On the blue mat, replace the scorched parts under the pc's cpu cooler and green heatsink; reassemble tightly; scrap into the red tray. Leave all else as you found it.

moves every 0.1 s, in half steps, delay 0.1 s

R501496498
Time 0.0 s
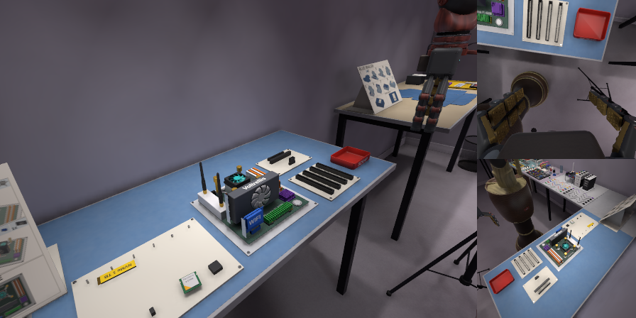C527 R618559400500600499565501576132e613409332

B503500500
B510498500
R498498499 B520497500
B528496500
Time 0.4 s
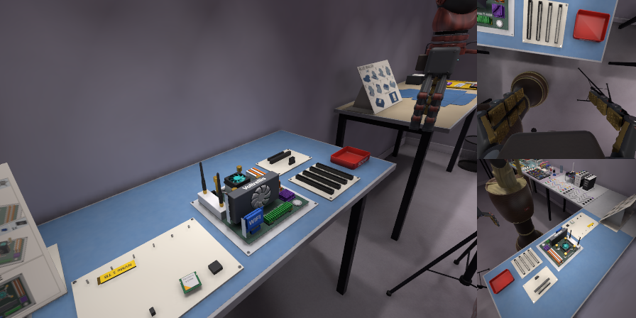C527 R616558402500600500565501576132e611409336

B533495500
B533495500
B530496500
B524497500
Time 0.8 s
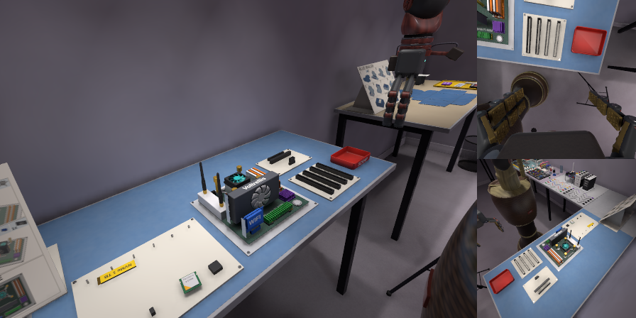C527 R606559413500600499565501576132e603409344

B515498500
hold
hold
hold
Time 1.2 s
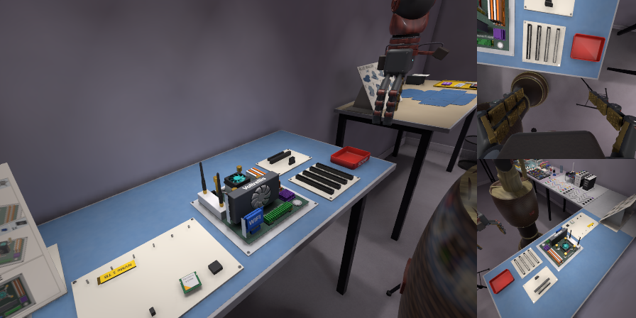C527 R603558416500600499565501576132e599409348

hold
hold
hold
hold
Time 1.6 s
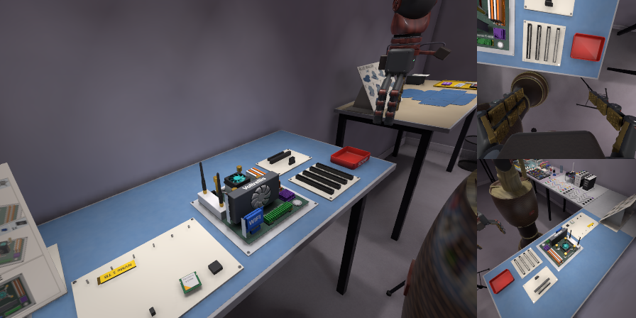C527 R603559416500600499565501576132e599409349

hold
R496472493500492500460
R483448491500484500460
R454446478500474500460
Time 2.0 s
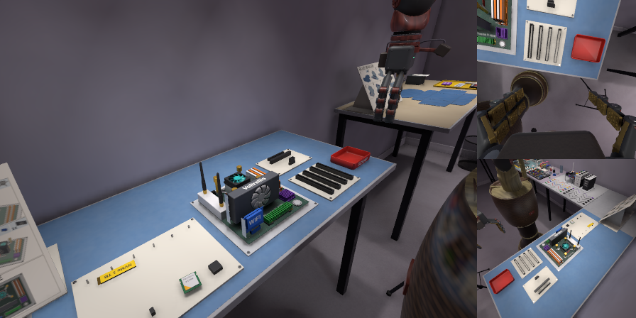C527 R602555416500600499562501578132e599408347

R425464464500466500500
R410486457500462500500
R406504457501462502460
R408518458499464502460
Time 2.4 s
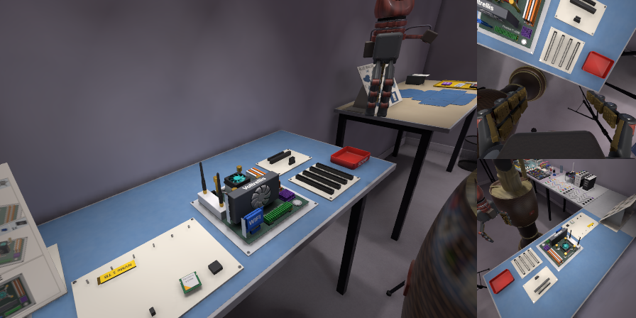C527 R586550409501600500540500591122e592403339

R410524457499464502460
R410530457499462502460
R410534457501462502460
R412538457501462502460
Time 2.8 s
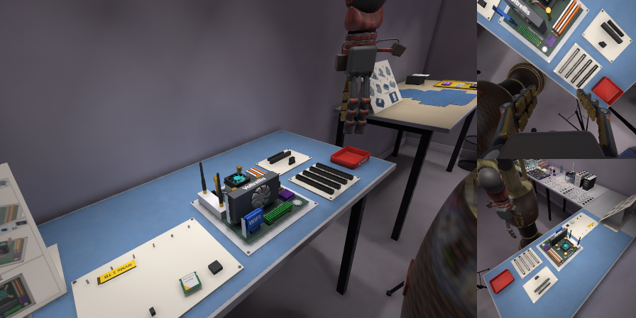C527 R566555401501600500514500599085e584404337

R415542458501462502460
R416546462499462502460
R418550462499462502465
R420554463501462504500
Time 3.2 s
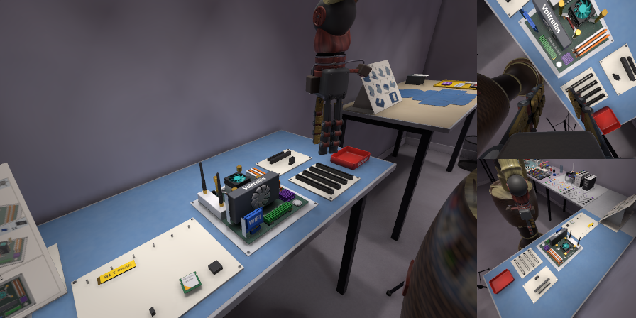C527 R548565392501600499485501599049e573408339

R420556463501462504500
R425562464501462502500
R430568468501462502500
R442576471499462502500
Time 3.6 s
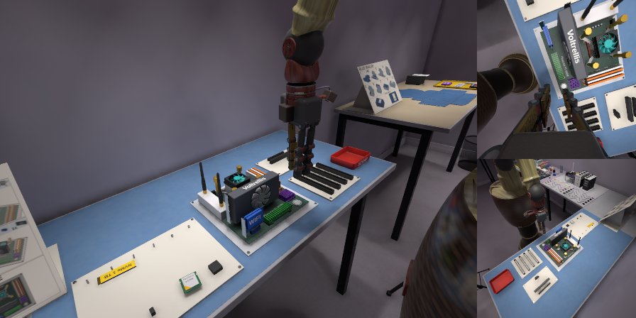C527 R531578385501600500458500591028e560415343

R451578477499464502500
R471570486501472502500
R490556493501484502500
R499530498501492502500
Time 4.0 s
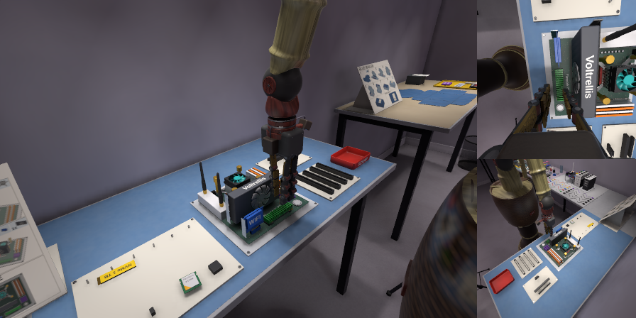C527 R522594381501600500438501578028e548427348

hold
hold
hold
hold
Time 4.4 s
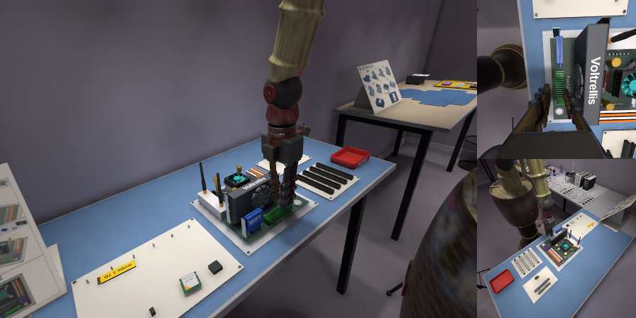C527 R522597381500600500436500577028e547430350

hold
hold
R502496499
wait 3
R497524505
R495548512501500502500
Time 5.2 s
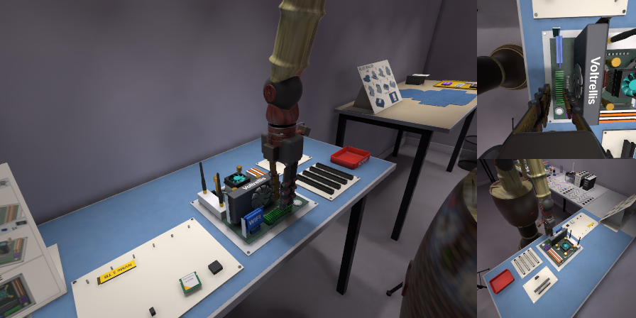C527 R522597381500600500436500577028e547430350

R496544509
R499524504
R504508499
R503502497
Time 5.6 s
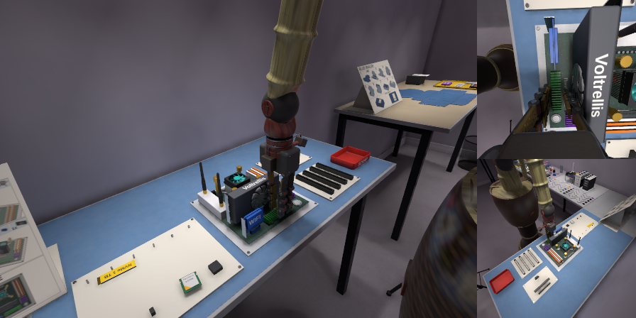C527 R521606383500600500436500577028e544437355

hold
hold
hold
R502498499500500500485
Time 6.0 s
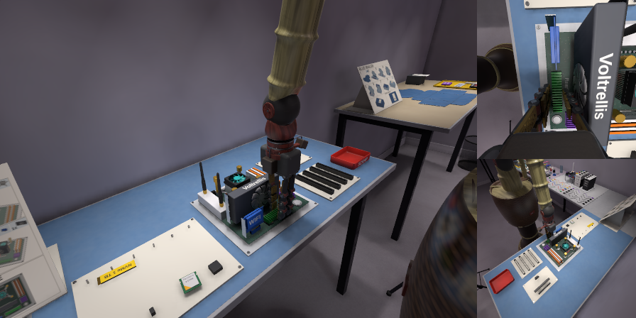C527 R521606383499600500436500577028e544438355

hold
hold
hold
hold
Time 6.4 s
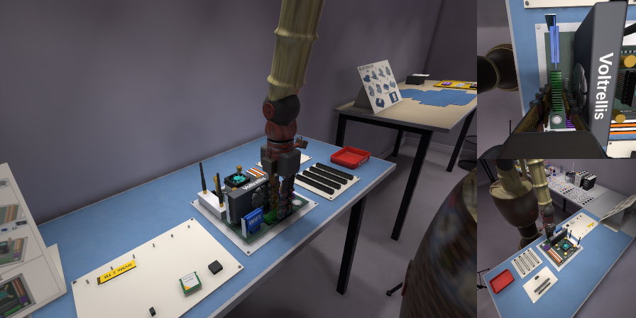C527 R521606383499600500436499577022e544438355

hold
hold
hold
hold
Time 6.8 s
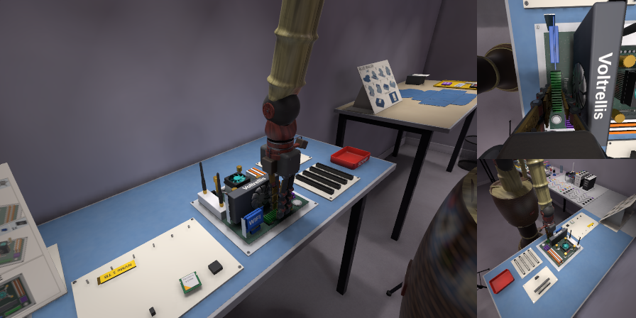C527 R521606383499600500437499577021e544438355

hold
hold
hold
R501482498
R505468494
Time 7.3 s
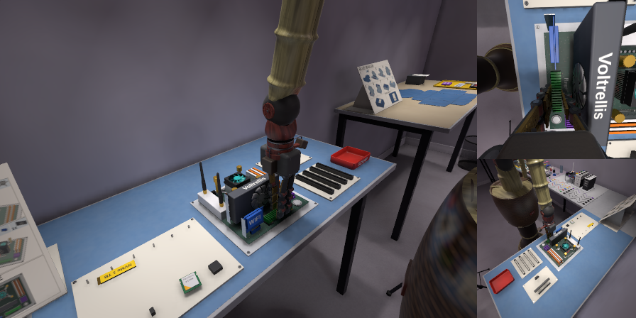C527 R521606383499600500437499577021e544438354

R517452478
R532458461
R545498447
R547538447
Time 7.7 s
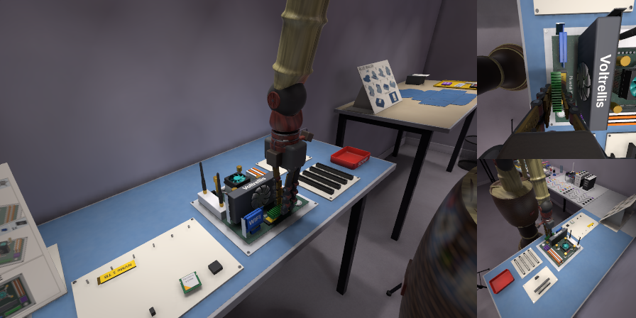C527 R524599379499600500436499577021e547431350

R531556464
R513550486
R505530494
R505510496
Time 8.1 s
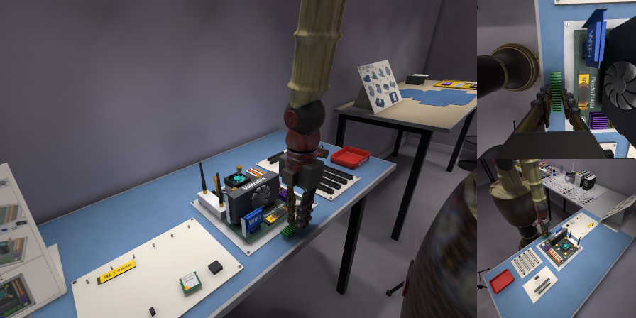C527 R531609371500600500436500577021e546437353

hold
R501498498
hold
hold
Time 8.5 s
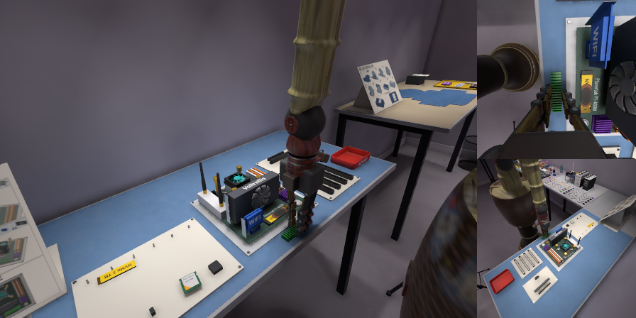C527 R531611371499600500436500577021e545439353

R502498499500500500510
R502498499500500500506
hold
hold
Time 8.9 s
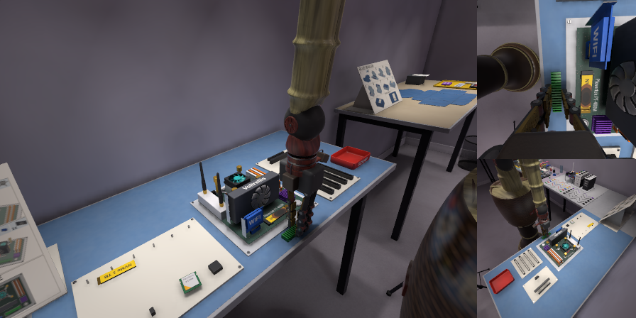C527 R531611371500600500436500577021e545439353

hold
hold
hold
hold
hold
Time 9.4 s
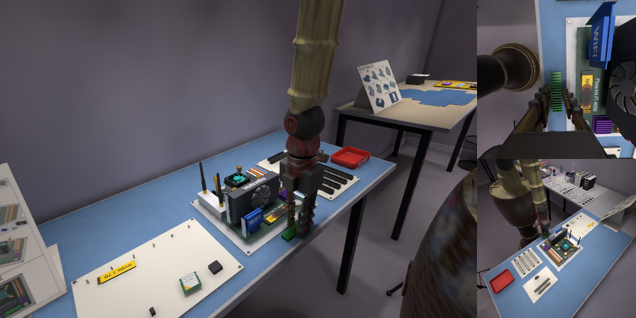C527 R531611371500600500436500577027e545439353

R501478502
R495456506
R483442522
R471444536
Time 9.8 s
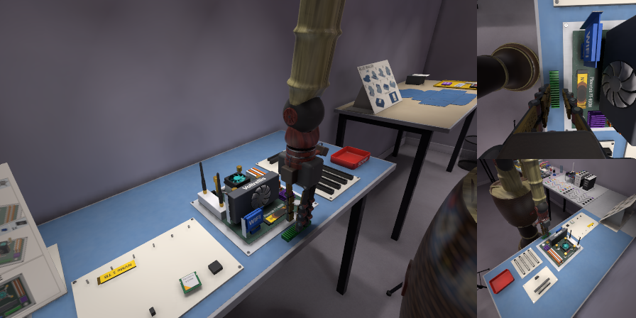C527 R530605372500600500436500577027e546435352

R458460550
R456482550
R471508536
R488526516
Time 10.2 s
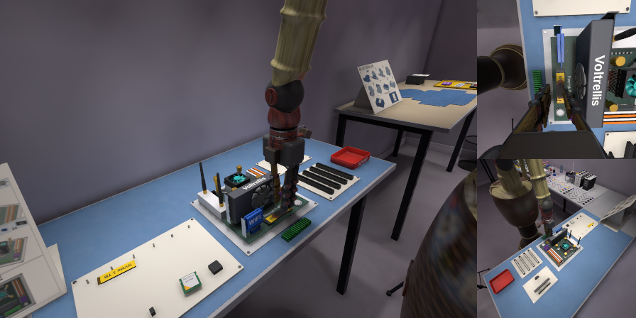C527 R522599382500600500436500577027e547431351

R501520502
hold
hold
hold
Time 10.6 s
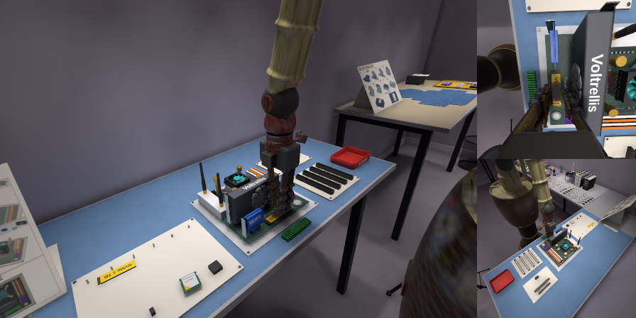C527 R521602383500600500436500577027e545435353

R501514498
R501530498
R501530498
R502518499
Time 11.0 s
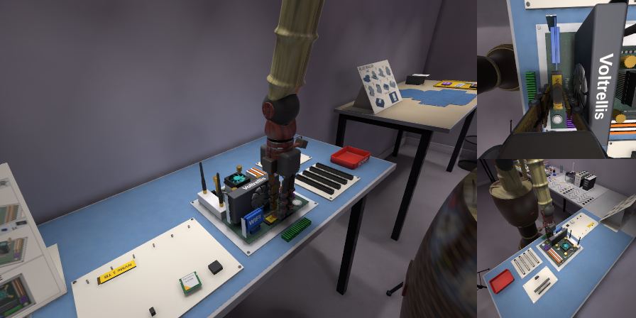C527 R521607383500600500436500577027e544438354

R504510499
R504504499
hold
hold
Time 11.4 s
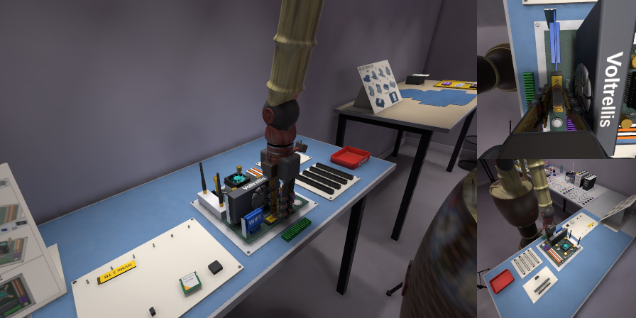C527 R521609383500600500437500577027e543440356

R502500499500500500486
hold
hold
hold
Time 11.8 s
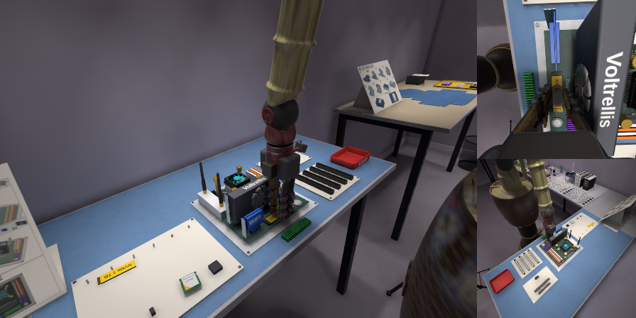C527 R521609383500600500437500577027e543440356

hold
hold
hold
hold
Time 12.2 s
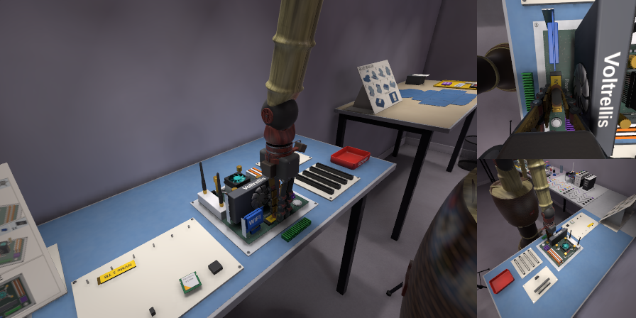C527 R521609383500600500437500577021e543440356

R503500497
hold
hold
hold
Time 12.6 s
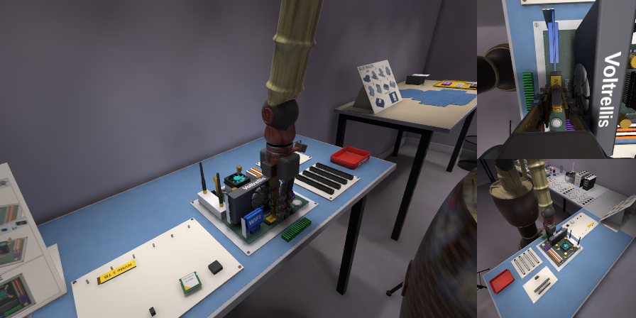C527 R521609383500600500437500577021e543440356

R503484497
R503462497
R503428497
R506412498500502500500
R513406509500508500500
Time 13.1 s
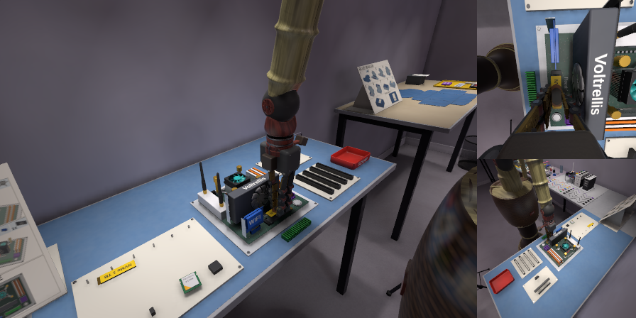C527 R521602383500600500437500577021e545434352

R526414524500518500500
R549442546498528499500
R567468566498534499500
R576486576500538500500
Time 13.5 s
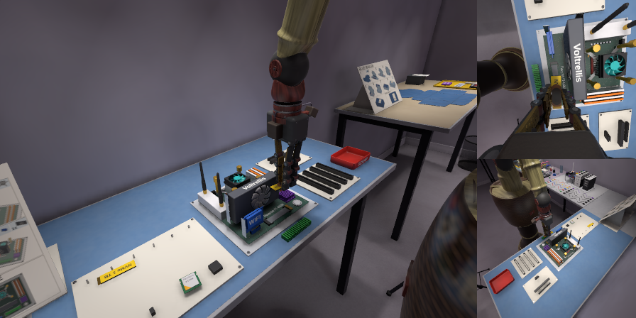C527 R529584390499600500449500586021e558422350

R581494576502540499500
R580498574501540498500
R579500571501538498500
R577504571501538498500
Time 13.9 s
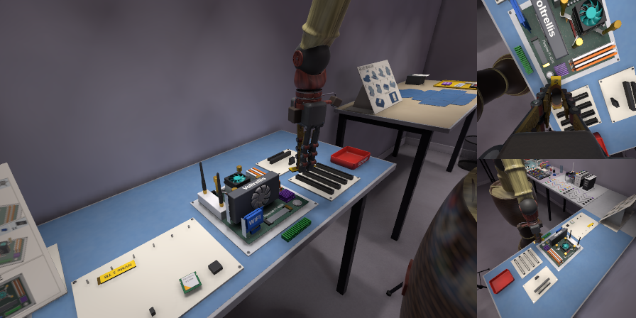C527 R543584404499600499473500596021e566423356

R577506571501540498500
R578506573502540499500
R578508573502538499500
R577508571502538499500
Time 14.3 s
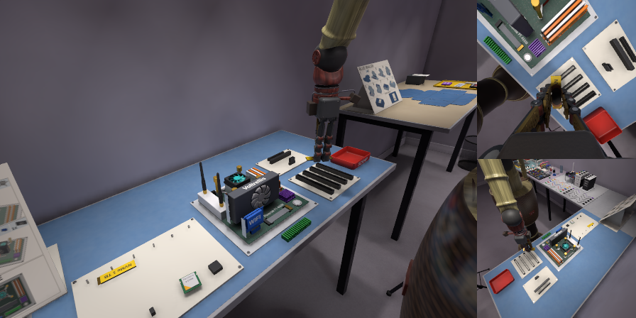C527 R560585420499600499502501600021e575427364

R577510571501538498500
R577512569501538498500
R575512570501538498500
R575512570502538499500
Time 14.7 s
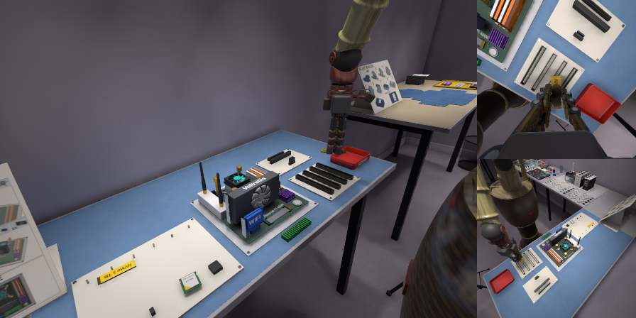C527 R577588436500600499530501595021e585434373

R575514570502540499500
R575516570502540499500
R574518568501538498500
R574522566501536498500
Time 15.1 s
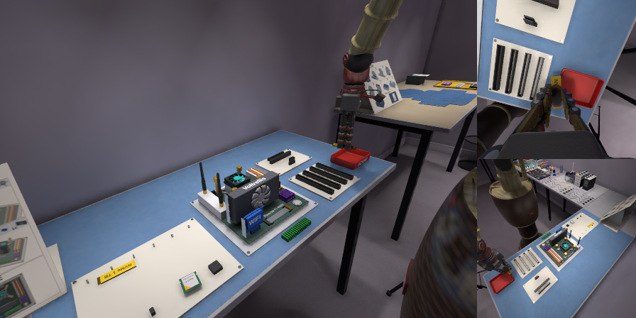C527 R593592452499600499556501583021e594444381

R568526561504536499500
R548530544504528499500
R528530525502516499500
R511518509502508499500
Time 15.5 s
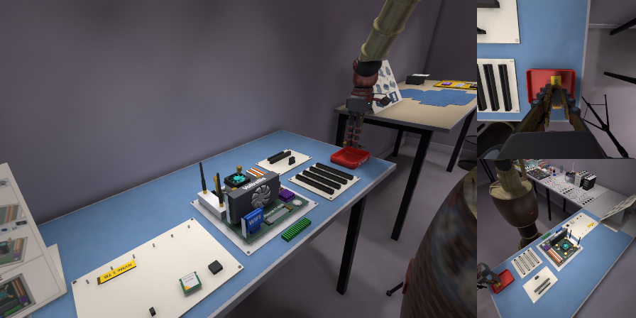C527 R607599465500600499575501566021e602456389

hold
hold
hold
hold
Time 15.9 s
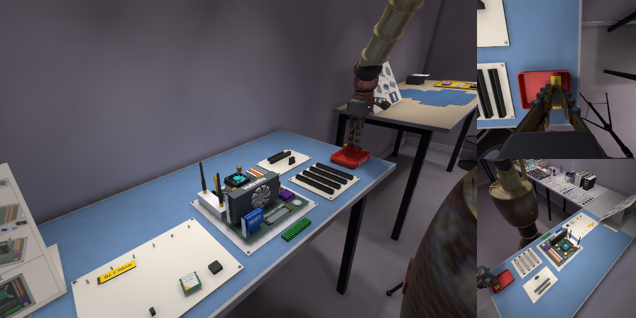C527 R608601466500600500578500563021e602458390

hold
hold
R499496496
hold
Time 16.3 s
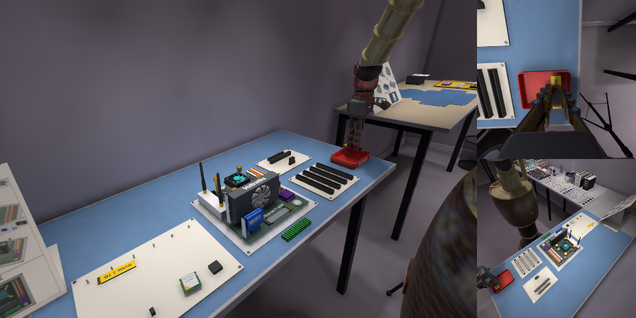C527 R608601466500600500578500563021e603459390

hold
hold
R500498494
R500500492
R499500490
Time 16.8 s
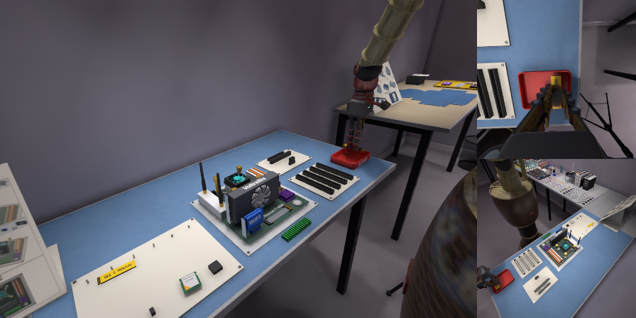C527 R608602466500600500577500563021e602458390

R499500490
R500502492
R501504496
R499512498
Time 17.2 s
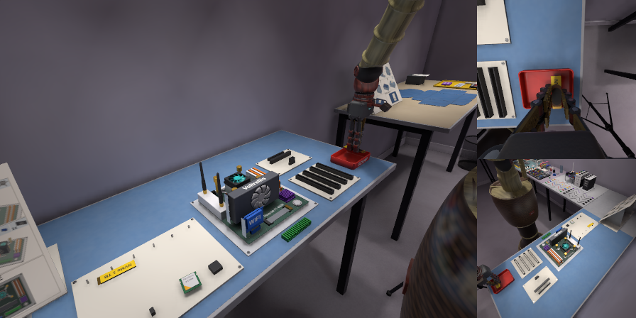C527 R608603464500600500577500563021e602458389

R499522498
R501528498
R501524498
R501516498
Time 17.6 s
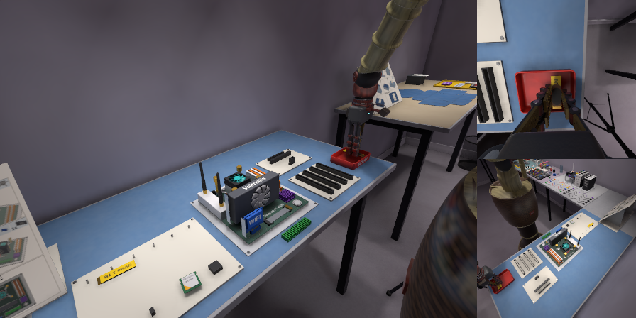C527 R608608465500600500577500563021e602462391

R499508498
hold
hold
hold
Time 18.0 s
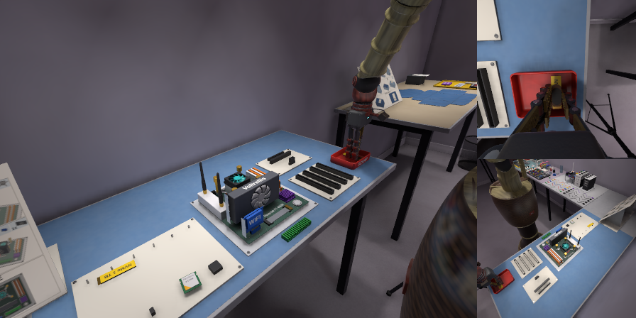C527 R608611465500600500578500563021e603465392

hold
hold
R501494496
hold
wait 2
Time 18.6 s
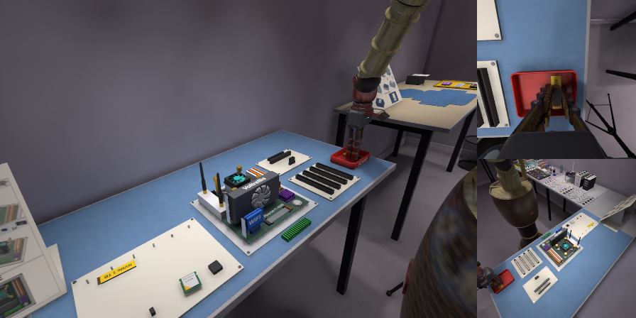C527 R608611464500600500577500563021e603464392

R499496498500500500510
R499496498500500500505
hold
hold
R501496496
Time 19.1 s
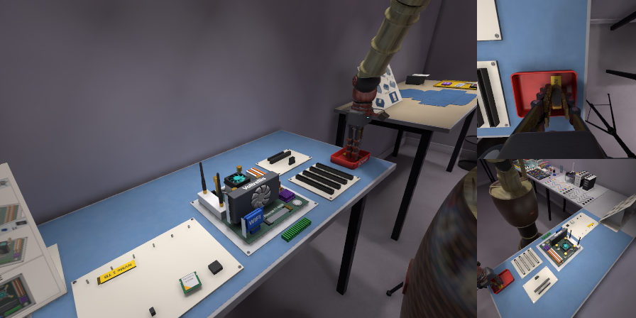C527 R608611465500600500577500563022e603464392

hold
hold
hold
R499468498
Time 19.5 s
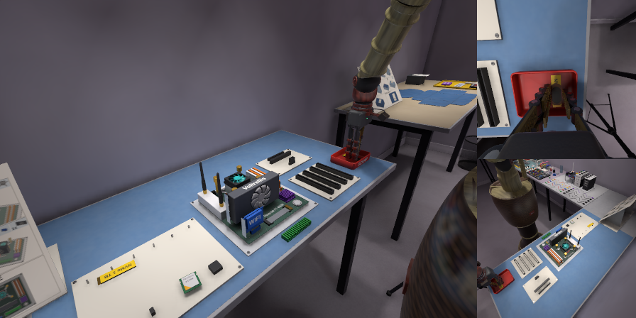C527 R608611464500600500577500563026e603464392

R496438495
R483412486502492499500
R464408471500484500500
R443416461500482500500
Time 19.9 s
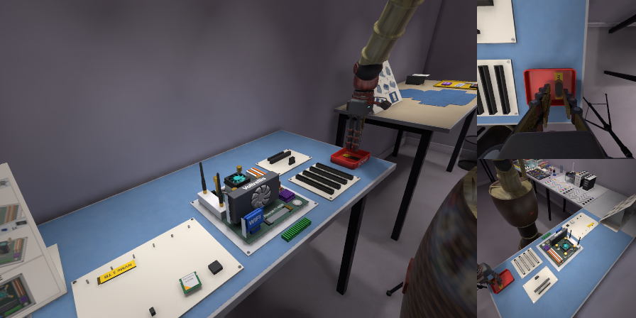C527 R606598463500600501575499566026e601455388

R427432451498480501500
R419446445498480501500
R417452443498480501500
R414460440498482501500
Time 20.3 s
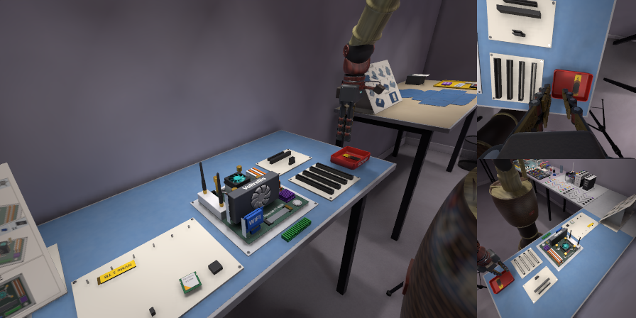C527 R588583451500600501563499578026e591437377

R414464440498482501500
R411468439498480501500
R411470439499480502500
R411474439499480502500
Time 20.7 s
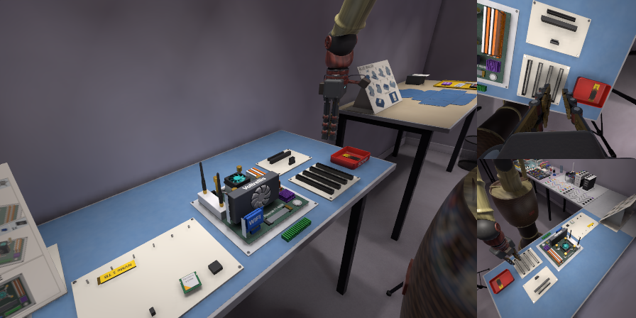C527 R571577440501600500553499585026e583430370

R411476439500480500500
R409478437500482500500
R409478437499482502500
R409482437499482502500
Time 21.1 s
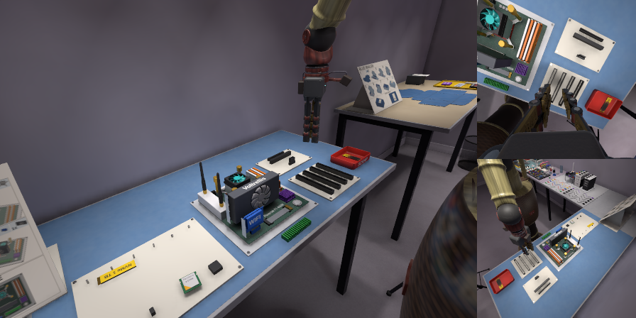C527 R549572425500600501539499592026e571423359

R411484439498480501500
R409484439498480501500
R409486437499482502500
R409488437499482502500
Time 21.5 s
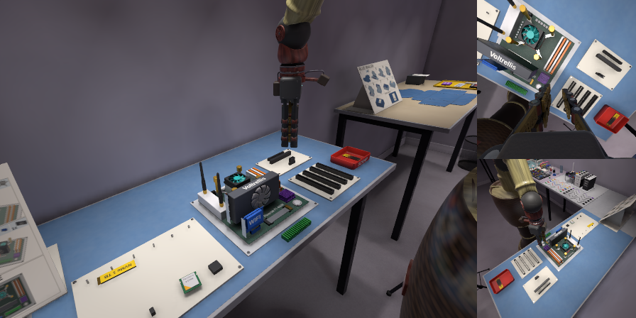C527 R531570414501600500527500596026e564420353

R409490437499480502500
R409492437501480502500
R411494437501482502500
R411496437498482501500
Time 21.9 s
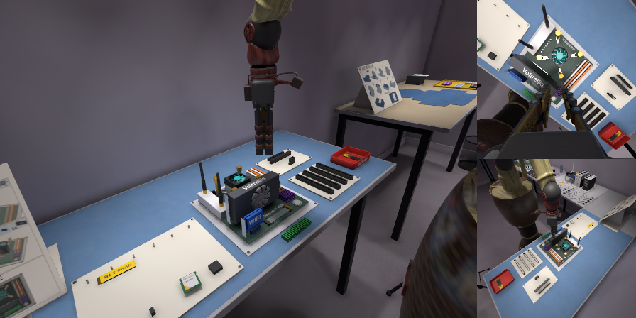C527 R511568401500600501513499599026e554419346

R409496439498480501500
R409498439499480502500
R411500439499482502500
R411504439499482502500
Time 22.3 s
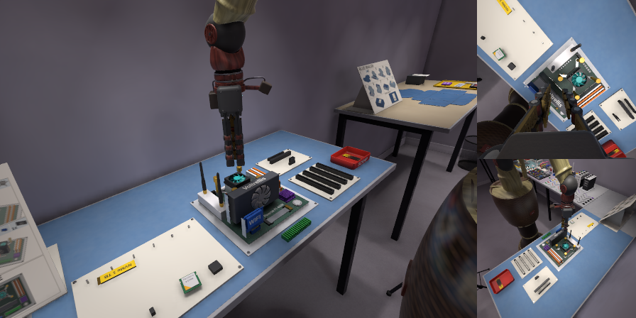C527 R491568388500600500498500600026e544420339

R409504439499480502500
R412508440499480502500
R412510440499482502500
R414512440499482502500
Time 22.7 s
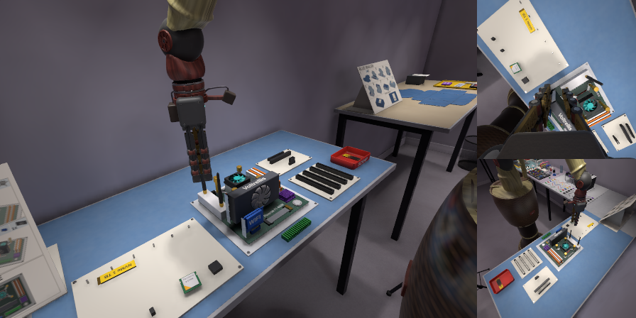C527 R471570375500600500484500599026e533424333

R414514442501482502500
R414520442501480502500
R416524441498480501500
R417530443498482501500
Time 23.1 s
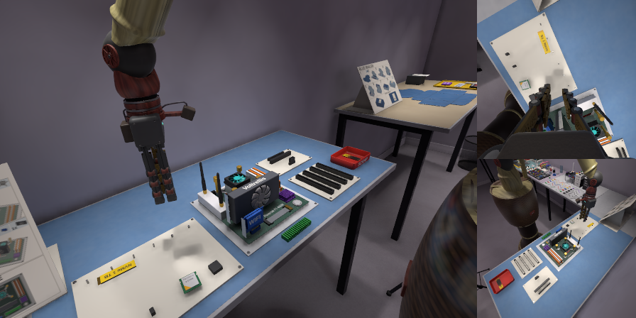C527 R452575362500600500470500595026e522431327

R417536445499482502500
R424546447499480502500
R429556450499480502500
R440568459501482504500
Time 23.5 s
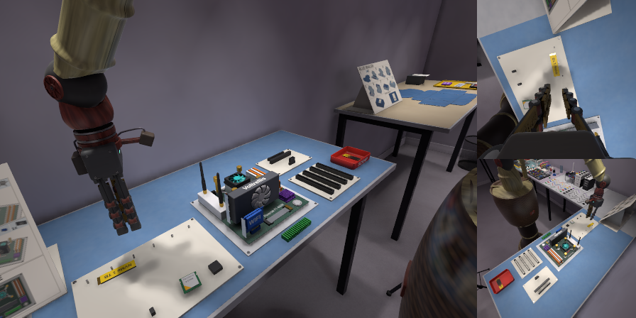C527 R434584350501600500457501590026e509443322

R456578469501482504500
R476574482499486502500
R492558494499492502500
R501530502
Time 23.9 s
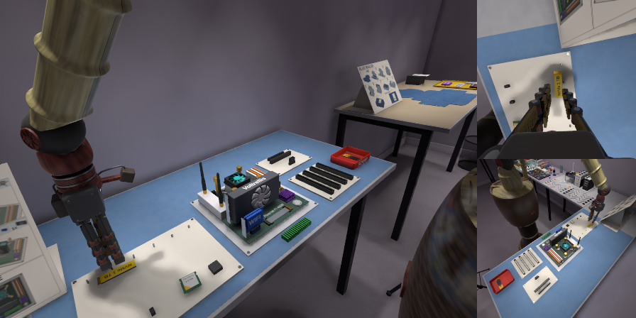C527 R425601344501600500447501585026e500458320

hold
R504496501
hold
hold
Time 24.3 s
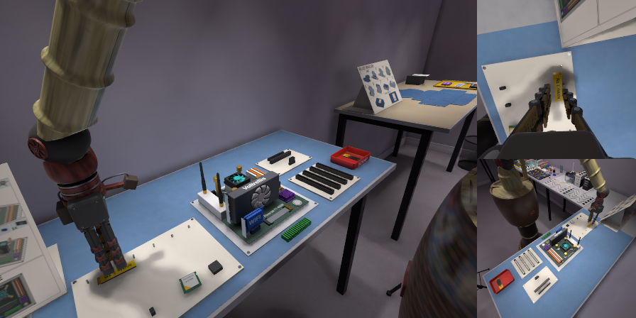C527 R425603344500600500446500584026e499461320

hold
R503496503
R506496505
hold
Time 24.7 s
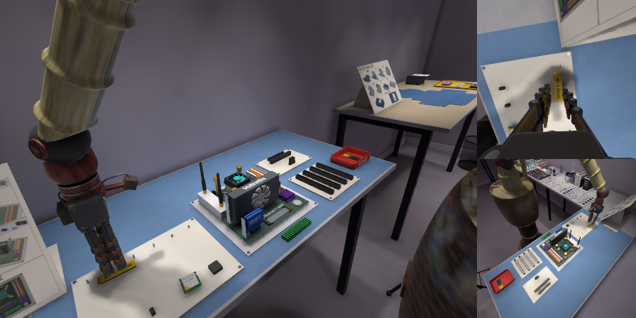C527 R425604344500600500446500584026e499461320

hold
hold
R504510505500496500500
R505524509500494500500
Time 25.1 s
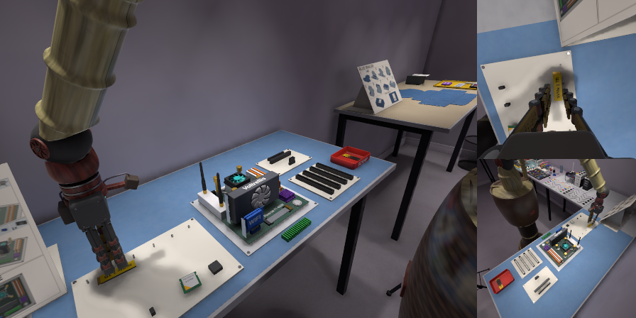C527 R425604344500600500446500584026e499461320

R506526507
R503518503
R502512501
R504512499
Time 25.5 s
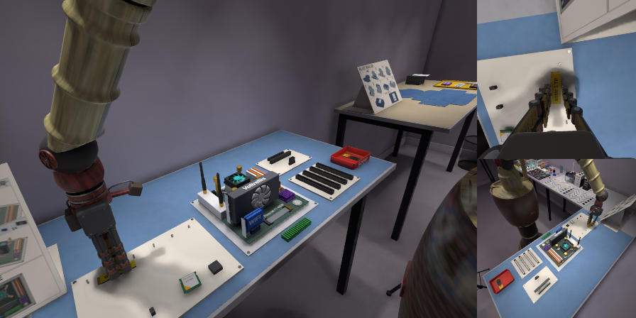C527 R425610346500600500444500583026e498465322

R504506499
hold
R504500501
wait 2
R504500499500500500487
hold
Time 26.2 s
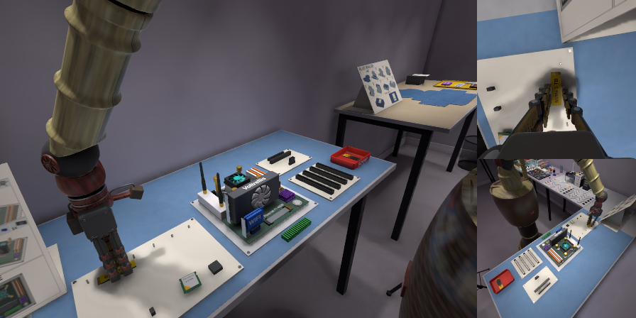C527 R425611346500600500444500583026e497467322

hold
hold
hold
R502500501
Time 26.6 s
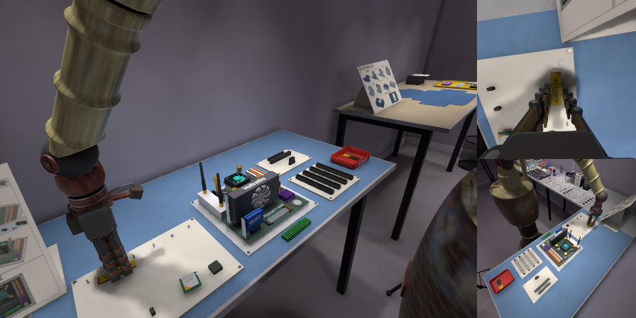C527 R425611345500600500444501583022e497467322

hold
R502500501
Re490504501
hold
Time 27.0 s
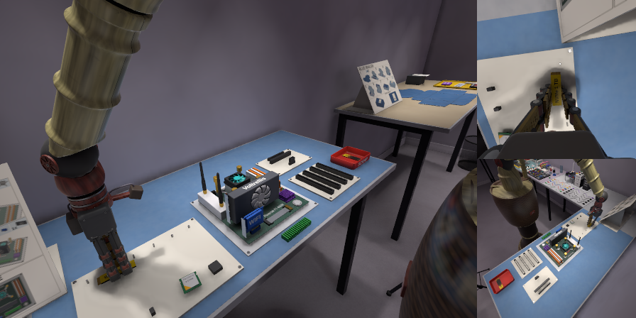C527 R425611346500600500444500583021e497467322

hold
hold
hold
hold
R511476503501508502500
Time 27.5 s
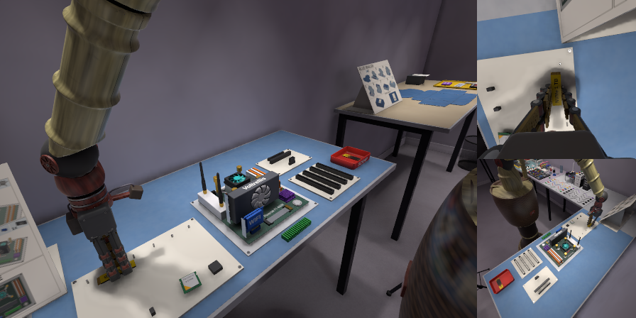C527 R425611346500600500444500583021e497467322

R523452506501522502500
R547434518500546500500
R572434527499566498500
R584440532498576501500
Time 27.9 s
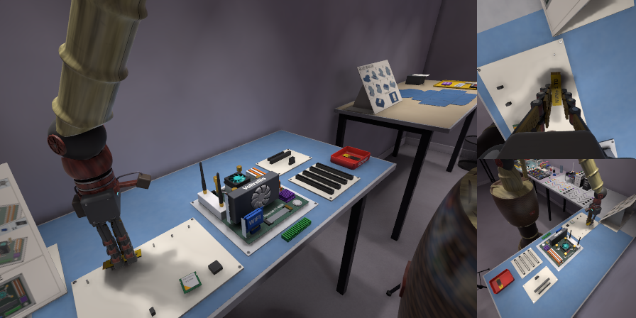C527 R434600349499600500473499596021e504453323

R589446534499578498500
R589450534499580498500
R589452534499580498500
R591454534499578498500
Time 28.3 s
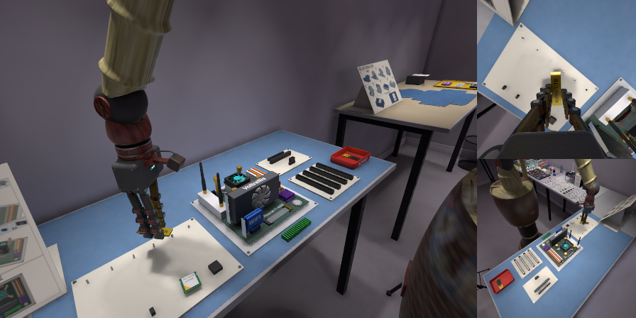C527 R451590355499600501525500597021e513442326

R594456535499578498500
R594458537499580498500
R596462536498580499500
R594464537499578498500
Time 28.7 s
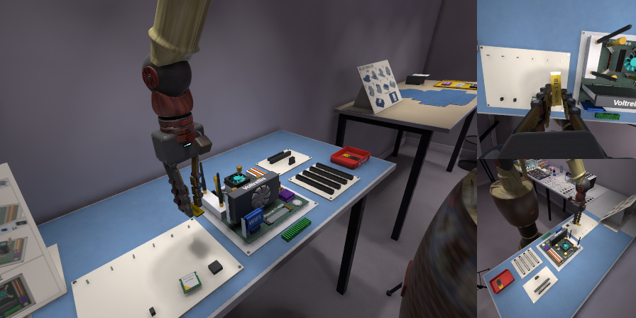C527 R470582363499600500575500566021e525430329

R596468536499578498500
R598472536499578498500
R599478538499580498500
R599484540499580498500
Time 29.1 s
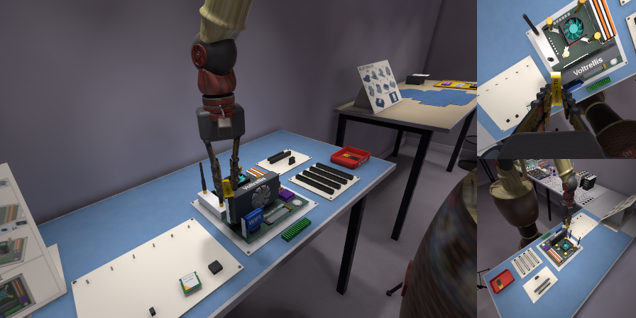C527 R491576371499600500599501513021e538421332

R599494540499578498500
R599510538499578498500
R590528536501578498500
R569558528501578498500
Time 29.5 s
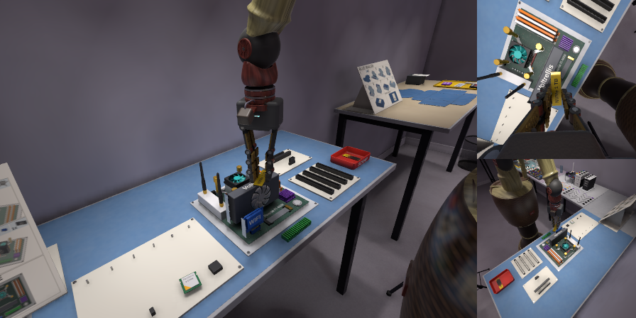C527 R512576379500600499589500455021e549418337

R544584516502572499500
R521598508502544499500
R507596502
R501580498500502500500
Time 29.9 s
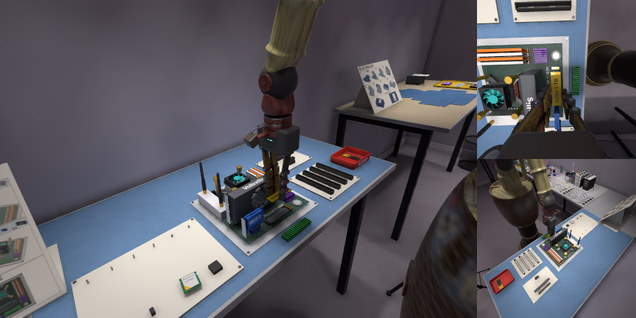C527 R520594382501600499563499423021e548427347

R501560498
R500530500
hold
hold
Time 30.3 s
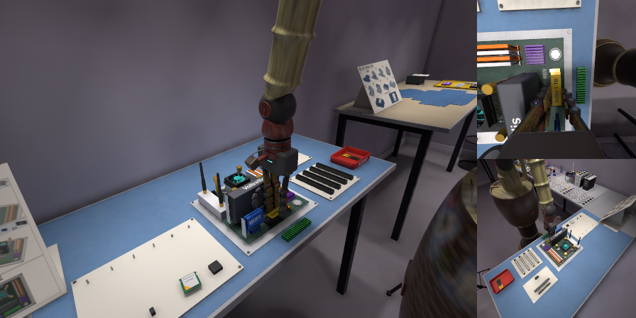C527 R520605382501600499563499422021e544438353

R501498498
hold
R499500498
hold
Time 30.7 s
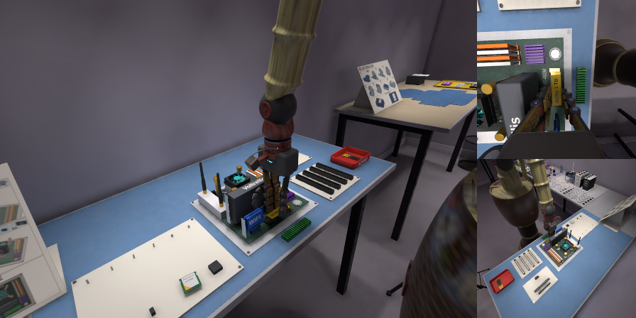C527 R520606382501600499563499423021e543438353

hold
hold
R501504498
R499510498502500501500
hold
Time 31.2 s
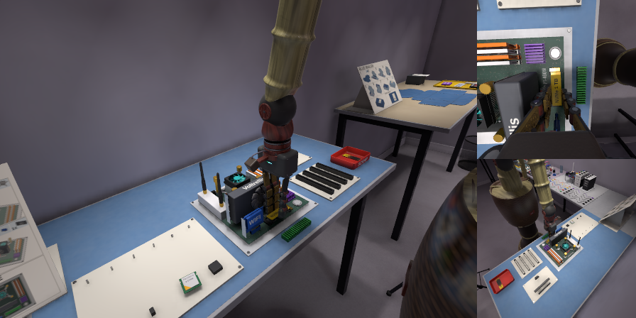C527 R520607381501600499563499423021e543438353

R501500502
R500500500
R502504499
hold
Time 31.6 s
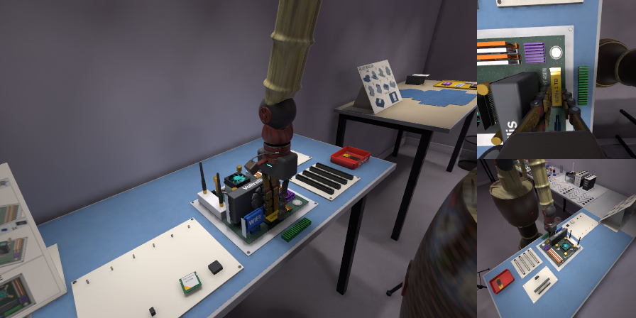C527 R519608382500600500563500423021e542440353

hold
R501498498
R501492496
R502492499
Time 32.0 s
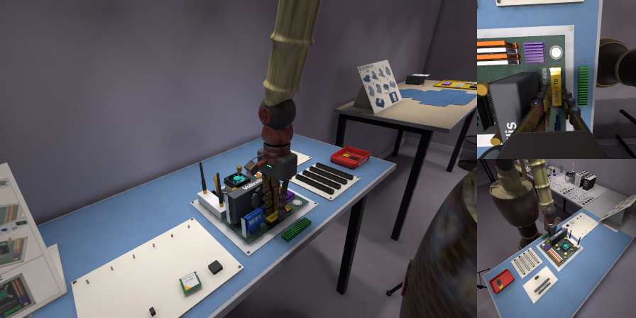C527 R519608382500600500563500423021e542440353

R504492501
R502494501500502500500
hold
R502502499
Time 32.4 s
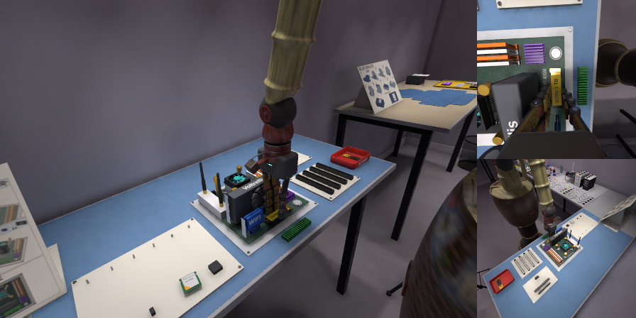C527 R520607382500600500563500422021e543439353

R501506498
hold
hold
hold
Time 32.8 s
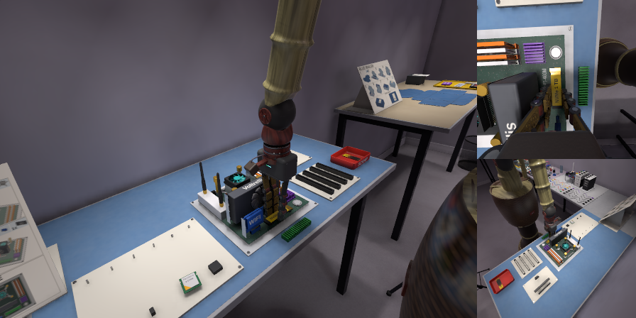C527 R519608382500600500563500422021e542440353

hold
R504504499
R502510499
R501516498
R503520497
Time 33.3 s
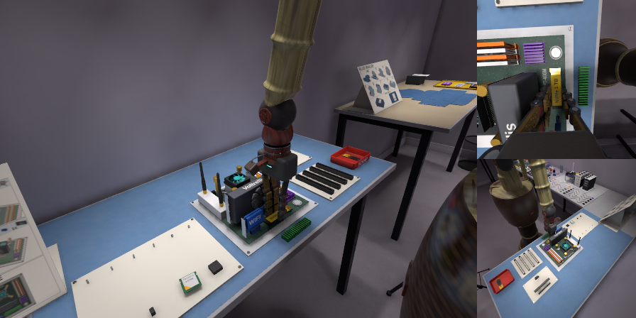C527 R519609382500600501563500422021e542440354

hold
hold
R503512497
R503504497
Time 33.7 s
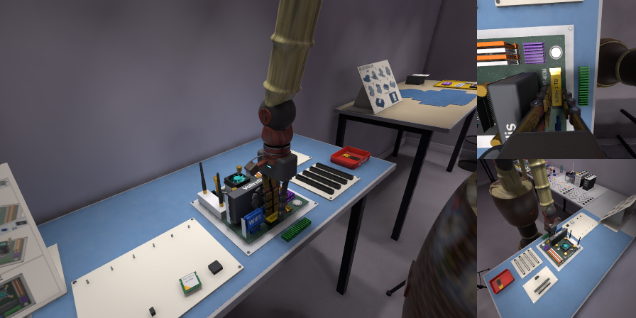C527 R519609382500600500563500422021e542441354

R503498497
R503494497
hold
hold
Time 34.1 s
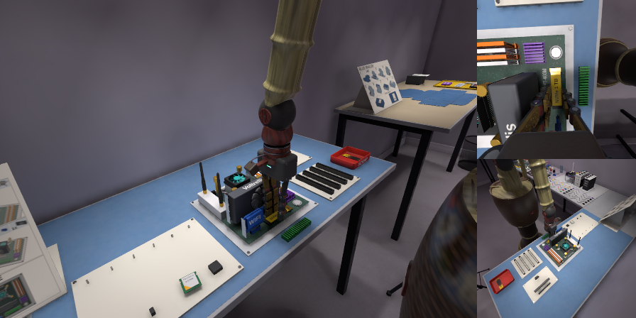C527 R519609382500600500563500422021e542440354

R503494497500500500510
R503494497500500500506
hold
hold
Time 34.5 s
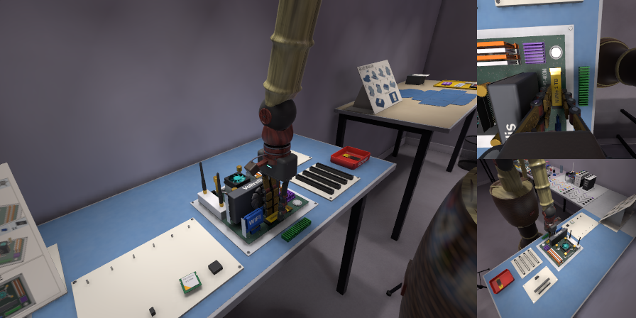C527 R519609382500600500563500422021e542440354

hold
hold
hold
hold
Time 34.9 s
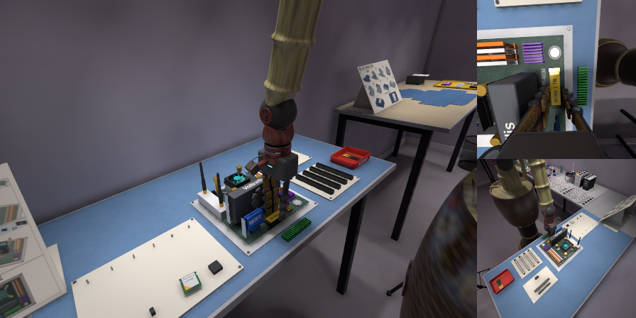C527 R520608381500600500563500422027e542440353

hold
R502496499
hold
R502496499
R502494501
hold
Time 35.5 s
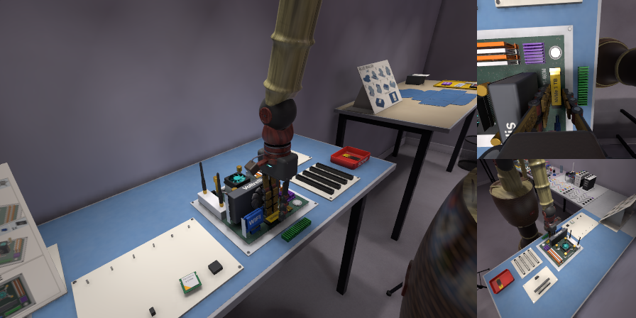C527 R520608382500600500563500422027e542440353

R502496499
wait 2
R501472498
R502444499
R502418499500498500500
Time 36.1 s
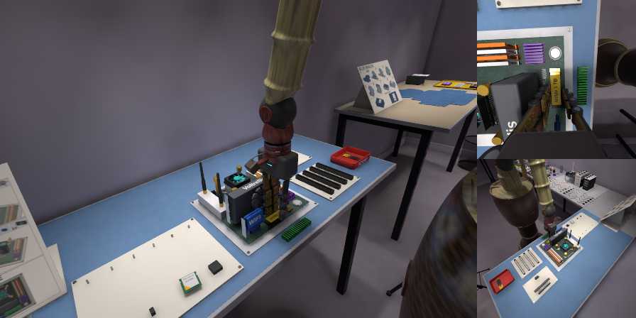C527 R520606382500600500563500422027e543438353

R503408497499492498500
R497400503500466500500
R491400511500436500500
R478408523498422499500
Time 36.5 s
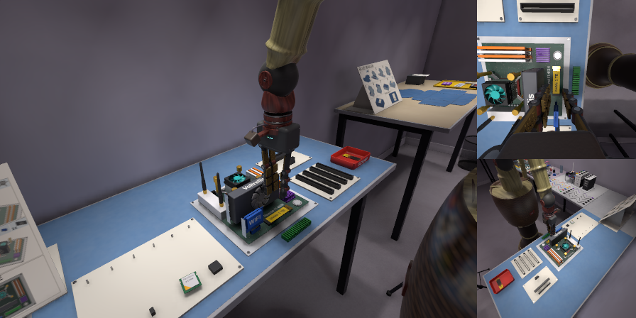C527 R519587382500600501571501430027e550424344

R463422538499420498500
R447450555499420498500
R438478564499422498500
R434506567499422498500
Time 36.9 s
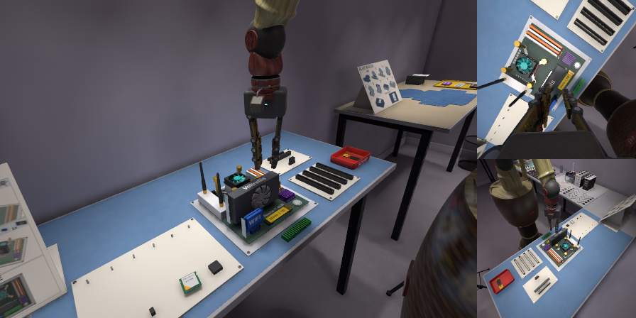C527 R510571392500600500599500488027e550420343

R436526565500422500500
R444542558501422502500
R452548550501428502500
R470550532502446501500
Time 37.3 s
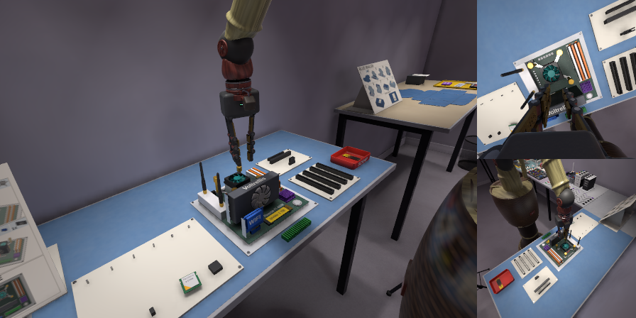C527 R496578406501600499589500545027e541432353

R486542515502466501500
R497524503502484501500
hold
R504498499501500502500
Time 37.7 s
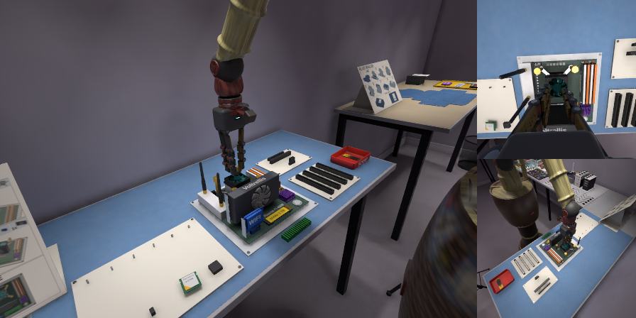C527 R493586409501600500577500563027e539437355

hold
R502498499
hold
hold
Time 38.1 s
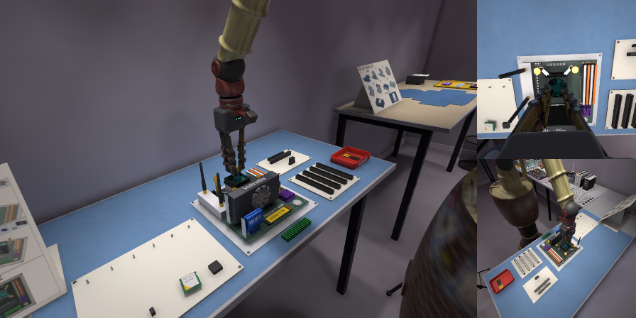C527 R493586409500600500577500563027e539437356

R502500499500500500540
R502504499500500500540
R502508499500500500540
R502508499500500500540
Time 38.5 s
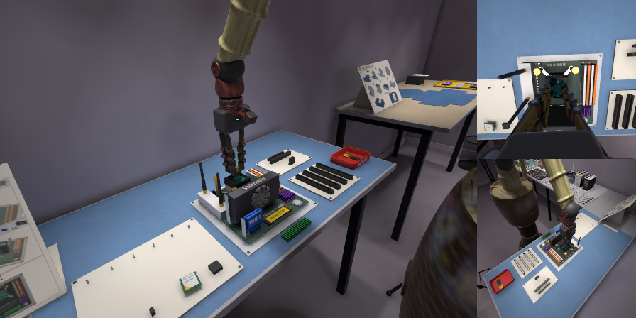C527 R493587409500600500577500563027e538438356

R502508499501500502540
R502506499501500502537
R502506499
R502508499
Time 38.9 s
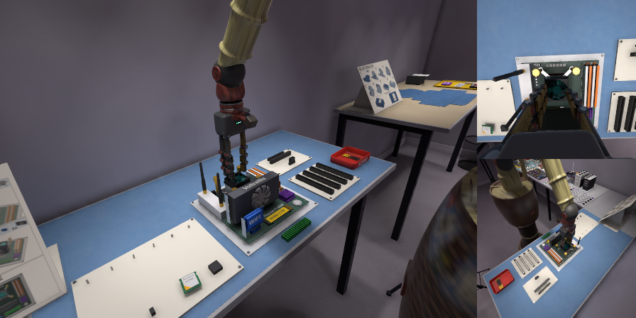C527 R493589410500600500577500563047e538439357

R502508499
R502510499
R502514499
R503520497
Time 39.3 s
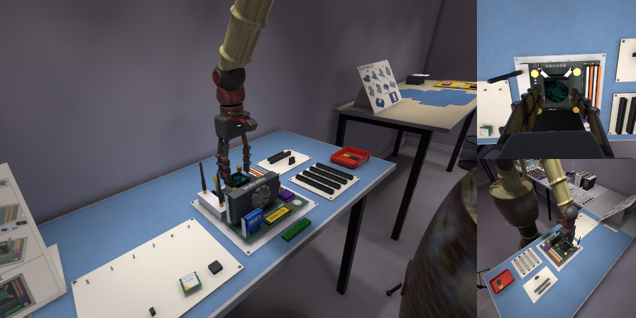C527 R493592410500600500577500563068e537441358

R501514498
R502506499
R502498499502500499500
hold
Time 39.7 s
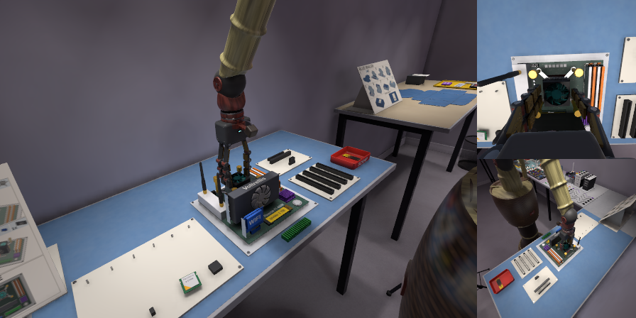C527 R493595410500600500577500563068e537444359

hold
hold
R502498499500500500480
hold
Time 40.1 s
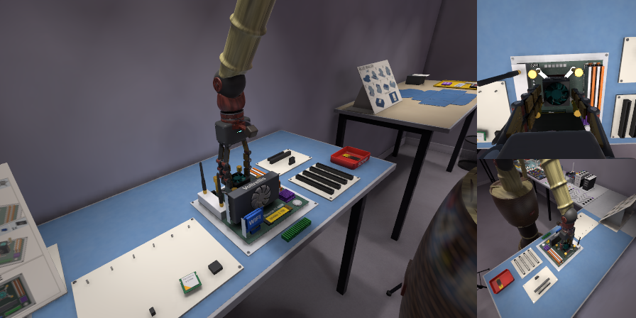C527 R493595410500600500577500563068e536444358

hold
hold
hold
hold
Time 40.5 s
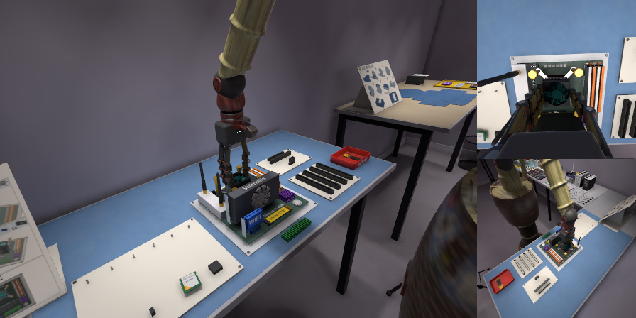C527 R493595410500600500577500563057e536444358

hold
hold
hold
hold
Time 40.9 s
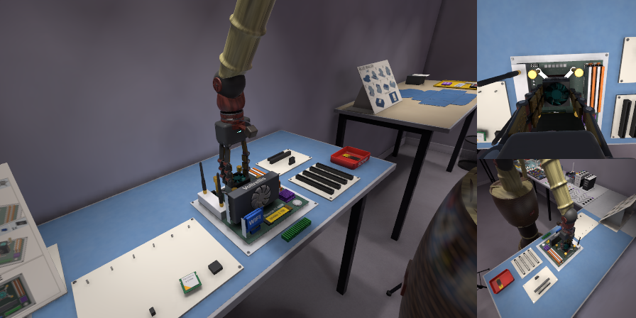C527 R493595410500600500577500563057e536444358

hold
hold
R502482499
R502466501
R500442515
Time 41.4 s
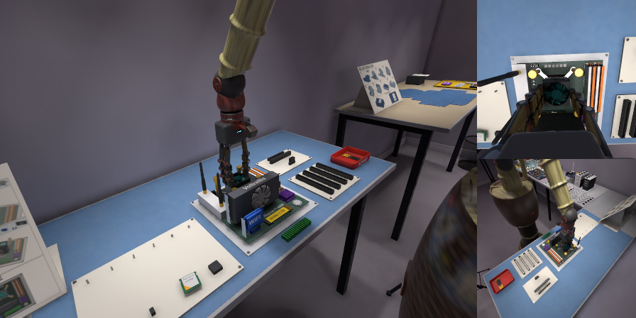C527 R493594410500600501577500563056e537441357

R499434534
R497450568
R495478595
R494510608
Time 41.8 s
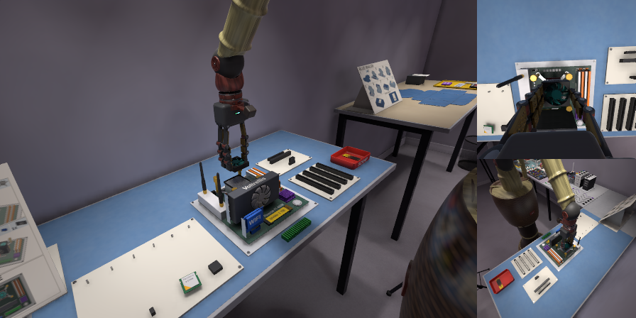C527 R492583420500600500577500563056e539442362

R493530604
R496546593
R497558582
R498574563
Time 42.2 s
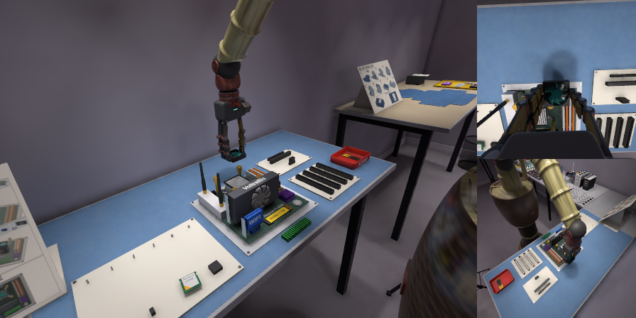C527 R491591442501600499577500563056e538460374

R496584545
R499576523
R500558506
R499530498
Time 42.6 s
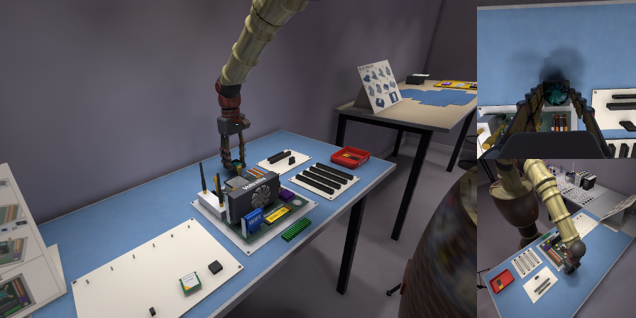C527 R490607451501600499577500563056e537475379

R500510494
hold
hold
R499496498
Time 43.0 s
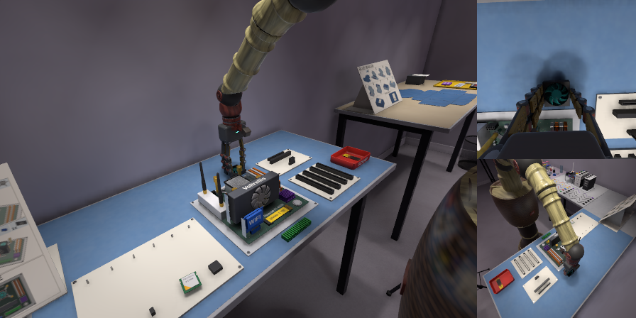C527 R490611451500600500577500563056e537478379

hold
hold
hold
R501496496
R500496494
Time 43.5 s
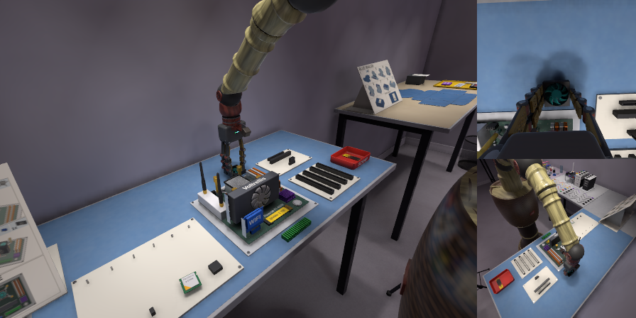C527 R490611451500600500577500563056e537478380

hold
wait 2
R501496498500500500510
R501496498500500500507
hold
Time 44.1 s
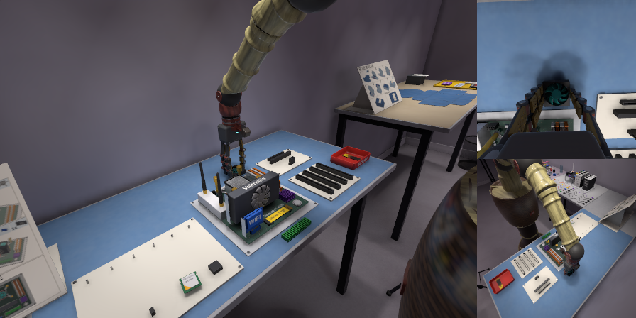C527 R490611451500600500577500563056e536478379

hold
hold
hold
hold
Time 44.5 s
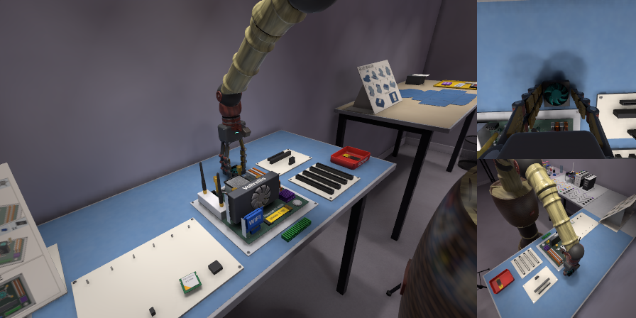C527 R490611451500600500577500563063e536478379

hold
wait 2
R501472496500516500500
R501448496500536500500
R500436494501564502500
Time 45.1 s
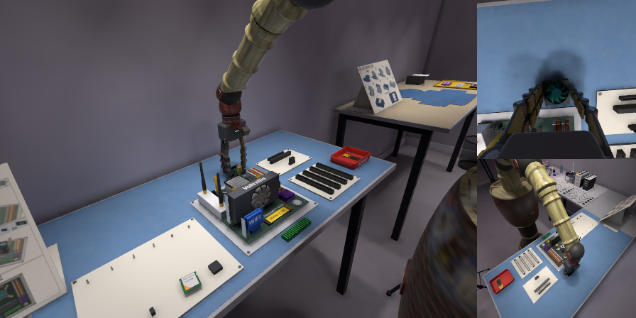C527 R490608451500600500582500557064e537477379

R502442487500586500500
R504444484500596500500
R503444480498598501500
R505446476498598501500
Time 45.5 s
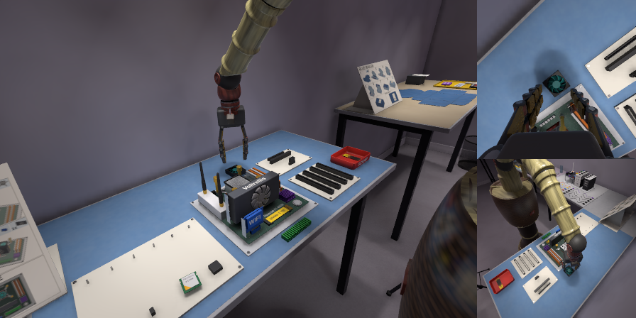C527 R490596449500600501600500496063e538466376

R507446473498598501500
R507450467498598501500
R506452465499598498500
R507458458499598498500
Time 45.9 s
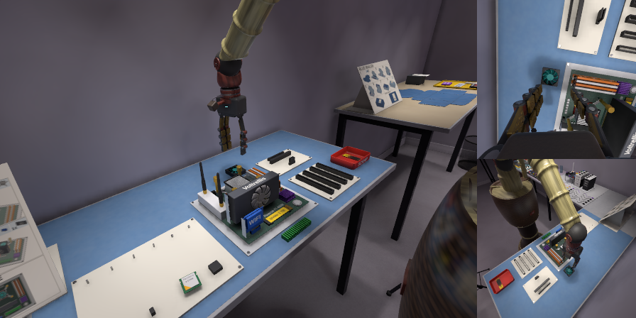C527 R492584442500600500565500424063e540452371

R508462456498598501500
R509470452498596501500
R510480449500596500500
R510500449500598500500
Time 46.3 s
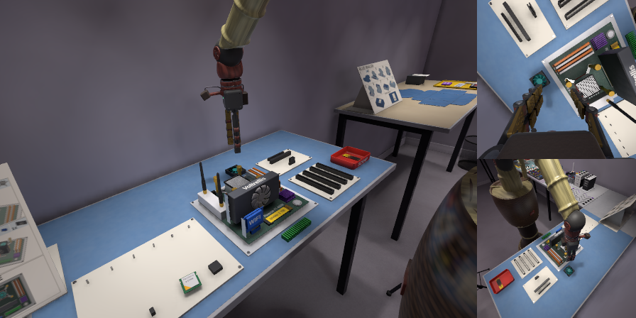C527 R493579434500600500506500400063e541445366

R508516456498596501500
R506534471498580501500
R502540487500560500500
R503526495500532500500
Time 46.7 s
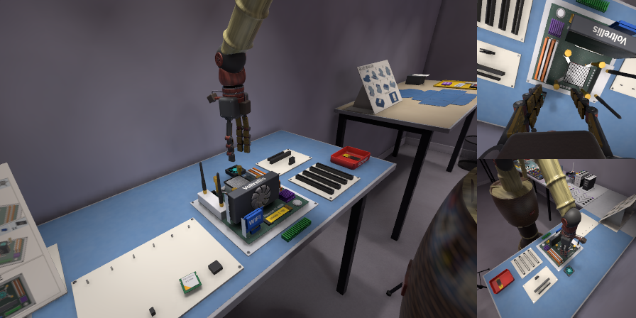C527 R494585426500600500441500419063e541444363

R501506498500510500500
hold
hold
R501500498500500500460
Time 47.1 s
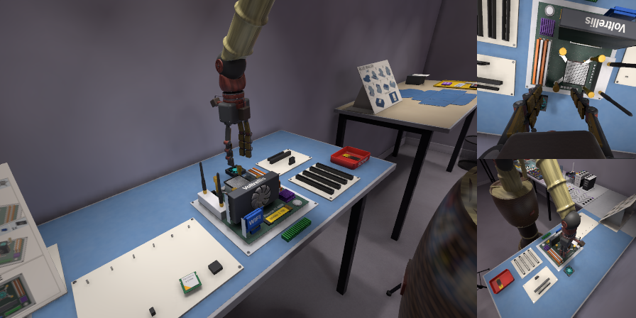C527 R495586426500600499437500422064e540444364

R501504498500500500460
R501506498500500500460
R501504498
R501504498500500500463
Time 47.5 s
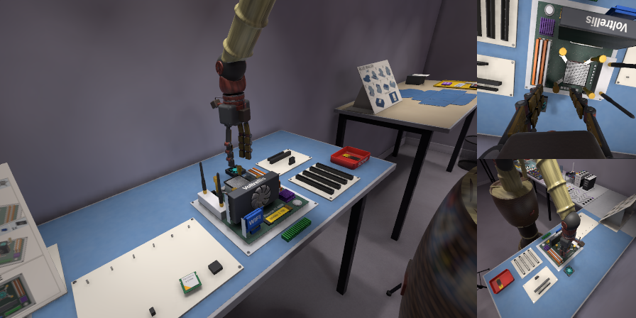C527 R495588426501600499437500422056e540445364

R501504498
R501506498
R501506498
R501506498
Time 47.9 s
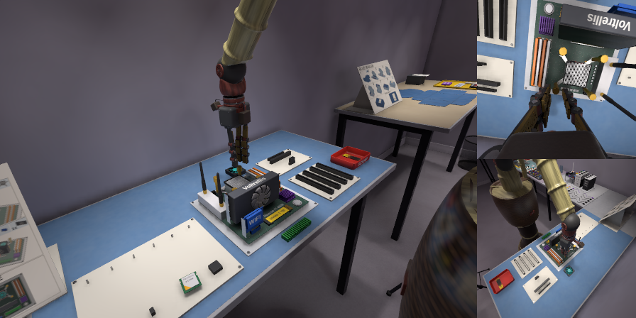C527 R495590426501600499437500422022e540446365

R501506498
R501514498
R502522499
R502518499
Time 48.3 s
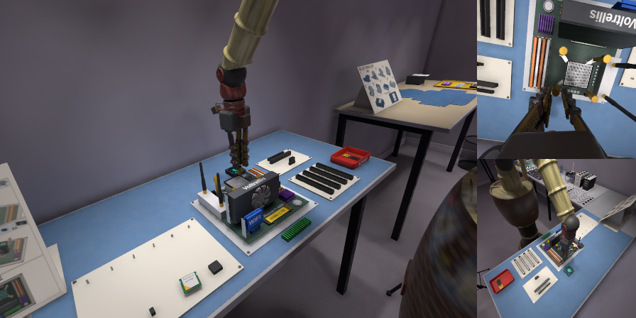C527 R495593426501600499437500422022e539448365

Re491506511
R501498498
hold
hold
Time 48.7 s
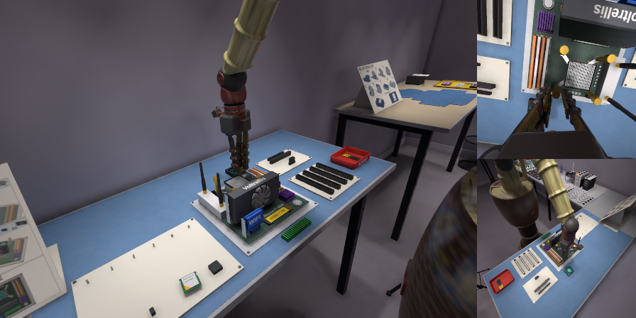C527 R495595426501600499437500422022e538449366

hold
hold
hold
R500496500
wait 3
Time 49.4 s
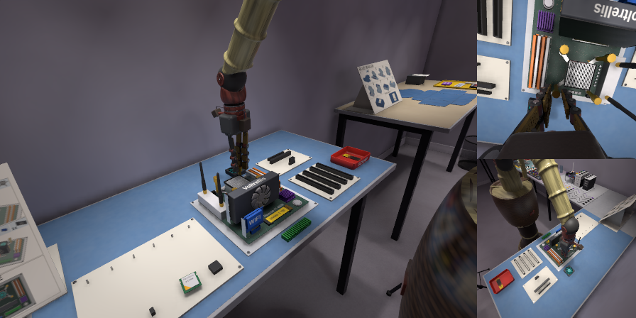C527 R495595426501600499437500422022e538450366

R501496498501498502478
hold
R501496498500496500500
R502496499500486500500
R502498499502446499500
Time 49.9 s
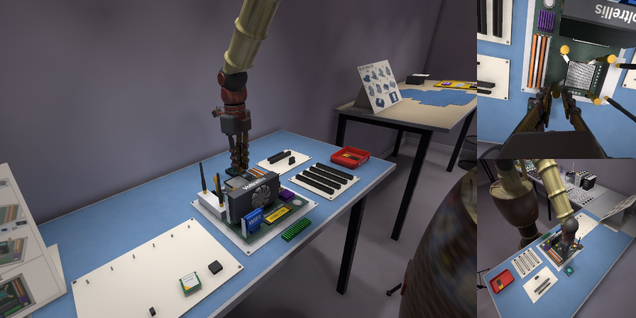C527 R495595426500600499439499421021e539449366

R501498498502404499500
R501496498500384500500
R501496498500382500500
R501496498500382500500
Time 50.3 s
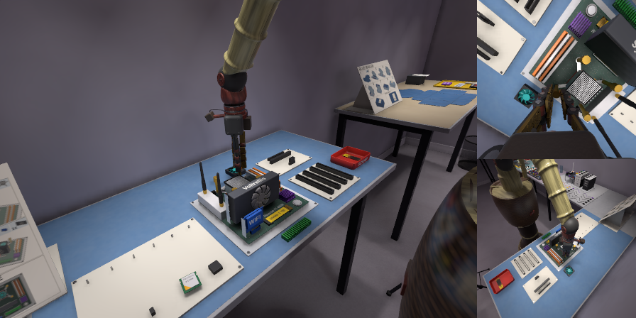C527 R495595426500600500494500400015e538449366

R501496498500380500500
R501496498500380500500
R501496498502382499500
R501496498502382499500
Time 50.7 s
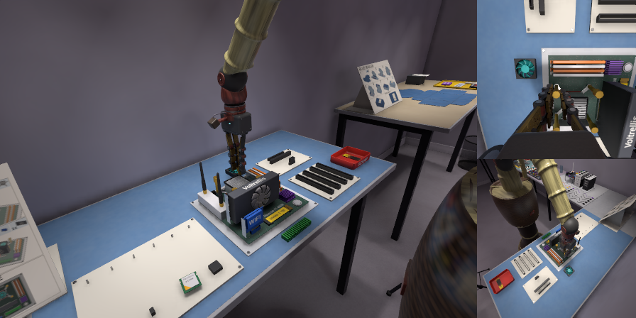C527 R495595426500600500574500433014e539449366

R499496498500380500500
R499496498500380500500
R499496498502382499500
R499496498502382499500
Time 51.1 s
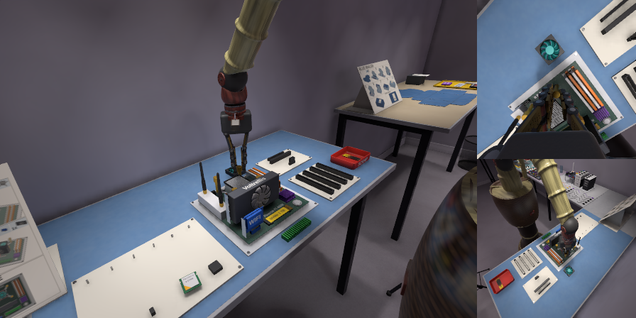C527 R495595426500600500597500526014e539449366

R501496498502380499500
R501496496502380499500
R501496496502382499500
R501496496502382499500
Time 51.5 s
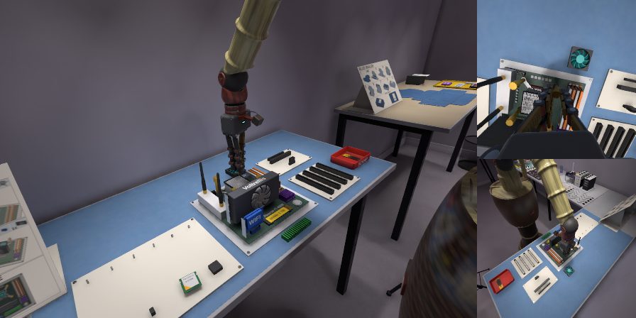C527 R495595426500600500550500587014e539449366

R501496496502380499500
R501498496502380499500
R501498496502382499500
R501498496502382499500
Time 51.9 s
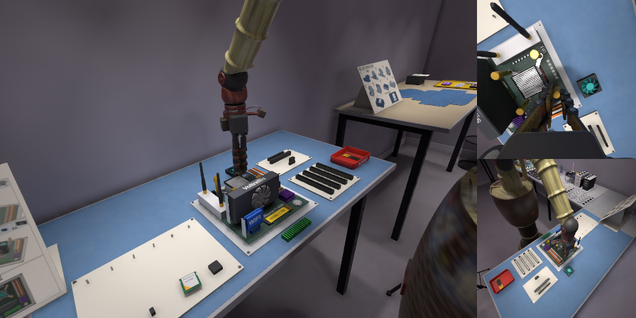C527 R495595426500600499464501593014e539450366

R501498496502380499500
R501498496502380499500
R501498496502380499500
R501498496500382500500
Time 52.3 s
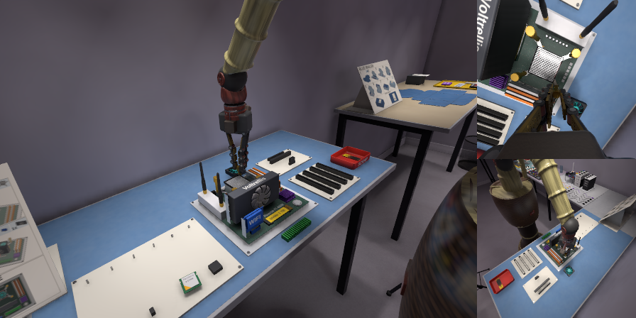C527 R495595426500600499405500531014e539450366

R501498498500390500500
R501498498500430500500
R501498498500474500500
Re492502509
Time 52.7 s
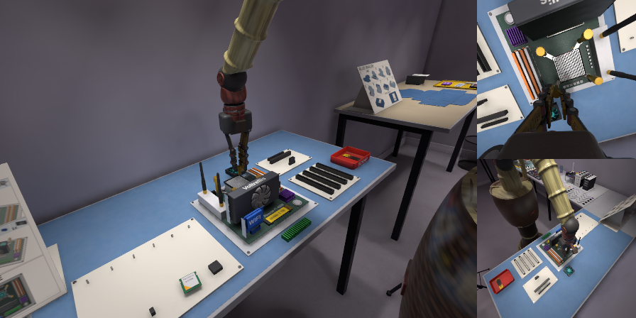C527 R495595426500600499409500459014e539450366

hold
hold
R501498498501502502510
R501498498500502500507
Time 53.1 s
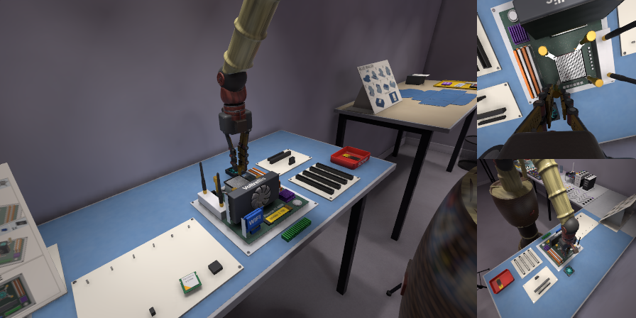C527 R495595426500600499410500457014e538449367

R501498498500504500500
R501498498500514500500
R501494498501554502500
R501494498501596502500
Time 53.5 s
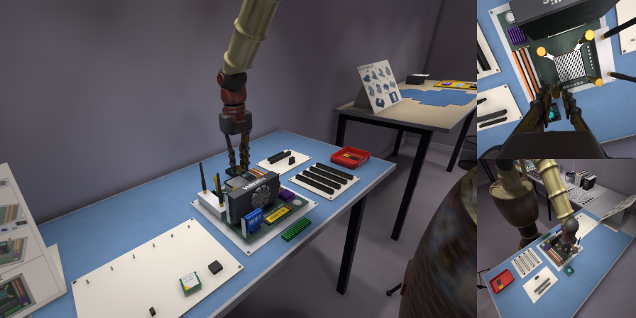C527 R495595426500600499408500462024e538450367

R502496499500616500500
R500496500500620500500
R499496498500620500500
R501496498500620500500
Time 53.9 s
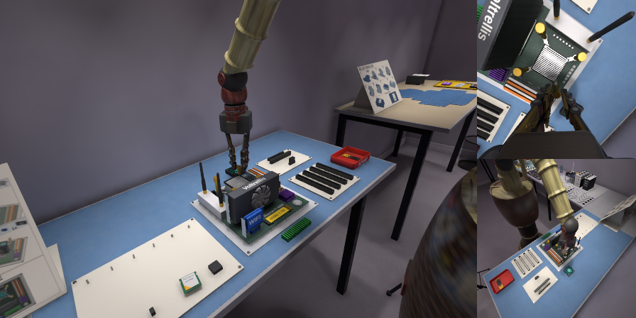C527 R495595426500600500408500539021e538449367

R501496498500620500500
R502496499500620500500
R501496498500620500500
R501496498501620502500
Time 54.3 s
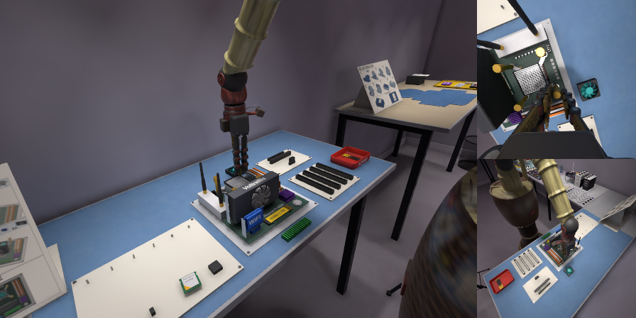C527 R495595426500600500473500596021e538449366

R499496498501620502500
R502496499500620500500
R501496498500618500500
R499496498500618500500
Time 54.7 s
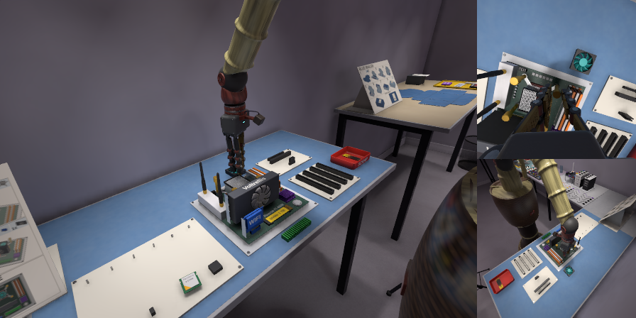C527 R495595426500600500559500581021e538449366

R501496498500620500500
R501496498501620502500
R502496499501620502500
R502496499498620501500
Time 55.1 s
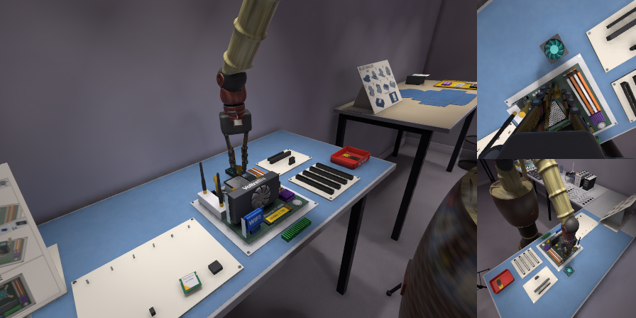C527 R494595426500600501600499505021e538449366

R501498498498620501500
R501498498501620502500
R501496498500620500500
R501496498500620500500
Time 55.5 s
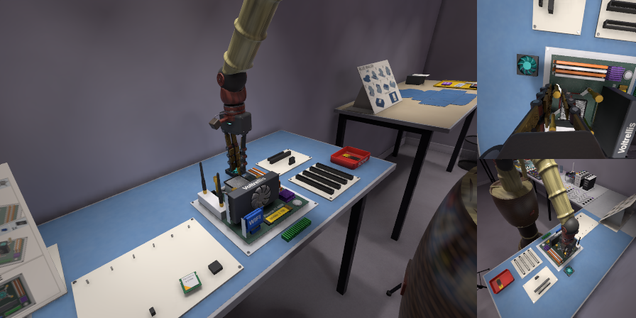C527 R495595426500600500566500425021e538450366

R501496498500620500500
R501496498500620500500
R501496498500620500500
R501498498500610500500
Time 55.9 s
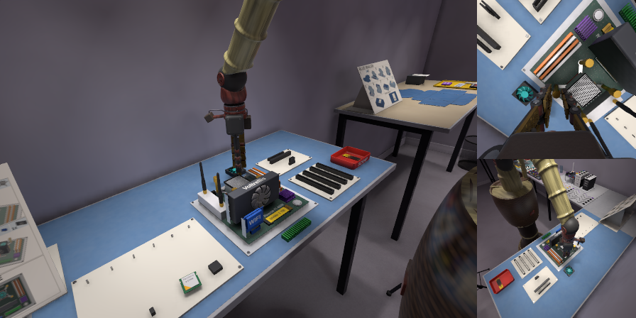C527 R495595426500600499471499404021e539450366

R501498498500570500500
Re492504507
R501496498
hold
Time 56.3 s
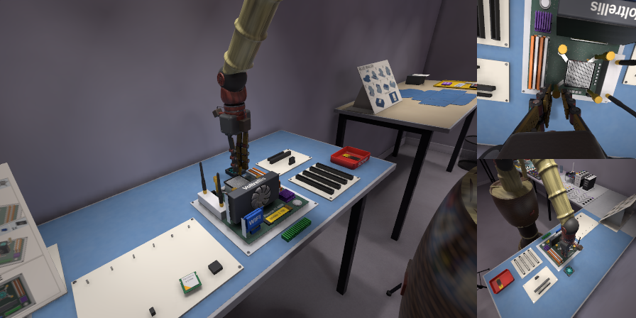C527 R495595426500600499434499425021e538450367

R501496498502500499488
hold
R501496498500498500500
R501496498500496500500
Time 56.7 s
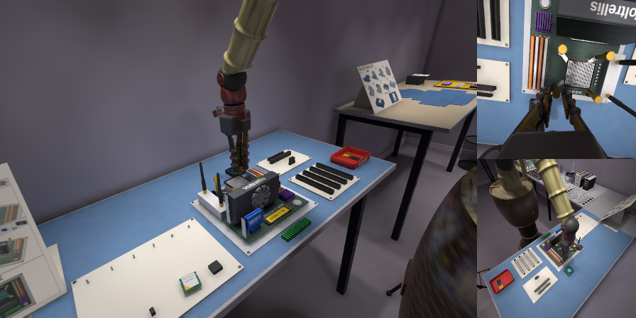C527 R495595426501600500434500425021e538449366

R499498498501486502500
R499498498500446500500
R499496498500404500500
R499496498500384500500
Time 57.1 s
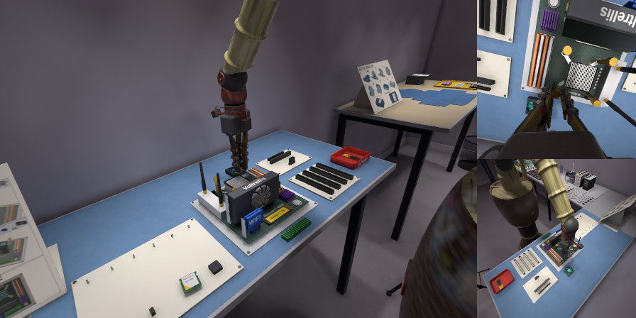C527 R495595426500600500449500414015e538449367

R499496498500380500500
R499496498500380500500
R499498498500380500500
R499498498500380500500
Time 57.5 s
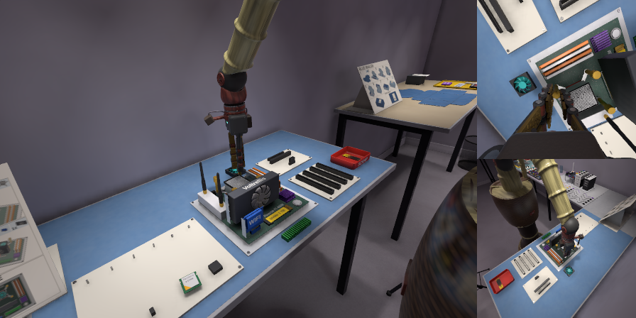C527 R495595426501600500534499406015e538449366

R499498498500380500500
R499498498500382500500
R499498496500382500500
R499498496500380500500
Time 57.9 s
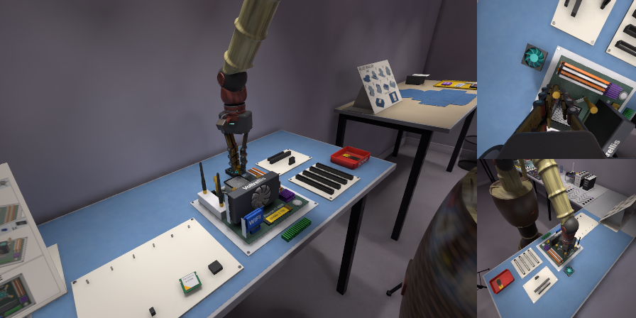C527 R495595426500600500595500468015e538449366

R499498496500380500500
R499498496500380500500
R501498496500380500500
R501498496502380499500
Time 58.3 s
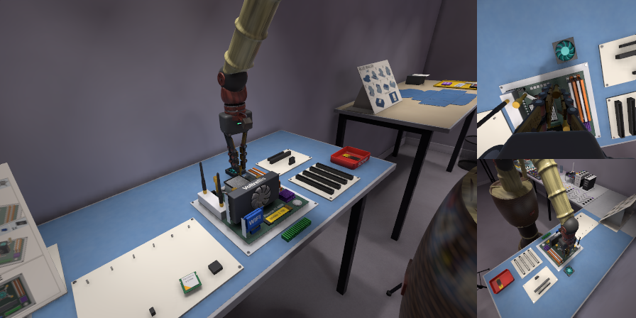C527 R495595426500600500584500554015e538449366

R501498496502380499500
R501498496500380500500
R501498496500380500500
R501498496502380499500
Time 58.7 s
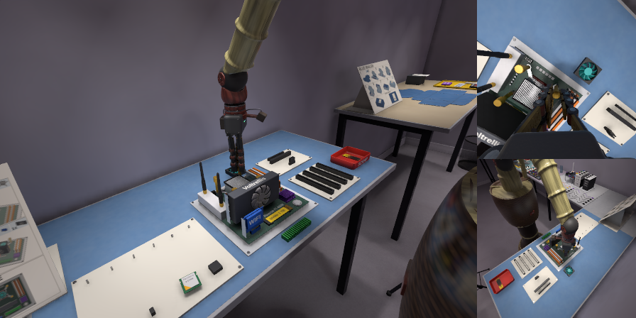C527 R495595426500600500510500600015e539449366

R501498496502382499500
R501498498502382499500
R501498498500380500500
R501498498500380500500
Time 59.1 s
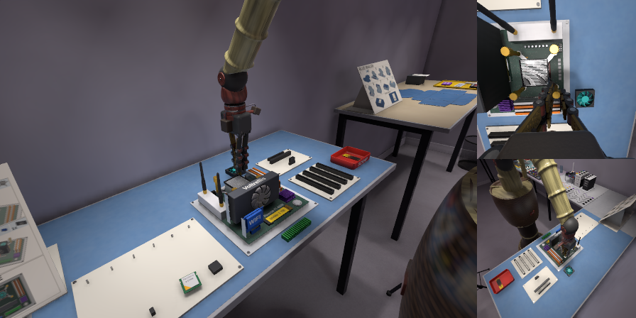C527 R495595426500600500429500570015e539449366

R501498498502380499500
R501498498502380499500
R501498498502388499500
R501498498500430500500
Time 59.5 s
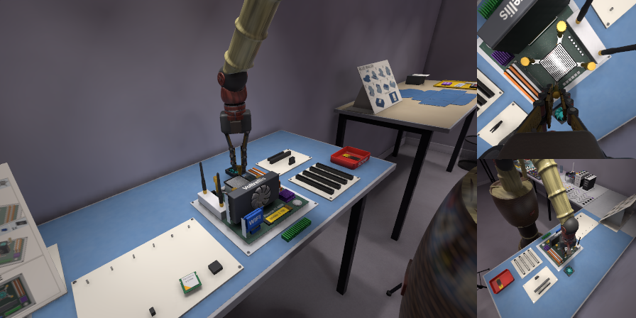C527 R495595426500600499401500488015e539450366

hold
R501498498500496500500
hold
hold
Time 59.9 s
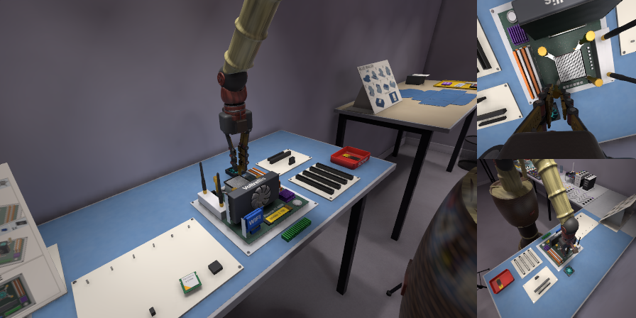C527 R495595426500600499409500458015e539450366

R501498498500502500510
R501498498500502500507
R501498498500504500500
R501498498500514500500
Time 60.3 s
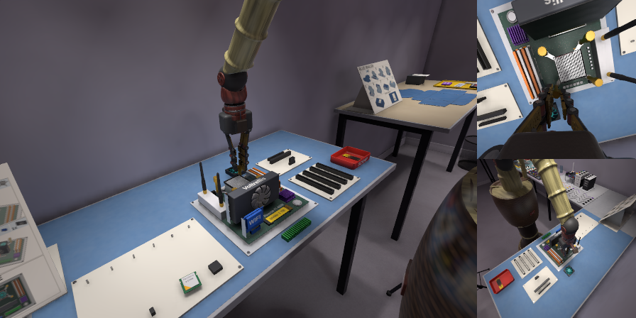C527 R495595426500600499409500458015e539450366

R501498498500554500500
R499496498500596500500
R501494498500616500500
R502496499500620500500
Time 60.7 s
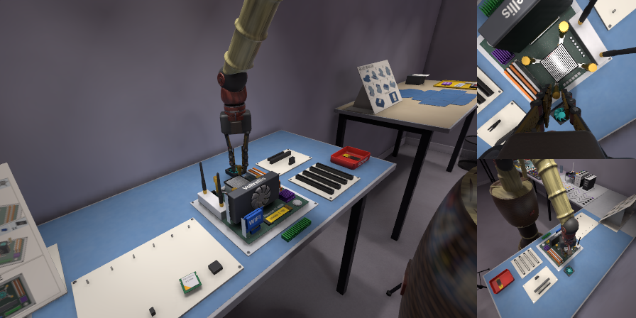C527 R494595426500600499400500507022e539450366

R502496499500620500500
R501498498500620500500
R501496498500620500500
R501496498500620500500
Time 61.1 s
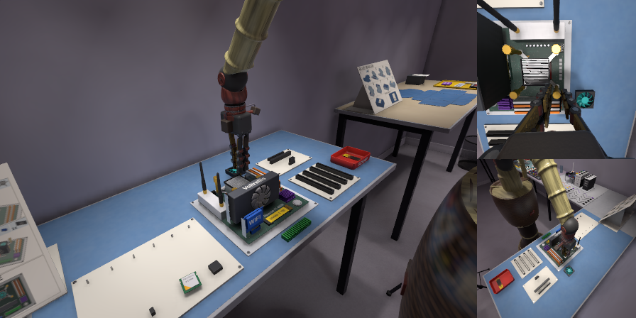C527 R495595426500600499453500588022e539450366

R499496498500620500500
R501496498500620500500
R501496498500620500500
R502496499500620500500
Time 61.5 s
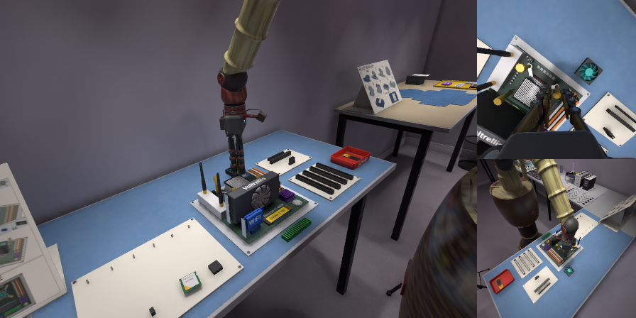C527 R495595426500600500530500596022e539450366

R501498498500620500500
R501498498500620500500
R501496498501618502500
R500496500501618502500
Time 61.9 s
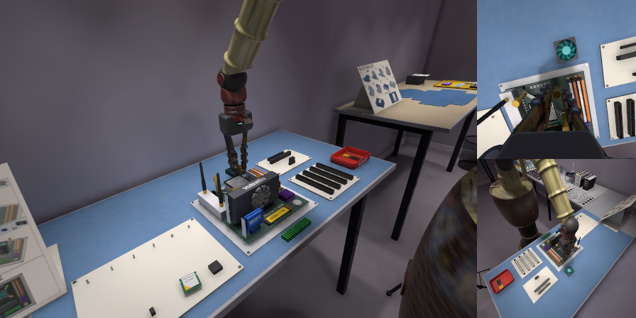C527 R495595426500600500593500536022e539450366

R501496498500620500500
R501496498500620500500
R501496498500620500500
R501496498500620500500
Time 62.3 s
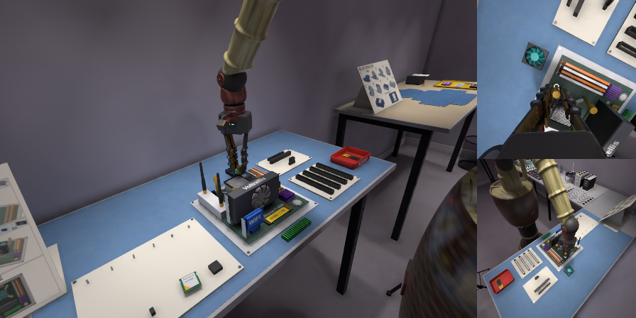C527 R495595426501600500587500450022e539450366

R501496498501620502500
R499496498501620502500
R502496499500620500500
R502496499500620500500
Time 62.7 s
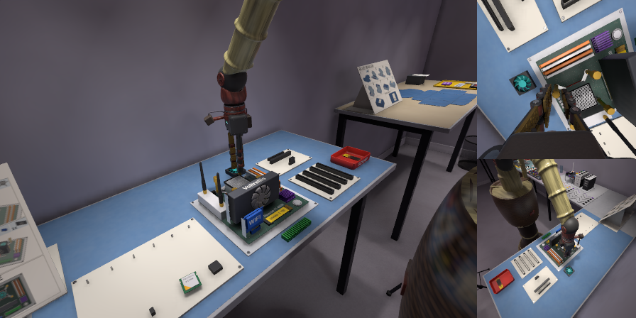C527 R495595426500600500515500401022e539450366

R501496498500620500500
R501496498501612502500
R501496498501570502500
R501496498500524500500
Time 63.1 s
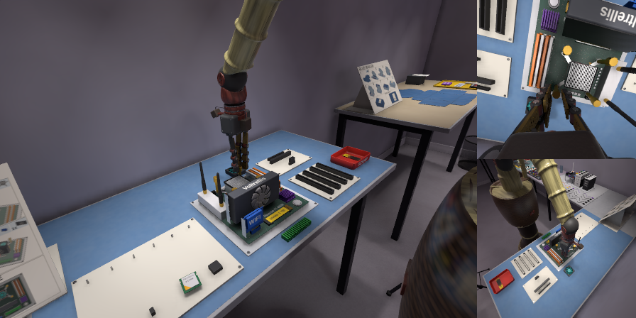C527 R495595426500600500437500422022e539450366

hold
R499498498
hold
hold
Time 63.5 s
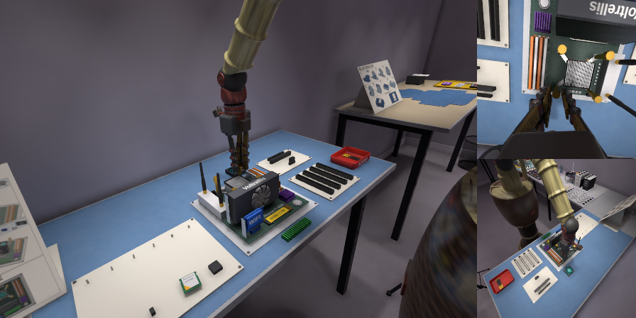C527 R495595426500600499434500425022e539450366

R501496498500500500488
R501496498500498500500
R502496499500496500500
R502496499500486500500
R501496498500446500500
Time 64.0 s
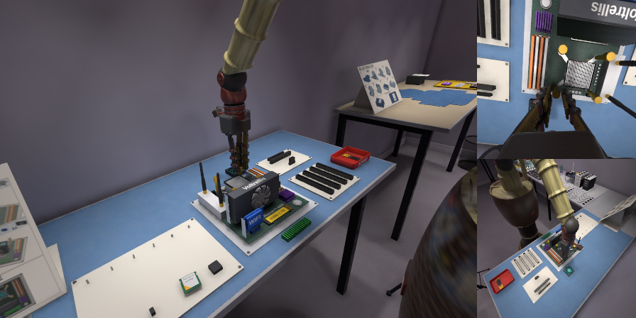C527 R495595426500600499438500422020e539450366

R501496498500404500500
R501496498500384500500
R501496498500382500500
R501496498500380500494
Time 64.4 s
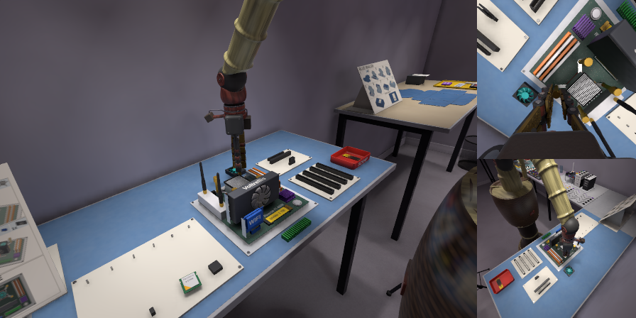C527 R495595426501600499501499400015e539450366

R501496498500380500500
R501496498500380500500
R501496498500380500500
R499496498500380500500
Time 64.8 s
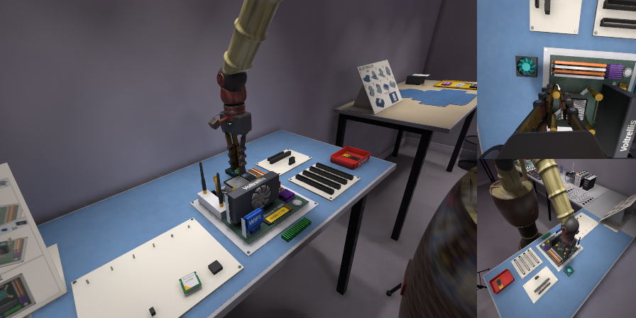C527 R495595426501600500579499438014e539450366

R499496498500380500500
R499496498500380500500
R499496498500380500500
R499496498500380500500
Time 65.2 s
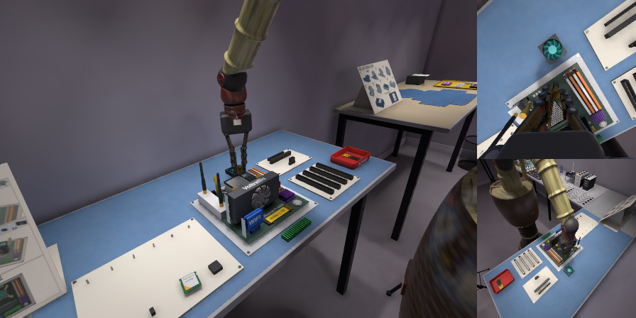C527 R495595426500600500594500534014e539450366

R499496496500380500500
R499496496500380500500
R499496496500380500500
R501496496500380500500
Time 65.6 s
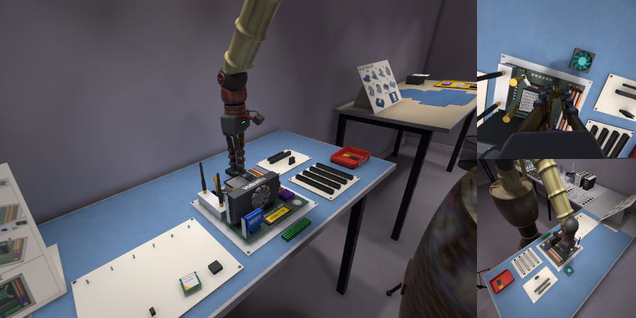C527 R495595426500600500542500591014e539450366

R501496496500382500500
R501496496500382500500
R501496496500380500500
R501496496500380500500
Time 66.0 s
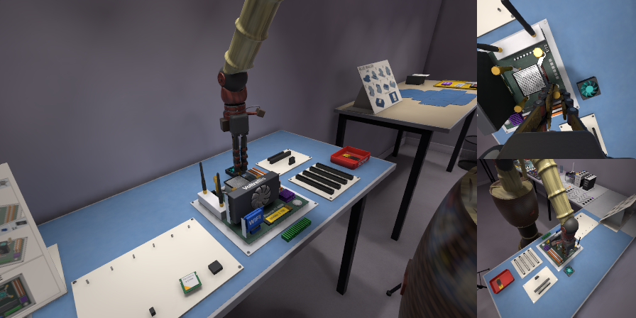C527 R495595426500600500456500590014e539450366

R501496496502380499500
R501496496502380499500
R501496496500380500500
R501498496500380500500
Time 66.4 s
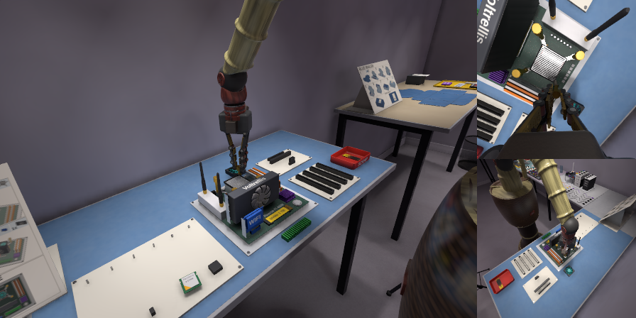C527 R495595426500600500402500522014e539450366

R501498496500388500500
R501498498500430500500
R501498498500474500500
Re491500511
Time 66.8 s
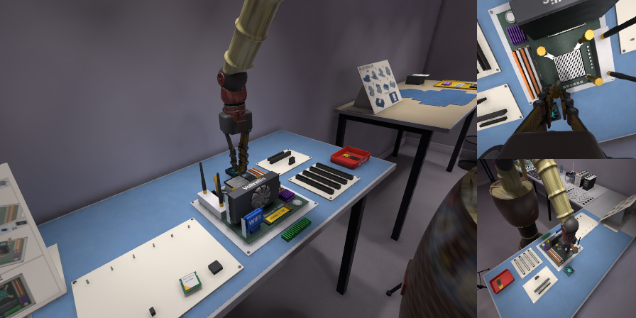C527 R495595426500600499409500458014e539450366

hold
hold
R501498498500502500510
R501498498500502500507
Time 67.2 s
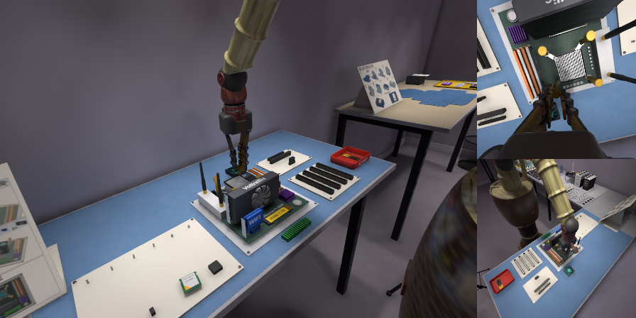C527 R495595426500600499409500458014e538449366

R501498498500504500500
R501498498500514500500
R501496498500554500500
R500494500500596500500
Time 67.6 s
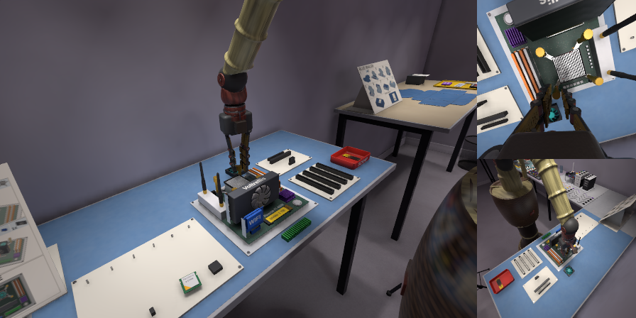C527 R495595426500600499403500475022e538450366

R501494498500616500500
R501496498500620500500
R501496498501620502500
R500496500501620502500
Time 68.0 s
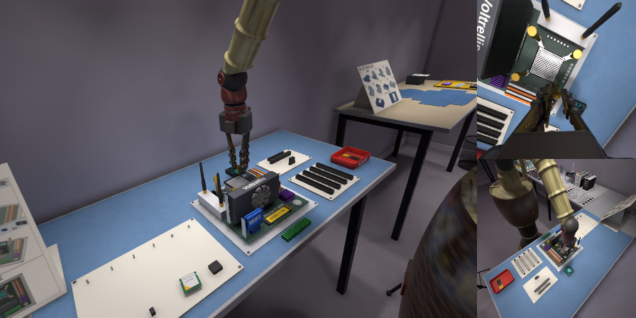C527 R495595426500600499413500550022e539449366

R502496499500620500500
R501496498500620500500
R501496498500620500500
R501496498500620500500
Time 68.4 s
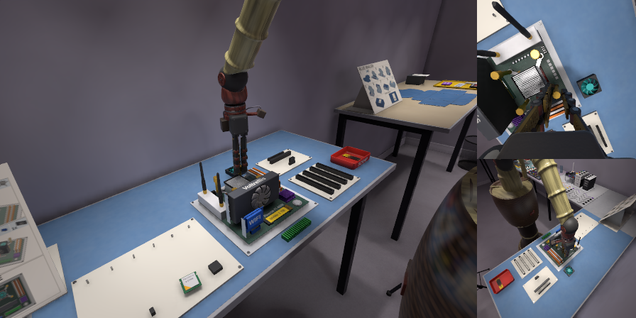C527 R495595426499600500485500599022e539449366

R501498498498620501500
R501498498498620501500
R501496498500620500500
R501496498500620500500
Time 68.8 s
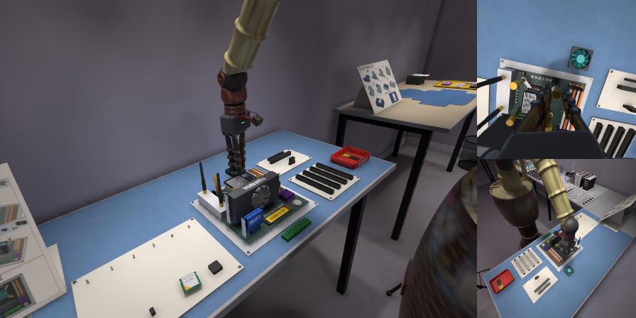C527 R495595426500600500576500565022e539449366

R501496498500620500500
R501496498500620500500
R501496498501620502500
R501498498501620502500
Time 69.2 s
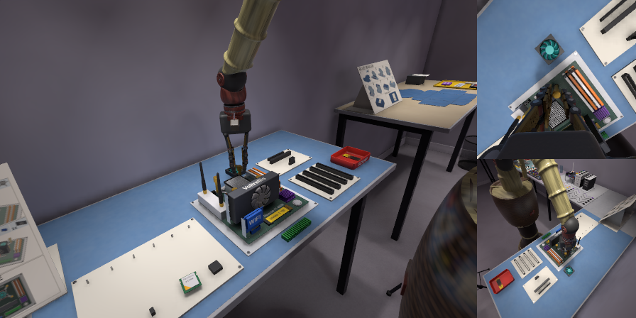C527 R495595426501600500600499492022e538450366

R501498498500620500500
R501496498500618500500
R500496500500618500500
R502496499500620500500
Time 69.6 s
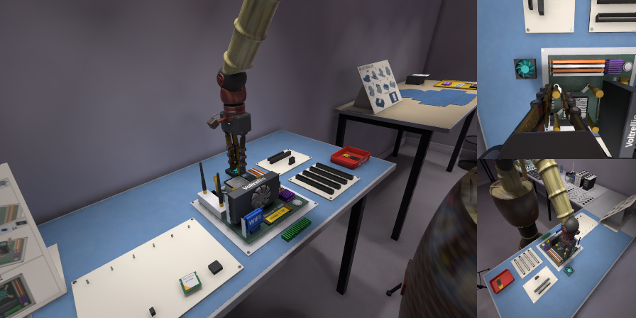C527 R495595426501600500557500418022e538450366

R501496498501620502500
R501496498501620502500
R501496498500620500500
R501496498500612500500
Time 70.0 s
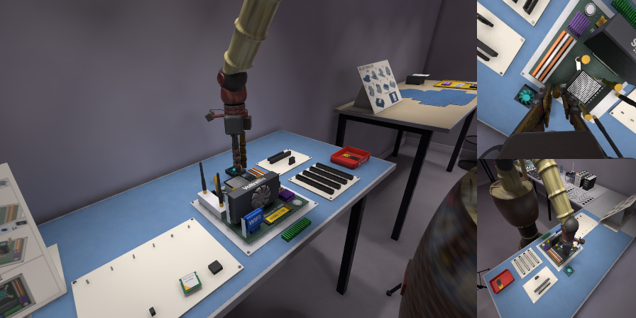C527 R495595426500600500471500404022e539450366

R499496498500570500500
hold
R501496498500504500500
hold
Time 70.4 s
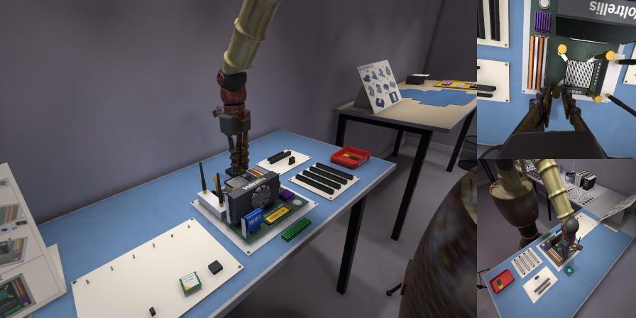C527 R495595426500600499434500425022e539450366

hold
R501498498500498500488
Re492504509
R501496498500496500500
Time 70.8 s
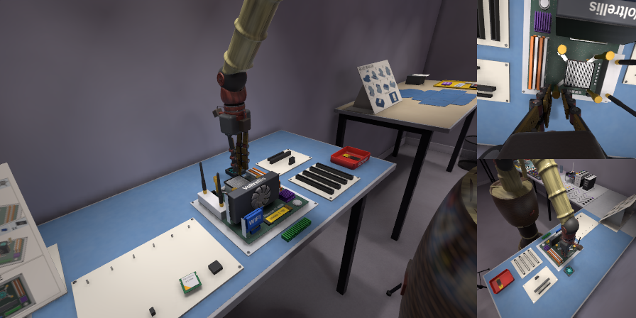C527 R495595426500600499434500425022e539450366

R501496498500486500500
R502496499501446502500
R501496498501404502500
R501496498502384499500
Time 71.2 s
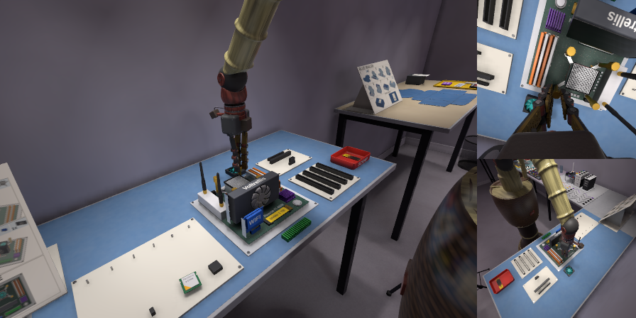C527 R495595426500600499458499409015e539449367

R499496498502380499500
R499496498500380500500
R499496498500380500500
R499496498500380500500
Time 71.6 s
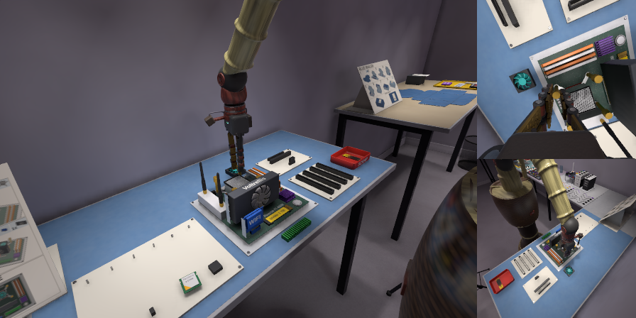C527 R495595426500600500554500416015e538449366

R499496498500380500500
R499496498500380500500
R499496498502380499500
R499496496502380499500
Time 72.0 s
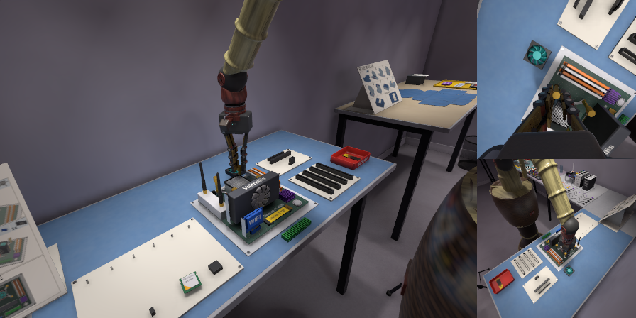C527 R495595426500600500598500479015e538450366

R499496496500380500500
R499496496500380500500
R501496496500380500500
R501496496500380500500
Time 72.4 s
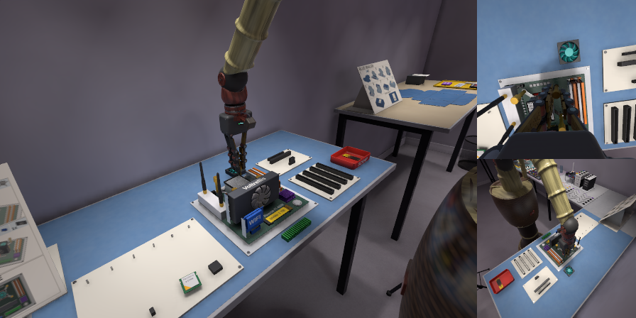C527 R495595426500600500578500563015e539449366

R501496496502380499500
R501496496502380499500
R501496496502382499500
R501496496501382498500
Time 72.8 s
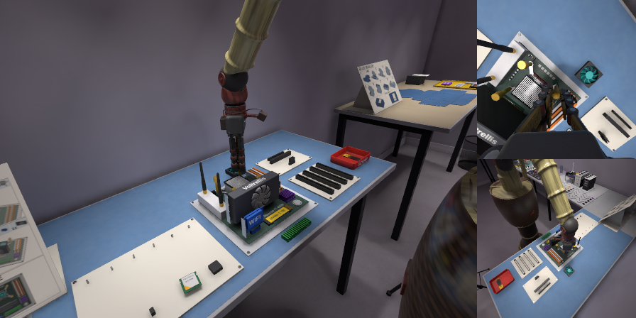C527 R495595426499600500499500600015e539449366

R501496496502380499500
R501496496500380500500
R501496498500380500500
R501496498502380499500
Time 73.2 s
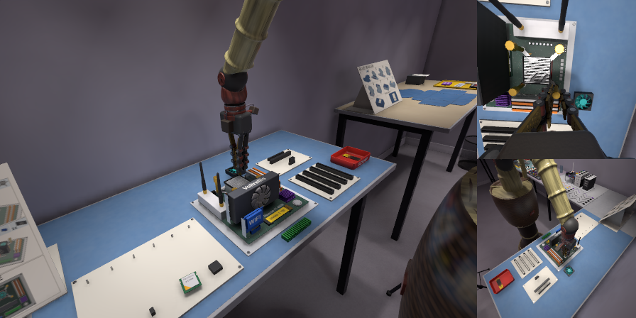C527 R495595426500600499421500562015e539450366

R501496498502380499500
R501496498502380499500
R501496498500388500500
R501496498500430500500
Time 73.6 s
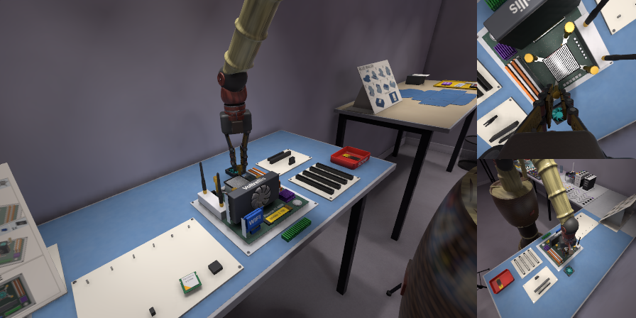C527 R495595426500600499405500468015e539450366

R501496498500474500500
hold
hold
R501496498500502500510
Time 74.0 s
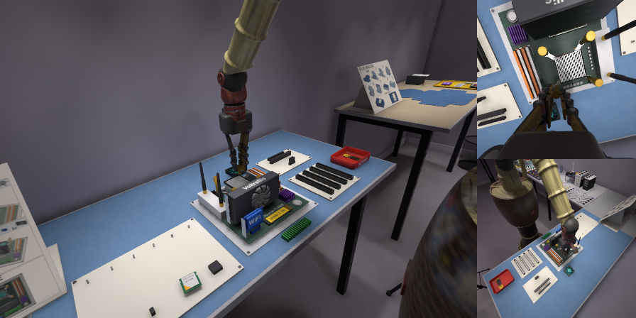C527 R495595426500600499409500458015e539450366

R501496498500502500507
R501496498500504500500
R501496498500514500500
R501498498500552500500
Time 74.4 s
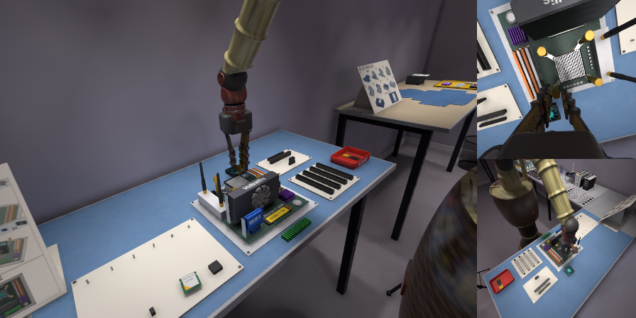C527 R495595426500600499407500462025e539450366

R501498498500592500500
R501496498500610500500
R502496499500614500500
R502496499500614500500
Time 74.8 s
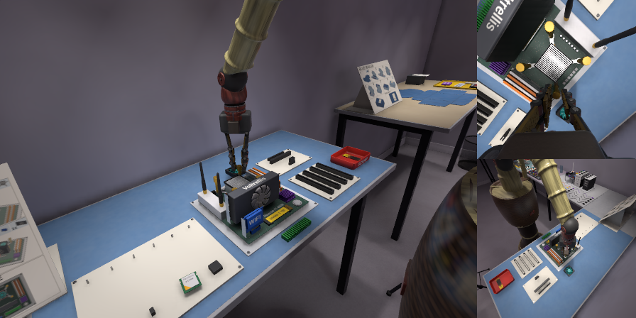C527 R495595426500600499403500526022e539450366

R501496498500614500500
R499496498500614500500
R499498498500614500500
R501498498500614500500
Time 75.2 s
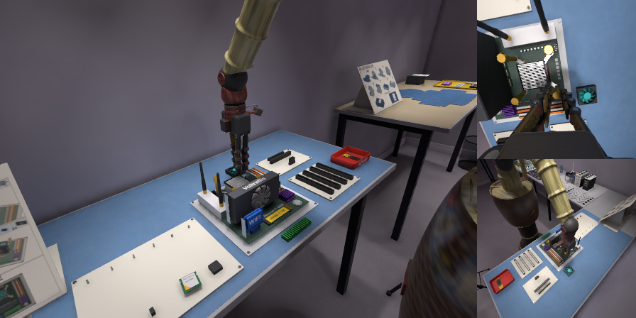C527 R495595426500600499456500590022e539450366

R501496498500616500500
R501494498500616500500
R501496498500614500500
R501496498500614500500
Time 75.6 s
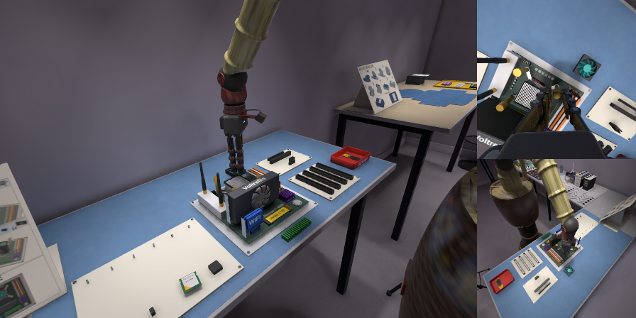C527 R495595426500600500540500592022e539450366

R502498499500614500500
R502496499501614502500
R501496498501614502500
R501496498500614500500
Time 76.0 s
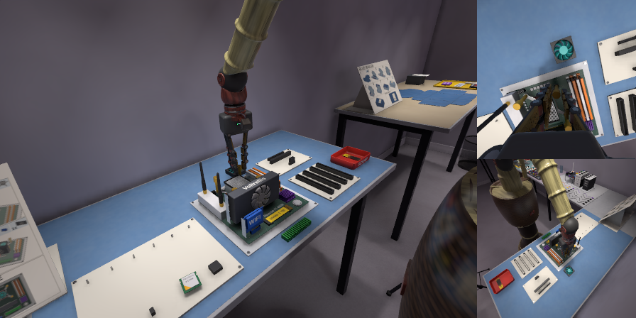C527 R495595426500600500595500530022e539450366

R501496498500614500500
R499496498500614500500
R499496498500606500500
R501498498500568500500
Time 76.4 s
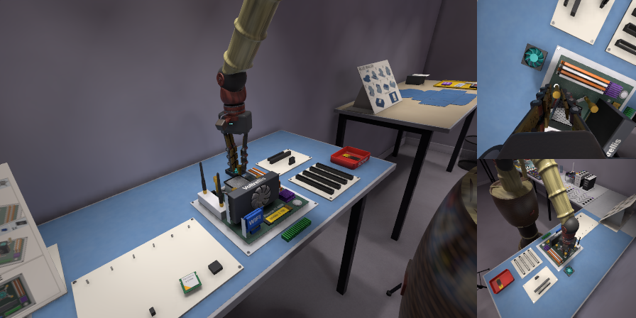C527 R494595426501600500585499448022e539450366

hold
hold
hold
R501496498501500502488
R501496498501498502500
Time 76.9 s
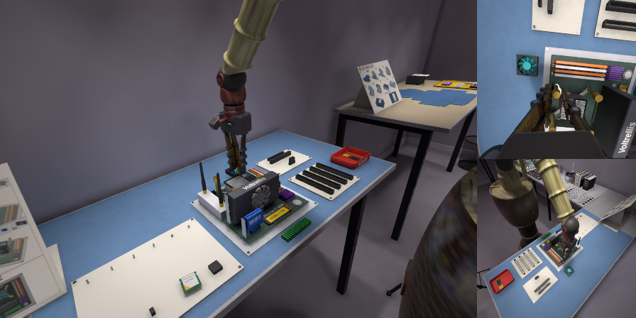C527 R495595426501600500573499432022e538450366

R502496499500496500500
R502496499500486500500
R501496498500448500500
R499496498500408500500
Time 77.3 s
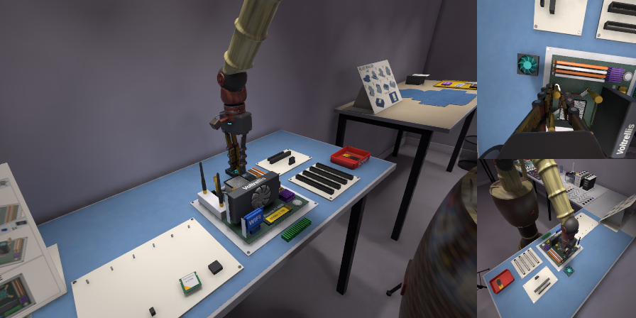C527 R495595426500600500580500440016e539450366

R499496498500390500500
R499496498502386499494
R499496498502386499500
R499496498500386500500
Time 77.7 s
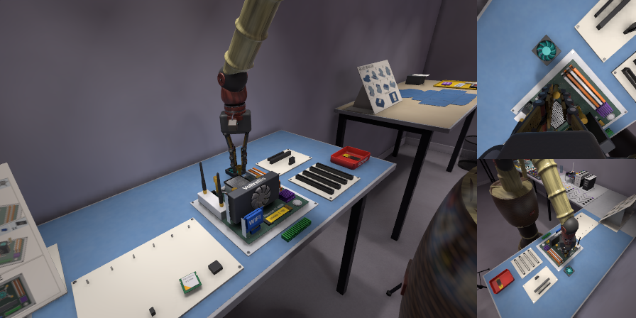C527 R495595426500600500600500506015e539450366

R499496498500386500500
R499496498502386499500
R499496498502386499500
R499496496500384500500
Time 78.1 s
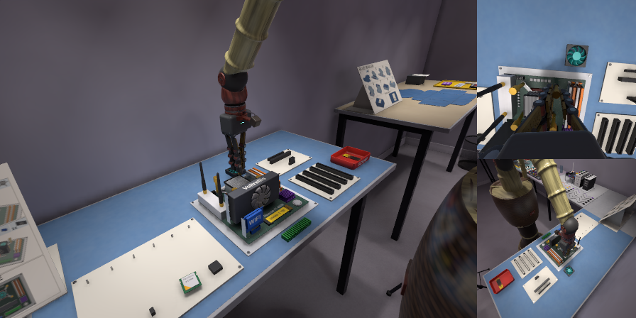C527 R495595426500600500561500579015e539450366

R499496496500384500500
R501496496502386499500
R501496496502386499500
R501496496502386499500
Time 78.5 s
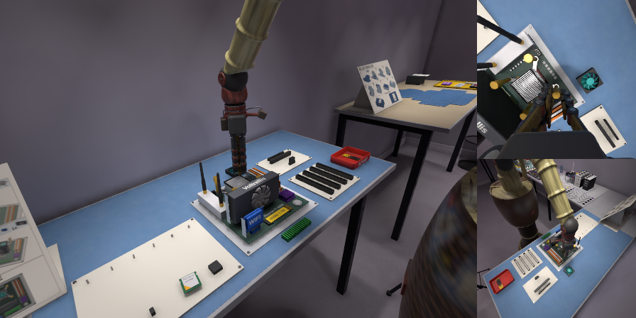C527 R495595426500600500469500595015e539450366

R501496498500386500500
R501496498500386500500
R501498498500386500500
R501496498500386500500
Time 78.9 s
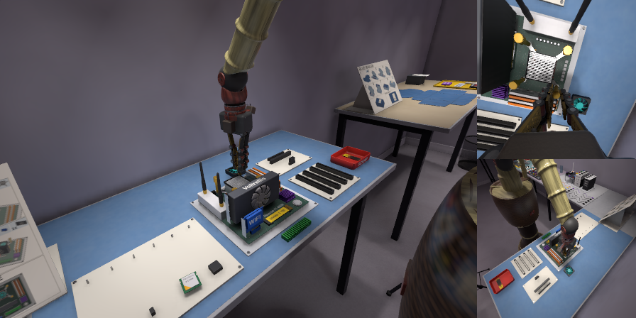C527 R495595426500600500413500549015e539450366

R501496498500386500500
R501496498500392500500
R501494498502432499500
R501490498502476499500
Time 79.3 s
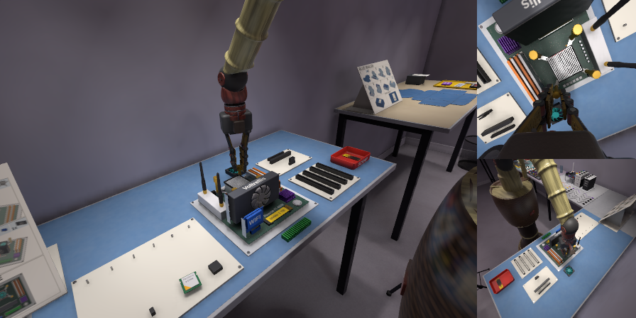C527 R495595426500600499405500468015e539450366

hold
hold
hold
R499466496500512500500
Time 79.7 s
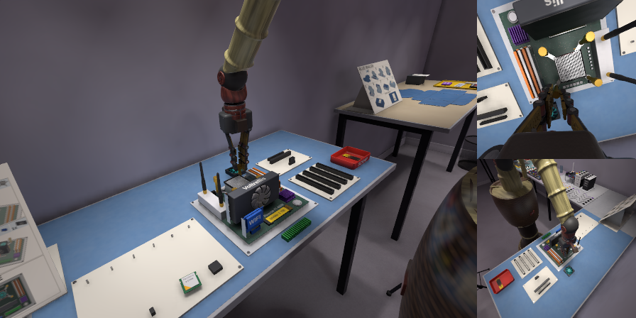C527 R495594426500600500409500458015e539449366

R493438492500526500500
R478416473500544500500
R463418452498558501500
R445428439498564501500
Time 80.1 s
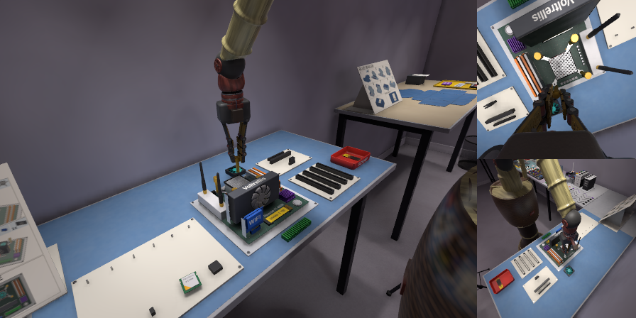C527 R492584424500600500403500476015e540442361

R434446430498564501500
R428462425499566498500
R427470421498566501500
R426480419498566501500
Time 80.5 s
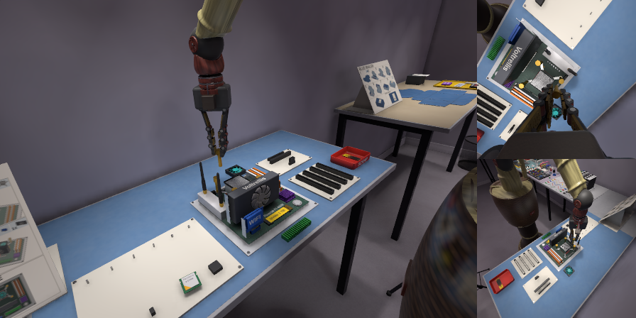C527 R479572410500600500403500524015e535434351

R427484421498566501500
R427490421499566502500
R429494421501564502500
R429500421500564500500
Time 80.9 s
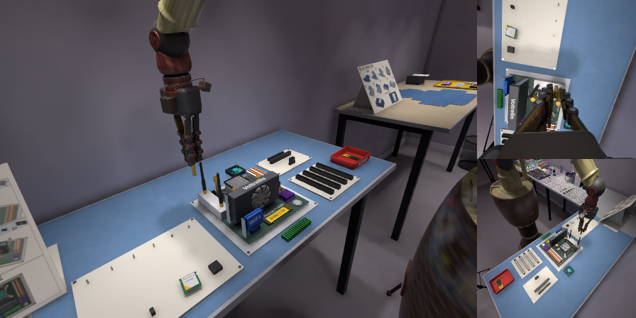C527 R462569393500600500426500567015e528433342

R427502421499566502500
R427508421499566502500
R429510423499566502500
R429514423499566502500
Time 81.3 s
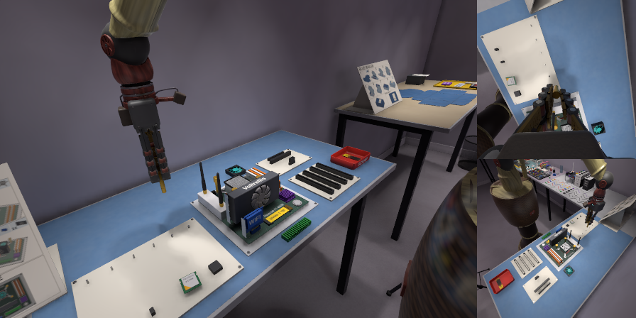C527 R445570375500600500466500594015e519437333

R429516423499566502500
R431522422498566501500
R432526424498566501500
R431534429501564502500
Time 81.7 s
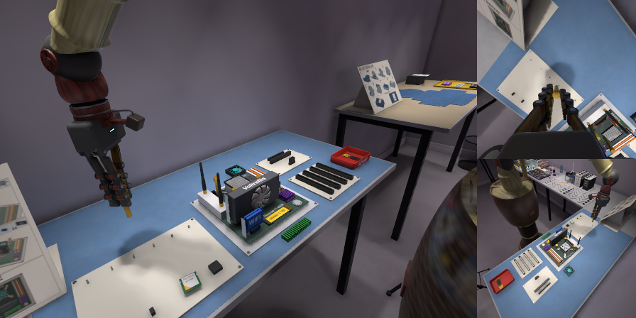C527 R429575358501600500515500599015e509444325

R435540429501564502500
R444552435499564502500
R451560446499562504500
R471564467499548502500
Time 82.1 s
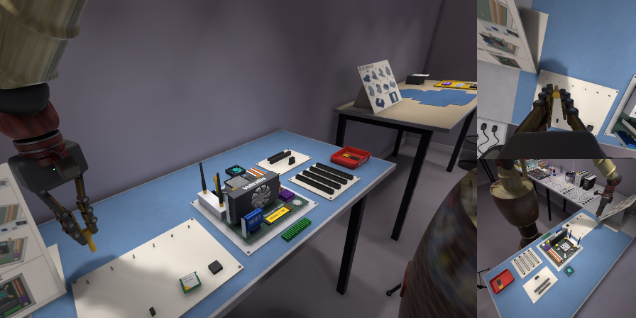C527 R414585343501600500559499581015e499456318

R488552487499530502500
R500528500
R505506503501504502500
hold
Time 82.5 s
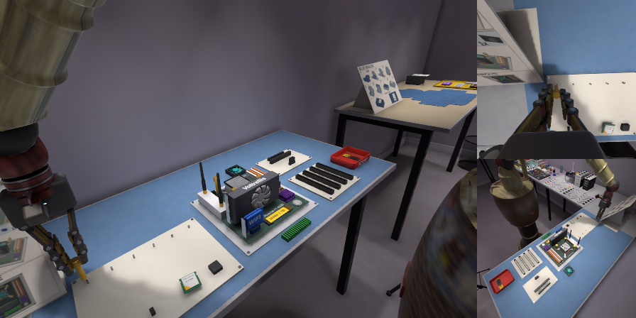C527 R410597338501600500577500564015e495466316

hold
hold
hold
R505496503
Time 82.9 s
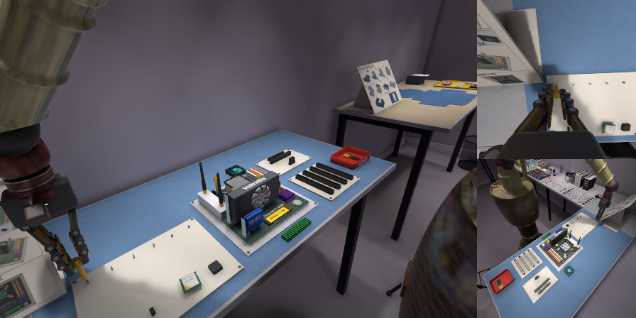C527 R410596338500600500578500563015e495466316

hold
hold
hold
hold
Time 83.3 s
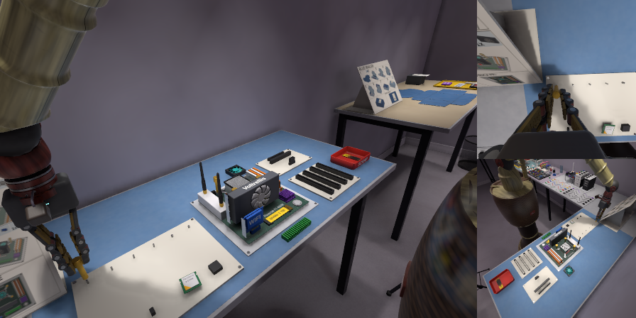C527 R410596339500600500577500563015e495466316

R502502501
R501508502
R502512501
R502512499501500502500
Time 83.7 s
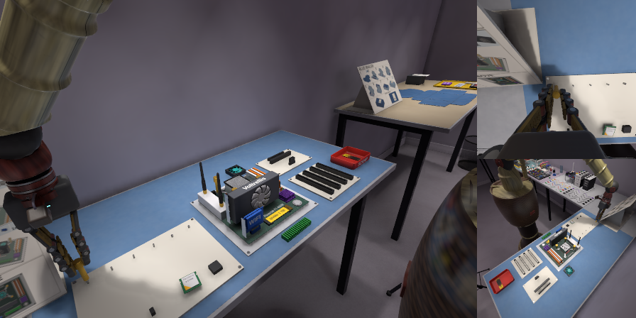C527 R410598339501600500577499563015e494468316

R504512499
R504512499
hold
hold
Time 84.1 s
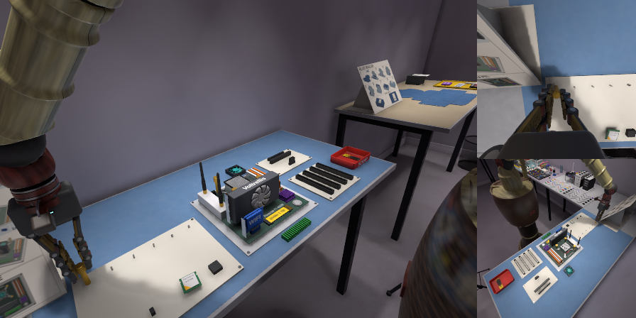C527 R410601339500600500577500563015e494469316

R502502501500500500510
R502502501500500500507
hold
hold
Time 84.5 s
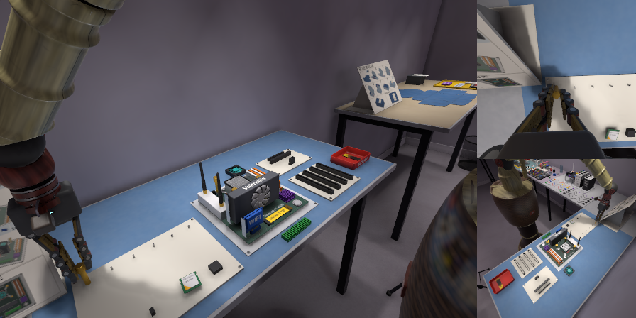C527 R410601339500600500577500563015e494470316

hold
hold
hold
R506492498
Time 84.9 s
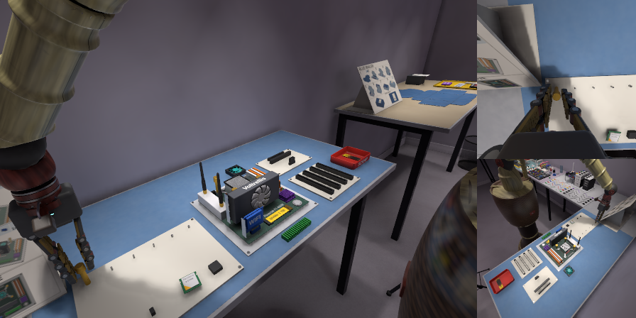C527 R410602339500600500578500563022e494471316

hold
hold
hold
hold
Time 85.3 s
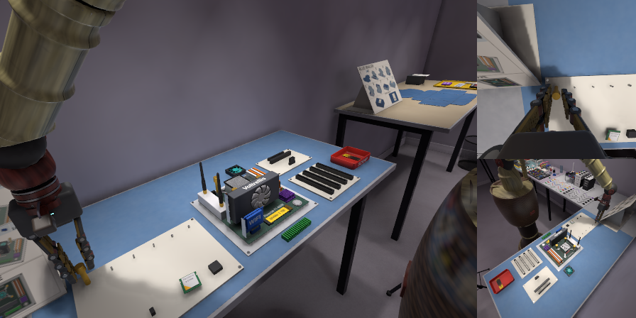C527 R410602339500600500577500563022e494470316

hold
hold
hold
hold
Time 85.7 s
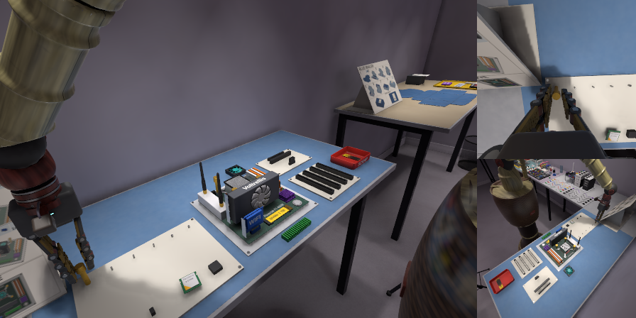C527 R410602339500600500577500563022e494470316

hold
hold
hold
hold
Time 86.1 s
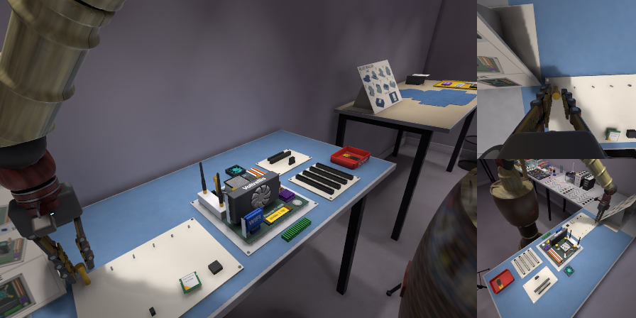C527 R410602339500600500577500563022e494470316

hold
hold
R504468501
R507438502500504500500
R520414511500520500500
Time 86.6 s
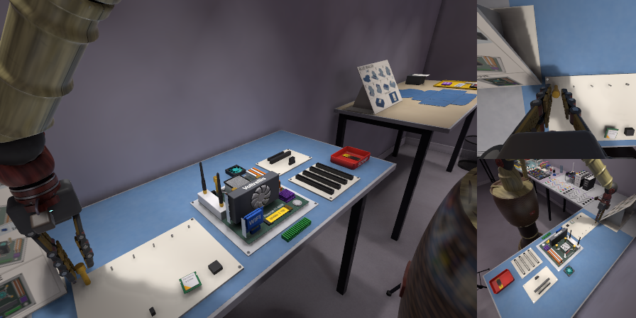C527 R410598339500600500578500563022e494469316

R542414523500540500500
R559422539500558500500
R575436549499570498500
R583446555498574499500
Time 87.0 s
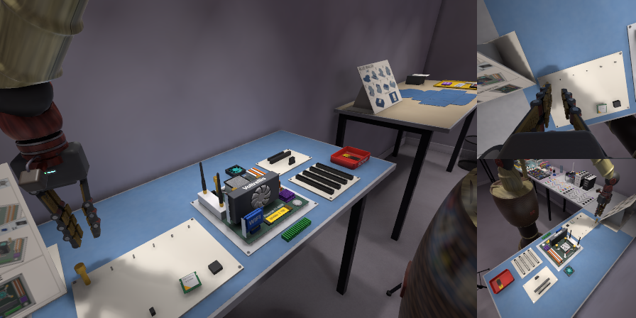C527 R419581345500600501594500534022e501452318

R585450556498574499500
R585452556499574498500
R587456556501574498500
R590460557499574498500
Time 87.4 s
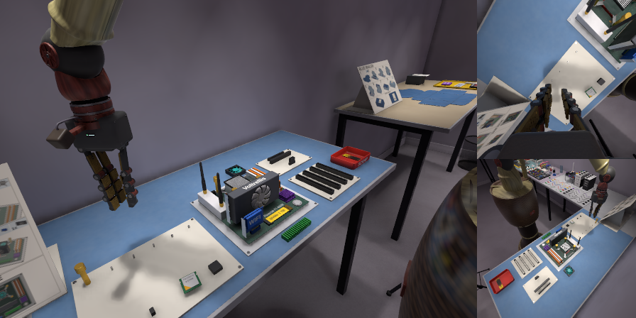C527 R437571357500600500598500479022e513438323

R590464557499574498500
R590468559499574498500
R591474561499574498500
R593482560499574498500
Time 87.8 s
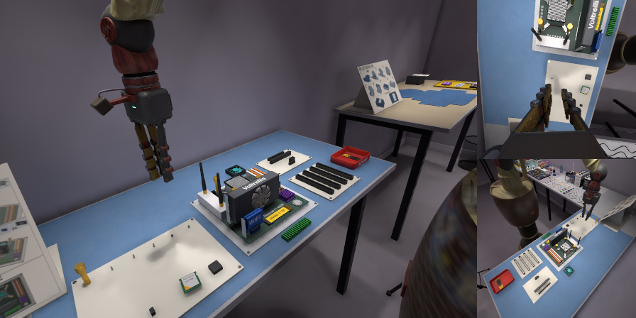C527 R456564370500600500572500430022e526428328

R593488560501574498500
R591498561502574499500
R590512559500572500500
R585536554499572498500
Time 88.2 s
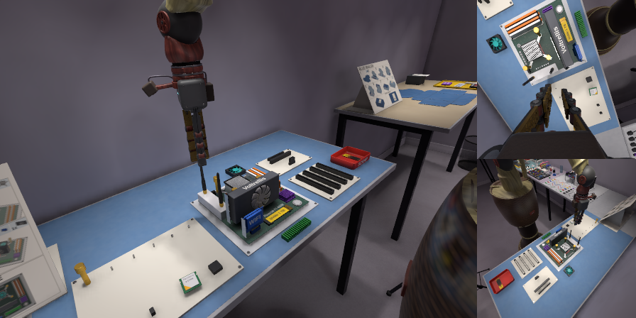C527 R476563383500600499524500403022e536422334

R575554551501574498500
R557576538501572498500
R538588524502568499500
R520580511502554499500
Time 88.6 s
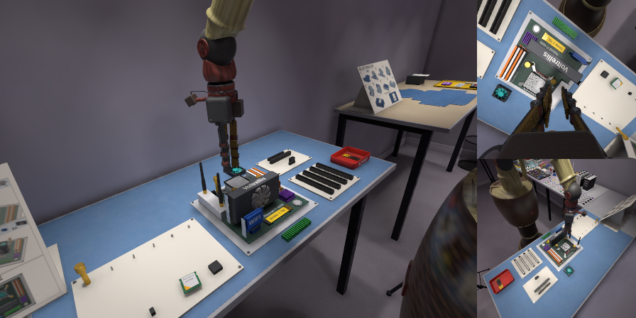C527 R491580393501600499464499407022e539430345

R509562502500534500500
R502530499502516501500
Re480504518
R503496497
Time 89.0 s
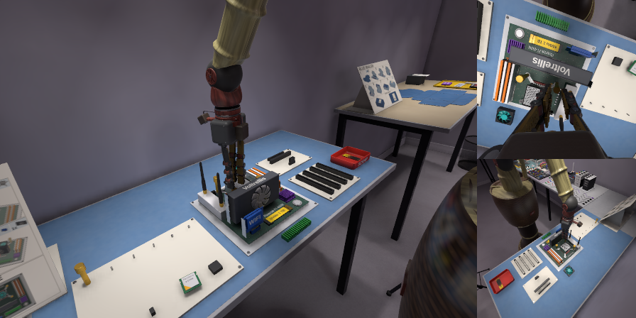C527 R491588393500600499449500414022e537435348

R503498497500500500500
R502500499
R501508502
R502518499500498500500
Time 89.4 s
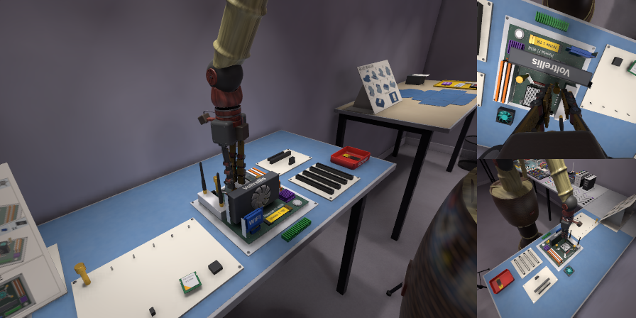C527 R491589393500600500449500414022e537435348

R504524499
R502524499
R502516499
R502506499
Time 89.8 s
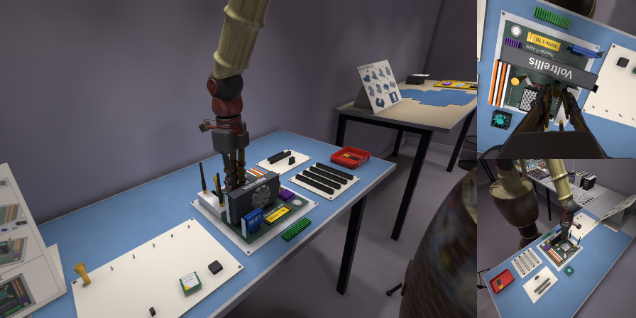C527 R492594393501600499450500414022e535438350

hold
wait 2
R502496499500500500478
R502496499500498500500
R502498499500496500500
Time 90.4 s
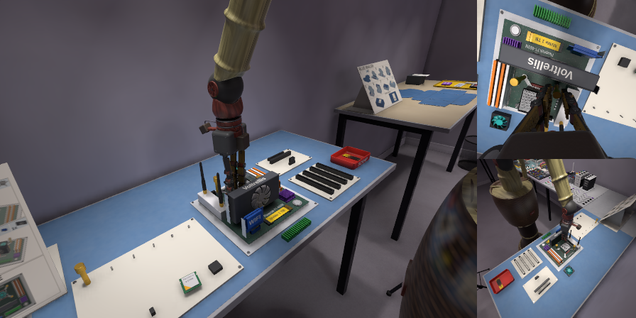C527 R492595393501600499450500414022e534439350

R502498499500486500500
R502496499500446500500
R502496499500404500500
R504496501500386500500
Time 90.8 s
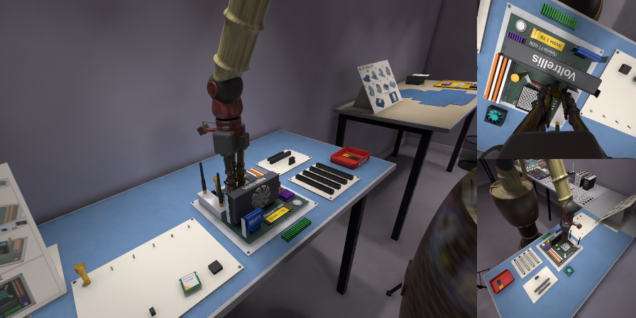C527 R491595393501600499467500406016e534439350

R504496501500382500500
R504496501500380500500
R504496501500380500500
R504496501500382500500
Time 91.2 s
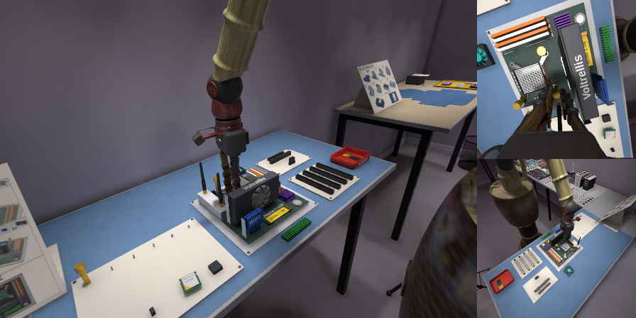C527 R491595393501600500551499414015e534439350

R504496501500382500500
R504496501500380500500
R502496501500380500500
R502496501500382500500
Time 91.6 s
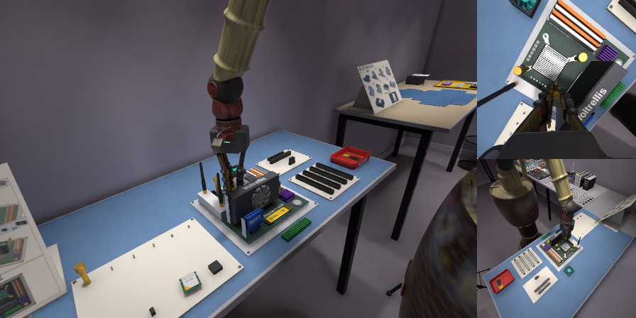C527 R491595393500600500599500485014e534439350

R502496499500382500500
R504496499502380499500
R504496499502380499500
R504496499500382500500
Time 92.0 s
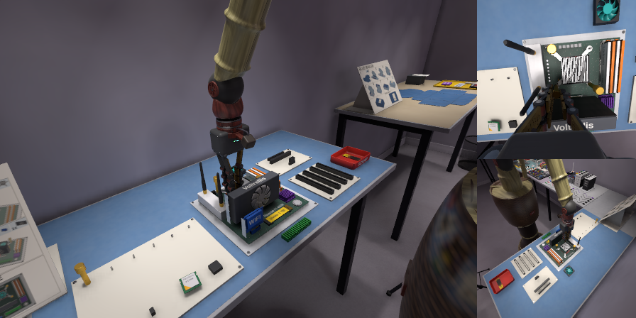C527 R491595393500600500574500568014e535439350

R504496499502382499500
R504496499502380499500
R504496499502380499500
R504496499502382499500
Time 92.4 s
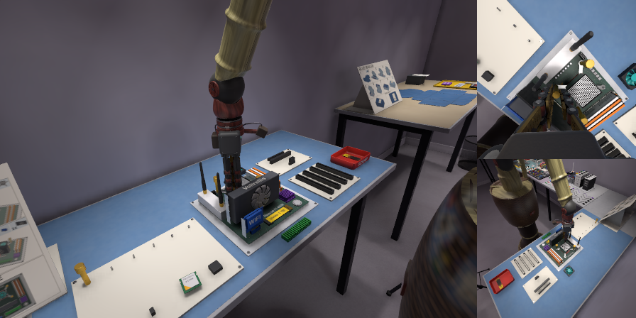C527 R491595393499600500494500600014e535439350

R504496499502382499500
R504496499502380499500
R504496499502380499500
R504496499502380499500
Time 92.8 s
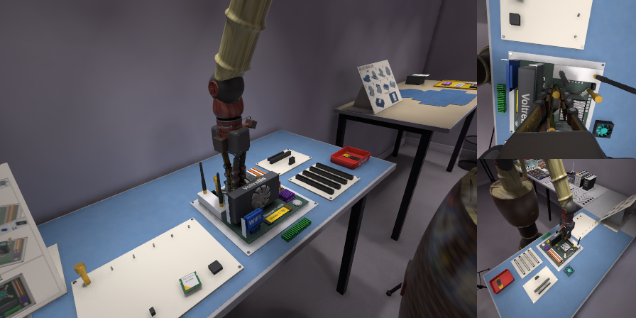C527 R491595393500600499418500558014e535439350

R504496499502382499500
R504496499502382499500
R504496499502388499500
R504498501502430499500
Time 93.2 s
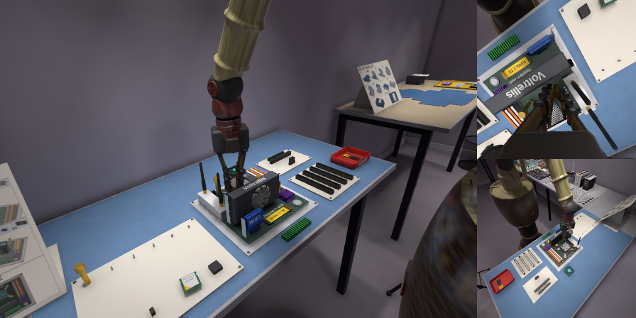C527 R491595393500600499404500473014e535439350

R504498501502474499500
Re487496512
Re487496512
hold
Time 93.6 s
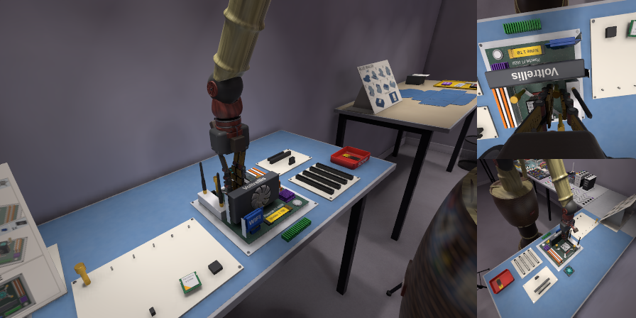C527 R491595393500600499417500444014e534439350

hold
R504498501500502500510
R504498501500504500507
R504498501500506500500
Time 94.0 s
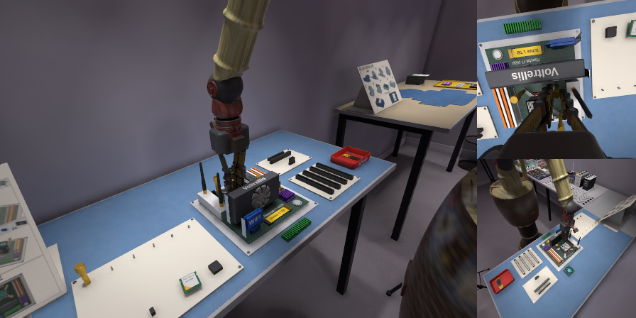C527 R491595393500600499417500444014e534438351

R504498501500514500500
R502496499500554500500
R502496499502596501500
R502496499502616501500
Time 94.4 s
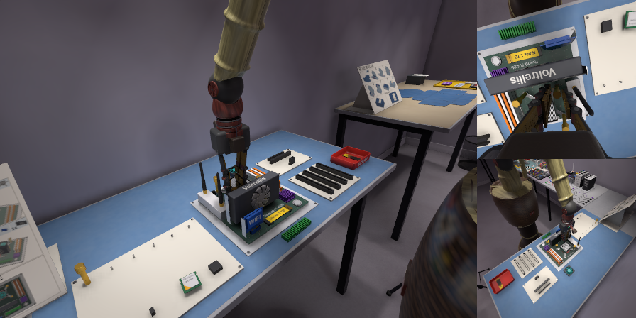C527 R491595393500600499405500470021e534438351

R502496499500620500500
R500496500498620501500
R502498499498620501500
R502498499500620500500
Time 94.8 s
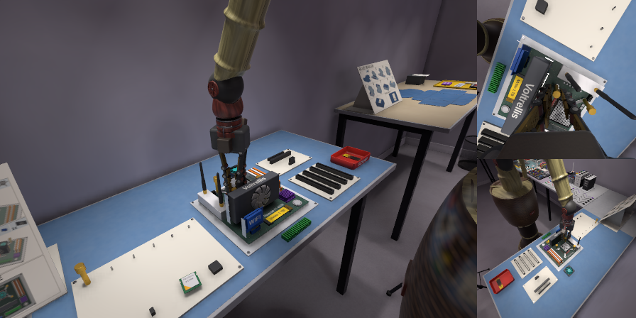C527 R491595393500600500417500556021e534438351

R502496499500620500500
R502496499501620502500
R504496499500620500500
R504496499500620500500
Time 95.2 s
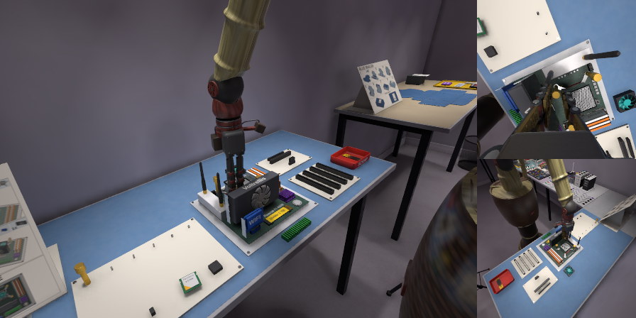C527 R491595393500600500481500598021e534438351

R502496499500620500500
R502498499500620500500
R502498499501620502500
R502498499501620502500
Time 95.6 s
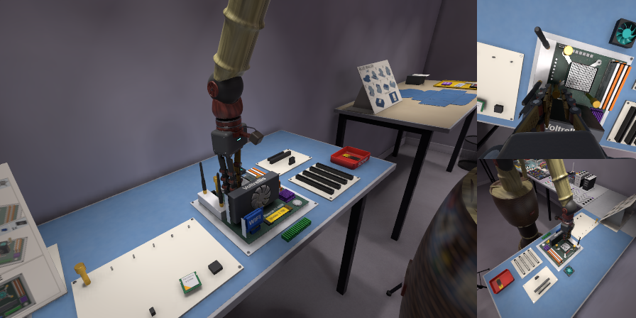C527 R491595393501600500565499576021e534438350

R502496499498620501500
R502496499498620501500
R502496499500620500500
R504496499500620500500
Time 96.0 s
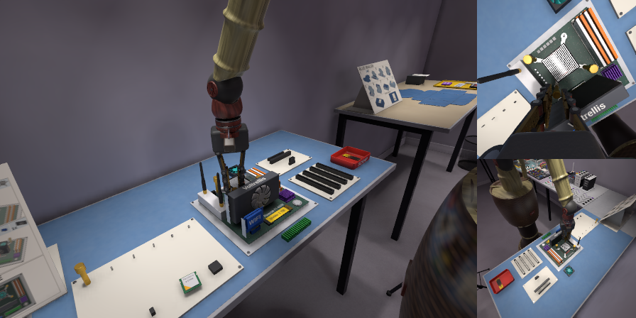C527 R491595393501600500600499496021e534439351

R502496499501618502500
R502498499501618502500
R502498499500620500500
R502496499500620500500
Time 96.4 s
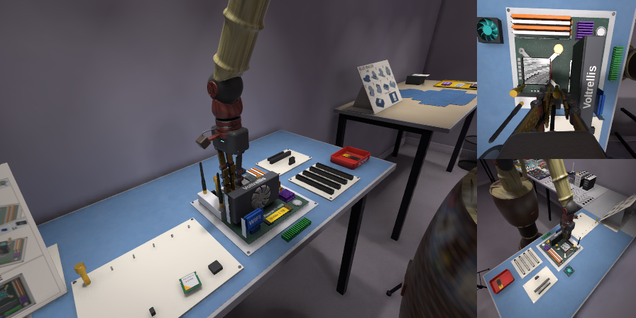C527 R491595393501600500551500414021e534439351

R502496499500620500500
R502496499501620502500
R502496499501612502500
R504496499500570500500
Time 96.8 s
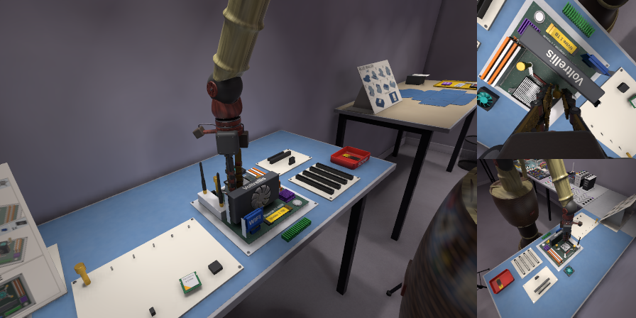C527 R491595393501600500475500403021e534439351

R504498499500526500500
hold
hold
hold
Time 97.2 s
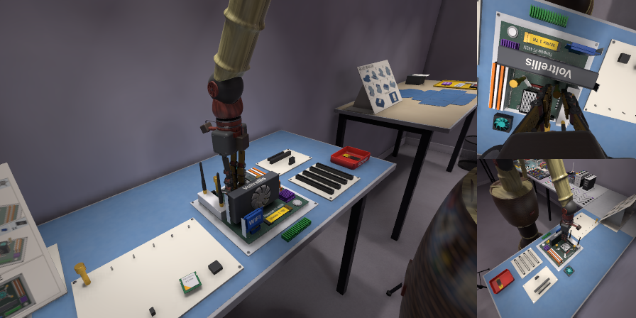C527 R491595393500600500446500416021e534439350

hold
R501496498
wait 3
R504496499500498500489
hold
R502496499500496500500
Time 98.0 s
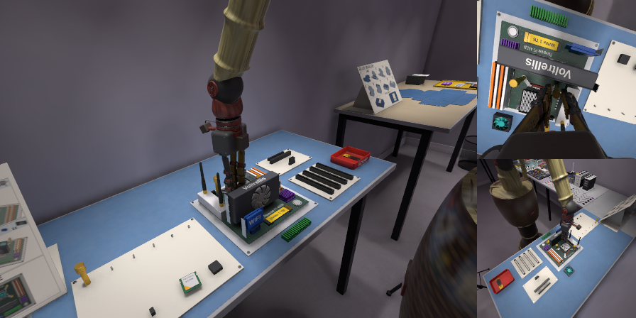C527 R491595393500600500446500416021e534438350

R502498499500486500500
R502498499500446500500
R502498499500404500500
R502496499500384500500
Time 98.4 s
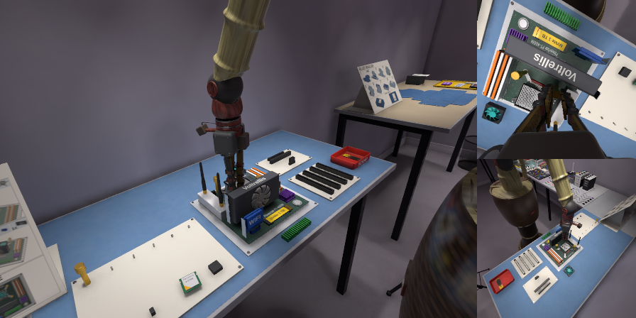C527 R491595393501600500472500404016e534439350

R502496499500380500500
R502496499500380500494
R502496499500380500500
R502496499500380500500
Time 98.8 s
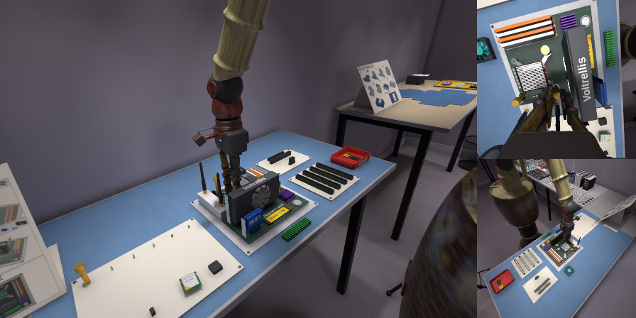C527 R491595393501600500566500425015e534439350

R502496499500380500500
R502496499500380500500
R502496499502382499500
R502496499502382499500
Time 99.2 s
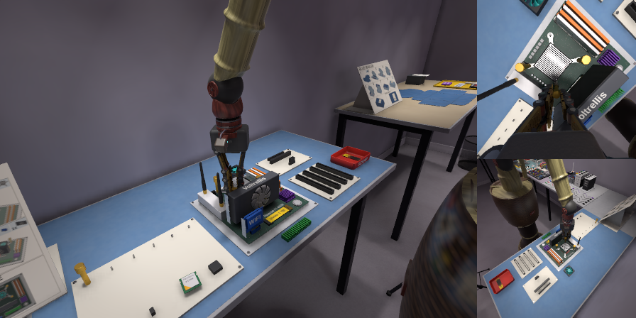C527 R491595393500600500600500494014e534439350

R502496499500380500500
R501496498500380500500
R501496498500380500500
R501496498500380500500
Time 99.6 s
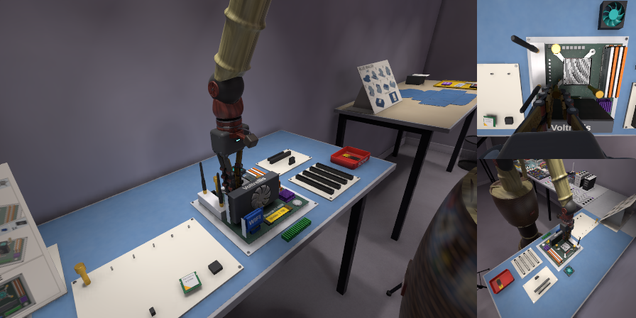C527 R491595393500600500567500574014e534439350

R501496498502380499500
R501496498502380499500
R501498498502380499500
R503498497502380499500
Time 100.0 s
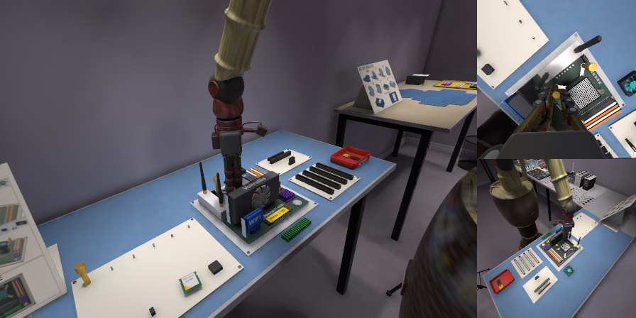C527 R491595393499600500484500599014e535439350

R503498497502380499500
R503498497502380499500
R503498497500380500500
R503498497500380500500
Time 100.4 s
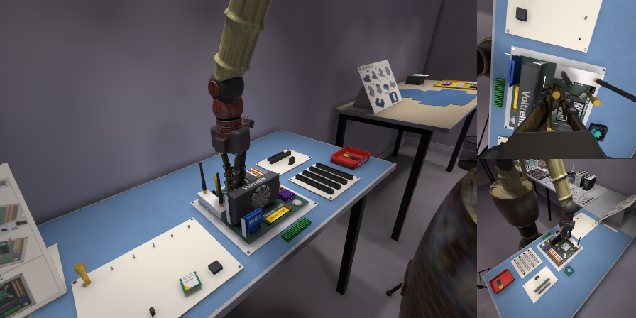C527 R491595393500600500413500549014e535439350

R503498497502380499500
R503498497502380499500
R504498499500388500500
R504498499499430498500
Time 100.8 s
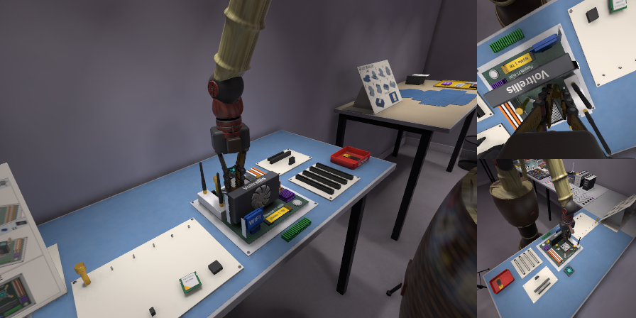C527 R491595393500600500407500463014e535439350

hold
R504498499500496500500
hold
hold
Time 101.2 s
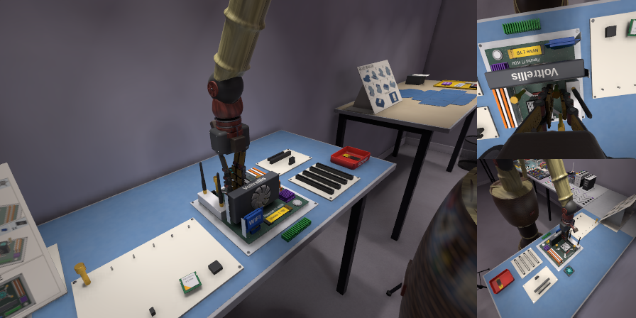C527 R491595393500600500417500444014e535439350

R504498499500502500510
R504498499500502500507
R504498499500504500500
R504498499500514500500
R504498499500554500500
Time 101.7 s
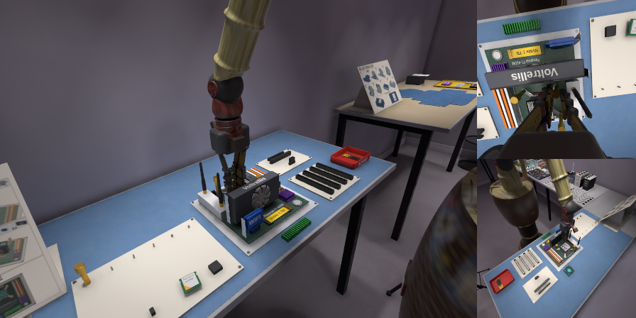C527 R491595393500600500416500446014e535439350

R502496499500596500500
R500496500500616500500
R500496500500620500500
R502496499501620502500
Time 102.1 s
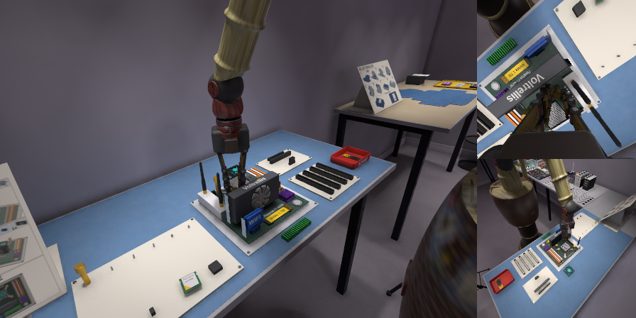C527 R491595393500600500400500503022e534439350

R502496499501620502500
R502496499500620500500
R502496499500620500500
R502498499500620500500
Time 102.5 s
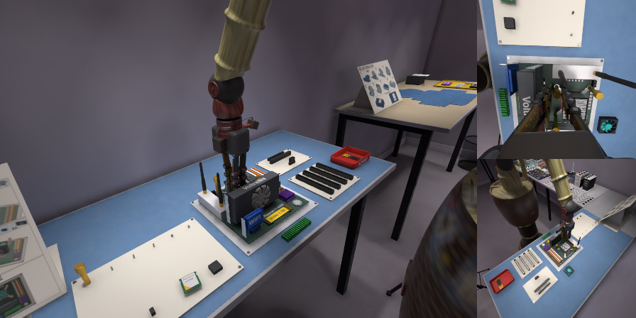C527 R491595393500600500440500580022e535439350

R502498499499620502500
R502496499501620502500
R504496501500620500500
R502496499498620501500
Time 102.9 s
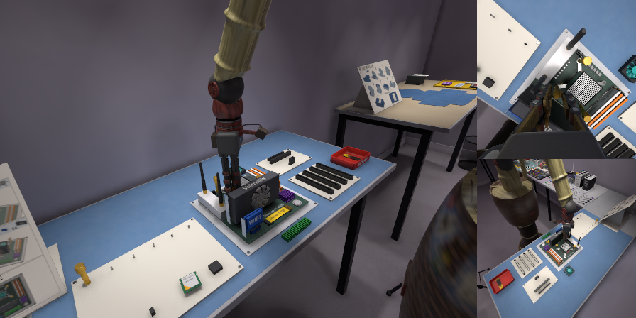C527 R491595393500600501525500597022e535439350

R502496499498620501500
R502496499500620500500
R502498499500620500500
R502498499501620502500
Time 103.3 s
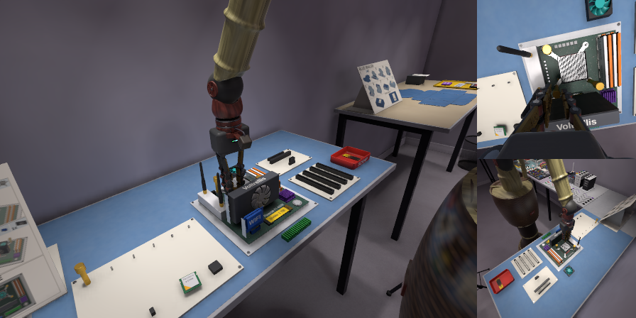C527 R491595393501600500592499540022e534439350

R504498499501620502500
R504496499500618500500
R502496499500618500500
R502496499500620500500
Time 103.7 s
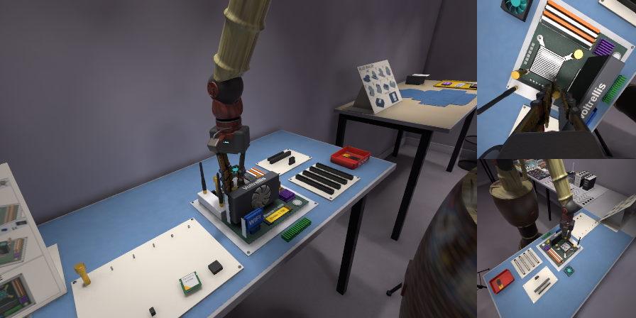C527 R491595393501600500589500454022e534439350

R504498499501620502500
R502498499501620502500
R502496499500620500500
R502496499498620501500
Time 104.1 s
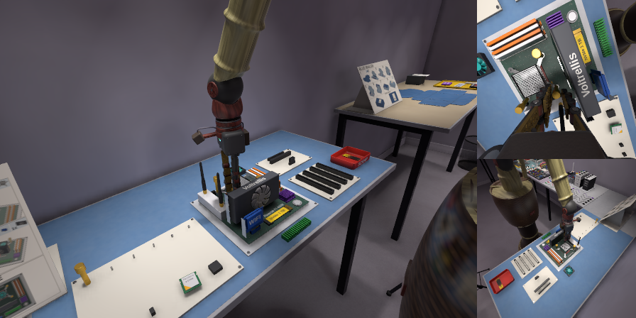C527 R491595393501600500519500402022e534439350

R502496499501612502500
R502498499500570500500
R502496499500524500500
hold
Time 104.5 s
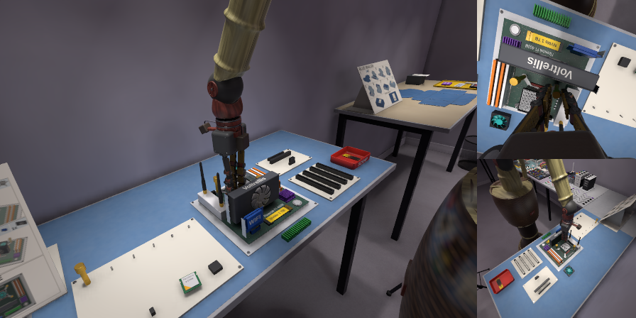C527 R491595393501600499446500416022e535439350

hold
R503498497500500500488
R502498499500498500500
R502496499500496500500
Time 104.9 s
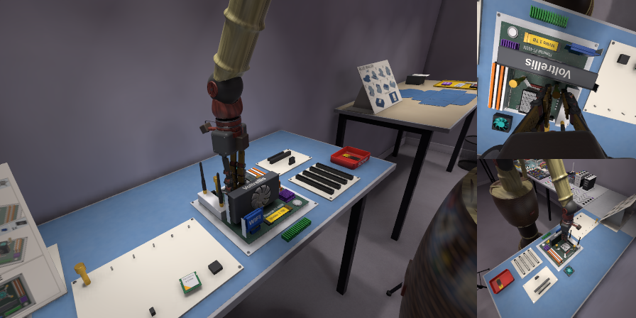C527 R491595393501600499446500416022e535439350

R502496499500486500500
R502496499500446500500
R502496499500404500500
R502496499500384500500
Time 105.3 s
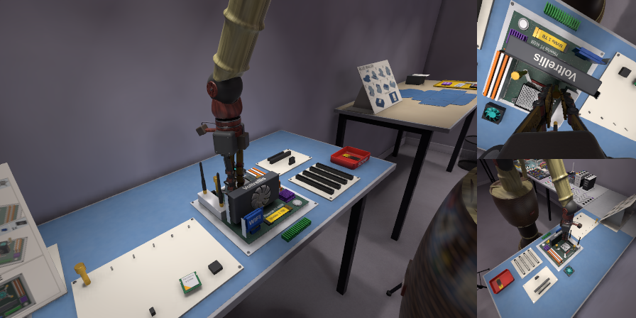C527 R491595393501600499472500404016e534439350

R502496499500380500500
R502496499500380500500
R502496499500380500500
R501496498500380500500
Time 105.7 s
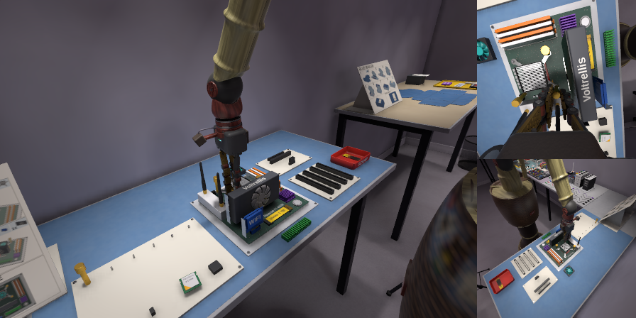C527 R491595393501600500557499418015e534439350

R501496498500380500500
R501496498500380500500
R501496498500380500500
R501496498500380500500
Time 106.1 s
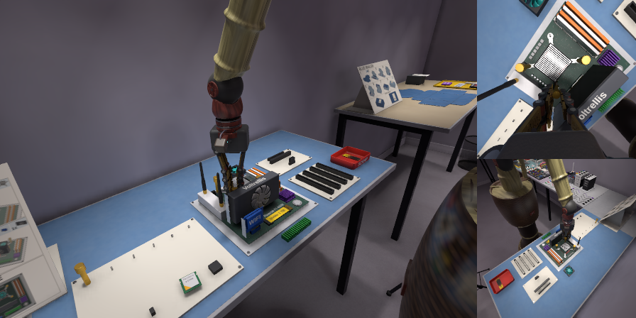C527 R491595393500600500600500494015e535439350

R501496498500380500500
R501496498500380500500
R503496497500382500500
R503496497502382499500
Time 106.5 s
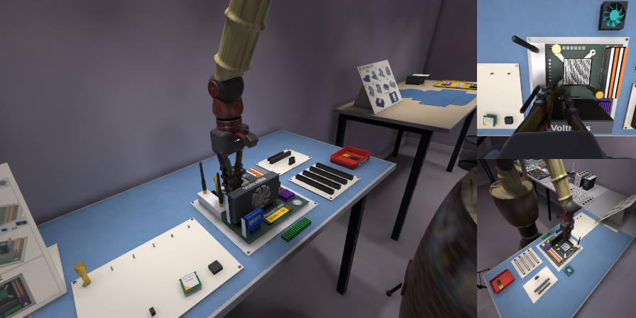C527 R491595393500600500567500574015e535439350

R503496497502380499500
R503498497501380498500
R503498497501380498500
R503498497500380500500
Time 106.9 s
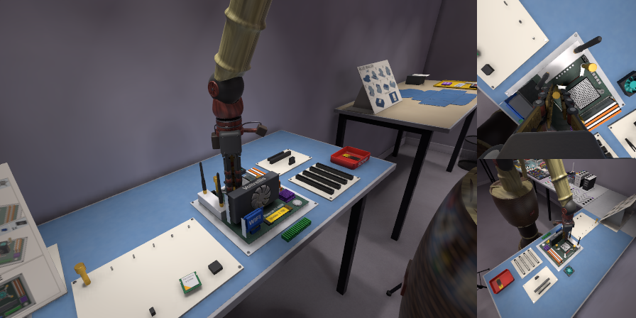C527 R491595393500600500484500599015e535439350

R503498497500380500500
R503498497500380500500
R504498499502380499500
R504498499502380499500
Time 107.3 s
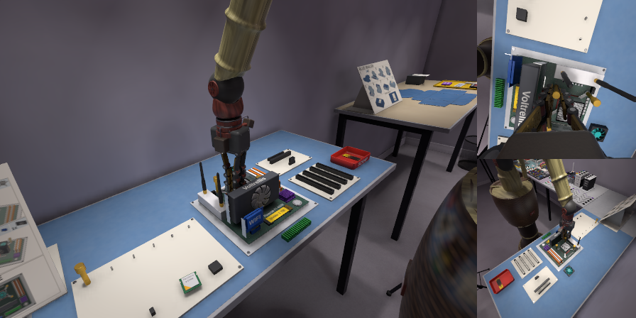C527 R491595393500600500408500539015e535439350

R504498499502380499500
R504498499500380500500
R504498499499388498500
R502498499502430499500
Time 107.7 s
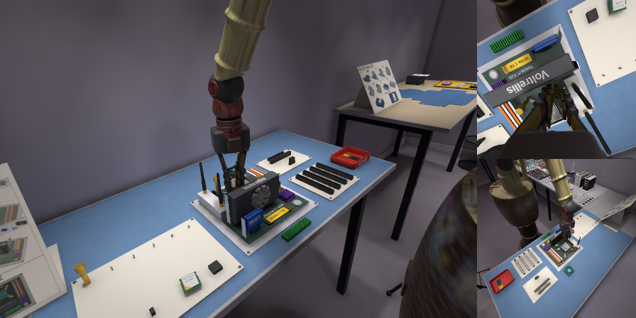C527 R491595393500600499411500454015e535439350

hold
R502498499500496500500
hold
hold
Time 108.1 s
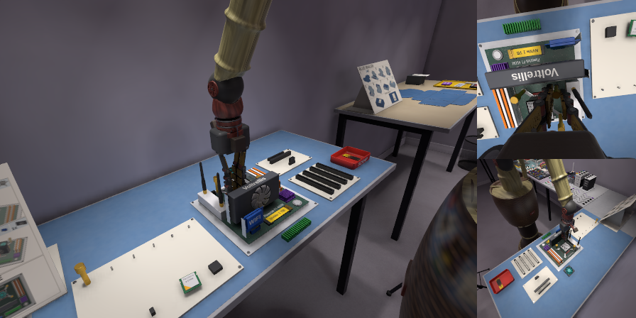C527 R491595393500600500417500444015e535439350

R502498499500502500510
R502498499500502500507
R502498499500504500500
R502498499500514500500
R502498499500554500500
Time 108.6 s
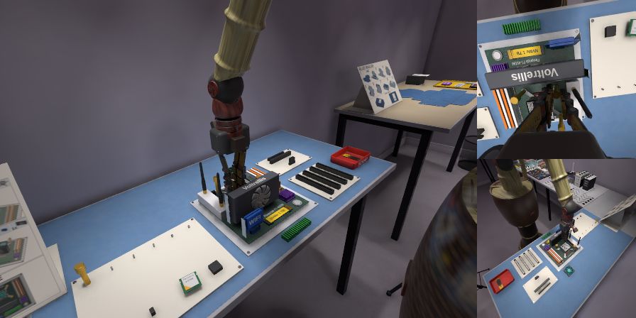C527 R491595393500600500415500447015e535439350

R502496499500596500500
R502496499500616500500
R502496499500620500500
R502496499501620502500
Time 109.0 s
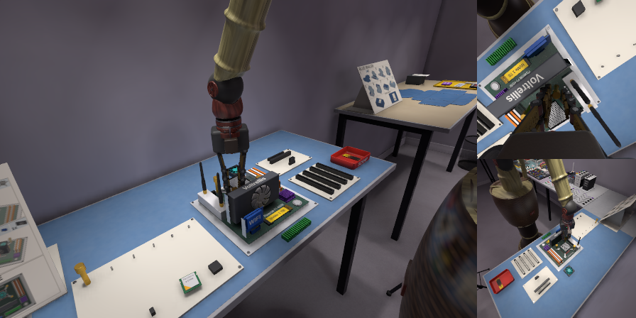C527 R491595393500600500400500503022e535439350

R502496499501620502500
R504496499500620500500
R504498499498620501500
R502498499498620501500
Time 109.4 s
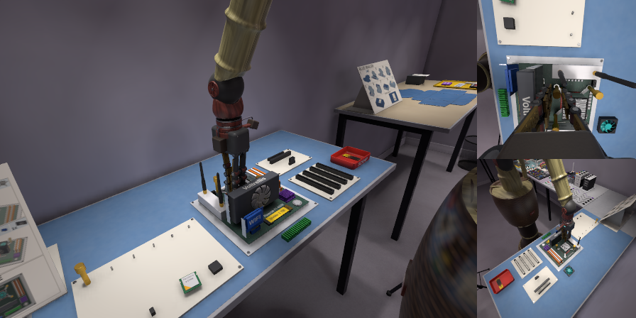C527 R491595393500600500440500580022e535439349

R502498499500620500500
R502496499500620500500
R502496499501620502500
R502496499501620502500
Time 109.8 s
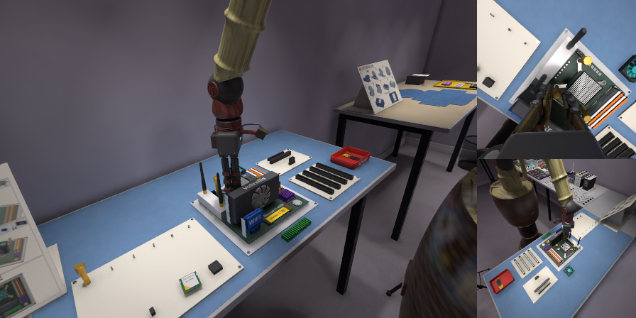C527 R491595393500600500536500593022e535439349

R502496499500620500500
R502496499498620501500
R502498499498618501500
R504498499500618500500
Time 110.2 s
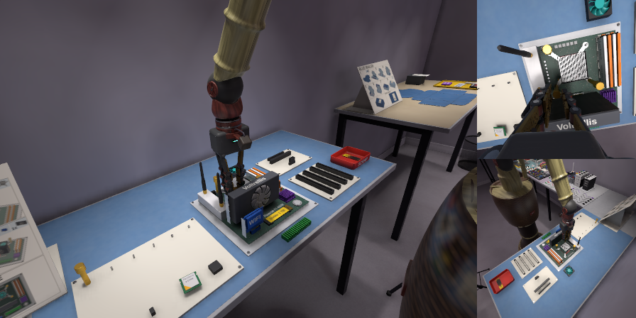C527 R491595393500600500592500540022e535439349

R502496499500620500500
R502496499501620502500
R502496499501620502500
R504496499500620500500
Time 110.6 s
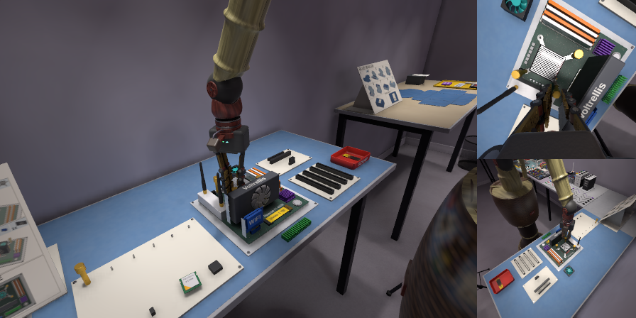C527 R491595393501600500589500454022e535439349

R502496499500620500500
R502498499500620500500
R502498499501620502500
R502496499501620502500
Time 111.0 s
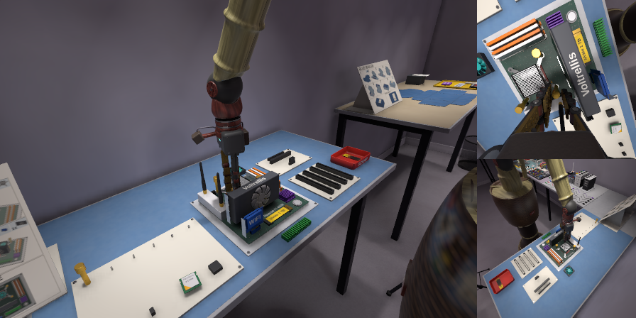C527 R491595393501600500508500400022e535440349

R502496499500612500500
R502498499500570500500
R502498499
R504496499500504500500
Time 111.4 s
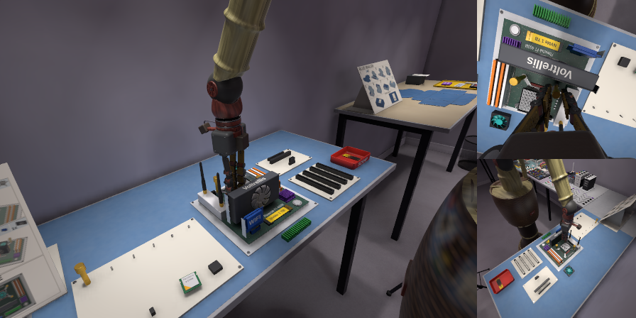C527 R491595393501600500447500415022e535440349

hold
hold
R502498499500498500488
hold
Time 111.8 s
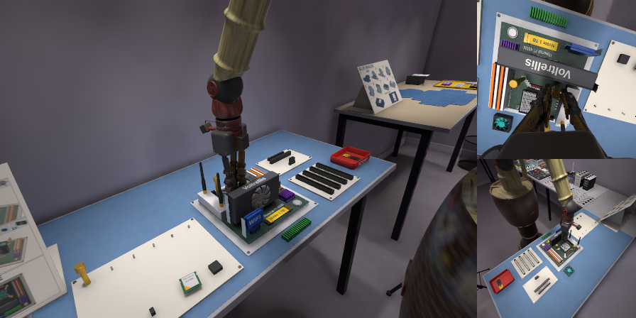C527 R491595393501600500446500416022e535439349

R502496499500496500500
R502496499501486502500
R502496499501446502500
R504498499500404500500
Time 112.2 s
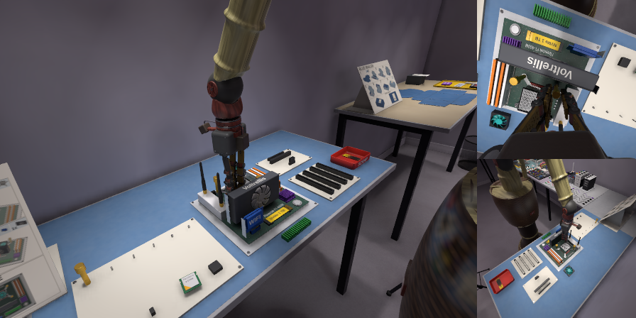C527 R491595393500600500462500407016e535439349

R502496499500384500500
R502496499500380500500
R502496499500380500494
R501496498500380500500
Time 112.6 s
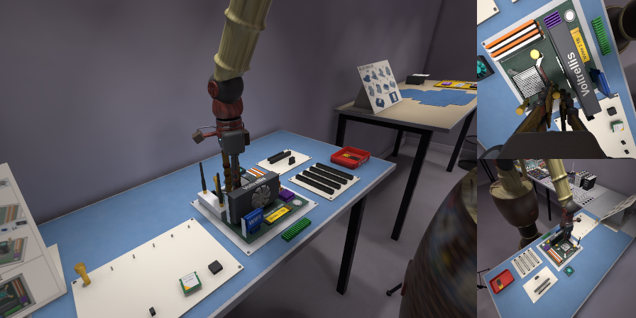C527 R491595393500600500548500412015e535439349

R501496498502380499500
R501496498502380499500
R501496498500380500500
R501496498499380498500
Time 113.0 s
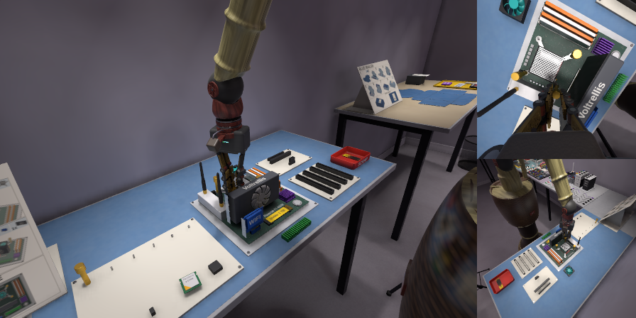C527 R491595393500600501596500472015e535439349

R501496498499380498500
R501496498499380498500
R501496498500380500500
R503496497500380500500
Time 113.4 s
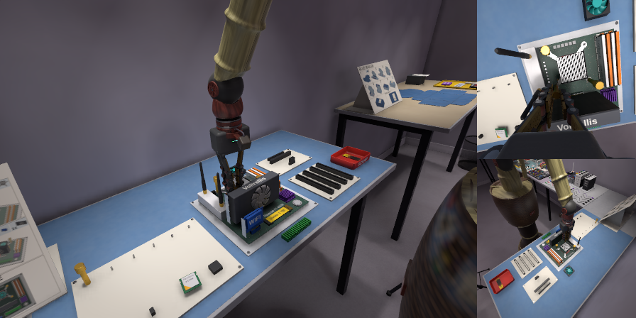C527 R491595393500600500575500566015e535439349

R503498497502380499500
R503498497502380499500
R503498497501380498500
R503498497501380498500
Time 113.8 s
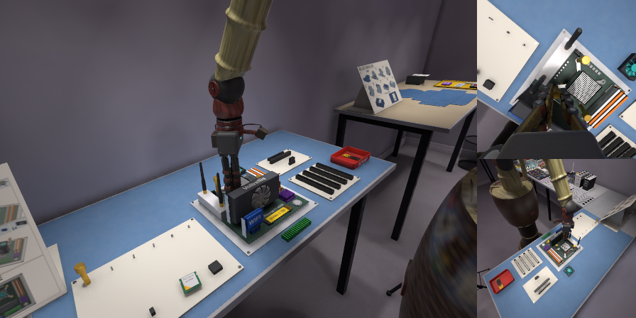C527 R491595393499600500506500600015e535439349

R503498497499380498500
R503498497500380500500
R503498497500380500500
R504498499500380500500
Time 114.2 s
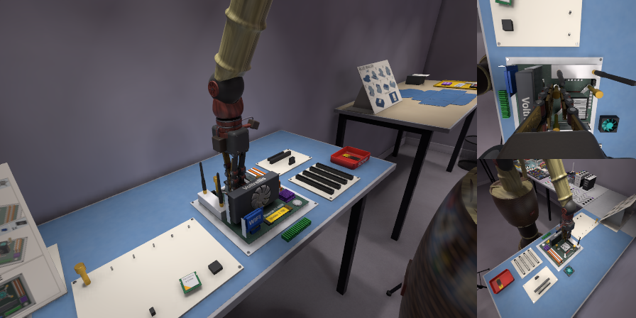C527 R491595393500600500419500558015e535439349

R504498499502380499500
R504498499502380499500
R504498499502380499500
R504498499500390500500
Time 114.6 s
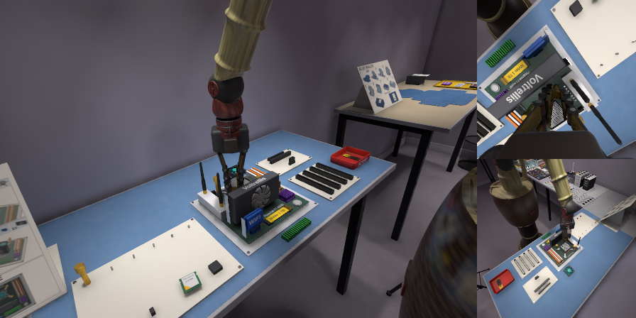C527 R491595393500600500401500484015e535439349

R504498499500430500500
hold
hold
hold
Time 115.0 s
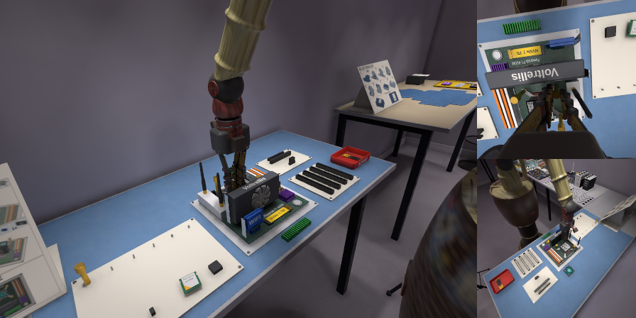C527 R491595393500600499417499445015e535439349

R502498499500500500510
R502498499500502500507
R502498499500504500500
R502498499500514500500
R504498499500552500500
R504498499500592500500
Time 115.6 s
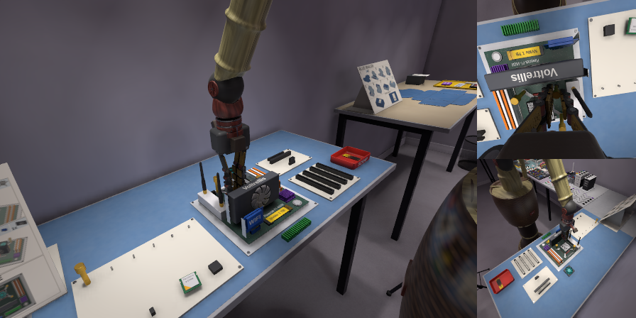C527 R491595393500600499412500453015e535439349

R504498499500610500500
R502496499500614500500
R500496500500614500500
R500496500500614500500
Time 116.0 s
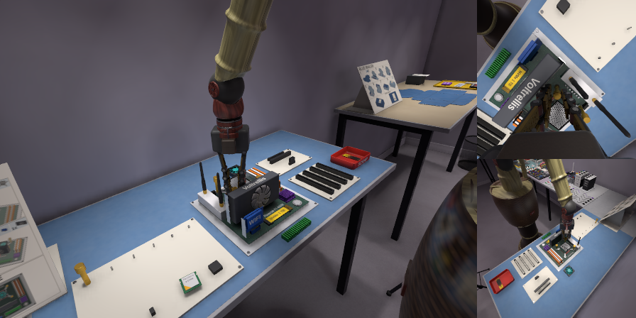C527 R492595393500600500402500522022e535439349

R502496499500614500500
R502496499501614502500
R502496499501614502500
R502496499500614500500
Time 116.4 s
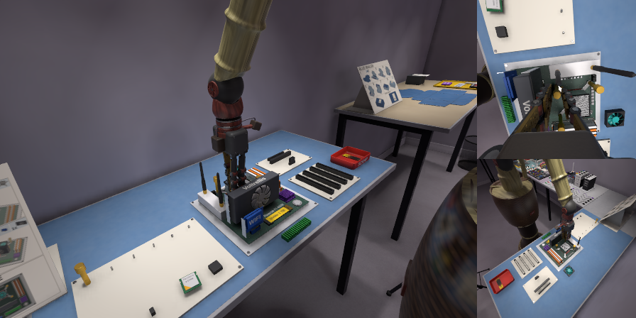C527 R491595393500600500452500588022e535439349

R502496499498614501500
R502498499498614501500
R502498501500614500500
R502496499500614500500
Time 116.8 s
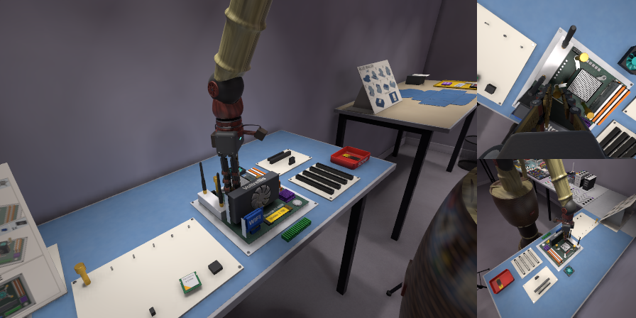C527 R491595393500600500535500594022e535439349

R502496499501614502500
R504496499501614502500
R504496499500614500500
R502496499500614500500
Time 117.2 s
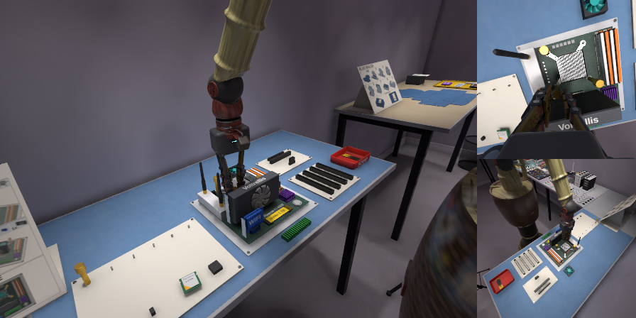C527 R491595393500600501594500535022e535439349

R500498500500614500500
R502498499501606502500
R504496499501568502500
R504496499
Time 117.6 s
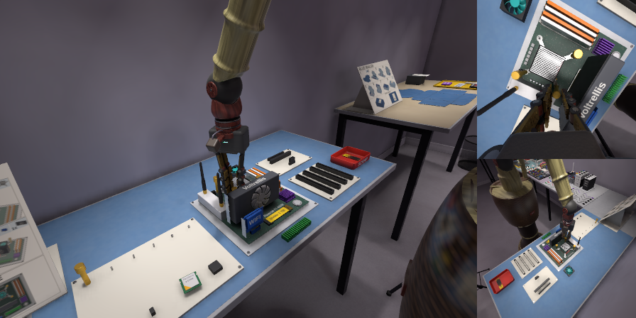C527 R491595393501600501586500449022e535439349

hold
hold
hold
R502496499500500500488
R502496499500498500500
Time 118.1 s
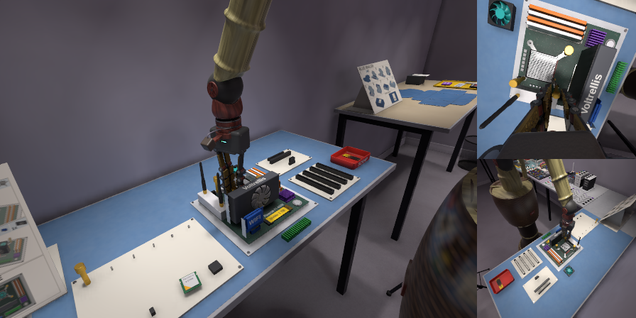C527 R491595393501600500583500445022e535440349

R502496499500496500500
R502498499500486500500
R504498499500448500500
R504498499500408500500
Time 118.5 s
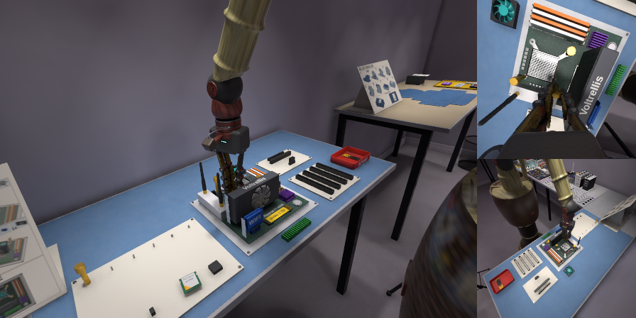C527 R491595393501600501592500461016e535440349

R502498499500390500500
R502498499500388500494
R502498499500386500500
R502498499500386500500
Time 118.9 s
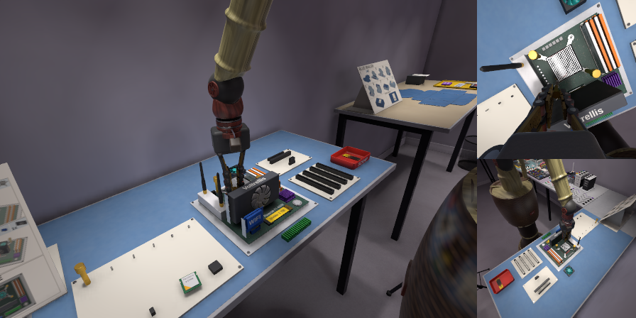C527 R491595393500600500595500532015e535439349

R502498499499386498500
R501498498502386499500
R501498498502386499500
R501498498500386500500
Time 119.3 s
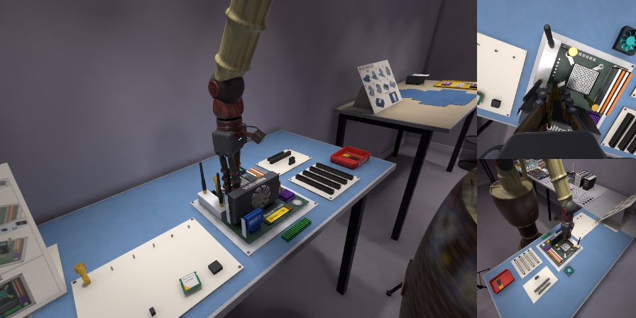C527 R491595393499600500538500592015e535439349

R501498498499386498500
R501498498502384499500
R501498498502384499500
R501498498500386500500
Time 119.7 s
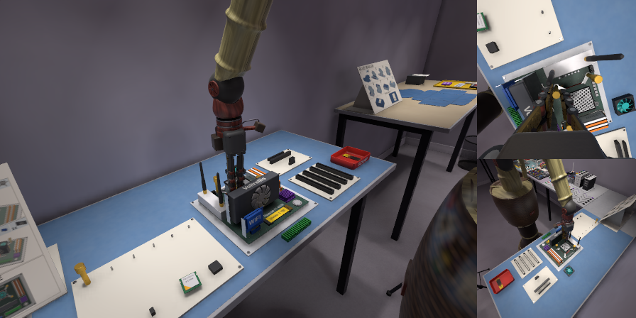C527 R491595393500600500455500589015e535439349

R503498497500386500500
R503498497502386499500
R503498497500386500500
R503498497500386500500
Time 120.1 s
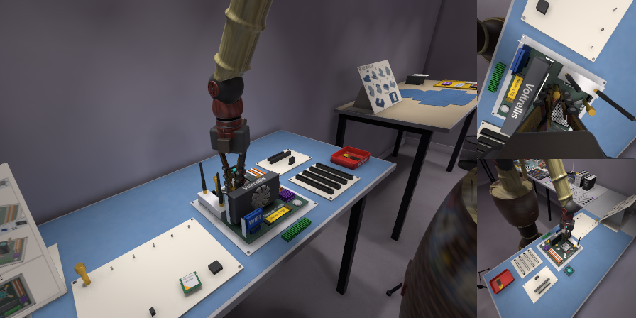C527 R491595393500600500403500524015e535439349

R503498497500386500500
R504496499499394498500
R504494499499434498500
R504490499500476500500
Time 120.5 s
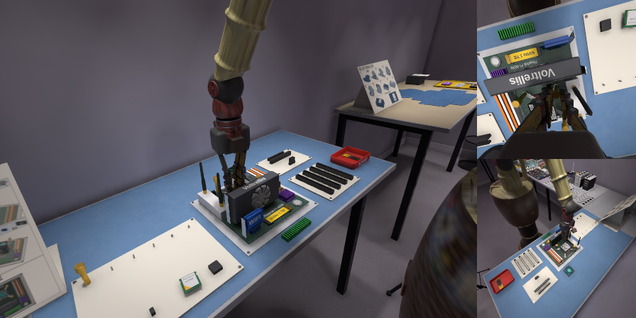C527 R491595393500600500414500448015e535439349

hold
hold
R502496499
hold
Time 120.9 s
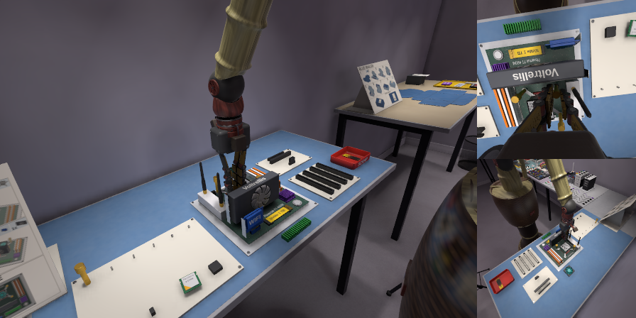C527 R491594393500600500417500444015e536439349

R502492499
R502468499
R502438499
R502412499
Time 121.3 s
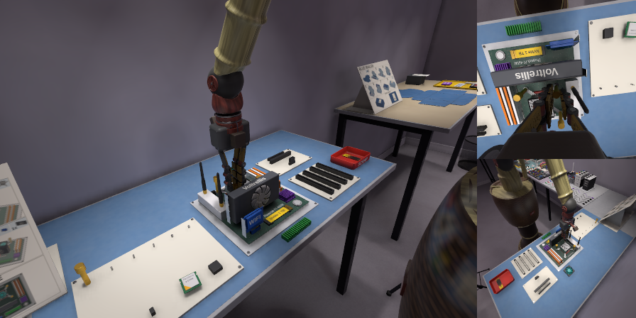C527 R491588393500600500417500445015e538434347

R503398497498502499500
R499392498498510499500
R493396496499524498500
R467418479500552500500
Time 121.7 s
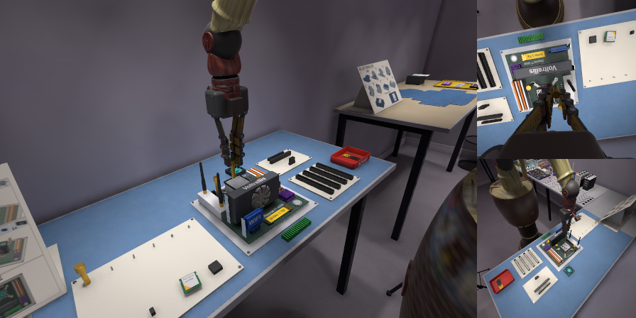C527 R491569393500600500414500449015e543425342

R438444460500580500500
R422480446498594501500
R413504444498594501500
R415520444498594501500
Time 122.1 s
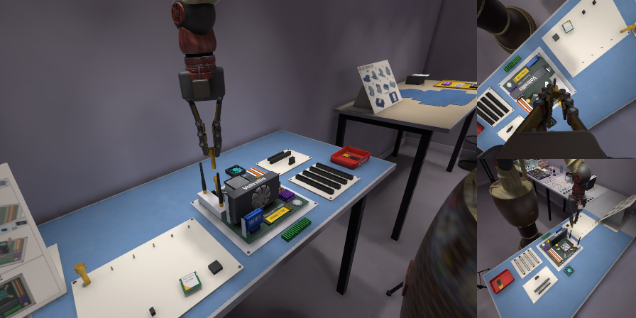C527 R477560384500600500400500506015e541420334

R417526445501596502500
R421530444501596502500
R421534444499594504500
R422536446499594504500
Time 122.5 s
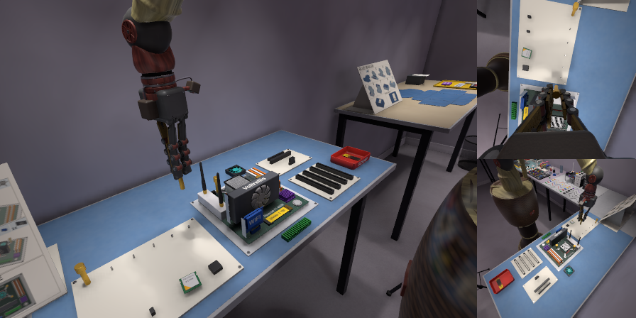C527 R456568370501600500434500575015e526429330

R422540448501596502500
R423542450501596502500
R425546449499596502500
R427548449499594502500
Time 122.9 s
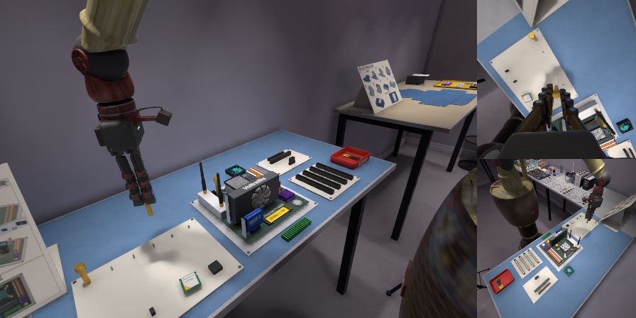C527 R441576360501600501491500600015e516438326

R427550451501594502500
R430552452501594502500
R437554456501590504500
R458552471499566504500
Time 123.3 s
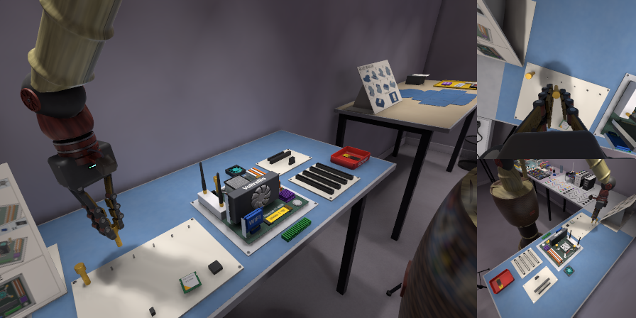C527 R425588350502600500558499582015e504452322

R479546485499540504500
R495524497499520502500
hold
hold
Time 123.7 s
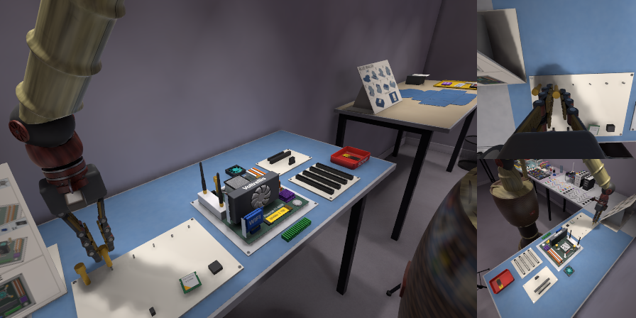C527 R420596347501600500577500563015e499461320

hold
R502504499
R500508500502500501500
R502512499
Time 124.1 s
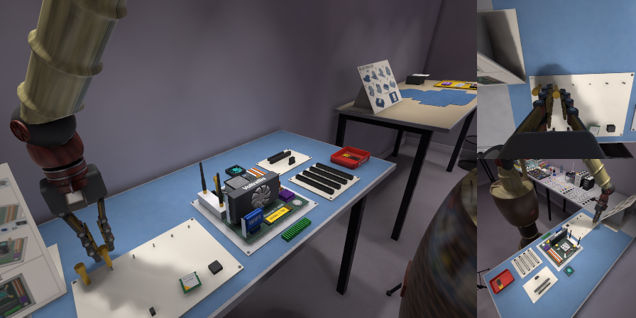C527 R420597346501600500577499563015e499462320

R504512499
R504512501
R502512501
R502506501
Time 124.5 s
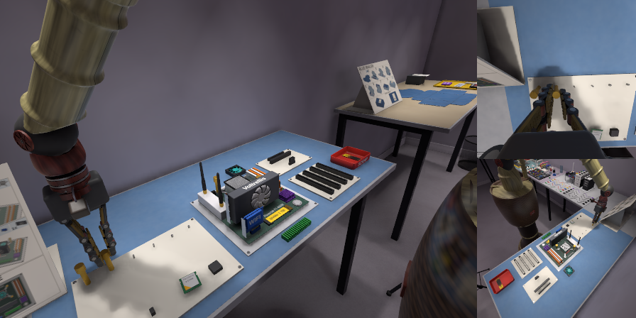C527 R420601346500600501577499563015e498464320

hold
hold
R502500499500500500510
R502500499500500500507
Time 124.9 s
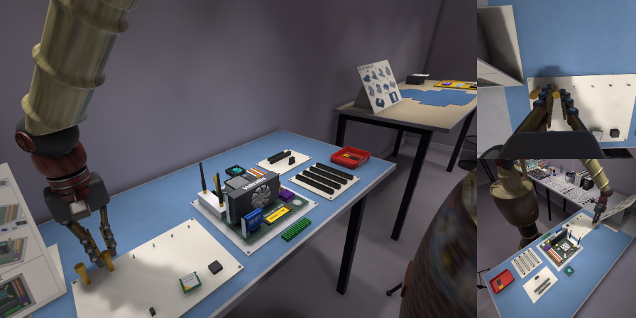C527 R420601346500600501577499563015e498465321

hold
hold
hold
hold
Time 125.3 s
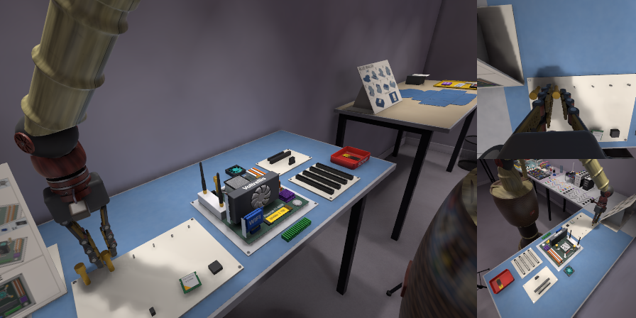C527 R420602346501600501577499563022e498465320

hold
hold
hold
hold
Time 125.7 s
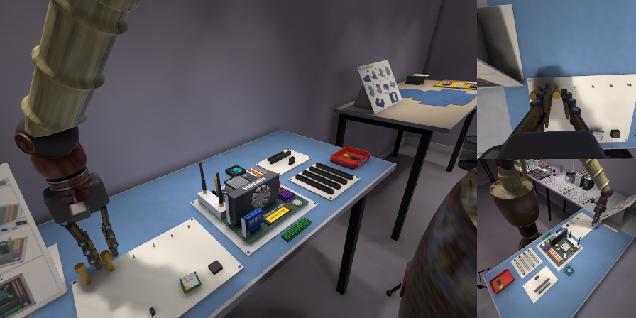C527 R420601346500600501577499563022e498465320

hold
hold
hold
hold
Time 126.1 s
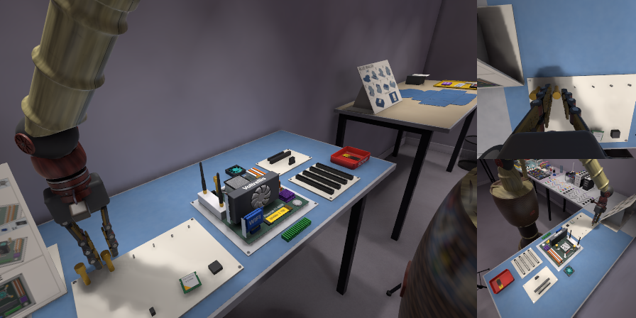C527 R420602346500600501577499563022e498465320

hold
hold
hold
hold
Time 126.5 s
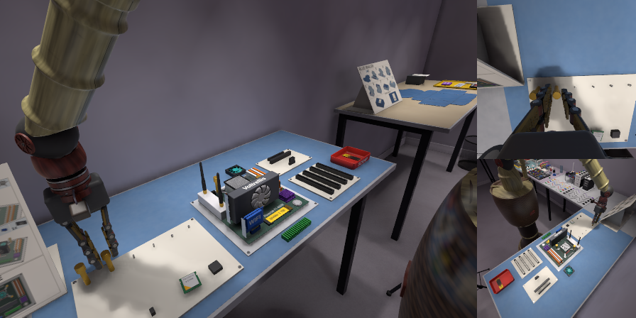C527 R420602346500600501577499563022e498465320

hold
hold
R504466501
R507436502500504500500
R515414516501524502500
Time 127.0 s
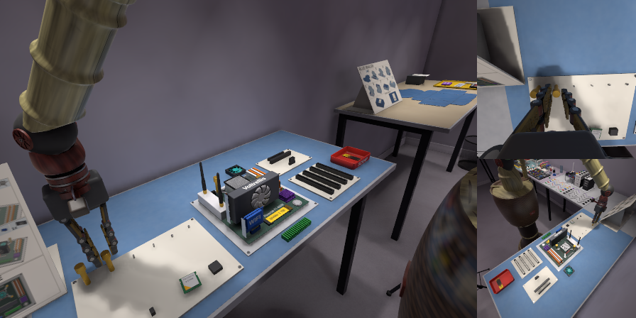C527 R420597347500600501578499563022e499463320

R532412532498546501500
R549418552498564501500
R561432566499576498500
R565442573499582498500
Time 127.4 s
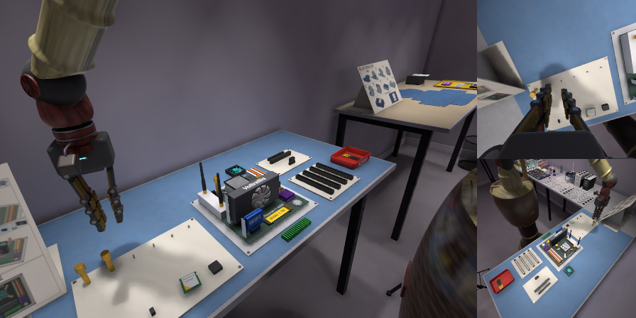C527 R429579357500600501597500523022e509446324

R565446573499582498500
R568450574499582498500
R570454575500582500500
R573458579500582500500
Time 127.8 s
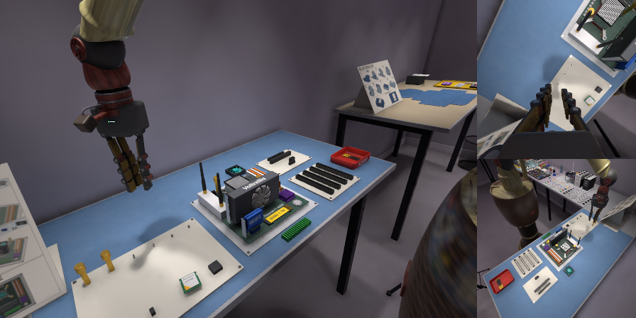C527 R441570371500600500595500469022e516439330

R574464581499582498500
R574472581499582498500
R572480581502582499500
R574494581502582499500
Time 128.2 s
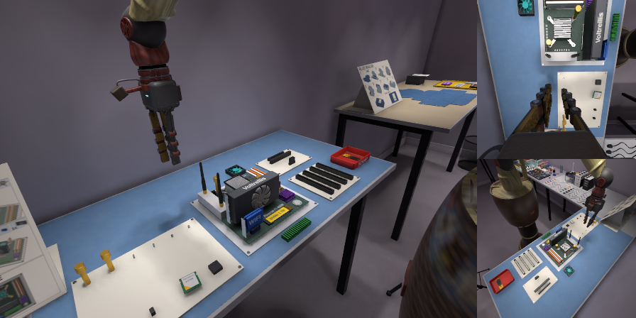C527 R458563391500600500553500415022e528432339

R574508581500582500500
R568530576500582500500
R561554566499582498500
R545580547501582498500
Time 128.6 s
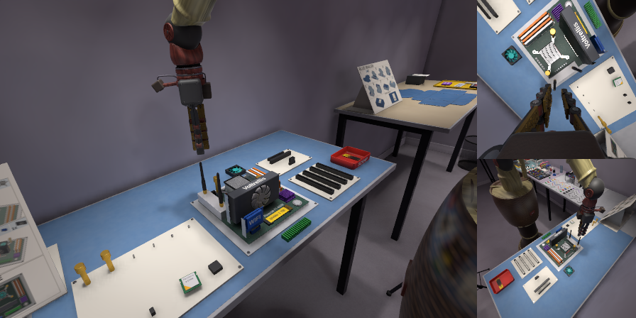C527 R473569407501600499493499400022e533436349

R530590531502578499500
R514582513502560499500
R506560505502538501500
R503532497502518501500
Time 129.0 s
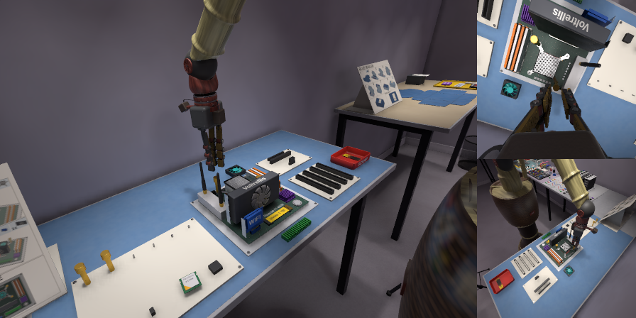C527 R476586411501600498452499412022e532444355

R503506497
hold
hold
R500508500
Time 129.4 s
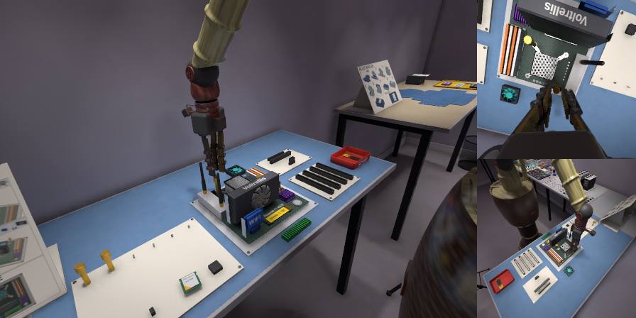C527 R477588411500600499448500415022e531446356

R501520502
R502528501
R502524501
R504516499
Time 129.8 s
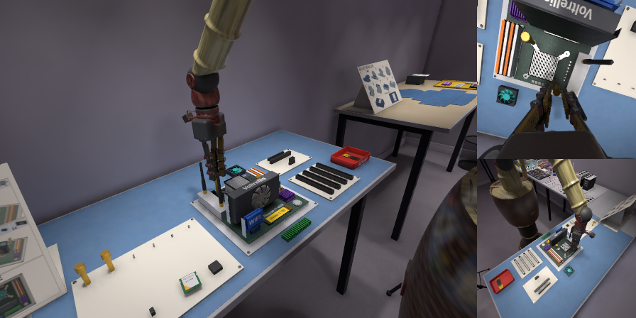C527 R476593412501600499448500414022e530450357

hold
R501498498
hold
hold
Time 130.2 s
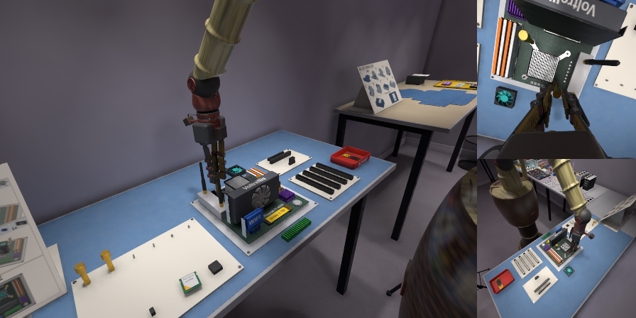C527 R477595411500600499448500414022e529451357

hold
R502496499500500500478
R502496499500498500500
R502496499500496500500
R502496499500486500500
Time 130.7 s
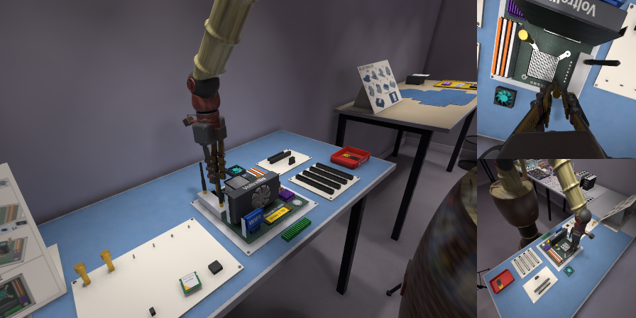C527 R477595411501600499449500414022e529451357

R502496499500446500500
R502496499500404500500
R504496501500386500500
R504496501500382500500
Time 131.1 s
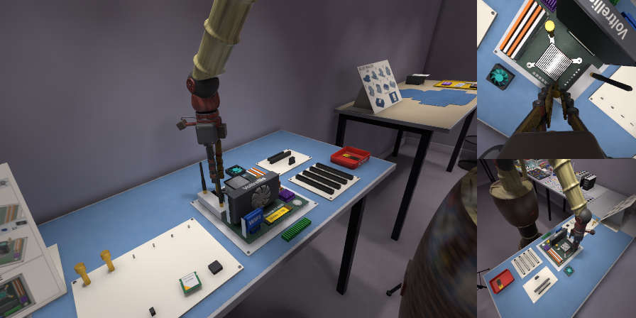C527 R476595411501600499496499400015e529451357

R504496501500380500500
R504496501500380500500
R502496501500382500500
R502496501500382500500
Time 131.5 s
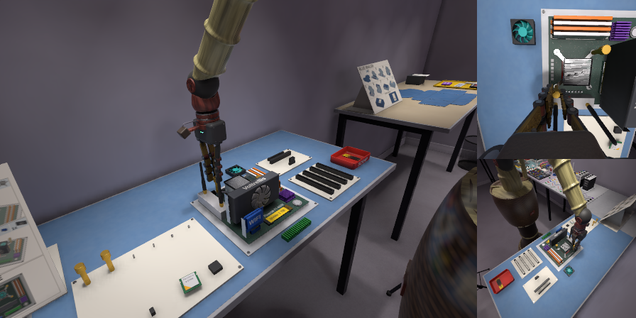C527 R477595411501600500582499443014e529451357

R502496499500380500500
R502496499500380500500
R502496499500382500500
R502496499500382500500
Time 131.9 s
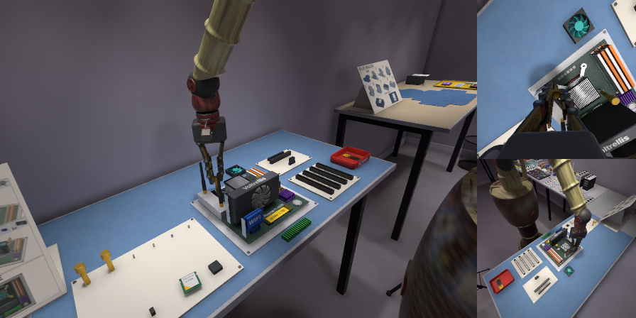C527 R477595411500600500599499517014e529451357

R502496499500380500500
R502496499500380500500
R502496499500382500500
R502496499500382500500
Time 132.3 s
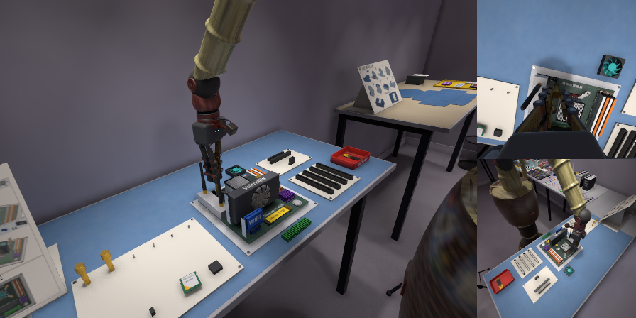C527 R477595411500600500539500592014e529451357

R502496499502380499500
R502496499502380499500
R504496499500382500500
R504496499502382499500
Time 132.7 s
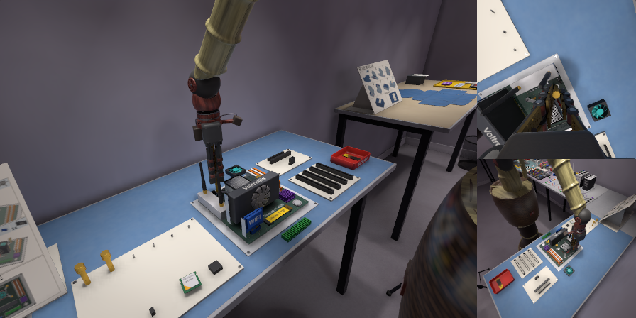C527 R476595411500600500463500593014e529451357

R504496499502380499500
R504496499502380499500
R504496499502380499500
R504496499500380500500
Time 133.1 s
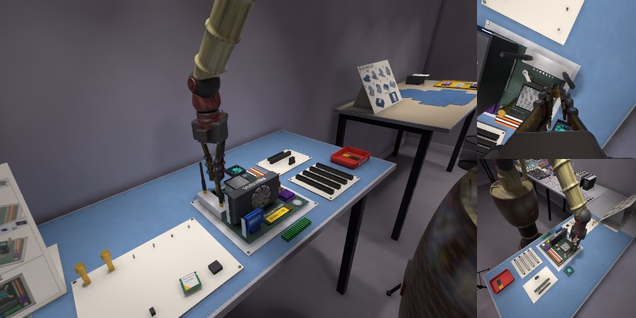C527 R476595411500600499404500529014e529451357

R504496499500382500500
R504496499502390499500
R504496499502430499500
R504496499500474500500
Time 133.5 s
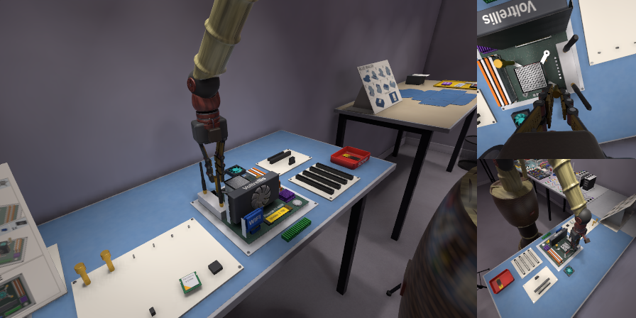C527 R476595411500600499414500450014e529451357

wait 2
R504496499500502500510
R504496499500502500507
R504496499500504500500
R504496499500514500500
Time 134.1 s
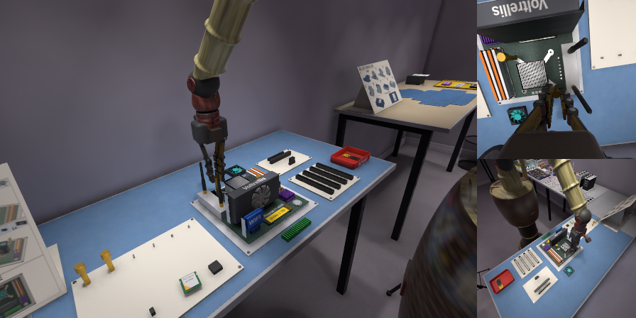C527 R476595411500600499416500446014e529451357

R502498499500556500500
R500498500500598500500
R500498500500616500500
R502496499500618500500
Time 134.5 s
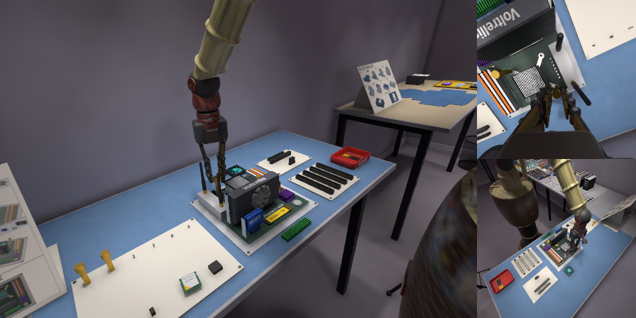C527 R477595411500600499402500483021e529451357

R503496497500620500500
R501496498501620502500
R502496499500620500500
R502496499500620500500
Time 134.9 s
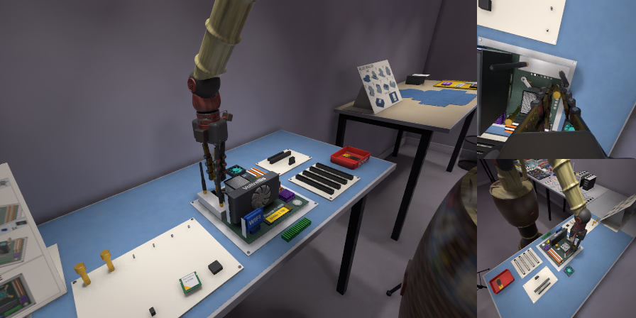C527 R476595411499600500425500566021e529451357

R502496499500620500500
R504496499500620500500
R504496499500620500500
R502498499500620500500
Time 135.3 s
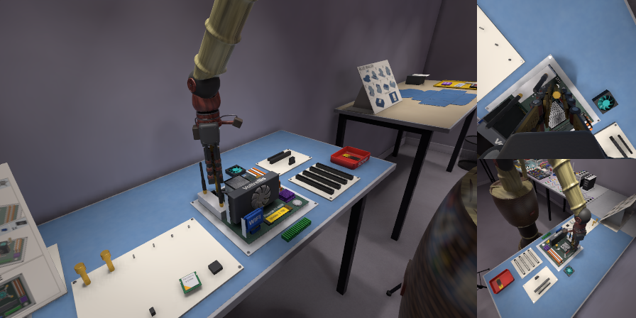C527 R476595411500600500505500600021e529451357

R502498499500620500500
R502496499501618502500
R502496499501618502500
R504496499500620500500
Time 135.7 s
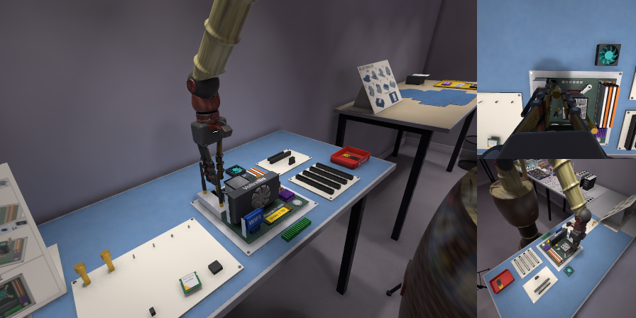C527 R476595411500600501587500550021e529451357

R504496499500620500500
R502496499501620502500
R502496499501620502500
R502496499498620501500
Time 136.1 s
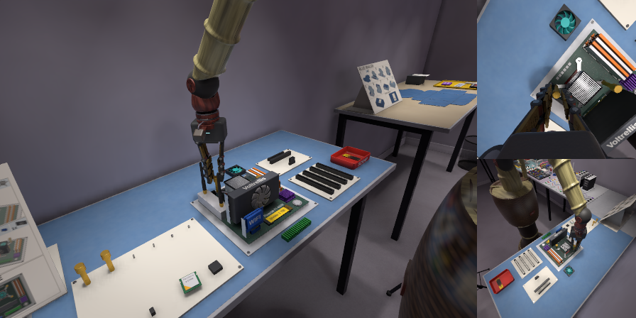C527 R476595411501600501596500473021e529451357

R502496499498620501500
R502498499500620500500
R501496498502620501500
R501496498501620502500
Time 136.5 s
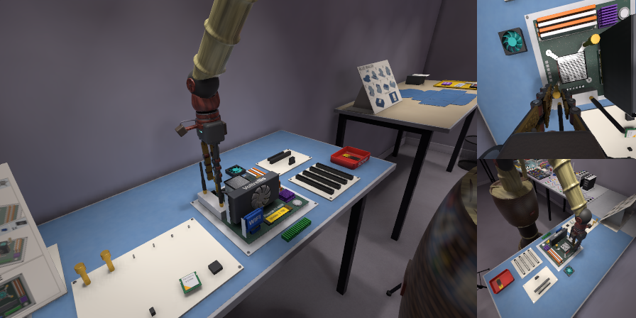C527 R477595411501600499539499408021e529451357

R502496499501620502500
R504498499500612500500
R502496499500570500500
R502496499
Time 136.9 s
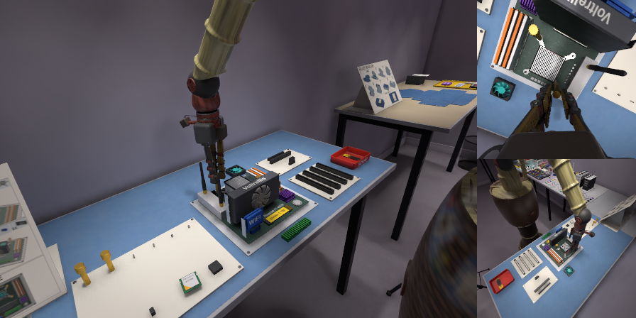C527 R477595411500600500454500411021e529451357

hold
R501496498500500500500
R502496499
hold
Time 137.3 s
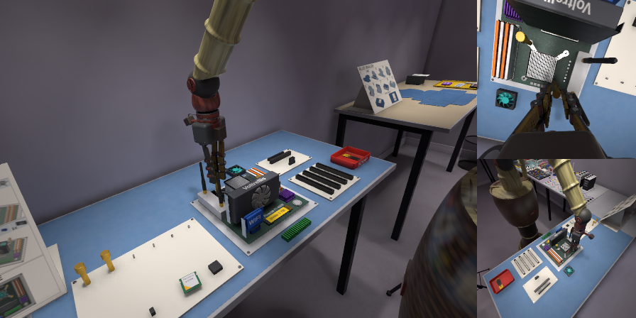C527 R476595411501600500445500417021e529451357

R502498499500500500489
R502496499500498500500
hold
R502496499500496500500
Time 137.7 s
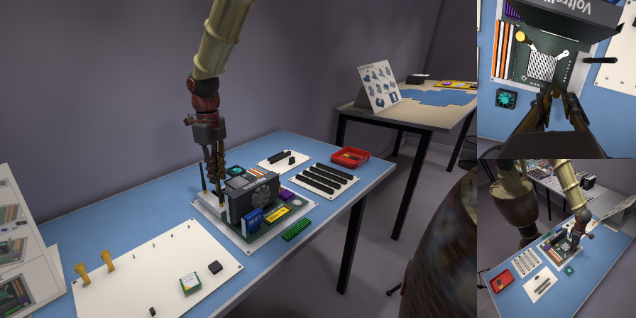C527 R476595411501600500445500416021e529451357

R501498498500486500500
R501496498500446500500
R504496499500404500500
R502496499500384500500
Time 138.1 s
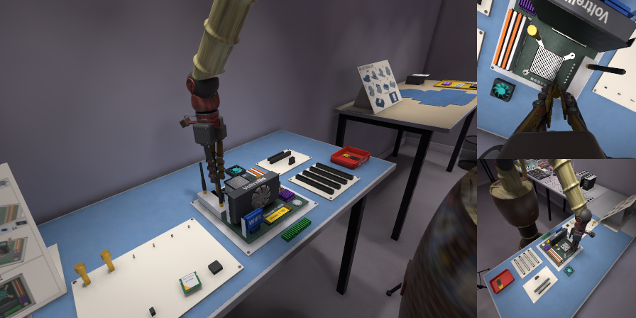C527 R476595411501600500471500404015e529451357

R502496499500380500494
R502496499500380500500
R502496499500380500500
R502496499500380500500
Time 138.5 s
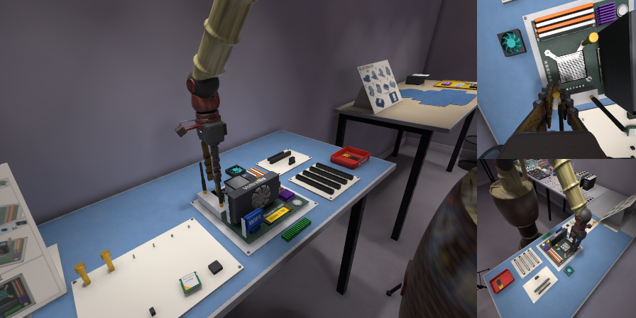C527 R476595411501600500556500417014e529451357

R502496499500380500500
R502496499500380500500
R502496499500380500500
R502496499500380500500
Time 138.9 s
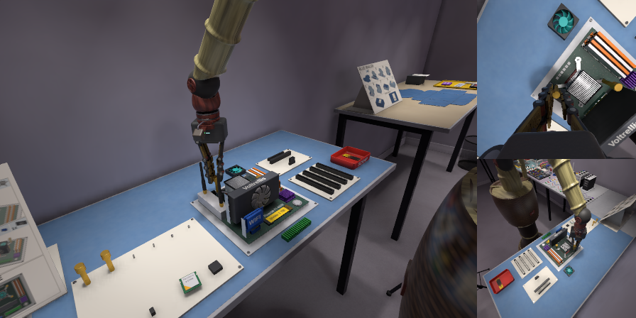C527 R477595411500600500600500493014e529451357

R502496499500382500500
R502496499502382499500
R501496498502380499500
R501496498502380499500
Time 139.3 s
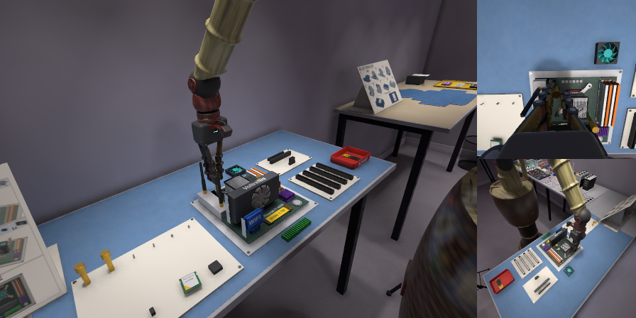C527 R477595411500600500568500573014e529451357

R501496498501380498500
R501496498501380498500
R501496498500380500500
R501496498500380500500
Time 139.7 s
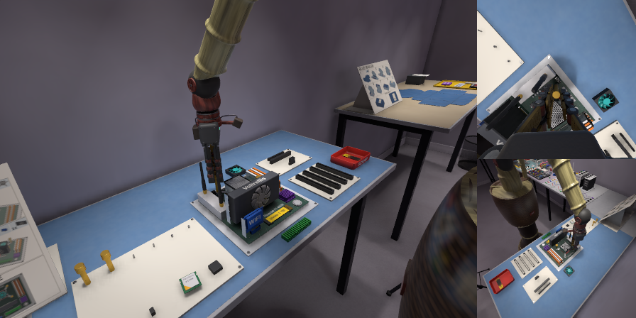C527 R477595411500600500475500597014e529451357

R501496498500380500500
R501496498500380500500
R501498498500380500500
R503498497500380500500
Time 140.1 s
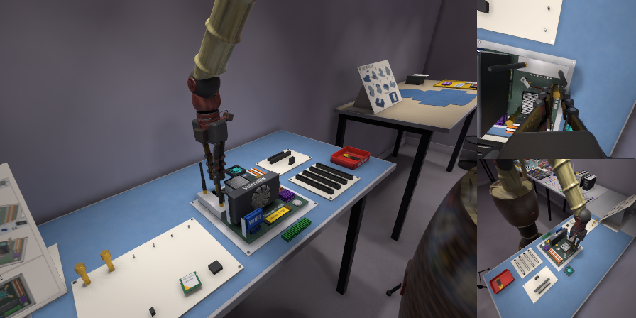C527 R476595411500600499414500550014e529451357

R503498497502380499500
R503498497502380499500
R503498497500388500500
R504498499500430500500
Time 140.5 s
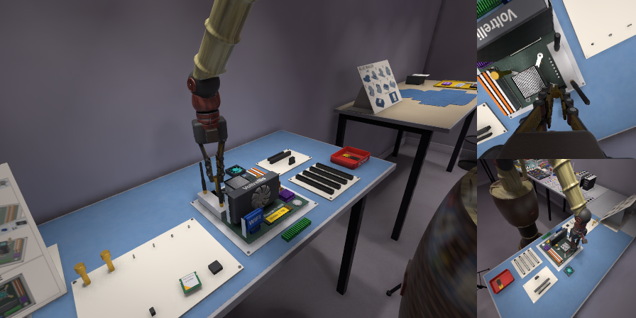C527 R476595411500600500407500464014e529451357

R504498499500474500500
hold
hold
R504498499500502500510
R502498499500504500507
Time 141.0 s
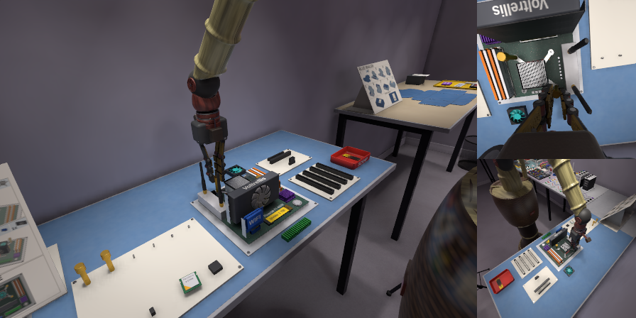C527 R476595411500600500416500445014e529451357

R502498499500504500500
R504498499500514500500
R502496499500554500500
R500494500500596500500
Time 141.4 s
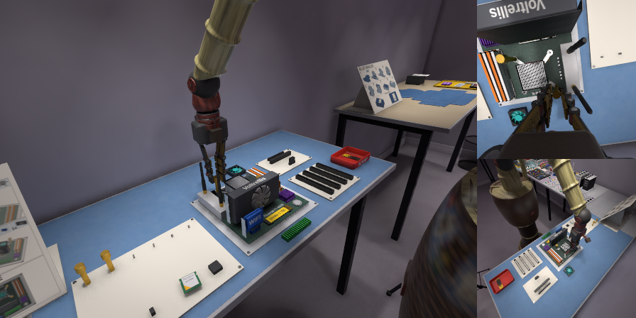C527 R477595411500600499413500450022e529451357

R500494500500616500500
R502496499500620500500
R502496499501620502500
R502496499501620502500
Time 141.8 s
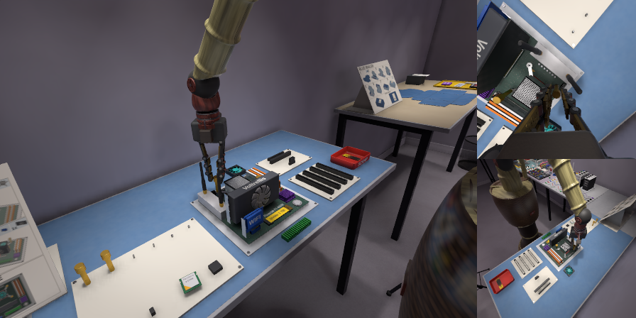C527 R476595411500600499404500527022e529451357

R504496499500620500500
R504498499500620500500
R501498498500620500500
R501496498500618500500
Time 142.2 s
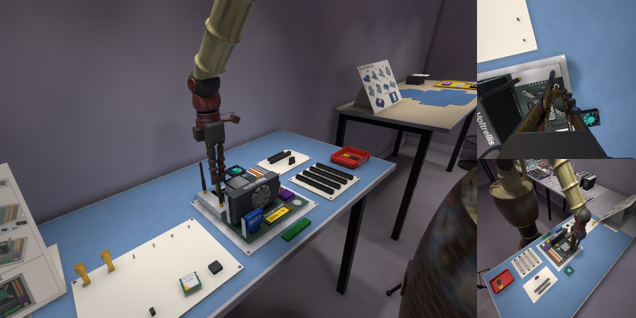C527 R477595411500600500472500596022e529451357

R502496499501618502500
R502496499501620502500
R502496499498620501500
R502496499498620501500
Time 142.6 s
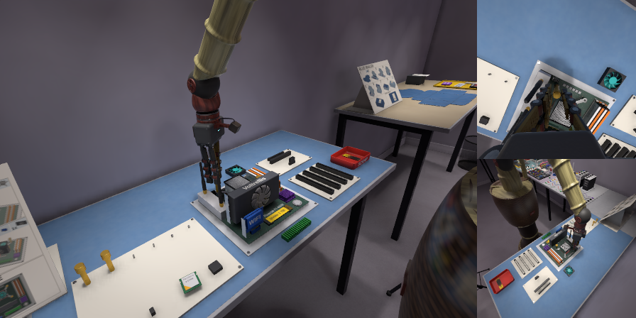C527 R476595411500600501557499582022e529451357

R504498499500620500500
R504498499500620500500
R502496499501620502500
R502496499501620502500
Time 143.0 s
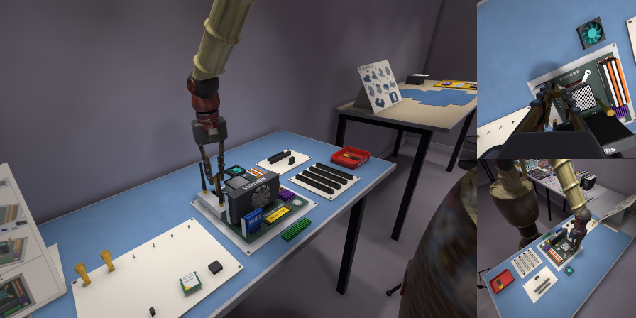C527 R476595411501600500598499518022e529451357

R502496499500620500500
R502496499500620500500
R502496499500620500500
R502496499501620502500
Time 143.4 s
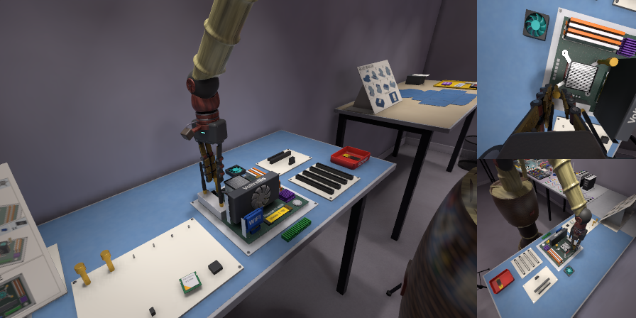C527 R476595411501600500575499434022e529451357

R502496499501620502500
R504496499500620500500
R504496499500620500500
R502498499501610502500
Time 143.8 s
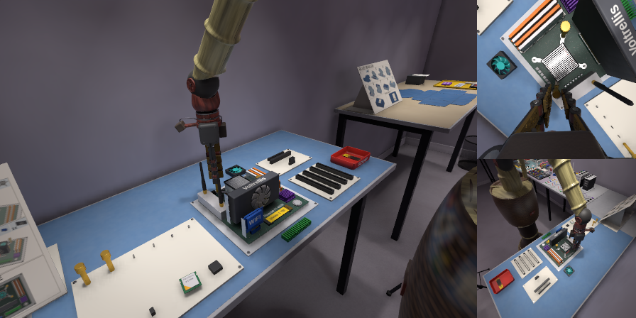C527 R477595411501600499484500401022e529451357

R500496500501570502500
R501496498
hold
hold
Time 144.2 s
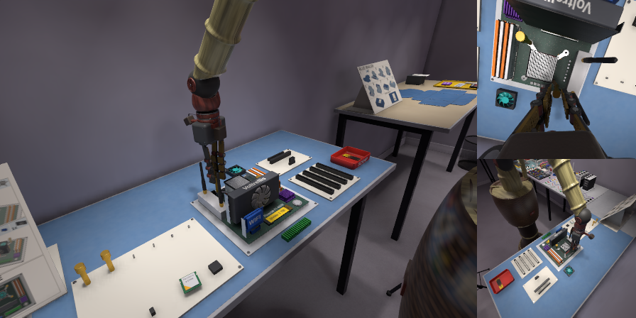C527 R476595411500600500445500417022e529451357

R502496499500498500488
hold
R502498499500496500500
R502498499500486500500
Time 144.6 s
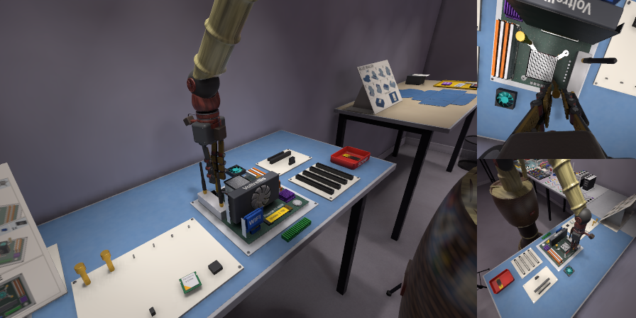C527 R476595411500600500445500416022e529451357

R502496499500446500500
R502496499500404500500
R502496499500384500500
R502494499500382500500
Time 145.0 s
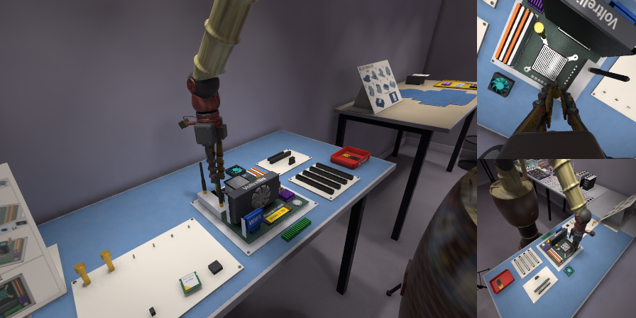C527 R476595411501600499481500402015e529451357

R502494499500380500500
R502496499500380500500
R502496499500380500500
R502496499502380499500
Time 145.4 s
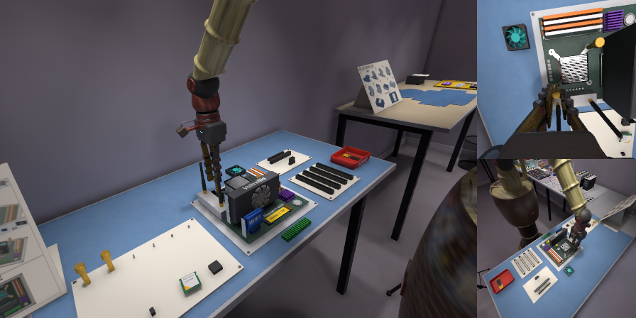C527 R477595411501600500573499432015e529451357

R502496499502380499500
R502496499500380500500
R502496499500380500500
R502496499500380500500
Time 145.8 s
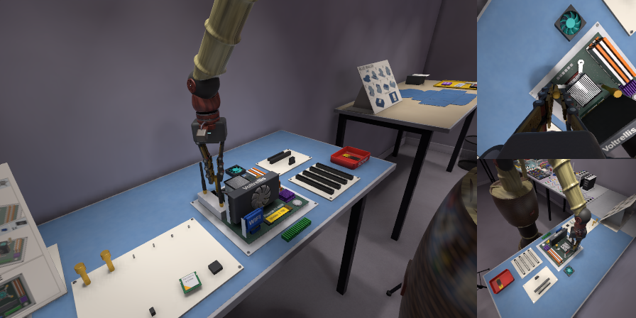C527 R477595411500600500600500504015e529451357

R502496499500380500500
R501496498500380500500
R501496498502380499500
R501496498502380499500
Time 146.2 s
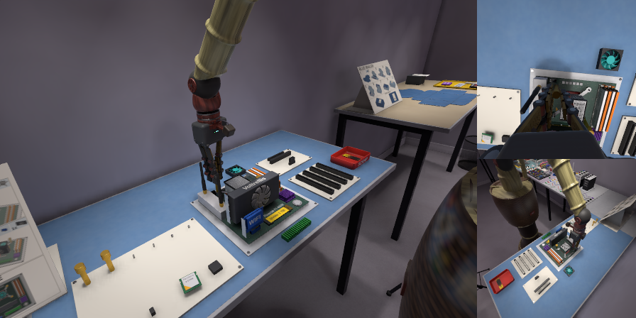C527 R477595411500600500550500587015e529451357

R501496498502380499500
R501496498502380499500
R501496498502380499500
R501496498502380499500
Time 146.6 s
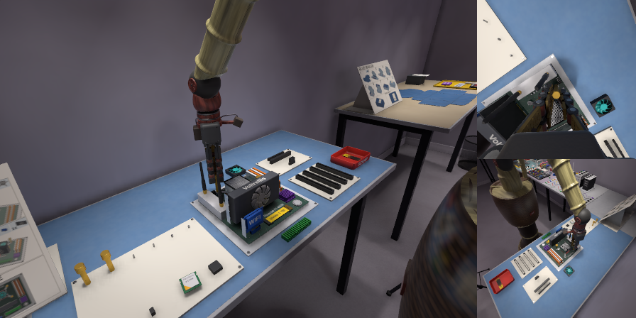C527 R477595411499600500474500597015e529451357

R501496498502380499500
R501496498502380499500
R501496498500380500500
R503496497500382500500
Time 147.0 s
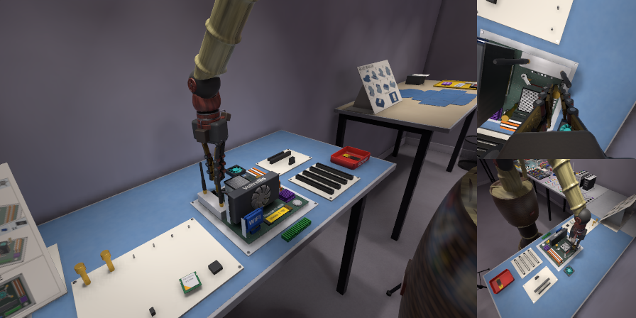C527 R476595411500600500408500540015e529451357

R503496497500382500500
R503496497500388500500
R503496497500430500500
R504496499500474500500
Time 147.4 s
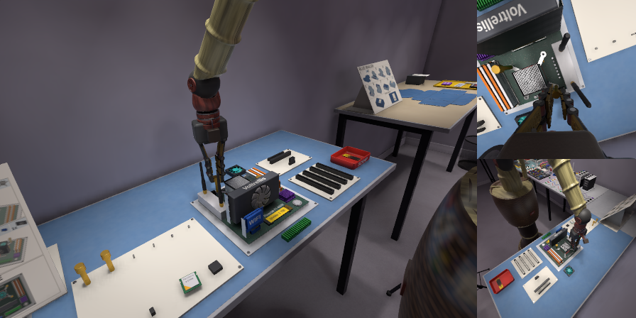C527 R476595411500600499410500456015e529451357

hold
hold
R502496499500502500510
R502496499500504500507
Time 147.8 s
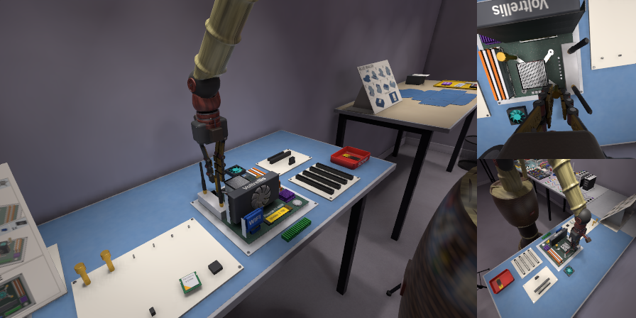C527 R476595411500600499416499445015e529451357

R502496499502504499500
R502496499500514500500
R504496499500554500500
R504496499500596500500
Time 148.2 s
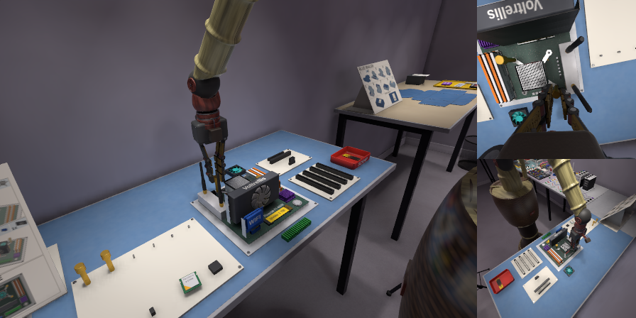C527 R476595411500600499411500455019e529451357

R501496498500616500500
R501496498500620500500
R502498499500620500500
R502498499500620500500
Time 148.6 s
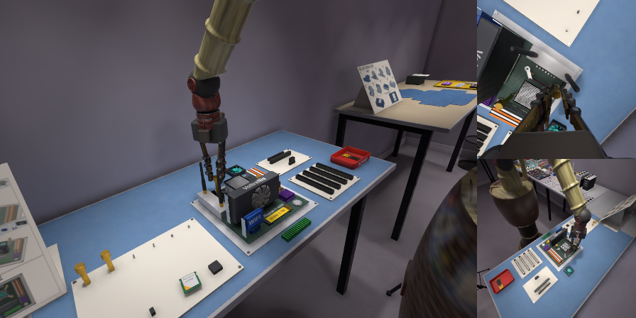C527 R476595411500600500412500548022e529451357

R502496499500620500500
R502496499501620502500
R502496499501620502500
R504496499500620500500
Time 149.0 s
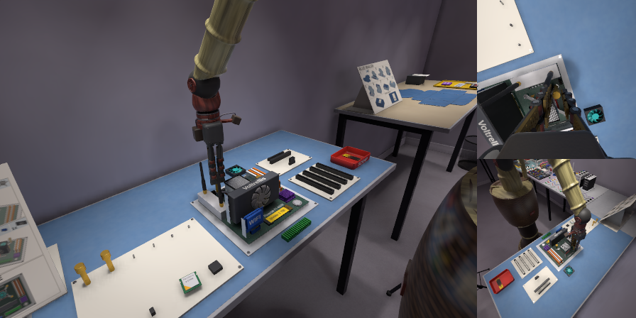C527 R476595411500600500472500596022e529451357

R502496499500618500500
R502498499500618500500
R502498499498620501500
R502496499501620502500
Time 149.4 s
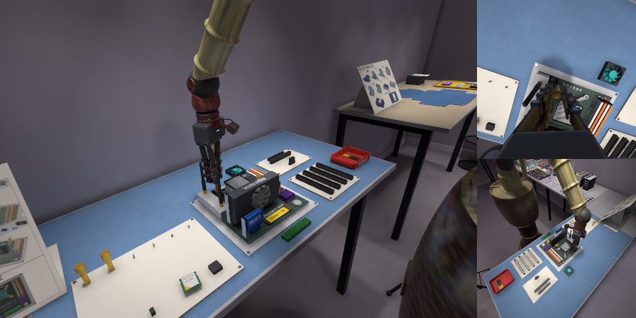C527 R476595411501600500557499582022e529451357

R502496499501620502500
R503496497500620500500
R504496499500620500500
R502496499501620502500
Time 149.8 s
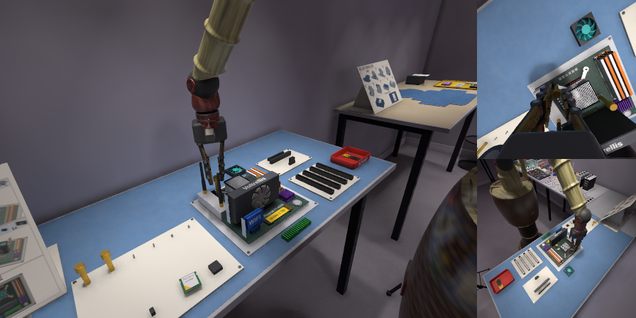C527 R477595411501600500600499495022e529451357

R502496499501620502500
R504496499498620501500
R502496499498620501500
R502498499500620500500
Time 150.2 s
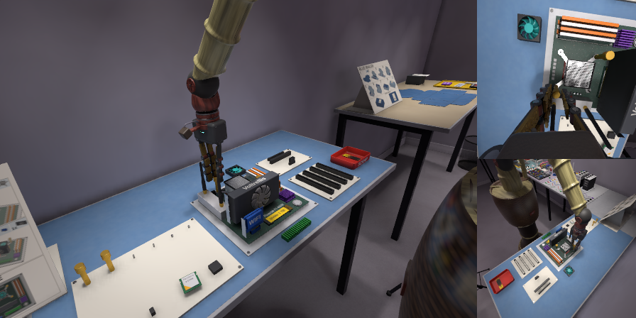C527 R477595411501600499558499419022e529451357

R502496499501620502500
R502496499501620502500
R502496499500620500500
R501498498500610500500
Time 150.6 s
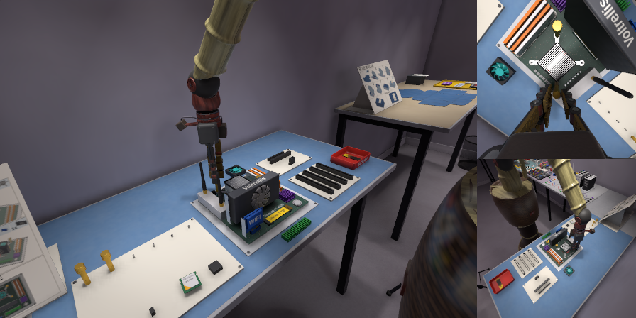C527 R477595411501600499473499404022e529451357

R500496500500570500500
R502496499
hold
hold
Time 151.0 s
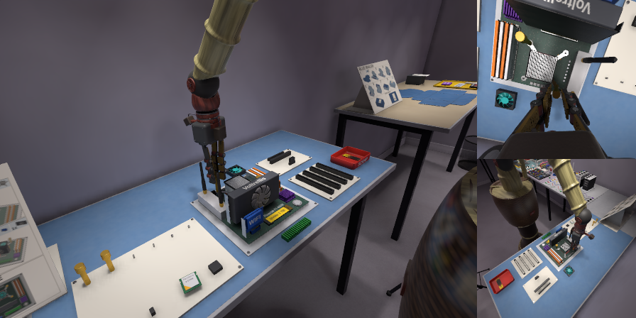C527 R476595411501600499445500417022e529451357

R502496499500498500488
hold
R502496499500496500500
R502496499502486499500
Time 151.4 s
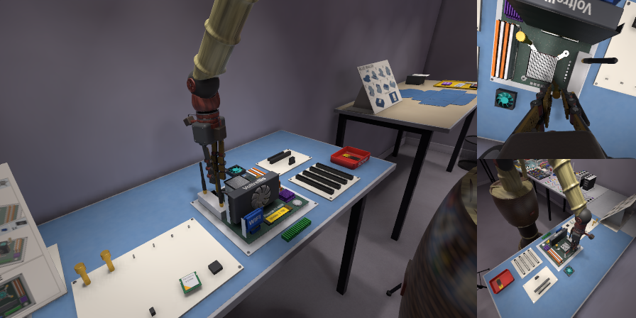C527 R476595411501600499446500416022e529451357

R502496499501446502500
R501496498500404500500
R504496499500384500500
R502496499500382500500
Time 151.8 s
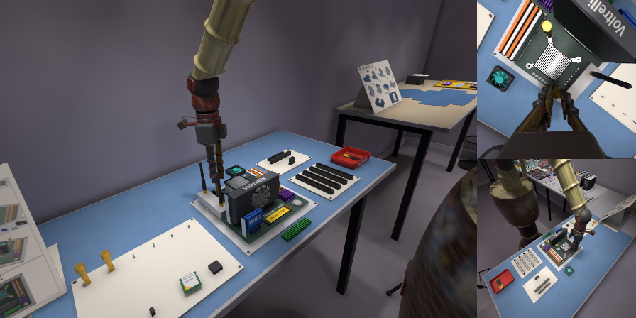C527 R476595411501600500492500400015e529451357

R502496499500380500494
R502496499500380500500
R502496499500380500500
R502496499500380500500
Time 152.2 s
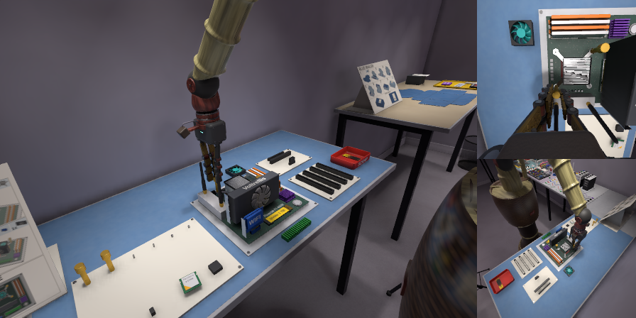C527 R476595411501600500573499432015e529451357

R502496499500380500500
R502496499500380500500
R502496499500380500500
R502496499502380499500
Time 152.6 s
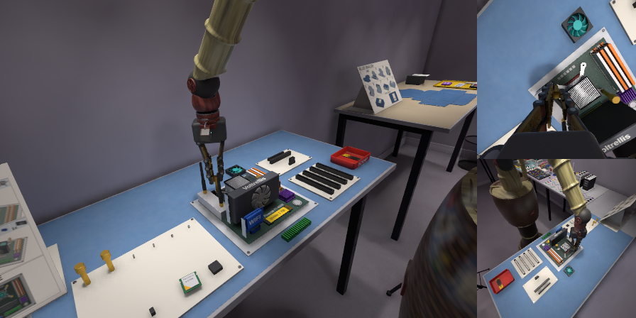C527 R477595411500600500599500515015e529451357

R502496499502380499500
R502496499500380500500
R501496498500380500500
R501496498502380499500
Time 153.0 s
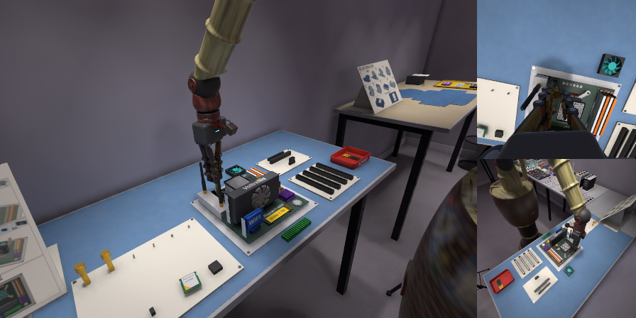C527 R477595411500600500550500587015e529451357

R501496498500380500500
R501496498500382500500
R501496498502382499500
R501496498502380499500
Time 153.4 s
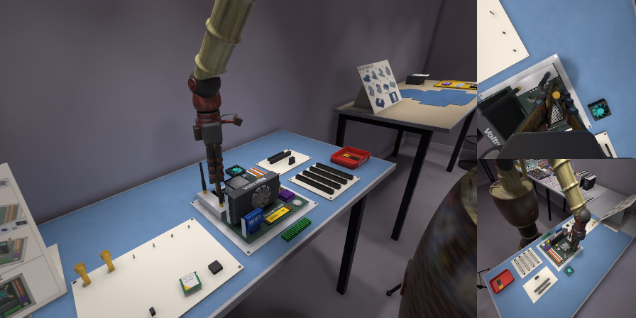C527 R477595411500600500464500593015e529451357

R501496498500380500500
R501496498500380500500
R501496498502380499500
R501496498500380500500
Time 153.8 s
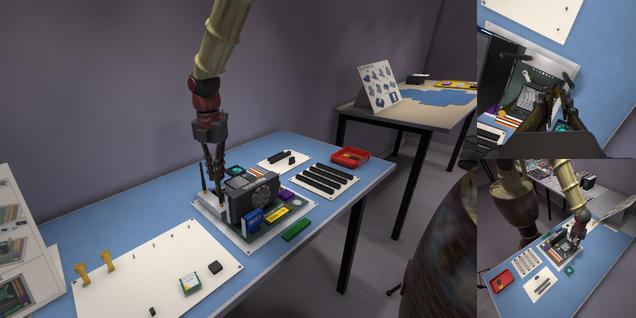C527 R476595411500600500402500519015e529451357

R503496497500380500500
R503498497500388500500
R503498497500430500500
R503498497500474500500
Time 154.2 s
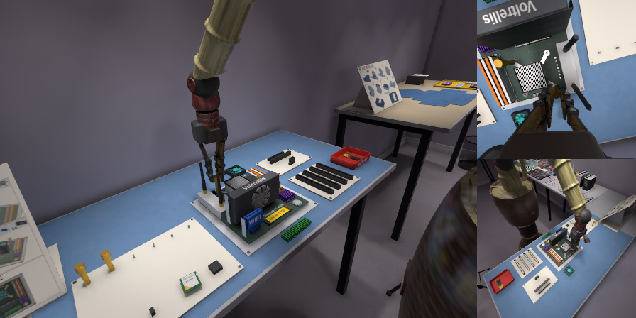C527 R476595411500600499415500447015e529451357

hold
hold
R504498499500502500510
R502498499500504500507
R502498499500506500500
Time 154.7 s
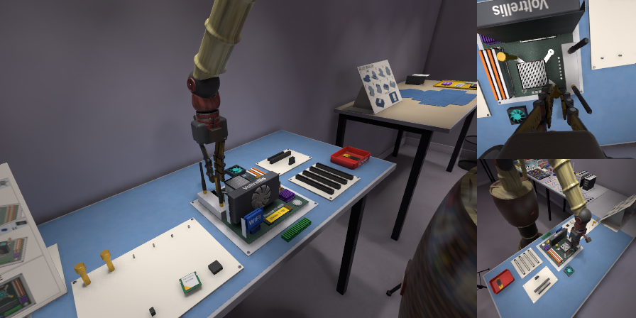C527 R476595411500600499416500446015e529451357

R502498499500514500500
R502498499500552500500
R502496499500592500500
R502494499500610500500
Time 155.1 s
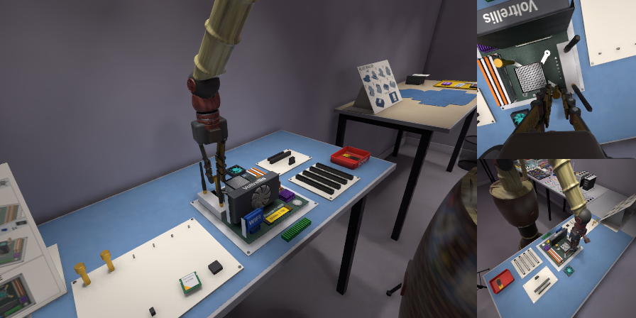C527 R476595411500600499408500462022e529451357

R502494499500614500500
R502496499501614502500
R502496499501614502500
R504496499500614500500
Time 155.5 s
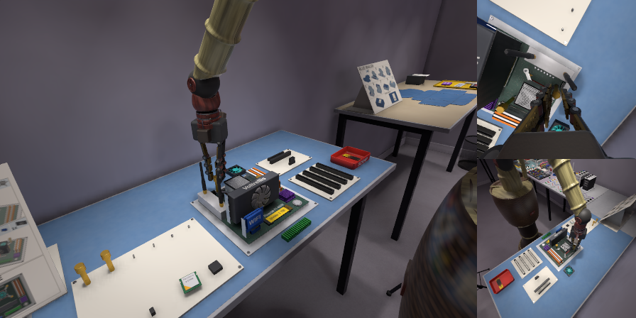C527 R476595411500600500410500543022e529451357

R502498499500614500500
R501498498500614500500
R501496498500614500500
R502496499500614500500
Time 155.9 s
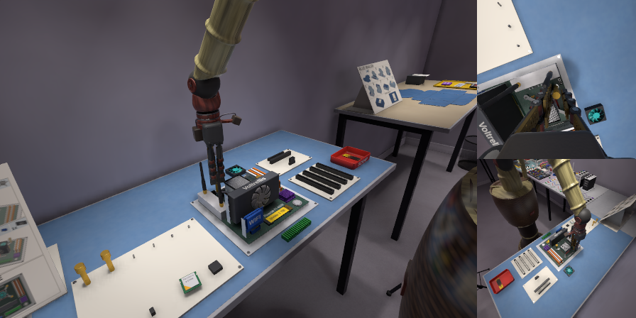C527 R476595411500600500474500596022e529451357

R504496499500614500500
R504496499501614502500
R502496499501614502500
R502498499498614501500
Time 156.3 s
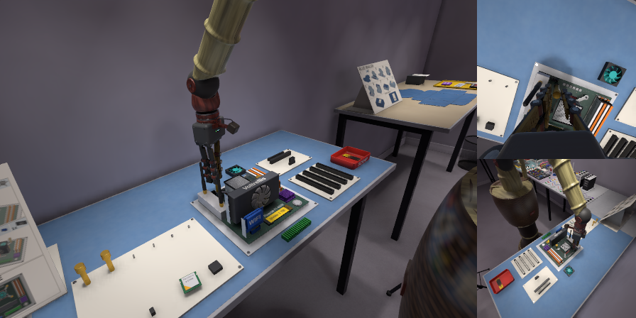C527 R476595411500600501564499577022e529451357

R502498499498614501500
R502496499500614500500
R502494499501614502500
R502496499501614502500
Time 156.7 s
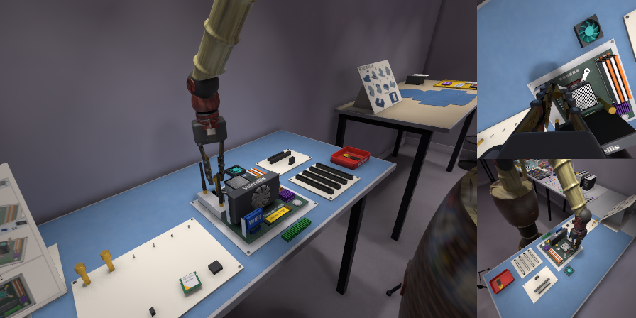C527 R476595411501600500599499513022e529451357

R504496499500606500500
R504498499500566500500
R502496499500524500500
hold
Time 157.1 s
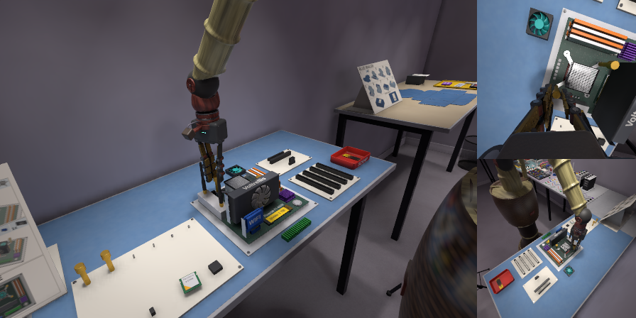C527 R476595411501600500584499445022e529451357

hold
R502498499500498500488
hold
R502496499501496502500
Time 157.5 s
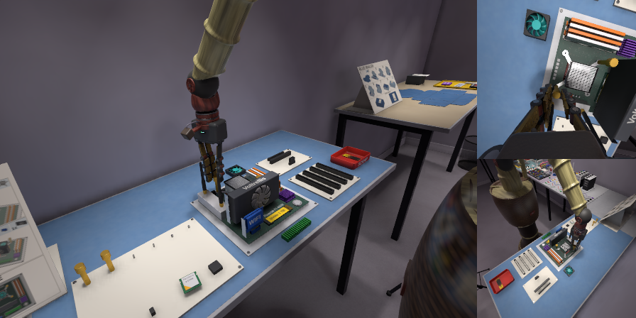C527 R476595411501600500583499444022e529451357

R502496499501486502500
R504496499500448500500
R502496499500410500500
R502496499500390500500
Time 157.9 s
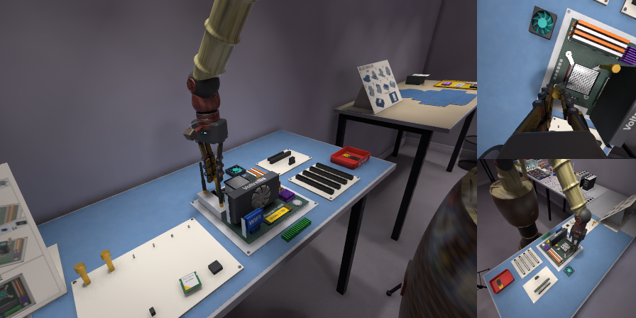C527 R477595411501600500595499468015e529451357

R502496499500386500500
R502496499502386499495
R500496500502386499504
R500496500500386500500
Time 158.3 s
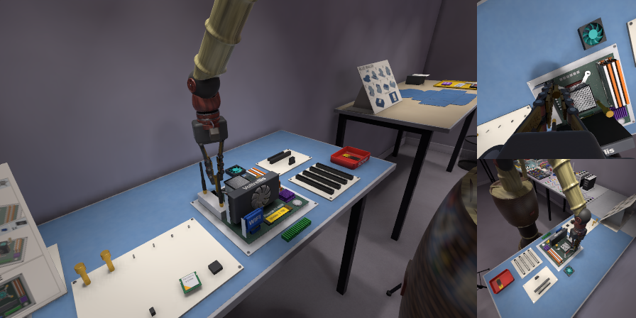C527 R477595411500600500591500541015e529451357

R500496500500386500500
R501496498502386499500
R501496498502386499500
R501496498500386500500
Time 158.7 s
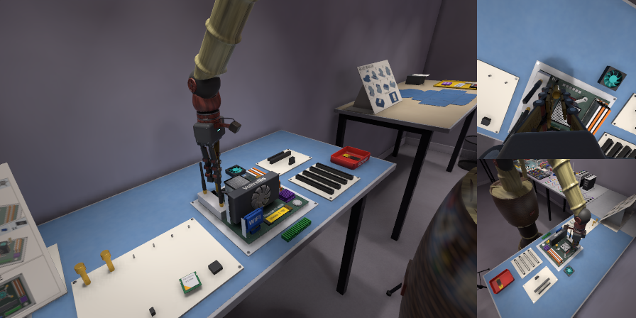C527 R477595411500600500529500596015e529451357

R501496498500384500500
R501496498502384499500
R501496498502386499500
R501496498500386500500
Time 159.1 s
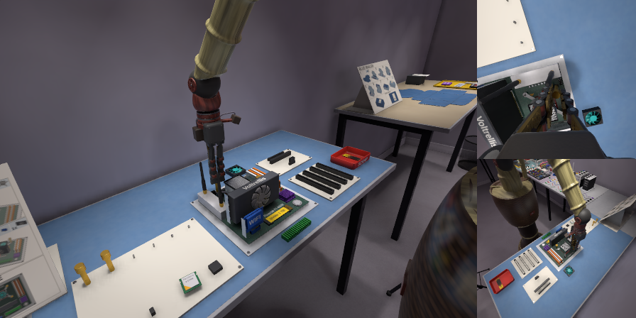C527 R476595411500600500438500578015e529451357

R502496499500386500500
R502498499500386500500
R502496499500386500500
R504496499500386500500
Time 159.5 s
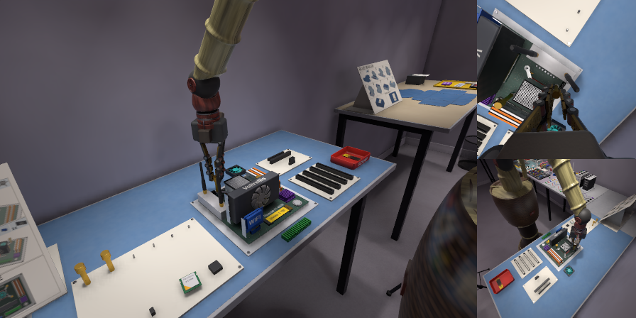C527 R476595411500600500401500515015e529451357

R502496499500394500500
R502492499500434500500
R502490499500476500500
R502490499
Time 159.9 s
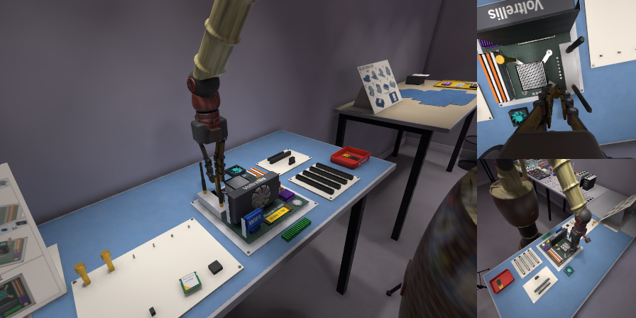C527 R476595411500600499415500447015e529451357

hold
hold
hold
R502468499
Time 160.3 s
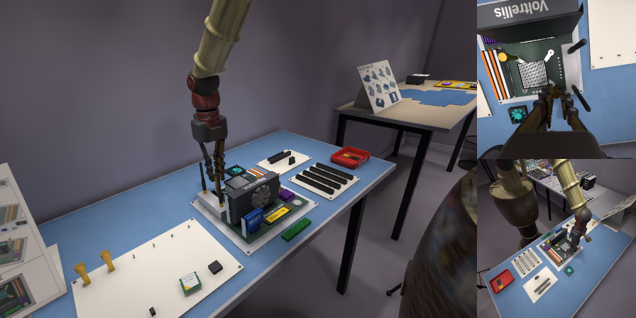C527 R476594411500600499416500446015e529451357

R504438499
R501408498500506500500
R502396493500516500500
R492392486500548500500
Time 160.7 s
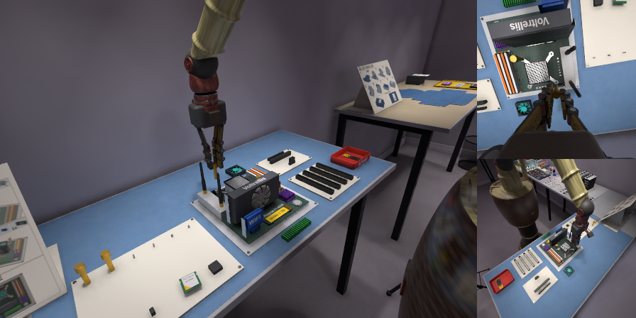C527 R476577411500600500413500450015e534439352

R479400473499578498500
R461422453498592499500
R445444435498596501500
R437470420500598500500
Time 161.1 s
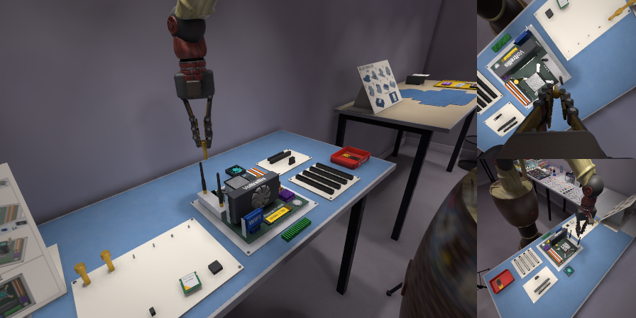C527 R470561404500600500400500503015e535431346

R432488416500596500500
R433508415498596501500
R437518419499596502500
R440528422499596502500
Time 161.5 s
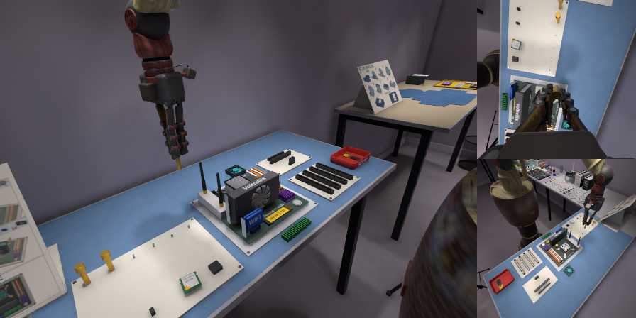C527 R455561386501600500427500568015e528430337

R440534424499596502500
R441544426499596502500
R444550429501596502500
R449558434500596500500
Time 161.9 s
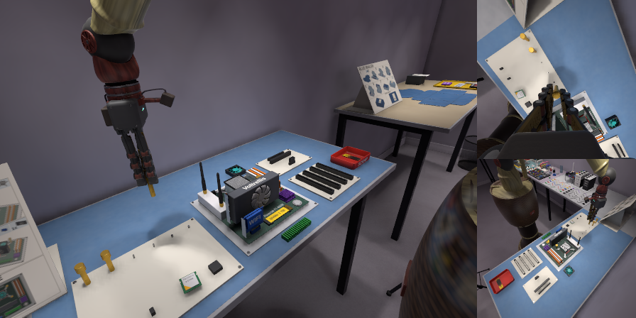C527 R441570370501600500490500600015e519436330

R453564439499596502500
R460576447499594502500
R469580459501590502500
R484572475501568502500
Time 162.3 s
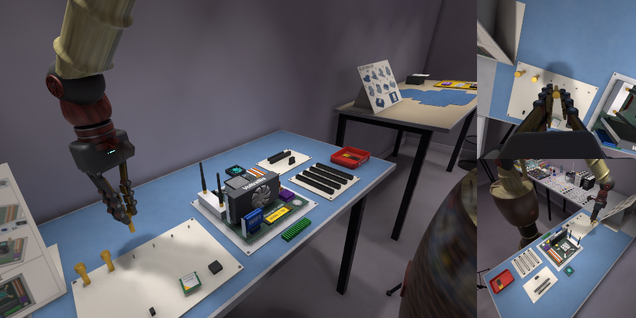C527 R430588356502600500564499577015e506452325

R495554491499542504500
R502528499499520502500
hold
R504496501
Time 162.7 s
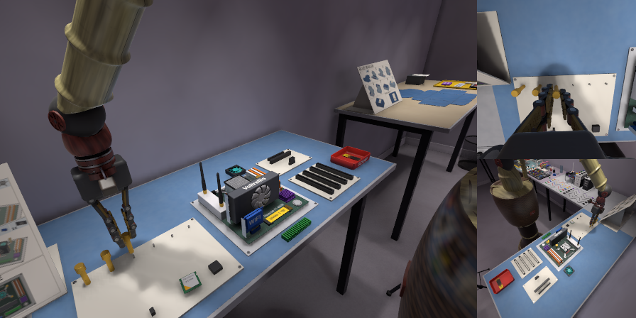C527 R429596355501600500578499563015e504457325

hold
R502498499
R502504499
R503508497501500502500
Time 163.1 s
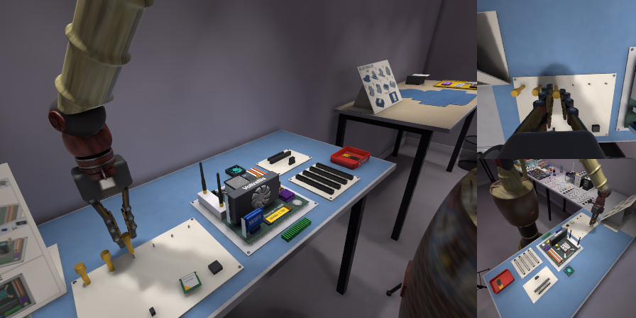C527 R429597355501600500577499563015e503457325

R505512496
R504510499
R504512501
R502512499
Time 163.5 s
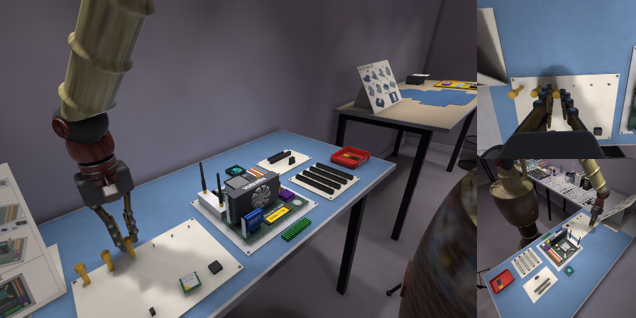C527 R430600354500600500577500563015e503459325

R502506499
hold
hold
R502500499500500500510
R502500499500500500507
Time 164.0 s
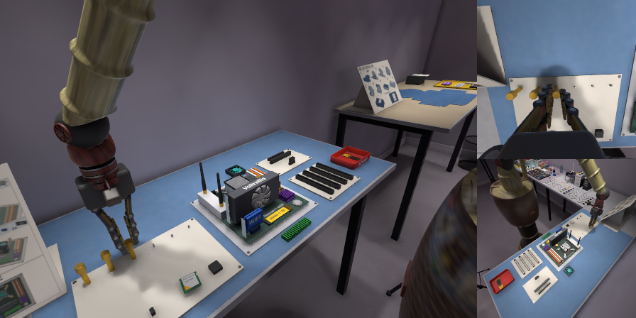C527 R429601354500600500577499563015e503460325

hold
hold
R504494501
hold
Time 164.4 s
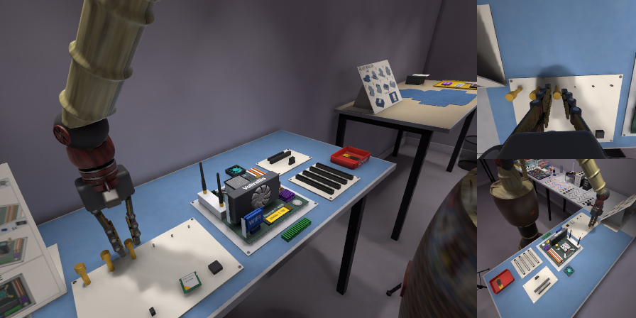C527 R429602354501600500577499563022e502461325

hold
hold
hold
hold
hold
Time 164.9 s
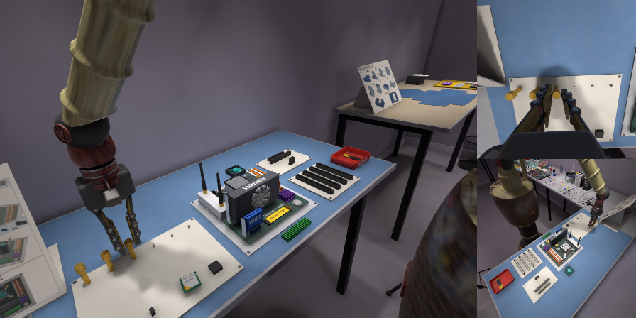C527 R429601354501600500577499563022e503460325

hold
hold
R504466499
R507436502500504500500
R521416515501524502500
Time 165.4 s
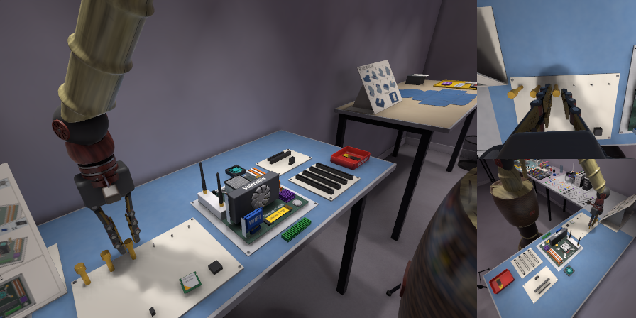C527 R429597354500600500578499563022e503459325

R546420528500548500500
R567430545500570500500
R583444555498582499500
R588456560498586499500
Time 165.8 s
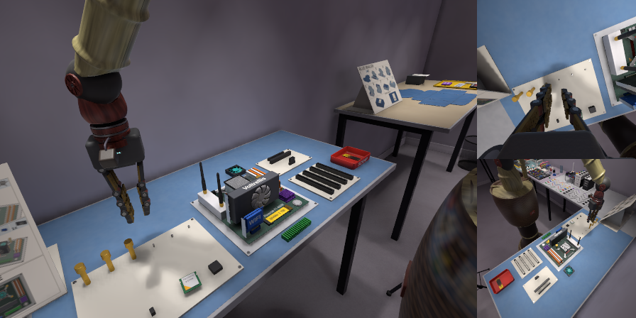C527 R440582361500600501596500527022e512444326

R589460561499586498500
R591464561499586498500
R593466560500586500500
R595472560502586499500
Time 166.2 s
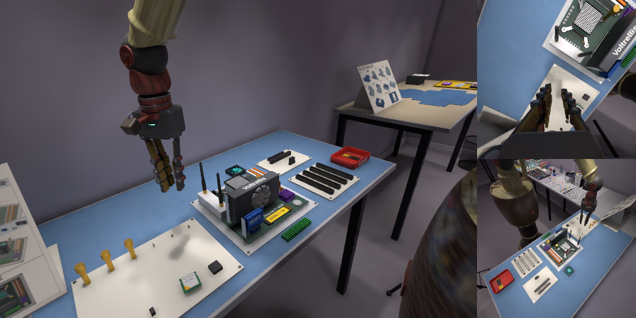C527 R459574374500600500593500464022e524434332

R593474562501586498500
R593478562499586498500
R594484564499586498500
R596492564499586498500
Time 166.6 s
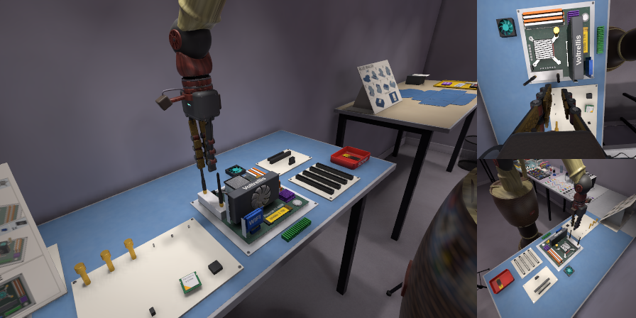C527 R479569387500600500552500415022e536427338

R594500564500586500500
R593512562502586499500
R590526559501586498500
R577550550501586498500
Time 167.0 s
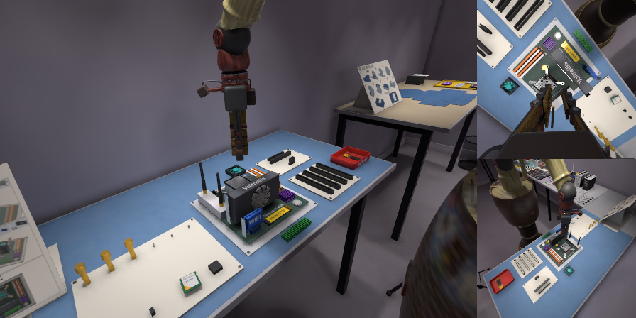C527 R499571401500600499490499401022e546425345

R559570539502582499500
R533572521502562499500
R513560509502540499500
R504534499502520499500
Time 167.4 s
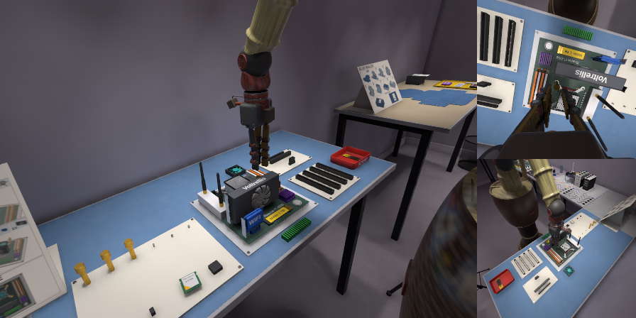C527 R510585408500600499441499419022e549432354

hold
hold
hold
hold
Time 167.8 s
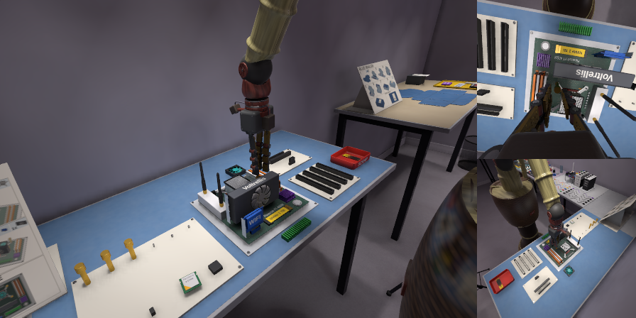C527 R510588408500600500436500423022e548435356

hold
R498498501
R498498499
R499498498
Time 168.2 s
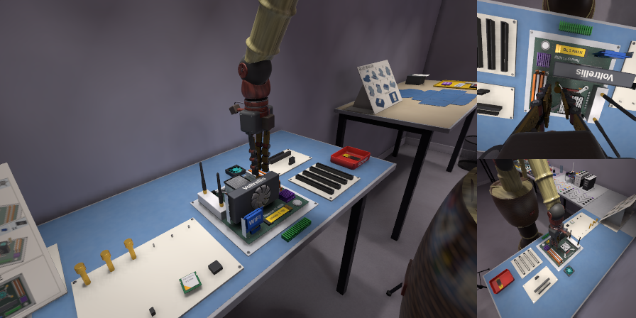C527 R510588408501600500436500423022e547435356

hold
hold
R501508496
R501518496500498500500
R501526496
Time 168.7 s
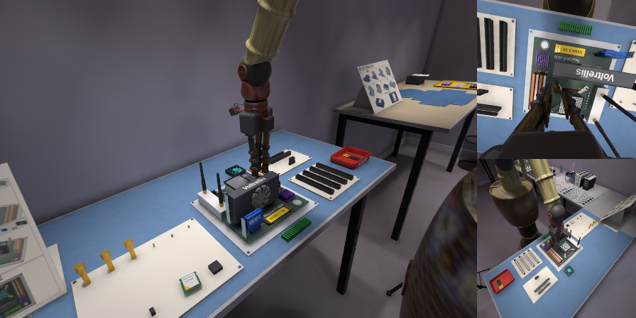C527 R509590408501600499437500423022e547436356

R499526498
R501518498
R501506498
hold
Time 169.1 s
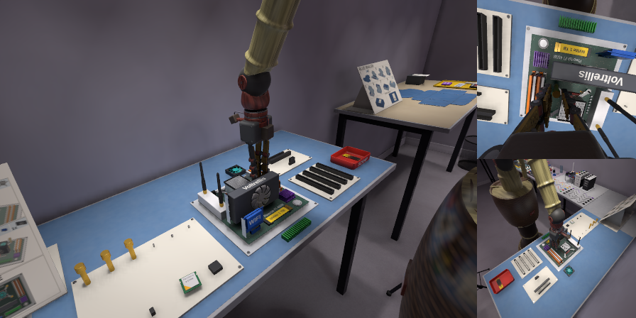C527 R509595408501600499437500422022e545440358

hold
hold
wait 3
R503496497
hold
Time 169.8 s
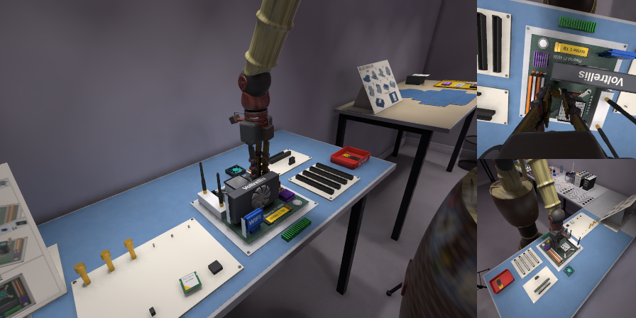C527 R509595408501600499437500422022e545440358

hold
R502496499
hold
R501496498500500500478
R501496498
R501496498500498500500
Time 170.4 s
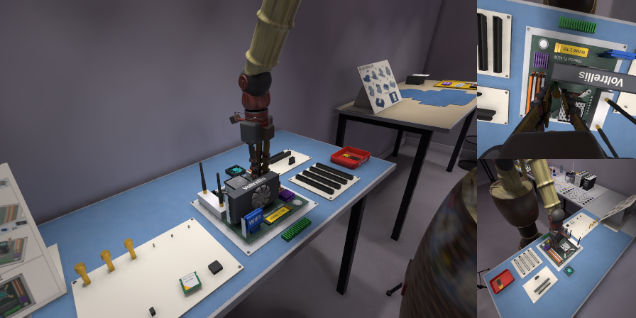C527 R510595408501600499437500422022e546440358

R502496499500496500500
R502496499500486500500
R502496499500446500500
R502496499500406500500
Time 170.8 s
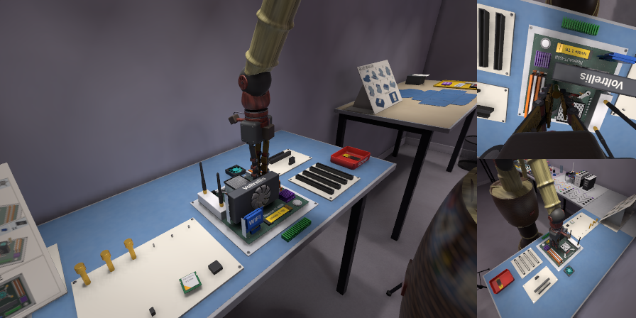C527 R509595408501600499445500416015e546440358

R501496498500386500500
R501496498500380500500
R502496499500380500500
R502496499500382500500
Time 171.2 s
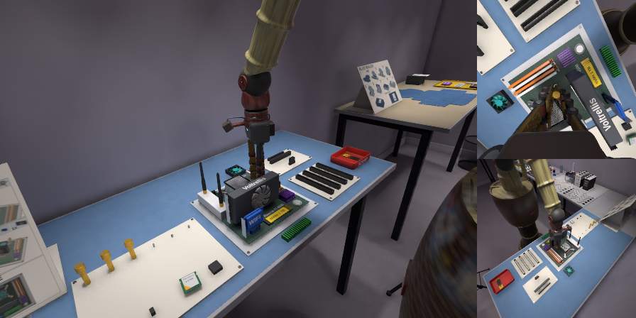C527 R509595408501600500527499404014e545440358

R502496499500382500500
R502496499500380500500
R502496499500380500500
R501496498500382500500
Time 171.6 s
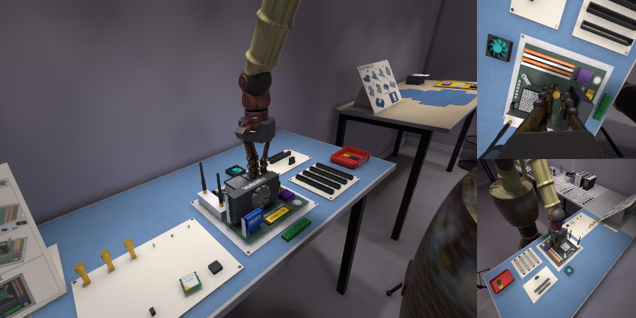C527 R510595408501600500592499460014e546440358

R499496498500382500500
R499498498500380500500
R501498498500380500500
R501498498500382500500
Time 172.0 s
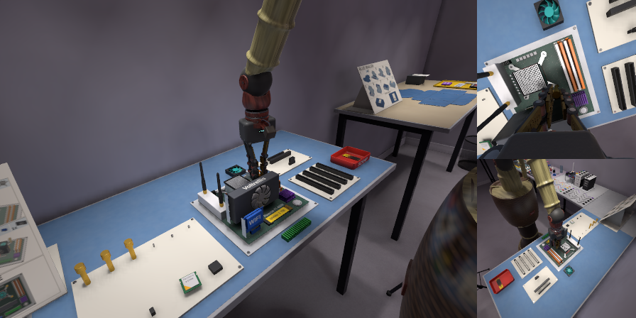C527 R510595408500600500589500546014e546440358

R501498498502382499500
R501498498502382499500
R501498498502380499500
R501498498502380499500
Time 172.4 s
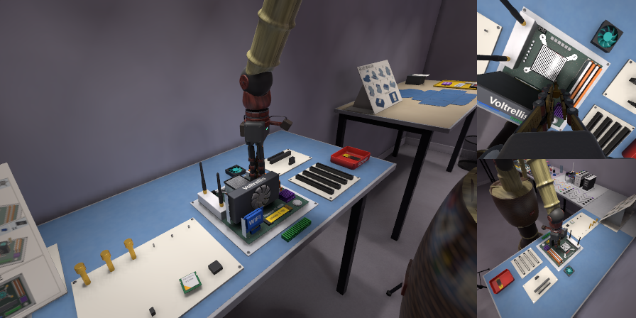C527 R510595408500600500520500598014e546440358

R501498498502382499500
R501498498502382499500
R501498498502380499500
R501498498502380499500
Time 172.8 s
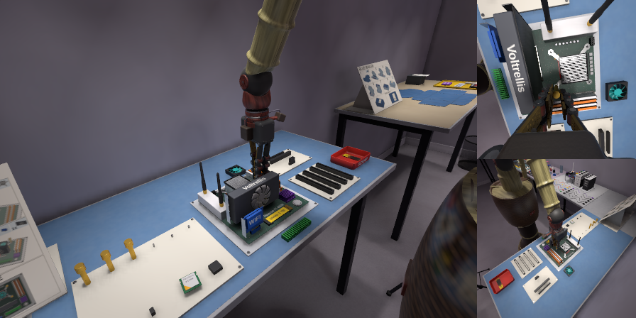C527 R509595408500600499428500570014e546440358

R501498498502382499500
R501498498502382499500
R501498498502380499500
R501498498500388500500
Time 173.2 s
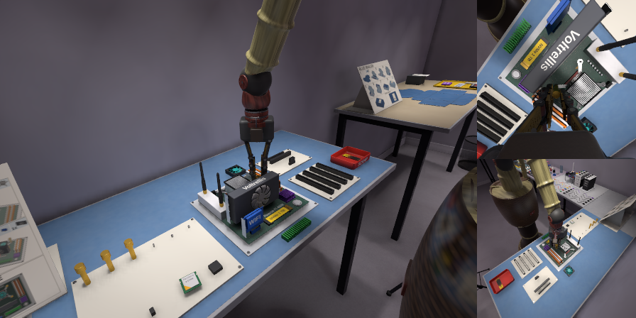C527 R509595408500600499400500499014e546440358

R501498498500430500500
hold
hold
hold
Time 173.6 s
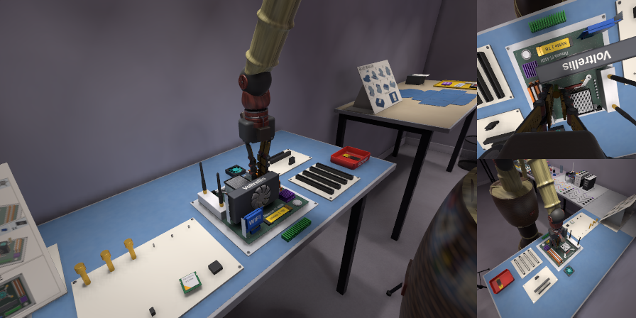C527 R509595408500600499409500458014e546440358

R501498498500500500510
R501498498500502500507
R501498498500504500500
R501498498500514500500
R501498498500554500500
R502496499500596500500
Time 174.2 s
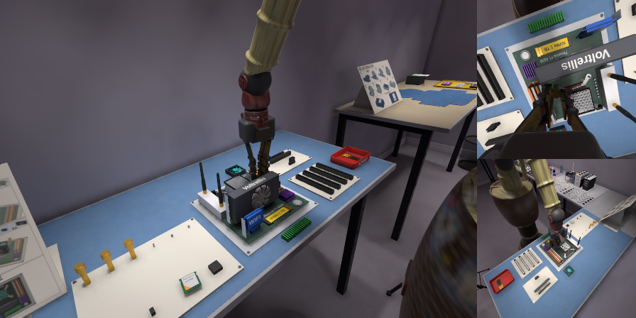C527 R509595408500600499407500463017e546440358

R500496500502616501500
R500496500502620501500
R501496498500620500500
R501496498500620500500
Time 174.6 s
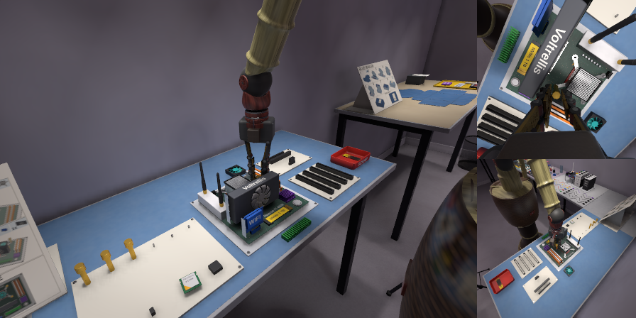C527 R509595408500600500408500540021e546440358

R502496499500620500500
R502496499501620502500
R500496500501620502500
R501498498500620500500
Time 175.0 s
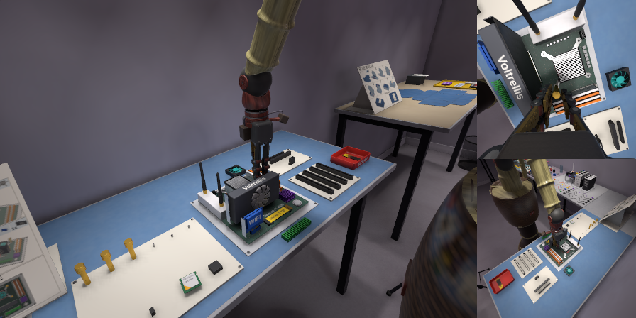C527 R509595408500600500485500599021e546439358

R501498498500620500500
R501496498500620500500
R501496498501618502500
R502496499501618502500
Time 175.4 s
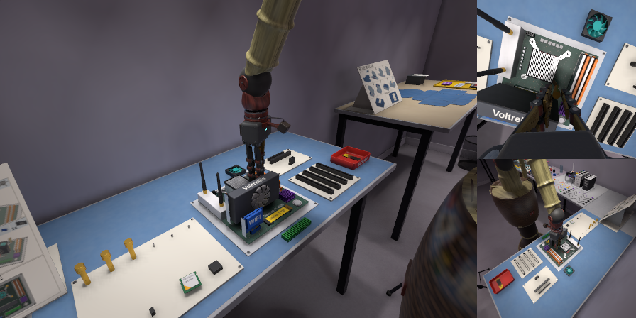C527 R509595408501600500560499580021e545440358

R501498498500620500500
R501496498500620500500
R501496498501620502500
R502496499501620502500
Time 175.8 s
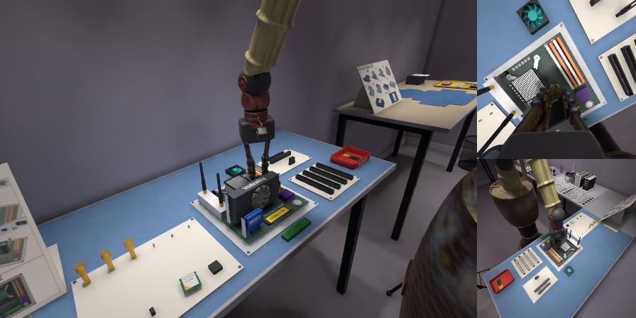C527 R509595408501600500600499504021e545440357

R502498499500620500500
R501498498500620500500
R499496498501620502500
R501496498501620502500
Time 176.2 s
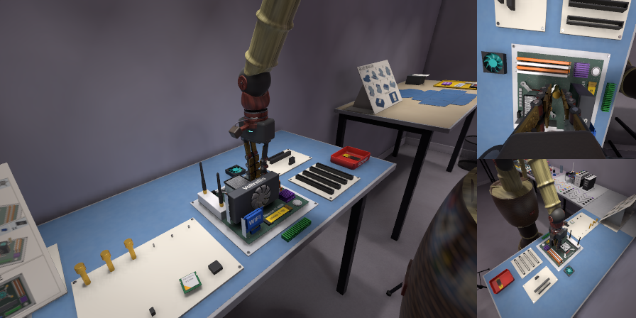C527 R509595408501600500565499424021e545440358

R502496499501620502500
R501496498500620500500
R501496498500620500500
R501498498500610500500
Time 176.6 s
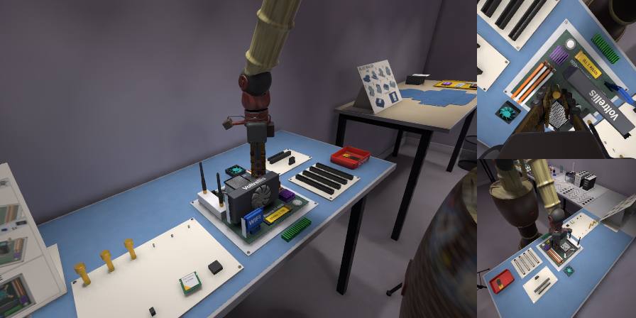C527 R509595408501600500481500402021e546440358

R502498499501570502500
hold
R501496498500504500500
hold
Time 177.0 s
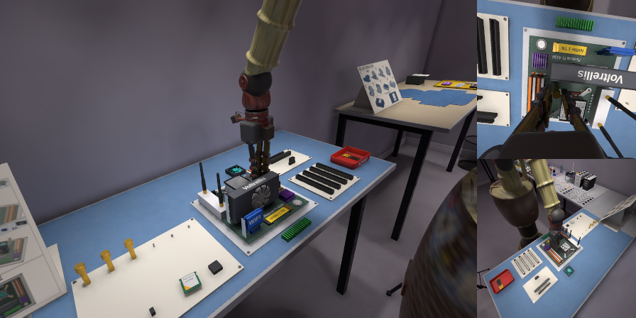C527 R509595408500600500433500425021e546440358

hold
R500496500500498500489
hold
R501496498500496500500
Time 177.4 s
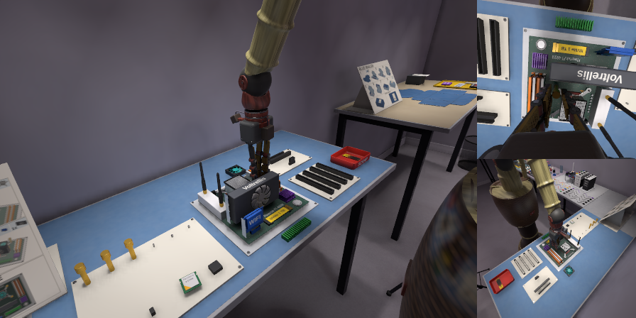C527 R509595408500600499434500425021e546440358

R501498498500486500500
R501496498500446500500
R501496498500404500500
R501496498500384500500
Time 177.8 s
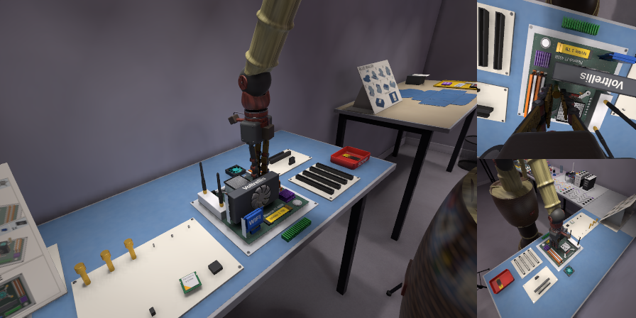C527 R509595408501600499449500414016e546440358

R502496499500380500500
R502496499500380500494
R502496499500380500500
R502496499500380500500
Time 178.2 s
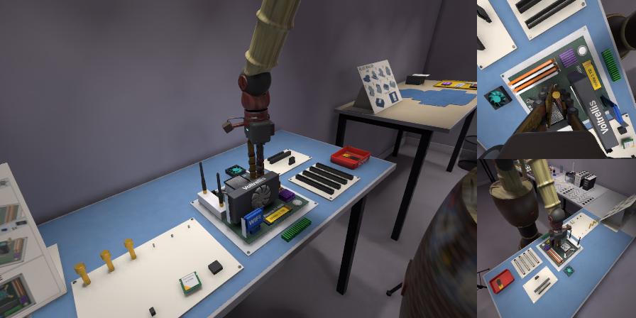C527 R509595408501600499533499406015e546440358

R502496499500380500500
R500496500500380500500
R500496500500380500500
R500496500500380500500
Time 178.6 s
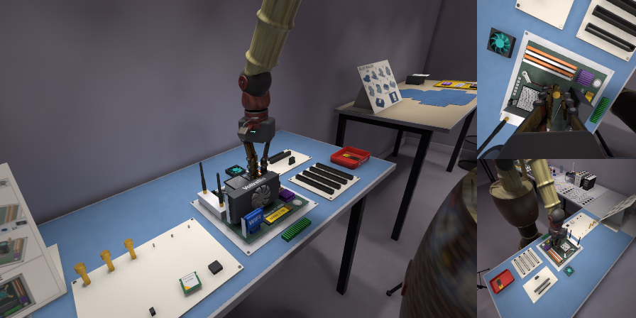C527 R510595408501600500595499468015e546440358

R500496500500380500500
R499496498500380500500
R499496498502380499500
R499496498502380499500
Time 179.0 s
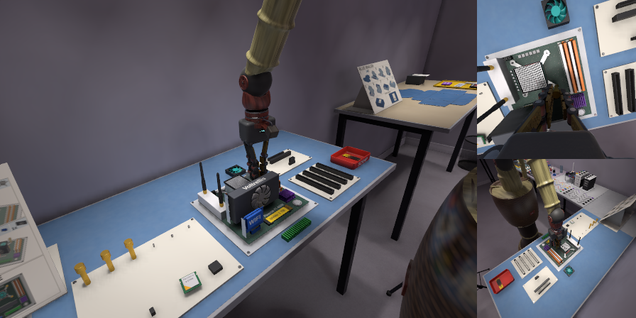C527 R510595408500600500584500554015e546440358

R499496498500380500500
R499496498500380500500
R499496498502382499500
R499496498502382499500
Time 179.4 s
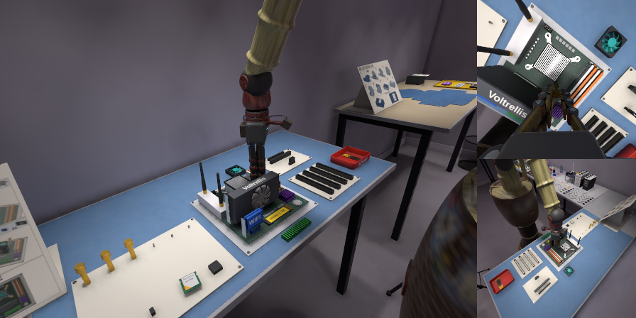C527 R510595408500600500510500599015e546440358

R499496498500380500500
R499496498500380500500
R501496498502380499500
R501496498502380499500
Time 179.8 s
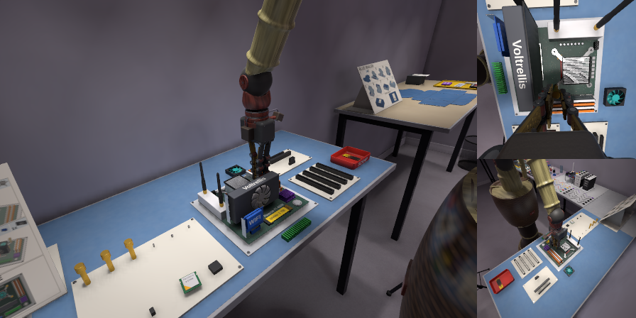C527 R509595408500600500422500562015e546440358

R501496498500380500500
R501496498500380500500
R501496498500388500500
R501496498500430500500
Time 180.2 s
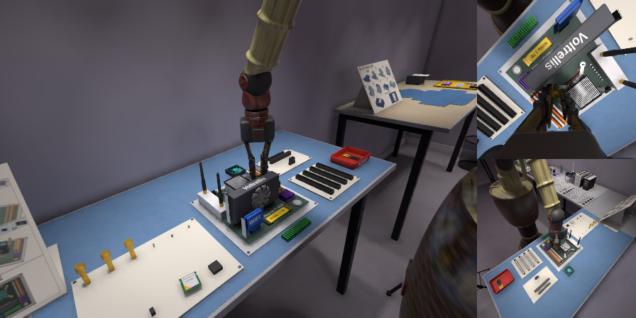C527 R509595408500600499401500488015e546440358

R501496498500474500500
hold
hold
R501498498500502500510
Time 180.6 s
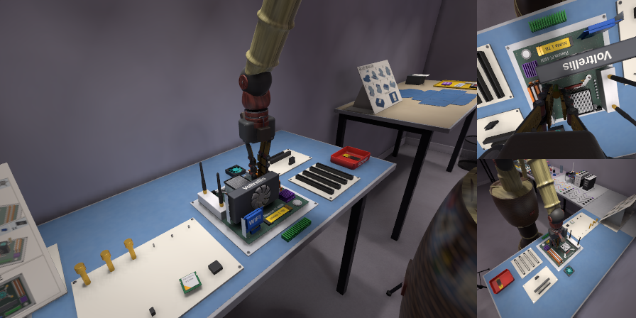C527 R509595408500600499409500458015e546440358

R501498498500504500507
R501498498500504500500
R501498498500514500500
R502496499500554500500
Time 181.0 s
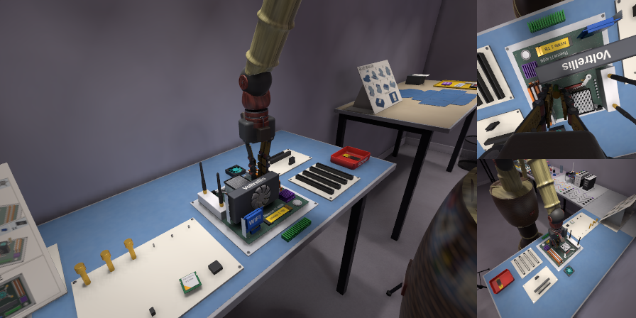C527 R509595408500600499409500459019e546440358

R502496499500596500500
R501496498500616500500
R501496498500620500500
R499496498500620500500
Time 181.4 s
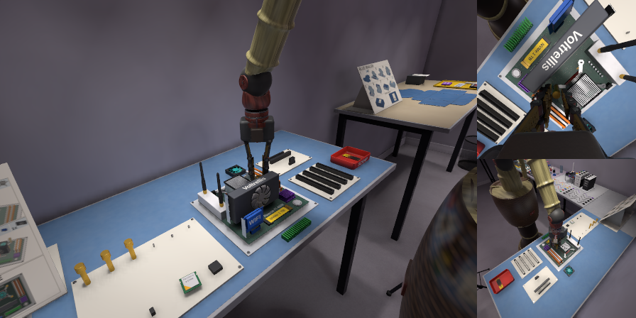C527 R509595408500600499402500519022e546440358

R502496499500620500500
R502498499500618500500
R502498499502618499500
R501496498500620500500
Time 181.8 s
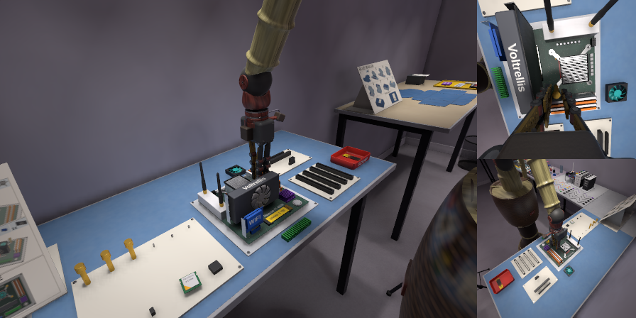C527 R509595408500600500463500593022e546440358

R501496498501620502500
R501496498501620502500
R501496498500620500500
R499496498500620500500
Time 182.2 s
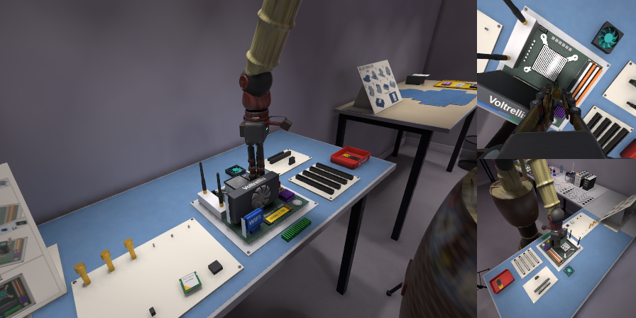C527 R509595408500600500550500587022e546440358

R499498498500620500500
R502498499500620500500
R502496499500620500500
R501496498501620502500
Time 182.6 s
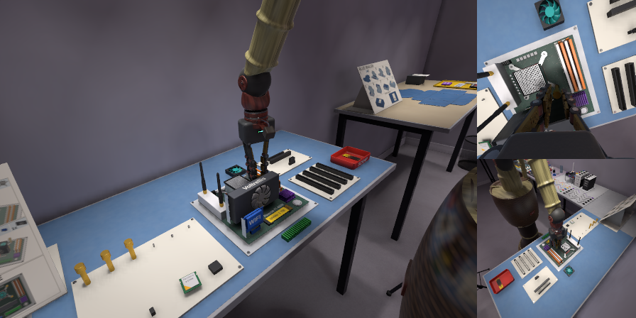C527 R509595408501600500597499526022e545440358

R501496498501620502500
R501496498500620500500
R502496499500620500500
R502498499501620502500
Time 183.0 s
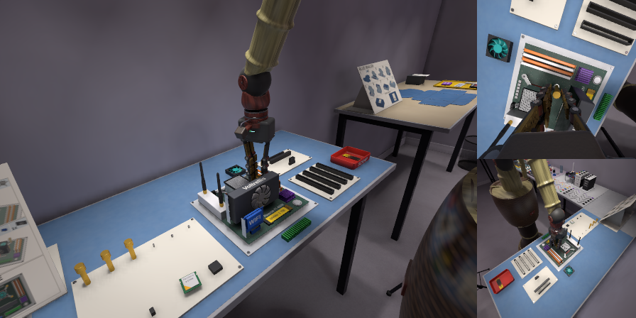C527 R509595408501600500580499440022e545440358

R501498498501620502500
R501496498500618500500
R501496498500618500500
R501496498500620500500
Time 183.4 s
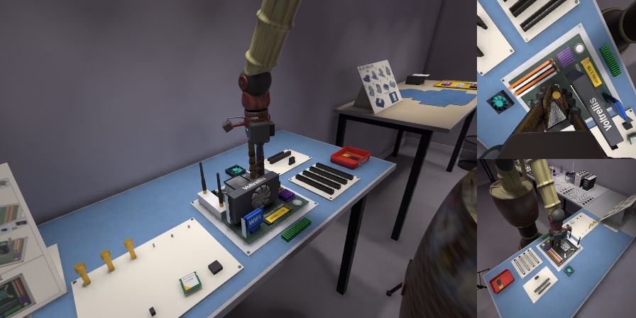C527 R509595408501600500493500400022e546440358

R501496498500612500500
R500496500501570502500
R502498499501526502500
hold
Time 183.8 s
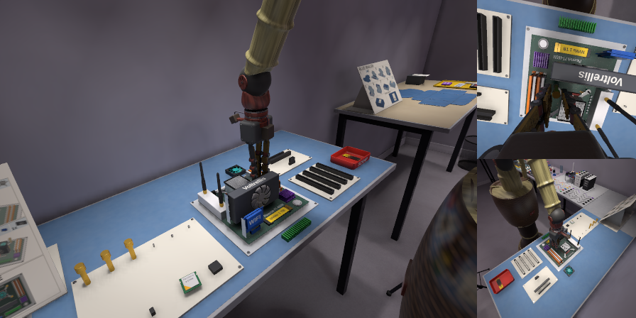C527 R509595408500600499434499425022e546440358

R501496498
hold
hold
R502496499500498500488
hold
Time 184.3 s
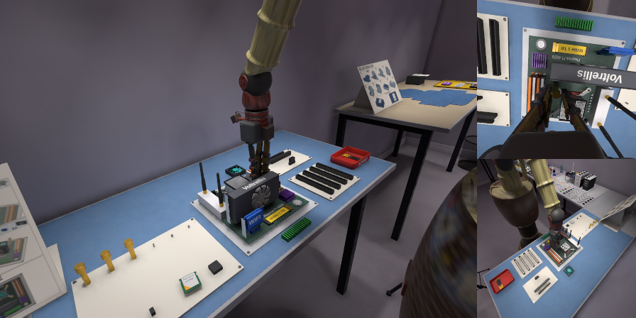C527 R509595408500600499434499425022e546440358

R501498498500496500500
R501498498500486500500
R501496498502446499500
R502496499502404499500
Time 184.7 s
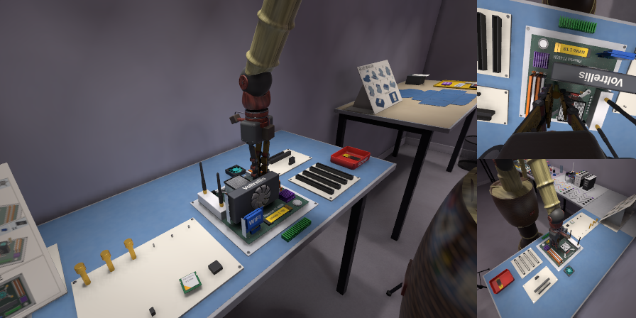C527 R509595408500600499441499419016e546440358

R500496500500384500500
R500496500500382500494
R500496500500380500500
R500496500500380500500
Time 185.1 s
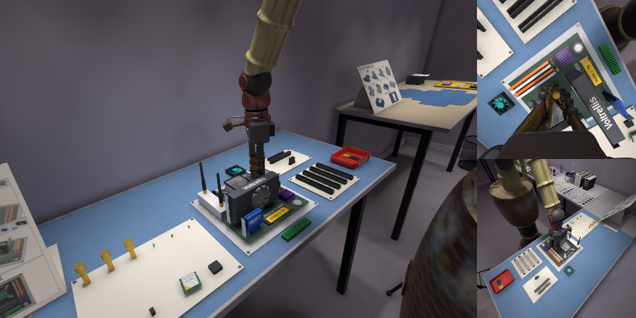C527 R510595408500600499533499406015e546440358

R500496500502380499500
R500496500502380499500
R500496500500380500500
R499496498500380500500
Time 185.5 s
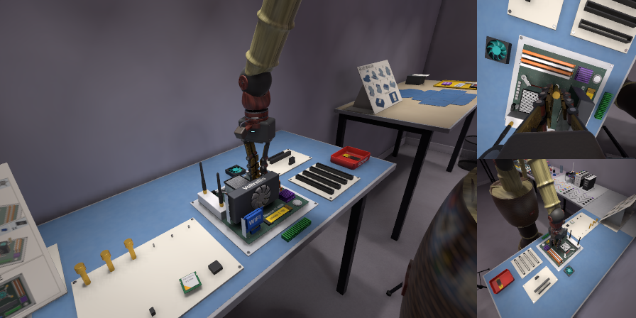C527 R510595408500600500590500457015e546440358

R499496498502380499500
R499496498502380499500
R499496498500382500500
R499496498500382500500
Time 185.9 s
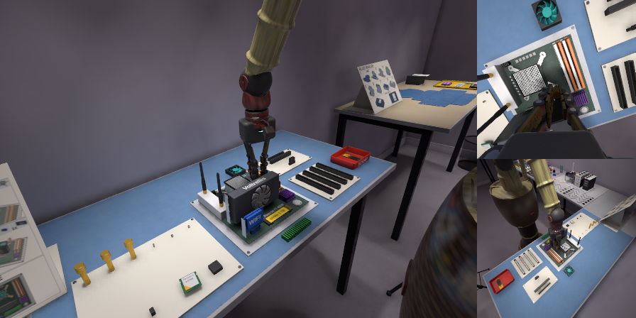C527 R510595408500600500585500553015e546440358

R499496498502380499500
R499496498502380499500
R499496498502380499500
R499496498502380499500
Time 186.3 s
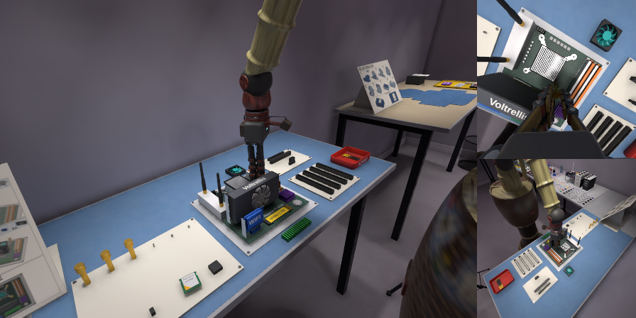C527 R510595408500600500522500597015e546440358

R499496498502380499500
R501496498502380499500
R501496498502380499500
R501496498502380499500
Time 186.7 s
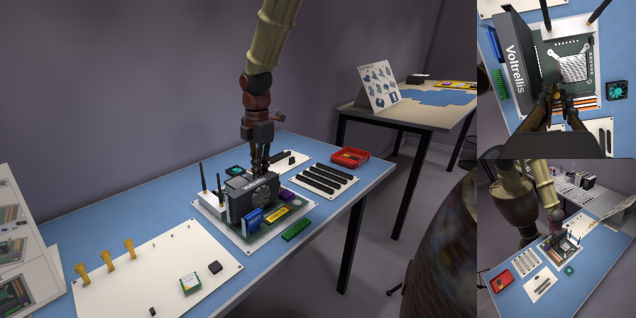C527 R509595408500600499429500571015e546440358

R501496498502380499500
R501496498502380499500
R501496498500380500500
R501496498500390500500
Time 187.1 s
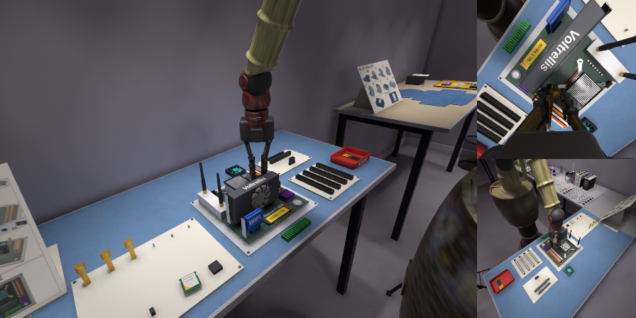C527 R509595408500600499401500489015e546440358

R501496498500430500500
hold
hold
hold
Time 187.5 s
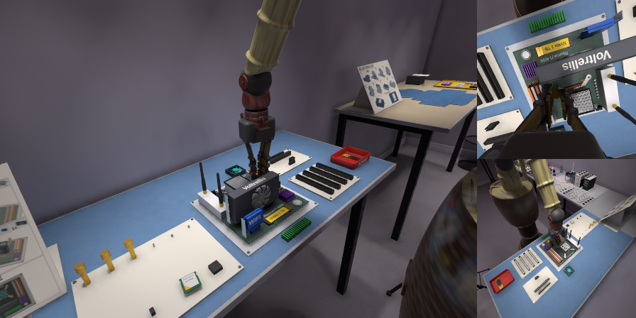C527 R509595408500600499409500459015e546440358

R502496499500500500510
R501496498500502500507
R501496498500504500500
R501496498500514500500
R502498499500554500500
R502498499500596500500
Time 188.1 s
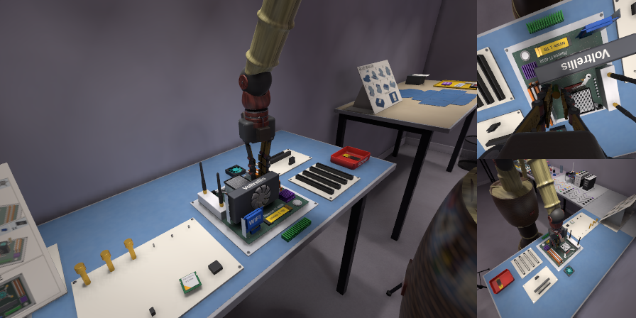C527 R509595408500600499405500468022e546440358

R501498498500616500500
R499496498500620500500
R501496498500620500500
R502496499502620499500
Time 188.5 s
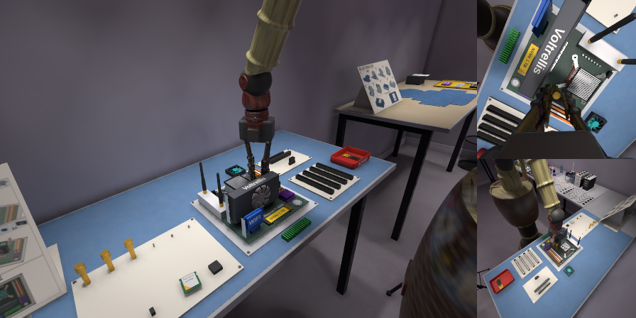C527 R509595408500600499409500541022e546440358

R502496499502620499500
R499496498501620502500
R501498498501620502500
R501498498500620500500
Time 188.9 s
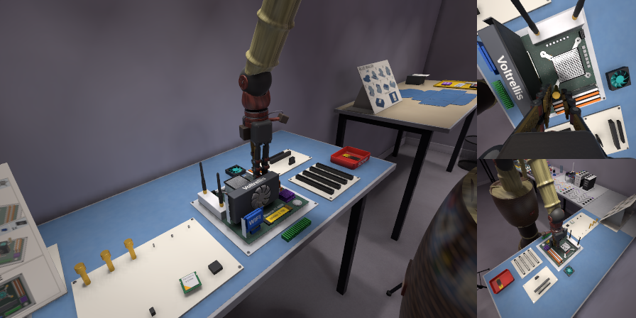C527 R509595408500600500475500597022e546440358

R501496498500620500500
R502496499501620502500
R502496499501618502500
R501496498498618501500
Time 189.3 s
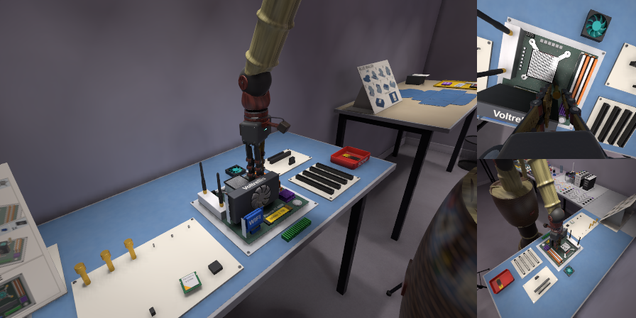C527 R509595408500600501569499573022e546440357

R501496498498620501500
R502498499500620500500
R501498498500620500500
R501496498500620500500
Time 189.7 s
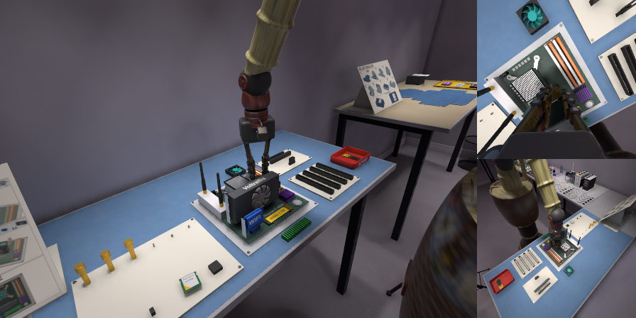C527 R509595408501600500600499503022e546440358

R501496498501620502500
R502496499501620502500
R501496498500620500500
R499496498500620500500
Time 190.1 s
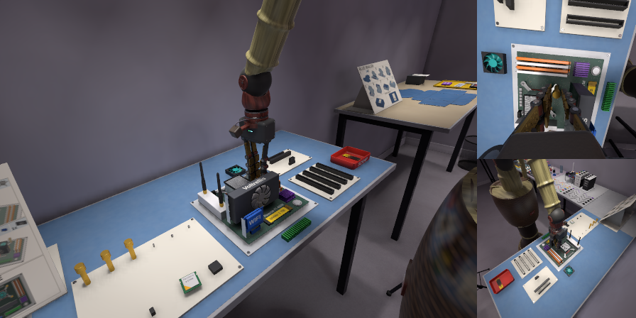C527 R510595408500600500555500417022e546440358

R499498498500620500500
R502498499500620500500
R502496499500620500500
R501496498500610500500
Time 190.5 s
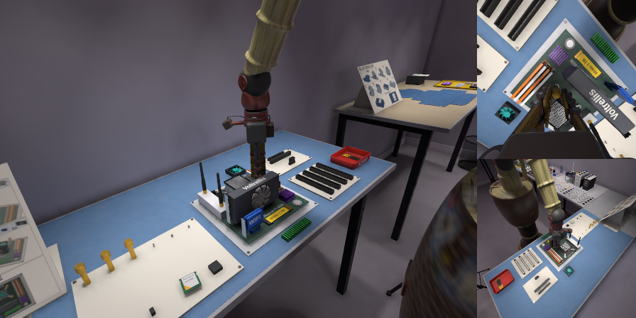C527 R509595408501600499480499402022e546440358

R501496498500570500500
hold
hold
hold
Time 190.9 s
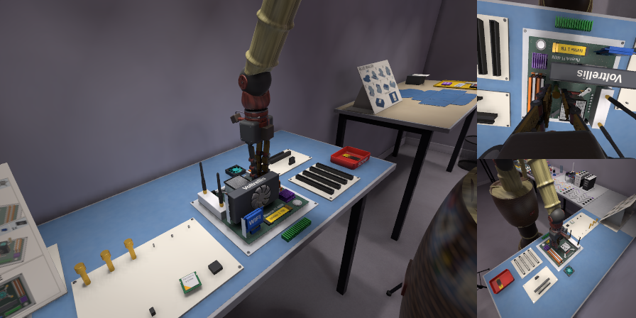C527 R509595408500600499433500426022e546440358

R501498498502500499488
R501498498502498499500
R501496498500496500500
R502496499501486502500
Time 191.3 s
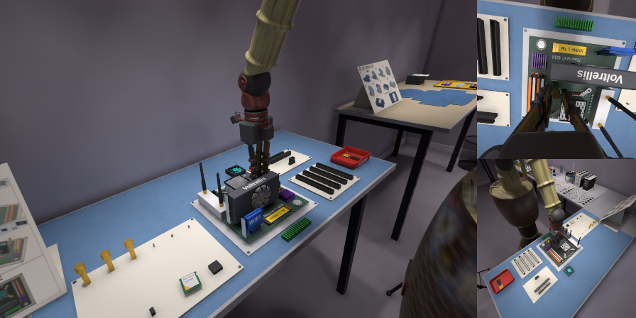C527 R509595408501600500434500425022e545440358

R502496499500446500500
R501496498500404500500
R501496498500384500500
R502496499500380500500
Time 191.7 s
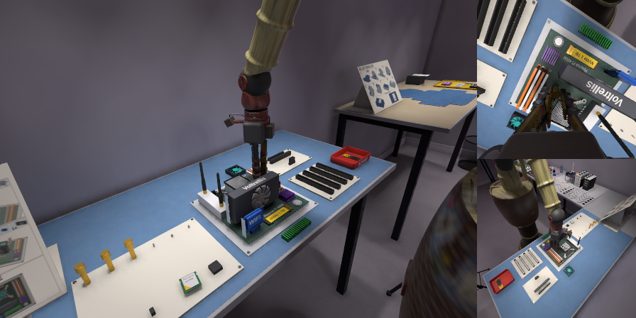C527 R509595408500600500477500403015e546440358

R502496499500380500500
R502496499500380500500
R502496499500380500500
R500496500500380500500
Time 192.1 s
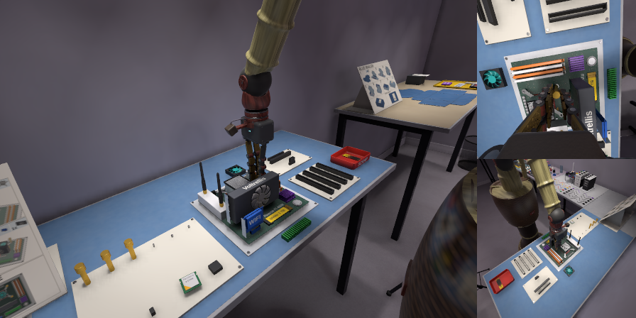C527 R509595408500600500562500422015e546440358

R500496500502380499500
R500496500502380499500
R500496500502380499500
R500496500500380500500
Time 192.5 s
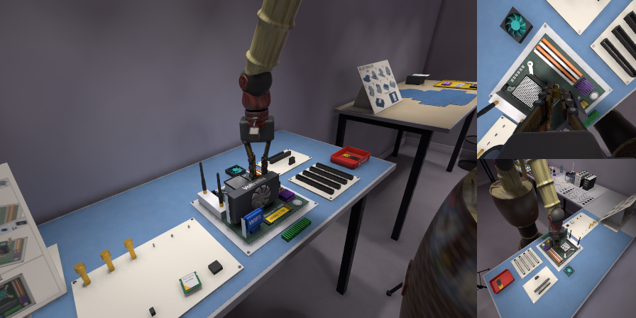C527 R510595408500600500599500511015e546440358

R500496500502380499500
R499498498502380499500
R499498498502380499500
R499498498500380500500
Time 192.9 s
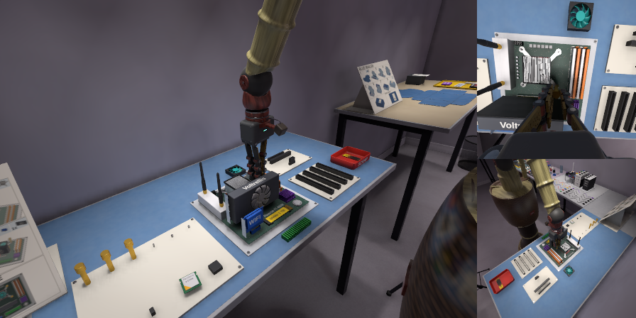C527 R510595408500600500553500585015e546440358

R499498498502380499500
R499498498502380499500
R499498498502380499500
R499498498502382499500
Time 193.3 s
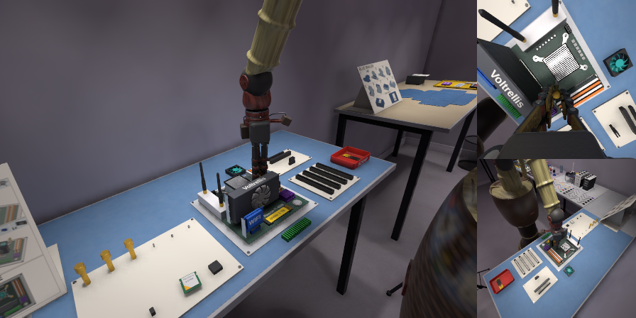C527 R510595408500600500478500597015e546440358

R499498498502380499500
R499498498502380499500
R501498498500380500500
R501498498500380500500
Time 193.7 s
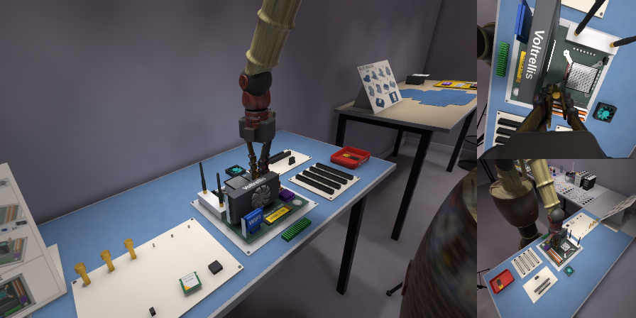C527 R509595408500600500410500544015e546440358

R501498498500380500500
R501498498500388500500
R501498498500430500500
hold
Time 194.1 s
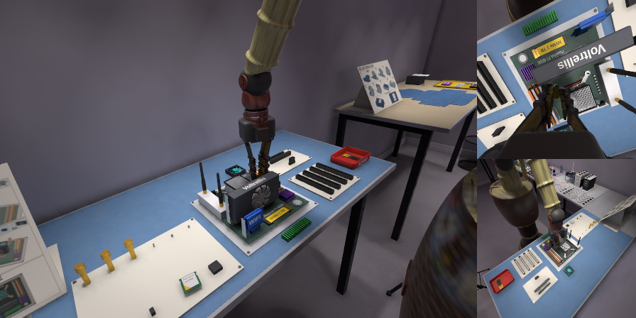C527 R509595408500600499407500463015e546440358

R501498498500496500500
hold
hold
R501498498500502500510
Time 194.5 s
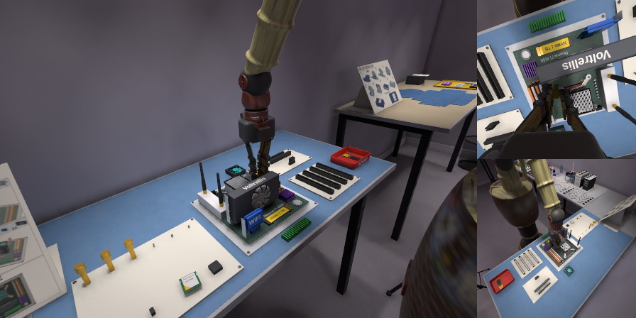C527 R509595408500600499409500459015e546440358

R501498498500502500507
R501498498500504500500
R501498498500514500500
R501498498500552500500
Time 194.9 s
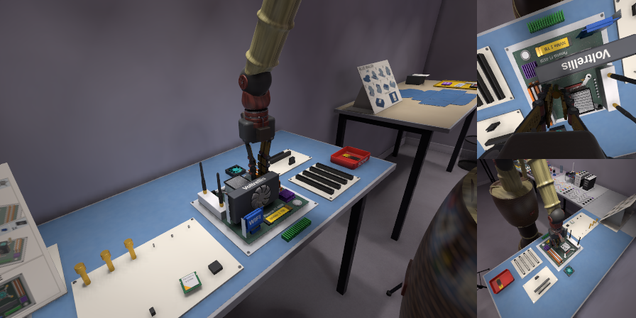C527 R509595408500600499408500462019e546440358

R502496499502592499500
R502496499502610499500
R499496498501614502500
R499496498501614502500
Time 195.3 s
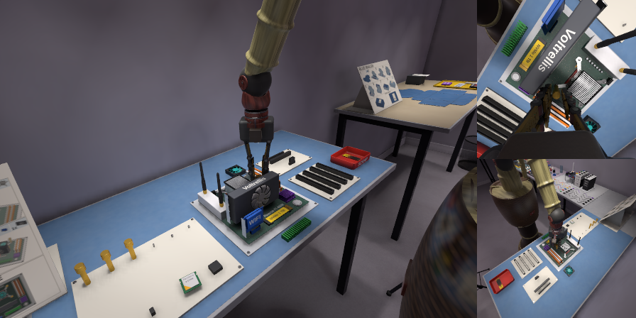C527 R509595408500600500404500527022e546440358

R502496499500614500500
R502496499500614500500
R501496498500614500500
R501496498501616502500
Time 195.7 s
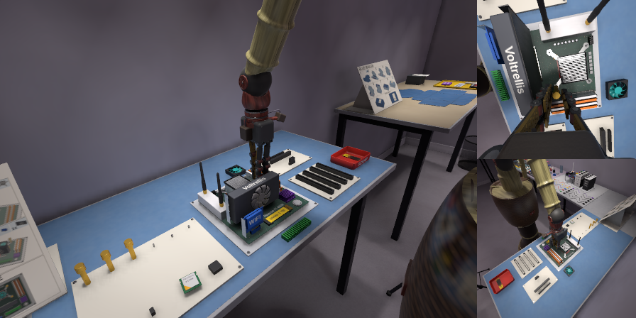C527 R509595408500600500467500595022e546440358

R501498498501616502500
R502498499500614500500
R502496499500614500500
R500496500500614500500
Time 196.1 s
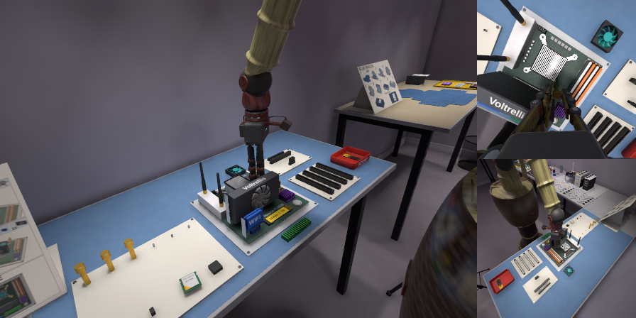C527 R509595408500600500541500591022e546440358

R501496498500614500500
R501498498501614502500
R501496498501614502500
R501496498500614500500
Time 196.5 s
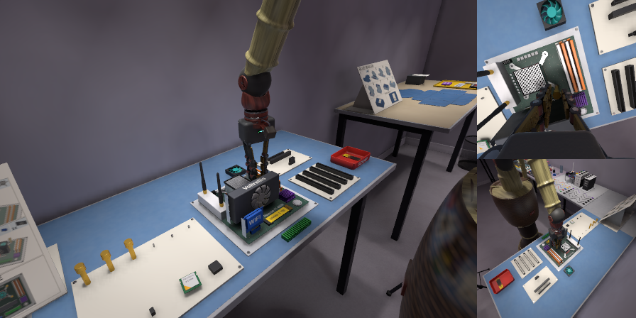C527 R509595408500600501596499529022e546440357

R502496499500614500500
R501498498501616502500
R501496498501608502500
R501496498500566500500
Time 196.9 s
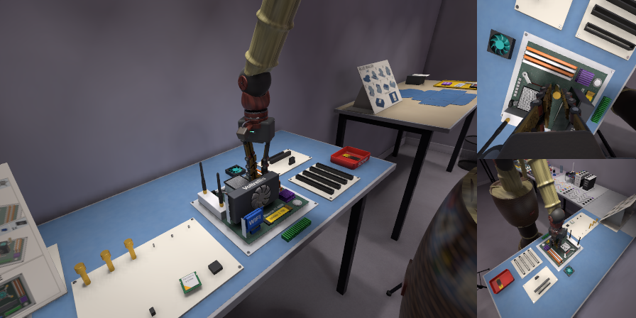C527 R509595408501600500584500446022e545440357

R502496499500524500500
hold
hold
R501496498500498500488
hold
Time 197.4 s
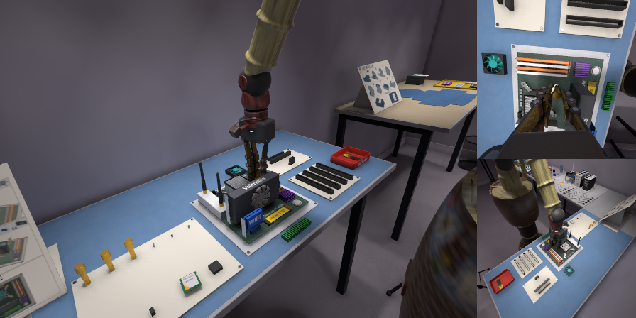C527 R509595408501600500572499431022e546440357

R499498498500496500500
R500498500500486500500
R502496499500448500500
R502496499500408500500
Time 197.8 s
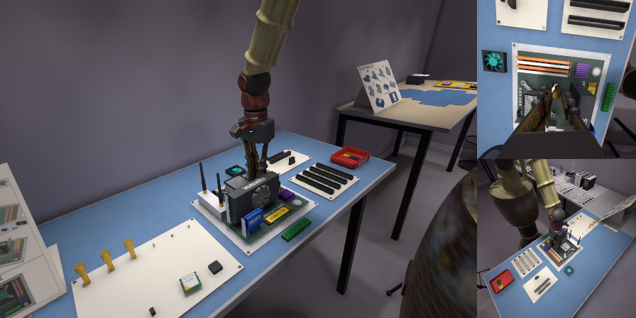C527 R509595408501600500576499435017e545440358

R500496500500388500500
R500496500500386500500
R500496500500386500494
R500496500500386500500
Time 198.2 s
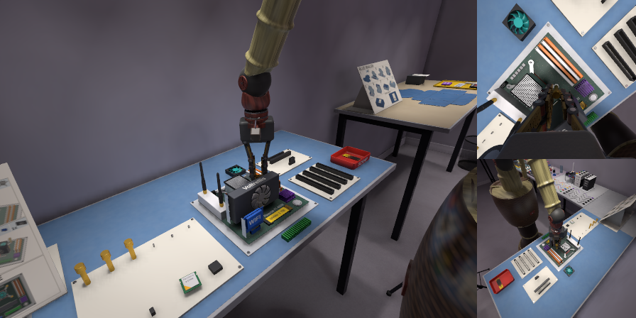C527 R510595408501600500599499515015e545440358

R500496500500384500500
R500496500500384500500
R500496500500386500500
R499496498500386500500
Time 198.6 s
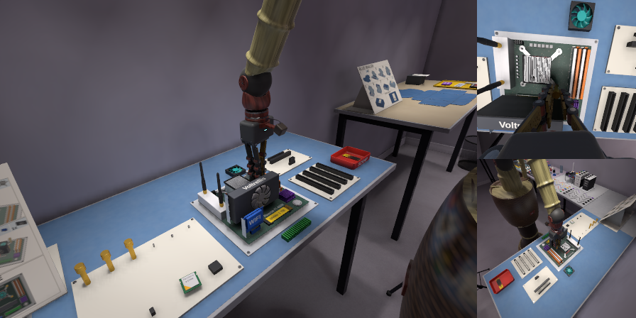C527 R510595408501600500562500579015e546440358

R499496498500386500500
R499496498500386500500
R499496498500386500500
R499496498501386502500
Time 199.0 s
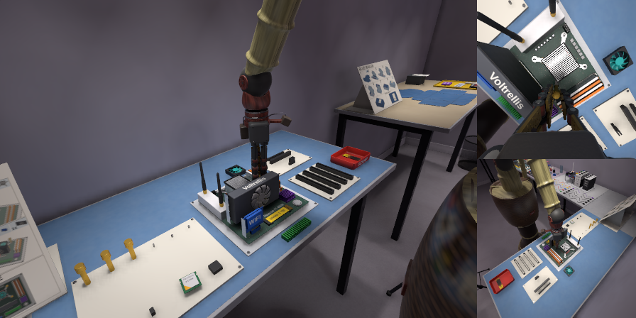C527 R510595408500600500481500598015e546440358

R499496498501386502500
R501496498500386500500
R501496498500384500500
R501496498500384500500
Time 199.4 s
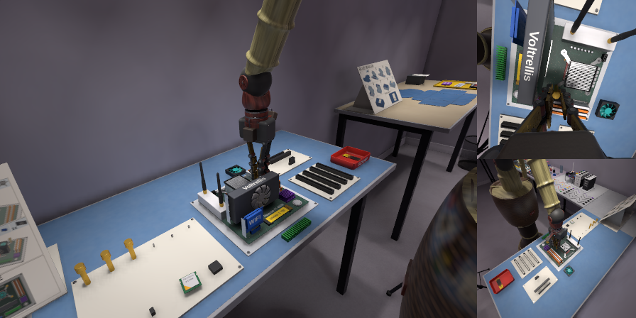C527 R509595408500600500408500540015e546440358

R501496498500386500500
R501496498500394500500
R501492498500434500500
R501490498500476500500
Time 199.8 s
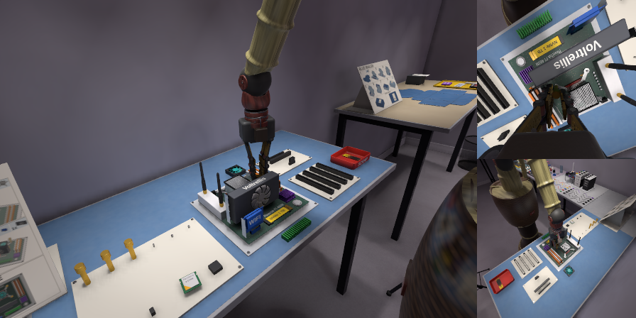C527 R509595408500600499405500469015e546440358

hold
R501494498
hold
hold
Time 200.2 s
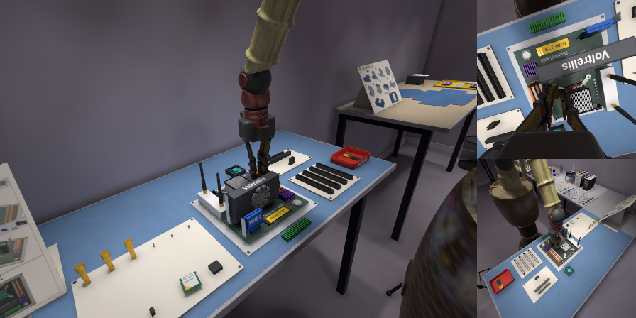C527 R509594408500600499409500459015e546439357

R502468499
R501434498500504500500
R494404493501528502500
R483394484500556500500
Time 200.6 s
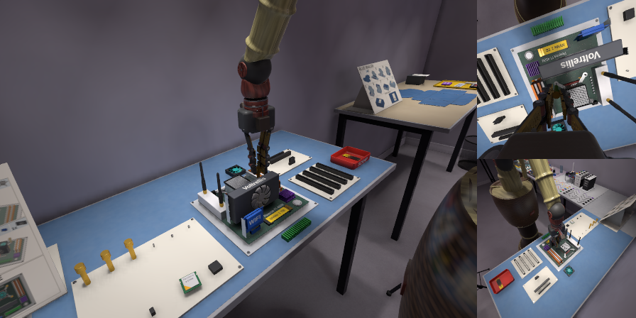C527 R509585408500600500407500462015e548435355

R461400474500574500500
R440416459499582498500
R423436450498584499500
R414452442498584501500
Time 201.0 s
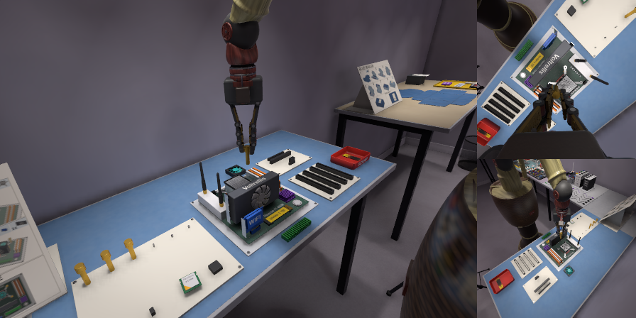C527 R499566401500600500401500517015e549423345

R411470439499582502500
R409482437501582502500
R409496437501584502500
R409506437499584502500
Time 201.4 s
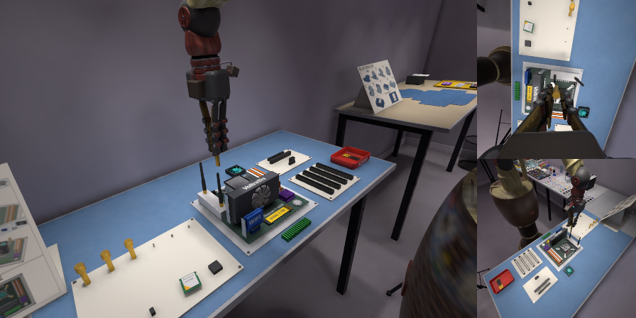C527 R477561387501600501436500577015e539422335

R407514440499584502500
R410524441499584502500
R416536441499584502500
R421546444499584502500
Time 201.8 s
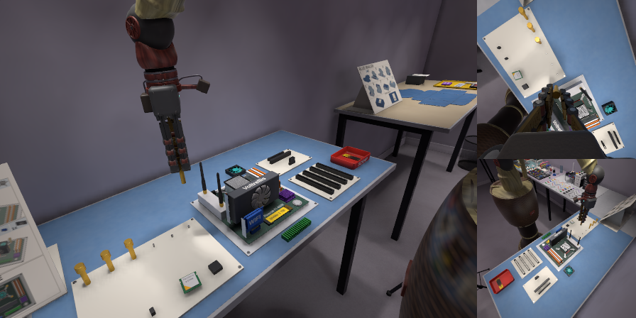C527 R457566374501600500493500600015e526430331

R425558449501584502500
R432570453501584502500
R448584463501582502500
R463590473499578504500
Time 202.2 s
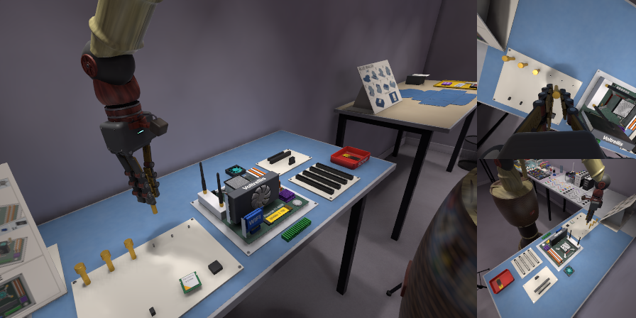C527 R441582364502600500553498585015e513443328

R482582487499560504500
R496564495501538502500
R504534499501520502500
R504508501
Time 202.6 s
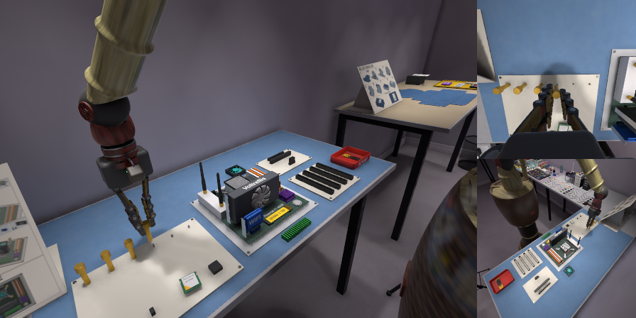C527 R438596361502600500577499564015e508452329

hold
hold
hold
hold
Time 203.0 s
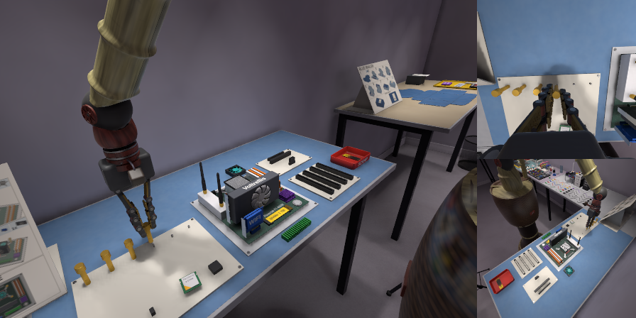C527 R439596362501600500578499563015e508453329

R502496501
R503496503
hold
hold
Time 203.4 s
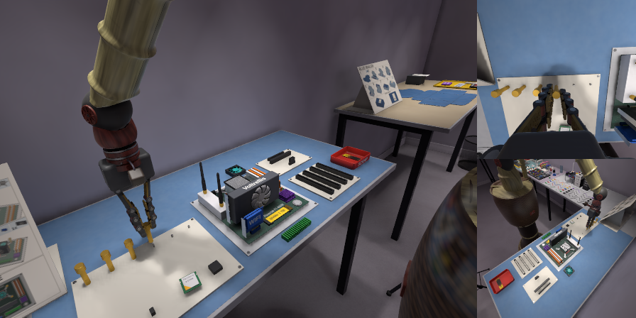C527 R439596362501600500577499563015e508453329

hold
R506502498
R508508500
R506512500
R502512501501502502500
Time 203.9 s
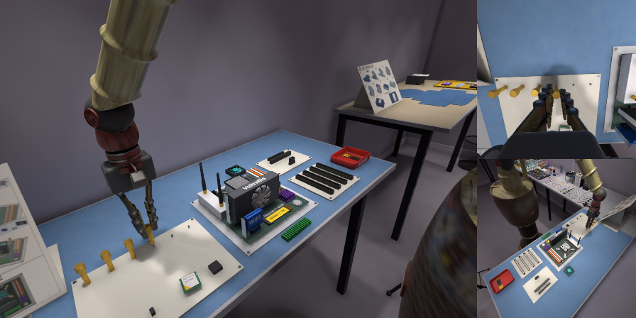C527 R439598362501600500577499563015e508454330

R502512499
R504512499
hold
hold
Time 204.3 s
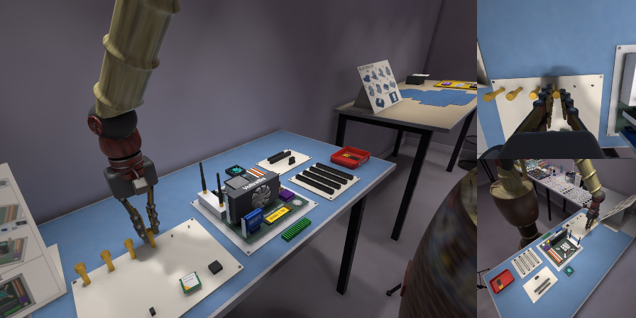C527 R439601362500600501578500563015e507456330

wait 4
R504498499
hold
hold
R504498499500500500510
R504498499500500500507
hold
hold
hold
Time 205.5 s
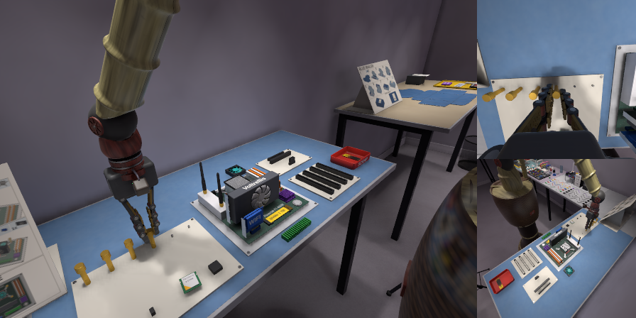C527 R439601362500600501578499562015e507456330

hold
hold
hold
hold
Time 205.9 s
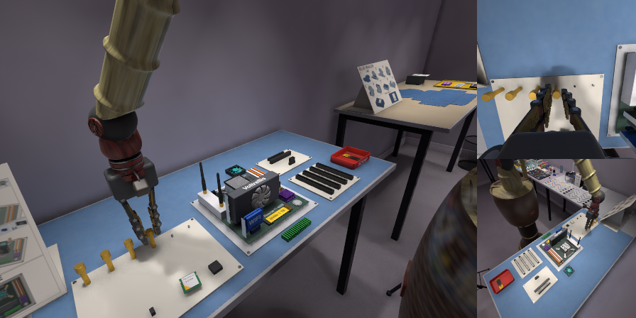C527 R439602362500600501578499563022e507457330

hold
R502494501
hold
hold
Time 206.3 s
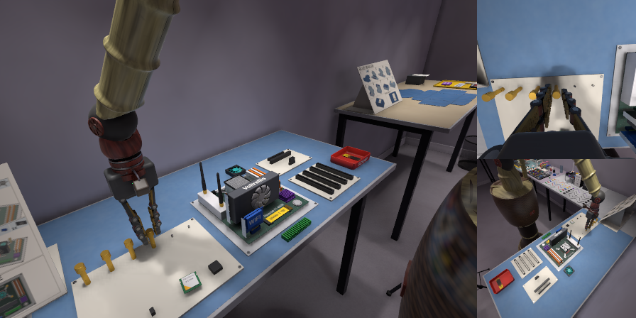C527 R439601362500600501578499563022e507456330

hold
hold
hold
hold
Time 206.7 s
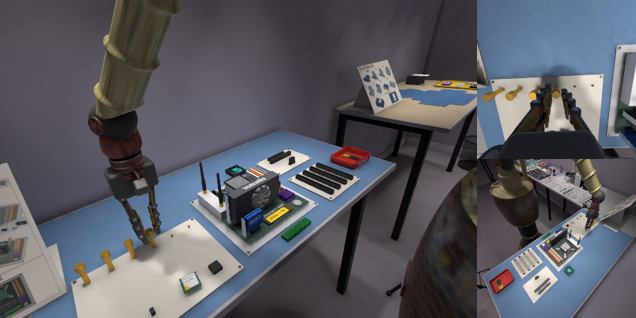C527 R439601362500600501578499563022e507456330

hold
hold
hold
hold
R502466499
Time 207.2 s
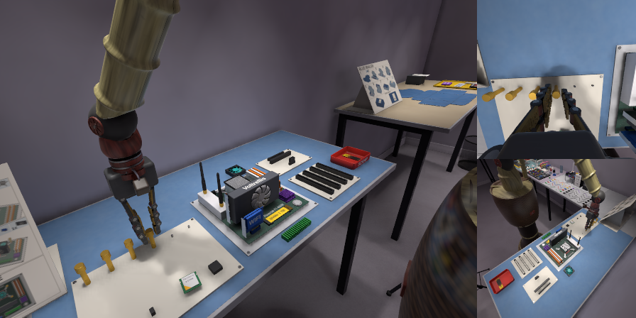C527 R439601362500600501578499563022e507456330

R507436502
R522420519
R549430538
R567450559
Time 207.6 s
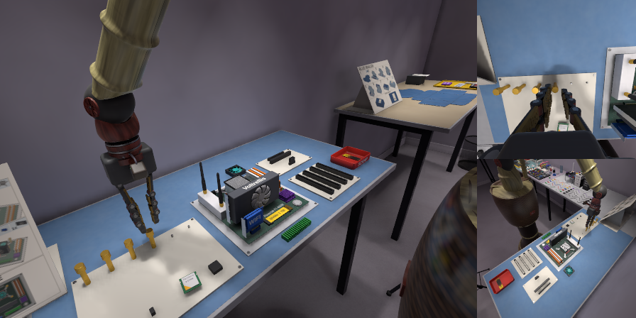C527 R441591363500600501578500563022e511448329

R579472571
R585486575499498498500
R585488575
R587490575
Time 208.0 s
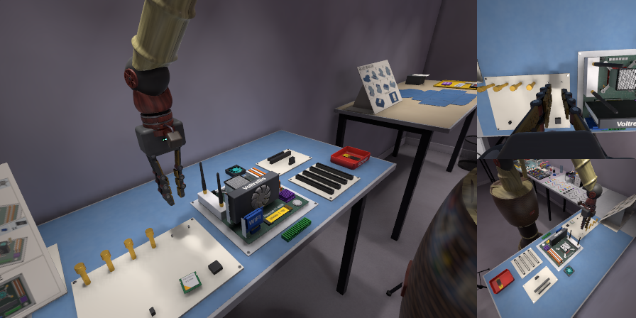C527 R457584378500600500578500563022e521441336

R588492574
R588498574
R587502575
R584506573
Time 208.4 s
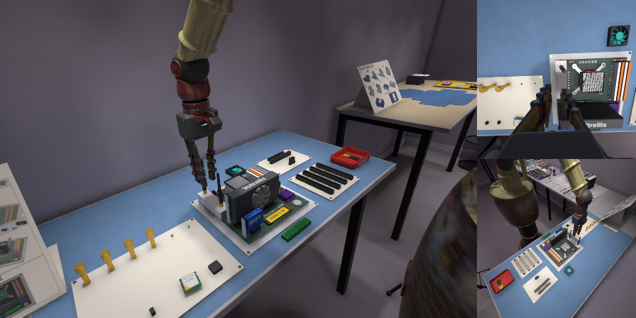C527 R475583394500600500577500563022e531437345

R580512568
R561524551
R536530531
R514520513
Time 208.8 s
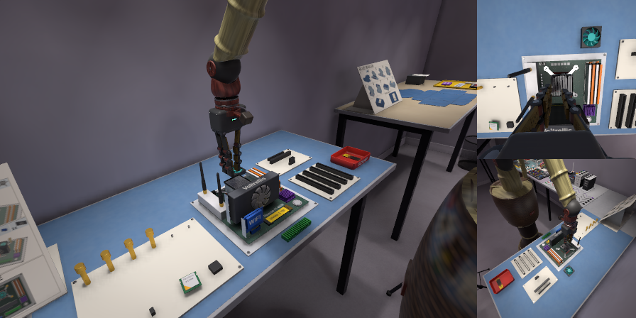C527 R492588409500600500577500563022e539440355

R504506501
hold
hold
hold
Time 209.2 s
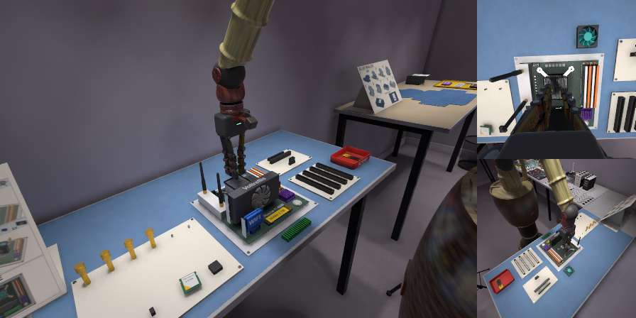C527 R493590410500600500577500563022e539441356

hold
R499498498
hold
hold
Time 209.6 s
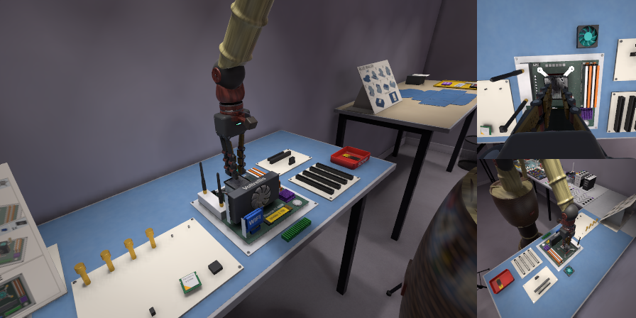C527 R493590410500600500577500563022e539441356

hold
R502500499500500500540
R502504499500500500540
R502506499500500500540
R502506499500500500540
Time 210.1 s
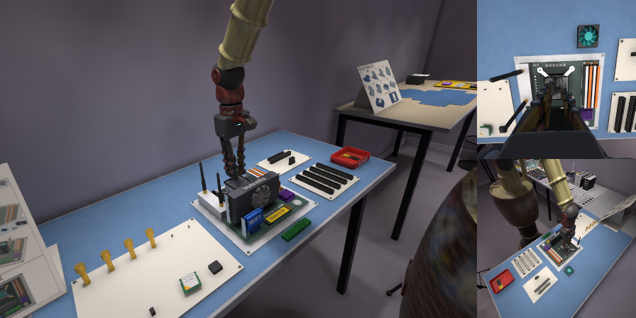C527 R493591409500600500577500563022e538442356

R501506498500498500540
R501504498500498500538
R502504499
R502504499
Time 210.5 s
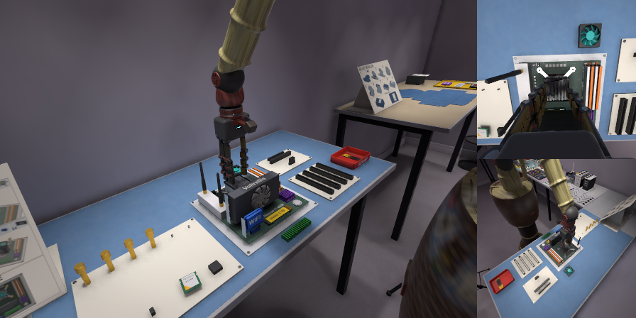C527 R493592409501600500577499564051e538443356

R502506499
R500506500
R502504499
R501504498
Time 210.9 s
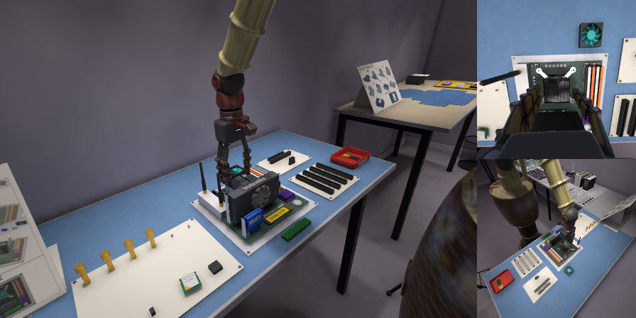C527 R493594410501600500577499564071e537445357

R501510498
R501514498
R502516499
R502516499
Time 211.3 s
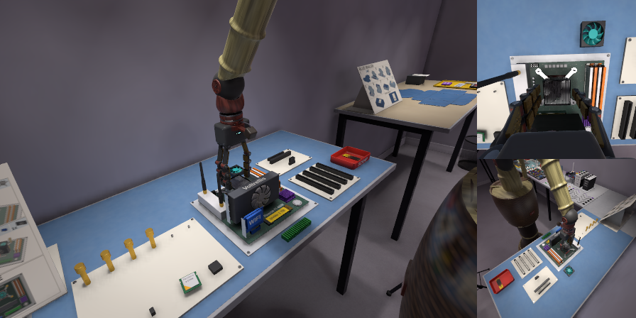C527 R493597410501600500577499564071e537446358

R502510499
R502504499
hold
hold
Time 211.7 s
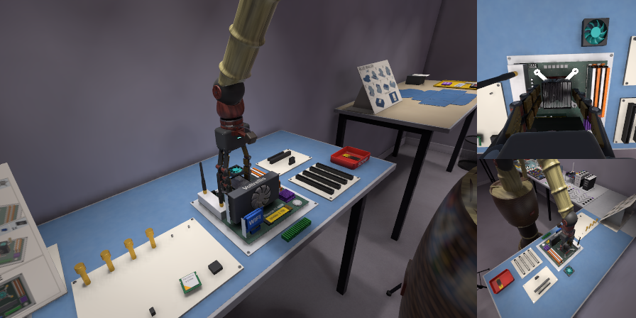C527 R493600410501600500577499564071e536448359

hold
R501496498501500502481
hold
R502496499
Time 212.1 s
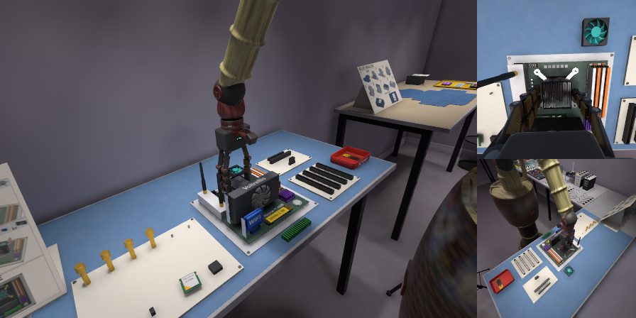C527 R493600409500600500577500564071e536448359

hold
hold
hold
hold
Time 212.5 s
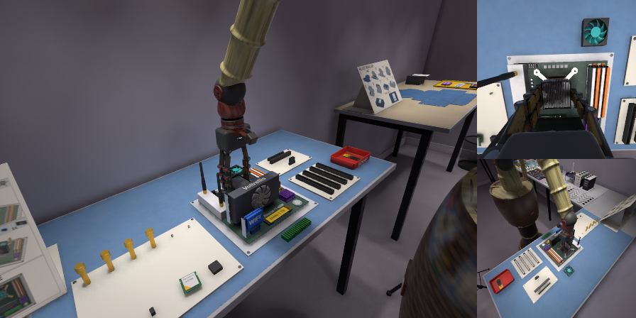C527 R493600410500600500577500564061e536448359

hold
hold
hold
R501496498500500500500
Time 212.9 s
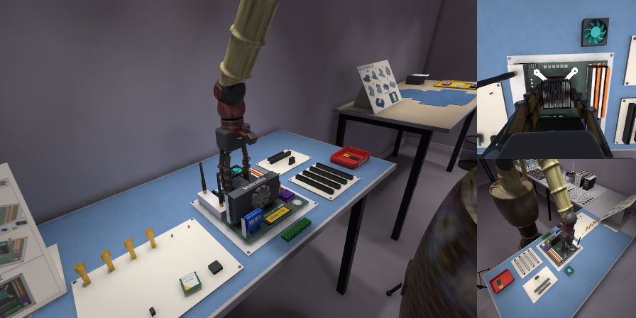C527 R493600410500600500577500564061e536448359

hold
hold
hold
R502482499
R502462499
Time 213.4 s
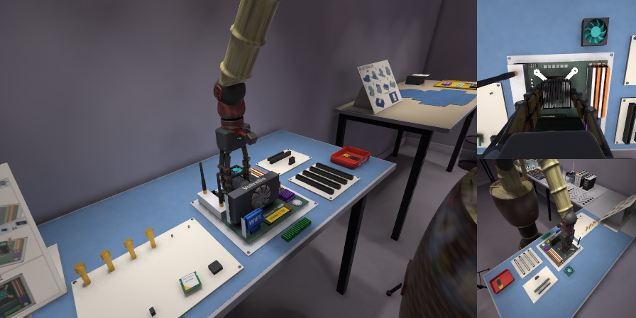C527 R493600410500600500577500564061e536448359

R500432500
R501408498
R499390496
R493386496
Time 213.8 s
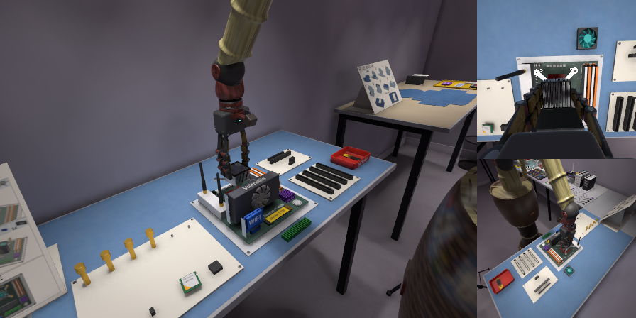C527 R492585410500600501577500564061e539440355

R472390491
R450402486
R422428477
R404456472
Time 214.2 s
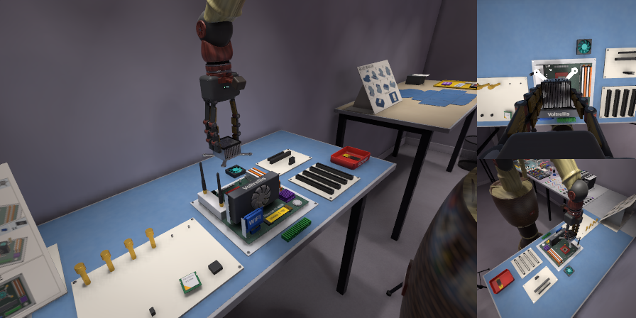C527 R485563408500600501577500564061e542428347

R395484468
R393506469
R399526469
R404540472
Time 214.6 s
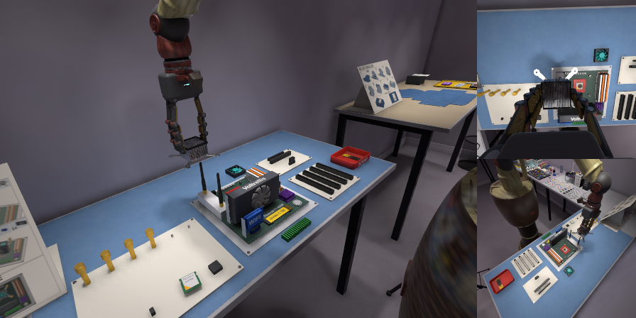C527 R459564401501600500577499564061e527436344

R414554475
R425568478
R441584484
R459596487
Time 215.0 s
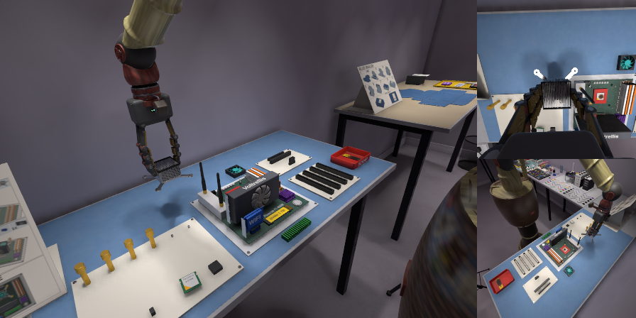C527 R441579396501600500577499564061e515452345

R482602495
R498600499
R506584500
R506562500
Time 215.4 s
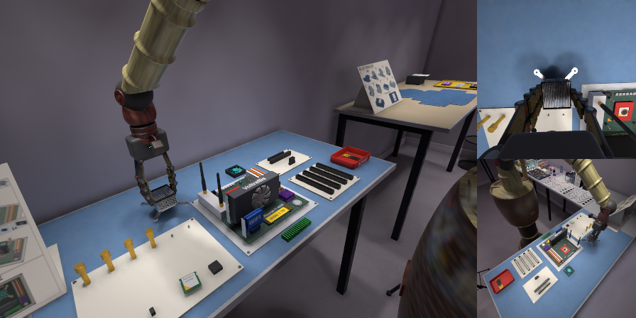C527 R438601395501600500577499564061e509468347

R504532501
R504510501
hold
hold
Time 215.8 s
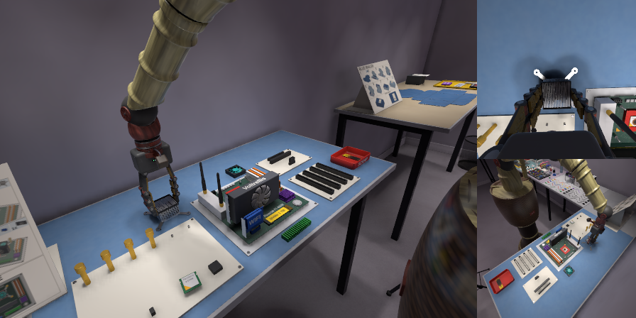C527 R438606395500600500577500564061e509471347

hold
hold
hold
R504496501
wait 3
R504498501500500500510
R504498499500500500506
hold
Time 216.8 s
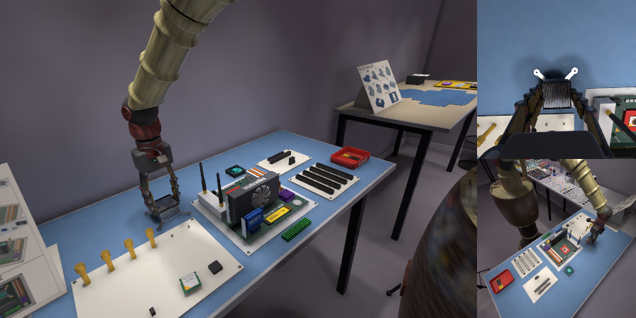C527 R439606395500600500577500564061e509471348

hold
hold
hold
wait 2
R504468501
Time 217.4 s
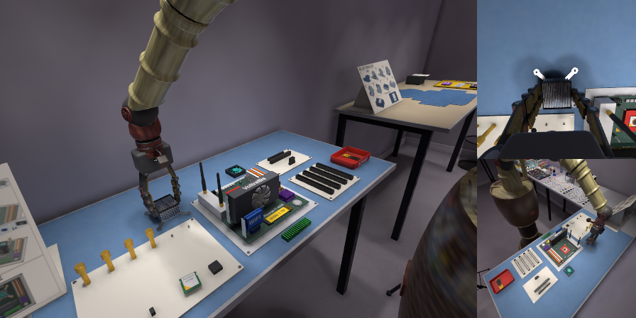C527 R439606395500600500577500564067e509471347

R506440500
R511412503
R524404505
R539400512
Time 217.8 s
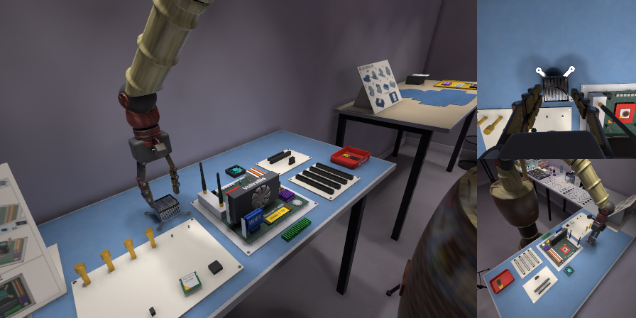C527 R440596395500600501577500564067e511463346

R555408515
R568420520
R580432523
R593448525
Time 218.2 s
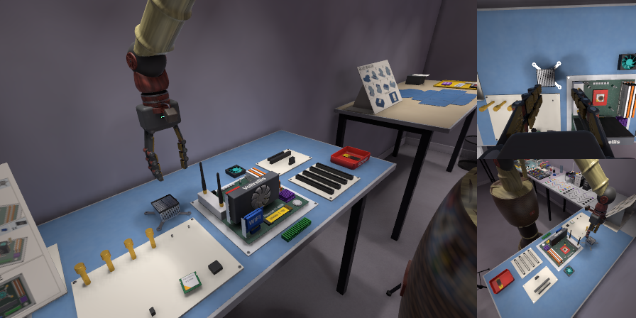C527 R450576398499600501577500564067e520446345

R597464526
R600484527
R602502528
R598524528
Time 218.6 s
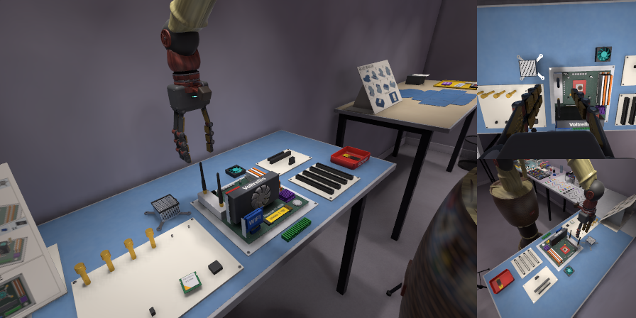C527 R470569403499600500577500564067e533434346

R588544524
R572568518
R552582514
R531592506
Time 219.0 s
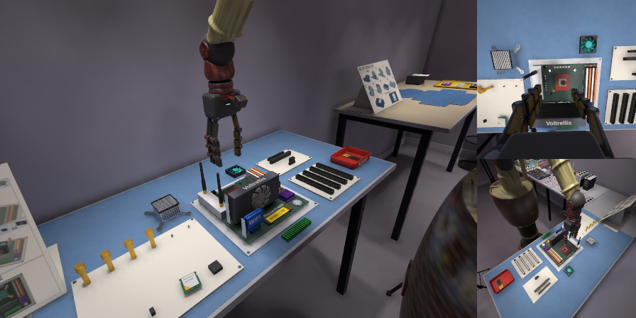C527 R489578409500600500577500564067e540435352

R515594502
R506578500
R503556497
R503526497
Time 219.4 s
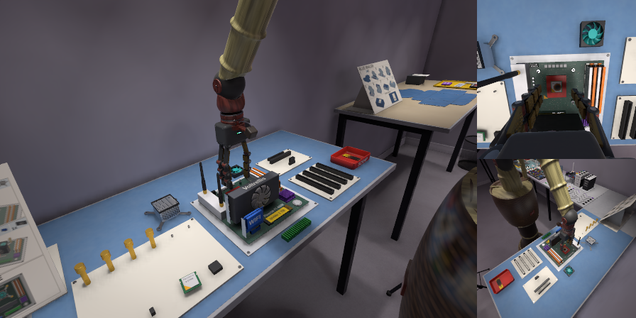C527 R493598410500600500577500564067e537447358

R501504498
hold
hold
hold
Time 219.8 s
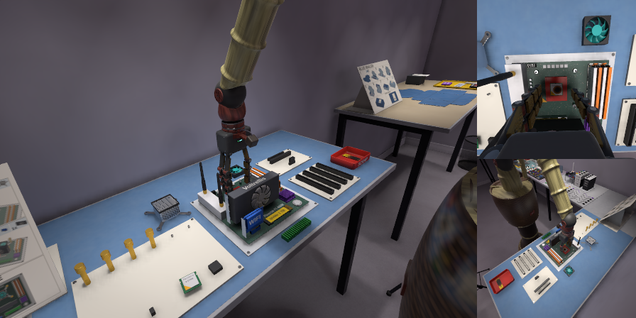C527 R493602410500600500577500564067e536449359

hold
R500498500
R499498498
hold
hold
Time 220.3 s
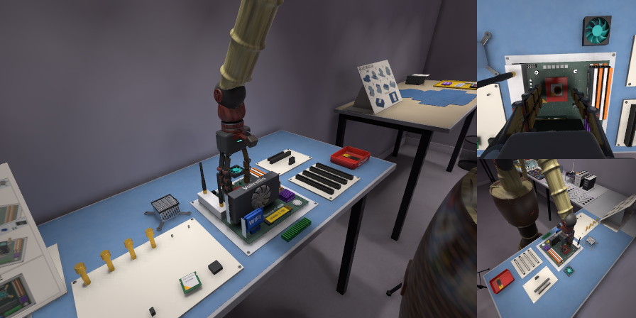C527 R493602410500600500577500564067e536450359

hold
R502512499500502500497
R502530499500502500497
R504534499
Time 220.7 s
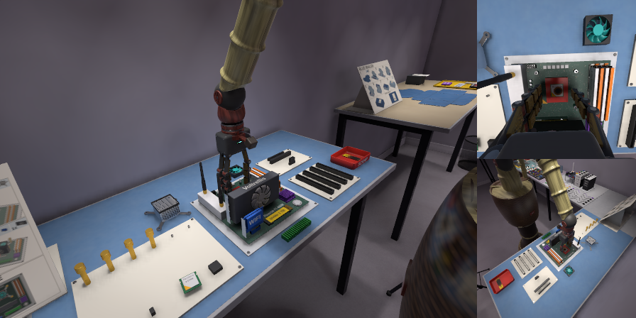C527 R493604409500600500578500563067e535451359

R502526499500500500497
R502514499
R502504499
hold
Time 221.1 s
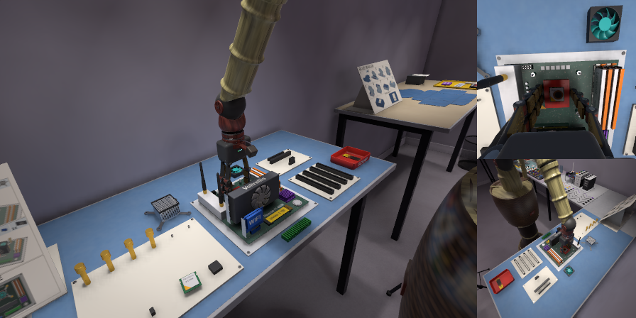C527 R493610410500600500578500563064e534455361

hold
R501502498502500499490
R501502498502500499490
R502502499500500500484
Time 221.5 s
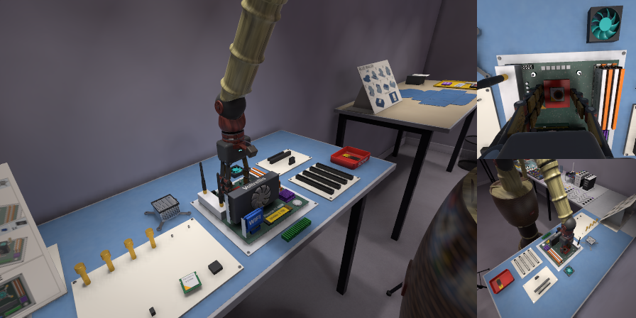C527 R492609409500600500577500563059e534456361

hold
hold
hold
hold
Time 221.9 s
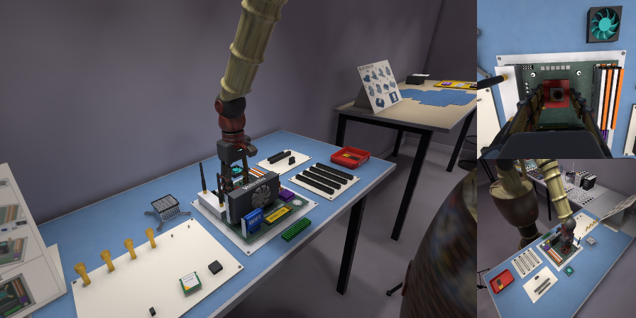C527 R493609410500600500578500563055e534456361

hold
hold
hold
hold
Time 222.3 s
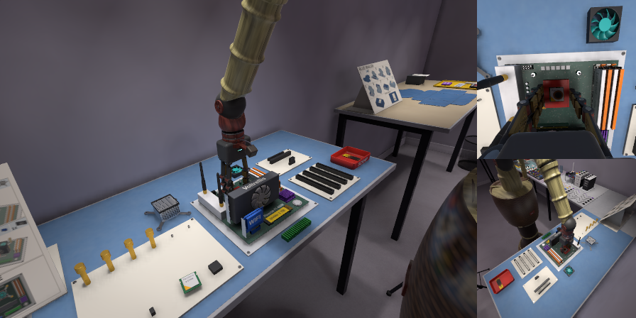C527 R493609410500600500577500563055e534456361

hold
hold
hold
R503490497
R502474499
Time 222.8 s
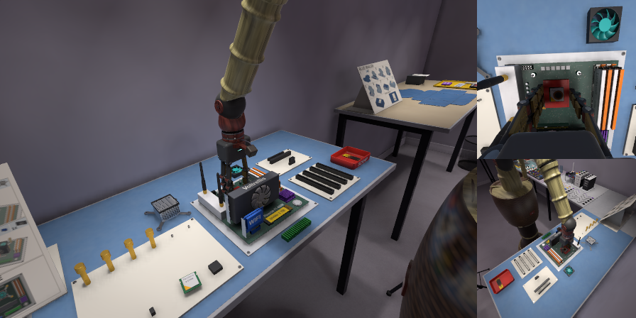C527 R493609410500600500577500563054e534456361

R489450514
R477436530
R459446552
R445470568500500500500
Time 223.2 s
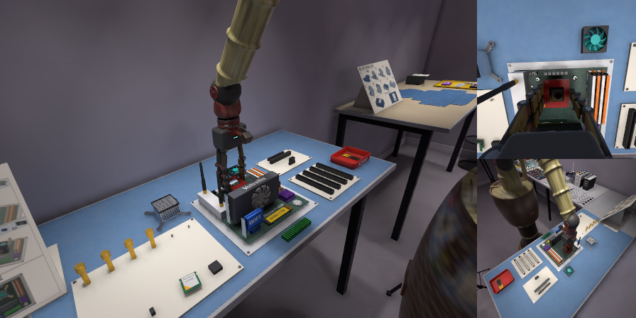C527 R489599414500600500577500563054e535451360

R435494577
R437512577
R447536568
R458552554
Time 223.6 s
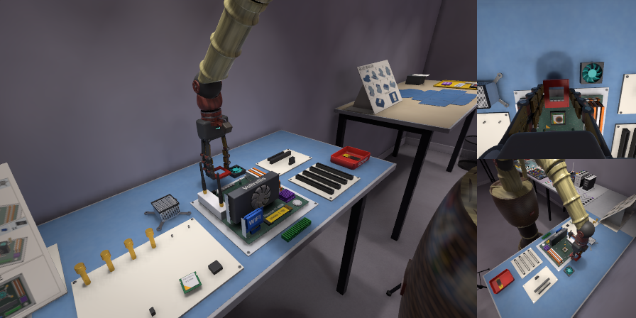C527 R475600431501600499577500563054e530463366

R477556530
R493546510
R500526500
R501508496
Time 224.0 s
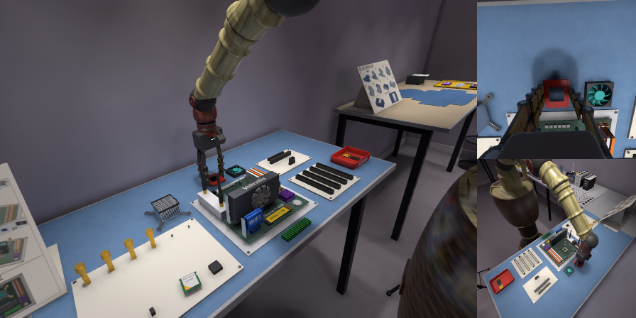C527 R471612437500600500577500563054e526479371

R501500496
R501498498
hold
hold
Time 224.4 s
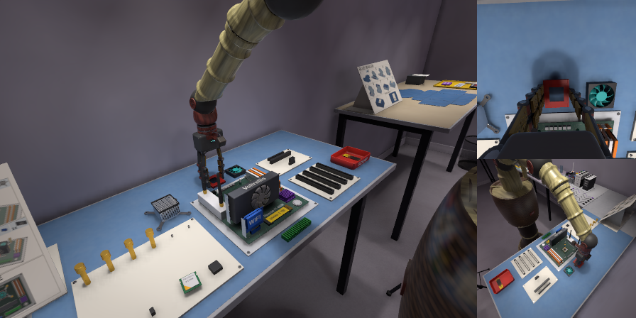C527 R470612437500600500577500563054e526481371

R502498499500500500510
R501498498502500499506
hold
R503498497
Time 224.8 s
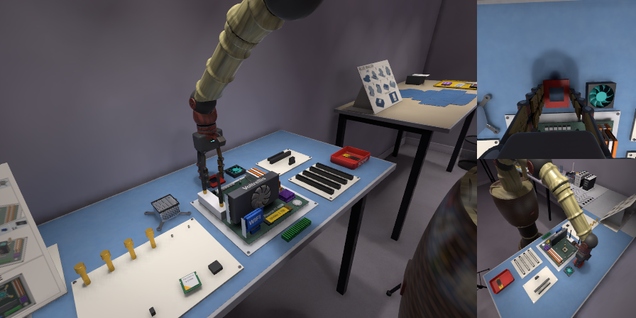C527 R470612437500600500577499563054e526481371

hold
hold
hold
hold
R505476494
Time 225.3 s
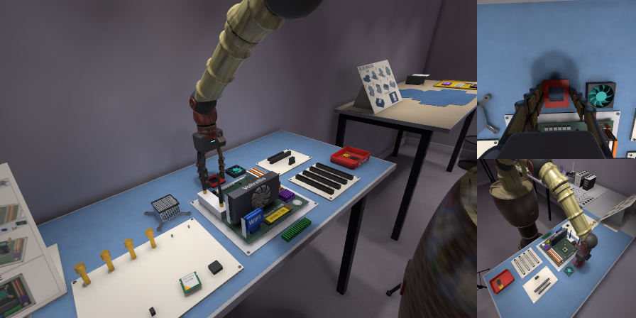C527 R471613437500600500577499563060e526481371

R509454487
R519440472
R535444448
R544452435
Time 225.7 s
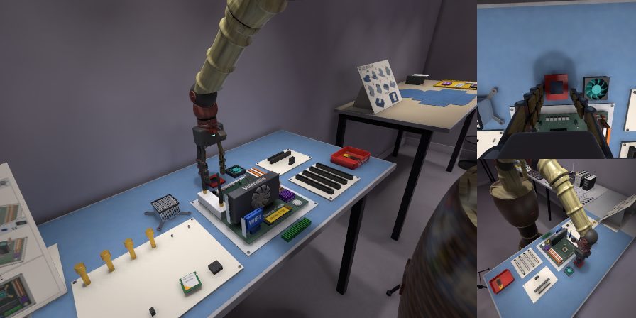C527 R472605434500600501577499563060e527471369

R548462430
R548478430
R545492435
R533512455498500499500
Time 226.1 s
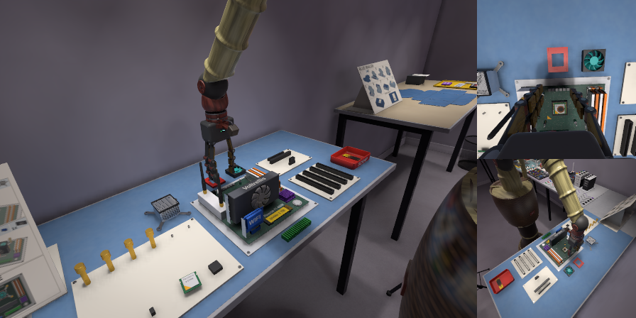C527 R483598418500600501577499563060e533452360

R517524478
R506520492
hold
hold
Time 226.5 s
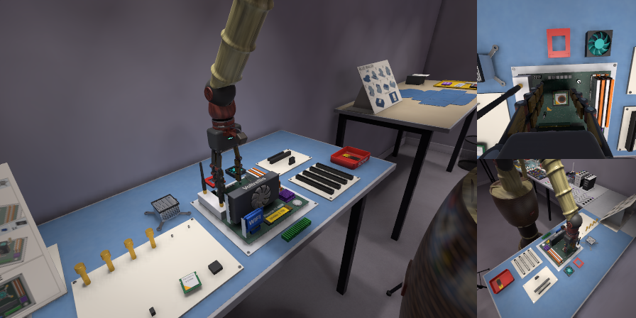C527 R486602413500600500577499563061e533453360

hold
hold
hold
hold
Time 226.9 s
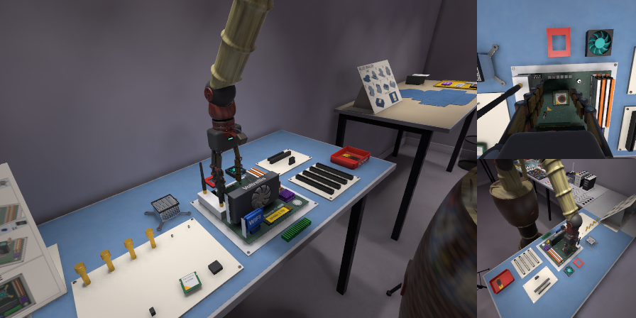C527 R487601413500600500577499563060e533453360

R504496499
R504496499
hold
hold
R502502499500500500472
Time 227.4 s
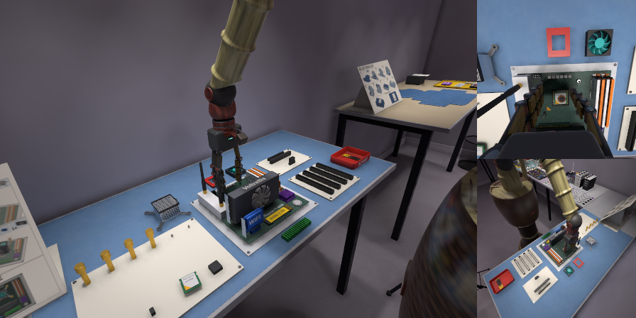C527 R487602413500600500577499563061e533453360

R502506499
R502510499
R502508499
R502508499
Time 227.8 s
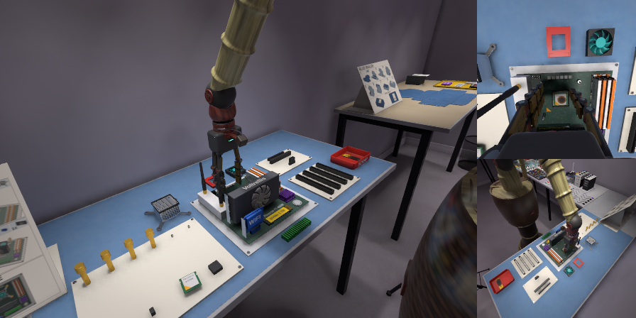C527 R487603413501600500577500563055e533454361

R502512499
R500508500
R502508499
R503508497
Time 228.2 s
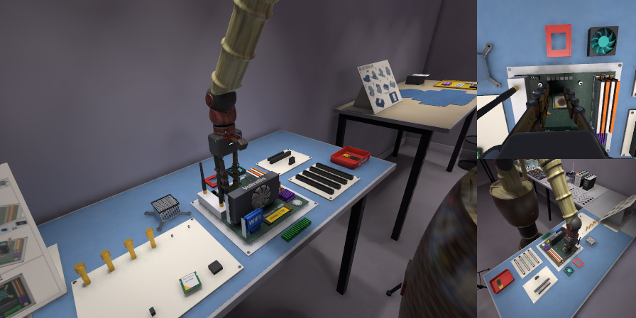C527 R487606413501600500577500563032e532456361

R503506497
R503502497
R505498494
R508498491
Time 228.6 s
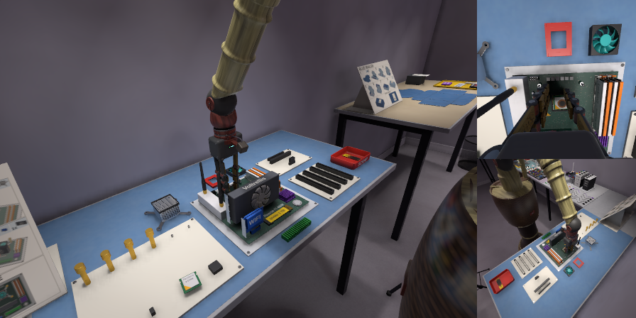C527 R487608413501600500577499563032e532457361

R510498491
R506494492503500497500
R506492492507500490500
R506490492513502482500
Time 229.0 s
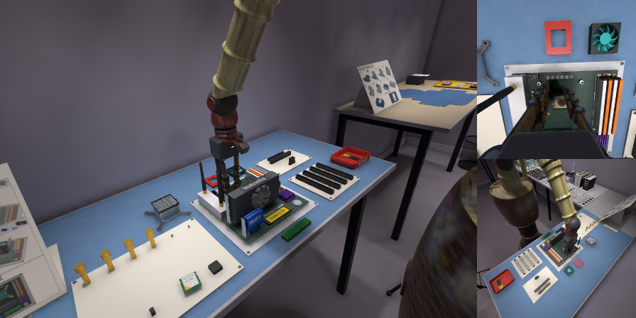C527 R488607412501600502577498564032e532456361

R508492491517502478500
R509494495510500485500
R513498500504500493500
R518500505
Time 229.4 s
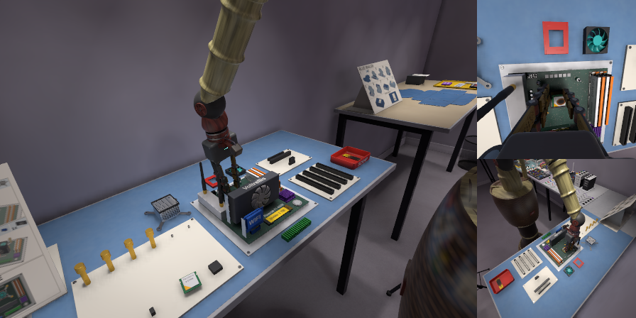C527 R488606412513599511576483563032e528456356

R519500507
R515500502503502495500
R513500500505500490500
hold
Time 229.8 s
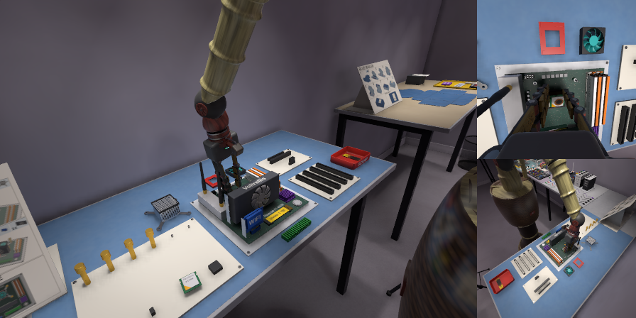C527 R489606413515598513576480562033e527456356

hold
hold
R513498500501500498503
hold
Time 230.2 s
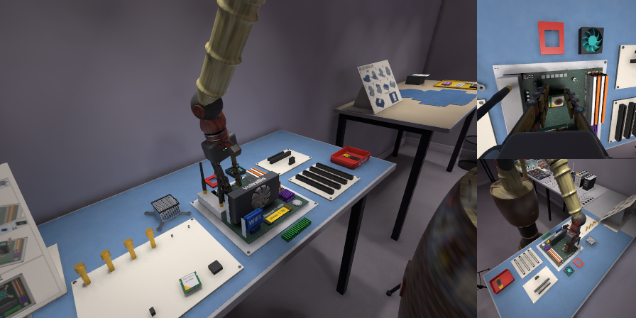C527 R489606413516598514576479561033e527456356

R513500500501498496500
R515502502
hold
hold
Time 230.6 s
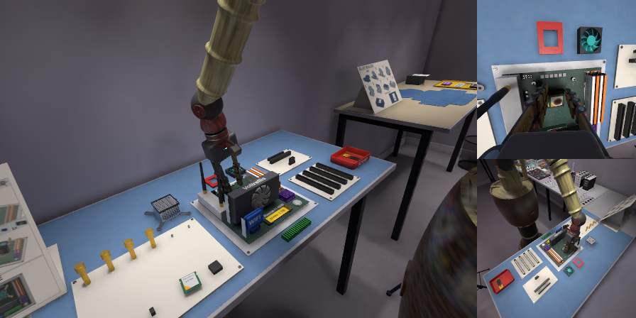C527 R489606413517598514576478561037e527456356

R513500500499498498503
hold
hold
R511502501493500506500
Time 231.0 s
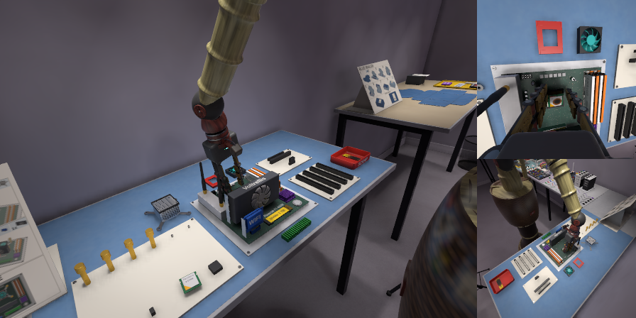C527 R490606413516598514576479561041e527456356

R513504502486502515500
R516504504483506520500
R515502502484510517500
R513500500490508509500
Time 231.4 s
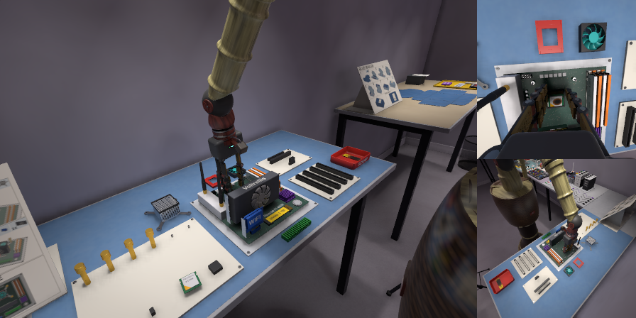C527 R490607414506600505580492560041e532455360

hold
hold
R506500500499498498500
R506498500
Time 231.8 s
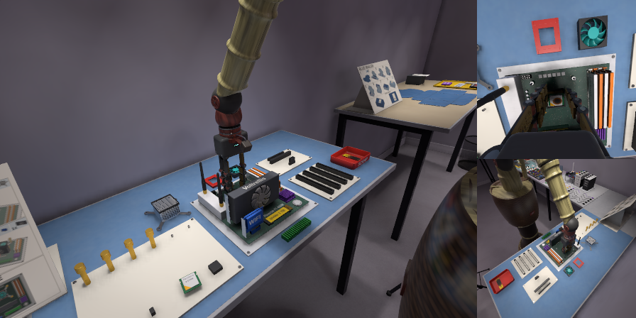C527 R491607414502600501582498557041e534455362

hold
R506498500500500500486
hold
hold
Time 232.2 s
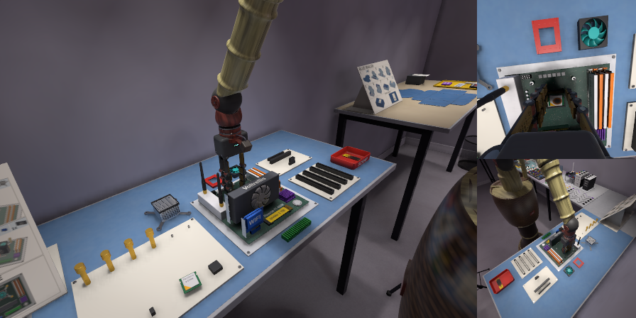C527 R491607414501600501582499557041e534455362

hold
hold
hold
hold
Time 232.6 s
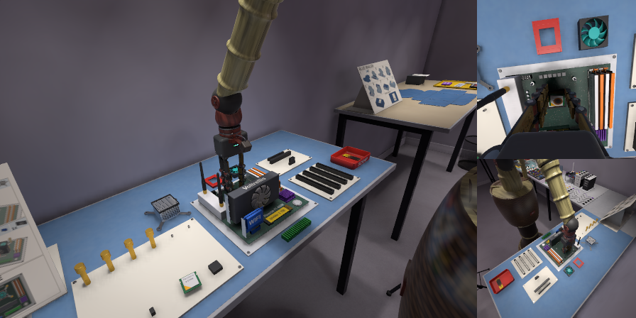C527 R491607414501600501582499557036e534455362

hold
R508496500
R506494500
R504490499
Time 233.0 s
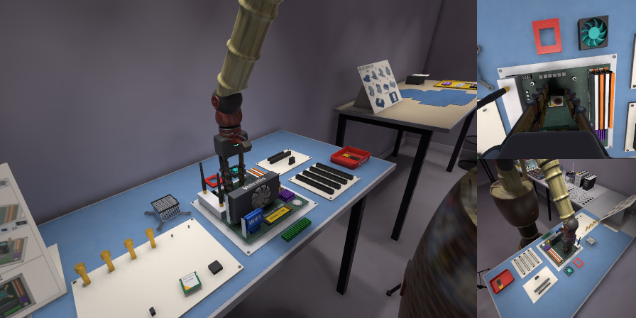C527 R491607414501600501582499557036e534455362

R502484499
R500480500
R500484500
R500492500
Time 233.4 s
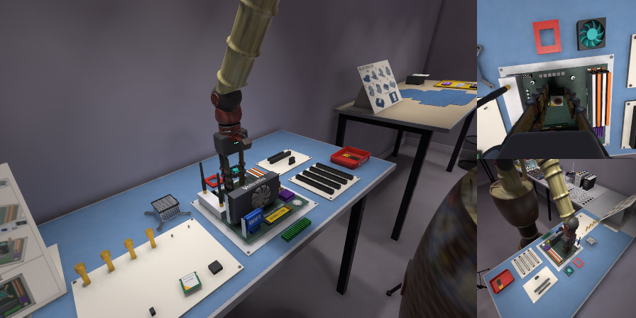C527 R491605414502600501582498557036e534454361

hold
hold
R509480502
R518464505500498500500
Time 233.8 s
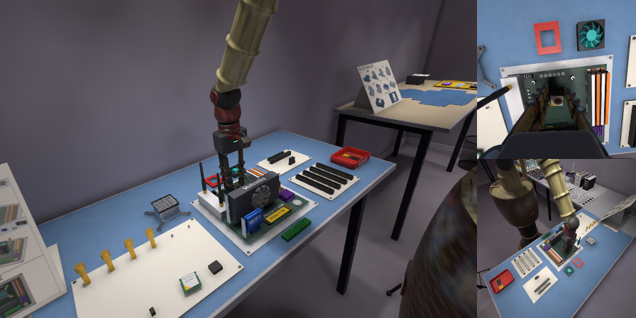C527 R491604414502600501582498557036e534454361

R545458518
R571462529
R588470539
R595476541500498500500
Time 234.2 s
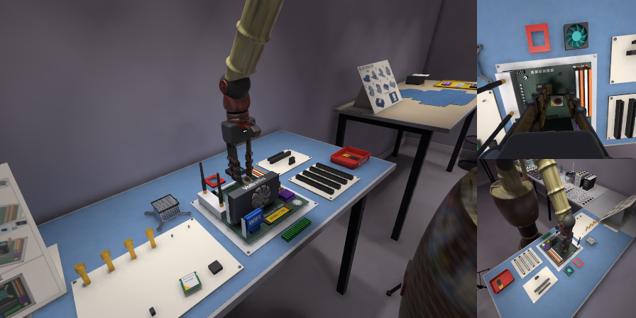C527 R500597418501600501581498558036e541447362

R600484542
R599486540499498498500
R597488540
R597490540
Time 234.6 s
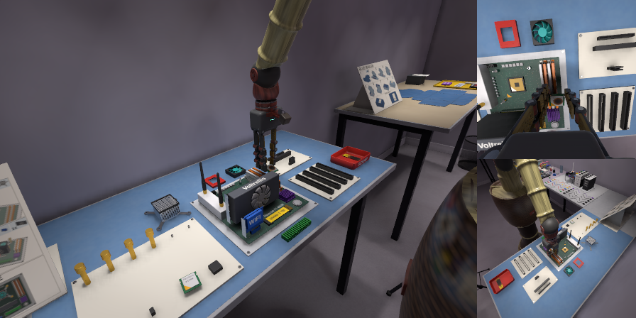C527 R523593428501600500580499559036e556443368

R597492538502498499500
R597494538
R597494538499498498500
R597496540499498498500
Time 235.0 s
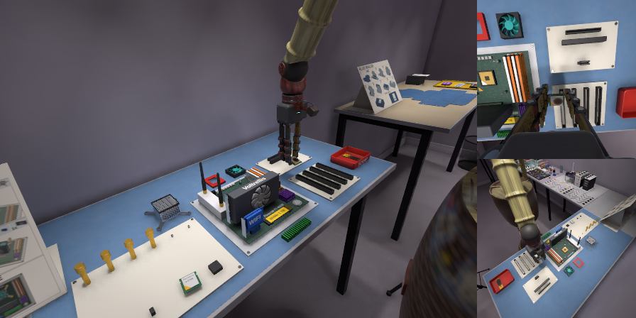C527 R542592436500600500580500560036e565442371

R597498540
R597500540502498499500
R595498541
R597500538502498499500
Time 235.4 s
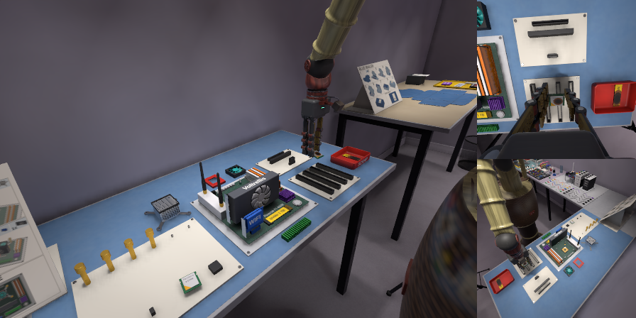C527 R563593445500600500579500561036e577444377

R597502538
R597506538
R593508539500498500500
R588514537
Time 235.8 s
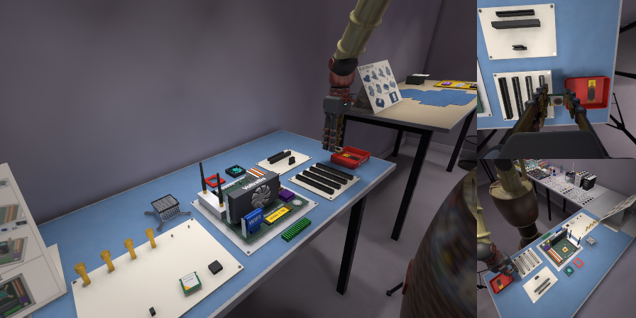C527 R584594454500600500578500562036e589448381

R566522526
R539528512
R514516504
R501502498
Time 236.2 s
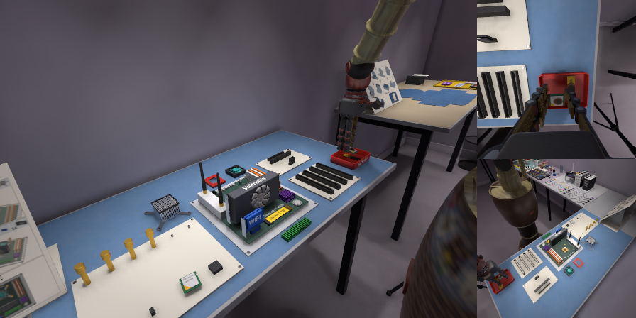C527 R599600461499600499578501563036e597455386

R499494496
hold
hold
hold
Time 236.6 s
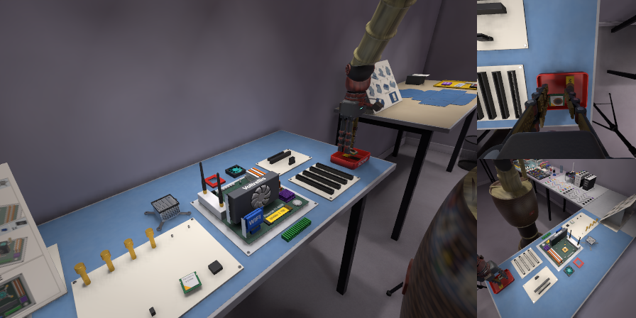C527 R599600461500600500578500563036e597455386

hold
R497496497
hold
hold
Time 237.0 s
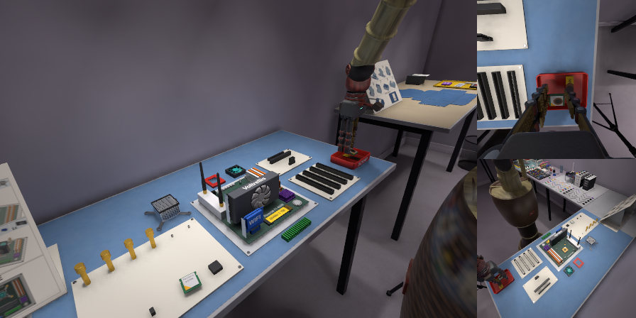C527 R599600461500600500578500563036e597456386

hold
R499498498
R498500499500498500500
R498502499
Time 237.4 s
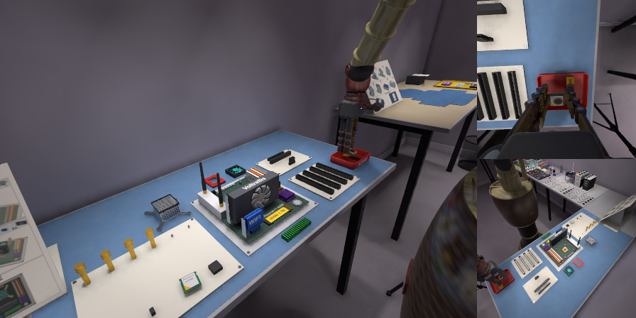C527 R598601461500600500578500563036e597456386

R498502499
R499502496
R499502496502500499500
R501512498
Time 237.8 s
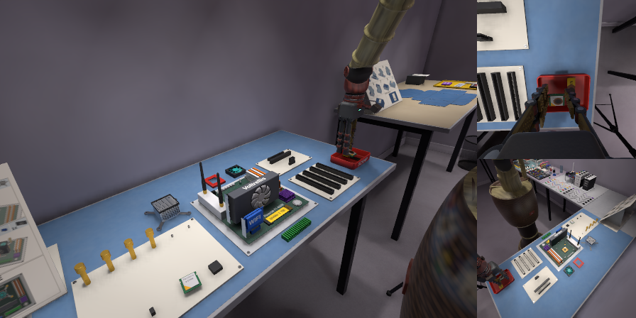C527 R598602461500600500577500563036e597457387

R501522498
R501528498
R499524498
R499518496
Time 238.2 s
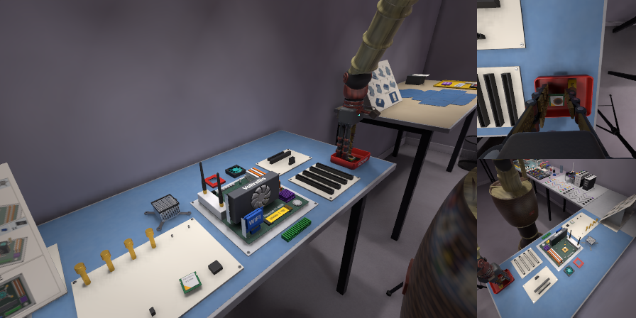C527 R598607461500600500577500563036e597460388

R499508496
hold
hold
R501496498
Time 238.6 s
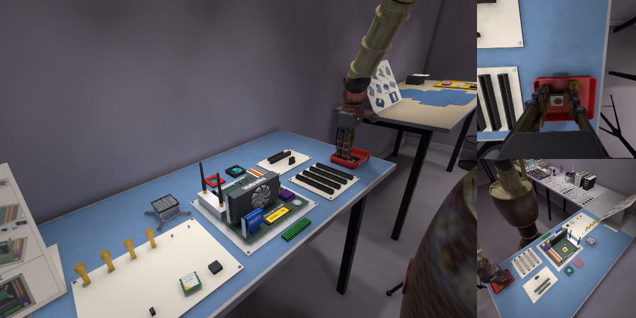C527 R598610461500600500577500563036e597462389

hold
R501496498500500500510
R499496498500500500507
hold
hold
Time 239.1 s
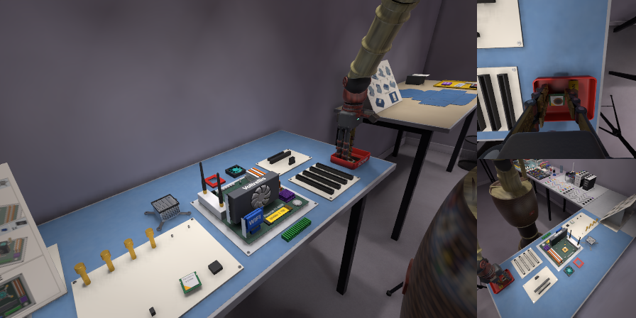C527 R598610461500600500577500563042e597463389

hold
hold
hold
hold
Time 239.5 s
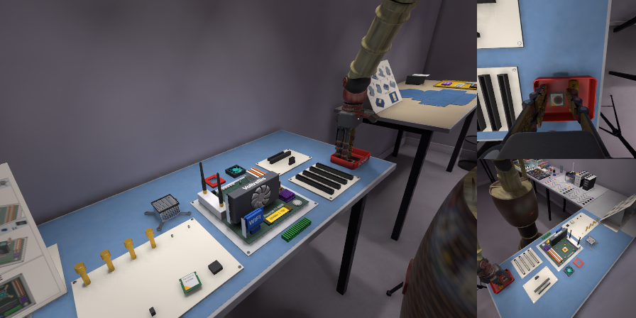C527 R598610461500600500577500563043e597463389

R501466498
R498436494
R485412484
R468410463500502500500
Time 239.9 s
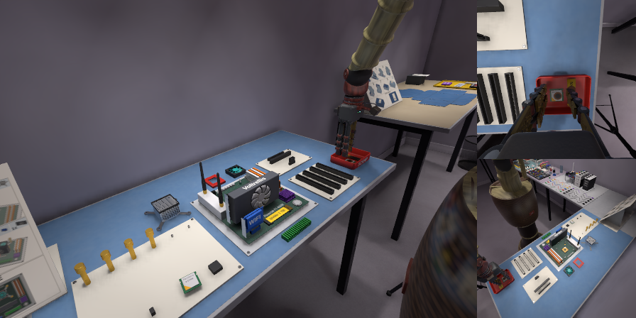C527 R597602461500600501577500563043e597458387

R449418448500504500500
R437436435
R429452427498502501500
R424462426498504501500
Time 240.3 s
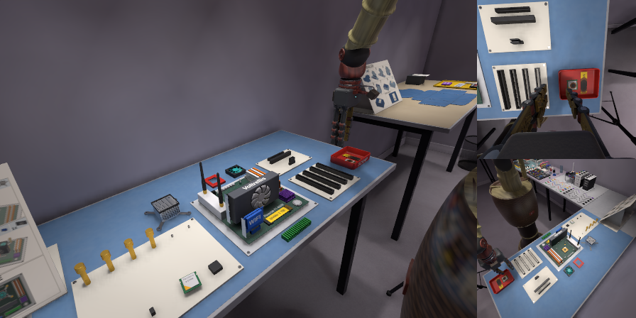C527 R586586449500600501578499562043e591441377

R423470423
R423474421498502501500
R423478421498502501500
R423480421498502501500
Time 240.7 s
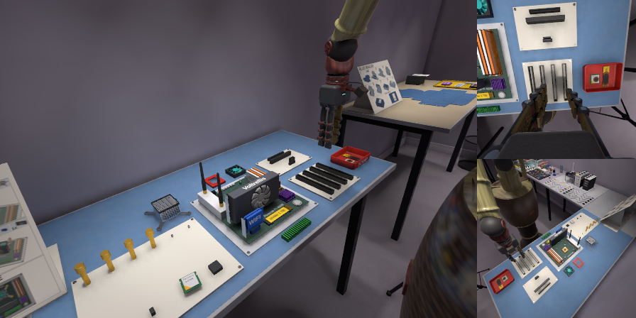C527 R567580431501600501580499560043e580429364

R423486421498502501500
R421488421499504502500
R421490421
R422492419498502501500
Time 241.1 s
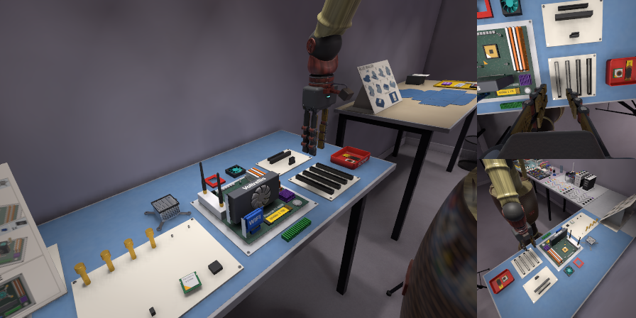C527 R552578417500600501581499558043e573424357

R420494419498502501500
R421496421499504502500
R421498421
R422500419498502501500
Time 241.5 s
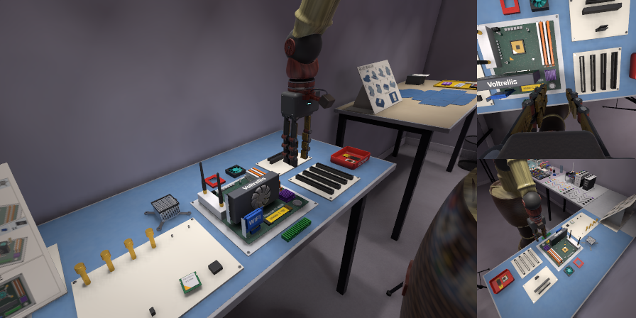C527 R533577398501600501583499556043e562421346

R421500421498502501500
R421502421499504502500
R421506421
R421506421499502502500
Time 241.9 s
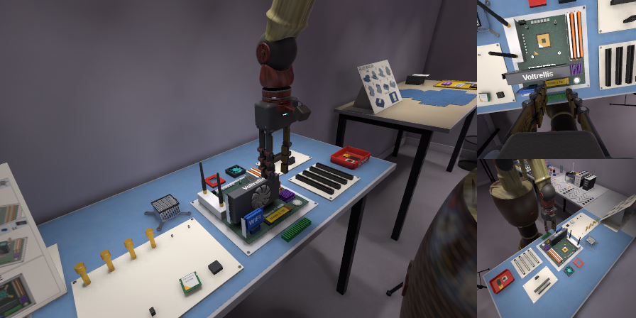C527 R515578381501600501584499554043e553420338

R423508423499502502500
R423510423499504502500
R423514423
R421516423499502502500
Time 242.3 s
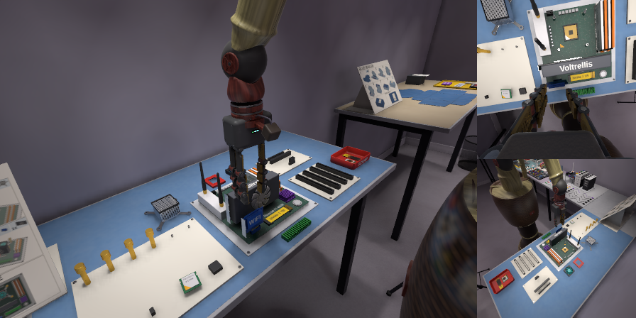C527 R498581364501600501585499553043e542422330

R423518423499502502500
R424520424499504502500
R424526426
R427532428499502502500
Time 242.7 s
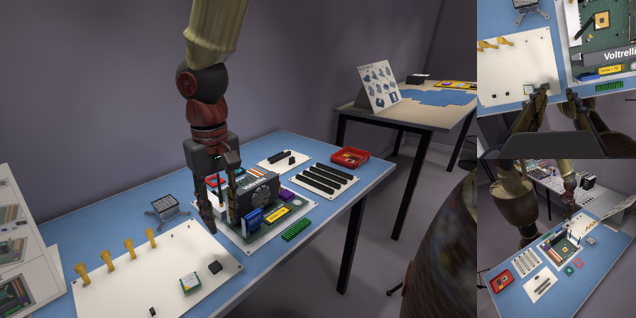C527 R483585350501600501586498551043e534425324

R430542431499502502500
R438550439499504502500
R459554460
R480548481
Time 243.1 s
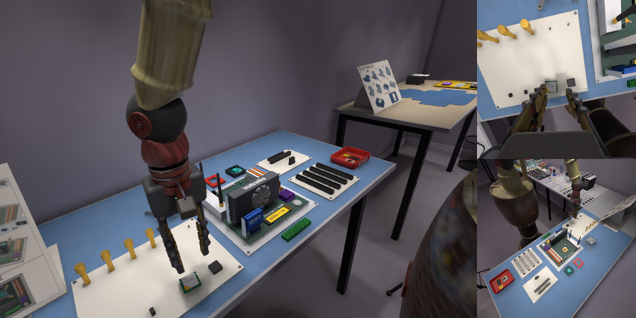C527 R469595336501600501587498549043e522434317

R494528495
R502508499
hold
R502496499498500501500
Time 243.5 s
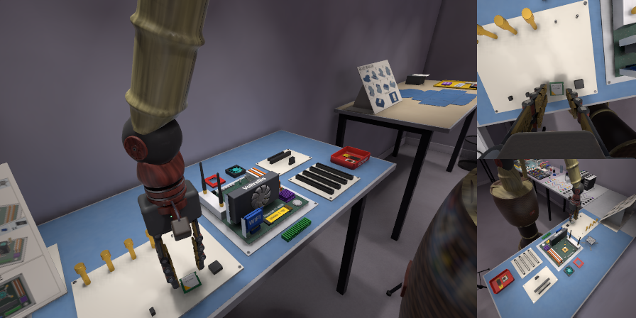C527 R468601334500600501587499549043e517440316

hold
hold
R502498501
hold
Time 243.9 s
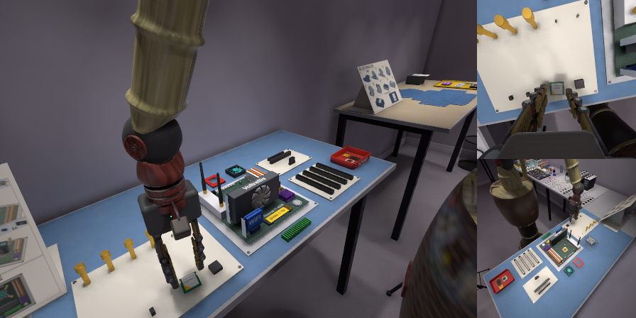C527 R467601334501600500587499549043e517440317

R504496501
R505496503
hold
hold
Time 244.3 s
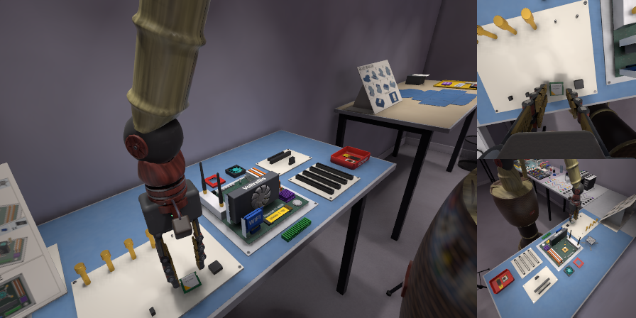C527 R468601335500600500587500549043e517440317

hold
R504504499500500500491
R504510499
R504514499
R504512499
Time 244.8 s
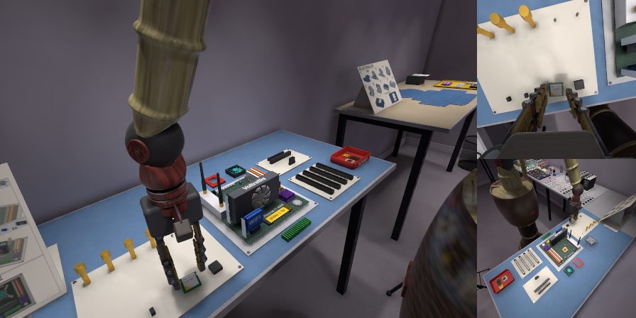C527 R468603335501600500587499549043e517441317

R506514498
R504512499
R502512499
R500510500
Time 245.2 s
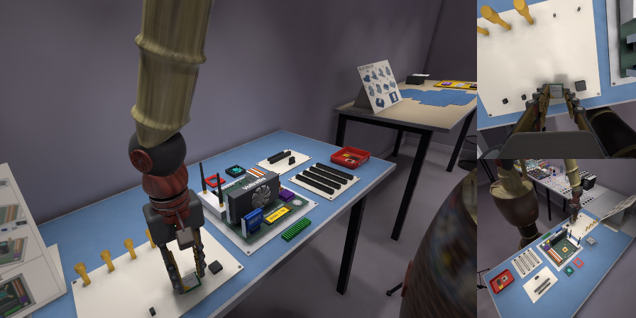C527 R468607334501600500587499549034e515444317

R502506501
R502502501
hold
hold
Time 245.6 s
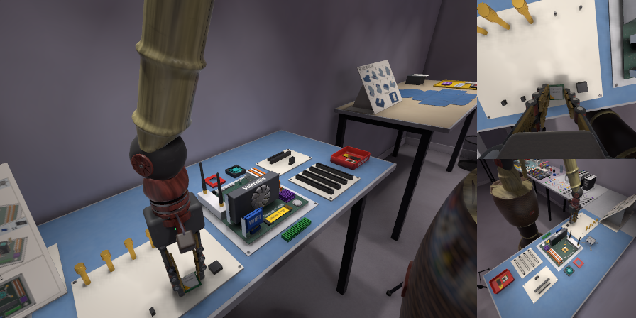C527 R468608334500600500587500549034e514445318

R504500499500500500490
hold
hold
hold
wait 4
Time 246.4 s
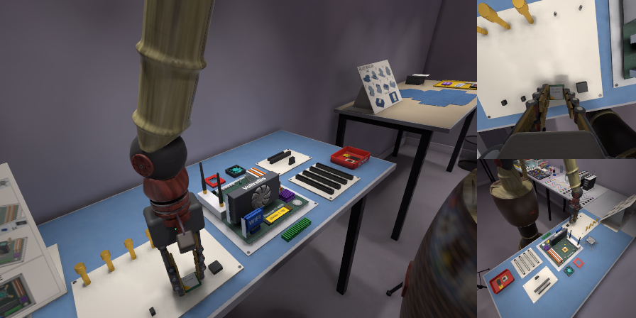C527 R468608334500600500587500549032e514445318

hold
hold
R504500501500500500495
hold
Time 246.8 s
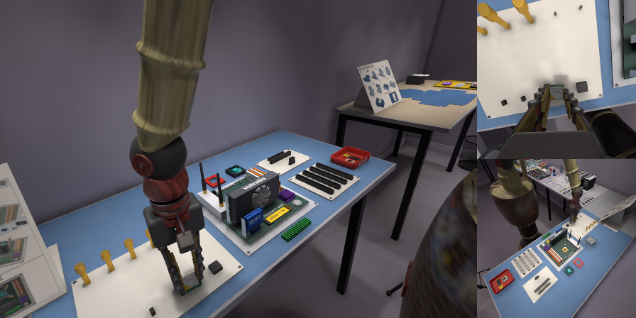C527 R468608334500600500587500549028e514445318

hold
hold
R506472505500498500500
R508442514
R513416536501496502500
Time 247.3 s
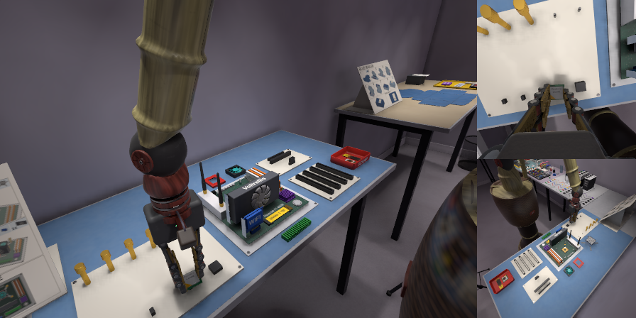C527 R468603336500600500587500550028e517441318

R525412555500496500500
R528416573500496500500
R529426583501494498500
R530436589501494498500
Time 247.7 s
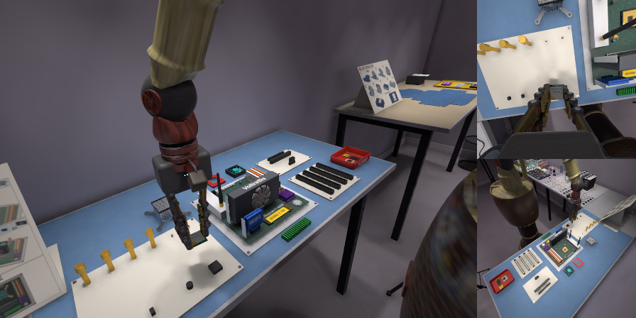C527 R472587348499600500585501553028e526432321

R533442592501496498500
R534448596500496500500
R535454598500494500500
R538462601502494499500
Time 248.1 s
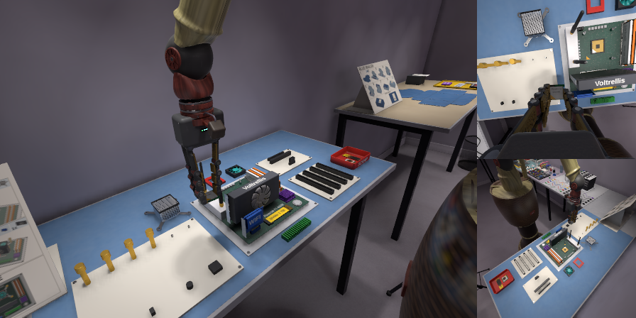C527 R480575371499600499582501557028e536425331

R537470604502494499500
R537482604501496498500
R537494604501496498500
R536514602502494499500
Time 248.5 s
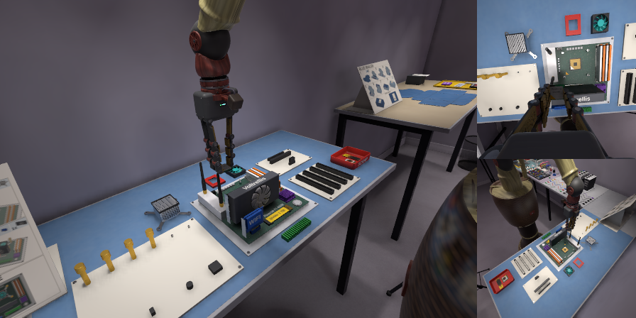C527 R486571390500600499581500559028e540425339

R534536594502494501500
R527564571502496501500
R518588547502496499500
R510604520
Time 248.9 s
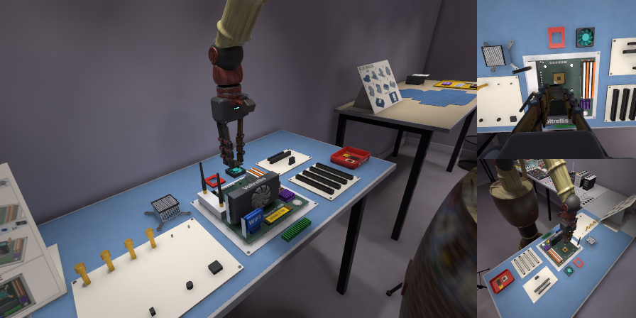C527 R493581408500600499578501562028e541434352

R501604504504498501500
R501588496
R500564494
R501532496
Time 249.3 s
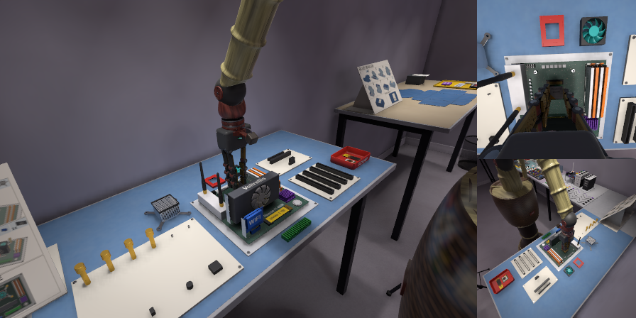C527 R493604410500600500577500563028e536451360

hold
hold
R501498498
hold
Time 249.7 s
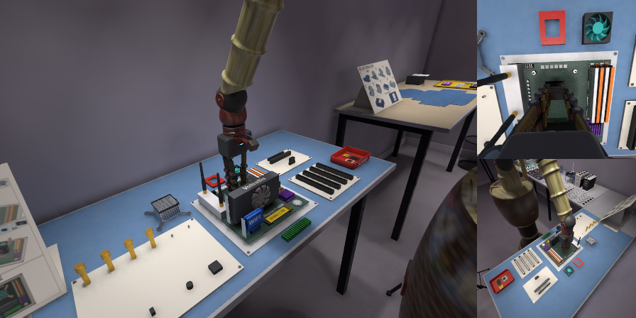C527 R494605410500600501577500563028e535452360

hold
R499496498
R499496496
hold
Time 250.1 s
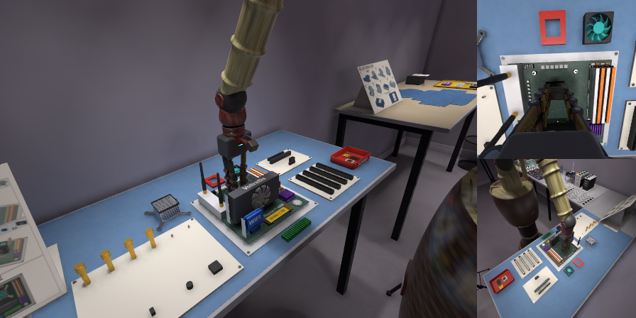C527 R493605410500600500577500563028e535452360

hold
hold
R501504498
R501510498
hold
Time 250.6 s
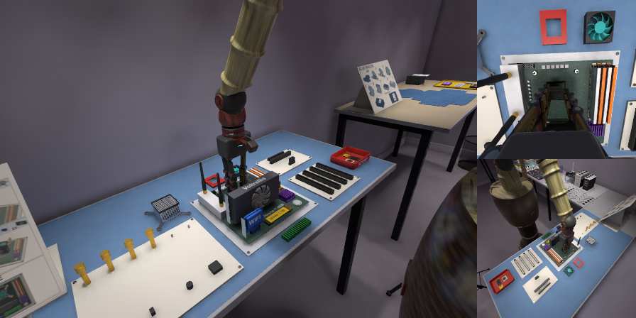C527 R493606409500600500577500563028e535452360

R500500500
R502500499
R503502497
R501500498
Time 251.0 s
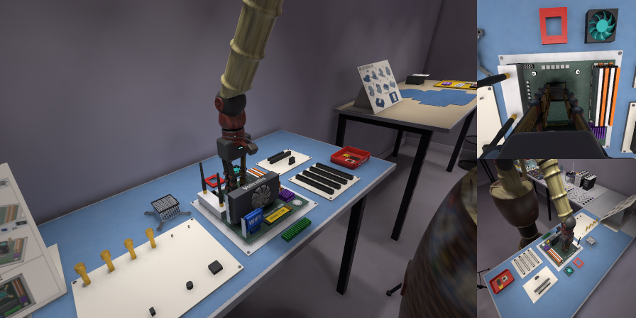C527 R493608409500600500577500563028e534453360

R501500498
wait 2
R501500498500500500510
R501500498500500500506
hold
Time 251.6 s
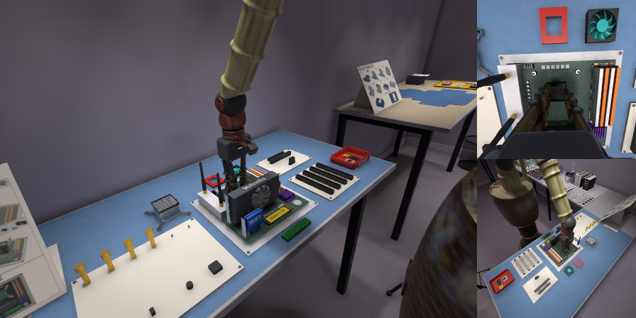C527 R493608409500600500577500563028e534454361

hold
hold
hold
hold
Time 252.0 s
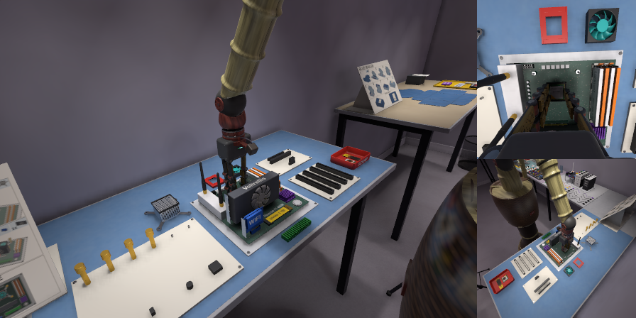C527 R493608409500600500577500563034e534454361

hold
hold
hold
R499474502500500500531
R491450513
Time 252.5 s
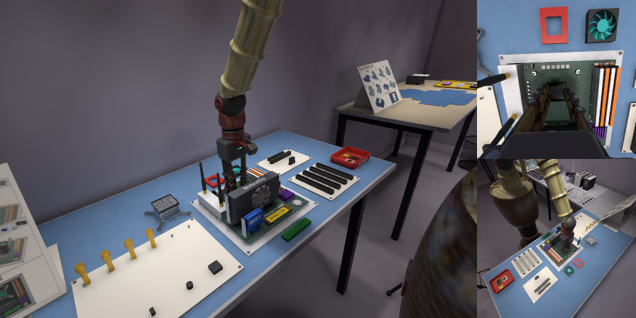C527 R493608409500600500577500563034e534454360

R471438536
R456446555
R442462571
R437482577
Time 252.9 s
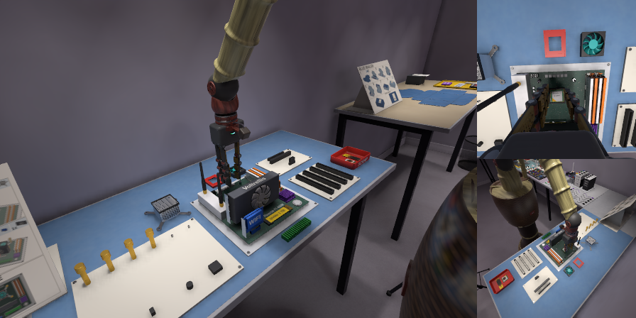C527 R487597416500600500577500563035e534451361

R437502577
R444514571
R462528547
R481534522
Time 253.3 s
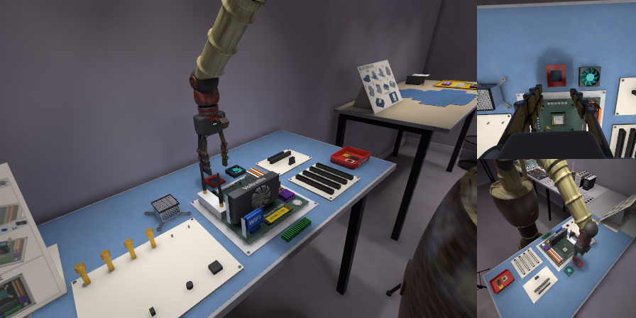C527 R473597433501600499577500563066e529466368

R495522506
R500504500
hold
hold
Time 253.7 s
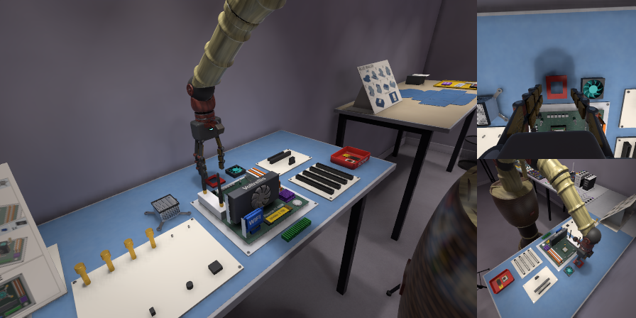C527 R471602437501600500577500563065e527473370

R502526499
R501552502
R502552499
R500528500
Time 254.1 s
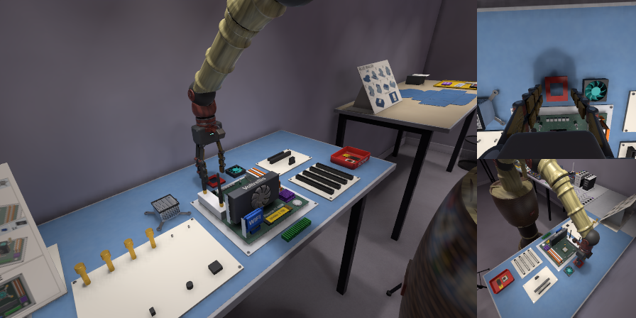C527 R471610437501600500577500563065e526480371

R503510497
R505502494
hold
R501498498
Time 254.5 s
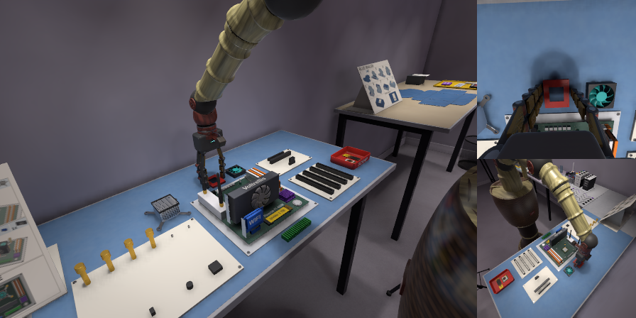C527 R471613437500600500577500563065e526481371

R500498500500498500500
hold
hold
R501498498500500500481
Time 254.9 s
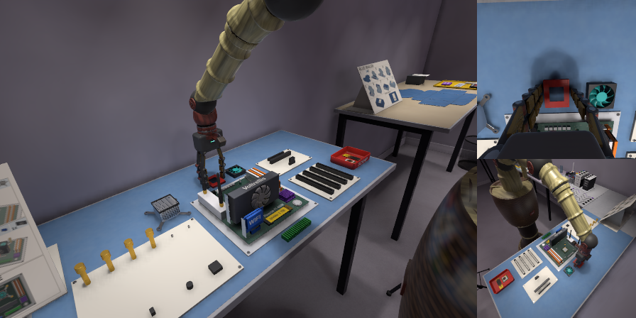C527 R470613437500600500577500564065e526481371

hold
hold
hold
hold
hold
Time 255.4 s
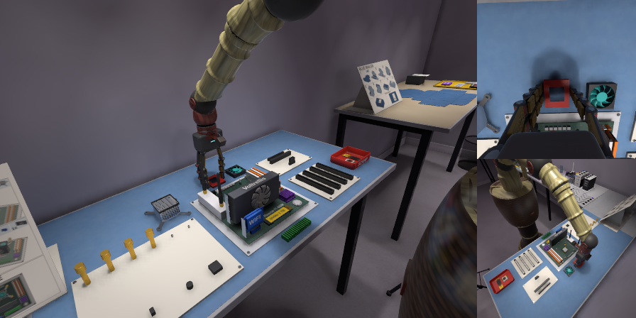C527 R470613437500600500577500564060e526481371

hold
hold
hold
hold
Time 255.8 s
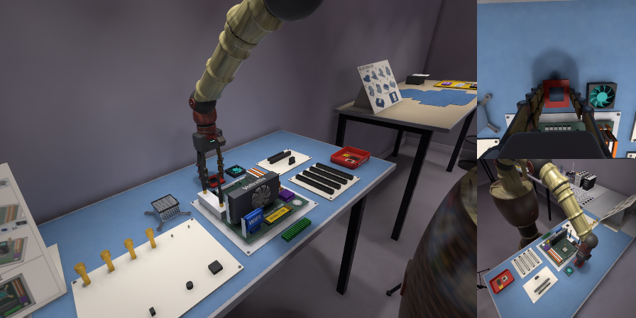C527 R470613437500600500577500564055e526481371

hold
hold
hold
hold
R508474491
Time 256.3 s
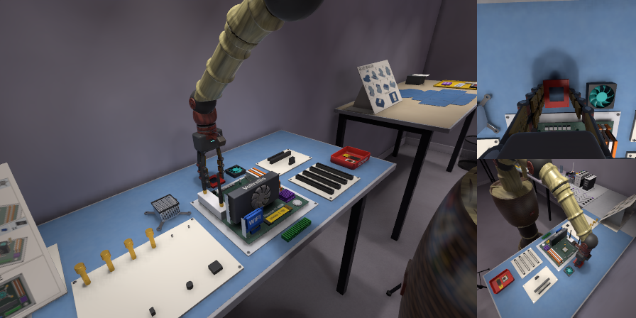C527 R470613437500600500577500564054e526481371

R516448483
R529432464502502501500
R549440440500502500500
R562456426
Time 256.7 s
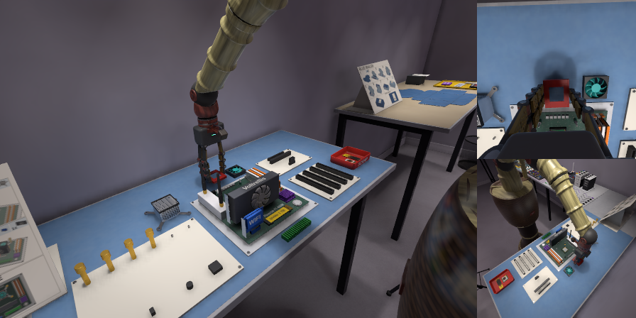C527 R473605433500600501577500564054e528469368

R565474423
R564498421
R560514426
R541530448
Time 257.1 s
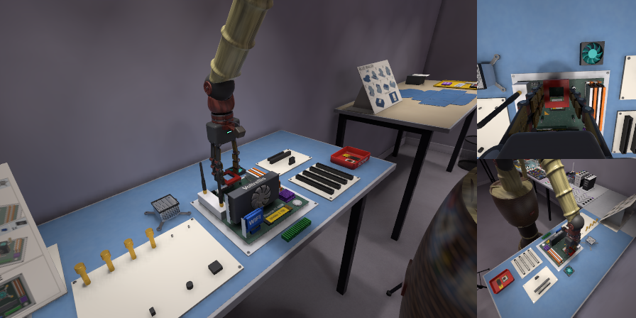C527 R488600415500600501577500563054e535451360

R522536475
R508524491
R504506499
hold
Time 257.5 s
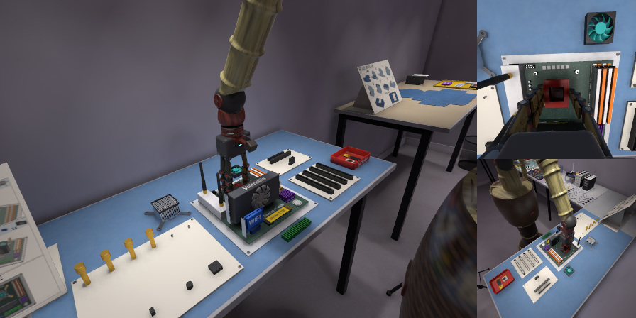C527 R492606410500600500577500563054e535453360

hold
hold
hold
R502504499
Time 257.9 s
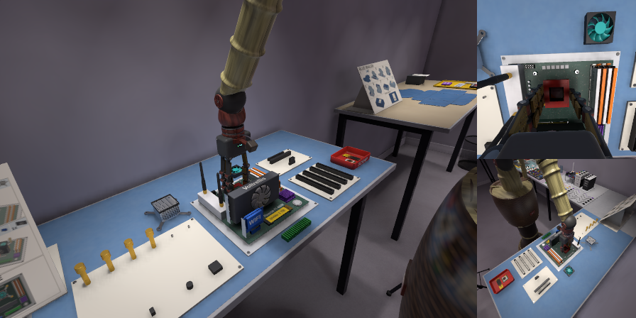C527 R493606410500600500577500563054e535453360

R504508499
R503506497
R500500500
R500498500
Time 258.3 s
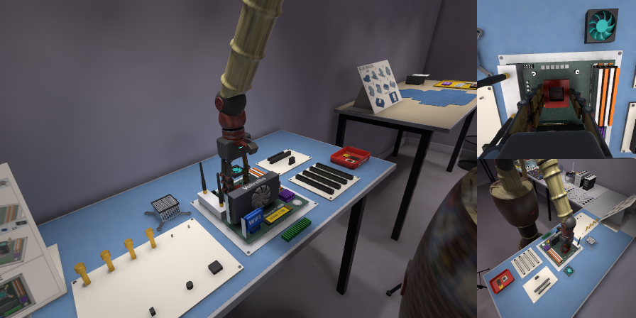C527 R493607410500600500577500563054e535454361

R502500499
R501506498
R501510498
hold
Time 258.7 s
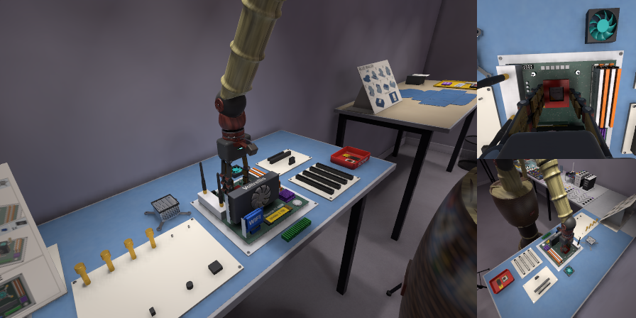C527 R493609410500600500577500563054e534455361

hold
R504500499500502500510
R504500499500502500506
hold
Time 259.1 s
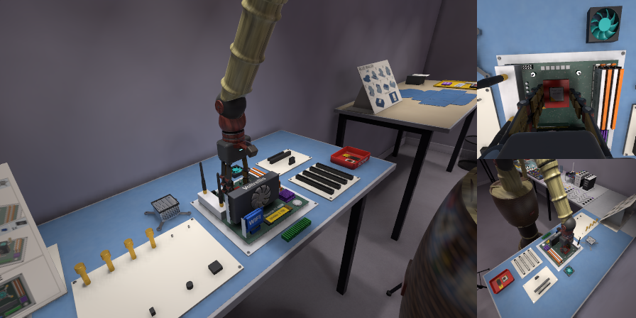C527 R493609410500600500578500563054e534455361

hold
hold
R501498498
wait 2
R501472498
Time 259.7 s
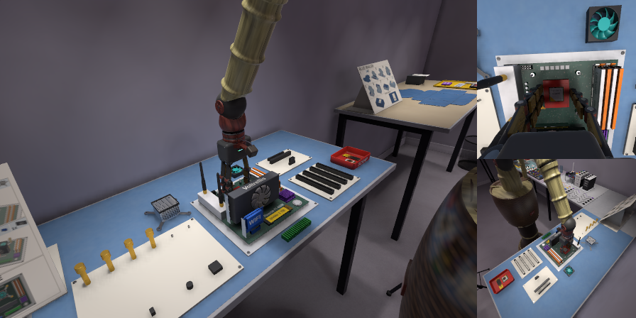C527 R493609410500600500578500563061e534455361

R501442498
R500412500
R501400498
R495394497
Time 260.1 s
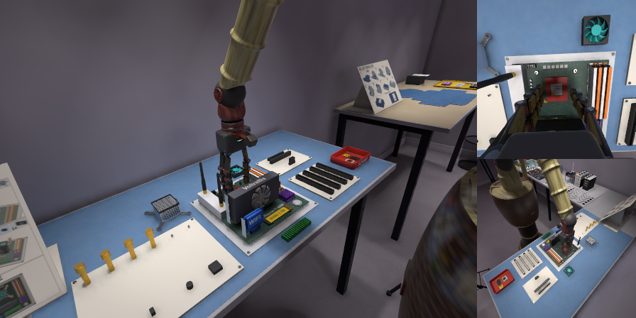C527 R493599410500600500578500563061e537448358

R484398494
R463406488
R443418483
R425438478
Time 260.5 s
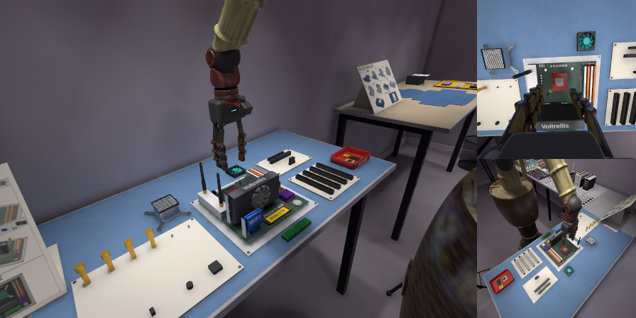C527 R487576408500600500578500563061e539433350

R412458476500498500500
R404482472
R404500472
R406516471
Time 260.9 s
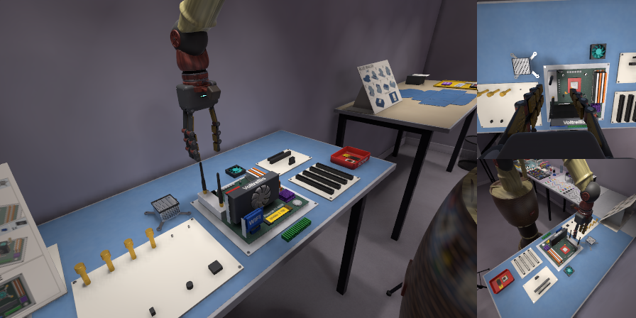C527 R467569403501600500577499563061e529437346

R409526475
R418542476
R425554478
R439570483
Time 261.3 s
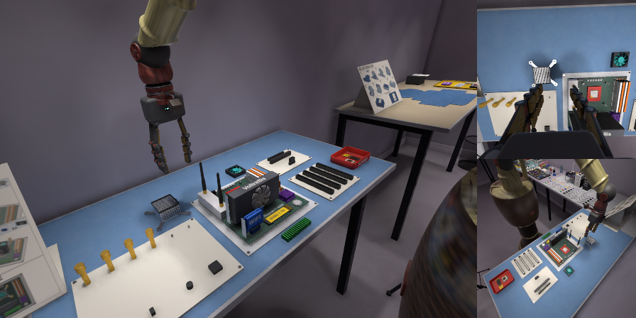C527 R450575398501600500577499563060e520446345

R452576487
R477570492
R493552498
R502526501
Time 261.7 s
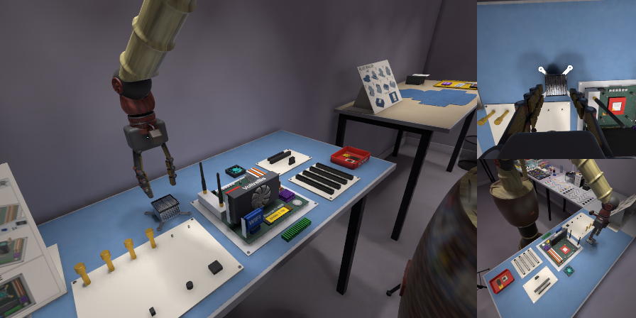C527 R438591395501600500577499563061e511462346

hold
R504496501
hold
hold
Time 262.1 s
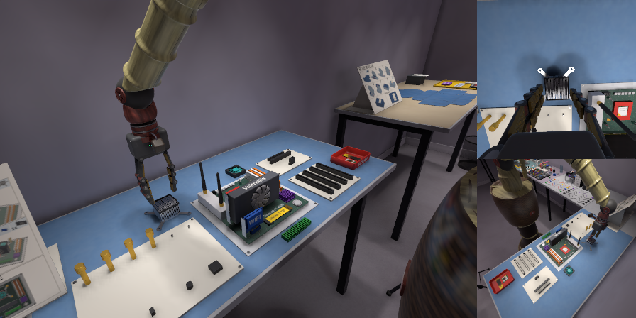C527 R438595395500600500577500563060e510464346

hold
R504496501
hold
hold
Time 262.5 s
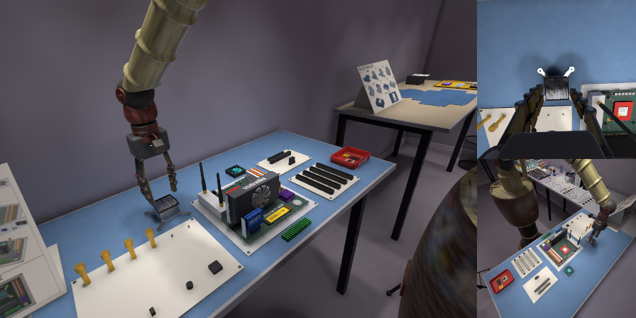C527 R438595395500600500577500563061e510464346

R504496501
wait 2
R504502499500500500511
R504508499500498500500
R504512499
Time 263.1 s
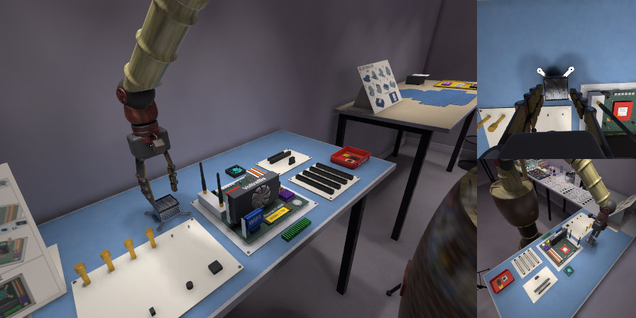C527 R439596395500600500577500563060e510464346

R504514499
R504514499
R504512499
R502512499
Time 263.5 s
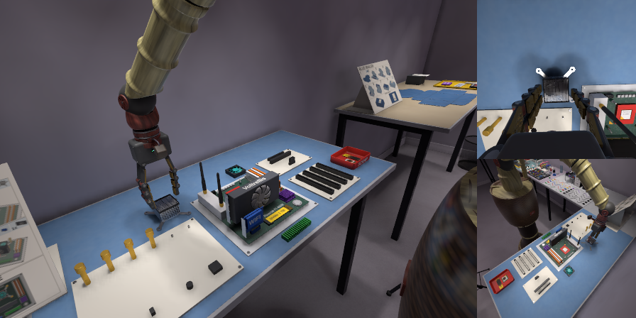C527 R439599395500600500577500564070e510467347

R502516499
R502518499
R502516501
R504508501
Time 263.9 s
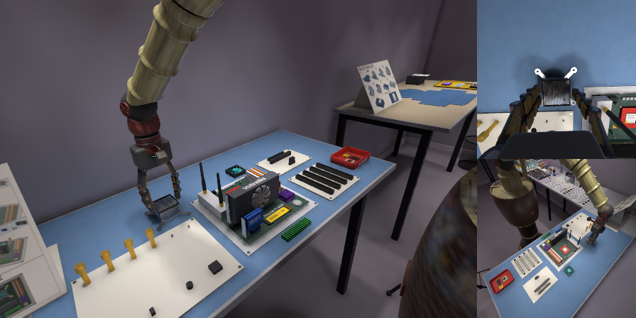C527 R439604395500600500577500564072e509470347

R504502499
R504498499
hold
hold
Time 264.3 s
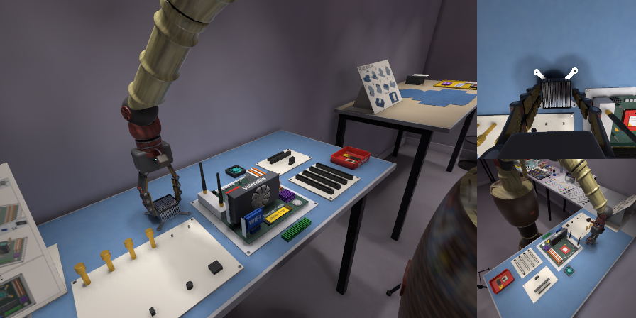C527 R439605395500600500577500564072e509471348

R504496499500500500481
hold
hold
hold
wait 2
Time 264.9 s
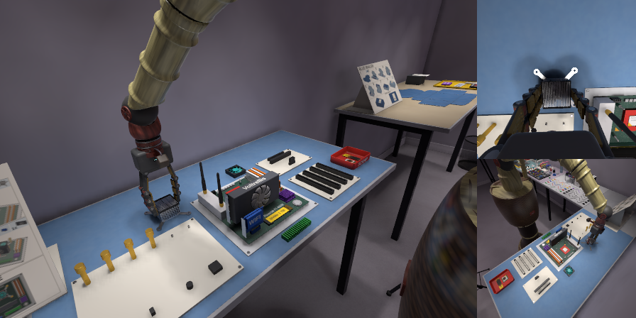C527 R439605395500600500577499564061e509471347

hold
hold
hold
hold
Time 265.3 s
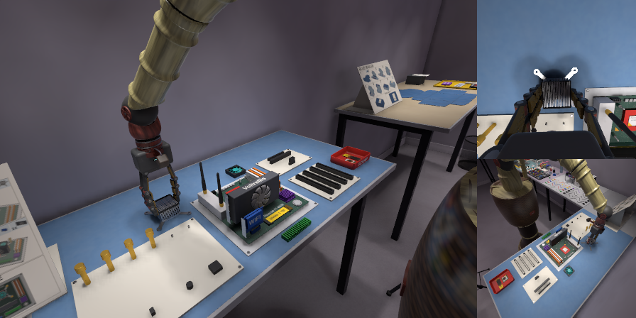C527 R439605395500600500577499564061e509471347

hold
hold
R504466501
R507434502
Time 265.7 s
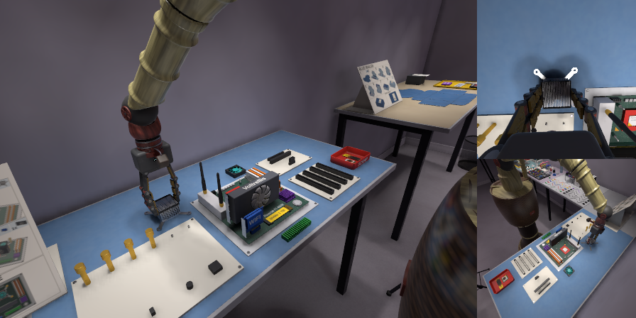C527 R439605395500600500577499564061e509471347

R512402505
R524390503
R534386509
R548392513
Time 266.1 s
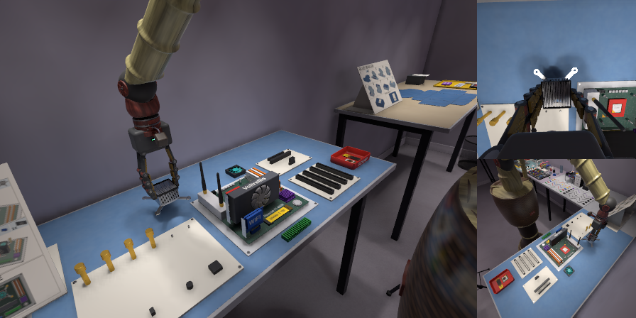C527 R441588396500600501577500564061e513457346

R562404519
R575414522
R588430524
R598446528
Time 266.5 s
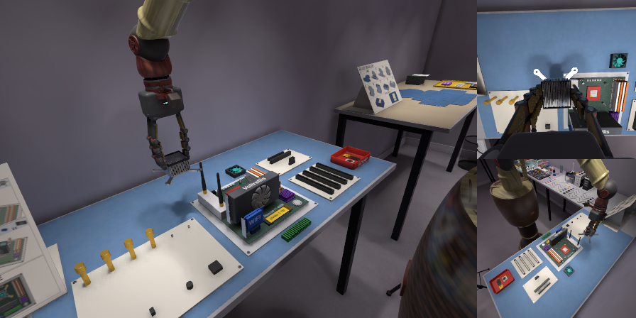C527 R453568399500600501577500564061e524440344

R605466530499502498500
R607484531
R607512529
R600534527
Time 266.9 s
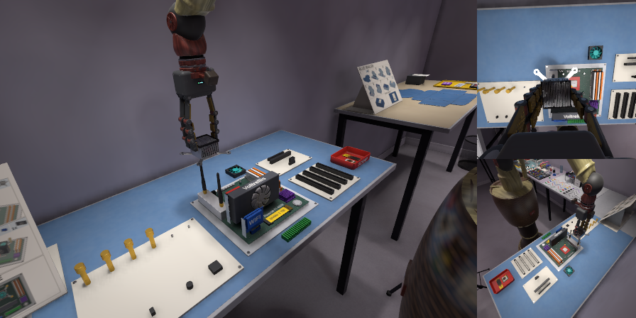C527 R478562406500600500577500564061e540428346

R579562521
R556582515
R529598506
R509600502
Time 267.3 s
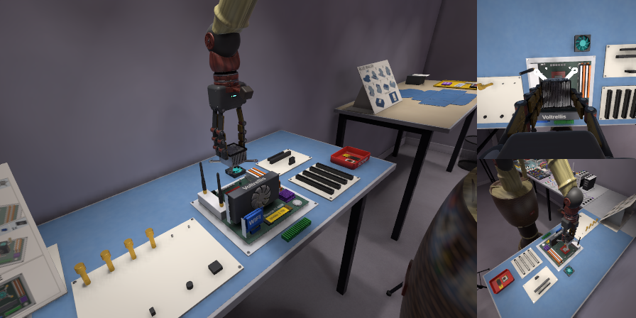C527 R492574409500600500577500564061e542432351

R501584498
R501560498
R501528498
hold
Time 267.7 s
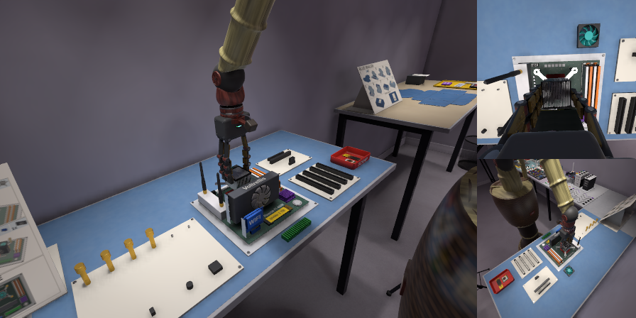C527 R493593410501600500577500563061e538443357

hold
hold
hold
hold
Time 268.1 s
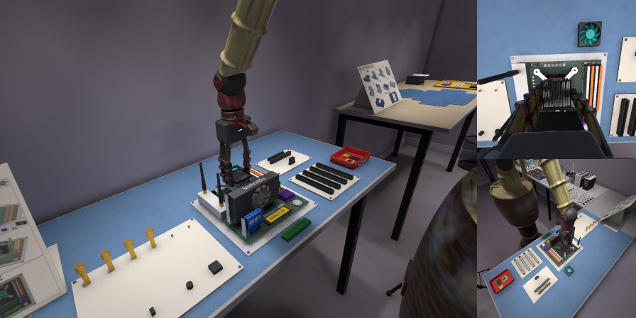C527 R493594410500600500577500564061e538444357

R499496498
R499496498
hold
hold
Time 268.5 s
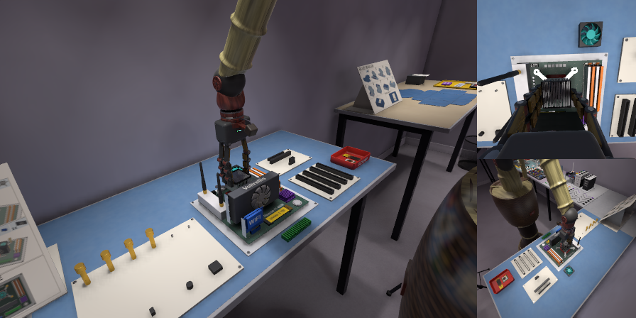C527 R493595410500600500577500564061e537444357

R501502498
R501508498
hold
R502498499501502502500
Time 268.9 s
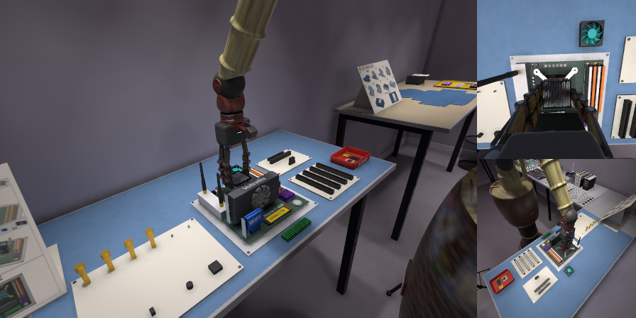C527 R493596410501600500577500563061e537445357

R501500498
R503504497500500500500
R501506498
R500506500
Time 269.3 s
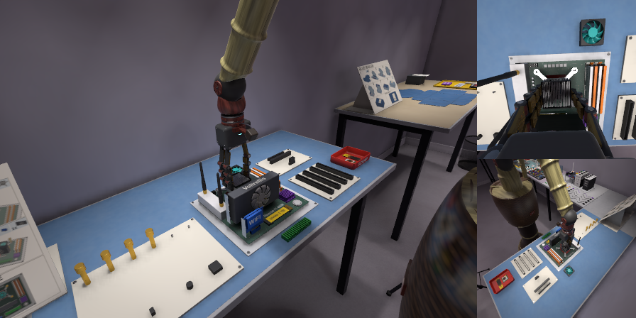C527 R493598409500600500578500563061e537446358

R502508499
R502506499
hold
hold
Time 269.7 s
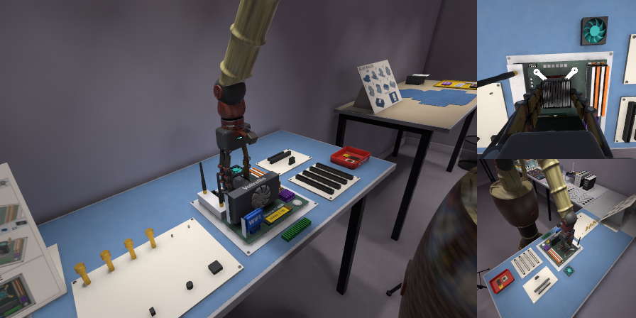C527 R493600409500600500578500563061e536448358

R502498499500500500510
R502498499500500500506
hold
hold
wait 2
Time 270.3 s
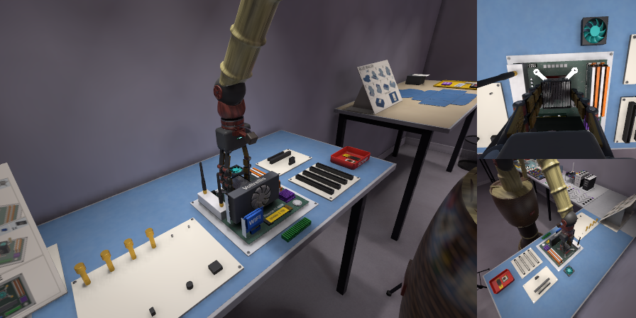C527 R493600409500600500578500563067e536448359

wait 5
R503496497
hold
hold
hold
R499466498
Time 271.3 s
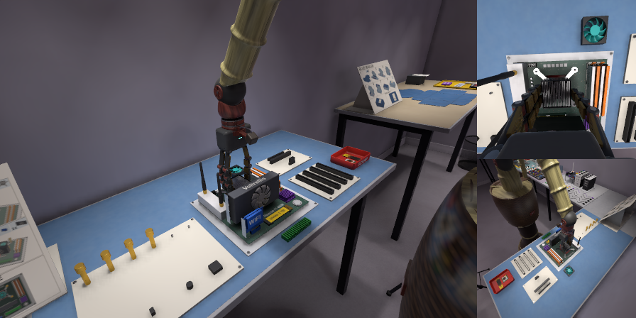C527 R493600409500600500578500563067e536448358

R496436495
R477418478
R457422454
R434436440
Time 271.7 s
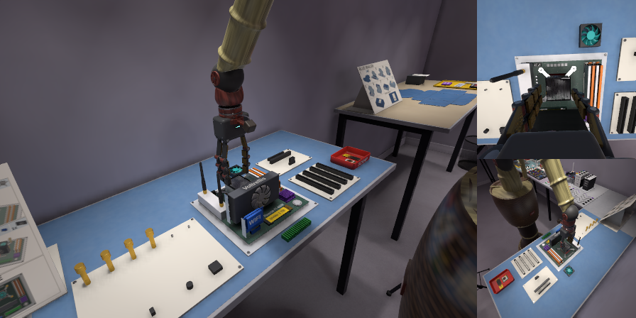C527 R490587406500600500578500563067e537438352

R423458429
R417476424
R416484427
R417492424
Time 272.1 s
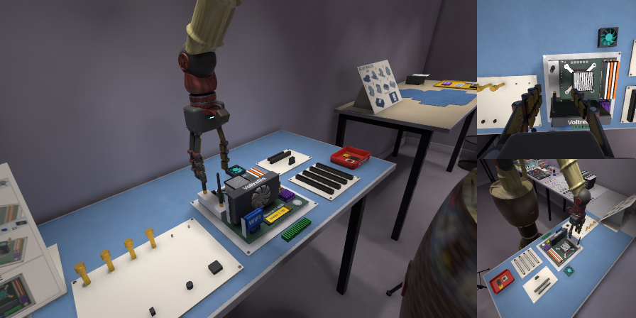C527 R475580393501600501578499563067e532436344

R419498424
R420504426
R420508427
R420518427
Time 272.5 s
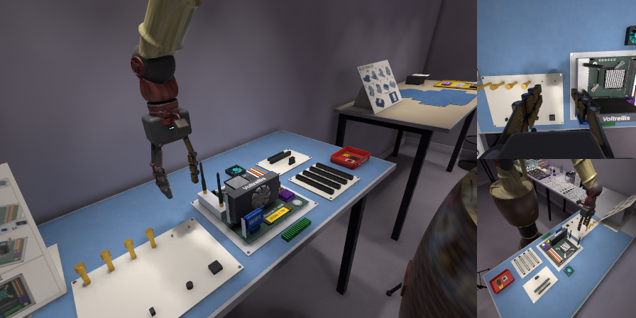C527 R456580377501600501578499563067e522438335

R426524432499498502500
R448534451
R471534471
R493522490
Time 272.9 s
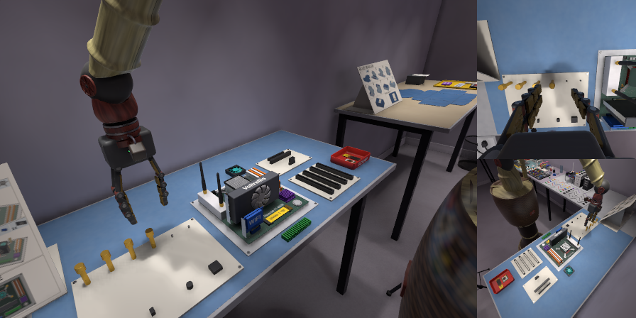C527 R440586363501600501577499564067e512446329

R501504498
hold
hold
R502502501500500500460
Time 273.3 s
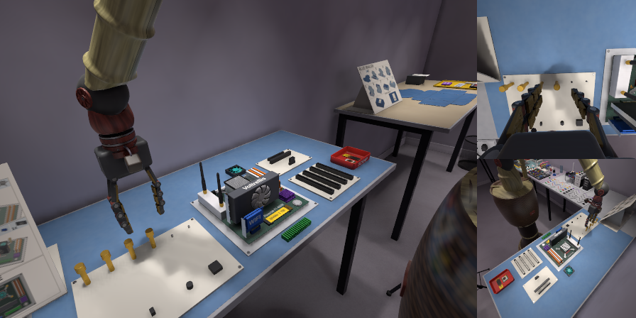C527 R439589362501600500577499564067e511448328

R501508502500500500460
R502512501500500500460
R504510501
R506510500
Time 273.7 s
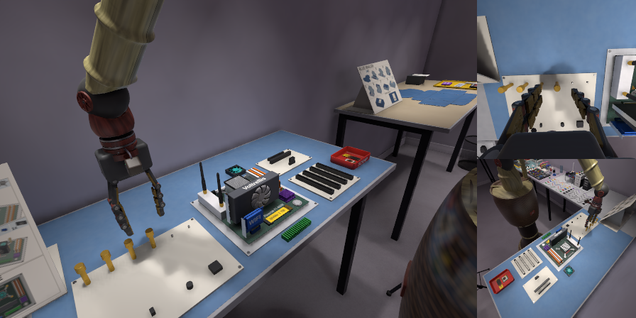C527 R439591362501600500577499564066e510450329

R504508501501500502462
R504508499
R504508499
R502510499
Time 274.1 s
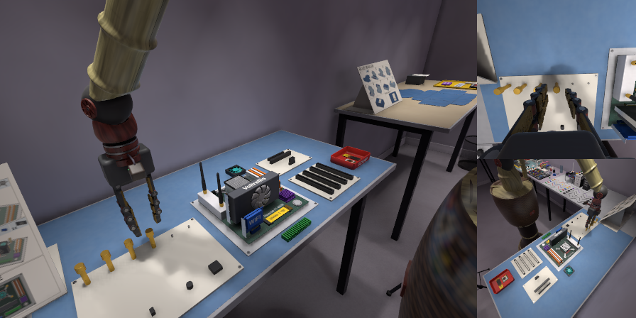C527 R439594362500600500577500564035e509451329

R502510501
R502512501
R504512499
R504512499
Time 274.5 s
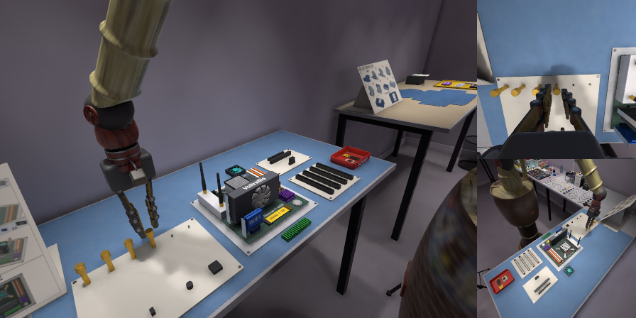C527 R439597362500600500577500564022e508454330

R502510499
R502506499
R502502501
hold
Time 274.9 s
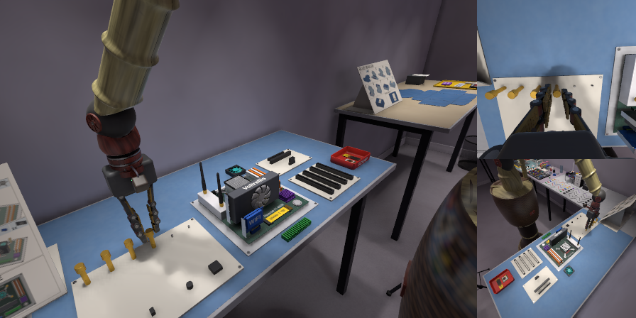C527 R439600362500600500577500564022e508456330

hold
R504496499
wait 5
R504496501
hold
hold
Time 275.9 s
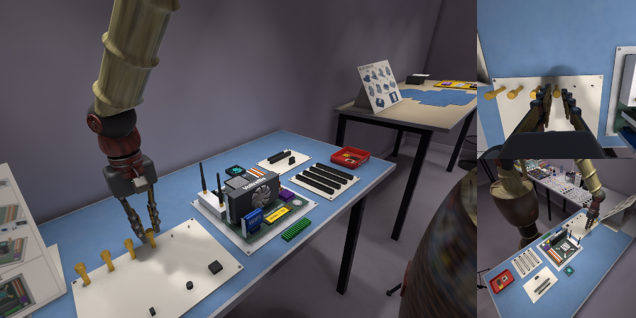C527 R439600362500600500577500564022e508456330

hold
R502496499500500500486
hold
hold
hold
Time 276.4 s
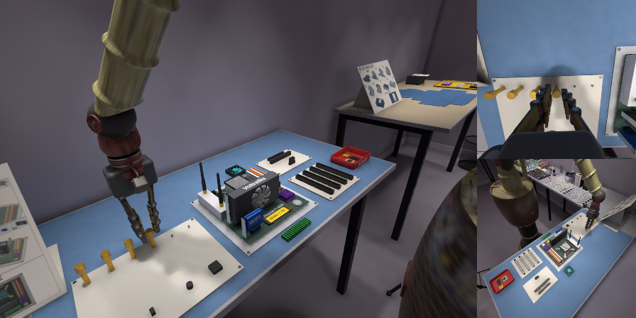C527 R439600362500600500577500564021e508456330

hold
hold
hold
hold
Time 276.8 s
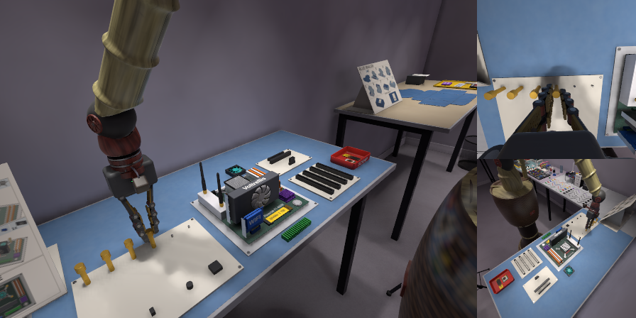C527 R439600362500600500577500564015e508456330

hold
hold
hold
hold
R502468501
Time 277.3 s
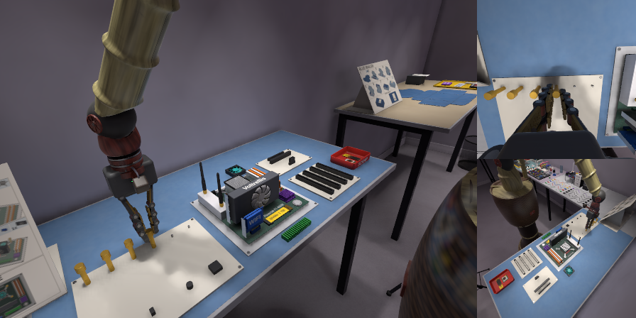C527 R439600362500600500577500564014e507456330

R504438501500498500500
R507410502500482500500
R514402504500462500500
R525400515500442500500
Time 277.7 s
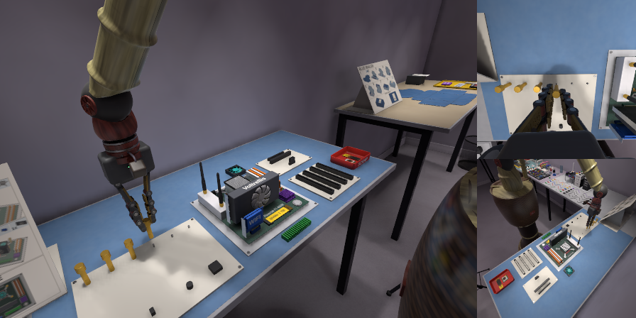C527 R440587362500600501571500571014e513444328

R541408527499430498500
R559420539499424498500
R570432546499424498500
R580448552499424498500
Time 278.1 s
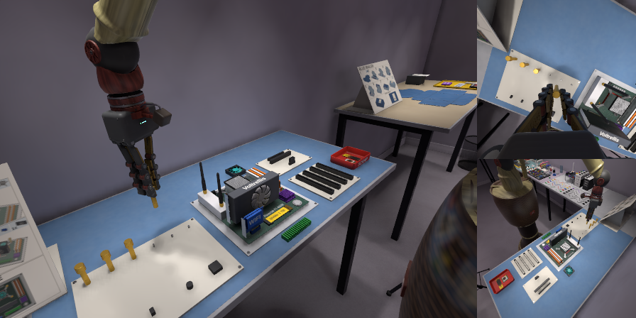C527 R449569369499600500526500597014e524431329

R585458554499424498500
R587470556499424498500
R587478556501422498500
R590490557501422498500
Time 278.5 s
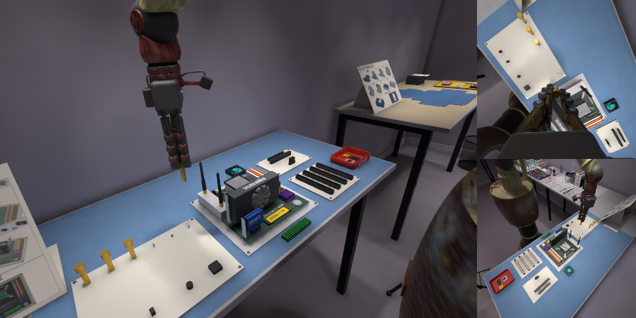C527 R467561380499600499469501595014e536424333

R590498559502424499500
R590506559500424500500
R590514557502424499500
R587526554502424499500
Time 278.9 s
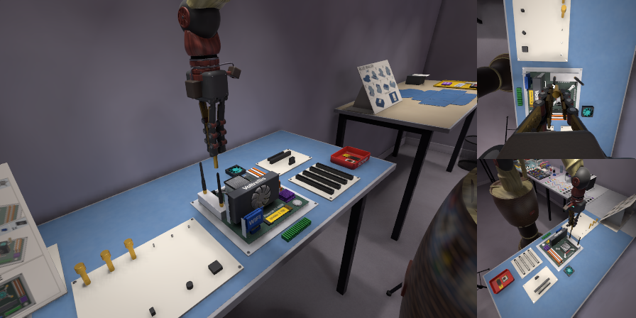C527 R486561393499600499422500563014e545422339

R584536551501424498500
R577550548501422498500
R567562545502422499500
R554576534502424499500
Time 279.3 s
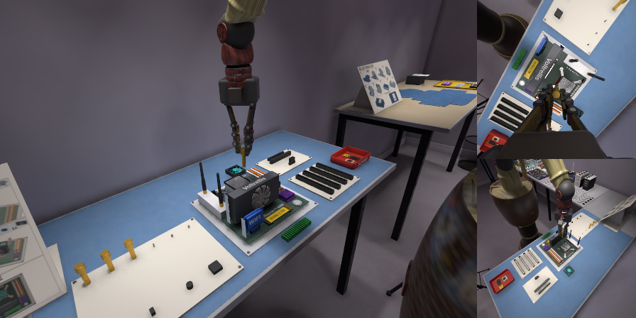C527 R503571403500600499401500510014e549426348

R538582522502430499500
R520574511502448499500
R507556502502468501500
R501528498502484501500
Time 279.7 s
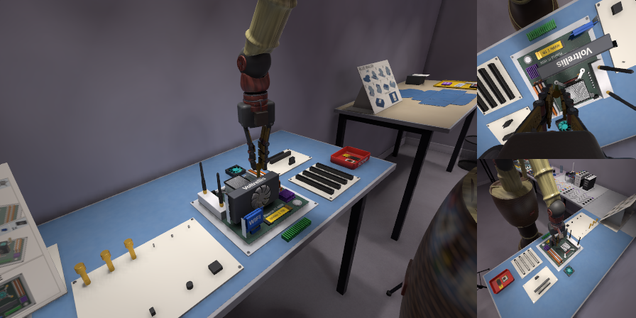C527 R510586408501600499405500469014e548434355

hold
R501496498500500500500
hold
hold
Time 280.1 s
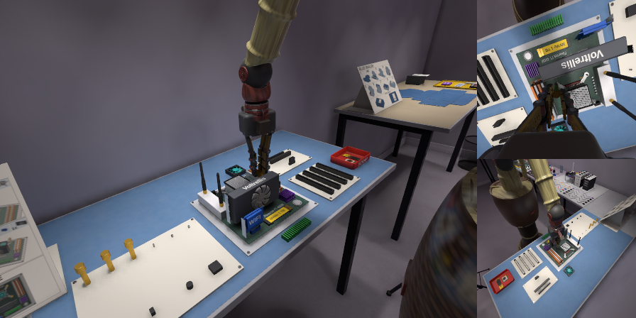C527 R510590408500600500407500462014e547437356

R499504498
R501508496
R503506495500498500500
R501500498
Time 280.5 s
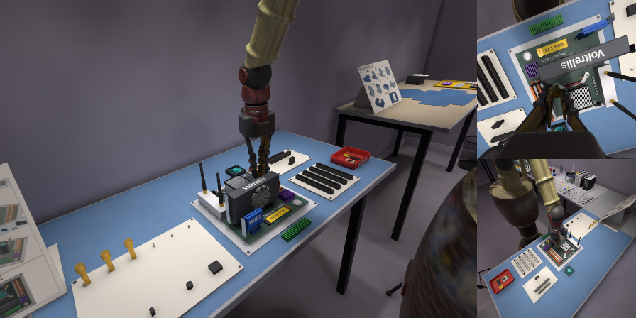C527 R510592408500600499407500462014e547438357

hold
R501500498
R501504498
R501508498
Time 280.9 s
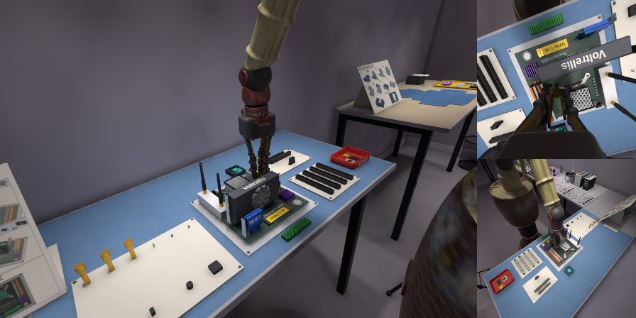C527 R510593408500600499408500461014e546438357

R502506499
R502506499
hold
hold
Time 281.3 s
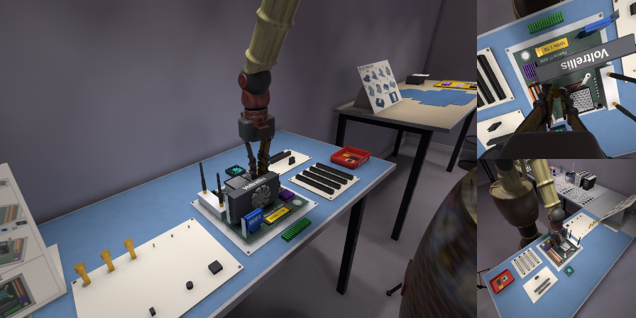C527 R509594408500600499408500461014e546439358

R503500497500550500500
R503500497500600500500
R503500497500620500500
R503500497500620500500
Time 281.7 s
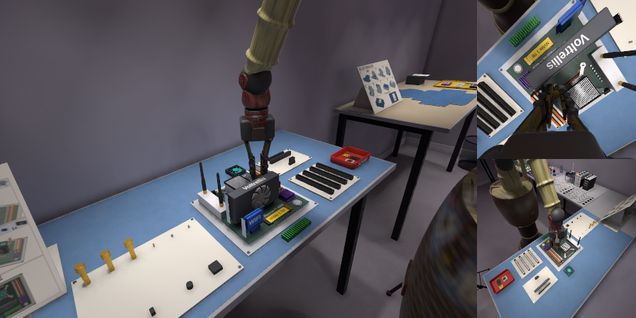C527 R509594408500600499400500507014e546439358

R503500497500620500500
R503500497500622500500
R503500497500622500500
R503500497500622500500
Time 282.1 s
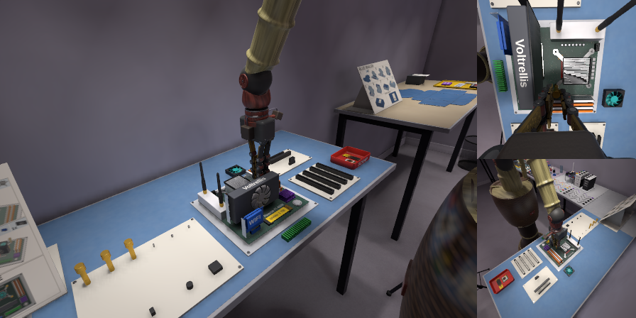C527 R509594408500600500444500583014e546439358

R503500497500622500500
R503500497500620500500
R503500497500620500500
R501500498500622500500
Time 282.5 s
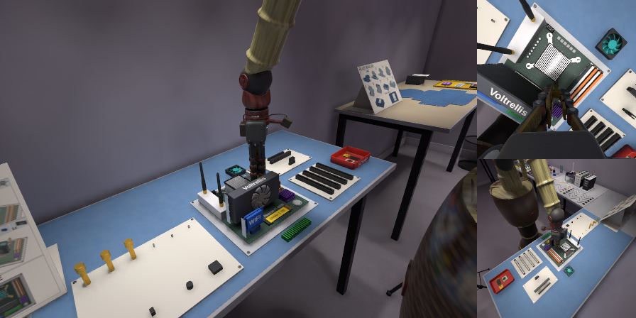C527 R510594408500600500529500596014e546439358

R501500498500622500500
R501498498500622500500
R501498498500622500500
R502498499500620500500
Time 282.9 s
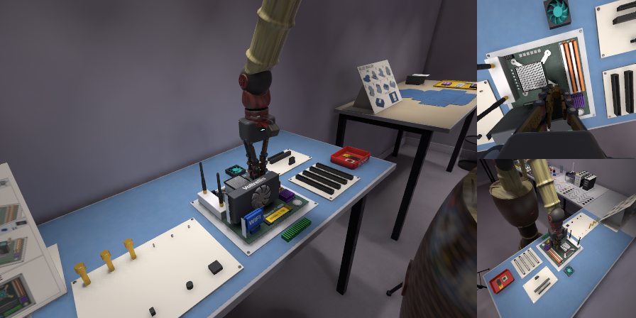C527 R510594408500600500593500536014e546439358

R502498499500620500500
R502498499500620500500
R502498499500620500500
R502498499500620500500
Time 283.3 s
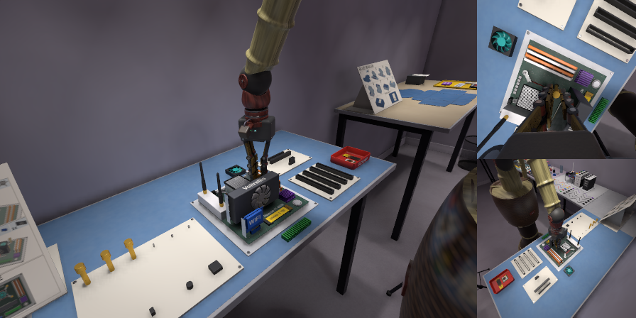C527 R510594408500600499586499449014e546440358

R504498499500620500500
R504498499500620500500
R504498499500620500500
R504498499500620500500
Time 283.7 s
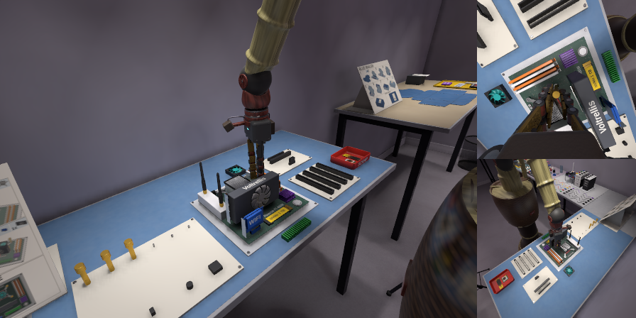C527 R509594408500600499503499400014e546439358

R504498499500620500500
R504498499500612500500
R504498499500570500500
hold
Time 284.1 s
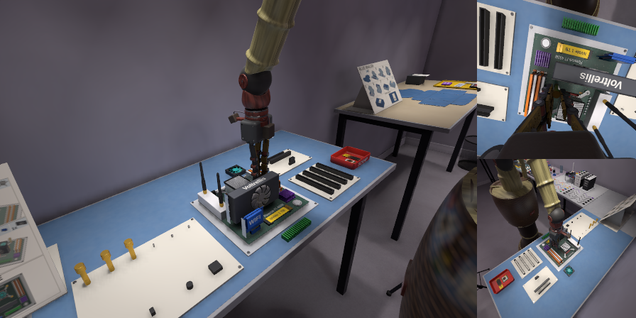C527 R509594408500600499436500423014e546439358

hold
R504498499500500500500
hold
hold
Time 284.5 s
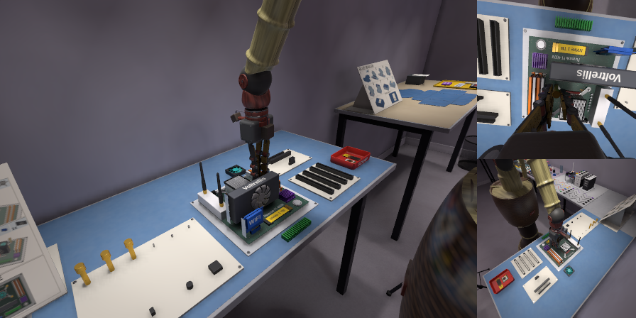C527 R509594408500600499433500426014e546439358

R504498499500498500510
R504498499500496500507
R504498499500494500500
R504498499500486500500
R502498499500446500500
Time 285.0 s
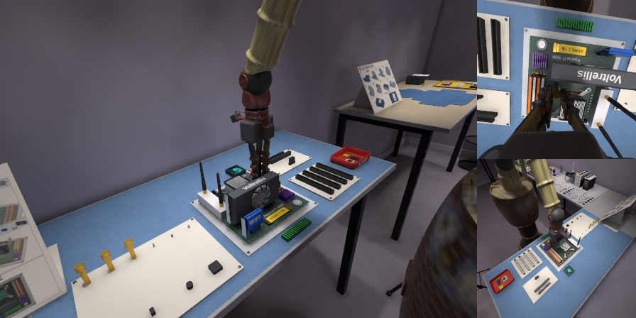C527 R510595408500600499435500424020e546439358

R502496499500402500500
R501496498500384500500
R501496498500380500500
R501496498500380500500
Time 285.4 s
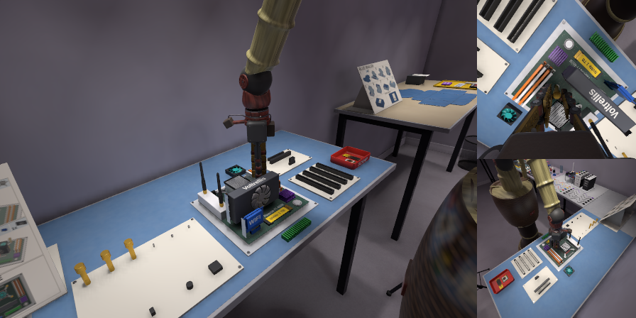C527 R510595408500600499500499400021e546440358

R499496498500380500500
R499498498500380500500
R502498499500380500500
R502496499500380500500
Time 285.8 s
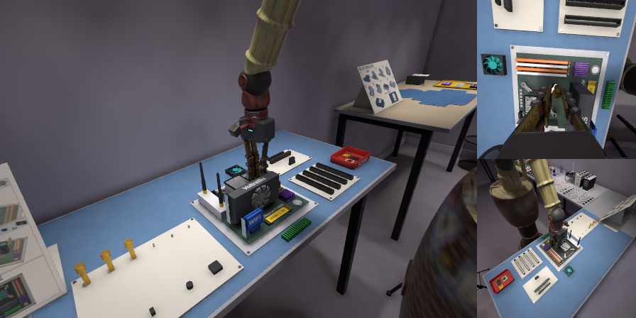C527 R510595408501600499585499447021e546440358

R502496499500380500500
R501496498500380500500
R501498498500382500500
R501496498500382500500
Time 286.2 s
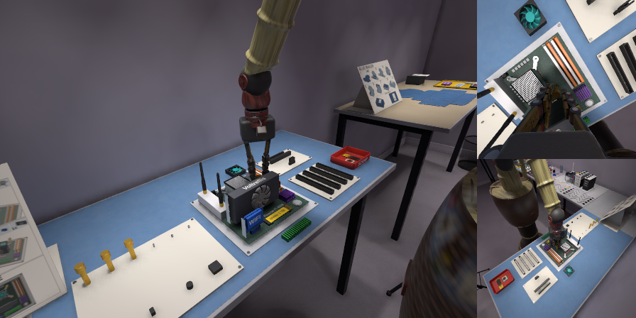C527 R510595408501600500597499522021e546440358

R501496498500380500500
R502496499500380500500
R502498499500380500500
R501498498500380500500
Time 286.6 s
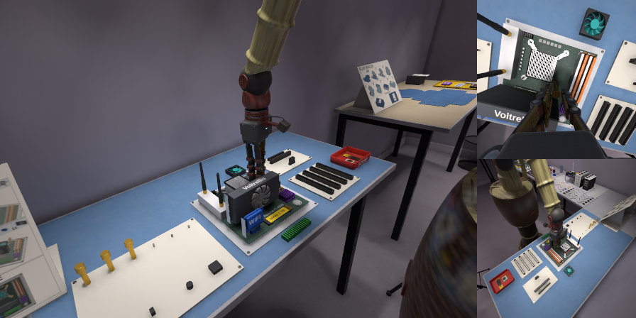C527 R510595408500600500544500590021e546439358

R501496498500380500500
R501496498500380500500
R502496499500380500500
R502498499500380500500
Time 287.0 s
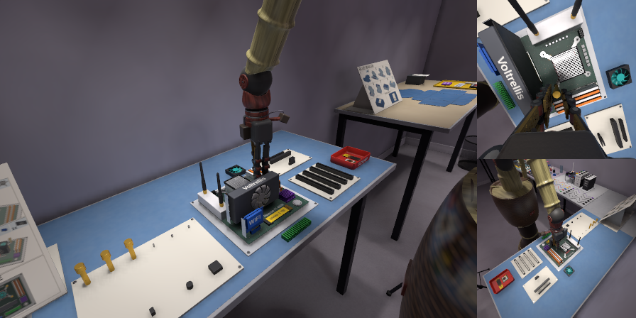C527 R510595408500600499447501585021e546439358

R499496498500380500500
R501496498500380500500
R501496498501380502500
R501498498501382502500
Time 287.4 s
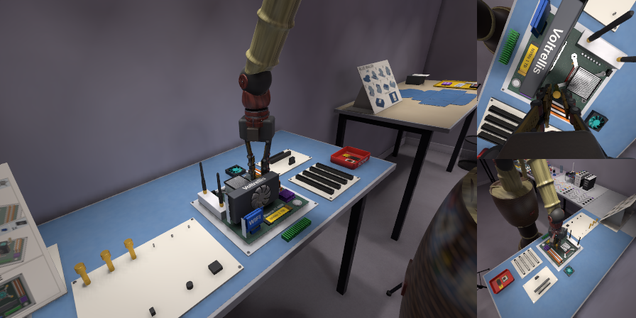C527 R510595408500600499402501522021e546440358

R502496499500390500500
R502496499500430500500
R501496498500474500500
R501498498
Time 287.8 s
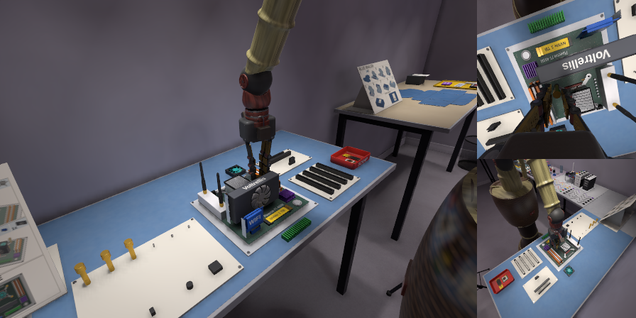C527 R510595408500600499409500459021e546440358

hold
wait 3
R499496498
hold
hold
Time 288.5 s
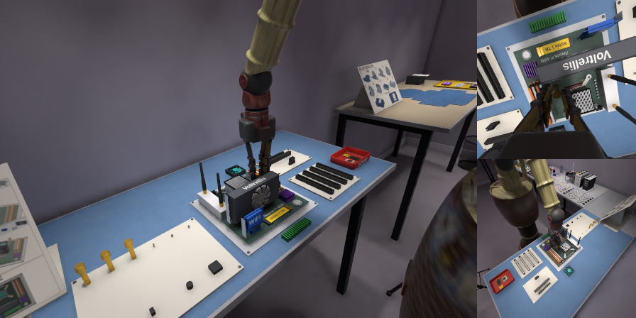C527 R509595408500600499409500459021e546440358

hold
R501496498500500500488
R501496498500502500500
R501498498500504500500
R501498498500514500500
R501496498500554500500
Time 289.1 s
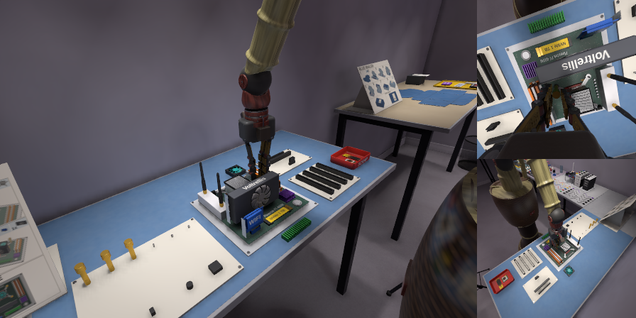C527 R509595408500600499408500461016e546440358

R501496498500596500500
R501496498500616500500
R501496498500618500500
R501496498500620500500
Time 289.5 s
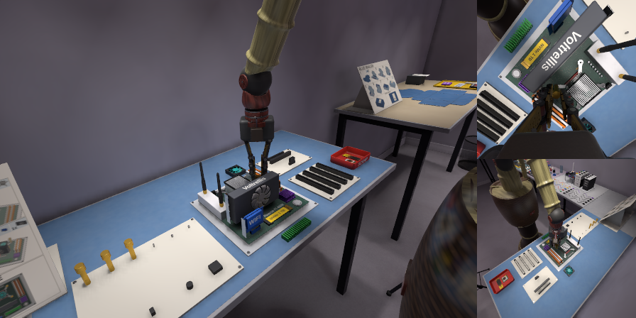C527 R509595408500600499402500519015e546440358

R501496498500620500500
R501496498500620500500
R501496498500620500500
R501496498500620500500
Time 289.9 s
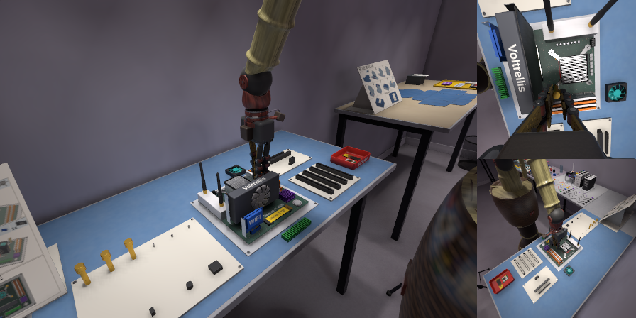C527 R509595408500600500454500589015e546439358

R501496498500620500500
R501496498500620500500
R501496498500620500500
R501496496500620500500
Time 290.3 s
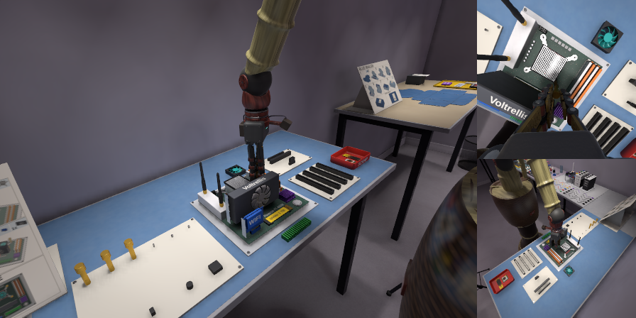C527 R509595408500600500551500586015e546439358

R501496496500620500500
R501496496500620500500
R501496496500620500500
R501496496501620502500
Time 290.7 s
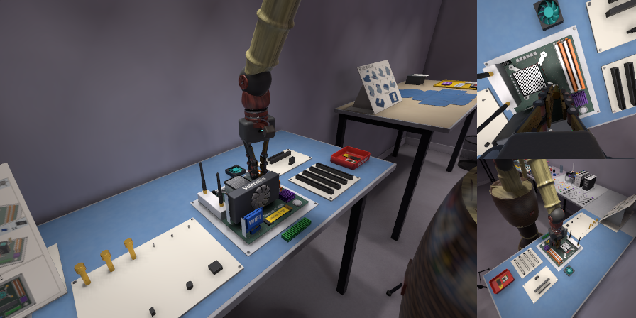C527 R510595408501600500599499514015e546440358

R501496496501620502500
R501496498500618500500
R501496498500618500500
R501496498500620500500
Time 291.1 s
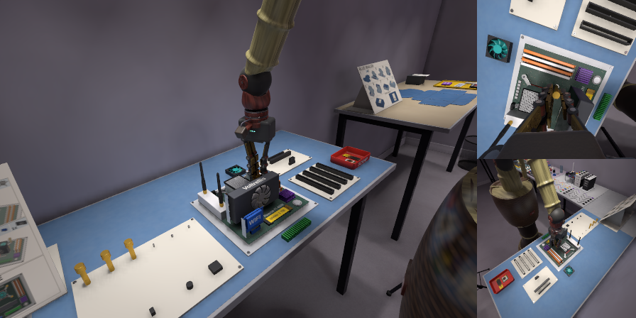C527 R510595408501600500580499440015e546440358

R499496498500620500500
R499496498501620502500
R499496498501620502500
R501496498500620500500
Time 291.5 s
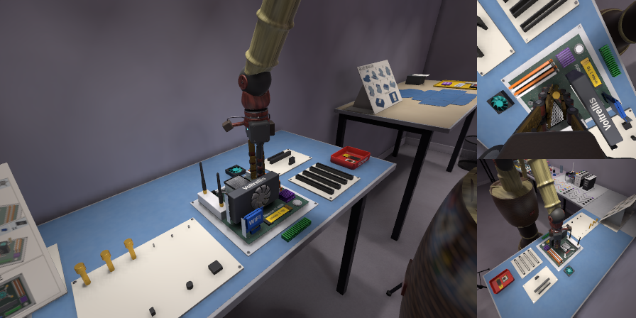C527 R510595408501600499492499400015e546440358

R501496498500612500500
R501496498500570500500
R501496498500526500500
hold
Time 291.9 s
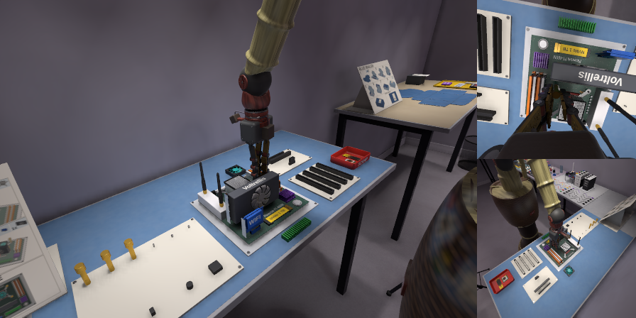C527 R509595408500600499435500424015e546440358

hold
R501496498500498500510
R501496498500498500507
R501496498500496500500
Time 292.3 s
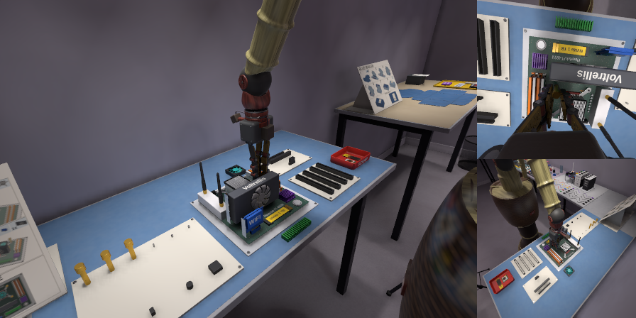C527 R509595408500600499433500425015e546440358

R501496498500486500500
R502496499500446500500
R502496499500404500500
R501496498500384500500
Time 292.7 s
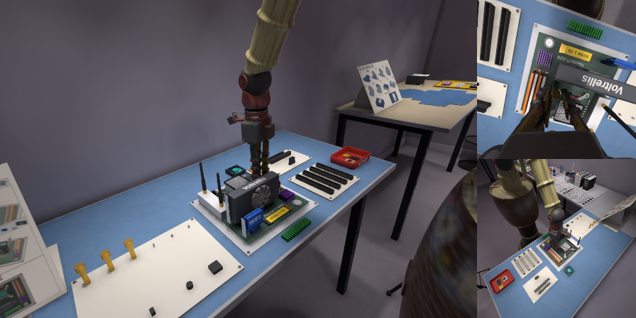C527 R510595408501600499457500410022e546440358

R501496498500380500500
R501496498500380500500
R502498499500380500500
R500498500500380500500
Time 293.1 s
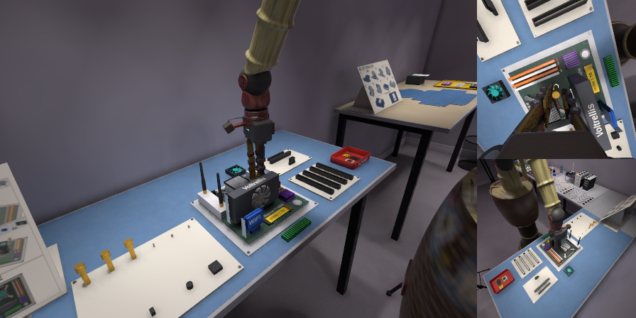C527 R510595408501600500543499410022e546440357

R501496498500380500500
R501496498500380500500
R501496498500380500500
R502498499500380500500
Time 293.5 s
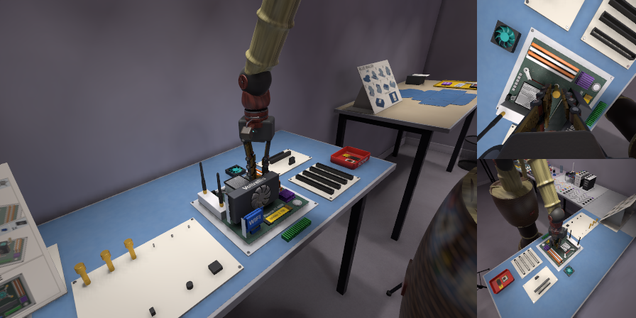C527 R509595407501600500599499489022e546439357

R502496499500380500500
R502496499500380500500
R499496498500382500500
R501498498500382500500
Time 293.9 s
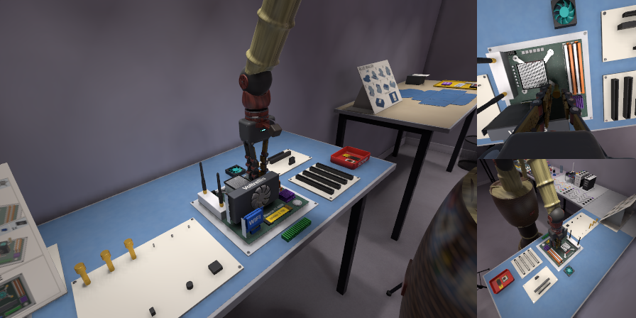C527 R509595408500600500571500571022e546439358

R501498498500380500500
R502496499500380500500
R502496499500380500500
R501496498500380500500
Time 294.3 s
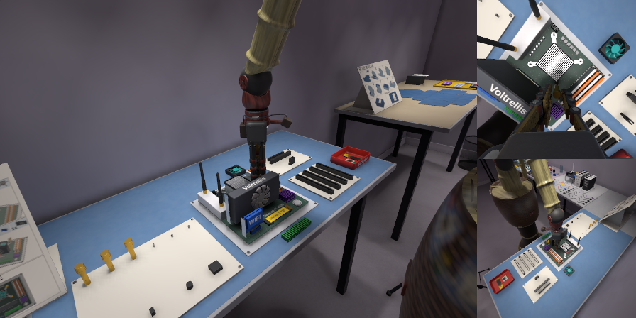C527 R509595408500600500500500600022e546439358

R501498498500380500500
R501496498500380500500
R501496498500380500500
R500496500501380502500
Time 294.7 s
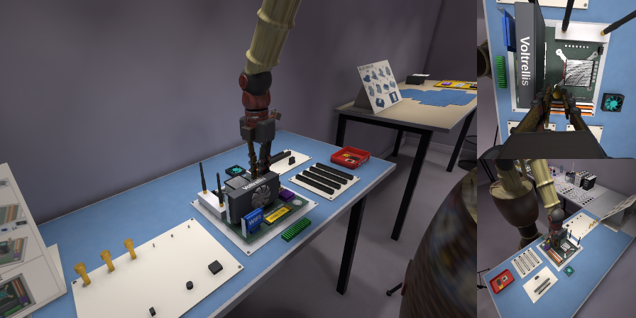C527 R510595408500600499422501562022e546440358

R502498499501380502500
R501496498502380499500
R501496498502388499500
R501496498500430500500
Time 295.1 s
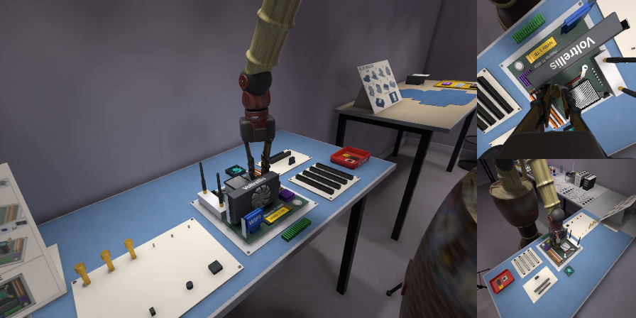C527 R509595408500600500402500478022e546440358

hold
hold
R502496499500500500500
hold
R501498498500500500488
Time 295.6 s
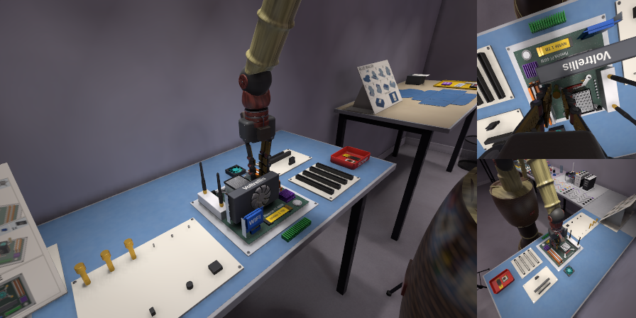C527 R510595408500600499409500458022e546440358

hold
R499496498500502500500
R500496500500504500500
R502496499500514500500
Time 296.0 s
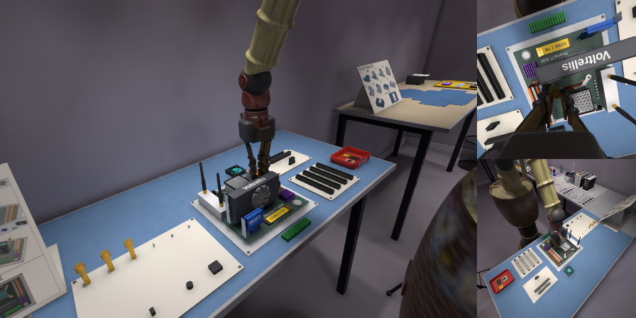C527 R509595408501600499408500460016e546440358

R502496499501554502500
R502496499501596502494
R502496499500616500500
R502496499500620500500
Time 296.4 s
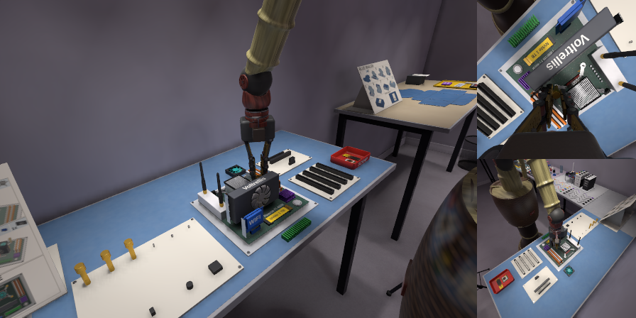C527 R509595408500600499402500519015e546440358

R501496498500620500500
R501496498500620500500
R503496497500620500500
R503496497500620500500
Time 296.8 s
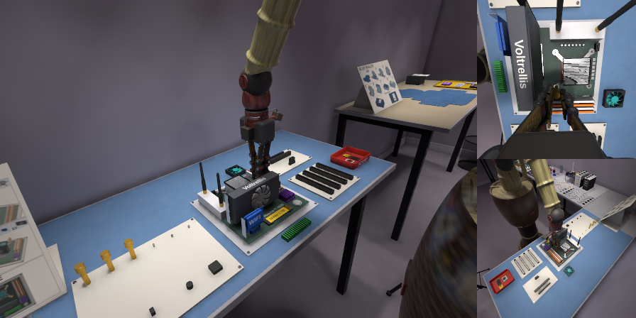C527 R509595408500600500444500583015e546439358

R503496497500620500500
R503496497500620500500
R503496497500620500500
R503496497500620500500
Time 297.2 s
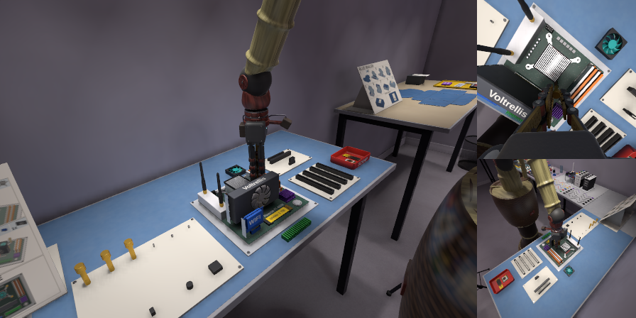C527 R509595408500600500530500595015e546439358

R503496495500620500500
R503496495500620500500
R503496495500620500500
R501496496500620500500
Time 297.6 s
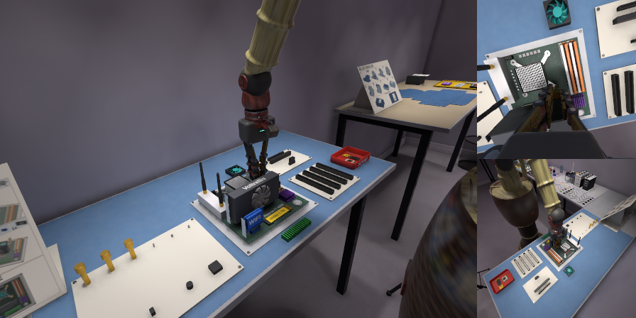C527 R509595408501600500593499536015e546439357

R501496496501620502500
R501496496501620502500
R501496496500618500500
R501496496500618500500
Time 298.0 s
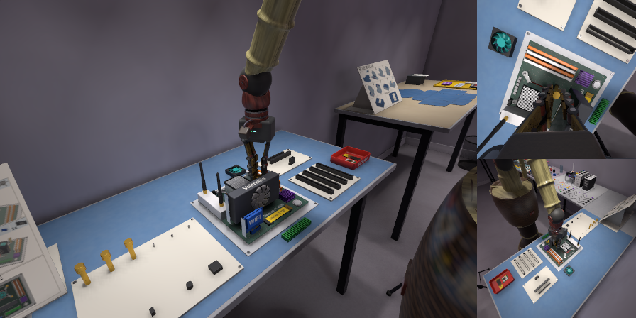C527 R510595408501600500586499449015e546440357

R501496496501620502500
R499496496501620502500
R499496498500620500500
R499496498500620500500
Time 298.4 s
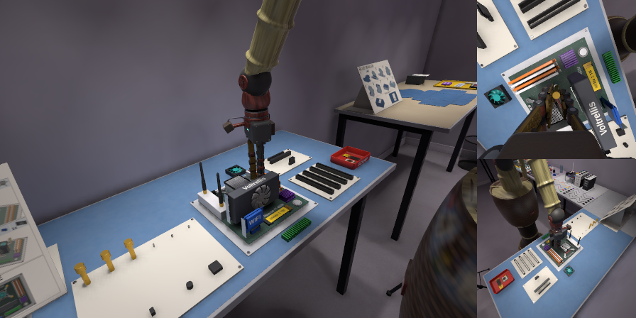C527 R510595408501600500514500401015e546440357

R499496498501620502500
R499496498501612502500
R499494498501570502500
R501494498500526500500
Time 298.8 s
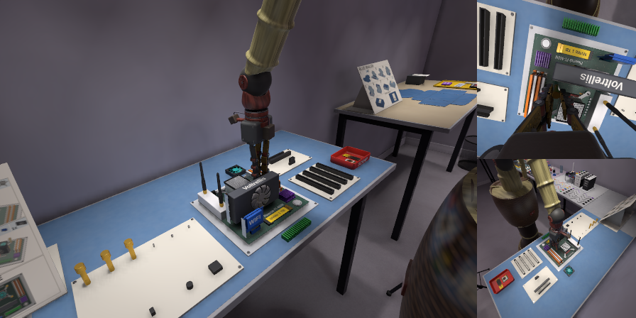C527 R510595408501600499437500423015e546440358

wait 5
R501492498
hold
hold
R501492498500498500510
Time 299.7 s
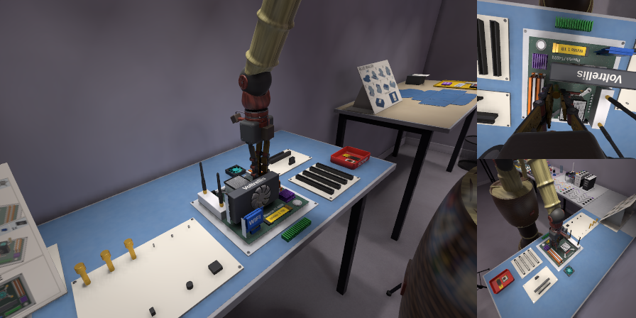C527 R510595408501600499433500426015e546440357

R501492498500498500507
R501492498500496500500
R501492498500486500500
R501492498500446500500
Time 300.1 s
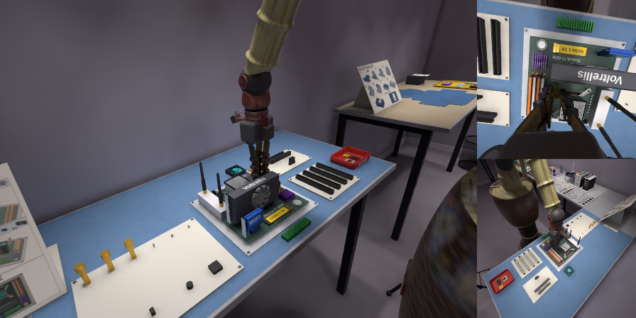C527 R509594408501600499437500422018e546439357

R501496498500404500500
R501500498500384500500
R501500498500380500500
R501498498500380500500
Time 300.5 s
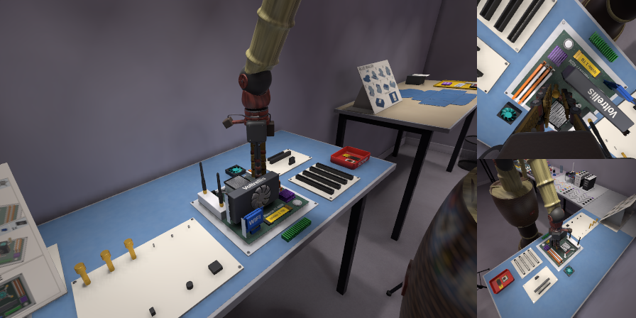C527 R509594408500600500500500400022e546439357

R501496498500380500500
R502496499500382500500
R502496499500382500500
R502498499500380500500
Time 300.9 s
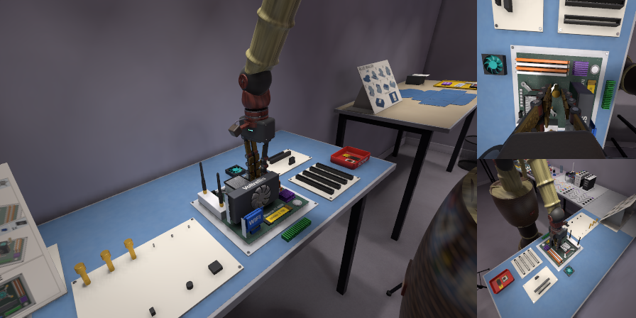C527 R510594408500600500578500437022e546439357

R501498498500380500500
R501496498500380500500
R501496498500380500500
R502496499500380500500
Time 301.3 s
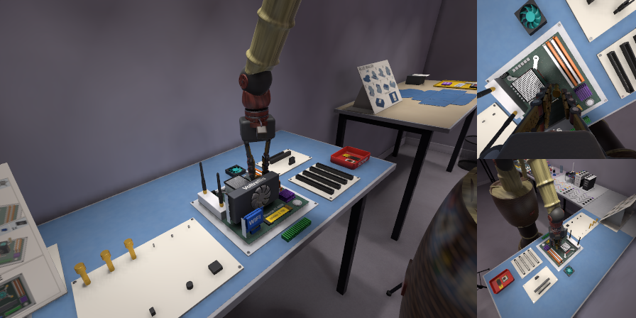C527 R509594408500600500597500522022e546439357

R502498499500380500500
R502496499502380499500
R501496498502380499500
R501496498500380500500
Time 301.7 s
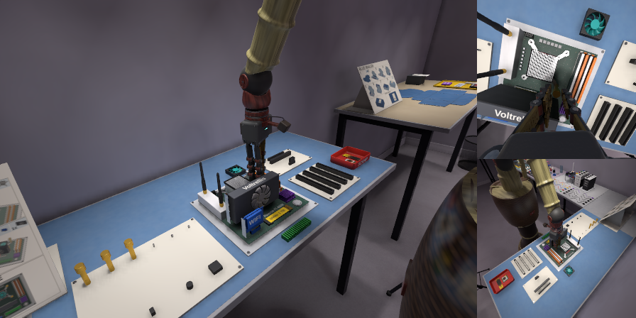C527 R510594408500600500533500594022e546439357

R501498498500380500500
R501498498500380500500
R501496498500380500500
R500496500500380500500
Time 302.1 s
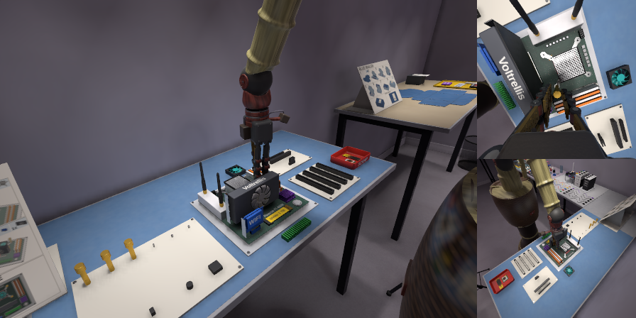C527 R510594407500600499456500590022e546439357

R502496499500382500500
R501496498500382500500
R501496498500380500500
R501496498500380500500
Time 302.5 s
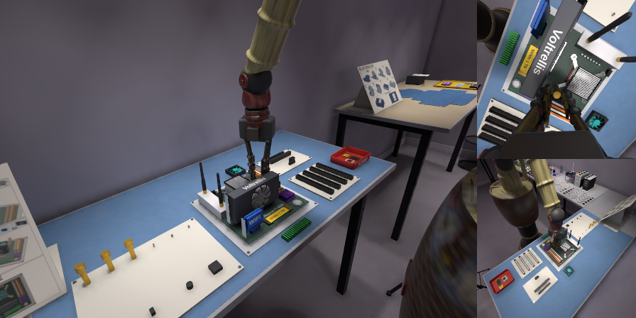C527 R510594407500600499401500511022e546439358

R501498498501388502500
R502498499501430502500
R502496499500474500500
hold
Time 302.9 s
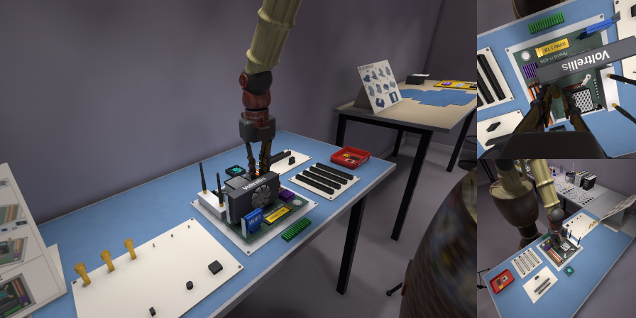C527 R510595408500600499409500459022e546439358

hold
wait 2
R501498498
R501500498
hold
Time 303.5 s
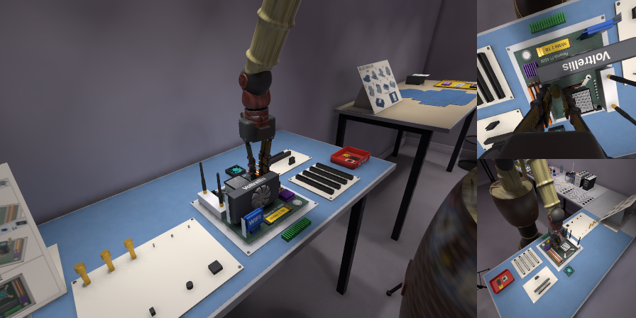C527 R510595407500600499409500458022e546439358

hold
hold
R502496499502502499488
hold
R501496498500504500500
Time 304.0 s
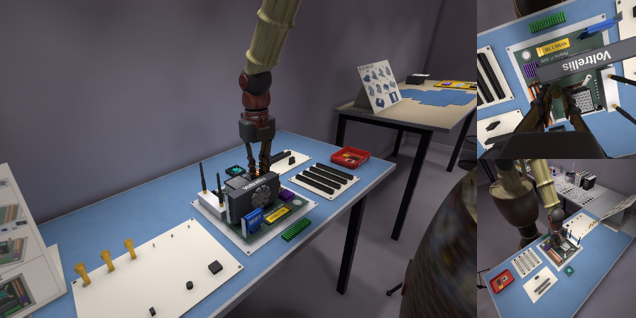C527 R510595408501600500409500459022e546440358

R501496498500514500500
R501496498500554500500
R502496499500596500500
R502496499500616500494
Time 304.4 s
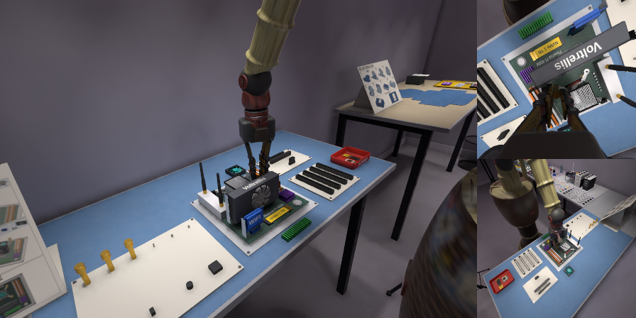C527 R509595407500600499401500486015e546440358

R502496499501620502500
R502496499501620502500
R504496499500620500500
R503496497500620500500
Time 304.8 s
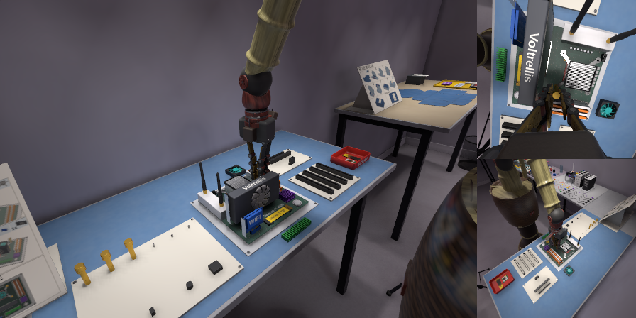C527 R509595408500600500427500569015e546440358

R503496497500618500500
R503496497500618500500
R503496497500620500500
R503496497500620500500
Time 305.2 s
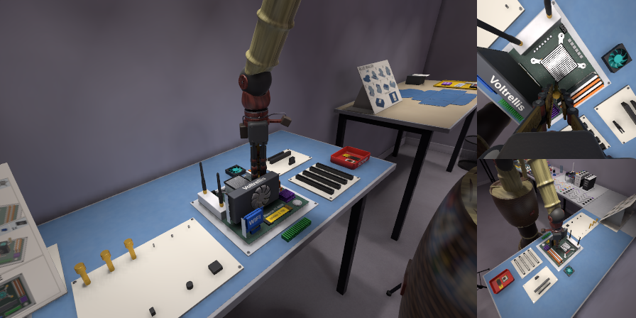C527 R509595408500600500508500600015e546439357

R503496497500620500500
R503496495500620500500
R503496495500620500500
R503496495500620500500
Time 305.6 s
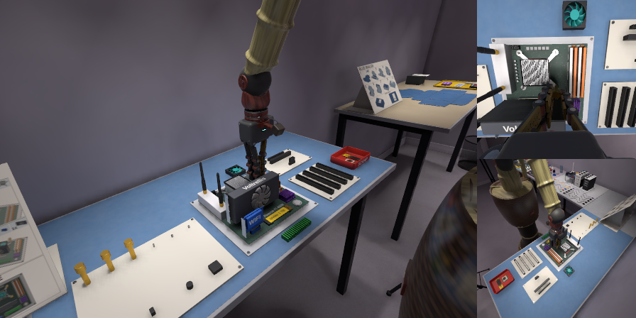C527 R509595408501600500589499546015e546440357

R503496495500620500500
R503496495501620502500
R501496496501620502500
R501496496500620500500
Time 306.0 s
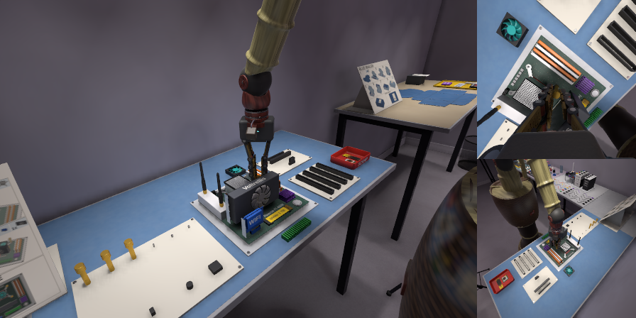C527 R510595408500600500595500470015e546440357

R501496496498620501500
R501496496498620501500
R501496496500620500500
R499496496500620500500
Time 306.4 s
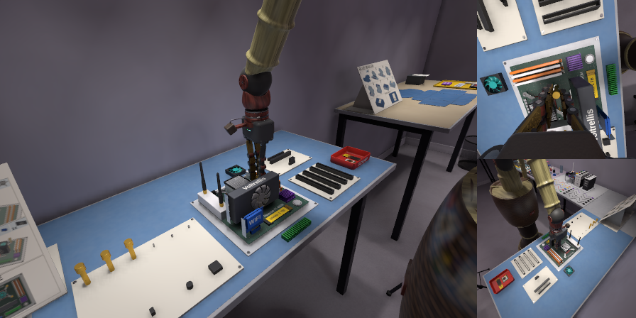C527 R510595408501600499536499407015e546440358

R499496496500620500500
R499496498500620500500
R499496498500610500500
R501496498500570500500
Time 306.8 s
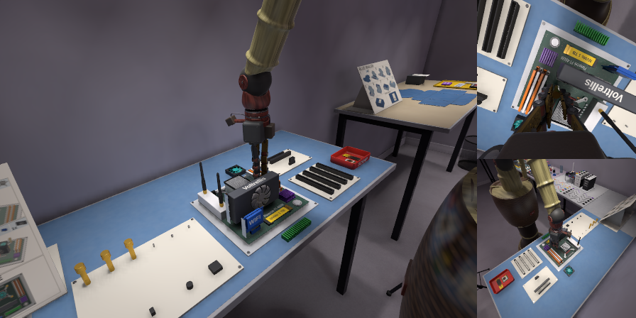C527 R510595408501600499450500414015e546440358

hold
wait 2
R501496498500500500510
R501496498500498500506
R501496498500496500500
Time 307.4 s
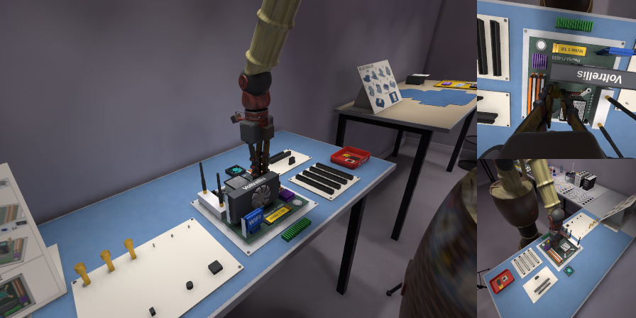C527 R510595408501600499433500426015e546440358

R501496498500486500500
R501496498500450500500
R500496500500412500500
R500496500500392500500
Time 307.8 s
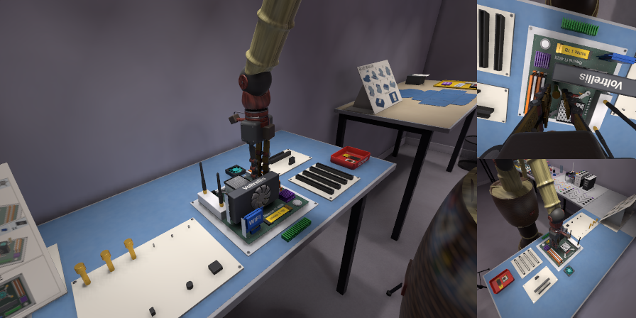C527 R510595407501600499455500411021e546440358

R501496498500388500500
R501496498500390500500
R501496498500390500500
R502498499500388500500
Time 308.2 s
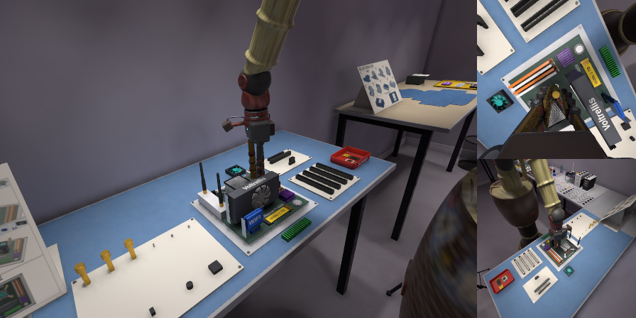C527 R509595408501600500535499406021e546440357

R502498499500388500500
R501496498500390500500
R501496498500390500500
R501496498500388500500
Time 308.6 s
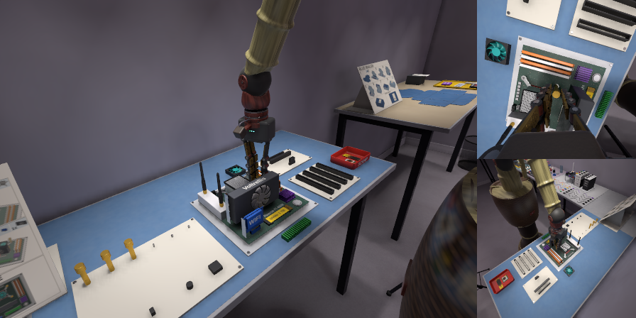C527 R509595408501600500589499454021e546440357

R502498499500388500500
R502498499500390500500
R501498498500390500500
R501496498500388500500
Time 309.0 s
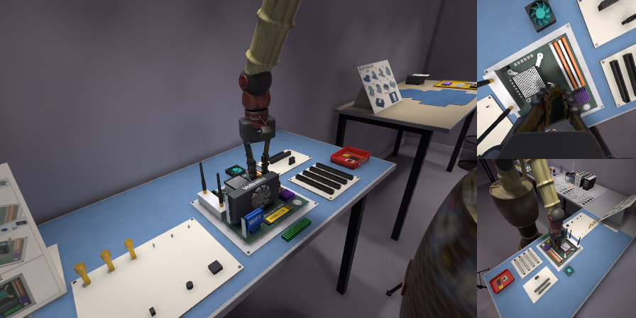C527 R510595408500600500594500535021e546439357

R501496498500388500500
R502496499500390500500
R502496499500398500500
R502496499500434500500
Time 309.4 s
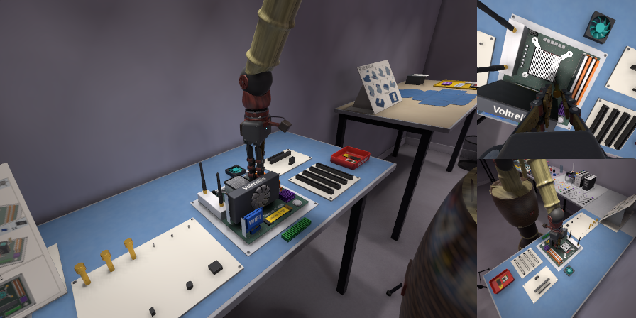C527 R510595407500600500537500593021e546439358

hold
hold
hold
R501498498500502500479
hold
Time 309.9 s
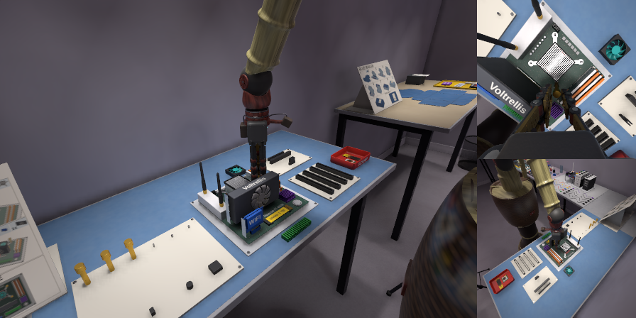C527 R510595408500600500509500600021e546439358

R501496498500504500500
R499496498500514500500
R501496498500550500500
R501496496500588500500
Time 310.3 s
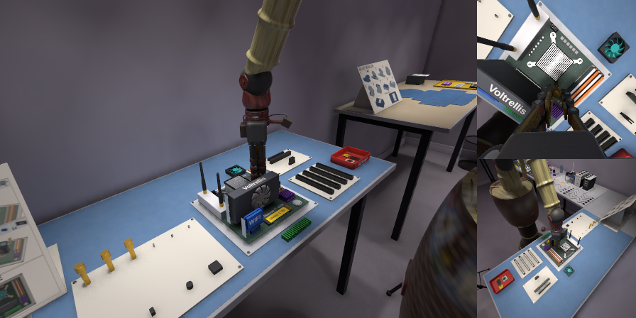C527 R510595408500600500519500598016e546439358

R501496496500608500500
R501496496500612500500
R501496496500612500500
R501496496500612500500
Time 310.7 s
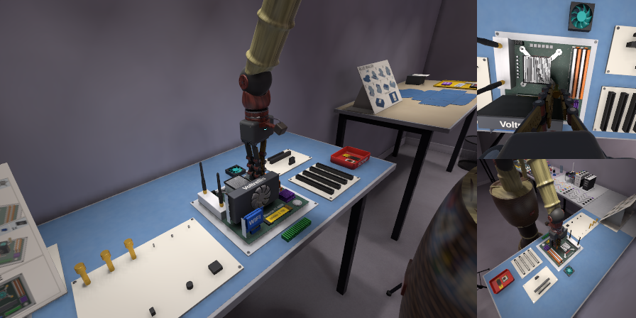C527 R510595408500600500583500556015e546439357

R501496498500612500500
R501496498500612500500
R501496498500610500500
R501496498500610500500
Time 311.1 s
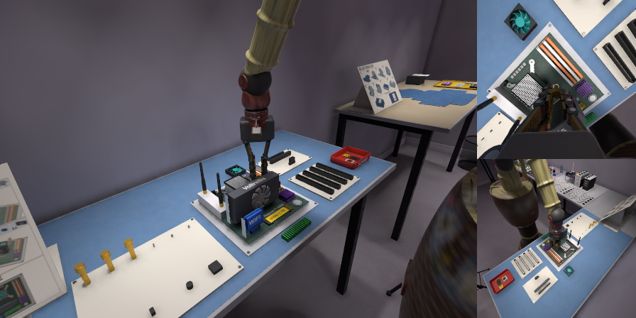C527 R510595408501600500597499476014e546440358

R501496498500612500500
R501496498500612500500
R501496498500612500500
R501496498500614500500
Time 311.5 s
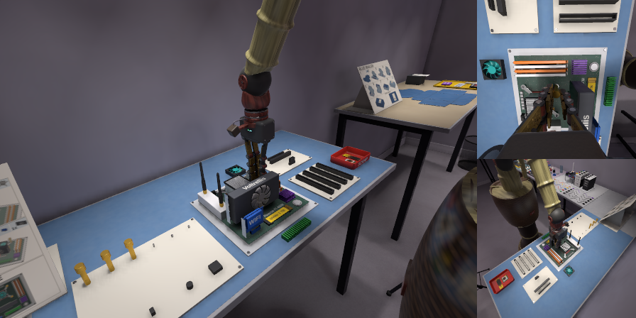C527 R509595408501600499557499418014e546440358

R501496498500614500500
R501496498500614500500
R503496497500614500500
R501496498500606500500
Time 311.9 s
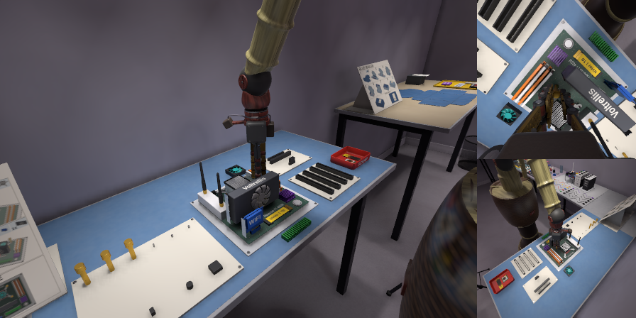C527 R509595408500600499468499405015e546440358

R501496498500566500500
R503496497500526500500
hold
hold
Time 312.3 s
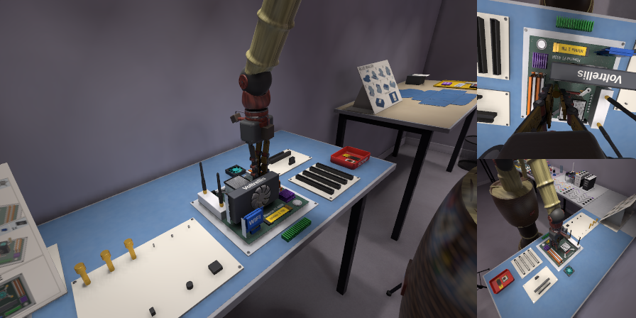C527 R509595408500600499434499425014e546440358

R503496497500500500510
R503496497500500500507
hold
hold
hold
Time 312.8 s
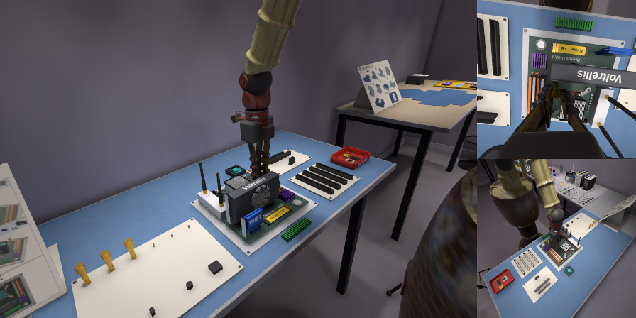C527 R510595408500600499433499425019e546439358

hold
hold
hold
R499470498500492500500
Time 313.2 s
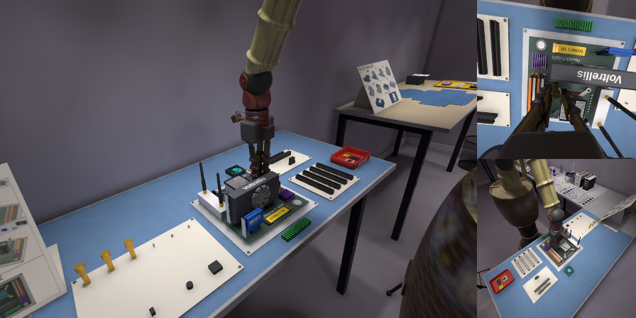C527 R510595408500600499433499425021e546440358

R496440495500478500500
R483418484502452499500
R465414473500430500500
R442426459500420500500
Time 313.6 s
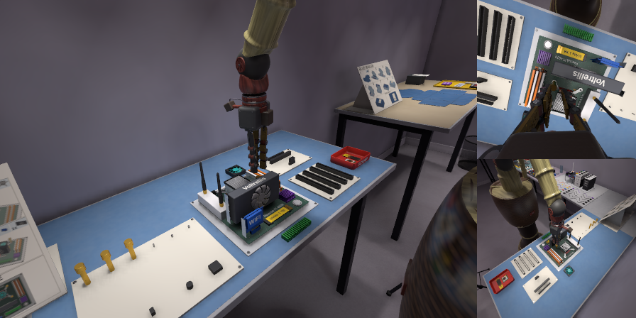C527 R507582406500600500454500411021e548433353

R427448449499418498500
R419468443499416498500
R414478442498416501500
R416490439498416501500
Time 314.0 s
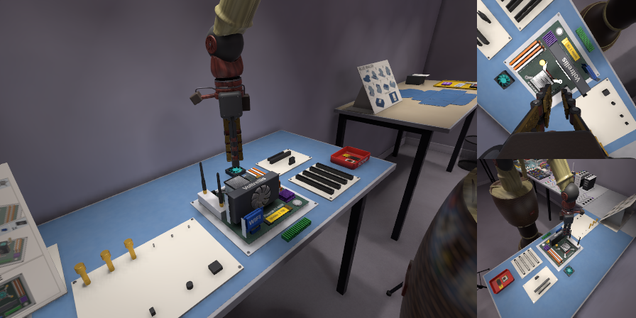C527 R491572395501600500515500401021e543427344

R416496439498418501500
R416502439498418501500
R416506441499418502500
R416512441499418502500
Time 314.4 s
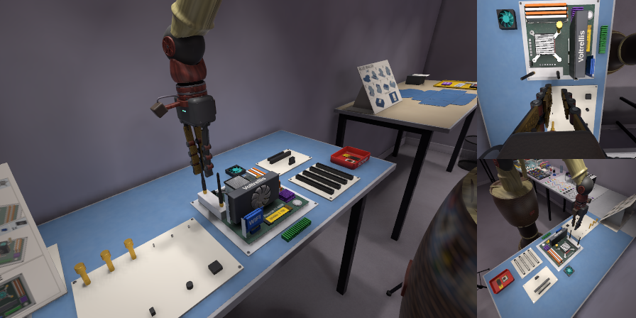C527 R472573382502600500570499429021e533429337

R418516441499418502500
R419520443501418502500
R419522443501418502500
R419524443499418502500
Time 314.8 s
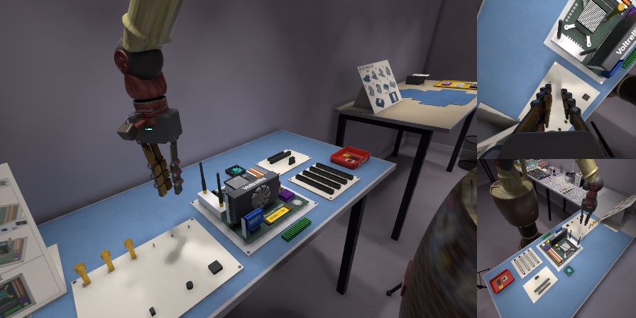C527 R453577369501600501598499483021e522435331

R421528444498418501500
R424532447499418502500
R430536452499422502500
R452540464501442502500
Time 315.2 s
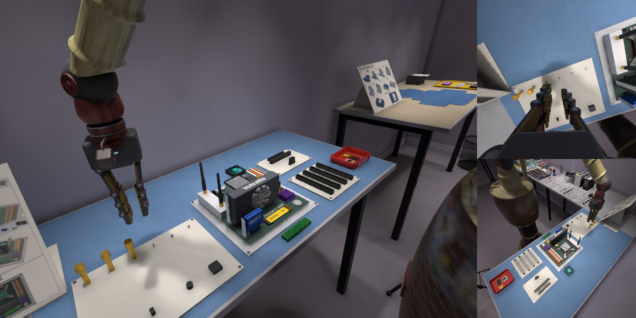C527 R435584357501600500590499543021e511445326

R475538478501464502500
R493522492499482502500
hold
hold
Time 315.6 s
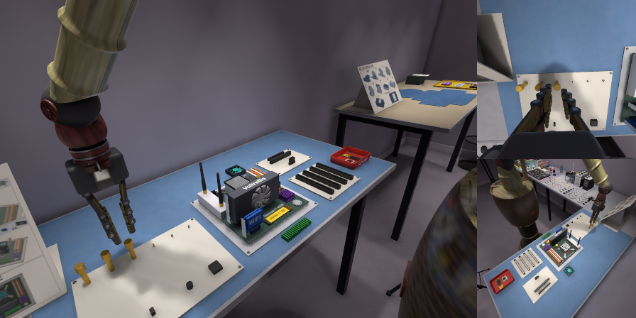C527 R429591353501600500577499564021e505453324

hold
hold
hold
R502496501
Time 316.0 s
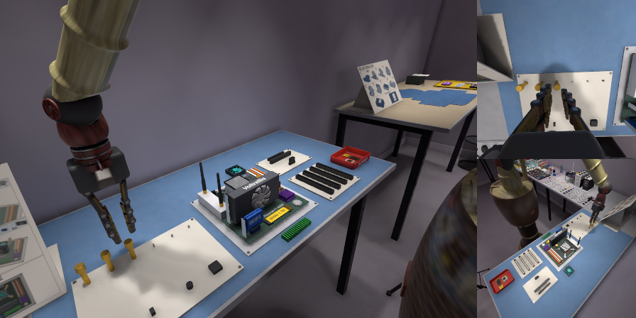C527 R430591353501600500577500563021e505453324

hold
hold
hold
R501518504
R500536506
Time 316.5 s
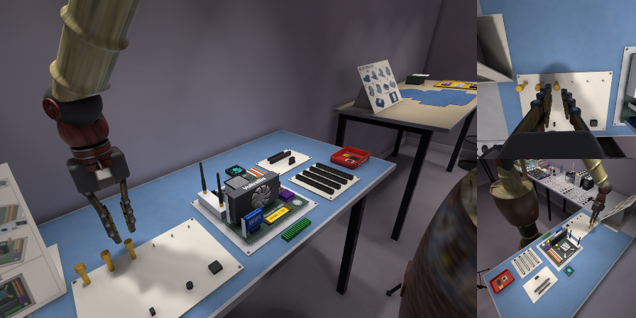C527 R430591354501600500577500563021e505453324

R503536503
R501518502501500502500
R504512501
R504510499
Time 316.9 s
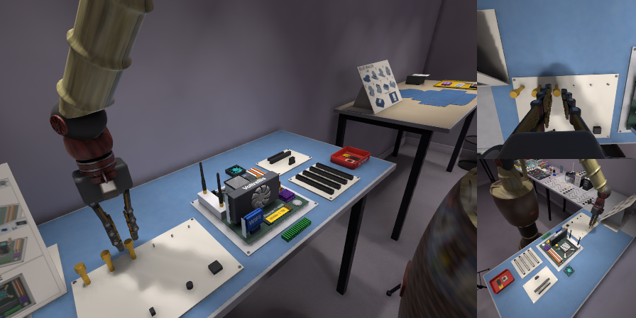C527 R429598354501600500577500563021e503458325

R504506499
hold
R502498501
hold
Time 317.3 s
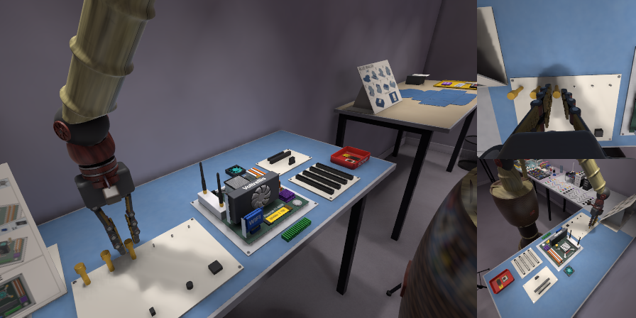C527 R429600354500600500577500563021e503460325

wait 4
R504496499
hold
hold
hold
R504496501500500500487
hold
hold
hold
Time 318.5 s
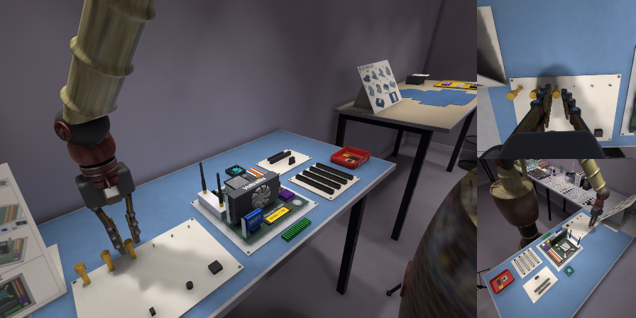C527 R430600354500600500577500563020e503460325

hold
hold
hold
hold
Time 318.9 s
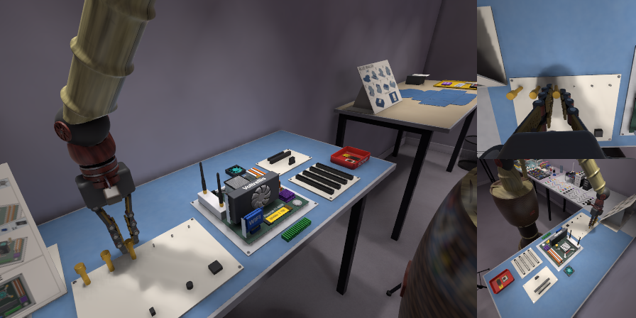C527 R430600354500600500577500563015e503460325

hold
hold
hold
hold
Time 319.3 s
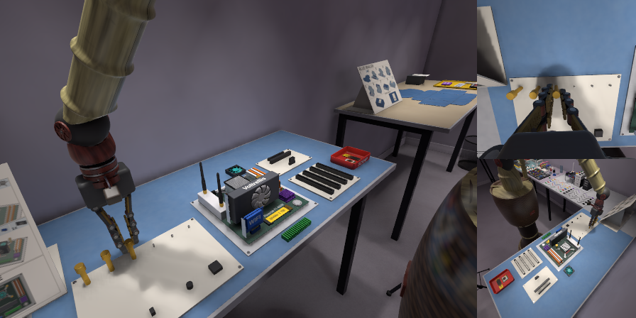C527 R430600354500600500577500563014e503460325

R504466499500488500500
R505436503500472500500
R512410513501444502500
R526402524500420500500
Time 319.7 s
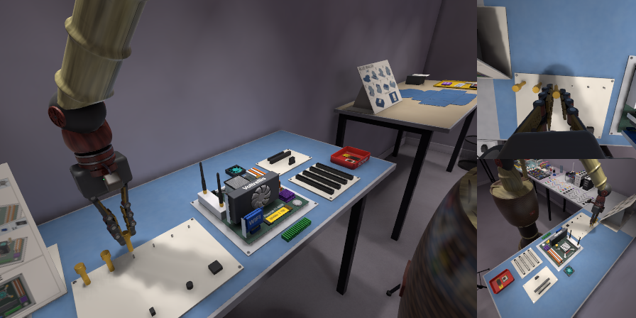C527 R430590355500600500561500579014e507451325

R537402539499408498500
R545412554499404498500
R552426564499404498500
R558434570499406498500
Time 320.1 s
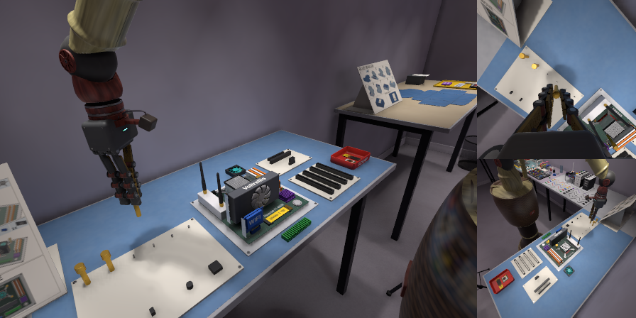C527 R437573364499600500504500600014e514441327

R566446575502406499500
R569454578502404499500
R571464579501404498500
R570472584501404498500
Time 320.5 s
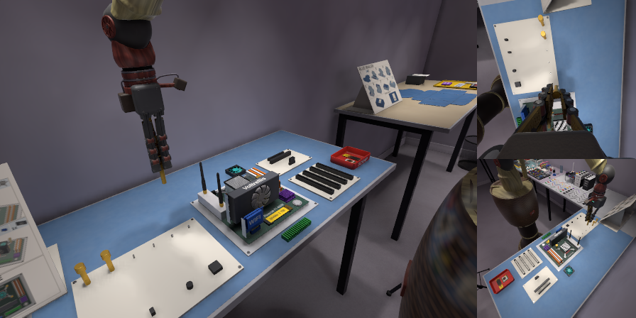C527 R453561382500600499431500572014e526431335

R571484585502406499500
R572494583500406500500
R572508581500404500500
R567524578502404499500
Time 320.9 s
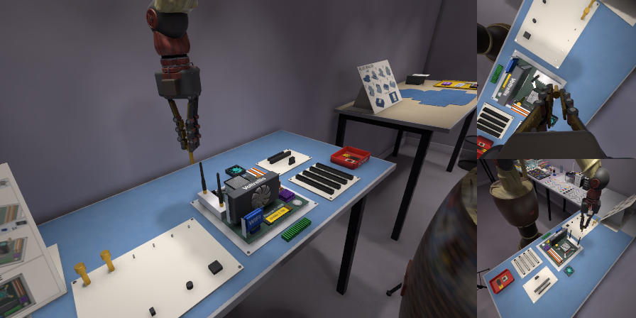C527 R466560398500600499402500519014e532430341

R556550565502404499500
R541574548502410499500
R524594524502442499500
R508598506502478501500
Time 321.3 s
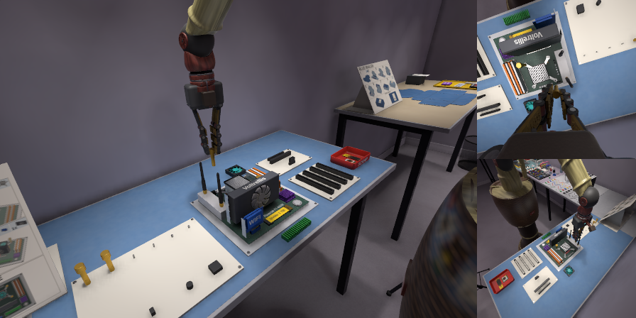C527 R477576411501600498412500452014e534440353

R501584498502494501500
R501562496
R501530496
hold
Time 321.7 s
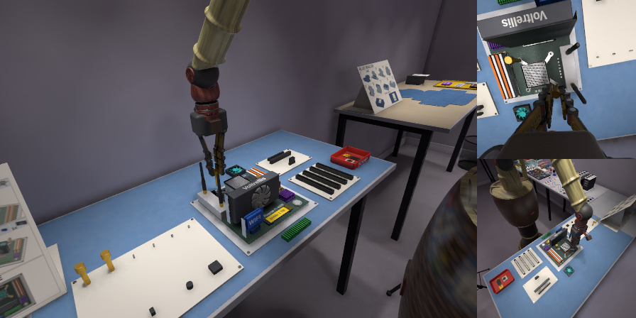C527 R477590411501600499414500449014e531447356

R501496498
hold
hold
hold
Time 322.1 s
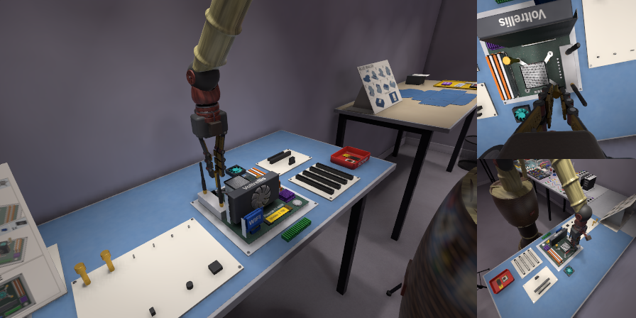C527 R477590411500600500414500449014e530448356

R500496500
hold
R501496498
hold
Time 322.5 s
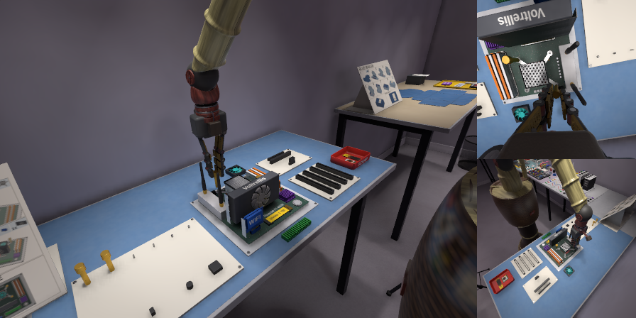C527 R476590411500600499414500449014e530448356

hold
hold
R502504501
R502510501
R502508501
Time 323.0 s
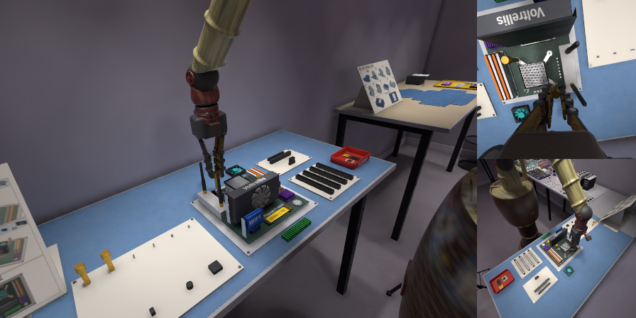C527 R476592411500600499414500449014e530449356

hold
R502498499
R504502499
R504506499
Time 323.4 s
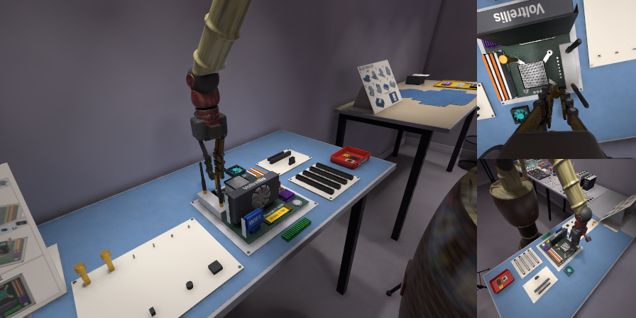C527 R476593411500600499414500449014e530450356

R502506499
R502506499
R502506499
hold
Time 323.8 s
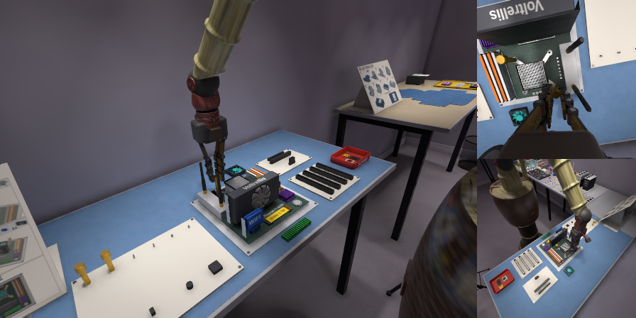C527 R476595411501600499414500449014e529451357

hold
R502502499500550500500
R502502499500600500500
R502502499500618500500
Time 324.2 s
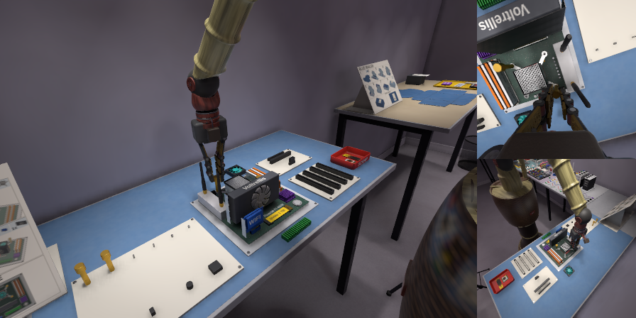C527 R476595411500600499401500483014e529451357

R504502499500620500500
R504502499500622500500
R504502499500622500500
R504502499500622500500
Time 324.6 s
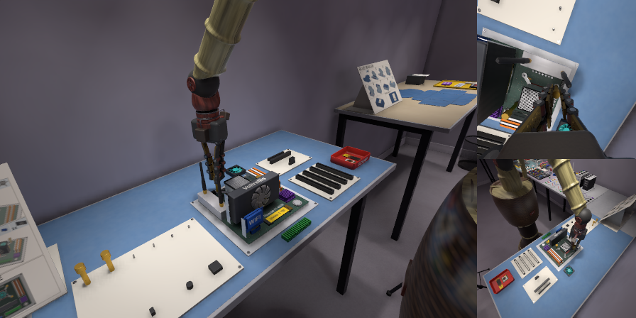C527 R476595411500600499418501557014e529451357

R504502499500622500500
R504500499500620500500
R503500497500620500500
R501500498500622500500
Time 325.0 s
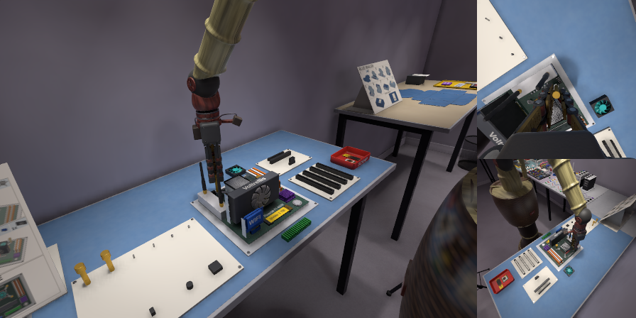C527 R476595411500600500494500600014e529451357

R501500498500622500500
R501500498501620502500
R501500498500620500500
R501500498500622500500
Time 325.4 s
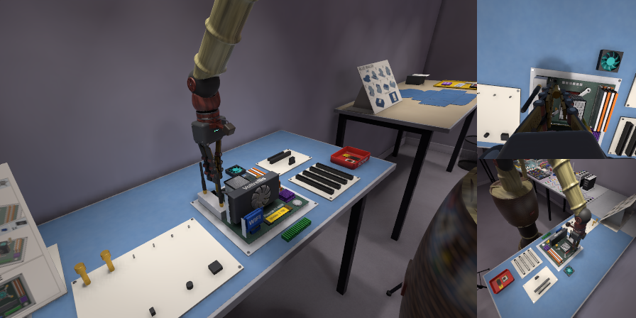C527 R477595411500600500574500567014e529451357

R501500498500622500500
R501500498500622500500
R501500498500620500500
R502500499500620500500
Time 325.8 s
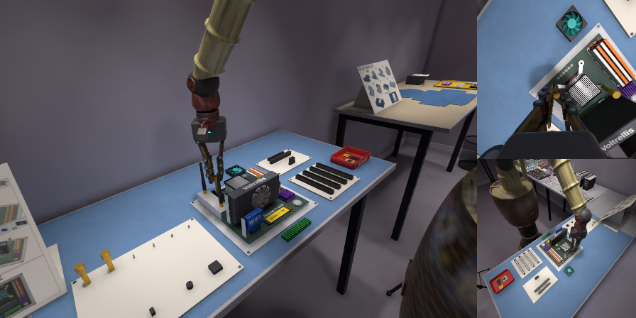C527 R477595411501600500599499484014e529451357

R502500499500622500500
R502500499502622499500
R502500499500622500500
R502500499500620500500
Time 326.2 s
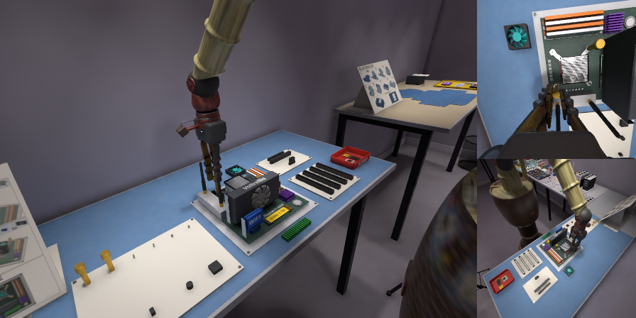C527 R477595411501600499539499408014e529451357

R502500499500620500500
R502500499500622500500
R502500499500614500500
R502500499500572500500
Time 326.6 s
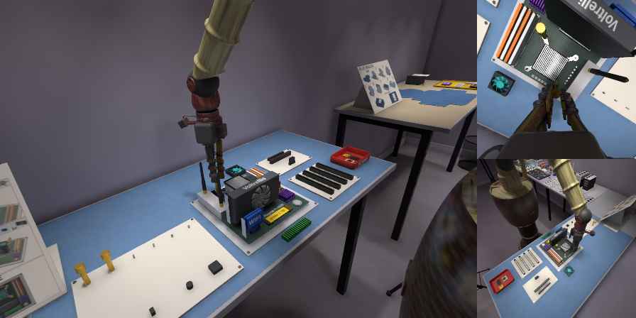C527 R476595411501600499463499407014e529451357

hold
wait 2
R502500499500500500510
R502500499500500500507
R502500499500496500500
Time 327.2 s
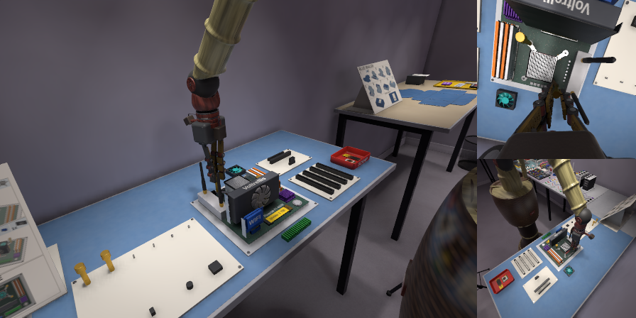C527 R476595411501600499444500417014e529451357

R502500499500486500500
R502496499500446500500
R502494499501404502500
R504494499501384502500
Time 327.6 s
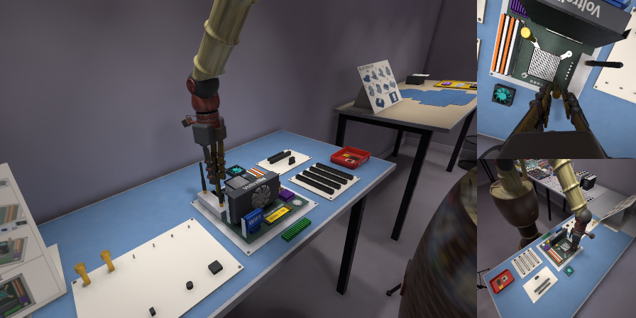C527 R476595411501600499460499408024e529452357

R504496499500380500500
R502498499500380500500
R502498499500380500500
R502496499500380500500
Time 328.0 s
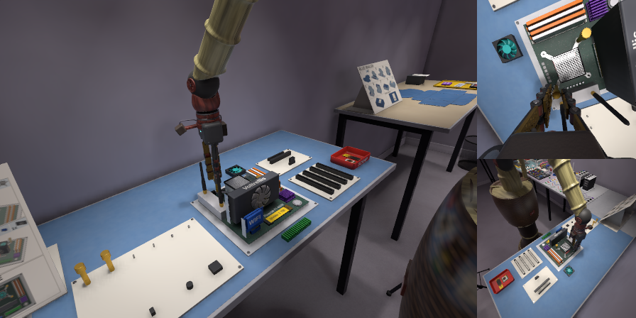C527 R476595411501600499555499417021e529452357

R501496498500382500500
R501496498500382500500
R502496499500380500500
R502496499500380500500
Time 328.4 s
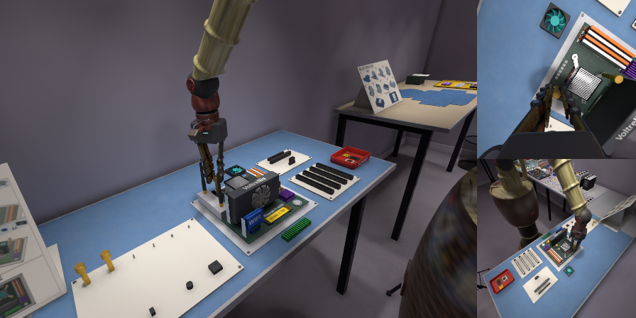C527 R476595411501600500598499480021e529451357

R504498499500380500500
R504498499500380500500
R502496499500380500500
R502496499500380500500
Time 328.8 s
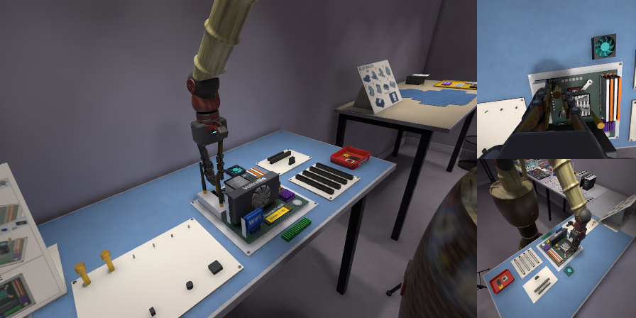C527 R476595411500600500569500572021e529451357

R502496499500380500500
R502496499500380500500
R502496499500380500500
R504498499500380500500
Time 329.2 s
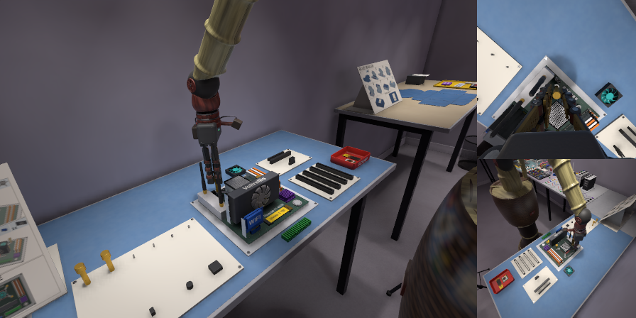C527 R476595411500600500497500600021e529451357

R502498499500380500500
R502496499500382500500
R502496499500382500500
R502496499501380502500
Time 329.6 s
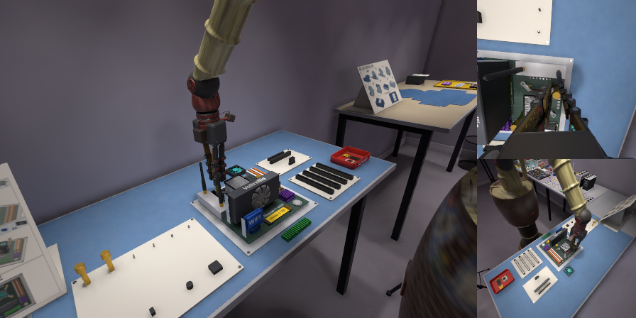C527 R476595411500600499414501551021e529451357

R502496499501380502500
R502496499500380500500
R503496497500388500500
R501496498500430500500
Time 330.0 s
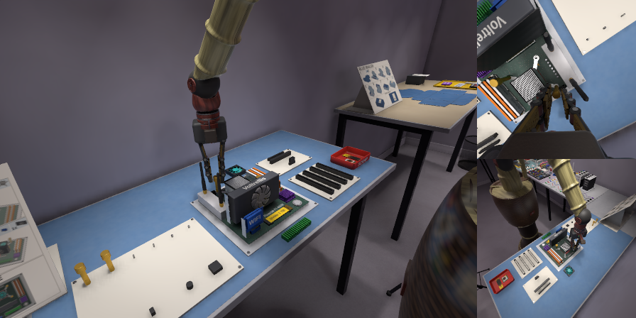C527 R476595411500600499403500475021e529451357

R502496499500474500500
hold
hold
hold
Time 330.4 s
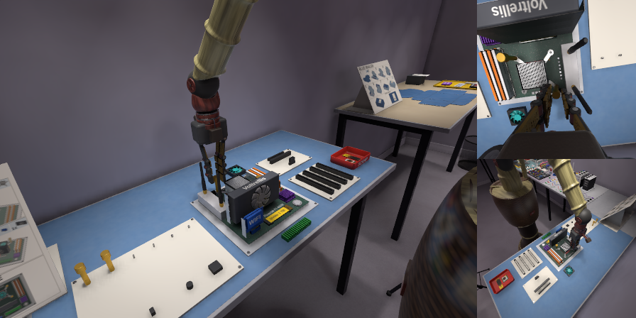C527 R476595411501600499416500446021e529452357

hold
hold
R504496499
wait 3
R502496499500502500488
hold
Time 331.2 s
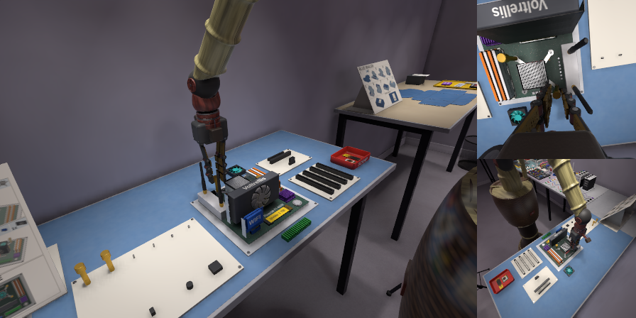C527 R477595411501600499416500446021e529451357

R502496499500504500500
R501496498500514500500
R501496498501554502500
R504496499501596502500
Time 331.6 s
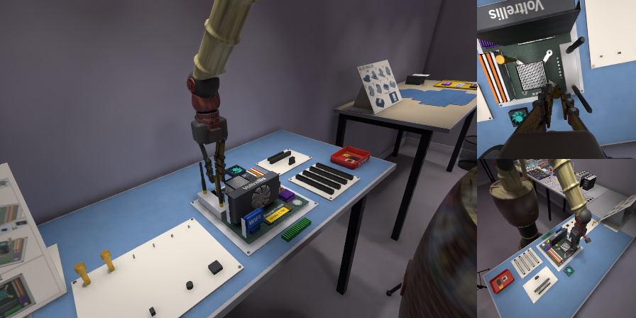C527 R476595411501600499413500451016e529451357

R504496499500616500500
R504496499499618498500
R504496499500620500500
R504496499500620500500
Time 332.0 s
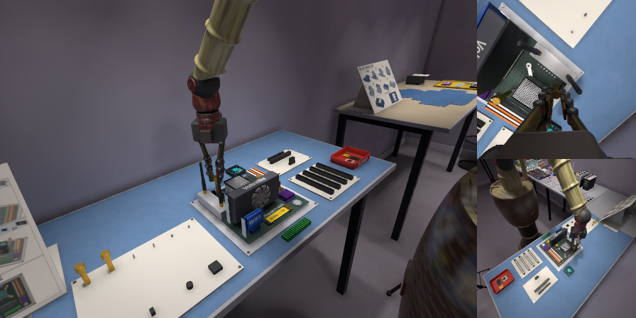C527 R476595411500600500404500527015e529451357

R504496499500620500500
R504496499500620500500
R504496499500620500500
R504496499500620500500
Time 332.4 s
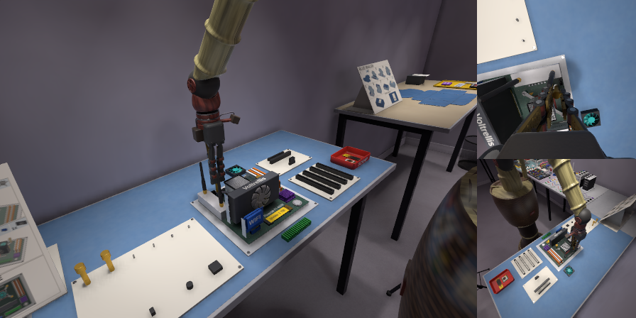C527 R476595411500600500462500592015e529451357

R504496499500620500500
R503496497500620500500
R503496497500620500500
R503496497501620502500
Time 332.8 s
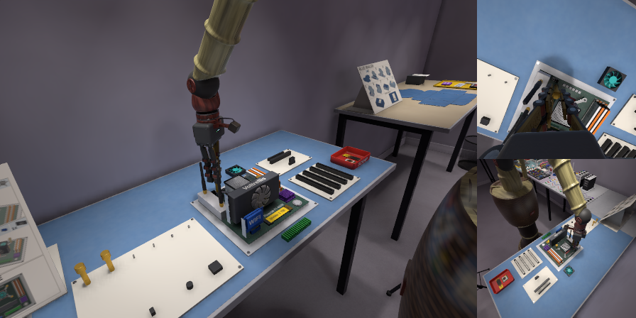C527 R476595411501600500558500581015e529451357

R503496497501620502500
R503496497500620500500
R503496497498620501500
R503496497498620501500
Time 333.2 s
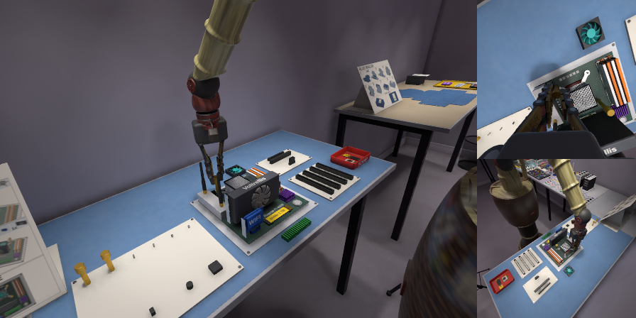C527 R477595411501600500599499516015e529451357

R501496498500620500500
R501496498500618500500
R501496498500618500500
R502496499500620500500
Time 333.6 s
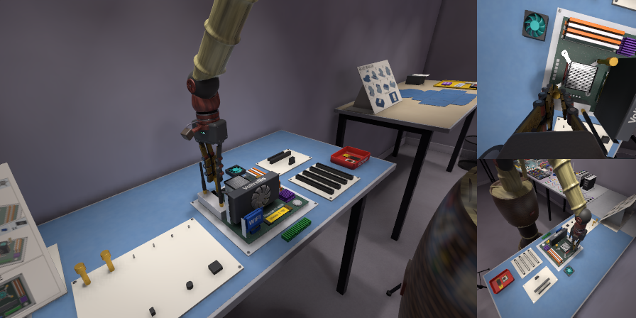C527 R477595411501600500567499426015e529451357

R502496499501620502500
R502496499501620502500
R502494499500620500500
R502494499500612500500
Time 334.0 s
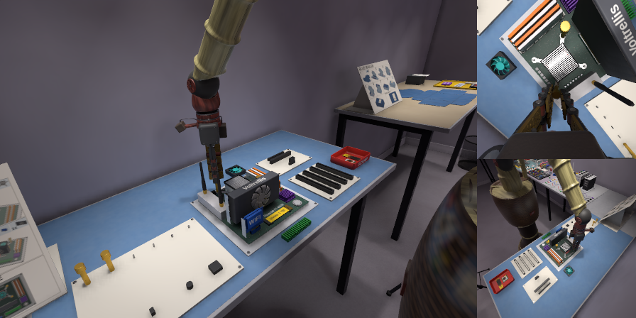C527 R477595411501600499495499400015e529451357

R502494499500570500500
R502494499500526500500
hold
hold
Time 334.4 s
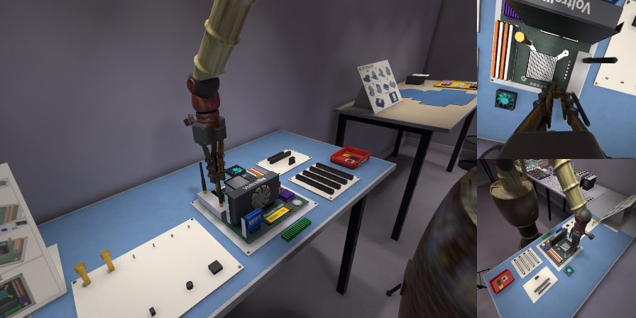C527 R477595411501600499444500417015e529451357

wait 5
R502492499500500500510
R502492499500498500507
R502492499500496500500
R502492499500486500500
R504494499500446500500
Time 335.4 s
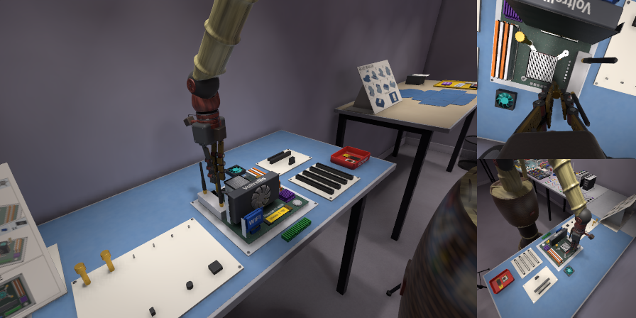C527 R476595411501600499446500416019e529451357

R504500499500404500500
R502500499500384500500
R502498499500380500500
R504496499500380500500
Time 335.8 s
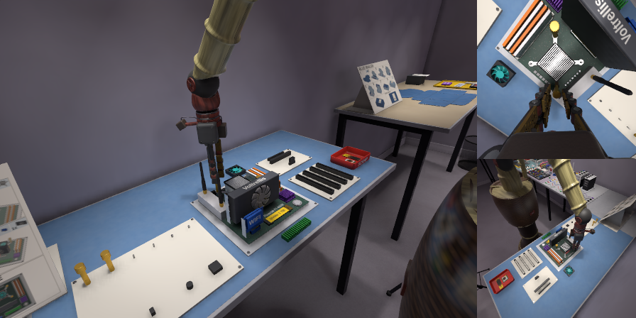C527 R477595411501600500502500400024e529451357

R503496497500380500500
R503496497500380500500
R502498499500380500500
R502498499500380500500
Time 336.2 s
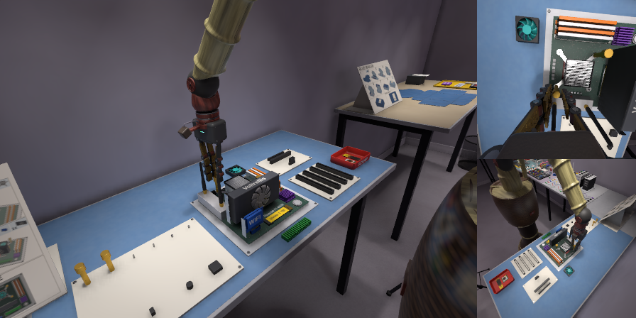C527 R477595411501600500586500449022e529451357

R502498499500380500500
R504496499500382500500
R504496499500382500500
R502496499500380500500
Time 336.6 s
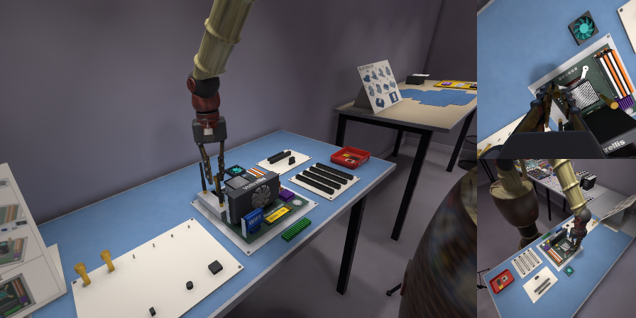C527 R477595411500600500597500525022e529451357

R502496499500380500500
R502496499500380500500
R502496499500380500500
R502498499500380500500
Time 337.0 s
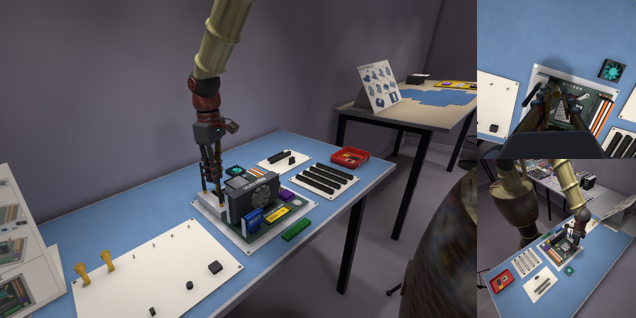C527 R477595411500600500541500591022e530451357

R504498499502380499500
R502496499502380499500
R501494498500380500500
R501496498500380500500
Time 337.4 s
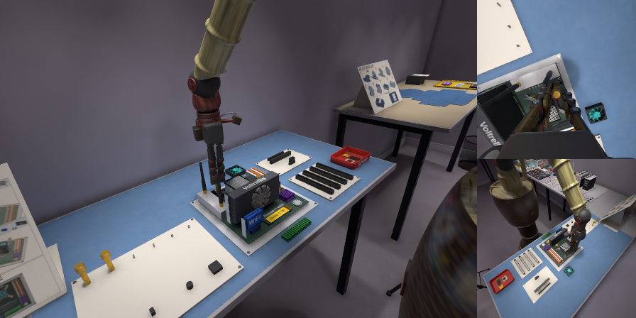C527 R477595411500600500445500583022e529451357

R502498499500380500500
R502498499500380500500
R502496499500380500500
R502494499500380500500
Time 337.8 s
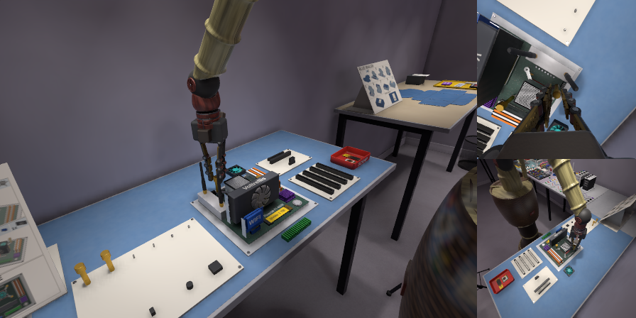C527 R477595411500600499402501519022e529451357

R502496499500390500500
R502496499501430502500
hold
hold
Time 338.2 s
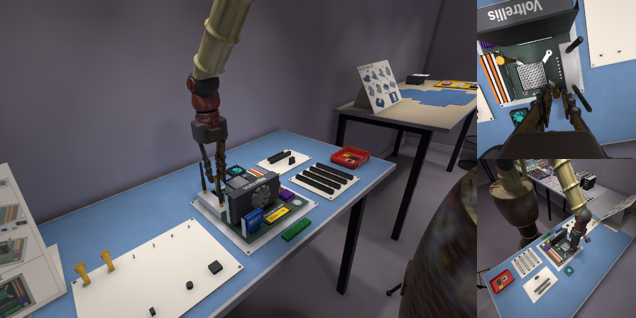C527 R476595411500600499415500448022e529451357

hold
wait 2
R503498497
R503500497
hold
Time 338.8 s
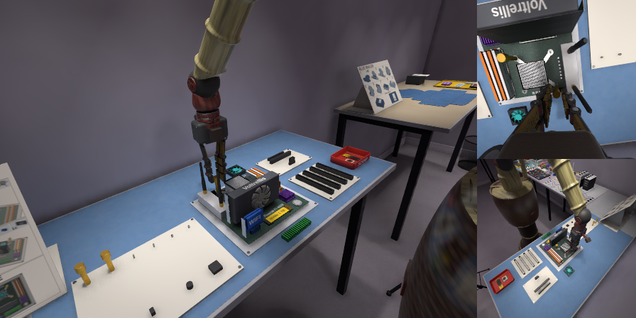C527 R477595411500600499415500447022e529451357

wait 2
R502496499500500500488
hold
R502496499500504500500
R502496499500514500500
R502496499500554500500
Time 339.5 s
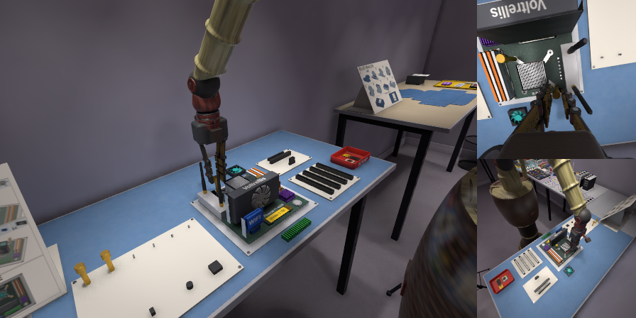C527 R477595411500600499415500448022e529451357

R502496499500596500500
R502496499500616500500
R502496499500620500500
R504496499500620500494
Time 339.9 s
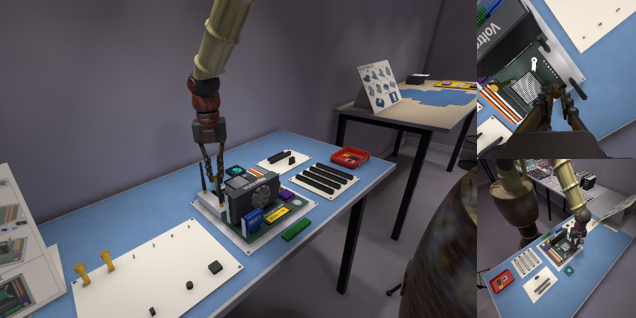C527 R476595411500600499400500505015e529451357

R504496499500620500500
R504496499500620500500
R504496499500620500500
R504496499500620500500
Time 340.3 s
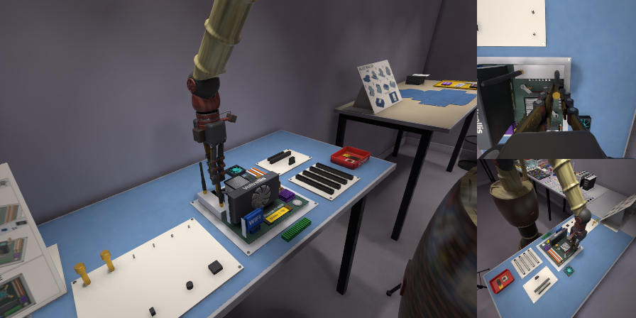C527 R476595411500600500442500582015e529451357

R504496499500620500500
R504496499500620500500
R503496497500620500500
R503496497500620500500
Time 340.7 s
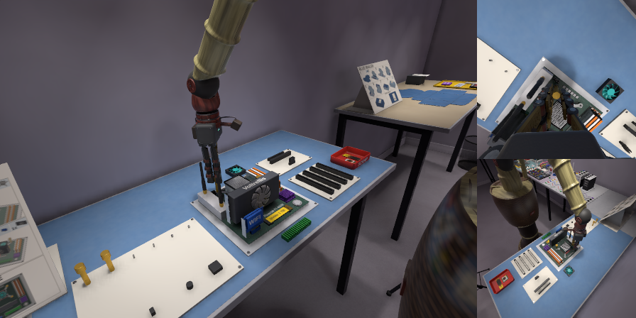C527 R476595411500600500528500596015e529451357

R503496497501620502500
R503496497501620502500
R503496497500620500500
R503496497498618501500
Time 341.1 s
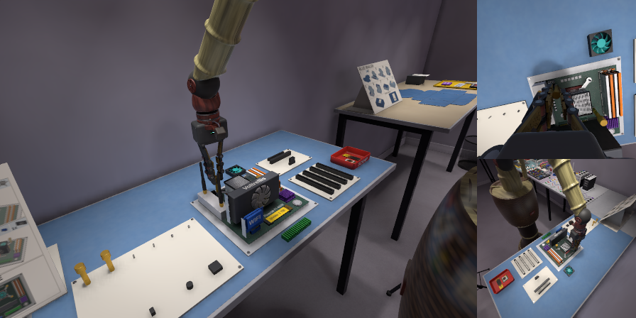C527 R477595411500600501593500538015e529451357

R503496497498618501500
R501496498498620501500
R501496498500620500500
R501496498500620500500
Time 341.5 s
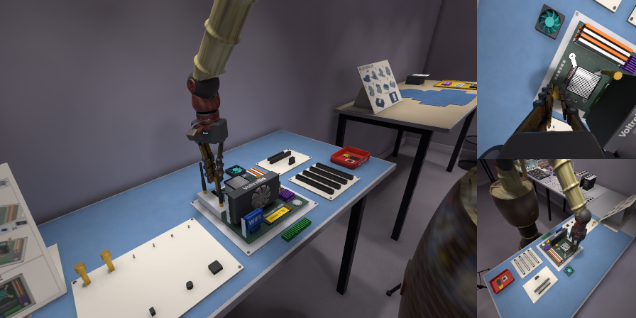C527 R477595411501600500582499442015e529451357

R501496498500620500500
R501496498500620500500
R501496498501620502500
R501496498501620502500
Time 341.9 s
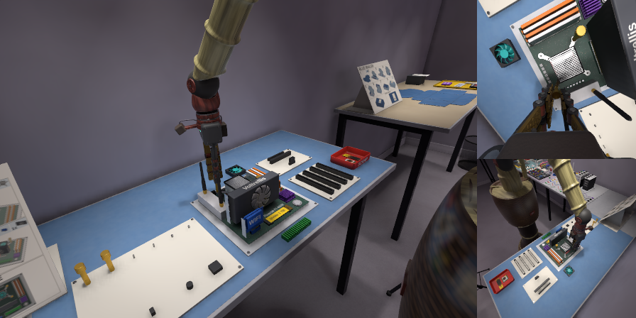C527 R477595411501600499506499400015e529451357

R502496499500612500500
R502496499500570500500
R502496499500526500500
hold
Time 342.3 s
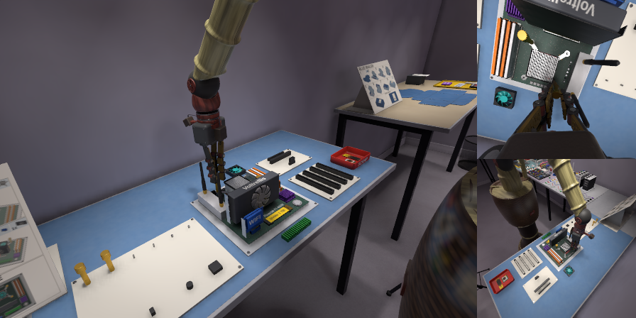C527 R477595411501600499444500417015e529451357

hold
R502496499500498500510
R502496499500498500507
R502496499500496500500
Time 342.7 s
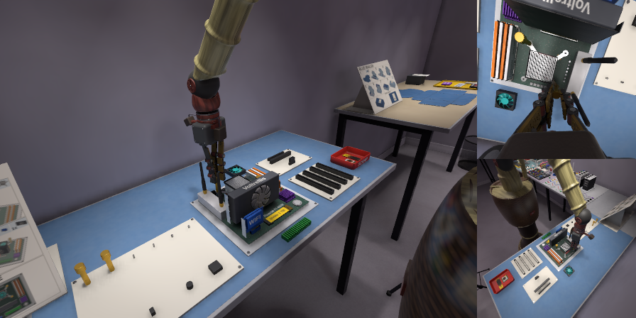C527 R477595411501600499444500417015e529451357

R502496499500486500500
R502496499500446500500
R502496499500404500500
R502496499500384500500
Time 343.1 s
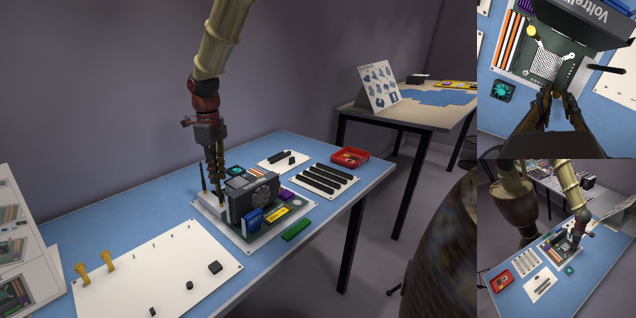C527 R477595411501600499480500402022e529451357

R501496498500380500500
R503496497500380500500
R504496499500380500500
R502496499500380500500
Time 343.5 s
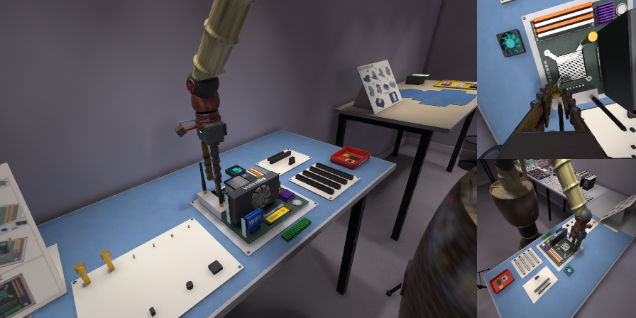C527 R477595411501600500555499417022e529451357

R502498499500380500500
R504498499500380500500
R504496499500380500500
R502496499500380500500
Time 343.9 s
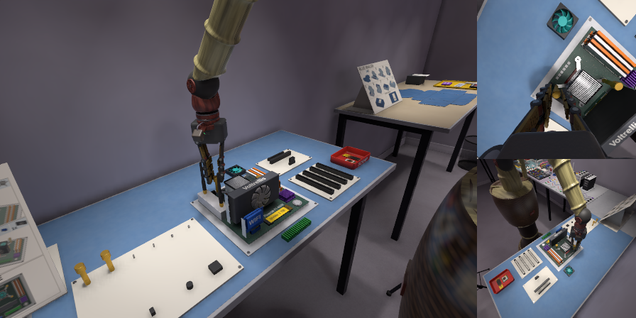C527 R477595411500600500600500503022e529451357

R502496499500380500500
R502498499500382500500
R502496499500382500500
R504496499500380500500
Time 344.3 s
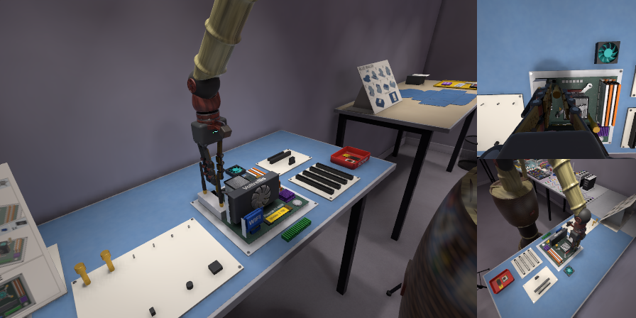C527 R476595411500600500569500572022e529451357

R504496499500380500500
R502498499500380500500
R502498499500380500500
R502496499500380500500
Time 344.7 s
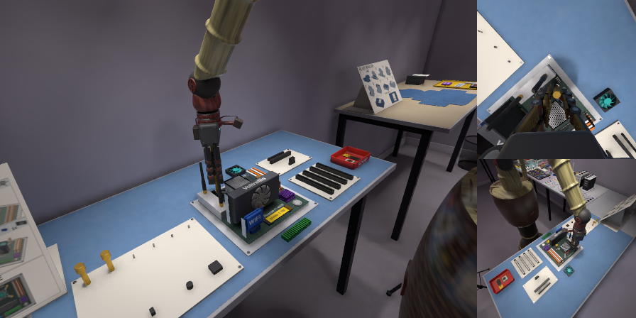C527 R477595411500600499486501599022e529451357

R502496499502380499500
R502496499502380499500
R501496498500380500500
R501496498500380500500
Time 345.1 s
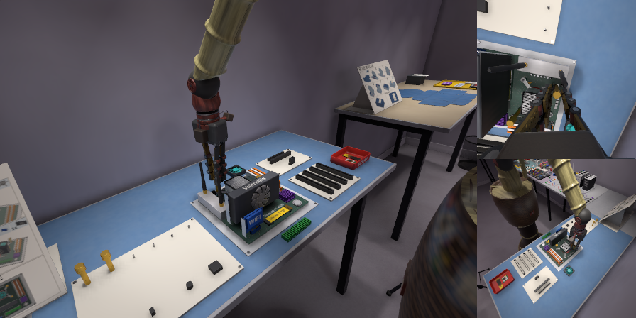C527 R477595411500600500414500551022e529451357

R502496499500380500500
R502496499500380500500
R502496499500390500500
R502496499500430500500
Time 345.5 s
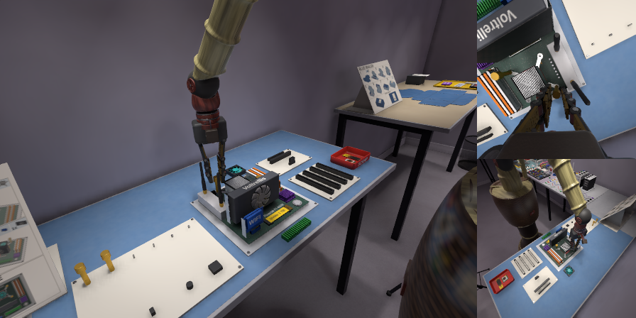C527 R477595411501600499406500465022e529451357

hold
hold
hold
R504498499501500502488
R504498499501502502500
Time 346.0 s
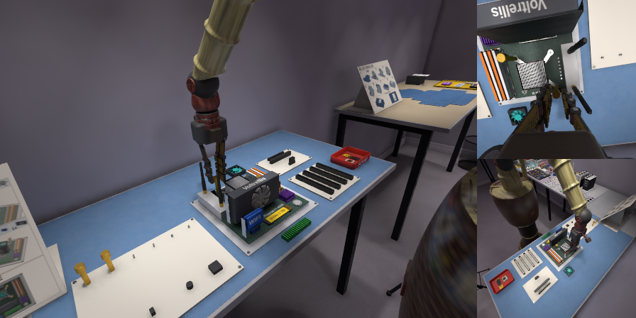C527 R476595411501600499415500447022e529451357

R502496499500504500500
R501496498500514500500
R501496498500554500500
R504496499498596501500
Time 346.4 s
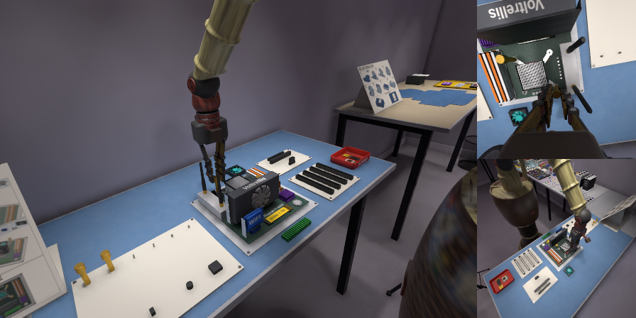C527 R476595411500600500413500451016e529451357

R504496499498616501500
R504496499500620500494
R504496499500620500500
R503496497500620500500
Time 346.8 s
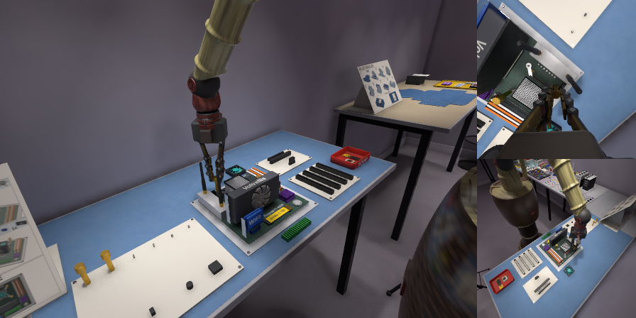C527 R476595411500600500408500538015e529451357

R503496497500620500500
R503496497500620500500
R503496497500620500500
R503496497498620501500
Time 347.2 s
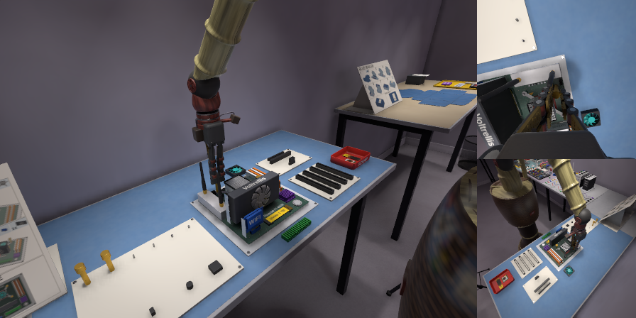C527 R476595411500600500462500592015e529451357

R503496497498620501500
R503496497500620500500
R503496497500620500500
R503496497500620500500
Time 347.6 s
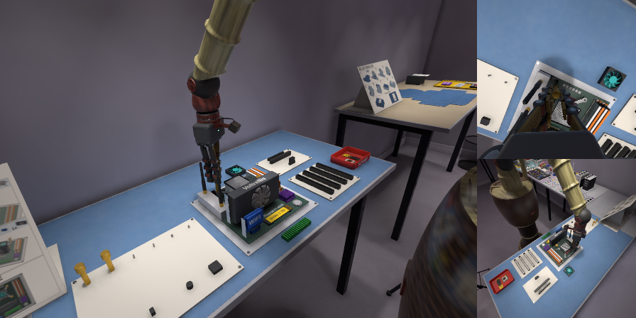C527 R476595411500600500549500587015e529451357

R503496497500618500500
R503496497500618500500
R501496498500620500500
R501496498500620500500
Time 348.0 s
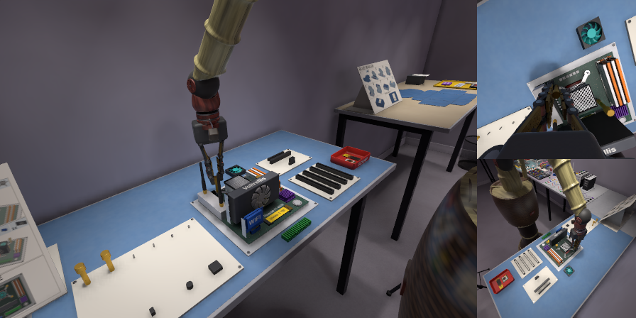C527 R477595411501600500599499517015e529451357

R501496498501620502500
R501496498501620502500
R501496498500620500500
R501496498500620500500
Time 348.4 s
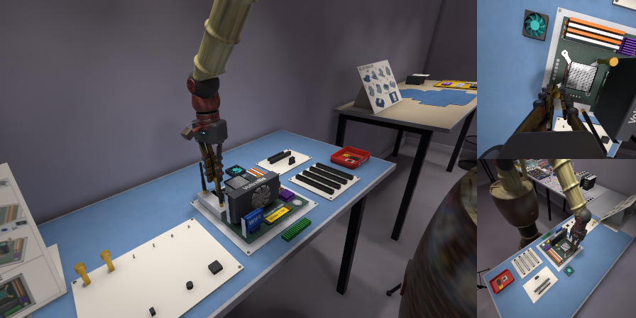C527 R477595411501600500567499426014e529451357

R501496498500620500500
R502496499500620500500
R502496499501620502500
R502496499500612500500
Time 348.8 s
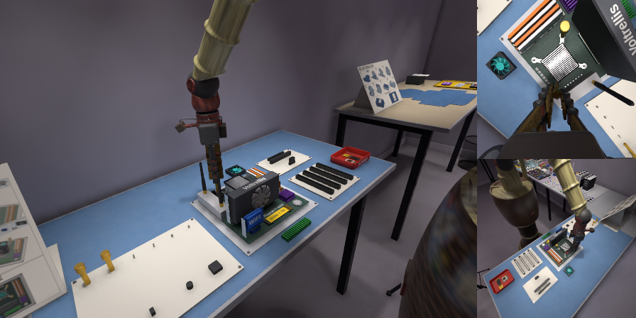C527 R477595411501600499494499400014e529451357

R502496499500570500500
R502496499500526500500
hold
hold
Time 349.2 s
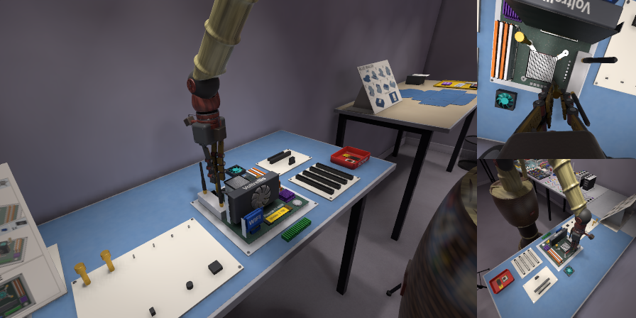C527 R476595411501600499444500417014e529451357

R504496499500498500510
R504496499500498500507
R504496499500496500500
R504496499500486500500
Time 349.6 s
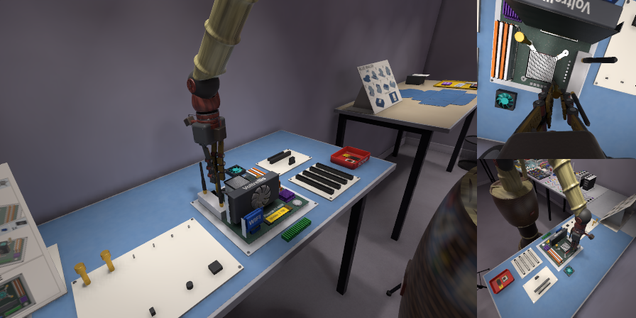C527 R476595411501600499444500417014e529451357

R502496499500450500500
R502496499500410500500
R502496499500392500500
R502496499500390500500
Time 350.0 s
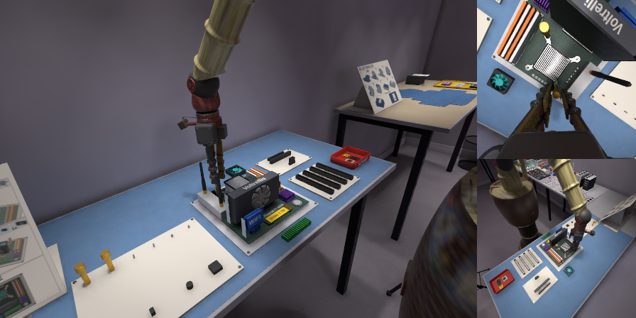C527 R477595411501600499488499401022e529451357

R502496499500390500500
R502496499500388500500
R501496498500388500500
R501496498500388500500
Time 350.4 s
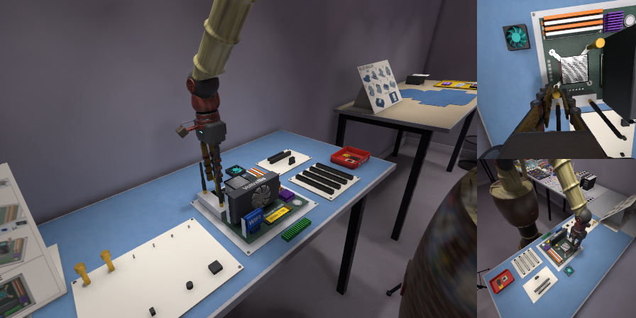C527 R477595411501600500565499424022e529451357

R502496499500390500500
R504498499500390500500
R504498499500388500500
R504496499500388500500
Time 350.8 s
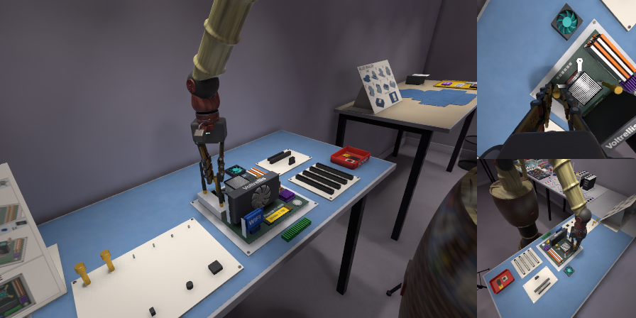C527 R477595411501600500600499497022e529451357

R502496499500390500500
R502496499500390500500
R502498499500390500500
R502496499500388500500
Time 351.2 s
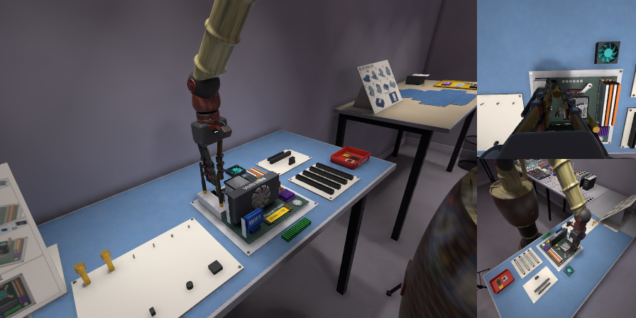C527 R477595411500600500569500572022e529451357

R502496499500388500500
R502496499500396500500
R502498499500436500500
R502496499500478500500
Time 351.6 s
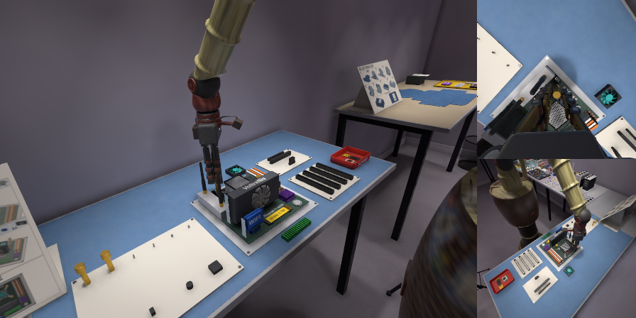C527 R476595411500600500497500600022e529451357

hold
R504496499500500500500
hold
R502498499500500500478
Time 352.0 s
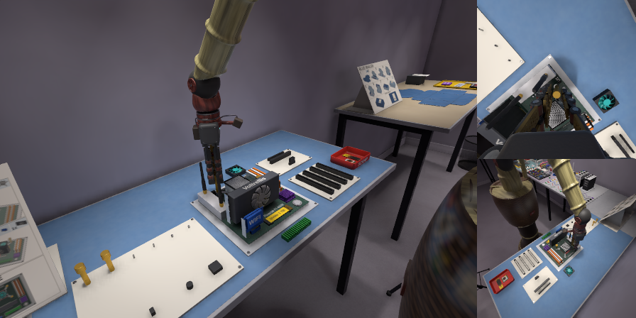C527 R477595411500600500495500600022e529451357

hold
R501496498500502500500
R501496498500504500500
R502496499500514500500
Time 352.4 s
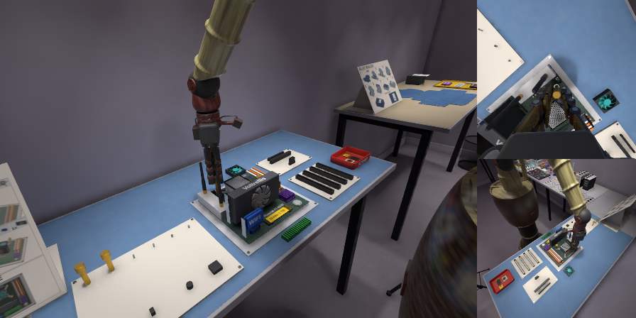C527 R476595411500600500496500600019e529451357

R503496497500550500500
R503496497500590500500
R503496497500608500500
R503496497500612500500
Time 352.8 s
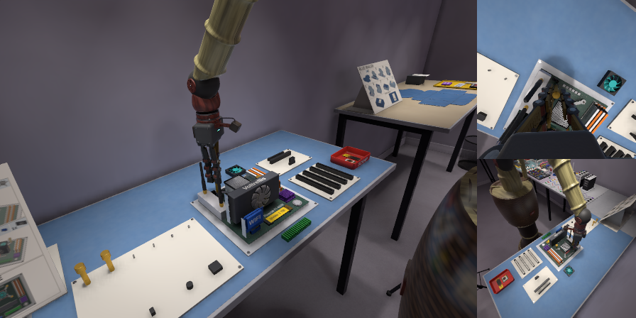C527 R476595411500600500541500591015e529451357

R503496497500612500500
R503496497500610500500
R503496497500610500500
R503496497500612500500
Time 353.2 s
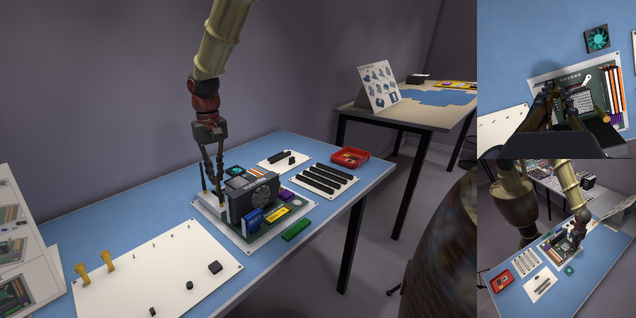C527 R477595411501600500595499531014e529451357

R501496498500612500500
R501496498500612500500
R501496498500612500500
R501496498500612500500
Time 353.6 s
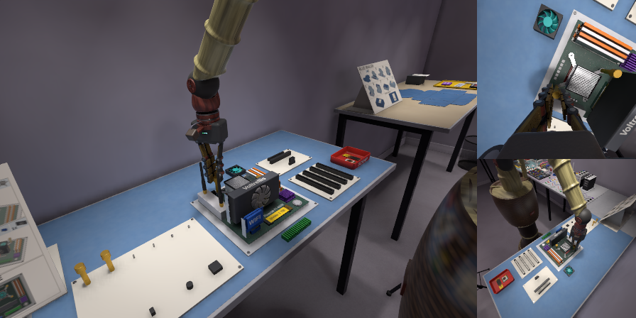C527 R477595411501600500587499450014e529451357

R501496498500612500500
R501496498501612502500
R501496498501614502500
R504496499500614500500
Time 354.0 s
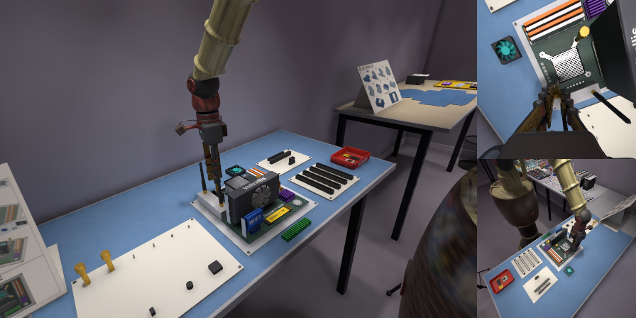C527 R476595411500600500523500403015e529451357

R502496499500614500500
R504496499500606500500
R502496499500568500500
hold
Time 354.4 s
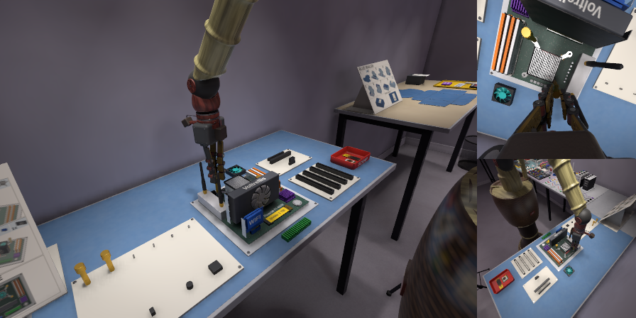C527 R476595411500600500448500414015e529451357

hold
hold
R504496499500502500510
R504496499500502500507
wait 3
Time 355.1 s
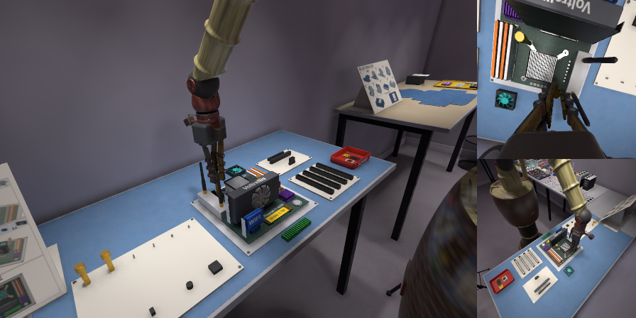C527 R476595411501600499444500417014e529451357

hold
hold
hold
hold
hold
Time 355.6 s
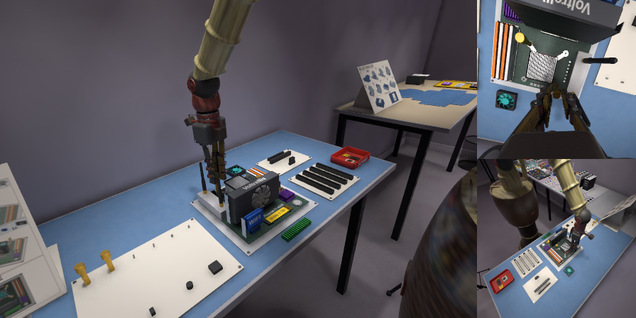C527 R477595411501600499444500417021e529451357

R501468498
R501438498
R502410499
R501400496500494500500
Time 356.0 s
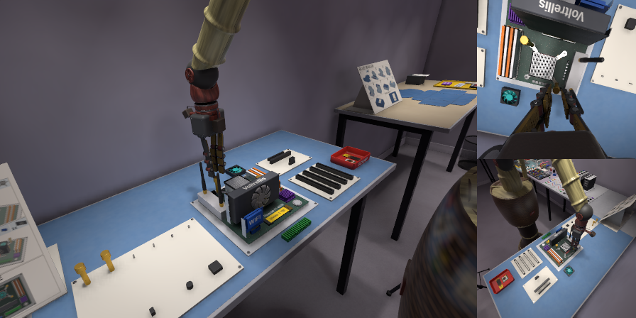C527 R476587411500600500444500417021e531447356

R486402481500462500500
R468418461499430498500
R449446440499414498500
R436474425498408499500
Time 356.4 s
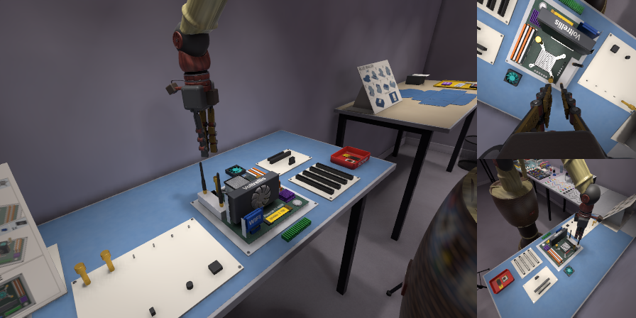C527 R470567404500600500484500401021e532434346

R433496420498408501500
R433504420498408501500
R435510419500408500500
R435516421500410500500
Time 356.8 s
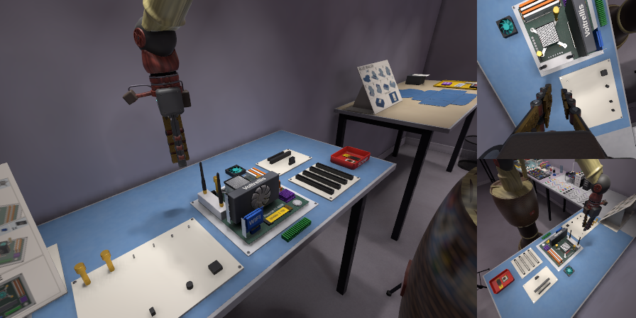C527 R456568389501600500544499410021e526435340

R436522423498410501500
R436524423499410502500
R438526424499410502500
R438528424499408502500
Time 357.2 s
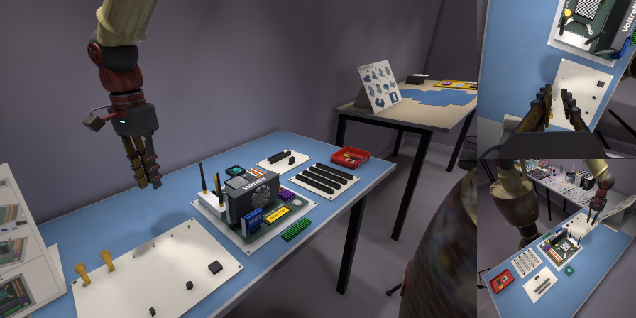C527 R442574372501600500591499458021e517440332

R439532426498408501500
R439536426498410501500
R442540430499410502500
R445544435499414502500
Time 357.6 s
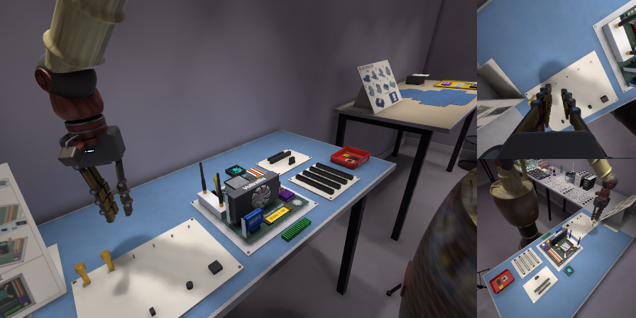C527 R427582355502600500597498525021e508448325

R463542452501436502500
R482540474501460502500
R495522491499480502500
hold
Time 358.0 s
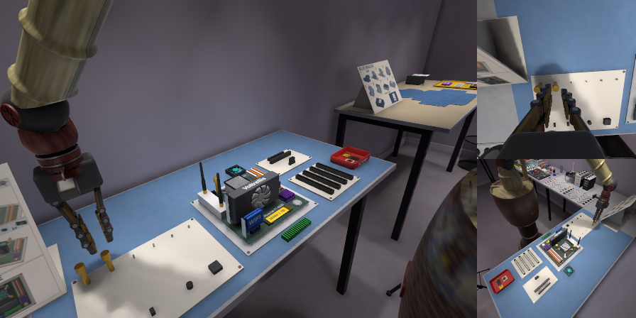C527 R420592346501600500577499563021e500458320

hold
hold
R500516500
R500534500
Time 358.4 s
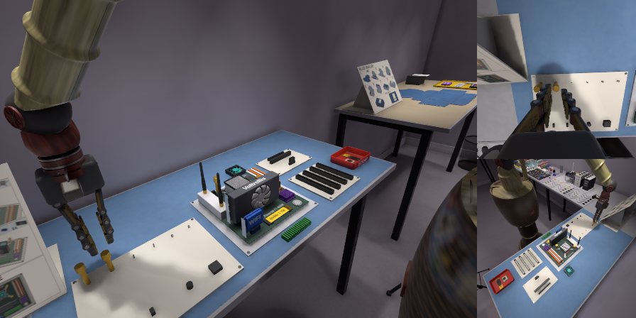C527 R420592347501600500577500563021e500458320

R502534499
R502518501501500502500
R504510501
R506510498
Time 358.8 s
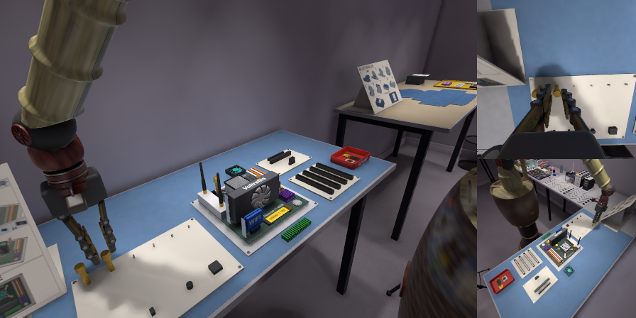C527 R419599347500600500577500563021e499463321

R504506499
R502502499
hold
hold
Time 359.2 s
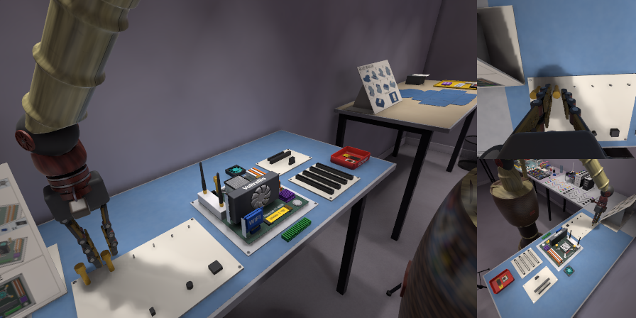C527 R420601346500600500577500563021e498464321

R502494501
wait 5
R504494501
hold
hold
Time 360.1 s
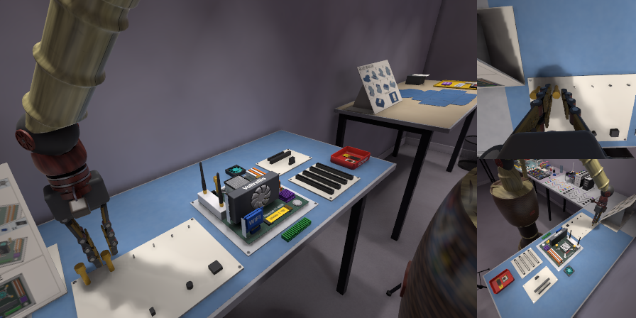C527 R420600347500600500577500563021e498464321

hold
R502498499500500500487
hold
hold
R504494501
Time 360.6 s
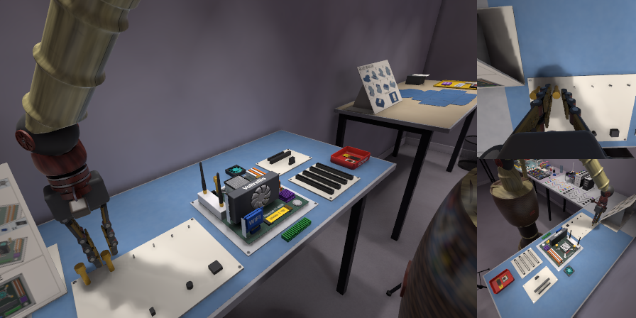C527 R420601347500600500577500563021e498465321

hold
hold
hold
hold
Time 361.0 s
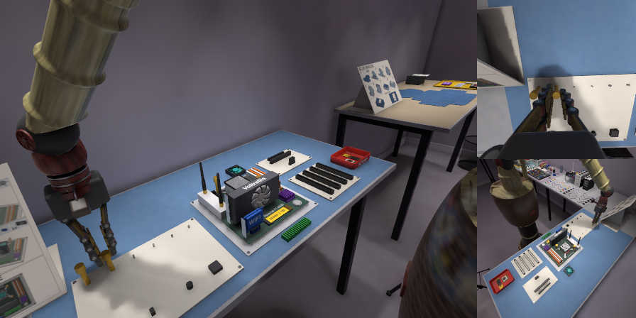C527 R420600347500600500577500563015e498464321

hold
hold
hold
hold
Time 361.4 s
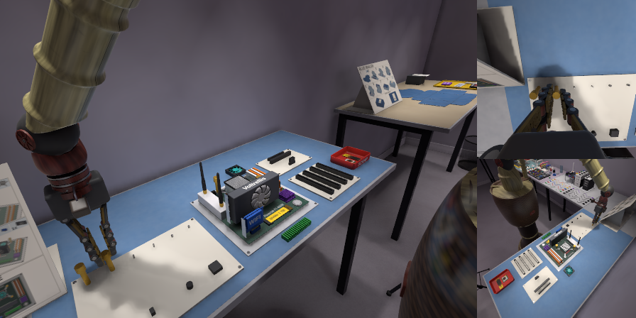C527 R420601347500600500577500563015e498464321

R504468501500490500500
R509438504500476500500
R525412514500454500500
R545408524500434500500
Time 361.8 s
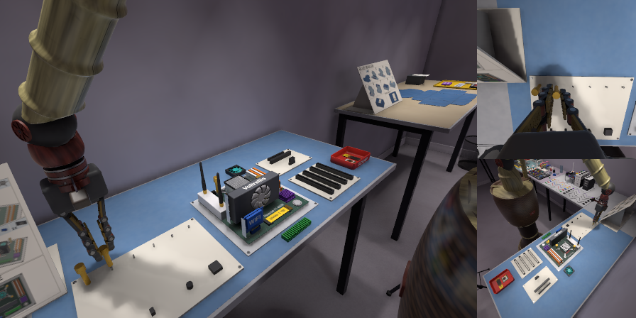C527 R420595347500600500572500570015e500459321

R557410538500422500500
R567420543499420498500
R572428546499420498500
R576434546501420498500
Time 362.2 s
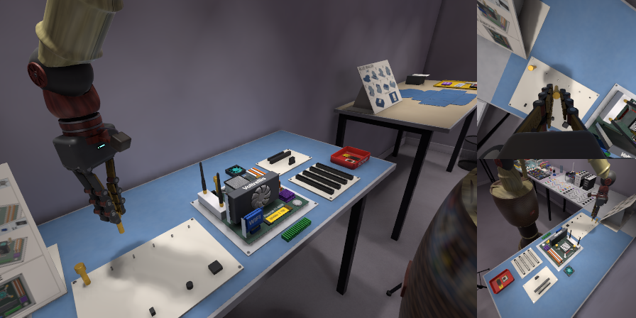C527 R431576354499600500526500597015e511443323

R582440551501420498500
R584444552501420498500
R587450556501420498500
R588458558501420498500
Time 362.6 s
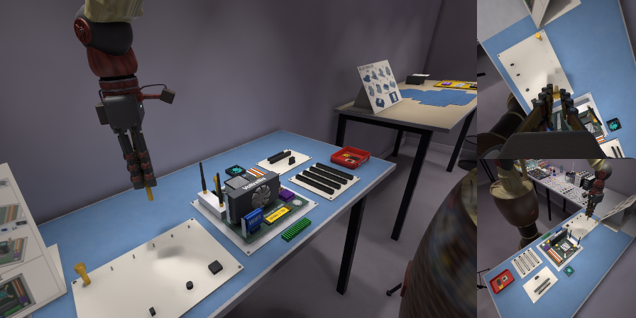C527 R447564365499600500467500594015e523429326

R590468557499420498500
R592474558499420498500
R595486560501420498500
R592500558501420498500
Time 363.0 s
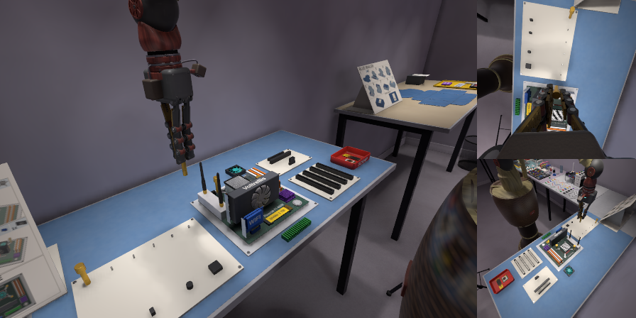C527 R466556377499600499419500559015e536421330

R589524555501420498500
R582544551502420499500
R566570541500420500500
R548586530500420500500
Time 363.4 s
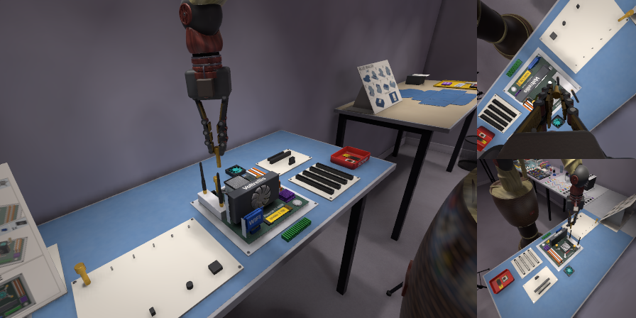C527 R486563390500600499400500495015e543422339

R530600516502430499500
R512598507502444499500
R504584501502468499500
R501562498
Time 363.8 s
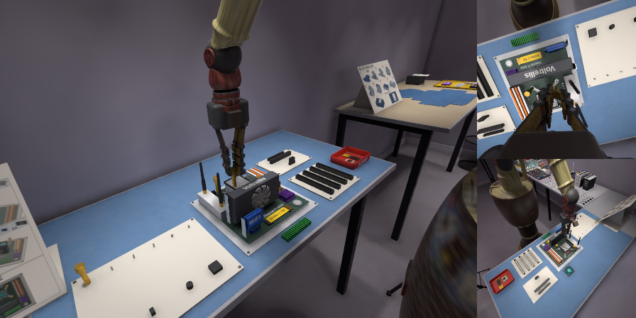C527 R492582393501600499412500453015e539432346

R501530498
R503506497
hold
hold
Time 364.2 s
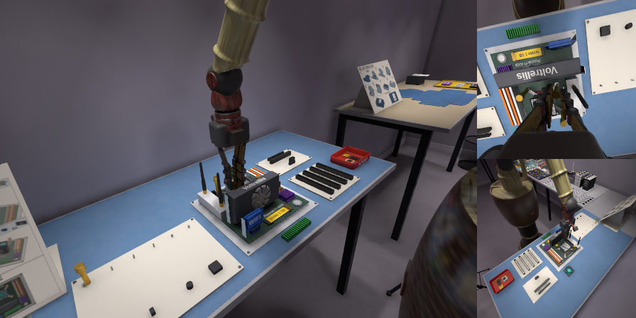C527 R492590393501600499414500449015e537437348

hold
hold
R500498500
R500498500
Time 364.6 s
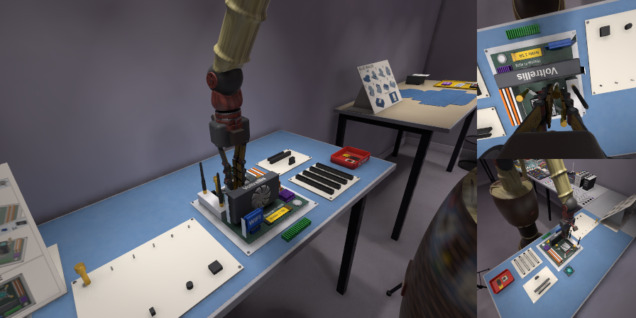C527 R492590393501600499414500449015e537437348

hold
hold
R503504497
R503508497501498502500
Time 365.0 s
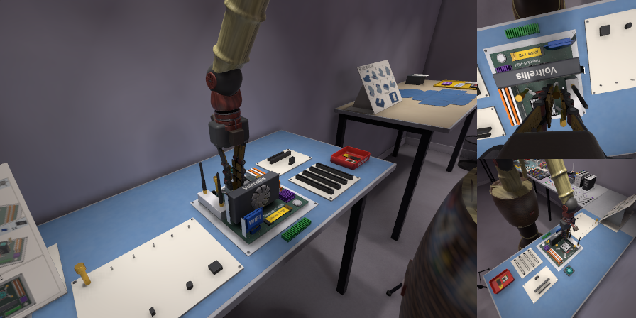C527 R491591393501600499414500449015e536437348

R501506498
hold
R502500499
R502502499
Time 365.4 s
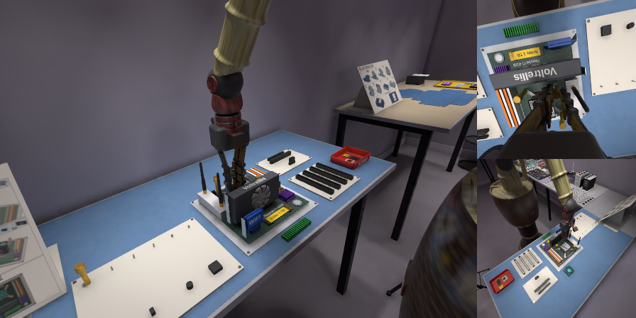C527 R491592393500600500414500448015e536438348

R504504499
R502504499
R502506499
R502506499
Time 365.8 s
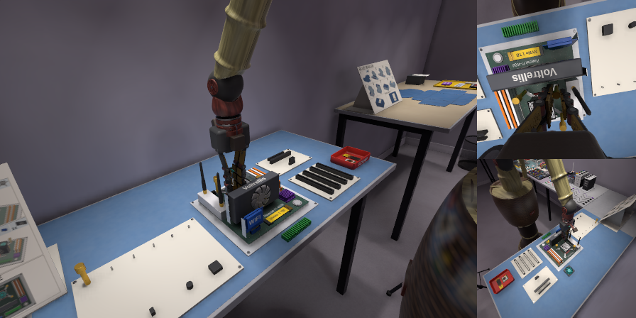C527 R491594393500600500414500448015e536439349

hold
hold
R502500501500550500500
R502500501500600500500
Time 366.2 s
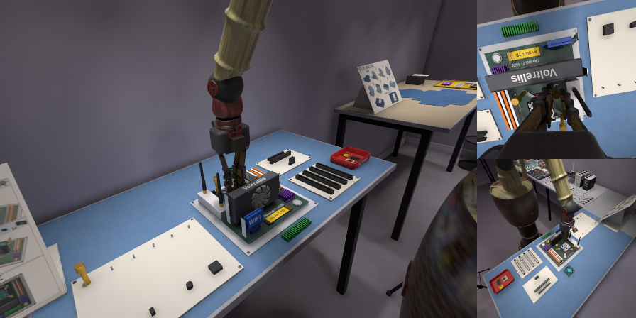C527 R491595393500600500408500461015e535440349

R502500501500618500500
R502500501500620500500
R504500501500622500500
R504500501500622500500
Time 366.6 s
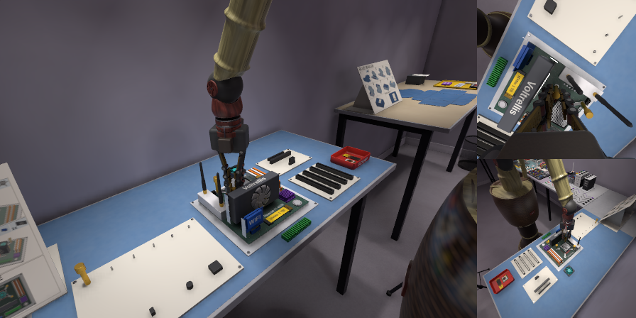C527 R491595393500600500407500536015e535440349

R504500501500620500500
R504500499500620500500
R504500499500622500500
R504500499501622502500
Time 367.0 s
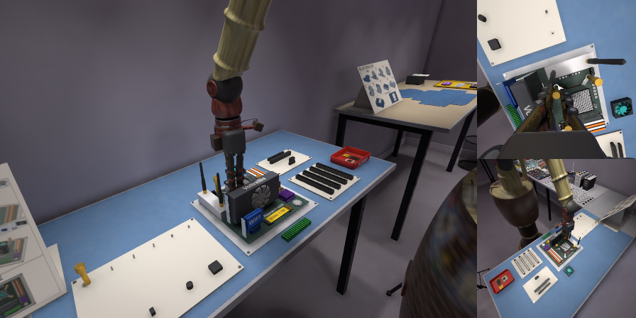C527 R491595393500600500470500595015e535440349

R504500499501622502500
R504500499500620500500
R504500499500620500500
R503500497500622500500
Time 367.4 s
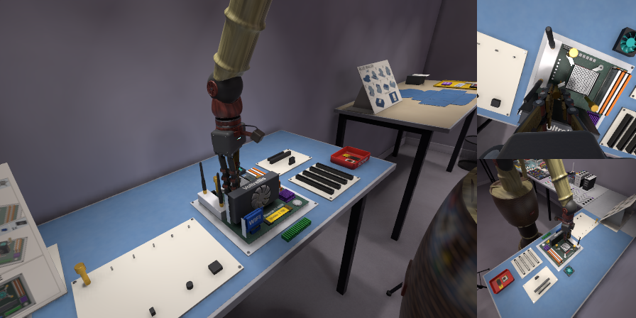C527 R491595393500600500556500583015e535440349

R503500497500622500500
R503500497500620500500
R503500497500620500500
R503500497501622502500
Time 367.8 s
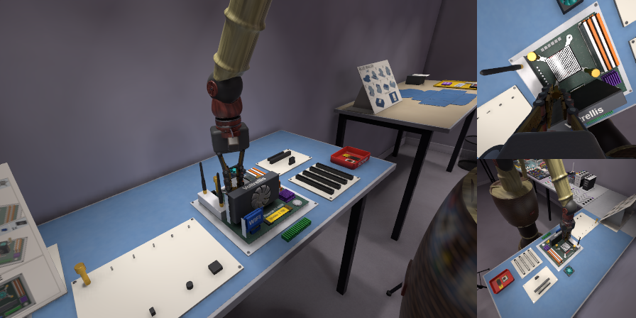C527 R491595393501600500600499508015e535440349

R501500498501622502500
R501500498500620500500
R501500498500620500500
R501500498501622502500
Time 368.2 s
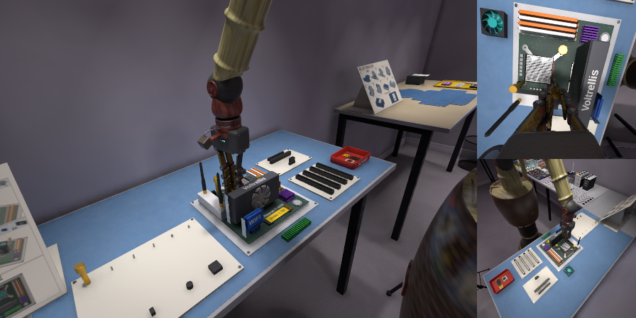C527 R492595393501600500568499427015e535440349

R501500498501622502500
R502500499500620500500
R502500499500620500500
R502500499501614502500
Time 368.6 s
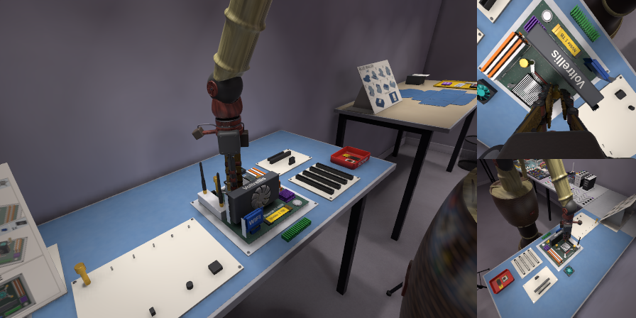C527 R491595393501600500485500401015e535440349

R502498499501572502500
R502498499500526500500
hold
hold
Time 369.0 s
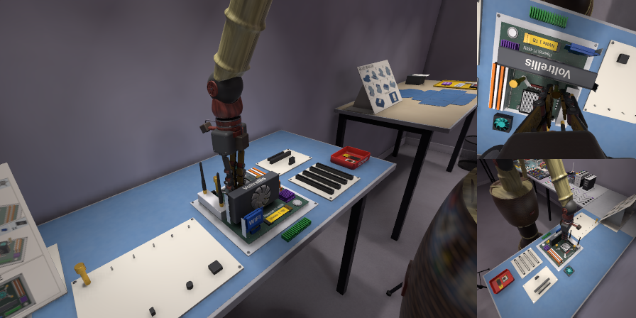C527 R491595393501600499445500416014e535440349

R502500499500500500510
R502500499500498500507
R502500499500496500500
R502500499500486500500
R502500499500446500500
R502498499500404500500
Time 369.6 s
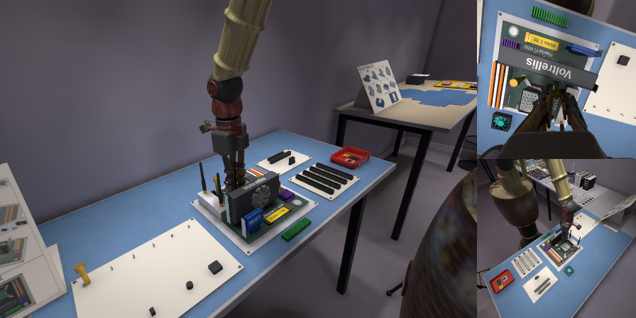C527 R491595393501600499449500414017e535440349

R502496499500384500500
R502494499500380500500
R502496499500380500500
R502496499500380500500
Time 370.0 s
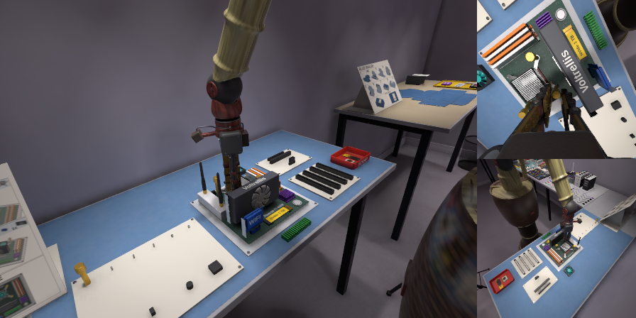C527 R491595393501600500537500407022e535440349

R504498499500380500500
R502496499500380500500
R502496499498380501500
R502496499500380500500
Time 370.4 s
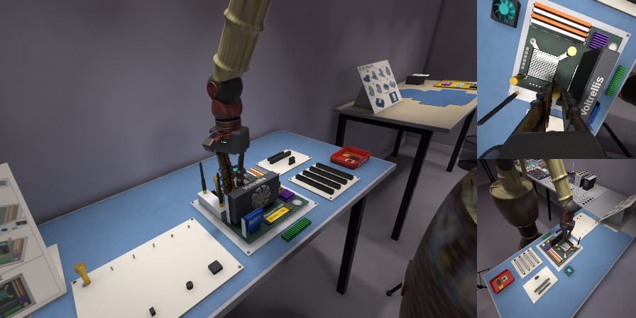C527 R491595393501600500592499460022e535440349

R504498501500382500500
R502498499500382500500
R502496499500380500500
R502496499500380500500
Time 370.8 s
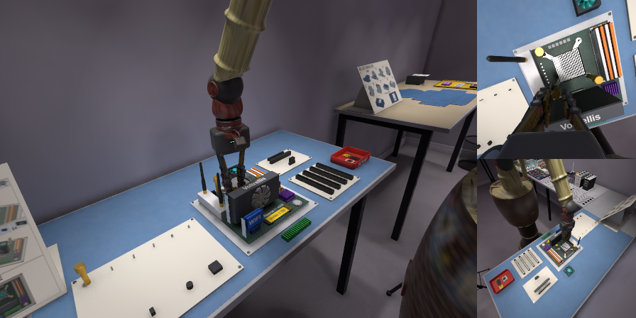C527 R491595393500600500583500556022e535440349

R502496499500380500500
R502498499500380500500
R502498499500380500500
R502496499500380500500
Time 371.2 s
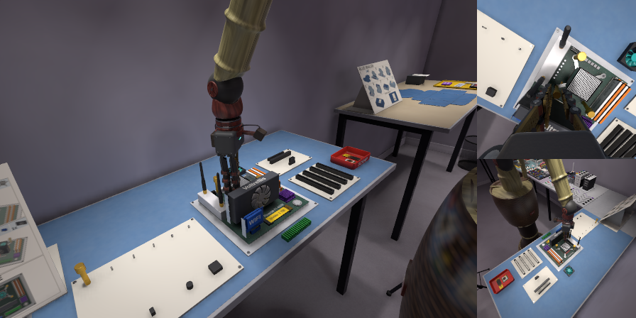C527 R491595393500600500507500600022e535440349

R502496499500380500500
R504496499500380500500
R504498499500380500500
R502496499500380500500
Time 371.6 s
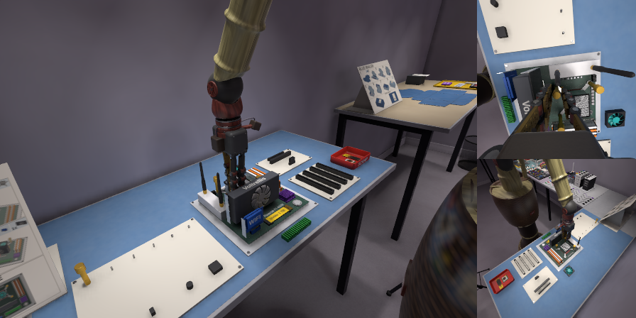C527 R491595393500600499434501576022e535440349

R502496499500380500500
R502496499501382502500
R502498499501382502500
R502498499500388500500
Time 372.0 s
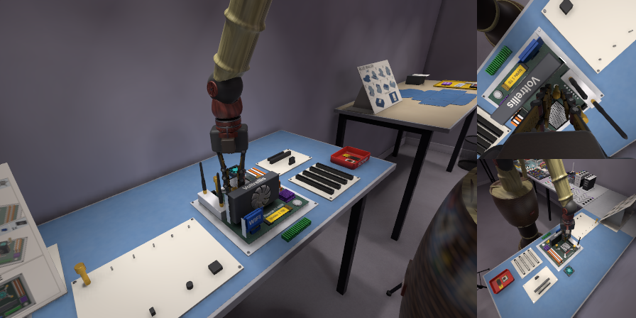C527 R491595393500600499400500496022e535440349

R502496499500430500500
R502496499500474500500
hold
hold
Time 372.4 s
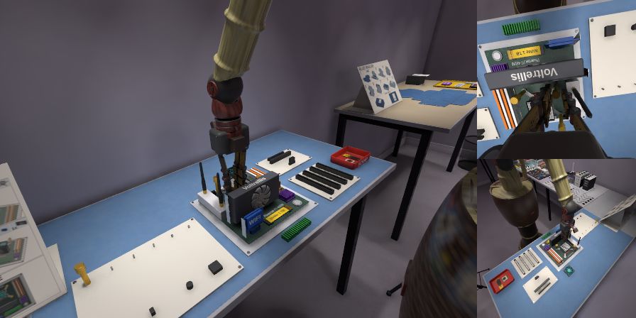C527 R491595393501600499416500445022e535440349

hold
hold
R504496499
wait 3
R504496499500502500488
hold
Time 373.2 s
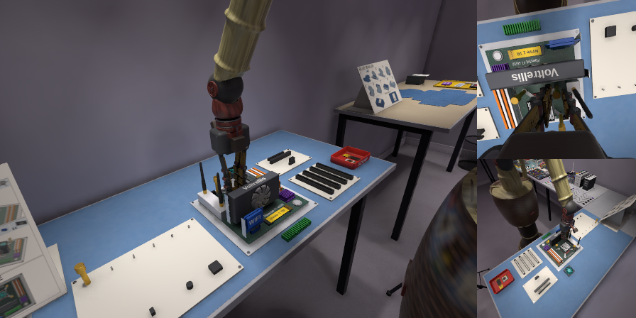C527 R491595393501600499416500445022e535440349

R502498499500504500500
R502498499500514500500
R502496499500554500500
R502496501500596500500
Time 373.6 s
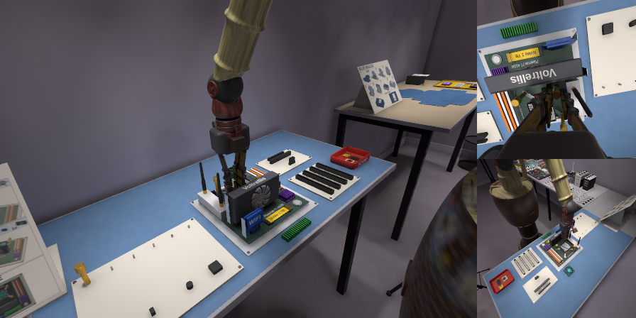C527 R491595393501600499411500454016e535440349

R502496501500616500494
R504496501500618500500
R504496501500620500500
R504496501500620500500
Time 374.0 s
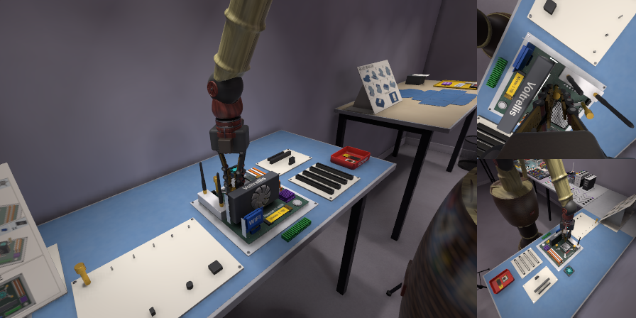C527 R491595393500600499412500547015e535440349

R506496500500620500500
R506496500500620500500
R506496498500620500500
R506496498500620500500
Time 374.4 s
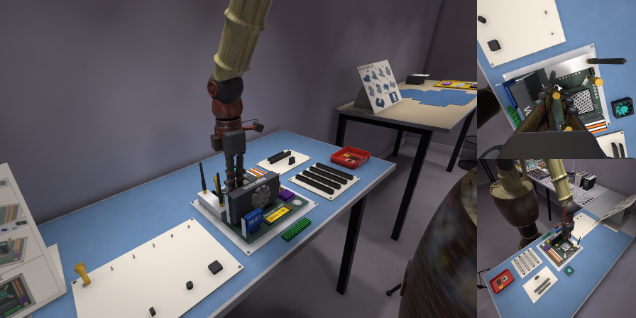C527 R491595393500600500471500596015e535440349

R508496498500620500500
R508496498500620500500
R507496496499620498500
R505496496498620499500
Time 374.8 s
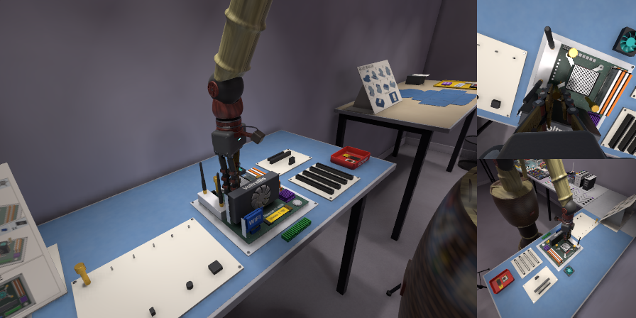C527 R491595393500600500557500582015e536439349

R505496496498618501500
R505496496500618500500
R505496494500620500500
R505496494498620501500
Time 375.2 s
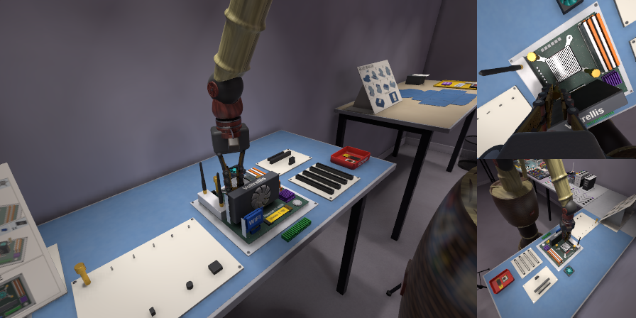C527 R491595393500600501600500507015e535440349

R503496495498620501500
R503496495498620501500
R503496495500620500500
R503496497500620500500
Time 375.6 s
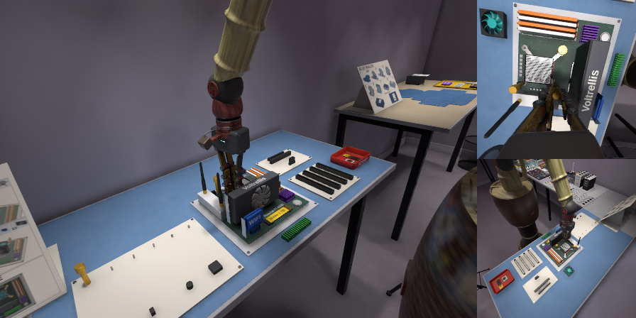C527 R492595393501600500568500426015e535440349

R501496498500620500500
R501496498500620500500
R501496498501620502500
R501496498501612502500
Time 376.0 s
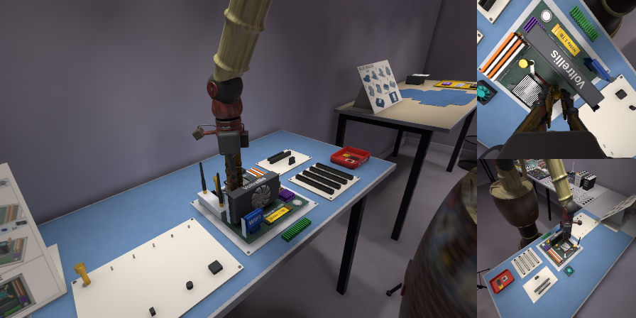C527 R492595393501600500473500404015e535440349

R502496499500570500500
R502496499500524500500
hold
hold
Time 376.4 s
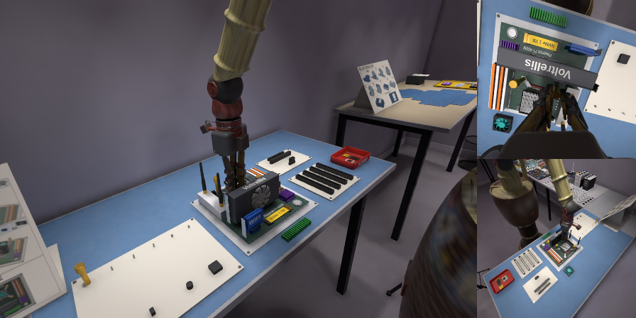C527 R492595393501600500445500416015e535440349

R502496499500500500510
R502496499500498500506
R502496499501496502500
R502496499501486502500
R502496499500446500500
R502496499500404500500
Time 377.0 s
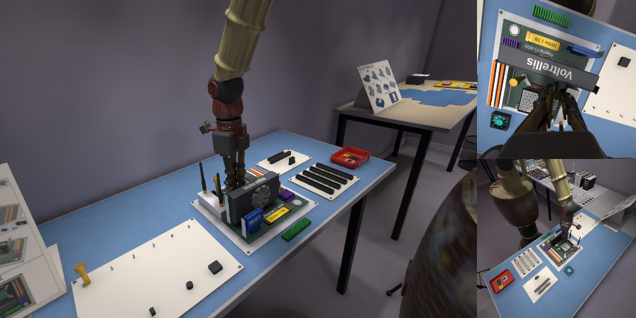C527 R492595393500600500454500411015e535440349

R502496499500384500500
R502496499500380500500
R502496499500380500500
R504496499500380500500
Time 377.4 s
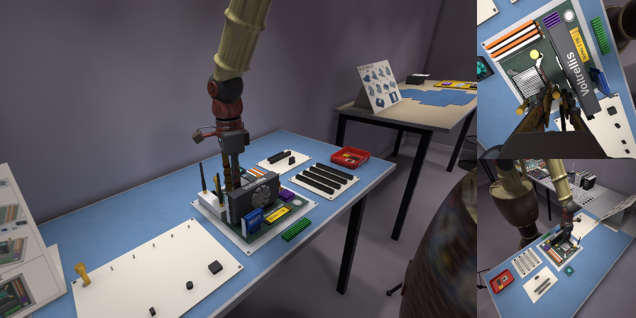C527 R491595393501600500537500407021e535440349

R504496499500380500500
R502498499500380500500
R502498499500380500500
R502498499500380500500
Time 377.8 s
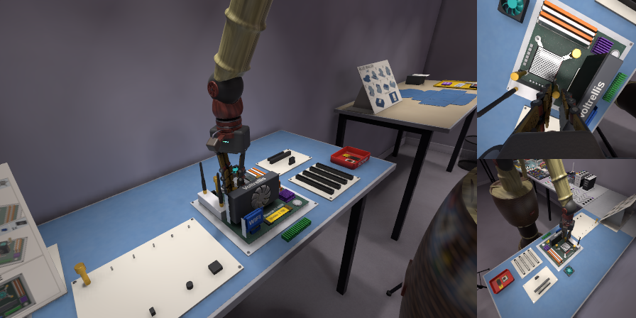C527 R492595393500600500598500482021e535440349

R502496499500382500500
R502496499500382500500
R502496499500380500500
R504496499500380500500
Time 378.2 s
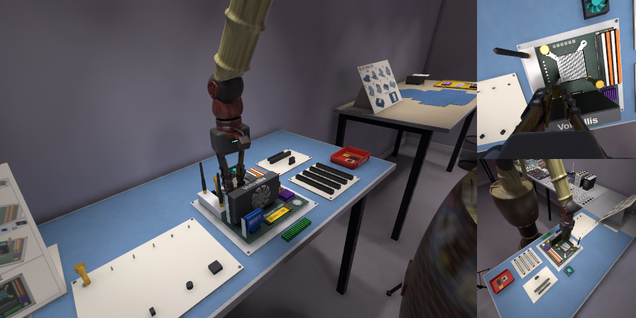C527 R491595393500600500576500565021e535440349

R504496499500380500500
R502498499500380500500
R502498499500380500500
R502496499500380500500
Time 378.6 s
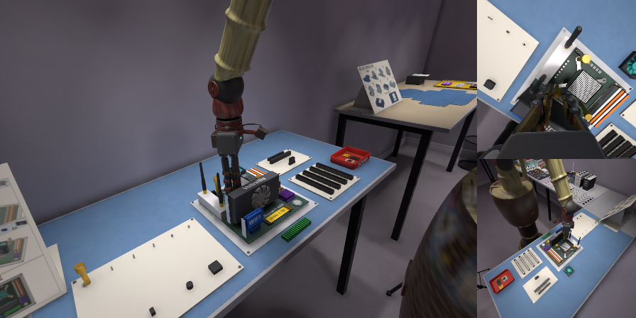C527 R492595393500600500507500600021e535440349

R502496499500380500500
R502496499500380500500
R502498499500380500500
R502496499501380502500
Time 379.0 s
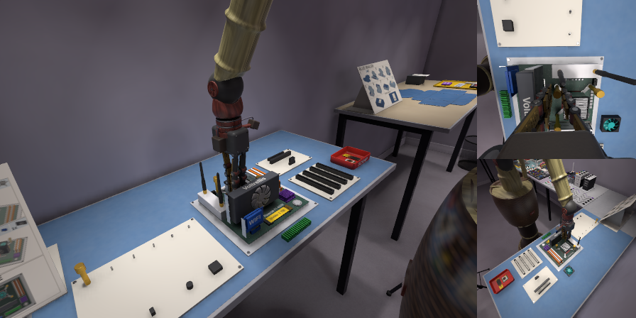C527 R492595393500600499427501568021e535440349

R502496499501380502500
R504496499500380500500
R504498499500380500500
R502498499500390500500
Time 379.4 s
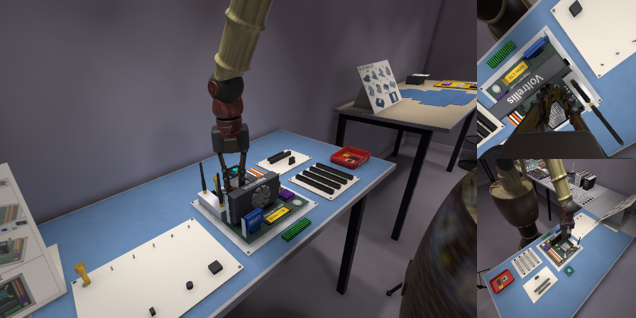C527 R492595393500600499401500485021e535440349

R502496499500430500500
R502496499
hold
hold
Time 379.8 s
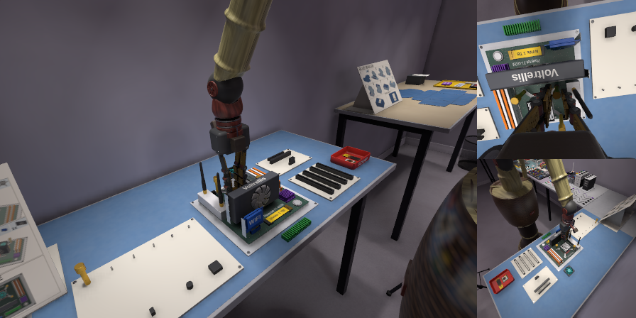C527 R492595393501600499416500445021e535440349

R502496499501500502489
R502496499501502502500
R502496499500504500500
R502498499500514500500
R502498499500554500500
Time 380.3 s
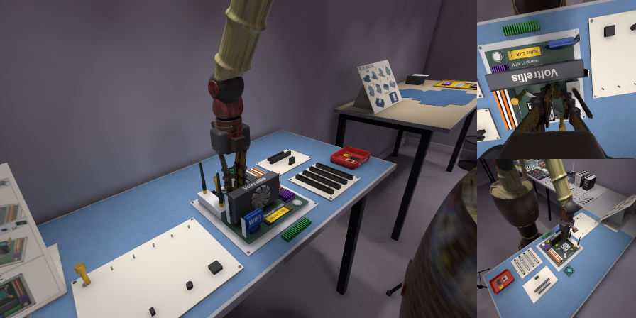C527 R492595393500600499415500447018e536440349

R502498499500596500500
R504498501500616500500
R504498501500620500494
R504498501500620500500
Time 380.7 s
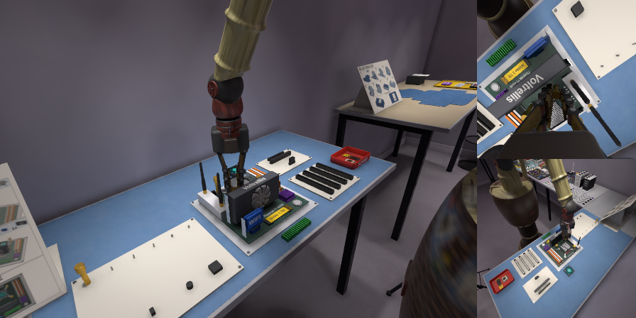C527 R491595393500600499400500504015e536440349

R504498501500620500500
R506498500500620500500
R506498498500620500500
R506498498500620500500
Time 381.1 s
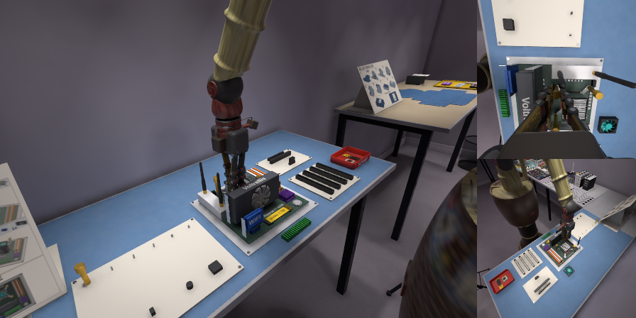C527 R491595393500600500441500581015e535440349

R506498498500620500500
R508496498500620500500
R508496498500620500500
R507496496500620500500
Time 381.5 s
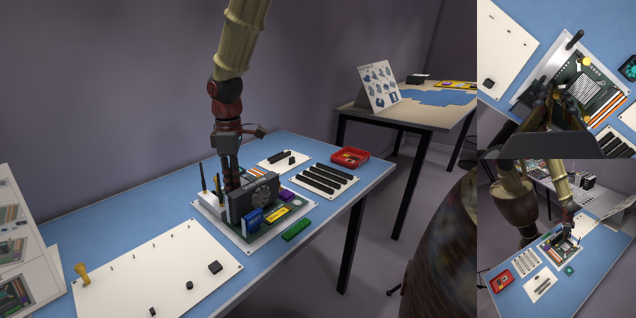C527 R491595393500600500526500596015e535440349

R507496496498620501500
R505496496498620501500
R505496496498620501500
R505496494498620501500
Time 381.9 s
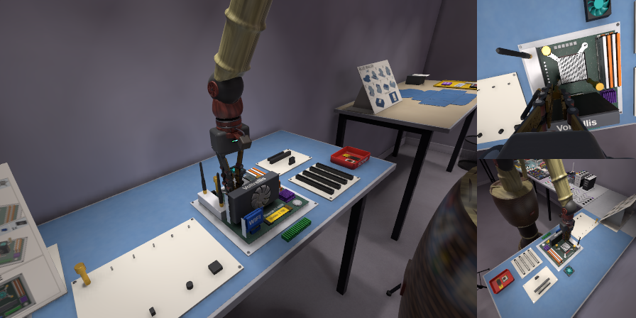C527 R491595393500600500596500529015e536440349

R505496494498620501500
R503496495498618501500
R503496495498618501500
R503496495500620500500
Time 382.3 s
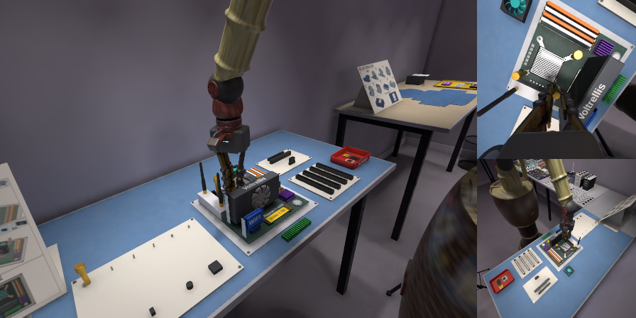C527 R492595393500600500583500444015e536440349

R503496495500620500500
R501496498498620501500
R501496498498620501500
R501496498500620500500
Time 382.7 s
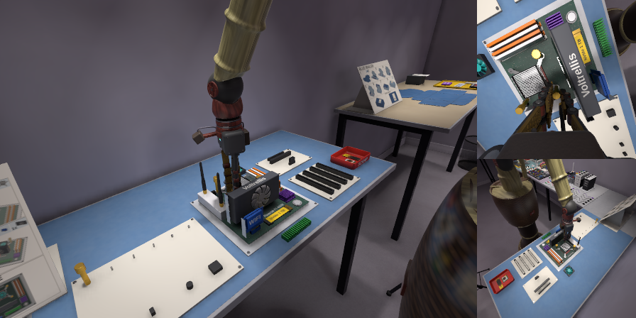C527 R492595393501600500518500402015e535440349

R501496498500612500500
R501496498500570500500
R502496499500526500500
hold
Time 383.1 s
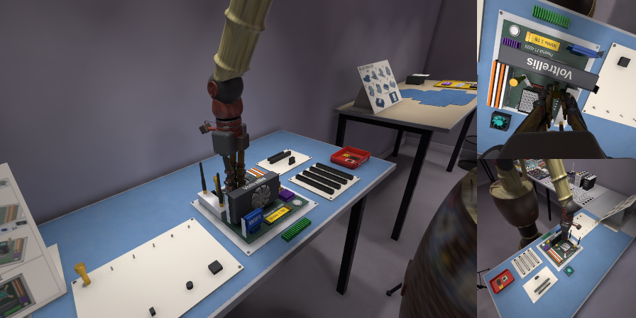C527 R492595393501600499447500415015e535440349

hold
R502496499500498500510
R502496499500498500506
R502496499500496500500
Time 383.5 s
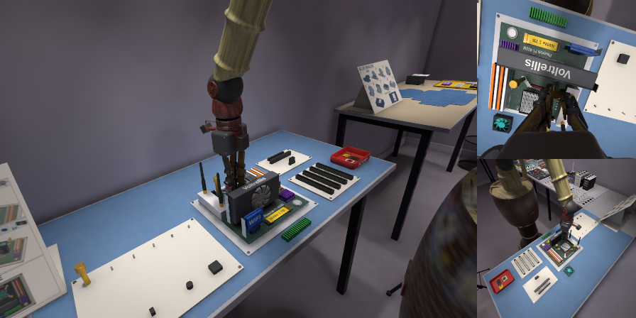C527 R492595393501600499445500416015e535440349

R502496499500486500500
R502496499500446500500
R502496499500404500500
R502496499500384500500
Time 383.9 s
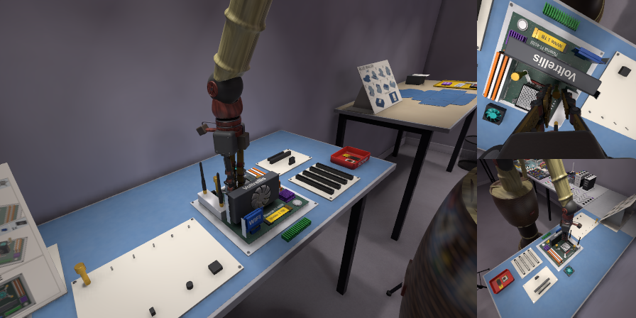C527 R491595393501600499471500404021e535440349

R502498499500380500500
R504498499500380500500
R504496499500380500500
R502496499500380500500
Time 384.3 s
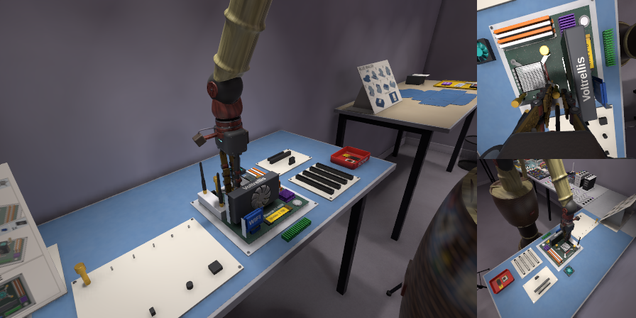C527 R492595393501600500556499417021e535440349

R502496499500380500500
R502498499500380500500
R502498499500380500500
R504498499500380500500
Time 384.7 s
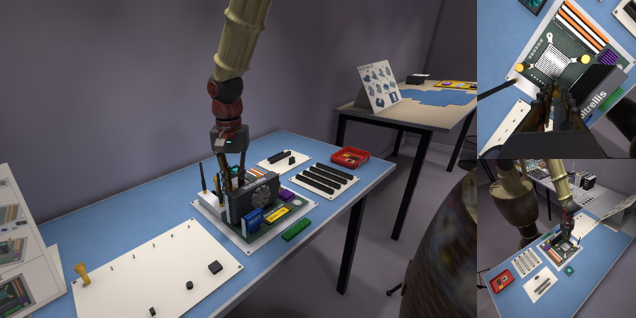C527 R491595393501600500600500493021e535440349

R504496499500380500500
R502496499500380500500
R502496499500382500500
R502496499500382500500
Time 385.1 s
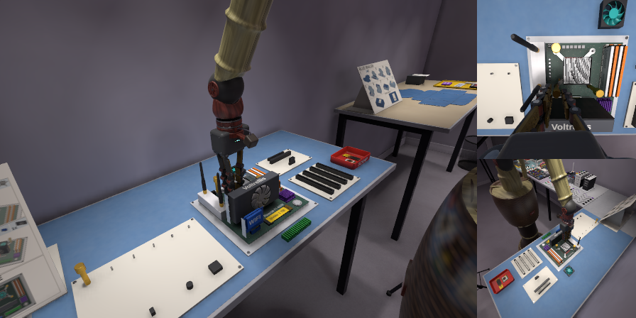C527 R492595393500600500559500580021e535440349

R502496499500380500500
R502496499500380500500
R502498499500380500500
R502498499500380500500
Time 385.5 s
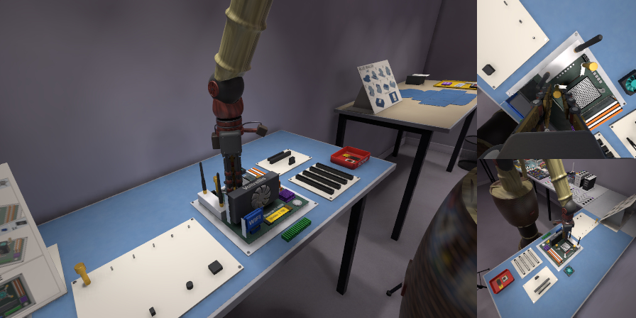C527 R491595393500600500485500599021e536440349

R502496499500380500500
R502496501502380499500
R502496499502380499500
R504498499500380500500
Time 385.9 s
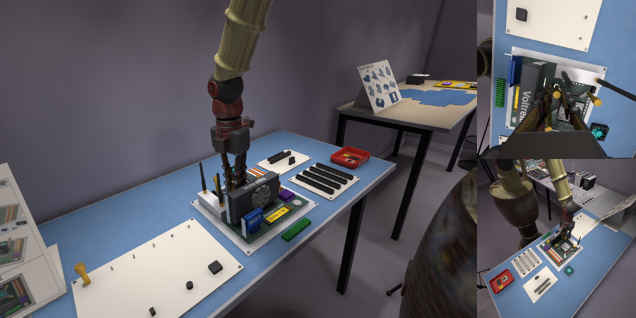C527 R492595393500600500413500550021e535440349

R502496499500380500500
R502496499500380500500
R502496499500388500500
R504498499500430500500
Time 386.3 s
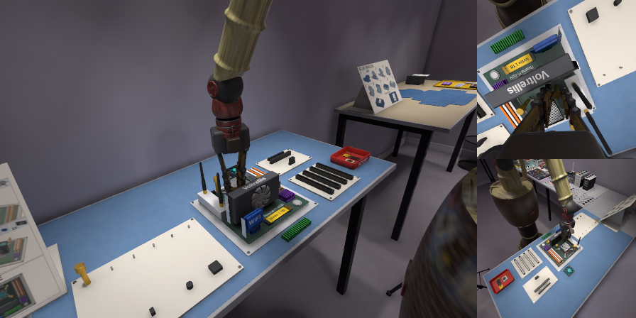C527 R491595393501600500407500464021e535440349

hold
hold
R502496499
R502496499500500500489
hold
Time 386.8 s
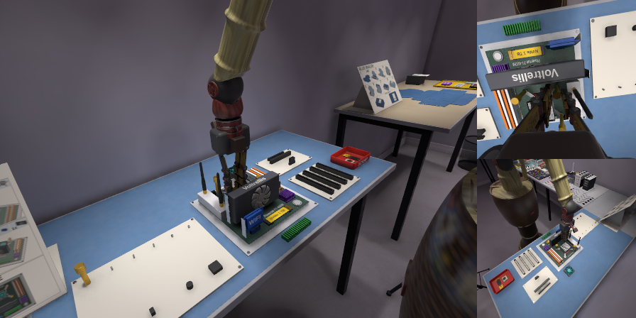C527 R492595393501600500416500445021e535440349

R502496499500502500500
R502498499500504500500
R502498499500514500500
R502496499501554502500
R504496499501596502500
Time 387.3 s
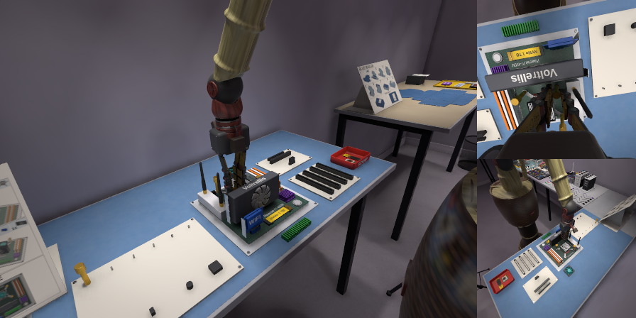C527 R491595393501600500414501450016e535440349

R504496499500616500500
R504496501498620501494
R504496501498620501500
R504496501500620500500
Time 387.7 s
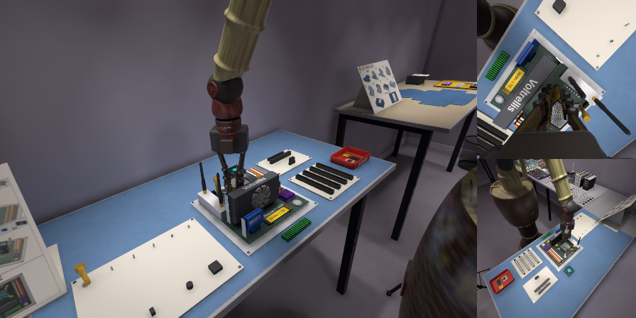C527 R491595393500600499407500537015e535440349

R506496498500620500500
R506496498500620500500
R506496498500620500500
R506496498500620500500
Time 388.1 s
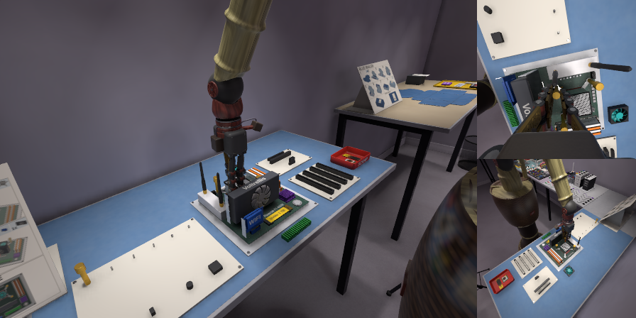C527 R491595393500600500461500592015e535440349

R506496498500620500500
R506496498500620500500
R505496496498620501500
R505496496498618501500
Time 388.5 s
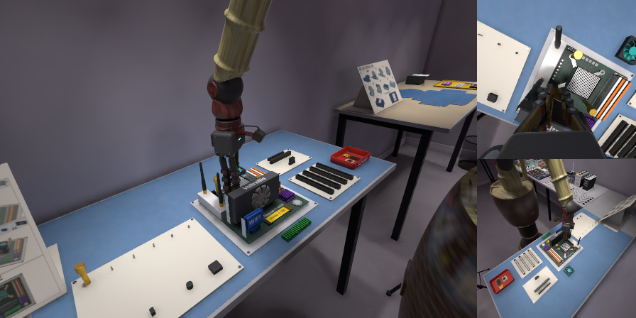C527 R491595393500600500557500582015e535440349

R505496496500618500500
R505496496500620500500
R505496496498620501500
R505496494498620501500
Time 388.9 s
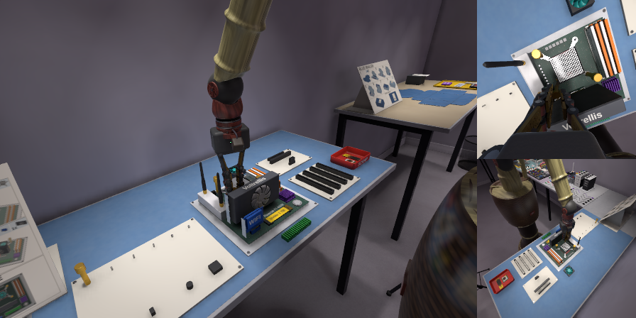C527 R491595393500600501598500518015e535440349

R503496495498620501500
R503494495500620500500
R503494497500620500500
R503494497498620501500
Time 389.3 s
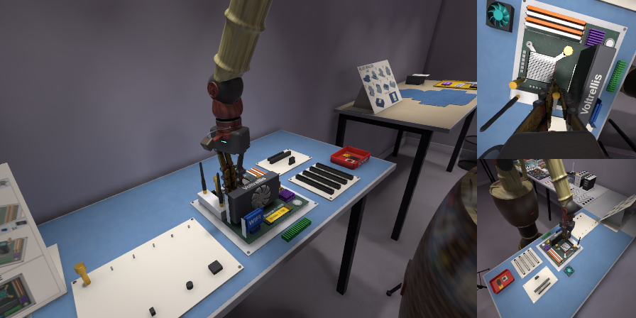C527 R492595393501600500568500426015e535440349

R501494498498620501500
R501494498500620500500
R501494498500620500500
R501494498500612500500
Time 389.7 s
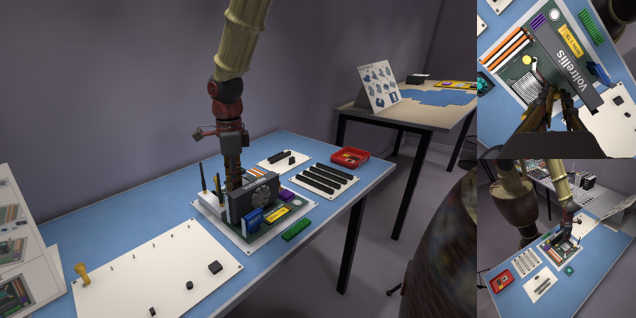C527 R492595393501600500495500400015e535440349

R502494499500570500500
hold
R502494499500504500500
hold
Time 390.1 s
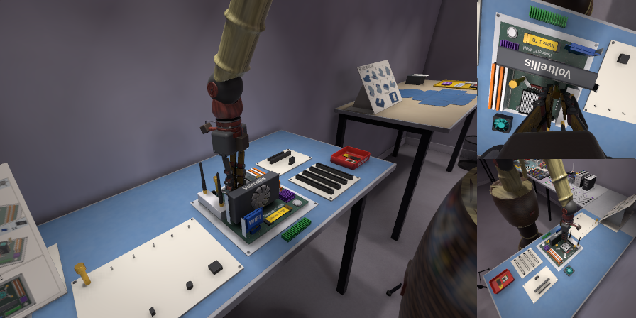C527 R491595393501600499445500416015e535440349

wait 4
R502492499
hold
hold
R502492499500498500510
R502492499500498500506
R502492499500496500500
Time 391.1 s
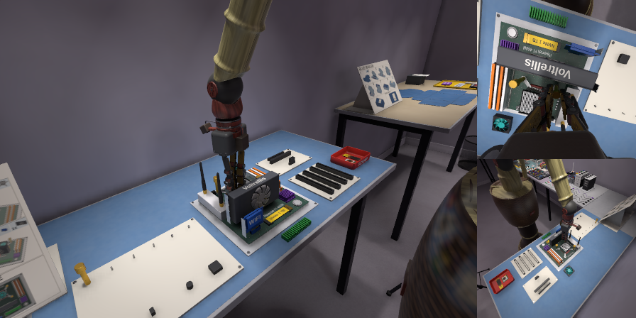C527 R491595393501600499446500416015e535440349

R502492499501486502500
R504496499500450500500
R504498499500412500500
R502498499500392500500
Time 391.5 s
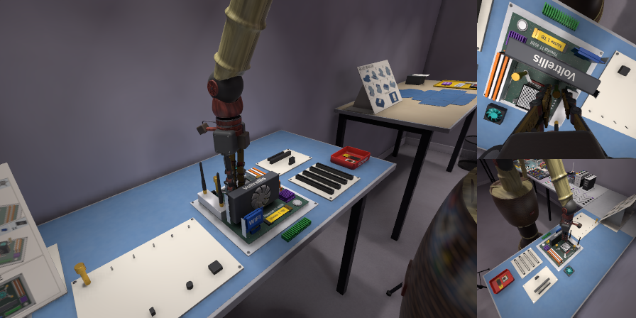C527 R492594393501600500469500405021e535440349

R504498499500390500500
R504498499500390500500
R502496499500388500500
R502496499500388500500
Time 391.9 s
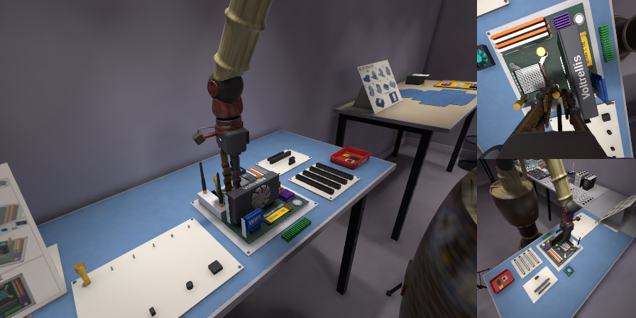C527 R492595393501600500558499419021e535440349

R502498499500390500500
R504498499500390500500
R502496499500388500500
R502496499500388500500
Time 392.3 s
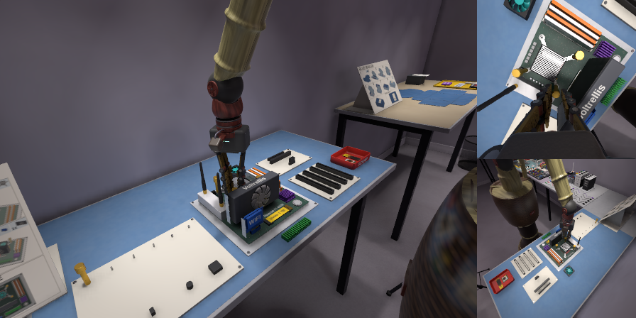C527 R492595393501600500598499478021e535440349

R502496499500390500500
R504498499500390500500
R502496499500388500500
R502496499500388500500
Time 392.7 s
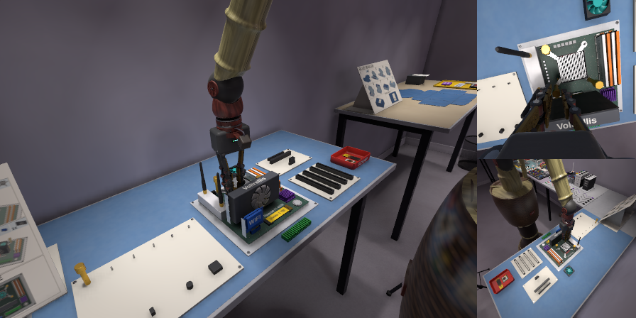C527 R492595393500600500582500557021e536440349

R502496499500390500500
R502498499500390500500
R502498499500396500500
R502496499500434500500
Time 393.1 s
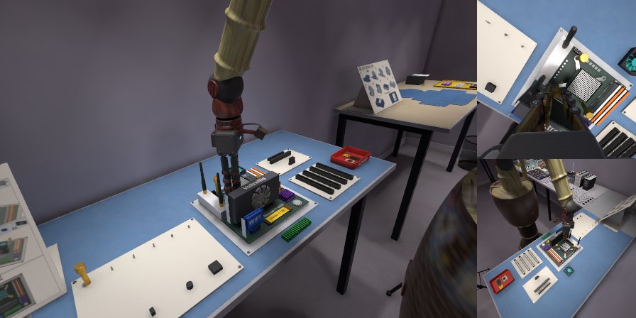C527 R491595393500600500513500599021e535440349

hold
hold
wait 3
R504500499
hold
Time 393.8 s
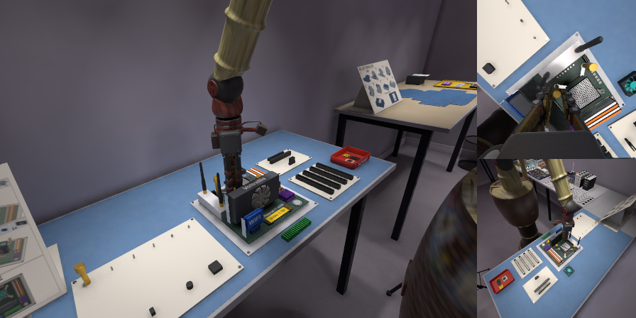C527 R491594393500600500494500600021e535440349

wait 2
R502496499500500500479
hold
R502496499500504500500
R502498499500514500500
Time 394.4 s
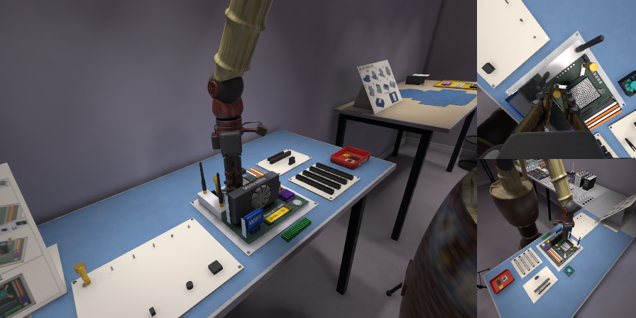C527 R492595393500600500494500600020e535440349

R503498497500550500500
R503498497501588502500
R503496497500608500500
R503496497500612500500
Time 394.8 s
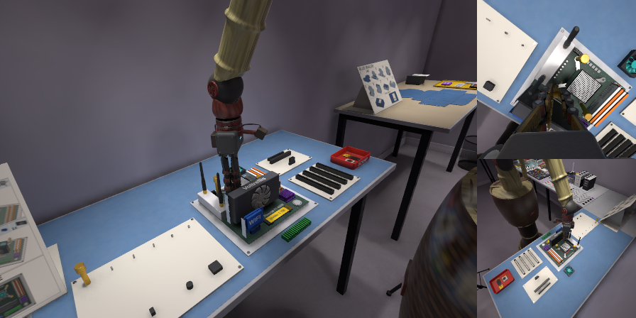C527 R491595393500600500530500595015e535440349

R503496497500612500500
R503496497500612500500
R503496497501610502500
R504496499501610502500
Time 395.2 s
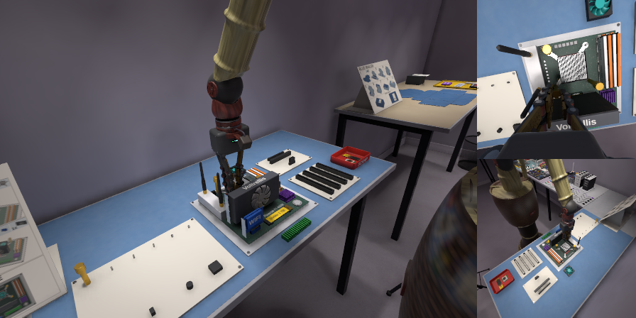C527 R491595393501600500595499532014e535440349

R504496499498612501500
R504496499498612501500
R504496499500612500500
R504496499500612500500
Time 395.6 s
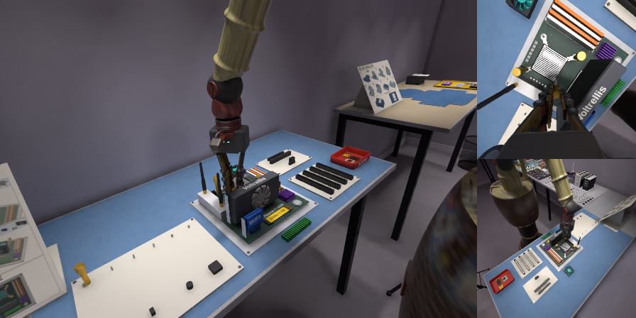C527 R491595393501600500592499461014e535440349

R504496499500612500500
R504496499500612500500
R504496499500612500500
R504496499500614500500
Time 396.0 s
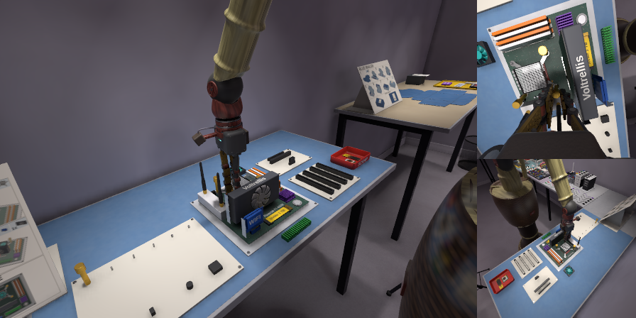C527 R491595393501600499534499406014e535440349

R504496499500614500500
R504496499500606500500
R504496499500568500500
R504496499500526500500
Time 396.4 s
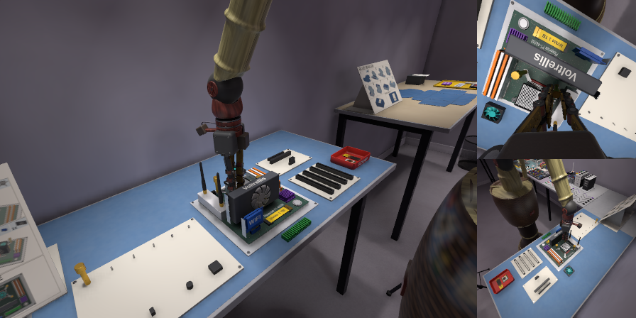C527 R491595393500600500450500414014e535440349

hold
hold
R506496498500500500510
R506496498500500500507
hold
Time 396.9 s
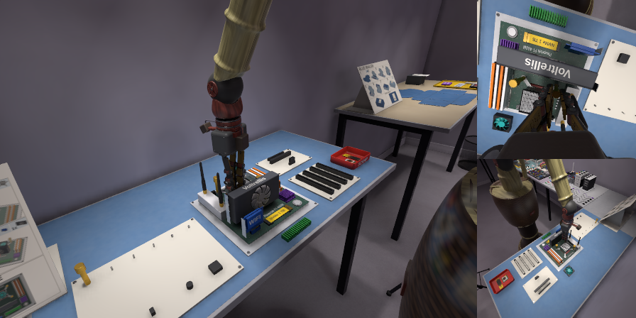C527 R491595393500600500445500416014e535440349

hold
hold
R500498500
hold
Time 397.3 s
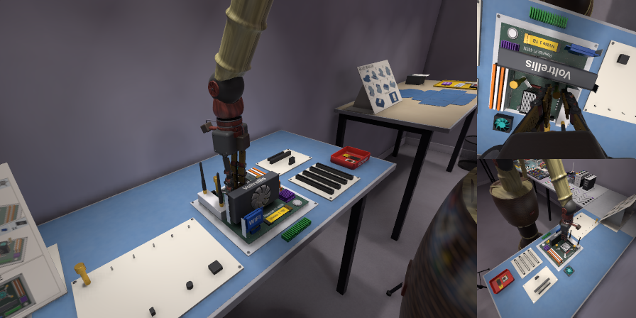C527 R492595393500600500445500416021e536440349

hold
hold
R502468499
R502440499500498500500
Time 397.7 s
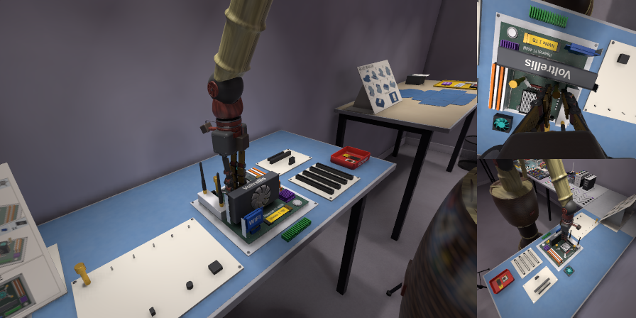C527 R492595393500600500445500416021e535440349

R497412497500482500500
R491402490500462500500
R469404478500442500500
R449422463499428498500
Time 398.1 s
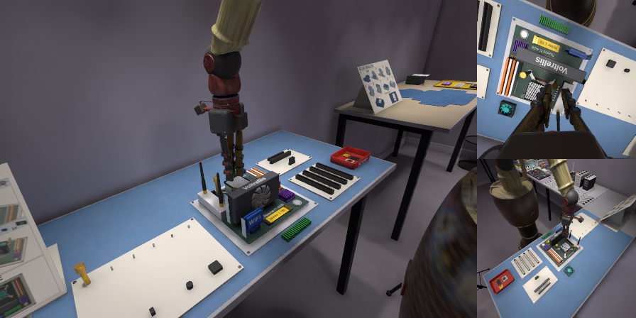C527 R490579392500600500457500410021e540429343

R430444454499424498500
R418462447498424499500
R414478442498424501500
R416488439498424501500
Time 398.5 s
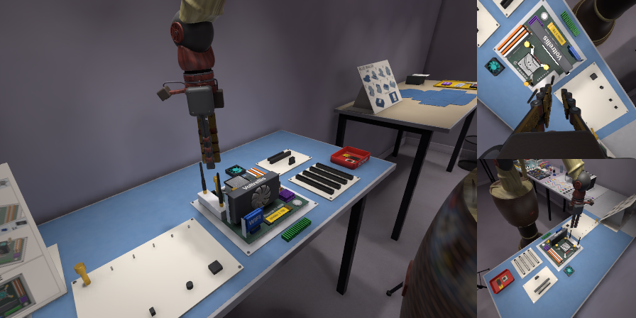C527 R473566381501600500518500402021e534425333

R417498439498426501500
R416502441499426502500
R417508443499424502500
R417514443499424502500
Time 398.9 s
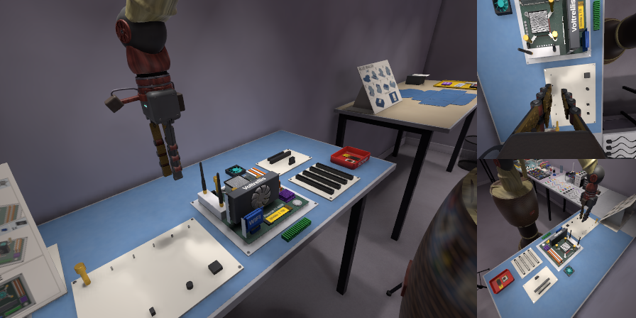C527 R457566370501600500563499422021e527428329

R417518443501426502500
R419522443501426502500
R420526442499424502500
R421530444499424502500
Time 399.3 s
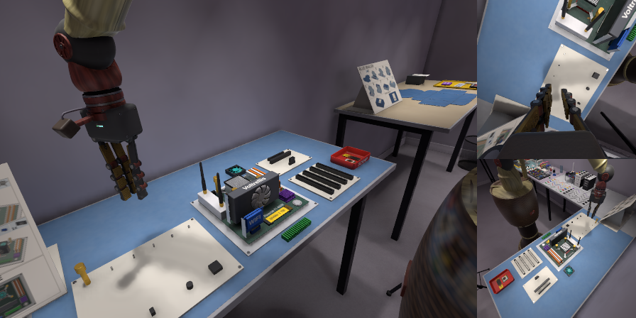C527 R436571356501600500597499476021e512440322

R422534446498426501500
R422538448501426502500
R429548450501426502500
R439552455499430502500
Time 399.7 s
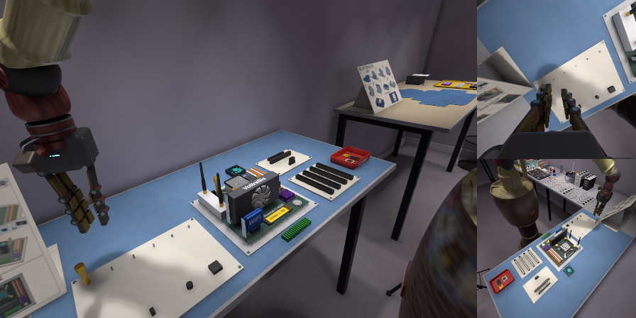C527 R420578345502600500597498525021e504450318

R461554472499446502500
R482546487499464502500
R497526497
R502504501501496504500
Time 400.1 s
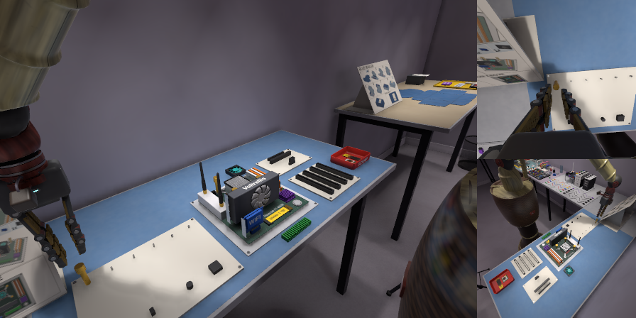C527 R410591338502600500579498562021e496464315

hold
hold
hold
hold
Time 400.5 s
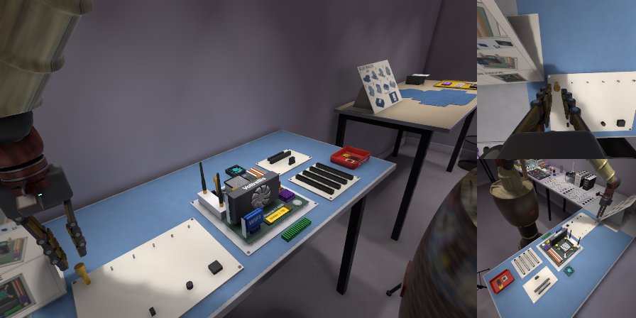C527 R410591338500600501577499563021e496464315

hold
R505496503
hold
hold
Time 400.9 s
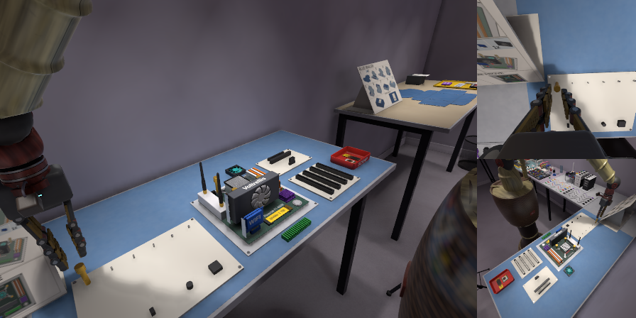C527 R410592339500600500577499563021e496464315

hold
R502516501
R502534501
R504534501
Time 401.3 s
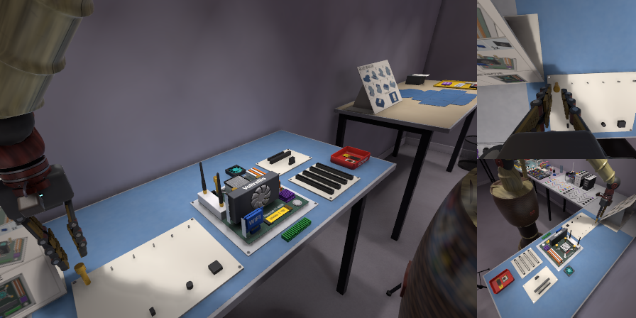C527 R410593339500600501577499563021e496465316

R502518501
R504510501
R504510501
R504506499
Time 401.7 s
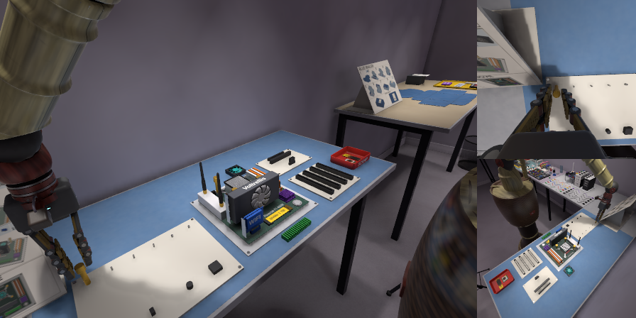C527 R410599339501600500577499563021e494469316

R504502499
hold
hold
hold
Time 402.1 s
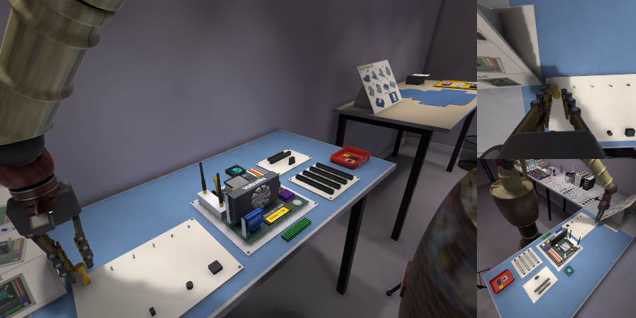C527 R410601339500600500577499563021e494470316

R502496501
hold
R504496501498500501487
R504496499
hold
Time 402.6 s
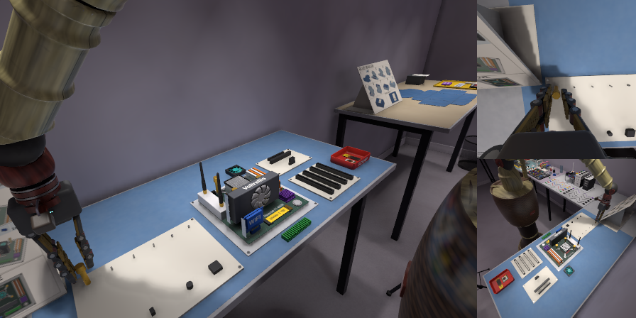C527 R410601339500600500577500563021e494470316

hold
hold
hold
hold
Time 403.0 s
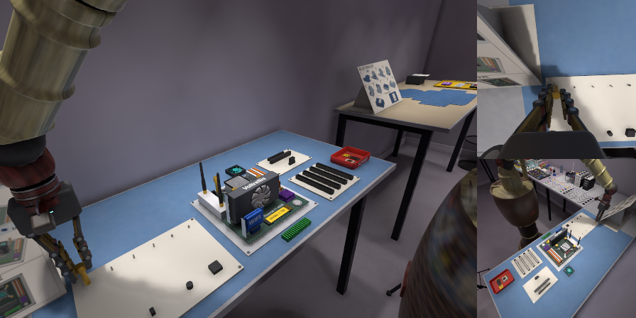C527 R410601339500600500577500563015e494471316

hold
hold
hold
hold
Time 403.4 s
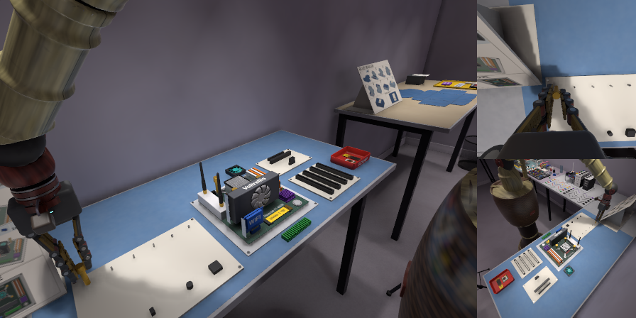C527 R410601339500600500577500563015e494471316

hold
hold
hold
R504492499
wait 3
R507468502500492500500
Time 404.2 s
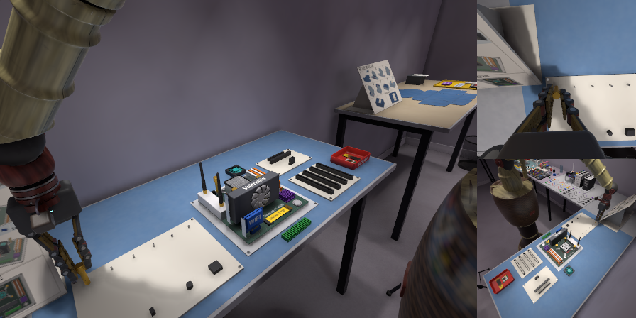C527 R410601339500600500577500563015e494470316

R513438509500480500500
R529418527500460500500
R551420547500444500500
R562428563500438500500
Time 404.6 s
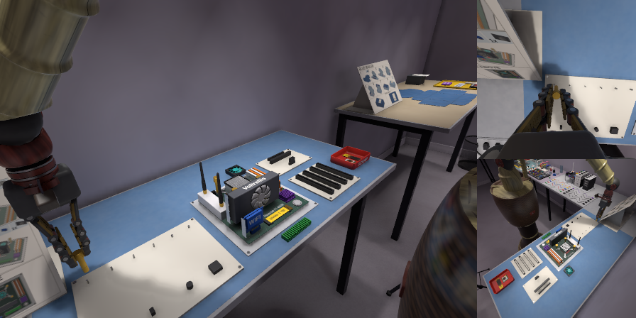C527 R412591341500600500566500575015e498461317

R569440571499436498500
R571452573501434498500
R572458575501434498500
R576464576501436498500
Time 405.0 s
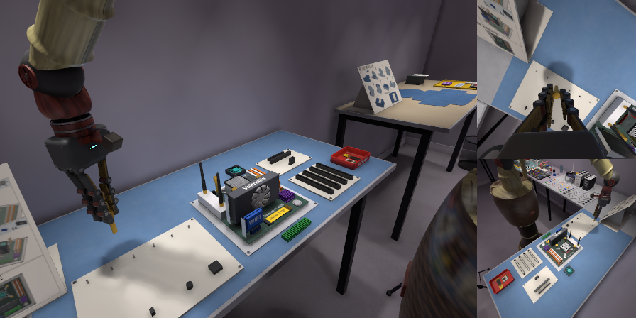C527 R428577358499600500518500598015e510444326

R579468577499436498500
R577470579500434500500
R578474581502434499500
R579480579502436499500
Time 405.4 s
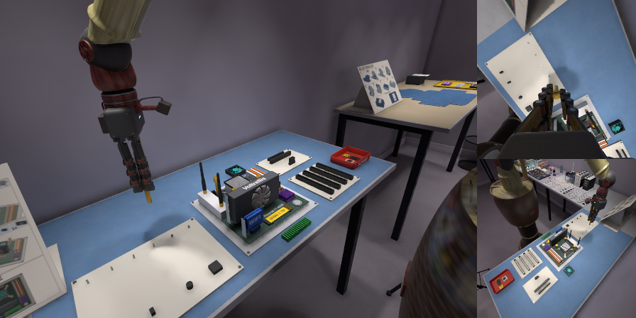C527 R442571372499600499476501597015e518438332

R579482579501436498500
R577486579501434498500
R578490581502434499500
R580496581500436500500
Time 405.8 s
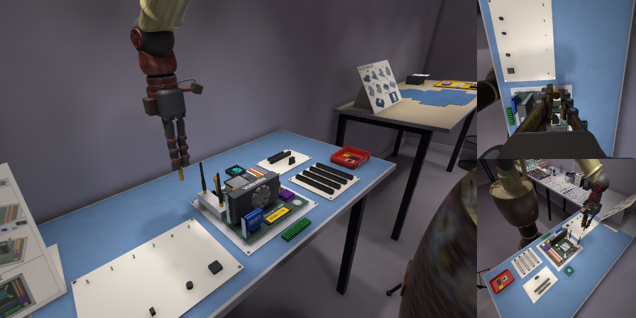C527 R459568390500600499433500574015e527434340

R580498581500436500500
R579506579502434499500
R579514577502434499500
R576526576501434498500
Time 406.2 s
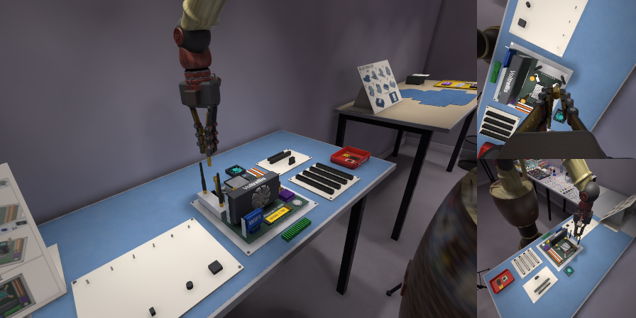C527 R476569407500600499406500534015e536434349

R571538573502434499500
R562558561502436499500
R549572546502440499500
R528572525502454499500
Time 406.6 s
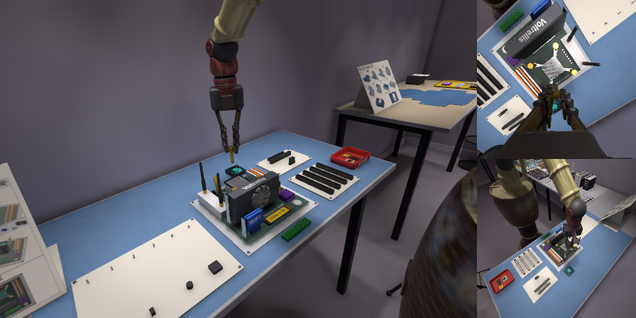C527 R491577423500600499401500486015e541440359

R511558509502470499500
R501532498502486499500
hold
hold
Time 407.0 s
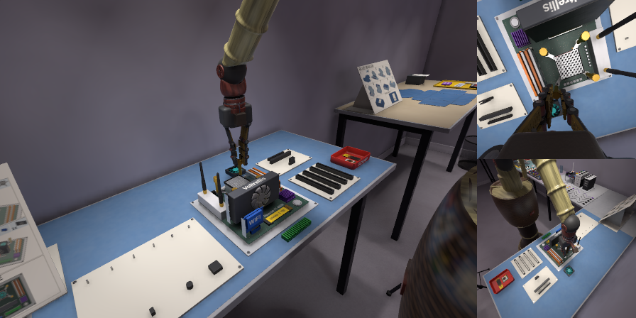C527 R495591427501600499407501462015e540448364

hold
hold
hold
R498498499
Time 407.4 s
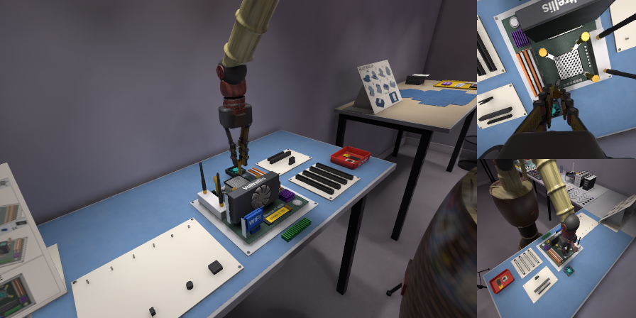C527 R495590426501600500407501462015e540448364

R497498497
hold
hold
hold
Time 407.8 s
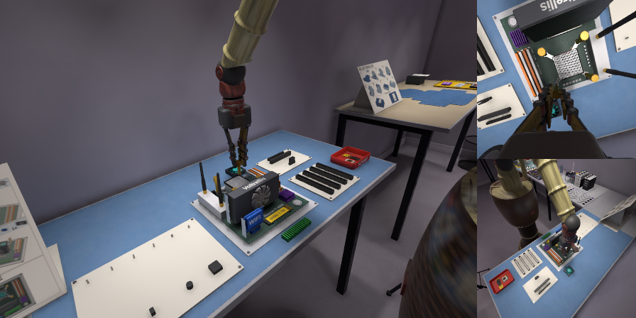C527 R494591426501600499407501462015e540448364

R503502497501498502500
R503508495
hold
R499500498
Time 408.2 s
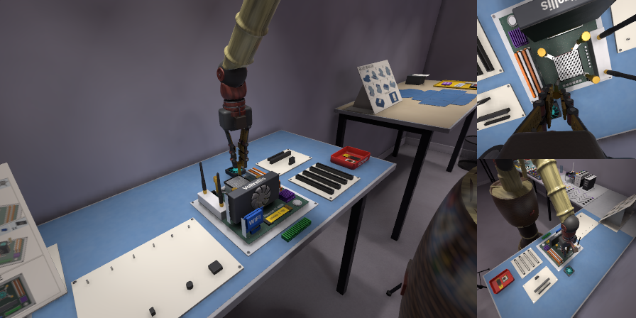C527 R495592426500600500408500462015e540449364

R500498500
R501502498
R501504498
R501506498
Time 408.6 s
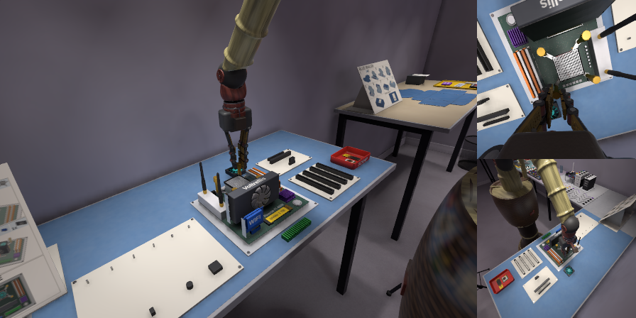C527 R494593426500600500408500462015e540449365

R501506498
R501506498
hold
hold
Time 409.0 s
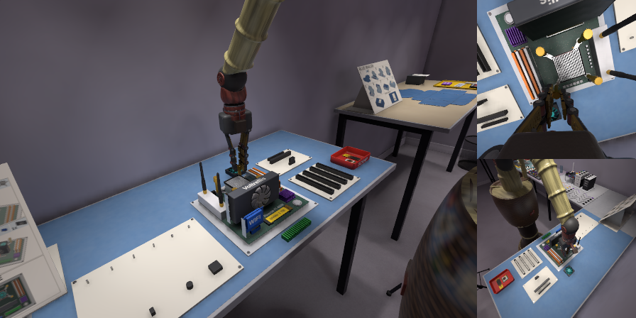C527 R495595426500600500408500462014e539451365

hold
R500498500
R500500500
hold
hold
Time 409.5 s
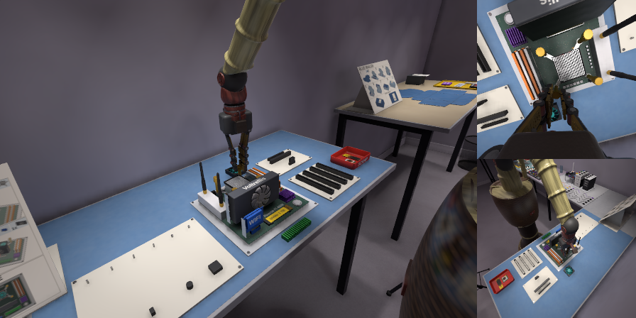C527 R495595426500600499408500462014e539451365

R500500500500548500500
R500500500500598500500
R502500499500620500500
R502500499500622500500
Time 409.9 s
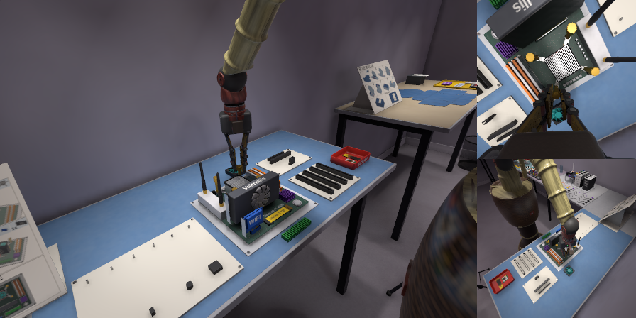C527 R495595426500600499400500507014e539451365

R501500498500620500500
R501500498500620500500
R501500498500622500500
R501500498500622500500
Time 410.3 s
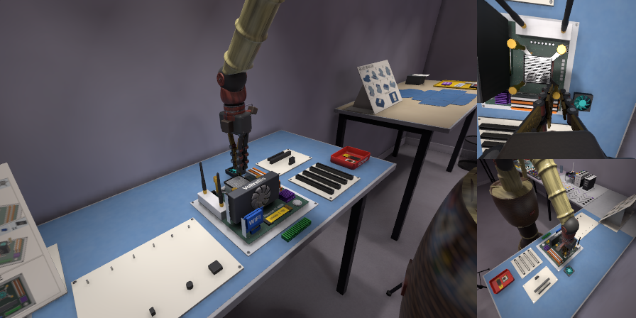C527 R494595426500600500434501575014e539451365

R501500498500620500500
R501500498500620500500
R501500498500622500500
R501500498500622500500
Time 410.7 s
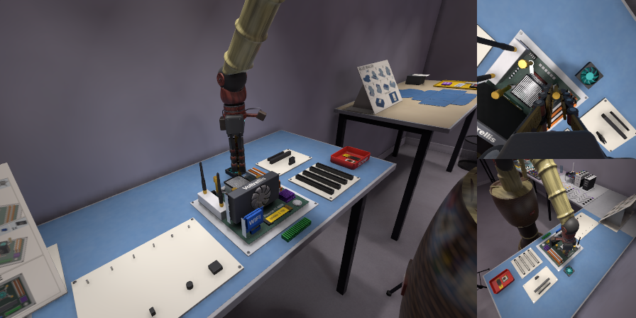C527 R494595426500600500518500598014e539451365

R501500496500622500500
R501500496500622500500
R501500496500620500500
R501500496500620500500
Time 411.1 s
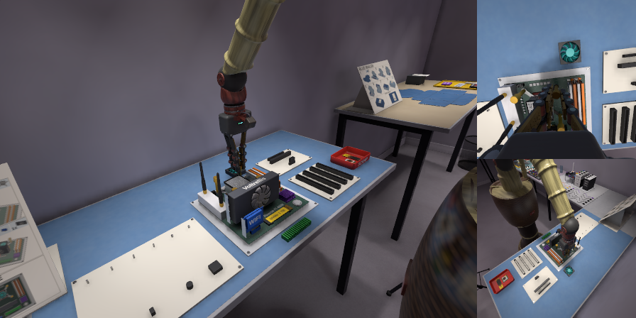C527 R495595426501600500588500547014e539451365

R501500496500622500500
R499500496500622500500
R499500496500620500500
R499500496500620500500
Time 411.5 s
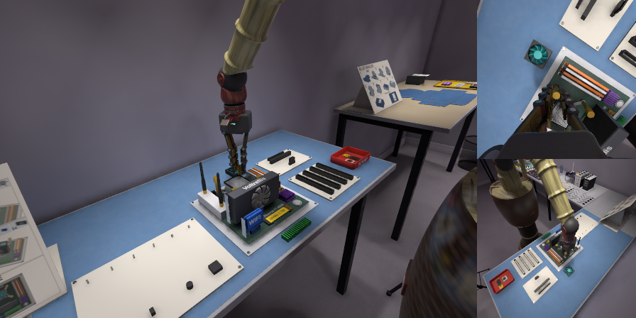C527 R495595426501600499592499460014e539451366

R499500496500622500500
R499500496500622500500
R499500498500622500500
R499500498500620500500
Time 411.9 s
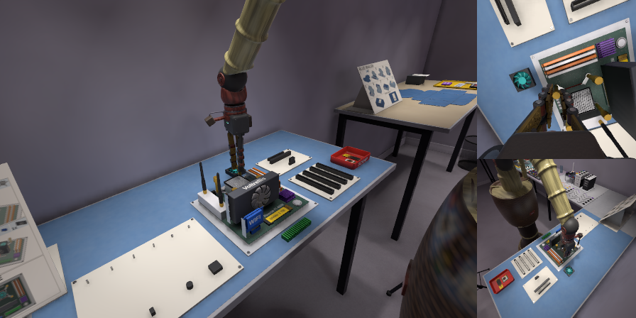C527 R495595426500600499515499401014e539451366

R499500498500620500500
R499500498500614500500
R499500498500572500500
R499500498500526500500
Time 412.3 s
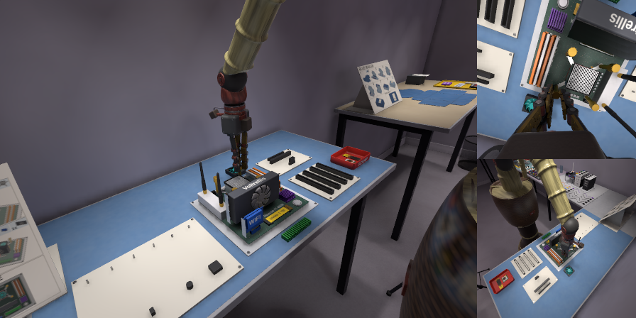C527 R495595426500600499443500418014e539451366

hold
hold
R499500498500500500510
R499500498500498500507
R499500498500496500500
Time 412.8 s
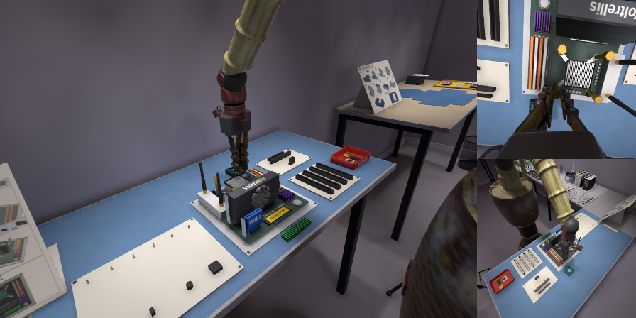C527 R495595426501600499434500425014e539451366

R499500498500486500500
R499500498500446500500
R502496499500404500500
R503494497501384502500
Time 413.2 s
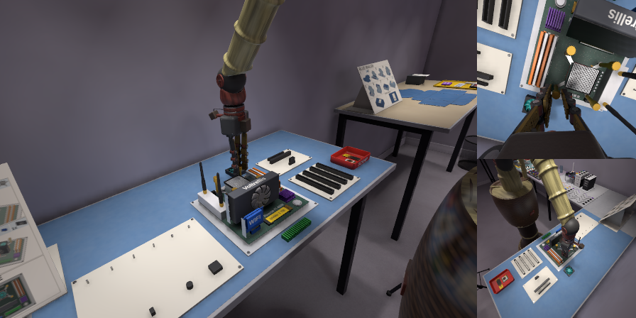C527 R494596426501600499458500409022e539452366

R503494497501382502500
R501496498500380500500
R501496498500380500500
R501498498500380500500
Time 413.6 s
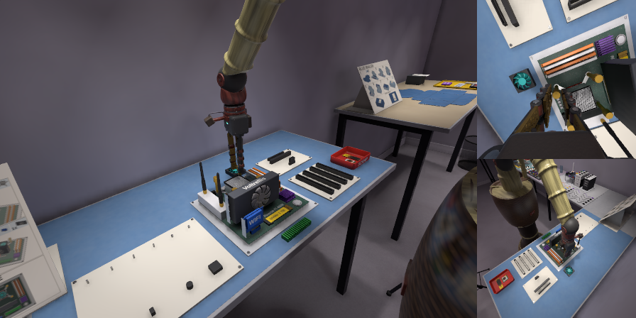C527 R495595426501600500544499410022e539451365

R502496499500380500500
R501496498500380500500
R501496498500380500500
R501498498500380500500
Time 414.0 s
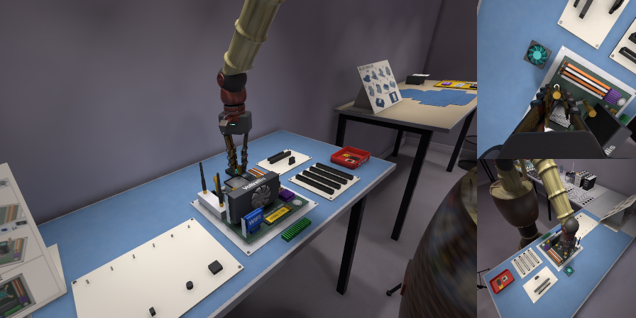C527 R494595426500600500598500478022e539451365

R501498498500380500500
R501496498500382500500
R501496498500382500500
R501496498500380500500
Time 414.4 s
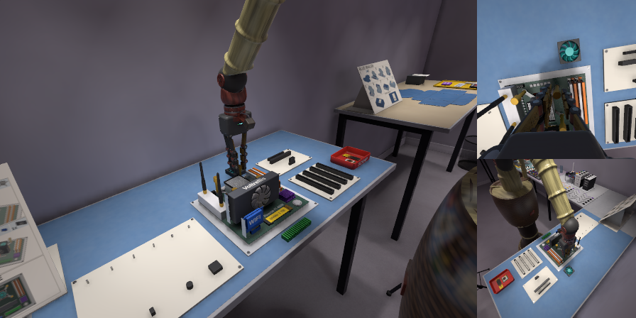C527 R494596426500600500571500571022e539451365

R502496499500380500500
R502496499502380499500
R501496498502380499500
R501496498500380500500
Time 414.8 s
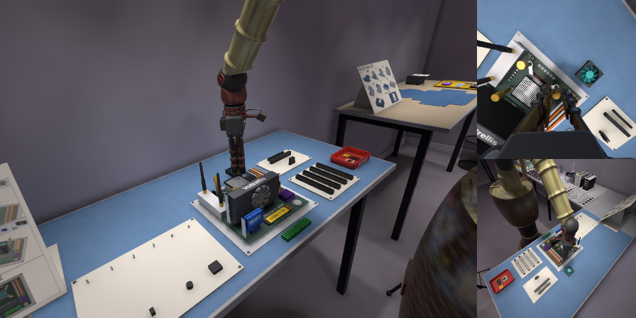C527 R495595426500600500500500600022e539451365

R501498498500380500500
R501498498500380500500
R501496498500380500500
R501496498500380500500
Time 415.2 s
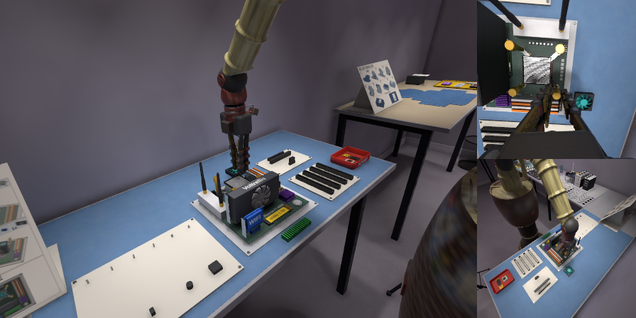C527 R495596426500600500421500562022e539451365

R501496498500380500500
R501496498500380500500
R499496498500388500500
R499496498500430500500
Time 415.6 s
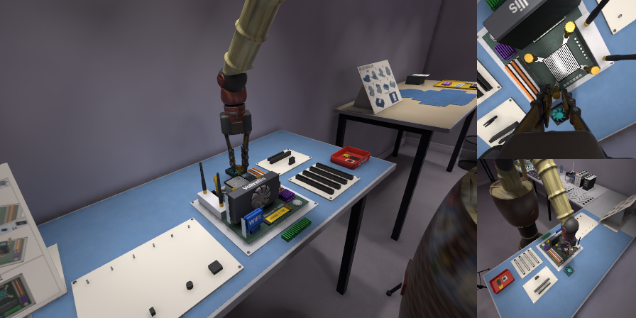C527 R495596426500600499403500478022e539451366

hold
R502496499
hold
hold
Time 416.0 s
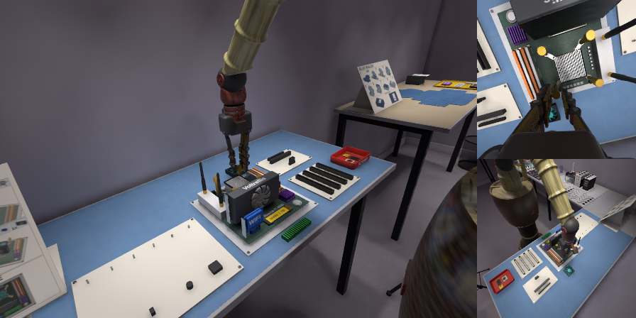C527 R495596426501600499409500459022e539451366

hold
R501496498
hold
R503496497
hold
R501496498
hold
R501496498500500500488
hold
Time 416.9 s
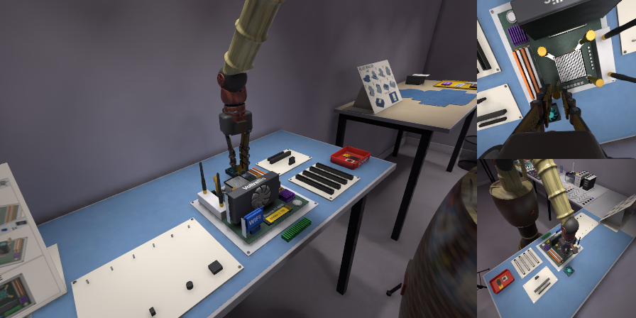C527 R495595426501600499409500459022e539451365

R501496498500502500500
R501496498500504500500
R501496498500532500500
R501496498500578500500
R500496500502608499500
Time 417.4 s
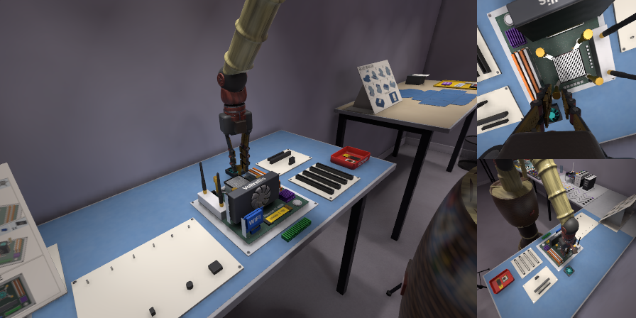C527 R495595426501600499405500468022e539451365

R500496500502618499500
R501496498500620500500
R503496497500620500500
R503496497500620500500
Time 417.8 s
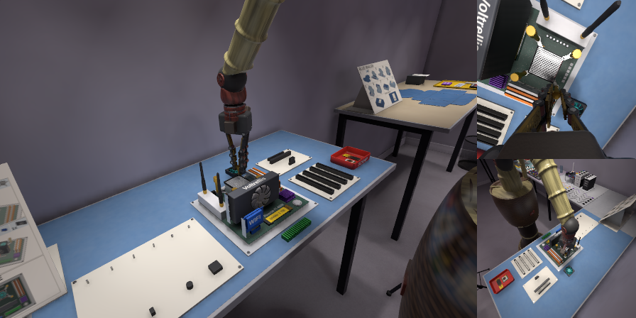C527 R495595426500600499414501550016e539451365

R503496497500620500500
R503496497500620500500
R503496497500620500500
R503496497500620500500
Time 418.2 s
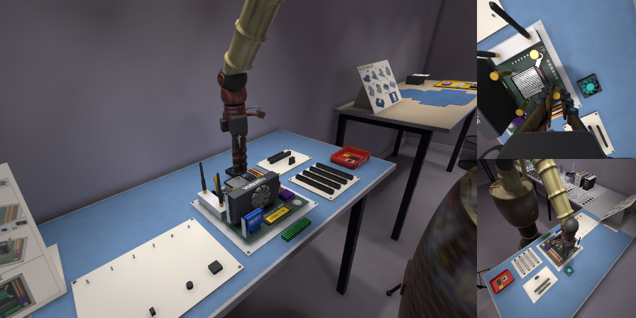C527 R495595426500600500486500599015e539451365

R503496495500618500500
R503496495500618500500
R503496495500620500500
R503496495500620500500
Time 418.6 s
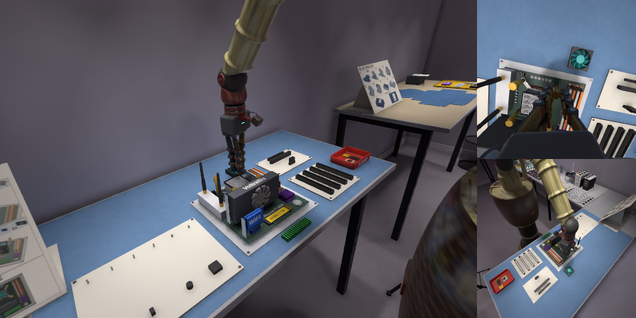C527 R495595426500600500568500573015e539451365

R503496495500620500500
R501496496500620500500
R501496496500620500500
R501496496500620500500
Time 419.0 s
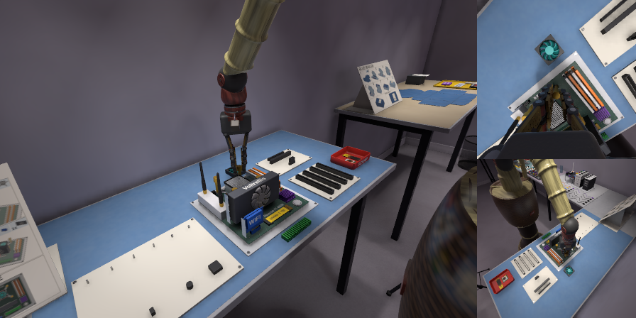C527 R495595426501600500598499481015e539451365

R501496496500620500500
R501496496500620500500
R501496496500620500500
R501496498500620500500
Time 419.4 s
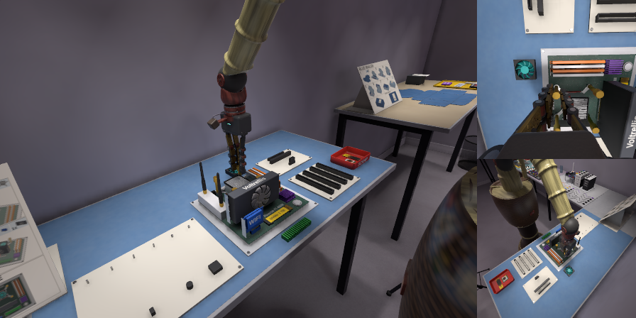C527 R495595426501600500556499417015e539451365

R501496498500620500500
R501496498500620500500
R501496498500620500500
R501496498500592500500
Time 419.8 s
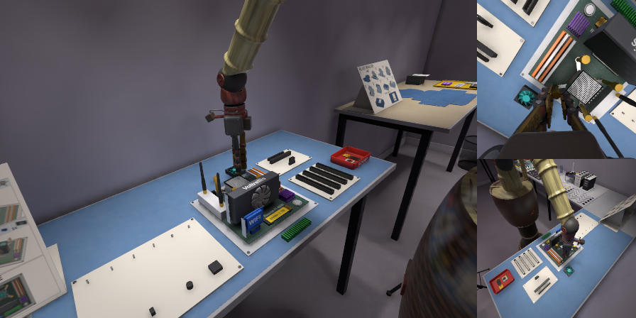C527 R495595426501600499470500405015e539451365

R501496498500544500500
R501496498500512500500
hold
hold
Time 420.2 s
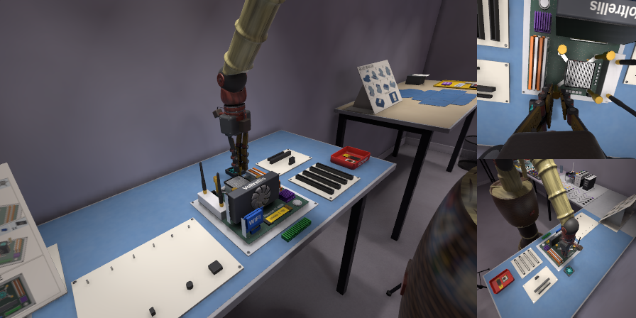C527 R495595426501600499433500425015e539451366

R501496498500498500510
R501496498500498500507
R501496498500496500500
R501496498500486500500
R501496498500446500500
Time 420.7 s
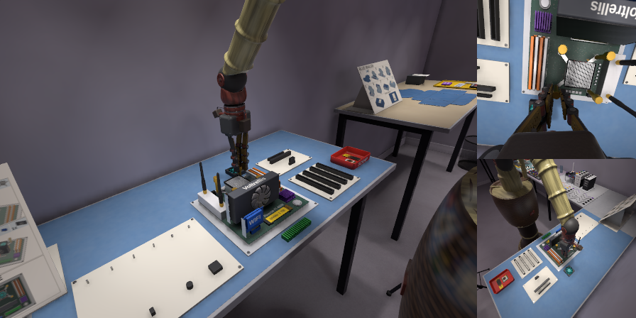C527 R495595426501600499435500424015e539451366

R501496498500404500500
R501496498500384500500
R501496498500380500500
R502496499500380500500
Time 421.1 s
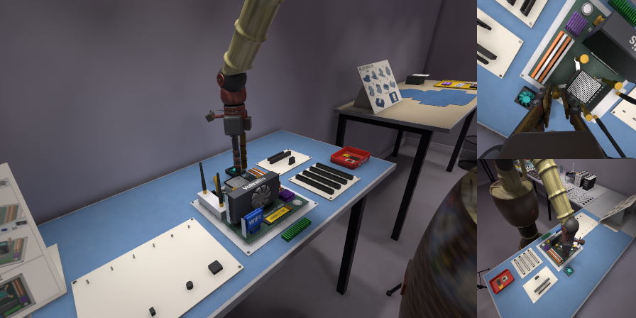C527 R495595426501600499500499400022e539451365

R502496499500380500500
R501496498500380500500
R501496498500380500500
R501496498500380500500
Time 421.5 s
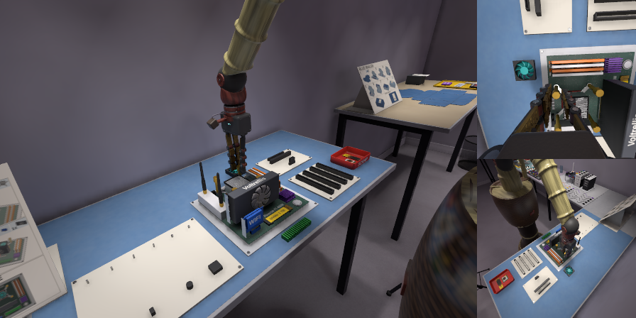C527 R495595426501600500579499438022e539451365

R501498498498382501500
R501498498500382500500
R502496499500380500500
R501494498500380500500
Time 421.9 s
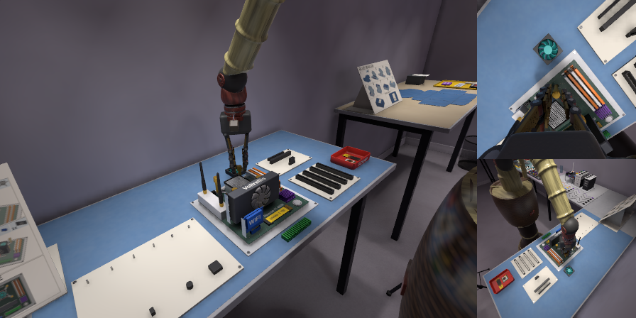C527 R495596426500600500599500511022e539451365

R501496498500380500500
R501498498500380500500
R500498500500380500500
R500496500500380500500
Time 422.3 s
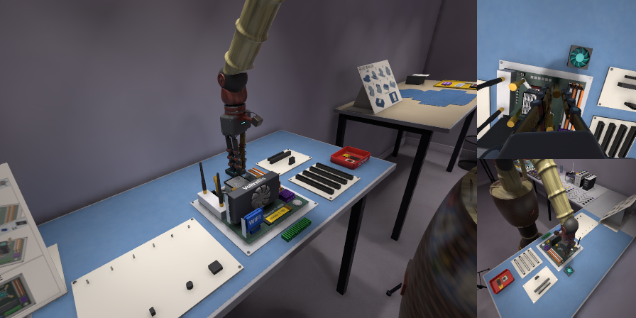C527 R495595426500600500553500585022e539451365

R501496498500380500500
R501496498500380500500
R501496498500380500500
R501496498500380500500
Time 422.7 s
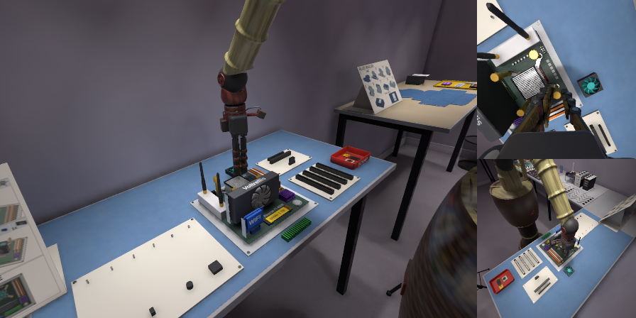C527 R495595426500600499456501590022e539451366

R501496498500380500500
R501496498501380502500
R499496498501380502500
R501496498500382500500
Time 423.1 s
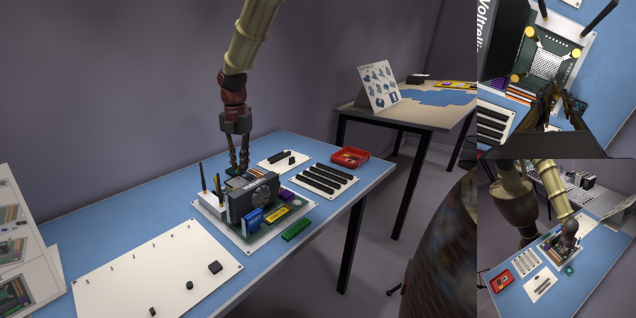C527 R495595426500600499402500521022e539451366

R501496498502390499500
R501496498500430500500
R501496498500474500500
hold
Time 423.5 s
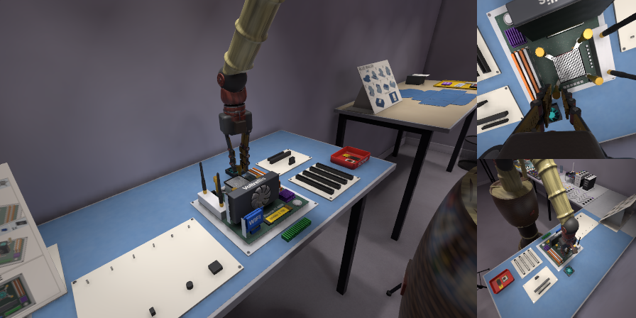C527 R495595426501600499408500460022e539451365

hold
R501496498500502500488
hold
R502496499500504500500
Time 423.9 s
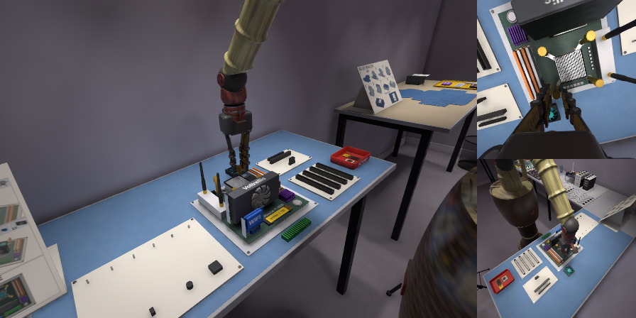C527 R495595426501600499409500459022e539451365

R502496499500514500500
R501498498501554502500
R501498498501596502500
R501496498500616500500
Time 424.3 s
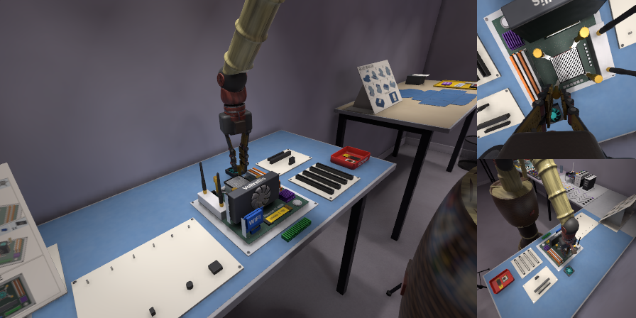C527 R495595426500600499403500476016e539451365

R501496498499620498500
R503496497500620500494
R503496497500620500500
R503496497500620500500
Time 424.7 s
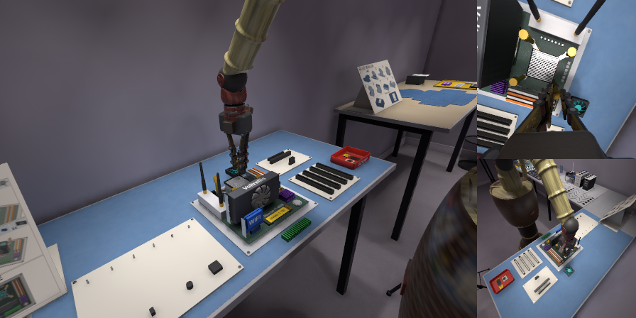C527 R494595426500600500420500559015e539451365

R503496497500620500500
R503496497500620500500
R503496497500620500500
R503496497500620500500
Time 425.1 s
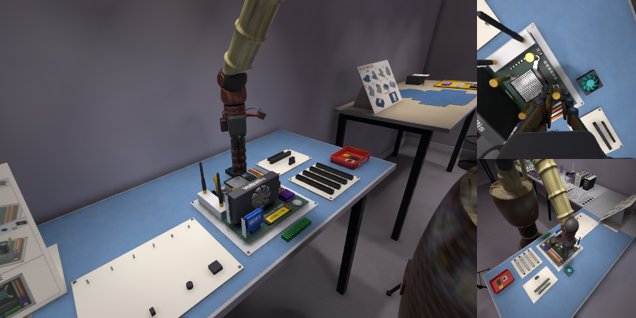C527 R494595426500600500497500600015e539451365

R503496495500620500500
R503496495500620500500
R503496495500620500500
R503496495500620500500
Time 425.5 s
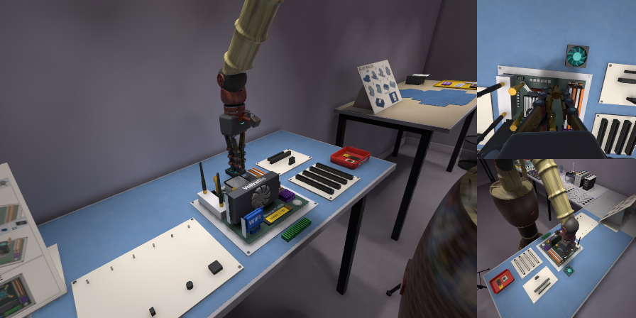C527 R495595426500600500576500565015e539451365

R503496495500618500500
R503496495500618500500
R501496496500620500500
R501496496500620500500
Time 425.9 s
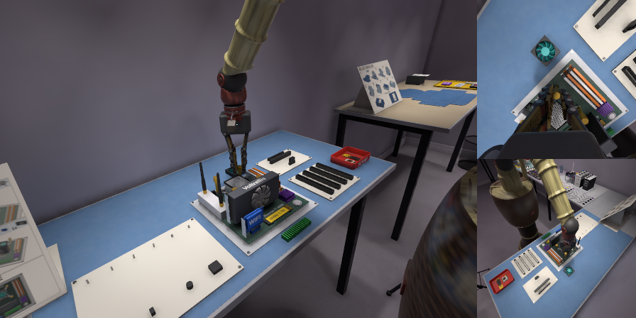C527 R495595426501600500598499482015e539451365

R501496496500620500500
R501496496500620500500
R501496496500620500500
R501496496500620500500
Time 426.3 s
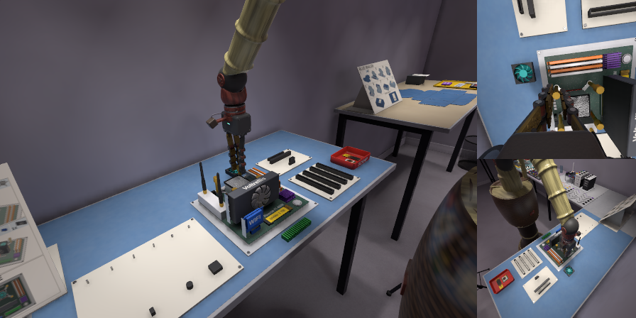C527 R495595426501600499547499412015e539451365

R499496496500620500500
R499496498500620500500
R501496498500612500500
R501496498500570500500
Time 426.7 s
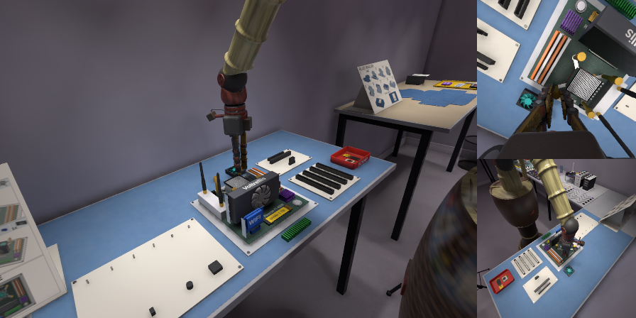C527 R495595426500600499460499408015e539451366

R501496498500526500500
hold
hold
R501496498500498500510
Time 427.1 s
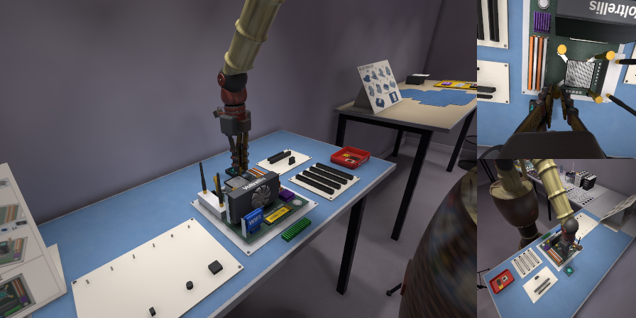C527 R495595426500600499433499426015e539451366

R501496498500496500507
R501496498500496500500
R501496498500486500500
R501496498500446500500
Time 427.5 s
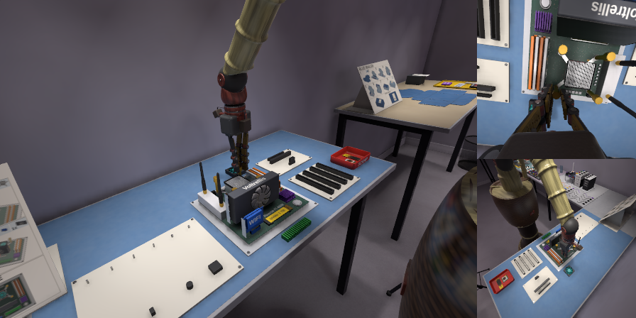C527 R495595426500600499437499422022e539451366

R499496498500404500500
R499496498500384500500
R502496499500380500500
R502496499500380500500
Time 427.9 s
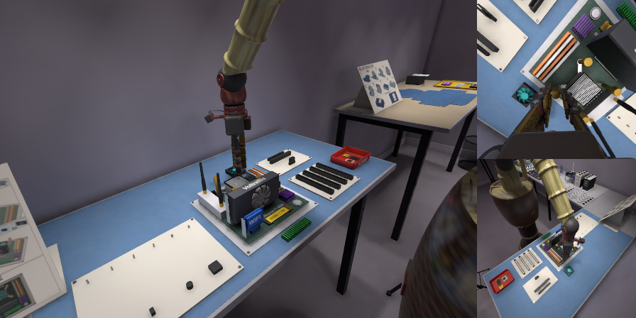C527 R495595426501600499501499400022e539451366

R501496498501380502500
R501496498501380502500
R501496498500382500500
R501496498500382500500
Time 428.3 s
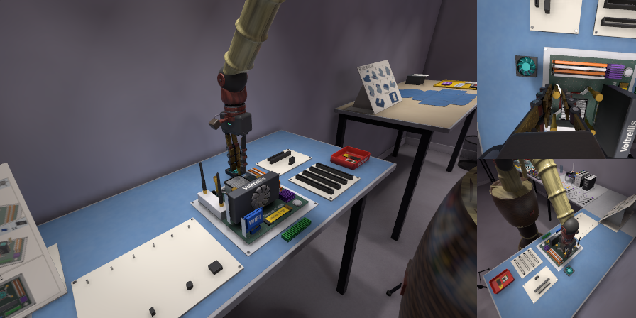C527 R495595426500600500579500438022e539451365

R501498498500380500500
R502496499500380500500
R501496498500380500500
R501496498500380500500
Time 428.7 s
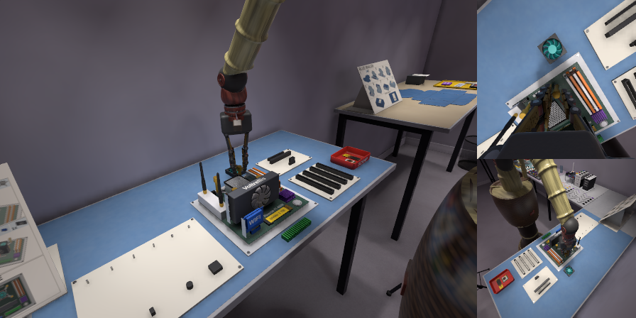C527 R495595426500600500597500523022e539451365

R501498498500380500500
R501496498500380500500
R501496498502380499500
R502496499502380499500
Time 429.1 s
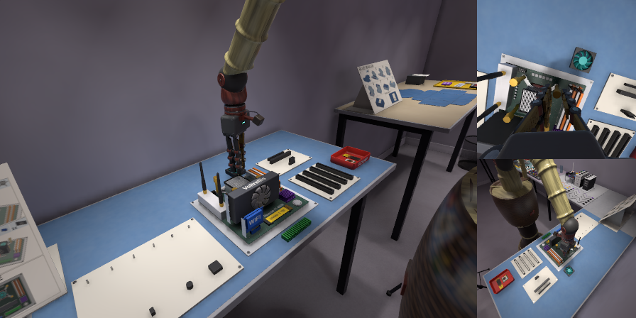C527 R495595426500600499543500590022e539451365

R501496498500380500500
R501496498500380500500
R501498498500380500500
R501498498500380500500
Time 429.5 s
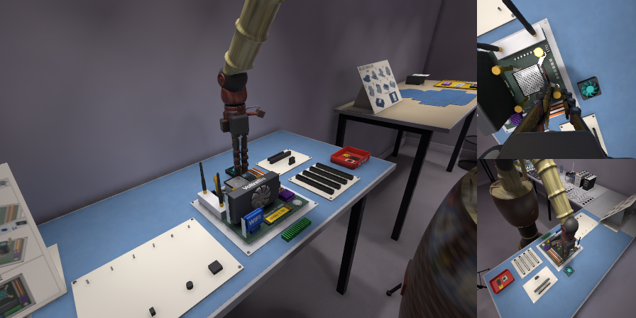C527 R495595426500600500446500584022e539451365

R501496498500382500500
R502496499500382500500
R502496499500380500500
R501496498500380500500
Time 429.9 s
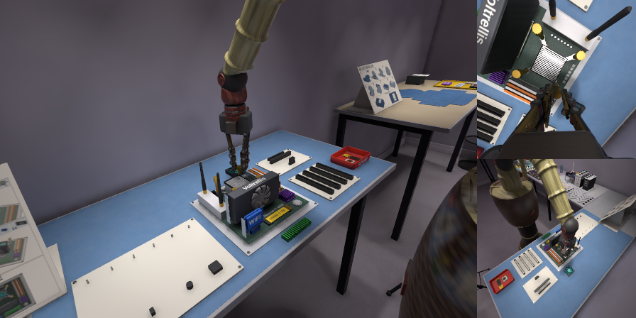C527 R495595426500600499401500511022e539451366

R499496498500388500500
R499496498500430500500
R501496498500474500500
hold
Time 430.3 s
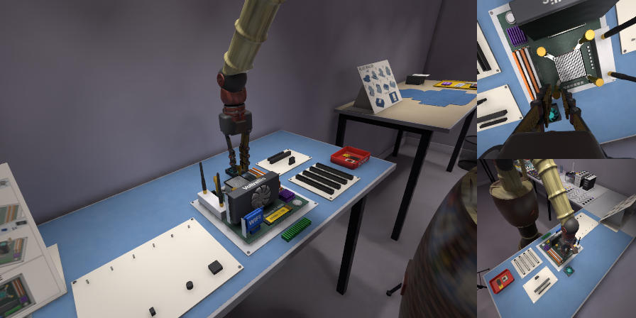C527 R495595426501600499409500458022e539451366

hold
R501496498501502502488
hold
R501496498500504500500
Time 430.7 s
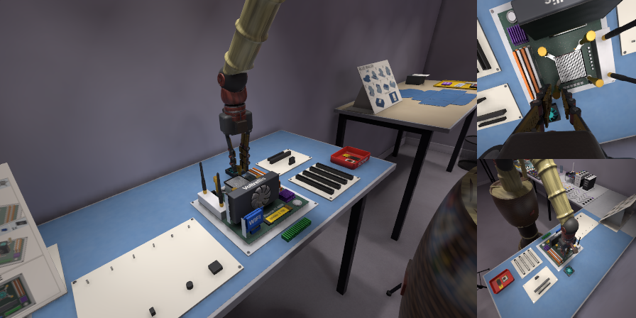C527 R495595426500600499409500458022e539451365

R501498498500514500500
R499498498500554500500
R502498499500596500500
R502498499500616500500
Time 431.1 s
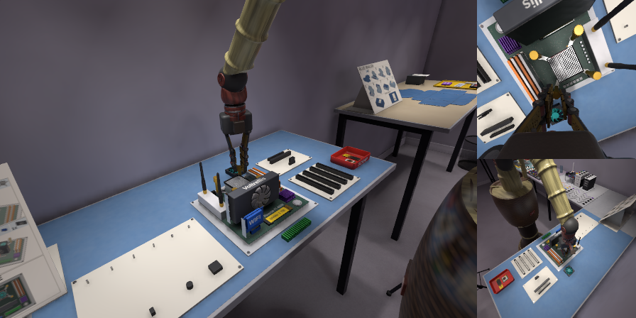C527 R495595426500600499401500485016e539451365

R502496499500620500494
R502496499500620500500
R504496499500620500500
R504496499500620500500
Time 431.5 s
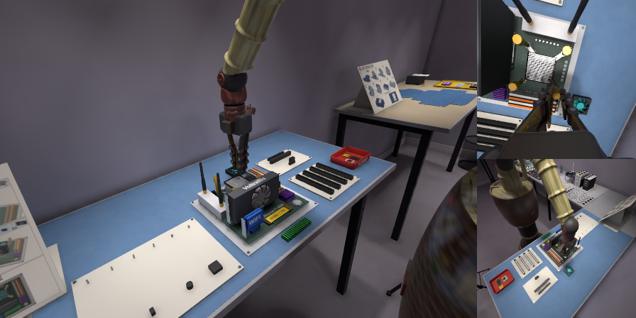C527 R494595426500600500427500568015e539451365

R503496497500620500500
R503496497500620500500
R505496496500620500500
R505496496500620500500
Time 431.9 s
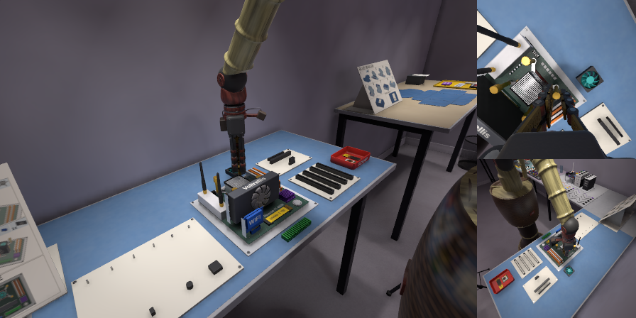C527 R494595426500600500508500600015e539451365

R505496496500620500500
R505496494500620500500
R505496494498620501500
R503496495498620501500
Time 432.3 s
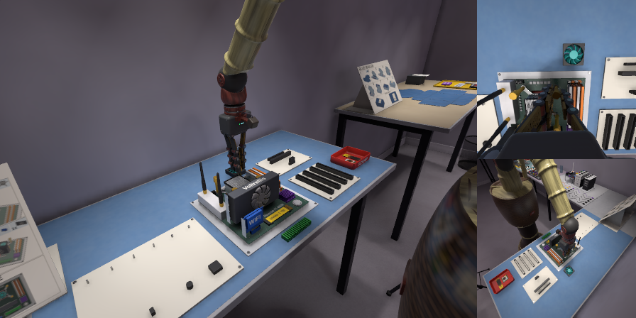C527 R495595426500600501583500556015e539451365

R503496495500620500500
R503496495500620500500
R503496495498620501500
R501496496498620501500
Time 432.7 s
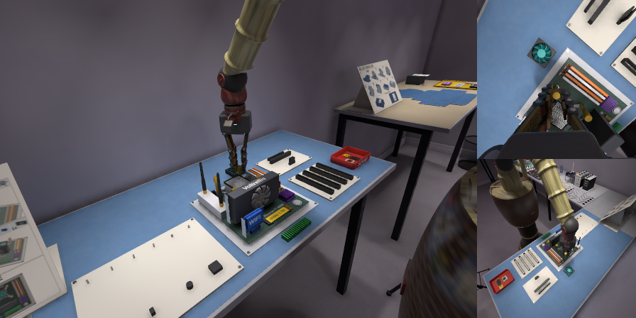C527 R495595426500600500595500470015e539451365

R501496496500620500500
R501496496500620500500
R501496496500620500500
R499496496500620500500
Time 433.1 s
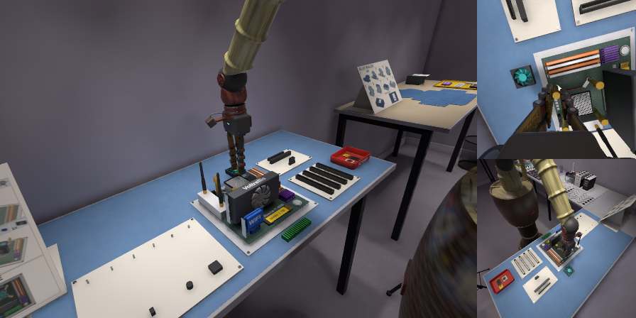C527 R495595426501600500536499407015e539451365

R499496496500620500500
R499496496501618502500
R499496498501610502500
R499496498500570500500
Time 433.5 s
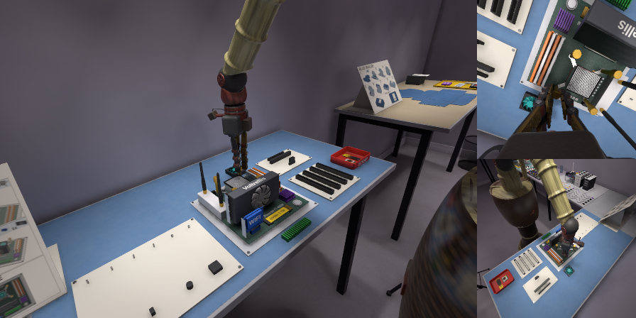C527 R495595426501600499451500413015e539451365

R499496498500526500500
hold
hold
R501496498500498500510
R501496498500498500506
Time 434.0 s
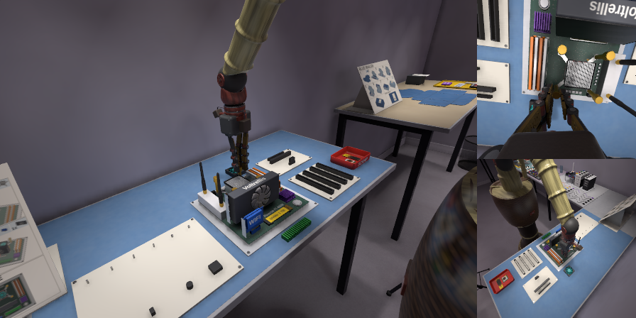C527 R495595426501600499433500425015e539451365

R501496498500496500500
R501496498501486502500
R501496498501450502500
R501496498500412500500
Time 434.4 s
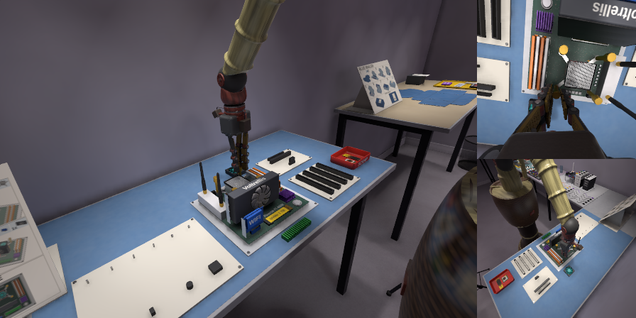C527 R495595426500600499437500422020e539451365

R501496498499392498500
R501498498500388500500
R501498498500390500500
R502496499500390500500
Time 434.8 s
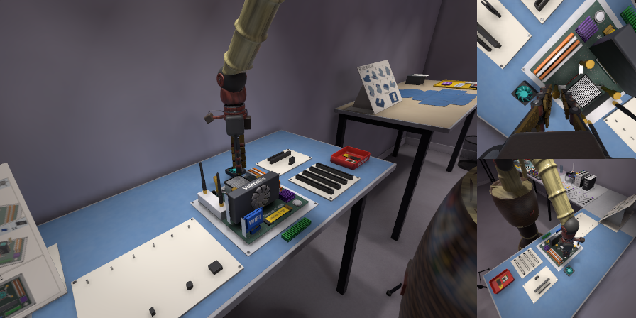C527 R495595426501600499506499400021e539451365

R502494499500388500500
R501496498500388500500
R501496498500390500500
R501498498500390500500
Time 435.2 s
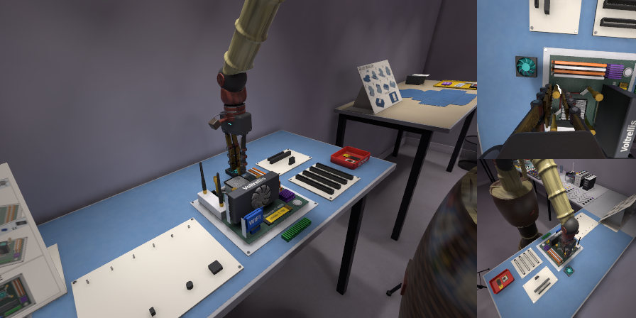C527 R495595426501600500578499437021e539451365

R501496498500388500500
R501496498500388500500
R501496498500390500500
R501498498500390500500
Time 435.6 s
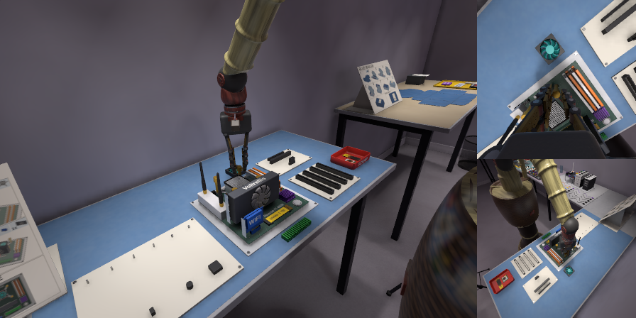C527 R495595426500600500599500516021e539451365

R502496499500388500500
R502496499500388500500
R501496498500390500500
R501498498500398500500
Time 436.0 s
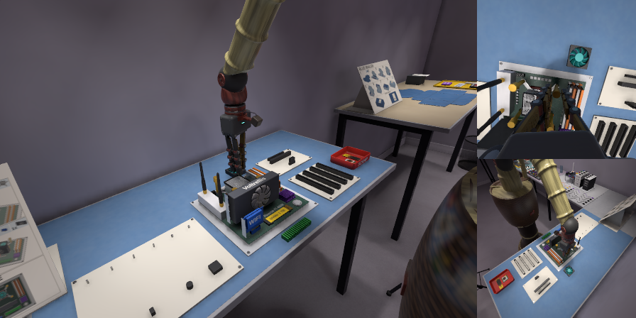C527 R495595426500600500555500584021e539451365

R501496498500436500500
R499496498500476500500
hold
hold
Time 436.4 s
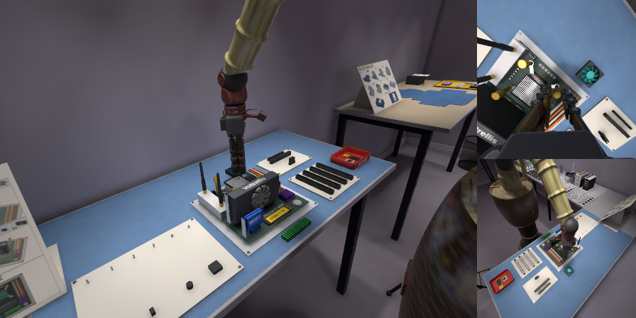C527 R495595426500600499509501600021e539451365

R502496499502502499479
hold
R501496498500504500500
R501496498500514500500
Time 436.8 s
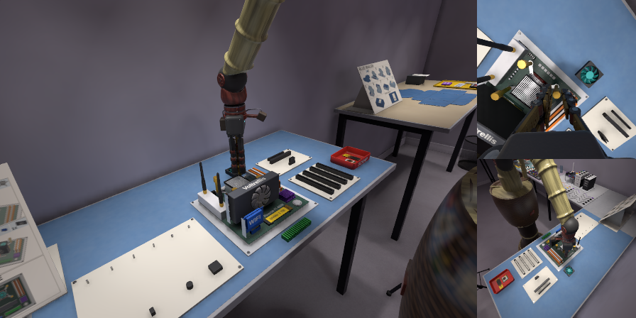C527 R495595426500600500509500600021e539451365

R501496498500550500500
R501496496500588500500
R501496496501608502500
R501496496501612502500
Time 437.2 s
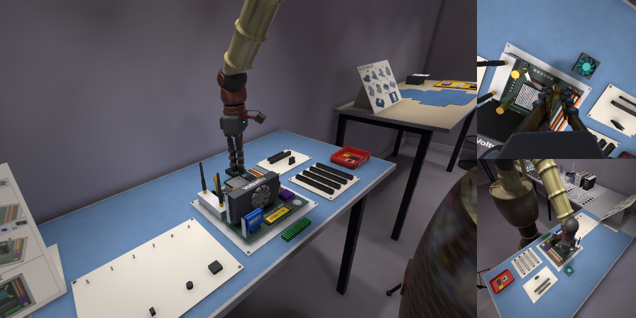C527 R495595426501600500553500585015e539451365

R501496496500612500500
R501496496500610500500
R501496496500610500500
R501496498500612500500
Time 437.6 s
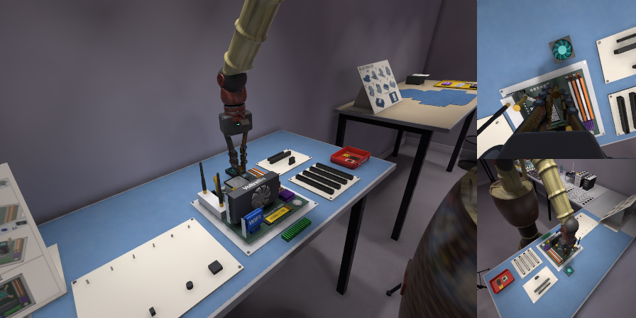C527 R495595426501600500596499528014e539451365

R501496498501612502500
R501496498501610502500
R501496498500610500500
R501496498501612502500
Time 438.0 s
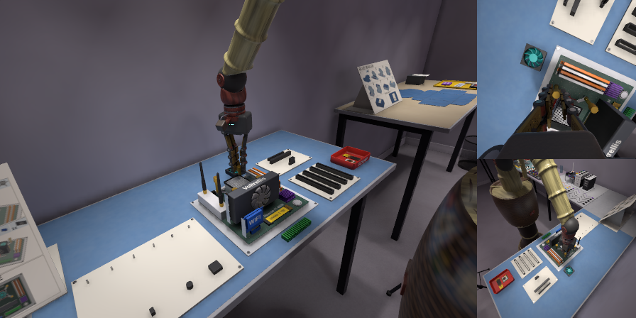C527 R495595426501600500585499448014e539451365

R501496498501612502500
R501496498500610500500
R501496498500612500500
R501496498500612500500
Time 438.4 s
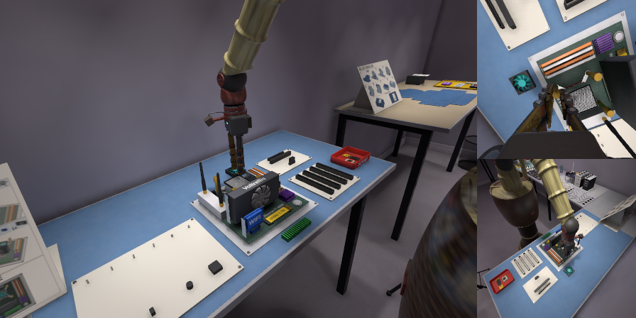C527 R495595426501600499519499402014e539451365

R503496497500612500500
R501496498500606500500
R503496497500568500500
R503496497500526500500
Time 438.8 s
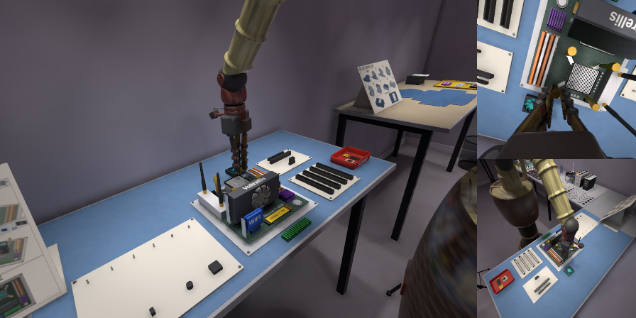C527 R495595426500600499443499418015e539451366

hold
hold
R503496497500502500510
R503496497500502500507
hold
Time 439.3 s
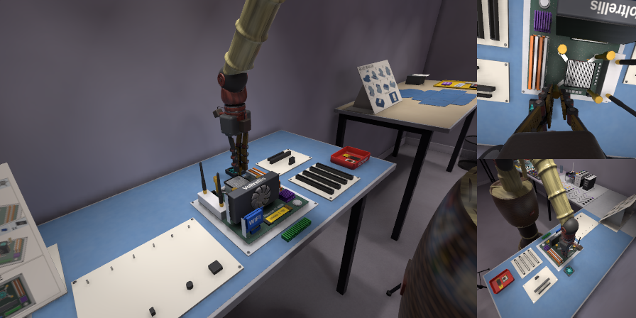C527 R495595426500600499434499425014e539451365

hold
hold
hold
hold
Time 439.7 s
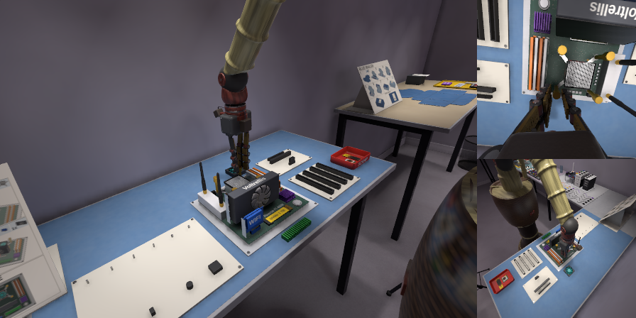C527 R495595426500600499433499425021e539451365

hold
R500476500500484500500
R499456502500464500500
R498458513502436499500
R498476521500414500500
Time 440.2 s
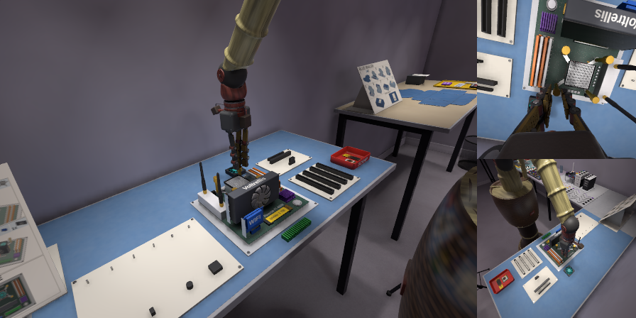C527 R495591426500600499443499418021e540448365

R494488531500402500500
R494496535500400500500
R496500535500400500500
R495500533500400500500
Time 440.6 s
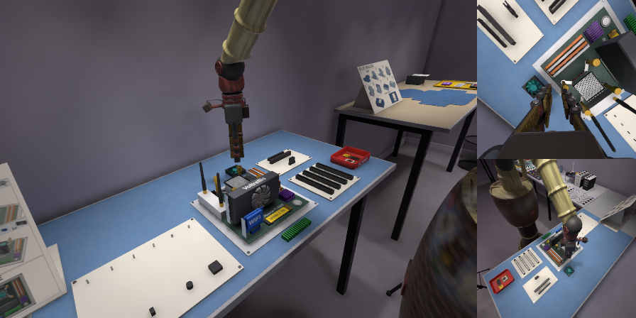C527 R493589434501600499518499402021e540452368

R496504530500400500500
R496506530500400500500
R496508530500400500500
R494510531502400501500
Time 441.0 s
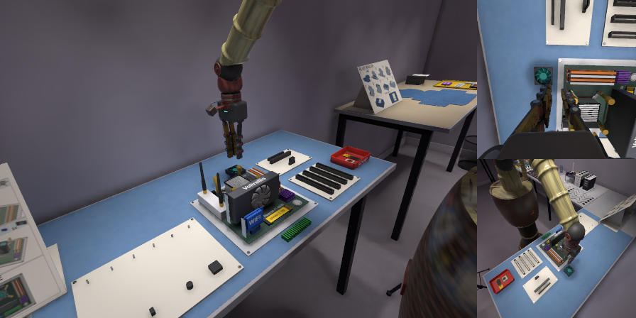C527 R492590440501600499575498434021e539456371

R494512529502400501500
R495514526500400500500
R497516524500400500500
R498520521500402500500
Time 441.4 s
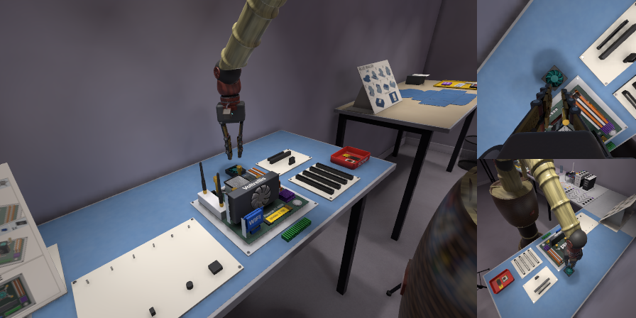C527 R491593447501600499600499502021e539463375

R498528513502418499500
R498528507502438501500
R500518500501466502500
hold
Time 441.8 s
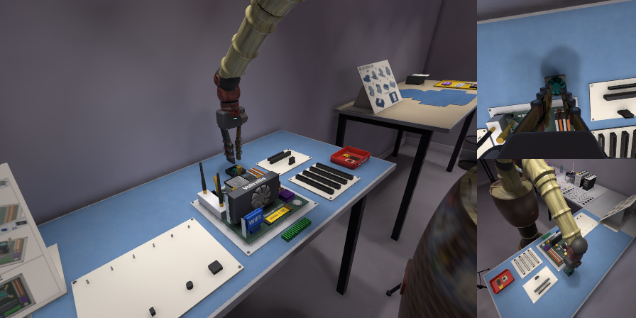C527 R490600451501600500580500560021e538470377

R501494496502500499500
hold
hold
R499500498500500500540
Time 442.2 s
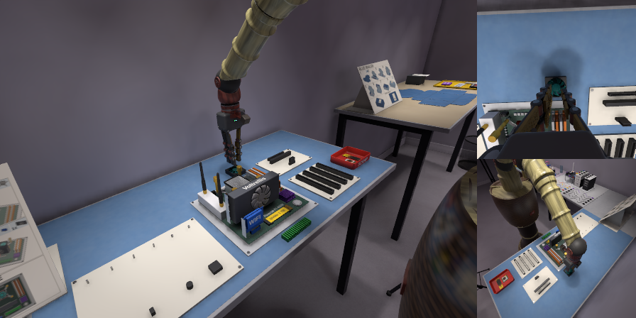C527 R490601451501600500578499563021e538471377

R499506498500500500540
R501508498500500500540
R501508496500500500540
R501506496500500500540
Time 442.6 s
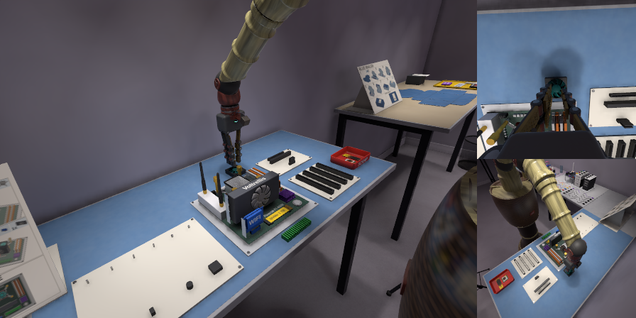C527 R490602451501600500577499563021e538472378

R501508496500500500540
R501506498501500502540
R501506498
R499506498
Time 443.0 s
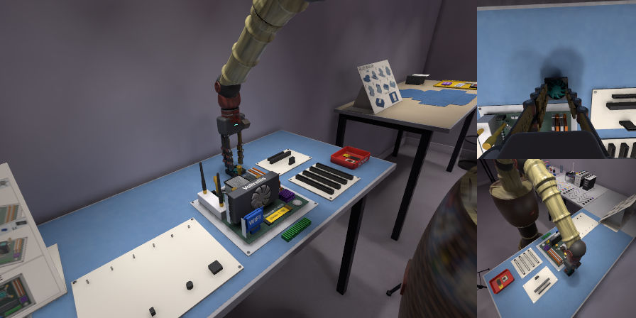C527 R490605451501600499577500563045e537474378

R499506498
R499506498
R501508498
R503516495
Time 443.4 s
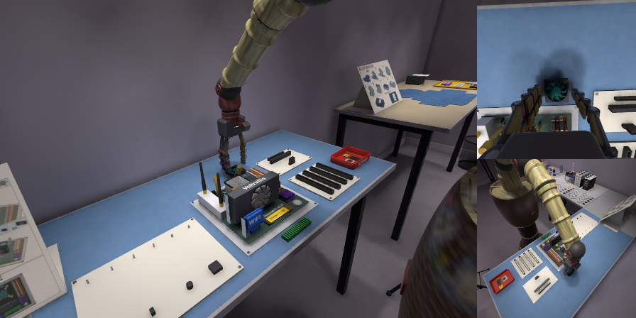C527 R490607451500600500578500563068e537476378

R501522496
R501516496
hold
R501496498
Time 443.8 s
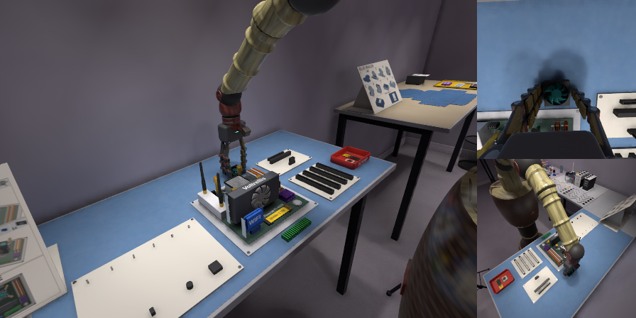C527 R490611451500600499578500563068e537479379

hold
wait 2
R501496498500500500480
hold
hold
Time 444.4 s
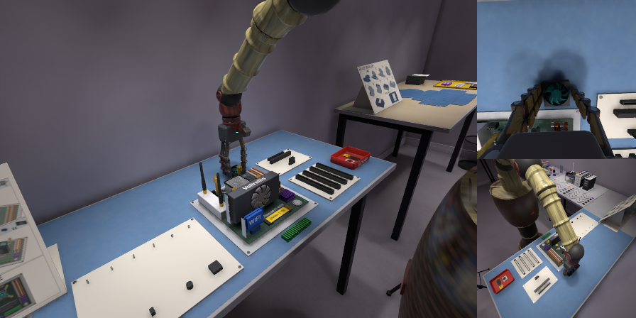C527 R490611451500600500578500563068e537479379

hold
hold
hold
hold
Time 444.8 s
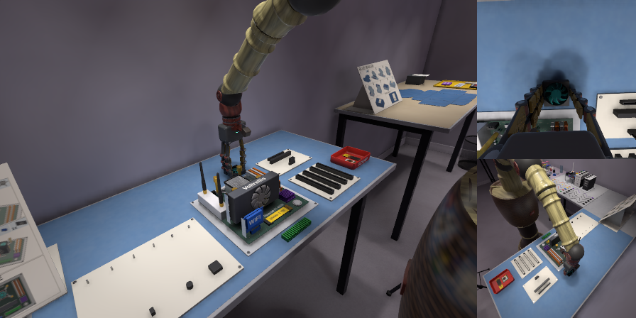C527 R490611451500600500578500563057e537479379

hold
hold
hold
hold
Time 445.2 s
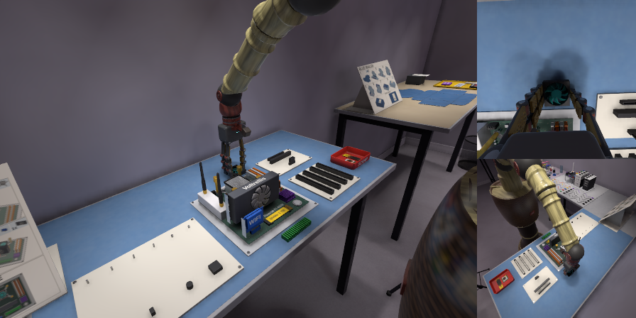C527 R490611451500600500578500563057e537479379

hold
hold
hold
R500466494
R500436485
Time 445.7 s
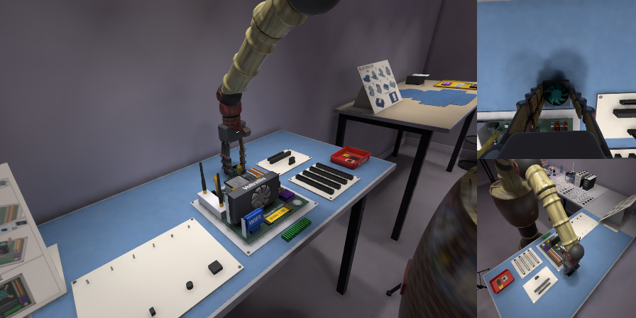C527 R490611451500600500577500563056e537479379

R501410468
R506406444
R507412425
R507426410
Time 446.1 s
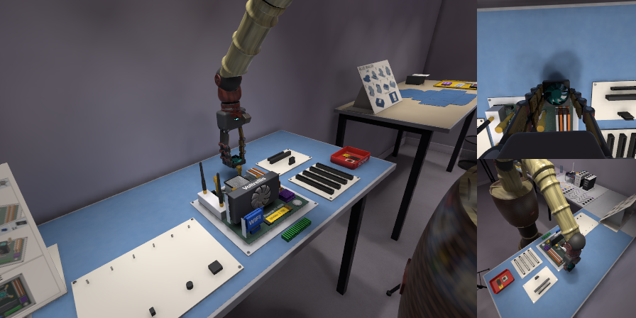C527 R491596445500600500577500563056e539462373

R506448398
R506466394
R508492393
R509516402
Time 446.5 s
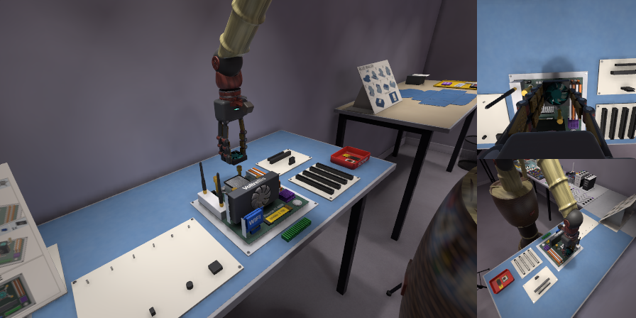C527 R492584424500600501578500563056e540443361

R508540433
R504546470
R502532493
R502508499
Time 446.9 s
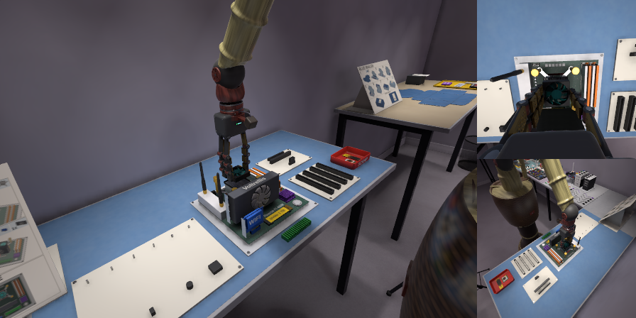C527 R493591409500600500578500563056e538442356

hold
hold
hold
hold
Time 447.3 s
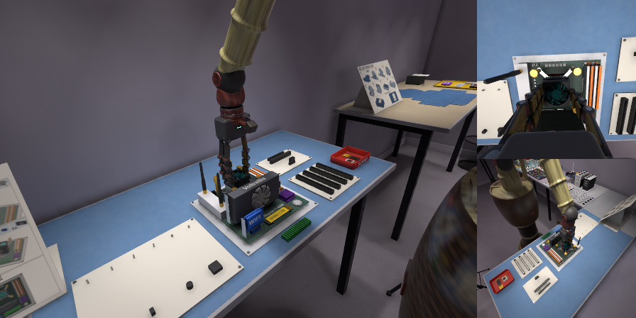C527 R493592409500600500578500563056e538443357

hold
R500498500
R502498499
hold
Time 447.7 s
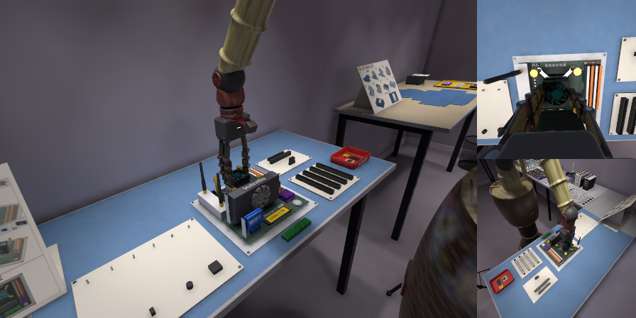C527 R493593410500600500578500563056e538443357

hold
hold
R501502498
R503508497
hold
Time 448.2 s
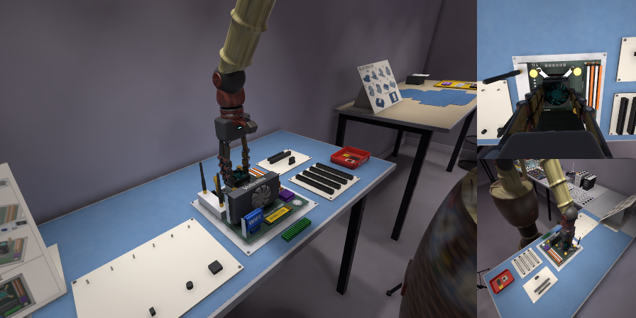C527 R493593409500600500578500563056e538443357

R501500498
R501500498
R501502498
R502502499
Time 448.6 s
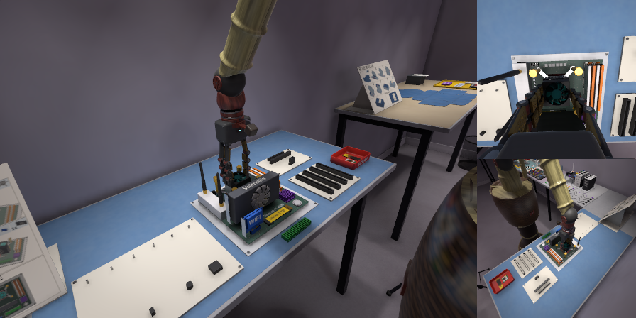C527 R493595409500600500578500563056e537444357

hold
hold
R501504498
R501510498
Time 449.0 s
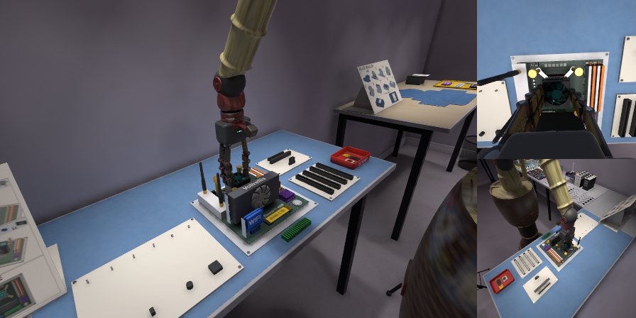C527 R493595409500600500578500563056e537445357

R501516498
R502522499
R501528498
R501534498
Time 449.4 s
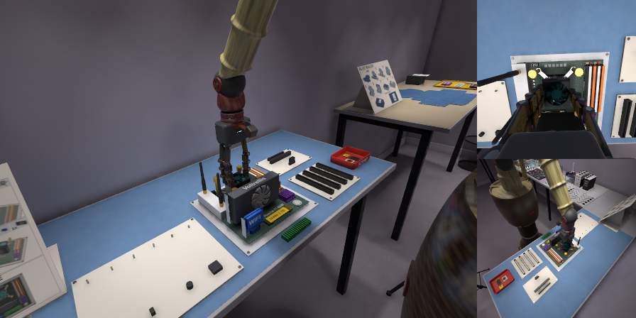C527 R493595409500600500578500563056e537446358

hold
R501532498
R501522498
R503508497
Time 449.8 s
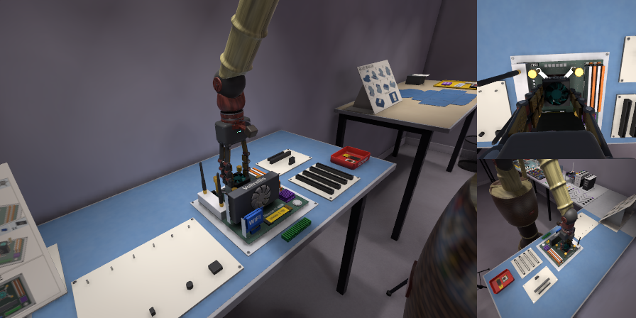C527 R493595409500600500578500563056e536447358

R503500497
R503494497
hold
R501492498
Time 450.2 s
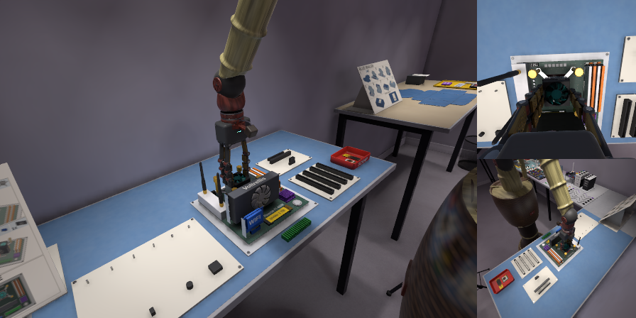C527 R493595409500600500578500563056e537445358

hold
hold
R501492498502500499510
R501492498502500499507
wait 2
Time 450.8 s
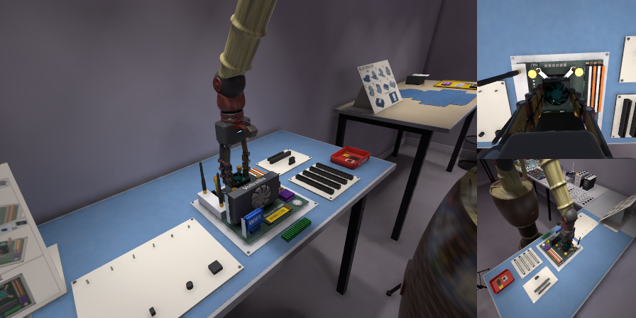C527 R493595409500600500578500563056e537445357

hold
hold
R502500499
hold
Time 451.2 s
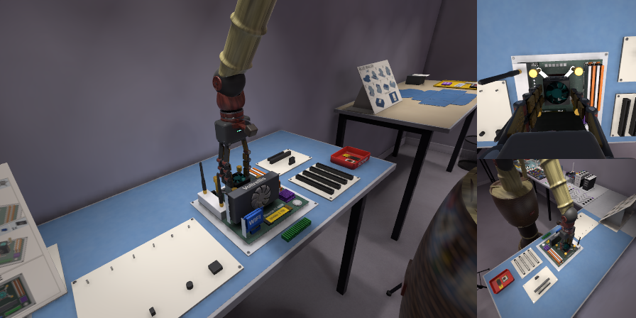C527 R493595409500600500578499563064e537444357

hold
hold
hold
hold
hold
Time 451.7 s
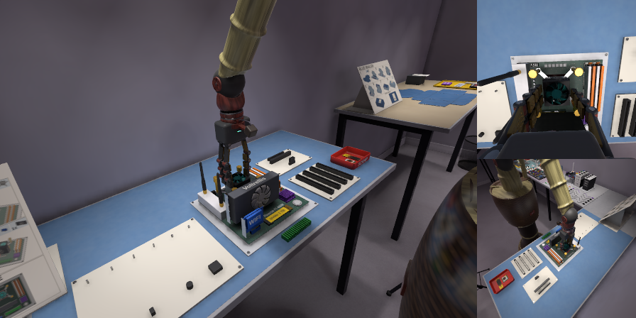C527 R493595409501600500578499563064e537444357

R503470497500492500500
R507444494500482500500
R520424482501464502500
R539424462500446500500
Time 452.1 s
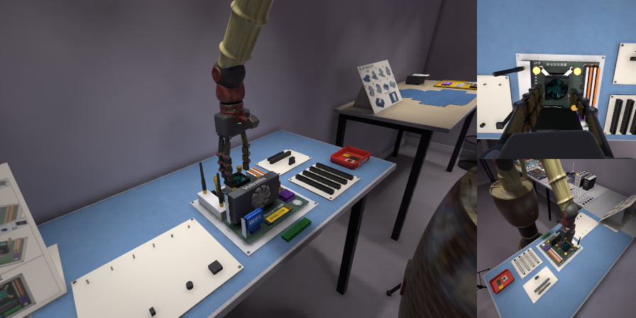C527 R494588409500600501571499570063e539440355

R555436446500438500500
R566460433498436499500
R571484429498436499500
R571500429499436498500
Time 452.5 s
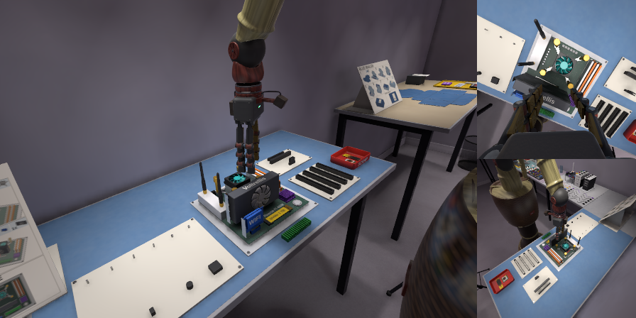C527 R508576394499600500526500597063e550424344

R573514429499438498500
R571524429499438498500
R568538432499436498500
R561552438499436498500
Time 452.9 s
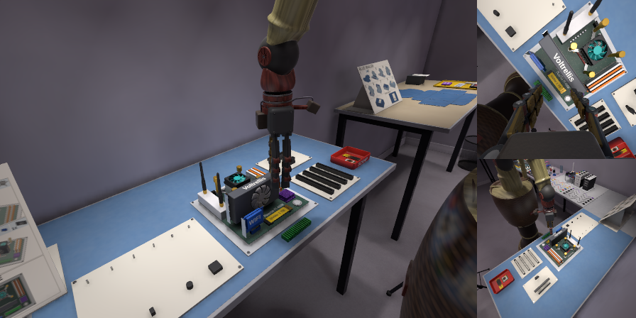C527 R523582379500600501479499598063e555421339

R550566450498438499500
R539574463498442499500
R525570478500456500500
R510554491500472500500
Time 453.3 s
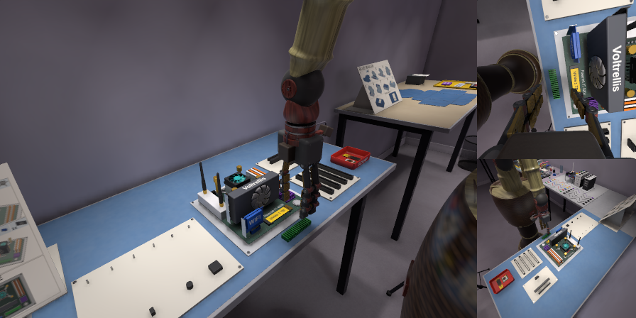C527 R531596371500600499443501582063e554426342

R503526497500486500500
hold
hold
hold
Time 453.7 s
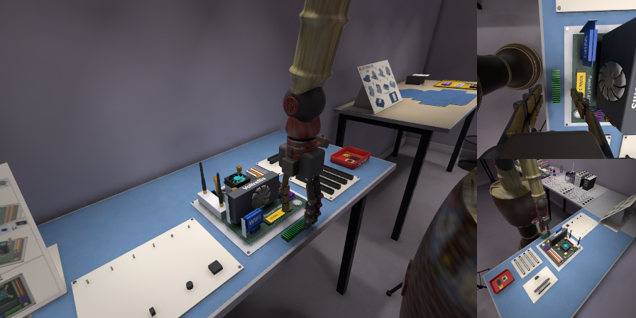C527 R531601371500600499436501577063e551432346

hold
R500504500500502500464
R499510498
R501512498
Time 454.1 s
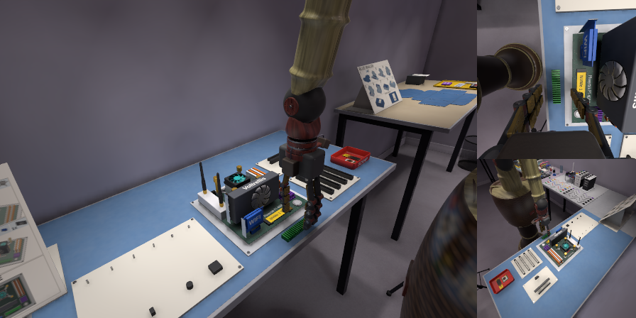C527 R531602371500600499437501577064e550433346

R501510498
R501508498
R501508498
R501510498
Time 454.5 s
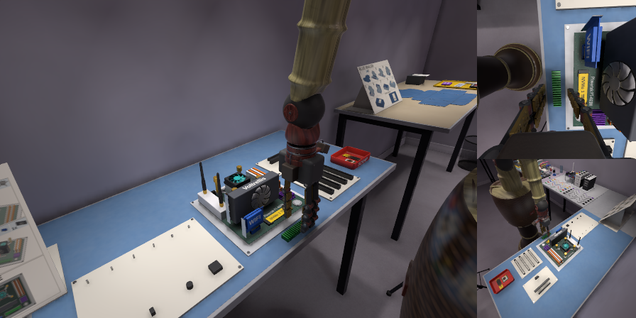C527 R531605370500600499437501577046e550434347

R501512498
R502512499
R502510499
R502512499
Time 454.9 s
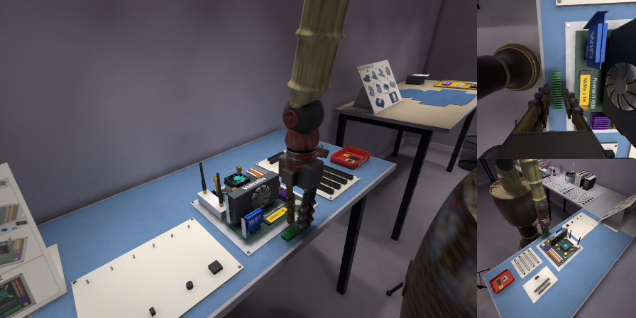C527 R531608370500600499437501577028e548438349

R504514499
R504510499
R502504499
hold
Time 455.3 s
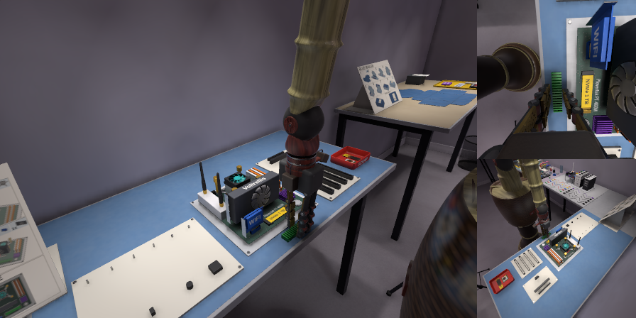C527 R531611370500600499437501577027e548440350

hold
hold
R501496498501500502485
hold
hold
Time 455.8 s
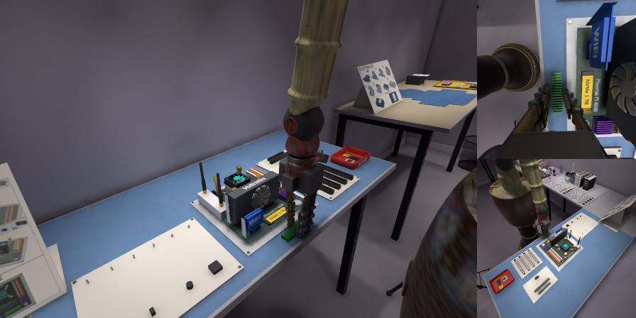C527 R531611370500600499437500577027e548440350

hold
hold
hold
hold
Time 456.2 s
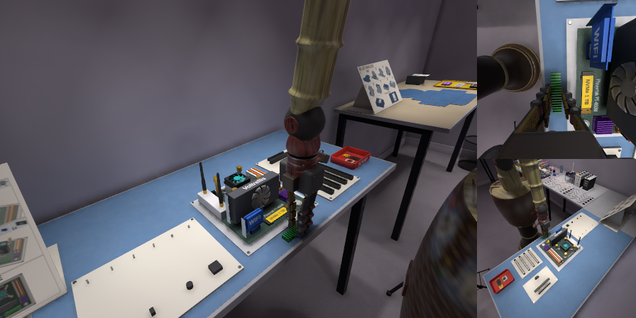C527 R531611370500600500437500577021e548440350

hold
hold
hold
hold
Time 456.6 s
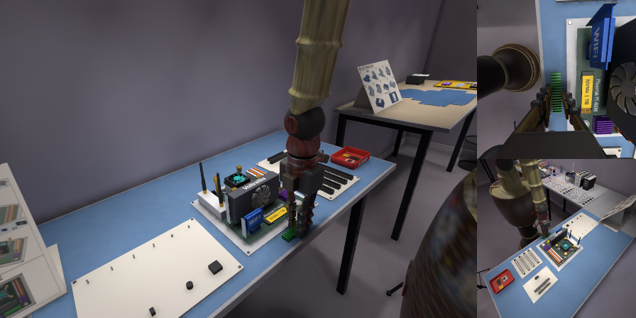C527 R531611370500600500437500577021e548440350

hold
R499478504
R493458510
R480444525
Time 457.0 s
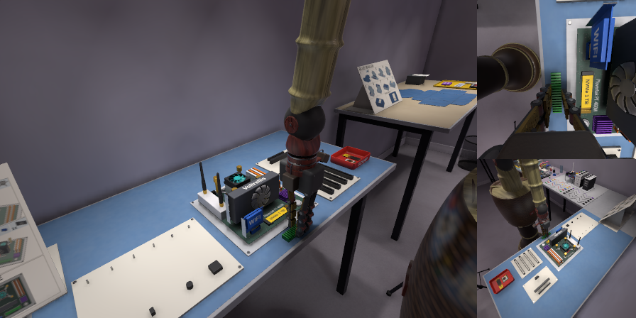C527 R531610370500600500437500577021e548439349

R469446538
R459462552
R459484552
R473510535
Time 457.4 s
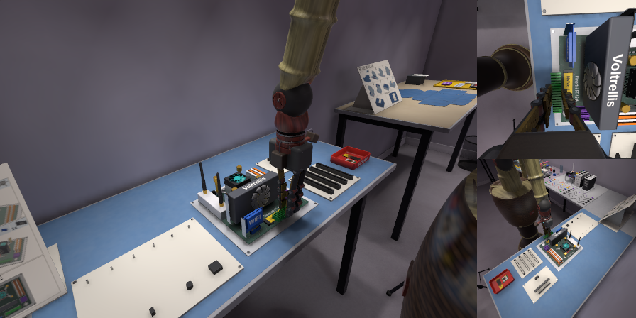C527 R523599380500600499437500577021e549434349

R490526515
R502520499
hold
hold
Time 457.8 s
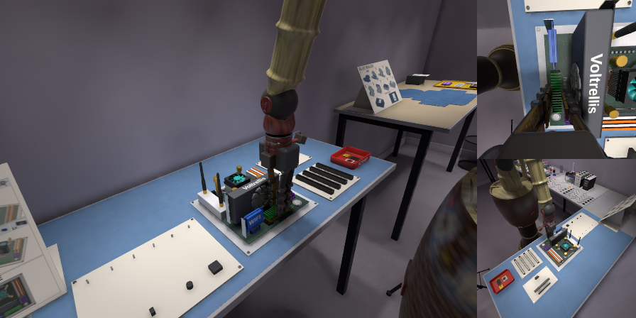C527 R521604383500600499437500577021e547437351

hold
R499504498
R499510498
R501512498
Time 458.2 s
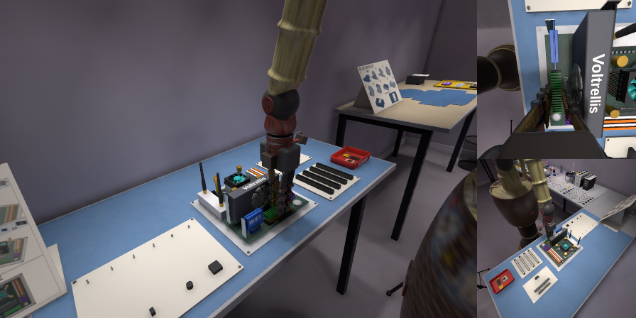C527 R521604383500600500437500577021e547437351

R501508498
hold
R503498497
hold
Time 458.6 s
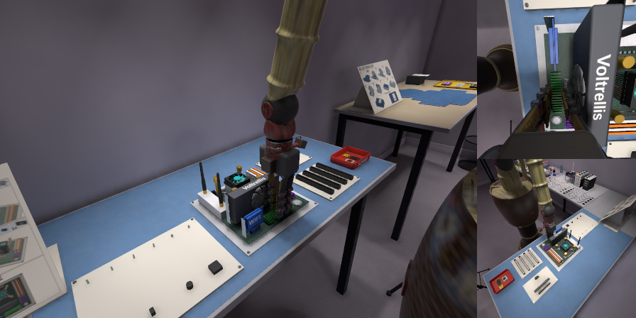C527 R521606383500600500437500577021e546439352

hold
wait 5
R503502497
R503508497
R503514497
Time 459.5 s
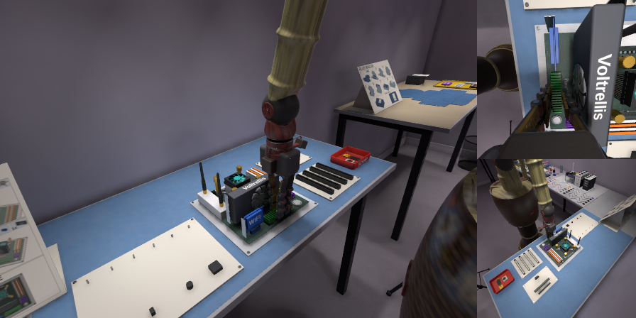C527 R521606383499600500437500577021e546439352

R503520497
R503526497
R503528497
R503530497
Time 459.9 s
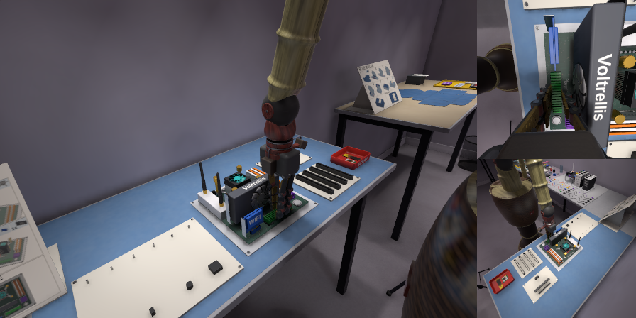C527 R521606383500600500437500577021e545440352

R503528497
R503518497
R503506497
R503498497
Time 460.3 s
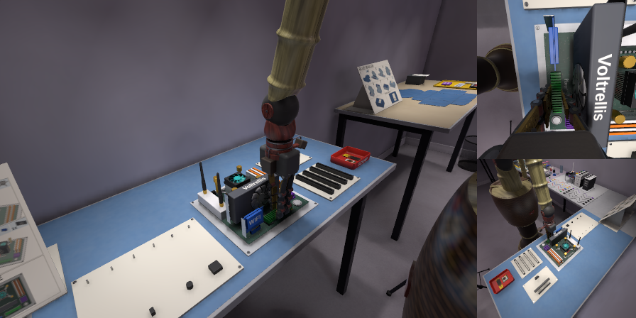C527 R521606383500600500437500577021e545440352

R503494497
R503492497
hold
hold
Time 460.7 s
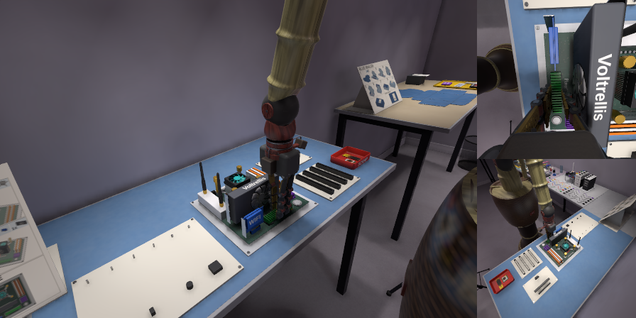C527 R521606383500600500437500577021e546439352

R503492497499500498510
R503492497499500498506
hold
hold
R501494498500500500500
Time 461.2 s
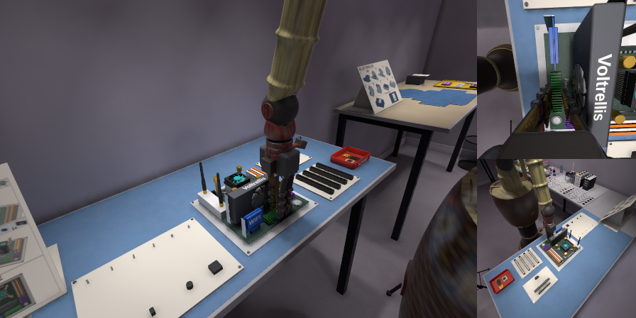C527 R521606383500600500437500578023e546439351

hold
hold
hold
hold
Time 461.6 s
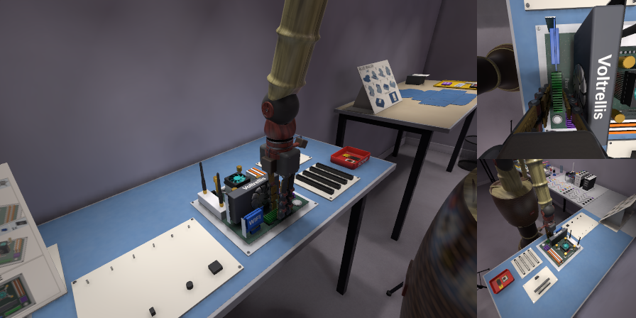C527 R521606383500600500437500578027e546439351

hold
R504486499
R504472499
R502452499
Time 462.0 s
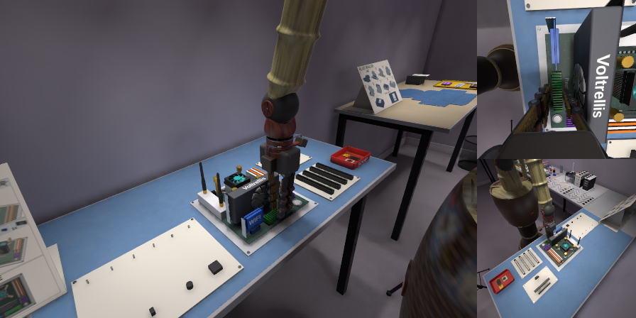C527 R521604383500600500437500578027e546438351

R500436500
R501420498
R501410498
R502414499
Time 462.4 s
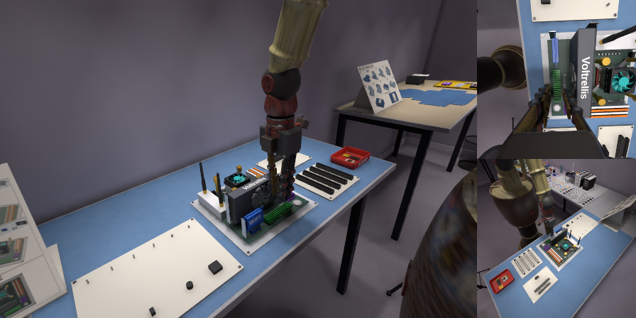C527 R521590382500600500437500578027e551429346

R502430499
R500462500
R500486500
hold
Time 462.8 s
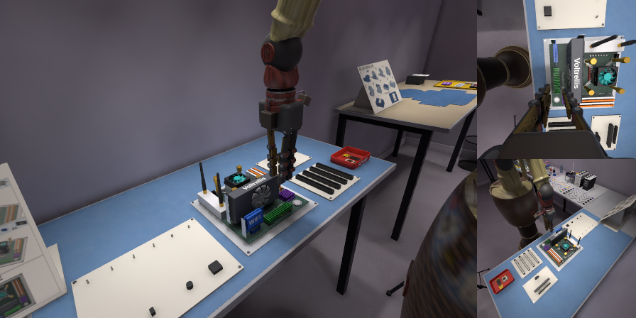C527 R521578383500600500437500577027e556419339

hold
R503484497500500500540
R507468494500500500540
R509454489500500500540
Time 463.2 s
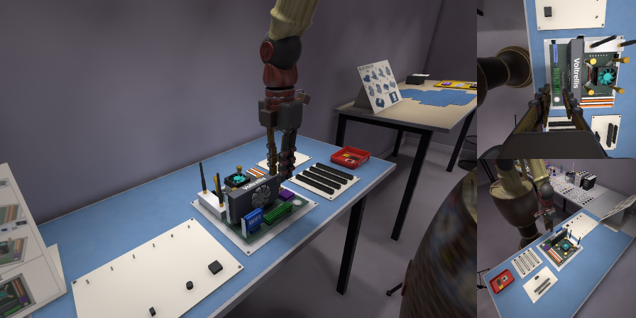C527 R521575382500600500437500577027e557417337

R511448486500500500540
R513444486500500500540
R514448483500500500540
R516456483500500500540
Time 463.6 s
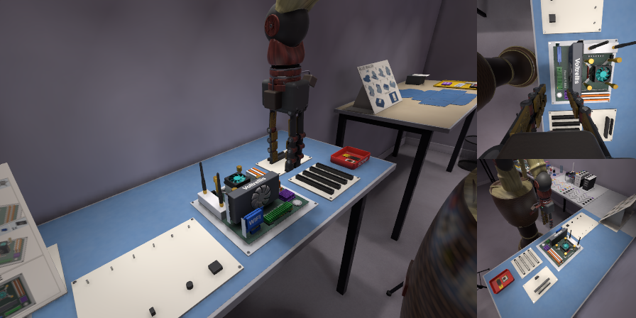C527 R523565380500600500437500577051e561412332

R514464485500500500540
R510472491499500498540
R507480494498500499540
R505490494498500501540
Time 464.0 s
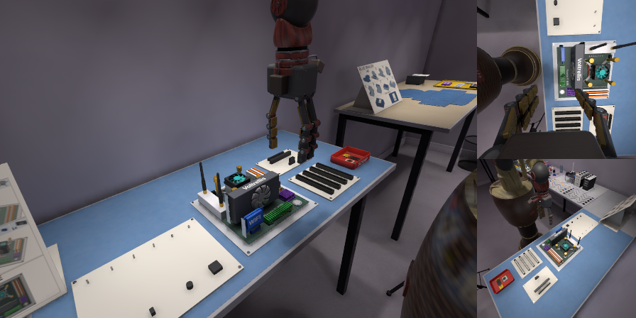C527 R525559377500600500437500577087e566407326

R504496499500500500540
R502498499
hold
hold
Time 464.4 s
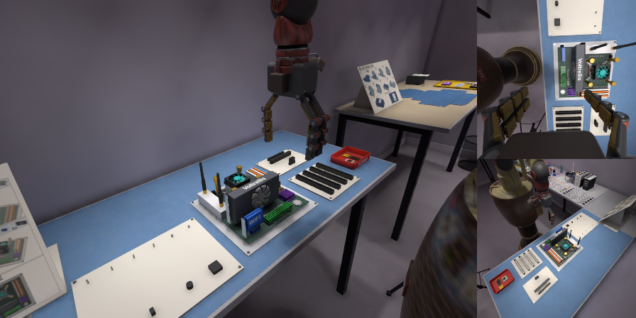C527 R525558377500600500437500577122e567407326

hold
hold
hold
hold
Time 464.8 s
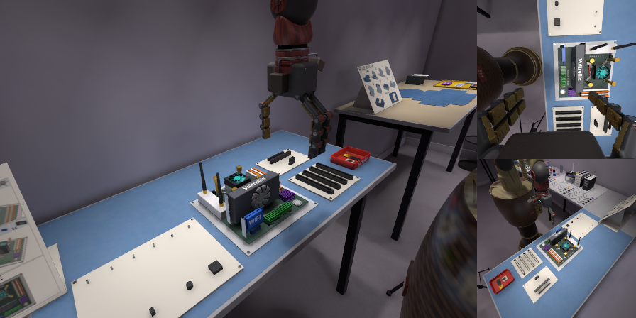C527 R525558377500600500437500577131e566407326

hold
hold
hold
hold
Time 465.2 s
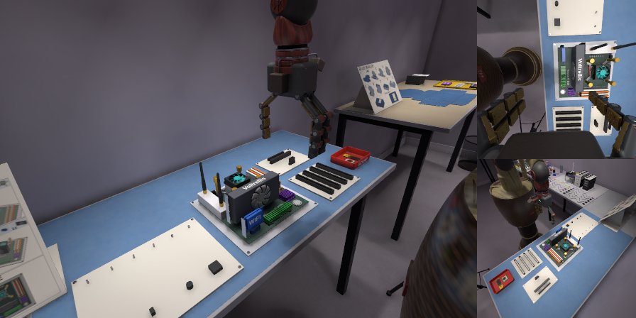C527 R525558377500600500437500577131e566407326

hold
hold
hold
hold
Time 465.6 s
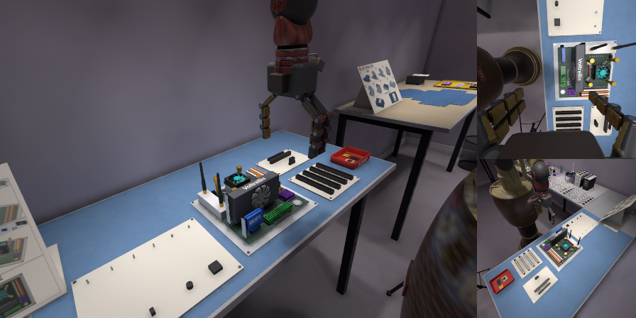C527 R525558377500600500437500577131e566407326

done
